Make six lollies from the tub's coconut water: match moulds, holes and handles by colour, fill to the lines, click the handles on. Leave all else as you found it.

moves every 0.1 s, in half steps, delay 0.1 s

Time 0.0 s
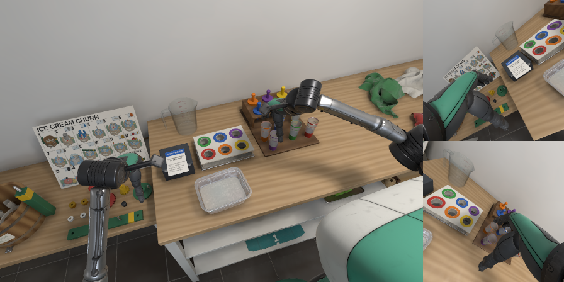C548 R540631382500600500474500597096t515488623i521606624m504606625r487607622l472604602e624615340 L437631333500600499525499403096t515512623i521394624m504394625r487393622l472396602e435638247

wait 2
R496500499499500504500
R489502496498500508500
R481506494496500513500e503502499
R473508491492500518500e504502499
R468510488490502524500e507504498
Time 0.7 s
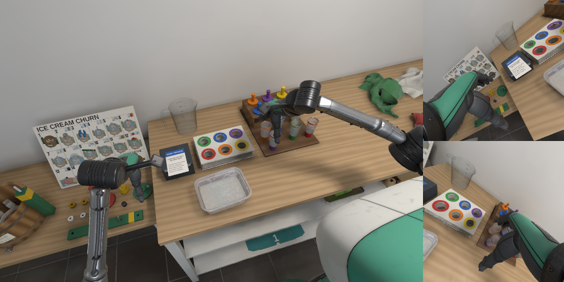C548 R537632381493600498474500597096t515488623i521606624m504606625r487607622l472604602e624616340 L437631333500600499525499403096t515512623i521394624m504394625r487393622l472396602e435638247

R461510485486502529500e505510497
R452508480483502534500e505510497
R447508476478504541500e507512498
R444504471473506546500e509512497
R443498469467508550500e512512495
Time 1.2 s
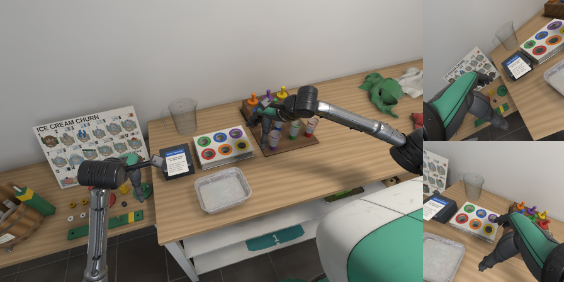C548 R524634375464592484475508597096t515488623i521606624m504606625r487607622l472604602e626618339 L437632333500600499525499403096t515512623i521394624m504394625r487393622l472396602e435638247

R441490466462510553500e510514495
R441484466456512557500e513518494
R441474466449514561500e513518494
R448464471442518563500e515518492
R457456476435520565500e515518492
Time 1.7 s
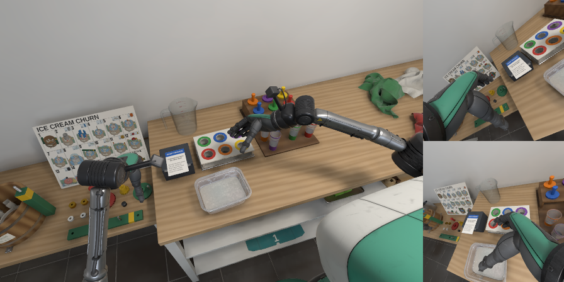C548 R507629366424552461475532591096t515488623i521606624m504606625r487607622l472604602e628622338 L437632333500600499525499403096t515512623i521394624m504394625r487393622l472396602e435638247

R467446485428520567500e518518491
R478442497421520569500e516520490
R490436511414522571500e516520490
R506434527405524572500e518516489
R523430539394522573500e520508492
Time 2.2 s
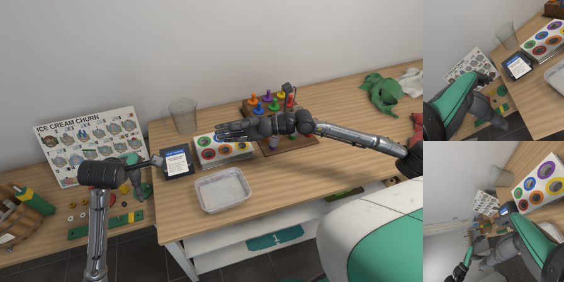C548 R501611365409472469459568561096t515488623i521606624m504606625r487607622l472604602e632626336 L437632333500600499525499403096t515512623i521394624m504394625r487393622l472396602e435638247

R535428547387516571500e521490494
R538436546388510561500
R536440543396504550500
R534452538400502543500
R534464538400502541500
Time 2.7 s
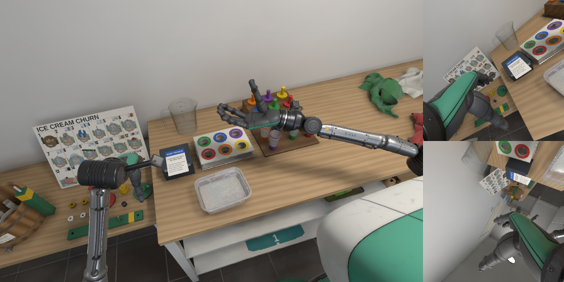C548 R510593379438429532424565497096t515488623i521606624m504606625r487607622l472604602e637623335 L437631333500600499525499403096t515512623i521394624m504394625r487393622l472396602e435638247

R535476541399504539500
R537490541399506539500
R540500538401508540500
R543512535401512540500e522460490
R545520529402514538500e525454487
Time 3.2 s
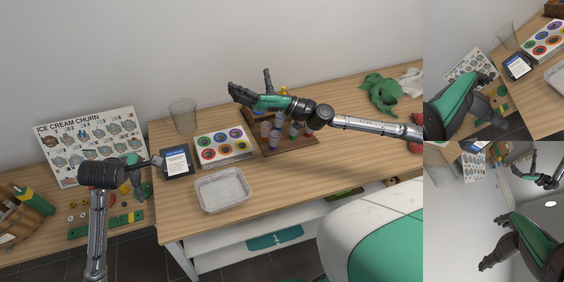C548 R521591391461466586408514464096t515488623i521606624m504606625r487607622l472604602e641611334 L437632333500600499525499403096t515512623i521394624m504394625r487393622l472396602e435638247

R545526523404518538500e519454487
R546534515406520537500e519460485
R547540505409524536500e520460483
R547544496411526534500e520468483
R545544489414528533500e518468483
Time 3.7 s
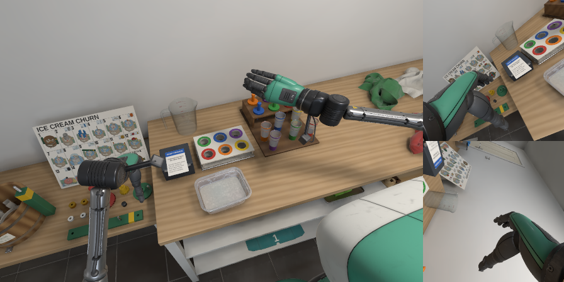C548 R533602396478534591408461492096t515488623i521606624m504606625r487607622l472604602e647600330 L437632333500600499525499403096t515512623i521394624m504394625r487393622l472396602e435638247

R543546482416530532500e518470483
R545538479421534529500e516470482 Le499496497
R551538479424540526500e514472482
R563534489427550523500e511478485
R575524501434558516500e508482488
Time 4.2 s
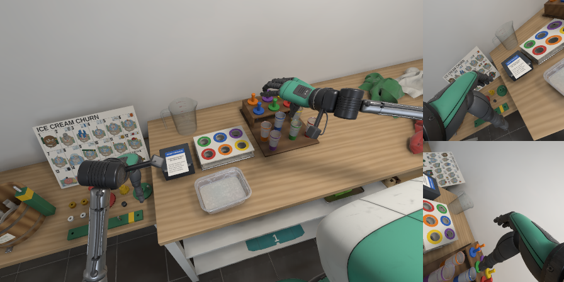C548 R546615390484583554428453551096t515488623i521606624m504606625r487607622l472604602e652593326 L437632333500600499525499403096t515512623i521394624m504394625r487393622l472396602e435638247

R579518511444560509500e505482491
R578508513456556505500
R572504511466552502500
R565502506471546499500
R558498504475540498500
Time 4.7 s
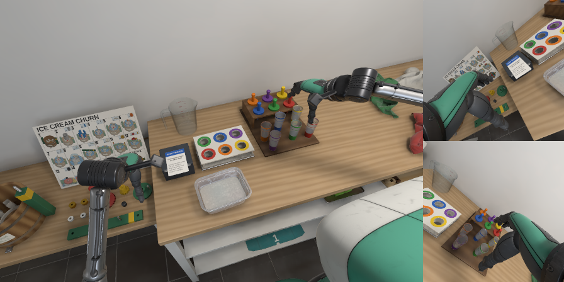C548 R565619391495598520468480593096t515488623i521606624m504606625r487607622l472604602e653589323 L437631333500600499525499403096t515512623i521394624m504394625r487393622l472396602e435638247

R550496501480534498500
R543496497482530496500
R535496495484524497500 L501498498
R527496496488518498500
R520496496492514499500
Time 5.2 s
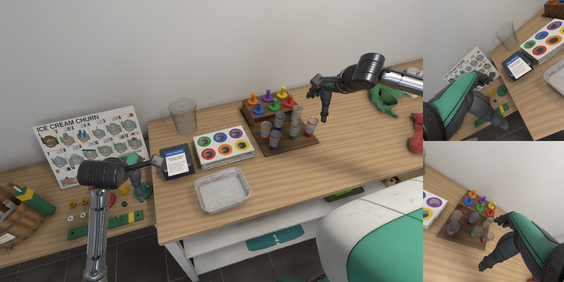C548 R577619390499600503495497600096t515488623i521606624m504606625r487607622l472604602e653588323 L437631333500600499525499403096t515512623i521394624m504394625r487393622l472396602e435638247

R511498497494510498500
hold
hold
R501498498
hold
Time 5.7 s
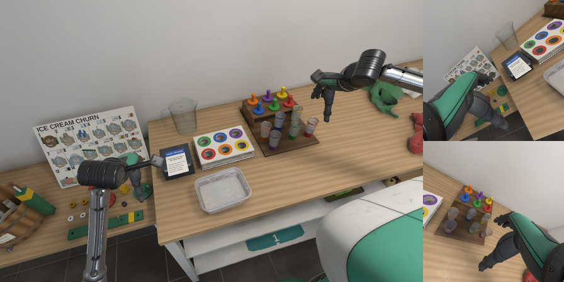C548 R579619389500600500501500600096t515488623i521606624m504606625r487607622l472604602e653587323 L437631333500600499525499403096t515512623i521394624m504394625r487393622l472396602e435638247

hold
R500500500
hold
B505502502
B513506506
B523511511
B530515514
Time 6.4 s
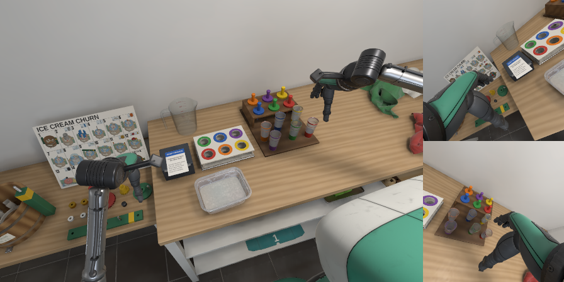C548 R578618390500600500500500600096t515488623i521606624m504606625r487607622l472604602e651587325 L436631333500600500526500403096t515512623i521394624m504394625r487393622l472396602e434638248

B534517516
B534517515
B530515514
B524512511
B515507508
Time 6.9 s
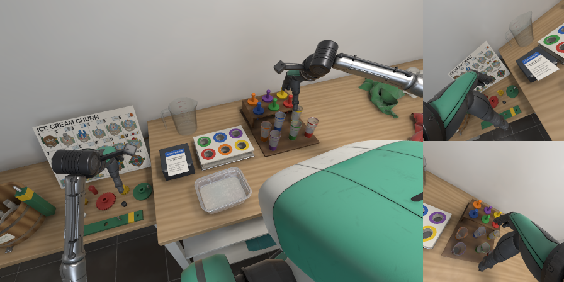C548 R557619406501600500495500600096t515488623i521606624m504606625r487607622l472604602e634587343 L418632342500600499531499405096t515512623i521394624m504394625r487393622l472396602e421638255

B507503504
hold
hold
hold
hold
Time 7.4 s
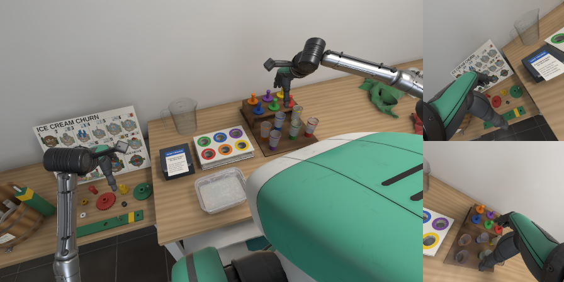C548 R552618408500600500493500600096t515488623i521606624m504606625r487607622l472604602e630587348 L414631342500600499532499405096t515512623i521394624m504394625r487393622l472396602e418638256

hold
hold
hold
R504500500
R514510502500496500500t500506501i500494501m500494500r500494500l500496502
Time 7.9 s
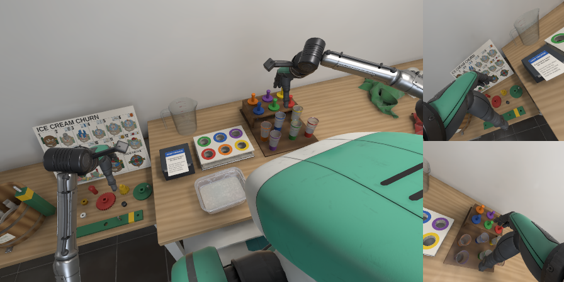C548 R552619409500600500493500600096t515488623i521606624m504606625r487607622l472604602e630587348 L414631343500600499532499405096t515512623i521394624m504394625r487393622l472396602e418638256

R531524504500492500500t500511501i500489501m500488500r500488500l500491504
R553540507500486500500t500511501i500488501m500488500r500488500
R571550507500482500500t500512500i500488500m500488500r500488500
R581556509500480500500t500512500i500489500m500488500r500488500l501495503
R582558510500480500500t500504500i500499500m500499500r500494500l501494503
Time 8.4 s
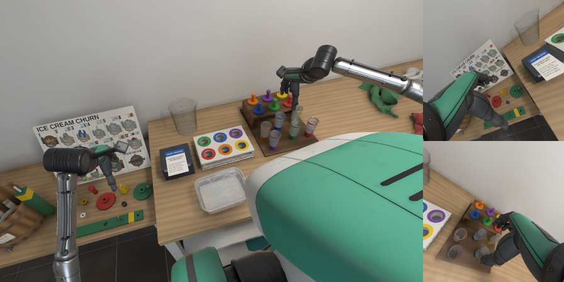C548 R561626410500600500484500599077t515500624i521592626m504593625r488593622l472596606e639594343 L414631343500600499532499405096t515512623i521394624m504394625r487393622l472396602e418638256

R581558509500480500500t500517500i500492500m500495500r500494500l501490503
R579558508500480500500t500504500i500496500m500496500
R578558510500480500500t500510500i500495500m500496500
R576554509500482500500t501523496i500487499m500490499
R562542508500486500500t500497500i500500499m500499500
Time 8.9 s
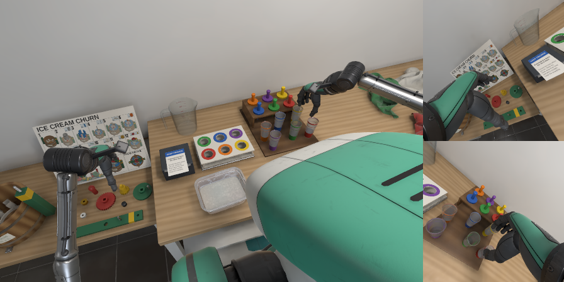C548 R582641412500600500467500594054t515514625i521583626m504584625r488584622l473585610e651604331 L414631342500600499532499405096t515512623i521394624m504394625r487393622l472396602e418638256

R542530504500490500500i500503500
R521514502500494500500
R506504500m500501500
hold
hold
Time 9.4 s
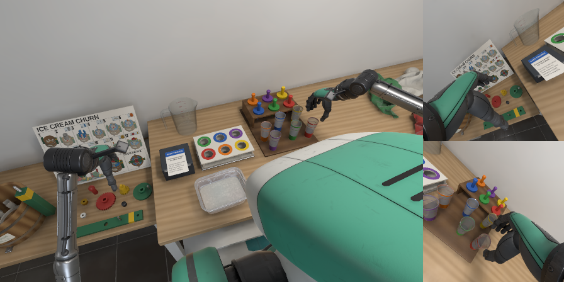C548 R591648414500600500459500591056t515512625i521583626m504583625r488583622l473585610e655607326 L414631342500600499532499405096t515512623i521394624m504394625r487393622l472396602e418638256

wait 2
R499514497
R495528496
R496540494
R497540497
R501538498
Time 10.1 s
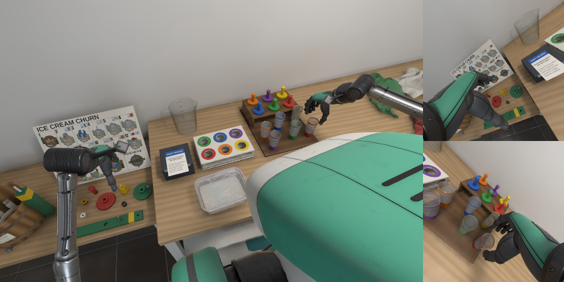C548 R591652413500600500459500591057t515511625i521583626m504583625r488583622l473585610e655607325 L414631342500600499532499405096t515512623i521394624m504394625r487393622l472396602e418638256

R500532500
R500518500
hold
hold
Rt500503500i500498500m500497500r500497500l500499500
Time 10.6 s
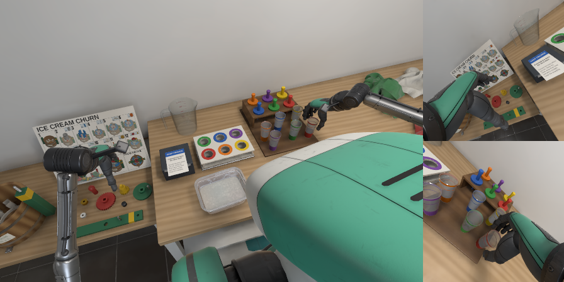C548 R591659413500600500459500591057t515511625i521583626m504583625r488583622l473585610e655608325 L414631342500600499532499405096t515512623i521394624m504394625r487393622l472396602e418638256

Rt500509500i500492500m500492500r500492500l500493500
Rt500512500i500488500m500488500r500488500l500490500
Rt500511500i500488500m500488500r500488500l500490500
Rt500502500i500498500m500499500r500494500
Rt500505498i500498499m500500499r500496500l500495500
Rt501511498i500497499m500499499r500499500
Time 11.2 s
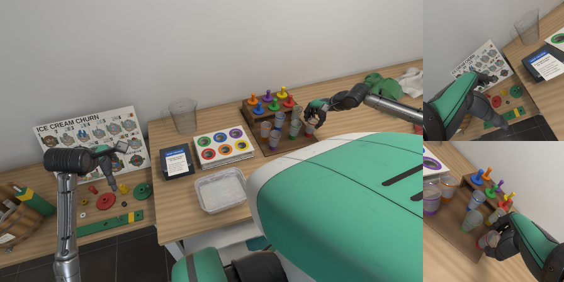C548 R591659413500600500459500591037t515520625i521572626m504572626r488570622l473574610e655608325 L414631342500600499532499405096t515512623i521394624m504394625r487393622l472396602e418638256

Ri500495499m500497499
R501498498t500506499m500496499r500498500l500498500
R501482498
R500462500
R500438500
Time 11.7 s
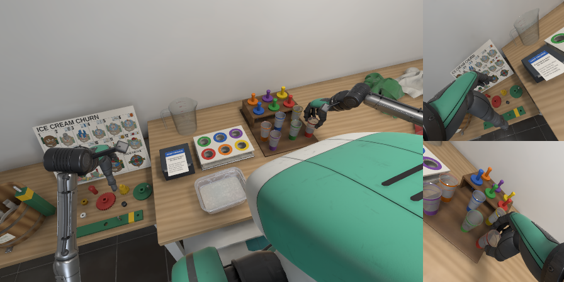C548 R591658413500600500459500591035t515522624i521572625m504573625r488568622l473570610e655608325 L414631343500600499532499405096t515512623i521394624m504394625r487393622l472396602e418638256

R498424499
R500414500
R500416500
R500432500499500502500
R500452500
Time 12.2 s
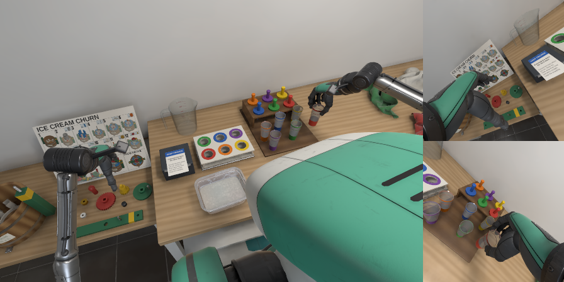C548 R591639413500600500459500591035t515522624i521572625m504573625r488567622l473569610e654606326 L414631342500600499532499405096t515512623i521394624m504394625r487393622l472396602e418638256

R500476500
R500490500
hold
hold
hold
R481500494
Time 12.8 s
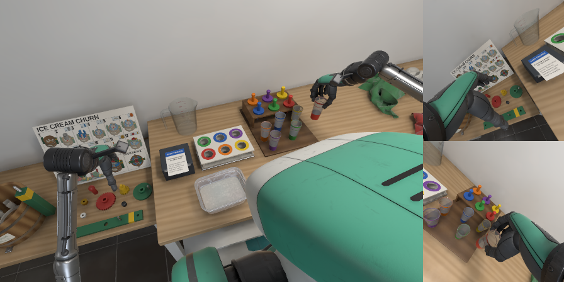C548 R591633413499600500459500591035t515522624i521572625m504573625r488567622l473569610e654605327 L414631342500600499532499405096t515512623i521394624m504394625r487393622l472396602e418638256

R457500489
R427500483
R407500480
R395500477
R391498475
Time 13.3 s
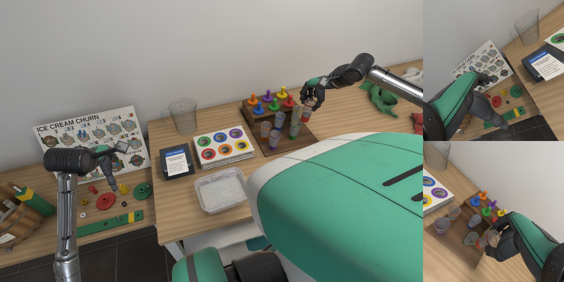C548 R578633410500600500459500591035t515522624i521572625m504573625r488567622l473569610e650603332 L414631342500600499532499405096t515512623i521394624m504394625r487393622l472396602e418638256

R392498474e453478552
R392500474e447474552
R394500474e438474551
R391500475
R391498475
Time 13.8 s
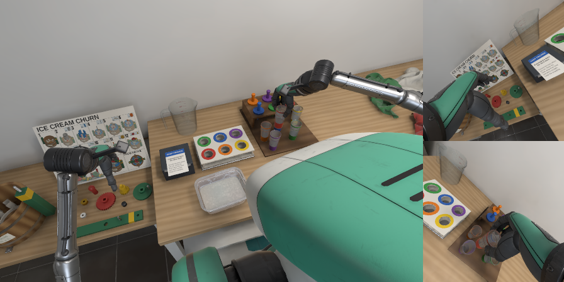C548 R550633403500600500459500591035t515522624i521572625m504573625r488567622l473569610e637598345 L414631342500600499532499405096t515512623i521394624m504394625r487393622l472396602e418638256

R392500474
R394500474e414478541
R394498474e410476535
R394498474e408480530
R392500474e401484525
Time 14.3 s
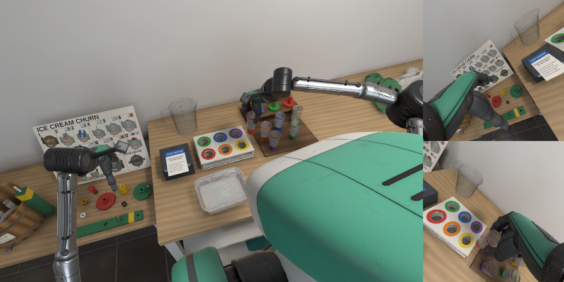C548 R522633397500600500459500591035t515522624i521572625m504573625r488567622l473569610e617593357 L414631343500600499532499405096t515512623i521394624m504394625r487393622l472396602e418638256

R391500475
R392498474
R394502474t500508499
R398506476t500507499i499496499e399494498
R418528480
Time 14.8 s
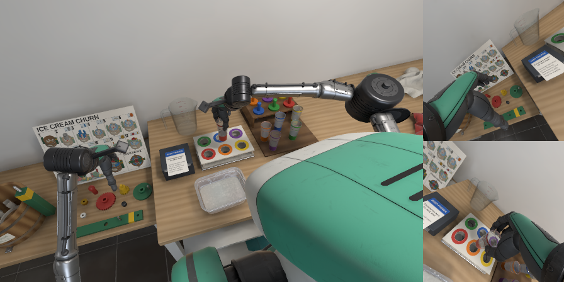C548 R495633390500600500459500591035t515522624i521572625m504573625r488567622l473569610e591590361 L414631342500600499532499405096t515512623i521394624m504394625r487393622l472396602e418638256

R443552486t500508498i499495499
R473564493t500510498m501496499
R492556499t500507499i500496500m501497500
R502532501t500506499
R503512499i500496499
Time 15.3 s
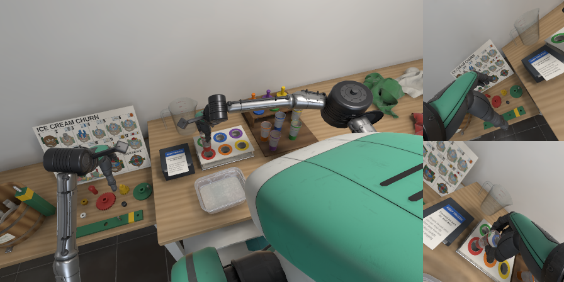C548 R481645387500600500459500591035t515523624i521572625m504573625r488567622l473569610e578594361 L414631343500600499532499405096t515512623i521394624m504394625r487393622l472396602e418638256

hold
hold
hold
R503510499500498500500
R503522497
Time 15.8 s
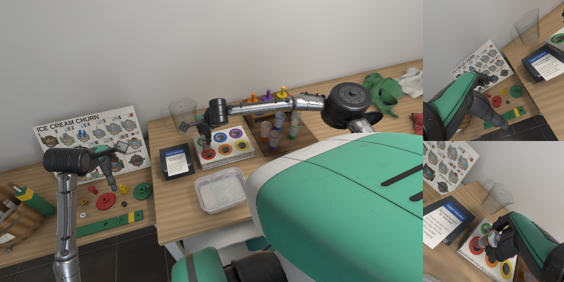C548 R482646387500600500459500591035t515522624i521572625m504573626r488567622l473569610e578595361 L414631342500600499532499405096t515512623i521394624m504394625r487393622l472396602e418638256

R503528497
R503528499
R501532498e497508501
R501536498e497510501
R500536500e497512501
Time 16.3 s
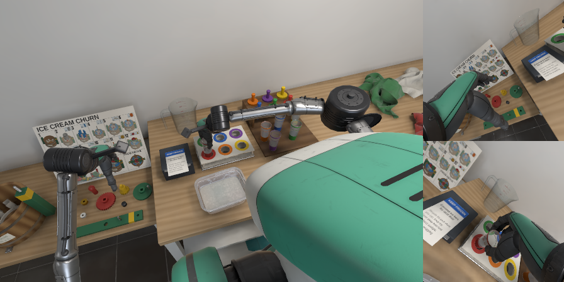C548 R482653387500600500458500591035t515522624i521572625m504573626r488567622l473569610e579598362 L414631342500600499532499405096t515512623i521394624m504394625r487393622l472396602e418638256

R500534500
R500520500
R501510498
Rt501508499m500496499
Rt501510499i500496500
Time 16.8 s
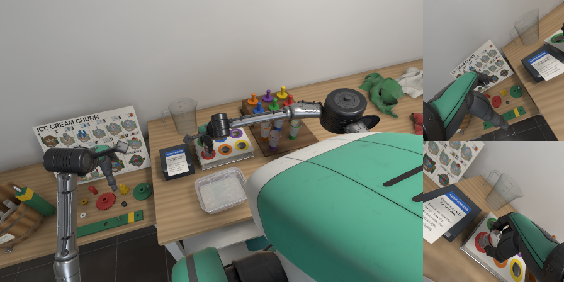C548 R482659387499600500458499591035t515522624i521571625m504573626r488567622l473569610e579600362 L414631342500600499532499405096t515512623i521394624m504394625r487393622l472396602e418638256

Rt501510498m500495498
Rt501511498i500495499m500494498r500499500l500499500
hold
hold
R500488500
R500472500
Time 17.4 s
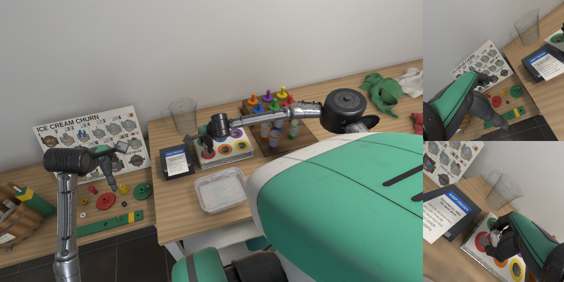C548 R482659387499600500458500591034t515523624i521571625m504572625r488566622l473569610e579600362 L414631342500600499532499405096t515512623i521394624m504394625r487393622l472396602e418638256

R500454500t501509499i499496500m500495499
R502448501t501507499i499497500
R502450501
R502462501t500507499
R500476500
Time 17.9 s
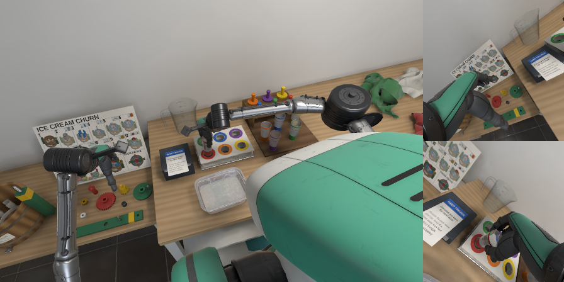C548 R482649387499600500458500591034t516523624i520571625m504572625r488566622l473569610e579597362 L414631342500600499532499405096t515512623i521394624m504394625r487393622l472396602e418638256

hold
hold
hold
hold
R494508498501500492500e483492495
R489516495501500487500t498508498m501496499
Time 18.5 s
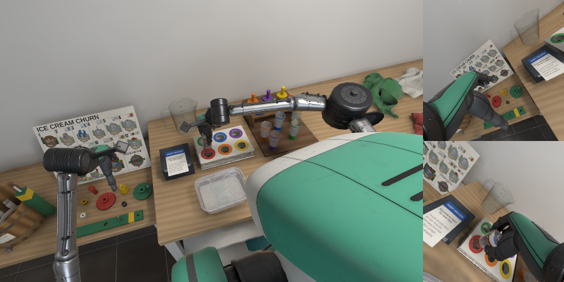C548 R482646387500600500458500591034t516522625i520571625m504572625r488566622l473569610e579596361 L414631342500600499532499405096t515512623i521394624m504394625r487393622l472396602e418638256

R489522495501500487500
R494528498
R500534500
R502538501
R502540501
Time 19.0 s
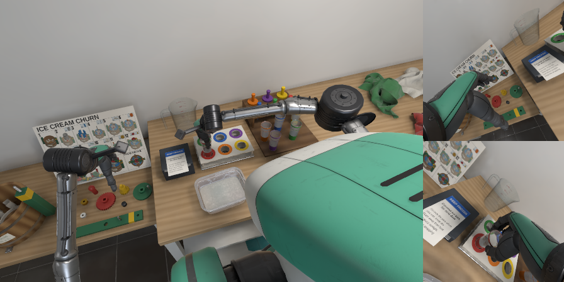C548 R481653386507600500458503591034t514522624i520571625m504572625r488566622l473569610e574597361 L414631342500600499532499405096t515512623i521394624m504394625r487393622l472396602e418638256

R501540498
R500526500
hold
R501508498t501508499m500494499
Ri500495499
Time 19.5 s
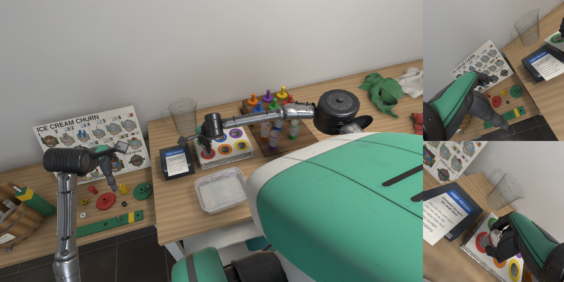C548 R481659387507600501458502591034t514523624i520571625m504573625r488566622l473569610e574600361 L414631342500600499532499405096t515512623i521394624m504394625r487393622l472396602e418638256

Rt502510498
hold
Rm501494498
hold
R502506496
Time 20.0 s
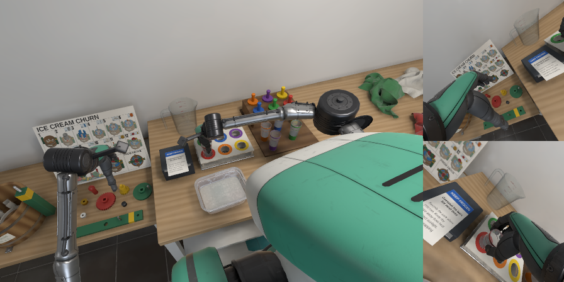C548 R481659387507600501458502591033t515524624i521571625m504573625r488566622l473569610e574600361 L414631342500600499532499405096t515512623i521394624m504394625r487393622l472396602e418638256

R502504496500500500500
R502502496501502503500
R502502494503502503500
R501502492503500503500e504492500
hold
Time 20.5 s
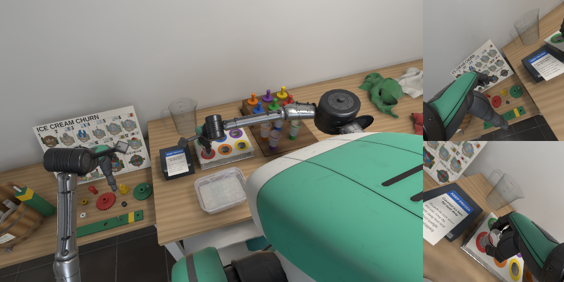C548 R481659386505600503459500591033t515524624i521571625m504573625r488566622l473569610e574600361 L414631342500600499532499405096t515512623i521394624m504394625r487393622l472396602e418638256

hold
R502502496500500500500
hold
hold
R501502498497500501500
R503502499495500502500
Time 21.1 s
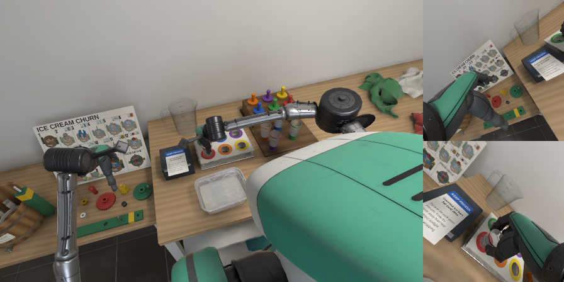C548 R481659386504600504459498591033t515524624i521571625m504573625r488566622l473569610e575599361 L414631343500600499532499405096t515512623i521394624m504394625r487393622l472396602e418638256

R503502499494500504500
R503500499494500504500
hold
R501502498
R501506498
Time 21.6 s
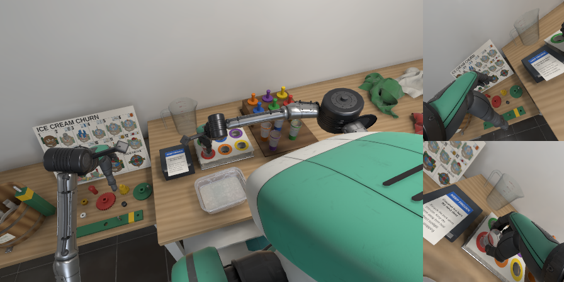C548 R481659386501600500459500591033t515524624i521571625m504573625r488566622l473569610e576600361 L414631343500600499532499405096t515512623i521394624m504394625r487393622l472396602e418638256

R501510498
R502512496
R502516496
hold
hold
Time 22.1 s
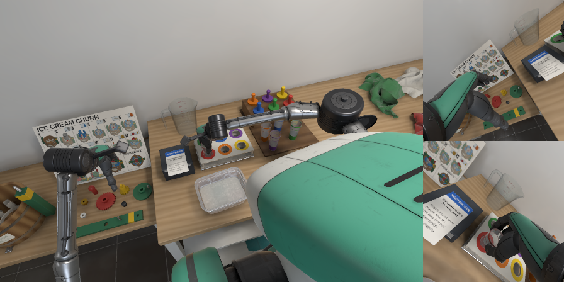C548 R481660386501600500459500591033t515524624i521571625m504573625r488566622l473569610e576600361 L414631342500600499532499405096t515512623i521394624m504394625r487393622l472396602e418638256

Rt499507499i500495499m500493499
hold
hold
R503480499497498501500
R503458499
R500442500501500503500t500507499i500497500m500494499
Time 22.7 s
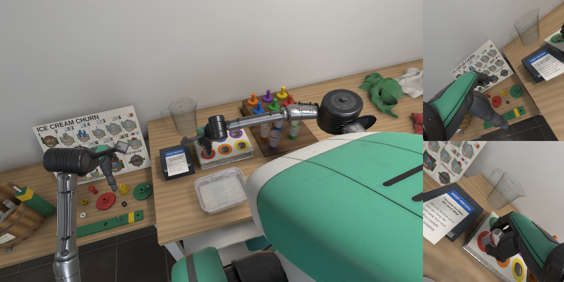C548 R481660386501600499459501591032t515524624i521570625m504572625r488566622l473569610e577600362 L414631342500600499532499405096t515512623i521394624m504394625r487393622l472396602e418638256

R501444498501500503500t500506499i500498500m500495499
R501462498
Rm500496499
hold
hold
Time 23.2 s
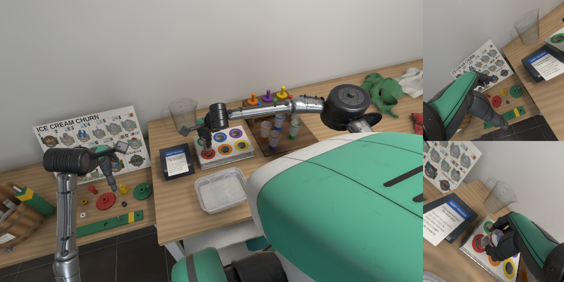C548 R482650386500600500458500591032t515523624i521570625m504572625r488566622l473569610e578597361 L414631342500600499532499405096t515512623i521394624m504394625r487393622l472396602e418638256

hold
hold
R497502501502500496500
R494506500503500493500
R494510500504502491500e476494495
R496514500503502493500e483494495
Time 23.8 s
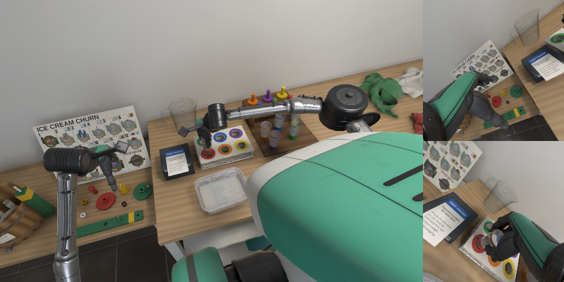C548 R481650386502600500458500591032t515523624i521570625m504572625r488566622l473569610e577597361 L414631342500600499532499405096t515512623i521394624m504394625r487393622l472396602e418638256

R498520499
R500524500
R501530498
R500528500
R500524500
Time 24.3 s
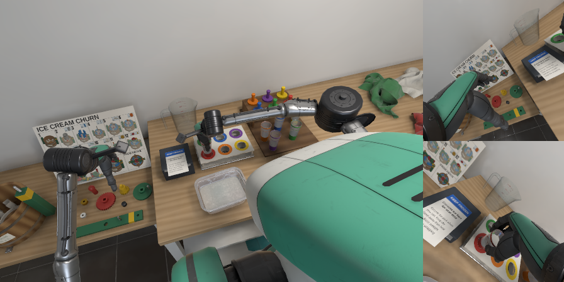C548 R481656386505600502459501591032t515523624i521570625m504572625r488566622l473569610e574598361 L414631342500600499532499405096t515512623i521394624m504394625r487393622l472396602e418638256

R500520500
R500520500
R501518498
R501512498
Rt499507499m501495499
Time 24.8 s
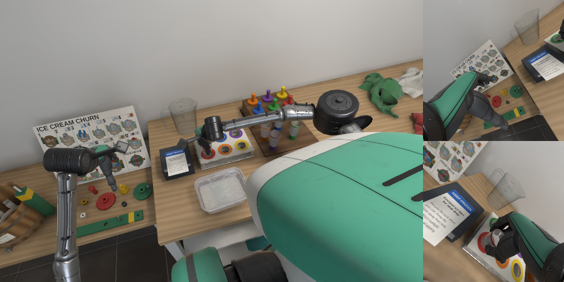C548 R480661386505600502459500591032t515524624i521570625m504572625r488566622l473569610e574600361 L414631342500600499532499405096t515512623i521394624m504394625r487393622l472396602e418638256

Rt499508498i500497499
Rt500509498i500496499m501494498
Rm500494498
hold
hold
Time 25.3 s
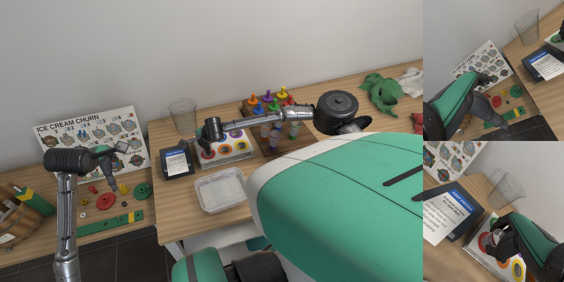C548 R480661386505600502459500591031t515525624i521570625m504572625r488566622l473569610e573601361 L414631342500600499532499405096t515512623i521394624m504394625r487393622l472396602e418638256

R501506498502500496500
R499506497502500494500
R499506497502498494500
R499506497502498494500
R499506497502500494500
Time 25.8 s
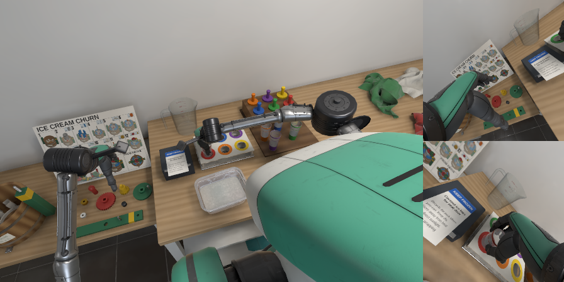C548 R480661386508600504459500591031t515525624i521570625m504572625r488566622l473569610e572600361 L414631342500600499532499405096t515512623i521394624m504394625r487393622l472396602e418638256

R499508497
R501508498499500497500
R503510499498500499500
R503510499497500501500
R504510500498500504500
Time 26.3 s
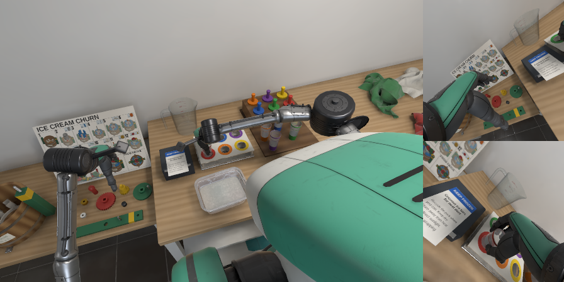C548 R480662386510599504459500591031t515525624i521570625m504572625r488566622l473569610e571600360 L414631342500600499532499405096t515512623i521394624m504394625r487393622l472396602e418638256

R506508500498500506500
R506508500495500507500
R504510500496500505500
R504512500497500503500
hold
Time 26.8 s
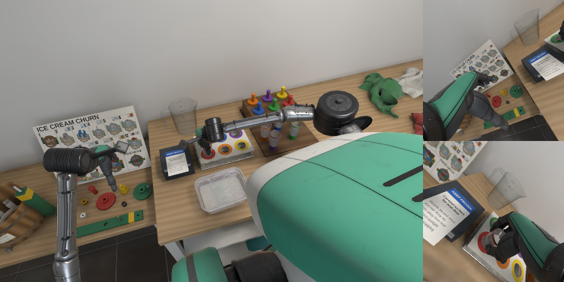C548 R481662387505600503459500591031t515525624i521570625m504572625r488566622l473569610e574601361 L414631342500600499532499405096t515512623i521394624m504394625r487393622l472396602e418638256

Rt501507499
hold
hold
hold
R503486497e503486499
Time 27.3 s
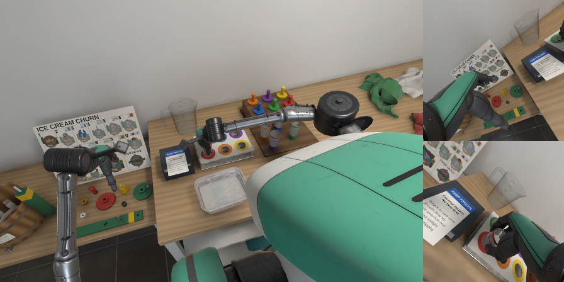C548 R481662387504600502459500591031t515525624i521570625m504572625r488566622l473569610e574601361 L414631342500600499532499405096t515512623i521394624m504394625r487393622l472396602e418638256

R503462497e505476498
R500444500t500506499i500497500e503474497
R500444500t499505499i500499500m501495499e502474496
R500464500
R500486500
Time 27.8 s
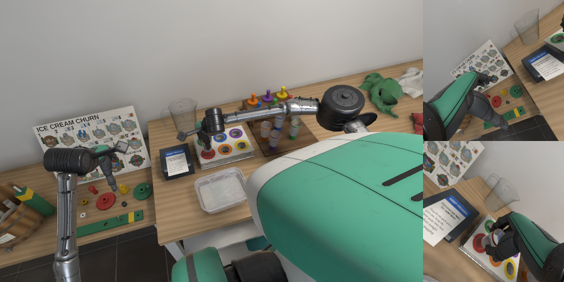C548 R481652386505600502459500591032t515524624i521569625m504571625r488566622l473569610e575597361 L414631342500600499532499405096t515512623i521394624m504394625r487393622l472396602e418638256

R500498500m500496499
hold
hold
R501500498504500502500
R501502498506500500500
R501504498508500501500
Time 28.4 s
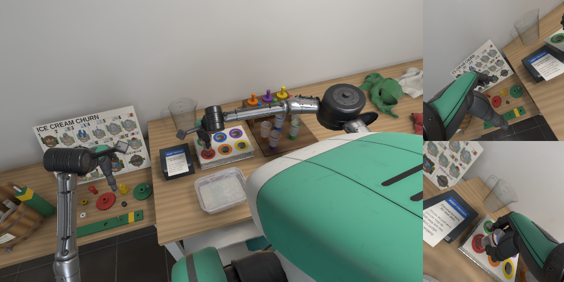C548 R481652386504600502459500591032t515524624i521569625m504572625r488566622l473569610e575596361 L414631342500600499532499405096t515512623i521394624m504394625r487393622l472396602e418638256

R500506496508498501500
R499508497
R501510498
R500508500
hold
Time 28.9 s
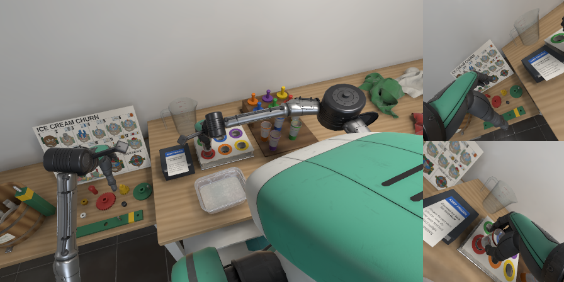C548 R481653386504600507458495591032t515524624i521569625m504572625r488566622l473569610e575596361 L414631342500600499532499405096t515512623i521394624m504394625r487393622l472396602e418638256

R500500500
hold
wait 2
R500508500
R500516500
R501524498
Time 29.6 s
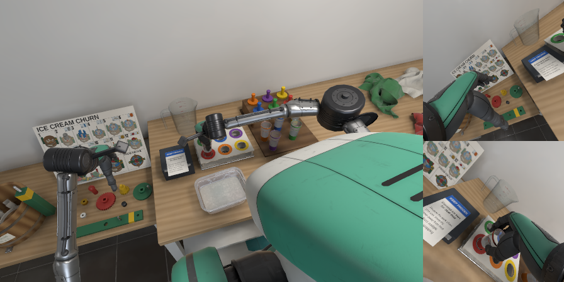C548 R481655386504600507458495591032t515524624i521569625m504572625r488566622l473569610e575597361 L414631342500600499532499405096t515512623i521394624m504394625r487393622l472396602e418638256

R501524498
R501524498
R500520500
R500512500
hold
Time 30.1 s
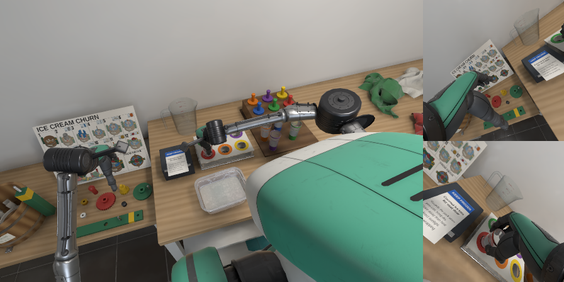C548 R481661386504600507458495591032t515524624i521569625m504572625r488566622l473569610e575600361 L414631342500600499532499405096t515512623i521394624m504394625r487393622l472396602e418638256

hold
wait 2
R500508500
R500516500
R500514500
hold
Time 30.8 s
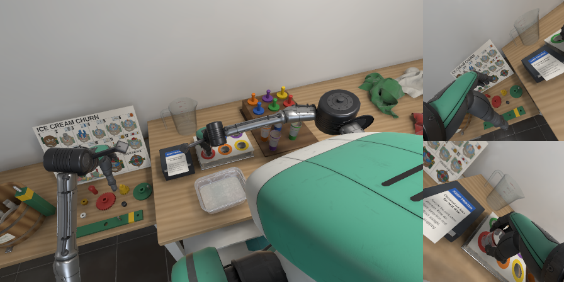C548 R481663386504600507458495591032t515524624i521569625m504572625r488566622l473569610e575601361 L414631342500600499532499405096t515512623i521394624m504394625r487393622l472396602e418638256

hold
hold
hold
Rt500503500m500498500
Rt499500500i500499500m500499500
Rt500499500i500501500m500501500r500501500l500501500
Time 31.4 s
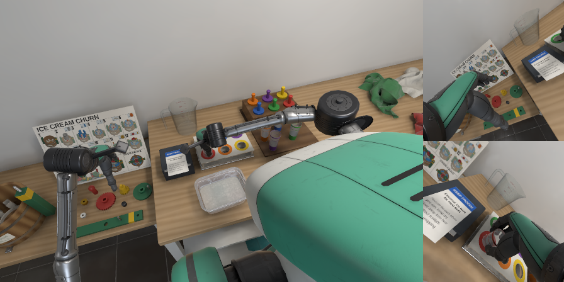C548 R481663386504600507458495591032t515523624i521569625m504572625r488566622l473569610e574601361 L414631342500600499532499405096t515512623i521394624m504394625r487393622l472396602e418638256

Rt500498500i500502500m500502500r500502500l500502500
Rt500498500i500503500m500503500r500503500l500503500
Rt500497500i500504500m500503500r500504500l500504500
Rt500492500i500509500m500508500r500512500l500513500
Rt500489500i500512500m500510500r500516500l500513500
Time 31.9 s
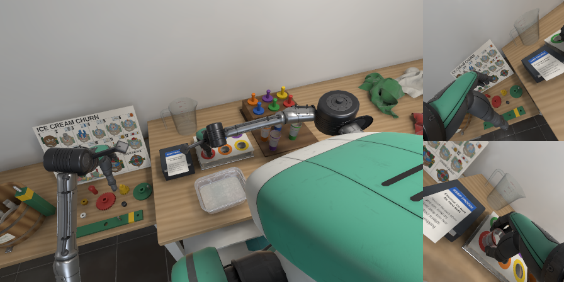C548 R481663386504600507458495591038t515521624i521572625m504575625r488569622l473571610e575601361 L414631342500600499532499405096t515512623i521394624m504394625r487393622l472396602e418638256

Rm500508500
Rl500506499
Rm500501500
hold
R502492501
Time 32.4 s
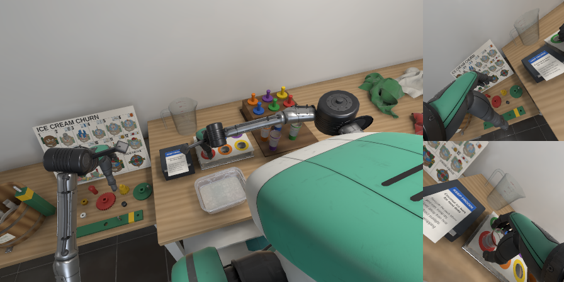C548 R481663386504600507458495591059t515510624i521584625m504584625r488585622l472586609e575601361 L414631342500600499532499405096t515512623i521394624m504394625r487393622l472396602e418638256

R502478501
R500462500e503476497
R499450497
R513442501t500501500i500499500m500498500r500499500l500499500
R534442507
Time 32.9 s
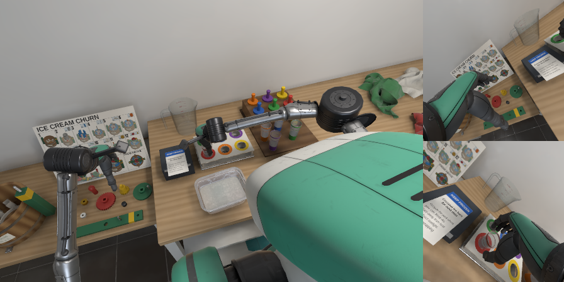C548 R481657386503600507458495591060t515510624i521584625m504584625r488585622l472587609e575597361 L414631343500600499532499405096t515512623i521394624m504394625r487393622l472396602e418638256

R563454519m500499500l500499500
R593478527497500501500r500499500e593486505
R612494532
R616500532496500500500
R615500531496500500500
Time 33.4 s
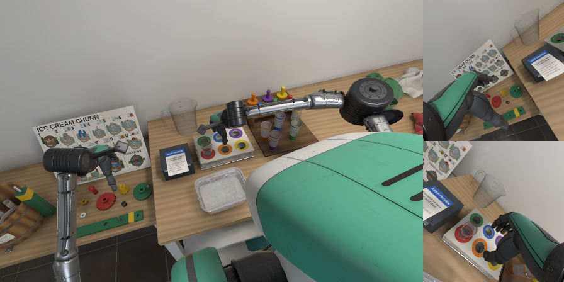C548 R498648391503600507458495591058t515510624i521583625m504583625r488584622l472586609e593593362 L414631343500600499532499405096t515512623i521394624m504394625r487393622l472396602e418638256

R615500531e609506477
R615500531497500501500
R615500531
R615502531496502500500
R615500531
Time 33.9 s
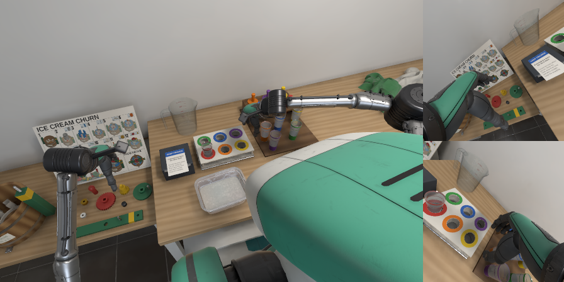C548 R528648399502600504458497591058t515510624i521583625m504583625r488583622l472586609e621597355 L414631342500600499532499405096t515512623i521394624m504394625r487393622l472396602e418638256

R615500531497500501500e582514447
R615500531497500501500e575514444
R615498531497500501500e569516442
R613498531497500501500
R599500527497500501500
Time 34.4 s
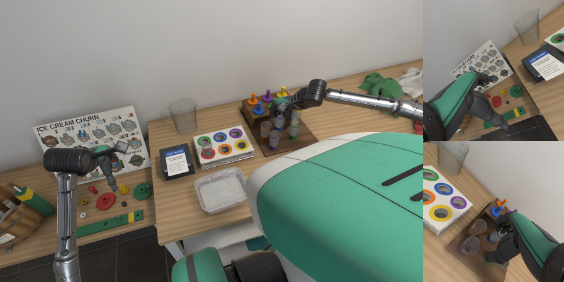C548 R557648407500600502459499591058t515510624i521583625m504583625r488583622l472586609e642601342 L414631342500600499532499405096t515512623i521394624m504394625r487393622l472396602e418638256

R573500521
R544500514
R517500505
hold
hold
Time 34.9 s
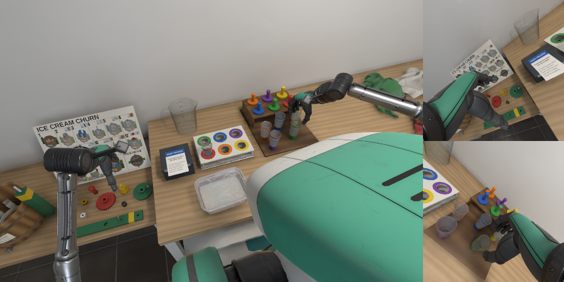C548 R573648412500600501459499591058t515510624i521583625m504583625r488583622l472586609e649604334 L414631342500600499532499405096t515512623i521394624m504394625r487393622l472396602e418638256

hold
hold
R500514496
R499528493498500499500
R499538491
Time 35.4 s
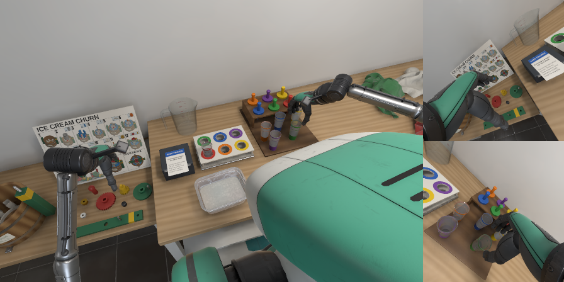C548 R573650411500600500459500591058t515510624i521583625m504583625r488583622l472586609e649604334 L414631342500600499532499405096t515512623i521394624m504394625r487393622l472396602e418638256

R500538496
R501538498
R500532500
R501518498
hold
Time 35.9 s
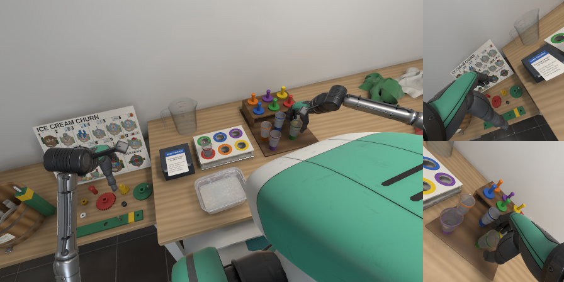C548 R573659410500600500459500591058t515510624i521583625m504583625r488583622l472586609e649606334 L414631342500600499532499405096t515512623i521394624m504394625r487393622l472396602e418638256

R500500500
Rt500503500i500497500m500497500r500497500l500497500
Rt500508500i500491500m500492500r500492500l500491500
Rt500512500i500488500m500488500r500488500l500488500
Rt500511500i500488500m500488500r500488500l500488500
Rt500509500i500495500m500495500r500495500l500495500
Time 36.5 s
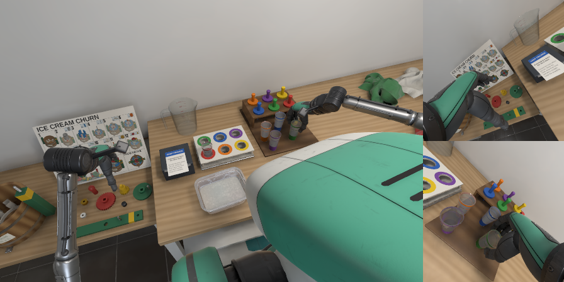C548 R573660410500600500459500591040t515519624i521574625m504574625r488574622l472575609e649607334 L414631342500600499532499405096t515512623i521394624m504394625r487393622l472396602e418638256

Rt500498500m500499500r500496500l500496500
Rt500503499i500499499r500496500l500497500
Rt501507498i499496499m500497499
R500496500t501512498i499495499
R501482498t501510498
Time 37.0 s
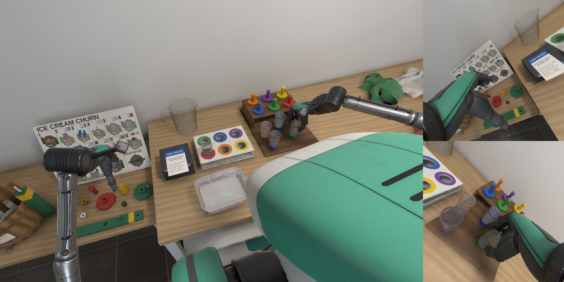C548 R573660410500600500459500591035t515521624i521571625m504572625r488567622l472569609e649607334 L414631342500600499532499405096t515512623i521394624m504394625r487393622l472396602e418638256

R500462500t501510498i500493499m500495499r500499500l500498500
R500438500t500510498
R500422500r500499500
R500414500e498480504
R500416500e496478505
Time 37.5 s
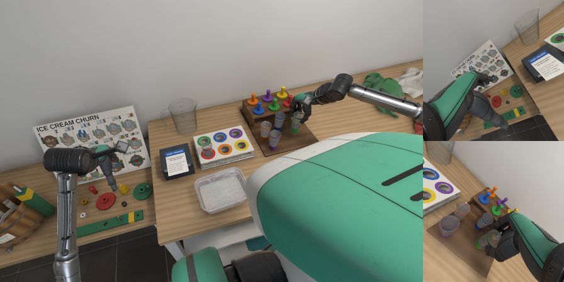C548 R573646410500600500459500591034t515522624i521571625m503571626r488565622l472567609e649605334 L414631342500600499532499405096t515512623i521394624m504394625r487393622l472396602e418638256

R498432499e494482504
R500452500e494488504
R500476500e497494501
Re500498500
hold
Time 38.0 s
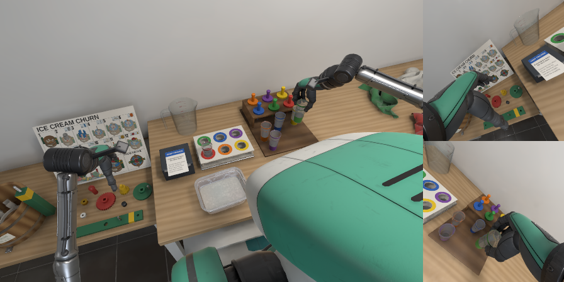C548 R573633410500600500459500591034t515522624i521571625m503571626r488565622l472567609e648601335 L414631342500600499532499405096t515512623i521394624m504394625r487393622l472396602e418638256

hold
hold
R479500498
R451500498
R420498496
R398498495
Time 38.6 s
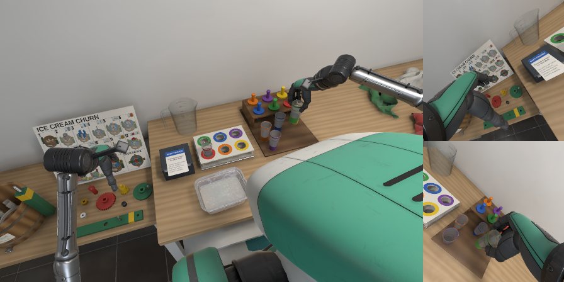C548 R567633410500600500459500591034t515522624i521571625m503571626r488565622l472567609e646600337 L414631342500600499532499405096t515512623i521394624m504394625r487393622l472396602e418638256

R386498493e435472554
R384498494e427468552
R385498492e421474550
R386500493e417480546
R386500493e413480540
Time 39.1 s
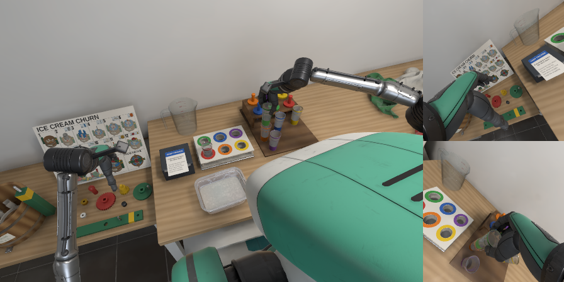C548 R538633408501600499459501591034t515522624i521571625m503571626r488565622l472567609e629594351 L414631342500600499532499405096t515512623i521394624m504394625r487393622l472396602e418638256

R384498494501500503500e408484536
R384496494e404488530
R385498492e398488523
R386500493e396490518
R386500493e393494508
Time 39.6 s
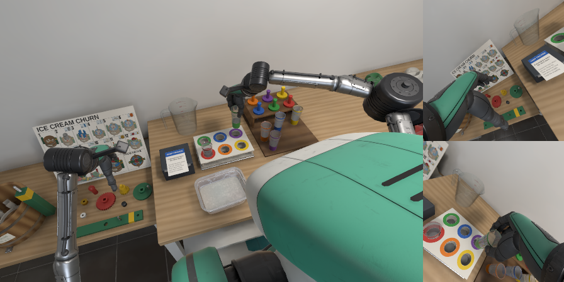C548 R508633407500600499459501591034t515522624i521571625m503571626r488565622l472567609e604589359 L414631342500600499532499405096t515512623i521394624m504394625r487393622l472396602e418638256

R386498493e392498501
R389500492e393502493
R403514493e405508490
R424528495
R457550500
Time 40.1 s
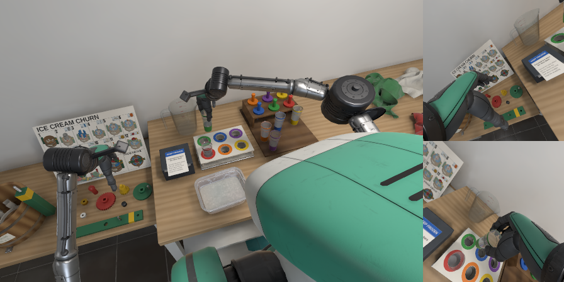C548 R481635405500600499458501591034t515522624i521571625m503571626r488565622l472567609e576589359 L414631342500600499532499405096t515512623i521394624m504394625r487393622l472396602e418638256

R482556501
R497558501
R503550499
R503532499
hold
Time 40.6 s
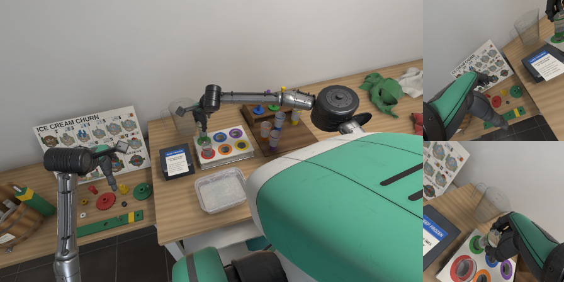C548 R477648405500600500459500591034t515522624i521571625m503571626r488565622l472567609e571596360 L414631343500600499532499405096t515512623i521394624m504394625r487393622l472396602e418638256

hold
hold
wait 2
R500512500
R500524500t499510498m501495498
R501536498
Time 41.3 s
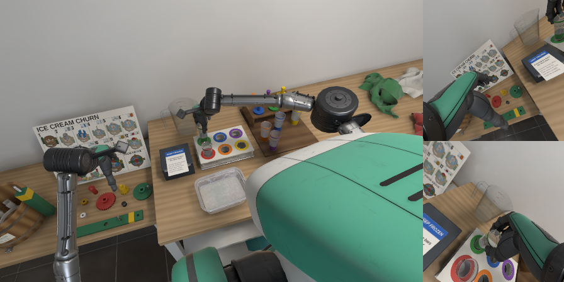C548 R477651405500600500459500591034t515522624i521571625m503571626r488565622l472567609e571597360 L414631342500600499532499405096t515512623i521394624m504394625r487393622l472396602e418638256

R500536500e496508500
R500538500
R500532500
R501522498
Rt501510499
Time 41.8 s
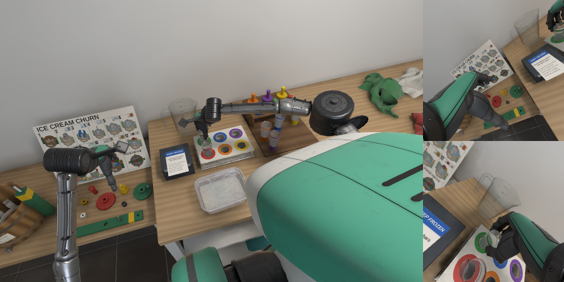C548 R477659405499600500459500591034t514522624i521570625m504571625r488565622l472567609e570600360 L414631342500600499532499405096t515512623i521394624m504394625r487393622l472396602e418638256

hold
hold
hold
Rt501508498i500496499m500496499
Rt500503500i500499500m500499500
Rt500499500i500501500m500501500r500501500l500501500
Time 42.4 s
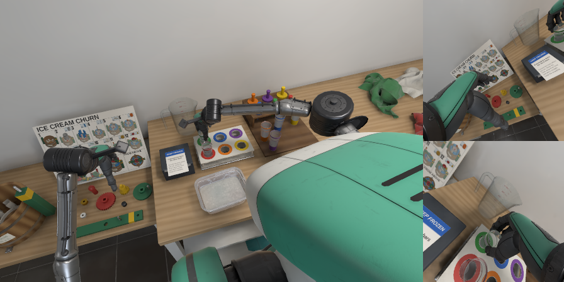C548 R477660405499600500459500591034t514521625i521570625m504571625r488565622l472567609e570601360 L414631342500600499532499405096t515512623i521394624m504394625r487393622l472396602e418638256

Rt500499500i500501500m500501500r500502500l500502500
Rt500498500i500502500m500502500r500503500l500503500
Rt500498500i500503500m500503500r500503500l500503500
Rt500495500i500506500m500506500r500507500l500507500
Rt501492500i500510500m500509500r500512500l500515500
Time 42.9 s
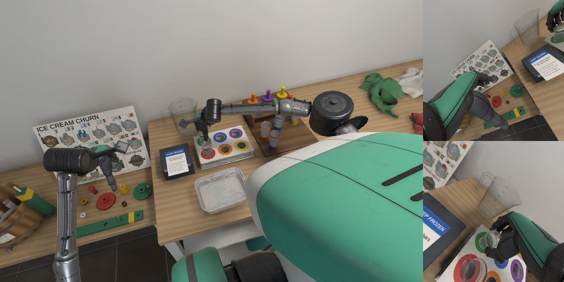C548 R477660405499600500459500591039t514519625i521573625m504573625r488568622l472570609e570601360 L414631342500600499532499405096t515512623i521394624m504394625r487393622l472396602e418638256

Rr500512500
Rr500509500
hold
hold
R500498500
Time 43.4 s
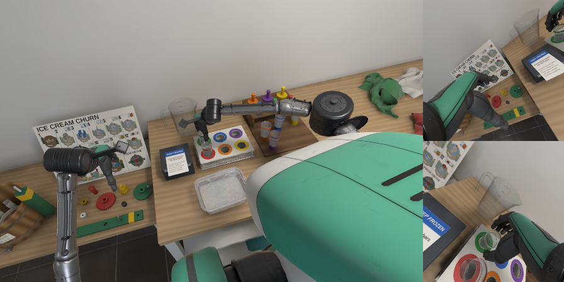C548 R477660405499600500459500591056t514511625i521582625m504582625r488582622l472584609e570601360 L414631342500600499532499405096t515512623i521394624m504394625r487393622l472396602e418638256

R500486500
R500472500
R501460498
R504456500r500501500l500501500
R521456502500492500500
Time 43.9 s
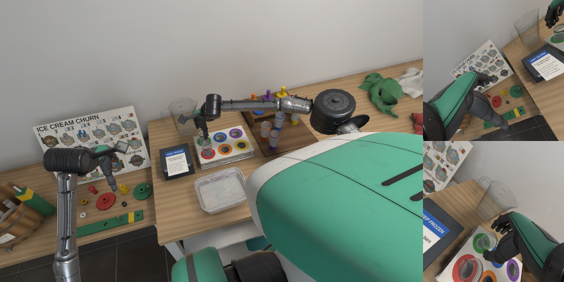C548 R477654405499600500459500591056t515511625i521582625m504582625r488582622l472584609e571599360 L414631342500600499532499405096t515512623i521394624m504394625r487393622l472396602e418638256

R546462504500484500500
R577476507500474500500e592488513
R598490509500468500500e612498511
R610500512500464500500e621508504
R610502510498462499500e616514495
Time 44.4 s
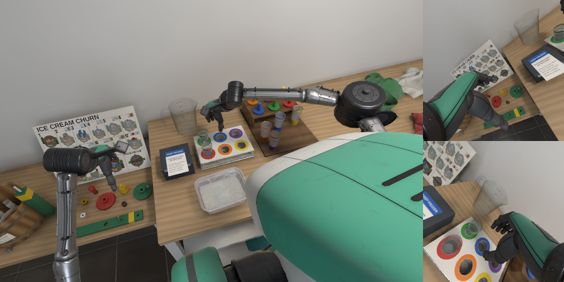C548 R494648406499600500442499581057t515511625i521582625m504582625r488583622l472585609e588596362 L414631342500600499532499405096t515512623i521394624m504394625r487393622l472396602e418638256

R608500509498462499500e609512486
R608500509498462499500
R608500511500462500500
R608500511500462500500
R608500511500464500500
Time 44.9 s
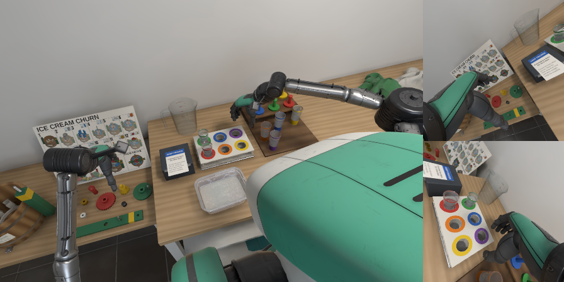C548 R521648409499600500418499557057t515511625i521582625m504582625r488583622l472585609e615600358 L414631342500600499532499405096t515512623i521394624m504394625r487393622l472396602e418638256

R602500509499466497500
R581500507499472497500
R556500505500480500500
R529498503500488500500
hold
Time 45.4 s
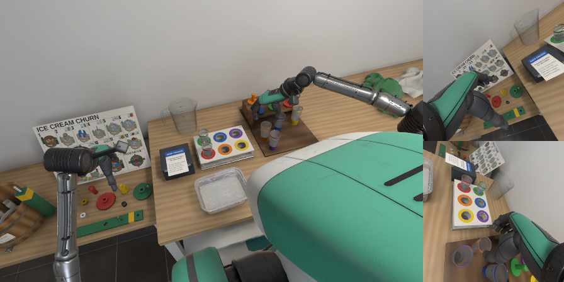C548 R542648411499600501407499536057t515511625i521582625m504582625r488583622l472585609e630605352 L414631342500600499532499405096t515512623i521394624m504394625r487393622l472396602e418638256

hold
hold
R500500500
hold
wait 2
R501514498e503496499
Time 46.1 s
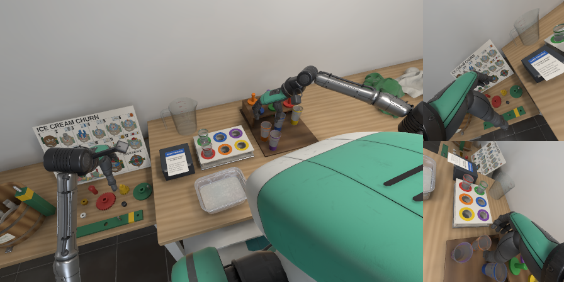C548 R542648411500600500406500535057t515511625i521582625m504582625r488583622l472585609e630605351 L414631342500600499532499405096t515512623i521394624m504394625r487393622l472396602e418638256

R504530495
R506542496
R503542497
R501538498
R501532498
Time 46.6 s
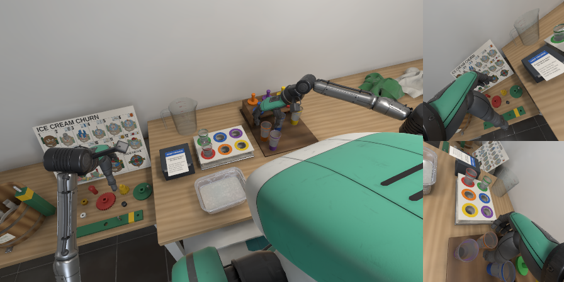C548 R543656410500600500406500535057t515511625i521582625m504582625r488583622l472585609e631607351 L414631342500600499532499405096t515512623i521394624m504394625r487393622l472396602e418638256

R501520498
hold
hold
R500498500t500503500i500497500m500497500r500497500l501497500
Rt500508500i500492500m500491500r500492500l501491500
Rt500512500i500488500m500488500r500488500l500488500
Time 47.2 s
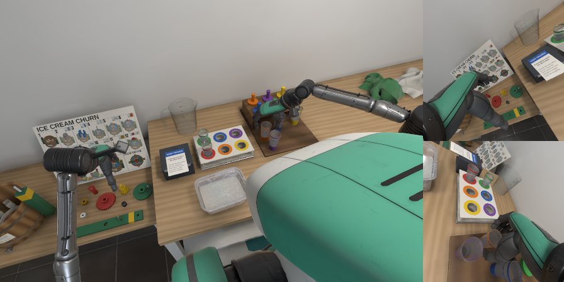C548 R543660410500600500406500535056t515511625i521582625m504582625r488583622l472585609e632608351 L414631342500600499532499405096t515512623i521394624m504394625r487393622l472396602e418638256

Rt500511500i500488500m500488500r500488500l500489500
Rt500509500i500495500m500495500r500494500l500496500
Rt500500499i499499500m500500499r500494500l500494500
Rt501505498i499498499m500499499
Rt501509498i499495499m500497499
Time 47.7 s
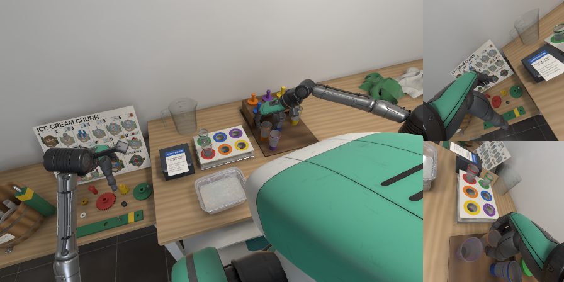C548 R543660410500600500406500535036t515521625i521572626m504571626r488569622l472572609e632608351 L414631342500600499532499405096t515512623i521394624m504394625r487393622l472396602e418638256

R500496500t501511498i500494499
R500478500
R500454500t500511498i500492499m500495499r500499500l500499500
R500426500
R500410500r500499500l500499500e492468503
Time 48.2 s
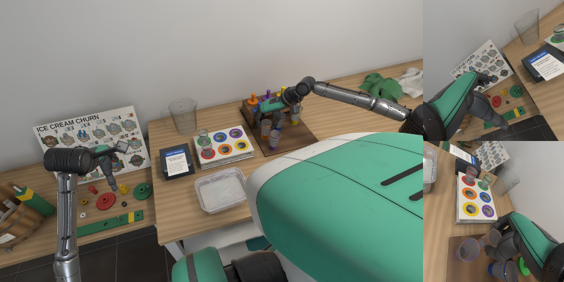C548 R543655410500600500406500535034t515522624i521571626m504571625r488566622l472568609e632607351 L414631343500600499532499405096t515512623i521394624m504394625r487393622l472396602e418638256

R498418499
R498440499
R500470500
R502488501
hold
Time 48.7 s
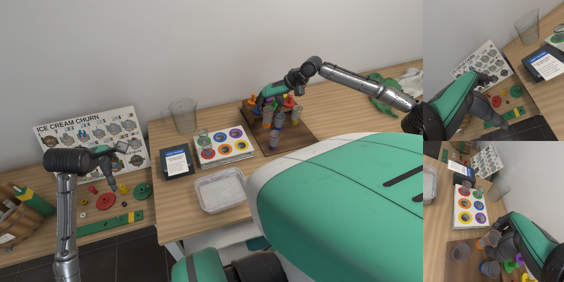C548 R543639410500600500406500535034t515522624i521571626m503571625r488565622l472567609e631602351 L414631342500600499532499405096t515512623i521394624m504394625r487393622l472396602e418638256

hold
hold
R485500494500508500500
R467500486500516500500
R446500478500526500500
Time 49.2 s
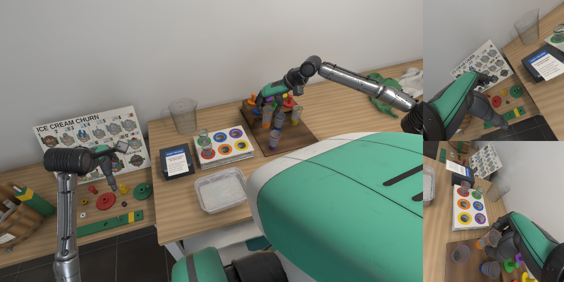C548 R541639410500600500408500538034t515522624i521571626m503571625r488565622l472567609e630602351 L414631342500600499532499405096t515512623i521394624m504394625r487393622l472396602e418638256

R434500471500534500500
R427498468500538500500e463474517
R424498469500538500500e456470519
R424498469500538500500
R425500467500538500500
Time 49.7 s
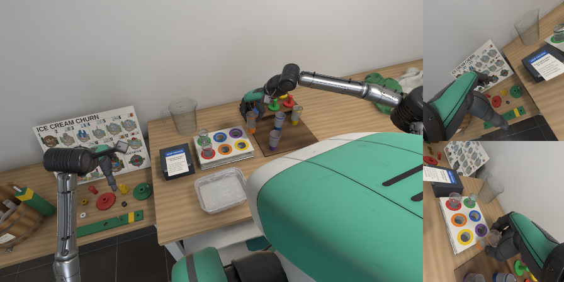C548 R524639402500600500423500564034t515522624i521571626m503571625r488565622l472567609e623597355 L414631342500600499532499405096t515512623i521394624m504394625r487393622l472396602e418638256

R423498467500538500500
R425500467500540500500
R428502471500540500500e419474514
R433508473500536500500e421478509
R448522479500526500500e437490507
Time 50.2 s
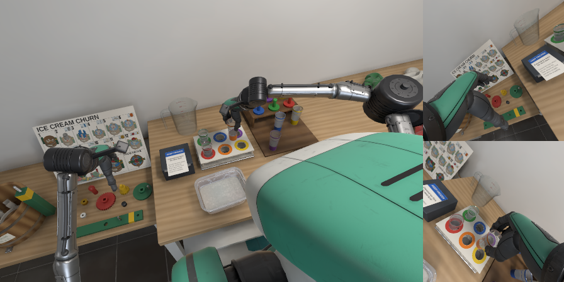C548 R505639395501600500449501586034t515522624i521571626m503571625r488565622l472567609e605591360 L414631342500600499532499405096t515512623i521394624m504394625r487393622l472396602e418638256

R465536486500516500500
R484546491500508500500
R494542498
R501530498
Rt499511498i500493498m501495499
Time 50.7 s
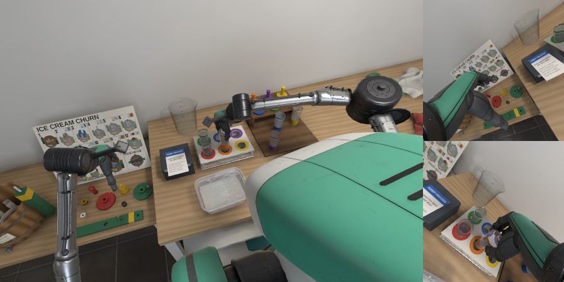C548 R499649392501600500459501591034t515522624i521571626m503571625r488565622l472567609e594592361 L414631343500600499532499405096t515512623i521394624m504394625r487393622l472396602e418638256

hold
hold
hold
R500512500
R499526497
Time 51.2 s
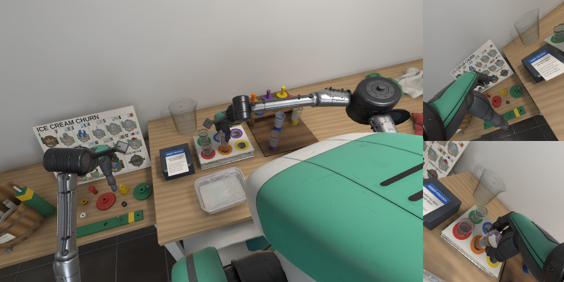C548 R499649392501600500459501591034t513522624i522570625m504571626r488565622l472567609e594593362 L414631342500600499532499405096t515512623i521394624m504394625r487393622l472396602e418638256

R499536497
R498538499
R500538500t502511498e495512502
R500536500e499512502
R500522500e497506501
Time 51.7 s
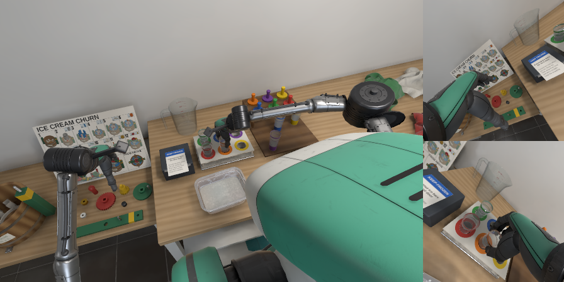C548 R498659392501600500459501591034t514521624i522570625m504571626r488565622l472567609e593596362 L414631343500600499532499405096t515512623i521394624m504394625r487393622l472396602e418638256

hold
hold
hold
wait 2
R501502498
R501498498
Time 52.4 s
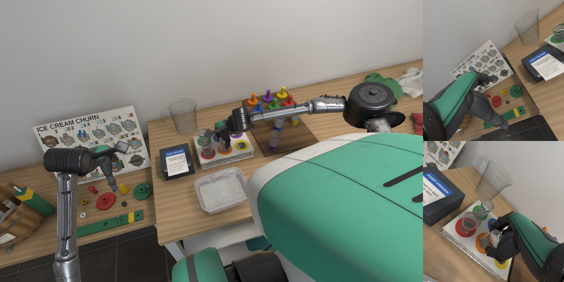C548 R498659392500600500459500591033t514521624i522569625m504570625r488565622l472567609e593597362 L414631342500600499532499405096t515512623i521394624m504394625r487393622l472396602e418638256

R501496498
R501494498
R501494498
hold
hold
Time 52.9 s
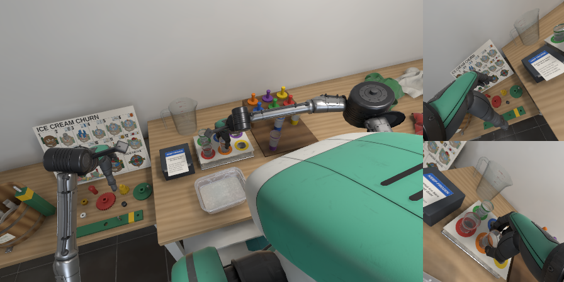C548 R499659391501600500459501591034t514521624i522569625m504570626r488565622l472567609e594596362 L414631342500600499532499405096t515512623i521394624m504394625r487393622l472396602e418638256

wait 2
R502498501
hold
R502500501
hold
R503504499
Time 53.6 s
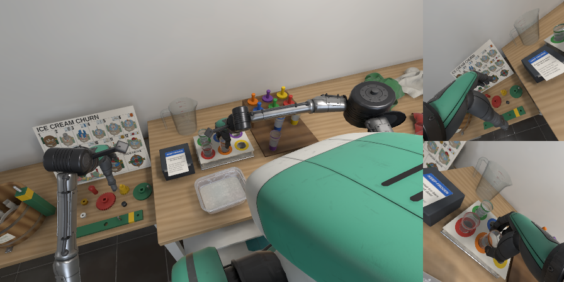C548 R499658392501600500459501591034t515521624i522569625m504570626r488565622l472567609e594596362 L414631342500600499532499405096t515512623i521394624m504394625r487393622l472396602e418638256

R503508499t502511498i499494499m500495498
R500512500
R500512500
R501512498
hold
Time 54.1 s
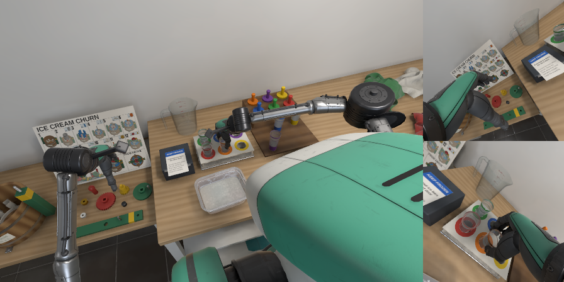C548 R499660392500600500459500591033t516522624i521570625m504570625r488565622l472567609e594597362 L414631342500600499532499405096t515512623i521394624m504394625r487393622l472396602e418638256

hold
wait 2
R503502499
R503496499t499510499
R500494500
R499494502
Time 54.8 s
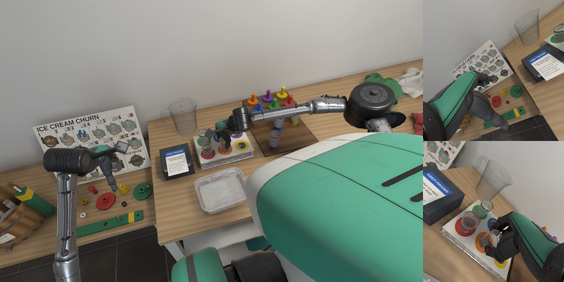C548 R499659392501600500459501591033t516522624i521570625m504570625r488565622l472567609e594597362 L414631342500600499532499405096t515512623i521394624m504394625r487393622l472396602e418638256

R499494502
hold
hold
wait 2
R500504500
R498508499
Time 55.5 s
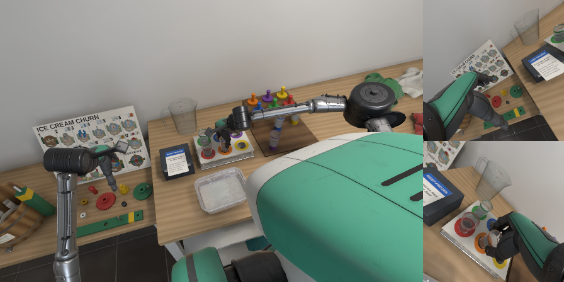C548 R499658392501600500459501591033t515521625i521570625m504570625r488565622l472567609e594597362 L414631342500600499532499405096t515512623i521394624m504394625r487393622l472396602e418638256

R498512499
R500512500
hold
hold
hold
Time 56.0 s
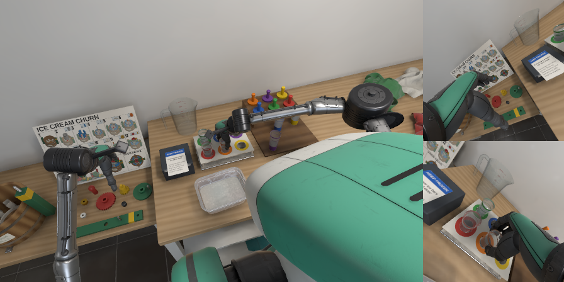C548 R499661392501600500459501591033t515521625i521570625m504570625r488565622l472567609e594598363 L414631342500600499532499405096t515512623i521394624m504394625r487393622l472396602e418638256

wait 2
R500500500t500506499i500497499m500498499
Rt499500500i500499500m500499500
Rt500499500i500501500m500501500r500501500l500501500
Rt500498500i500502500m500502500r500502500l500502500
Rt500498500i500503500m500503500r500503500l500503500
Rt500497500i500503500m500503500r500504500l500504500
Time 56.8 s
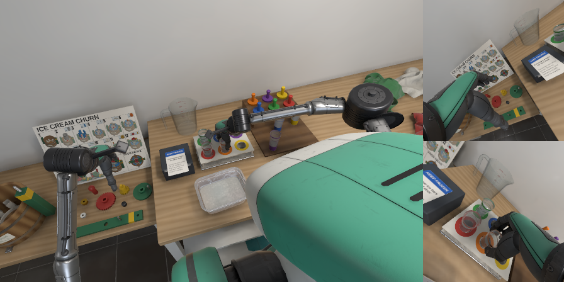C548 R499661392501600500459501591037t514519625i522571625m503571625r488566622l472568609e594598363 L414631342500600499532499405096t515512623i521394624m504394625r487393622l472396602e418638256

Rt500493500i500508500m500508500r500511500l500512500
Rt501492500i500509500m500509500r500515500l500515500
Rt501494500
Rt501498500
Rm501501500
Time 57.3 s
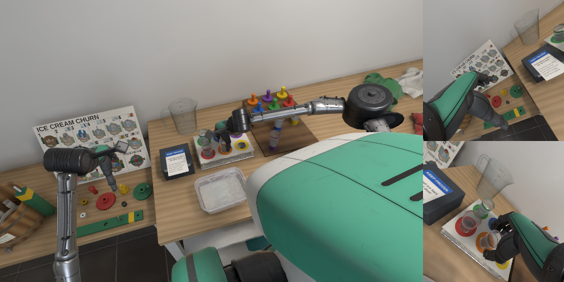C548 R499661392501600500459501591055t515511625i522581625m503581625r488581622l472583609e594598363 L414631342500600499532499405096t515512623i521394624m504394625r487393622l472396602e418638256

Ri499501500
R501492498
R501480498
R500466500e502480496
R500458500
R508454501t500499500r500501500
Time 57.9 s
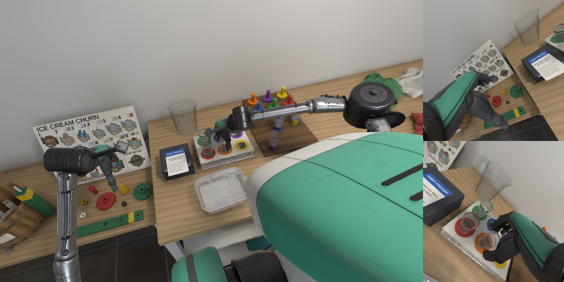C548 R499658392501600500458501591056t515511625i521582625m504582625r488583622l472585609e594596362 L414631343500600499532499405096t515512623i521394624m504394625r487393622l472396602e418638256

R523454501
R550462505l500501500
R578478510
R599494512e596500481
R608500511e599504473
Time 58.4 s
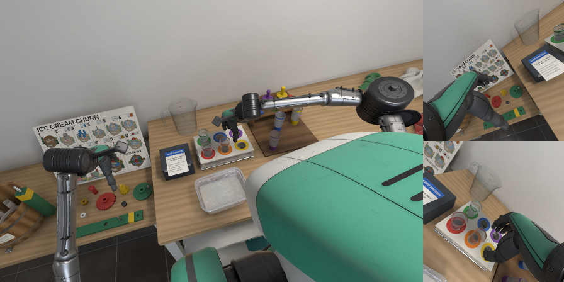C548 R508648393501600500459500591057t515511625i521582625m504582625r488583622l472585609e603593360 L414631342500600499532499405096t515512623i521394624m504394625r487393622l472396602e418638256

R606500510500500500500e600512467
R603500512e596514461
R604502510e589516456
R603500512e587516451
R589500510500500500500
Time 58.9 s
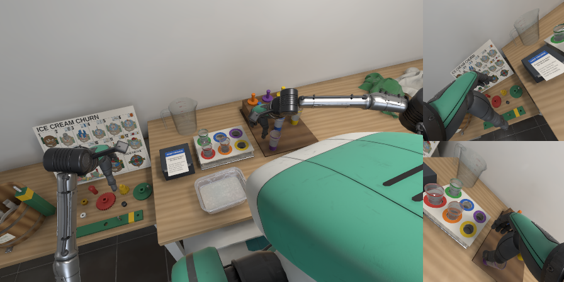C548 R535648396500600500459500591057t515511625i521582625m504582625r488583622l472586609e628596351 L414631342500600499532499405096t515512623i521394624m504394625r487393622l472396602e418638256

R568500508
R542498504
hold
hold
hold
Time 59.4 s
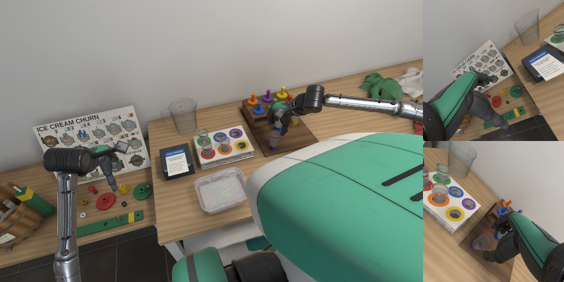C548 R550648398500600500459500591057t515511625i521582625m504582625r488583622l472586609e640599343 L414631342500600499532499405096t515512623i521394624m504394625r487393622l472396602e418638256

R500500500
hold
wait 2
R501514498
R499530497
R499540497
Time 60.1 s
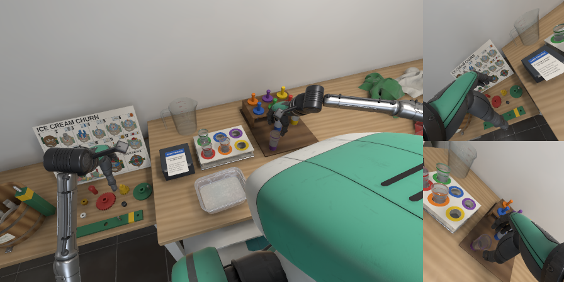C548 R550649398500600500458500591057t515511625i521582625m504582625r488583622l472586609e640599343 L414631342500600499532499405096t515512623i521394624m504394625r487393622l472396602e418638256

R499542497
R501538498
R501532498
R500518500
hold
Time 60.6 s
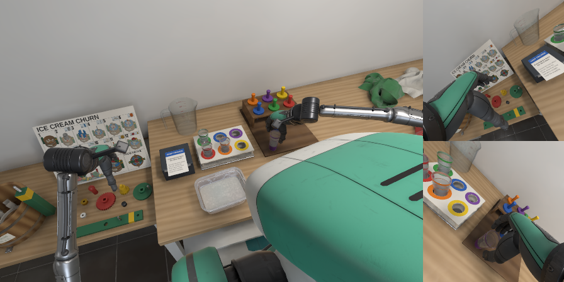C548 R550659397500600500459500591057t515511625i521582625m504582625r488583622l472586609e640602344 L414631342500600499532499405096t515512623i521394624m504394625r487393622l472396602e418638256

hold
Rt500502500i500497500m500497500r500497500l501498500
Rt500508500i500492500m500492500r500492500l501492500
Rt500511500i500488500m500488500r500488500l500488500
Rt500511500i500488500m500488500r500488500l500489500
Rt500510500i500495500m500495500r500494500l500496500
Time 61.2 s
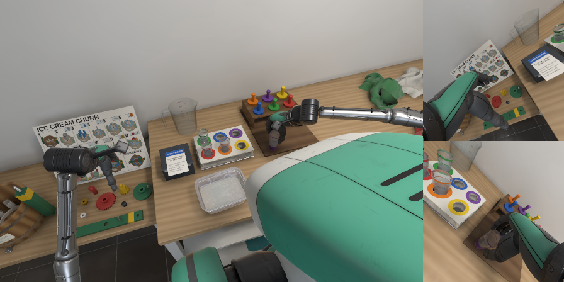C548 R550660397500600500459500591043t515517625i521575625m504575625r488576622l473578609e640603344 L414631342500600499532499405096t515512623i521394624m504394625r487393622l472396602e418638256

Rt500500499m499500500r500495500l500495500
Rt500504498i500498499m500500499r500496500l500495500
Rt500508498i500495499m500497499
R500496500t500511498i500494499
R500478500
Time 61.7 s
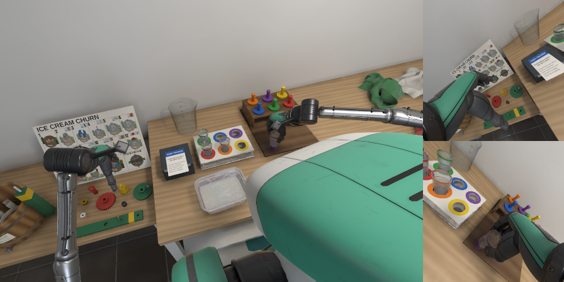C548 R550660397500600500459500591035t515521624i521570625m504571625r488567622l472569609e640603344 L414631342500600499532499405096t515512623i521394624m504394625r487393622l472396602e418638256

R502454501t501511498i500493499m500495499r500498500l500498500
R502426501e502472496
R501412498
R499420497
R499442497
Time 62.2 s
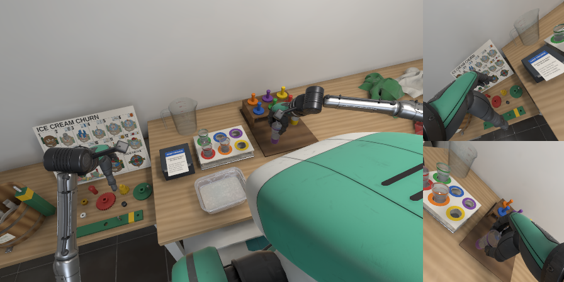C548 R550646397500600500459500591034t515522624i521570626m504571625r488564622l472567609e640598343 L414631342500600499532499405096t515512623i521394624m504394625r487393622l472396602e418638256

R499468502
R501488503
hold
R501498498499500502500
hold
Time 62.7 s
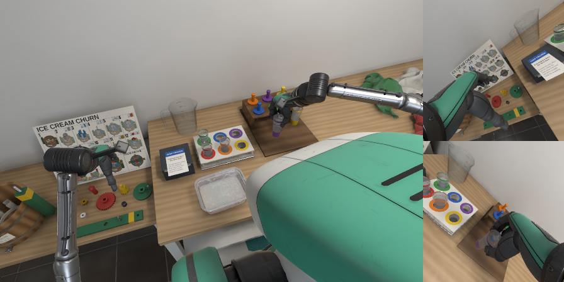C548 R550639397500600500458500591034t515522624i521570626m504571625r488564622l472566609e640596343 L414631343500600499532499405096t515512623i521394624m504394625r487393622l472396602e418638256

hold
hold
R481500510
R458500519
R430500530
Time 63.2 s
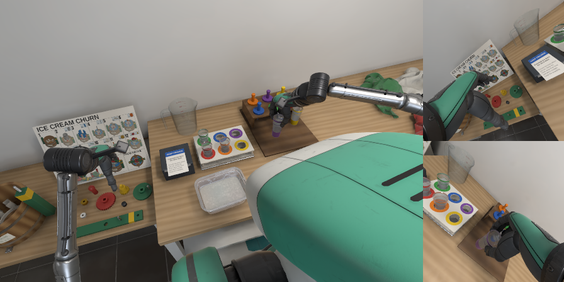C548 R549638398499600500459500591034t515522624i521570626m504571625r488564622l472566609e639596344 L414631342500600499532499405096t515512623i521394624m504394625r487393622l472396602e418638256

R413500538501500498500
R403500543e406478550
R403502543e402482544
R405502543e401486537
R410508541
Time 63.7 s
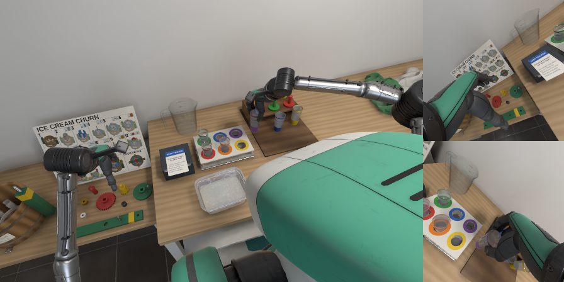C548 R527639407500600499458501591034t516522624i521570626m504571625r488564622l472566609e618592356 L414631343500600499532499405096t515512623i521394624m504394625r487393622l472396602e418638256

R429520532502502501500
R456540519
R481548510
R494544504
R502526501
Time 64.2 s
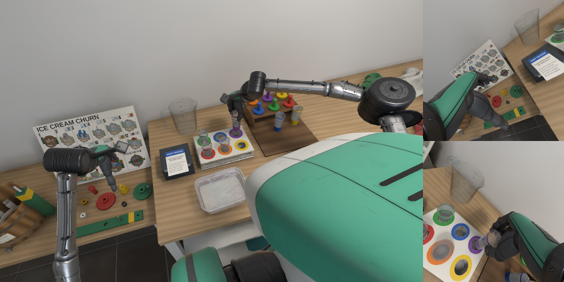C548 R512646414501600500459501591034t516522624i521570626m504571625r488564622l472566609e602594361 L414631342500600499532499405096t515512623i521394624m504394625r487393622l472396602e418638256

R501510498
hold
hold
hold
R502508501
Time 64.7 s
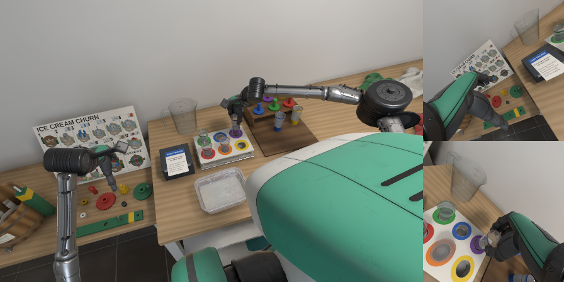C548 R512649414500600500459500591034t516522624i521570626m504571625r488564622l472566609e602595361 L414631342500600499532499405096t515512623i521394624m504394625r487393622l472396602e418638256

R500518500
R500528500
R500530500e497504501
R500528500
R501524498
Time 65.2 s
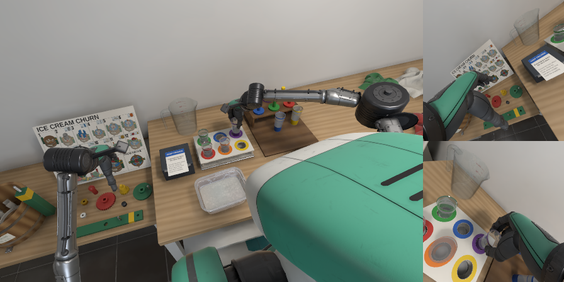C548 R512655414500600500459500591034t516522624i521570626m504571625r488564622l472566609e602597362 L414631343500600499532499405096t515512623i521394624m504394625r487393622l472396602e418638256

R501516498
R500506500
hold
hold
Rt500510498i499493498m501495498
hold
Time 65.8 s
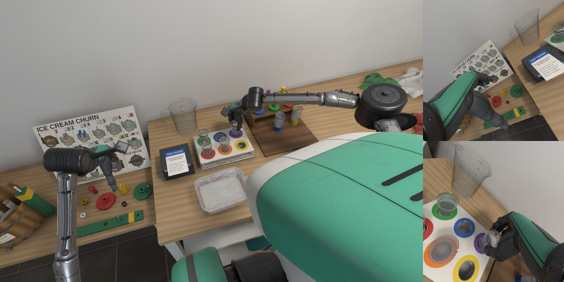C548 R512658414500600500459500591034t516522624i521570626m504571625r488564622l472566609e602598362 L414631342500600499532499405096t515512623i521394624m504394625r487393622l472396602e418638256

hold
R501504498
R501508498
R500512500
R500510500
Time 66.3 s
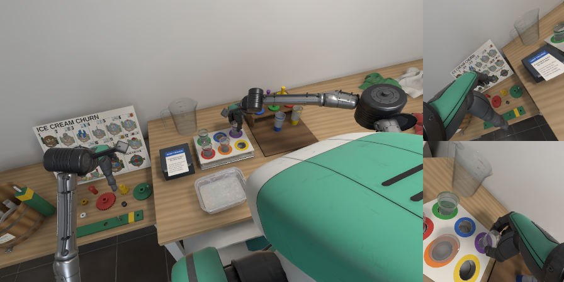C548 R512659414500600500459500591034t515521624i520569625m505570625r488564622l472566609e602598362 L414631342500600499532499405096t515512623i521394624m504394625r487393622l472396602e418638256

R500508500
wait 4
Rt500506499i500497499m500498499
Rt500501500i500500501m500500501
Rt500499500i500501500m500501500r500501500l500501500
Rt500498500i500502500m500502500r500502500l500502500
Rt500498500m500502500r500503500l500503500
Rt500497500i500503500m500503500r500504500l500504500
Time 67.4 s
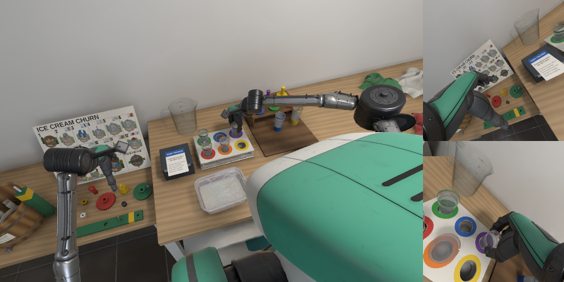C548 R512660414500600500459500591037t515519624i521571625m505571625r488565622l472567609e601599362 L414631342500600499532499405096t515512623i521394624m504394625r487393622l472396602e418638256

Rt500492500i500509500m500509500r500511500l500513500
Rt500493500i500510500m500509500r500512500l501514500
Rr500512500
Rr500508500l500506499
hold
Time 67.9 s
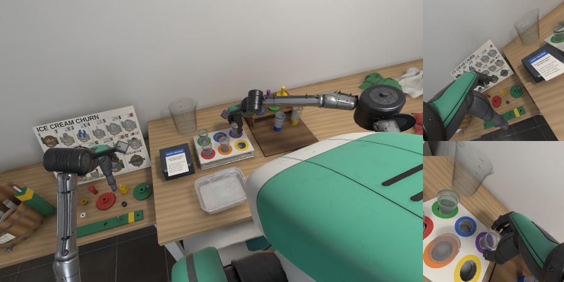C548 R512661414500600500459500591055t515511624i521581625m504581625r488578622l473582610e601599362 L414631342500600499532499405096t515512623i521394624m504394625r487393622l472396602e418638256

hold
R500490500
R500478500
R500464500
R501454498
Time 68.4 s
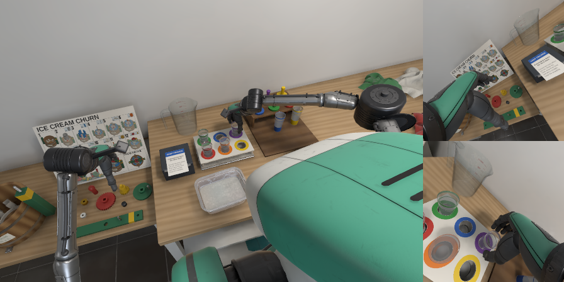C548 R512659414500600500459500591056t515511624i521582625m504582625r488583622l472585609e601599362 L414631343500600499532499405096t515512623i521394624m504394625r487393622l472396602e418638256

R504440500i500501500m500501500
R512426503e512470492
R537434509e531474489
R573462517e558490485
R601488523e577504480
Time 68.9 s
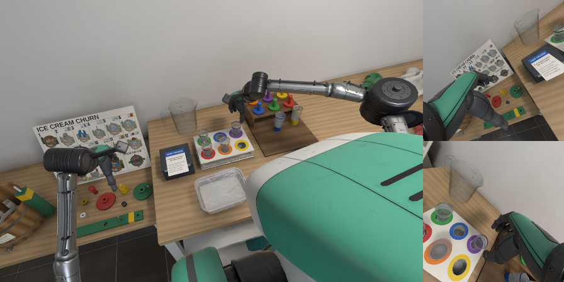C548 R515644415500600500459500591057t515511624i521583625m504582625r488583622l472585609e605593360 L414631342500600499532499405096t515512623i521394624m504394625r487393622l472396602e418638256

R611500525e581508475
R611500525
R611500524
R609498525500498500500
R609504525
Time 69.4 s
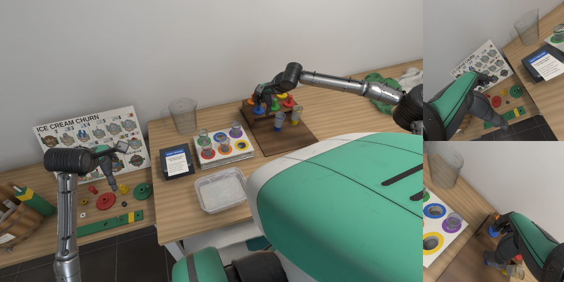C548 R542642421500600500459500591057t515511624i521583625m504583625r488583622l472585609e625595354 L414631343500600499532499405096t515512623i521394624m504394625r487393622l472396602e418638256

R589516521
R556532512e526508483
R524534505e512506492
R506518500
hold
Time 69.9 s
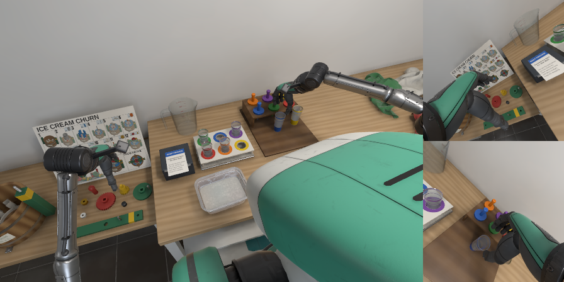C548 R560647425500600500458500591057t515511624i521583625m504583625r488583622l472585609e635599347 L414631342500600499532499405096t515512623i521394624m504394625r487393622l472396602e418638256

hold
hold
hold
hold
R498514499
R499530497
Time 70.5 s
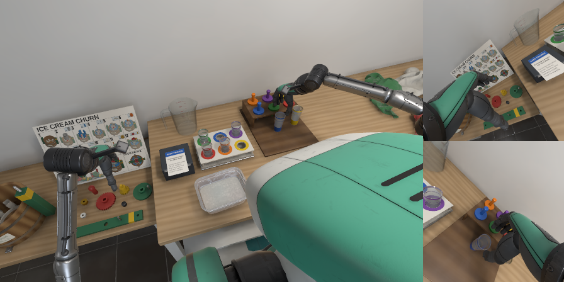C548 R560648425500600500458500591057t515511624i521583625m504583625r488583622l472585609e635600347 L414631342500600499532499405096t515512623i521394624m504394625r487393622l472396602e418638256

R500540496
R502542496
R502538496
R501532498
R498518499
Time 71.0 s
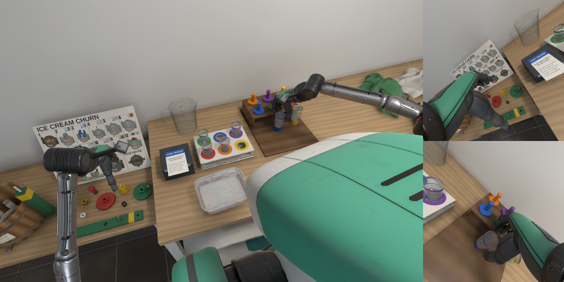C548 R560657425500600500458500591057t515511624i521583625m504583625r488583622l472585609e636603347 L414631342500600499532499405096t515512623i521394624m504394625r487393622l472396602e418638256

hold
hold
Rt500503500i500497500m500497500r500497500l500496500
Rt500509500i500491500m500492500r500491500l500490500
Rt500512500i500488500m500488500r500488500l500487500
Rt500512500i500488500m500488500r500488500l500494500
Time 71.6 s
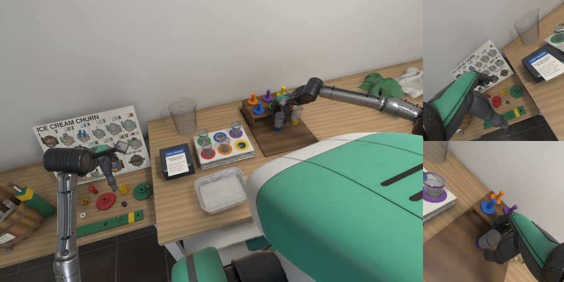C548 R560659424500600500458500591051t515514624i521579625m504580625r488580622l472581609e636603348 L414631342500600499532499405096t515512623i521394624m504394625r487393622l472396602e418638256

Rt500501500i500499500m499500500r500495499l500497500
Rt500504499i500499499m500501499r500497500l500497500
Rt501509498i500497499m500500499
Rt501510498i500495499m500498499r500499500
R500498500t501509498i500494499m500496499r500499500l500498500
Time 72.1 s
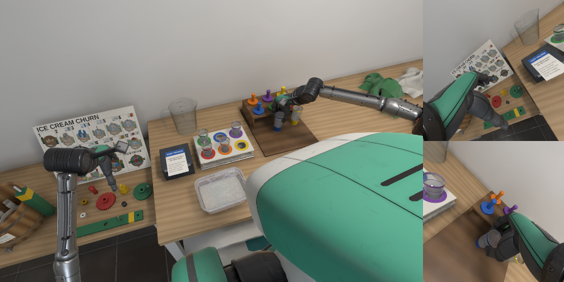C548 R560659424500600500458500591036t515522624i521572625m504573625r488569622l472571609e636603348 L414631342500600499532499405096t515512623i521394624m504394625r487393622l472396602e418638256

R500482500i500493499r500499500
R500464500t500508499m500496500r500499500
R501440498
R501422498t500509499e499474497
R500412500e496468498
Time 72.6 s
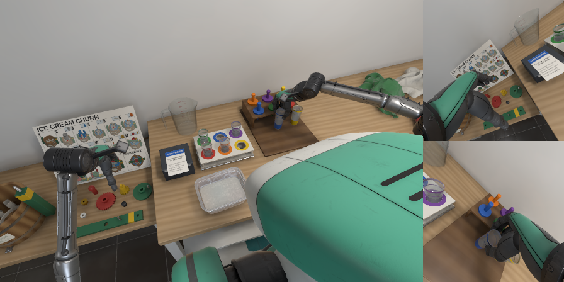C548 R560653424500600500458500591035t515522624i521571625m504572625r488568622l472569609e636602347 L414631343500600499532499405096t515512623i521394624m504394625r487393622l472396602e418638256

R500416500t501511498i500493499m500496499r500498500l500498500
R500436500
R500454500
R500476500
R500490500
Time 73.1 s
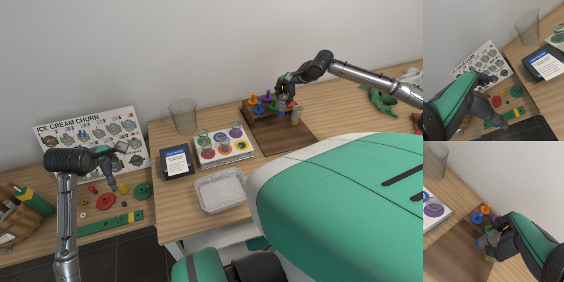C548 R560635424500600500458500591034t515523624i521571625m504572625r488566622l472567609e635596347 L414631342500600499532499405096t515512623i521394624m504394625r487393622l472396602e418638256

R500498500
hold
hold
R480500496
R457500489
R427500483
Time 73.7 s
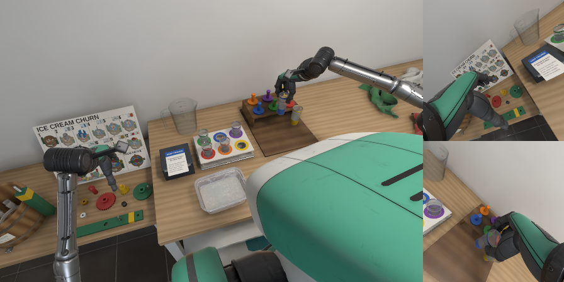C548 R559634424500600500458500591034t515523624i521571625m504572625r488566622l472567609e634596348 L414631342500600499532499405096t515512623i521394624m504394625r487393622l472396602e418638256

R407498480e448480528
R395498477e440478530
R394498474500500500500e432480531
R396500475e428486529
R396500475e425488526
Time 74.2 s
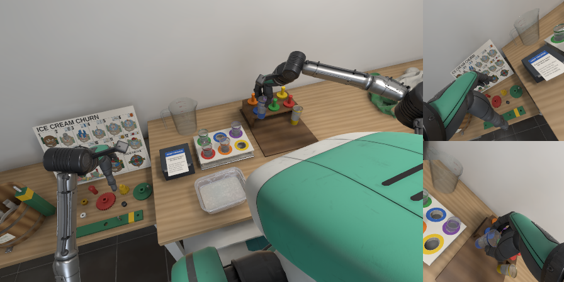C548 R536634419500600500458500591034t515523624i521571625m504572625r488566622l472567609e621592355 L414631342500600499532499405096t515512623i521394624m504394625r487393622l472396602e418637256

R395500477e420486522
R394498474e415486517
R394498474e413488512
R398504474
R415516481
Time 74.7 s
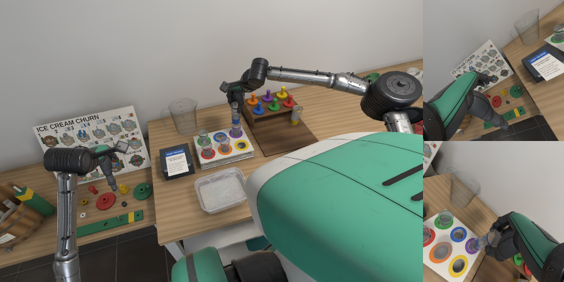C548 R509634413501600500458501591034t515523624i521571625m504572625r488566622l472567609e599588360 L414631342500600499532499405096t515512623i521394624m504394625r487393622l472396602e418638256

R437532485
R465546490
R487554495
R498554499e498516504
R500546500
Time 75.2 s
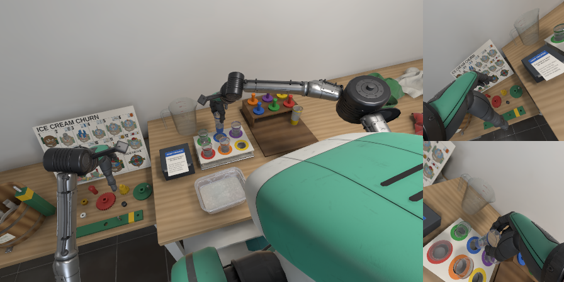C548 R495643409500600500458500591034t515523624i521571625m504572625r488566622l472567609e587592361 L414631342500600499532499405096t515512623i521394624m504394625r487393622l472396602e418638256

R500526500
R501512498
hold
Rt501510498i499493499m501495499
hold
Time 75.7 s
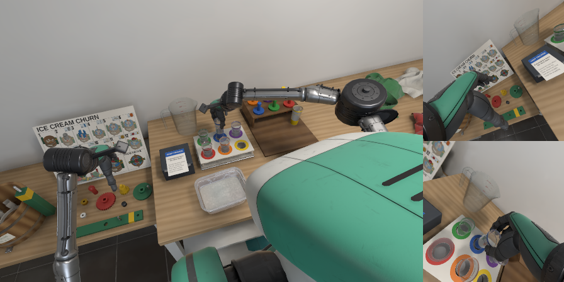C548 R495649409500600500458500591034t515523624i521571625m504572625r488566622l472567609e587594362 L414631342500600499532499405096t515512623i521394624m504394625r487393622l472396602e418638256

hold
R498508499501500498500
R499518497502500496500
R499526497
R498528499
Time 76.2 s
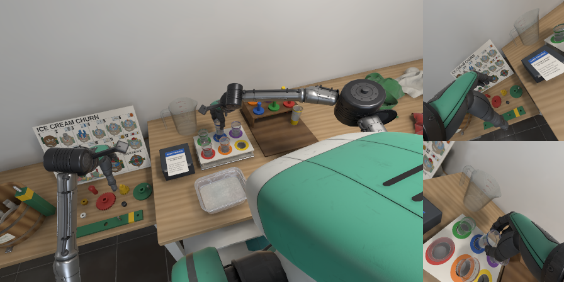C548 R495651409501600500458500591034t516522624i521571626m505572625r488566622l472567609e586594362 L414631342500600499532499405096t515512623i521394624m504394625r487393622l472396602e418638256

R500528500
R501526498
R503516499
hold
hold
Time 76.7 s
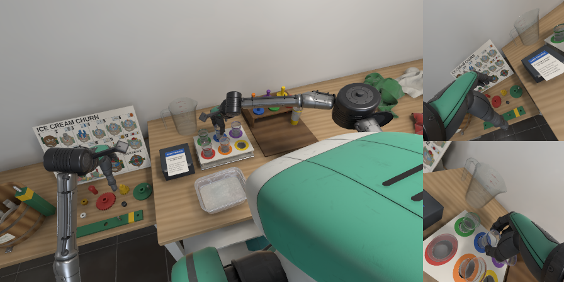C548 R495658409502600500458500591034t516522624i521571626m505572625r488566622l472567609e586597362 L414631343500600499532499405096t515512623i521394624m504394625r487393622l472396602e418638256

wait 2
R499504502
R499508502
R499512502
R500512500
hold
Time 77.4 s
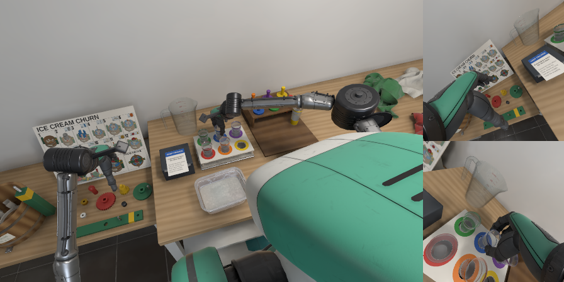C548 R494659409502600500458500591034t516522624i521571626m505572625r488566622l472567609e586598362 L414631342500600499532499405096t515512623i521394624m504394625r487393622l472396602e418638256

hold
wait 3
Rt500505499i500497499m500498499
Rt501500500i500499500m500499500
Rt500499500i500501500m500501500r500501500l500501500
Rt500499500i500502500m500502500r500502500l500502500
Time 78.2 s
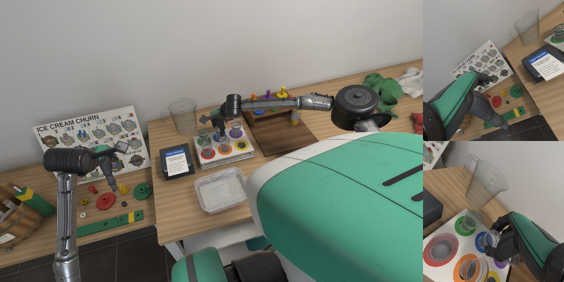C548 R494660409502600501458500591036t516521624i521571626m505572625r488566622l472567609e586598362 L414631342500600499532499405096t515512623i521394624m504394625r487393622l472396602e418638256

R500500500t500498500i500503500m500503500r500503500l500503500
Rt500498500i500503500m500503500r500504500l500504500
Rt500492500i500508500m500508500r500511500l500513500
Rt499492500i500508500m500508500r500514500l501512500
hold
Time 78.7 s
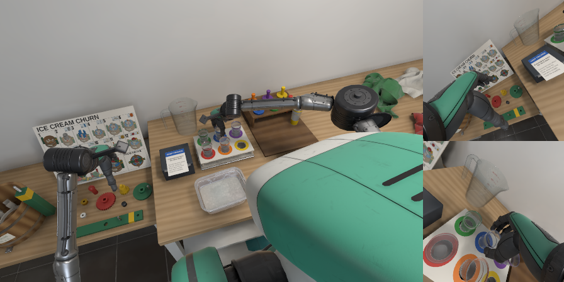C548 R494660409502600500458500591047t516516624i521578626m504578626r488574622l472577609e586599363 L414631342500600499532499405096t515512623i521394624m504394625r487393622l472396602e418638256

Rl501505500
Rl500503500
hold
R500492500
R500476500
R500460500e502478496
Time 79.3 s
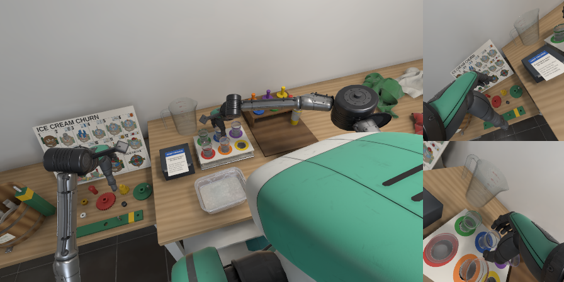C548 R494660409502600500458500591056t515511624i521582626m504583625r488582622l473584609e586598362 L414631342500600499532499405096t515512623i521394624m504394625r487393622l472396602e418638256

R500450500e500472496
R508440501500502500500i500501500r500501500l500501500
R522428505500506500500
R549436513500512500500
R582466522500518500500e561482494
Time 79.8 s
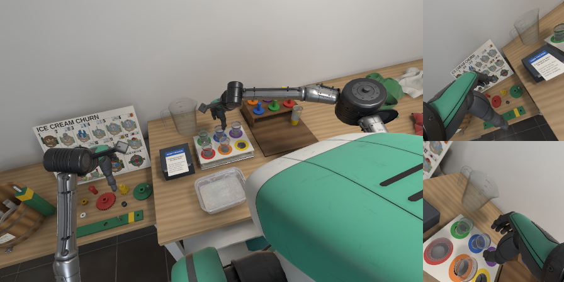C548 R496646410502600501460500592057t515511624i521583626m504583625r488583622l472585609e588592361 L414632342500600499532499405096t515512623i521394624m504394625r487393622l472396602e418638256

R608492531500524500500e576492494
R616500534500526500500e579496491
R615502531498526499500e576502488
R613500531497526501500e574502483
R613500531500526500500
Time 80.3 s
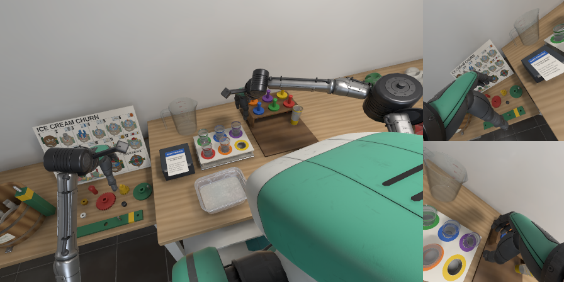C548 R521642417501600500479500598057t515511624i521583626m504583625r488583622l472585609e605590359 L414631343500600499532499405096t515512623i521394624m504394625r487393622l472396602e418638256

R615500531500526500500
R614498533500526500500
R615500531498526499500e552506478
R613500531500526500500e551504475
R613500531500526500500e549508475
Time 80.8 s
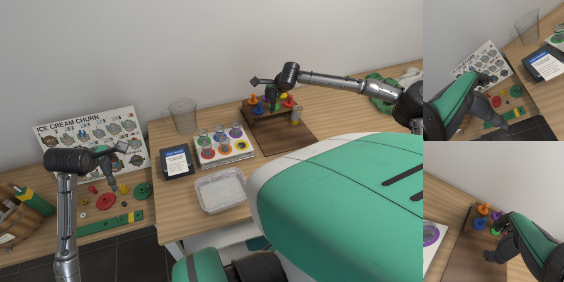C548 R550642425500600500502500600057t515511624i521583626m504583625r488583622l472585609e622592354 L414631342500600499532499405096t515512623i521394624m504394625r487393622l472396602e418638256

R613500531500526500500e541510478
R613502531500528500500e536512480
R593514527500522500500e528512483
R560532518500514500500
R527536507
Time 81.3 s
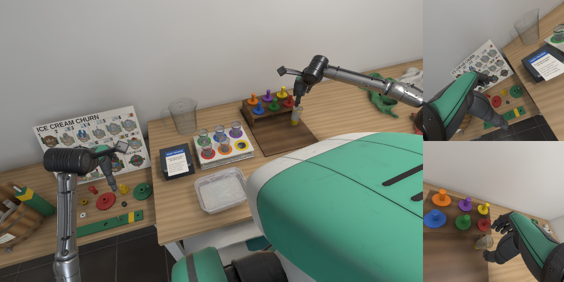C548 R578643433499600500525501597057t515511624i521583626m504583625r488583622l472585609e633595348 L414631342500600499532499405096t515512623i521394624m504394625r487393622l472396602e418638256

R508520501
R500504500
hold
hold
hold
R497514501
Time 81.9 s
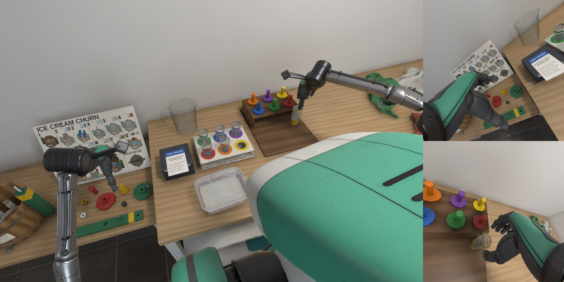C548 R582648434500600500527501596057t515511624i521583626m504583625r488583622l472585609e634597348 L414631342500600499532499405096t515512623i521394624m504394625r487393622l472396602e418638256

R496528500
R496540500501500498500
R496540500
R498538499
R500530500
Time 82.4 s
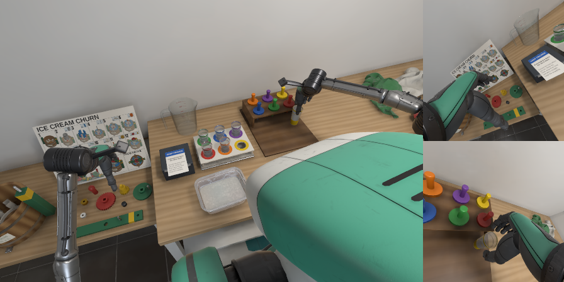C548 R581656434500600500527500596057t515511624i521583626m504583625r488583622l472585609e633599349 L414631342500600499532499405096t515512623i521394624m504394625r487393622l472396602e418638256

R500518500
R500506500
hold
Rt500503500i500497500m500497500r500497500l500497500
Rt500509500i500492500m500491500r500492500l500491500
Rt500512500i500488500m500488500r500488500l500488500
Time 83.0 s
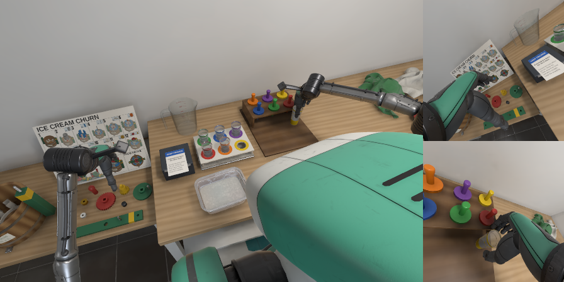C548 R581659434500600500527500596056t515511624i521582626m504582625r488583622l473585609e633600349 L414631342500600499532499405096t515512623i521394624m504394625r487393622l472396602e418638256

Rt500511500i500488500m500488500r500488500l500488500
Rt500505500i500494500m500495500r500495500l500495500
Rt500499500i500499500m500499500r500494500l500495500
Rt500505499i500499499m500499499
Rt501510498i500496499m500498499
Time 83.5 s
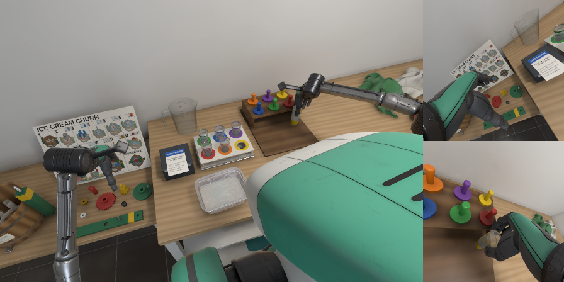C548 R581659434500600500527500596036t515520625i521571626m504571626r488570622l472571609e633600349 L414631342500600499532499405096t515512623i521394624m504394625r487393622l472396602e418638256

R500496500t501512498i500495499m500497499
R500478500t501510498
R500454500t500511498i499493499m500494499r500498500l500498500
R500426500i499492499e502474496
R501410498m500494498l500498500e498468495
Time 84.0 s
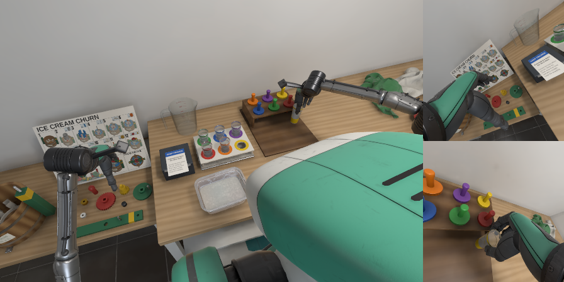C548 R581655434500600500527500596034t515522624i521571625m504572626r488566622l472568609e634599349 L414631343500600499532499405096t515512623i521394624m504394625r487393622l472396602e418638256

R500418500
R498440499
R498470499
R500488500
hold
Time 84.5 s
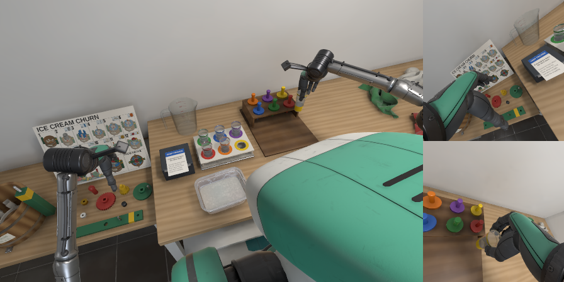C548 R581638434500600500527500596034t515522624i521570626m504571625r488564622l472567609e633594348 L414631342500600499532499405096t515512623i521394624m504394625r487393622l472396602e418638256

hold
hold
R483500489500496500500
R461500478500488500500
R435500463500480500500
R419498454500476500500
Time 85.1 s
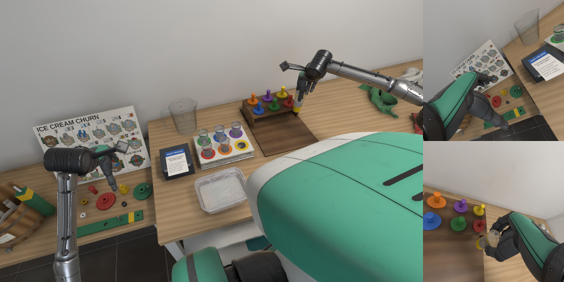C548 R577638432500600500523500597034t515522624i521570626m504571625r488564622l472567609e633594348 L414631343500600499532499405096t515512623i521394624m504394625r487393622l472396602e418638256

R409498448500472500500e484486507
R408500445499470502500
R406500445499470502500
R408500445499472502500
R408498445500472500500
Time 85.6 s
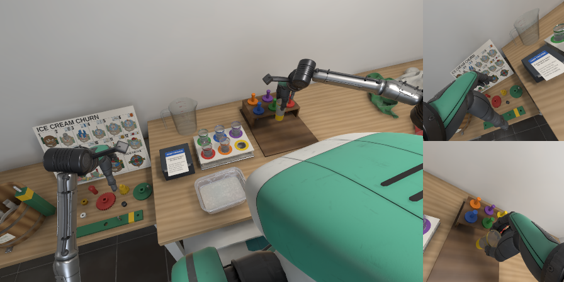C548 R555638419500600500499500600034t515522624i521570626m504571625r488564622l472567609e629592350 L414631342500600499532499405096t515512623i521394624m504394625r487393622l472396602e418638256

R408498445500470500500e466484514
R405498446499470502500
R408500445499472502500
R410502446500472500500
R414506450500472500500e455492516
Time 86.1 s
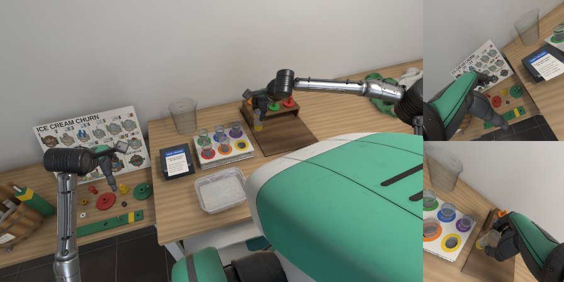C548 R531638405500600500474500597034t515522624i521570626m504571625r488564622l472567609e619589354 L414631342500600499532499405096t515512623i521394624m504394625r487393622l472396602e418638256

R433522462499478502500
R459538475499486502500
R481550488
R494544498
R500528500
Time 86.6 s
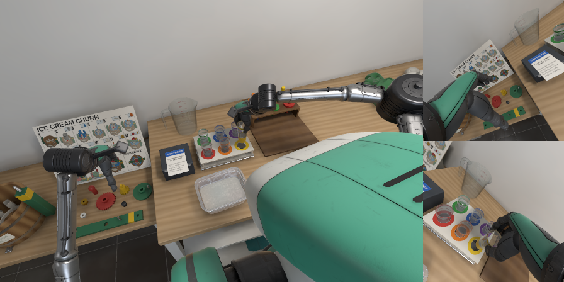C548 R516645397500600500459500591034t515522624i521570626m504571625r488564622l472567609e611590358 L414631342500600499532499405096t515512623i521394624m504394625r487393622l472396602e418638256

hold
Rt499511498
hold
hold
hold
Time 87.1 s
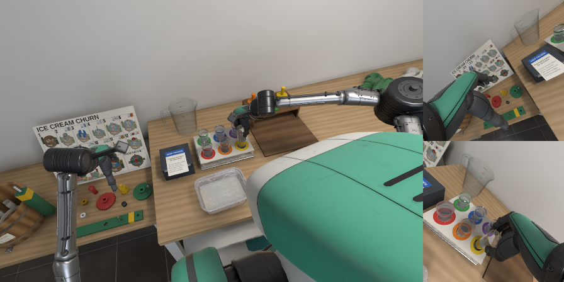C548 R516649397500600500459500591034t514522624i521570626m504571625r488564622l472566609e611592358 L414631342500600499532499405096t515512623i521394624m504394625r487393622l472396602e418638256

hold
R501508498
R501518498
R501528498
R501532498e497508503
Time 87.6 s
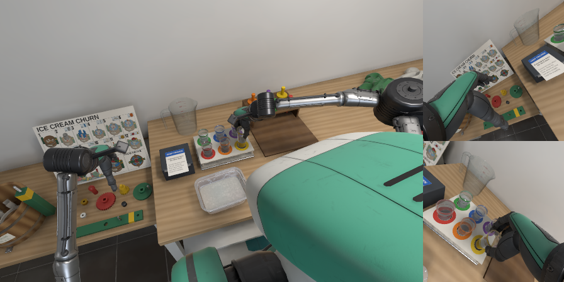C548 R516651397500600500459500591034t514522624i521570626m504571625r488564622l472567609e611593359 L414631342500600499532499405096t515512623i521394624m504394625r487393622l472396602e418638256

R501532498e499506502
R500528500
R500516500
hold
hold
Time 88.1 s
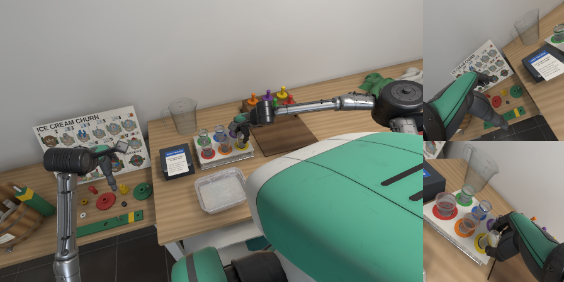C548 R516658397500600500459500591034t514522624i521570626m504571625r488564622l472567609e611595359 L414631342500600499532499405096t515512623i521394624m504394625r487393622l472396602e418638256

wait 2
R498504499t501512498m500495499
R498508499
R498512499
R500512500
hold
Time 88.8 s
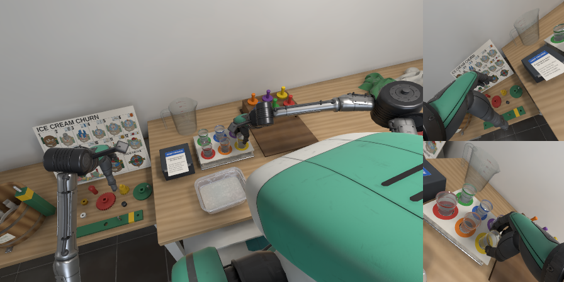C548 R516659396500600500459500591034t514522624i521570626m504571626r488564622l472567609e610596359 L414631342500600499532499405096t515512623i521394624m504394625r487393622l472396602e418638256

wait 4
Rt501506499i500497499m500498499
Rt499500500i500499500m500499500
Rt500499500i500501500m500501500r500501500l500501500
Rt500498500i500502500m500502500r500502500l500502500
Rt500498500i500503500m500503500r500503500l500503500
Rt500497500i500503500m500503500r500504500l500504500
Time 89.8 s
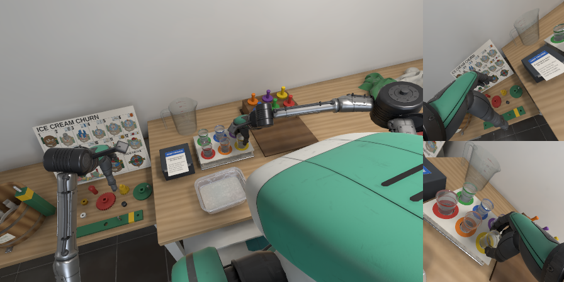C548 R516660396500600500459500591038t514519624i521572626m504573626r488565622l472568609e610596360 L414631342500600499532499405096t515512623i521394624m504394625r487393622l472396602e418638256

Rt500493500i500508500m500508500r500511500l500512500
Rt501492500i500509500m500509500r500512500l501513500
Rt501494500r500512500
Rr500508500l500506500
hold
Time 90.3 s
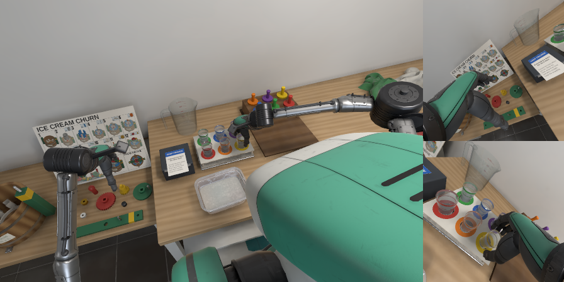C548 R516660396500600500459500591055t515511625i521582626m504582626r488580622l473582609e610596360 L414631342500600499532499405096t515512623i521394624m504394625r487393622l472396602e418638256

Rl500502500
R500492500l500501500 L510498506502498501500t500495501i500505501m500506500r500506500l500504502
R500480500m501501499 L531496519502496501500t500489501i500511501m500511500r500511500l500508504
R500466500t500501500 L555496540505490504500t500489501i500512501m500512500r500512500l500508504
R501456498 L577496561507486505500t500488500i500512500m500512500r500512500
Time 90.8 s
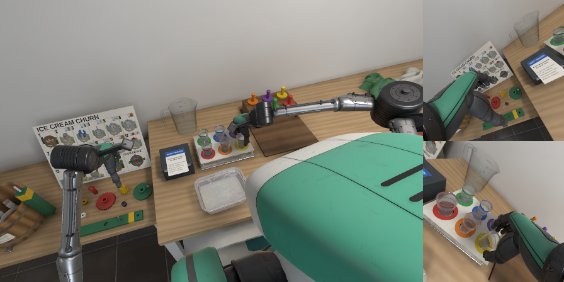C548 R516658396500600500459500591057t515511624i521582626m504583625r487583622l472585609e610595359 L418631345500600500534500406087t515504624i521403626m504402625r487401622l472401605e418638258

R516456504 L586498580509482506500t500488500i500511500m500512500r500512500l501506503
R541462517502500501500e536484485 L583500594510482506500t500488500i500511500m500512500r500512500l501510503
R572472529m500499501 L575504602510482506500t500487500i500511500m500512500r500512500l500514502
R599476538504502502500 L567508607511482505500t500494500i500507500r500507500l500511501
R616484543504502502500 L561512611511482505500t500491499m500502499r500505500l500507500
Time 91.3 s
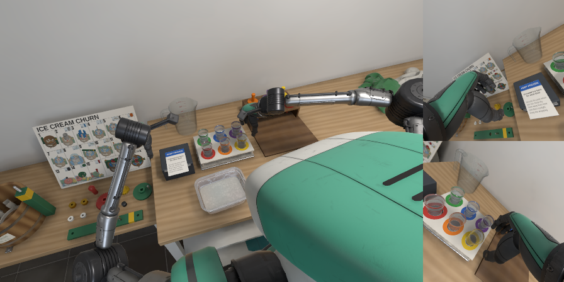C548 R526648400499600501459498591056t515511625i521582626m504583625r487583622l472585609e618592356 L437631368494600507548510413052t515487624i521420626m504420625r488420622l473417609e423638279

R620482544506502502500 L556514613510482506500t500501500i500502500m500502500l500501500
R620482544506502502500e583518445 L553516614510484506500t500497500i500504500m500504500r500504500l500504500e534498555
R620482544508504501500e573516443 L551518614509484506500t500493499i500505499m500502500e564488582
R618480544510504502500e569522442 L549518613509484506500t502476496i500513498m500506499
R619478542513504505500e562528439 L556518613507486505500t500499500i500501500m500501500
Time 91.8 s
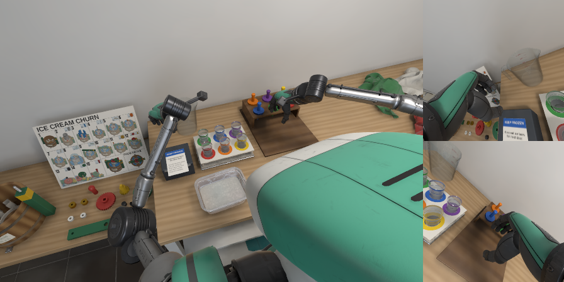C548 R556644412497600507461492592056t515511624i521582626m504582626r487583622l472585609e639597343 L451635397488598514560518422039t515479624i521426625m504424625r488425622l472423609e437635302

R621478542515506506500 L556518611509488504500
R620478540517506505500 L559518606507488503500i500494501
R618480539516506504500 L549516591507490503500
R615480540513504505500 L539512570506492502500
R601484534509504504500 L523510544
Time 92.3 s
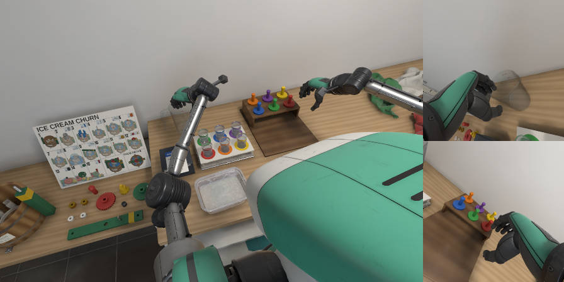C548 R587639423493598520466478592056t515511624i521582626m504582626r487583622l472585609e653605328 L465638423482597517567525430040t515480624i521426625m504426625r488425622l472423609e460627320

R577486527507502503500
R545492516
R519496506
R504498502501502498500
hold
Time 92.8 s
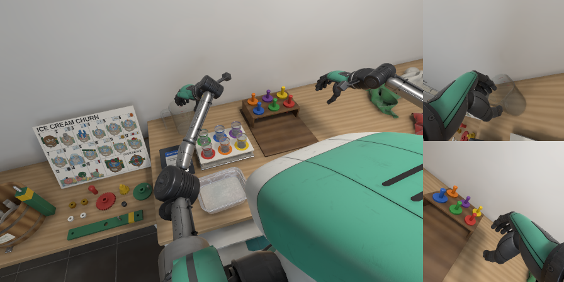C548 R601636429491597525468474591056t515511624i521582626m504582626r487583622l472585609e656607322 L467639427482597518568526431040t515481624i521426625m504426625r488425622l472423609e466624323

L500500500
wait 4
R498498499
hold
hold
hold
L497516503502498501500
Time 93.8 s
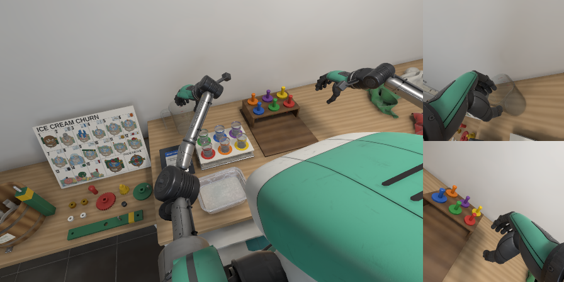C548 R601636429492597525468474591056t515511624i521582626m504582626r487583622l472585609e656607323 L467639427482597518568525431040t515481624i521426625m504426625r488425622l472423609e466624323

L495532507
L493544506
L494540504
L495538502
L497532503
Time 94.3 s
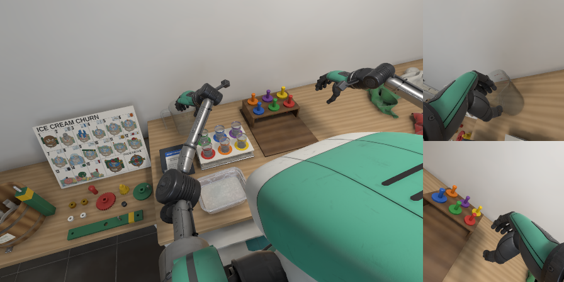C548 R601636429492597525468474591056t515511624i521582626m504582626r487583622l472585609e656607323 L466648428482597519569526432040t515481624i521426625m504426625r488425622l472423609e467627322

L499522502
hold
hold
Lt500497500i500503500m500502500r500503500l500503500
Lt500495500i500505500m500505500r500505500l500505500
Li500505500r500505500l500505500
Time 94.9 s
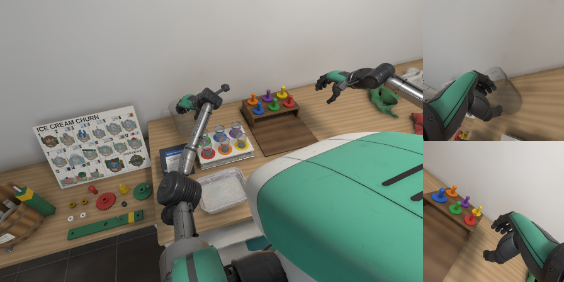C548 R601636429492597525468474591056t515511624i521582626m504582626r487583622l472585609e656607323 L466652429482597519568526432038t515479624i521427625m504426625r488427622l472425609e467629322

Lt500496500i500505500m500505500r500505500l500505500
Lt500497500i500505500m500505500r500505500l500505500
Lt500497500i500505500m500505500r500505500l500505500
Lt500497500i500505500m500505500r500505500l500505500
Lt500496500i500505500m500505500r500505500l501500500
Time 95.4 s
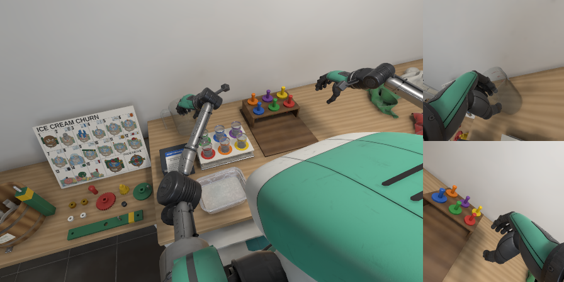C548 R601636429492597525468474591056t515511624i521582626m504582626r487583622l472585609e656607323 L466652429482597519568526432024t515474624i521435625m504435625r488435622l472432609e467629322

Lt500496500i500505500m500505500r500505500l500499500
Lt500496500i500505500m500505500r500505500
Lt500496500i500505500m500505500r500505500
Lt500496500i500506500m500505500r500505500
Lt500496500i500506500m500505500r500505500
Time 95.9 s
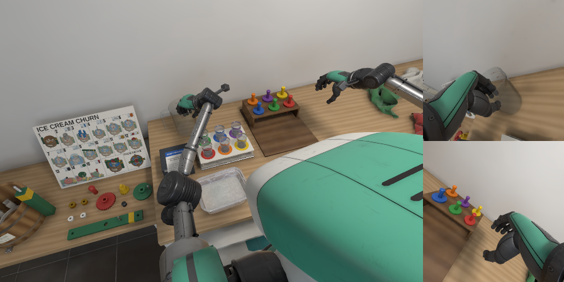C548 R601636429492597525468474591056t515511624i521582626m504582626r487583622l472585609e656607323 L466651429482597519568526432011t515468624i521443626m504442625r488442622l472432609e467629322

Lt500496500i500506500m500505500r500505500
Lt500501500m500505500r500505500
Lt500496499i500503499m500500499l500501500
Lt500489496i499505497m500500498r500503499
Lt500490497m500499499r500503499
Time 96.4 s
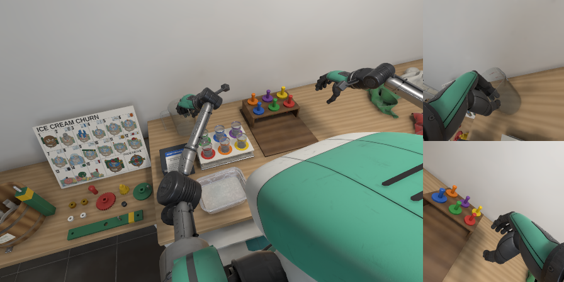C548 R601636429492597525468474591056t515511624i521582626m504582626r487583622l472585609e656607323 L466651429482597519568526432002t516466624i521449626m504448625r487448622l472432609e467629322

L500496500t500490497i500505498m500501500l500501500
L501480498t501490497i500507497m500501500r501504498
L501460498t501488496l501501500
L501448498t501487496i499509496m500502499l501502500
L501452498
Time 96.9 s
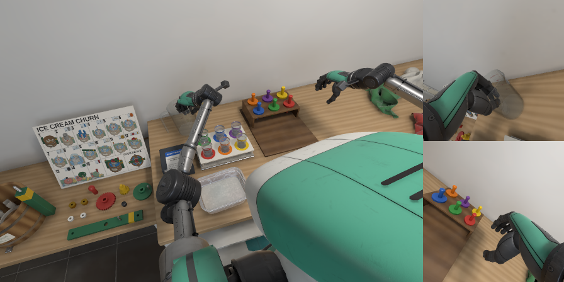C548 R601636429492597525468474591056t515511624i521582626m504582626r487583622l472585609e656607323 L466647429482597519568526432000t516463624i521448625m504448624r488449622l472434609e467628322

L500468500t500486495i499510496
L500486500t500485494i499512495m500502499l500501500
Lt500483493i499513495l500501500
hold
Ll500502500
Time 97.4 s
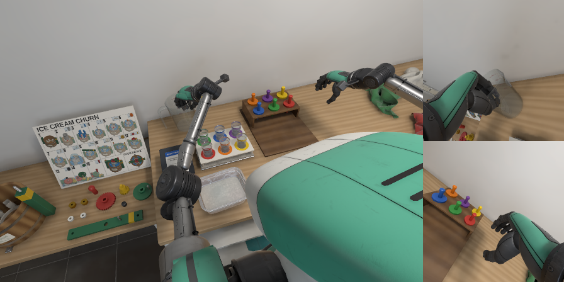C548 R601636429492597525468474591056t515511624i521582626m504582626r487583622l472585609e656607323 L466642429482597518569526432000t516462623i521448625m504450623r488448622l472436609e467624323

hold
hold
Le492492499
Lm500502499l500502500e483482500
Le481476499
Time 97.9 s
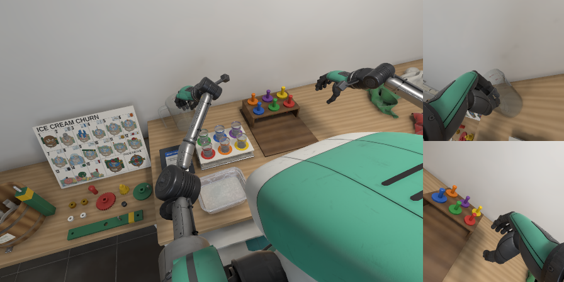C548 R601636429492597525468474591056t515511624i521582626m504582626r487583622l472585609e656607323 L466642429482597519568526432000t516463623i521449625m504450623r488448622l472437609e467624323

Le484478498
hold
Ll501502499
hold
hold
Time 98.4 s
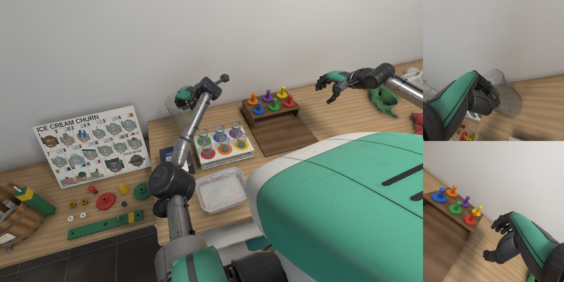C548 R601636429492597525468474591056t515511624i521582626m504582626r487583622l472585609e656607323 L466641429482597519568526432000t516463623i521449625m504450623r488449622l472439609e464620323

L504490495502508501500l500499500
L511480489502518501500
L516468483502532501500
R499498497 L522458479502542501500e447504476
L528450474502548501500e446500474
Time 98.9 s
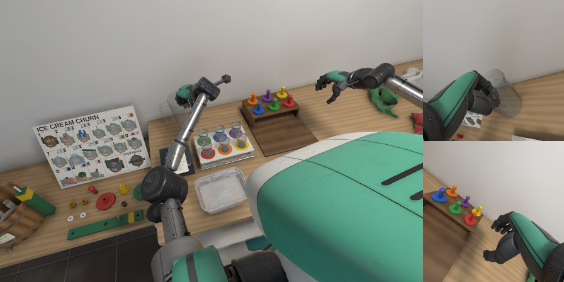C548 R601636429492597525468474591056t515511624i521582626m504582626r487583622l472585609e656607323 L469637427485596522557527422000t516463623i521449625m504450623r488449622l473438609e459622321

L534450470502552501500
L537452467500554500500
L539454468502554501500
L543456468502554501500
L546460467502554501500
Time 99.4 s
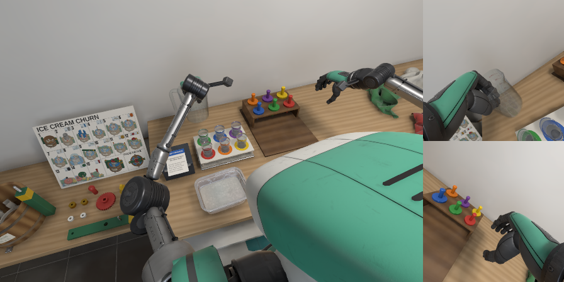C548 R601636429492597525468474591056t515511624i521582626m504582626r487583622l472585609e656607323 L478625419496596528516529406000t516463623i521449625m504450623r488449622l473438609e447622315

L549462464503554499500
L550464462503554499500
L553470461500554500500
L553474461500554500500
L555478460503554499500
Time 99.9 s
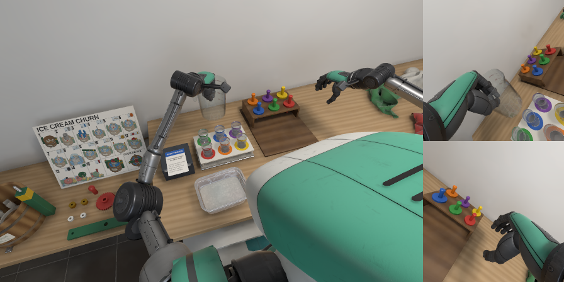C548 R601636429492597525468474591056t515511624i521582626m504582626r487583622l472585609e656607323 L491617410509596528470530409000t516463623i521449625m504450623r488449622l473438609e443623312

L558484459503554499500
L559490455501554498500t499483494i499513494
L559494455500554500500
L562500454502554501500
L563504452502554501500e517506511
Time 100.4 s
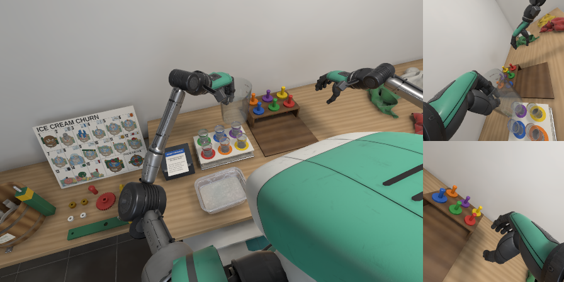C548 R601636429492597525468474591056t515511624i521582626m504582626r487583622l472585609e656607323 L506614399521595522432531434000t516463624i523449625m504451623r488449622l473438609e445624313

L563510452501554498500
L561516451501554498500
L562524449500554500500
L560530447502552501500
L561538445500554500500
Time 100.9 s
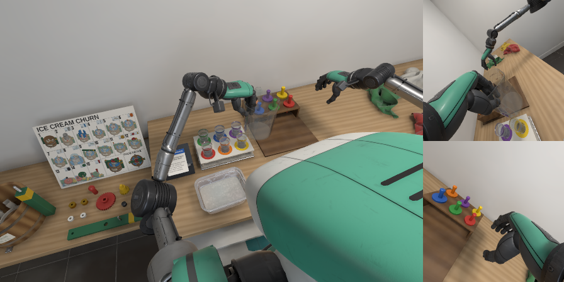C548 R600636429492597525468474591056t515511624i521582626m504582626r487583622l472585609e656607323 L522618385529595511409531473000t516463624i523449625m504451623r488449622l473438609e451627316

L559544444500554500500
L559550444500554500500
L558558442503552499500
L556566441503552499500
L552572441502552501500e534526501
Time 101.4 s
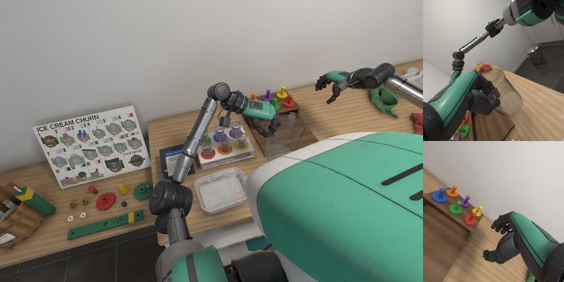C548 R601636429492597525468474591056t515511624i521582626m504582626r487583622l472585609e656607323 L538631370532595498407531518000t516463624i523449625m504451623r488449622l473438609e461633319

L544568451500544500500e521510502
L532558463500534500500e511506500
L517550479500518500500e505512498
L506546491e501518492
L498536499
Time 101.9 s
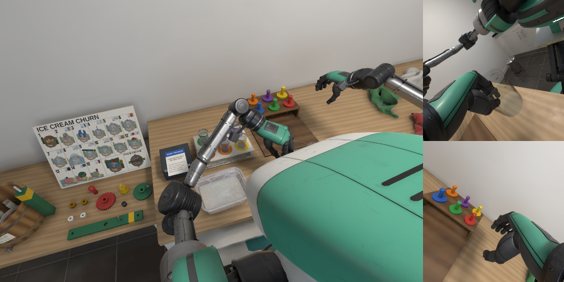C548 R601636429492597525468474591056t515511624i521582626m504582626r487583622l472585609e656607323 L546647360529595490416531545000t516463624i523449625m504451623r488449622l473437609e466638319

L498524499
L498514499
hold
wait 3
Lt499491497i498506497r500502499
Lt500501500i500501500m500501500r500501500
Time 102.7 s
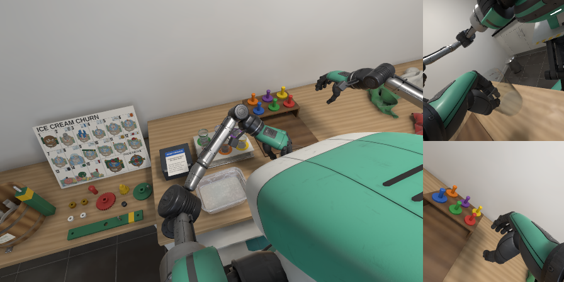C548 R601636428492597525468474591056t515511624i521582626m504582626r487583622l472585609e656607323 L546651360530595490416531545000t516463624i523449625m504451623r488449622l473438609e466640317

Li500499500m500499500r500499500l500499500
Lt500502500i501499500m500498500r500498500l500498500
L500504500t500502500i500498500m500497500r500497500l500497500
Lt500503500i500497500m500496500r500497500l500496500
Lt499509500i501488499m500488501r501492499l500492500
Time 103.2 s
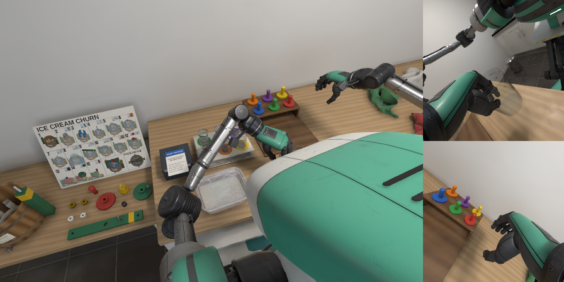C548 R601636429492597525468474591056t515511624i521582626m504582626r487583622l472585609e656607323 L546652361530595490416531545003t516466624i523447625m504449623r488446622l473436609e466640317

Lt499510501i499483500m500486502r500488500l500490500
Lt499507500i499487500m500487502r500489500l500494500
Lt499502500i498494500r499492500l500499500
Li499500500r500496500l500503500
hold
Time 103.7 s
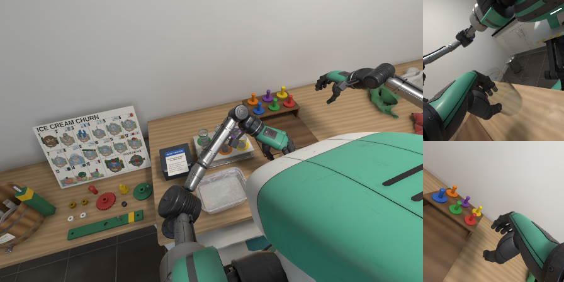C548 R601636429492597525468474591056t515511624i521582626m504582626r487583622l472585609e656607323 L546652360530595490416531545028t515475624i522431625m504433625r488433622l473426609e466640317

R488500493500494500500t500505500i500495500m500494500r500494500l500495500 L500490500t500503500i499497500m500496500r500496500l500499500
R467504480497486501500t500511500i500489500m500488500r500489500l500489500 L498472499
R440506463493476501500t500512500i500488500m500488500r500488500l500489500 L492452499t500501500i500499500m500499500r500499500l500499500
R413510448493466501500t500503499i500498499m500499499r500494500 L478436500500496500500i500501500l500501500
R396514436493458501500t501507499i500496499m500498499r500497500l500496500 L448444501502488501500
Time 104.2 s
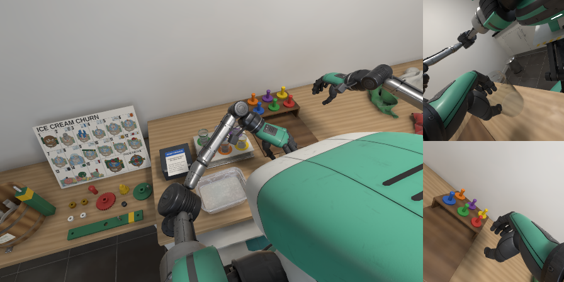C548 R594637425489597522460476588037t515520625i521573626m505572626r487573622l472575609e656607323 L545647361529595490416531545033t515477624i521429625m504429625r487429621l473427609e466638318

R389514433496452500500t500502500i500498500l500498500 L410470498504478502500
R387514433496450500500t500501500i500497500 L380496497504472502500e404516448
R384514434497450501500t500504500i500496500m500497500e482484529 L369506494504468502500e401516436
R386516434502450501500t500501500i500499500m499501500 L369506494505468504500e408512428
R389510433504450502500t500505499i500497499m499500500 L370504495505468504500e418506426
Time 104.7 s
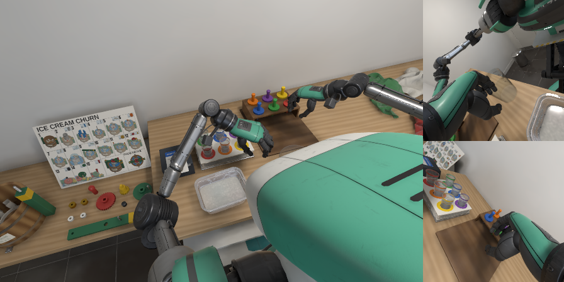C548 R566641408482598512428479566031t515524624i521569625m505570625r487570622l472572609e653606328 L523640361530596499409529529031t515476624i521430625m504430625r488430622l473428609e448639309

R389514429504452502500t500499500i500501500 L372504496505468504500
R388512431506454500500 L370504495505466504500
R388514431508456501500t500497501 L370504495505468504500
R388514431508456501500 L370506495505468504500
R389514429509458499500e438486557 L370506495505468504500
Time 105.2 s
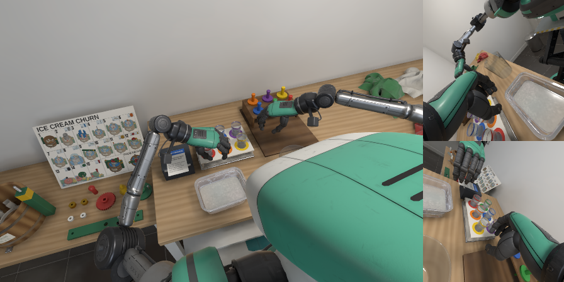C548 R538644390478597509407477530029t515525624i521569625m504570625r487570622l472572609e644602339 L489642360525596511403525502031t515476624i521430625m504430625r488430622l473428609e429640289

R389512429511460500500e430482556 L370504495505468504500e459482425
R388512431511462500500e422486555 L372504496505468504500
R388512431511464500500e412488553 L374502496505468504500
R388516431511466500500e407492549 L389506496503472503500
R389516433511468500500e401490542 L415504498503478503500
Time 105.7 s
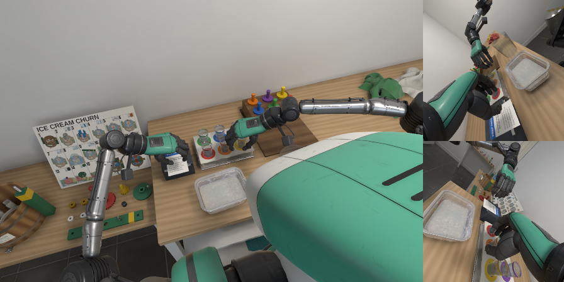C548 R509648372476597509403477494030t515524625i521569625m504570625r487570622l472572609e625598354 L456643359518596522406523475031t515476624i521430625m504430625r488430622l473428609e420636271

R405512442510472502500e407496532 L449502499501486503500
R427510455508480501500e427498520 L478502500
R457504474504488502500e457500511
R481500488e479500504
L503500499
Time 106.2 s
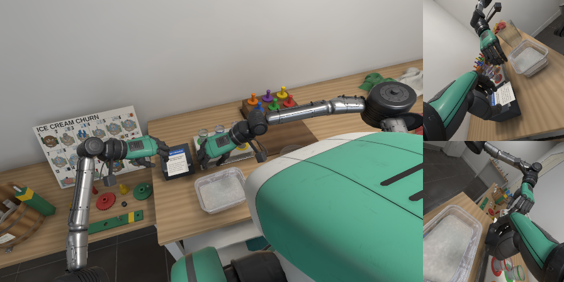C548 R487651359474596511407478471030t515524625i521569625m504570625r487570622l472572609e604596361 L443644359514596524409522465031t515476624i521430625m504430625r488430622l473428609e418634266

hold
hold
hold
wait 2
R504500502
hold
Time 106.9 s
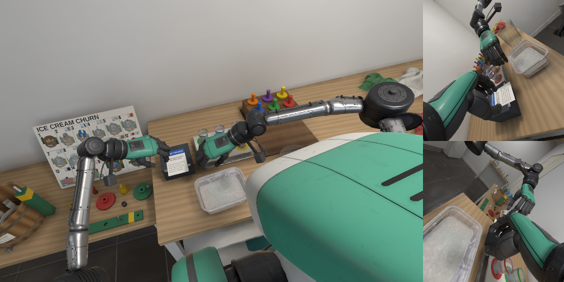C548 R487651359474596510407478471030t515524625i521569625m504570625r487570622l472572609e604597361 L444644359514596524409522465031t515476624i521430625m504430625r488430622l473428609e418634266

hold
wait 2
B494496500
B483490499
L504496495502500501500 B470482499
R510492491502500501500 B460476499
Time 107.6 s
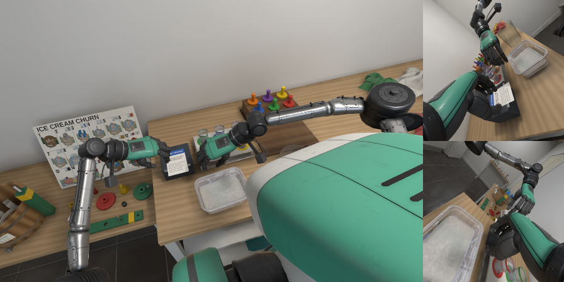C548 R488652358474596510407478471030t515524625i521569625m504570625r487570622l472572609e607597359 L445645358514596524409522465031t515476624i521430625m504430625r488430622l473428609e420634264

B454472499
B451471498
B452471498
R497502503 B457474498
B466479499
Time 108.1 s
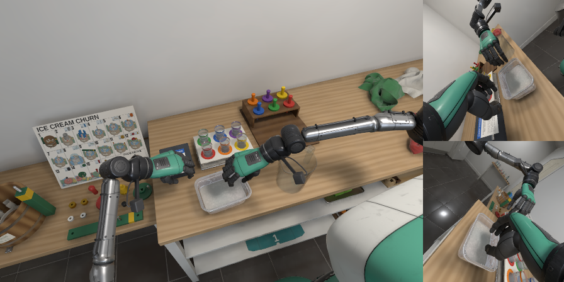C548 R511651340474596511407478471030t515524625i521569625m504570625r487570622l472572609e628597341 L467643340514596525409522466031t515476624i521430625m504430625r488430622l473428609e440634247

B476486499
B488493500
hold
hold
L496504505
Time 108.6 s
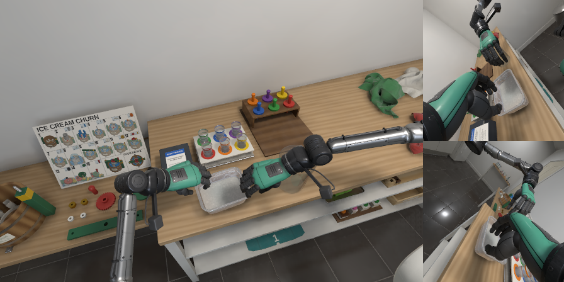C548 R521651331474596511407478472030t515524625i521569625m504570625r487570622l472572609e637597333 L477643332513596525408522466031t515476624i521430625m504430625r488430622l473428609e450634239

hold
hold
hold
hold
hold
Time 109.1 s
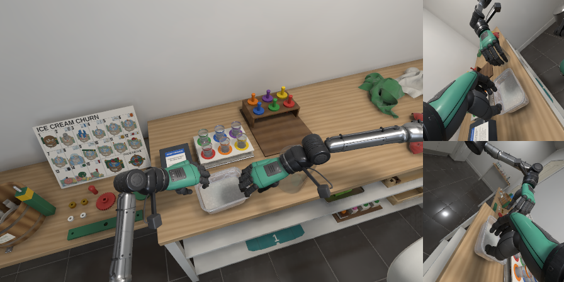C548 R520651332474596511407478472030t515524625i521569625m504570625r487570622l472572609e637597333 L477644332514596525408522466031t515476624i521430625m504430625r488430622l473428609e450634239

R500504517 L499516502
R499510536 L500532500
R489522554 L499552502
R476532561 L499562504
R473532552 L499558504498500499500
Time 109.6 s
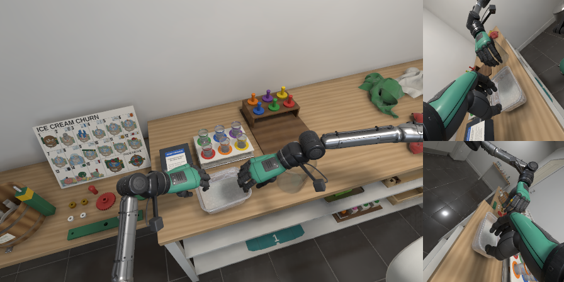C548 R519653338474596511407478472030t515524625i521569625m504570625r487570622l472572609e636601334 L477650333514596525409522466031t515476624i521430625m504430625r488430622l473428609e450636238

R477528536 L497542501
R487514516 L500520500
Re491496501
hold
R502500501
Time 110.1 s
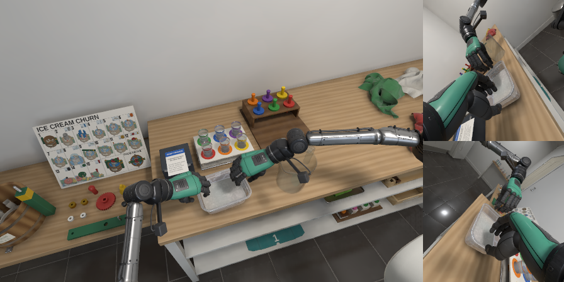C548 R514659346474596510407478472030t515524625i521569625m504570625r487570622l472572609e630606335 L476659334514596524409522466031t515476624i521430625m504430625r488430622l473428609e451638237

hold
hold
hold
R501498498
hold
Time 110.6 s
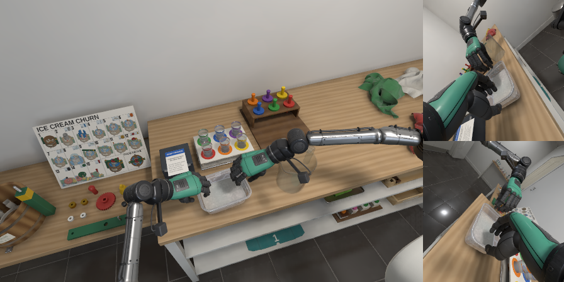C548 R515659347474596511407478472030t515524625i521569625m504570625r487570622l472572609e630606335 L476659333514596524409522466031t515476624i521430625m504430625r488430622l473428609e451638237

hold
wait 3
L502504501500506500500
L503510503500514500500
L503516508500522500500
L504520510500526500500
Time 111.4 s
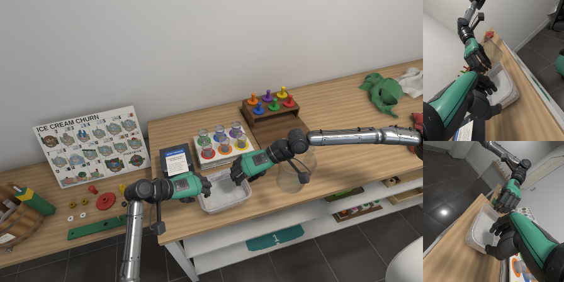C548 R515659346474596511407478472030t515524625i521569625m504570625r487570622l472572609e630606335 L477660334516596523407522472031t515476624i521430625m504430625r488430622l473428609e452639239

L505520509500522500500
L504520506500514500500
R499498497 L503524503502506501500
L503528503
L505528504
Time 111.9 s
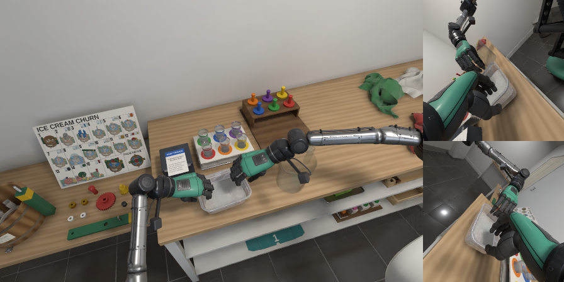C548 R514659346474596511407478472030t515524625i521569625m504570625r487570622l472572609e630606335 L478666336519596521404522485031t515476624i521430625m504430625r488430622l473428609e455641245

L509522506
L507514505
hold
hold
Lt500498500i500502500m500502500r500503500l500503500
Lt500496500i500504500m500504500r500505500l500505500
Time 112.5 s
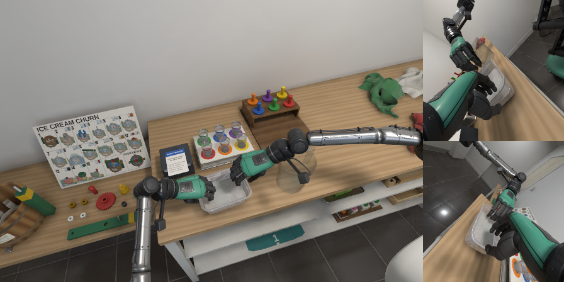C548 R514659346474596511407478472030t515524625i521569625m504570625r487570622l472572609e630605335 L479670337519596522404522485031t515476624i521430625m504430625r488430622l473428609e456643246

Lm500505500r500505500l500505500
Lt500496500i500504500m500505500r500505500l500505500
Lt500497500i500504500m500505500r500505500l500505500
Lt500497500i500504500m500505500r500505500l500505500
Lt500497500i500504500m500505500r500505500l500505500
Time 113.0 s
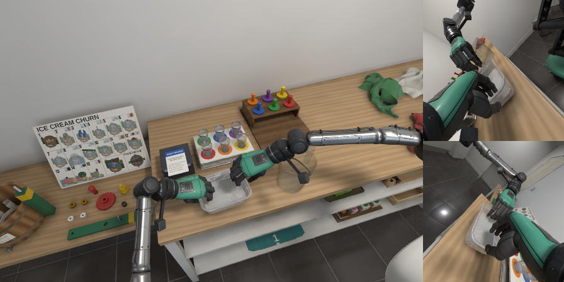C548 R514659346474596511407478472030t515524625i521569625m504570625r487570622l472572609e630605335 L479670337519596522404522485020t515471624i521436625m504437625r488437622l472435609e456643246

Lt500496500i500504500m500505500r500505500l500505500
Lt500496500i500504500m500505500r500505500l500505500
Lt500496500i500504500m500505500r500505500l500505500
Lt500496500i500505500m500505500r500505500l500505500
Lt500498500i500505500m500505500r500505500l500504500
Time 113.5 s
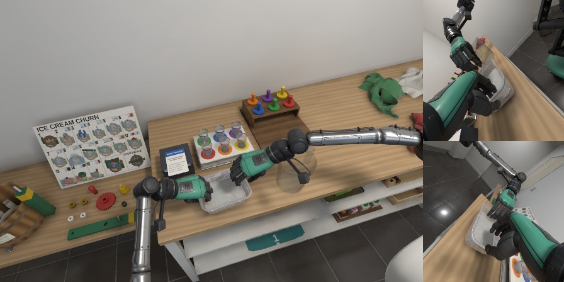C548 R514659346474596511407478472030t515524625i521569625m504570625r487570622l472572609e630605335 L479670337519596522404522485008t515466624i521442625m504444625r488445622l472443609e456643246

Lt500501500i500505500r500503500
Li500505500
Lt500491498i500504499m500502499r500501500l500502500
L494498498t502479493i499508496m501504498l501500500
L489498496t504468486i499514493m501507496r500504500l501504500
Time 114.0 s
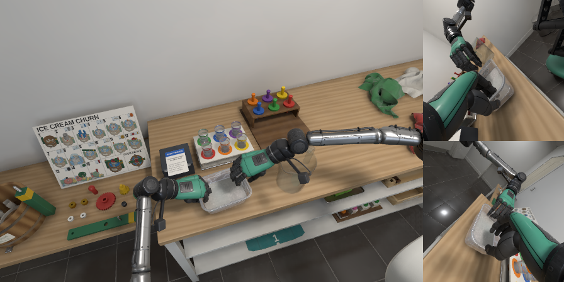C548 R514659346474596511407478472030t515524625i521569625m504570625r487570622l472572609e630605335 L479670337519596522404522485001t515465624i521448626m504450625r488449622l472447609e456643246

L485498494t504469485i499517491m501508495
L487496495t503471486i498519491m500510495l500503500
Lr501506497
hold
L501498498
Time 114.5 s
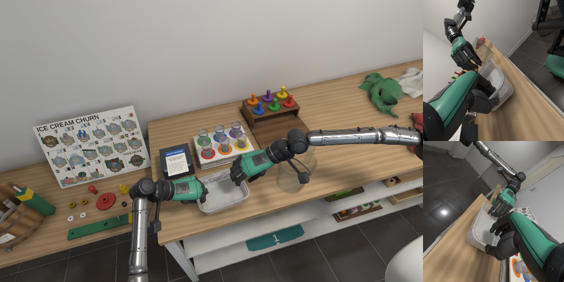C548 R514659346474596511407478472030t515524625i521569625m504570625r487570622l472572609e630605335 L476670336519596522404522485000t516460623i521448625m502450625r487452622l473451609e455643245

hold
hold
L500498500
hold
hold
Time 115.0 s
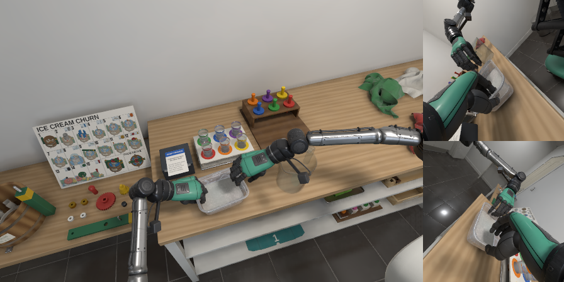C548 R514659346474596511407478472030t515524625i521569625m504570625r487570622l472572609e630605335 L476670336519596521404522485000t516460624i521448625m502451625r487453622l472451609e455643245

hold
Lt502471485m503509494
L503496499
hold
hold
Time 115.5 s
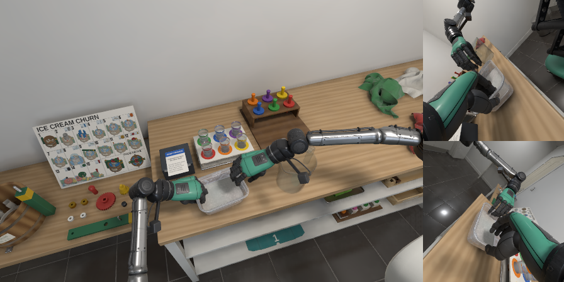C548 R514659346474596511407478472030t515524625i521569625m504570625r487570622l472572609e630605335 L476670336519596521404522485000t516460624i521448625m504451624r487453621l472451609e455643245

hold
R503516508500494500500
R504534517500488500500
R502542516
R498538510
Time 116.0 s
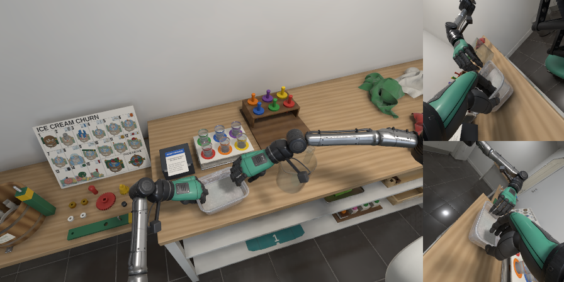C548 R515662348474596510408478468030t515524625i521569625m504570625r487570622l472572609e630609336 L476670335519596522404522485000t516460623i522448625m504451624r487453621l472451609e455643245

R493532502
R490528498
R493516497
R498506499
hold
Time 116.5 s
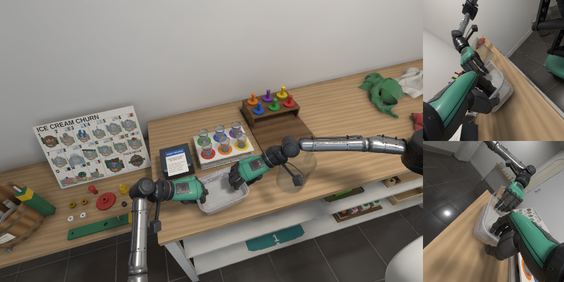C548 R513670349474596509408478467030t515524625i521569625m504570625r487570622l472572609e627615336 L476670336519596521404522485000t516460623i522448625m504451624r487453621l472451609e455643245

Lt501472486i498519490m500509495
Rt500506500i500496500m500496500r500494500l500495500
hold
Rt500506500i500496500m500496500r500494500l500495500
Rt500505500i500496500m500496500r500494500l500494500
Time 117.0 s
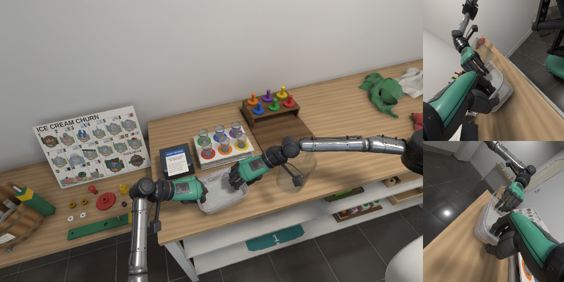C548 R513670349474596509408478467024t515528625i521566625m504567625r487566622l472568609e627615336 L476670336519596521404522485000t516460623i520448625m502451624r487453621l472451609e455643245

Rt500504500i500496500m500496500r500494500l500494500 Lt501472486m503510495
Rt500505500i500495500m500496500r500494499l500494500
Rt500505500i500495500m500496500r500494499l501494500
Rt500505500i500495500m500496500r500494500l501494500
Rt500505500i500495500m500496500l500494500
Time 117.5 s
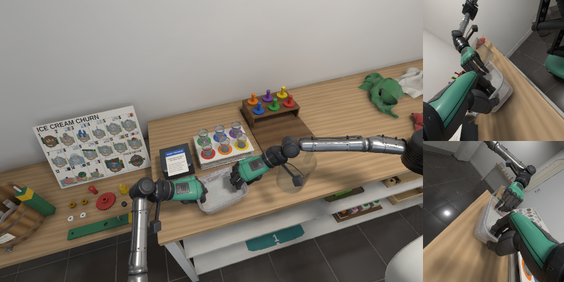C548 R513670349474596509408478467011t515535625i521560625m504561625r487557621l472560609e627615336 L476670336519596521404522485000t516460623i520448625m502451624r487454621l472451609e455643245

Rt500505500i500495500m500496500r501500500l500495500
Ri500495500m500496500r500501499
Rt500500499i500495500m500495500
Rm500495500
Ri500499499m500495500
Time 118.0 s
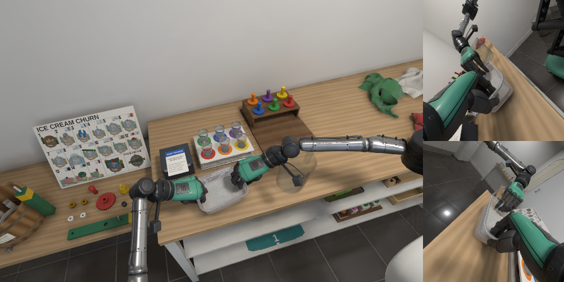C548 R513670349474596509408478467001t515538625i521553626m504555625r487556621l472554610e627615336 L476670336519596522404522485000t516460623i520448625m502451624r487454621l472451609e455643245

Rt501516495i499493497m501499499r500499500l500498499 Lt500472486m503511493r501502499
Rt503529489i499488494m501497497r501498499
Rt504537482i498483492m501494495r501496499l501498499
Rt504534483i498482492m500492496l501497499 Lt499472486m500510494
hold
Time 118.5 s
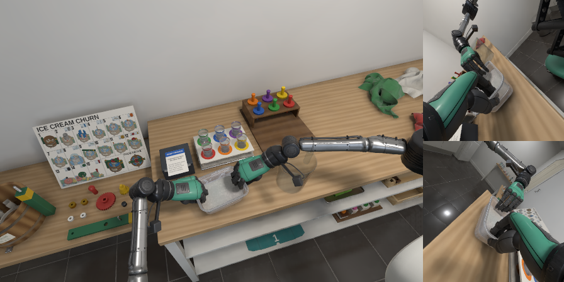C548 R513670349474596509408478466000t516541624i522552625m504554625r488556621l472554610e627615336 L476670336519596522404522485000t516460623i520448625m505451625r488453621l472451609e455643245

Ri496481491m501492496
Rr500496498 L500498500500498500500
L502498501500492500500
L503498499500486500500
L501498498500482500500
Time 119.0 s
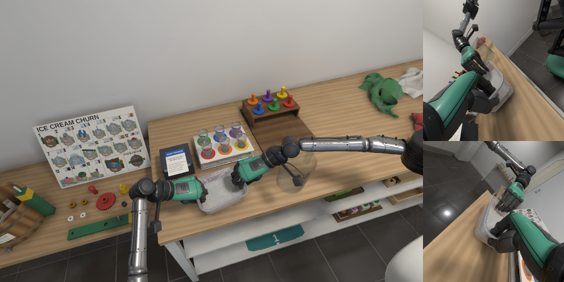C548 R513670349473596509408478466000t515541624i521552626m505554625r488555621l472553609e627615336 L476670336518596522404522483000t515460623i520448625m505451625r488453621l472451609e455643244

L501498498500480500500
L501498498500480500500e489492472
L501500498500480500500
L500498500501482498500i499517492r501506497l501502499
L500498500501488498500
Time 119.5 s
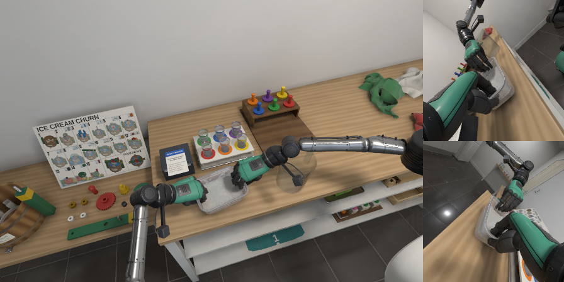C548 R513670349473596509409478466000t515541624i521552626m505554625r488555621l472553609e627615336 L476670336514596524408522468000t515461624i520449624m504450625r487450623l472450610e453642238

Lt501471486i499515493
hold
L500498500500498500500
hold
R502492501 L500490500
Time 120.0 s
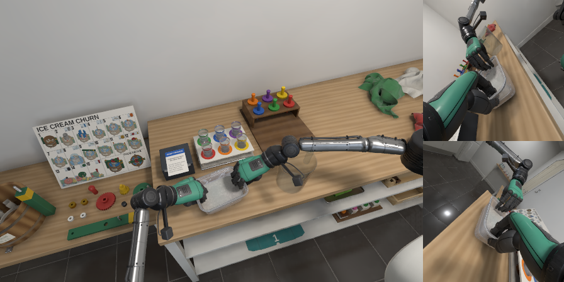C548 R513670349473596509409478466000t515541624i521552626m505554625r488555621l472553609e627615336 L476670336514596525410523464000t514462624i520450624m504450625r487450623l472450609e453642236

R502480501e502484501 L498478499
R506468502e506478500 L503466503
R513462505t505532484l502497499e515478500 L510462508
R522460511500504500500e522478498 L520460514500502500500i500514493r502508496
R530458516500508500500 L528458522500504500500
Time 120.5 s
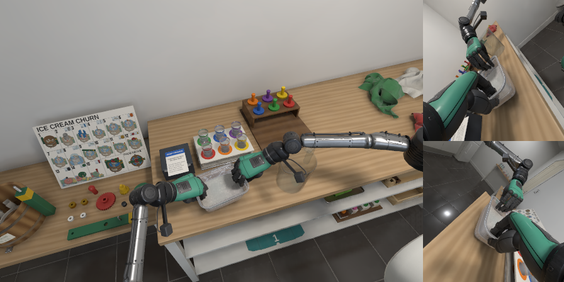C548 R514665349473596509409478466000t515541624i521552626m505554625r487555621l472553609e629612336 L477664336514596525410522464000t514461624i520450624m504450625r487450623l472450610e452640238

R538452519500508500500 L532452528501504498500
R539452520500508500500 L534450528501504498500
R538448519500506500500 L532446528502504501500
R536448518502506501500 L533446526502502501500
R536448518502506501500 L533446526503502499500
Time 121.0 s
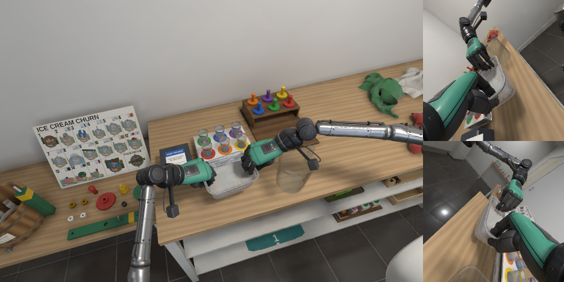C548 R523653354474596511407478471000t516541624i521552626m505554625r487555621l473553609e637607334 L485653343515596524408522469000t514462624i517450624m504450625r487450623l472450610e455639249

R536448518500508500500e532476491 L533448526501504498500
R538450519e530474490 L533448526500504500500
R538450519501506498500 L535448527502502501500
R540450518503506499500 L537450527503502499500
R543452517500508500500 L537452525503504499500
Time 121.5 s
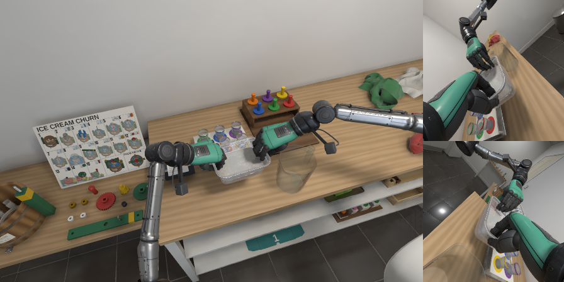C548 R532641359474596512406478475000t516541624i521552626m505554625r487555621l473553609e644601332 L494640350516596524406522473000t514462624i517450624m504450625r487450623l472450610e458635261

R545456518500508500500 L539454526500504500500
R548460519500508500500 L542456530502504501500
R552466521502508501500 L547464529503504499500
R555472519502508501500e538488481 L551472529503504499500
R556484516501508498500e538494481 L552484527501504498500
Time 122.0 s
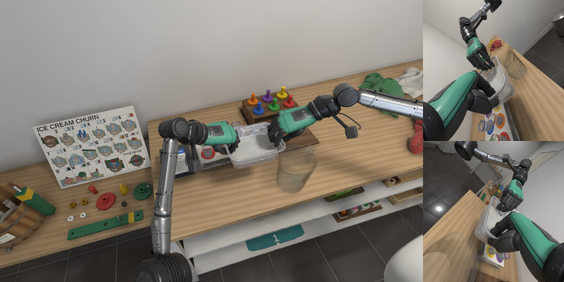C548 R543630364475596514404478480000t516541624i521552626m505554625r487555621l473553609e653599329 L505630357517596524405523478000t514462624i517450624m504450625r487450623l472450610e464630272

R558498512501508498500e540502479 L551496522502504501500e522492526
R550510509500508500500e538510481 L546508518502504501500e519500518
R540510507 L535510514e513502511
R525510501501504498500 L520510508501500498500t503470486r501509495l501503499e509506506
R511504500 L507504503
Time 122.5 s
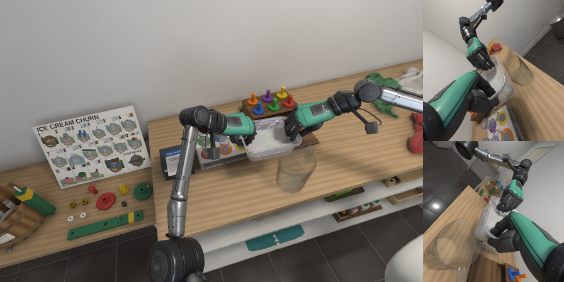C548 R556630368475596516404478485000t516542624i521553626m505554625r487555621l473553609e662600324 L517629363518596523404522484000t514462624i517450624m504450625r487450623l472450610e470628280

hold
hold
hold
hold
hold
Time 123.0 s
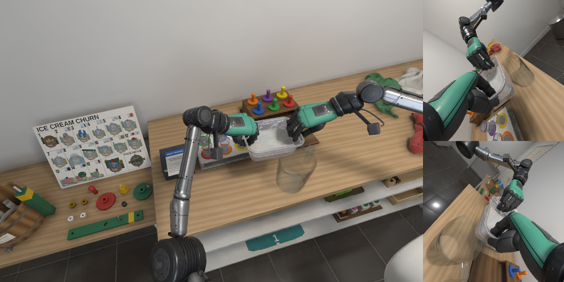C548 R557631368477596517403479486000t516542624i521553626m505554625r487555621l473553609e663600323 L518630363519595523404523484000t514462624i517450624m504450625r486450622l471450610e471628280

Re501526503
Re498540506
Rt505531484m500491495r501495498l501498499e495546507
Re493538506
Re494540504 Lr503510495
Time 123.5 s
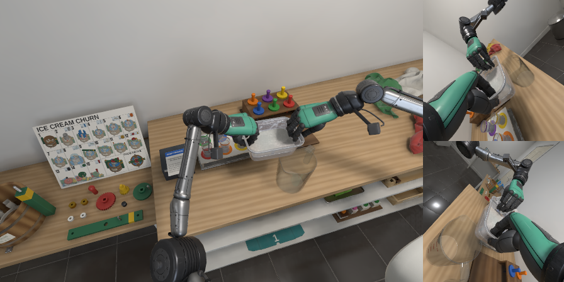C548 R557630368476596517403479486000t516541624i521553626m505554625r488555621l473553609e662606324 L518630363519595523404523484000t514462624i517450624m504450625r486450622l471450610e471628280

Re492540503
Re492536503
R501500498
hold
hold
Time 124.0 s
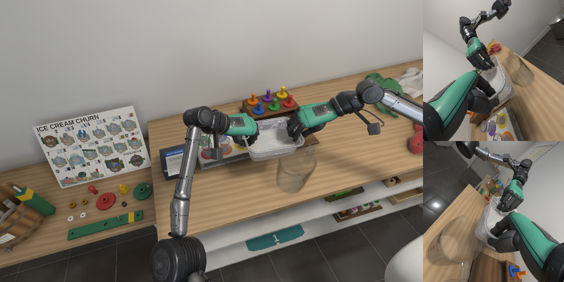C548 R557631368477596517403479486000t516541624i521553626m505554625r488555621l473553609e660615325 L519630363519595523404523484000t514462624i517450624m504450625r486450623l471450610e471628280

hold
R501496496504500506500 L497490497505496504500
R502496494508500512500 L498482495509496510500
R504496495511502515500 L500474494511496515500
R504496495513502516500 L501472492513496516500
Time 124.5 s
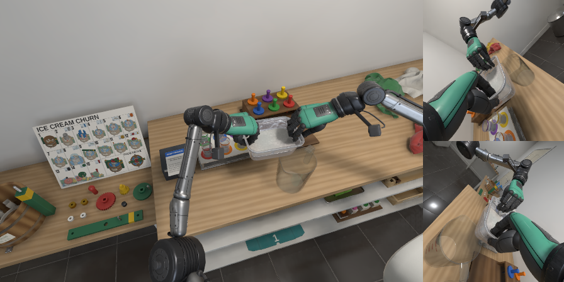C548 R557630368473594519404475485000t516542624i521553626m505554625r488555621l473553609e662615324 L518629363515595526403520485000t514462624i517450624m504450625r486450623l471450610e470628280

R504496495514502519500 L501474492513498516500
R502498494512500518500 L500476494513498516500t502470486m501512493r503511494
R501498496511500515500t505530485l500498499 L500478494511496515500
R503498497511502515500t504533483i498481491m500492496r500497499 L502478494511496515500m501510494r504511494
R503500497510502513500 L501482496510496513500m503507496
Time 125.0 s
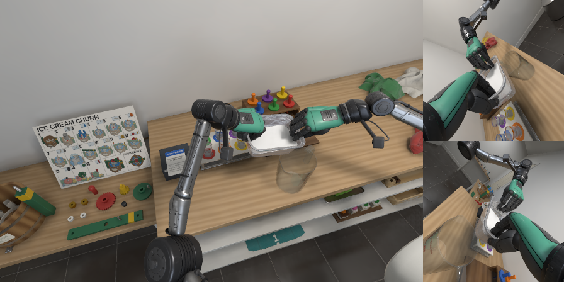C548 R557630367460587529409464482000t516541624i521553626m505554625r488555621l473553609e668618320 L519623362502593536401507486000t513462624i517450624m502450625r485450622l471450610e469624280

R503500497508502512500 L501484496509498510500
R503500499506500511500 L501486496507498509500
R503502499505500509500 L502488494507498509500m502510494r501510494l501503499
R501502498505500509500 L502490494508496507500
R501502498507502509500 L500490494508496507500m501512493r502510494
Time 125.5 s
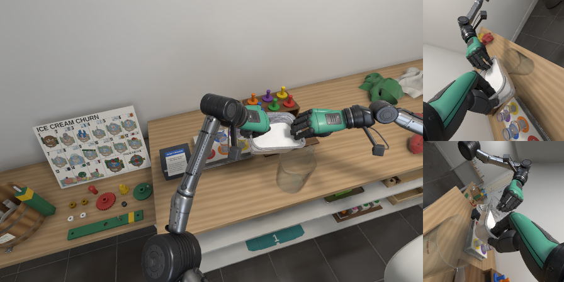C548 R557630367451580534413456479000t516542624i522553626m504554625r488555622l472553609e672620316 L520620362492591542401498486000t514462624i517450624m504450625r487450622l471450610e469621280

R501500498507502509500 L500490496508498507500i502513494m500513492
R501502498505502509500 L499490497506498507500
R500502500505500509500 L498492499506498507500t503470486m502508496
R499504502505500509500 L498492499506498507500
R499504502503502508500 L499492497506498507500
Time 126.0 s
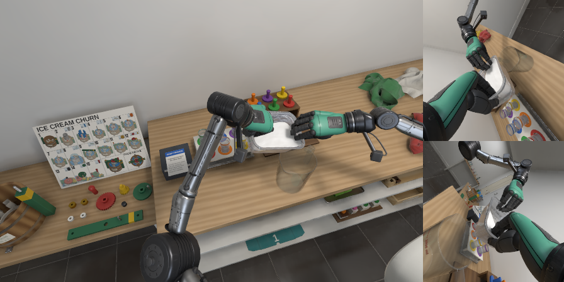C548 R557630367446575538416451477000t516542624i522553626m504554625r488555622l472553609e674622314 L521618361486588546401491486000t513462624i517450624m502450625r488450622l471451610e468620280

R498504499504502506500 L499492497506496507500m502509495r501509495l502503499
R498502499505502509500 L499492497507496505500
R497502501505500509500 L499492497507498505500
R497502501505500509500 L499492497506498507500
R497502501505502509500 L499492497508498507500
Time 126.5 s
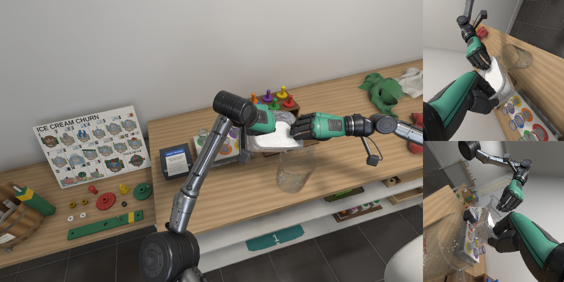C548 R556631368441569542419446475000t516542624i522553626m504554625r488555622l472553609e674624313 L521617361480585550402486485000t513462624i517450624m503450625r487450622l471450610e468619280

R497502501505502509500 L499492497508498507500
R498504499504500506500 L499494497507498505500
R498504499504500506500 L499492497507498505500t504471486m502510494l503503498
R499502502505502509500 L501492498506498507500
R500504500505502509500 L501492496506498507500
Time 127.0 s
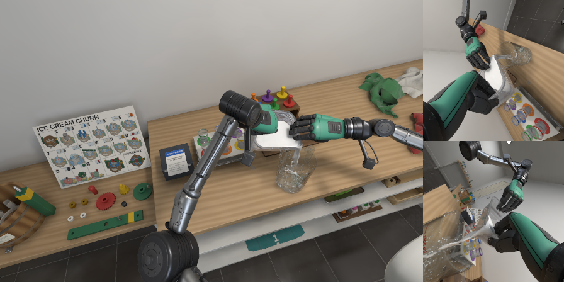C548 R556632368437564544423443472000t516542624i522553626m504554625r488555622l472553609e674626312 L521615361475581553403480485000t513462624i517450624m503450625r487450622l471451610e468617280

R501502498505500509500 L504492495506498507500
R501504498505500509500 L505492493508498507500
R501504498505502509500 L505492493508498507500
R501504496505502509500 L507494492508498507500
R504504495505500509500 L507494492508498507500
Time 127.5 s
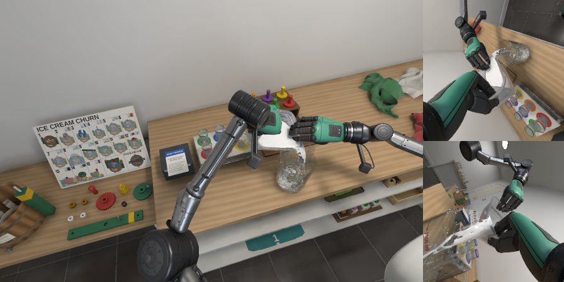C548 R555632368433557548427439469000t516542624i522553626m504554625r488556622l472553609e675630310 L522614360469576557405474484000t514462624i517450624m503450625r487450622l471451609e468616281

R506504496504500510500 L510494491508498507500
R506504496504500510500 L512494492508498507500
R506504496507500509500 L513492490508498507500
R507504494507502509500 L513492490508498507500
R507506494506502511500 L515492489507498509500
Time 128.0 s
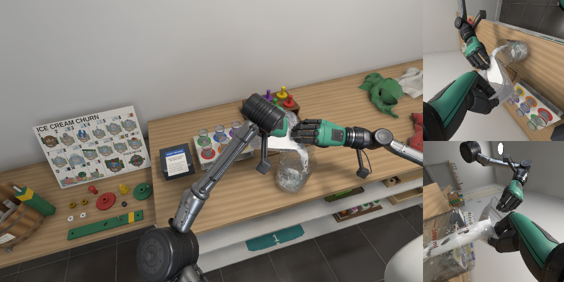C548 R556633368428548550432435466000t516542624i522553626m504554625r488555622l472553609e675637306 L524613358463570561407467481000t514462624i517450624m503450625r487450622l471451609e468615281

R507506494506500511500 L515494489509498510500
R507506494506500511500 L518494488509498510500
R509504493506500511500 L516494487510500508500
R509504493506500511500 L518494488510500508500
R507506492506500511500 L518494488509498510500
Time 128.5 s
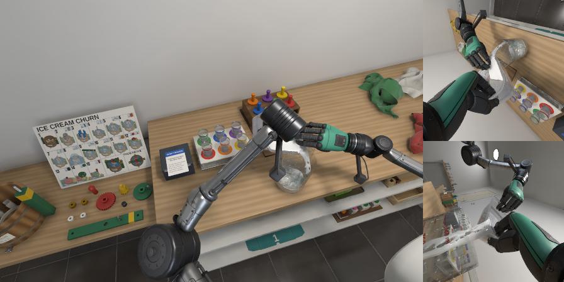C548 R558634366424538553439431462000t516542624i522553626m504554625r488555622l472553609e674646301 L528611356457562565411460479000t514462624i517450624m503450625r487450622l471451609e469613282

R507506494508502512500e481546471 L520494487509498510500
R509506495508502512500e475552466 L520494487511498511500
R509504493507500514500e471552465 L523494485511498511500
R509504493509500514500e470550467 L524494484512498513500
R509506493509500514500e470546467 L524494484512498513500
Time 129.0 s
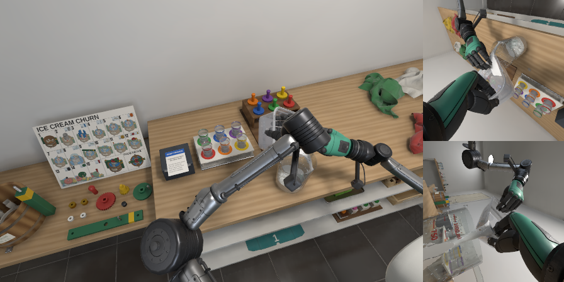C548 R560634365421526555446428457000t516542624i522553626m504554625r488555622l472553609e669657293 L533610353450552569416452475000t514462624i517450624m503450625r487450622l471451609e471610284

R509506493509500514500e469542469 L524494484512500513500
R509504493510500517500e466540467 L526492484512500513500
R507504492510502517500e458542466 L526494482511500515500
R507502494509502516500e454538469 L524494484512498513500
R504502495507500514500e460530476 L519496486511498511500
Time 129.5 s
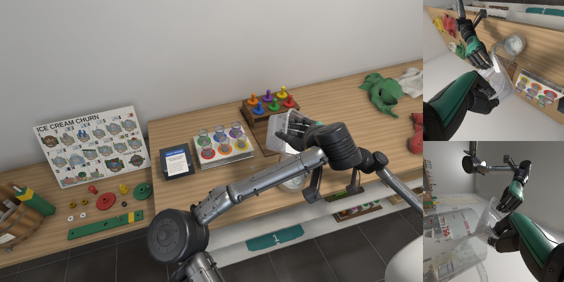C548 R563635363418509557456426450000t516542624i522553626m504554625r488555622l472553609e660668285 L539608349444538573423444471000t514462624i517451624m504450625r487450622l471451609e475607287

L512498492t505470486l501502499
R500502500 L505500498504500501500
R500500500500500500500
hold
hold
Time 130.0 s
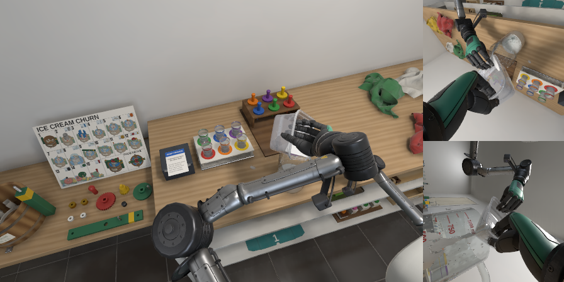C548 R563635363418502557461425447000t516542624i522553626m504554625r488555622l472553609e655672282 L541607347441532575427440468000t514462624i517451624m504450625r487450622l471451609e477605288

hold
hold
hold
L500498500
L498498499501500498500
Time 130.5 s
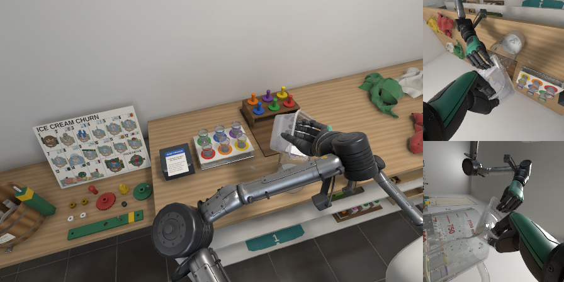C548 R563635363418502557461425446000t516542624i522553626m504554625r488555622l472553609e655672282 L541607347442532575426440468000t514462624i517451624m504450625r487450622l471451609e477605288

R498498499495500496500 L494500504498500493500
R497498501491500490500 L488502508494500487500
R495496502488500482500 L479504515490500481500
R494494504485500479500 L474504518487500478500
R492490503484500476500 L469506520487500473500
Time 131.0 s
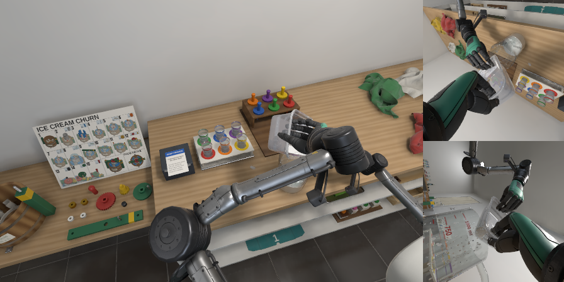C548 R563635363418510557456425450000t516542624i522553626m504554625r488555622l472553609e659669284 L539608349444539573422444471000t514462624i517451624m504450625r487450622l471451609e475607287

R492490503482500474500 L468506522486500471500
R492488503481500471500 L466508521484500470500
R491486505481500473500 L468508522484500470500
R491486505481502473500 L469508520484498470500
R491486505481502473500 L469510520483498472500
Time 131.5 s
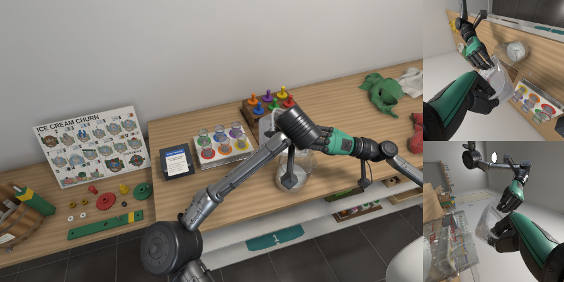C548 R561634364424537553439431461000t516542624i522553626m504554625r488555622l472553609e672651296 L531611354457562566411460478000t514462624i517451624m504450625r487450622l471451609e470613283

R492486503481500473500 L471510519483500472500
R493486506481500473500 L471512519484500470500
R493486506481500473500 L471514519484498470500
R491488507479502472500e489452539 L471516519484498470500m501509495r502508496e493514491
R491488505479502472500e481462538 L474516516484498470500
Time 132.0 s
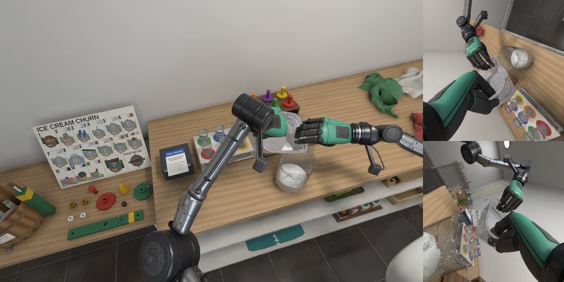C548 R559632365436563545423442471000t516542624i522553626m504554625r488555622l472553609e676632308 L525615358475580554403480484000t514462624i517451624m504450625r487450622l471451609e468618281

R494488504482502476500 L478516513487498473500
R497494503487500484500 L486510507491498484500m502508496
hold
R503500499 L500498500501498498500
Lm501509495
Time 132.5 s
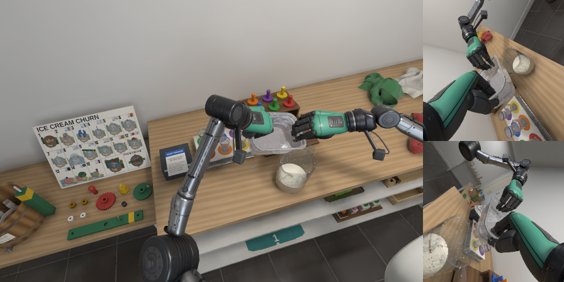C548 R558630367448578536414453478000t516542624i522553626m504554625r487556622l472553609e672626314 L521619361489589544401496485000t514462624i517450624m503450625r487450622l471450609e468621280

hold
R500502500498502499500 L496498499501498498500
R497498501493502491500 L492506503496498490500
R495496502487500480500 L486516509488498480500t504470486m503507496
R495494502482500474500 L481526510485498473500
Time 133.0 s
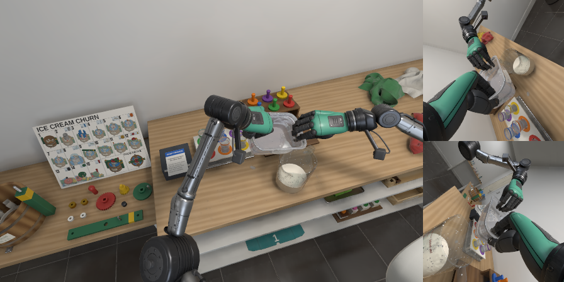C548 R558630366451579535413455479000t516542624i522553626m504555625r487556622l472553609e671626315 L521620360492590543401498486000t514462624i517450624m502450625r487450622l471450609e468622279

R494498504479500472500 L483530510483498472500m502508496
R495500502481500473500 L486532507483498472500m501511494l502503499
R496500500482500476500 L489528506484498474500
R496500499486502481500 L492524503488498480500
R498500499491502486500 L495516502493498486500m499513492
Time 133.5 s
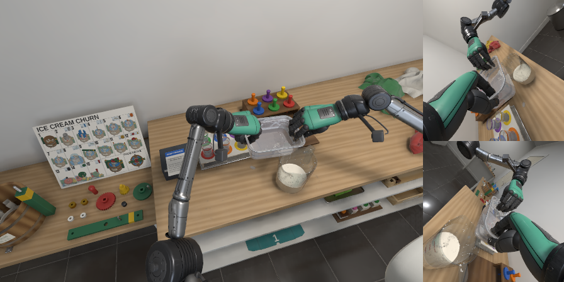C548 R557630367470593522405473484000t516542624i522553626m504555625r487556622l472553609e661622324 L519627362514595529403519485000t514462624i517450624m506450625r487450622l471450609e469627279

R500500500495500491500 L496508500
L498502499499496497500
Lm500511494
L498498499
Lm501509495
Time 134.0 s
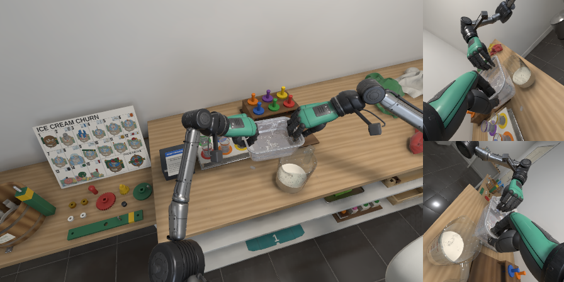C548 R557630367477596518403479486000t516542624i522553626m504555625r487556622l472553609e658621326 L518630362520595525404524483000t514462624i517450624m503450625r487450622l471450609e470629279

Lm503506497
hold
Lm502508496
Lm501510494
Rm500491495r501495498l501499500
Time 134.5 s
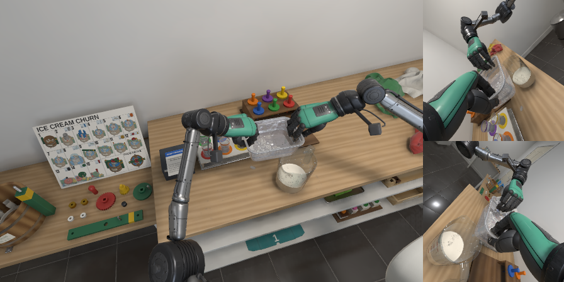C548 R557630367477596518403479486000t516542624i522553626m504555625r487556622l472553609e658621326 L518630362520595525404524484000t514462624i517450624m504450625r487449622l471450609e470629279

L498498499500498500500
hold
hold
R490496494 L486494492
R475492488499498502500 L474488485502494501500
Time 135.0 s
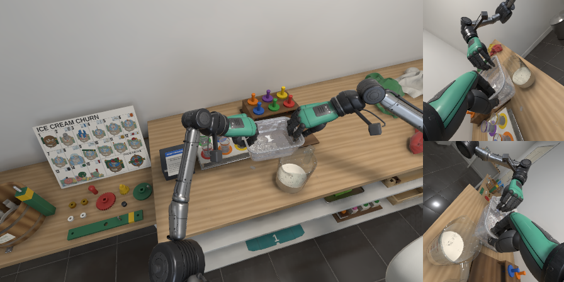C548 R557630367477596518403479486000t515542624i522553626m504555625r488556622l472554609e658621326 L518630362520595525404524484000t514462624i517450624m503450625r487449622l471450609e470629279

R459488484500496500500 L457486479500492500500
R449488482500494500500 L448486473500492500500t506467484i502515493m502510495r502506497l502502499
R443498482500492500500e460496519 L443496471500490500500
R442512484497490501500 L443510471500488500500
R448526486499490502500 L448526473500488500500
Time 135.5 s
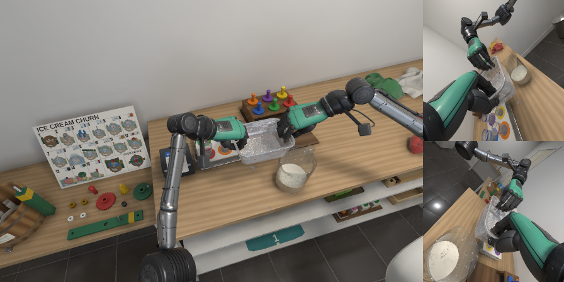C548 R547628364476596517404479482000t515542624i522553626m504555625r488556622l472554609e650620330 L508628357519595526405525480000t515461624i522450625m506449625r487449622l472450609e465630273

R453538488500492500500 L456536476500490500500
R458548486500494500500 L462546476499492502500
R461550485500494500500 L463550475499492502500
R462552483499494502500 L465550473500492500500e479516451
R462550481499494502500 L465550473500494500500
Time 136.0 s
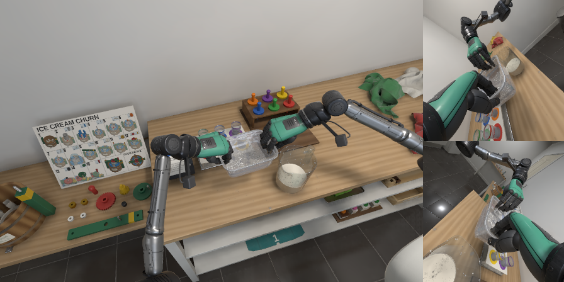C548 R535637361475596515405479475000t515542624i522553626m504555625r488556622l472554609e642624332 L497637351517595527407524472000t516461624i523450625m506449625r488449622l472450609e459635262

R463550479 L465548473500494500500
R461550478500496500500 L464548471500494500500t503468484i496516492r501506497l501502500
R460548476 L464546471
R461546474499496502500 L464546471500496500500
R461546474e479516498 L463544468500496500500
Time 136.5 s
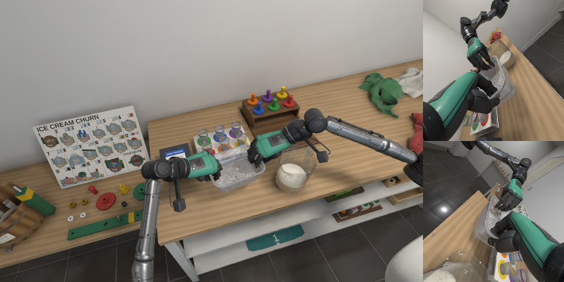C548 R526650356475596514407480471000t515542624i522553626m504555625r488556622l472554609e636629332 L488650344516595528408525469000t516461624i523450625m506449625r488449622l473450610e455639249

R461544474500498500500 L463542468500496500500
R462542472502498501500 L463540468500496500500
R462540472 L464540471
R469538479 L473538476500496500500
R480534486500500500500 L482534484i497517491l502502499
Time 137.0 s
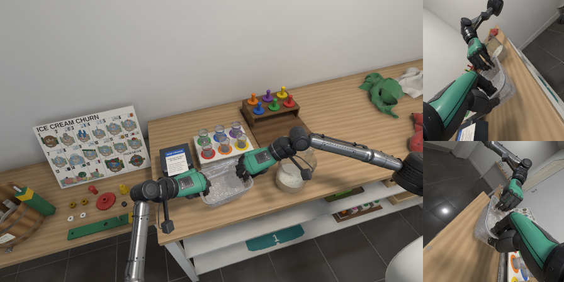C548 R516661349474596513408479468000t515542624i522553626m504555625r488556622l472554609e630634331 L479661337515595528409525466000t516461624i522450625m506450625r488449622l473451610e453641238

R490532492 L493530491
R497528497 L497526497
R500524500 L500522500
R500518500 L502518501
R500510500 L502510501
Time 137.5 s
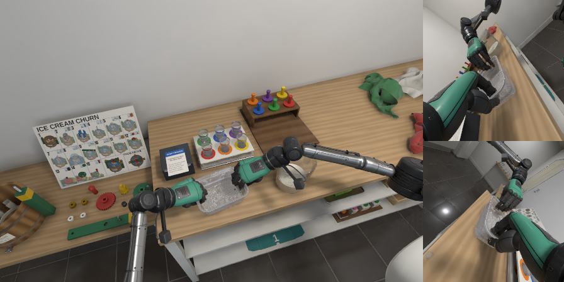C548 R513669347474596513408479468000t515542624i522553626m504555625r488556622l472554609e628637330 L476669335515595529410525465000t515461624i520450624m506450625r488449622l473450610e453642234

Li499516492l501502499
R500504500
L500502500
Rm501491496l500497499
hold
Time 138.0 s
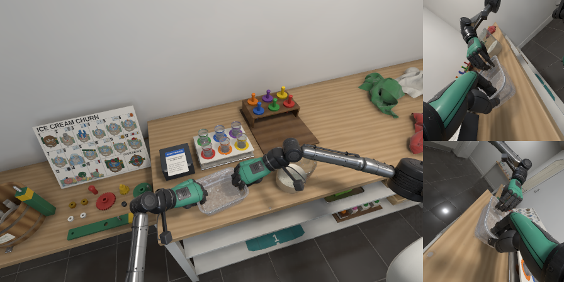C548 R513670347473596513408479467000t515542624i522553626m504555625r488556622l472554609e628638330 L476670335515595529409525466000t515461624i521450624m506450625r488449622l473451609e453643234

hold
hold
hold
hold
Rt504531485i498482492r500496498 Lt504469485
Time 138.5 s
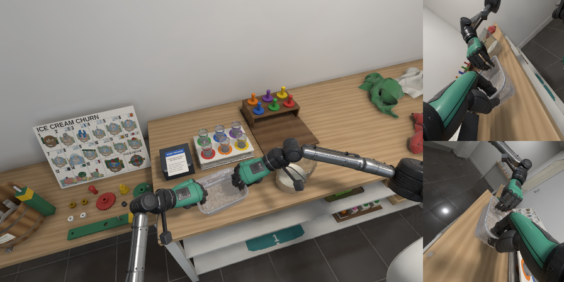C548 R513670347473595513408479467000t515542624i522553626m504554625r488556622l472553609e628638330 L476670335515595529409525465000t515461624i521450625m506450625r488449622l473451609e453643234

Rt502516494i499491497m500496498r500498499l500499500 L500502500497500501500t502484495i499508497m499505498r500502499l500501500
Rt501500500i501500500m500501500r500501500l500501500 Lt500501500i500499500m500499500r500499500l500499500
Rt501499500i502501500
Rt500499500i500502500m500502500r500502500l500502500 Lt500501500i500498500m501498500r500498500l499498500
Rt500499500i500502500m500502500r500502500l500502500 Lt500501500i500498500m501498500r500498500l500498500
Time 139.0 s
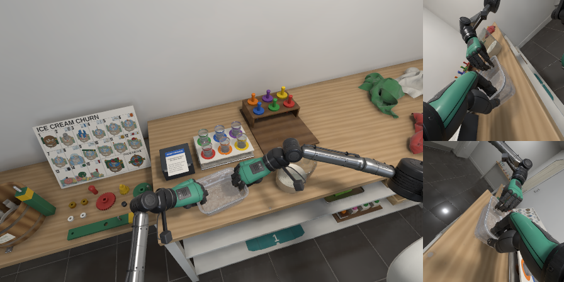C548 R513670347473596513408479468000t515540625i522554626m504556625r488557622l472554609e628638330 L476670334514595528409524466000t515463624i521448625m506448626r488448622l473450609e453643235

Rt500498500i500503500m500503500r500504500l500502500 Lt500503500i500497500m501497500r500496500l500497500
Rt500490499i500509499m500508500r500508500l500511500 Lt500509500i500490500m500489500r501492499l500482501
Rt500486500i500514500m500513500r500509500l501516499 Lt500512500i500486501m499485500r500488500l501478499
Ri499511500m500509500r500509500l501512500 Lt500508500m498488500r500491499l500486499
Rt500494500r500504500l501507500 Li500493500m498493500r500491500l500494499
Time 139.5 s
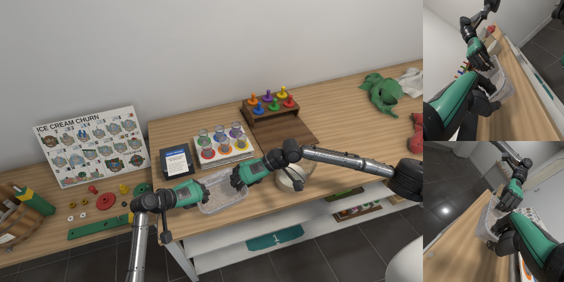C548 R513670347474596513408479468017t515531624i522563626m504564625r488565622l472565609e628638330 L476671335514595528409524465017t515471624i521439625m507438626r488440621l472435610e453643235

Rl500501500 Lm498498500r500495500
hold
hold
hold
hold
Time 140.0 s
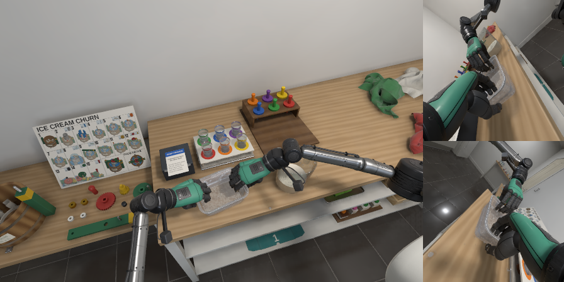C548 R513670347474596513408479468028t515526624i521569626m504568625r488569622l473571609e628638330 L476670335514595528409524465028t515475624i521432625m504432626r488432622l472429609e453643235

hold
R503492499 L498494499
R506482500 L495484496
R511464500 L494466493
R510446497 L495448491e488476497
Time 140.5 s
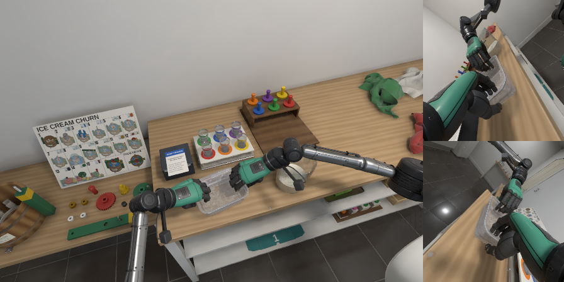C548 R514669347474596513408479468028t515526624i521569626m504568625r488569622l473571609e628637330 L476669334514595528409524465028t515475624i521432625m504432626r488432622l472429609e453642234

R513436501497500501500 L491438490500498500500
R519438507492504503500 L484436487498496499500
R534444522479510509500 L462436481495490496500
R552442538467514513500 L436432472494482493500
R565444547457518517500e550500492 L414428466492476493500
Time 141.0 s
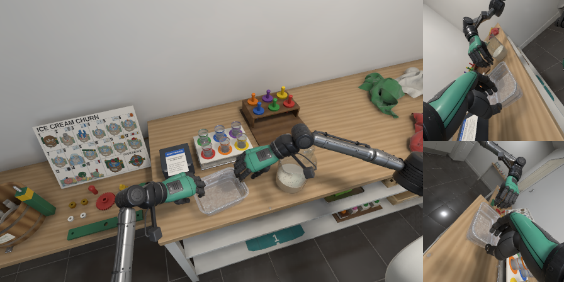C548 R518654349471595508407474472028t515526624i521569626m504568625r488569622l473571609e632633331 L471655331514595527411524462028t515475624i521432625m504432626r488432622l472429609e450636233

R569446549451520520500 L406426461490472492500
R569450549450522519500 L404426460491472490500
R568454546450522519500 L404426460491472490500
R563460542451522519500 L403426462490474492500
R560466539451522520500 L405428462490474492500e492462503
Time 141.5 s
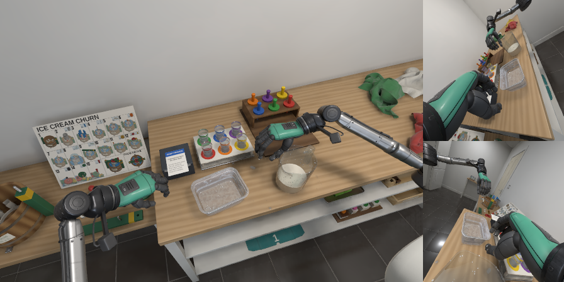C548 R535640360455586476411454504028t515526624i521569626m504568625r488569622l473571609e644634328 L448636322516596524424527441028t515475624i521432625m504432626r488432622l472429609e447626226

R557470535450522519500 L421438467492478493500
R554472532450522519500 L439454474493482495500
R551476529451522519500e537510478 L465472484494490498500
R547478527451522520500e537510476
R546482525451522519500e536510475
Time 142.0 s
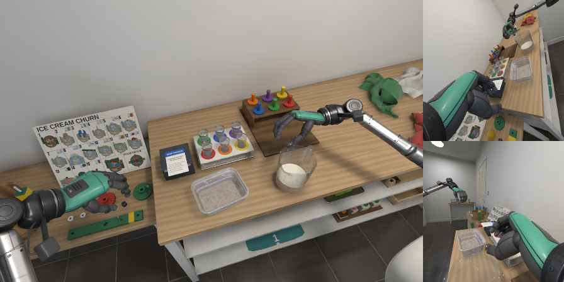C548 R548632368435561454424450542028t515526624i521569626m504568625r488569622l473571609e653638323 L430622314518596520437527427028t515475624i521432625m504432626r488432622l472429609e445620228

R543484521451520520500
R540486518451520521500 L500500500
R537488515449522521500
R535490514450522519500e532522463
R532490511451522519500e524530462
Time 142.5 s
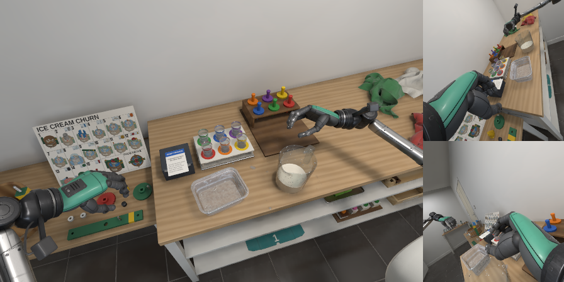C548 R558626373418525449443464574028t515526624i521569626m504568625r488569622l473571609e662641315 L430622314517596520437526427028t515475624i521432625m504432626r488432622l472429609e445619229

R529492509453520520500e518534460
R527492508456520519500e517526464
R520494508464516516500e518512471
R514496503472512511500e514506480
R508496501485506505500e507504488
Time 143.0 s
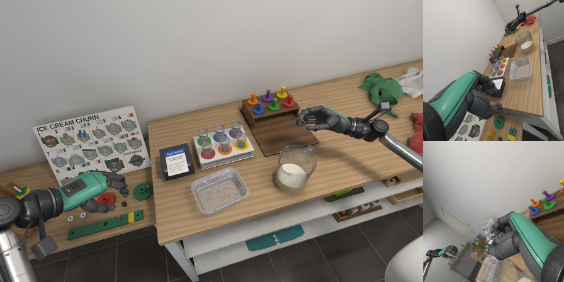C548 R565623376408493461462491592028t515526624i521569626m504568625r488569622l473571609e668647306 L430622314517596520437526427028t515475624i521432625m504432626r488432622l472429609e445619229

R502498501493502502500
hold
hold
hold
hold
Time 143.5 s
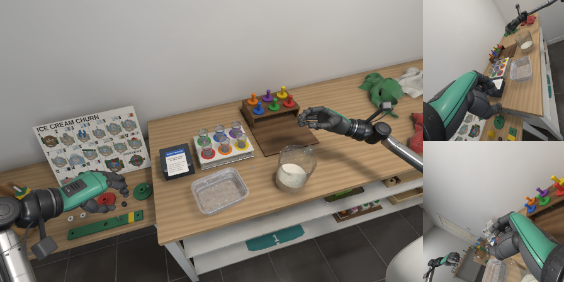C548 R566622377407488465465497594028t515526624i521569626m504568625r488569622l473571609e669647305 L430622314517596520437526427028t515475624i521432625m504432626r488432622l472429609e445619229

B501501499
B505508491
R500500500 B514520477
B524533461
B532542450
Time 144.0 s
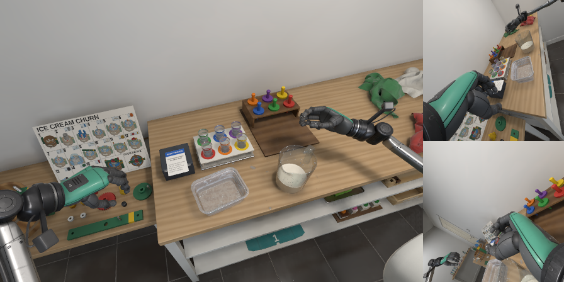C548 R568622377406488467467496594028t515526624i521569626m504568625r488569622l473571609e667647303 L430621319517597520435526428028t515475624i521432625m504432626r488432622l472429609e442619233

B535546445
R497502503500500500500 B535545446
B530540452
B523531463
B513518477
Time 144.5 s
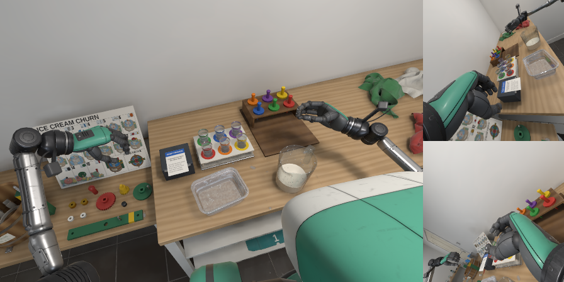C548 R566622387402488485485497599028t515526624i521569626m504568625r488569622l473571609e653648295 L420623355521596516424526441028t515475624i521432625m504432626r488432622l472429609e418619267

hold
hold
hold
hold
hold
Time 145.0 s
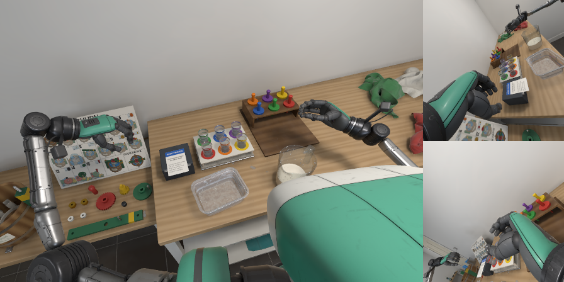C548 R569622388401488489489496599028t515526624i521569626m504568625r488569622l473571609e650648294 L421622361521597515421526444028t515475624i521432625m504432626r488432622l472429609e414619275

hold
hold
R502498498
hold
hold
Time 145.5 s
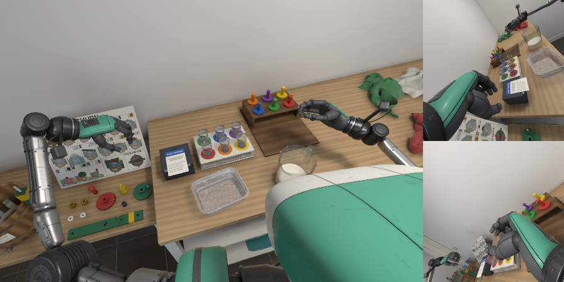C548 R568622389401488489489496599028t515526624i521569626m504568625r488569622l473571609e650648294 L420622362522596515421526444028t515475624i521432625m504432626r488432622l472429609e414619275

hold
hold
hold
Rt508503500i501507500m500502501
Rt532517496i502525500m500518504r499508502l499502500
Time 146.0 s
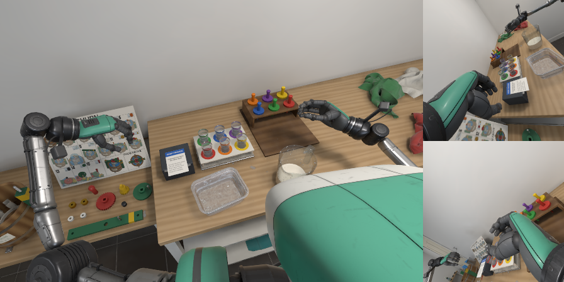C548 R568622389401488489489496599028t515526624i521569626m504568625r488569622l473571609e650648294 L420622362522596515421526444028t515475624i521432625m504432626r488432622l472429609e414619275

Rt548537483i504555488m500541502r498527502l497510500
Rt544554466i504558478m500568487r496556491l491533492
Rt516560456i503543477m501564475r496565476l490540485
Rt491546465i502522483m501543475l492536481
Rt494521481i501508493l497518487
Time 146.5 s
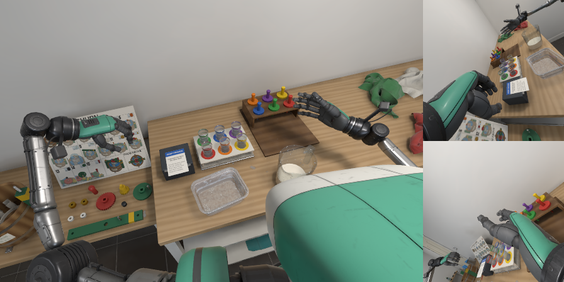C548 R568622389401488489489496599040t572578594i525631608m504635618r484622616l465600603e650648294 L420622362522596515421526444028t515475624i521432625m504432626r488432622l472429609e414619275

Rt495507494i500498501m500504496
Rt502500499i499478511m500487509r500495504l500499500
Rt500498502i498457510m500461516r502474513l501488507
Rt501496504i498453502m500444509r503451512l504469509
Ri498466494m500451499r503447501l505462503
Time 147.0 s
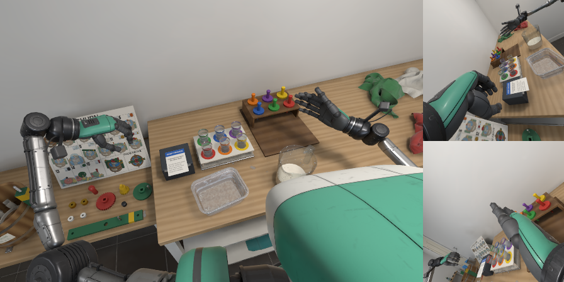C548 R568622389401488489489496599011t563600576i525616612m505636614r483634607l462614593e650648294 L420622362522596515421526444028t515475624i521432625m504432626r488432622l472429609e414619275

Rt502497502i499484494m500472494r502462492l505465494
Ri500493496
Rt501499501i500497498m500495497
Rl501497498
Ri500498499m500496497r500498499l501498498
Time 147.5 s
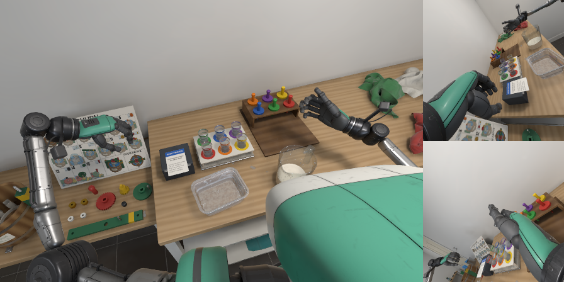C548 R568622389401488489489496599000t564596579i523581605m505586613r487579606l468570592e650648294 L420622362522596515421526444028t515475624i521432625m504432626r488432622l472429609e414619275

R499508490i499487493m500485492r501486492l501489493
R499524474
R503552462i500496497m500496497r500496497l500497498e497532457
R509580459t499500500i500497498m500497498r500497498l500498498e485550446
R509600459t498501500i500497498m500496497r500497498l500498498
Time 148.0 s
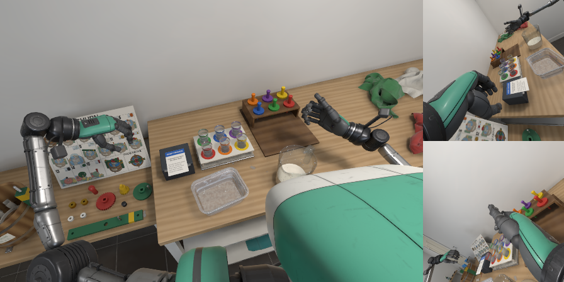C548 R568627385401488489489496599000t564596580i522569599m505572604r487566599l470560586e650650289 L420622362522596515421526444028t515475624i521432625m504432626r488432622l472429609e414619275

R503604458500500500500t497502499m500496497r500496497l500497498
R499590462t496502499i500496497m500496497r500496497l500498498
R498566469t502499500i500499500m500499500r501500500l500499500
R500538482m500500501r500500501
Ri500501501r500501501
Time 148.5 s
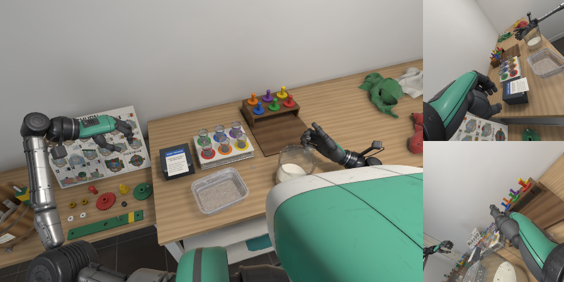C548 R569650375401488489490496599000t561598579i523565596m505568601r487562596l470557583e644662276 L420622362522596515421526444028t515475624i521432625m504432626r488432622l472429609e414619275

R500502500
hold
hold
hold
hold
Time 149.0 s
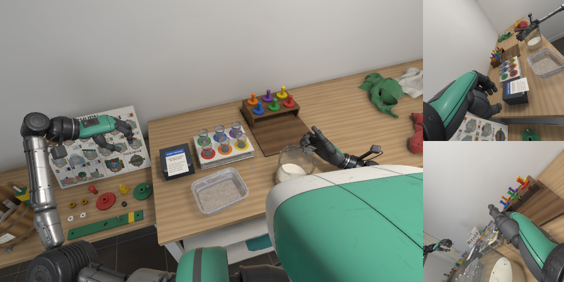C548 R569652374401488489489496599000t564596580i523566597m505569603r487563597l470557584e644663275 L420622362522596515421526444028t515475624i521432625m504432626r488432622l472429609e414619275

hold
hold
hold
hold
hold
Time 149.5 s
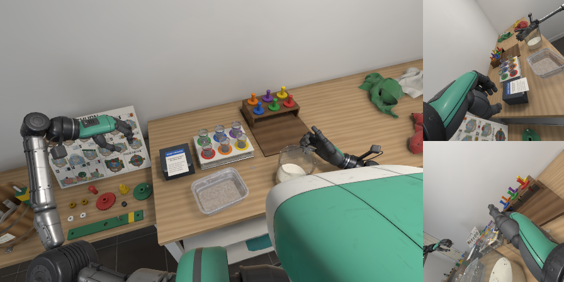C548 R569652374401488489489496599000t564596580i523566597m505569603r487563597l470557584e644663275 L420622362522596515421526444028t515475624i521432625m504432626r488432622l472429609e414619275

hold
hold
hold
hold
hold
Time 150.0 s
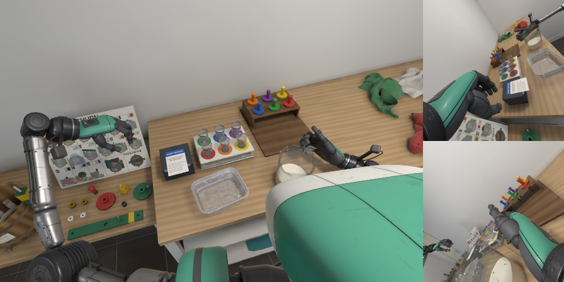C548 R569652374401488489489496599000t564596580i523566597m505569603r487563597l470557584e644663275 L420622362522596515421526444028t515475624i521432625m504432626r488432622l472429609e414619275

hold
hold
hold
hold
hold
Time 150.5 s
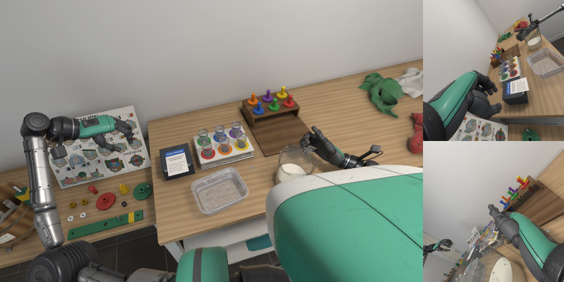C548 R569652374401488489489496599000t564596580i523566597m505569603r487563597l470557584e644663275 L420622362522596515421526444028t515475624i521432625m504432626r488432622l472429609e414619275

hold
hold
hold
hold
hold
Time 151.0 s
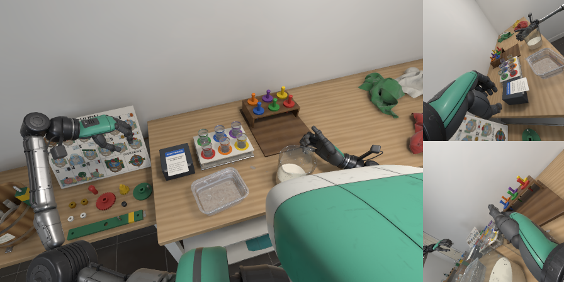C548 R569652374401488489489496599000t564596580i523566597m505569603r487563597l470557584e644663275 L420622362522596515421526444028t515475624i521432625m504432626r488432622l472429609e414619275

hold
hold
hold
hold
hold
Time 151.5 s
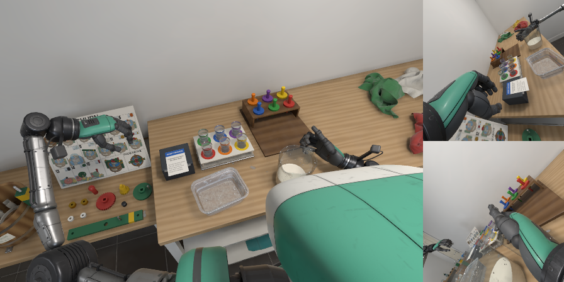C548 R569652374401488489489496599000t564596580i523566597m505569603r487563597l470557584e644663275 L420622362522596515421526444028t515475624i521432625m504432626r488432622l472429609e414619275

hold
hold
hold
hold
hold
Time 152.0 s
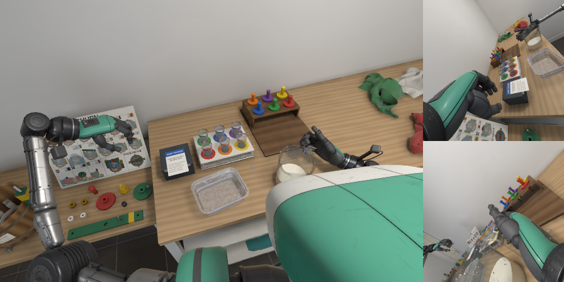C548 R569652374401488489489496599000t564596580i523566597m505569603r487563597l470557584e644663275 L420622362522596515421526444028t515475624i521432625m504432626r488432622l472429609e414619275

hold
hold
hold
hold
hold
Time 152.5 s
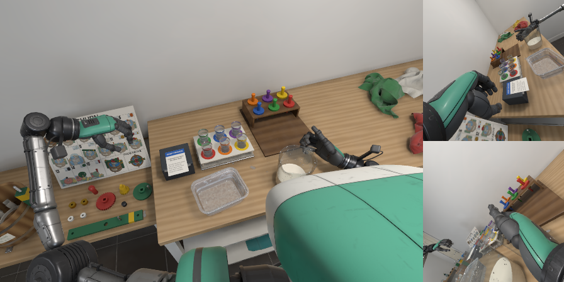C548 R569652374401488489489496599000t564596580i523566597m505569603r487563597l470557584e644663275 L420622362522596515421526444028t515475624i521432625m504432626r488432622l472429609e414619275

hold
hold
hold
hold
hold
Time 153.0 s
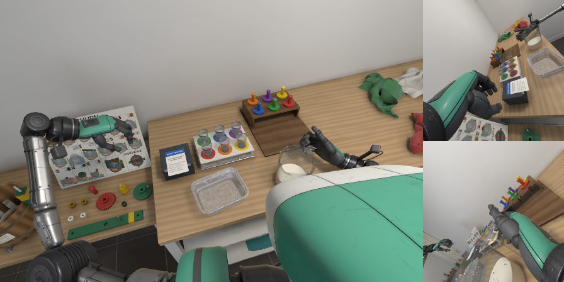C548 R569652374401488489489496599000t564596580i523566597m505569603r487563597l470557584e644663275 L420622362522596515421526444028t515475624i521432625m504432626r488432622l472429609e414619275

hold
hold
hold
hold
hold
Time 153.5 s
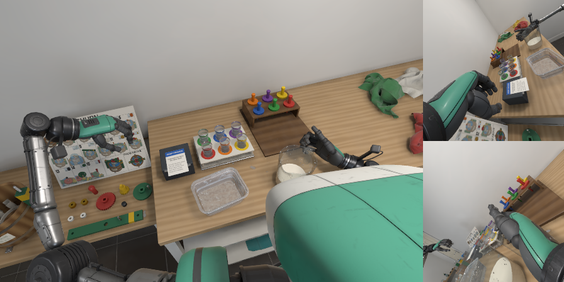C548 R569652374401488489489496599000t564596580i523566597m505569603r487563597l470557584e644663275 L420622362522596515421526444028t515475624i521432625m504432626r488432622l472429609e414619275

hold
hold
hold
hold
hold
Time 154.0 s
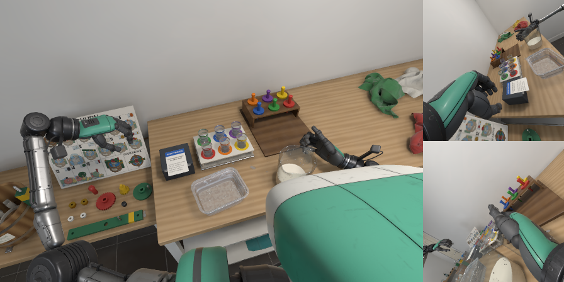C548 R569652374401488489489496599000t564596580i523566597m505569603r487563597l470557584e644663275 L420622362522596515421526444028t515475624i521432625m504432626r488432622l472429609e414619275

hold
hold
hold
hold
hold
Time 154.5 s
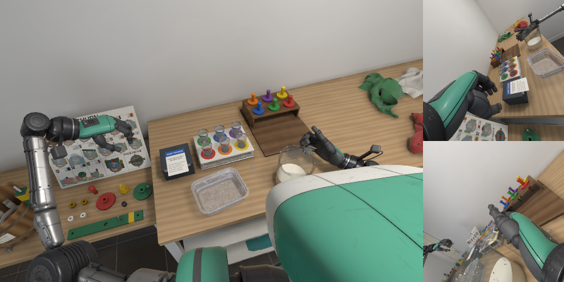C548 R569652374401488489489496599000t564596580i523566597m505569603r487563597l470557584e644663275 L420622362522596515421526444028t515475624i521432625m504432626r488432622l472429609e414619275

hold
hold
hold
hold
hold
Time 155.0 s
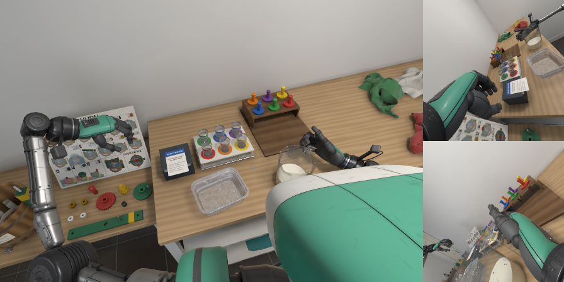C548 R569652374401488489489496599000t564596580i523566597m505569603r487563597l470557584e644663275 L420622362522596515421526444028t515475624i521432625m504432626r488432622l472429609e414619275

hold
hold
hold
hold
hold
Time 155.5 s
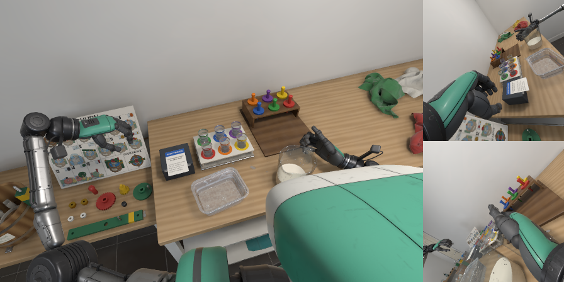C548 R569652374401488489489496599000t564596580i523566597m505569603r487563597l470557584e644663275 L420622362522596515421526444028t515475624i521432625m504432626r488432622l472429609e414619275

hold
hold
hold
hold
hold
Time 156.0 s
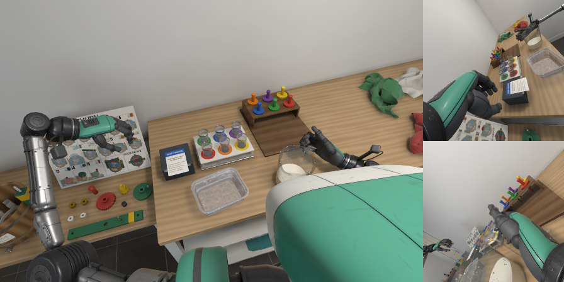C548 R569652374401488489489496599000t564596580i523566597m505569603r487563597l470557584e644663275 L420622362522596515421526444028t515475624i521432625m504432626r488432622l472429609e414619275

hold
hold
hold
hold
hold
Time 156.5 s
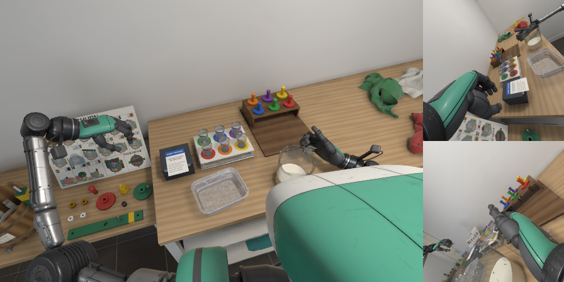C548 R569652374401488489489496599000t564596580i523566597m505569603r487563597l470557584e644663275 L420622362522596515421526444028t515475624i521432625m504432626r488432622l472429609e414619275

hold
hold
hold
hold
hold
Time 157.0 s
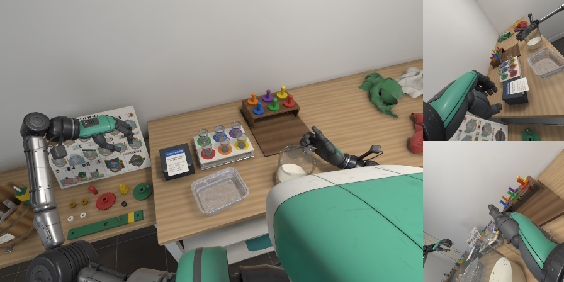C548 R569652374401488489489496599000t564596580i523566597m505569603r487563597l470557584e644663275 L420622362522596515421526444028t515475624i521432625m504432626r488432622l472429609e414619275

hold
hold
hold
hold
hold
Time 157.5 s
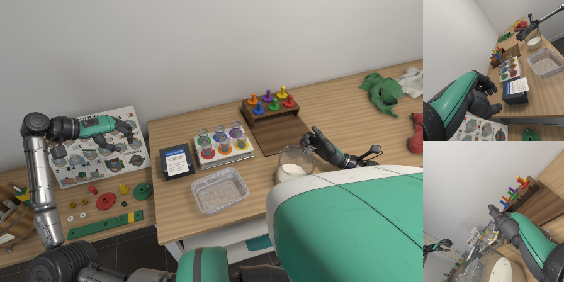C548 R569652374401488489489496599000t564596580i523566597m505569603r487563597l470557584e644663275 L420622362522596515421526444028t515475624i521432625m504432626r488432622l472429609e414619275

hold
hold
hold
hold
hold
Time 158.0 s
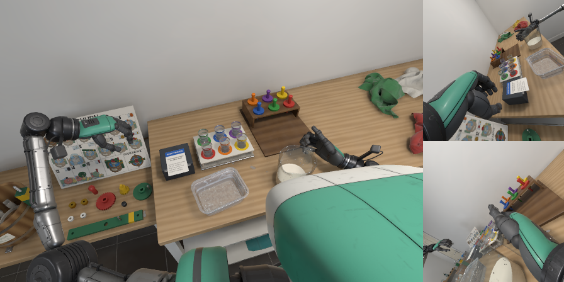C548 R569652374401488489489496599000t564596580i523566597m505569603r487563597l470557584e644663275 L420622362522596515421526444028t515475624i521432625m504432626r488432622l472429609e414619275

hold
hold
hold
hold
hold
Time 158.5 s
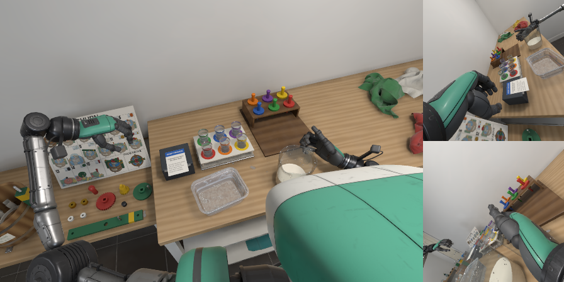C548 R569652374401488489489496599000t564596580i523566597m505569603r487563597l470557584e644663275 L420622362522596515421526444028t515475624i521432625m504432626r488432622l472429609e414619275

hold
hold
hold
hold
hold
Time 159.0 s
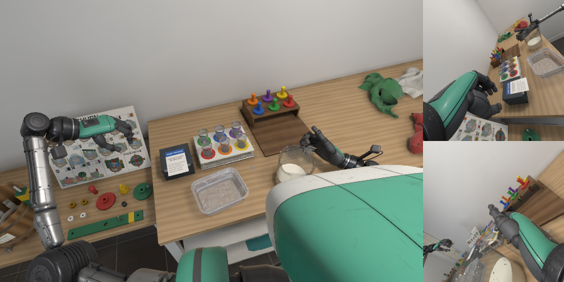C548 R569652374401488489489496599000t564596580i523566597m505569603r487563597l470557584e644663275 L420622362522596515421526444028t515475624i521432625m504432626r488432622l472429609e414619275

hold
hold
hold
hold
hold
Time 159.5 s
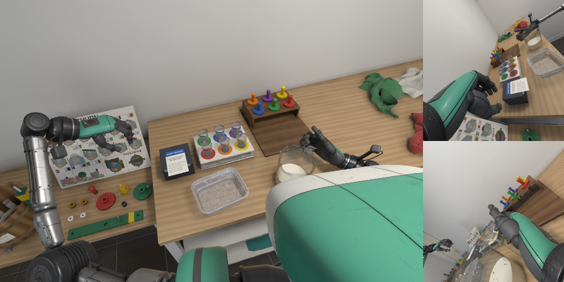C548 R569652374401488489489496599000t564596580i523566597m505569603r487563597l470557584e644663275 L420622362522596515421526444028t515475624i521432625m504432626r488432622l472429609e414619275

hold
hold
hold
hold
hold
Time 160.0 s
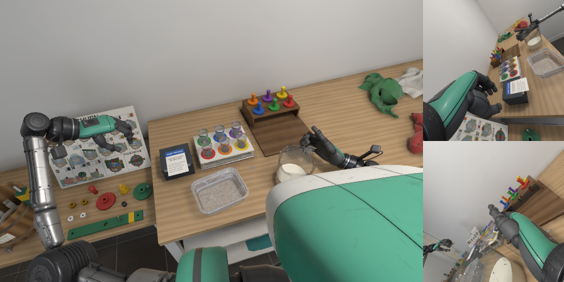C548 R569652374401488489489496599000t564596580i523566597m505569603r487563597l470557584e644663275 L420622362522596515421526444028t515475624i521432625m504432626r488432622l472429609e414619275

hold
hold
hold
hold
hold
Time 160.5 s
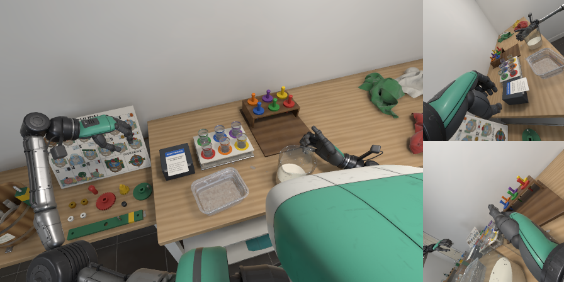C548 R569652374401488489489496599000t564596580i523566597m505569603r487563597l470557584e644663275 L420622362522596515421526444028t515475624i521432625m504432626r488432622l472429609e414619275

hold
hold
hold
R488500498500494500500
R476500497500486500500
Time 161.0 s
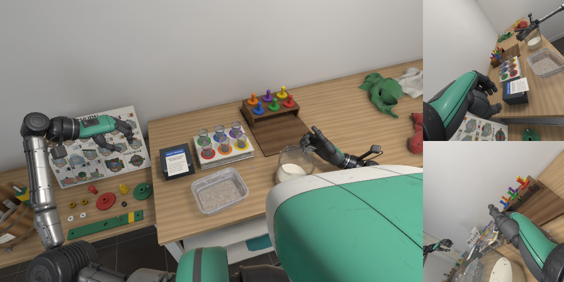C548 R569652374401488489489496599000t564596580i523566597m505569603r487563597l470557584e644663275 L420622362522596515421526444028t515475624i521432625m504432626r488432622l472429609e414619275

R469500494500482500500
R469498492500484500500
R471498488500490500500
R476498483
R480500479e507496491
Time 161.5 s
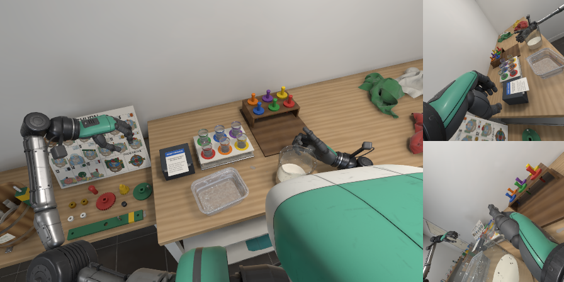C548 R562652372403488477477496597000t564596580i523566597m505569603r487563597l470557584e642663280 L420622362522596515421526444028t515475624i521432625m504432626r488432622l472429609e414619275

R482500480e507496489
R488500486
R493500493
hold
hold
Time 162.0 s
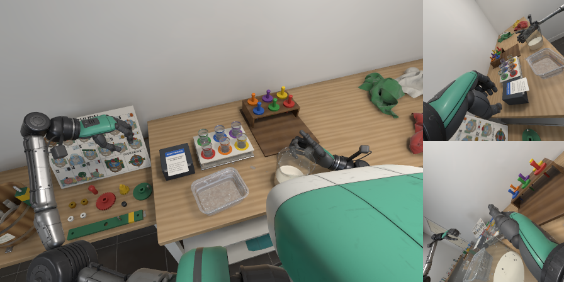C548 R559652369403488477477496597000t565596580i523566597m505569603r487563597l470557584e643663278 L420622362522596515421526444028t515475624i521432625m504432626r488432622l472429609e414619275

Ri500495495m500494494r500495494l501496495
Ri500492490m500491489r500491490l501494491
Ri500492490m500491489r500492489l501494491
Ri500493490m500493489r501493489l500495491
Ri500494490m500493489r501494489l500496491
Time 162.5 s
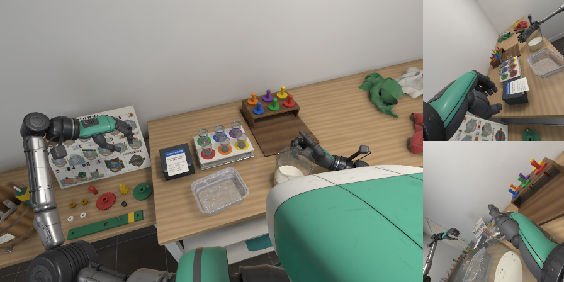C548 R559652368403488477477496597000t565596580i523559588m505560593r487556588l471552576e642663278 L420622362522596515421526444028t515475624i521432625m504432626r488432622l472429609e414619275

Ri500494489m501493488r500494489l500496491
Ri500494489m500493488r500494488l500496491
Ri500495489m500494488r500495488l500496491
Ri500500501m500500501r500500501l500500501
Rt498501500i500501500m500501500r500501500l501500500
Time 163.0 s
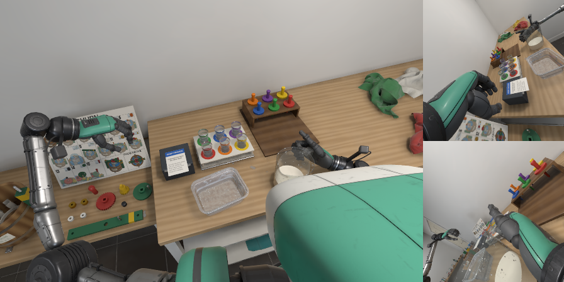C548 R559652368403488477477496597000t565596580i522550572m505550575r488547570l471545562e642663278 L420622362522596515421526444028t515475624i521432625m504432626r488432622l472429609e414619275

Rt499500500i500500499m500500499r500500499
Ri500500499m500500498r500500499l500500499
Rt498501500i500500498m500500498r500500499
Rt496502500i500500499m500500499r500500499
Rl500500499
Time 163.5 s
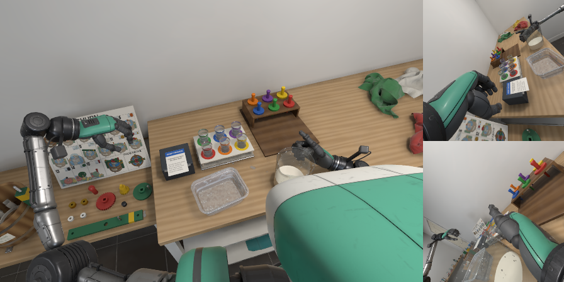C548 R559652368403488477477496597000t563596579i522550571m505550574r488547570l471545562e642663278 L420622362522596515421526444028t515475624i521432625m504432626r488432622l472429609e414619275

Ri500500499m500500498
Ri500500499r500500499
Rr500500499
R500498500i500500499m500500499
R500488500i500500499m500500499r500500499
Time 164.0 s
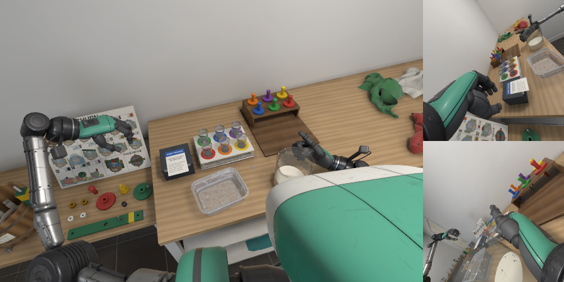C548 R559652368403488477477496597000t560598579i523550569m505550571r488547567l471545562e642663278 L420622362522596515421526444028t515475624i521432625m504432626r488432622l472429609e414619275

R500478500
R500470500i500500499m500500499r500500499
R500468500
R500466500
R500470500t499501499m500500499
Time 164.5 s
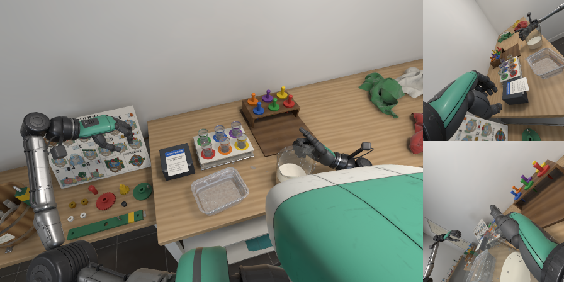C548 R558647368403488477477496597000t560598579i522549569m505550570r488547566l471545562e644661279 L420622362522596515421526444028t515475624i521432625m504432626r488432622l472429609e414619275

R500480500t497501499i500500499r500500499
R500490498m500500498
Rt497501499i501500498
R500498498498500500500t497501499i501501496m500500497r500500498l500500499
Rm500500497
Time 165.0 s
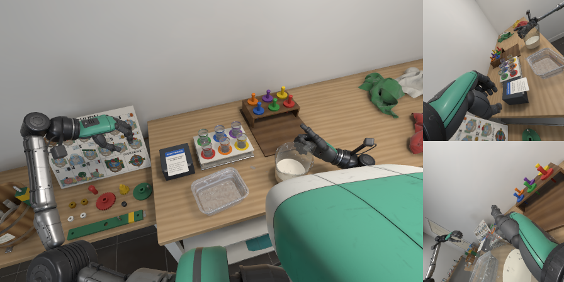C548 R559643369403488477477496597000t557599578i522548570m505550568r488547565l471545562e645660279 L420622362522596515421526444028t515475624i521432625m504432626r488432622l472429609e414619275

Ri500501496m500500497r500500498
Rm500500497r500500498l500500499
Rr500500498
Ri501501496m500500497r500500498l500500499
Rr500500498l500500499
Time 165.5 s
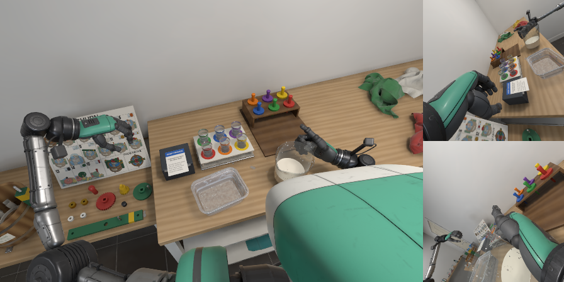C548 R559644369403489477477496597000t554600578i522548568m505550564r488547562l471545560e645660279 L420622362522596515421526444028t515475624i521432625m504432626r488432622l472429609e414619275

Rm500500497r500500498
Ri500501497r500500498l500500499
Rm500501497r500500498l500500499
Rm500501497
Rr500501498l500500499
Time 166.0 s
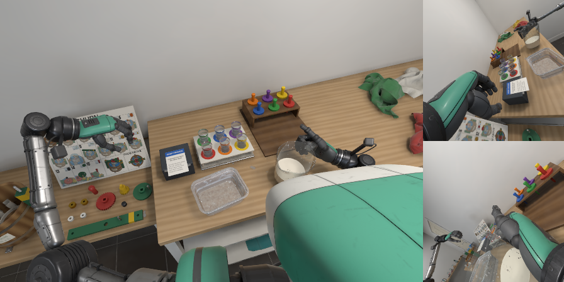C548 R559644369403489477477496597000t554600578i522547567m505549562r488547560l471545559e645660279 L420622362522596515421526444028t515475624i521432625m504432626r488432622l472429609e414619275

Rm500501497
Ri501501497r499501498l500500499
Rl500500499
Ri500500497m500501497r500501498
Rt502499501r500501498l500500499
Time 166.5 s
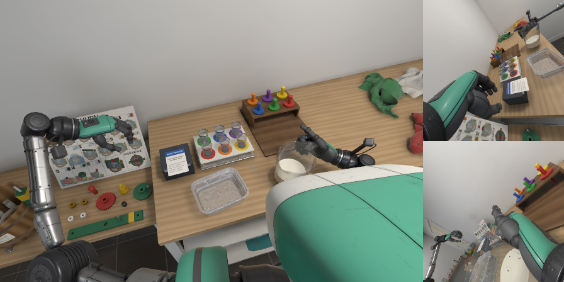C548 R559644369403489477477496597000t554600578i522547566m505548561r487546558l471545557e645660279 L420622362522596515421526444028t515475624i521432625m504432626r488432622l472429609e414619275

Rt505498501m500501497
Rt508497502r500501498l500500499
Rt508496502i501501497m500501497r500501498
Rl500500499
Rr500501498
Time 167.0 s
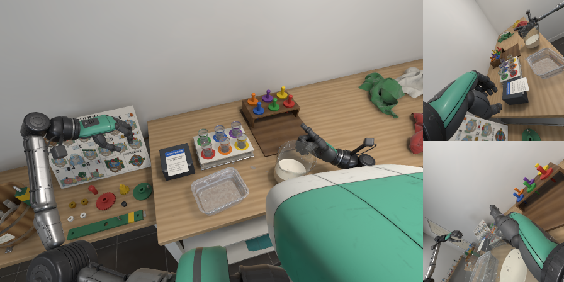C548 R559644369403489477477496597000t562597579i522546565m505548560r488546557l471545556e645660279 L420622362522596515421526444028t515475624i521432625m504432626r488432622l472429609e414619275

Rt501500500i500500497m500501497l500500499
Rr500501498
Rl500500499
Rm500501497r500501498
Ri500501497
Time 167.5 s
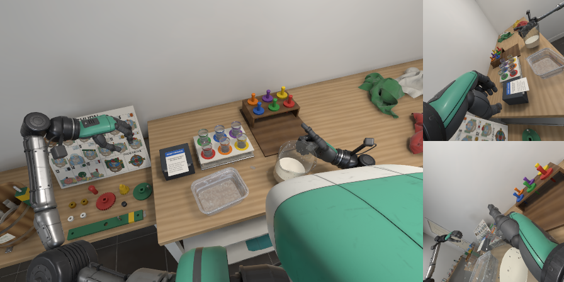C548 R559644369403489477477496597000t565596580i522545564m505547559r488545557l471545555e645660279 L420622362522596515421526444028t515475624i521432625m504432626r488432622l472429609e414619275

Rl500500499
Rr500501498
hold
Rl500500499
Ri501500497
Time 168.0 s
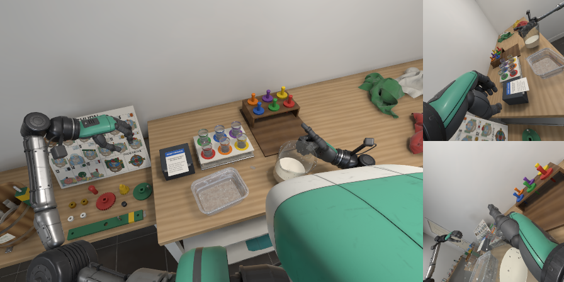C548 R559644369403489477477497597000t565596580i522545563m505547559r488545556l471545554e645660279 L420622362522596515421526444028t515475624i521432625m504432626r488432622l472429609e414619275

Rm500501497
Rl500500499
Rr500501498
hold
hold
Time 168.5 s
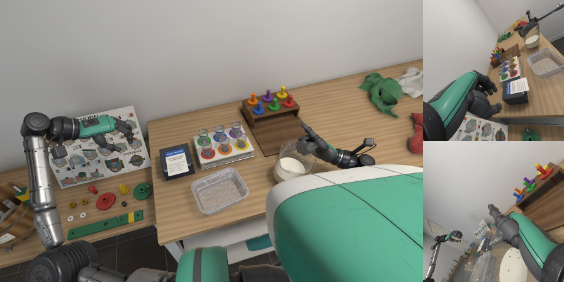C548 R559644369403489477477497597000t565596580i522545562m505546559r488545556l471545553e645660279 L420622362522596515421526444028t515475624i521432625m504432626r488432622l472429609e414619275

hold
hold
hold
hold
hold
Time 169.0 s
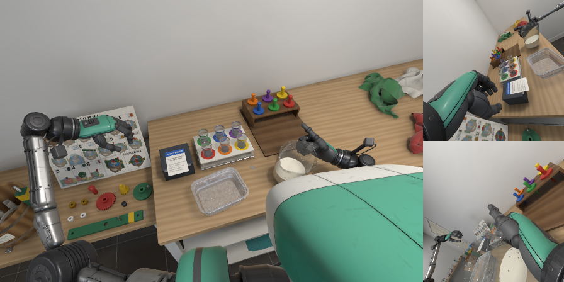C548 R559644369403489477477497597000t565596580i522545562m505546559r488545556l471545553e645660279 L420622362522596515421526444028t515475624i521432625m504432626r488432622l472429609e414619275

hold
hold
hold
Ri501501497
hold
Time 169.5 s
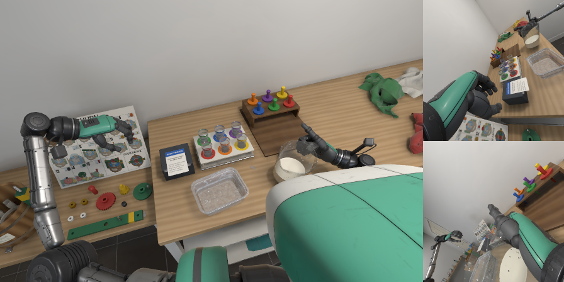C548 R559644369403489477477497597000t565596580i522544562m505546559r488545556l471545553e645660279 L420622362522596515421526444028t515475624i521432625m504432626r488432622l472429609e414619275

hold
hold
hold
hold
hold
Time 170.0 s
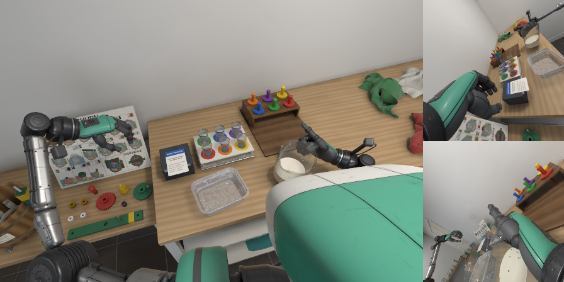C548 R559644369403489477477497597000t565596580i522544562m505546559r488545556l471545553e645660279 L420622362522596515421526444028t515475624i521432625m504432626r488432622l472429609e414619275

hold
hold
hold
hold
hold
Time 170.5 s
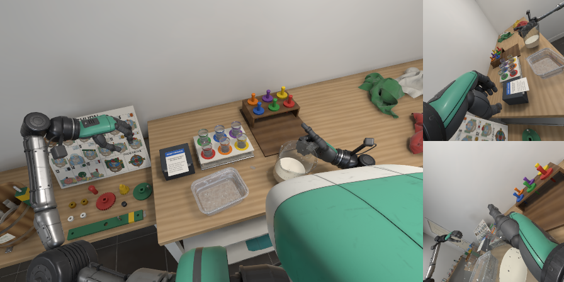C548 R559644369403489477477497597000t565596580i522544562m505546559r488545556l471545553e645660279 L420622362522596515421526444028t515475624i521432625m504432626r488432622l472429609e414619275

hold
hold
hold
hold
hold
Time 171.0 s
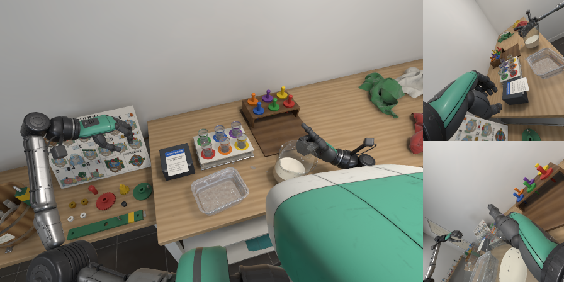C548 R559644369403489477477497597000t565596580i522544562m505546559r488545556l471545553e645660279 L420622362522596515421526444028t515475624i521432625m504432626r488432622l472429609e414619275

hold
hold
hold
hold
hold
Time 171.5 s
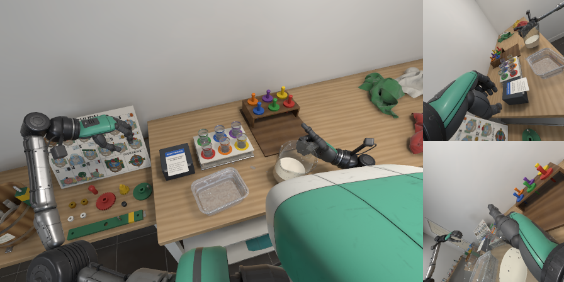C548 R559644369403489477477497597000t565596580i522544562m505546559r488545556l471545553e645660279 L420622362522596515421526444028t515475624i521432625m504432626r488432622l472429609e414619275

hold
hold
hold
hold
hold
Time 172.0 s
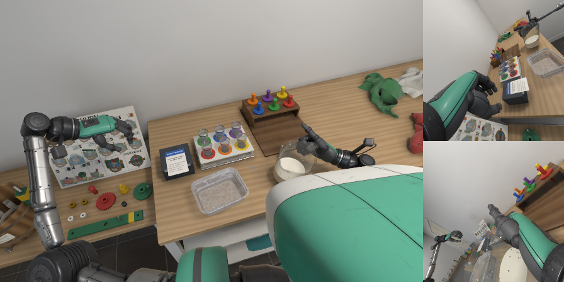C548 R559644369403489477477497597000t565596580i522544562m505546559r488545556l471545553e645660279 L420622362522596515421526444028t515475624i521432625m504432626r488432622l472429609e414619275

hold
hold
hold
hold
hold
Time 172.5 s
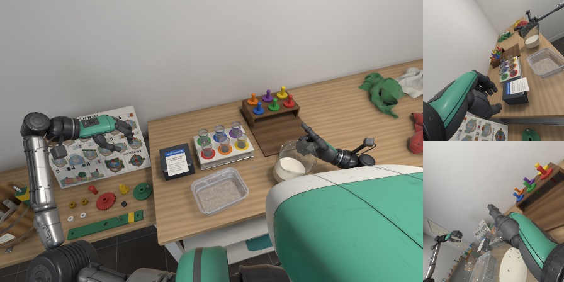C548 R559644369403489477477497597000t565596580i522544562m505546559r488545556l471545553e645660279 L420622362522596515421526444028t515475624i521432625m504432626r488432622l472429609e414619275

hold
hold
hold
hold
hold
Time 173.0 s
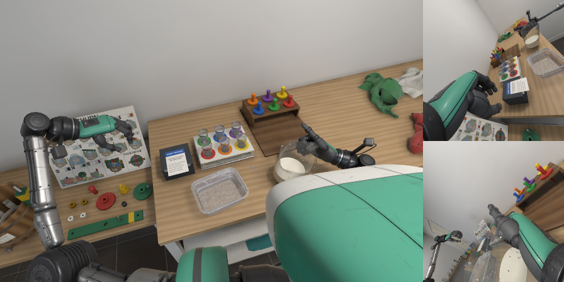C548 R559644369403489477477497597000t565596580i522544562m505546559r488545556l471545553e645660279 L420622362522596515421526444028t515475624i521432625m504432626r488432622l472429609e414619275

hold
hold
hold
hold
hold
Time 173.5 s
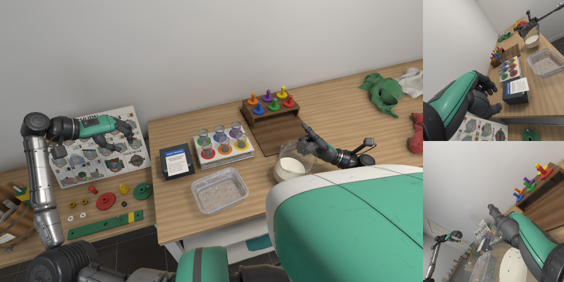C548 R559644369403489477477497597000t565596580i522544562m505546559r488545556l471545553e645660279 L420622362522596515421526444028t515475624i521432625m504432626r488432622l472429609e414619275

hold
hold
hold
hold
hold
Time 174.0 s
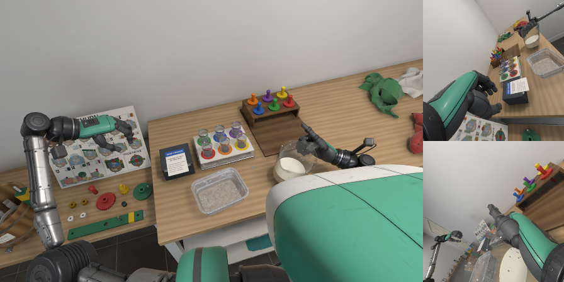C548 R559644369403489477477497597000t565596580i522544562m505546559r488545556l471545553e645660279 L420622362522596515421526444028t515475624i521432625m504432626r488432622l472429609e414619275

hold
hold
hold
hold
hold
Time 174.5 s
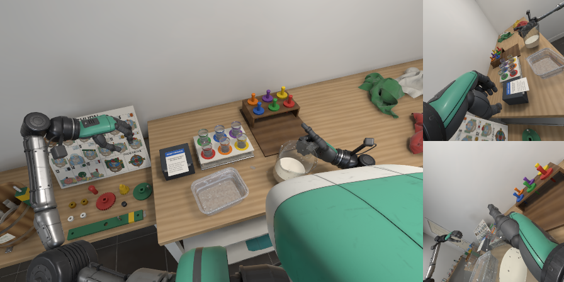C548 R559644369403489477477497597000t565596580i522544562m505546559r488545556l471545553e645660279 L420622362522596515421526444028t515475624i521432625m504432626r488432622l472429609e414619275

hold
hold
hold
hold
hold
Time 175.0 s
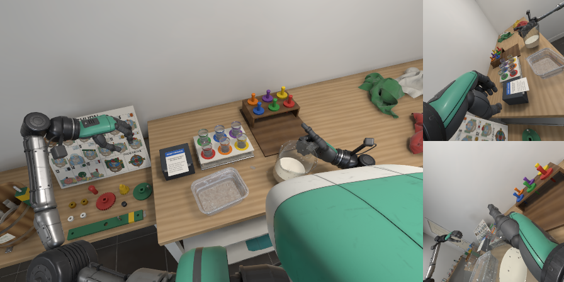C548 R559644369403489477477497597000t565596580i522544562m505546559r488545556l471545553e645660279 L420622362522596515421526444028t515475624i521432625m504432626r488432622l472429609e414619275

hold
hold
hold
R488484496500498498500
R472468496501498494500 L504500501t500502500i500497500m500498500r500497500l500498500
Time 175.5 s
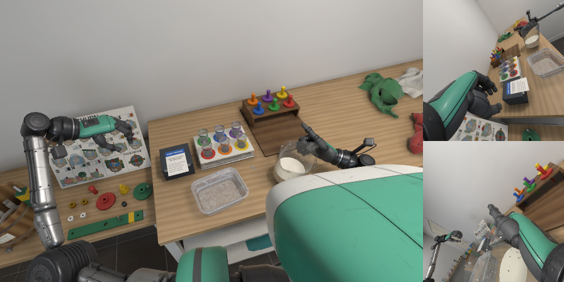C548 R559644369403489477477497597000t565596580i522544562m505546559r488545556l471545553e645660279 L420622362522596515421526444028t515475624i521432625m504432626r488432622l472429609e414619275

R454450498502496488500 L523502511498494498500t500506500i500494500m500494500r500494500l500494500
R443442505504498484500 L548504522494486497500r500494500
R439438518504500482500 L580508538490476497500
R439440533507504481500 L604510552489470495500l500499500
R445448549507508479500 L620512558489466493500
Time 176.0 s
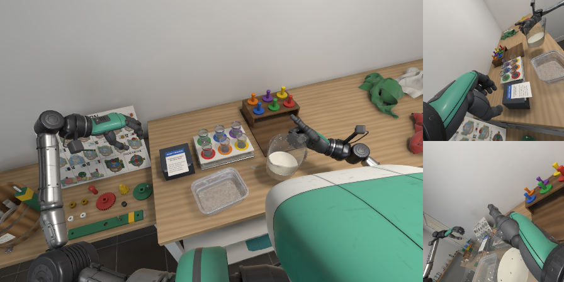C548 R547633369403499475475496597000t565596580i522544562m505546559r488545556l471545553e648651291 L429623366521597513427525436039t515480624i521426625m504426626r488425622l472423609e415621275

R454458563507512479500e492428582 L623510560489466493500
R467470572509518479500 L622512558487466492500
R478482574509522479500 L622510558487466492500
R491496571507524481500 L624512558489466493500
R501506569506524483500 L623510560489466493500
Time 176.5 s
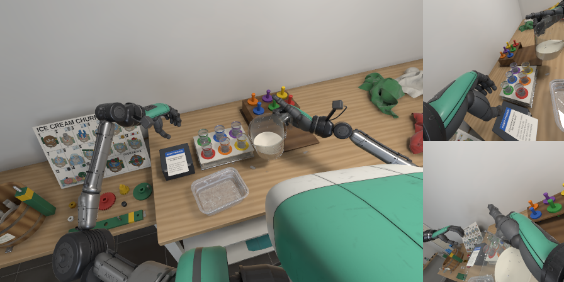C548 R536625385403518485484493598000t565595580i522544562m505546558r488545556l471545553e645636309 L459627381524597508451519415040t515481624i521426625m504426626r488425622l472423609e420625286

R510516566506524483500 L622512558489464493500
R516522561506526485500 L622510558489464493500e559500578
R521526553504526486500 L622512558489466495500e568494581
R526532550504526486500 L622512558487466494500e580492581
R529536544504526486500 L622512558487464494500e591490578
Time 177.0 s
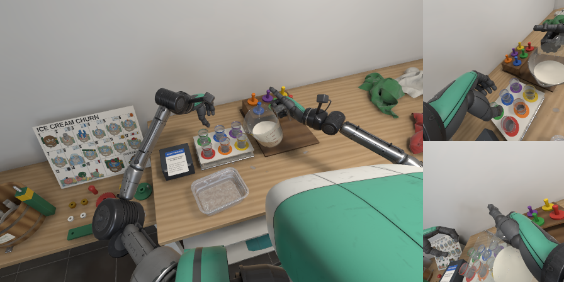C548 R538631402405531507503489599000t566595580i522544562m505546558r488545556l471545553e642633315 L490630396528596505479511403040t515481624i521426625m504426626r488425622l472423609e433627306

R532536536504526488500 L622510558489464495500e599484573
R527532526501520490500 L620512558489464495500e606480566
R520522519501516492500 L614512555489466495500e612474557
R511512509 L593508544491472495500e596474541
R504502502 L567506531494480497500
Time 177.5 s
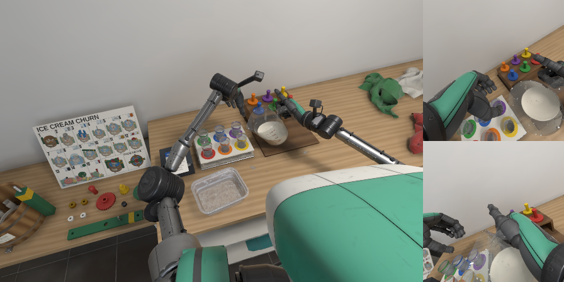C548 R545640412412539525521486597000t566595580i522544562m505546558r488545556l471545553e639640314 L521633411532595502510499401040t515481624i521426625m504426626r488425622l472423609e459622323

L532502514
L512498504500496500500
hold
hold
hold
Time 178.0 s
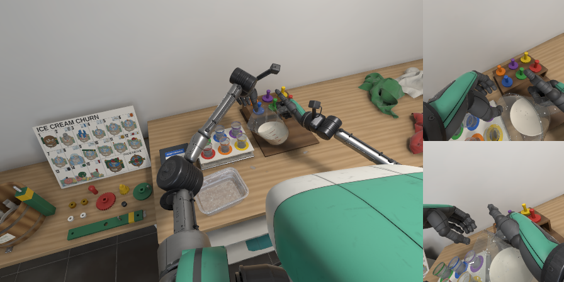C548 R545640412412540526522485596000t566595580i522544562m505546558r488545556l471545553e638641314 L530634415533594502519496402040t515481624i521426625m504426626r488425622l472423609e469619327

hold
hold
R500496498500500498500
hold
hold
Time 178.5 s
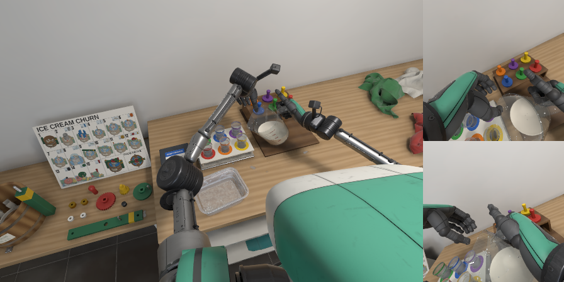C548 R545641412412540526522485596000t566595580i522544562m505546558r488545556l471545553e638641314 L530634415533595502519496402040t515481624i521426625m504426626r488425622l472423609e469619327

hold
hold
hold
hold
hold
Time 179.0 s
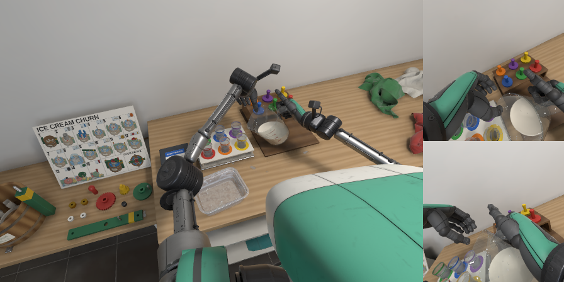C548 R545641412412540526522485596000t566595580i522544562m505546558r488545556l471545553e638641314 L530634415533595502519496402040t515481624i521426625m504426626r488425622l472423609e469619327

hold
hold
hold
hold
hold
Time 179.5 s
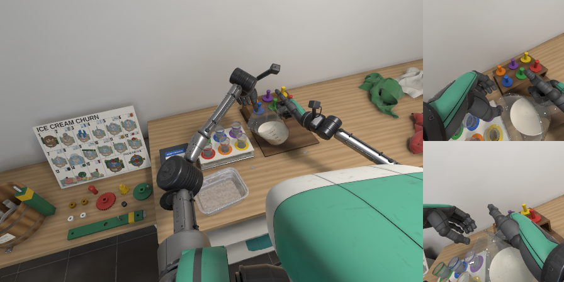C548 R545641412412540526522485596000t566595580i522544562m505546558r488545556l471545553e638641314 L530634415533595502519496402040t515481624i521426625m504426626r488425622l472423609e469619327

hold
Rm500501497
hold
hold
hold
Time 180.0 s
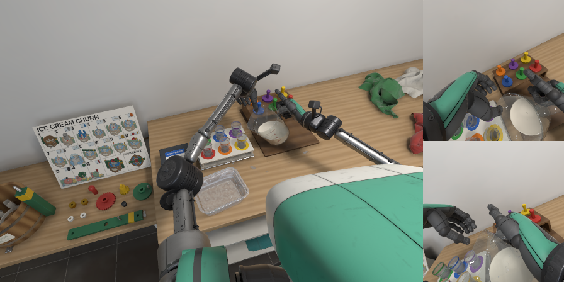C548 R545641412412540526522485596000t566595580i522544562m505546558r488545556l471545553e638641314 L530634415533595502519496402040t515481624i521426625m504426626r488425622l472423609e469619327

hold
L509514505504504497500
L519530510507506493500
L523538511507504495500
L523532509
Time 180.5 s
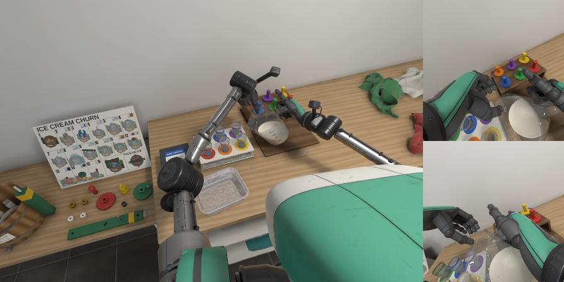C548 R545640412412540526522485596000t566595580i522544562m505546558r488545556l471545553e638641314 L532637416535594504517498401040t515481624i521426625m504426626r488425622l472423609e469621327

L522530505
L520526505
L512516502
hold
L500498498
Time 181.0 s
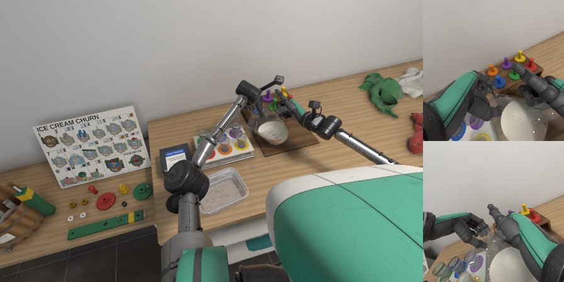C548 R545641412412540526522485596000t566595580i522544562m505546558r488545556l471545553e638641314 L537644418536593505516499401040t515481624i521426625m504426626r488425622l472423609e473624327

Lt500497500i500502500m500504500r500503500l500503500
Lt500494500i500504500m500506500r500505500l500505500
Li500504500r500505500l500505500
Lt500495500i500504500m500506499r500505500l500505500
Lt500496500i500504500m500506500r500505500l500505500
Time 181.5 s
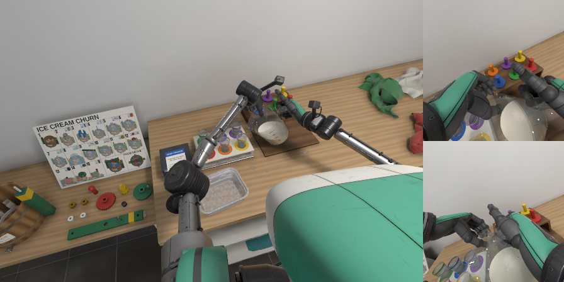C548 R545641412412540526522485596000t566595580i522544562m505546558r488545556l471545553e638641314 L537644418536593505516499401031t515476624i521429625m504431626r488429622l472427609e473625327

Lt500496500i500504500m500505500r500505500l500505500
Lt500496500i500504500m500505500r500505500l500505500
Lt500496500i500504500m500506500r500505500l500505500
Lt500496500i500504500r500505500l500505500
Lt499496500i500504500m500505500r500505500l500505500
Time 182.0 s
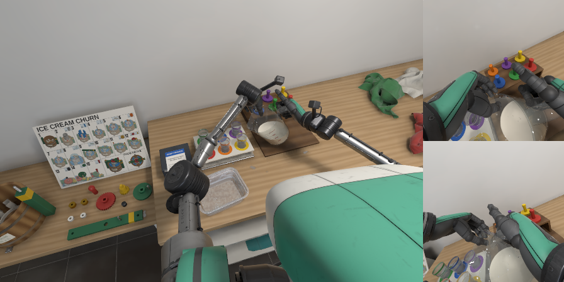C548 R545641412412540526522485596000t566595580i522544562m505546558r488545556l471545553e638641314 L537644418536593505516499401018t516470624i521435625m504439625r488437622l472435609e473625327

Lt499495500i500504500m500506500r500505500l500505500
Lt500495500i500504500m500506500r500505500l500505500
Lt500495500i500504500m500506500r500505500l500505500
Lt500499500i500505500r500505500l500506500
Li500505500r500505500
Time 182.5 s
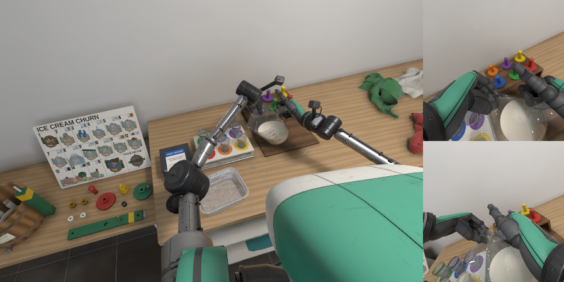C548 R545641412412540526522485596000t566595580i522544562m505546558r488545556l471545553e638641314 L537644418536593505516499401005t515464625i521441625m504448626r488444622l472442609e473625327

Li500505500
Li500505500
Lt500492498i499502499m500502499r500504500l500504500
Lt502482494i499506497m500505498
Lt503473488i499510494m501508495
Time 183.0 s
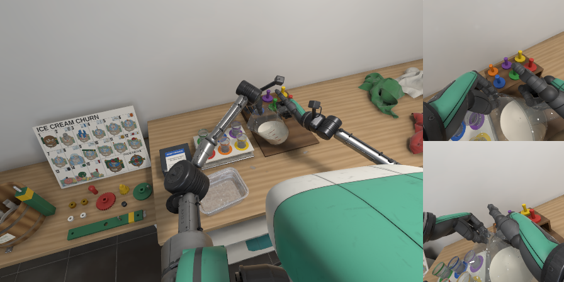C548 R545641412412540526522485596000t566595580i522544562m505546558r488545556l471545553e638641314 L537644418536593505516499401001t515464625i521448625m504449626r488450622l472447609e473625327

Lt503473488i499512494m501509495
Li499513494m501510494
Ll500501500
hold
hold
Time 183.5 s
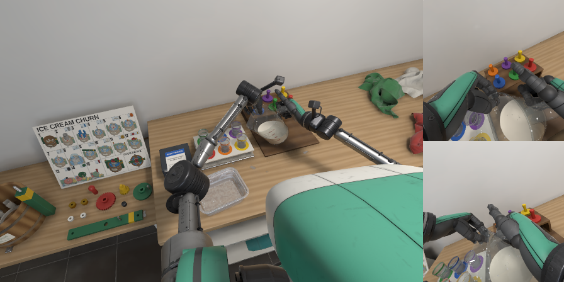C548 R545641412412540526522485596000t566595580i522545562m505546558r488545556l471545553e638641314 L537644418536593505516499401000t516461624i520448624m505449625r488453622l472451609e473625327

hold
hold
L498498500
hold
hold
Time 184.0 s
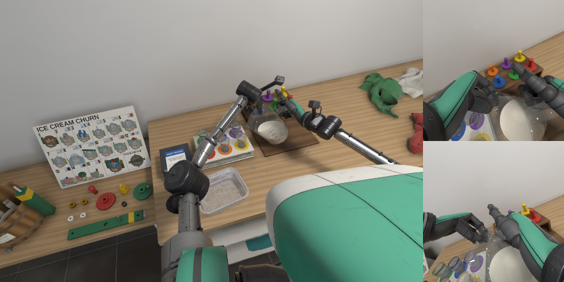C548 R545641412412540526522485596000t566595580i522545562m505546558r488545556l471545553e638641314 L537644418536593505516499401000t516461624i521448624m505449625r488453622l472451609e473625327

L498498498
hold
hold
hold
hold
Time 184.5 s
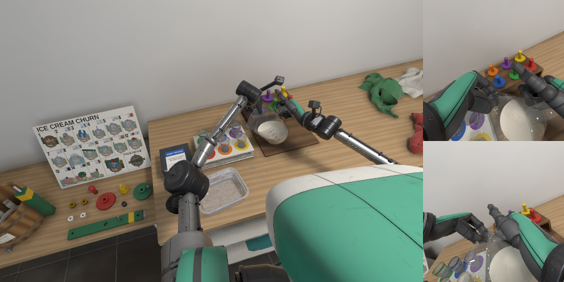C548 R545641412412540526522485596000t566595580i522545562m505546558r488545556l471545553e638641314 L537644418536593505516499401000t516461624i521448624m505449625r488453622l472451609e472625327

hold
hold
hold
hold
hold
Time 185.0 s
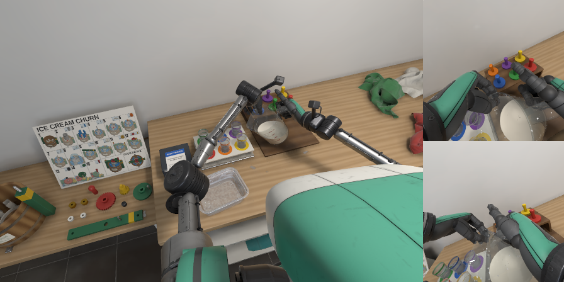C548 R545641412412540526522485596000t566595580i522545562m505546558r488545556l471545553e638641314 L537644418536593505516499401000t516461624i521448624m505449625r488453622l472451609e472625327

Lt501475489i499512495m500511494
hold
hold
hold
hold
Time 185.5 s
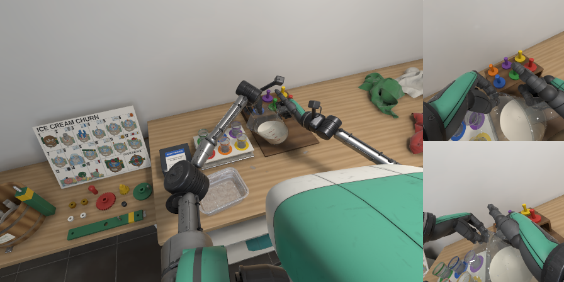C548 R545641412412540526522485596000t566595580i522545562m505546558r488545556l471545553e638641314 L537644418536593505516499401000t516461624i520448625m507449625r488453622l472451609e472625327

hold
Lm498512494
hold
hold
Lm502510495
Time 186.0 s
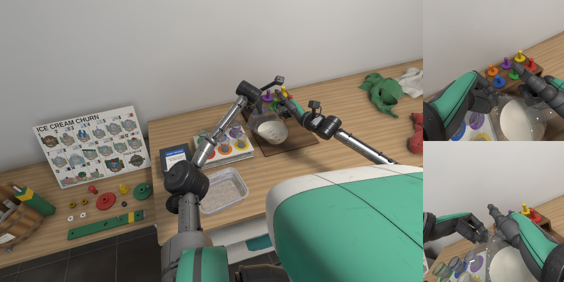C548 R545641412412540526522485596000t566595580i522545562m505546558r488545556l471545553e638641314 L537644418536593505516499401000t515461624i520448625m503450626r488453622l472451609e472625327

hold
hold
Lm500511494
Lm500512493
hold
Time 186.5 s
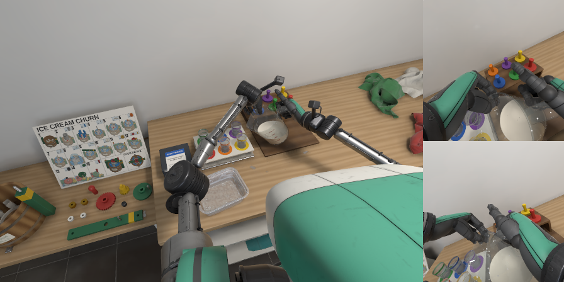C548 R545641412412540526522485596000t566595580i522545562m505546558r488545556l471545553e638641314 L537644418536593505516499401000t515461624i520448625m505449626r488453622l472451609e472625327

Lm502510494
hold
hold
hold
hold
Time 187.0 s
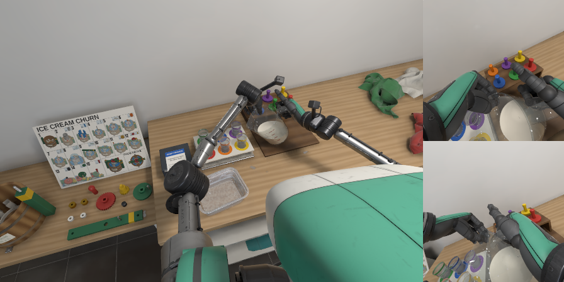C548 R545641412412540526522485596000t566595580i522545562m505546558r488545556l471545553e638641314 L537644418536593505516499401000t515461624i520448625m503450625r488453622l472451609e472625327

hold
hold
hold
hold
hold
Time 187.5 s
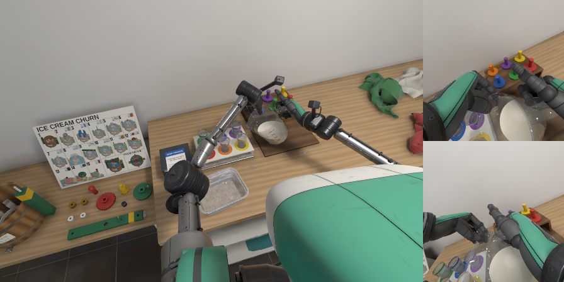C548 R545641412412540526522485596000t566595580i522545562m505546558r488545556l471545553e638641314 L537644418536593505516499401000t515461624i520448625m503450625r488453622l472451609e472625327

Lt501475489i500511495
hold
hold
hold
hold
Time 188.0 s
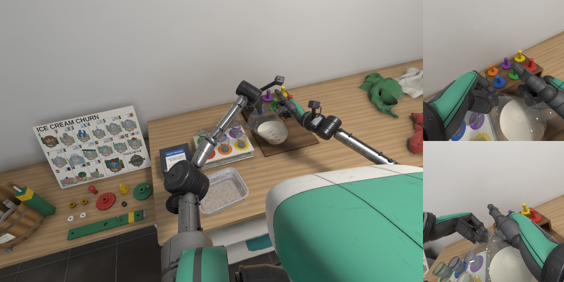C548 R545641412412540526522485596000t566595580i522545562m505546558r488545556l471545553e638641314 L537644418536593505516499401000t514461624i520448624m503450625r488453622l472451609e472625327

hold
hold
hold
hold
hold
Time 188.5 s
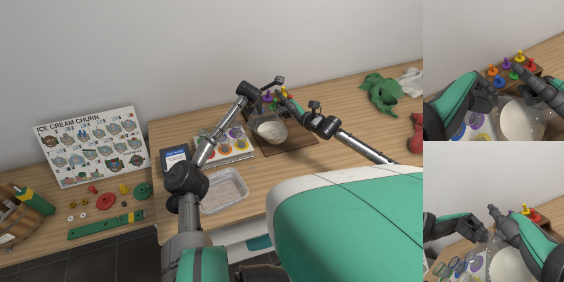C548 R545641412412540526522485596000t566595580i522545562m505546558r488545556l471545553e638641314 L537644418536593505516499401000t514461624i520448624m503450625r488453622l472451609e472625327

hold
Lt500475489m502511494
hold
hold
hold
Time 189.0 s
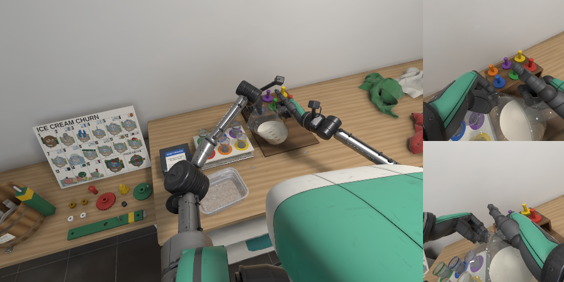C548 R545641412412540526522485596000t566595580i522545562m505546558r488545556l471545553e638641314 L537644418536593505516499401000t514461624i520448624m501450625r488453622l472451609e472625327

hold
hold
L498500500500500500500
hold
L496500499500500498500
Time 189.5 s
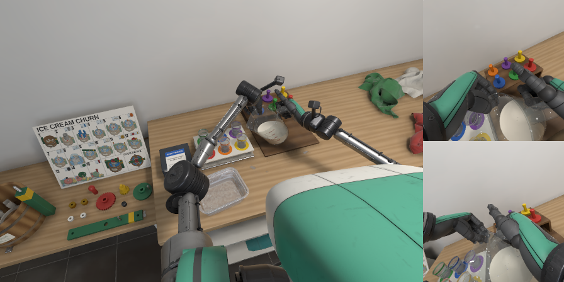C548 R545641412412540526522485596000t566595580i522545562m505546558r488545556l471545553e638641314 L537644418536593505516499401000t514461624i520448624m502450625r488453622l472451609e472625327

R499494496499500494500 L492498497499498496500
R493492495497498490500 L488498496499496492500
R491490495498496488500 L485500494500496488500
R491492495498496486500 L485502494498496488500
R491490495498496486500 L485502494498496488500t499475488m503511493
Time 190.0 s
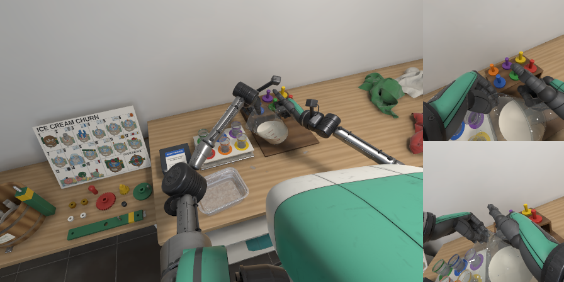C548 R543640412414545525520485597000t566595580i522545562m505546558r488545556l471545553e638639315 L536644418541591506518498402000t514461624i520449624m502450625r488453622l472451609e470627326

R491490495498496486500 L487500494498496488500
R493492495498496486500 L487502494498496488500
R491492495500496486500 L487502494498496488500
R491490495498496486500 L487502494498496488500
R491490495498496486500r500501497 L489502493498496486500
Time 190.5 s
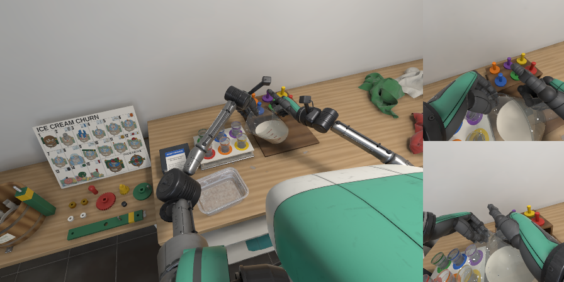C548 R540640411419554521514484598000t566595580i522545562m505546558r488545556l471545553e636636318 L533645416550586505520494402000t514461624i520449624m502450625r488453622l472451609e466630324

R491490495498496486500 L489502493498496486500
R491494495498496486500 L489504493498496488500
R493492495500496486500 L491502493500496488500
R493492495500498488500 L491502495500496488500
R495490495500500488500 L493500495499498490500
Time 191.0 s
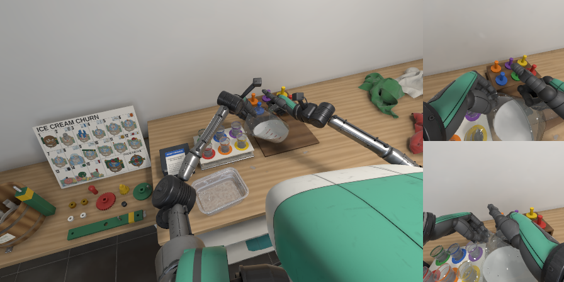C548 R538639410424563517509484598000t566595580i522545562m505546558r488545556l471545553e634632321 L531645415560580506523490403000t513461624i520448624m502450625r488453622l472451609e462634321

R494486497502500486500 L494496497501500490500
R494486497504500486500 L494494497504500488500
R495486495504500486500 L492494497504500488500
R495486495502500488500 L495494495501500490500
R495486495502500488500 L495494495501500490500t499475489i501510495m503512493e487504492
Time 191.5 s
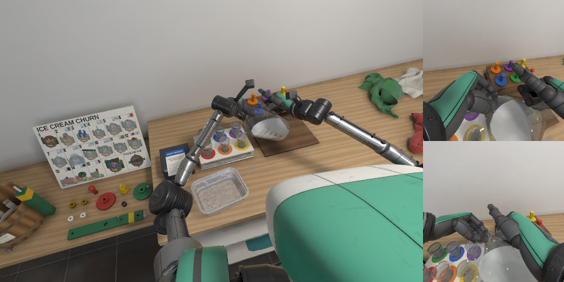C548 R536638410431570518507482598000t566595579i522545562m505546558r488545556l471545553e632630324 L530644415567574508523490403000t513461624i520448624m502450625r488453622l472451609e460637319

R494488497501500490500 L496496498501500490500
R497490496503500490500 L496496498503500492500
R498494498 Li499509496m498513492
R498494498501500496500 L500496498i498508497
L500496498500500498500
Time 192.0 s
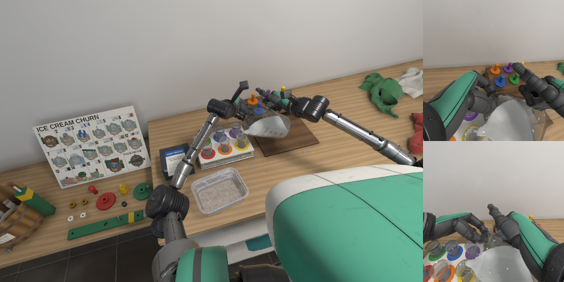C548 R535636409436574520506479598000t566595579i522545562m505546558r488545556l471545553e631628325 L529644414572569509522490403000t515461624i522448624m507450625r488453622l472451609e457639317

hold
Li499510496m503512493
hold
R500496498501500496500
Lt499476489m500514492
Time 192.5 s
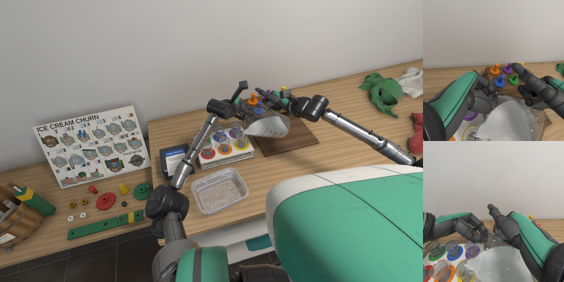C548 R535636409436575519506479598000t566595579i522545562m505546558r488545556l471545553e630628325 L529643414572568509522490403000t514461624i521448625m505449625r488453622l472451609e457639317

L500498498500500498500
R500494498
hold
R500494498500500498500
hold
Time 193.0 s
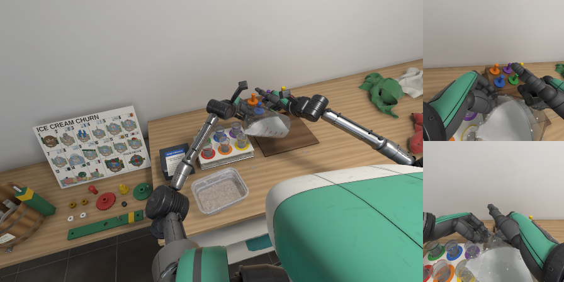C548 R535636409437575520505479598000t566595579i522545562m505546558r488545556l471545553e630628326 L529643414573568509522490403000t514461624i521448625m503450625r488453622l472451609e457639317

R498496498501500496500 L498498500500500498500
hold
L498498498
R500494498
hold
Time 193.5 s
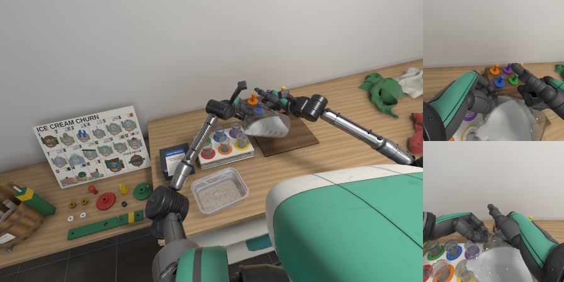C548 R534636409438576520505479598000t566595579i522545562m505546558r488545556l471545553e630628326 L529643414574567509522490403000t514461624i521448625m503450625r488453622l472451609e457639317

R500494498500500498500
R502496498 Lt501476489
R506502499497500506500e511500493 L502502500499500508500
R512508500496500514500e516506488 L506506501496500514500
R516510502496500516500e518510486 L510506501496500518500
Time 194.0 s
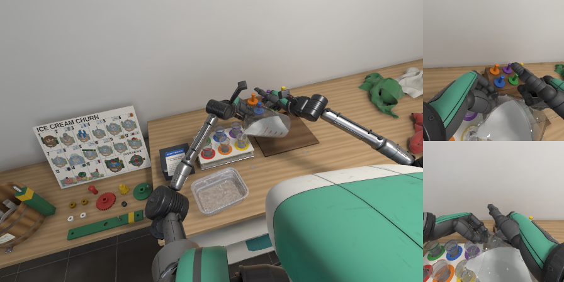C548 R535636409437575519505479598000t566595579i522545562m505546558r488545556l471545553e630628326 L529643414573568509522490403000t514461624i521448625m503450625r488453622l472451609e457639317

R516506502496500514500e514510488 L508504501496500516500
R510504499497500510500e509508493 L504504501496500512500
R504500499497500506500e505504495
R502500498e502500498 L500502498499500504500
Re500498500 L500498498500500502500
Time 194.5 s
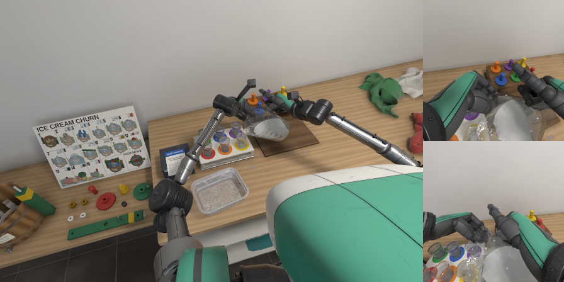C548 R537639410429568517507483598000t566595579i522545562m505546558r488545556l471545553e633631323 L530645415565576507523489403000t514461624i521448625m503450625r488453622l472451609e460636320

L500500498
hold
hold
hold
hold
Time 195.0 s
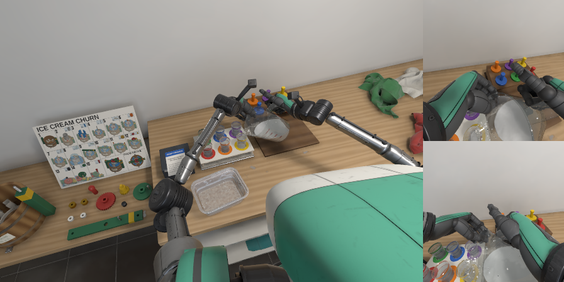C548 R537639410428568517507483598000t566595579i522545562m505546558r488545556l471545553e633631323 L530645415564577507523489403000t514461624i521448625m503450625r488453622l472451609e460635320

hold
hold
hold
hold
hold
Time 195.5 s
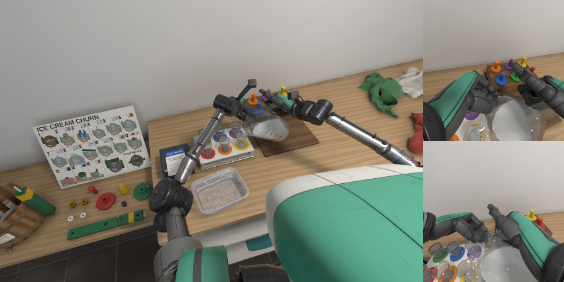C548 R537639410428568517507483598000t566595579i522545562m505546558r488545556l471545553e633631323 L530645415564577507523489403000t514461624i521448625m503450625r488453622l472451609e460635320

hold
hold
hold
hold
hold
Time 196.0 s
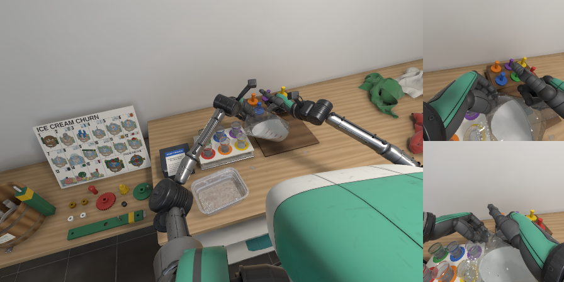C548 R537639410428568517507483598000t566595579i522545562m505546558r488545556l471545553e633631323 L530645415564577507523489403000t514461624i521448625m503450625r488453622l472451609e460635320

hold
hold
hold
hold
hold
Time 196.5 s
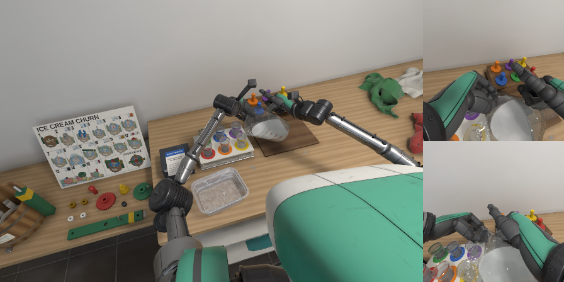C548 R537639410428568517507483598000t566595579i522545562m505546558r488545556l471545553e633631323 L530645415564577507523489403000t514461624i521448625m503450625r488453622l472451609e460635320

hold
hold
hold
hold
hold
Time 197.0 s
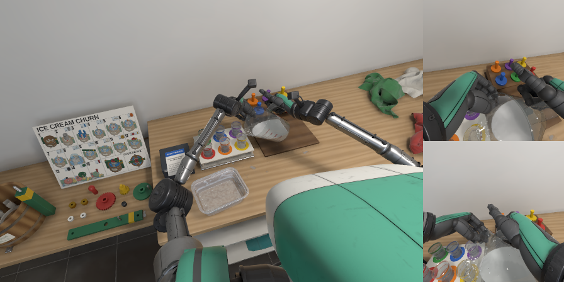C548 R537639410428568517507483598000t566595579i522545562m505546558r488545556l471545553e633631323 L530645415564577507523489403000t514461624i521448625m503450625r488453622l472451609e460635320

hold
hold
hold
hold
hold
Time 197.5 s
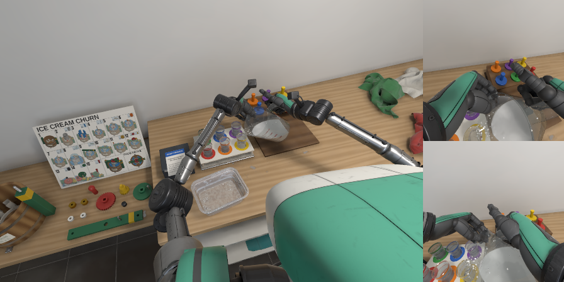C548 R537639410428568517507483598000t566595579i522545562m505546558r488545556l471545553e633631323 L530645415564577507523489403000t514461624i521448625m503450625r488453622l472451609e460635320

hold
hold
hold
hold
hold
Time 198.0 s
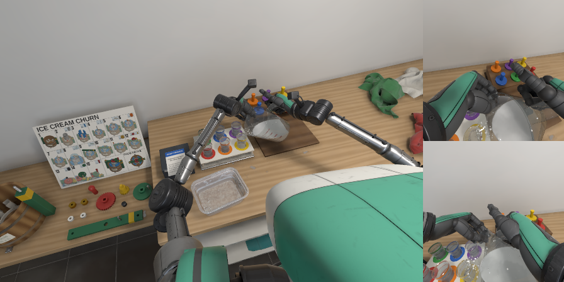C548 R537639410428568517507483598000t566595579i522545562m505546558r488545556l471545553e633631323 L530645415564577507523489403000t514461624i521448625m503450625r488453622l472451609e460635320

Lm503514491
hold
hold
hold
hold
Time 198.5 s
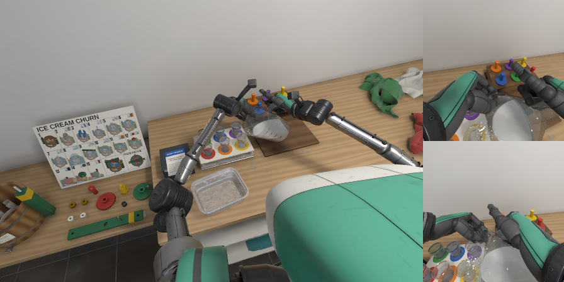C548 R537639410428568517507483598000t566595579i522545562m505546558r488545556l471545553e633631323 L530645415564577507523489403000t514461624i521448625m503450625r488453622l472451609e460635320

hold
hold
hold
hold
hold
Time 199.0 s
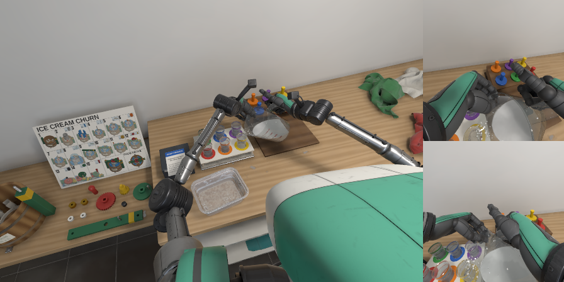C548 R537639410428568517507483598000t566595579i522545562m505546558r488545556l471545553e633631323 L530645415564577507523489403000t514461624i521448625m503450625r488453622l472451609e460635320

hold
hold
hold
hold
hold
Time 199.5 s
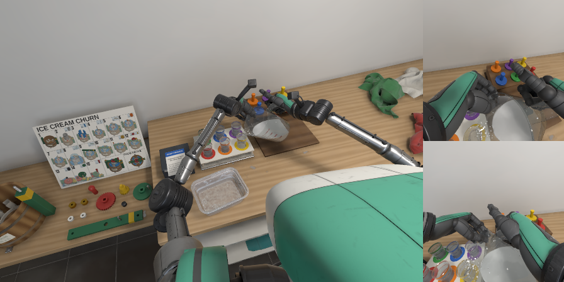C548 R537639410428568517507483598000t566595579i522545562m505546558r488545556l471545553e633631323 L530645415564577507523489403000t514461624i521448625m503450625r488453622l472451609e460635320

hold
hold
hold
hold
hold
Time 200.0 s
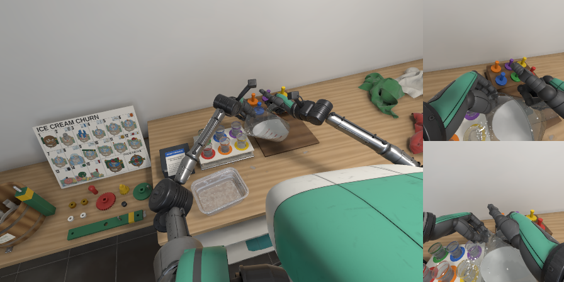C548 R537639410428568517507483598000t566595579i522545562m505546558r488545556l471545553e633631323 L530645415564577507523489403000t514461624i521448625m503450625r488453622l472451609e460635320

hold
hold
hold
hold
hold
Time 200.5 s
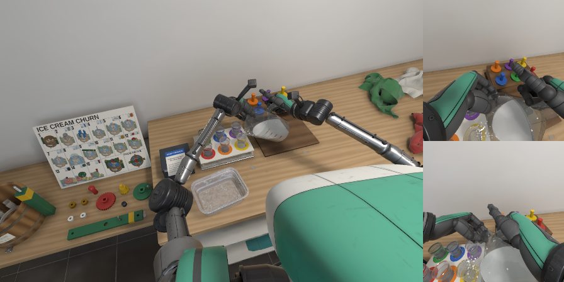C548 R537639410428568517507483598000t566595579i522544562m505546558r488545556l471545553e633631323 L530645415564577507523489403000t514461624i521448625m503450625r488453622l472451609e460635320

hold
hold
hold
hold
Lt502476490i499511495m502515491
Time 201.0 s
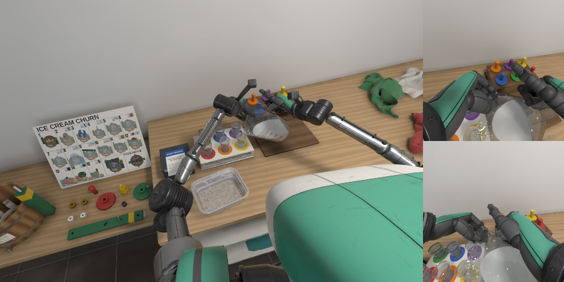C548 R537639410428568517507483598000t566595579i522545562m505546558r488545556l471545553e633631323 L530645415564577507523489403000t514461624i521448625m503450625r488453622l472451609e460635320

hold
hold
hold
hold
Lm500514491
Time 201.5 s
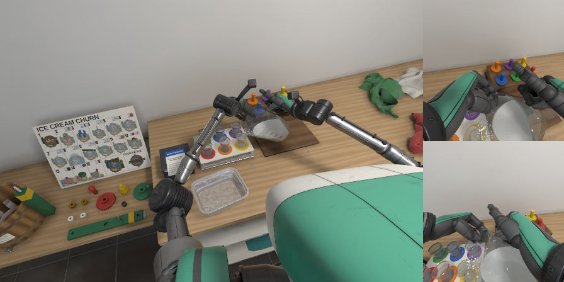C548 R537639410428568517507483598000t566595579i522545562m505546558r488545556l471545553e633631323 L530645415564577507523489403000t515461624i521448625m505450625r488453622l472451609e460635320

hold
R500494498
R500494498501500496500 L498496498500500498500
R496490498501500492500 L496496498501500494500
R495488495504500488500 L494494497503500490500
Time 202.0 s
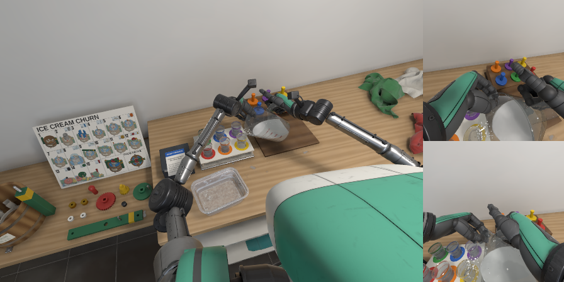C548 R537638410429568517507483598000t566595579i522544562m505546558r488545556l471545553e633630323 L530645415564576507523489403000t515461624i520448625m504450625r488453622l472451609e460635320

R493486495504502488500 L494492497504500488500
R493486495504502488500 L494494497504500488500
R493488495502500488500 L494494497504500488500
R493490495502500488500 L494496497503500490500
R494490497502500488500 L496494498501500492500
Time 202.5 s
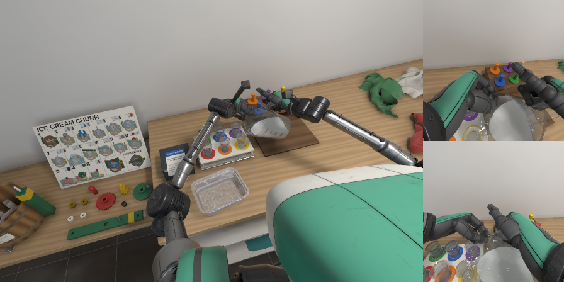C548 R535637409435574519506480598000t566595579i522545562m505546558r488545556l471545553e631629325 L529644414571570509522490403000t515461624i520448625m504450625r488453622l472451609e458638318

R496490498501500490500 L496496498501500492500
R498492498
L498498498
R500494498500500498500
hold
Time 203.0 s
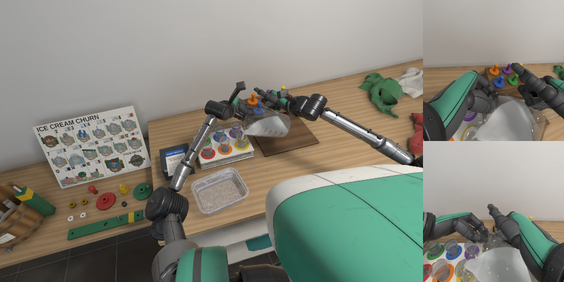C548 R534636409439577520505479598000t566595579i522545562m505546558r488545556l471545553e629627326 L528643414575566509521490403000t515461624i520448625m504450625r488453622l472451609e457640316

hold
L498498498500500498500
R500496498501500496500
hold
R500496498
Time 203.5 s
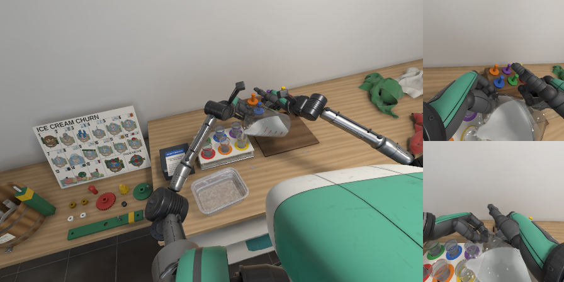C548 R534635409440577520504478598000t566595579i522545562m505546558r488545556l471545553e629627326 L528643414575565509521490403000t515461624i520448625m504450625r488453622l472451609e457640316

R500496498
L500498498500500498500
hold
R498496498
R498494498501500496500
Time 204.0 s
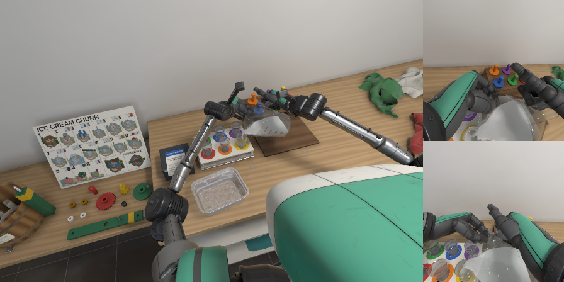C548 R534635409440578520504478597000t566595579i522545562m505546558r488545556l471545553e629627326 L528643414576564510521490403000t515461624i520448625m504450625r488453622l472451609e457640316

L498498498
R500496498500500500500 L500498498
R506504501499500508500 L504502501499498508500
R514508502496500514500 L508504501496498516500
R516510502496500516500 L510506501496500518500
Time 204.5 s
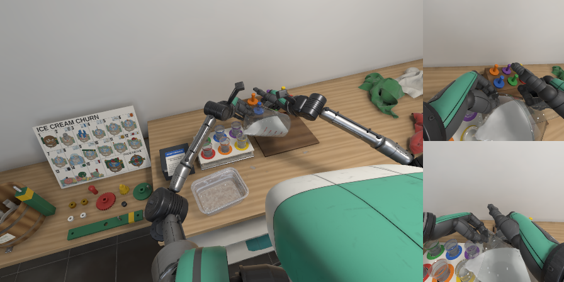C548 R534636409439577520504478597000t566595579i522545562m505546558r488545556l471545553e629627326 L528643414575566510522490403000t515461624i520448625m504450625r488453622l472451609e457640316

R514506502496502514500e516506488 L508504501496500516500
R508506501497502510500e511502491 L504504499497500510500
R504500499497500506500 L502500498497500506500
hold
L500498498500500502500t501475489i500510496m501514492
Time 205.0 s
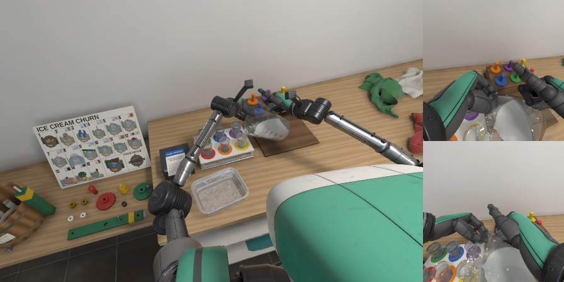C548 R536638410431570518507482598000t566595579i522545562m505546558r488545556l471545553e632629324 L530645415567574507523489403000t515461624i520448625m504450625r488453622l472451609e459637319

hold
hold
hold
hold
hold
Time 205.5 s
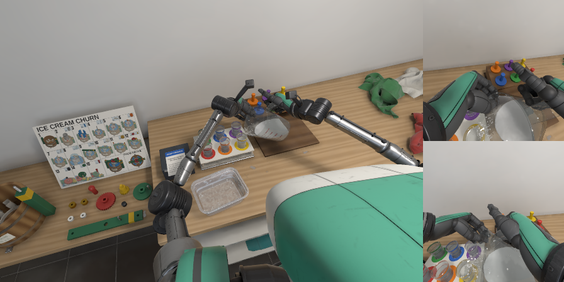C548 R536638410431570518507482598000t566595579i522545562m505546558r488545556l471545553e632629324 L530645415566574507523489403000t515461624i522448625m504450625r488453622l472451609e460636319

hold
hold
hold
hold
hold
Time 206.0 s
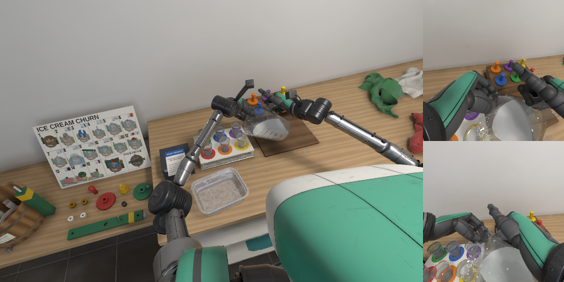C548 R536638410431570518507482598000t566595579i522545562m505546558r488545556l471545553e632629324 L530645415566574507523489403000t515461624i522448625m504450625r488453622l472451609e460636319

hold
hold
hold
hold
hold
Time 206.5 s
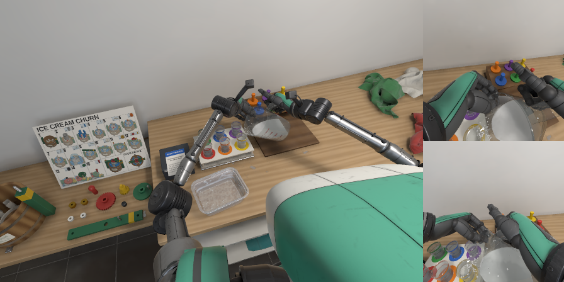C548 R536638410431570518507482598000t566595579i522545562m505546558r488545556l471545553e632629324 L530645415566574507523489403000t515461624i522448625m504450625r488453622l472451609e460636319

hold
hold
hold
hold
hold
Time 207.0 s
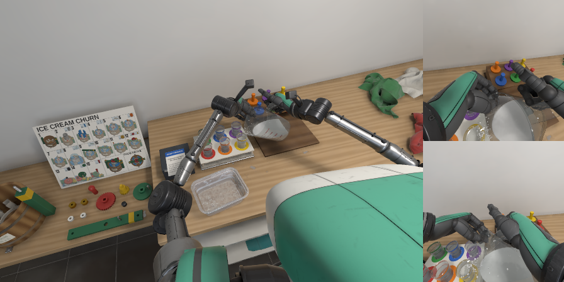C548 R536638410431570518507482598000t566595579i522544562m505546558r488545556l471545553e632629324 L530645415566574507523489403000t515461624i522448625m504450625r488453622l472451609e460636319

hold
hold
hold
hold
hold
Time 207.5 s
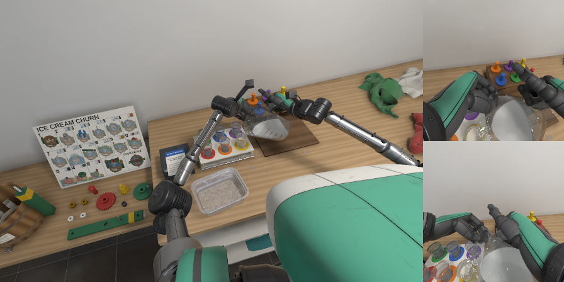C548 R536638410431570518507482598000t566595579i522545562m505546558r488545556l471545553e632629324 L530645415566574507523489403000t515461624i522448625m504450625r488453622l472451609e460636319

hold
R500496498 L498498500
R490492497 L490494497
R479486493 L479488493t502475489m502514491
R469480490 L469484490
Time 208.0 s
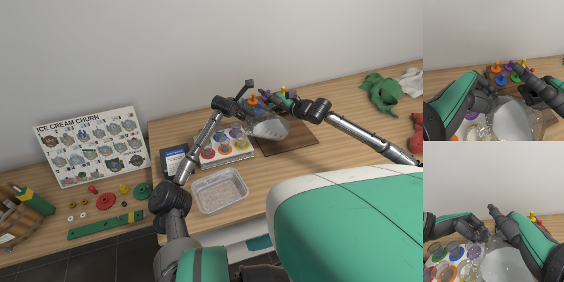C548 R536638410431570518507482598000t566595579i522544562m505546558r488545556l471545553e632629324 L529645415566574507523489403000t515461624i522448625m504450625r488453622l472451609e459636319

R463478487 L463482489
R461478487 L461480487
R461478487 L461480487
R463478487 L461482487
R465480489 L463482489
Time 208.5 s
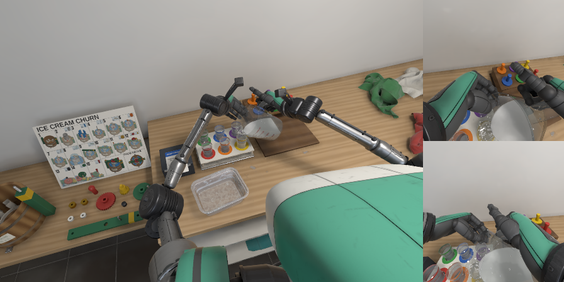C548 R527633407431570518507482598000t566595579i522544562m505546558r488545556l471545553e626629327 L520640412566574508523489403000t515461624i522448625m503450625r488453622l472451609e453636316

R469482490 L467484490
R477484493 L475486493
R489490495 L487492494
R496494498
R498496498501500494500 L498500498501500496500
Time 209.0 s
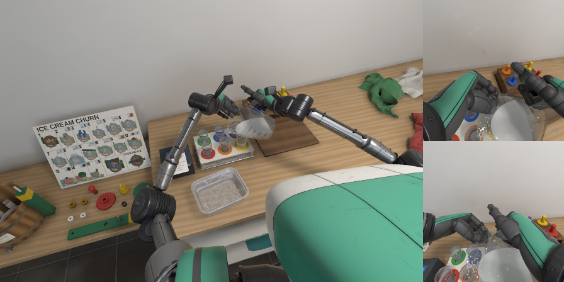C548 R520630405431570518507482598000t566595579i522544562m505546558r488545556l471545553e621628330 L513637410566574507523489403000t515461624i522448625m503450625r488453622l472451609e449635314

R496496498503500490500 L496502498503500492500
R493496495504500486500 L494502497504500488500e485510488
R491496495504500486500e491484509 L492502497504500488500
R491496495504500488500e491484507 L492502497504500488500
R492496497504500488500e491486507 L494502497504500488500
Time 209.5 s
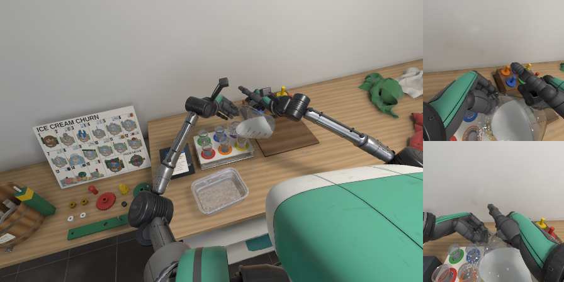C548 R518630405436574519505480598000t566595579i522544562m505546558r488545556l471545553e619627331 L512638410571570509522490403000t515461624i522448625m503450625r488453622l472451609e447637312

R495500495502500488500e491490505 L496506498501500490500
R496502498501500490500 L496506498501500492500
R496498498
R498498498501502496500 L498502498
hold
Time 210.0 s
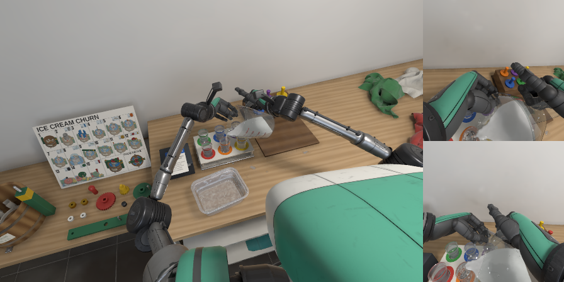C548 R517631405441578521504477597000t566595579i522544562m505546558r488545556l471545553e617625332 L511639410577563510521490403000t515461624i522448625m503450625r488453622l472451609e445640310

R500498498500500498500 L500500498500500498500
hold
R500496498500500498500
hold
R498496500500500498500
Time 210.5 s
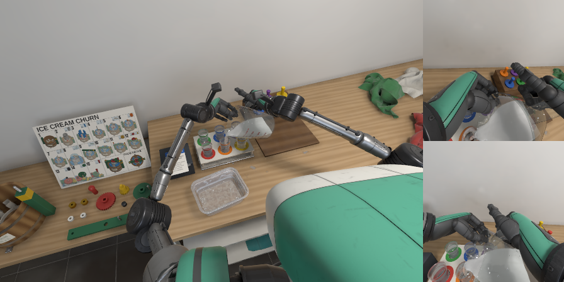C548 R517631404442579521504477597000t566595579i522544562m505546558r488545556l471545553e617624332 L511639410577563510521490403000t515461624i522448625m503450625r488453622l472451609e445640309

L498500498500500498500i498511495m503515491
R500496498501500496500
hold
R500496498
hold
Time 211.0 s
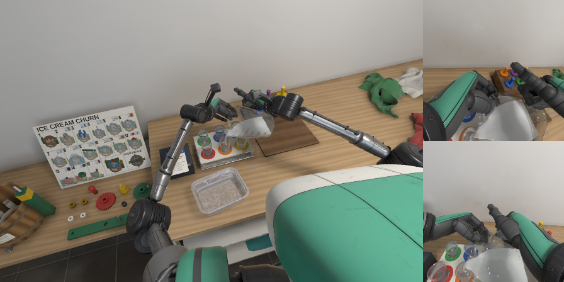C548 R516631404443580521503477597000t566595579i522544562m505546558r488545556l471545553e616624332 L511639410578562510521490403000t515461624i521448625m503450625r488453622l472451609e445641309

L500498498500500498500
R500496498500500498500
hold
R498496498501500496500 L498498498
L498500498500498498500
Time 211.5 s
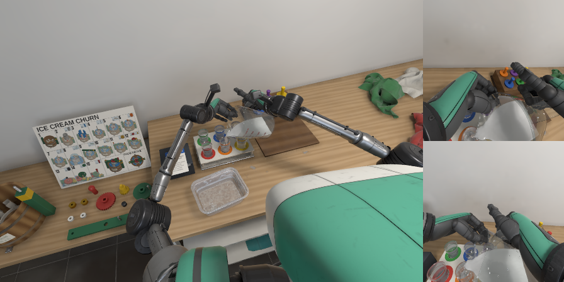C548 R516631404443580521503477597000t566595579i522544562m505546558r488545556l471545553e616624333 L511639410578561510521490403000t515461624i521448625m503450625r488453622l472451609e445641309

hold
R500498498
hold
R500496498501500496500
L500498500500500498500
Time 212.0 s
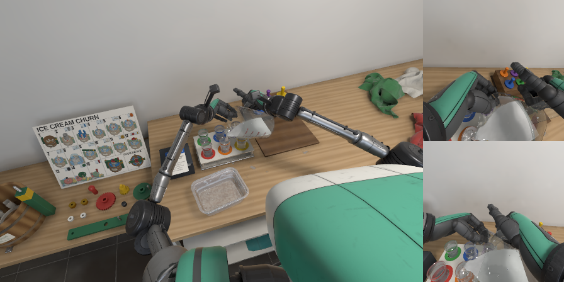C548 R516631404444580521503476597000t566595579i522544562m505546558r488545556l471545553e616624333 L511639409579561511521490403000t515461624i521448625m503450625r488453622l472451609e445641308

hold
R500498498 L498500498
L500498498
R506494499499500506500 L504494499499500508500
R514492502496502514500 L508488501496500516500
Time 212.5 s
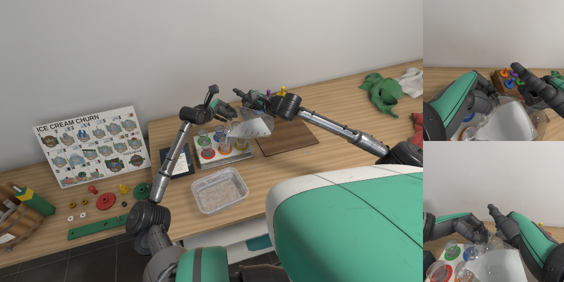C548 R516631404445581521503476597000t566595579i522544562m505546558r488545556l471545553e616624333 L510639410579560511521490403000t515461624i521448625m503450625r488453622l472451609e445642308

R518492504496502518500 L510488501496500518500
R516494502496500516500 L510492501494500517500
R510496501496500512500 L506494501496500512500
R506496499 L502494500497500508500
R502496498500500502500
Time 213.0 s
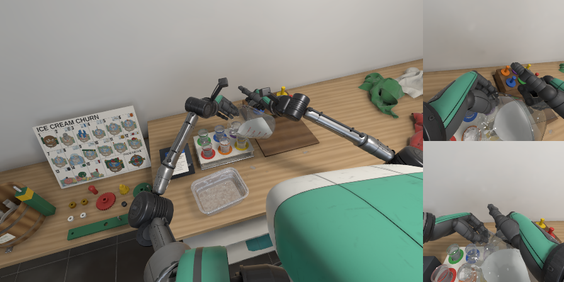C548 R519630405435574519506480598000t566595579i522544562m505546558r488545556l471545553e620627331 L512637410571570509522489403000t515461624i521448625m503450625r488453622l472451609e447637312

L500498498500500502500
L500500498
hold
hold
hold
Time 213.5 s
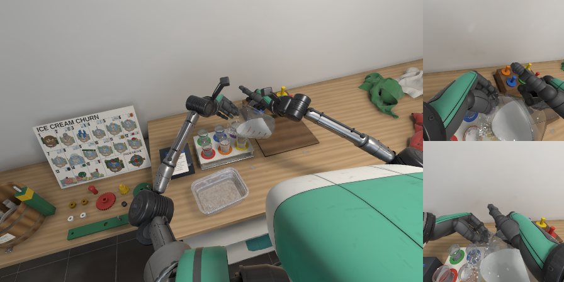C548 R519630405434573519506480598000t566595579i522544562m505546558r488545556l471545553e620627330 L512637410570571508522490403000t515461624i521448625m503450625r488453622l472451609e447636313

hold
hold
hold
hold
hold
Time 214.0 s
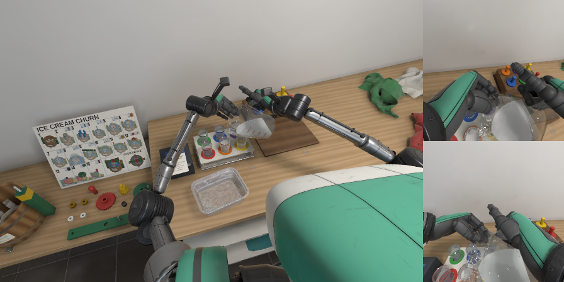C548 R519630405434573519506480598000t566595579i522544562m505546558r488545556l471545553e620627330 L512637410570571508522490403000t515461624i521448625m503450625r488453622l472451609e447636313

hold
hold
hold
hold
hold
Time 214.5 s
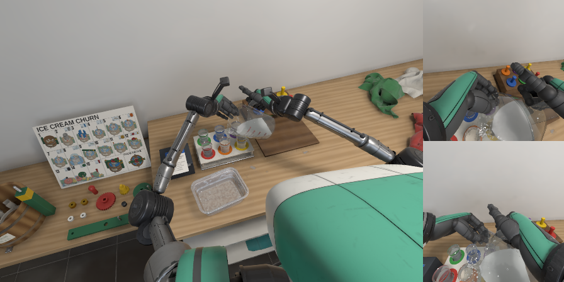C548 R519630405434573519506480598000t566595579i522544562m505546558r488545556l471545553e620627331 L512637410570571508522489403000t515461624i521448625m503450625r488453622l472451609e447636313

hold
hold
hold
hold
hold
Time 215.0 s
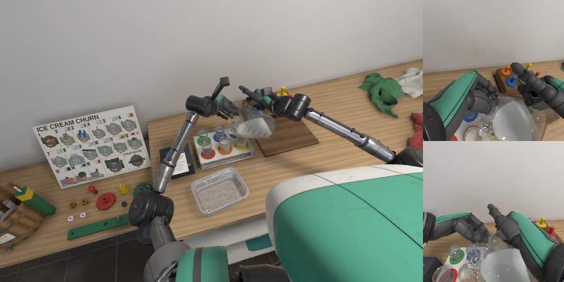C548 R519630405434573519506480598000t566595579i522544562m505546558r488545556l471545553e620627331 L512637410570571508522489403000t515461624i521448625m503450625r488453622l472451609e447636313

hold
hold
hold
hold
hold
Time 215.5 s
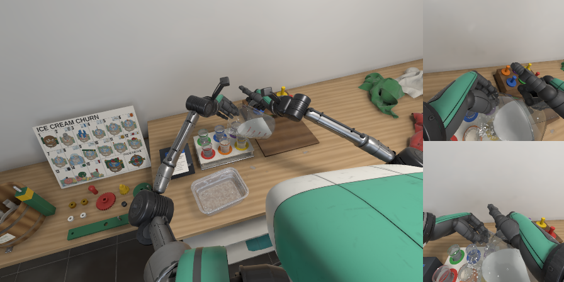C548 R519630405434573519506480598000t566595579i522544562m505546558r488545556l471545553e620627331 L512637410570571508522489403000t515461624i521448625m503450625r488453622l472451609e447636313

hold
hold
hold
hold
hold
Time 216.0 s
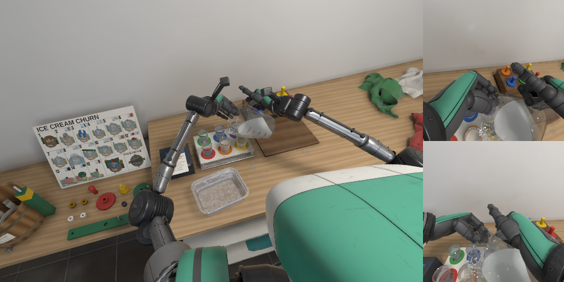C548 R519630405434573519506480598000t566595579i522544562m505546558r488545556l471545553e620627331 L512637410570571508522489403000t515461624i521448625m503450625r488453622l472451609e447636313

hold
hold
hold
hold
hold
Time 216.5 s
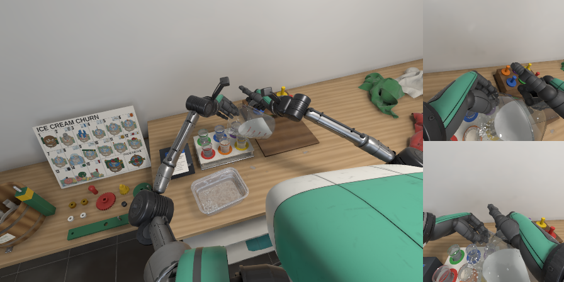C548 R519630405434573519506480598000t566595579i522544562m505546558r488545556l471545553e620627331 L512637410570571508522489403000t515461624i521448625m503450625r488453622l472451609e447636313

hold
hold
hold
hold
Lt501475488i499510495m502515490
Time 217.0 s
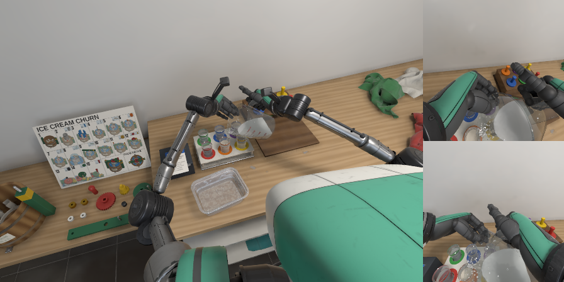C548 R519630405434573519506480598000t566595579i522544562m505546558r488545556l471545553e620627331 L512637410570571508522489403000t515461624i521448625m503450625r488453622l472451609e447636313

hold
hold
Lt501475489m501514491
hold
hold
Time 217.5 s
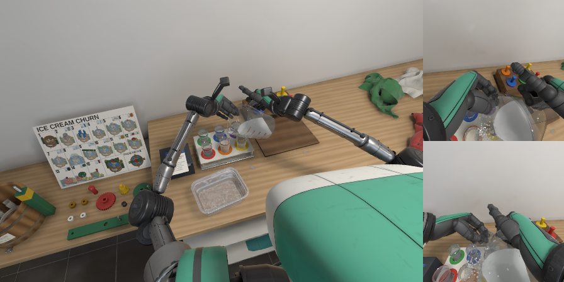C548 R519630405434573519506480598000t566595579i522544562m505546558r488545556l471545553e620627331 L512637410570571508522489403000t515461624i520448624m505450625r488453622l472451609e447636313

hold
hold
hold
hold
hold
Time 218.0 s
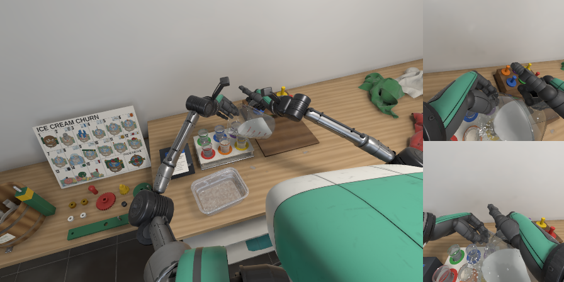C548 R519630405434573519506480598000t566595579i522544562m505546558r488545556l471545553e620627331 L512637410570571508522489403000t515461624i520448624m504450625r488453622l472451609e447636313

hold
hold
hold
hold
hold
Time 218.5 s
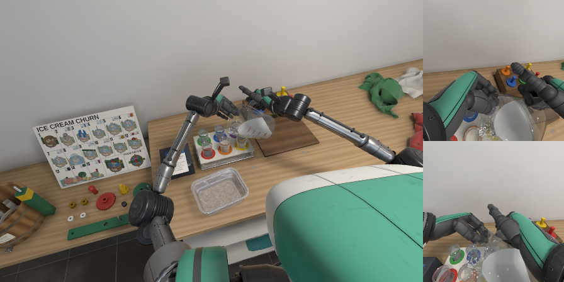C548 R519630405434573519506480598000t566595579i522544562m505546558r488545556l471545553e620627331 L512637410570571508522489403000t515461624i520448624m504450625r488453622l472451609e447636313

hold
hold
hold
hold
hold
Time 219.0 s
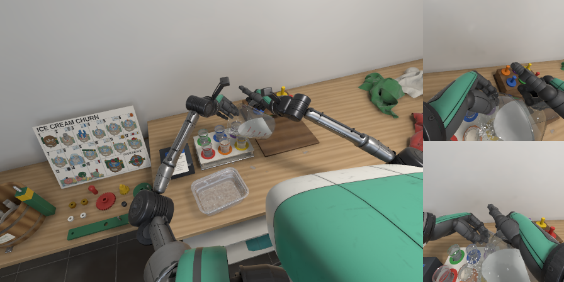C548 R519630405434573519506480598000t566595579i522544562m505546558r488545556l471545553e620627331 L512637410570571508522489403000t515461624i520448624m504450625r488453622l472451609e447636313

hold
hold
hold
hold
hold
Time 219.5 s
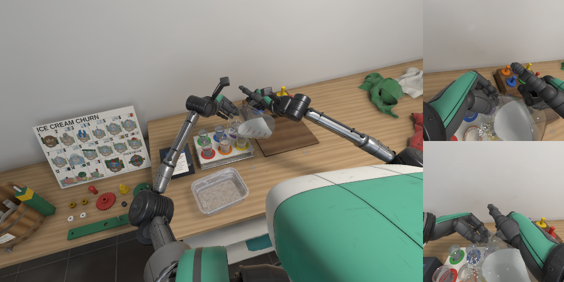C548 R519630405434573519506480598000t566595579i522544562m505546558r488545556l471545553e620627331 L512637410570571508522489403000t515461624i520448624m504450625r488453622l472451609e447636313

hold
hold
hold
hold
Li500509496
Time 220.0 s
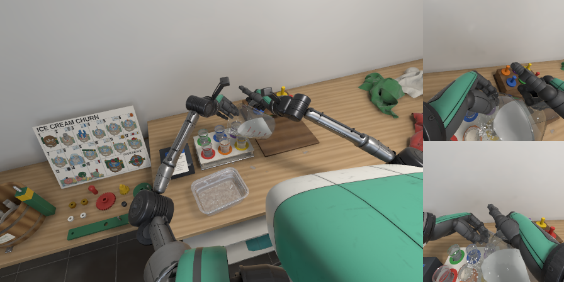C548 R519630405434573519506480598000t566595579i522544562m505546558r488545556l471545553e620627331 L512637410570571508522489403000t515461624i520448624m504450625r488453622l472451609e447636313

hold
R503498504 L501498504
R510498515 L508500513
R517498526 L515500524
R522500533e504490502 L520500535
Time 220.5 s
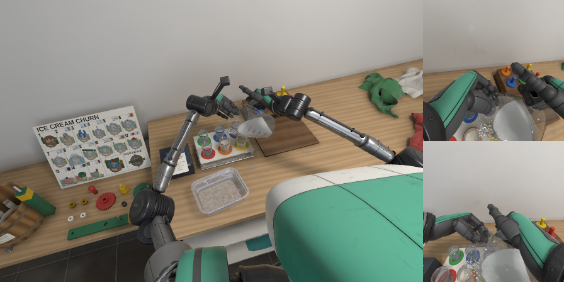C548 R519630406434573519506480598000t566595579i522544562m505546558r488545556l471545553e620627331 L513637411570571508522489403000t515461624i521448624m504450625r488453622l472451609e448636314

R523500537e502488502 L521500539
R525500540e500490502 L523502539
R523498539e498492502 L521498539
R523500537e496494503 L521502539
R523500537e494494503 L521500539
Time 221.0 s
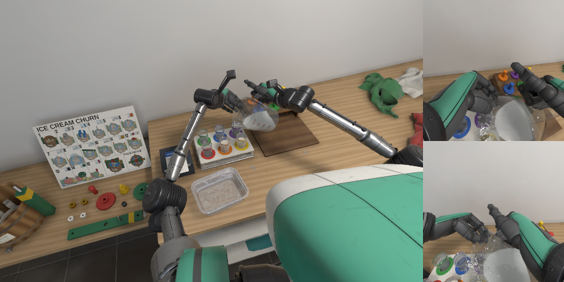C548 R525631416434573519506480598000t566595579i522544562m505546558r488545556l471545553e620625331 L519638421570571508522489403000t515461624i521448624m504450625r488453622l472451609e457632320

R523498539e494492503 L521500539
R522498535e491492505 L520500535
R519498529e494494503 L516500530
R514496520e496494501 L509498521
R507496509e498496500
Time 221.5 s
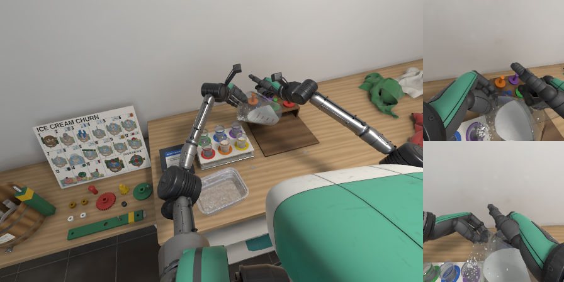C548 R530632426434573519506480598000t566595579i522544562m505546558r488545556l471545553e618624332 L524639431570571508522489403000t515461624i521448624m504450625r488453622l472451609e468627325

R502498500e498498500
R496500498501502492500e496496501 L494504497503498494500
R494502497502502488500e494494503 L492508497503498490500
R490504497504500486500 L490510497504500486500
R492502497504500486500 L492508497504500488500
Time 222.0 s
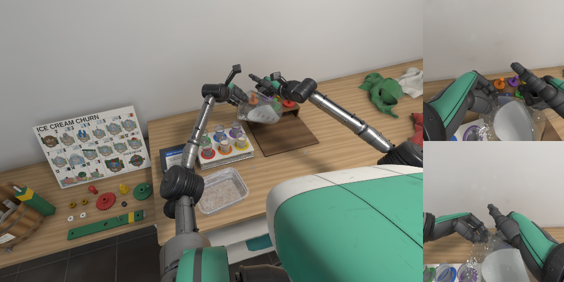C548 R530632427436575519506479598000t566595579i522544562m505546558r488545556l471545553e616623333 L524640432572569509522490403000t515461624i521448624m504450625r488453622l472451609e468628325

R493502495504500486500 L492508497504500488500
R495500495504500488500 L495506495502500488500
R495500495501500490500 L494504497501500490500
R495500495501502490500 L494504497501500492500
hold
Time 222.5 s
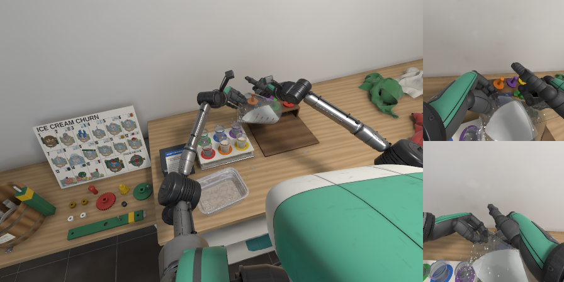C548 R528634426443580521503476597000t566595579i522544562m505546558r488545556l471545553e614622334 L523642431579561510521490403000t515461624i521448624m504450625r488453622l472451609e466632323

hold
R502494498500500498500
L500496498500500498500
hold
R500496498501500496500 L498498498
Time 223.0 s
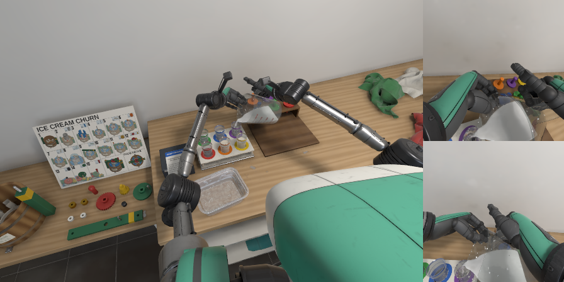C548 R528634426446581522503475597000t566595579i522544562m505546558r488545556l471545553e614622334 L523642431580559511521490403000t515461624i521448624m504450625r488453622l472451609e466633323

hold
R498494498 L498498498502500498500
hold
hold
R500494498501500496500 L498498498
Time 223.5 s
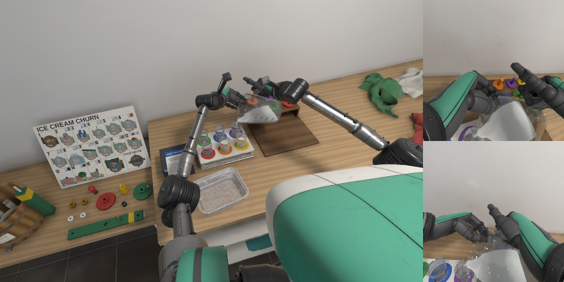C548 R528634426447582522502475597000t566595579i522544562m505546558r488545556l471545553e613621334 L523642431581558511520491403000t515461624i521448624m504450625r488453622l472451609e466634322

hold
L498498500500500498500
R500496498 L498498500
hold
R500494498501502496500 L498498498500500498500
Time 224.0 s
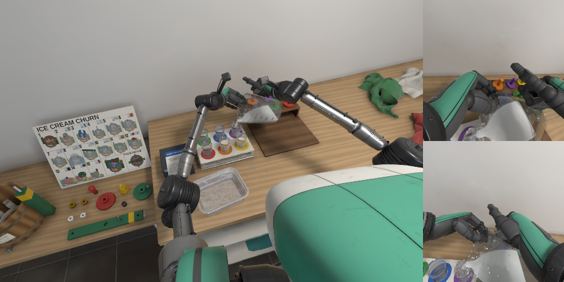C548 R527634426447582522502475597000t566595579i522544562m505546558r488545556l471545553e613621334 L522642431581557511520491403000t515461624i521448624m504450625r488453622l472451609e466634322

hold
hold
R500494498500500498500 L498498498
L498498498500498498500t502475489m501515491
R500494498
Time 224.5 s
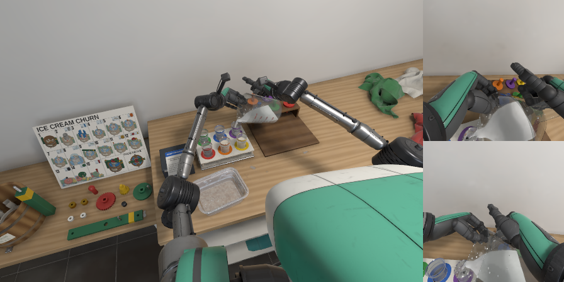C548 R527633426449583523502475597000t566595579i522544562m505546558r488545556l471545553e613621334 L522642431582556511520491402000t515461624i521448624m504450625r488453622l472451609e465634322

R498496498501500496500 L498498500500500498500
hold
R500496498 L498498498
L498498498500500498500
R504496499500500502500 L500498498500500502500
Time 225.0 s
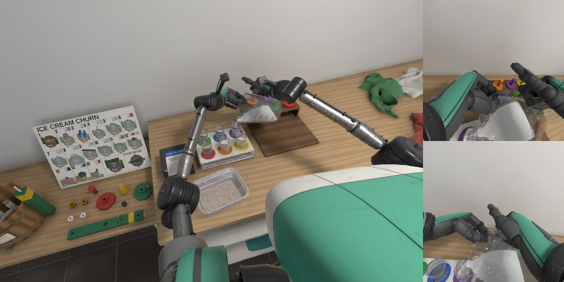C548 R527633426450583523502475597000t566595579i522544562m505546558r488545556l471545553e612620335 L522641431582555512520491403000t515461624i521448624m505450625r488453622l472451609e465635322

R510500501499500510500 L506498501496500512500
R518500502496500516500 L510496501494500517500
R520494503496500518500 L512490502496500518500
R516492502496500514500 L508488501496500516500
R508490499497500510500 L502488500496500512500
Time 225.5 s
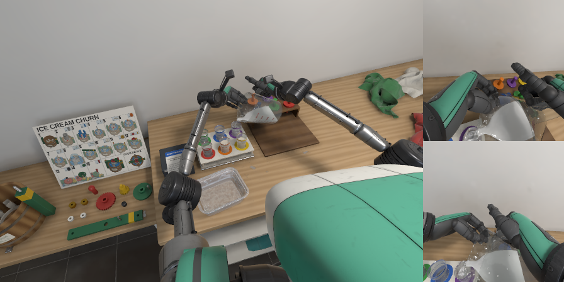C548 R529633427442578521504477597000t566595579i522544562m505546558r488545556l471545553e615623333 L524641432577563510521490403000t515461624i521448624m505450625r488453622l472451609e467631324

R504492499 L500492498
L500498498500498502500
hold
L498498500
hold
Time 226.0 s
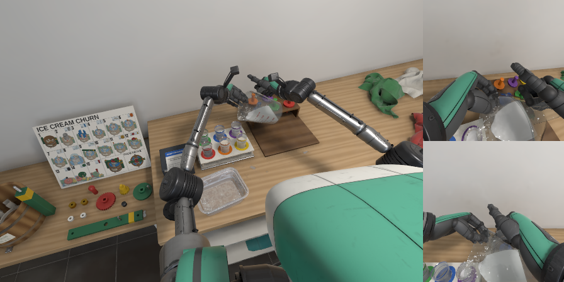C548 R530632427438576520505479598000t566595579i522544562m505546558r488545556l471545553e616623333 L524640432574567510522490403000t515461624i521448624m505450625r488453622l472451609e468629325

hold
hold
hold
R502496498500502500500
hold
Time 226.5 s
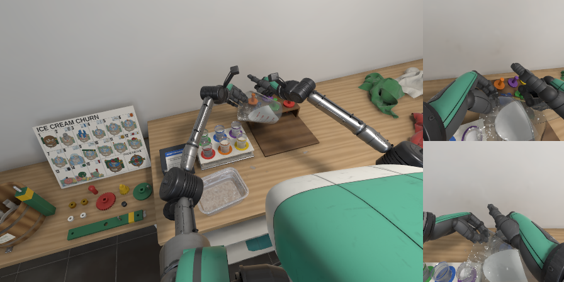C548 R530632427438576520504479598000t566595579i522544562m505546558r488545556l471545553e616623333 L524640432574567510522490403000t515461624i521448624m505450625r488453622l472451609e468629325

hold
hold
hold
hold
hold
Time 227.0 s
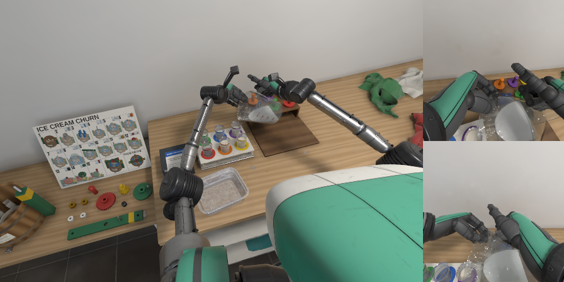C548 R530632427438576520505479598000t566595579i522544562m505546558r488545556l471545553e616624333 L524640432574567510522490403000t515461624i521448624m505450625r488453622l472451609e468629325

hold
hold
hold
hold
hold
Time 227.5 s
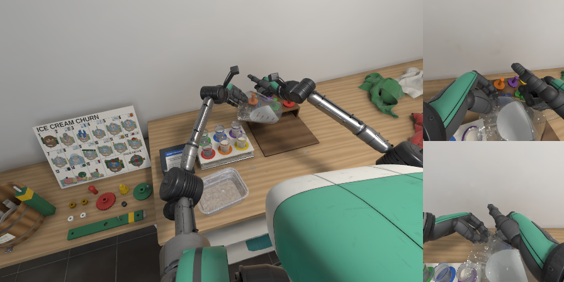C548 R530632427438576520505479598000t566595579i522544562m505546558r488545556l471545553e616624333 L524640432574567510522490403000t515461624i521448624m505450625r488453622l472451609e468629325

hold
hold
hold
hold
hold
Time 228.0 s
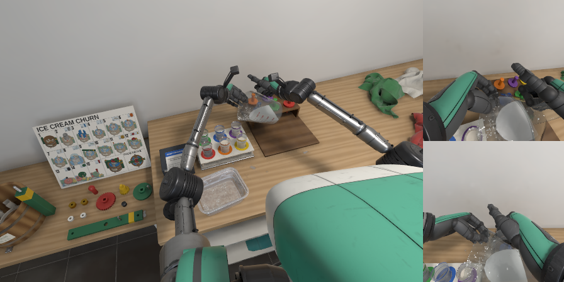C548 R530632427438576520505479598000t566595579i522544562m505546558r488545556l471545553e616624333 L524640432574567510522490403000t515461624i521448624m505450625r488453622l472451609e468629325

Lt503474489i499508497
hold
hold
hold
hold
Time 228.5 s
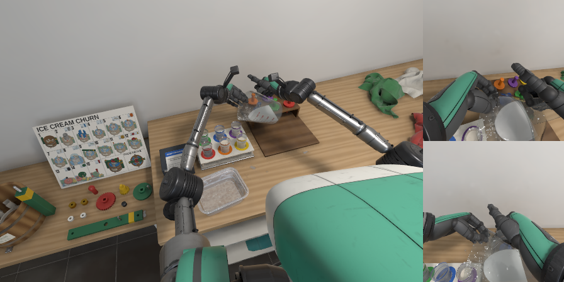C548 R530632427438576520505479598000t566595579i522544562m505546558r488545556l471545553e616624333 L524640432574567510522490403000t515461624i521448625m505450625r488453622l472451609e468629325

R489494495e496492503 L485496494
R473492490e487490506 L471494490
R457490486e477492507 L455494486
R451488486e473494507 L449492485
R449488485e471494506 L447492485
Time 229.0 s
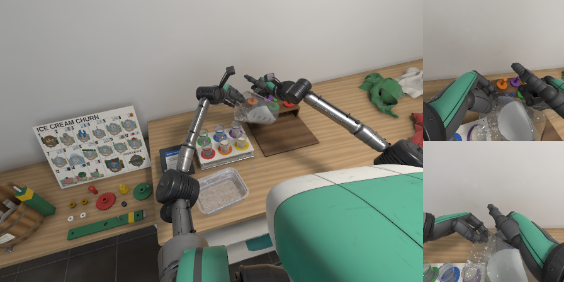C548 R525632425438576520505479598000t566595579i522544562m505546558r488545556l471545553e614623334 L519639431574567510522490403000t515461624i521448625m505450625r488453622l472451609e465630323

R453490486e471496506 L451492486
R459490487e475496505 L457494486
R469492488e479496503 L467494490
R483494492e490496503 L481496493
R494494497e496496501 L492496497
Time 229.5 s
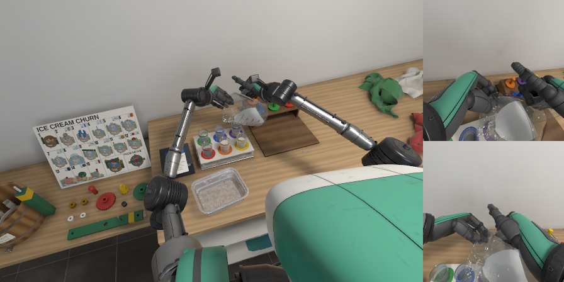C548 R514630422438576520505479598000t566595579i522544562m505546558r488545556l471545553e606622335 L508638427574567510522490403000t516461624i521448625m505450625r488453622l472451609e457631320

R498498498501500494500e496494501 L496502498501500496500
R494496497503500490500e492490503 L494502497501500492500
R491498495504500486500 L492506497504500488500
R491500495504500486500 L492508497504500486500
R491498495504500486500 L492506497504500488500
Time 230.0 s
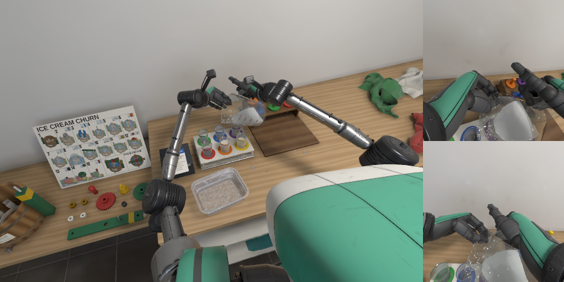C548 R512631422441578521504477597000t566595579i522544562m505546558r488545556l471545553e604620336 L506638427577563510521490403000t516461624i521448625m505450625r488453622l472451609e456633319

R493498495504500486500 L494506497502500488500
R493498495502500488500 L494504497501500490500
R494498497501502490500 L494504497503500492500
R496498498 L496502498503500494500
R498496498502500496500
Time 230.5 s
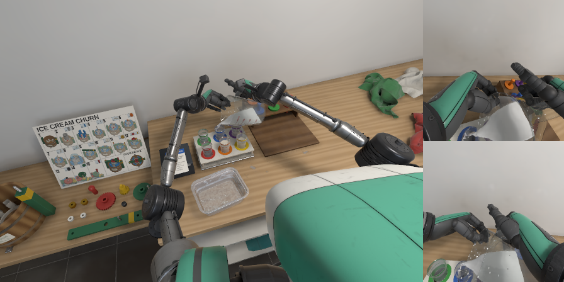C548 R510631421449583523502475597000t566595579i522544562m505546558r488545556l471545553e601618337 L505640427582555512520491403000t516461624i521448625m505450625r488453622l472451609e455637317

hold
R500496498500500498500
L500500498500500498500
R500496498501500496500 L498500498
R500496498
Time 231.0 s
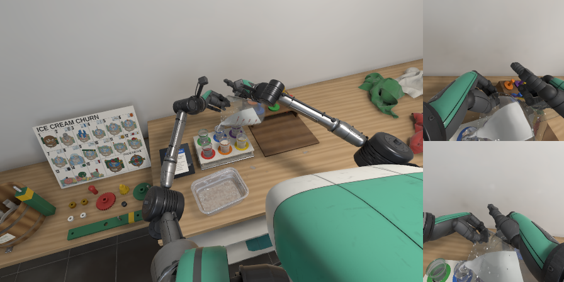C548 R509631421451584523501474597000t566595579i522544562m505546558r488545556l471545553e601618337 L505640427583554512520491402000t516461624i521448625m505450625r488453622l472451609e455638317

R500496498 L498498500500500498500
R500496498
L500500498
R500496498501500496500 L498500498
L498500498500500498500
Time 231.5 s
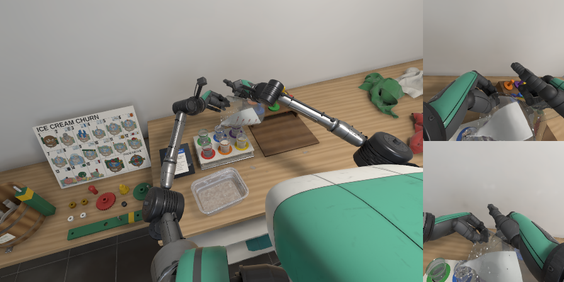C548 R509631421452584523501474597000t566595579i522544562m505546558r488545556l471545553e600618337 L504640427584553512520491402000t516461624i521448625m505450625r488453622l472451609e455638316

R499496496
R501498496502502498500
L498500500500498498500
R500496498501500496500
L498500498500500498500
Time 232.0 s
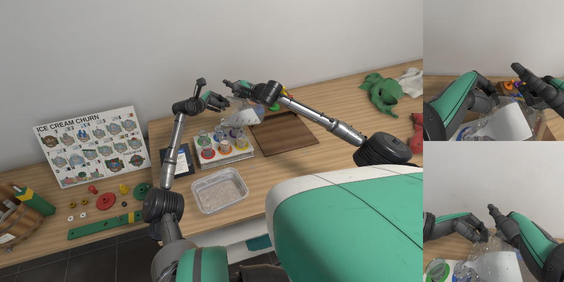C548 R509632421453585524501473596000t566595579i522544562m505546558r488545556l471545553e600618337 L504640427585551513520491402000t516461624i521448625m505450625r488453622l472451609e454639316

R498496498
L498500498500500498500
R500498498500500498500 Lt501475488
R500498498501500496500 L498500498500500498500
R498498498
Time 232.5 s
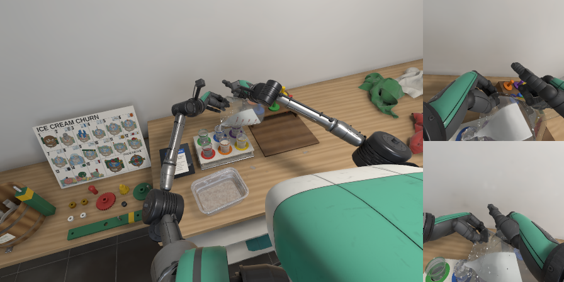C548 R509632421454586524500473596000t566595579i522544562m505546558r488545556l471545553e599617337 L504640426586550513520491402000t515461624i521448625m505450625r488453622l472451609e454639316

L498500500500500498500
R500496498502502496500
R500498498 L498500500500500498500
R500496498500500498500
R508494501497500508500 L504494501497500508500
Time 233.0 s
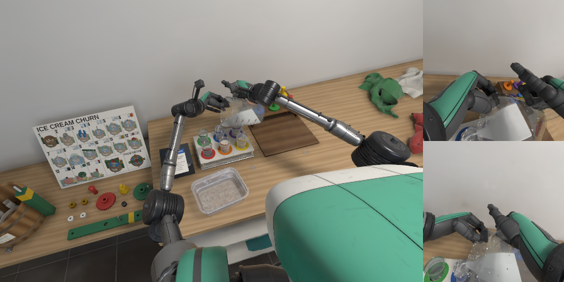C548 R508632421456586525500472596000t566595579i522544562m505546558r488545556l471545553e598617337 L504640426586549513520491402000t515461624i521448625m505450625r488453622l472451609e454640315

R516492502496500516500 L508490501494500517500
R522492503495500520500 L512488502493500519500
R520494503496500518500 L512490502496500518500
R512494502496500512500 L506494501496498514500
R506496501497500508500 L502496500497498510500
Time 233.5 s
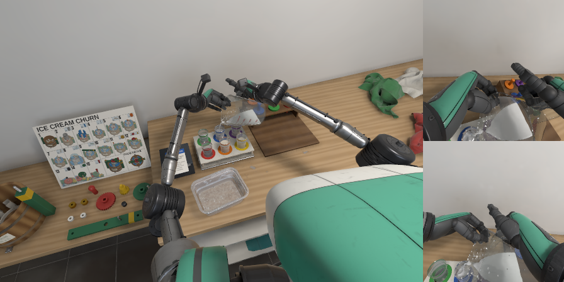C548 R511631421446581522503476597000t566595579i522545562m505546558r488545556l471545553e603620336 L506639427580559511520490403000t515461624i521448625m505450625r488453622l472451609e455635318

hold
hold
hold
hold
hold
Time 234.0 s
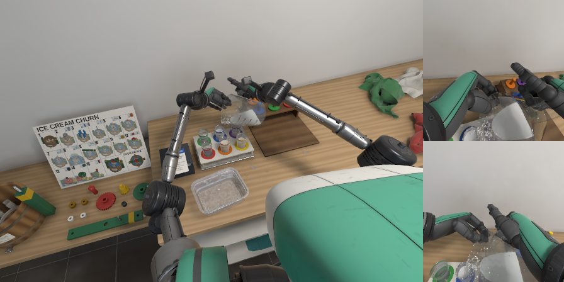C548 R512631422443579521503477597000t566595579i522545562m505546558r488545556l471545553e604621336 L506639427577562511522490403000t515461624i521448625m505450625r488453622l472451609e456634319

hold
hold
hold
R502496498
hold
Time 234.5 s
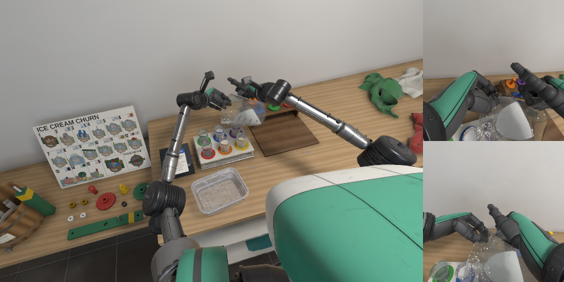C548 R512631422443579521503477597000t566595579i522545562m505546558r488545556l471545553e604621336 L506639427578562511522490403000t515461624i521448625m505450625r488453622l472451609e456634319

hold
hold
hold
hold
hold
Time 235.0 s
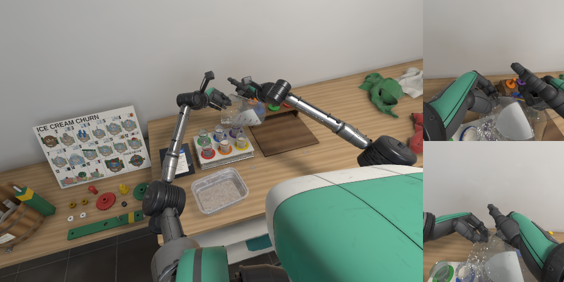C548 R512631422443579520503477597000t566595579i522545562m505546558r488545556l471545553e604621336 L506639427578562511522490403000t515461624i521448625m505450625r488453622l472451609e456634319

hold
hold
hold
hold
hold
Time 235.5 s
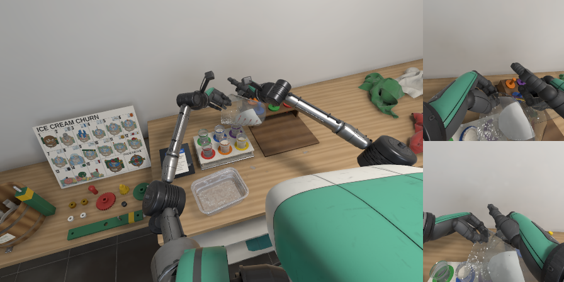C548 R512631422443579520503477597000t566595579i522545562m505546558r488545556l471545553e604621336 L506639427578562511522490403000t515461624i521448625m505450625r488453622l472451609e456634319

hold
hold
hold
hold
hold
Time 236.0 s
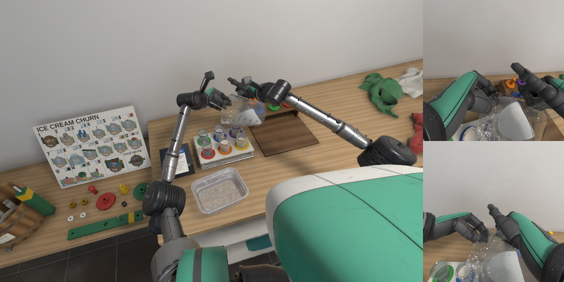C548 R512631422443579520503477597000t566595579i522545562m505546558r488545556l471545553e604621336 L506639427578562511522490403000t515461624i521448625m505450625r488453622l472451609e456634319

hold
hold
hold
hold
hold
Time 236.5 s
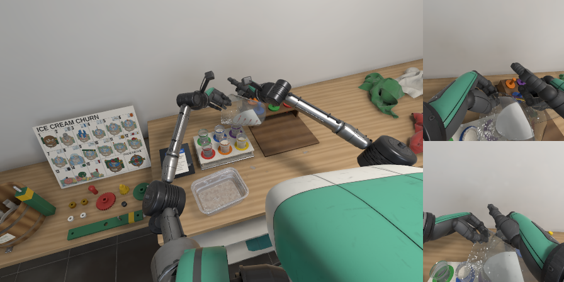C548 R512631422443579520503477597000t566595579i522545562m505546558r488545556l471545553e604621336 L506639427578562511522490403000t515461624i521448625m505450625r488453622l472451609e456634319

hold
R492490497 L488492496
R481484493 L479486493
R471478490e481484504 L469480490e479490493
R465476487e477482503 L463480489e477488491
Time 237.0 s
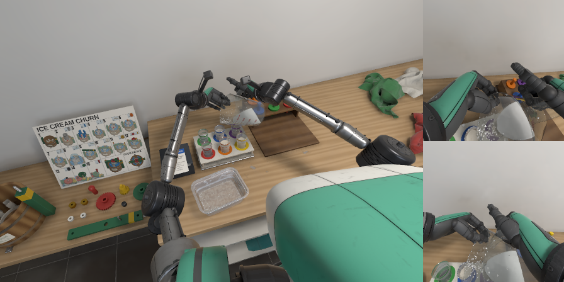C548 R510630421443579520503477597000t566595579i522545562m505546558r488545556l471545553e602620336 L504638427577562511522490403000t515461624i521448625m505450625r488453622l472451609e455634318

R463476487e473484503 L461480487
R461482487e472488500 L459484487
R461486487e472490500 L459490489
R461488489e472490498 L459492489
R467494490e476492499 L465496489
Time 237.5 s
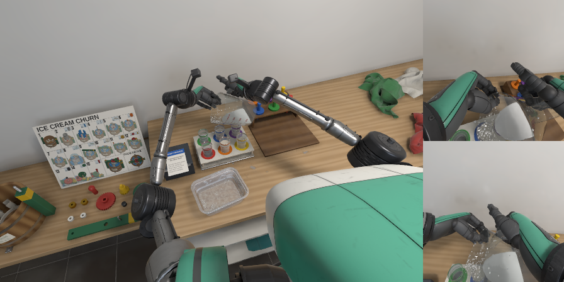C548 R500626419443579521503477597000t566595579i522545562m505546558r488545556l471545553e595617337 L495634424577562511522490403000t515461624i521448625m505450625r488453622l472451609e449632316

R475494491 L473498490
R487496494 L485498494
L494500497
R498500498503500494500 L496504499501500496500
R494502497503500490500 L494508497503500490500
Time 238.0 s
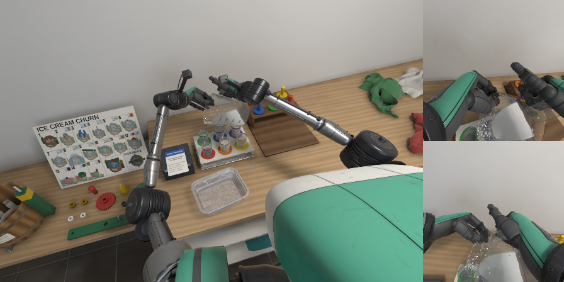C548 R494625417443579521503477597000t566595579i522545562m505546558r488545556l471545553e590616337 L489633422577562511522490403000t515461624i521448625m505450625r488453622l472451609e446632314

R491504495504502486500 L492512497504500486500
R491504495504502486500 L492512497504500486500
R491504495504500486500 L492512497504500488500
R493504495504500486500 L492512497504500488500
R493504495504500488500 L494510497501500490500
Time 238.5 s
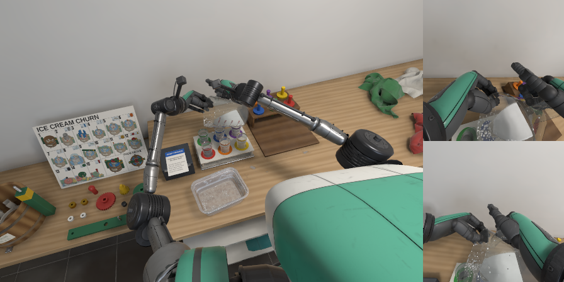C548 R492628416451584523501474597000t566595579i522545562m505546558r488545556l471545553e587614337 L487636422583554512520491403000t515461624i521448625m505450625r488453622l472451609e446636312

R493502495503500490500 L494508497501500492500
R496500498 L496504499501500494500
R498498498501500496500 L498502500501500496500
R500498498501500496500 L500502498500500498500
hold
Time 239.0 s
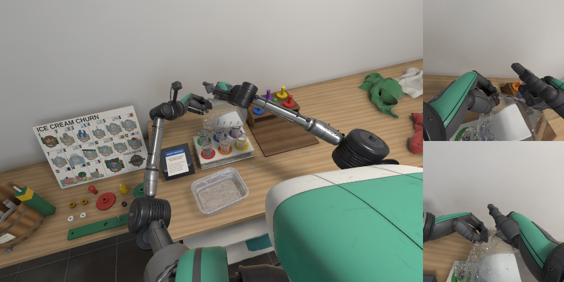C548 R491629416456586524499472596000t566595579i522545562m505546558r488545556l471545553e584613337 L486638422587548513520491402000t515461624i521448625m505450625r488453622l472451609e446639311

R500498498 L498500498500500498500
R498498498501502496500
L500500498500500498500
L500500498
R500498498502500498500 L500502498500500498500
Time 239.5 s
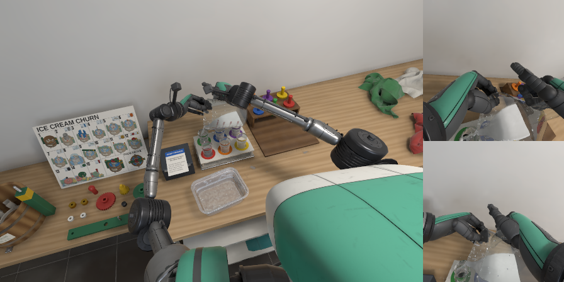C548 R490629416458587525499472596000t566595579i522544562m505546558r488545556l471545553e583613336 L486638422587547513520491402000t515461624i521448625m505450625r488453622l472451609e446640310

hold
R500498498501500496500 L498502498500500498500
R498498498 L498500498500500498500
L498500500500500498500
R498498498500500498500 L498500500500500498500
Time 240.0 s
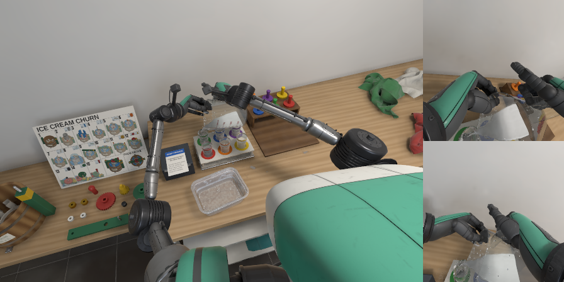C548 R490630416459588525499472596000t566595579i522544562m505546558r488545556l471545553e582613336 L486638421588545513519491402000t515461624i521448625m505450625r488453622l472451609e446640310

R500498498501500496500 L500502498500500498500
R500500498 L498502498500500498500
R498498498 L498500498500500498500
R498498498502500498500 L498500500t502475489m501516490
R500498498502500496500 L500500498500500498500
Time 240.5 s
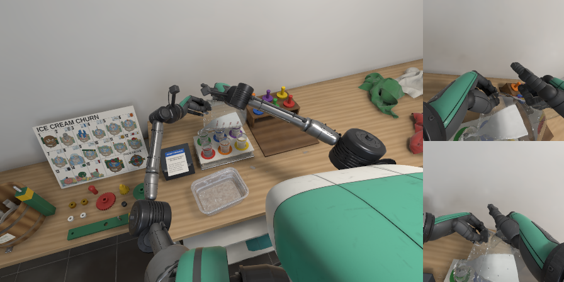C548 R490630416460588525498472596000t566595579i522544562m505546558r488545556l471545553e582612336 L486639421589544513519491402000t515461624i521448625m505450625r488453622l472451609e446641309

R500498498 L498500498
R500498498 L498502498500500498500
R498498498501500496500 L498500500500500498500
L498502500500500498500
R498498498 L498500498500500498500
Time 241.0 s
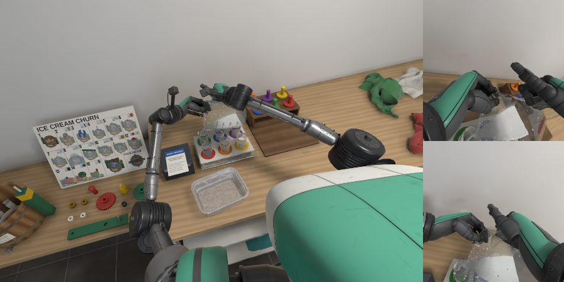C548 R489631416462589526497471596000t566595579i522544562m505546558r488545556l471545553e581612336 L485639421590542513519491402000t515461624i521448625m503450625r488453622l472451609e446642309

L498500498500500498500
R500496498
R510488499499500506500 L504490501497498508500
R518484502496500516500 L510480501494498517500
R522480505495502520500 L514476502493500521500
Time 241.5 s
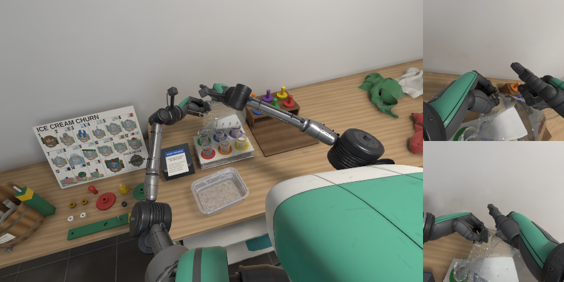C548 R489630416461589526497471596000t566595579i522545562m505546558r488545556l471545553e581612336 L485639421589543514519491402000t515461624i521448625m503450625r488453622l472451609e446641309

R520482503496502518500 L514480502495500520500
R514486502496500512500 L508486501496500514500
R508492501497500508500 L502492500497500508500
R504494501499500504500 L500496500
L500498500500500502500
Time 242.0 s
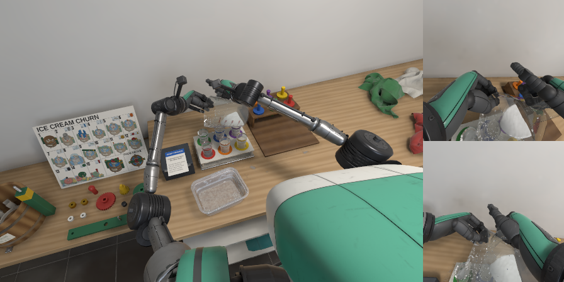C548 R493627416450583523502475597000t566595579i522544562m505546558r488545556l471545553e587615337 L488635422582555512520490403000t515461624i521448625m503450625r488453622l472451609e446636312

hold
hold
hold
hold
hold
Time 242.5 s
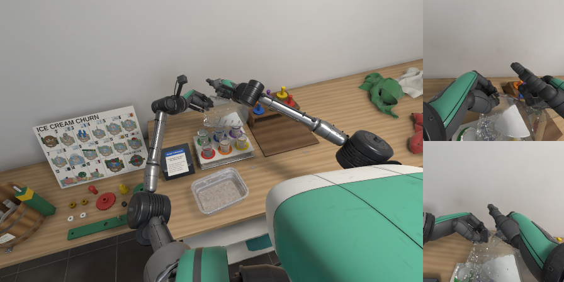C548 R493627417449583523502475597000t566595579i522544562m505546558r488545556l471545553e587615337 L488635422582556512520491403000t515461624i521448625m503450625r488453622l472451609e446636312

hold
hold
hold
hold
hold
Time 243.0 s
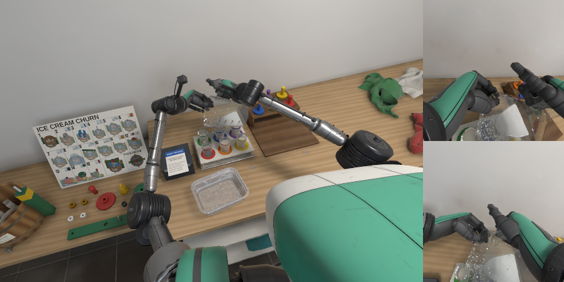C548 R493627417449583523502475597000t566595579i522544562m505546558r488545556l471545553e587615337 L488635422582556512520491403000t515461624i521448625m503450625r488453622l472451609e446636312

hold
hold
hold
hold
hold
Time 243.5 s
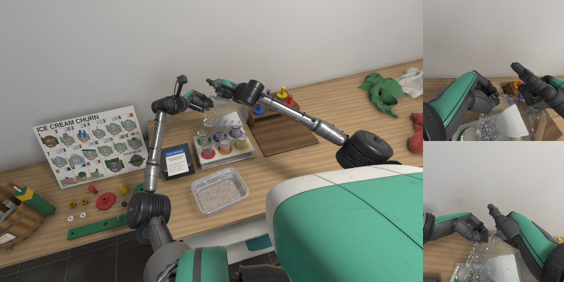C548 R493627417449583523502475597000t566595579i522544562m505546558r488545556l471545553e587615337 L488635422582556512520491403000t515461624i521448625m503450625r488453622l472451609e446636312

hold
hold
Lt501475489m502515490
hold
hold
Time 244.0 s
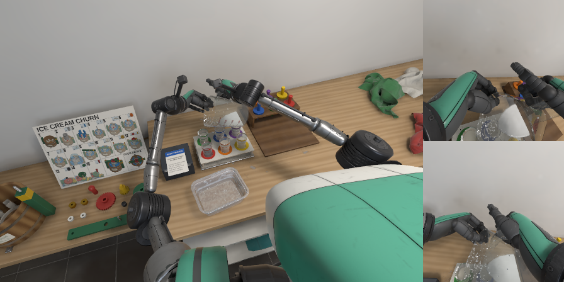C548 R493627417449583523502475597000t566595579i522544562m505546558r488545556l471545553e587615337 L488635422582556512520491403000t515461624i521448625m503450625r488453622l472451609e446636312

hold
hold
hold
hold
hold
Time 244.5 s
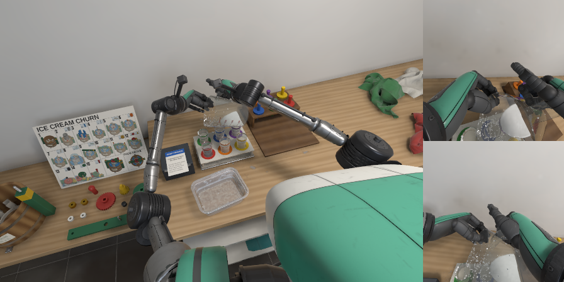C548 R493627417449583523502475597000t566595579i522544562m505546558r488545556l471545553e587615337 L488635422582556512521490403000t515461624i521448625m504450625r488453622l472451609e446636312

hold
R506496483e516498502 L504498484
R510496467e528502502 L508498469
R514496455e536506501 L512498455
R512494451e536508499 L513498449
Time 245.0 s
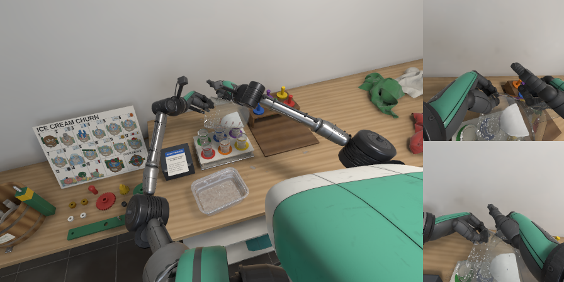C548 R494627414449583523502474597000t566595579i522545562m505546558r488545556l471545553e590615337 L489635419582556512521490403000t515461624i521448625m504450625r488453622l472451609e444637310

R513498447e534508500 L513500447
R515498449e533506498 L515500449
R514498457e529506498 L514500457
R511496465e520502499 L511498465
R505498478 L505500478
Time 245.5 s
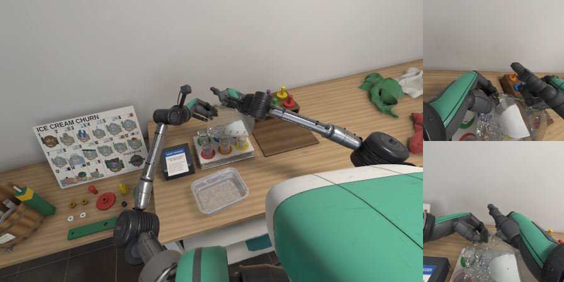C548 R497627402449583523502474597000t566595579i522544562m505546558r488545556l471545553e599618337 L492635407582556512521491403000t515461624i521448625m504450625r488453622l472451609e438642302

R501496492 L501500490500502498500
R494500497501500494500 L496504498501502494500
R490504497504500488500 L494510499502500488500
R489506495504500484500 L492512497504500486500
R487508494504500484500 L492514497504500486500
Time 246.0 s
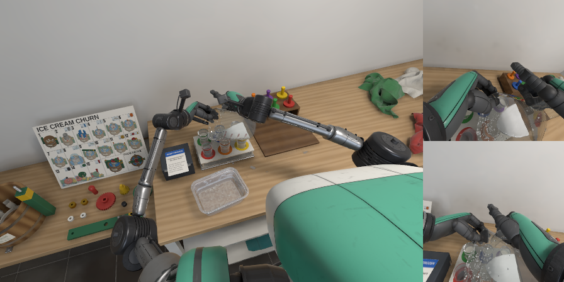C548 R497628399452584524501473596000t566595579i522544562m505546558r488545556l471545553e599617337 L492636405584553512520491402000t515461624i521448625m504450625r488453622l472451609e436644299

R487508494504500484500 L492514497504500486500
R488508496504500486500 L492514497504500486500
R490504497504500488500 L494510497502500488500
R492502497503500490500 L494506497501500492500
R495498495501500492500 L496502498501500494500
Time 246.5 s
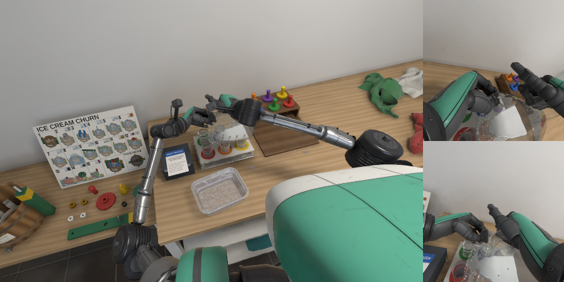C548 R494630398462589526498471596000t566595579i522544562m505546558r488545556l471545553e593615337 L490639404590542514519491402000t515461624i521448625m504450625r488453622l472451609e436648295

hold
R500496498501500496500 L500498498500500498500
R498496500 L500498498500500498500
R498496498
R498496498502500498500 L498498500501500496500
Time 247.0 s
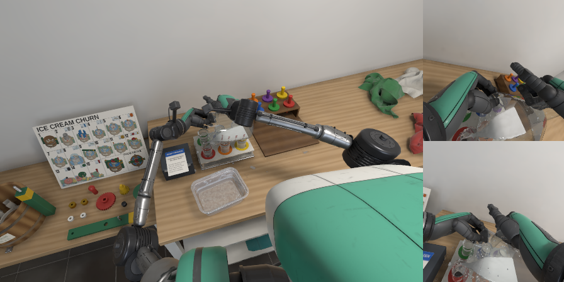C548 R493631398466590527496470595000t566595579i522544562m505546558r488545556l471545553e591614337 L490639404591539514519491402000t515461624i521448625m504450625r488453622l472451609e437649294

R498496498502500496500
L498498498500500498500
R498496498501500496500 L498498498500500498500
R498496498501500496500
R498496498 L498498498500500498500
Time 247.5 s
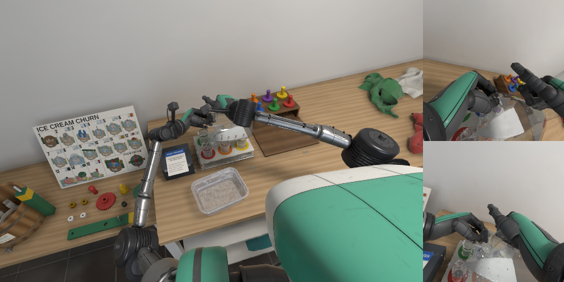C548 R493630398467590528496469595000t566595579i522544562m505546558r488545556l471545553e590614337 L489639404592537514518492402000t515461624i521448625m504450625r488453622l472451609e437650294

R498496498501500496500 L498498498501500496500
hold
R498498500502500496500 L500498500500500498500
R498498498502500496500 L498498500502500498500
R496496498 L498498498502500496500
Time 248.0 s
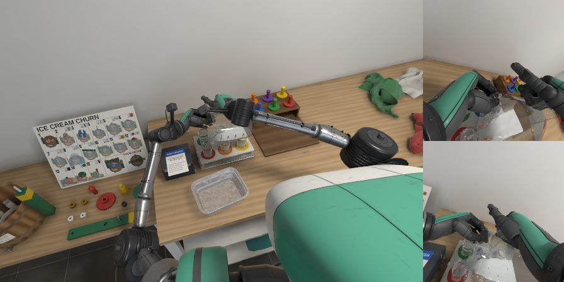C548 R492630398469591528495469595000t566595579i522544562m505546558r488545556l471545553e589613337 L489639404593535514518492402000t515461624i521448625m504450625r488453622l472451609e437651294

R496496498501500496500
R496496498501500496500 L498498498500500498500
R498498498501500496500 L498498500501500496500
R498498498501500496500
R498498500501500496500 L498498498501500496500
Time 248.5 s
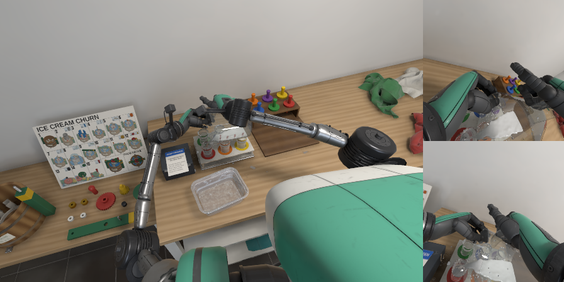C548 R491630397472592529494468595000t566595579i522545562m505546558r488545556l471545553e588612337 L488639403594532515518493402000t515461624i521448625m504450625r488453622l472451609e437652293

R496496498502500496500 L498498498501500496500
R496496498503500494500 L498498498501500496500
R496496498 L498498498501500496500
R496498498501500496500 L498498498501500496500
hold
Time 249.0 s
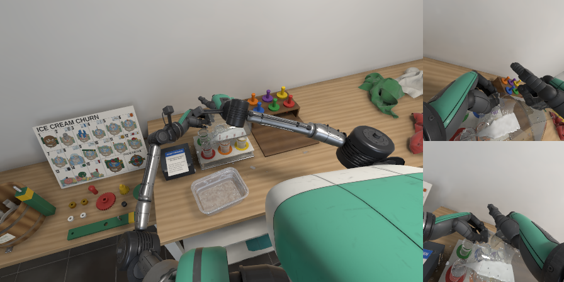C548 R491629397475592530493467594000t566595579i522544562m505546558r488545556l471545553e586611337 L488638403595528515518493402000t515461624i521448625m504450625r488453622l472451609e438652292

R510502501497500508500 L506500501497500510500
R520504505496500518500e538516503 L512502502493500519500e487474510
R525504507495500524500e544520502 L516500504493500523500
R523500507495500522500e538518501 L514496504495500522500
R516496504496500516500e526514499 L510494501496500516500
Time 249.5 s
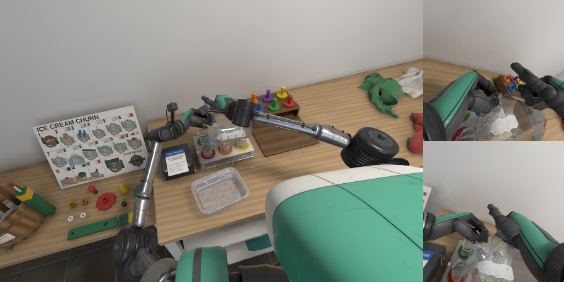C548 R493630398467590528496469595000t566595579i522545562m505546558r488545556l471545553e591614337 L489639404592538514518491402000t515461624i521448625m504450625r488453622l472451609e436649294

R508494501497500508500e518506498 L504494501497500510500
Re508500499 L500494500
hold
R502498500500502500500
hold
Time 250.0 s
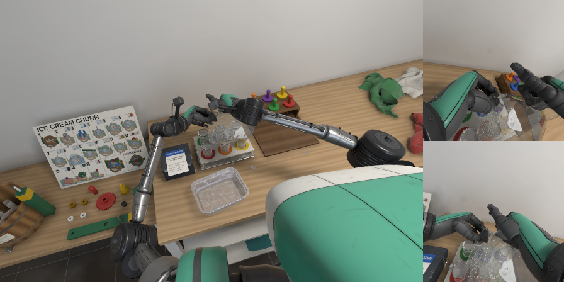C548 R495630398460588525498471596000t566595579i522545562m505546558r488545556l471545553e595616337 L491638404588545513519491402000t515461624i521448625m504450625r488453622l472451609e436646296

R502498498500500500500 Lt502475489m501515491
hold
hold
R500496500
hold
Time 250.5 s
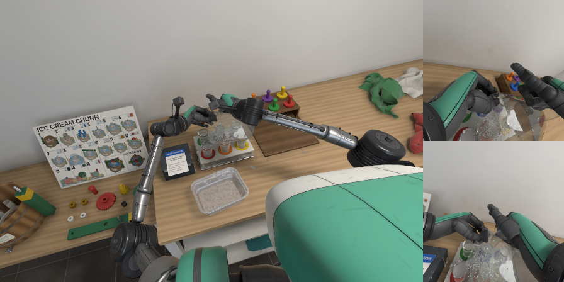C548 R495630398459588525498472596000t566595579i522545562m505546558r488545556l471545553e595616337 L491638404588545513519491402000t515461624i521448625m504450625r488453622l472451609e436646296

hold
hold
hold
hold
hold
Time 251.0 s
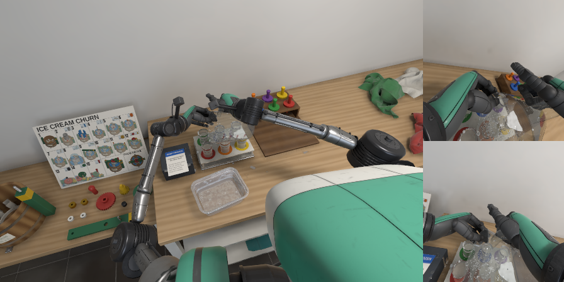C548 R495630398459588525498472596000t566595579i522544562m505546558r488545556l471545553e595616337 L491638404588545513519491402000t515461624i521448625m504450625r488453622l472451609e436646296

hold
hold
hold
hold
hold
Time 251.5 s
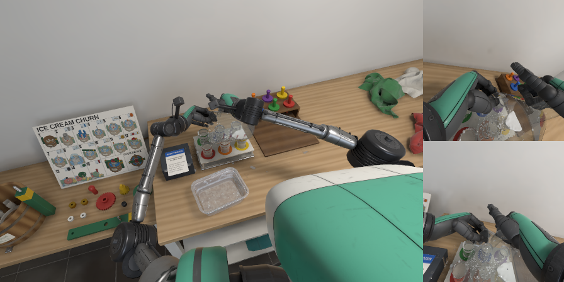C548 R495630398459588525498472596000t566595579i522544562m505546558r488545556l471545553e595616337 L491638404588545513519491402000t515461624i521448625m504450625r488453622l472451609e436646296

hold
hold
hold
hold
hold
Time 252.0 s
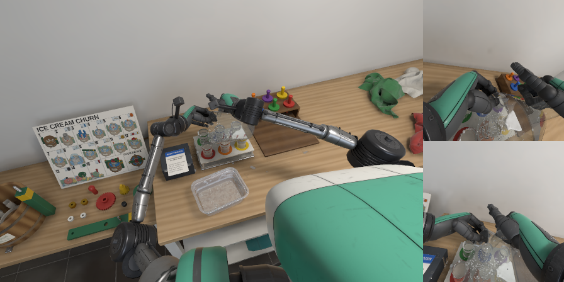C548 R495630398459588525498472596000t566595579i522544562m505546558r488545556l471545553e595616337 L491638404588545513519491402000t515461624i521448625m504450625r488453622l472451609e436646296

hold
hold
hold
hold
hold
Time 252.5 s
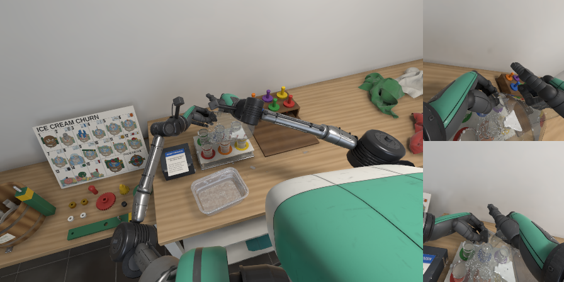C548 R495630398459588525498472596000t566595579i522544562m505546558r488545556l471545553e595616337 L491638404588545513519491402000t515461624i521448625m504450625r488453622l472451609e436646296

hold
hold
hold
hold
Lt502477490i499508497m501513492
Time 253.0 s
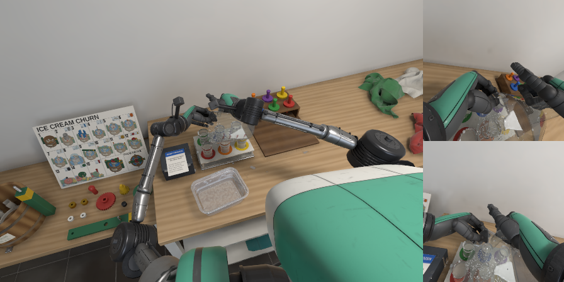C548 R495630398459588525498472596000t566595579i522544562m505546558r488545556l471545553e595616337 L491638404588545513519491402000t515461624i521448625m504450625r488453622l472451609e436646296

Lt501489497i500503499m501506497
Lt500501500i500499500m499500500
Lm499499500r500499500l500499500
Lt500501500i500498500m499498500r500498500l500498500
Lt500501500i500498500r500496500l500497500
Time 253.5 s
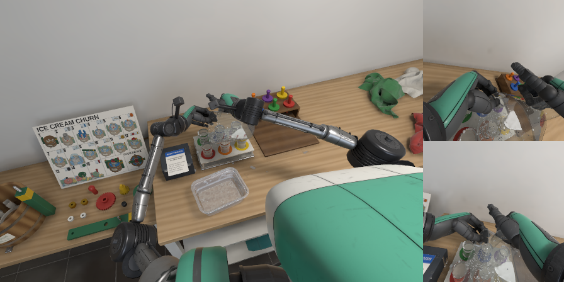C548 R495630398459588525498472596000t566595579i522544562m505546558r488545556l471545553e595616337 L491638404588545513519491402001t515463624i521447625m504448625r488452622l472451609e436646296

Lt500504500i500496500m500496500r500495500l499495500
Lt500509499i500490500m500487499r500488500l499486500
Lt500514500i500485500m501483499r500484500l499482500
Lt500512500i500486500r500481500l501481500
Rm500501497 Lm500491500r500488500l502490500
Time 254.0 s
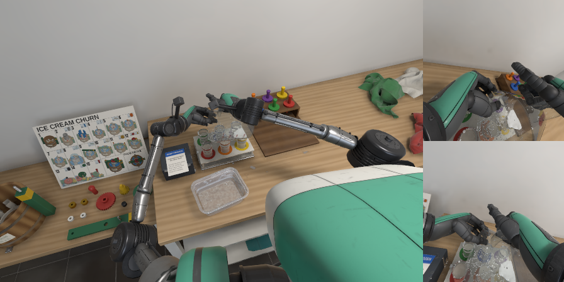C548 R495630398459588526498471596000t566595579i522545562m505546558r488545556l471545553e595616337 L491638404588545513519491402019t515471624i521437625m504436625r488440622l471438609e436646296

Lm500496501r500493500l501493500
hold
hold
hold
hold
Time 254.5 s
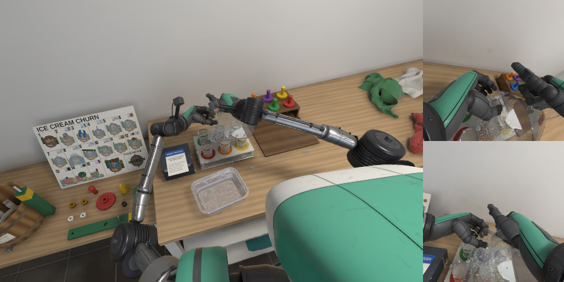C548 R495630398459588526498471596000t566595579i522545562m505546558r488545556l471545553e595616337 L491638404588545513519491402036t515479624i521428625m504427625r488428622l473425609e436646296

hold
L485494494
L461488487
L440480484501500506500
R500498498 L430476483502500512500
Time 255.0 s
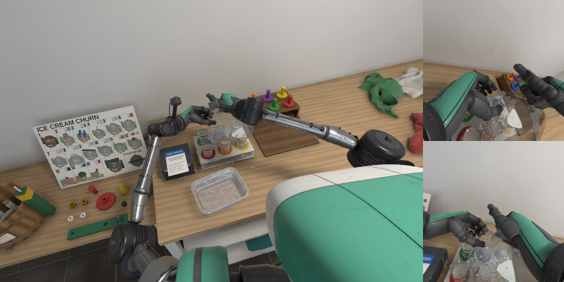C548 R495630399459588525498471596000t566595579i522545562m505546558r488545556l471545553e595616337 L487637403588545513519491402036t515479624i521428625m504427625r488427622l473425609e434646295

R511492491498498504500 L419464484505500527500
R526484485495496509500 L409452484505500541500
R547476476490492519500 L401442483507500553500
R565474466483490526500 L399440483509500558500
R577480464480486534500e604530475 L397442483508500560500
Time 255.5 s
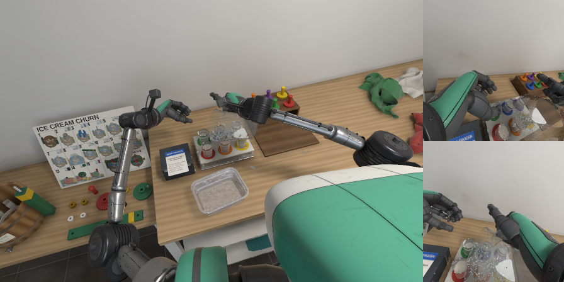C548 R499627396453585521498475597000t566595579i522545562m505546558r488545556l471545553e602617337 L465629399573567515520500402036t515479624i521428625m504427625r488427622l473425609e426636292

R579490464477484535500e607534465 L397442483507500557500
R579504468477484537500e603540455 L397444483507500557500
R577516469475484537500e595544448 L397446485508500560500
R574528475475484537500e588544441 L401446485509500558500
R574536477477484537500e579542436 L407450484507500553500
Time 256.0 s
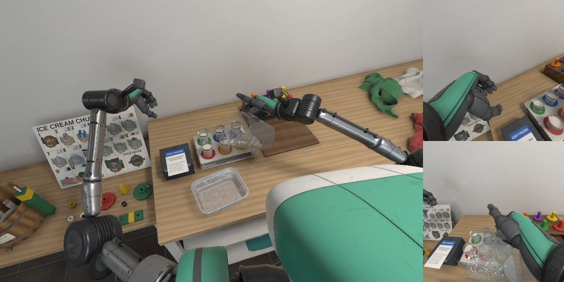C548 R518626386427568499491491599000t566595579i522545562m505546558r488545556l471545553e627627327 L437615396531593521515517403036t515479624i521428625m504427625r488427622l473425609e421622291

R571542479477484537500e571536433 L423460486505500543500
R569546479477484537500 L445472489504500531500
R567550478477484537500 L470486494502500518500
R567550480477484537500 L488492498
R565548478477484537500
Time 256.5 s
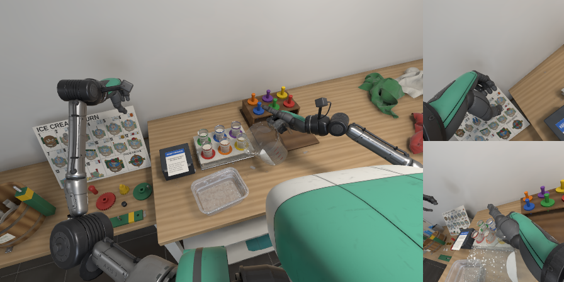C548 R535635380411539477477506597000t566595579i522545562m505546558r488545556l471545553e644636311 L418607393499597525508525404036t515479624i521428625m504427625r488427622l473425609e420616290

R564544474477484537500
R563536468477484537500
R563528464477484537500
R555522465480486532500i500501497
R542518471485488524500
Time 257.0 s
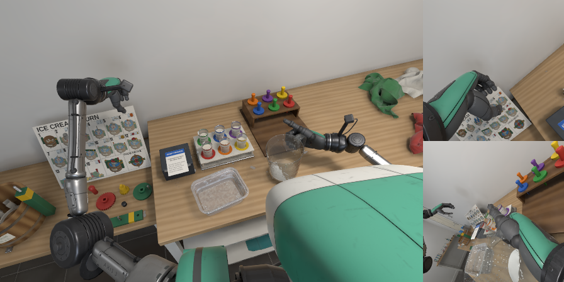C548 R552645372408503461462515591000t566595579i522545561m505546557r488545556l471545553e648649296 L418607393498597525508525404036t515479624i521428625m504427625r488427622l473425609e420616290

R523522481492492515500
R509530491495496507500
R501532496m500501497
R498528498
R498516498500498500500
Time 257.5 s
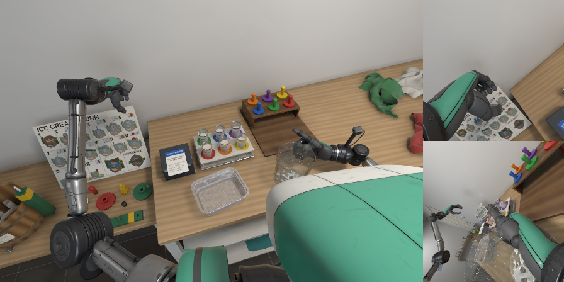C548 R558651368411489457455517588000t566595579i522545561m505546557r488545555l471545553e646654290 L418607393498597525508525404036t515479624i521428625m504427625r488427622l473425609e420616290

hold
R498504500
Ri501501497
hold
hold
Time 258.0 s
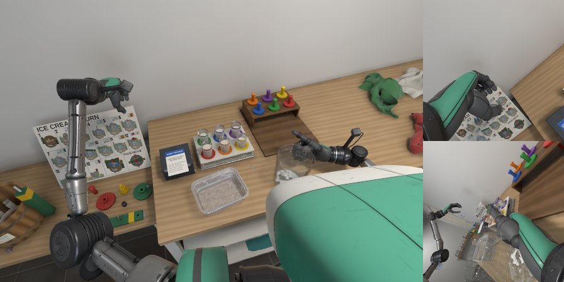C548 R558652368411489456455516588000t566595579i522545560m505546557r488545555l471545553e646655290 L418607393498597525508525404036t515479624i521428625m504427625r488427622l473425609e420616290

hold
hold
L500500502
hold
hold
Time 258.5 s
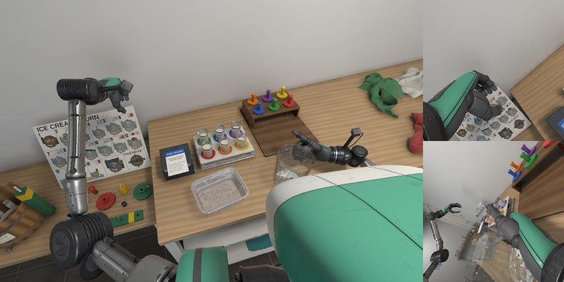C548 R558652368411489456455516588000t567595579i522545560m505546557r488545555l471545553e646655290 L418607393498597525508525404036t515479624i521428625m504427625r488427622l473425609e420616290

L500500500
hold
hold
hold
hold
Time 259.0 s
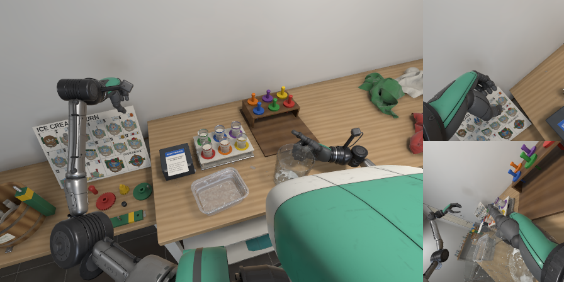C548 R558652368411489456455516588000t567595579i522545560m505546557r488545555l471545553e646655290 L418607393498597525508525404036t515479624i521428625m504427625r488427622l473425609e420616290

hold
R498504500500500502500r500501498
Ri500501507m500499508r500499507l500499504
Ri500508523m500507532r500506530l500504522
Ri500520536m500524546r500518539l499513530
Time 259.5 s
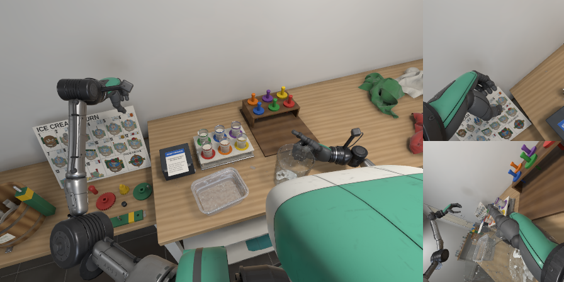C548 R558652368411489456455516588000t567595579i522545561m505546557r488544556l471545554e645655290 L418607393498597525508525404036t515479624i521428625m504427625r488427622l473425609e420616290

Ri500520529m501527538r500521534l498516526
Rm501522519r500516516
Ri501510506m500510505r499510507l499506504
hold
Ri500504502
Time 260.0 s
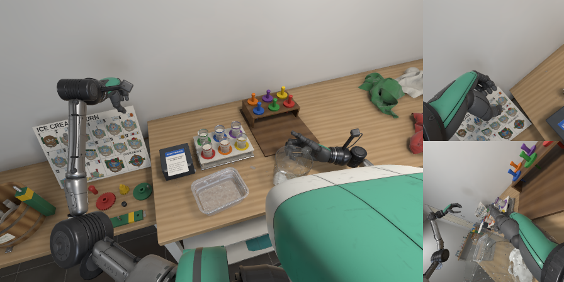C548 R558653368411488456455516588000t565596580i522566598m505571605r488564598l469559585e645655290 L418607393498597525508525404036t515479624i521428625m504427625r488427622l473425609e420616290

hold
hold
hold
R504500502 L504500499502502500500t500502500i500498500m500498500r500498500l500498500
R512500516 L521506495502510500500
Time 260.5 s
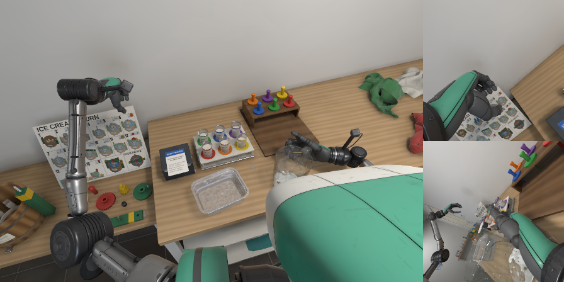C548 R558653368411488456455516588000t565596580i523569600m505573605r487567600l469560586e645655290 L418607393498597525508525404036t515479624i521428625m504427625r488427622l473425609e420616290

R522498531 L544512487500518500500
R531498540 L575520479500532500500
R537496541504500497500 L600526473500544500500
R546490532512500485500e511472522 L615530466500550500500
R557482524523500475500 L621532465498554500500
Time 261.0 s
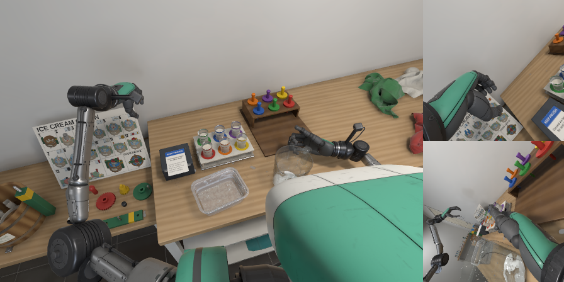C548 R563653376411489456455516588000t564596580i523569600m505573605r487567600l469560586e643655295 L432611389503596526487526404040t515480624i521426625m504425625r488426622l473423609e418619286

R574476520533500464500 L625532466498554500500e502516498
R586474521538500456500 L625532466500554500500
R592470522540500455500 L625532466500554498500
R592470520540500455500 L625534466498556498500
R590472520540500455500 L625534468498556498500
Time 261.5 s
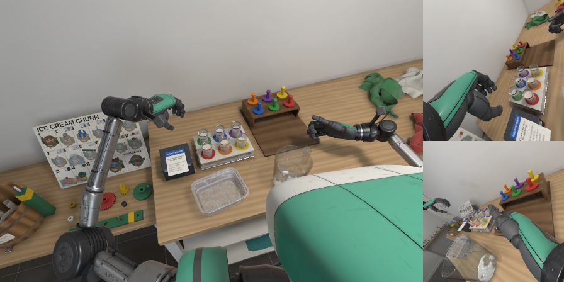C548 R582649382414529459458504591000t564596580i523569600m505573605r487567600l469560586e651643297 L464619380514597522445526420040t515481624i521426625m504425625r488425622l473423609e419625286

R588472519540500455500 L627534468500556500500
R588472519540500455500 L627532466500554500500
R589472517540500455500e523454491 L625532466500554500500
R587474517540498455500e522456487 L625532468498554498500
R587476517538500454500 L625532468498554500500
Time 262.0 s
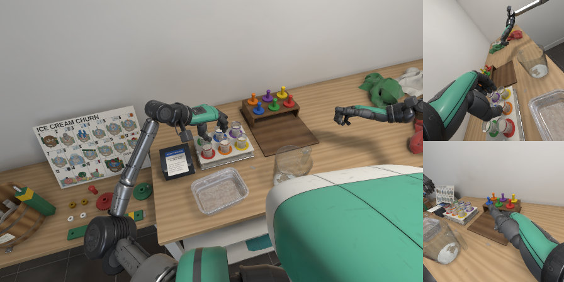C548 R606644387434572477457489589000t564596580i523569600m505573605r487567600l469560586e657631296 L496627371522597512414526455040t515481624i521426625m504425625r488425622l473423609e428632297

R587476517538500454500 L625532468500554500500
R587476517540500455500 L623532467500552500500
R581478514538498456500 L619532467500550498500e574512552
R575480514536500458500 L611528470500548498500e575506548
R557486511528500467500 L588522477500538500500
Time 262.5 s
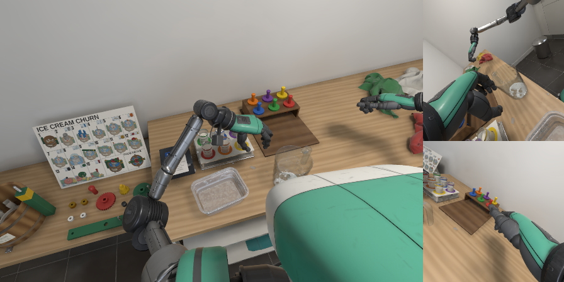C548 R630639393469595507449477583000t564596580i523569600m505573605r487567600l469560586e662623291 L528636362526597500403526499040t515481624i521426625m504425625r488425622l473423609e446638311

R539492507519500478500 L561516484500526500500
R520494503509500489500 L529508492
L508502497500504498500
hold
R498500500
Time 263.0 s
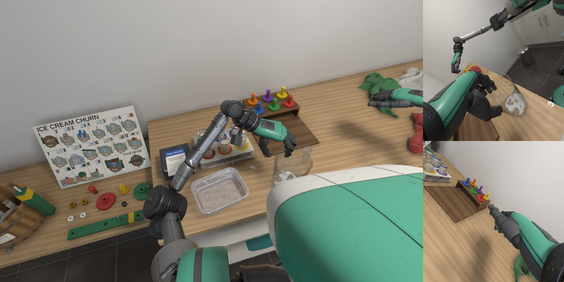C548 R640637395485597521445474580000t564596580i523569600m505573605r487567600l469560586e664620287 L542639359525597495405526519040t515481624i521426625m504425625r488425622l473423609e456638317

hold
hold
hold
hold
hold
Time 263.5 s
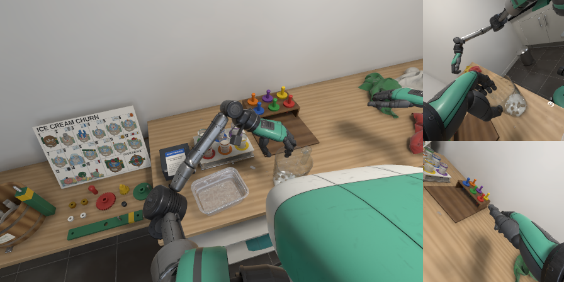C548 R639637395485597521445474580000t564596580i523569600m505573605r487567600l469560586e663620287 L542639359526596495405526519040t515481624i521426625m504425625r488425622l473423609e456638317

hold
hold
hold
hold
hold
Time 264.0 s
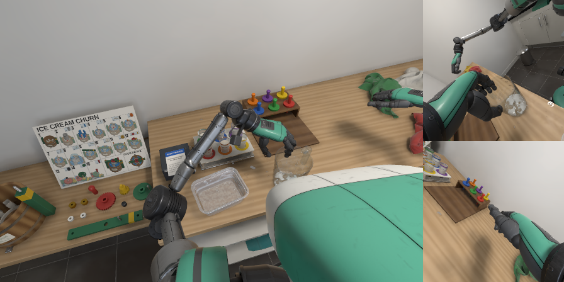C548 R639637395485597521445474580000t564596580i523569600m505573605r487567600l469560586e663620287 L542639359526596495405526519040t515481624i521426625m504425625r488425622l473423609e456638317

hold
hold
hold
hold
hold
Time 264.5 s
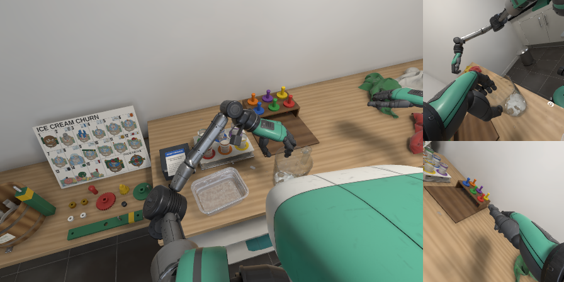C548 R639637395485597521445474580000t564596580i523569600m505573605r487567600l469560586e663620287 L542639359526596495405526519040t515481624i521426625m504425625r488425622l473423609e456638317

hold
hold
hold
hold
hold
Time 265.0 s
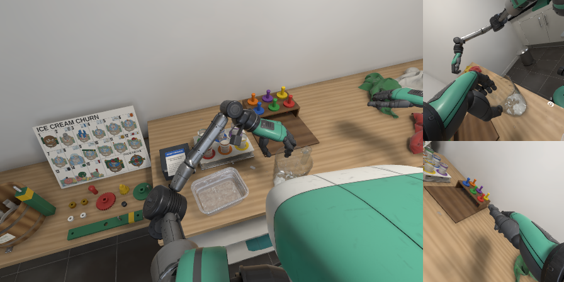C548 R639637395485597521445474580000t564596580i523569600m505573605r487567600l469560586e663620287 L542639359526596495405526519040t515481624i521426625m504425625r488425622l473423609e456638317

hold
hold
hold
hold
hold
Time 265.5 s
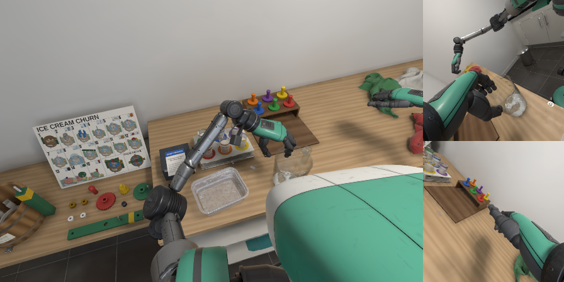C548 R639637395485597521445474580000t564596580i523569600m505573605r487567600l469560586e663620287 L542639359526596495405526519040t515481624i521426625m504425625r488425622l473423609e456638317

hold
hold
hold
hold
hold
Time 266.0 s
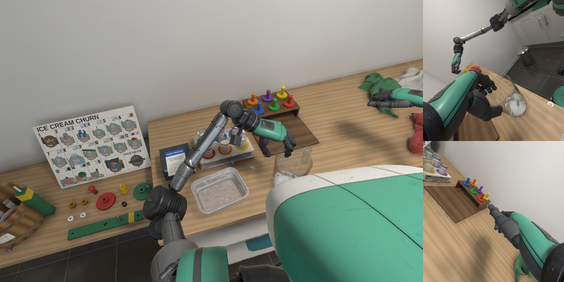C548 R639637395485597521445474580000t564596580i523569600m505573605r487567600l469560586e663620287 L542639359526596495405526519040t515481624i521426625m504425625r488425622l473423609e456638317

hold
hold
hold
hold
hold
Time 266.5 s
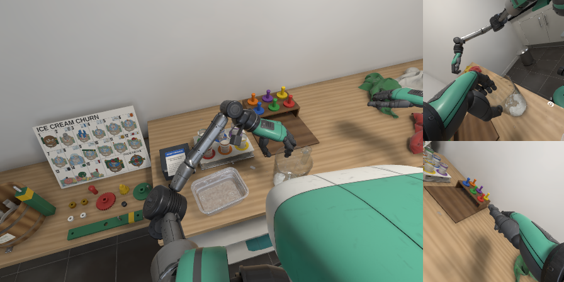C548 R639637395485597521445474580000t564596580i523569600m505573605r487567600l469560586e663620287 L542639359526596495405526519040t515481624i521426625m504425625r488425622l473423609e456638317

hold
hold
hold
hold
hold
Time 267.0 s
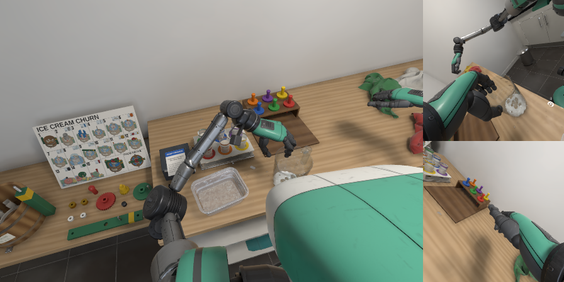C548 R639637395485597521445474580000t564596580i523569600m505573605r487567600l469560586e663620287 L542639359526596495405526519040t515481624i521426625m504425625r488425622l473423609e456638317

hold
hold
hold
hold
hold
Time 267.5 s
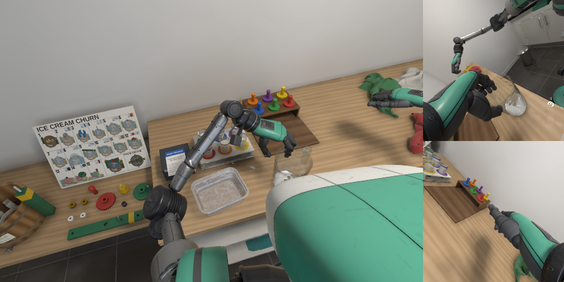C548 R639637395485597521445474580000t564596580i523569600m505573605r487567600l469560586e663620287 L542639359526596495405526519040t515481624i521426625m504425625r488425622l473423609e456638317

hold
hold
hold
hold
L502506502500508500500
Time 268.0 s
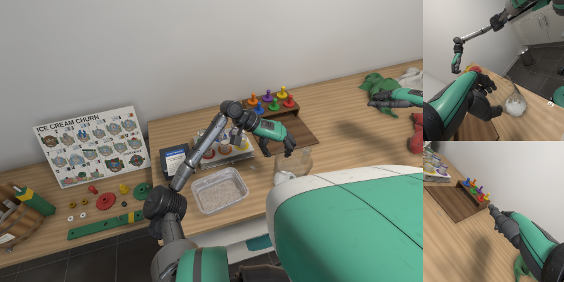C548 R639637395485597521445474580000t564596580i523569600m505573605r487567600l469560586e663620287 L542639359526596495405526519040t515481624i521426625m504425625r488425622l473423609e456638317

L505514507500516500500
L507520511500522502500
L507524511500524502500
L505530509502518500500
L505536505502510500500
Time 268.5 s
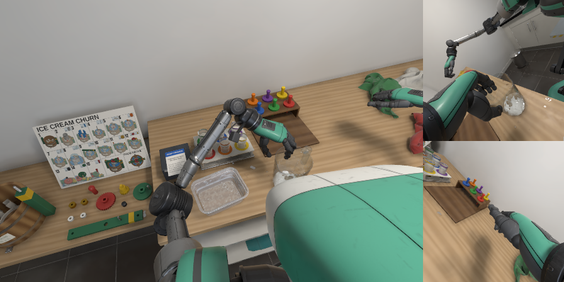C548 R639637395485597521445474580000t564596580i523569600m505573605r487567600l469560586e663620287 L543643360524597491409526532040t515481624i521426625m504425625r488425622l473423609e461638319

L504538501
L502534498
L502522498500500500500
hold
hold
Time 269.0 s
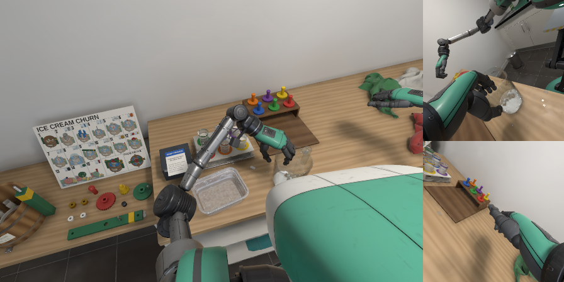C548 R639637395485597521445474580000t564596580i523569600m505573605r487567600l469560586e663620287 L544652361524597490410526536040t515481624i521426625m504425625r488425622l473423609e462641318

Lt500497500i500502500m500503500r500503500l500502500
Lt500495500i500504500m500505500r500506500l500504500
Lm500505500
Lt500496500i500504500m500505500r500506500l500504500
Lt500496500i500504500m500505500r500506500l500504500
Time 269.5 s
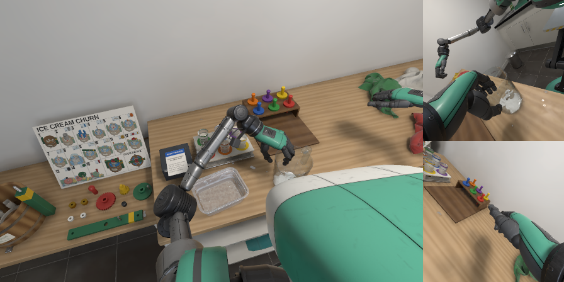C548 R639637395485597521445474580000t564596580i523569600m505573605r487567600l469560586e663620287 L544652361524597490410526536032t515477624i521429625m504430625r488430622l473426609e462641318

Lm500505500r500506500l500504500
Lt500496500i500504500m500505500r500506500l500505500
Lt500496500i500504500m500505500r500506500l500505500
Lt500496500m500505500r500506500l500506500
Lt500496500i500504500m500505500r500506500l500506500
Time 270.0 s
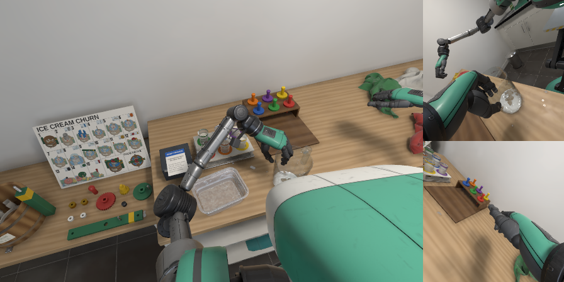C548 R639637395485597521445474580000t564596580i523569600m505573605r487567600l469560586e663620287 L544652361524597490410526536020t515471624i521435625m504437625r488439622l473433610e462641318

Lt500496500i500504500m500505500r500506500l500506500
Lt499496500i500504500m500505500r500506500l500500499
Lt499495500i500504500m500506500
Lt499495500i500504500m500506500
Lt500501500i500504500l500499500
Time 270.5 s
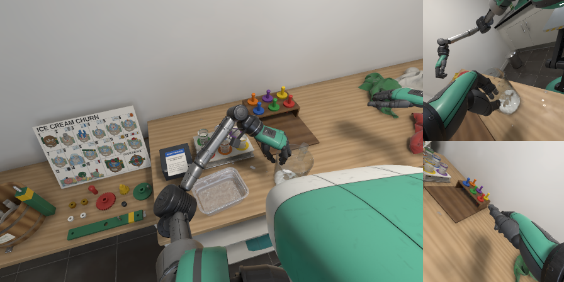C548 R639637395485597521445474580000t564596580i523569600m505573605r487567600l469560586e663620287 L544652361524597490410526536009t515466625i521441625m504445626r488448622l472437609e462641318

Li500504500
Li500504500
Li500505500
Lt500497500i500501500m500501500r500501499l500499500
Lt501489497i499503498m500503498r500502499
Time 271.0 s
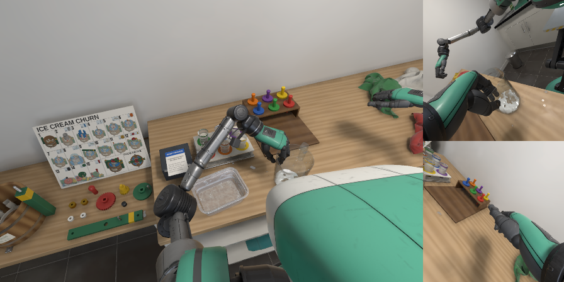C548 R639637395485597521445474580000t564596580i523569600m505573605r487567600l469560586e663620287 L544652361524597490410526536004t515467625i521447625m504449626r488448622l472436609e462641318

L498496500t502481494i499506497m500505498r500503499l500500501
L498480500t502478492i499509496m500506497r501503498
L500460500i499510496r501504498l500501500
L502450498i499512495m501506497l501502499
L500452498t501482493r500503499l500502499
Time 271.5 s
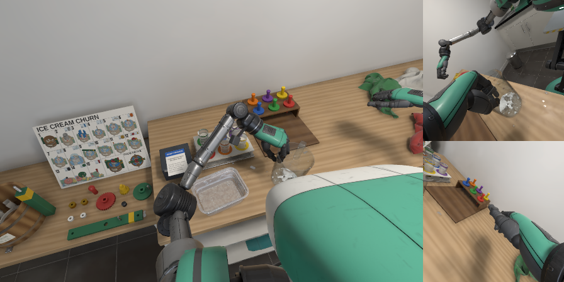C548 R639637395485597521445474580000t564596580i523569600m505573605r487567600l469560586e663620287 L544648361524597490410525536000t516462624i521446625m504451625r488449621l472436610e463639319

L500468500
L500486500t500482493
hold
hold
hold
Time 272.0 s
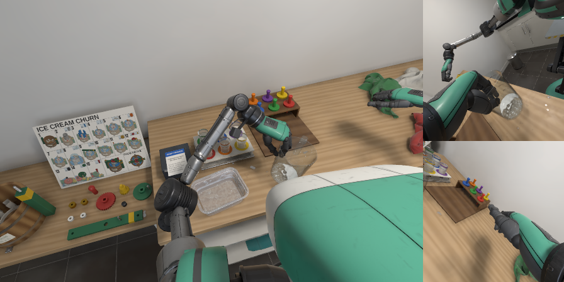C548 R639637395485597521445474580000t564596580i523569600m505573605r487567600l469560586e663620287 L544642361523597490410525536000t516462624i520446625m505451625r487449622l472438609e463636321

hold
hold
hold
hold
hold
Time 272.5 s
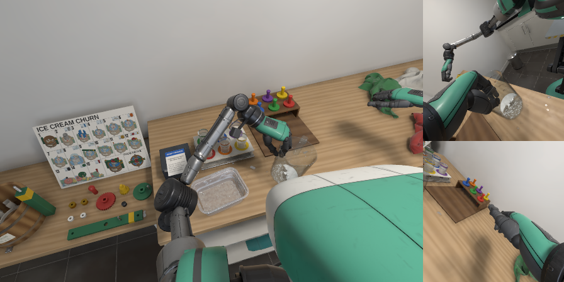C548 R639637395485597521445474580000t564596580i523569600m505573605r487567600l469560586e663620287 L544642361523597490410525536000t516462624i520446625m505451625r487449622l472438609e463636321

hold
hold
hold
hold
Lt499482493r501504498
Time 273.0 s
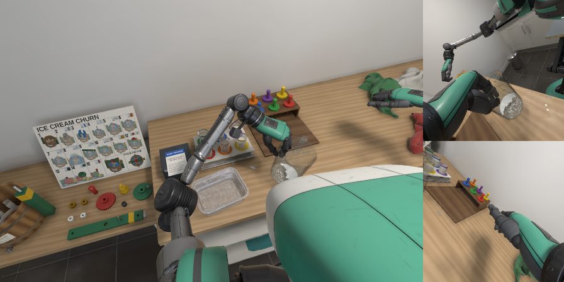C548 R639637395485597521445474580000t564596580i523569600m505573605r487567600l469560586e663620287 L544642361523597490410525536000t516462624i520446625m505451625r487449622l472438609e463636321

hold
hold
hold
hold
hold
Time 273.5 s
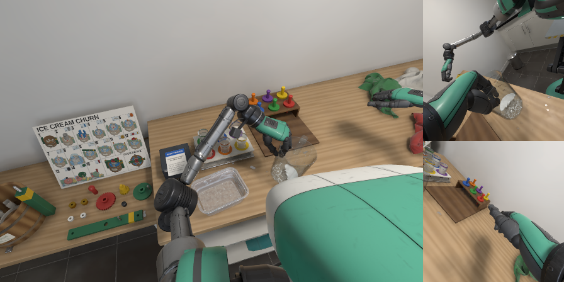C548 R639637395485597521445474580000t564596580i523569600m505573605r487567600l469560586e663620287 L544642361523597490410525536000t516462624i520446625m505451625r488450621l472438609e463636321

hold
hold
hold
hold
Lt498483493i500513495r500503499
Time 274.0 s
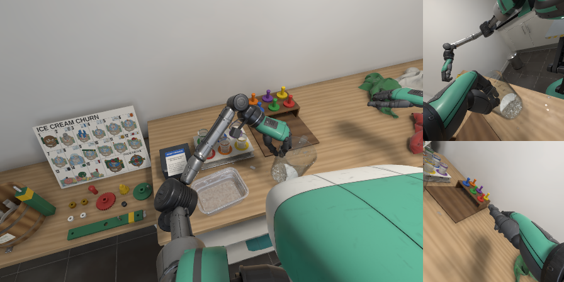C548 R639637395485597521445474580000t564596580i523569600m505573605r487567600l469560586e663620287 L544642361523597490410525536000t516462624i520446625m505451625r488450621l472438609e463636321

hold
hold
hold
hold
hold
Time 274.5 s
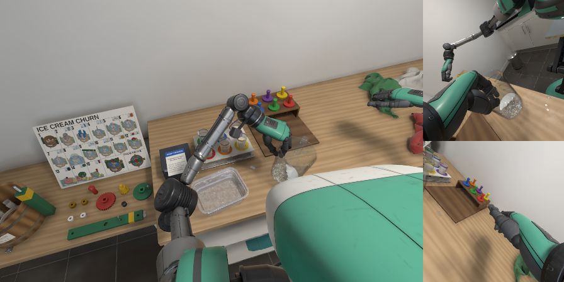C548 R639637395485597521445474580000t564596580i523569600m505573605r487567600l469560586e663620287 L544642361523597490410525536000t516462624i521447625m505452625r487450622l472438609e463636321

hold
hold
Li499512495r501504498l501500500
hold
hold
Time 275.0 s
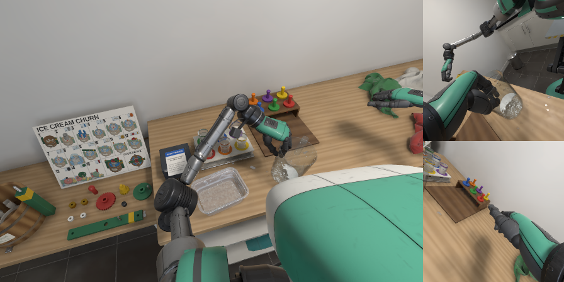C548 R639637395485597521445474580000t564596580i523569600m505573605r487567600l469560586e663620287 L544642361523597490410525536000t516462624i521447625m505452625r487450622l472438609e463636321

hold
hold
hold
hold
hold
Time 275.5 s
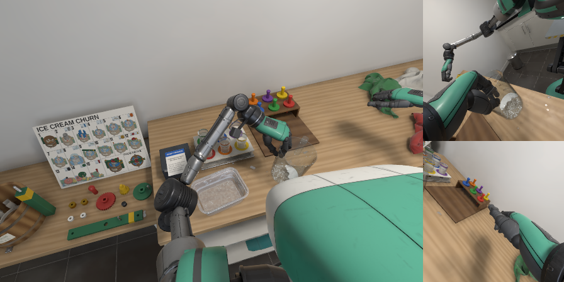C548 R639637395485597521445474580000t564596580i523569600m505573605r487567600l469560586e663620287 L544642361523597490410525536000t516463624i522447625m505452625r487450622l473438609e463636321

hold
hold
hold
hold
hold
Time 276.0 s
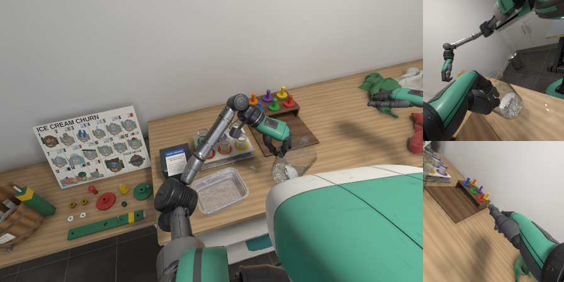C548 R639637395485597521445474580000t564596580i523569600m505573605r487567600l469560586e663620287 L544642361523597490410525536000t516463624i522447625m505452625r487450622l473438609e463636321

hold
hold
hold
hold
hold
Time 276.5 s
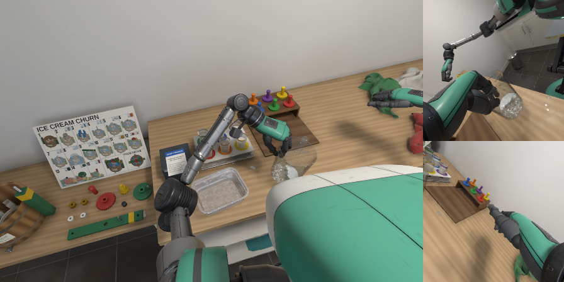C548 R639637395485597521445474580000t564596580i523569600m505573605r487567600l469560586e663620287 L544642361523597490410525536000t516463624i522447625m505452625r487450622l473438609e463636321

Lt497482493
hold
hold
L492486503500492498500
L485474508500484498500
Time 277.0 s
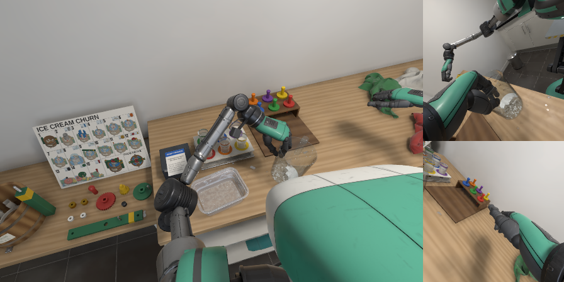C548 R639637395485597521445474580000t564596580i523569600m505573605r487567600l469560586e663620287 L544642361523597490410525536000t516463624i522447625m505452625r487450622l473438609e463636321

L474460515500472498500e465486491
L467448520502462498500
L458442529502454496500
L453442534502452496500
L450446542502450498500
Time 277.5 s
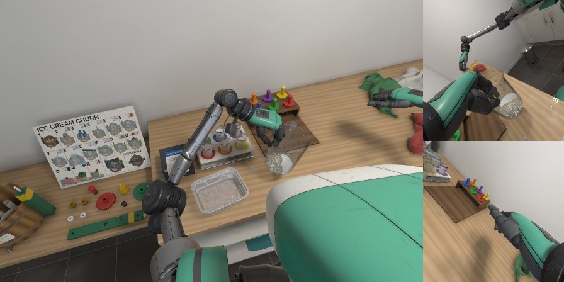C548 R639637395485597521445474580000t564596580i523569600m505573605r487567600l469560586e663619287 L537632366526596498404526512000t516463624i522447625m505452625r487450622l473438609e455633318

L447450548502450498500
L445458551502450498500
L444464555502450496500
L442468557504450499500
L442474559504450499500
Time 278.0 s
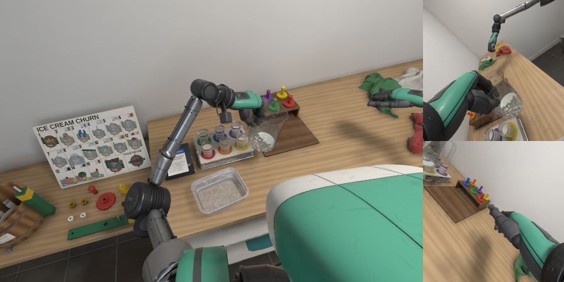C548 R639637395485597521445474580000t564596580i523569600m505573605r487567600l469560586e663620287 L524620379526596511409528470000t516463624i522447625m505452625r487450622l473438609e446628315

L441480563504448499500
L439486565504448499500
L440494563502450498500
L440498563502450498500
L440504563504450499500
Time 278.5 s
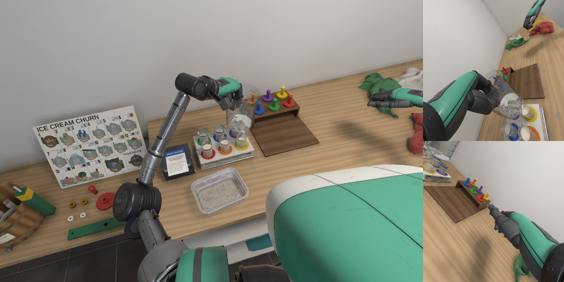C548 R639637395485597521445474580000t564596580i523569600m505573605r487567600l469560586e663619287 L508616395519595523432530433000t516463624i522447625m505452625r487450622l473438609e441625313

L438508563504450499500
L438518561504450501500e496494499
L440522557504448501500e500494502
L441528553504448501500
L441532551504450499500t497483494r501505497
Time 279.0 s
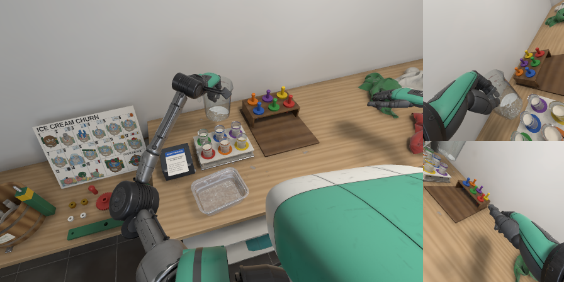C548 R639637395485597521445474580000t564596580i523569600m505573605r487567600l469560586e663620287 L492619412507595531468532411000t516463624i522447625m505452625r487450622l473438609e441623313

L444540547504450499500
L444546541502450500500
L445552535502448500500
L448558530502448500500
L451564522502450500500t497482493m500504498r501503498
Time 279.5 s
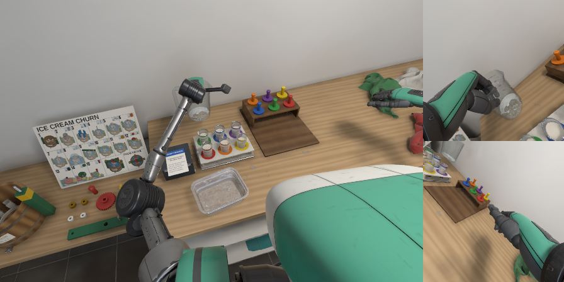C548 R639637395485597521445474580000t564596580i523569600m505573605r487567600l469560586e663620287 L477629423494594533510534406000t515463624i522447625m505452625r488450621l473438609e444625315

L454564514502454500500
L465560508502462500500
L475554505502472500500
L488544500e504512499
L496540499e499510496
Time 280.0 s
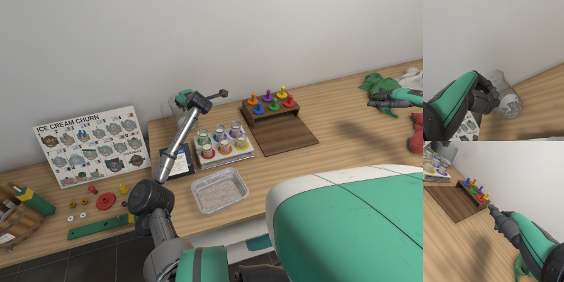C548 R639637395485597521445474580000t564596580i523569600m505573605r487567600l469560586e663620287 L466645427483594531543535417000t515463624i522447625m505452625r488449621l473438609e449630317

L500532498502498502500e499510496
L500524498
L502512498
hold
hold
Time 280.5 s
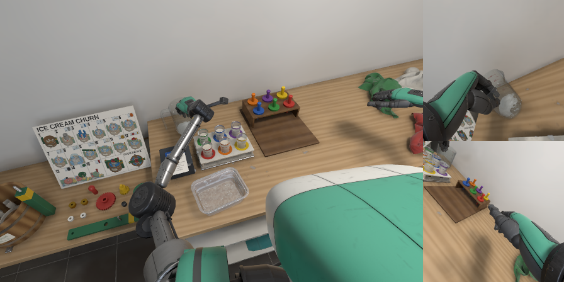C548 R639637395485597521445474580000t564596580i523569600m505573605r487567600l469560586e663620287 L465652427482593531545536418000t515463624i522447625m505452625r488449621l473438609e449632316

Li498512494r500503499
hold
hold
hold
hold
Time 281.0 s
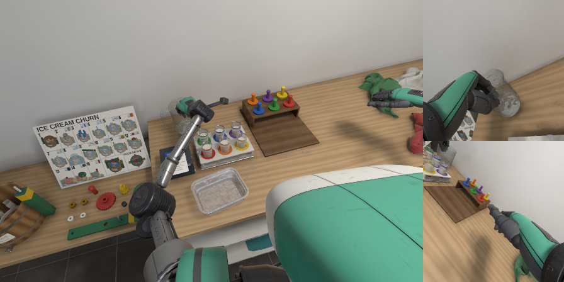C548 R639637395485597521445474580000t564596580i523569600m505573605r487567600l469560586e663620287 L465652427482593531545536418000t515462624i519447625m505452625r488449621l473438609e449632316

L498500500i501513494m500505497r501504498
hold
hold
Lt498482493i498511495r500503498
hold
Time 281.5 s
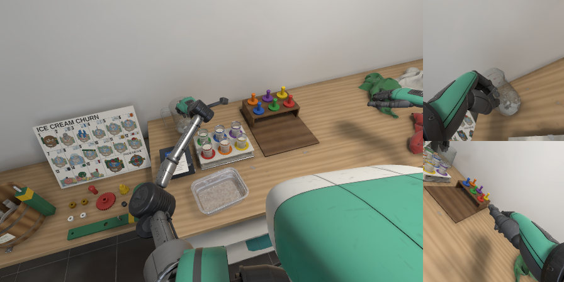C548 R639637395485597521445474580000t564596580i523569600m505573605r487567600l469560586e663620287 L465652427482593531545536418000t515463624i523448625m505452625r488449621l473438609e449632316

L500502500
L500504500
L500506500
hold
hold
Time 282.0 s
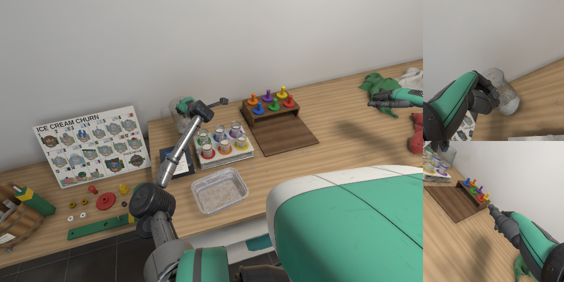C548 R639637395485597521445474580000t564596580i523569600m505573605r487567600l469560586e663620287 L465653427482593531545536418000t515463624i521448625m505452625r487449621l473438609e449633316

hold
hold
hold
L498506500498500500500t499487495i499508496m500504498r501502499
Lt500496499i500503499m500501500r500501500
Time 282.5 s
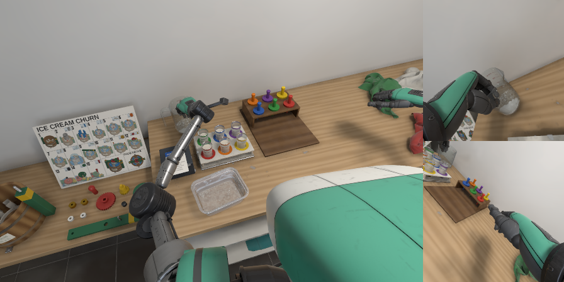C548 R639637395485597521445474580000t564596580i523569600m505573605r487567600l469560586e663620287 L465653427482593531545536418000t515463624i521448625m505452625r487449621l473438609e449633316

Lt500501500i500499500m500499500r500499500l500499500
Lt500501500i500499500m500499500r500499500l500498500
Lt500502500i500498500m500498500r500498500l500497500
Lt500502500i500498500m500498500r500497500l500497500
Lt500506500i500494500m500492500r500495500l500494500
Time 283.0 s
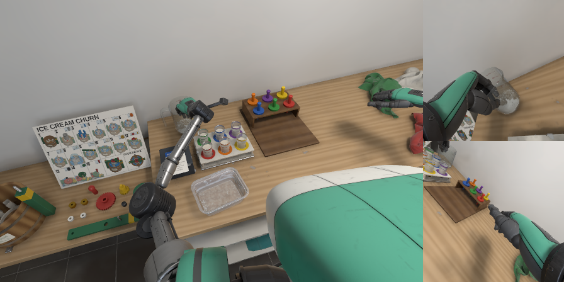C548 R639637395485597521445474580000t564596580i523569600m505573605r487567600l469560586e663620287 L465653427482594530545535418002t515465624i521445625m504450625r488447621l472436609e449633316

Lt500511500i500487500m500484500r500492499l500489500
Lt500509500i500484500m500485500r499486501
Lt500505500i500491500r500488500l500495500
Li500498500m500496500l500501500
Lr501498500l500503500
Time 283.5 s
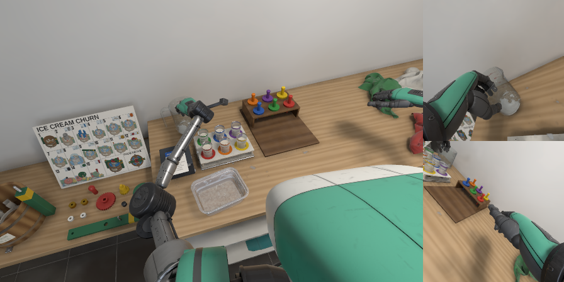C548 R639637395485597521445474580000t564596580i523569600m505573605r487567600l469560586e663620287 L465654427482594530545535418028t515475624i521430625m504433625r487433622l472425609e449633316

R498500502 L500496500t500503500i500499500m500496500r500497500l500501500
R490498519496500498500 L502478498
R479496542493500495500 L501458496
R463492572487500492500 L493434489500504500500
R452492593481500488500 L478424479498506500500
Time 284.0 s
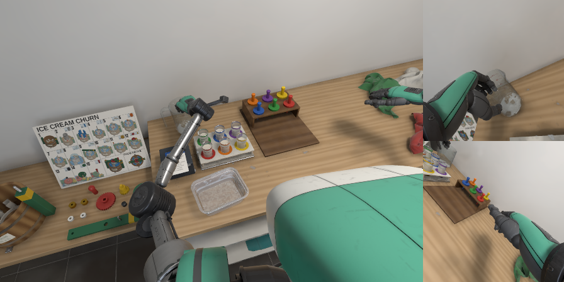C548 R638636399487597519445477580000t564596580i523569600m505573605r487567600l469560586e660622294 L466649427482594530545535418033t515477624i521429625m504429625r487428621l472426609e449631316

R443488602480500485500 L449418461496514498500
R443486598480500483500 L417426443494520497500e420474447
R454488577486500486500 L398426430494524497500
R467490554489500491500 L396426428494526497500
R486496528 L398426428494526497500
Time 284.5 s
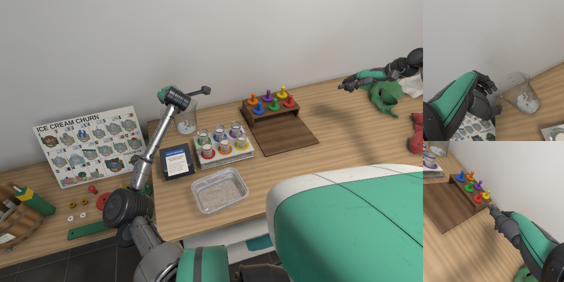C548 R625634422497600502443497582000t564596580i523569600m505573605r487567600l469560586e636615324 L451630416487595530534532412034t515478624i521429625m504429625r487428621l472426609e434625307

R497498510 L398426430494526497500
R504502501502500498500 L400426431494526497500
L404428433494524497500
L420442445494520497500
L442460462496514498500
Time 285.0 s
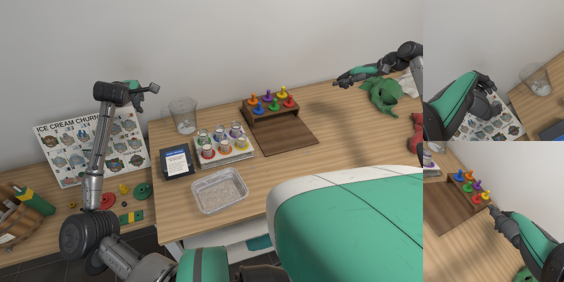C548 R624634425500600500443500582000t564596580i523569600m505573605r487567600l469560586e630611328 L426612399495596527513528405034t515478624i521429625m504429625r487428621l472426609e421618292

L470480480
L491492493498502500500
hold
hold
hold
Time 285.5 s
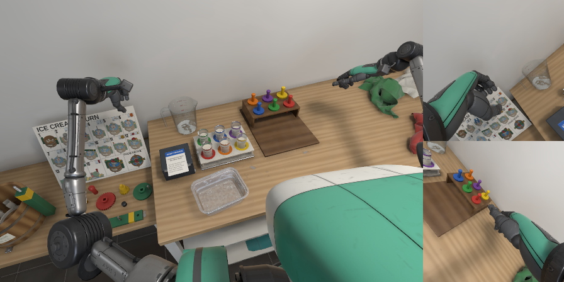C548 R624634425500600500443500582000t564596580i523569600m505573605r487567600l469560586e630611328 L418606393498597525507525404034t515478624i521429625m504429625r487428621l472426609e419615289

hold
L500500500
B501499507
B504498521
B507496539
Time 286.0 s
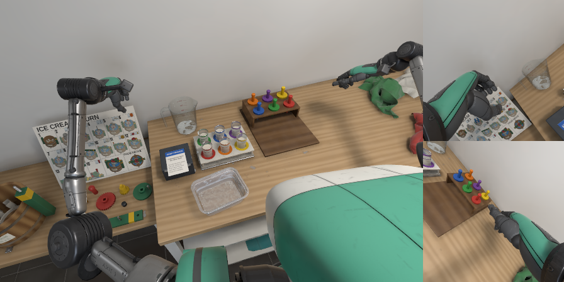C548 R623634426500600500443500582000t564596580i523569600m505573605r487567600l469560586e630611329 L418607393498597525508525404034t515478624i521429625m504429625r487428621l472426609e419615289

B510495554
B512494565
B513493570
B512493571
B511494566
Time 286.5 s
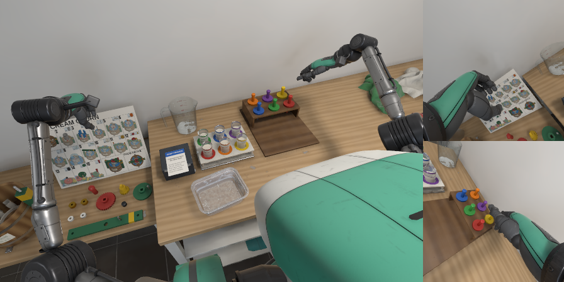C548 R589634444500600500428500569000t564596580i523569600m505573605r487567600l469560586e615611350 L394607372493597524526525407034t515478624i521429625m504429625r487428621l472426609e416615271

B510495557
B508496542
B504497525
hold
hold
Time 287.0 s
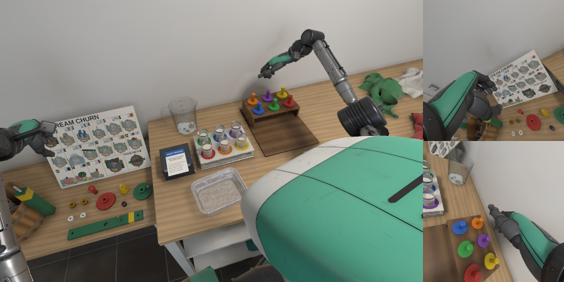C548 R555634454500600500417500555000t564596580i523569600m505573605r487567600l469560586e597611366 L376607349489597523542525413034t515478624i521429625m504429625r487428621l472426609e415615253

R504496497
hold
hold
hold
hold
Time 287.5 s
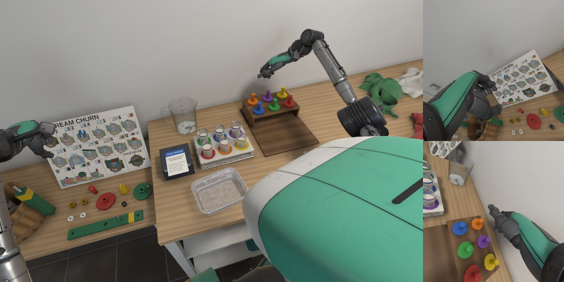C548 R555634454500600500417500555000t564596580i523569600m505573605r487567600l469560586e597611366 L376607349489597523542525413034t515478624i521429625m504429625r487428621l472426609e416615252

hold
hold
Rt501498501i500501502
Rt511481512i500506513m500503504r500497499
Rt508450532i500519524m500512513r500488493l501495498
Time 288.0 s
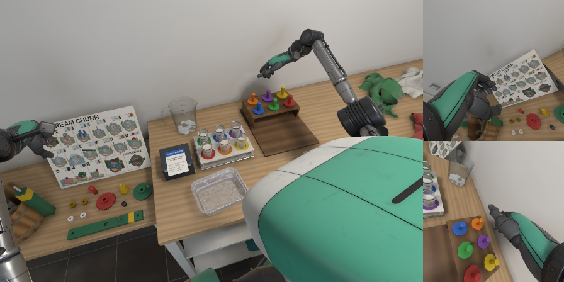C548 R556634454500600500417500555000t565596580i522570600m505573605r487567600l469560586e597611366 L376607349489597523542525413034t515478624i521429625m504429625r487428621l472426609e416615252

Rt482421542i501530522m501524518r501479482l505486489
Rt447412532i501526511m501526514r502478473l507481481
Rt448441516r502485477l510485478
Rt467466500i500506498m500511502r502493487l507493485
Rt490486497i500503499m500506501r501499494l503498493
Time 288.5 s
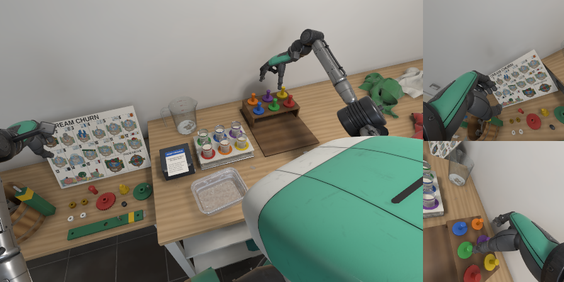C548 R556634454500600500417500555085t532501626i523603625m506601624r489543574l476541568e597611366 L376607349489597523542525413034t515478624i521429625m504429625r487428621l472426609e416615252

Rt492493498r500499495l501500497
hold
Rr500499498
hold
hold
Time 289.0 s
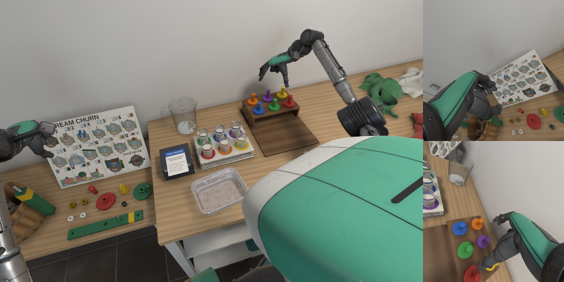C548 R556634454500600500417500555096t516488623i523606624m506606625r490540566l479539560e597611366 L376607349489597523542525413034t515478624i521429625m504429625r487428621l472426609e416615252

hold
hold
hold
hold
hold
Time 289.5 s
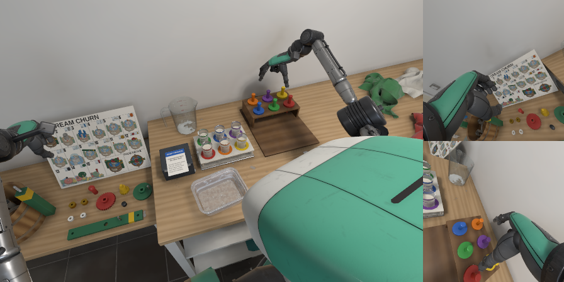C548 R556634454500600500417500555096t516488623i523606624m506606625r490540566l479539560e597611366 L376607349489597523542525413034t515478624i521429625m504429625r487428621l472426609e416615252

hold
hold
hold
hold
hold
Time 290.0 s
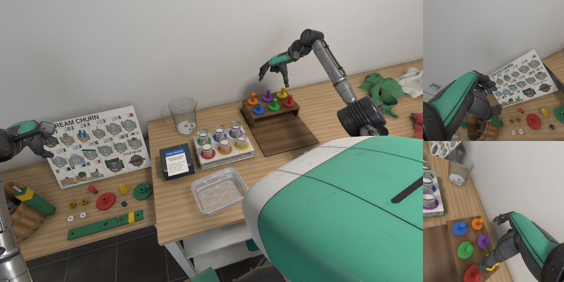C548 R556634454500600500417500555096t516488623i523606624m506606625r490540566l479539560e597611366 L376607349489597523542525413034t515478624i521429625m504429625r487428621l472426609e416615252

hold
hold
hold
hold
hold
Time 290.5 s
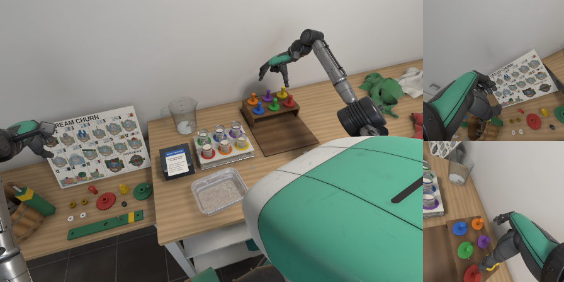C548 R556634454500600500417500555096t516488623i523606624m506606625r490540566l479539560e597611366 L376607349489597523542525413034t515478624i521429625m504429625r487428621l472426609e416615252

hold
hold
hold
hold
hold
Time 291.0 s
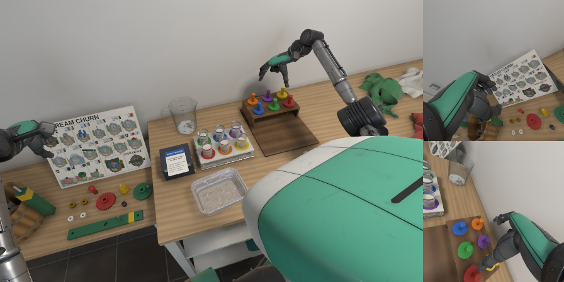C548 R556634454500600500417500555096t516488623i523606624m506606625r490540566l479539560e597611366 L376607349489597523542525413034t515478624i521429625m504429625r487428621l472426609e416615252

hold
hold
hold
hold
hold
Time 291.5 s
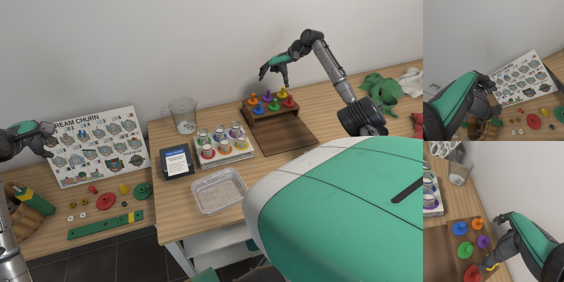C548 R556634454500600500417500555096t516488623i523606624m506606625r490540566l479539560e597611366 L376607349489597523542525413034t515478624i521429625m504429625r487428621l472426609e416615252

hold
hold
hold
hold
hold
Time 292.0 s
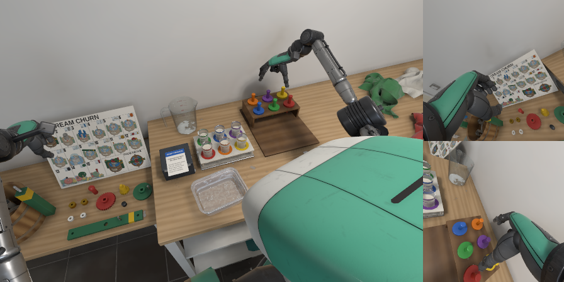C548 R556634454500600500417500555096t516488623i523606624m506606625r490540566l479539560e597611366 L376607349489597523542525413034t515478624i521429625m504429625r487428621l472426609e416615252

hold
hold
hold
hold
hold
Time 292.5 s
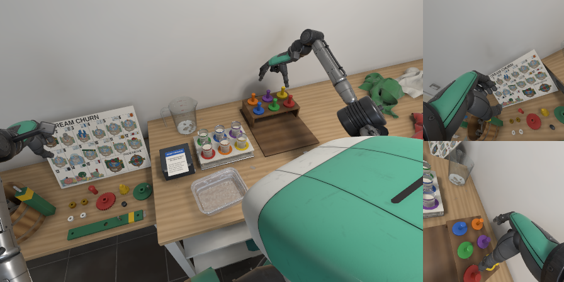C548 R556634454500600500417500555096t516488623i523606624m506606625r490540566l479539560e597611366 L376607349489597523542525413034t515478624i521429625m504429625r487428621l472426609e416615252

hold
hold
hold
hold
hold
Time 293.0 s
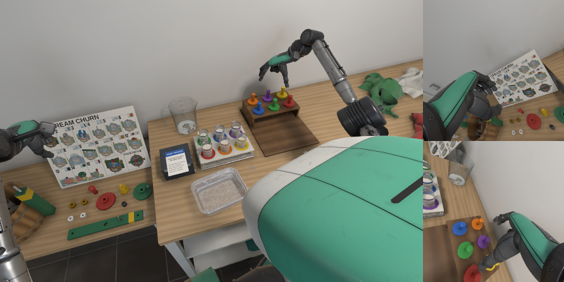C548 R556634454500600500417500555096t516488623i523606624m506606625r490540566l479539560e597611366 L376607349489597523542525413034t515478624i521429625m504429625r487428621l472426609e416615252

hold
hold
hold
hold
hold
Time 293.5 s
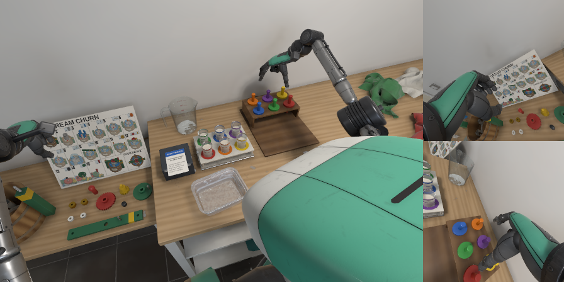C548 R556634454500600500417500555096t516488623i523606624m506606625r490540566l479539560e597611366 L376607349489597523542525413034t515478624i521429625m504429625r487428621l472426609e416615252

hold
hold
hold
hold
hold
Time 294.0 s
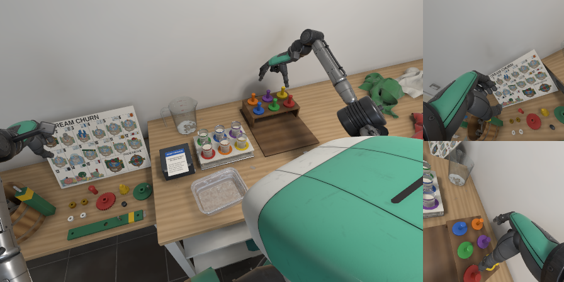C548 R556634454500600500417500555096t516488623i523606624m506606625r490540566l479539560e597611366 L376607349489597523542525413034t515478624i521429625m504429625r487428621l472426609e416615252

hold
hold
hold
hold
hold
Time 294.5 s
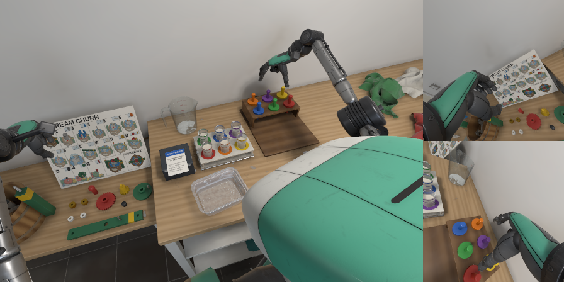C548 R556634454500600500417500555096t516488623i523606624m506606625r490540566l479539560e597611366 L376607349489597523542525413034t515478624i521429625m504429625r487428621l472426609e416615252

hold
hold
hold
hold
hold
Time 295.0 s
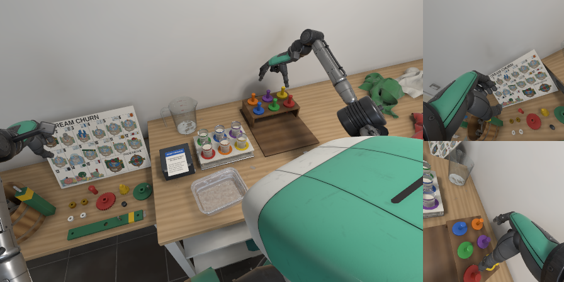C548 R556634454500600500417500555096t516488623i523606624m506606625r490540566l479539560e597611366 L376607349489597523542525413034t515478624i521429625m504429625r487428621l472426609e416615252

hold
hold
hold
hold
hold
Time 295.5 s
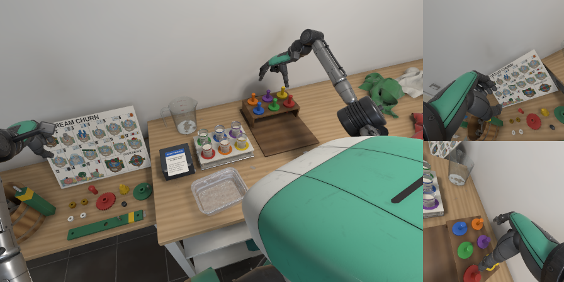C548 R556634454500600500417500555096t516488623i523606624m506606625r490540566l479539560e597611366 L376607349489597523542525413034t515478624i521429625m504429625r487428621l472426609e416615252

hold
hold
hold
hold
hold
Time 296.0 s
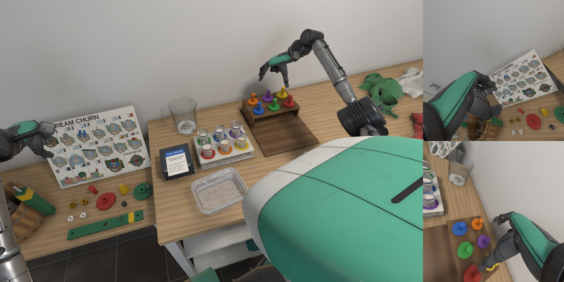C548 R556634454500600500417500555096t516488623i523606624m506606625r490540566l479539560e597611366 L376607349489597523542525413034t515478624i521429625m504429625r487428621l472426609e416615252

hold
hold
hold
hold
hold
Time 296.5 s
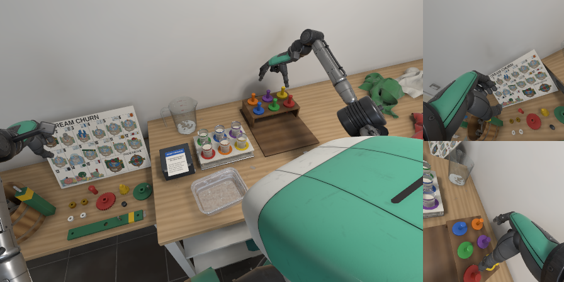C548 R556634454500600500417500555096t516488623i523606624m506606625r490540566l479539560e597611366 L376607349489597523542525413034t515478624i521429625m504429625r487428621l472426609e416615252

hold
hold
hold
hold
hold
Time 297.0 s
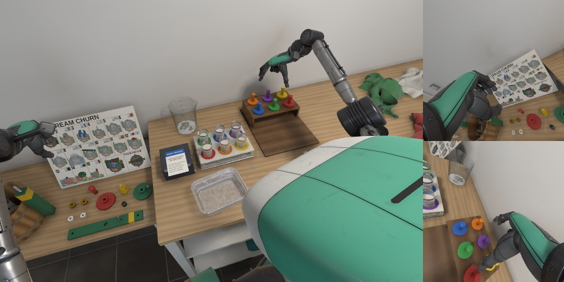C548 R556634454500600500417500555096t516488623i523606624m506606625r490540566l479539560e597611366 L376607349489597523542525413034t515478624i521429625m504429625r487428621l472426609e416615252

hold
hold
hold
hold
hold
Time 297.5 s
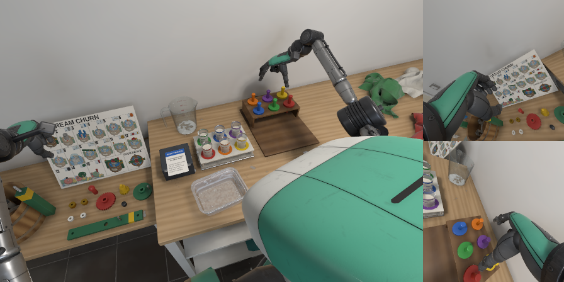C548 R556634454500600500417500555096t516488623i523606624m506606625r490540566l479539560e597611366 L376607349489597523542525413034t515478624i521429625m504429625r487428621l472426609e416615252

hold
hold
hold
hold
hold
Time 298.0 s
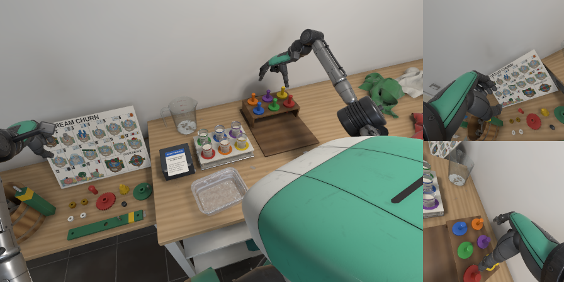C548 R556634454500600500417500555096t516488623i523606624m506606625r490540566l479539560e597611366 L376607349489597523542525413034t515478624i521429625m504429625r487428621l472426609e416615252

hold
R484500487500498500500t500502501i500495501m500498500
R465502469500496500500t499507501i500489501m500492500
R442506448500494500500t499511501i500485501m500488500
R428506433500492500500t500512501i500488500m500488500
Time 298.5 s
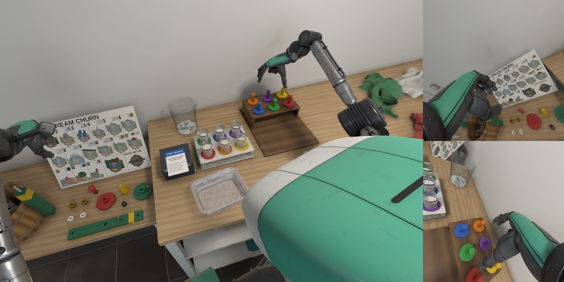C548 R552634451500600500416500554096t515490624i523600625m506604625r490540566l479539560e599613366 L376607349489597523542525413034t515478624i521429625m504429625r487428621l472426609e416615252

R420506426500490500500t500512500i500489500m500488500
R416508424500490500500t500512500i500496500m500488500
R414508423497490501500t500505500i500495500m500495500
R414508423497490501500t500505500m500495500e492518498
R416508424499490502500t500509500i500495500m500497500r500500499l500500499e489514499
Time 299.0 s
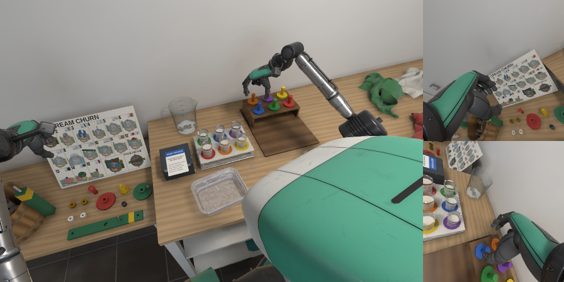C548 R532636433500600501412500548063t515508624i523585626m506586625r490540566l479539560e602623364 L376607349489597523542525413034t515478624i521429625m504429625r487428621l472426609e416615252

R416508424500490500500t500501500i500499500m500498500r500500499l500499500
R414506423500490500500t500506500i500496500m500496500l500500499
R414506423500490500500t500498500i500501500m500499500r500500501l500500501
R416508424499490502500
R416508424499490502500m500501500
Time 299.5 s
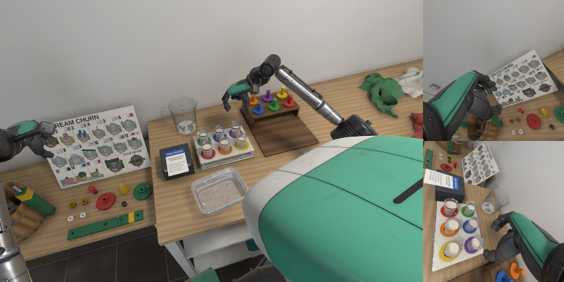C548 R511638413500600501408500540053t515513625i523581625m506582625r490540566l479539559e596626364 L376607349489597523542525413034t515478624i521429625m504429625r487428621l472426609e416615252

R416508424500492500500
R416508424498492499500
R419512428500490500500e450502500
R425520433500490500500
R448534453
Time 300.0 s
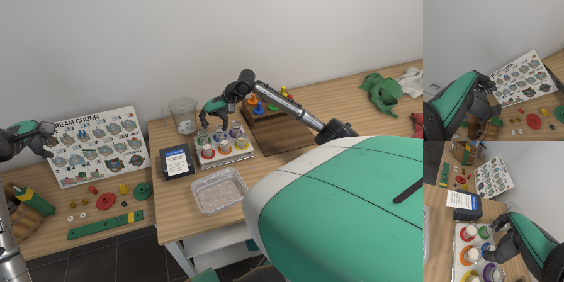C548 R489641394500600500405500532056t515511625i523583625m506582625r490540567l478539560e584629364 L376607349489597523542525413034t515478624i521429625m504429625r487428621l472426609e416615252

R475544475
R495532493
R501512498
hold
R500500500
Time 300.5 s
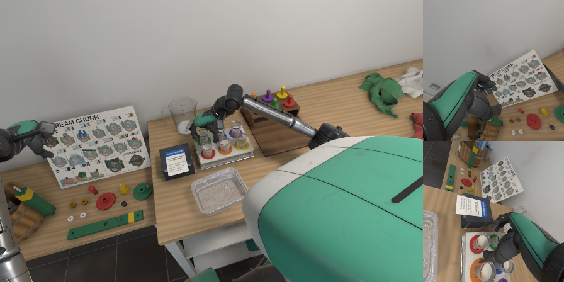C548 R482648387500600500405500530056t515511625i523583625m506582625r490540567l478539560e581632363 L376607349489597523542525413034t515478624i521429625m504429625r487428621l472426609e416615252

hold
hold
hold
hold
hold
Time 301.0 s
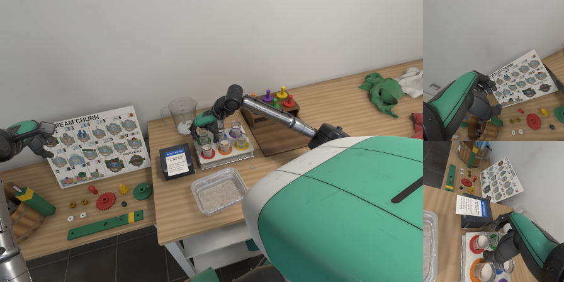C548 R482648387500600500405500530056t515511625i523583625m506582625r490540567l478539560e581632363 L376607349489597523542525413034t515478624i521429625m504429625r487428621l472426609e416615252

hold
hold
hold
hold
hold
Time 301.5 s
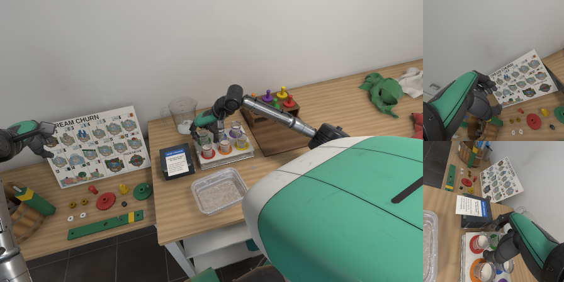C548 R482648387500600500405500530056t515511625i523583625m506582625r490540567l478539560e581632363 L376607349489597523542525413034t515478624i521429625m504429625r487428621l472426609e416615252

hold
hold
hold
hold
hold
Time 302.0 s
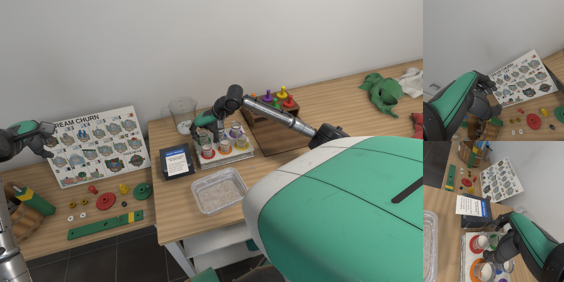C548 R482648387500600500405500530056t515511625i523583625m506582625r490540567l478539560e581632363 L376607349489597523542525413034t515478624i521429625m504429625r487428621l472426609e416615252

hold
hold
hold
hold
hold
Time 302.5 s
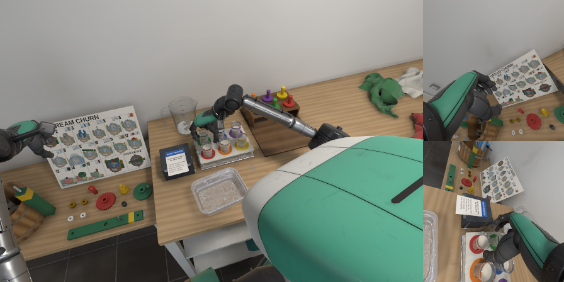C548 R482648387500600500405500530056t515511625i523583625m506582625r490540567l478539560e581632363 L376607349489597523542525413034t515478624i521429625m504429625r487428621l472426609e416615252

hold
R501516498500498500500
R503532499
R503542499
R502538501
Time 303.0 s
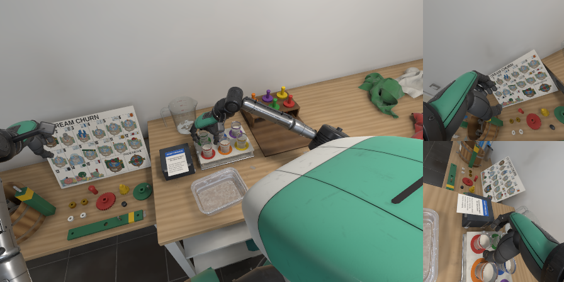C548 R482651387500600500404500529056t515511625i523583625m506582625r490540567l478539560e582634362 L376607349489597523542525413034t515478624i521429625m504429625r487428621l472426609e416615252

R500536500
R501530498
R501518498
hold
hold
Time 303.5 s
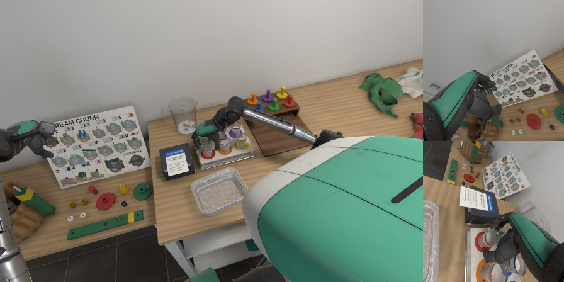C548 R482659387500600500404500529056t515511625i523583625m506582625r490540567l478539560e583637361 L376607349489597523542525413034t515478624i521429625m504429625r487428621l472426609e416615252

R500500500t500503500i500497500m500497500
Rt500509500i500492500m500491500
Rt500512500i500488500m500488500
Rt500511500i500488500m500488500
Rt500502500i500499500m500499500r500500499l500500499
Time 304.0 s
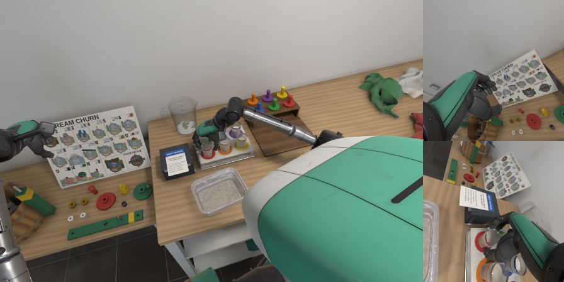C548 R482660387500600500404500529042t515518625i523575626m506575626r490540567l478539560e583637361 L376607349489597523542525413034t515478624i521429625m504429625r487428621l472426609e416615252

Rt501506499i500498499m500498499r500500498l500500498
Rt501512497i500496498m500496498r500500497l501500497
Rt501513497i499493499m500494498r500500497
Rt501513497i499491499m500492498r500500497l501501497
Rr500500497
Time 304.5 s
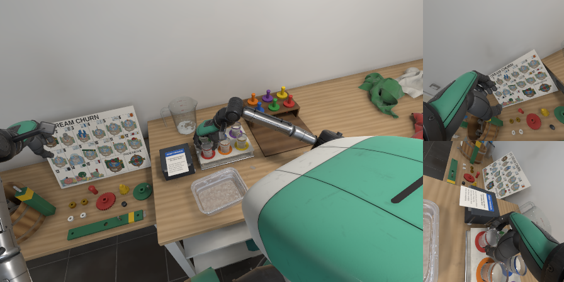C548 R482660387500600500404500529034t515523624i524573625m506571625r490540564l479539557e583637361 L376607349489597523542525413034t515478624i521429625m504429625r487428621l472426609e416615252

Rr500500497l501500498
Rt501513497r500500497l500500498
hold
Rt501514497m500494498r500501497l500500498
hold
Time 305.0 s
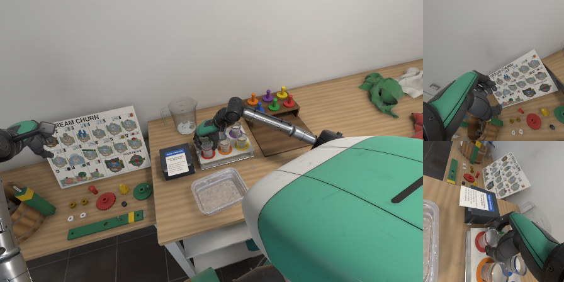C548 R482660387500600500404500529033t515522624i524572626m506570625r490540560l479540554e583637361 L376607349489597523542525413034t515478624i521429625m504429625r487428621l472426609e416615252

Rr500501498l500501498
hold
Rr500501498
hold
hold
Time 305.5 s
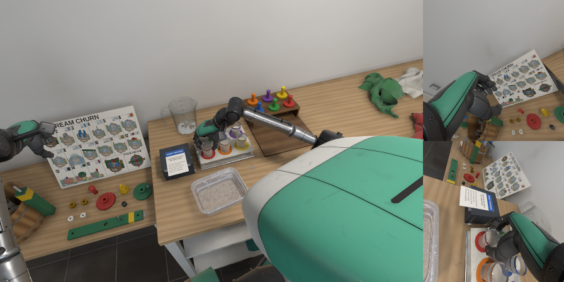C548 R482660387500600500404500529033t515522624i524572626m506570625r490541557l478541552e583637361 L376607349489597523542525413034t515478624i521429625m504429625r487428621l472426609e416615252

Rr499502499l500501499
hold
hold
R500482500
R500466500
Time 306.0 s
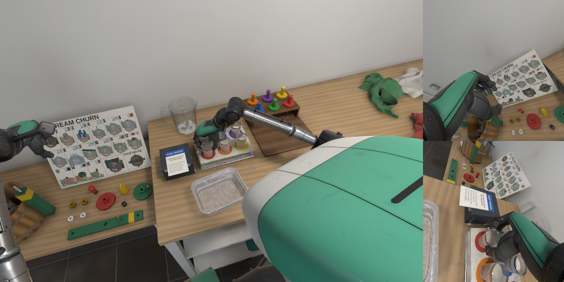C548 R482660387500600500404500529033t515522624i524572626m506570625r490543555l478542551e583637361 L376607349489597523542525413034t515478624i521429625m504429625r487428621l472426609e416615252

R500454500
R501452498
R501454498
R500460500
R500476500
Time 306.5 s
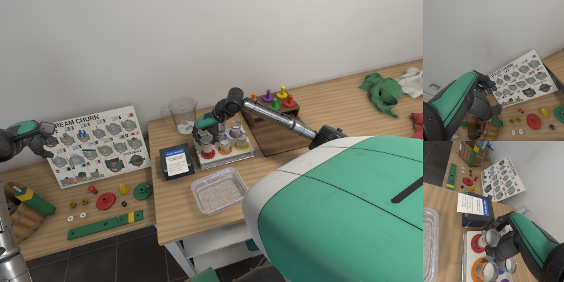C548 R482649387500600500404500529033t515522624i524572626m506570625r490543555l478542551e581633362 L376607349489597523542525413034t515478624i521429625m504429625r487428621l472426609e416615252

hold
hold
R500498500
hold
hold
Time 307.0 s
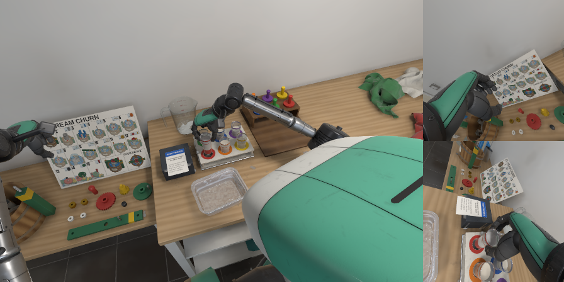C548 R482647387500600500404500529033t515522624i524572626m506570625r490543555l478542551e581632363 L376607349489597523542525413034t515478624i521429625m504429625r487428621l472426609e416615252

hold
hold
hold
hold
hold
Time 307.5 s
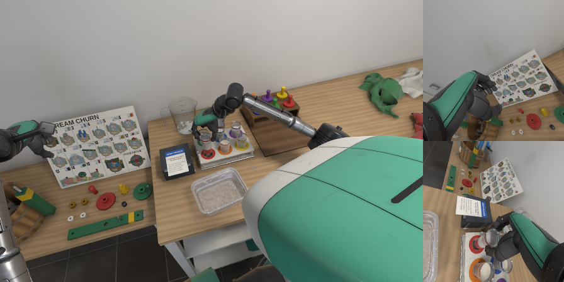C548 R482647387500600500404500529033t515522624i524572626m506570625r490543555l478542551e580632363 L376607349489597523542525413034t515478624i521429625m504429625r487428621l472426609e416615252

hold
hold
hold
hold
hold
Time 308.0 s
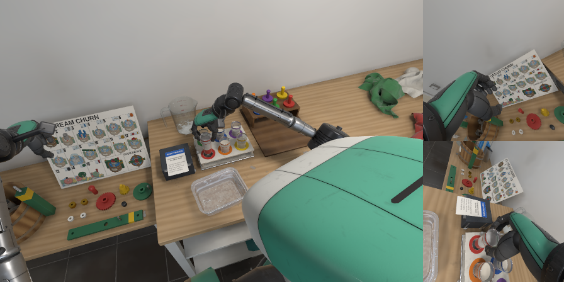C548 R482647387500600500404500529033t515522624i524572626m506570625r490543555l478542551e581632363 L376607349489597523542525413034t515478624i521429625m504429625r487428621l472426609e416615252

hold
hold
hold
hold
hold
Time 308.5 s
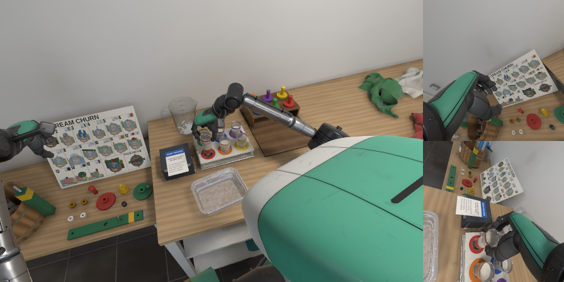C548 R482647387500600500404500529033t515522624i524572626m506570625r490543555l478542551e581632363 L376607349489597523542525413034t515478624i521429625m504429625r487428621l472426609e416615252

hold
hold
hold
R502498496
R508498486
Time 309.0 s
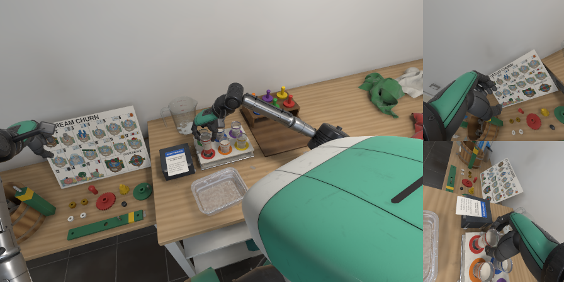C548 R482647387500600500404500529033t515522624i524572626m506570625r490543555l478542551e581632363 L376607349489597523542525413034t515478624i521429625m504429625r487428621l472426609e416615252

R515496472
R528496458e534506500
R537496454e541506500
R548498463495500502500
R555496478492500502500
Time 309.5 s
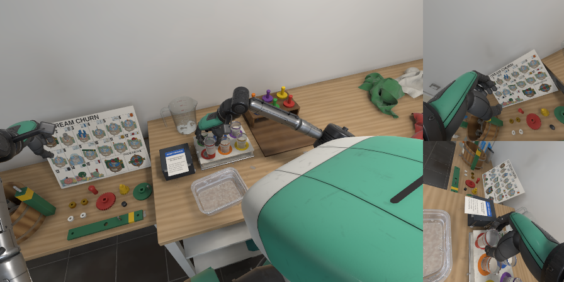C548 R487646380500600501404500529033t515522624i524572626m506570625r490543555l478542551e587633362 L376607349489597523542525413034t515478624i521429625m504429625r487428621l472426609e416615252

R562498495489500503500
R563498510489500503500
R558500518486500504500
R552500522485500503500
R546502523484500505500
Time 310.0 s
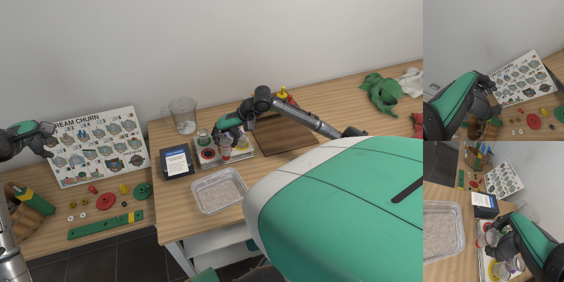C548 R502646379497600492404499529033t515522624i524572626m506570625r490543555l478542551e601636360 L376607349489597523542525413034t515478624i521429625m504429625r487428621l472426609e416615252

R543502526482500504500
R539502528481500505500
R535502528481500505500
R524504522481500505500
R513504514481500505500
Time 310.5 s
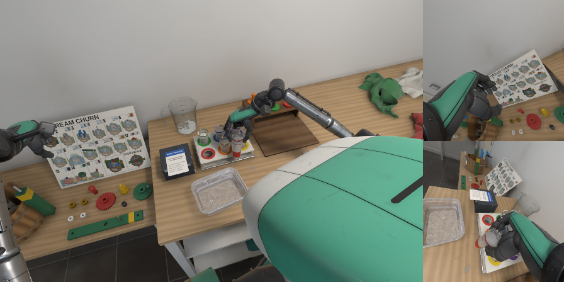C548 R512646385492597476404499530033t515522624i524572626m506570625r490543555l478542551e608637358 L376607349489597523542525413034t515478624i521429625m504429625r487428621l472426609e416615252

R504504509481500505500
R504502509481500505500
R503502511481500505500
R503504511481500505500
R502504508484500505500
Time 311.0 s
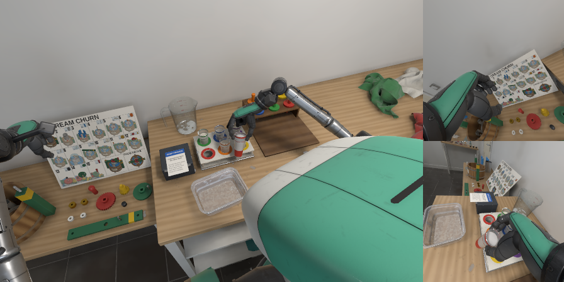C548 R514647387487591460404500529033t515522624i524572626m506570625r490543555l478542551e607638358 L376607349489597523542525413034t515478624i521429625m504429625r487428621l472426609e416615252

R503502506488500505500
hold
R502500501497500501500
hold
hold
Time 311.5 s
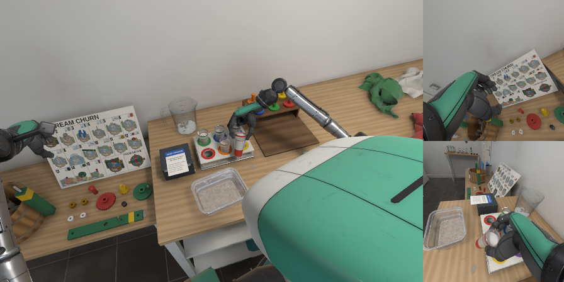C548 R515648389485587452404499529033t515522624i524572626m506570625r490543555l478542551e606639358 L376607349489597523542525413034t515478624i521429625m504429625r487428621l472426609e416615252

hold
hold
hold
hold
hold
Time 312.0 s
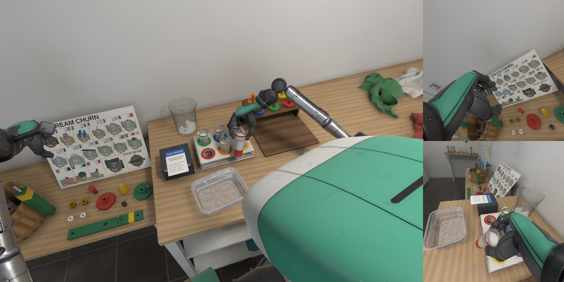C548 R515648389485586452404500529033t515522624i524572626m506570625r490543555l478542551e606639358 L376607349489597523542525413034t515478624i521429625m504429625r487428621l472426609e416615252

hold
hold
hold
hold
hold
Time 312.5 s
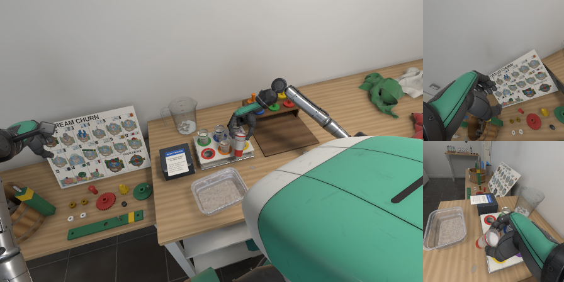C548 R515648389485586452404500529033t515522624i524572626m506570625r490543555l478542551e606639358 L376607349489597523542525413034t515478624i521429625m504429625r487428621l472426609e416615252

hold
hold
hold
hold
hold
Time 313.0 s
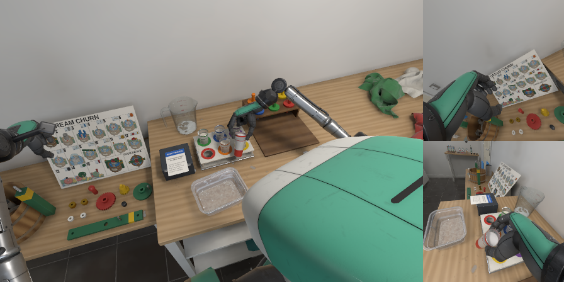C548 R515648389485586452404500529033t515522624i524572626m506570625r490543555l478542551e606639358 L376607349489597523542525413034t515478624i521429625m504429625r487428621l472426609e416615252

hold
hold
hold
hold
hold
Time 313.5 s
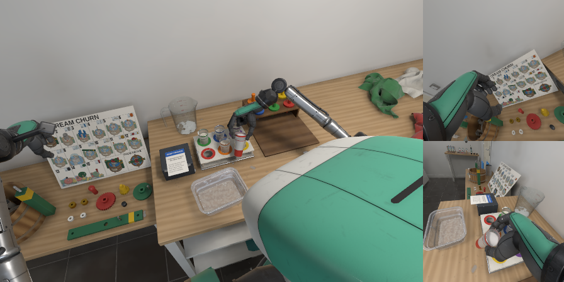C548 R515648389485586452404500529033t515522624i524572626m506570625r490543555l478542551e606639358 L376607349489597523542525413034t515478624i521429625m504429625r487428621l472426609e416615252

hold
R502500501496500503500
R501502503492500502500
R502504505486500504500
R502502505484500505500
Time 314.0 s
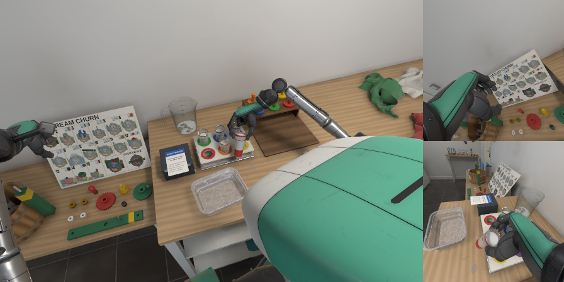C548 R515648389484585450404499530033t515522624i524572626m506570625r490543555l478542551e605640357 L376607349489597523542525413034t515478624i521429625m504429625r487428621l472426609e416615252

R502502505484500505500
R502502505485500506500
R503502504486500504500
R502502501486500504500
R502500501487500502500
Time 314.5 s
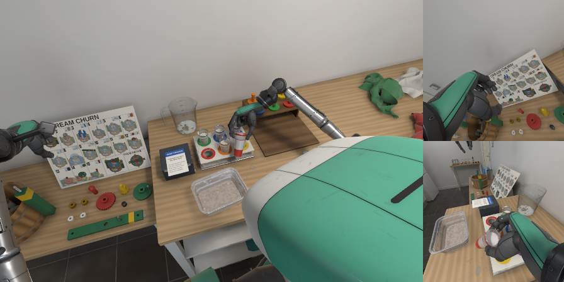C548 R515649390481577439404500530033t515522624i524572626m506570625r490543555l478542551e603641357 L376607349489597523542525413034t515478624i521429625m504429625r487428621l472426609e416615252

R501500503489500503500
hold
hold
hold
hold
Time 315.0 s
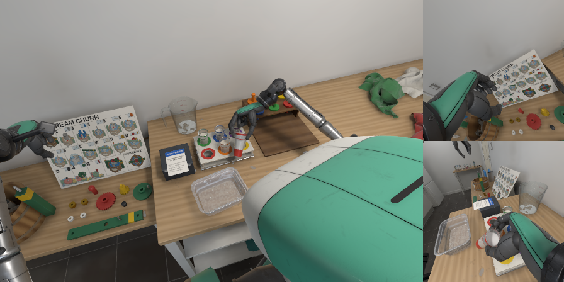C548 R515649390479572434404500529033t515522624i524572626m506570625r490543555l478542551e602641357 L376607349489597523542525413034t515478624i521429625m504429625r487428621l472426609e416615252

hold
hold
hold
hold
hold
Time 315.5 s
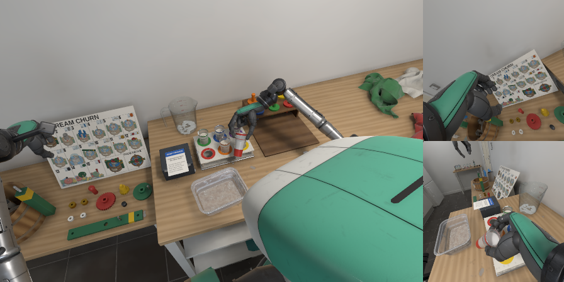C548 R515649390479572434404500529033t515522624i524572626m506570625r490543555l478542551e602641357 L376607349489597523542525413034t515478624i521429625m504429625r487428621l472426609e416615252

hold
hold
hold
hold
hold
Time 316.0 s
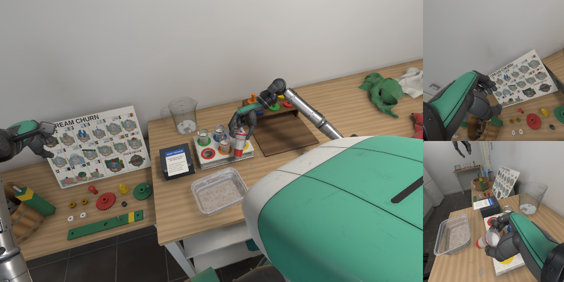C548 R515649390479572434404500529033t515522624i524572626m506570625r490543555l478542551e602641357 L376607349489597523542525413034t515478624i521429625m504429625r487428621l472426609e416615252

hold
hold
hold
hold
hold
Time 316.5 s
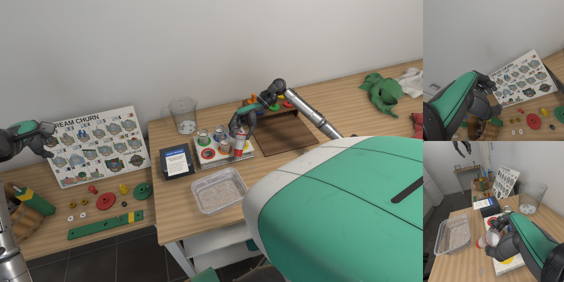C548 R515649390479572434404500530033t515522624i524572626m506570625r490543555l478542551e602641357 L376607349489597523542525413034t515478624i521429625m504429625r487428621l472426609e416615252

hold
hold
hold
hold
hold
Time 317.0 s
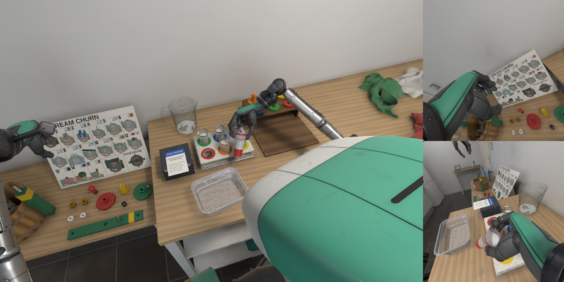C548 R515649390479572434404500530033t515522624i524572626m506570625r490543555l478542551e602641357 L376607349489597523542525413034t515478624i521429625m504429625r487428621l472426609e416615252

hold
hold
hold
hold
hold
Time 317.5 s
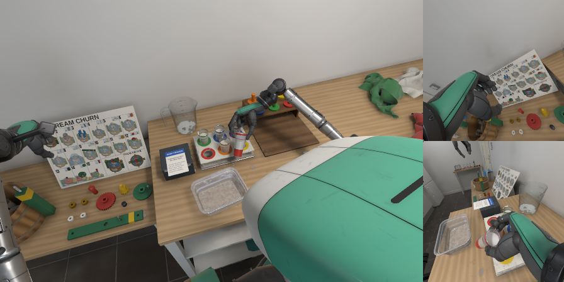C548 R515649390479572434404500529033t515522624i524572626m506570625r490543555l478542551e602641357 L376607349489597523542525413034t515478624i521429625m504429625r487428621l472426609e416615252

hold
hold
hold
hold
hold
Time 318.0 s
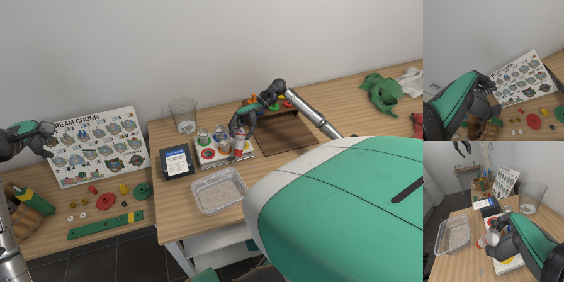C548 R515649390479572434404500529033t515522624i524572626m506570625r490543555l478542551e602641357 L376607349489597523542525413034t515478624i521429625m504429625r487428621l472426609e416615252

hold
hold
hold
hold
hold
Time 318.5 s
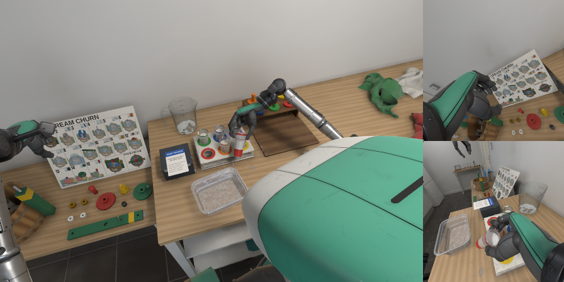C548 R515649390479572434404500529033t515522624i524572626m506570625r490543555l478542551e602641357 L376607349489597523542525413034t515478624i521429625m504429625r487428621l472426609e416615252

hold
hold
hold
hold
hold
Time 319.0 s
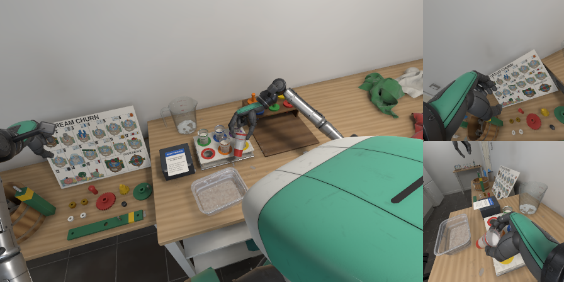C548 R515649390479572434404500529033t515522624i524572626m506570625r490543555l478542551e602641357 L376607349489597523542525413034t515478624i521429625m504429625r487428621l472426609e416615252

hold
hold
hold
hold
hold
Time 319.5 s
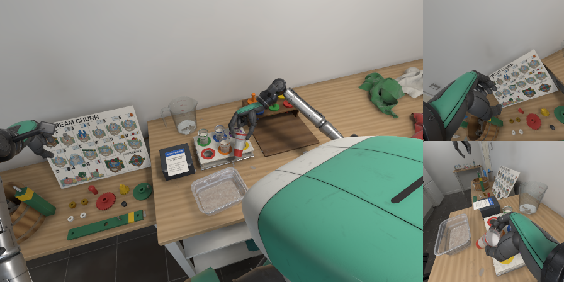C548 R515649390479572434404500529033t515522624i524572626m506570625r490543555l478542551e602641357 L376607349489597523542525413034t515478624i521429625m504429625r487428621l472426609e416615252

hold
hold
hold
hold
hold
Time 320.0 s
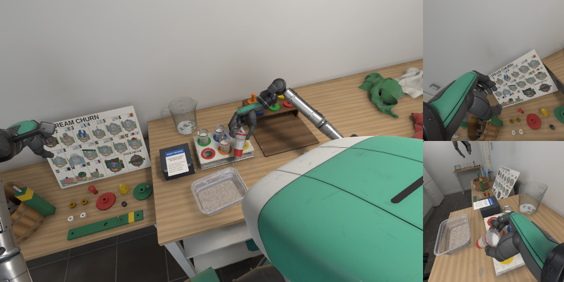C548 R515649390479572434404500529033t515522624i524572626m506570625r490543555l478542551e602641357 L376607349489597523542525413034t515478624i521429625m504429625r487428621l472426609e416615252

hold
hold
hold
hold
hold
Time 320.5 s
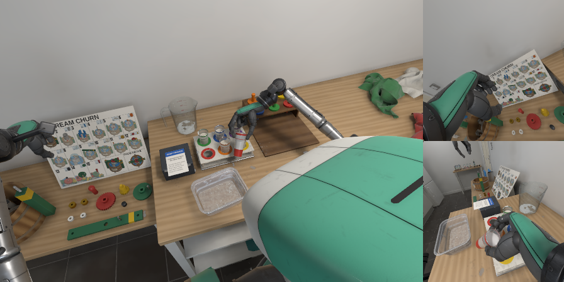C548 R515649390479572434404500529033t515522624i524572626m506570625r490543555l478542551e602641357 L376607349489597523542525413034t515478624i521429625m504429625r487428621l472426609e416615252

hold
hold
hold
hold
hold
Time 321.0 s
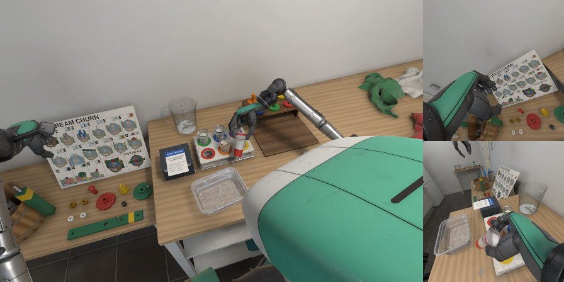C548 R515649390479572434404500529033t515522624i524572626m506570625r490543555l478542551e602641357 L376607349489597523542525413034t515478624i521429625m504429625r487428621l472426609e416615252

hold
hold
hold
hold
hold
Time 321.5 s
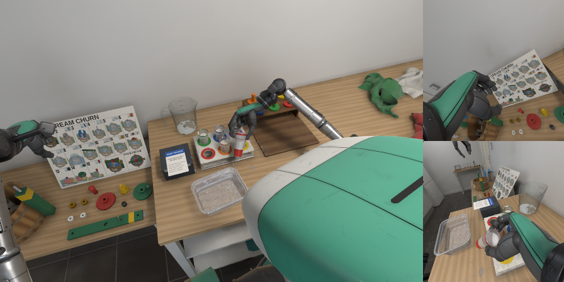C548 R515649390479572434404500529033t515522624i524572626m506570625r490543555l478542551e602641357 L376607349489597523542525413034t515478624i521429625m504429625r487428621l472426609e416615252

hold
hold
hold
hold
hold
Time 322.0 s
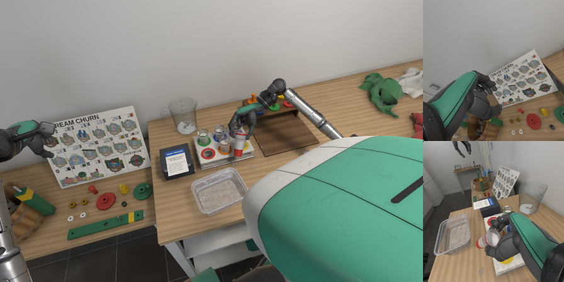C548 R515649390479572434404500529033t515522624i524572626m506570625r490543555l478542551e602641357 L376607349489597523542525413034t515478624i521429625m504429625r487428621l472426609e416615252

R499498497505500498500
R499498497511500497500
R500496496516500495500
R498494495522500494500
R498492492524500493500
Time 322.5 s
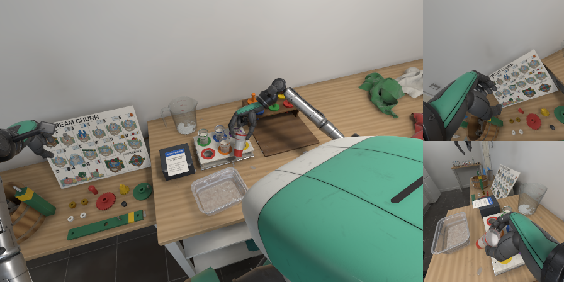C548 R515649390481576439404500530033t515522624i524572626m506570625r490543555l478542551e603641357 L376607349489597523542525413034t515478624i521429625m504429625r487428621l472426609e416615252

R497490489525500491500e517486502
R498490487524500493500e517486502
R496492486524500493500e515488502
R496494486522500494500
R496494486522500494500
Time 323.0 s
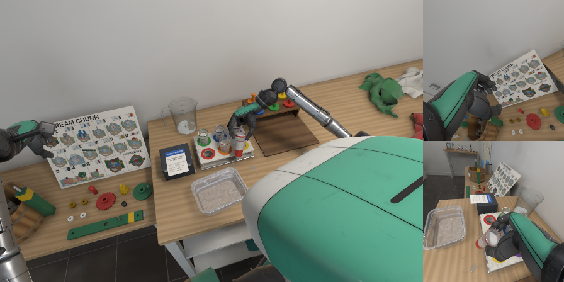C548 R514648388486589457404500530033t515522624i524572626m506570625r490543555l478542551e607638358 L376607349489597523542525413034t515478624i521429625m504429625r487428621l472426609e416615252

R497492489522500494500
R495492488522500494500
R494492483522500494500
R489494478522500494500
R487494477522500494500
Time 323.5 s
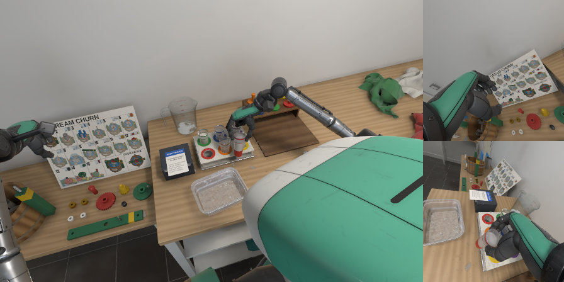C548 R513646385492596475404499530033t515522624i524572626m506570625r490543555l478542551e609636358 L376607349489597523542525413034t515478624i521429625m504429625r487428621l472426609e416615253

R484494475520500493500
R484494475520500493500
R484494475522498494500
R488496480519500495500
R490496485514500496500
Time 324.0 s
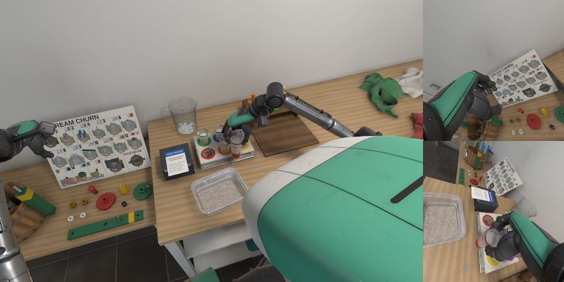C548 R510645380498600494404500529033t515522624i524572626m506570625r490543555l478542551e608635359 L376607349489597523542525413034t515478624i521429625m504429625r487428621l472426609e416615253

hold
R497498496
hold
hold
hold
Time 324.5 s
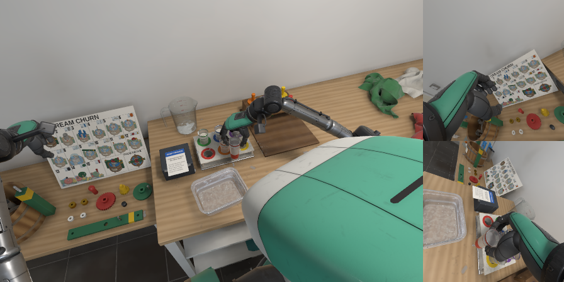C548 R508645378499600500404500529033t515522624i524572626m506570625r490543555l478542551e607634359 L376607349489597523542525413034t515478624i521429625m504429625r487428621l472426609e416615253

hold
hold
hold
hold
hold
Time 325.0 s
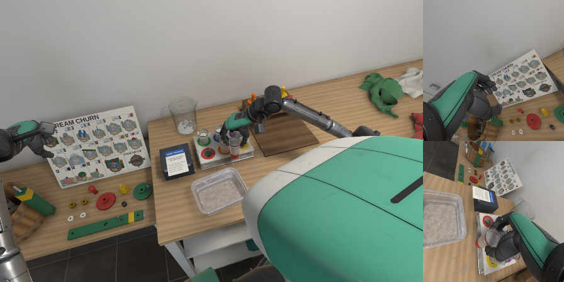C548 R509645378499600500404500529033t515522624i524572626m506570625r490543555l478542551e607634359 L376607349489597523542525413034t515478624i521429625m504429625r487428621l472426609e416615253

hold
hold
hold
hold
hold
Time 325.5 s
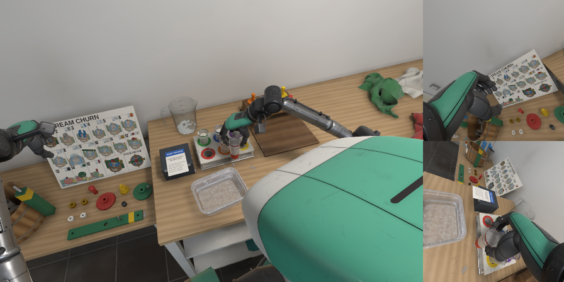C548 R509645378499600500404500529033t515522624i524572626m506570625r490543555l478542551e607634359 L376607349489597523542525413034t515478624i521429625m504429625r487428621l472426609e416615253

hold
hold
hold
R495488488
R489476474
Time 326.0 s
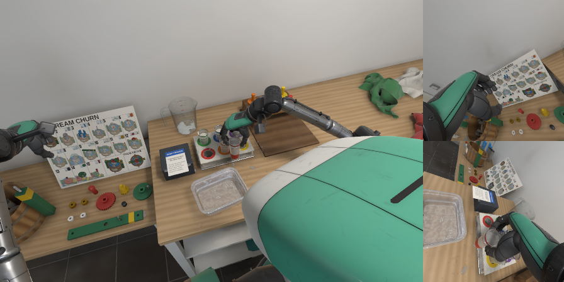C548 R509645378499600500404500529033t515522624i524572626m506570625r490543555l478542551e607634360 L376607349489597523542525413034t515478624i521429625m504429625r487428621l472426609e416615253

R481472455
R476478444497500501500
R471488436
R470496433495500502500
R470500433495500502500
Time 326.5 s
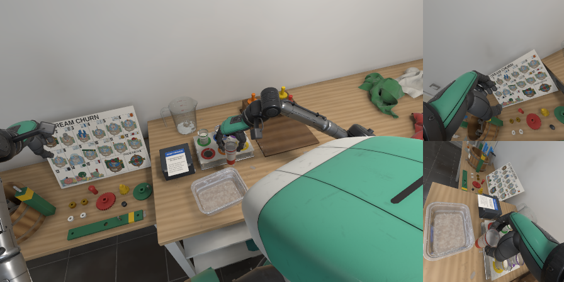C548 R504640367499600499404500529033t515522624i524572626m506570625r490543555l478542551e601634361 L376607349489597523542525413034t515478624i521429625m504429625r487428621l472426609e416615253

R470500433495500502500
R470500433495500502500
R472500434495500502500
R479504452489500503500
R489508471480500507500
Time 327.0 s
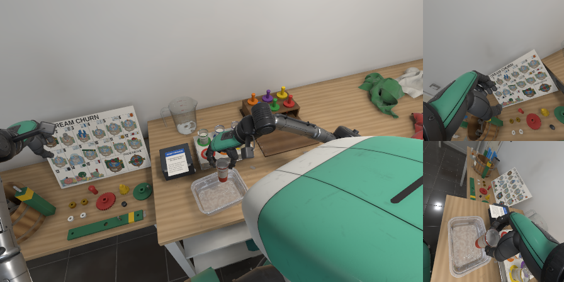C548 R496641350498600494404500530033t515522624i524572626m506570625r490543555l478542551e592635362 L376607349489597523542525413034t515478624i521429625m504429625r487428621l472426609e416615253

R495512488473500508500
R500512496469500510500
R500514500469500510500
R502516501467500509500
R502516501467500509500
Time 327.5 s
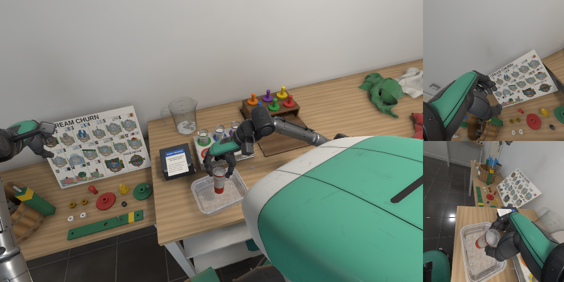C548 R494643345491596472404500530033t515522624i524572626m506570625r490543555l478542551e594642359 L376607349489597523542525413034t515478624i521429625m504429625r487428621l472426609e416615253

R501516503469500510500
R502516505469500510500
R503516506469500510500
R503516506470500509500
R502516508472500510500
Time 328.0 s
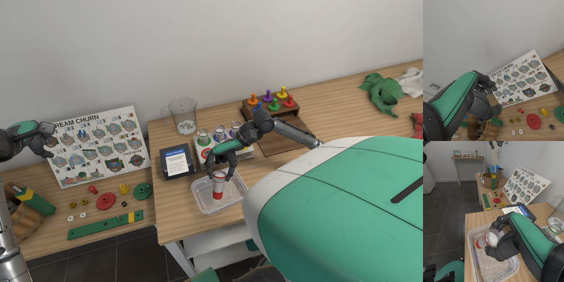C548 R494647345483583447404500529033t515522624i524572626m506570625r490543555l478542551e599649354 L376607349489597523542525413034t515478624i521429625m504429625r487428621l472426609e416615252

R502514508472500510500
R502514508473500508500
R502512505478500506500
R503508504486500504500
R502504501492500502500
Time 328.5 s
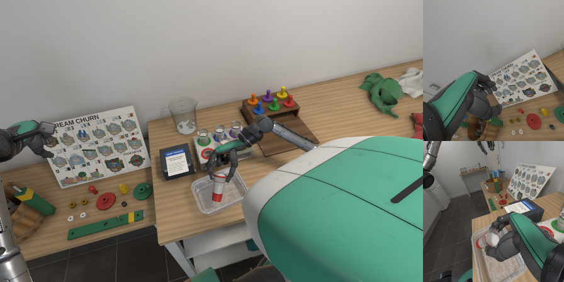C548 R494650346478567429404500529033t515522624i524572626m506570625r490543555l478542551e601655349 L376607349489597523542525413034t515478624i521429625m504429625r487428621l472426609e416615252

R500500500497500501500
hold
hold
hold
hold
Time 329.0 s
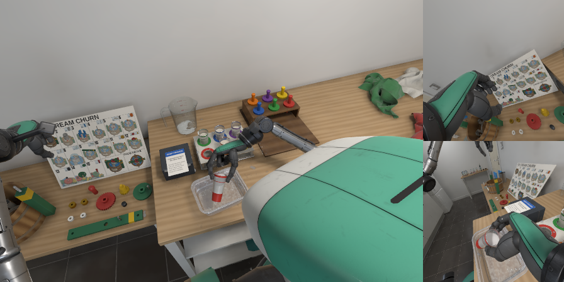C548 R495651346477564427404500529033t515522624i524572626m506570625r490543555l478542551e601656348 L376607349489597523542525413034t515478624i521429625m504429625r487428621l472426609e416615253

hold
hold
hold
hold
hold
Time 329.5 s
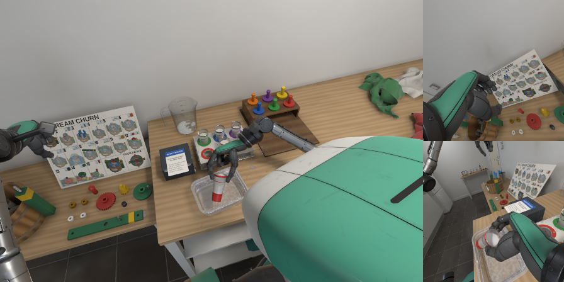C548 R495651346477564427404500529033t515522624i524572626m506570625r490543555l478542551e601656348 L376607349489597523542525413034t515478624i521429625m504429625r487428621l472426609e416615253

hold
R501496498505500498500
R500492496511500497500
R498488495519500495500
R498484492524500493500
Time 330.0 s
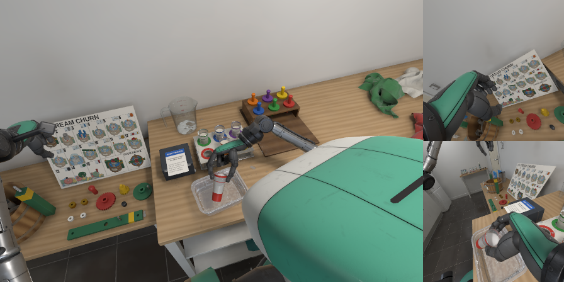C548 R495650346478567429404500530033t515522624i524572626m506570625r490543555l478542551e601655349 L376607349489597523542525413034t515478624i521429625m504429625r487428621l472426609e416615253

R498480492530500491500
R497480489534500489500
R499480490534500489500
R498482492533500491500
R498482495531500490500
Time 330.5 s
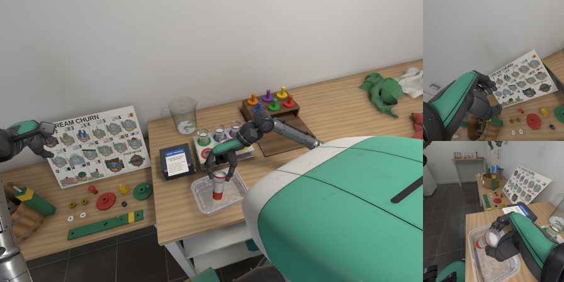C548 R494647345484585449404500530033t515522624i524572626m506570625r490543555l478542551e599648354 L376607349489597523542525413034t515478624i521429625m504429625r487428621l472426609e416615253

R499484497530500491500
R501484498530500491500
R500486500530500491500
R500486500530500491500
R500486500528500490500e484466516
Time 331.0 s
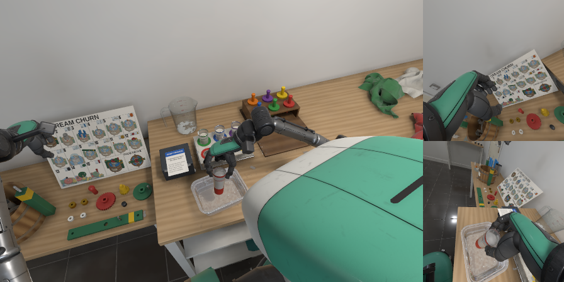C548 R494644345491596474404499530033t515522624i524572626m506570625r490543555l478542551e594641359 L376607349489597523542525413034t515478624i521429625m504429625r487428621l472426609e416615253

R502486501528500490500
R502488501525500491500
R500492500520500493500
R500492500514498496500
R500494500508498498500
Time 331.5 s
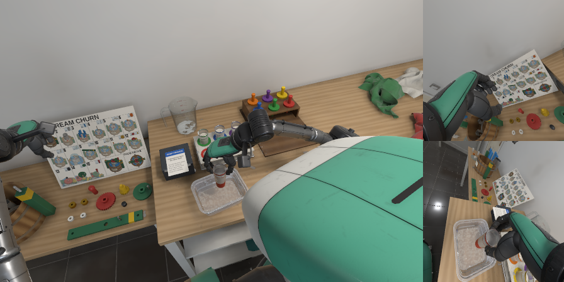C548 R495641347499600497405500530033t515522624i524572626m506570625r490543555l478542551e590634362 L376607349489597523542525413034t515478624i521429625m504429625r487428621l472426609e416615252

R501498498503500499500
hold
hold
hold
hold
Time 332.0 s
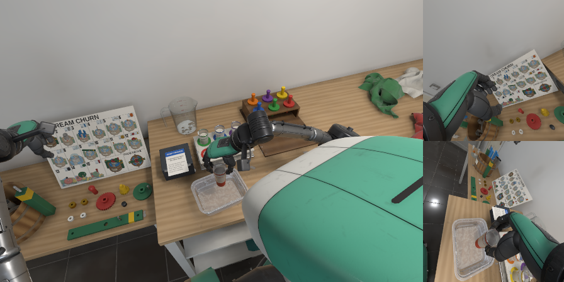C548 R495641346500600500404500529033t515522624i524572626m506570625r490543555l478542551e589633362 L376607349489597523542525413034t515478624i521429625m504429625r487428621l472426609e416615252

hold
hold
hold
hold
hold
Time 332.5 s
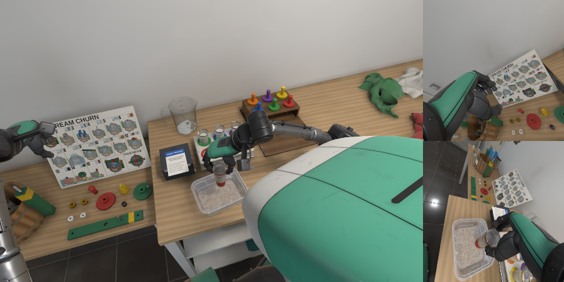C548 R495641346500600500404500529033t515522624i524572626m506570625r490543555l478542551e589633362 L376607349489597523542525413034t515478624i521429625m504429625r487428621l472426609e416615252

hold
hold
hold
hold
hold
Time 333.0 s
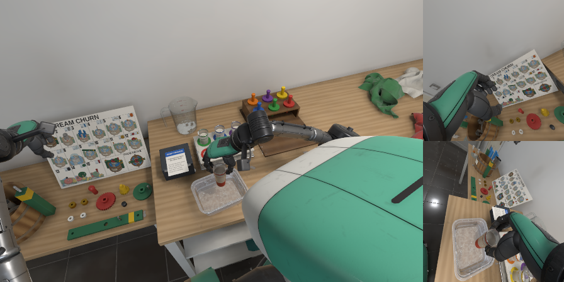C548 R495641346500600500404500529033t515522624i524572626m506570625r490543555l478542551e589633362 L376607349489597523542525413034t515478624i521429625m504429625r487428621l472426609e416615252

hold
hold
R496498516
R492500532
R485500551
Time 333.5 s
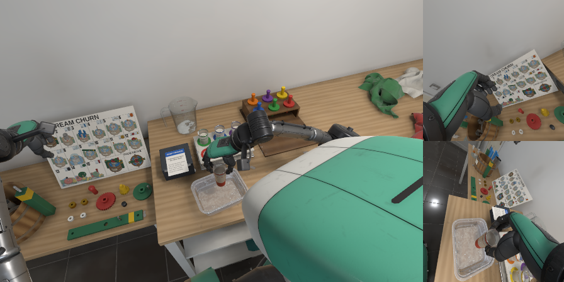C548 R494640347500600500404500529033t515522624i524572626m506570625r490543555l478542551e589633362 L376607349489597523542525413034t515478624i521429625m504429625r487428621l472426609e416615252

R482502566
R478500577
R476500580
R476500580
R476502580
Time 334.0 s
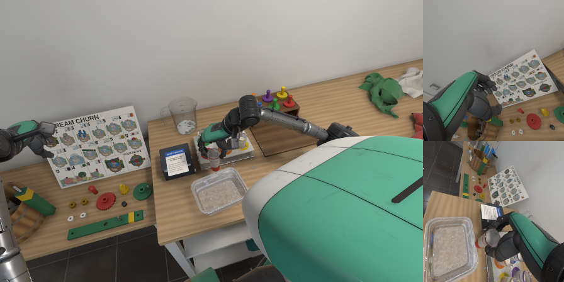C548 R489641364500600499404500529033t515522624i524572626m506570625r490543555l478542551e588632363 L376607349489597523542525413034t515478624i521429625m504429625r487428621l472426609e416615252

R476502580
R478504577
R482512561
R488520543
R492526523
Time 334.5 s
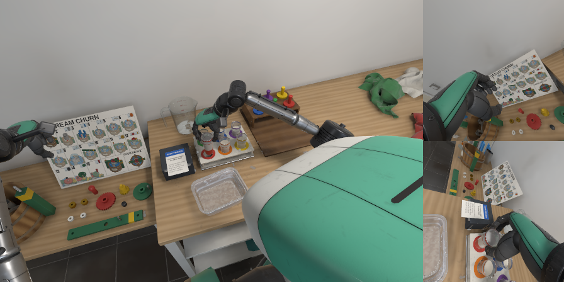C548 R484642384500600499404500529033t515522624i524572626m506570625r490543555l478542551e582630363 L376607349489597523542525413034t515478624i521429625m504429625r487428621l472426609e416615252

R496528511
R501520503
R502508501
hold
hold
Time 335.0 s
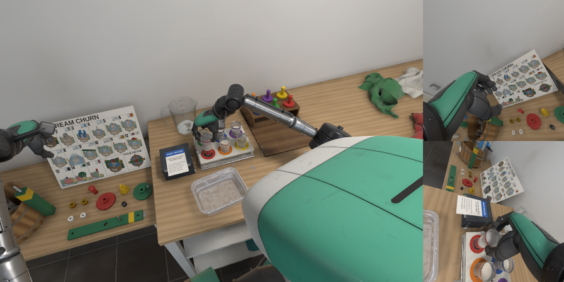C548 R482648387500600500404500529033t515522624i524572626m506570625r490543555l478542551e582632363 L376607349489597523542525413034t515478624i521429625m504429625r487428621l472426609e416615252

hold
hold
hold
hold
hold
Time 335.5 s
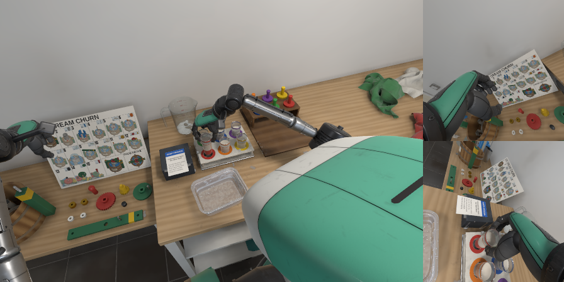C548 R482648387500600500404500529033t515522624i524572626m506570625r490543555l478542551e581632363 L376607349489597523542525413034t515478624i521429625m504429625r487428621l472426609e416615252

hold
hold
hold
hold
hold
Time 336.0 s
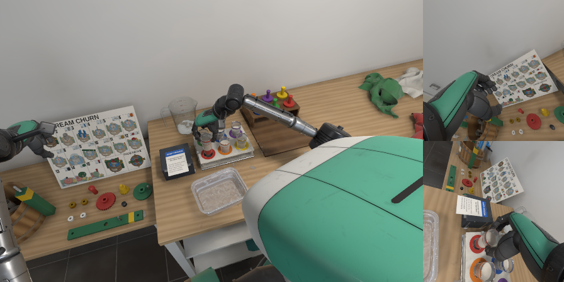C548 R482648387500600500404500529033t515522624i524572626m506570625r490543555l478542551e581632363 L376607349489597523542525413034t515478624i521429625m504429625r487428621l472426609e416615252

hold
hold
hold
hold
hold
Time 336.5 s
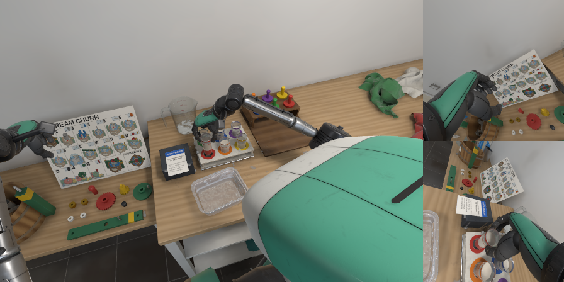C548 R482648387500600500404500529033t515522624i524572626m506570625r490543555l478542551e581632363 L376607349489597523542525413034t515478624i521429625m504429625r487428621l472426609e416615252

hold
hold
hold
hold
hold
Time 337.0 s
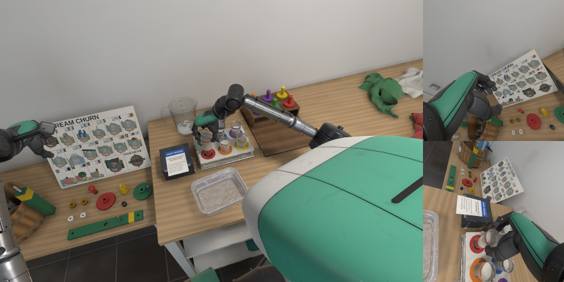C548 R482648387500600500404500529033t515522624i524572626m506570625r490543555l478542551e581632363 L376607349489597523542525413034t515478624i521429625m504429625r487428621l472426609e416615252

hold
R500508500
R498518499
R498528499
R500530500
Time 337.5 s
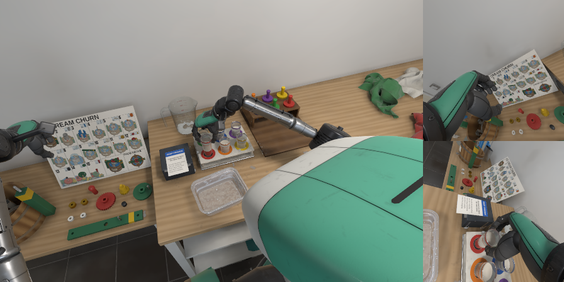C548 R482649387500600500404500529033t515522624i524572626m506570625r490543555l478542551e582633362 L376607349489597523542525413034t515478624i521429625m504429625r487428621l472426609e416615252

R502532501
R502528501
R501518498
hold
hold
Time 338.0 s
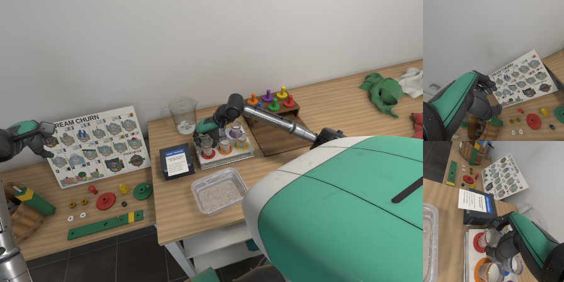C548 R482657387500600500404500529033t515522624i524572626m506570625r490543555l478542551e583636361 L376607349489597523542525413034t515478624i521429625m504429625r487428621l472426609e416615252

hold
hold
hold
hold
hold
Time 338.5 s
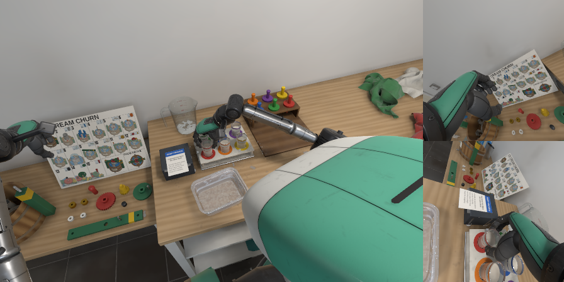C548 R482657387500600500404500529033t515522624i524572626m506570625r490543555l478542551e583636361 L376607349489597523542525413034t515478624i521429625m504429625r487428621l472426609e416615252

hold
hold
hold
hold
R500498500
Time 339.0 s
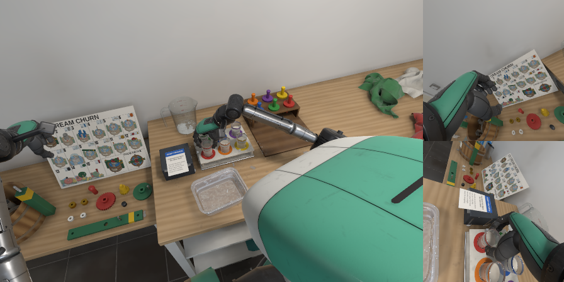C548 R482657387500600500404500529033t515522624i524572626m506570625r490543555l478542551e583636361 L376607349489597523542525413034t515478624i521429625m504429625r487428621l472426609e416615252

hold
hold
hold
hold
hold
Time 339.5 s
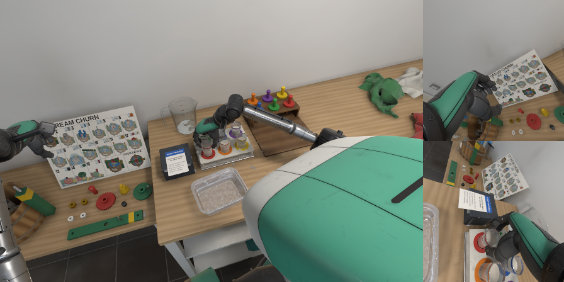C548 R482657387500600500404500529033t515522624i524572626m506570625r490543555l478542551e583636361 L376607349489597523542525413034t515478624i521429625m504429625r487428621l472426609e416615252

hold
hold
hold
hold
hold
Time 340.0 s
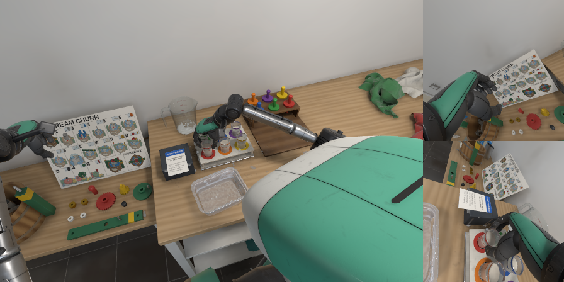C548 R482657387500600500404500529033t515522624i524572626m506570625r490543555l478542551e583636361 L376607349489597523542525413034t515478624i521429625m504429625r487428621l472426609e416615252

hold
hold
hold
hold
hold
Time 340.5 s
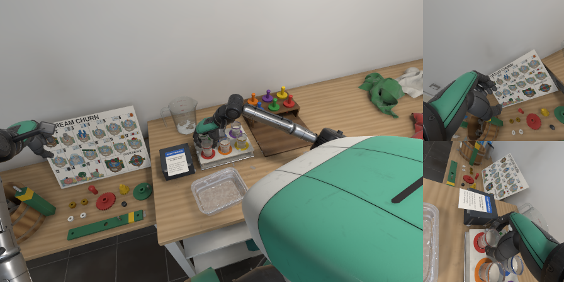C548 R482657387500600500404500529033t515522624i524572626m506570625r490543555l478542551e583636361 L376607349489597523542525413034t515478624i521429625m504429625r487428621l472426609e416615252

Rt502515497i499492498m500493498
R500500500
R500506500
R500510500
R500512500
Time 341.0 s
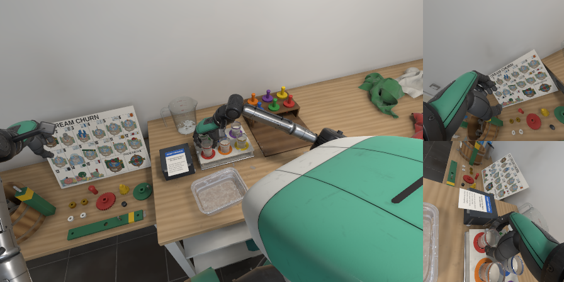C548 R482657387500600500404500529033t515522624i524571625m506570625r490543555l478542551e583636361 L376607349489597523542525413034t515478624i521429625m504429625r487428621l472426609e416615252

R500510500
hold
hold
hold
hold
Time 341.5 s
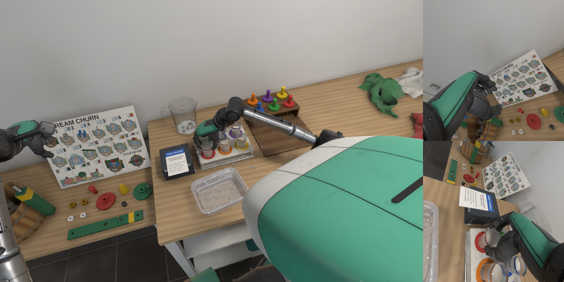C548 R482659387500600500404500529033t515522624i524571625m506570625r490543555l478542551e583637361 L376607349489597523542525413034t515478624i521429625m504429625r487428621l472426609e416615252

hold
hold
hold
hold
hold
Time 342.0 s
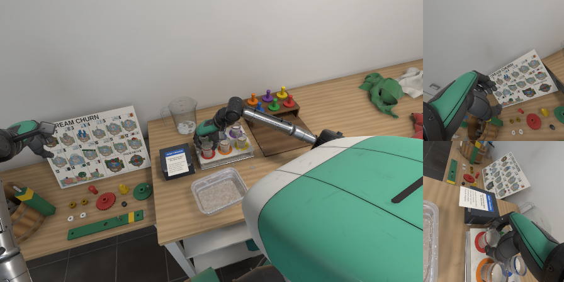C548 R482659387500600500404500529033t515522624i524571625m506570625r490543555l478542551e583637361 L376607349489597523542525413034t515478624i521429625m504429625r487428621l472426609e416615252

hold
hold
hold
hold
hold
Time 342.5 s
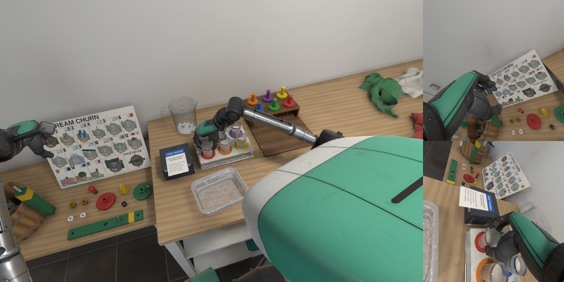C548 R482659387500600500404500529033t515522624i524571625m506570625r490543555l478542551e583637361 L376607349489597523542525413034t515478624i521429625m504429625r487428621l472426609e416615252

hold
hold
hold
hold
hold
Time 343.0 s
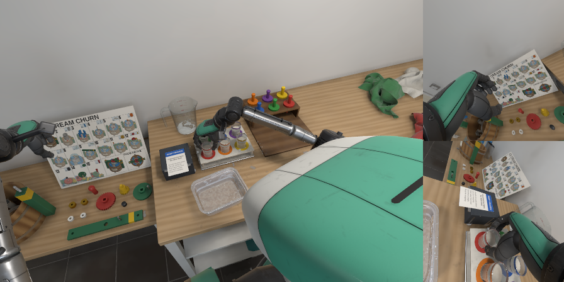C548 R482659387500600500404500529033t515522624i524571625m506570625r490543555l478542551e583637361 L376607349489597523542525413034t515478624i521429625m504429625r487428621l472426609e416615252

hold
hold
hold
hold
Rt501515497
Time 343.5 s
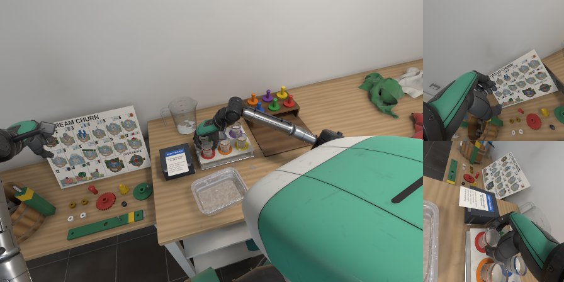C548 R482659387500600500404500529033t515522624i524571625m506570625r490543555l478542551e583637361 L376607349489597523542525413034t515478624i521429625m504429625r487428621l472426609e416615252

Rt500507499i500496500m500497500
Rt500499500i500501500m500501500
hold
Rt500498500i500502500m500502500
Rt500498500i500502500m500502500
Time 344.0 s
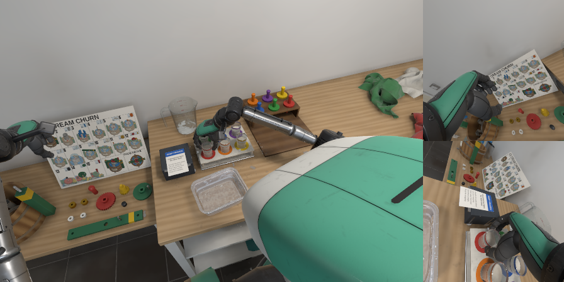C548 R482659387500600500404500529036t515520624i524573626m506571625r490543555l478542551e583637361 L376607349489597523542525413034t515478624i521429625m504429625r487428621l472426609e416615252

Rt500497500i500503500m500503500
Rt500492500i500508500m500509500r500499502l500499501
Rm500509500r500498506l501498505
Ri500506500r500498504l501498504
Rr500498507l501498506
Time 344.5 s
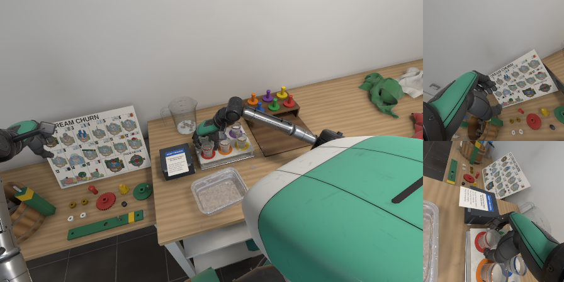C548 R482659387500600500404500529051t515514624i524580626m506579626r490542558l478541552e583637361 L376607349489597523542525413034t515478624i521429625m504429625r487428621l472426609e416615252

Rt500499500
Rr500499505l500500504
R501492498r500500502
R501478498r500500502e501486507
R500462500r500500501
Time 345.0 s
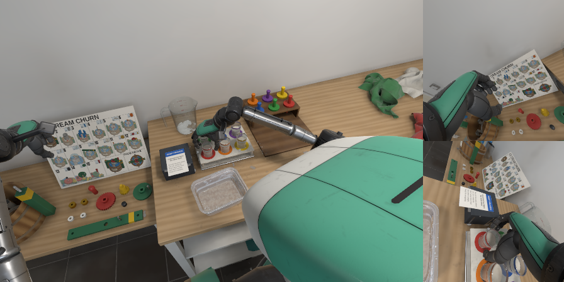C548 R482659387500600500404500529056t515511624i524582626m506582625r490540565l478539559e583637361 L376607349489597523542525413034t515478624i521429625m504429625r487428621l472426609e416615252

R502452501t500501500m500499500
R511446506t500506500i500494500m500494500
R525444516t500511500i500489500m500490500
R551458532500502500500t500505500i500498500m500498500r500500499l501500500
R575478550500504500500t500501500i500499500m500498500r501500500
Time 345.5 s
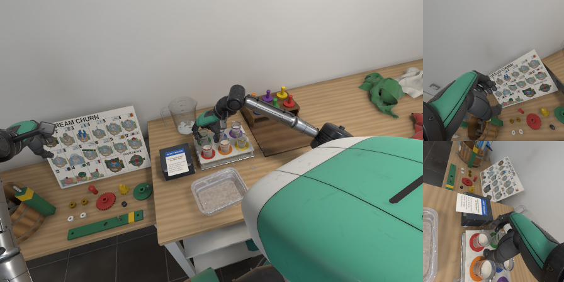C548 R484647389500600500404500529046t515516624i524577626m506577626r490540566l478539559e583631363 L376607349489597523542525413034t515478624i521429625m504429625r487428621l472426609e416615253

R592496560t500503500i500497500m500497500r501500500
R595500564500504500500t500504499i500494499m500496499r500500499
R595500564t501510499i499493499m500495499r499500497l500500498
R593500563500504500500t500501500i500499500m500499500r499500500l500499500
R594500561t500504500i500498500m500497500r500501500e555488491
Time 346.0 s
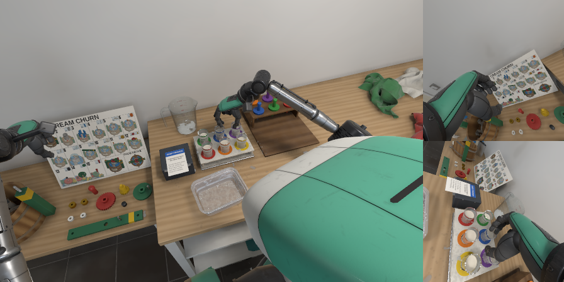C548 R506645403499600500405499532034t515523624i524571625m506572625r490540565l479539559e598631363 L376607349489597523542525413034t515478624i521429625m504429625r487428621l472426609e416615253

R594500561500504500500t500497500i500501500m500500501r500500502l500500501
R595500564t500498500
R594502561499504497500m500501500
R593498563
R593498563500504500500
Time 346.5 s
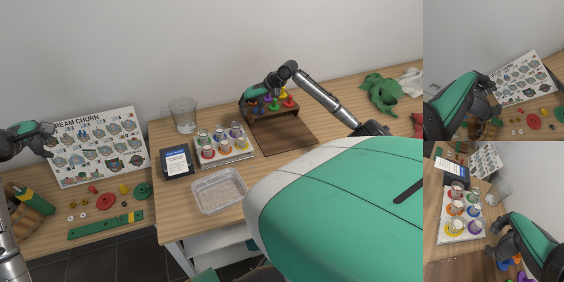C548 R530645419499600500406500535033t515523624i523571625m506571626r490540566l479539559e610628360 L376607349489597523542525413034t515478624i521429625m504429625r487428621l472426609e416615252

R594500561500504500500
R596500562501504498500
R593500563501504498500
R593500563
R592500560500504500500
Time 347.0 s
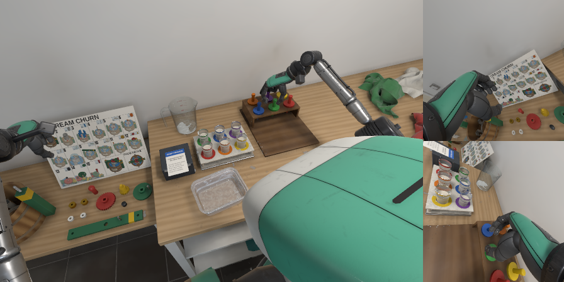C548 R554645436500600500407500538034t515522624i523571625m506571625r490540566l479539559e614625360 L376607349489597523542525413034t515478624i521429625m504429625r487428621l472426609e416615252

R591500559
R576500549501504498500
R555498537
R530498521
R511500509
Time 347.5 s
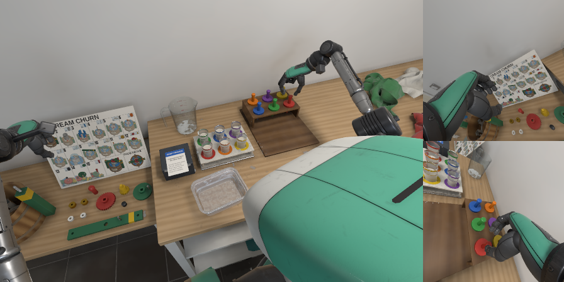C548 R575645449499600500409500541034t515522624i523571625m506571625r490540566l479539559e609617363 L376607349489597523542525413034t515478624i521429625m504429625r487428621l472426609e416615252

R502500501
hold
hold
hold
hold
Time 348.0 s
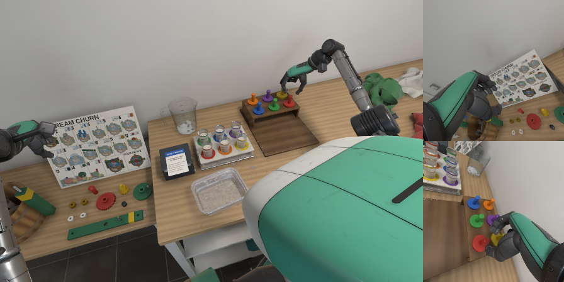C548 R576645450500600500409500541034t515522624i523571625m506571625r490540566l479539559e608616363 L376607349489597523542525413034t515478624i521429625m504429625r487428621l472426609e416615252

hold
hold
hold
hold
hold
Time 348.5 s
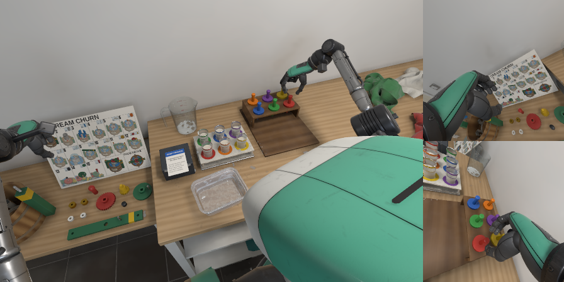C548 R576645450500600500409500541034t515522624i523571625m506571625r490540566l479539559e608616363 L376607349489597523542525413034t515478624i521429625m504429625r487428621l472426609e416615252

hold
hold
hold
hold
hold
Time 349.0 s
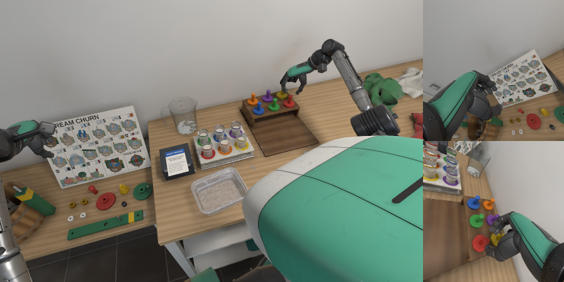C548 R576645450500600500409500541034t515522624i523571625m506571625r490540566l479539559e608616363 L376607349489597523542525413034t515478624i521429625m504429625r487428621l472426609e416615252

hold
hold
hold
hold
hold
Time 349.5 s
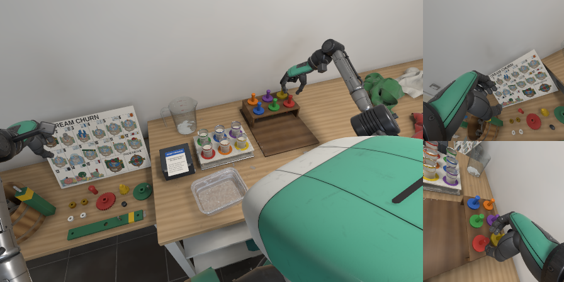C548 R576645450500600500409500541034t515522624i523571625m506571625r490540566l479539559e608616363 L376607349489597523542525413034t515478624i521429625m504429625r487428621l472426609e416615252

R503514499
R505532498
R505544498
R503544499
R500540500
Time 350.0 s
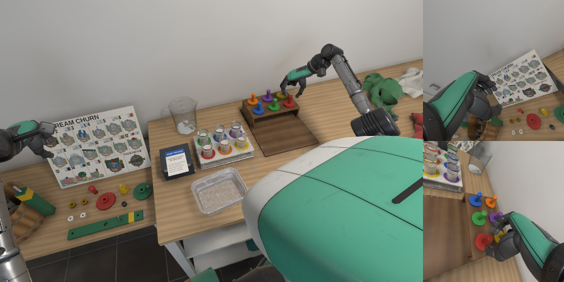C548 R577650450500600500409500541034t515522624i523571625m506571625r490540566l479539559e609619363 L376607349489597523542525413034t515478624i521429625m504429625r487428621l472426609e416615252

R500534500
R500522500
hold
hold
Rt500502500i500498500m500497500
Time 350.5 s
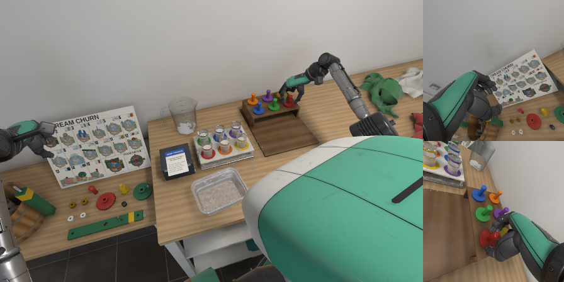C548 R577658450500600500409500541034t515522624i523571625m506571625r490540566l479539559e609622362 L376607349489597523542525413034t515478624i521429625m504429625r487428621l472426609e416615252

Rt500508500i500493500m500492500
Rt500511500i500489500m500488500
Rt500511500i500489500m500490500
Rt500503500i500496500m500495500
Rt500503500i500497500m500498500
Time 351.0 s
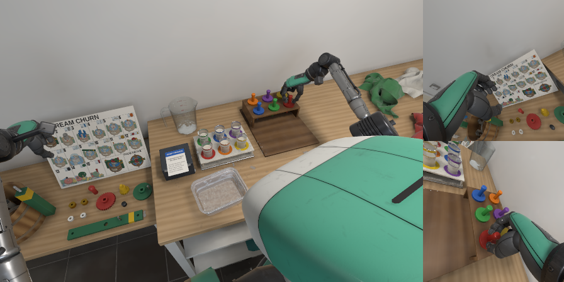C548 R577658450500600500409500541014t515532624i524561625m506560625r490540566l479539559e609622362 L376607349489597523542525413034t515478624i521429625m504429625r487428621l472426609e416615252

Rm500498499
Rt501508498i499496499m500495498r500501498l500500499
Rt501515495i499492498m499492497r500500497l501500497
Rt501513496i499493498m499494498
Rt501512496i499492498m499494498r500500497
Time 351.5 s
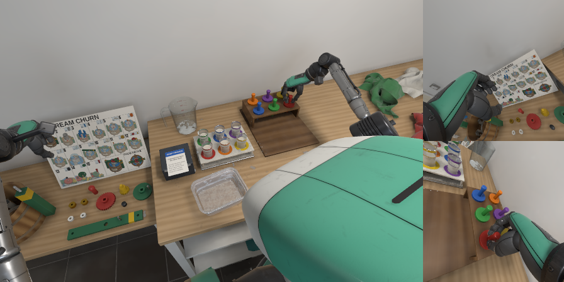C548 R577658450500600500409500541007t515536624i523559625m506556624r490540564l479539558e609622362 L376607349489597523542525413034t515478624i521429625m504429625r487428621l472426609e416615252

Rr500500497l501500498
Rt501509497i499493498m500497499l501500498
Rt501507497i499495498m501498499r500500497l500500498
Rt500505499i499496499m501499500l500500498
Rt500504499i499497499m501500500r500501497l500501498
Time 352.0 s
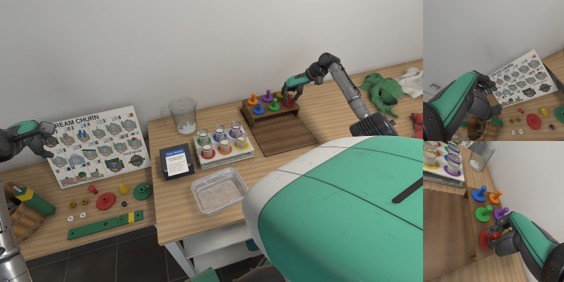C548 R577658450500600500409500541005t515536624i524558625m506554624r490540561l479539555e609622362 L376607349489597523542525413034t515478624i521429625m504429625r487428621l472426609e416615252

R501496498
R501474498t500502499i499498499m500501500r500502499
R500448500r500501501l500500501e503472504
R500416500r500501502l500500502
R498398499
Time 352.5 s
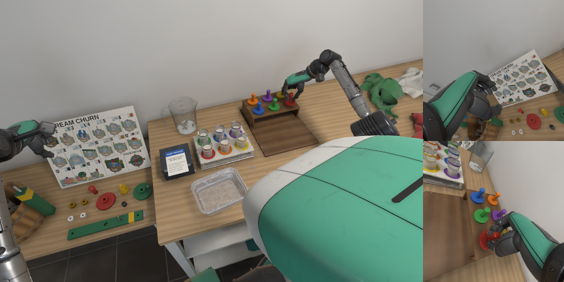C548 R577653450500600500409500541007t515535624i523558625m507556625r490541558l479540553e610620362 L376607349489597523542525413034t515478624i521429625m504429625r487428621l472426609e416615252

R483392489t501506499i500496499m500498500
R467404477t501508498i499495498m500497499r499500498l500501499
R442438461500498500500l500501498
R420474447t501506498r500501497
R407498437500496500500t501505499r500501498l500500498
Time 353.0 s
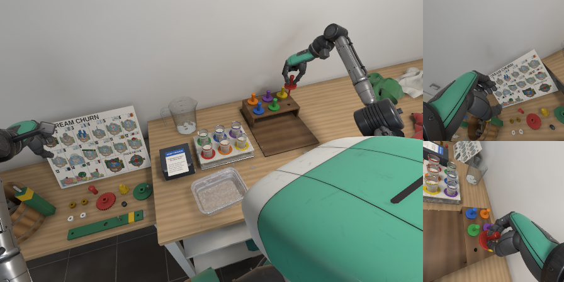C548 R570630446500600500408500540006t515536624i524558625m507555625r490542559l478541553e609612363 L376607349489597523542525413034t515478624i521429625m504429625r487428621l472426609e416615253

R403500435t501506499
R403500435499498502500t501507498e505520496
R403500435499498502500
R405500436499496502500t500505498i500496499m500499500
R403500435t500502499i500497499m500501500r500500501l501500501
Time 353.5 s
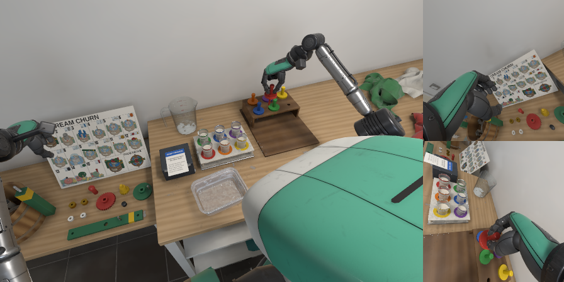C548 R546629430500600501408500538006t515536624i523558625m507555625r490543557l478541552e611619362 L376607349489597523542525413034t515478624i521429625m504429625r487428621l472426609e416615252

R404500438r500499502l501500502
R402500437499498502500r500499503l501499502
R405498436500496500500t501505499i499496499m500498500
R405498436500496500500t501508498i499495499m500497499r500500499
R405498436t501509498r500501498l500501499e451498510
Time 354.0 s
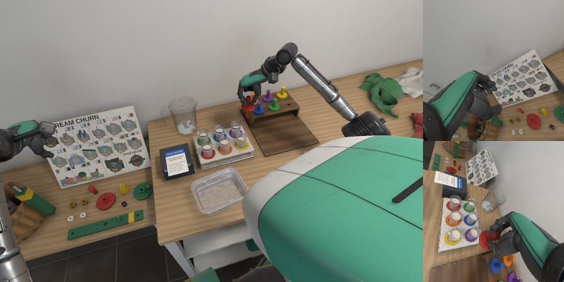C548 R522629413500600500407500536007t515535624i524558625m506556625r490542559l479540554e603623364 L376607349489597523542525413034t515478624i521429625m504429625r487428621l472426609e416615252

R405500436499498502500t501508498l500501498e450496509
R405500436499496502500t501505498i499496498r500501498
R405498436t501503499i499497499m500499500r500500499
R405500436500498500500t501502499r500499501l500500501
R410504439500498500500r500499502l501499502
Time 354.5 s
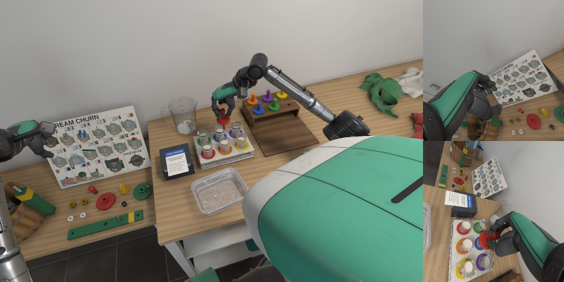C548 R497630397500600500406500534006t515535624i524558625m507555625r490543557l478541552e589622365 L376607349489597523542525413034t515478624i521429625m504429625r487428621l472426609e416615252

R435520457r500499503
R463534475l501499502
R489528491
R497512496
hold
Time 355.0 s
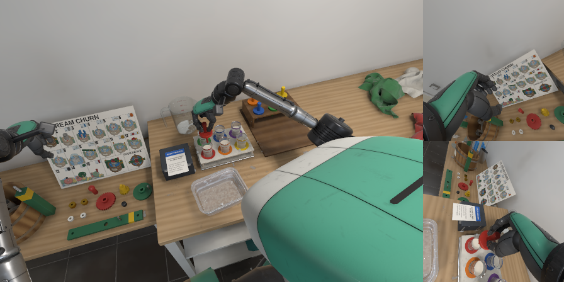C548 R483635387500600500406500533007t515535624i524558625m507555625r490541560l479540554e579624364 L376607349489597523542525413034t515478624i521429625m504429625r487428621l472426609e416615252

hold
hold
hold
hold
hold
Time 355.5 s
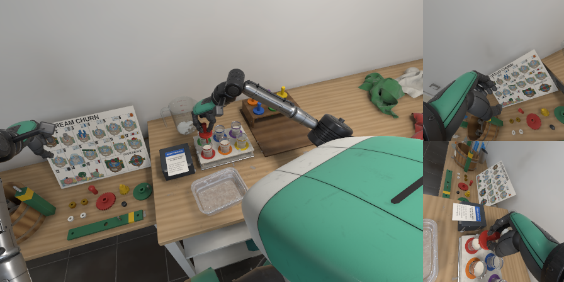C548 R483635387500600500406500533007t515534624i524558625m507555625r490541560l479540555e579624364 L376607349489597523542525413034t515478624i521429625m504429625r487428621l472426609e416615252

hold
hold
hold
hold
hold
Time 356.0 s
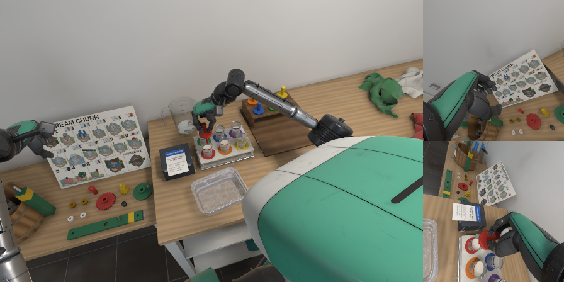C548 R483635387500600500406500533007t515534624i524558625m507555625r490541560l479540555e579625364 L376607349489597523542525413034t515478624i521429625m504429625r487428621l472426609e416615252

hold
hold
hold
hold
hold
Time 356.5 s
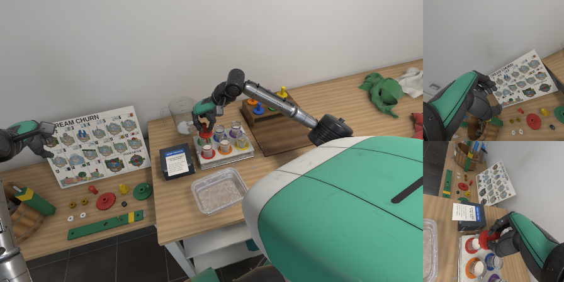C548 R483635387500600500406500533007t515534624i524558625m507555625r490541560l479540555e579624364 L376607349489597523542525413034t515478624i521429625m504429625r487428621l472426609e416615252

hold
hold
hold
hold
hold
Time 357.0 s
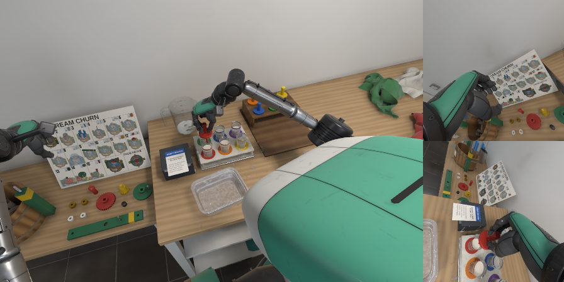C548 R483635387500600500406500533007t515534624i524558625m507555625r490541560l479540555e579624364 L376607349489597523542525413034t515478624i521429625m504429625r487428621l472426609e416615252

hold
hold
hold
hold
hold
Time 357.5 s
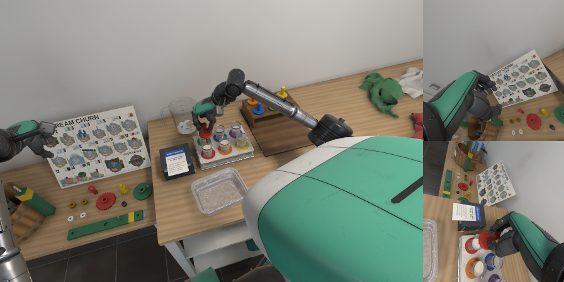C548 R483635387500600500406500533007t515534624i524558625m507555625r490541560l479540555e579624364 L376607349489597523542525413034t515478624i521429625m504429625r487428621l472426609e416615252

hold
hold
hold
hold
hold
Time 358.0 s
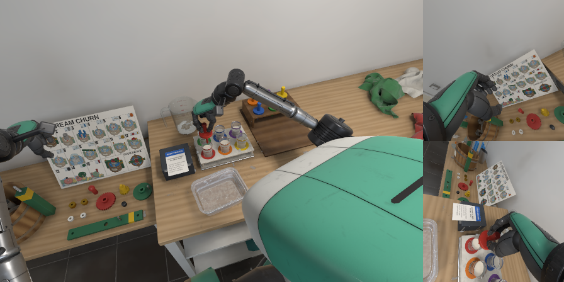C548 R483635387500600500406500533007t515534624i524558625m507555625r490541560l479540555e579624364 L376607349489597523542525413034t515478624i521429625m504429625r487428621l472426609e416615252

hold
hold
hold
hold
hold
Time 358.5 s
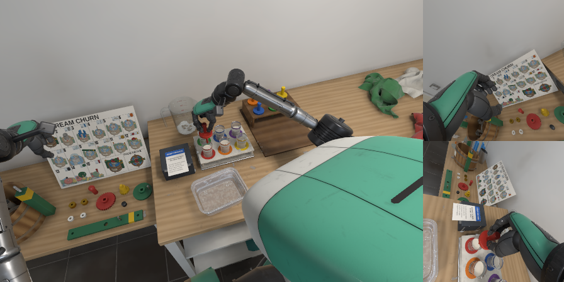C548 R483635387500600500406500533007t515534624i524558625m507555625r490541560l479540555e579624364 L376607349489597523542525413034t515478624i521429625m504429625r487428621l472426609e416615252

hold
hold
hold
hold
hold
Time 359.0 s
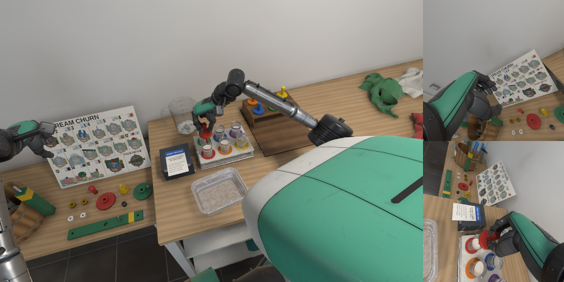C548 R483635387500600500406500533007t515534624i524558625m507555625r490541560l479540555e579624364 L376607349489597523542525413034t515478624i521429625m504429625r487428621l472426609e416615252

hold
hold
hold
hold
hold
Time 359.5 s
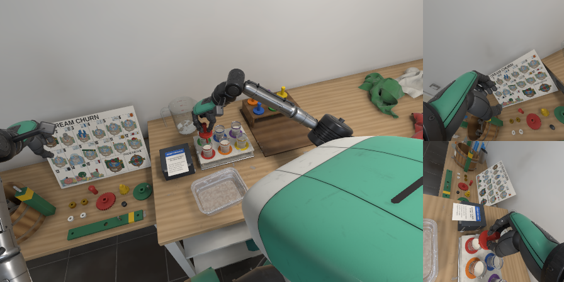C548 R483635387500600500406500533007t515534624i524558625m507555625r490541560l479540555e579624364 L376607349489597523542525413034t515478624i521429625m504429625r487428621l472426609e416615252

hold
hold
hold
hold
hold
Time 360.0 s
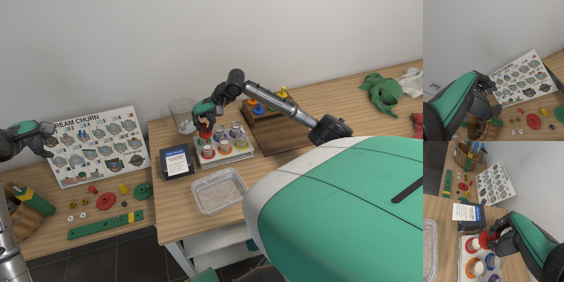C548 R483635387500600500406500533007t515534624i524558625m507555625r490541560l479540555e579624364 L376607349489597523542525413034t515478624i521429625m504429625r487428621l472426609e416615252

hold
hold
hold
hold
hold
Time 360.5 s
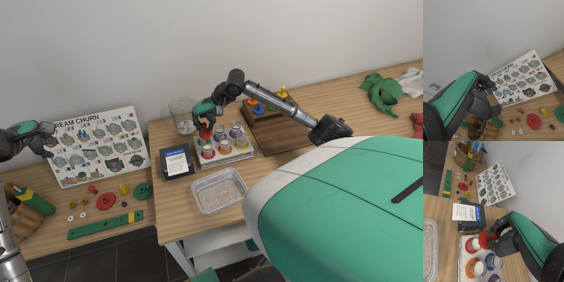C548 R483635387500600500406500533007t515534624i524558625m507555625r490541560l479540555e579624364 L376607349489597523542525413034t515478624i521429625m504429625r487428621l472426609e416615252

hold
hold
hold
hold
hold
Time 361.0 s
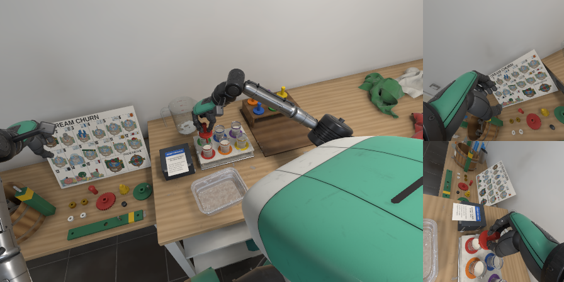C548 R483635387500600500406500533007t515534624i524558625m507555625r490541560l479540555e579624364 L376607349489597523542525413034t515478624i521429625m504429625r487428621l472426609e416615252

R500518500
R500538500
R500552500
R499550502
R499546502
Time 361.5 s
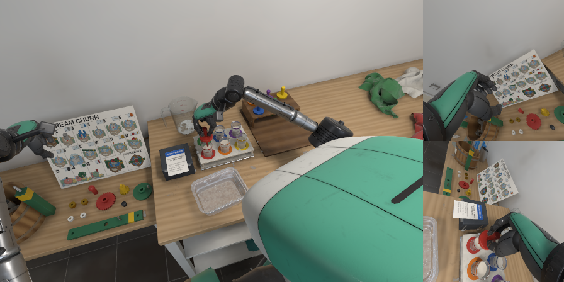C548 R482641387500600500406500533007t515534624i524558625m507555625r490541560l479540555e581628364 L376607349489597523542525413034t515478624i521429625m504429625r487428621l472426609e416615252

R500538500
R501532498
R503528499
R500526500e507506499
R500524500
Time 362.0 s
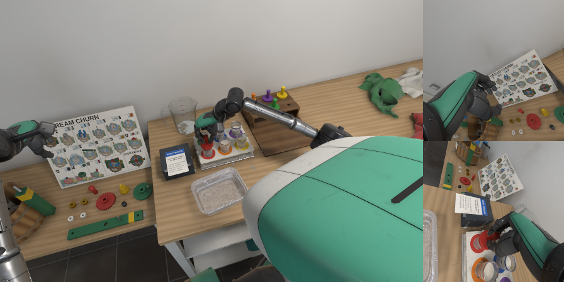C548 R482651388500600500406500533007t515534624i524558625m507555625r490541560l479540555e583633362 L376607349489597523542525413034t515478624i521429625m504429625r487428621l472426609e416615252

R500524500
R503528499501500498500t500504499i499497499m500500499
Rt500506499i499496499m500499499
Rt501509498m499497499r500501498l500501498
R502516501t501513496i499493498m499495498
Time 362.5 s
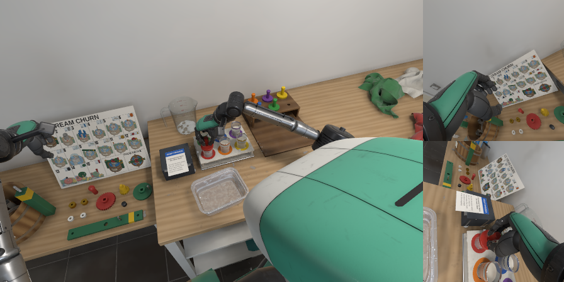C548 R482653387499600501406498533007t515535624i523558625m507555624r490541560l479540555e584633362 L377606348489597523542526413034t515478624i521429625m504429625r487428621l472426609e416615252

R502506501t501512497r500501497
R502496501t501510497i499494498m500497498l500501498
R500488500t501508498i499495498m500498499r499501498
R500488500t501506499i499496499m500499500
Rt501504499i499497499m500499500
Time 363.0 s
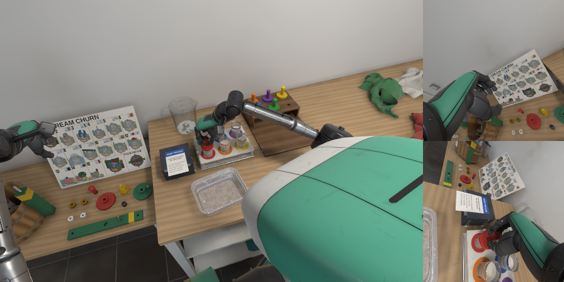C548 R483653388500600500406500533005t515536624i524558625m506554624r490542557l478541552e583633363 L376607349489597523542525413034t515478624i521429625m504429625r487428621l472426609e416616253

Rt501503499i500498499m501500500r500499501l501499501
Rt501502499r500499503l501499503
Rt500501500r500499504
Ri499498500r500499504l500499503
Rt500503500m499499500l500499502
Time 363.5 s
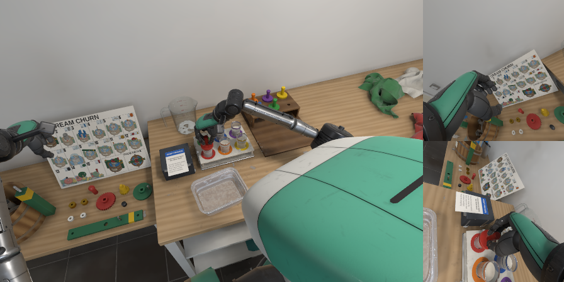C548 R483652388500600500406500533007t515535624i524558625m507555625r490542559l479541554e583632363 L376607349489597523542525413034t515478624i521429625m504429625r487428621l472426609e416615253

Rt501503499m499500500
Rt501502499r500500501l501500501
Rr500500501l501500501
Rt500501500i500498499r500500502
Rt500501500l500500501
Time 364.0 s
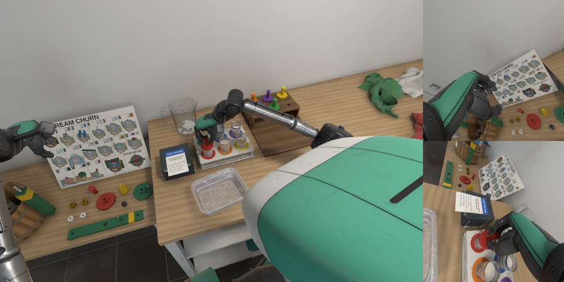C548 R482652388500600500406500533008t515534624i524559626m506555625r490541562l479540556e583632363 L376607349489597523542525413034t515478624i521429625m504429625r487428621l472426609e416615253

Rl500500501
Ri500499500l500500501
Rr500499501
hold
Rm500501500l501500501
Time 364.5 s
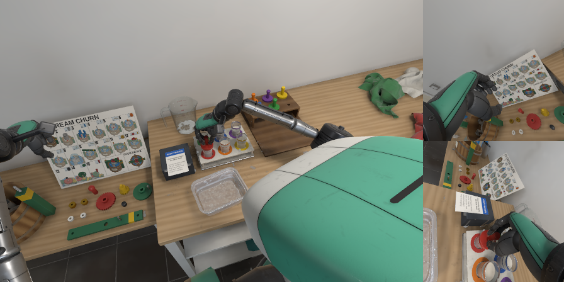C548 R482652388500600500406500533008t515534625i524559626m506555625r490541564l478539558e583632363 L376607349489597523542525413034t515478624i521429625m504429625r487428621l472426609e416615253

hold
hold
hold
hold
hold
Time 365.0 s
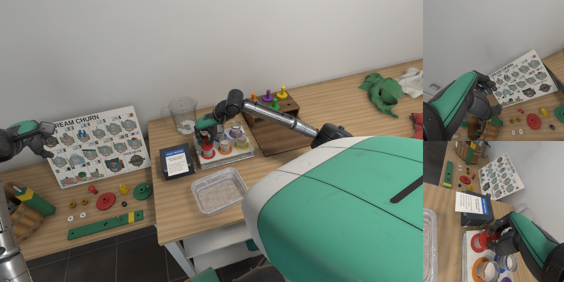C548 R482652388500600500406500533009t515534625i524559626m506556625r490540564l479539558e583632363 L376607349489597523542525413034t515478624i521429625m504429625r487428621l472426609e416615253

hold
hold
hold
hold
hold
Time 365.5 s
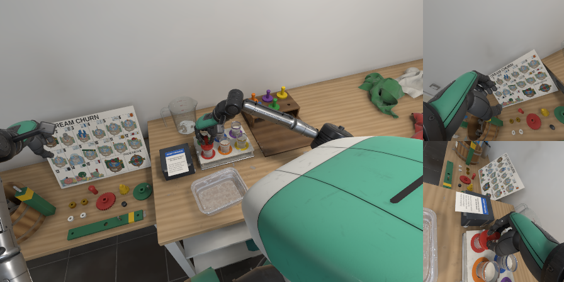C548 R482652388500600500406500533009t515534625i524559626m506556625r490540564l479539558e583632363 L376607349489597523542525413034t515478624i521429625m504429625r487428621l472426609e416615253

R500502500
R500506500t500501500
R501506498t500501500i500499500
R501502498t500499500i500501500
Rt500498500i500502500m500502500
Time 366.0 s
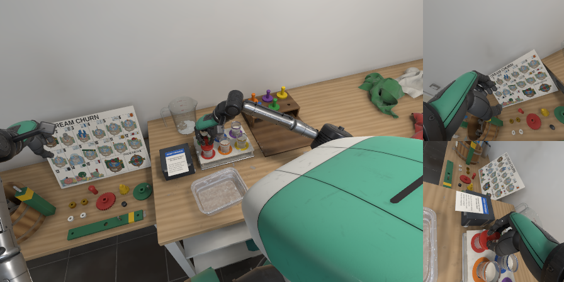C548 R482653388500600500406500533009t515534625i524559626m506556625r490540564l479539558e583633363 L376607349489597523542525413034t515478624i521429625m504429625r487428621l472426609e416615253

Rt500497500i500503500m500503500
Rt500497500i500503500m500504500
R500500500t500495500i500506500m500507500
Rt500497500i500504500r500500501l500500501
hold
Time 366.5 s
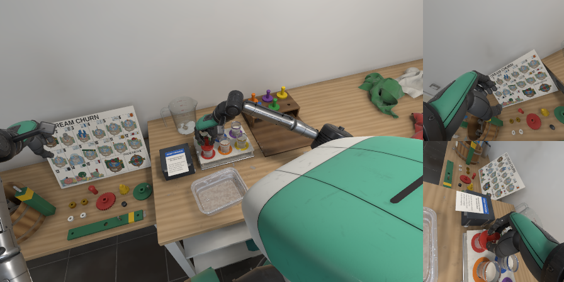C548 R482653388500600500406500533017t515530625i524563626m506561625r490540564l479539558e583633363 L376607349489597523542525413034t515478624i521429625m504429625r487428621l472426609e416615253

Rr500500501
R500496500t500499499i499501499m500502500r500500501
R500480500t500494499i499506499m500507500
R500460500t500494500
R504436502
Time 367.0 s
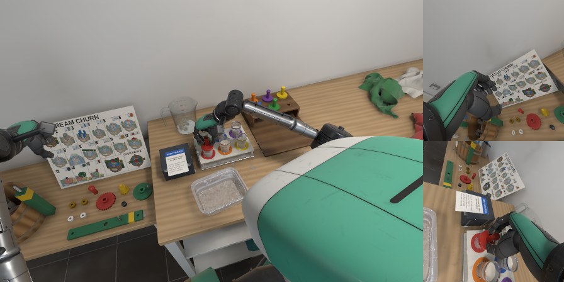C548 R482652388500600500406500533025t515527624i524567625m506567625r490540566l479539559e583632363 L376607349489597523542525413034t515478624i521429625m504429625r487428621l472426609e416615253

R512428507
R541448529
R570478555
R590498568
R594500570e564496499
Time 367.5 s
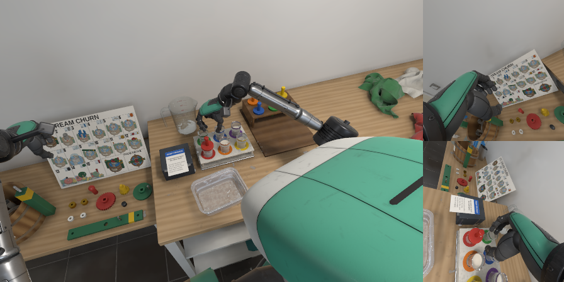C548 R490639393500600501406500533034t515522624i523571625m506572625r490540566l479539559e586627364 L376607348489597523542525413034t515478624i521429625m504429625r487428621l472426609e416615253

R592500569e561492497
R589500567
R589500567
R589500570
R591498571
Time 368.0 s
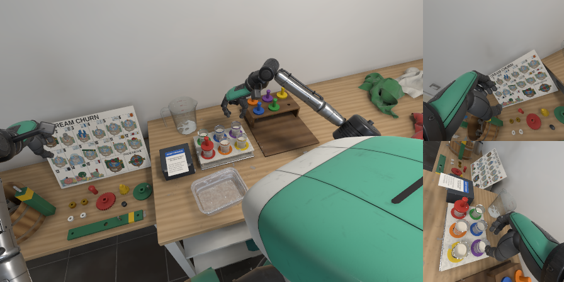C548 R513639411500600500405500533034t515522624i523571625m506572625r490540566l479539559e600626364 L376607349489597523542525413034t515478624i521429625m504429625r487428621l472426609e416615252

R590500568
R589498567
R589498567
R589498567
R590500568
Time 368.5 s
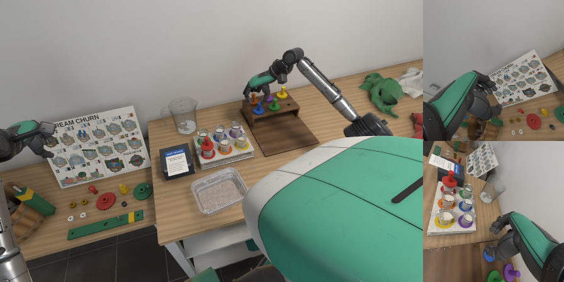C548 R536639429500600500405500533034t515522624i523571625m506572625r490540566l479539559e606623363 L376607349489597523542525413034t515478624i521429625m504429625r487428621l472426609e416615252

R590502568
R584508562
R558522544
R530536524
R511530509
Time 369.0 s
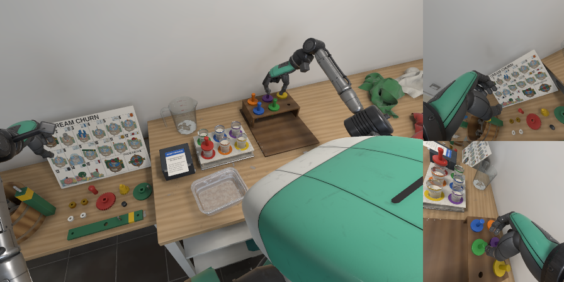C548 R557641445500600500405500533034t515522624i523571625m506572625r490540566l479539559e604618364 L376607349489597523542525413034t515478624i521429625m504429625r487428621l472426609e416615252

hold
hold
hold
hold
hold
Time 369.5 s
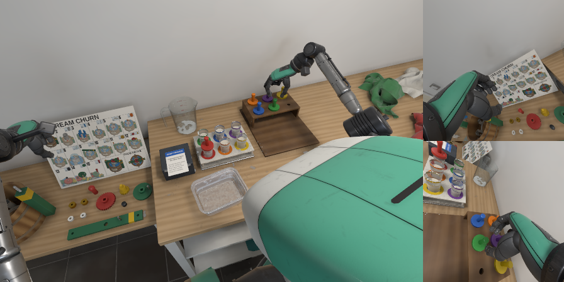C548 R558645446500600500406500533034t515522624i523571625m506572625r490540566l479539559e604619364 L376607349489597523542525413034t515478624i521429625m504429625r487428621l472426609e416615252

hold
hold
hold
hold
hold
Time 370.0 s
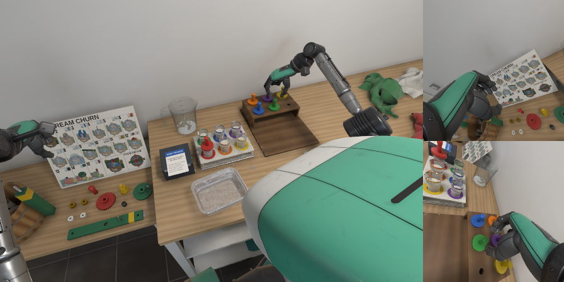C548 R558645446500600500406500533034t515522624i523571625m506572625r490540566l479539559e604619364 L376607349489597523542525413034t515478624i521429625m504429625r487428621l472426609e416615252

hold
hold
hold
hold
hold
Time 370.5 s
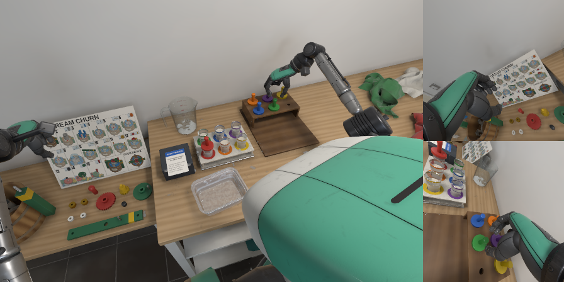C548 R558645446500600500406500533034t515522624i523571625m506572625r490540566l479539559e604619364 L376607349489597523542525413034t515478624i521429625m504429625r487428621l472426609e416615252

hold
R501516498
R501532498
R503544499
R503544499e509516496
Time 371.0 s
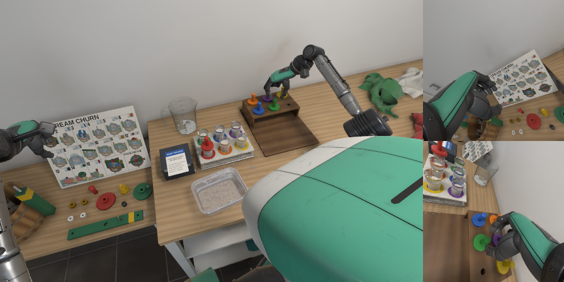C548 R558648446500600501406500533034t515522624i523571625m506572625r490540566l479539559e605621364 L376607349489597523542525413034t515478624i521429625m504429625r487428621l472426609e416615252

R501542498e508514498
R501536498e505512498
R500522500499498502500
R500508500
R498498499500500500500
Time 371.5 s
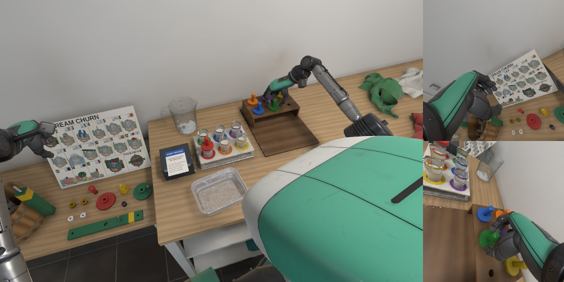C548 R559658446500600500405500532034t515522624i523571625m506572625r490540566l479539559e606624363 L376607349489597523542525413034t515478624i521429625m504429625r487428621l472426609e416615252

Rt500504500i500499500m500498500
Rt500509500i500493500m500492500
Rt500513500i500489500m500489500
Rt500508500i500489500m500489500
Ri500496500m500495500
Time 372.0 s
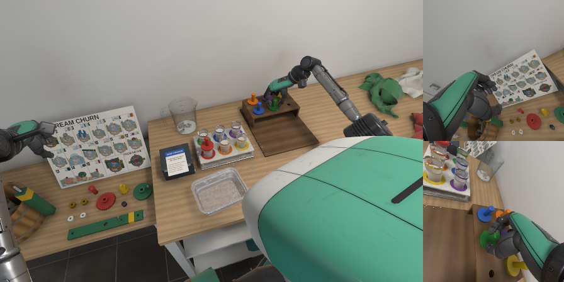C548 R558658445500600500405500532021t515530625i523566625m506565625r490540566l479539559e606624363 L376607349489597523542525413034t515478624i521429625m504429625r487428621l472426609e416615252

Ri500498500
Rt501506498i500499499m500499499r500500499
Rt500502500i500499500m500498500r500501500
Rt500504499i500499500m500498500
Rt501508498i499495499m500496499r500500498l500500498
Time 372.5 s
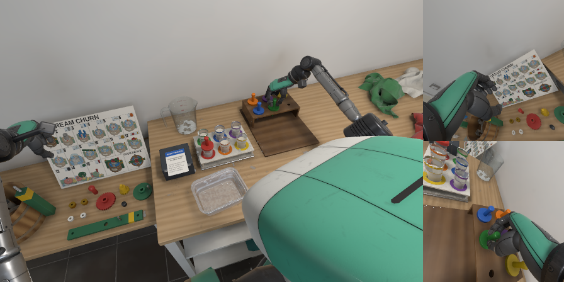C548 R558658446500600500405500532009t515536624i524560625m506559625r490540566l479539559e606624363 L376607349489597523542525413034t515478624i521429625m504429625r487428621l472426609e416615252

Rr500500497
Rl501500497
Rt501508497r500500497
Rt501507497r500500497l501501498
Rt501508498i499494499m500497499l500500498
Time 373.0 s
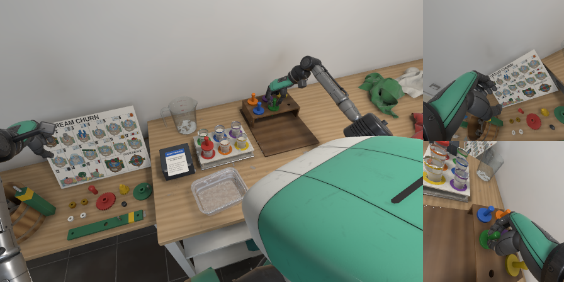C548 R558658446500600500405500532006t515537624i523560625m506557625r490540563l479539556e606624363 L376607349489597523542525413034t515478624i521429625m504429625r487428621l472426609e416615252

Ri499494498r500500497l500500498
R500498500t501510497i499493498m500496498l500500498
R500478500t501509497i499495498r500501497l500501498
R500450500t501507498i500496499m500498499l500501498
R500418500t501505499i500497499m500499500
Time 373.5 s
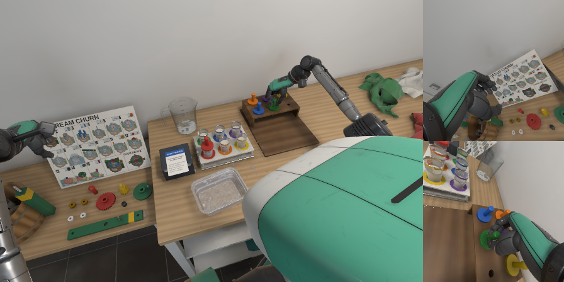C548 R558656446500600500405500532006t515537624i523559625m506556624r490540559l479540553e606624363 L376607349489597523542525413034t515478624i521429625m504429625r487428621l472426609e416615252

R498398499t501504499r499501499l500501499
R486392492t501503499m500499500
R468402483t501502499i499497499m500499500r500501501l500500501
R438436468i499498499m500500499r500500502l501499502
R412472456t501502500r500500503l501499503
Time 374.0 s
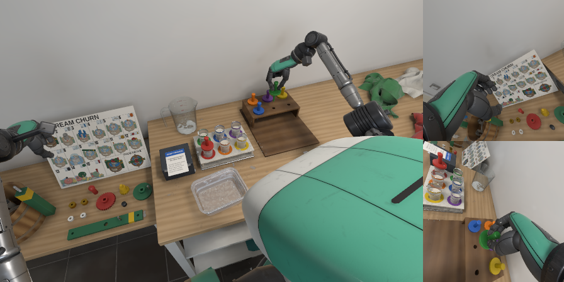C548 R556633444500600500405500532007t515536624i524559625m506557625r490542557l478541552e602613365 L376607349489597523542525413034t515478624i521429625m504429625r487428621l472426609e416615252

R398496448t501504499i499497499e491520500
R397500447t502507498i499495499m500498500l500500501e488516500
R397500446t502511496i499493498m500496499r500500498l500500499
R397500446r500501497l500501498
R396498447t501509498
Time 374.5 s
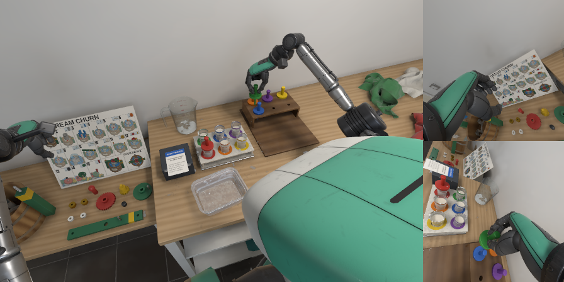C548 R531629432501600500405500532006t515537624i524560625m506557625r490542560l478540555e599617365 L376607349489597523542525413034t515478624i521429625m504429625r487428621l472426609e416616253

R396498447t501507498i499494498m500498499r500501498l500501498
R396500447t501506498i499495498r500501498
R397500446t501505499i499496499m500499500r500500499
R397498446t501503499i499497499m499500500
R399498447r500499502l501499501e442490498
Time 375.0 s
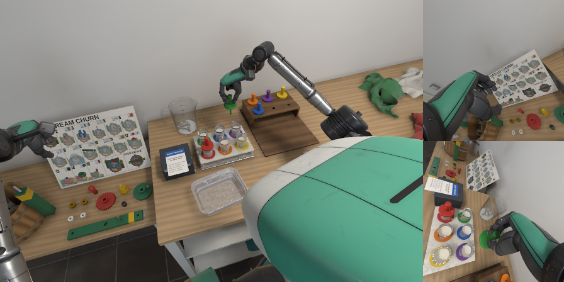C548 R505630418500600500405500532006t515537624i524559625m506557625r490543556l478542552e587618366 L376607349489597523542525413034t515478624i521429625m504429625r487428621l472426609e416615253

R398500448t501503499m500501500l501499502e439488494
R402504450t501502499i500497499r500499503l501499503e437490490
R425518461t501504499i499496499m501499500
R458534477t502506498i499495498m500498499r500500501l500500501
R486532492t502509498i499494498m500497499r500501498l500500499
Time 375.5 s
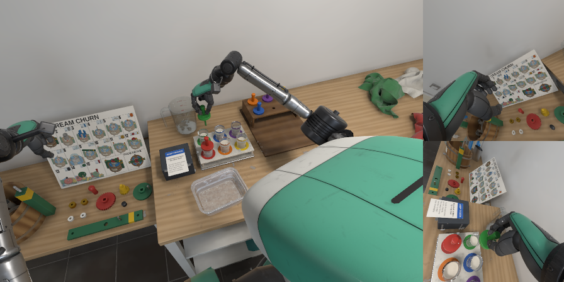C548 R480631405500600500405500532007t515536624i524560625m506557625r490542560l479540554e571616364 L376607349489597523542525413034t515478624i521429625m504429625r487428621l472426609e416615252

Rt502508498l500501498
Rt501509497r500501497
R501498498t501507498l500501498
Rt501505499i499496499m500499500
Rt501504499
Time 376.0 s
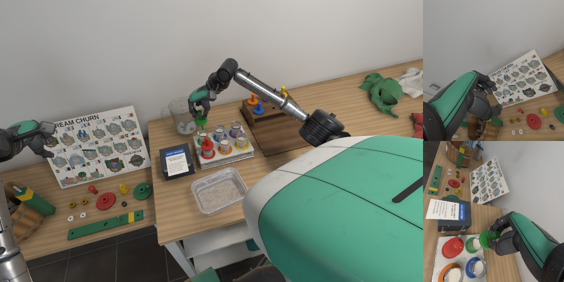C548 R478635404500600500405500532006t515537624i524559625m506557625r490543557l478541552e571619364 L376607349489597523542525413034t515478624i521429625m504429625r487428621l472426609e416615252

Rm500499500r500500501l501499501
Rt501503499i499497499m500501500r500499502l501499502
Rt501502499r500499503
Rt501501500i500498500r500499503l500499503
Rr500499503
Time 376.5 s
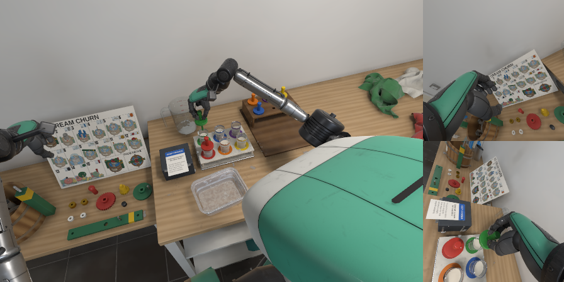C548 R478635404500600500405500532007t515536624i524560625m506557625r490542559l479541553e571619364 L376607349489597523542525413034t515478624i521429625m504429625r487428621l472426609e416615252

Rt501503499i500497499m500499500
hold
Rt501503499
R500500500t501502500
R500514500t501504499i499497499m500499499
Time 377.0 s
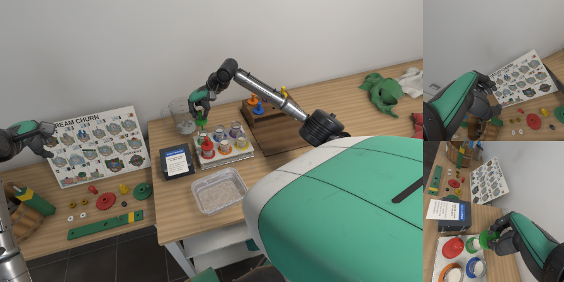C548 R478635404500600500405500532007t515536624i524559625m506557625r490541561l478540555e571619364 L376607349489597523542525413034t515478624i521429625m504429625r487428621l472426609e416615252

R500534500
R502548501
R502550501
R500546500
R498540499i499496499r500500499
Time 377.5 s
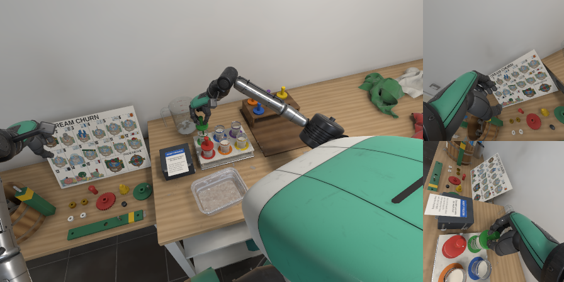C548 R478643405500600500405500532007t515536624i524559625m506557625r490541561l478540556e572623363 L376607349489597523542525413034t515478624i521429625m504429625r487428621l472426609e416615252

R500534500
R501530498t501505499l501500499
R501526498
R500524500t500504499
R502524501
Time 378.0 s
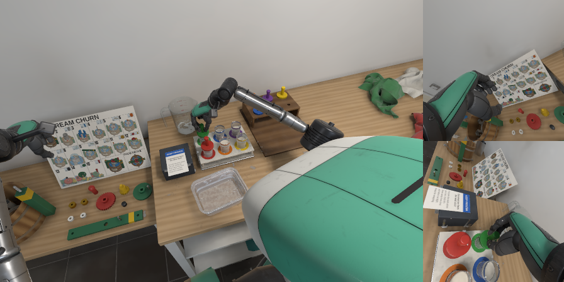C548 R478652405500600500405500532007t515536624i524559625m506557624r490541561l479540555e574628363 L376607349489597523542525413034t515478624i521429625m504429625r487428621l472426609e416615252

R502530501i500497499m500500501
R502528501
R502526501t500504499m500499500
R502518501m500498499
R502508501
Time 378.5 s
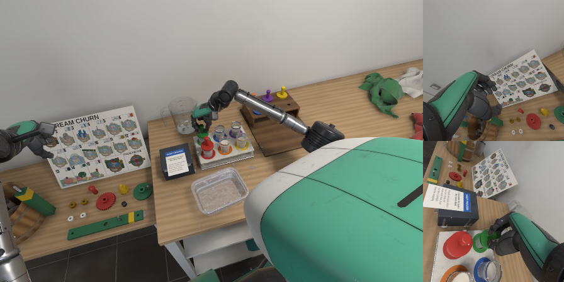C548 R478653404499600501405499532006t515537624i524559625m506557625r491541561l479540555e574629362 L377606348489597523542526413034t515478624i521429625m504429625r487428621l472426609e416615252

R502498501t501504499
R502490501t501505499r499501499
R502488501l500501499
Rt500505499
Rt500503499m500499500
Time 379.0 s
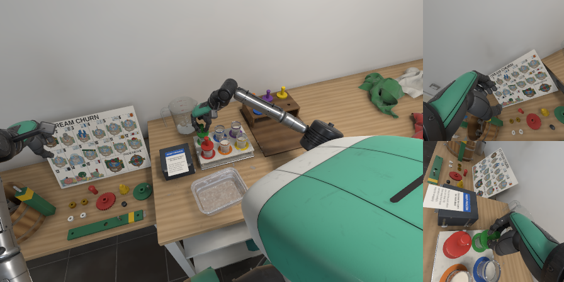C548 R478652405500600500405500532007t515537624i524559625m506557625r490541560l479540554e574628363 L376607349489597523542525413034t515478624i521429625m504429625r487428621l472426609e416615252

Ri499498499r500500501l500500501
R500498500t500502499i499498500m500499500
Ri499499500m501500500r500499502l500499502
Rt500501500r500499502l501499502
Rr500499502
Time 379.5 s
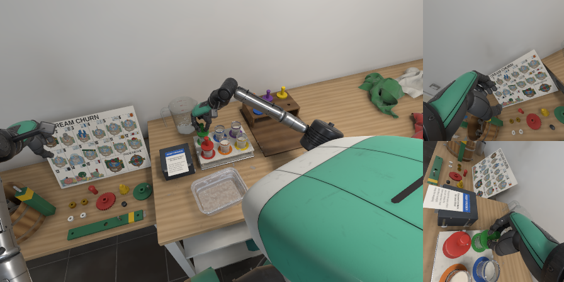C548 R478652405500600500405500532007t515536624i524560626m506557625r490541561l478540555e573628363 L376607349489597523542525413034t515478624i521429625m504429625r487428621l472426609e416615252

Rm499500500r500500502l501500502
hold
Rl500500501
Rr500500501
hold
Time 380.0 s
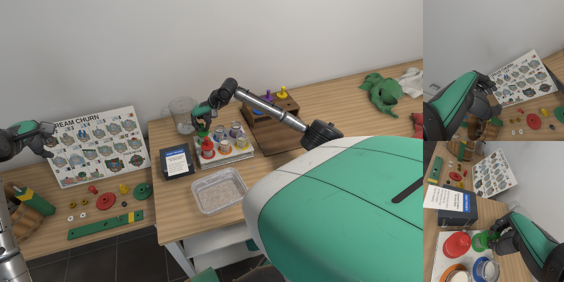C548 R478652405500600500405500532008t515536625i524560626m506558625r490541563l479540558e573628363 L376607349489597523542525413034t515478624i521429625m504429625r487428621l472426609e416615252

hold
Rl500500501
hold
Rr500500501
hold
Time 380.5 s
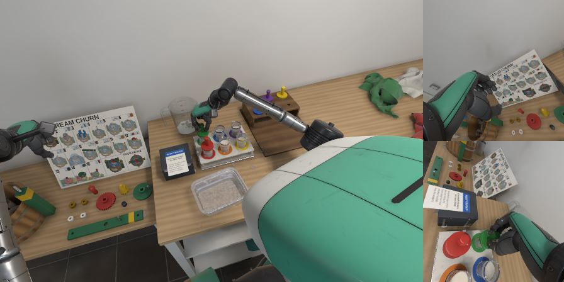C548 R478652405500600500405500532008t515536625i524560626m506558625r490541564l478539558e573628363 L376607349489597523542525413034t515478624i521429625m504429625r487428621l472426609e416615252

hold
hold
hold
hold
hold
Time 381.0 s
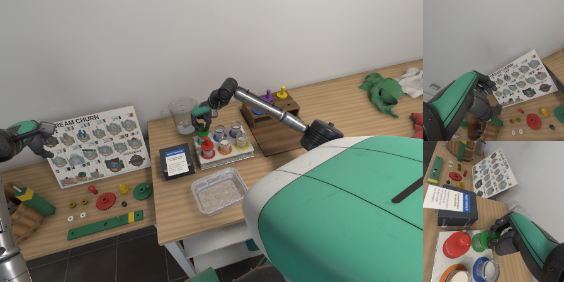C548 R478652405500600500405500532008t515536625i524560626m506558625r490541565l478539559e573628363 L376607349489597523542525413034t515478624i521429625m504429625r487428621l472426609e416615252

hold
hold
hold
hold
hold
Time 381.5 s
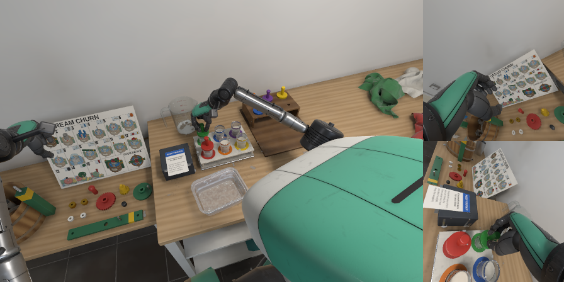C548 R478652405500600500405500532008t515536625i524560626m506558625r490541565l478539559e573628363 L376607349489597523542525413034t515478624i521429625m504429625r487428621l472426609e416615252

R501504498
R501508498t500501500i500499500
R500506500
Rt500499500i500501500m500501500
Rt500498500i500502500m500502500
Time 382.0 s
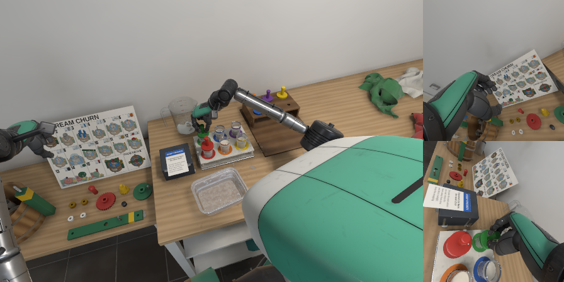C548 R478653405500600500405500532008t515535625i524560626m506558625r490541565l478539559e574628362 L376607349489597523542525413034t515478624i521429625m504429625r487428621l472426609e416615252

Rt500497500i500503500m500503500
Rt500497500i500503500m500503500
Rt500494500i500505500m500506500
Rt500496500i500502500
Rm500503500r500500501
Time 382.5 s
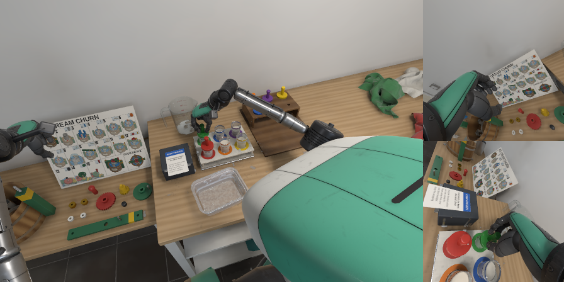C548 R478653405500600500405500532016t515532625i524564626m506562625r490541565l478539559e574628362 L376607349489597523542525413034t515478624i521429625m504429625r487428621l472426609e416615252

Rl501500501
R500496500t500499500i500501500m500501500
R501480498t500493500i500506500m500506500e502486505
R502458501
R506436506
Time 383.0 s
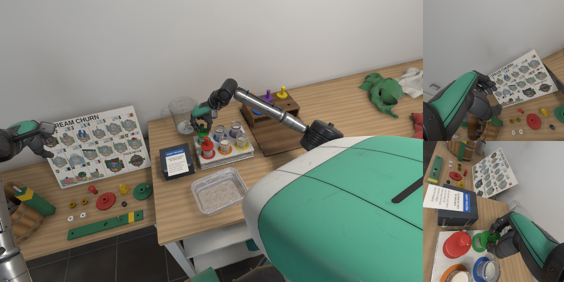C548 R478651405500600500405500532024t515528625i524567626m506566625r490541566l479539560e574627363 L376607349489597523542525413034t515478624i521429625m504429625r487428621l472426609e416615252

R517428514500504500500
R545450539500512500500
R572480565500520500500
R588500581500522500500
R590502582500522500500
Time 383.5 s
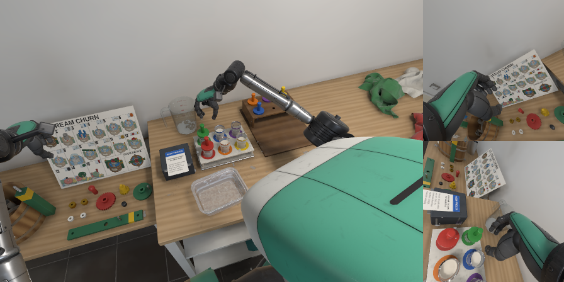C548 R486639412500600500408500539034t514522625i524571626m506571625r490541566l479539560e577621365 L376607348489597523542525413034t515478624i521429625m504429625r487428621l472426609e416615253

R588500581500524500500
R587498578500524500500e539486503
R589498579500524500500
R589500579500522500500
R586502580500522500500
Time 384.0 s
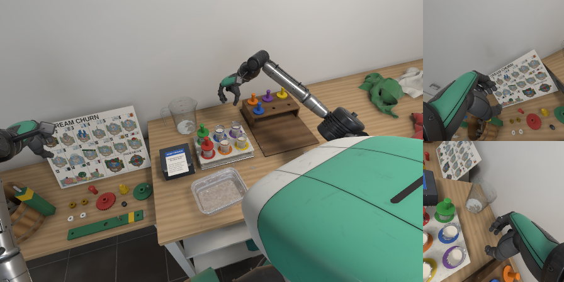C548 R509639433500600500418500557034t514522625i524571626m506571625r490541566l479539560e587619366 L376607349489597523542525413034t515478624i521429625m504429625r487428621l472426609e416615252

R588500581501524498500
R587500578501524498500
R581506572503522499500
R558522552502516501500
R534538530
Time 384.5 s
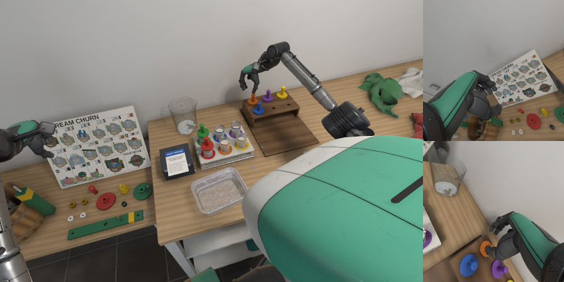C548 R531640453500600499431500573034t514522625i524571626m506571625r490541566l479539560e588614366 L376607349489597523542525413034t515478624i521429625m504429625r487428621l472426609e416615252

R512530511501502498500
R503512504
hold
hold
hold
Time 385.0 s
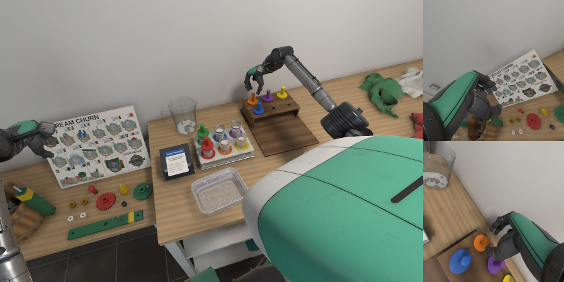C548 R535645457500600500434500575034t514522625i524571626m506571625r490541566l479539560e587615366 L376607349489597523542525413034t515478624i521429625m504429625r487428621l472426609e416615252

hold
hold
hold
hold
hold
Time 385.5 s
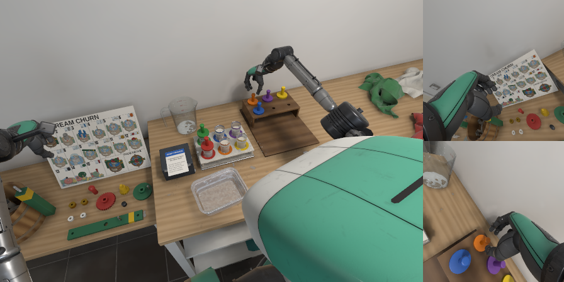C548 R535645457500600500434500575034t514522625i524571626m506571625r490541566l479539560e587615366 L376607349489597523542525413034t515478624i521429625m504429625r487428621l472426609e416615252

hold
hold
hold
hold
hold
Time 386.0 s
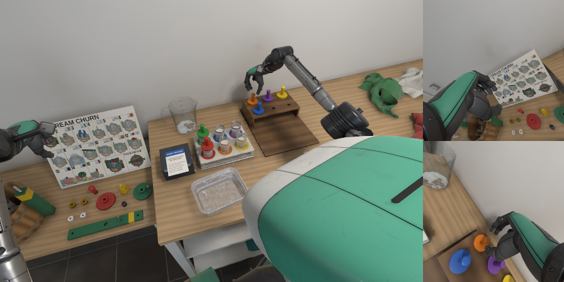C548 R535645457500600500434500575034t514522625i524571626m506571625r490541566l479539560e587615366 L376607349489597523542525413034t515478624i521429625m504429625r487428621l472426609e416615252

hold
hold
R503514499
R506530501
R505542503
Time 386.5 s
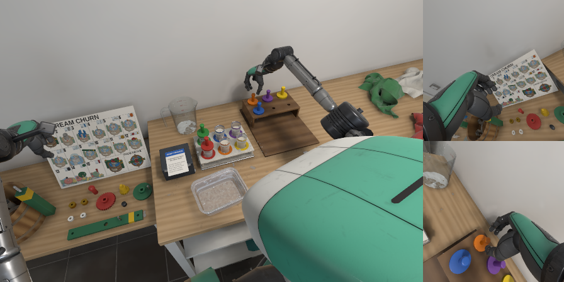C548 R535646457500600500434500575034t514522625i524571626m506571625r490541566l479539560e588616366 L376607349489597523542525413034t515478624i521429625m504429625r487428621l472426609e416615252

R502544501
R500542500
R500534500
R500520500
hold
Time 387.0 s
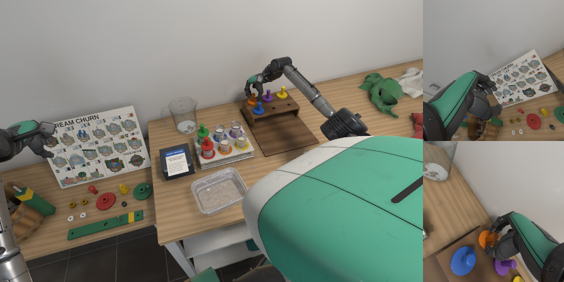C548 R536657457500600500434500575034t514522625i524571626m506571625r490541566l479539560e588621366 L376607349489597523542525413034t515478624i521429625m504429625r487428621l472426609e416615252

hold
Rt501505500i500495500m500497500
Rt501511500i500489500m500491500
Rt500513500i500492500m500488500
Rt500506500i500492500m500494500
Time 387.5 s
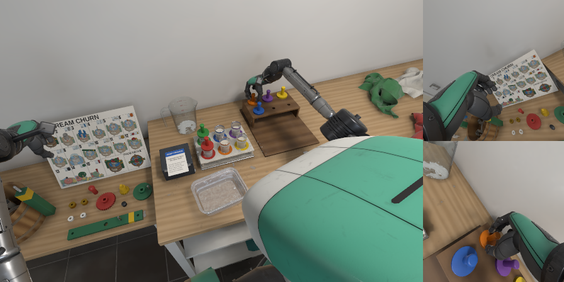C548 R536658457500600500434500575026t515526625i524566626m506568626r490541566l479539560e589621366 L376607349489597523542525413034t515478624i521429625m504429625r487428621l472426609e416615252

Rt500504499i500495499m500495499
Rt500505499i499494499
Rt500502500i500498500
Rt501504499i499496499l500500499
Rt502509497i499494498m500497499r500500497l500500497
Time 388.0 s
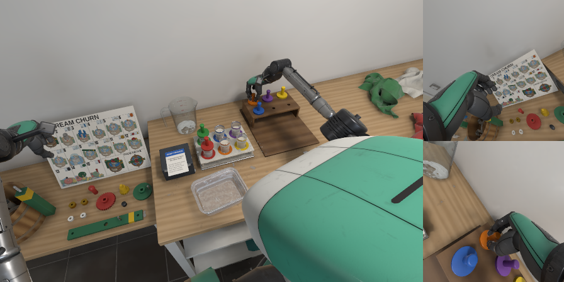C548 R536658457500600500434500575009t515535625i524559626m506559625r490541566l479539560e589621366 L376607349489597523542525413034t515478624i521429625m504429625r487428621l472426609e416615252

hold
Rt501507498i499494498r500500497
Rt501505499i499495499r500500497l501500498
R501496498t501502499i499496499m501500500l500501498
R500474500t501503499r500501497
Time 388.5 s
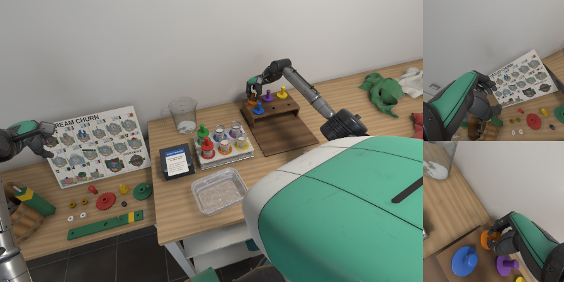C548 R536658457500600500434500575007t515536624i524558626m506557624r490541562l479540556e589621366 L376607349489597523542525413034t515478624i521429625m504429625r487428621l472426609e416615252

R500448500t501503499r500501499
R499416497t501502500i500497499
R496400491m499501500r500500501l501499501
R479412463500492500500r500499502e517472502
R462442433500484500500l500499502
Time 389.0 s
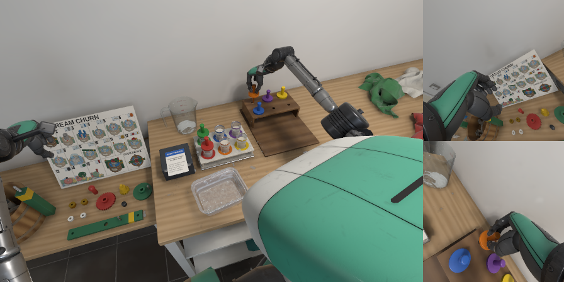C548 R536643457500600500434500575008t515534625i524557626m507558625r490541561l479540555e588615366 L376607349489597523542525413034t515478624i521429625m504429625r487428621l472426609e416615252

R452474409500480500500t501502499i499498499r500500502
R447490402499478502500
R444498398497476501500r500500502l501500501
R442500397498476499500t501504499i500497499m500499500
R442500397498476499500t502508498i499495498m500497499r500500499l501500499
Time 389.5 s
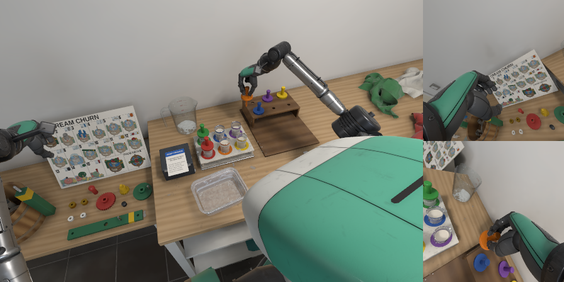C548 R524635436500600501422499563009t515534624i524558626m506558625r490541563l478539557e597619365 L376607349489597523542525413034t515478624i521429625m504429625r487428621l472426609e416615253

R442500397497476501500t502512497i499493498m500495499r500500497l500500498e509514496
R442500397497476501500
R443502396497476501500t502509497m500498499r500500497l500500498
R442500397499476502500t501506498i498494498m500499499r500500497l501501498
R446498404500478500500t501504499i499495499l501501498
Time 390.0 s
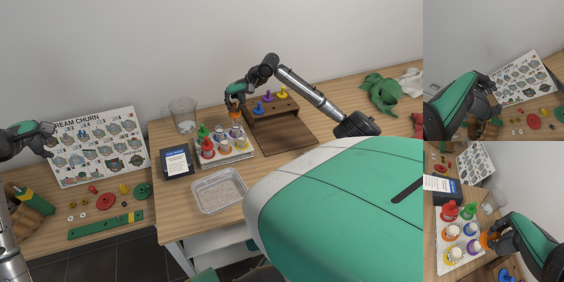C548 R510635410500600500411500546006t515536624i524557626m506556625r490541561l479539555e598623364 L376607349489597523542525413034t515478624i521429625m504429625r487428621l472426609e416615253

R457498421498482499500t501503499i499496499m501500500r499501498l500501499
R471500445498488499500t501502500i499497499r499501500
R484500471m500501501r500501502l500500501
R496500491499498502500t501502500r500500503l500499502
Rl501499503
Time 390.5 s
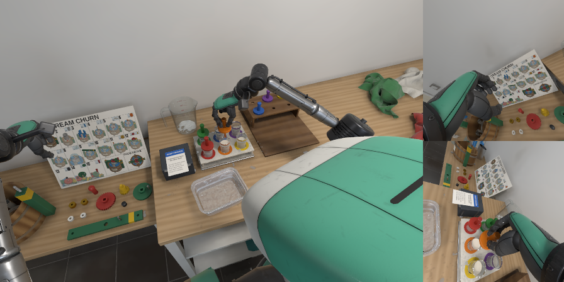C548 R500635392500600500406500534008t515535625i524557626m507557625r490541559l478541554e595625364 L376607349489597523542525413034t515478624i521429625m504429625r487428621l472426609e416615253

Rt501501499i500498499r500499502
Rr500499502
Rm500501500l500500501
Rr500500502l500500501
Rt501506499i499497499m500499499r500500501
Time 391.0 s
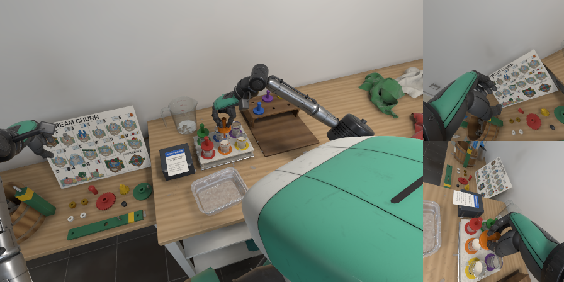C548 R500635392500600500406500533009t515534624i524557626m506558625r490540563l479539557e595626364 L376607349489597523542525413034t515478624i521429625m504429625r487428621l472426609e416615252

Rt501508499i499496499m500498499r500501498l500500499
Rt501509498i499495499m500497499r500500497l500500498
Rt501507498
Rt501504499m500498500r500500497l501501498
Rt501503499i499496498m500499499r500501498
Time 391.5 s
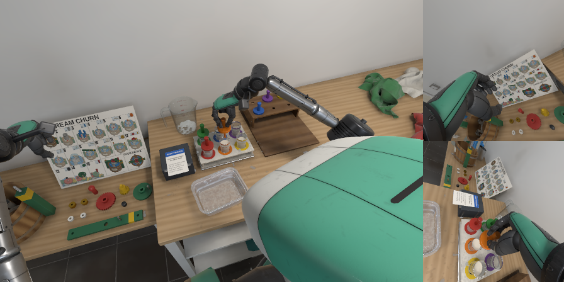C548 R500635392500600500406500533006t515536624i524558626m506558625r490540561l478539556e595626364 L376607349489597523542525413034t515478624i521429625m504429625r487428621l472426609e416615252

hold
R500504500t502503499i499497499r500500501
R499520497t502503499m500500501l500500501
R499538497501500498500t501502500r500500502l500499502
R501550498i499497499m500501500r500500502l500499502
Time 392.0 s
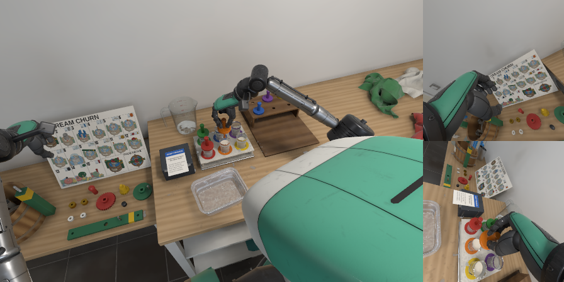C548 R500636392499600500406500533008t515535624i524557626m506558625r490541560l479540555e595626364 L376607349489597523542525413034t515478624i521429625m504429625r487428621l472426609e416615252

R501550498r500500502l500499502
R501546498t501502499r500500502
R501538498i500498499l500500501
R501532498
R500528500r500500501l500500501
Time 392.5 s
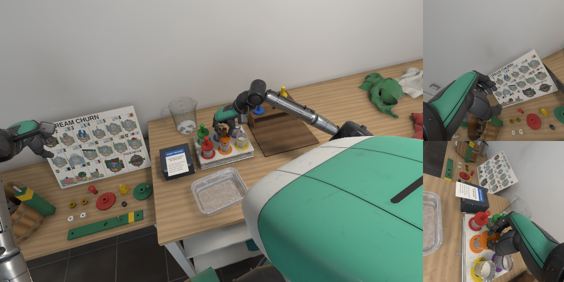C548 R500648392500600500406500533009t515534625i524557626m506559625r490541563l479539557e598632362 L376607349489597523542525413034t515478624i521429625m504429625r487428621l472426609e416615253

R500526500t501506499i499497500m500498500
R500524500t501508498i499496499m500497499r500500498l501501498e508504498
R501524498t501508498i499495499
R503528499t501506498r499500497
Rt501505499i499496499m500499500r499500497l500500498
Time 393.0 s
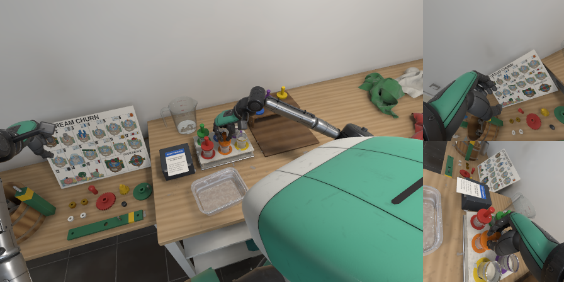C548 R500653392499600501406499533007t515535624i524557626m506557624r490541562l479540556e599633362 L376607348489597523542525413034t515478624i521429625m504429625r487428621l472426609e416615253

Rt500504499i499497499r500501498
R502516501t500503499m500499500
R502508501t500502499i500498499r500500501l500500501
R500498500t501502500m500499500r500499502
R501490498t501502500m500501500r500499503l500500502
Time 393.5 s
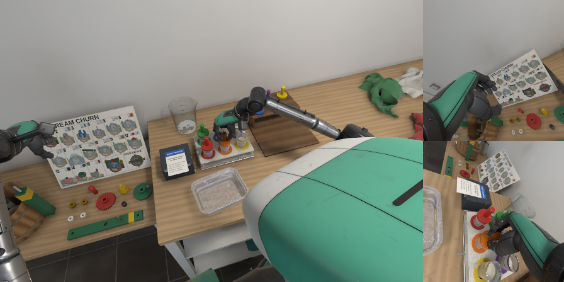C548 R500653392499600500406499533007t515535624i524557626m506558625r490541560l479540555e599633362 L376607348489597523542525413034t515478624i521429625m504429625r487428621l472426609e416616252

R501490498t501505499m500499500
Rt500504499r500501500
hold
Rt500502499m500499499
Rr500499501
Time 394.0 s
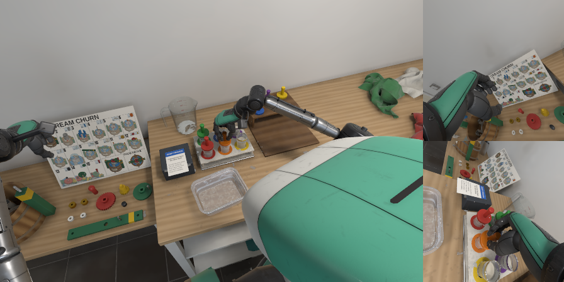C548 R500652392500600500406500533007t515535624i524557626m506558625r490541562l478540556e599633362 L376607349489597523542525413034t515478624i521429625m504429625r487428621l472426609e416615253

Rt501502500l501499501
Ri499498500m500500501r500499502
Rt501505499i499497499m500499500r499500500
Rt501504499l500500499
Ri499497499r500501499
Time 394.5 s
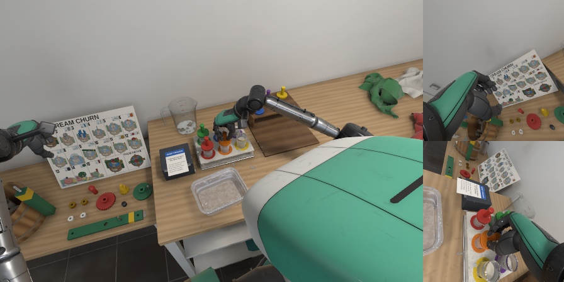C548 R500652392500600500406500533008t515535625i524557626m506558626r490540564l479539557e599633362 L376607349489597523542525413034t515478624i521429625m504429625r487428621l472426609e416615253

Rt500503499i499498499
Rt500502499
Rr500500501l500500501
Ri500498500m500500499
hold
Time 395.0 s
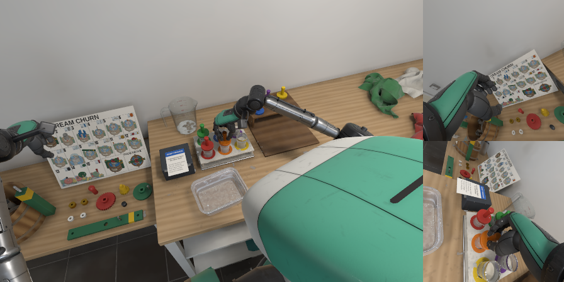C548 R500652392500600500406500533008t515534624i524557625m506558625r490541563l479539557e599633362 L376607349489597523542525413034t515478624i521429625m504429625r487428621l472426609e416615253

Rt501504499
Rm500499500
Rr500500499l501500499
Ri499497499
Rt501503500
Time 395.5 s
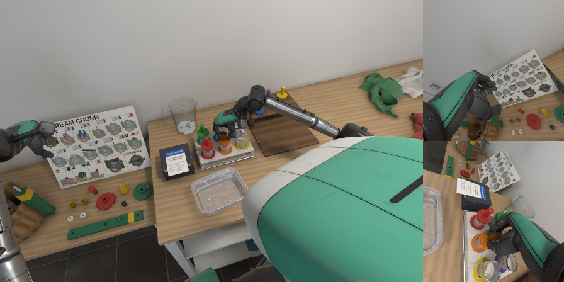C548 R500652392500600500406500533008t515535624i524557626m506559625r490541563l478539557e599633362 L376607349489597523542525413034t515478624i521429625m504429625r487428621l472426609e416615253

Rt500502500i499498499
Rl500500501
Rr500500501
hold
hold
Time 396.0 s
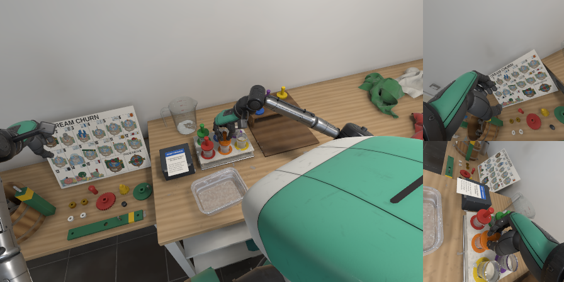C548 R500652392500600500406500533008t515535625i524557626m506558625r490541563l479539557e599633362 L376607349489597523542525413034t515478624i521429625m504429625r487428621l472426609e416615253

Rt501502499r500500501
Rl500500501
hold
hold
R500502500
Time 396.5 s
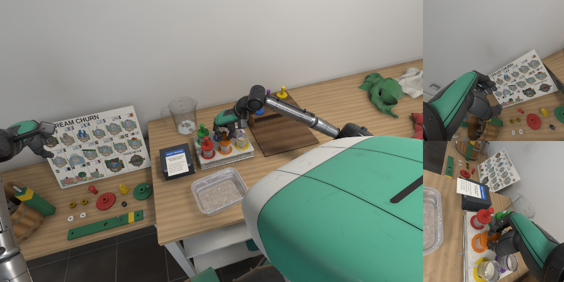C548 R500652392500600500406500533008t515534624i524557626m506558625r490541564l479539558e599633362 L376607349489597523542525413034t515478624i521429625m504429625r487428621l472426609e416615253

R500506500t500502500i500499500
Rt500501500
Rt500499500i500501500m500501500
Rt500498500i500502500m500502500
Rt500497500i500503500m500503500
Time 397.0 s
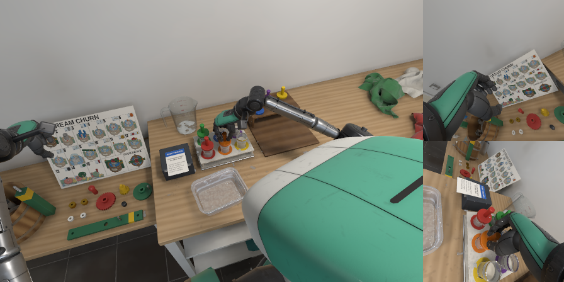C548 R500653392500600500406500533009t515534625i524557626m506558625r490541564l478539558e599633362 L376607349489597523542525413034t515478624i521429625m504429625r487428621l472426609e416615253

Rt500497500i500503500m500503500
Rt500496500i500507500m500505500
Ri500505500r500500501l500500501
hold
hold
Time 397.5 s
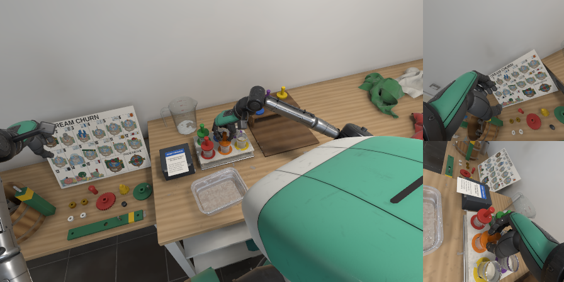C548 R500653392500600500406500533020t514529625i524564626m506564625r490541564l478539559e599633362 L376607349489597523542525413034t515478624i521429625m504429625r487428621l472426609e416615253

R501494498t501497500i500503499m500503500r500499501
R501476498t501493500i500506499m500507500
R502454501
R503432506t500496500i500504500
R514430519
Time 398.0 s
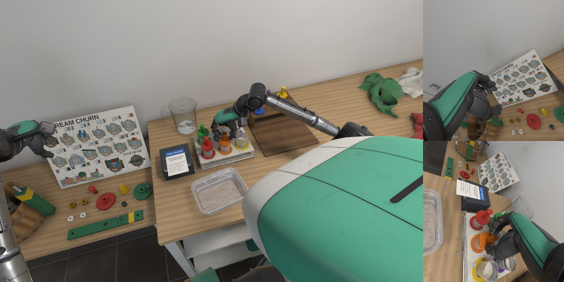C548 R500648392500600500406500533031t515523625i524570625m506570625r490540566l478539559e598631362 L376607349489597523542525413034t515478624i521429625m504429625r487428621l472426609e416615253

R540456547
R564484574
R576500590
R576500590
R574500589500498500500
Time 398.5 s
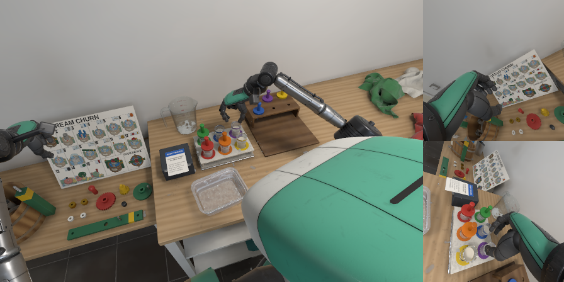C548 R511639405500600500406500533034t515522625i524571625m506572625r490540566l478539559e601627363 L376607349489597523542525413034t515478624i521429625m504429625r487428621l472426609e416615253

R574498589e512480502
R574498589e505476503
R574500589
R573502588
R567510578
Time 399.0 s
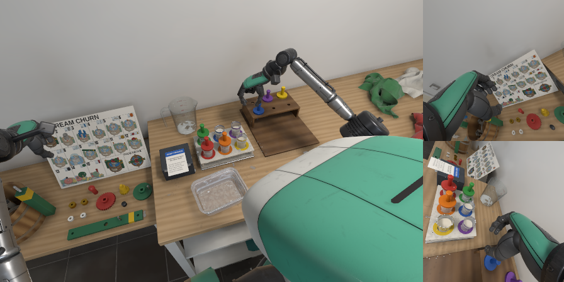C548 R530639428500600500405500532034t515522625i524571625m506572625r490540566l478539559e603622364 L376606349489597523542525413034t515478624i521429625m504429625r487428621l472426609e416615252

R544526552
R522536526
R509528509
hold
hold
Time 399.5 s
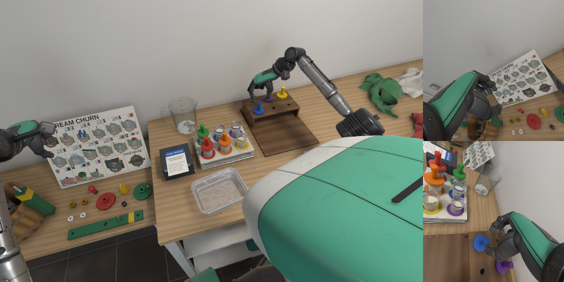C548 R540645440500600500405500532034t515522625i524571625m506572625r490540566l478539559e600621365 L376607349489597523542525413034t515478624i521429625m504429625r487428621l472426609e416615252

R498498499
hold
hold
hold
hold
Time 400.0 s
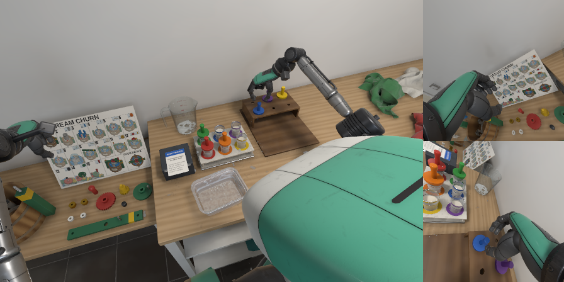C548 R540645440500600500405500532034t515522625i524571625m506572625r490540566l478539559e600621365 L376607349489597523542525413034t515478624i521429625m504429625r487428621l472426609e416615252

hold
hold
hold
hold
hold
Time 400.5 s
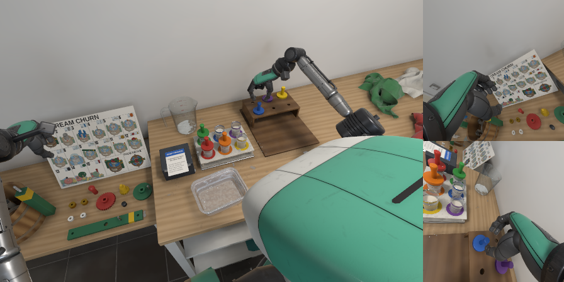C548 R540645440500600500405500532034t515522625i524571625m506572625r490540566l478539559e600621365 L376607349489597523542525413034t515478624i521429625m504429625r487428621l472426609e416615252

hold
hold
hold
hold
hold
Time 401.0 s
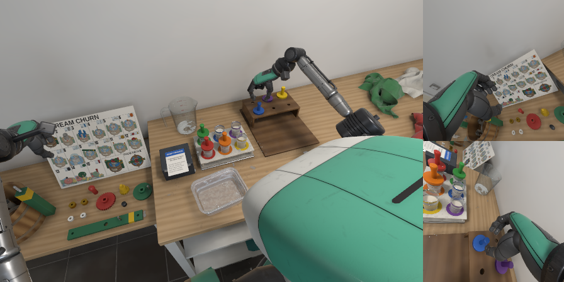C548 R540645440500600500405500532034t515522625i524571625m506572625r490540566l478539559e600621365 L376607349489597523542525413034t515478624i521429625m504429625r487428621l472426609e416615252

R502516501
R504532502
R504544502
R502544501
R500542500
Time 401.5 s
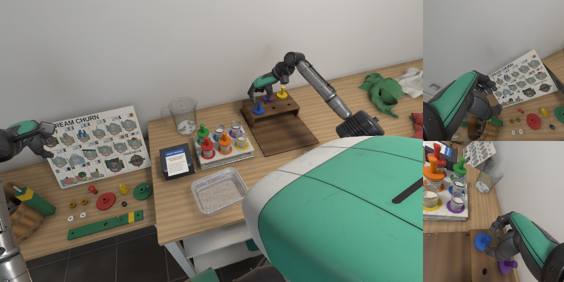C548 R540650441500600500405500532034t515522625i524571625m506572625r490540566l478539559e600623364 L376607349489597523542525413034t515478624i521429625m504429625r487428621l472426609e416615252

R501536498
R501520498
R500506500
hold
Rt500504500i500498500m500498500
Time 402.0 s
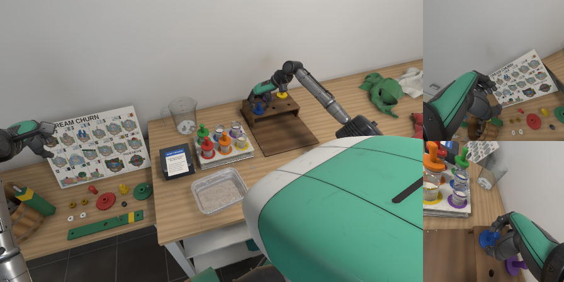C548 R540658441500600500405500532034t515522625i524571625m506572625r490540566l478539559e601626363 L376607349489597523542525413034t515478624i521429625m504429625r487428621l472426609e416615252

Rt500510500i500493500m500492500
Rt500513500i500489500m500489500
Rt500505500i500489500m500489500
Rt500505500i500495500m500495500
Rt500501499i499500500m500499500
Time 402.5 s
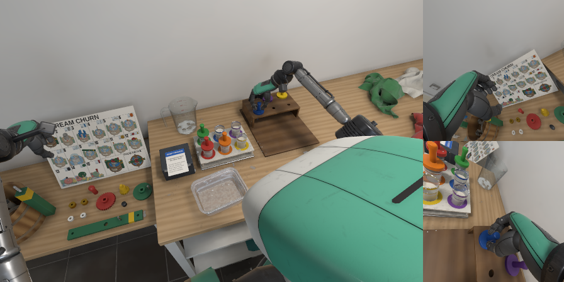C548 R540658441500600500405500532013t515533625i524561625m506562625r490540566l478539559e601626363 L376607349489597523542525413034t515478624i521429625m504429625r487428621l472426609e416615252

Rt500508498i499498499m500498499r500500499l501500499
Rt500501500i500499500m500499500r500501500l501500500
Rt500506498i500496499m500497499r500501499
Rt501511496i499493498m500495498r500500497l500500497
Rt502514495i499493497m500494497l500500497
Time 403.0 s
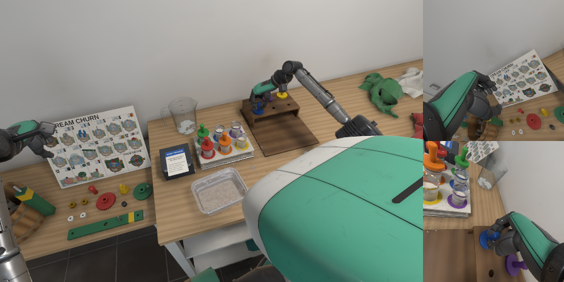C548 R540658441500600500405500532009t515535624i524560625m506558625r490540566l479539559e601626363 L376607349489597523542525413034t515478624i521429625m504429625r487428621l472426609e416615252

Ri499492498r500500497
Rt502508498i499494498m499497499r500500497l501501498
Rl501501498
Rr500500497l501501498
Rt502509497i499493498r500500497l500500498
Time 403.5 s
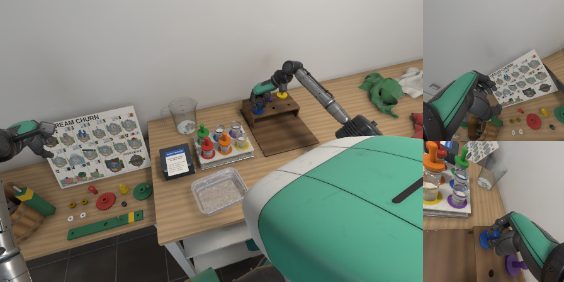C548 R540658441500600500405500532006t515537624i524559625m506556624r491540561l479540555e601626363 L376607349489597523542525413034t515478624i521429625m504429625r487428621l472426609e416615252

R501496498l500500498
R501478498t502508498r499501498l500500498
R500456500t502507498m500499500r499501498l500501498
R500426500t502506498i498494498
R495408497t502506498m501500500r500501499
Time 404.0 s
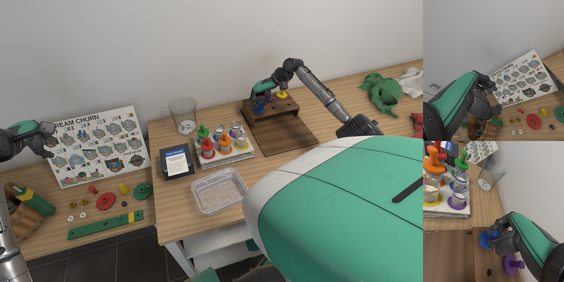C548 R540653441500600500405500532005t515537624i524559625m506556624r490541557l479541552e601625364 L376607349489597523542525413034t515478624i521429625m504429625r487428621l472426609e416615252

R476410482t502505499i499495499r500502499e491460509
R452430467t502504499r500502500
R433462452i499495498r500501501l500500501
R421486445t501503499i499496498m500501500
R415498439i499497499m500501501r500499502l500499502
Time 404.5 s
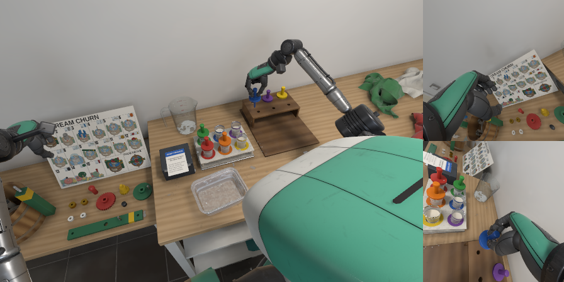C548 R532635435500600500405500532006t515537624i524559626m507556624r490543557l479541551e598618365 L376607349489597523542525413034t515478624i521429625m504429625r487428621l472426609e416615252

R412498440t501503499r500499502
R413498438t502505498i499495498
R413500438m500499500e471504502
R416498440t501504499r500500499
R421498445t501506499i498494499m500499499
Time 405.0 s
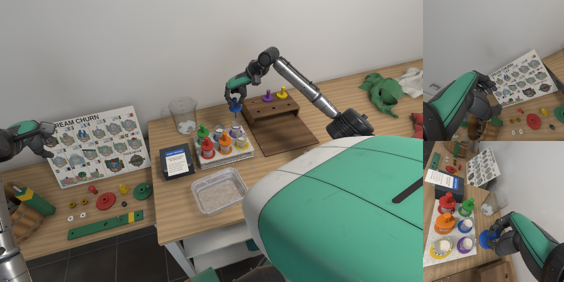C548 R510635419500600500405500532007t516537623i524559625m506557625r490542559l478540553e592621365 L376607349489597523542525413034t515478624i521429625m504429625r487428621l472426609e416615252

R436498455t502509498i498493498m500498499r500501498l500501499
R454498468
R477498483t502508498i499493498r500501498l500501498
Rt502506498i499494498m500499500
Rt501504499i499495499m500501500r499500500l501500500
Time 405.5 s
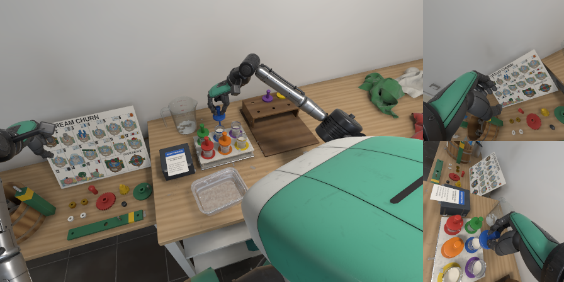C548 R495635409500600500405500532006t516537624i523559625m506556625r490542557l478541552e585621366 L376607349489597523542525413034t515478624i521429625m504429625r487428621l472426609e416615253

Rt501503499i499496499r500499502l501499502
Rr500499503
Rt501502500r500499503l500499502
Rt501502500i500497499m500501501r500500503l500499502
Rt501501500r500500502l500500502
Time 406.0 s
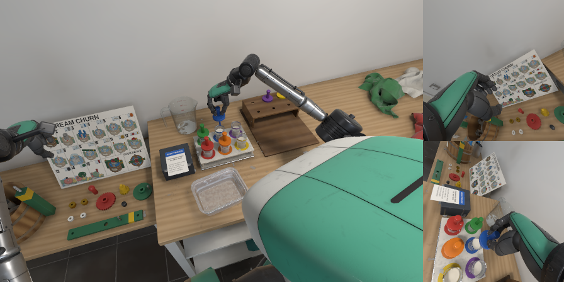C548 R495635409500600500405500532007t516536624i524560626m506557625r490541559l479540553e585621366 L376607349489597523542525413034t515478624i521429625m504429625r487428621l472426609e416615252

Rt500502499r500500502l501500502
Rr500499502l501500502
Rt500502499r500499502
Ri500498500r500499502l500499502
Rm500499499
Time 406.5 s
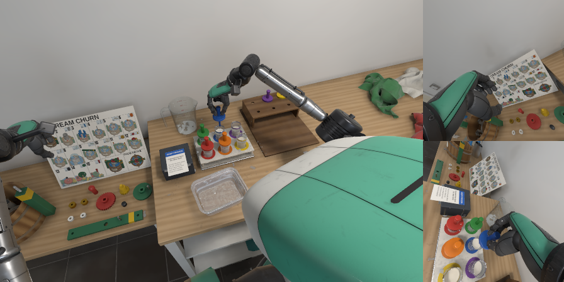C548 R496635409500600500405500532008t515535624i524559626m506558626r490541563l479540556e585621366 L376607349489597523542525413034t515478624i521429625m504429625r487428621l472426609e416615252

Rt501503499i499498499l500500501
Rt501502500
R500514500
R500534500t501505499i499496499m500499500r500500499l500500499
R500548500t501507498m500498500r500501498l500500498
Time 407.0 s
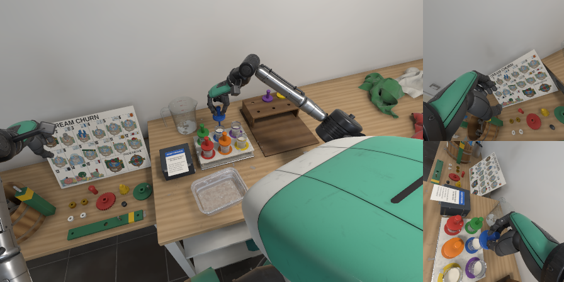C548 R495635409500600500405500532008t515535624i524559625m506557625r490540564l479539558e585622365 L376607349489597523542525413034t515478624i521429625m504429625r487428621l472426609e416615252

R500550500t501506498m500499500r500500497
R501546498t501504499r500501498l501501498
R501540498t501503499i500497499
R501534498t501502500
R500530500r500500501l500500501
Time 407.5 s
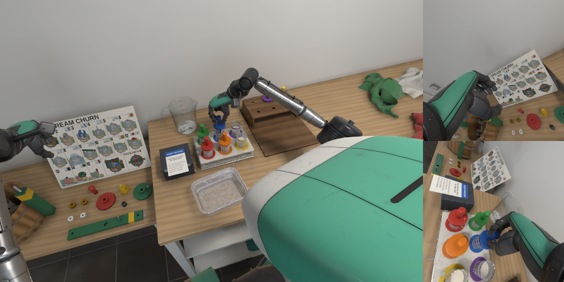C548 R496647409500600500405500532007t515536624i524559626m506557625r490541561l479540555e587628364 L376607349489597523542525413034t515478624i521429625m504429625r487428621l472426609e416615252

R500526500m500501500
R500524500t500502499i499498499r500499502l500499502
R500524500
R502530501i500499500r500500502
R504532502t501505499i500499500
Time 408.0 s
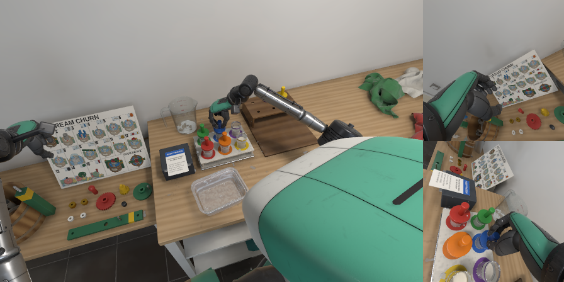C548 R495652409499600501405499532008t515534625i523558625m506556624r490540563l479539557e588630363 L376606348489597523542525413034t515478624i521429625m504429625r487428621l472426609e416615252

Rt501509498i500497500m500499501r500500499l500500499
R504522502t501514496i499495499m500498500r500500497l500501498
R504512502
R504504502t501511497i499497499m500499500r500500497l501501498e501492503
R504496502t501508498i500498499m500500501r500500497l501501498e501488503
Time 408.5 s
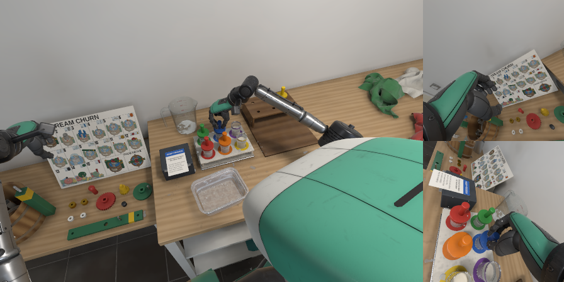C548 R495653409499600501405499532006t515535625i523557625m506555623r490541561l478540556e588631363 L376607348489597523542525413034t515478624i521429625m504429625r487428621l472426609e416615252

R502490501t501504499i500498499l500501498
Rt501503499r499501499l500500499
Rt501502500i499498500m500500499r499501501l500499501
Rr500500502
Rt501502500m500501500r500500503l500499502
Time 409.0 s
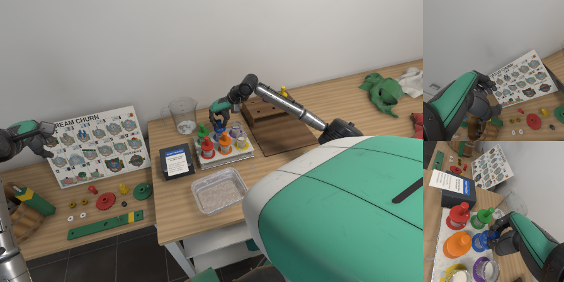C548 R496652409500600500405500532007t515535625i524559625m506556625r490541559l479541554e588629364 L376607349489597523542525413034t515478624i521429625m504429625r487428621l472426609e416615252

Ri500498499l500499502
Rt500501499r500500502l501500502
Rr500500502l501500502
hold
hold
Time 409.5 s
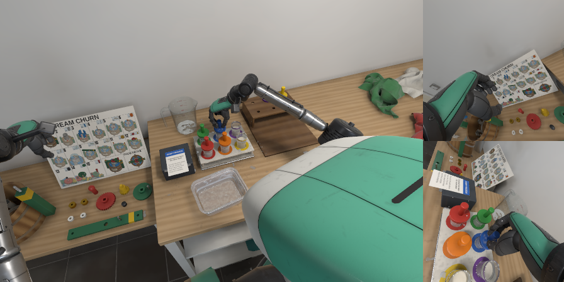C548 R495652409500600500405500532008t515535625i524559625m506557624r490541563l479540557e588629364 L376607349489597523542525413034t515478624i521429625m504429625r487428621l472426609e416615252

R500500500t501505499i499497499m500498499
Ri499496499r500500499l500500499
Rm500497499r500500498l500500498
Rm500498500r500500497
Rt501504499i499497499m500499500l500501498
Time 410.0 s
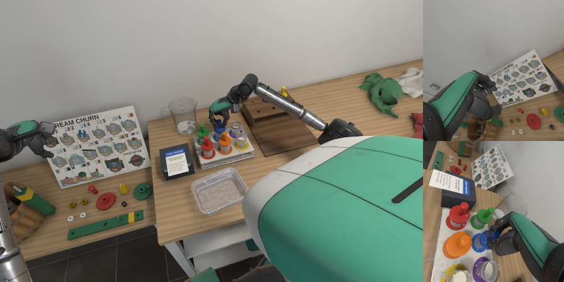C548 R495652409500600500405500532007t515535624i524558625m506556624r490541563l479540557e588629364 L376607349489597523542525413034t515478624i521429625m504429625r487428621l472426609e416615252

hold
hold
Rt501503499i500498499l501500500
Rm500501500r500500501l501499501
Rt500502499r500500502l500499502
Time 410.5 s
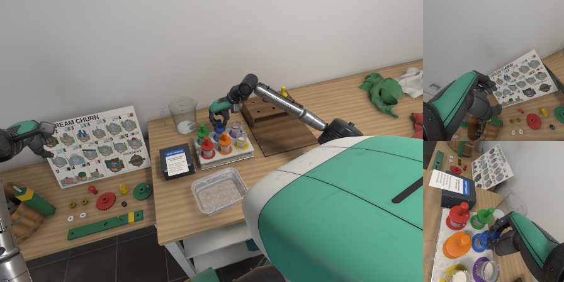C548 R495652409500600500405500532007t515535625i523558625m506556624r490541560l479540555e588629364 L376607349489597523542525413034t515478624i521429625m504429625r487428621l472426609e416615252

hold
Rt500504499i499497499m500498499l500500501
Rt501506499i499496499m500497499r500500499l501500499
Rt501508498i499495499m500496499r500500497l501501498
Rm500497499
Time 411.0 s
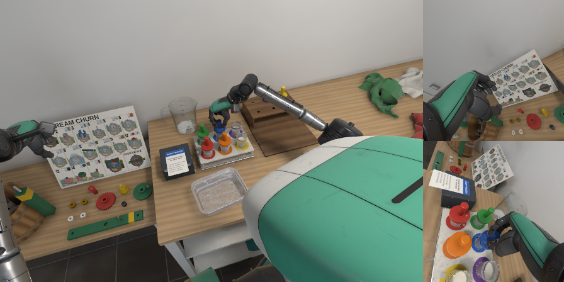C548 R495652409500600500405500532007t515535624i524558625m506556624r490541562l479540556e588629364 L376607349489597523542525413034t515478624i521429625m504429625r487428621l472426609e416615252

Rt501506498i499497499m500498499r500500497l500500498
Rt501504499m500499499r500501498l500501498
Rr500501499l500500499
Rt501503499m500499500r499501501l500500501
Ri500498499
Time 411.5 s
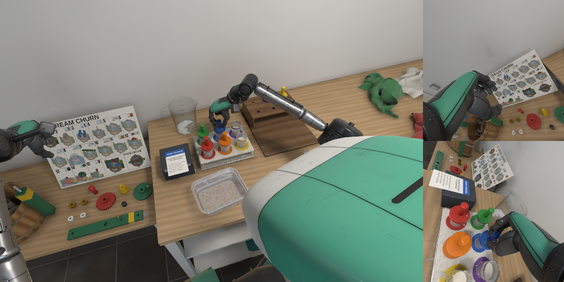C548 R495652409500600500405500532007t515535624i523558625m506556624r490542558l479541553e588629364 L376607349489597523542525413034t515478624i521429625m504429625r487428621l472426609e416615252

Rr500500502
Rt501504499i500497499
hold
Rt500505499i499496499m500498499
Rr500500499
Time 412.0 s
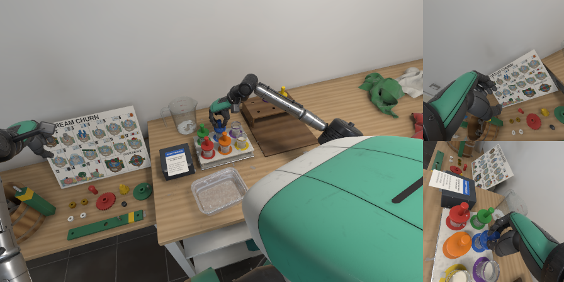C548 R495652409500600500405500532007t515535624i524558625m507556624r490542561l478540555e588629364 L376607349489597523542525413034t515478624i521429625m504429625r487428621l472426609e416615252

Rt500504499i499497499m500499499
hold
hold
Rr500500501
hold
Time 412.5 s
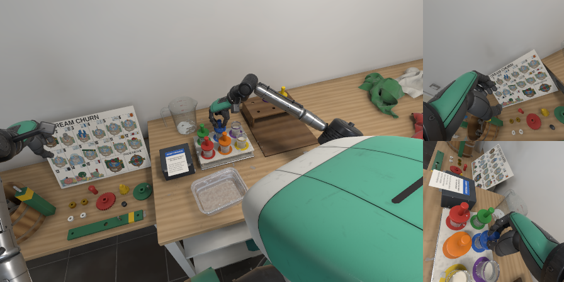C548 R495652409500600500405500532007t515535624i524558625m507556624r490542560l478540555e588629364 L376607349489597523542525413034t515478624i521429625m504429625r487428621l472426609e416615252

hold
hold
hold
hold
hold
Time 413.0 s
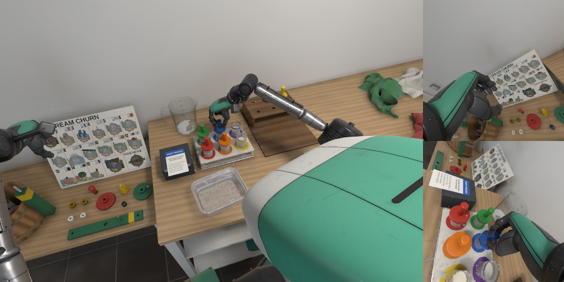C548 R495652409500600500405500532007t515535624i524558625m507556624r490542561l478540555e588629364 L376607349489597523542525413034t515478624i521429625m504429625r487428621l472426609e416615252

hold
hold
hold
hold
hold
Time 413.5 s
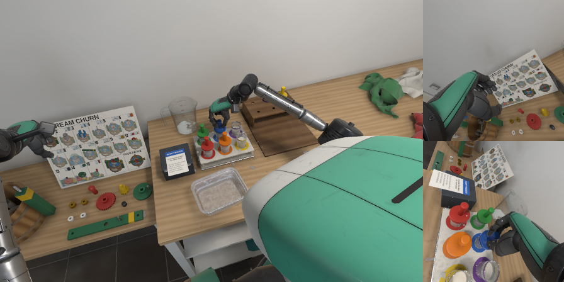C548 R495652409500600500405500532007t515535624i524558625m507556624r490542561l478540555e588629364 L376607349489597523542525413034t515478624i521429625m504429625r487428621l472426609e416615252

hold
hold
hold
hold
hold
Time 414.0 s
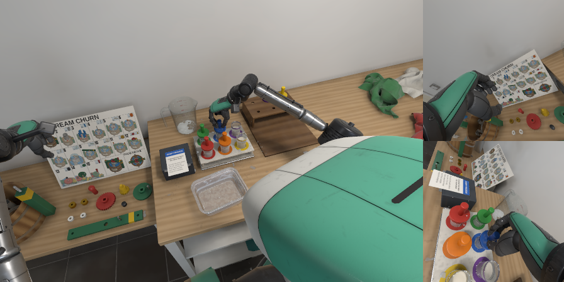C548 R495652409500600500405500532007t515535624i524558625m507556624r490542561l478540555e588629364 L376607349489597523542525413034t515478624i521429625m504429625r487428621l472426609e416615252

hold
hold
hold
hold
hold
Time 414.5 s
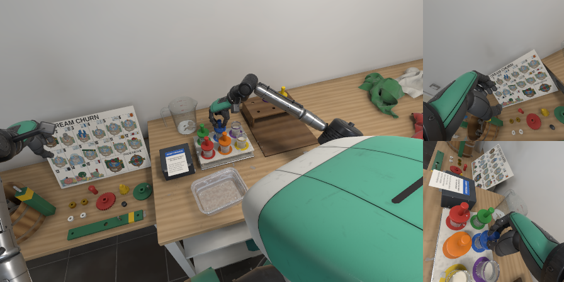C548 R495652409500600500405500532007t515535624i524558625m507556624r490542561l478540555e588629364 L376607349489597523542525413034t515478624i521429625m504429625r487428621l472426609e416615252

hold
hold
hold
hold
hold
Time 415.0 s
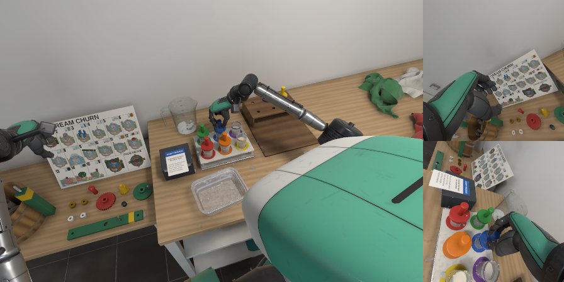C548 R495652409500600500405500532007t515535624i524558625m507556624r490542561l478540555e588629364 L376607349489597523542525413034t515478624i521429625m504429625r487428621l472426609e416615252

hold
hold
hold
hold
hold
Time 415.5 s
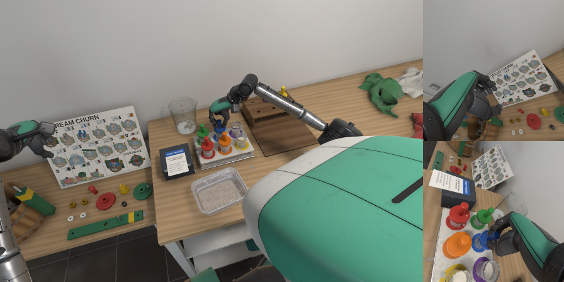C548 R495652409500600500405500532007t515535624i524558625m507556624r490542561l478540555e588629364 L376607349489597523542525413034t515478624i521429625m504429625r487428621l472426609e416615252

hold
hold
hold
hold
hold
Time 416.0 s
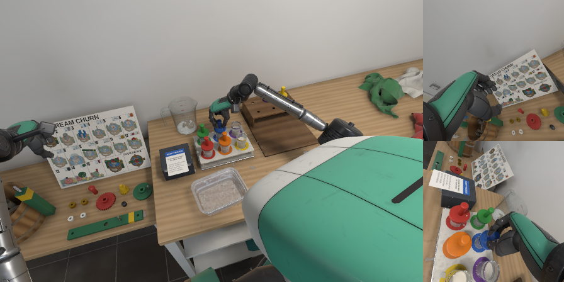C548 R495652409500600500405500532007t515535624i524558625m507556624r490542561l478540555e588629364 L376607349489597523542525413034t515478624i521429625m504429625r487428621l472426609e416615252

hold
hold
hold
hold
hold
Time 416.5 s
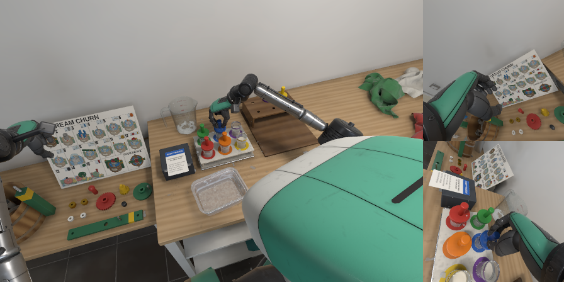C548 R495652409500600500405500532007t515535624i524558625m507556624r490542561l478540555e588629364 L376607349489597523542525413034t515478624i521429625m504429625r487428621l472426609e416615252

hold
R500488500
R500476500
R500470500
R501474498
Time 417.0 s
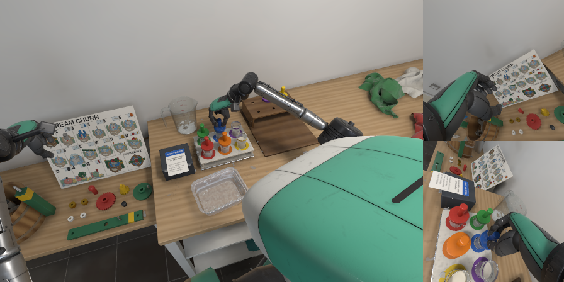C548 R495650409500600500405500532007t515535624i524558625m507556624r490542561l478540555e588628364 L376607349489597523542525413034t515478624i521429625m504429625r487428621l472426609e416615252

R501484498
hold
hold
hold
hold
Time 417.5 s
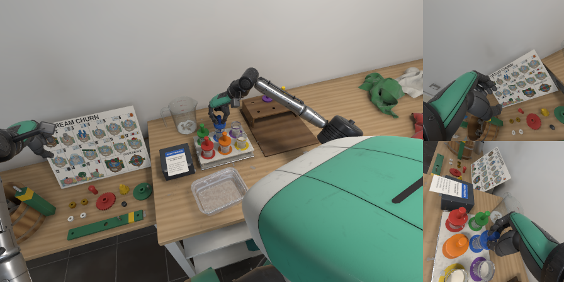C548 R496646409500600500405500532007t515535624i524558625m507556624r490542561l478540555e587627364 L376607349489597523542525413034t515478624i521429625m504429625r487428621l472426609e416615252

hold
hold
hold
hold
hold
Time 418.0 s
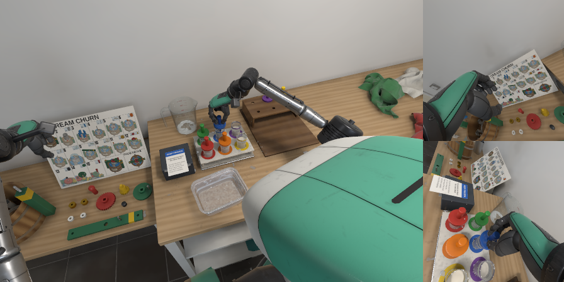C548 R495646409500600500405500532007t515535624i524558625m507556624r490542561l478540555e587627364 L376607349489597523542525413034t515478624i521429625m504429625r487428621l472426609e416615252

hold
hold
hold
hold
hold
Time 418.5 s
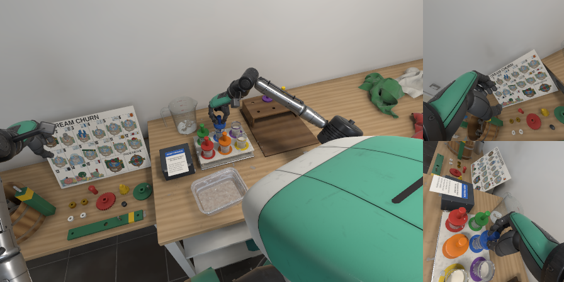C548 R495646409500600500405500532007t515535624i524558625m507556624r490542561l478540555e587627364 L376607349489597523542525413034t515478624i521429625m504429625r487428621l472426609e416615252

hold
hold
hold
R500500500499500502500
R501506503494500503500
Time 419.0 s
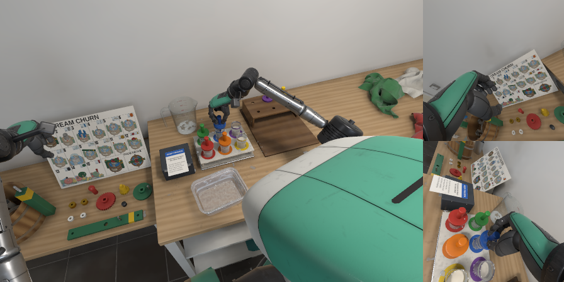C548 R495646409500600500405500532007t515535624i524558625m507556624r490542561l478540555e587627364 L376607349489597523542525413034t515478624i521429625m504429625r487428621l472426609e416615252

R500514504489500503500
R500516504487500502500
R499518502490500501500
R500518500495500502500
R500518500
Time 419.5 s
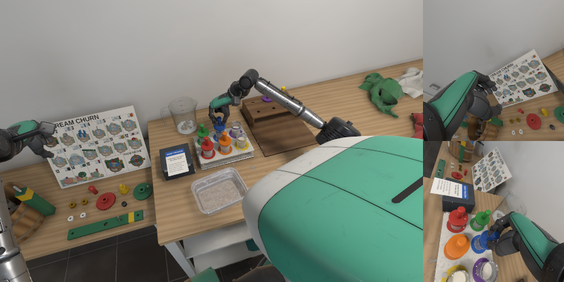C548 R495649410498600492405501532007t515535624i524558625m507556624r490542561l478540555e586628364 L376607349489597523542525413034t515478624i521429625m504429625r487428621l472426609e416615252

R502514501503500499500
R501512498507500499500
R502512496511500497500
R500516496514500496500t501505499
R498518499r500500499
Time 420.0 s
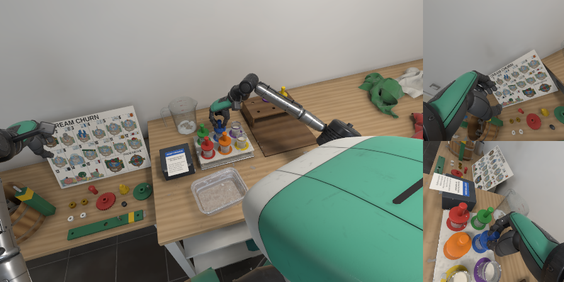C548 R495653410498600496405500532007t515535624i524558625m507556624r490542561l478540555e587630363 L376607348489597523542525413034t515478624i521429625m504429625r487428621l472426609e416615252

R500526500t501506498m499498499
Rt501507498i499496499r500500498l500500499
Rt501508498m500499500l500501498
R499516502t501511497i499495498m500497499r499501498
R499506502t502513496i499494498m500496499r499501498l500501498
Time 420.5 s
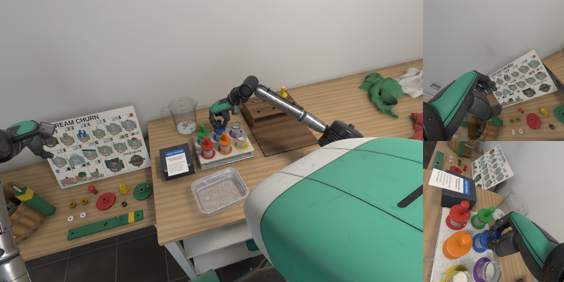C548 R495653409499600500405499532007t515535624i523558625m506556624r490542559l478540554e588630363 L377606348489597523542526413034t515478624i521429625m504429625r487428621l472426609e416615252

R499498502r500501498
R502490501t502511497m500497499r500501498
R500488500t501509498i499495499m500498499
Rt501505499i500497499m500499500
Rt501503499m500501500r500499501l501500501
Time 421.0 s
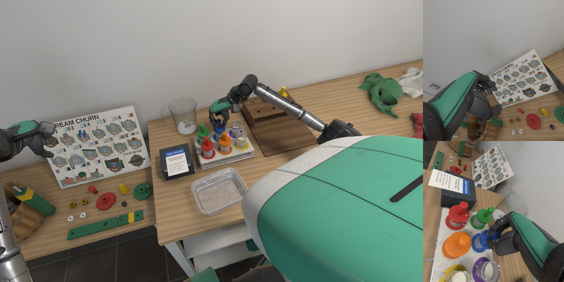C548 R495652410500600499405500532006t515536624i524559625m506556624r490543556l478541552e588630364 L376607349489597523542525413034t515478624i521429625m504429625r487428621l472426609e416615252

Rr500499502l501499502
Ri499497499r500499503
Rt500502500i499498500r500499503l500499502
Rt500503499l500499502
Rt501504499i499497499m500499500
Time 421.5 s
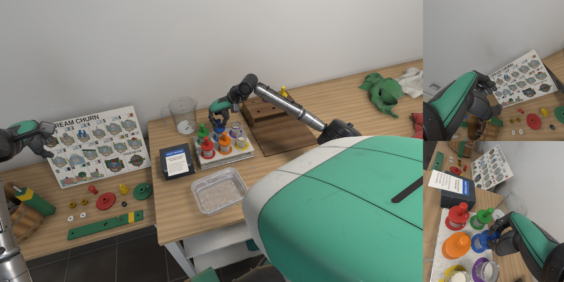C548 R495652410500600500405500532007t515536624i524559625m506557625r490542559l479540554e588629364 L376607349489597523542525413034t515478624i521429625m504429625r487428621l472426609e416615252

Rr500500501
Rt501503499
Rt501502500i500498500r500500501l501500501
Rm500501500r500499502
Rl501500502
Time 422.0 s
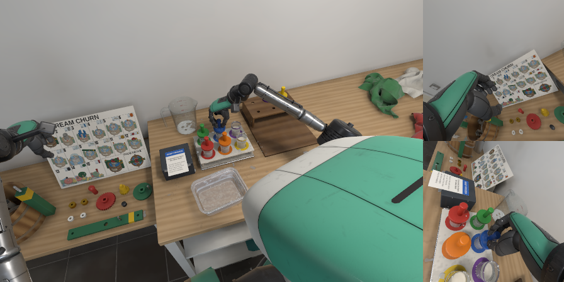C548 R495652410500600500405500532008t515535624i524559626m506557625r490541561l478540555e588629364 L376607349489597523542525413034t515478624i521429625m504429625r487428621l472426609e416615252

Rt500502499
Rr500500501
Rr500500501l500500501
hold
Rt501501500r500500501
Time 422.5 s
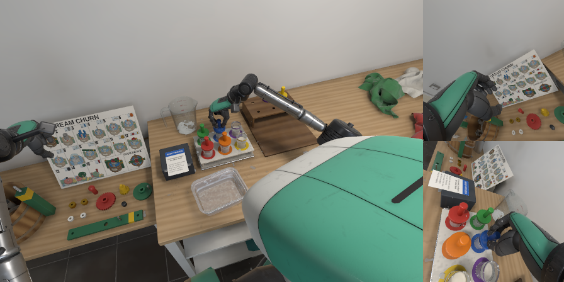C548 R495652410500600500405500532008t515535624i524559626m506558625r490540563l479540557e588629364 L376607349489597523542525413034t515478624i521429625m504429625r487428621l472426609e416615252

Ri499499499l500500501
hold
hold
Rt500503499
Rt501505499i500497499m500499500l500500499
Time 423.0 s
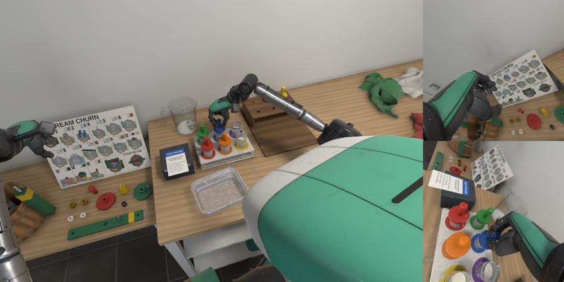C548 R495652410500600500405500532009t515534625i523559626m506558625r490540564l479539558e588629364 L376607349489597523542525413034t515478624i521429625m504429625r487428621l472426609e416615252

Rr500500498l500500498
Rt501505499i500496499m500498500
Rr500500497l500501498
Rt500503499i499497499m500499499r500501498
hold
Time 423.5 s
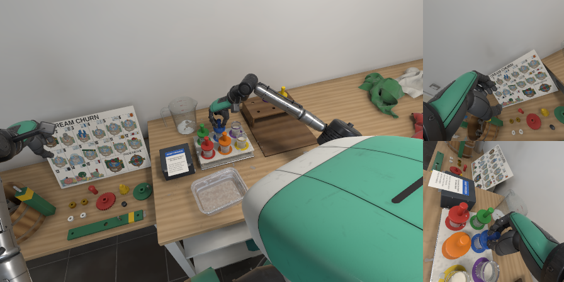C548 R495652410500600500405500532007t515536625i524559625m506557625r490540562l478540556e588629364 L376607349489597523542525413034t515478624i521429625m504429625r487428621l472426609e416615252

Rt500502499i499498499r500500501l501500500
R501502498m500501500l501499501
R501506498t500502500i500499500
Rt500501500m500500501r500500499l499500500
Rt500499500i500501500m500499500l499501499
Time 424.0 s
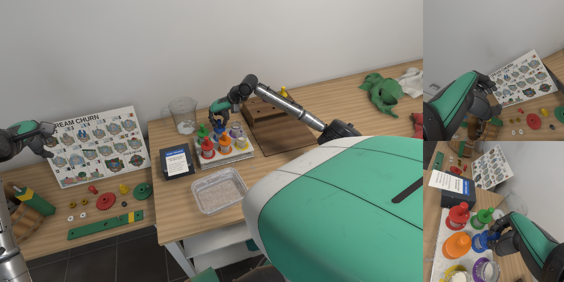C548 R495652410500600500405500532008t515535624i524559625m506558625r490541562l479540556e588630364 L376607349489597523542525413034t515478624i521429625m504429625r487428621l472426609e416615252

Rm500501500
Rt500498500i500502500m500502500
R502500501t500497500i500503500m500503500
Rt500495500i500505500m500505500r500500501l501500501
Rm500505500r500500502l501499502
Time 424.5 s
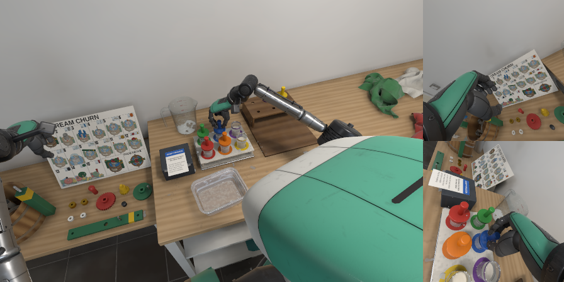C548 R495653410500600500405500532012t514533625i524561626m506559625r490541561l478541555e588630363 L376607349489597523542525413034t515478624i521429625m504429625r487428621l472426609e416615252

Ri500502500l501499503
Rm500502500r500500502
R500496500t501498500i500501500m500503500r500500502
R500480500t501493500i500507500m500507500r500500502l500500501
R500458500
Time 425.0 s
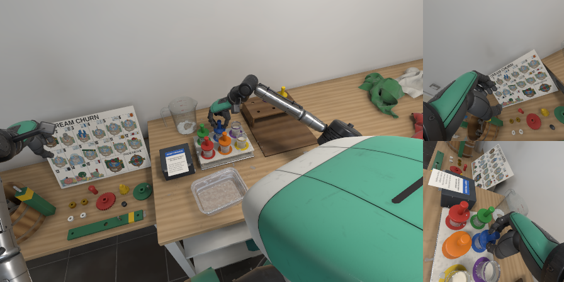C548 R495653410500600500405500532021t515529624i524565625m506565625r490541564l479540558e588630363 L376607349489597523542525413034t515478624i521429625m504429625r487428621l472426609e416615252

R502436501500502500500i500505500r500500501
R511428506500504500500
R541450529500514500500e521472507
R573480554500526500500
R591498566500532500500
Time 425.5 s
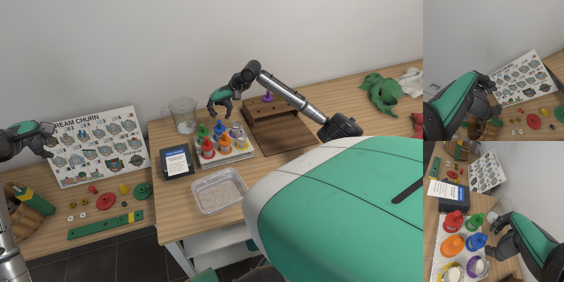C548 R498639412499600500407500536034t515522624i524571625m506571625r490541565l479540559e588624365 L376607348489597523542525413034t515478624i521429625m504429625r487428621l472426609e416615252

R592500569500532500500
R590500568500534500500
R591500566501534498500
R591500566501532498500
R591500566500532500500
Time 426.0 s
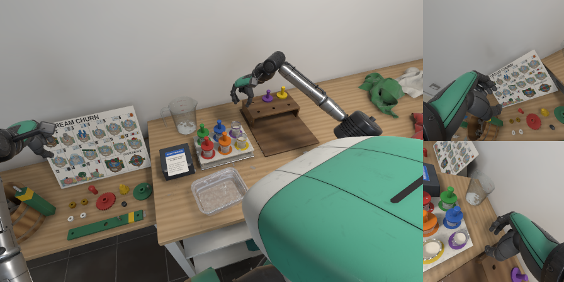C548 R521639429499600500421500562034t515522624i524571625m506571625r490541565l479540559e600623364 L376607349489597523542525413034t515478624i521429625m504429625r487428621l472426609e416615253

R590500568500532500500e528486495
R590500568500534500500
R591498566501534498500
R590500565501532498500
R591500566501532498500
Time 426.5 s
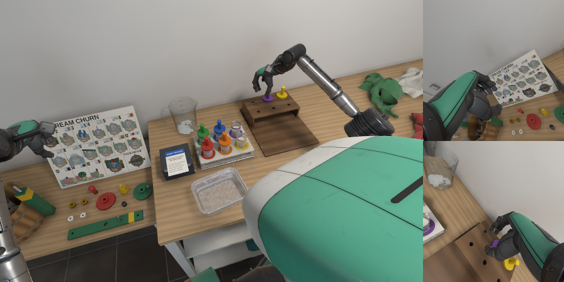C548 R545640447499600499442500582034t515522624i524571625m506571625r490541565l479540559e606620364 L376607349489597523542525413034t515478624i521429625m504429625r487428621l472426609e416615253

R591502566500534500500
R590502565500534500500
R581508561501532498500
R556522543501522498500
R530536524
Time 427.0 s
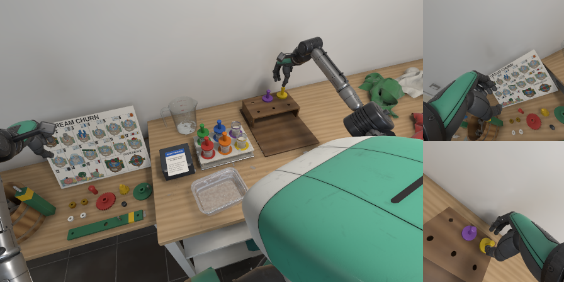C548 R568640464499600499468501595034t515522624i524571625m506571625r490541565l479540559e603615365 L376607349489597523542525413034t515478624i521429625m504429625r487428621l472426609e416615253

R509528509503502499500
R501512503
hold
hold
hold
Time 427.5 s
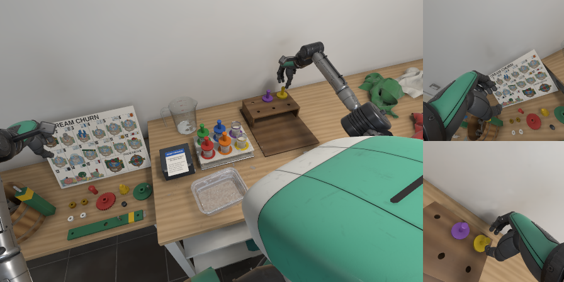C548 R571645467499600500472500596034t515522624i524571625m506571625r490541565l479540559e602616365 L376607349489597523542525413034t515478624i521429625m504429625r487428621l472426609e416615253

hold
hold
hold
hold
hold
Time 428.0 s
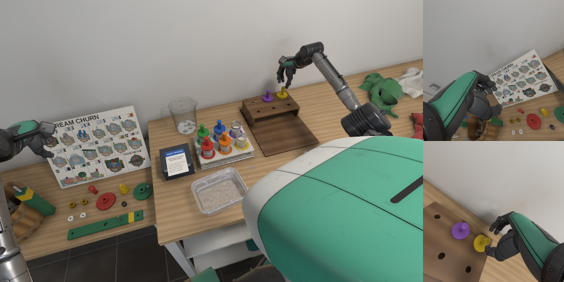C548 R571645467500600500472500596034t515522624i524571625m506571625r490541565l479540559e602616365 L376607349489597523542525413034t515478624i521429625m504429625r487428621l472426609e416615253

hold
hold
hold
hold
hold
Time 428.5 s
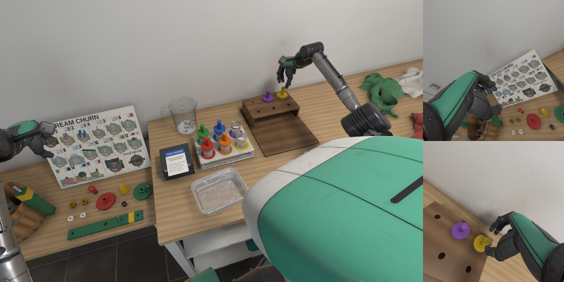C548 R571645467500600500472500596034t515522624i524571625m506571625r490541565l479540559e602616365 L376607349489597523542525413034t515478624i521429625m504429625r487428621l472426609e416615253

hold
hold
hold
R503502499
R504514497
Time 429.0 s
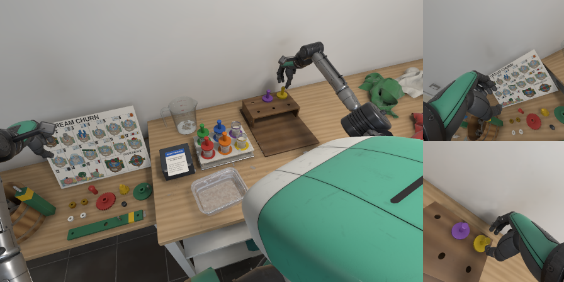C548 R571645467500600500472500596034t515522624i524571625m506571625r490541565l479540559e602616365 L376607349489597523542525413034t515478624i521429625m504429625r487428621l472426609e416615253

R506528497
R506540497
R505544498
R501542498
R500534500
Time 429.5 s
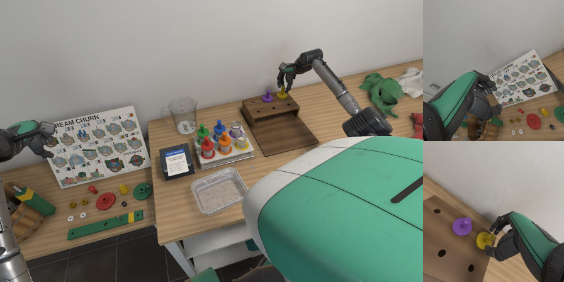C548 R572653466500600500472500596034t515522624i524571625m506571625r490541565l479540559e604620364 L376607349489597523542525413034t515478624i521429625m504429625r487428621l472426609e416615253

R500520500
R500508500499500497500
hold
R500498500500500500500t500503500i500497500m500498500
R501498498t500509500i500491500m500492500
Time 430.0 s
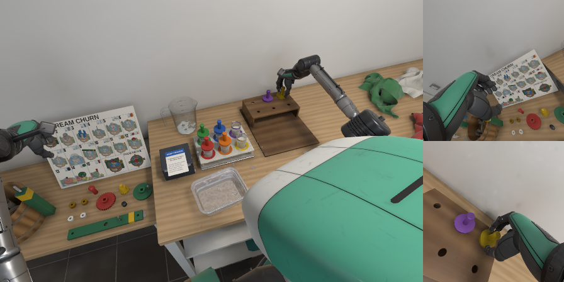C548 R572658466501600500472501596034t515522624i524571625m506571625r490541565l479540559e604622364 L376607349489597523542525413034t515478624i521429625m504429625r487428621l472426609e416615253

Rt500513500i500488500m500488500
Rt500504500i500496500m500497500
Rt500506498i499497499m500498499
Rt500501500i500497500m500498500
Rt500502500i500498500m500498500
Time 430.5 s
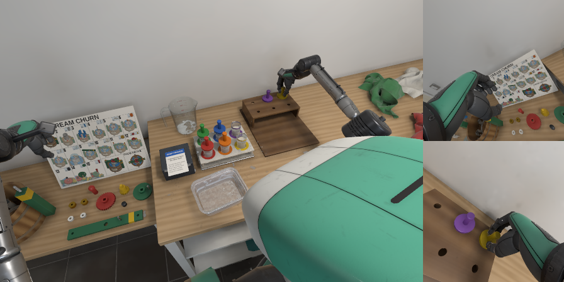C548 R572658466500600500472500596016t515532624i524562625m506563625r490541565l479540559e604622364 L376607349489597523542525413034t515478624i521429625m504429625r487428621l472426609e416615253

Rt500507498i500496499m500496499r500500499l500500499
Rt501515495i499492497m500493497r500500497l500500497
Rt500499500i500499500m500501500r500500501l500499501
Rt501503500i499496499m500499500r500500501l501500501
Rt502508498i498493498m500497499r500500498l501500499
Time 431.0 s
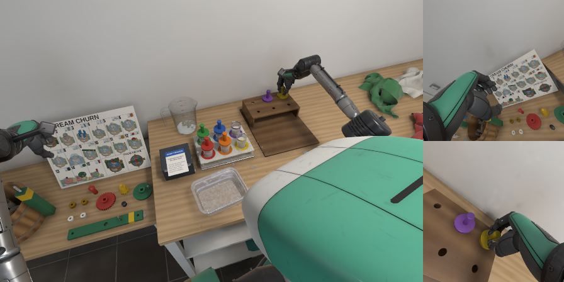C548 R572658466500600500472500596007t515537623i524559625m506558624r490541564l478539557e604622364 L376607349489597523542525413034t515478624i521429625m504429625r487428621l472426609e416615253

Ri499494498m500496499
Rt502510497i499494498m500496499
Ri499493498r499500497l500500498
Rl500500498
Rr500500497l501501498
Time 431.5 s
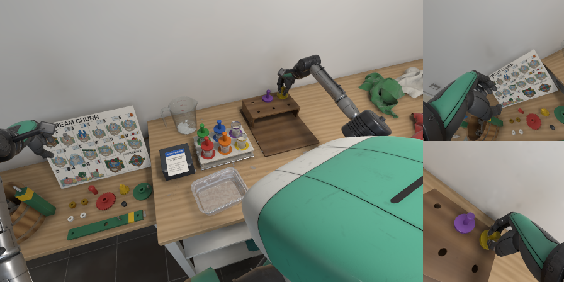C548 R572658466500600500472500596006t515537624i524559625m506557624r490540562l479539556e604622364 L376607349489597523542525413034t515478624i521429625m504429625r487428621l472426609e416615253

Rr500501497l501501498
R500496500
R500476500t502508497i499494498m500498499r500501498l500500498e501482503
R500448500t502508498r500501498l500500498
R499416497
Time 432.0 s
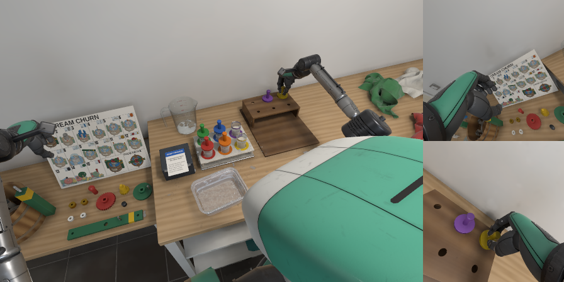C548 R572656466500600500472500596006t515537624i524558625m506557624r490541558l479541553e604621364 L376607349489597523542525413034t515478624i521429625m504429625r487428621l472426609e416615252

R493400492l500501499
R473412469500488500500r499501499
R454442443500476500500t502507497i499495498
R439474421500468500500t502507498
R430490411500464500500
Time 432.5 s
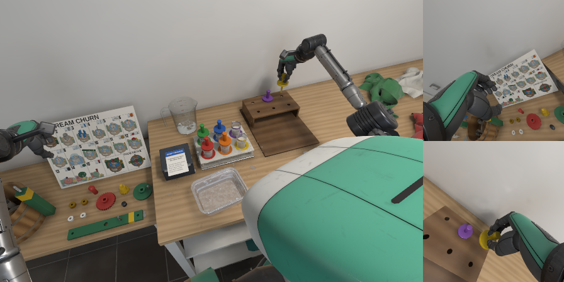C548 R567636460500600500465500594006t515536624i524558625m506557624r490542556l478541551e606615364 L376607349489597523542525413034t515478624i521429625m504429625r487428621l472426609e416615252

R426498407497462501500t502510497i499493498m499497499e538520485
R425500404497462501500t502514495i498492497m499495498
R425500404497462501500
R425500404497462501500t502512496i498491497
R426500407497462501500
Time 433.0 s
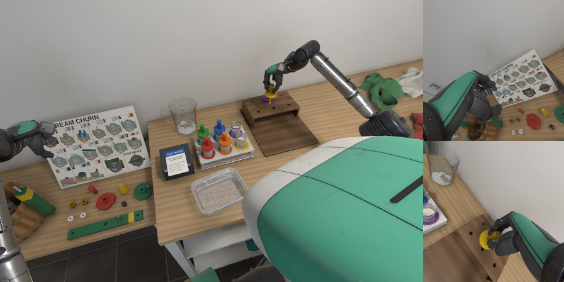C548 R549635437500600501437500578005t515537623i524559625m506556624r490543556l478541551e615620360 L376607349489597523542525413034t515478624i521429625m504429625r487428621l472426609e416615253

R424500406497462501500
R422500405497462501500t502511497m500497499
R424500406499462502500t502510497i498492498
R426500407499462502500m500498499
R429500409497464501500t502508497i499494498e478506506
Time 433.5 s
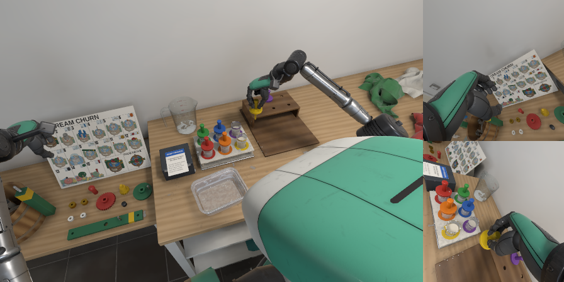C548 R530635413500600500415500553005t515537624i524558625m506556624r490543556l478541551e614624360 L376607349489597523542525413034t515478624i521429625m504429625r487428621l472426609e416615253

R442500427498470499500t502504499i500496498m501500500
R458498447500478500500t502503499r500500501
R477500471t501502500i499497499m500501501r500500502l500500501
R492500489t501503499i499496499l500499502
Rt501504499r500499502
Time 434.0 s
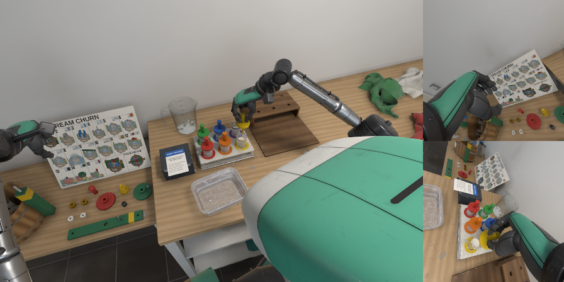C548 R517635397501600500406500533007t516536624i524558625m506557624r490542557l478541552e609625362 L376607349489597523542525413034t515478624i521429625m504429625r487428621l472426609e416615252

Rm500499499
Rt501503499l501500501
Rr500500501
hold
Rt501506499i499495499
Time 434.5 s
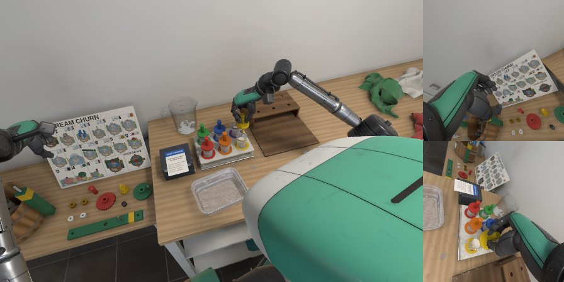C548 R517635397500600500406500533007t515536624i524558625m506557624r490541559l478540554e609625362 L376607349489597523542525413034t515478624i521429625m504429625r487428621l472426609e416615252

Rt501507498i499495498m500499500r500501499l500500499
Rt502508498r500501498l500501498
Rt502506498
Rt502504499i499496499
Rl501500500
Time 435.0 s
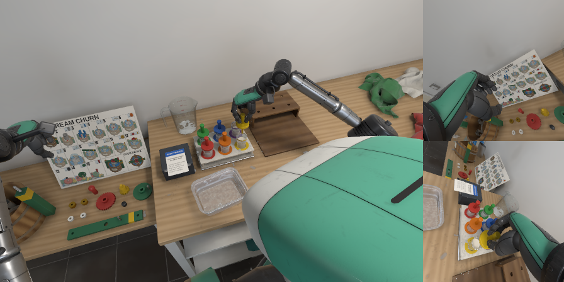C548 R517635397500600500406500533006t515536624i524558625m506557624r490542558l478541552e609625362 L376607349489597523542525413034t515478624i521429625m504429625r487428621l472426609e416615252

hold
Rt501504499m500500499r500500501l501499501
Rt501503499i499496499r500499501
Rm500501500r500499502l500499502
hold
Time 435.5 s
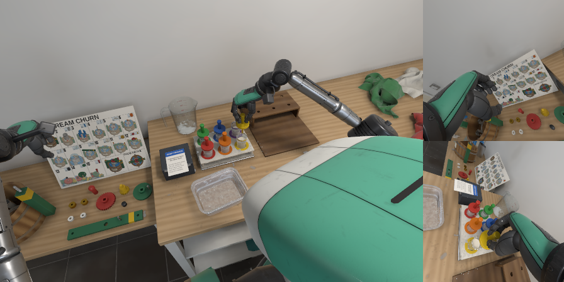C548 R517635397500600500406500533007t516536624i524558626m506557624r490542558l479541553e609625362 L376607349489597523542525413034t515478624i521429625m504429625r487428621l472426609e416615252

Rt501505498i499495498m500499500
Rt501507498m500498500r500501499l500501499
Ri498494498m500498499r500501498
Rt502510498i498493498m500497499r500501497l500501498
R500506500t502510497l500501498
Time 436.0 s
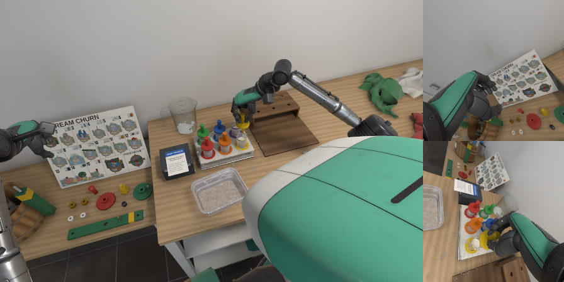C548 R517635397500600500406500533006t515536624i524558625m506557624r490542559l478541553e609625362 L376607349489597523542525413034t515478624i521429625m504429625r487428621l472426609e416615252

R501524498t502509497
R499542497t502506498i499495498m500499500r500501499
R500550496t501502499i499496498m501500500
R499548497r500499501l501499501
R501544498i499497499r500499502l501499502
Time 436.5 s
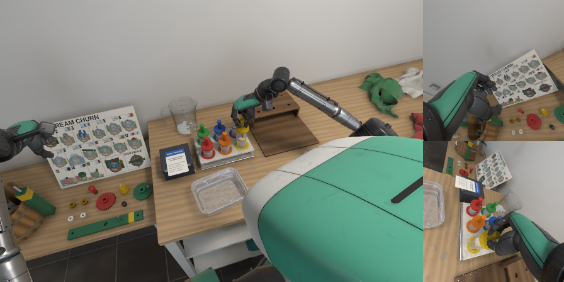C548 R517642396500600500406500533007t515536624i524558626m506557624r490543557l478542551e611628360 L376607349489597523542525413034t515478624i521429625m504429625r487428621l472426609e416615252

R501538498t501504499i499496499r500499503l501499503
R501532498t502507498i499495498m499499499r500500501l500500501
R500526500t502508498i499494498m499498499r500500499l500500499
R500524500r500501498l500501498
R500524500t502509497r500501498
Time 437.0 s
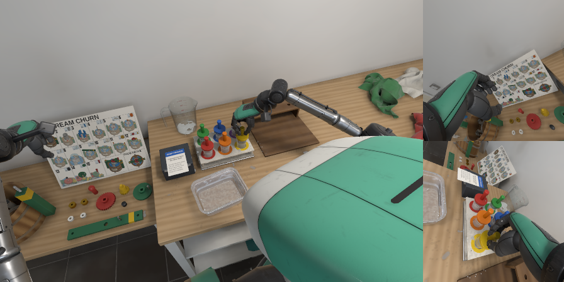C548 R517651396500600500406500533007t515536624i523558625m506557624r490542559l478541553e613631358 L376607349489597523542525413034t515478624i521429625m504429625r487428621l472426609e416615252

R501528498t501510497i499494498l500501499
R502532501t501511496m500498499r499500499
Rt501515495i499494498m500497499l500500499
R501526503t501517494i499493498m500496499
R501518503r500500499
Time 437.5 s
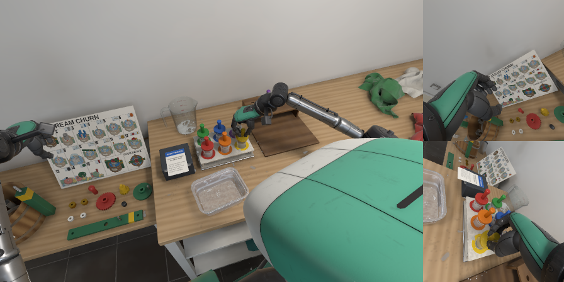C548 R517653396498600501406498533006t515535624i523556624m506555623r490543557l478542551e614632358 L377606348489597523542526413034t515478624i521429625m504429625r487428621l472426609e416615252

R502508501
R502500501
R500494500
Rt502515496
Rt502511497i498494498m500496498
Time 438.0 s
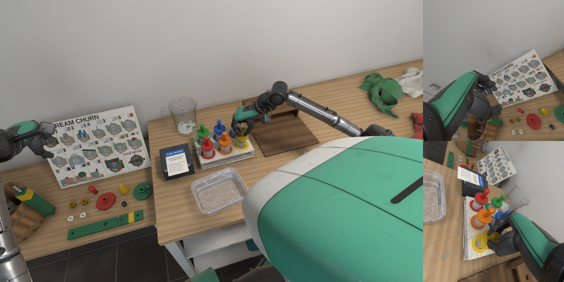C548 R517652396500600500406500533005t515536624i524557625m506556624r490543556l478542551e613632358 L376607349489597523542525413034t515478624i521429625m504429625r487428621l472426609e416615253

Rt502506499i499496499m500498499
Rt501504499i499497499m500499499
Rt501503499i499498499m501500500r500500501l501500501
Rt501503499r500499502l501499502
Rt501502499r500499503l501499503
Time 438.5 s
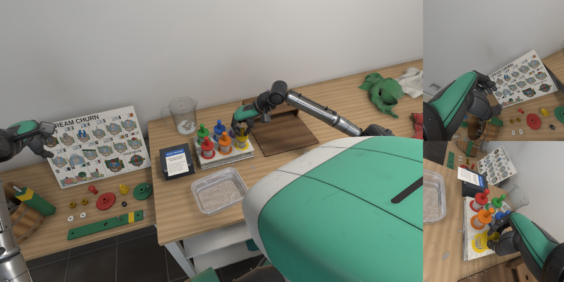C548 R517652396500600500406500533007t515536624i524558625m506557624r490543556l478542551e613632358 L376607349489597523542525413034t515478624i521429625m504429625r487428621l472426609e416615252

Rr500499503
Rt501503499i499497499m499499499l500499502
Rt501504499i499496499m499498499
Rt501507499i499495499m499497499
Rt501508498m500497499r500501498l501501499
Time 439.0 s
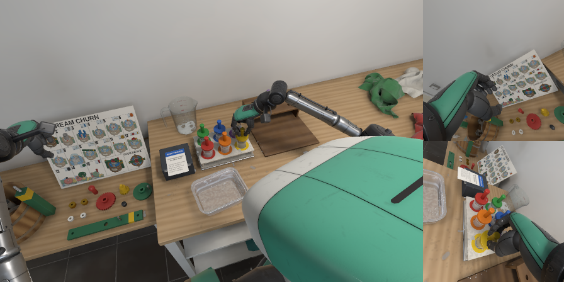C548 R517652396500600500406500533007t515535624i523558625m506557624r490541560l478540554e613632358 L376607349489597523542525413034t515478624i521429625m504429625r487428621l472426609e416615252

Ri499495498l501501498
Rt501505498i500496498m500499499r500501497
Rt501503499i500497499r500500499
Rt501502499r500500501l500500501
Rt501503499i499496499r500499502
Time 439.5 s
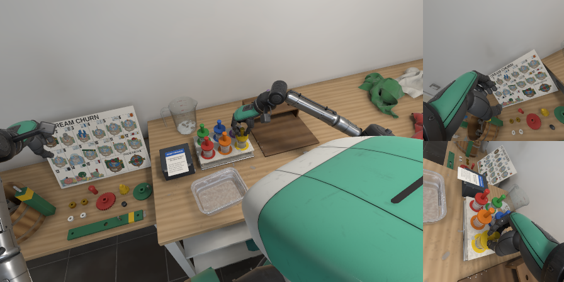C548 R517652396500600500406500533007t515536624i524558625m506557624r490542558l479541552e613632358 L376607349489597523542525413034t515478624i521429625m504429625r487428621l472426609e416615252

Rt501504499
Rt501506499
Ri499496498m500498499r500501499l500500499
Rr500501498
hold
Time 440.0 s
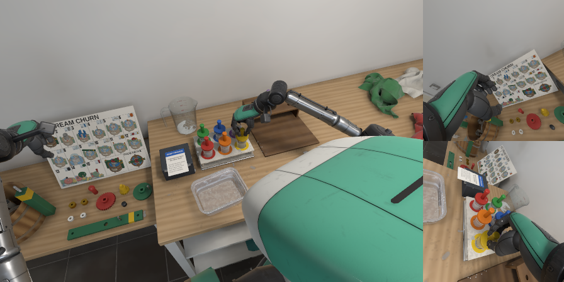C548 R517652396500600500406500533007t515536624i524557625m506557624r490542559l478541554e613632358 L376607349489597523542525413034t515478624i521429625m504429625r487428621l472426609e416615252

Rt501504499i499496499m500499500
hold
Rr500500501l501500501
Rt501503499i499497499
Rr500499502
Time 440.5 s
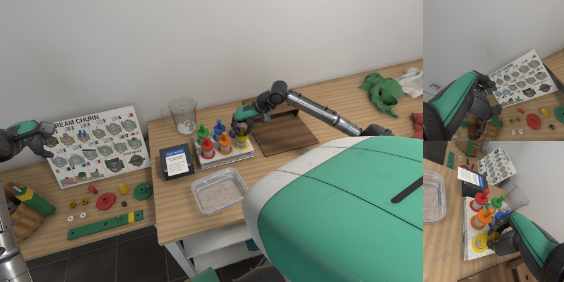C548 R517652396500600500406500533007t515535624i524558625m506557624r490542558l478541553e613632358 L376607349489597523542525413034t515478624i521429625m504429625r487428621l472426609e416615252

Ri499498499l500500501
Rm501500500r500499502l500499501
Ri499497499
hold
Rt501504499m500499499
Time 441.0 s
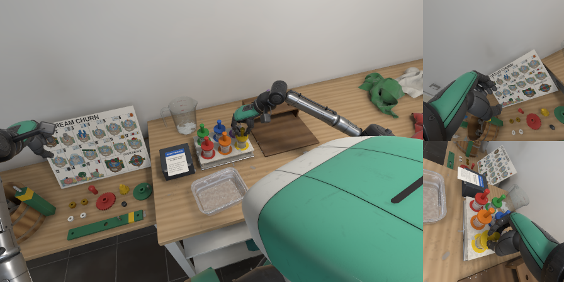C548 R517652396500600500406500533007t515535624i524558625m506557624r490541561l478540554e613632358 L376607349489597523542525413034t515478624i521429625m504429625r487428621l472426609e416615252

Rr500500499
Rl500501500
Ri500496499m500498499
Rt501505499r500501499l500501499
Rm500497499
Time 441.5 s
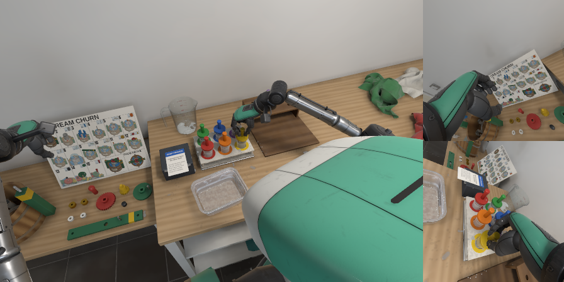C548 R517652396500600500406500533007t515535624i524558625m506557624r490541560l478540554e613632358 L376607349489597523542525413034t515478624i521429625m504429625r487428621l472426609e416615252

Ri499496499r500501499
Rt501504499i499497499m500498499
Rt501503499i499498499m500499500
Rr500499501l501500501
Rt500502499m499500500l501499501
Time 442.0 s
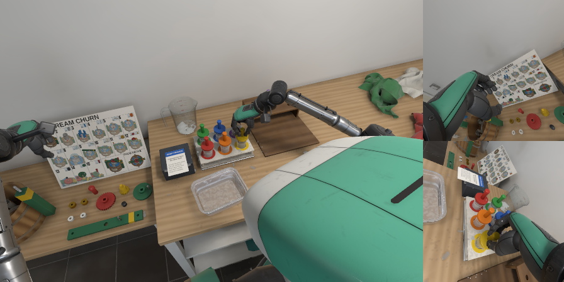C548 R517652396500600500406500533007t516535625i524558625m506557624r490542559l478541554e613632358 L376607349489597523542525413034t515478624i521429625m504429625r487428621l472426609e416615252

Rr500499502
Rt500503499i499497499m500499499
Rt501505499i499496499m500498499
Rt501508498i499495499m500497499r499501498l500501499
Ri499494499l500501498
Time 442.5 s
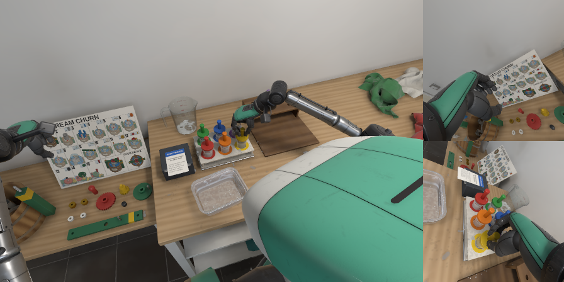C548 R517652396500600500406500533007t515535624i524558625m506557624r490541561l479540555e613632358 L376607349489597523542525413034t515478624i521429625m504429625r487428621l472426609e416615252

Rt501507498r500501497
Rt501505499i499496499m500498499l500501498
Rt501503499i499497498m500499499l500500499
Ri499498499r500500501l500500501
hold
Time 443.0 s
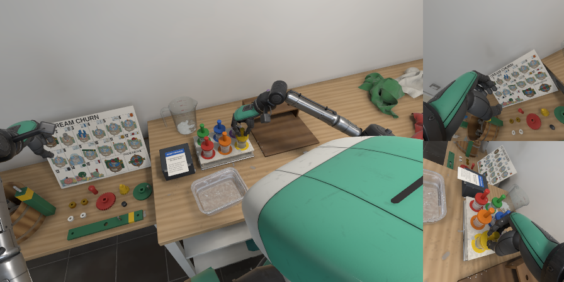C548 R517652396500600500406500533007t515535624i524557626m506556624r490542558l478541552e613632358 L376607349489597523542525413034t515478624i521429625m504429625r487428621l472426609e416615252

Ri500497499m501500500r500499502l501499502
Rt500504499i500496499m500499500
hold
Rm500498499r499501499
Rt501504499l500501499
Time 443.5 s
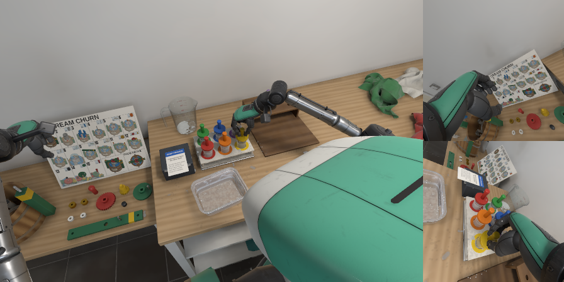C548 R517652396500600500406500533007t515535624i524557625m506557624r490541560l479540554e613632358 L376607349489597523542525413034t515478624i521429625m504429625r487428621l472426609e416615252

Rm500499499
Rt501503499r500500501l501500500
Rl500499501
Ri499497499m500499500
Rt501504499
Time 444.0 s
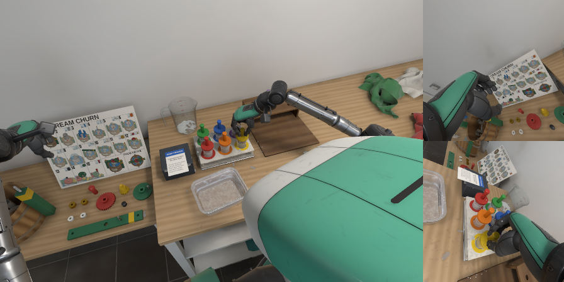C548 R517652396500600500406500533007t515535624i524557625m506557624r490542560l479540554e613632358 L376607349489597523542525413034t515478624i521429625m504429625r487428621l472426609e416615252

Rt501506499i499496499m500498500r500500499
Rl501501499
Rt501505499
Rt501504499i499497499m500499499
Rt501503499m500500499
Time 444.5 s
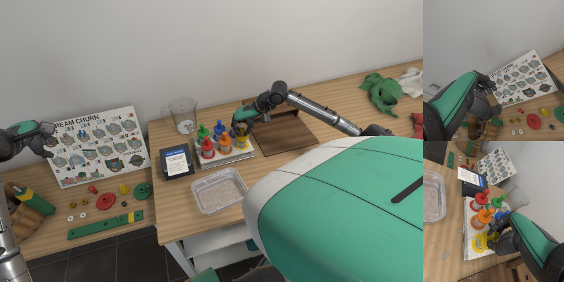C548 R517652396500600500406500533007t515535624i524557626m506556624r490542559l479541554e613632358 L376607349489597523542525413034t515478624i521429625m504429625r487428621l472426609e416615252

Rr500500501l500499501
Rt501502499i499498499
Rm500500501r500500502l500499502
hold
Rt501504499i500497499m500499500
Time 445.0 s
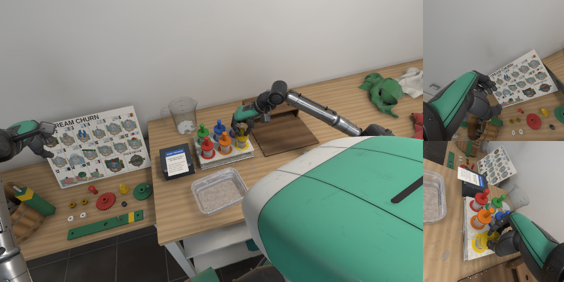C548 R517652396500600500406500533008t515535624i524558626m506557624r490542560l478540555e613632358 L376607349489597523542525413034t515478624i521429625m504429625r487428621l472426609e416615252

Rt501506499i499496499m500498499r500500499l501501499
Rr500500498
Rt501505499l500501498
Rt500503499m500499499l500500499
Ri500497499
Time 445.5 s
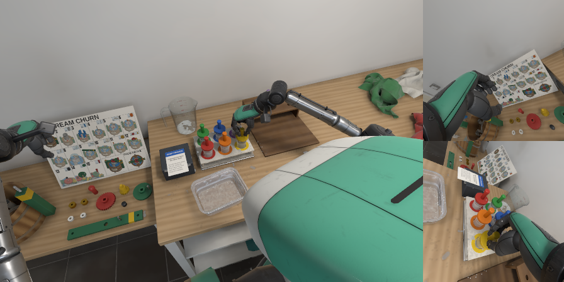C548 R517652396500600500406500533007t515535624i523558626m506557624r490542560l479541554e613632358 L376607349489597523542525413034t515478624i521429625m504429625r487428621l472426609e416615252

Rl501500501
Rt501503499i500498499m501500500r500500501
Ri499497499l500500501
Rm500499500
hold
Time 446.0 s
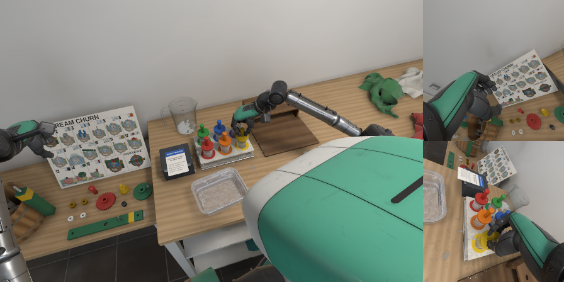C548 R517652396500600500406500533007t515535624i524558625m506557624r490542560l479541555e613632358 L376607349489597523542525413034t515478624i521429625m504429625r487428621l472426609e416615252

Rt501504499
hold
hold
hold
hold
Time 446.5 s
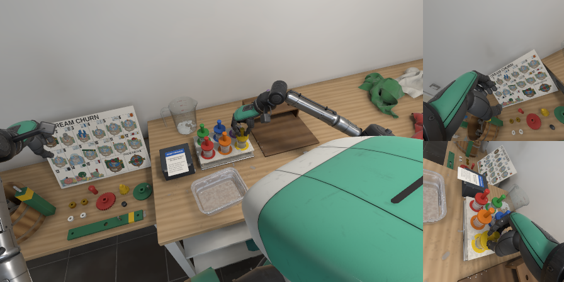C548 R517652396500600500406500533007t515535624i523558626m506557624r490542560l478540555e613632358 L376607349489597523542525413034t515478624i521429625m504429625r487428621l472426609e416615252

hold
hold
hold
hold
hold
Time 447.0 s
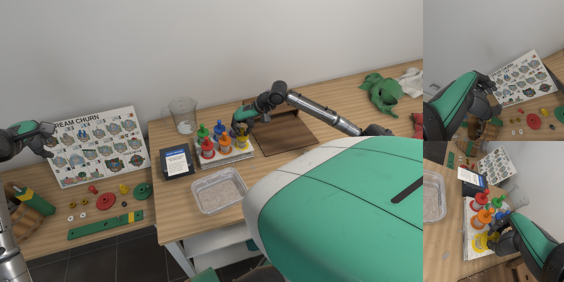C548 R517652396500600500406500533007t515535624i523558626m506557624r490542560l478540555e613632358 L376607349489597523542525413034t515478624i521429625m504429625r487428621l472426609e416615252

hold
hold
hold
hold
hold
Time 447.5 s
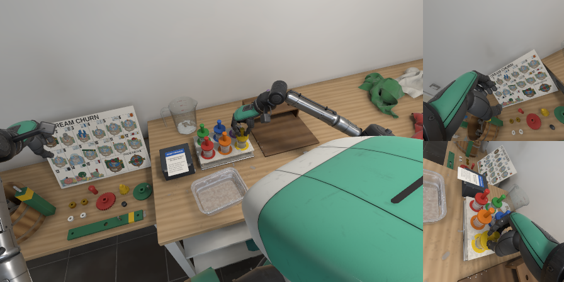C548 R517652396500600500406500533007t515535624i523558626m506557624r490542560l478540555e613632358 L376607349489597523542525413034t515478624i521429625m504429625r487428621l472426609e416615252

hold
hold
hold
hold
hold
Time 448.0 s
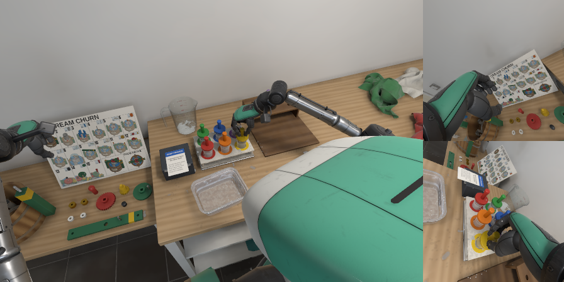C548 R517652396500600500406500533007t515535624i523558626m506557624r490542560l478540555e613632358 L376607349489597523542525413034t515478624i521429625m504429625r487428621l472426609e416615252

hold
hold
hold
R500488500
R500478500
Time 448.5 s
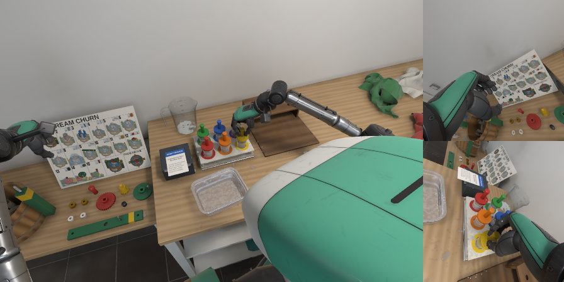C548 R517652396500600500406500533007t515535624i523558626m506557624r490542560l478540555e613632358 L376607349489597523542525413034t515478624i521429625m504429625r487428621l472426609e416615252

R500474500
R501476498
hold
R502494501
hold
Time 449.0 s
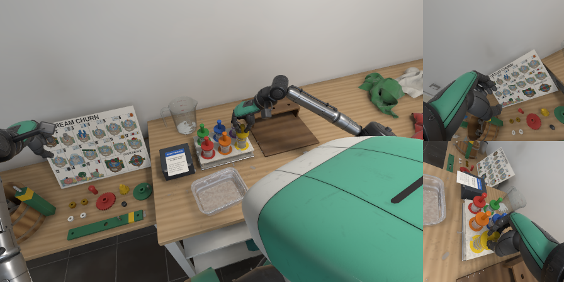C548 R517647396500600500406500533007t515535624i523558626m506557624r490542560l478540555e612630359 L376607349489597523542525413034t515478624i521429625m504429625r487428621l472426609e416615252

R500498500
hold
hold
hold
hold
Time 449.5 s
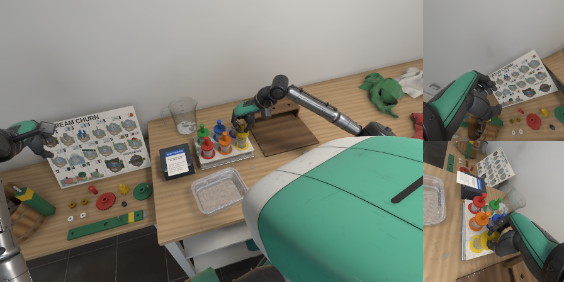C548 R517647396500600500406500533007t515535624i523558626m506557624r490542560l478540555e612630359 L376607349489597523542525413034t515478624i521429625m504429625r487428621l472426609e416615252

hold
hold
hold
hold
hold
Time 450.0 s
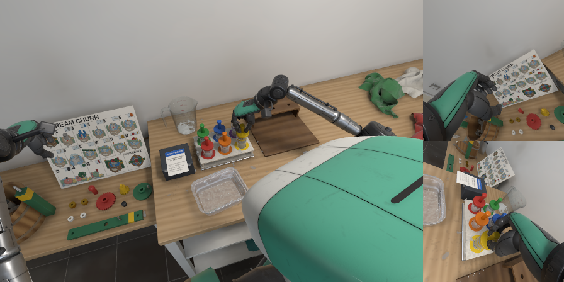C548 R517647396500600500406500533007t515535624i523558626m506557624r490542560l478540555e612630359 L376607349489597523542525413034t515478624i521429625m504429625r487428621l472426609e416615252

hold
hold
hold
hold
hold
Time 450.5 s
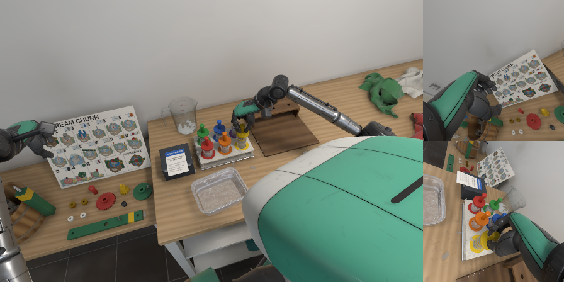C548 R517647396500600500406500533007t515535624i523558626m506557624r490542560l478540555e612630359 L376607349489597523542525413034t515478624i521429625m504429625r487428621l472426609e416615252

hold
hold
R501504503494500503500
R500510504487500507500
R500514504485500506500
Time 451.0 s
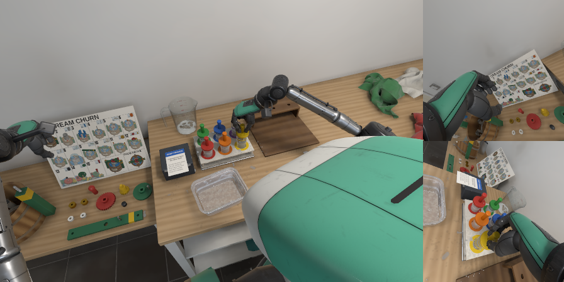C548 R517647396500600499406500533007t515535624i523558626m506557624r490542560l478540555e612630359 L376607349489597523542525413034t515478624i521429625m504429625r487428621l472426609e416615252

R501516503489500503500
R501516503e504500497
R500516500
R501514498503500499500
R499514497508500498500
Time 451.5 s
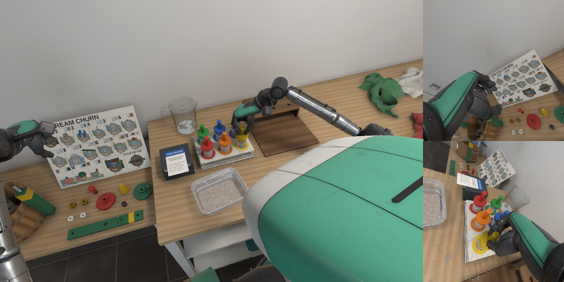C548 R517651397497600491406500533007t515535624i523558626m506557624r490542560l478540555e612631359 L376607349489597523542525413034t515478624i521429625m504429625r487428621l472426609e416615252

R499512497513500498500
R499512497514500496500
R499518497509500496500
R501524498t500504499
R502526501t500505499i500497499m500498499r500500499l501500499
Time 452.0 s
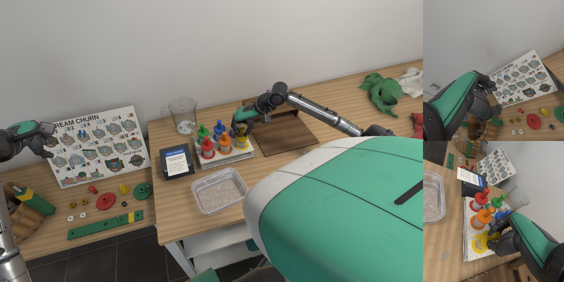C548 R517653397499600500406499533007t515535624i523557625m506556624r490542560l478540555e614632358 L376606348489597523542525413034t515478624i521429625m504429625r487428621l472426609e416615252

R502524501t500508498m500499500r500500498l501500498
R500516500t501509497i499496498m500498499r500501497l500501498
R500506500l500501498
R499496502t501508498r500501498l500501498
R500488500t501511497i499494498m500497499
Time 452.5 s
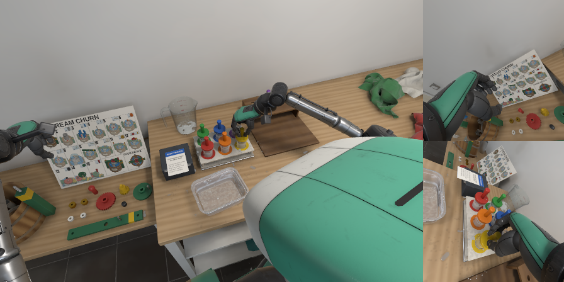C548 R517653397499600500406499533006t515536624i524558625m506557624r490542558l478541553e614632358 L376607348489597523542525413034t515478624i521429625m504429625r487428621l472426609e416615252

R500486500t501512496i499493498m500496498
Rt501509497i499494498m500497498r499501499
Rt501507498m500497499
Rt501506498i499495498m500498499
Ri499495499
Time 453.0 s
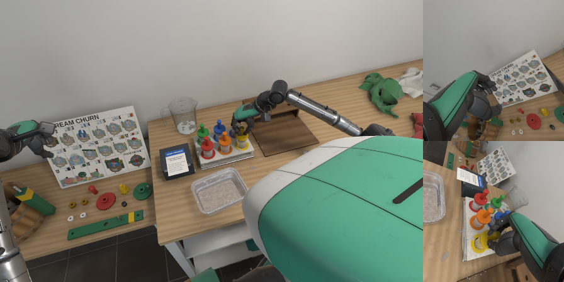C548 R517652397499600500406500533006t515537624i524558625m506557624r490543556l478542551e613631358 L376607348489597523542525413034t515478624i521429625m504429625r487428621l472426609e416615252

Ri499496499
Rt501506498
Rr500499500
Rt501505499r500499501l500500501
Rm500499500
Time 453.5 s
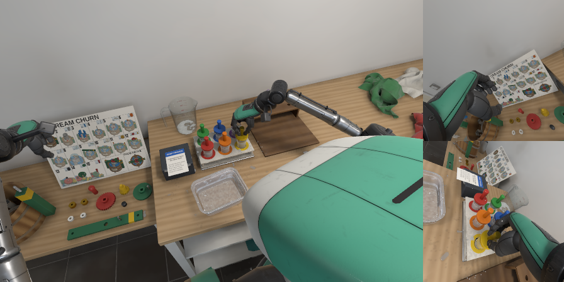C548 R517652397499600500406499533006t515536624i524558625m506557624r490543556l478542551e613631358 L376607349489597523542525413034t515478624i521429625m504429625r487428621l472426609e416615252

hold
hold
Rt501504499i499497499r500500501l501499501
Rt501503499
Ri500498499r500499502l501499502
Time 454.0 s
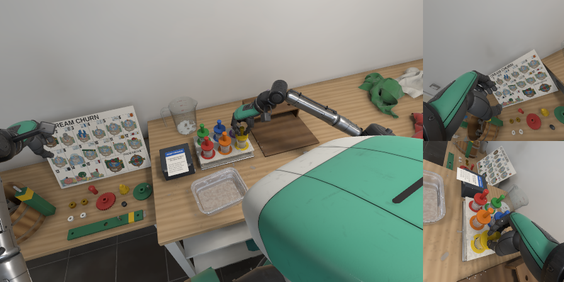C548 R517652397499600500406499533007t515536624i524558625m506557625r490542557l478541552e613631358 L376607349489597523542525413034t515478624i521429625m504429625r487428621l472426609e416615252

hold
Rr500499502
hold
Rt501504499i499497499
Rt501505499
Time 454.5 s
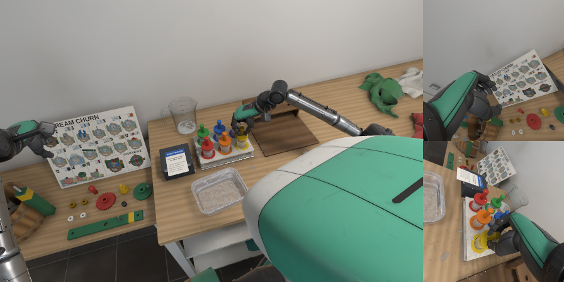C548 R517652397499600500406499533007t515536624i524558625m506557625r490541560l479540554e613631358 L376607349489597523542525413034t515478624i521429625m504429625r487428621l472426609e416615252

Rr500501499
hold
R501502498t500504499
R501506498t500503499
R501506498t500501500i500499500m500499500
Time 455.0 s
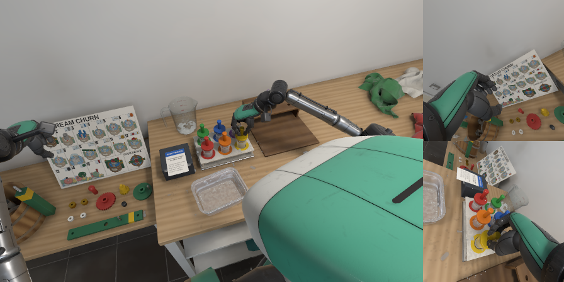C548 R517652397499600500406499533007t516536624i524558625m506557625r490542559l479540554e613631358 L376607349489597523542525413034t515478624i521429625m504429625r487428621l472426609e416615252

Rt501500500i500501500m500501500
Rt500499500
Rt500498500i500502500m500502500
Rt500497500i500502500m500503500
Rt500496500i500504500m500504500
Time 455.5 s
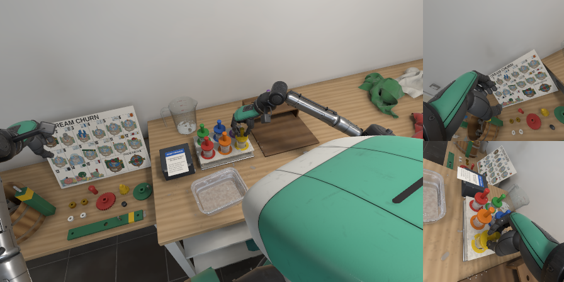C548 R517653397499600500406499533010t516534624i524560625m506559625r490542559l479540554e613632358 L376607349489597523542525413034t515478624i521429625m504429625r487428621l472426609e416615252

Rt500496500i500504500m500505500r500499503l500500502
Rr500499504l500499504
Rt500498500r500499504
Rr500499503l501499503
R500486500t500494500i499505500m500506500r500500502
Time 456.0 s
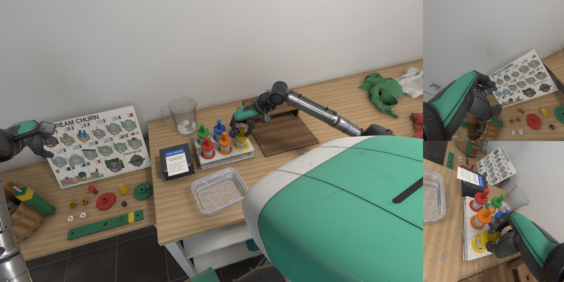C548 R517653397499600500406499533020t515530624i524564625m506564625r490541563l478540557e613632358 L376607349489597523542525413034t515478624i521429625m504429625r487428621l472426609e416615252

R500466500t500493500i499507500m500507500r500500502
R501442503l500500501
R507428508500502500500i500503500
R521442537500512500500
R542472573500522500500
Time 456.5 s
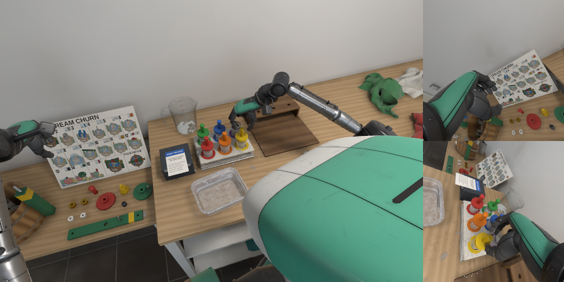C548 R518643397499600500406499533033t515523624i523571625m506571625r490541566l479539559e611628360 L376607349489597523542525413034t515478624i521429625m504429625r487428621l472426609e416615252

R554496596500528500500
R558500603500532500500
R556500602500532500500
R557500600501532498500e496482507
R557500600501530498500e491480509
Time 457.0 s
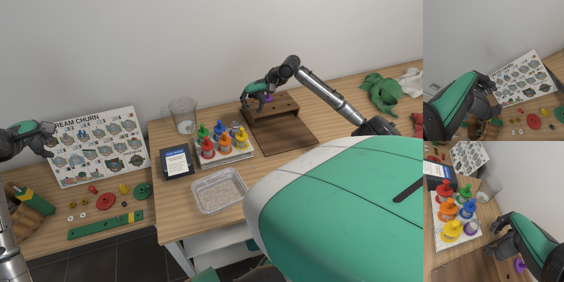C548 R530639420499600499416500555034t515523624i523571625m506571625r490541566l479539560e612625361 L376607349489597523542525413034t515478624i521429625m504429625r487428621l472426609e416615252

R558500603503530499500
R556500602502530501500
R556500602503532499500
R555502599501532498500
R553504598501532498500
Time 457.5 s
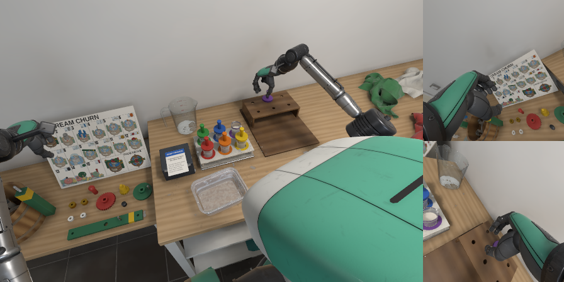C548 R544639446499600499434500575034t515523624i523571625m506571625r490541566l479539560e606620364 L376607349489597523542525413034t515478624i521429625m504429625r487428621l472426609e416615253

R543518576503524499500
R525536546503514499500
R510536519
hold
hold
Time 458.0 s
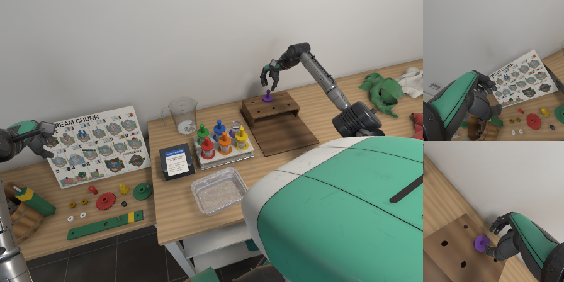C548 R553645462499600499448501585034t515523624i523571625m506571625r490541566l479539560e596616366 L376607349489597523542525413034t515478624i521429625m504429625r487428621l472426609e416615253

hold
hold
hold
hold
hold
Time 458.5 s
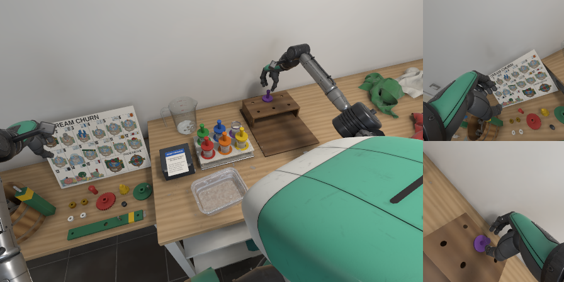C548 R553645462499600500448500585034t515523624i523571625m506571625r490541566l479539560e596616366 L376607349489597523542525413034t515478624i521429625m504429625r487428621l472426609e416615253

hold
hold
hold
hold
hold
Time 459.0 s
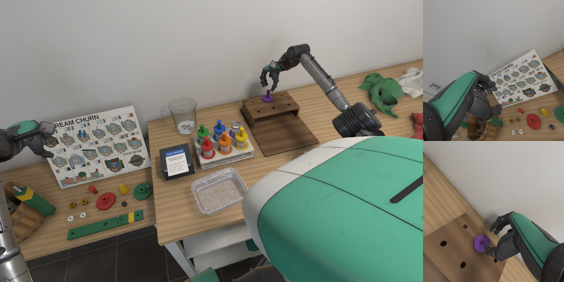C548 R553645462499600500448500585034t515523624i523571625m506571625r490541566l479539560e596616366 L376607349489597523542525413034t515478624i521429625m504429625r487428621l472426609e416615253

hold
hold
hold
hold
R504514502
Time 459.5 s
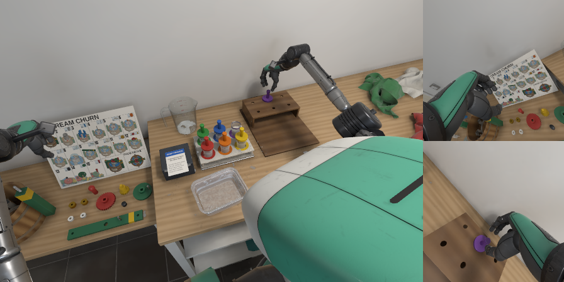C548 R553645462499600500448500585034t515523624i523571625m506571625r490541566l479539560e596616366 L376607349489597523542525413034t515478624i521429625m504429625r487428621l472426609e416615253

R508530502501500498500
R506544501
R504544500
R502542501
R502534501
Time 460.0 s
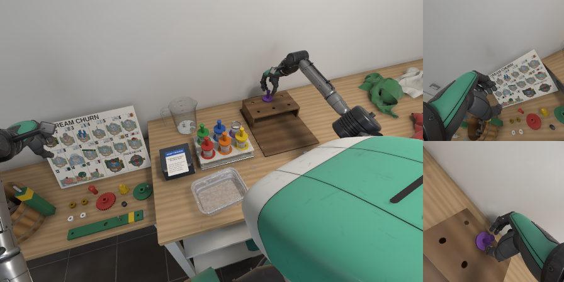C548 R554653462500600500448500585034t515523624i523571625m506571625r490541566l479539560e597620365 L376607349489597523542525413034t515478624i521429625m504429625r487428621l472426609e416615253

R498520499
hold
hold
Rt500504500i500497500m500498500
Rt500509500i500491500m500492500
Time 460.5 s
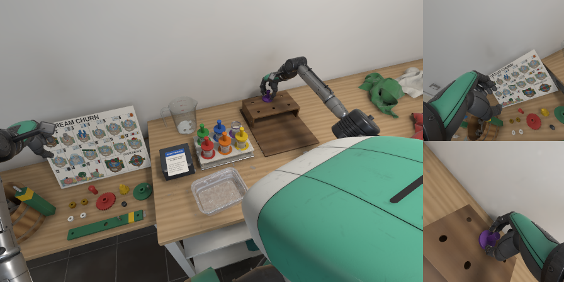C548 R554658462500600500448500585034t515523624i523571625m506571625r490541566l479539560e597622365 L376607349489597523542525413034t515478624i521429625m504429625r487428621l472426609e416615253

Rt500512500i500488500m500489500
Rt500505500i500494500m500492500
Rt500505499i500497499m500498499l500500499
Rt500501500i500497500m500499500l501500500
Rt500502500i500498500m500499500
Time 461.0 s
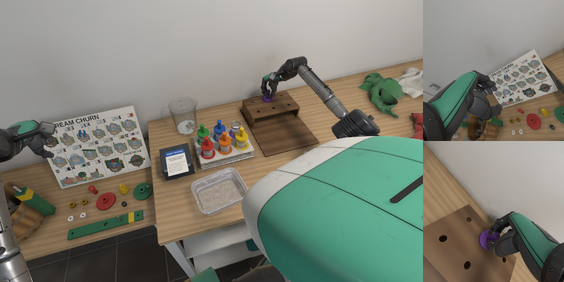C548 R554658462500600500448500585014t515533624i524561625m506561625r490541566l478539560e597622365 L376607349489597523542525413034t515478624i521429625m504429625r487428621l472426609e416615253

Rt500507498i499495499m500496499r500500498l500500499
Rt501514495i499493497m500492497r500500497l500500497
Rm500494498l501500497
Ri499492497m500495498r500500497
Rt502508498i499493498m500498500r500500497l501501498
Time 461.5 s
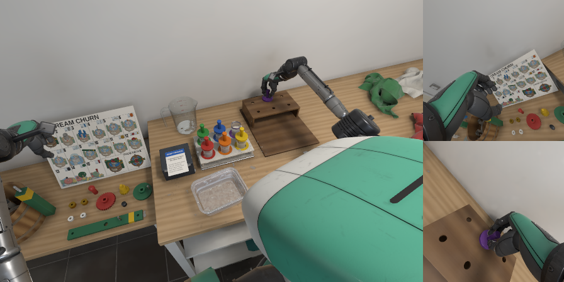C548 R554658462500600500448500585006t515537623i524559625m506557623r490541563l479539557e597622365 L376607349489597523542525413034t515478624i521429625m504429625r487428621l472426609e416615253

Rt502507498l500500498
Rr500500497l500500498
Rt502509498i498492498l500500498
hold
R501498498m500497499r500501497l500501498
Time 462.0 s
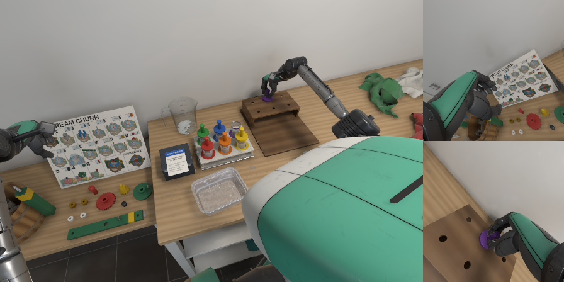C548 R554658462500600500448500585006t515537623i524559625m506556624r490540560l479539554e597622365 L376607349489597523542525413034t515478624i521429625m504429625r487428621l472426609e416615253

R501478498t502508497i499494498m500498499l500501498
R500450500t502505499i499495499m500499500
R498416499t502503499i499496499m500501500r499502499l500501499
R495398493t502502499i499497499r499501501l500500501
R477412471500490500500r500500502l500500502e508466502
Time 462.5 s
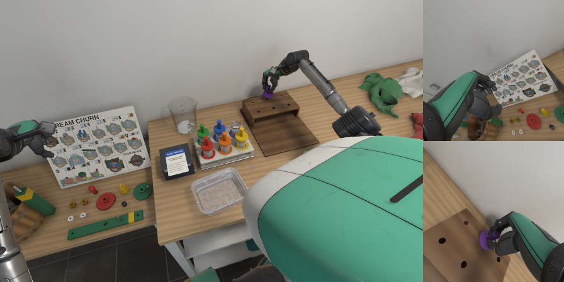C548 R554649462500600500448500585007t515536624i524559626m507556624r490542557l478541551e597618366 L376607349489597523542525413034t515478624i521429625m504429625r487428621l472426609e416615253

R454440447500478500500t501502499r500499503
R436472426500468500500t501504499i499495498l501500502
R426490416500464500500t501508498i499494498m500498499l501500500
R422500409498462499500t502513496i499492497m499495498r500501499
R422500409497462501500t502515495i499491497r500501498l500501498
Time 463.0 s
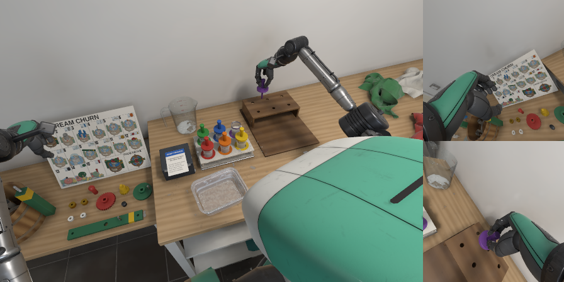C548 R542635449500600501432499574007t515535624i524558625m507557624r490541560l479541554e601617365 L376607349489597523542525413034t515478624i521429625m504429625r487428621l472426609e416615253

R421500411497462501500t502514496r500501497
R421500411497462501500t502512496i498491497m500498499l500501498
R421500411499464502500t502509497i498492497m500499500r500501498e491510500
R425500413499464502500t502506499i498493498m500500501
R439500428498470499500t502503499i498494498m500501501
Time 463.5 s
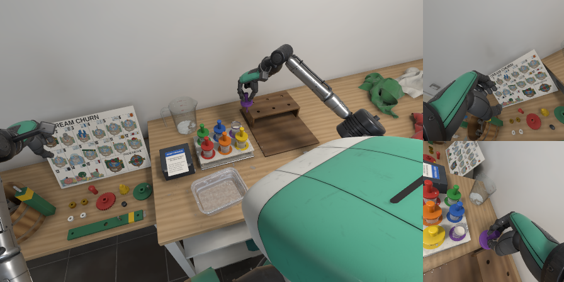C548 R522635426500600501412500548004t515538624i525559626m506555623r490542557l478542551e601621364 L376607349489597523542525413034t515478624i521429625m504429625r487428621l472426609e416615253

R456500448498478499500t502501500i498496499m501502501
R476498473499488502500r500499502l501499502
R491500488t501501500i499496499m501503501r500499503l501499503
Ri500497499r500499504l501499503
Rt500501499r500499503l500499503
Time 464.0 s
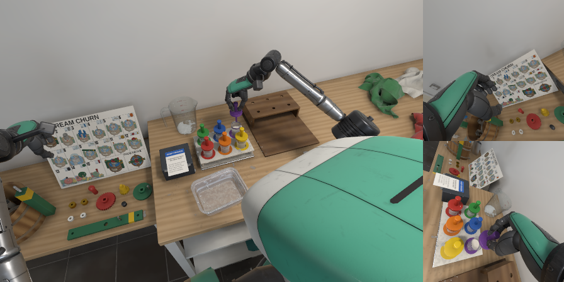C548 R512635414500600500405500532007t515535624i524559626m506556625r490542558l479541553e598623365 L376607349489597523542525413034t515478624i521429625m504429625r487428621l472426609e416615253

Rr500499503l500499503
Rr500499503
Rt501503499m499499499
Rt501508499i499495499m499497499r499500500
Rt502512497i498493498m499495498r500500497l500501498
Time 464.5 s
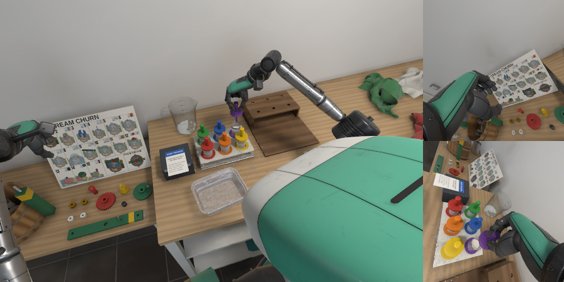C548 R513635414500600500405500533009t515534624i524558626m507558625r490541563l478540556e598623365 L376607349489597523542525413034t515478624i521429625m504429625r487428621l472426609e416615252

Rt502514496i498492497m500495498l501501498
Rt502509497i498493497m500498499l501501498
Rt502505498i499495498m500501500r500501497l500501498
Rt501502500i500496499m500502501l500500498
Rt501502500r500501499l500500499
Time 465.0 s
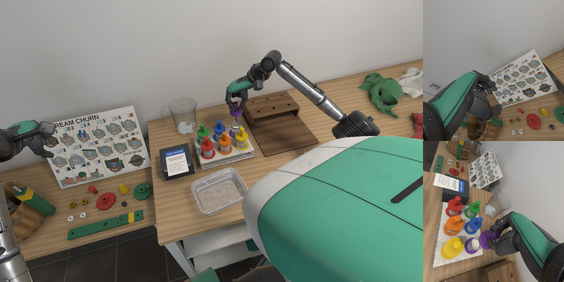C548 R513635414500600500405500533006t515536624i524559626m506556624r490541559l479541554e598623365 L376607349489597523542525413034t515478624i521429625m504429625r487428621l472426609e416615252

Rr500500501l501499501
Rr500500502
Rt502502499i499497499l500499502
Ri499498499r500500502
Rt501501499m500501500l500500502
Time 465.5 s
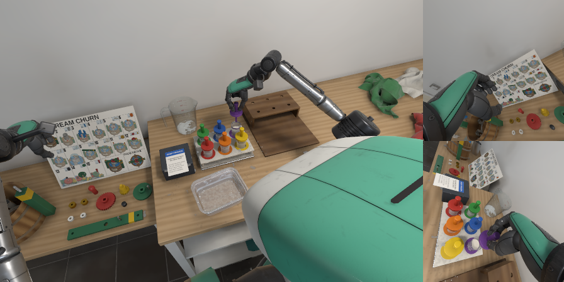C548 R513635414500600500405500533007t515535625i524558626m506557625r490541560l479540554e598623365 L376607349489597523542525413034t515478624i521429625m504429625r487428621l472426609e416615252

Rr500499502
Rt501503499i499497499
Rt501506498i499496499m500498499
R500510500t501511497i499494498m500496498r499501498l500500498
R501532498499500502500t501512497i499493498m500495498r500500497
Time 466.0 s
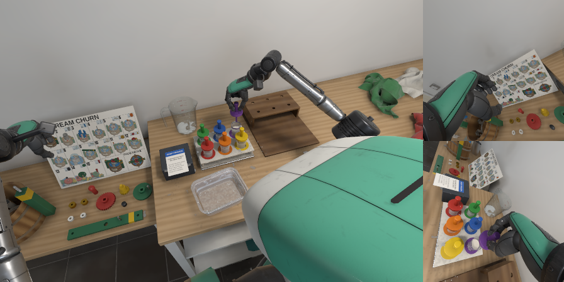C548 R513635414500600500405500533008t515535624i524558626m506558625r490540562l479540556e598623365 L376607349489597523542525413034t515478624i521429625m504429625r487428621l472426609e416615252

R501550498496500503500t502512496i498492497
R503554499496500503500t502510497i498492497r500501497l501501498
R500548500498500504500t502505499i499494498m500499500r500501497l501501498
R501542498t502504499i499495498
R501534498t501504499m500501500r500501499l500500499
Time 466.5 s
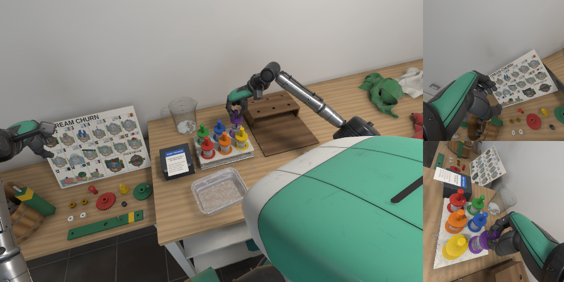C548 R513646414498600498406499533006t515536624i524558626m506556624r490542558l479541553e600628363 L376607349489597523542525413034t515478624i521429625m504429625r487428621l472426609e416615252

R502526501t501503499i499496499m500501500r499501501
R500522500501500498500r500500502l500499501
R500520500502500496500l500499502
R499520497503500495500r500499502
R499524497
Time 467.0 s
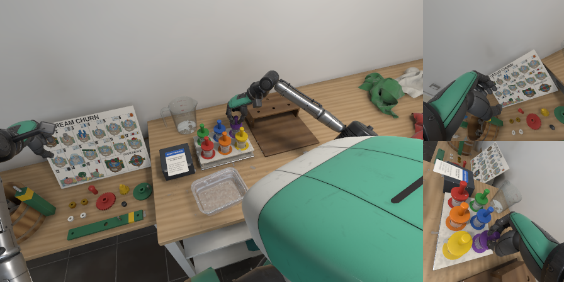C548 R513653414498600499406499533007t515535624i524558626m506557624r490542559l478540553e601631362 L376607349489597523542525413034t515478624i521429625m504429625r487428621l472426609e416615252

R500528500t501505499i499496499m500499500
Rt502508498i499495498m500498499r500501499l501501499
R502522501499500497500t501510497m500497499r500501498
R502512501r500501497l500501498
R502502501t501510497i499494498
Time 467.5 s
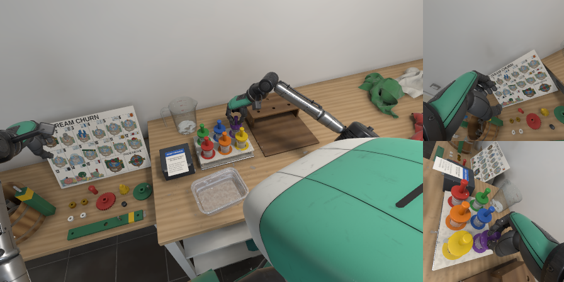C548 R513653414499600501406499533007t515536624i524558625m506556624r490542559l479541553e601631362 L377606348489597523542526413034t515478624i521429625m504429625r487428621l472426609e416615252

R500494500t502511497i499493498m500497499r500501498l500501498
R500488500
Rt501508498i499494499
Rt501505499i499496499m500498499
Rt501503499m500499500r500500501l500499501
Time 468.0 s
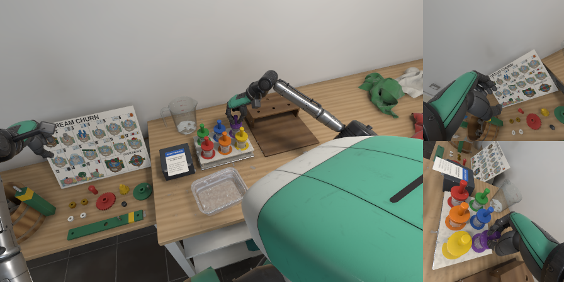C548 R513652414500600500406500533006t515537624i524558626m506556625r490543556l478542551e600631362 L376607349489597523542525413034t515478624i521429625m504429625r487428621l472426609e416615253

Rt501503499i499497499r500499502l500499502
Rm500500499r500499503l501499503
Rt501503499m500500499r500499503
Rt501502500i500498500r500499503l501499502
Ri500498499l500499502
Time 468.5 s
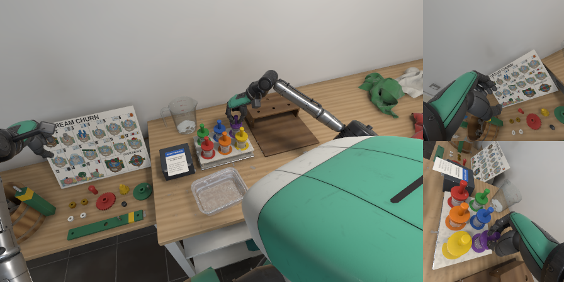C548 R513652414500600500406500533007t515535624i524558626m506557624r490542559l479541554e601631362 L376607349489597523542525413034t515478624i521429625m504429625r487428621l472426609e416615253

Rt501504499i499497499
Rt501503499
Ri499498499
Rt501502499r500500501l501500501
Rt501503499
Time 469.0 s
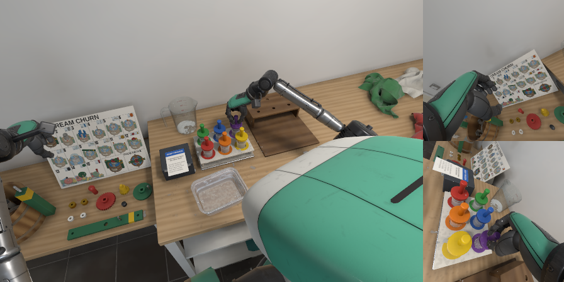C548 R513652414500600500406500533008t515535624i524558626m506557624r490541561l478540555e601631362 L376607349489597523542525413034t515478624i521429625m504429625r487428621l472426609e416615252

Rt501504499i500497499
Rt501506499i500496499m500499500r500500499l500500499
Rt501509497i499494498m500498499r500500497l500500498
hold
Rt501506498i499495498r499500497l500501498
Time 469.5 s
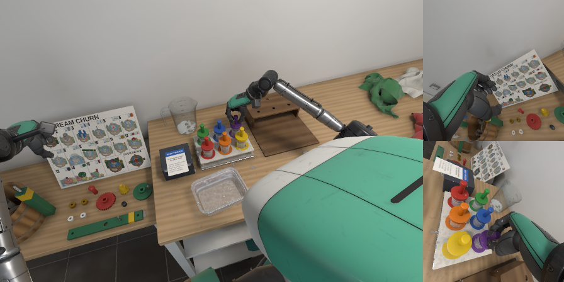C548 R513652414500600500406500533007t515536624i524558626m506557624r490541561l479540555e601631362 L376607349489597523542525413034t515478624i521429625m504429625r487428621l472426609e416615252

Rt501505499i499495499m500498500r499501498l500501498
Rt501506499
Rt502507498r500501498l500501499
Rt502506499m500499500r500501499
Rt501504499i499497499
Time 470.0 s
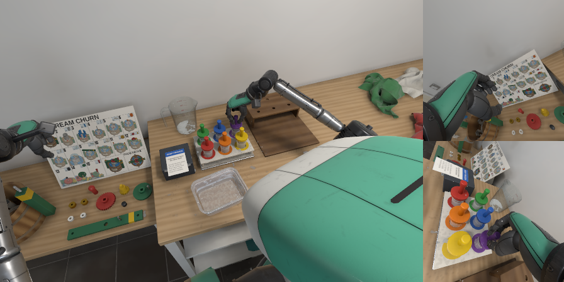C548 R513652414500600500406500533007t515536624i524558626m506556625r490542558l478541553e601631362 L376607349489597523542525413034t515478624i521429625m504429625r487428621l472426609e416615252

Rr500500502l501499501
Rr500499502l501499502
Rt501503499m500500499r500499503
Rt501502499m500501500l500499502
Ri500498499r500499502l500499502
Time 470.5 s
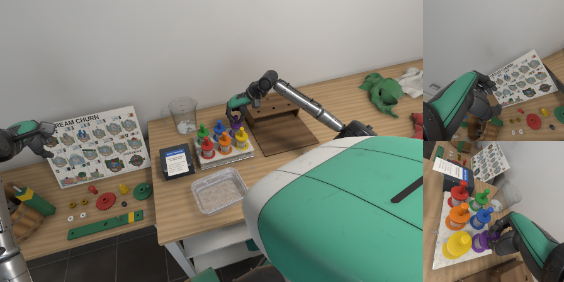C548 R513652414500600500406500533007t515535624i524558626m506557625r490542559l479540554e601631362 L376607349489597523542525413034t515478624i521429625m504429625r487428621l472426609e416615252

Rr500499502
Rr500499502l501500502
Rt501504499i499497499m500499500
Ri499496499l501500500
R501502498t501505499m500498499r500501499l500501499
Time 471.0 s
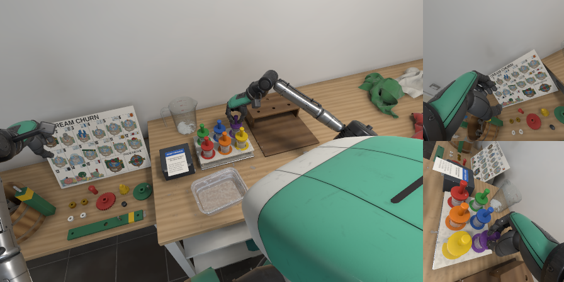C548 R513652414500600500406500533008t515535624i524558626m506557625r490540562l479539557e601631362 L376607349489597523542525413034t515478624i521429625m504429625r487428621l472426609e416615252

R501506498t501504499i499497499m500499499
Rt500501500i500499500m500500499r500500499l501500500
Rt500499500i500501500m500501500r500499501l500499501
Rt500498500i500502500m500502501
R500500500t500498500i500502500m500503501
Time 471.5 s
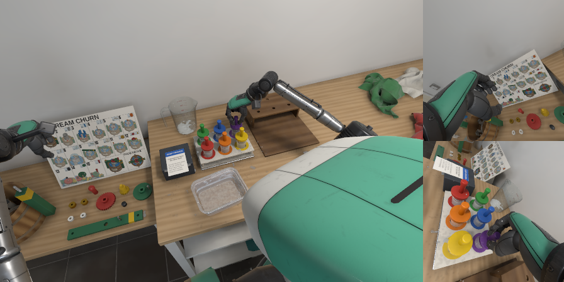C548 R513653414500600500406500533009t515535624i524559626m506557624r490541562l479540556e601631362 L376607349489597523542525413034t515478624i521429625m504429625r487428621l472426609e416615252

Rt500497500i500503500m500503501
Rt500495500i500506500m500506500
Ri500504500r500500502l501500502
Rt500498500
Rr500500502
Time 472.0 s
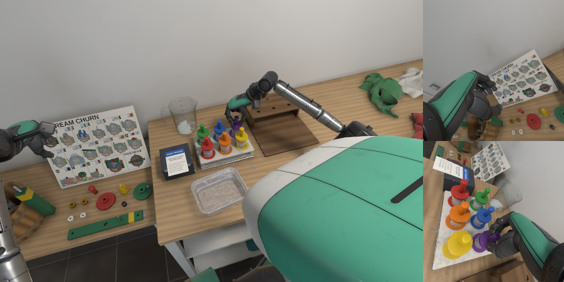C548 R513653414500600500406500533019t515529624i524564626m506563625r490540563l478539557e601631362 L376607349489597523542525413034t515478624i521429625m504429625r487428621l472426609e416615252

R500496500t500498500i500502499m500502500r500500502l500500501
R500478500t500493500i500507499m500508500
R500456500t500487500i500513500m500513500
R500430500t500483500i500517500m500517500e491466511
R501410498m500513500e488456514
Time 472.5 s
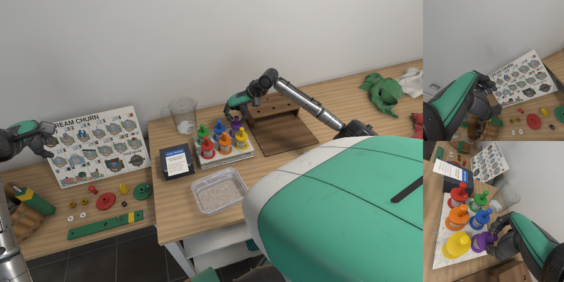C548 R513649414500600500406500533034t515523624i524571625m506571625r490540566l479539559e600630363 L376607349489597523542525413034t515478624i521429625m504429625r487428621l472426609e416615252

R504396493t500492500e486452513
R508392482e491454509
R522410453
R535436424
R548462405
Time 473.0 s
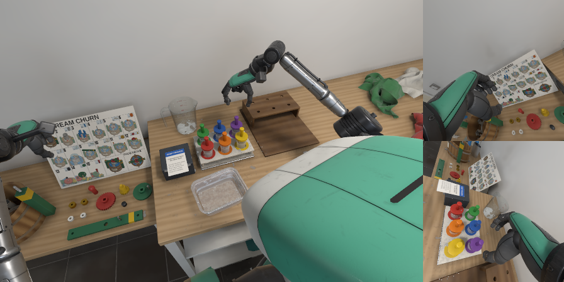C548 R514625410500600501406500533059t515510624i524584625m506584625r490540566l479539559e599619365 L376607349489597523542525413034t515478624i521429625m504429625r487428621l472426609e416615252

R550474402
R542486416
R529490439
R514496467
R505498487
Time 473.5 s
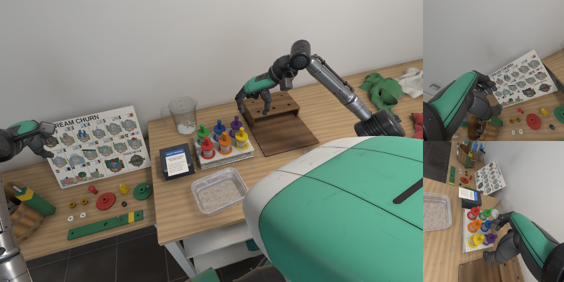C548 R525618389500600501406500533060t515509624i524584625m506584625r490540566l479539559e612620361 L376607348489597523542525413034t515478624i521429625m504429625r487428621l472426609e416615252

hold
hold
hold
R500500500
hold
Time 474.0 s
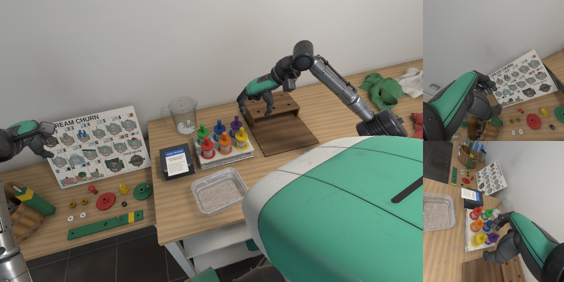C548 R526618387500600500406500533060t515509624i524584625m506584625r490540566l479539559e613620361 L376607349489597523542525413034t515478624i521429625m504429625r487428621l472426609e416615252

hold
hold
hold
hold
hold
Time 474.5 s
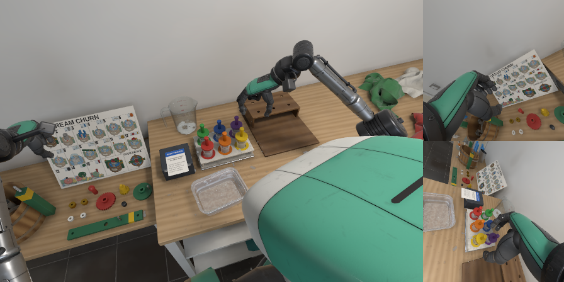C548 R526618387500600500406500533060t515509624i524584625m506584625r490540566l479539559e613620361 L376607349489597523542525413034t515478624i521429625m504429625r487428621l472426609e416615252

hold
hold
hold
hold
hold
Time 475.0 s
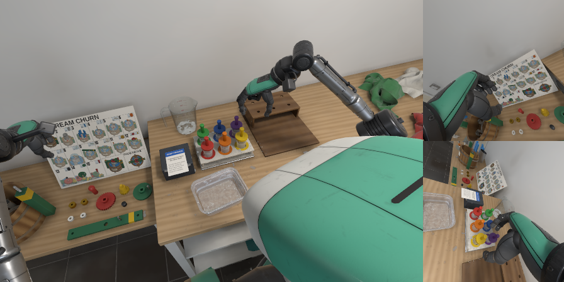C548 R526618387500600500406500533060t515509624i524584625m506584625r490540566l479539559e613620361 L376607349489597523542525413034t515478624i521429625m504429625r487428621l472426609e416615252

hold
hold
hold
hold
hold
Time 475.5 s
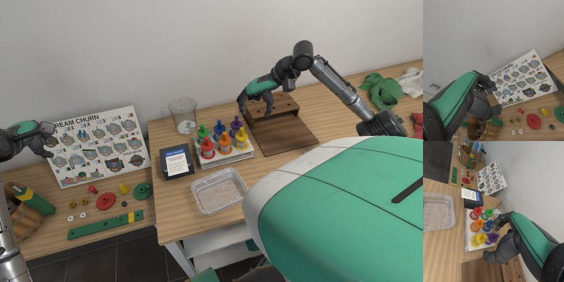C548 R526618387500600500406500533060t515509624i524584625m506584625r490540566l479539559e613620361 L376607349489597523542525413034t515478624i521429625m504429625r487428621l472426609e416615252

hold
hold
hold
hold
hold
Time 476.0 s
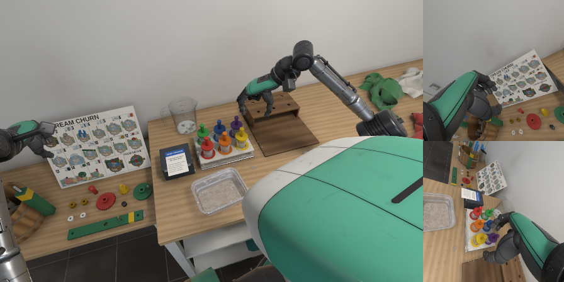C548 R526618387500600500406500533060t515509624i524584625m506584625r490540566l479539559e613620361 L376607349489597523542525413034t515478624i521429625m504429625r487428621l472426609e416615252

hold
hold
hold
hold
hold
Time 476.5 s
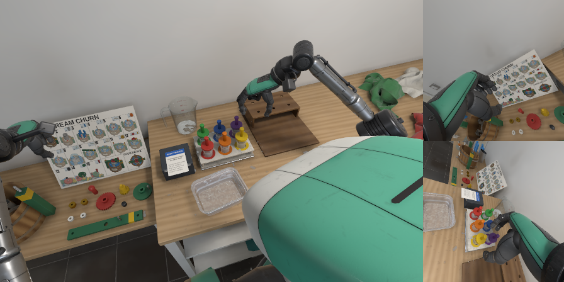C548 R526618387500600500406500533060t515509624i524584625m506584625r490540566l479539559e613620361 L376607349489597523542525413034t515478624i521429625m504429625r487428621l472426609e416615252

hold
hold
hold
hold
hold
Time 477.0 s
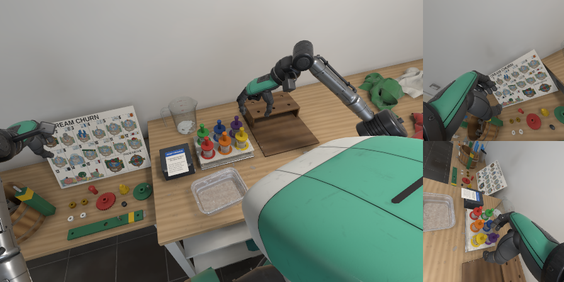C548 R526618387500600500406500533060t515509624i524584625m506584625r490540566l479539559e613620361 L376607349489597523542525413034t515478624i521429625m504429625r487428621l472426609e416615252

done
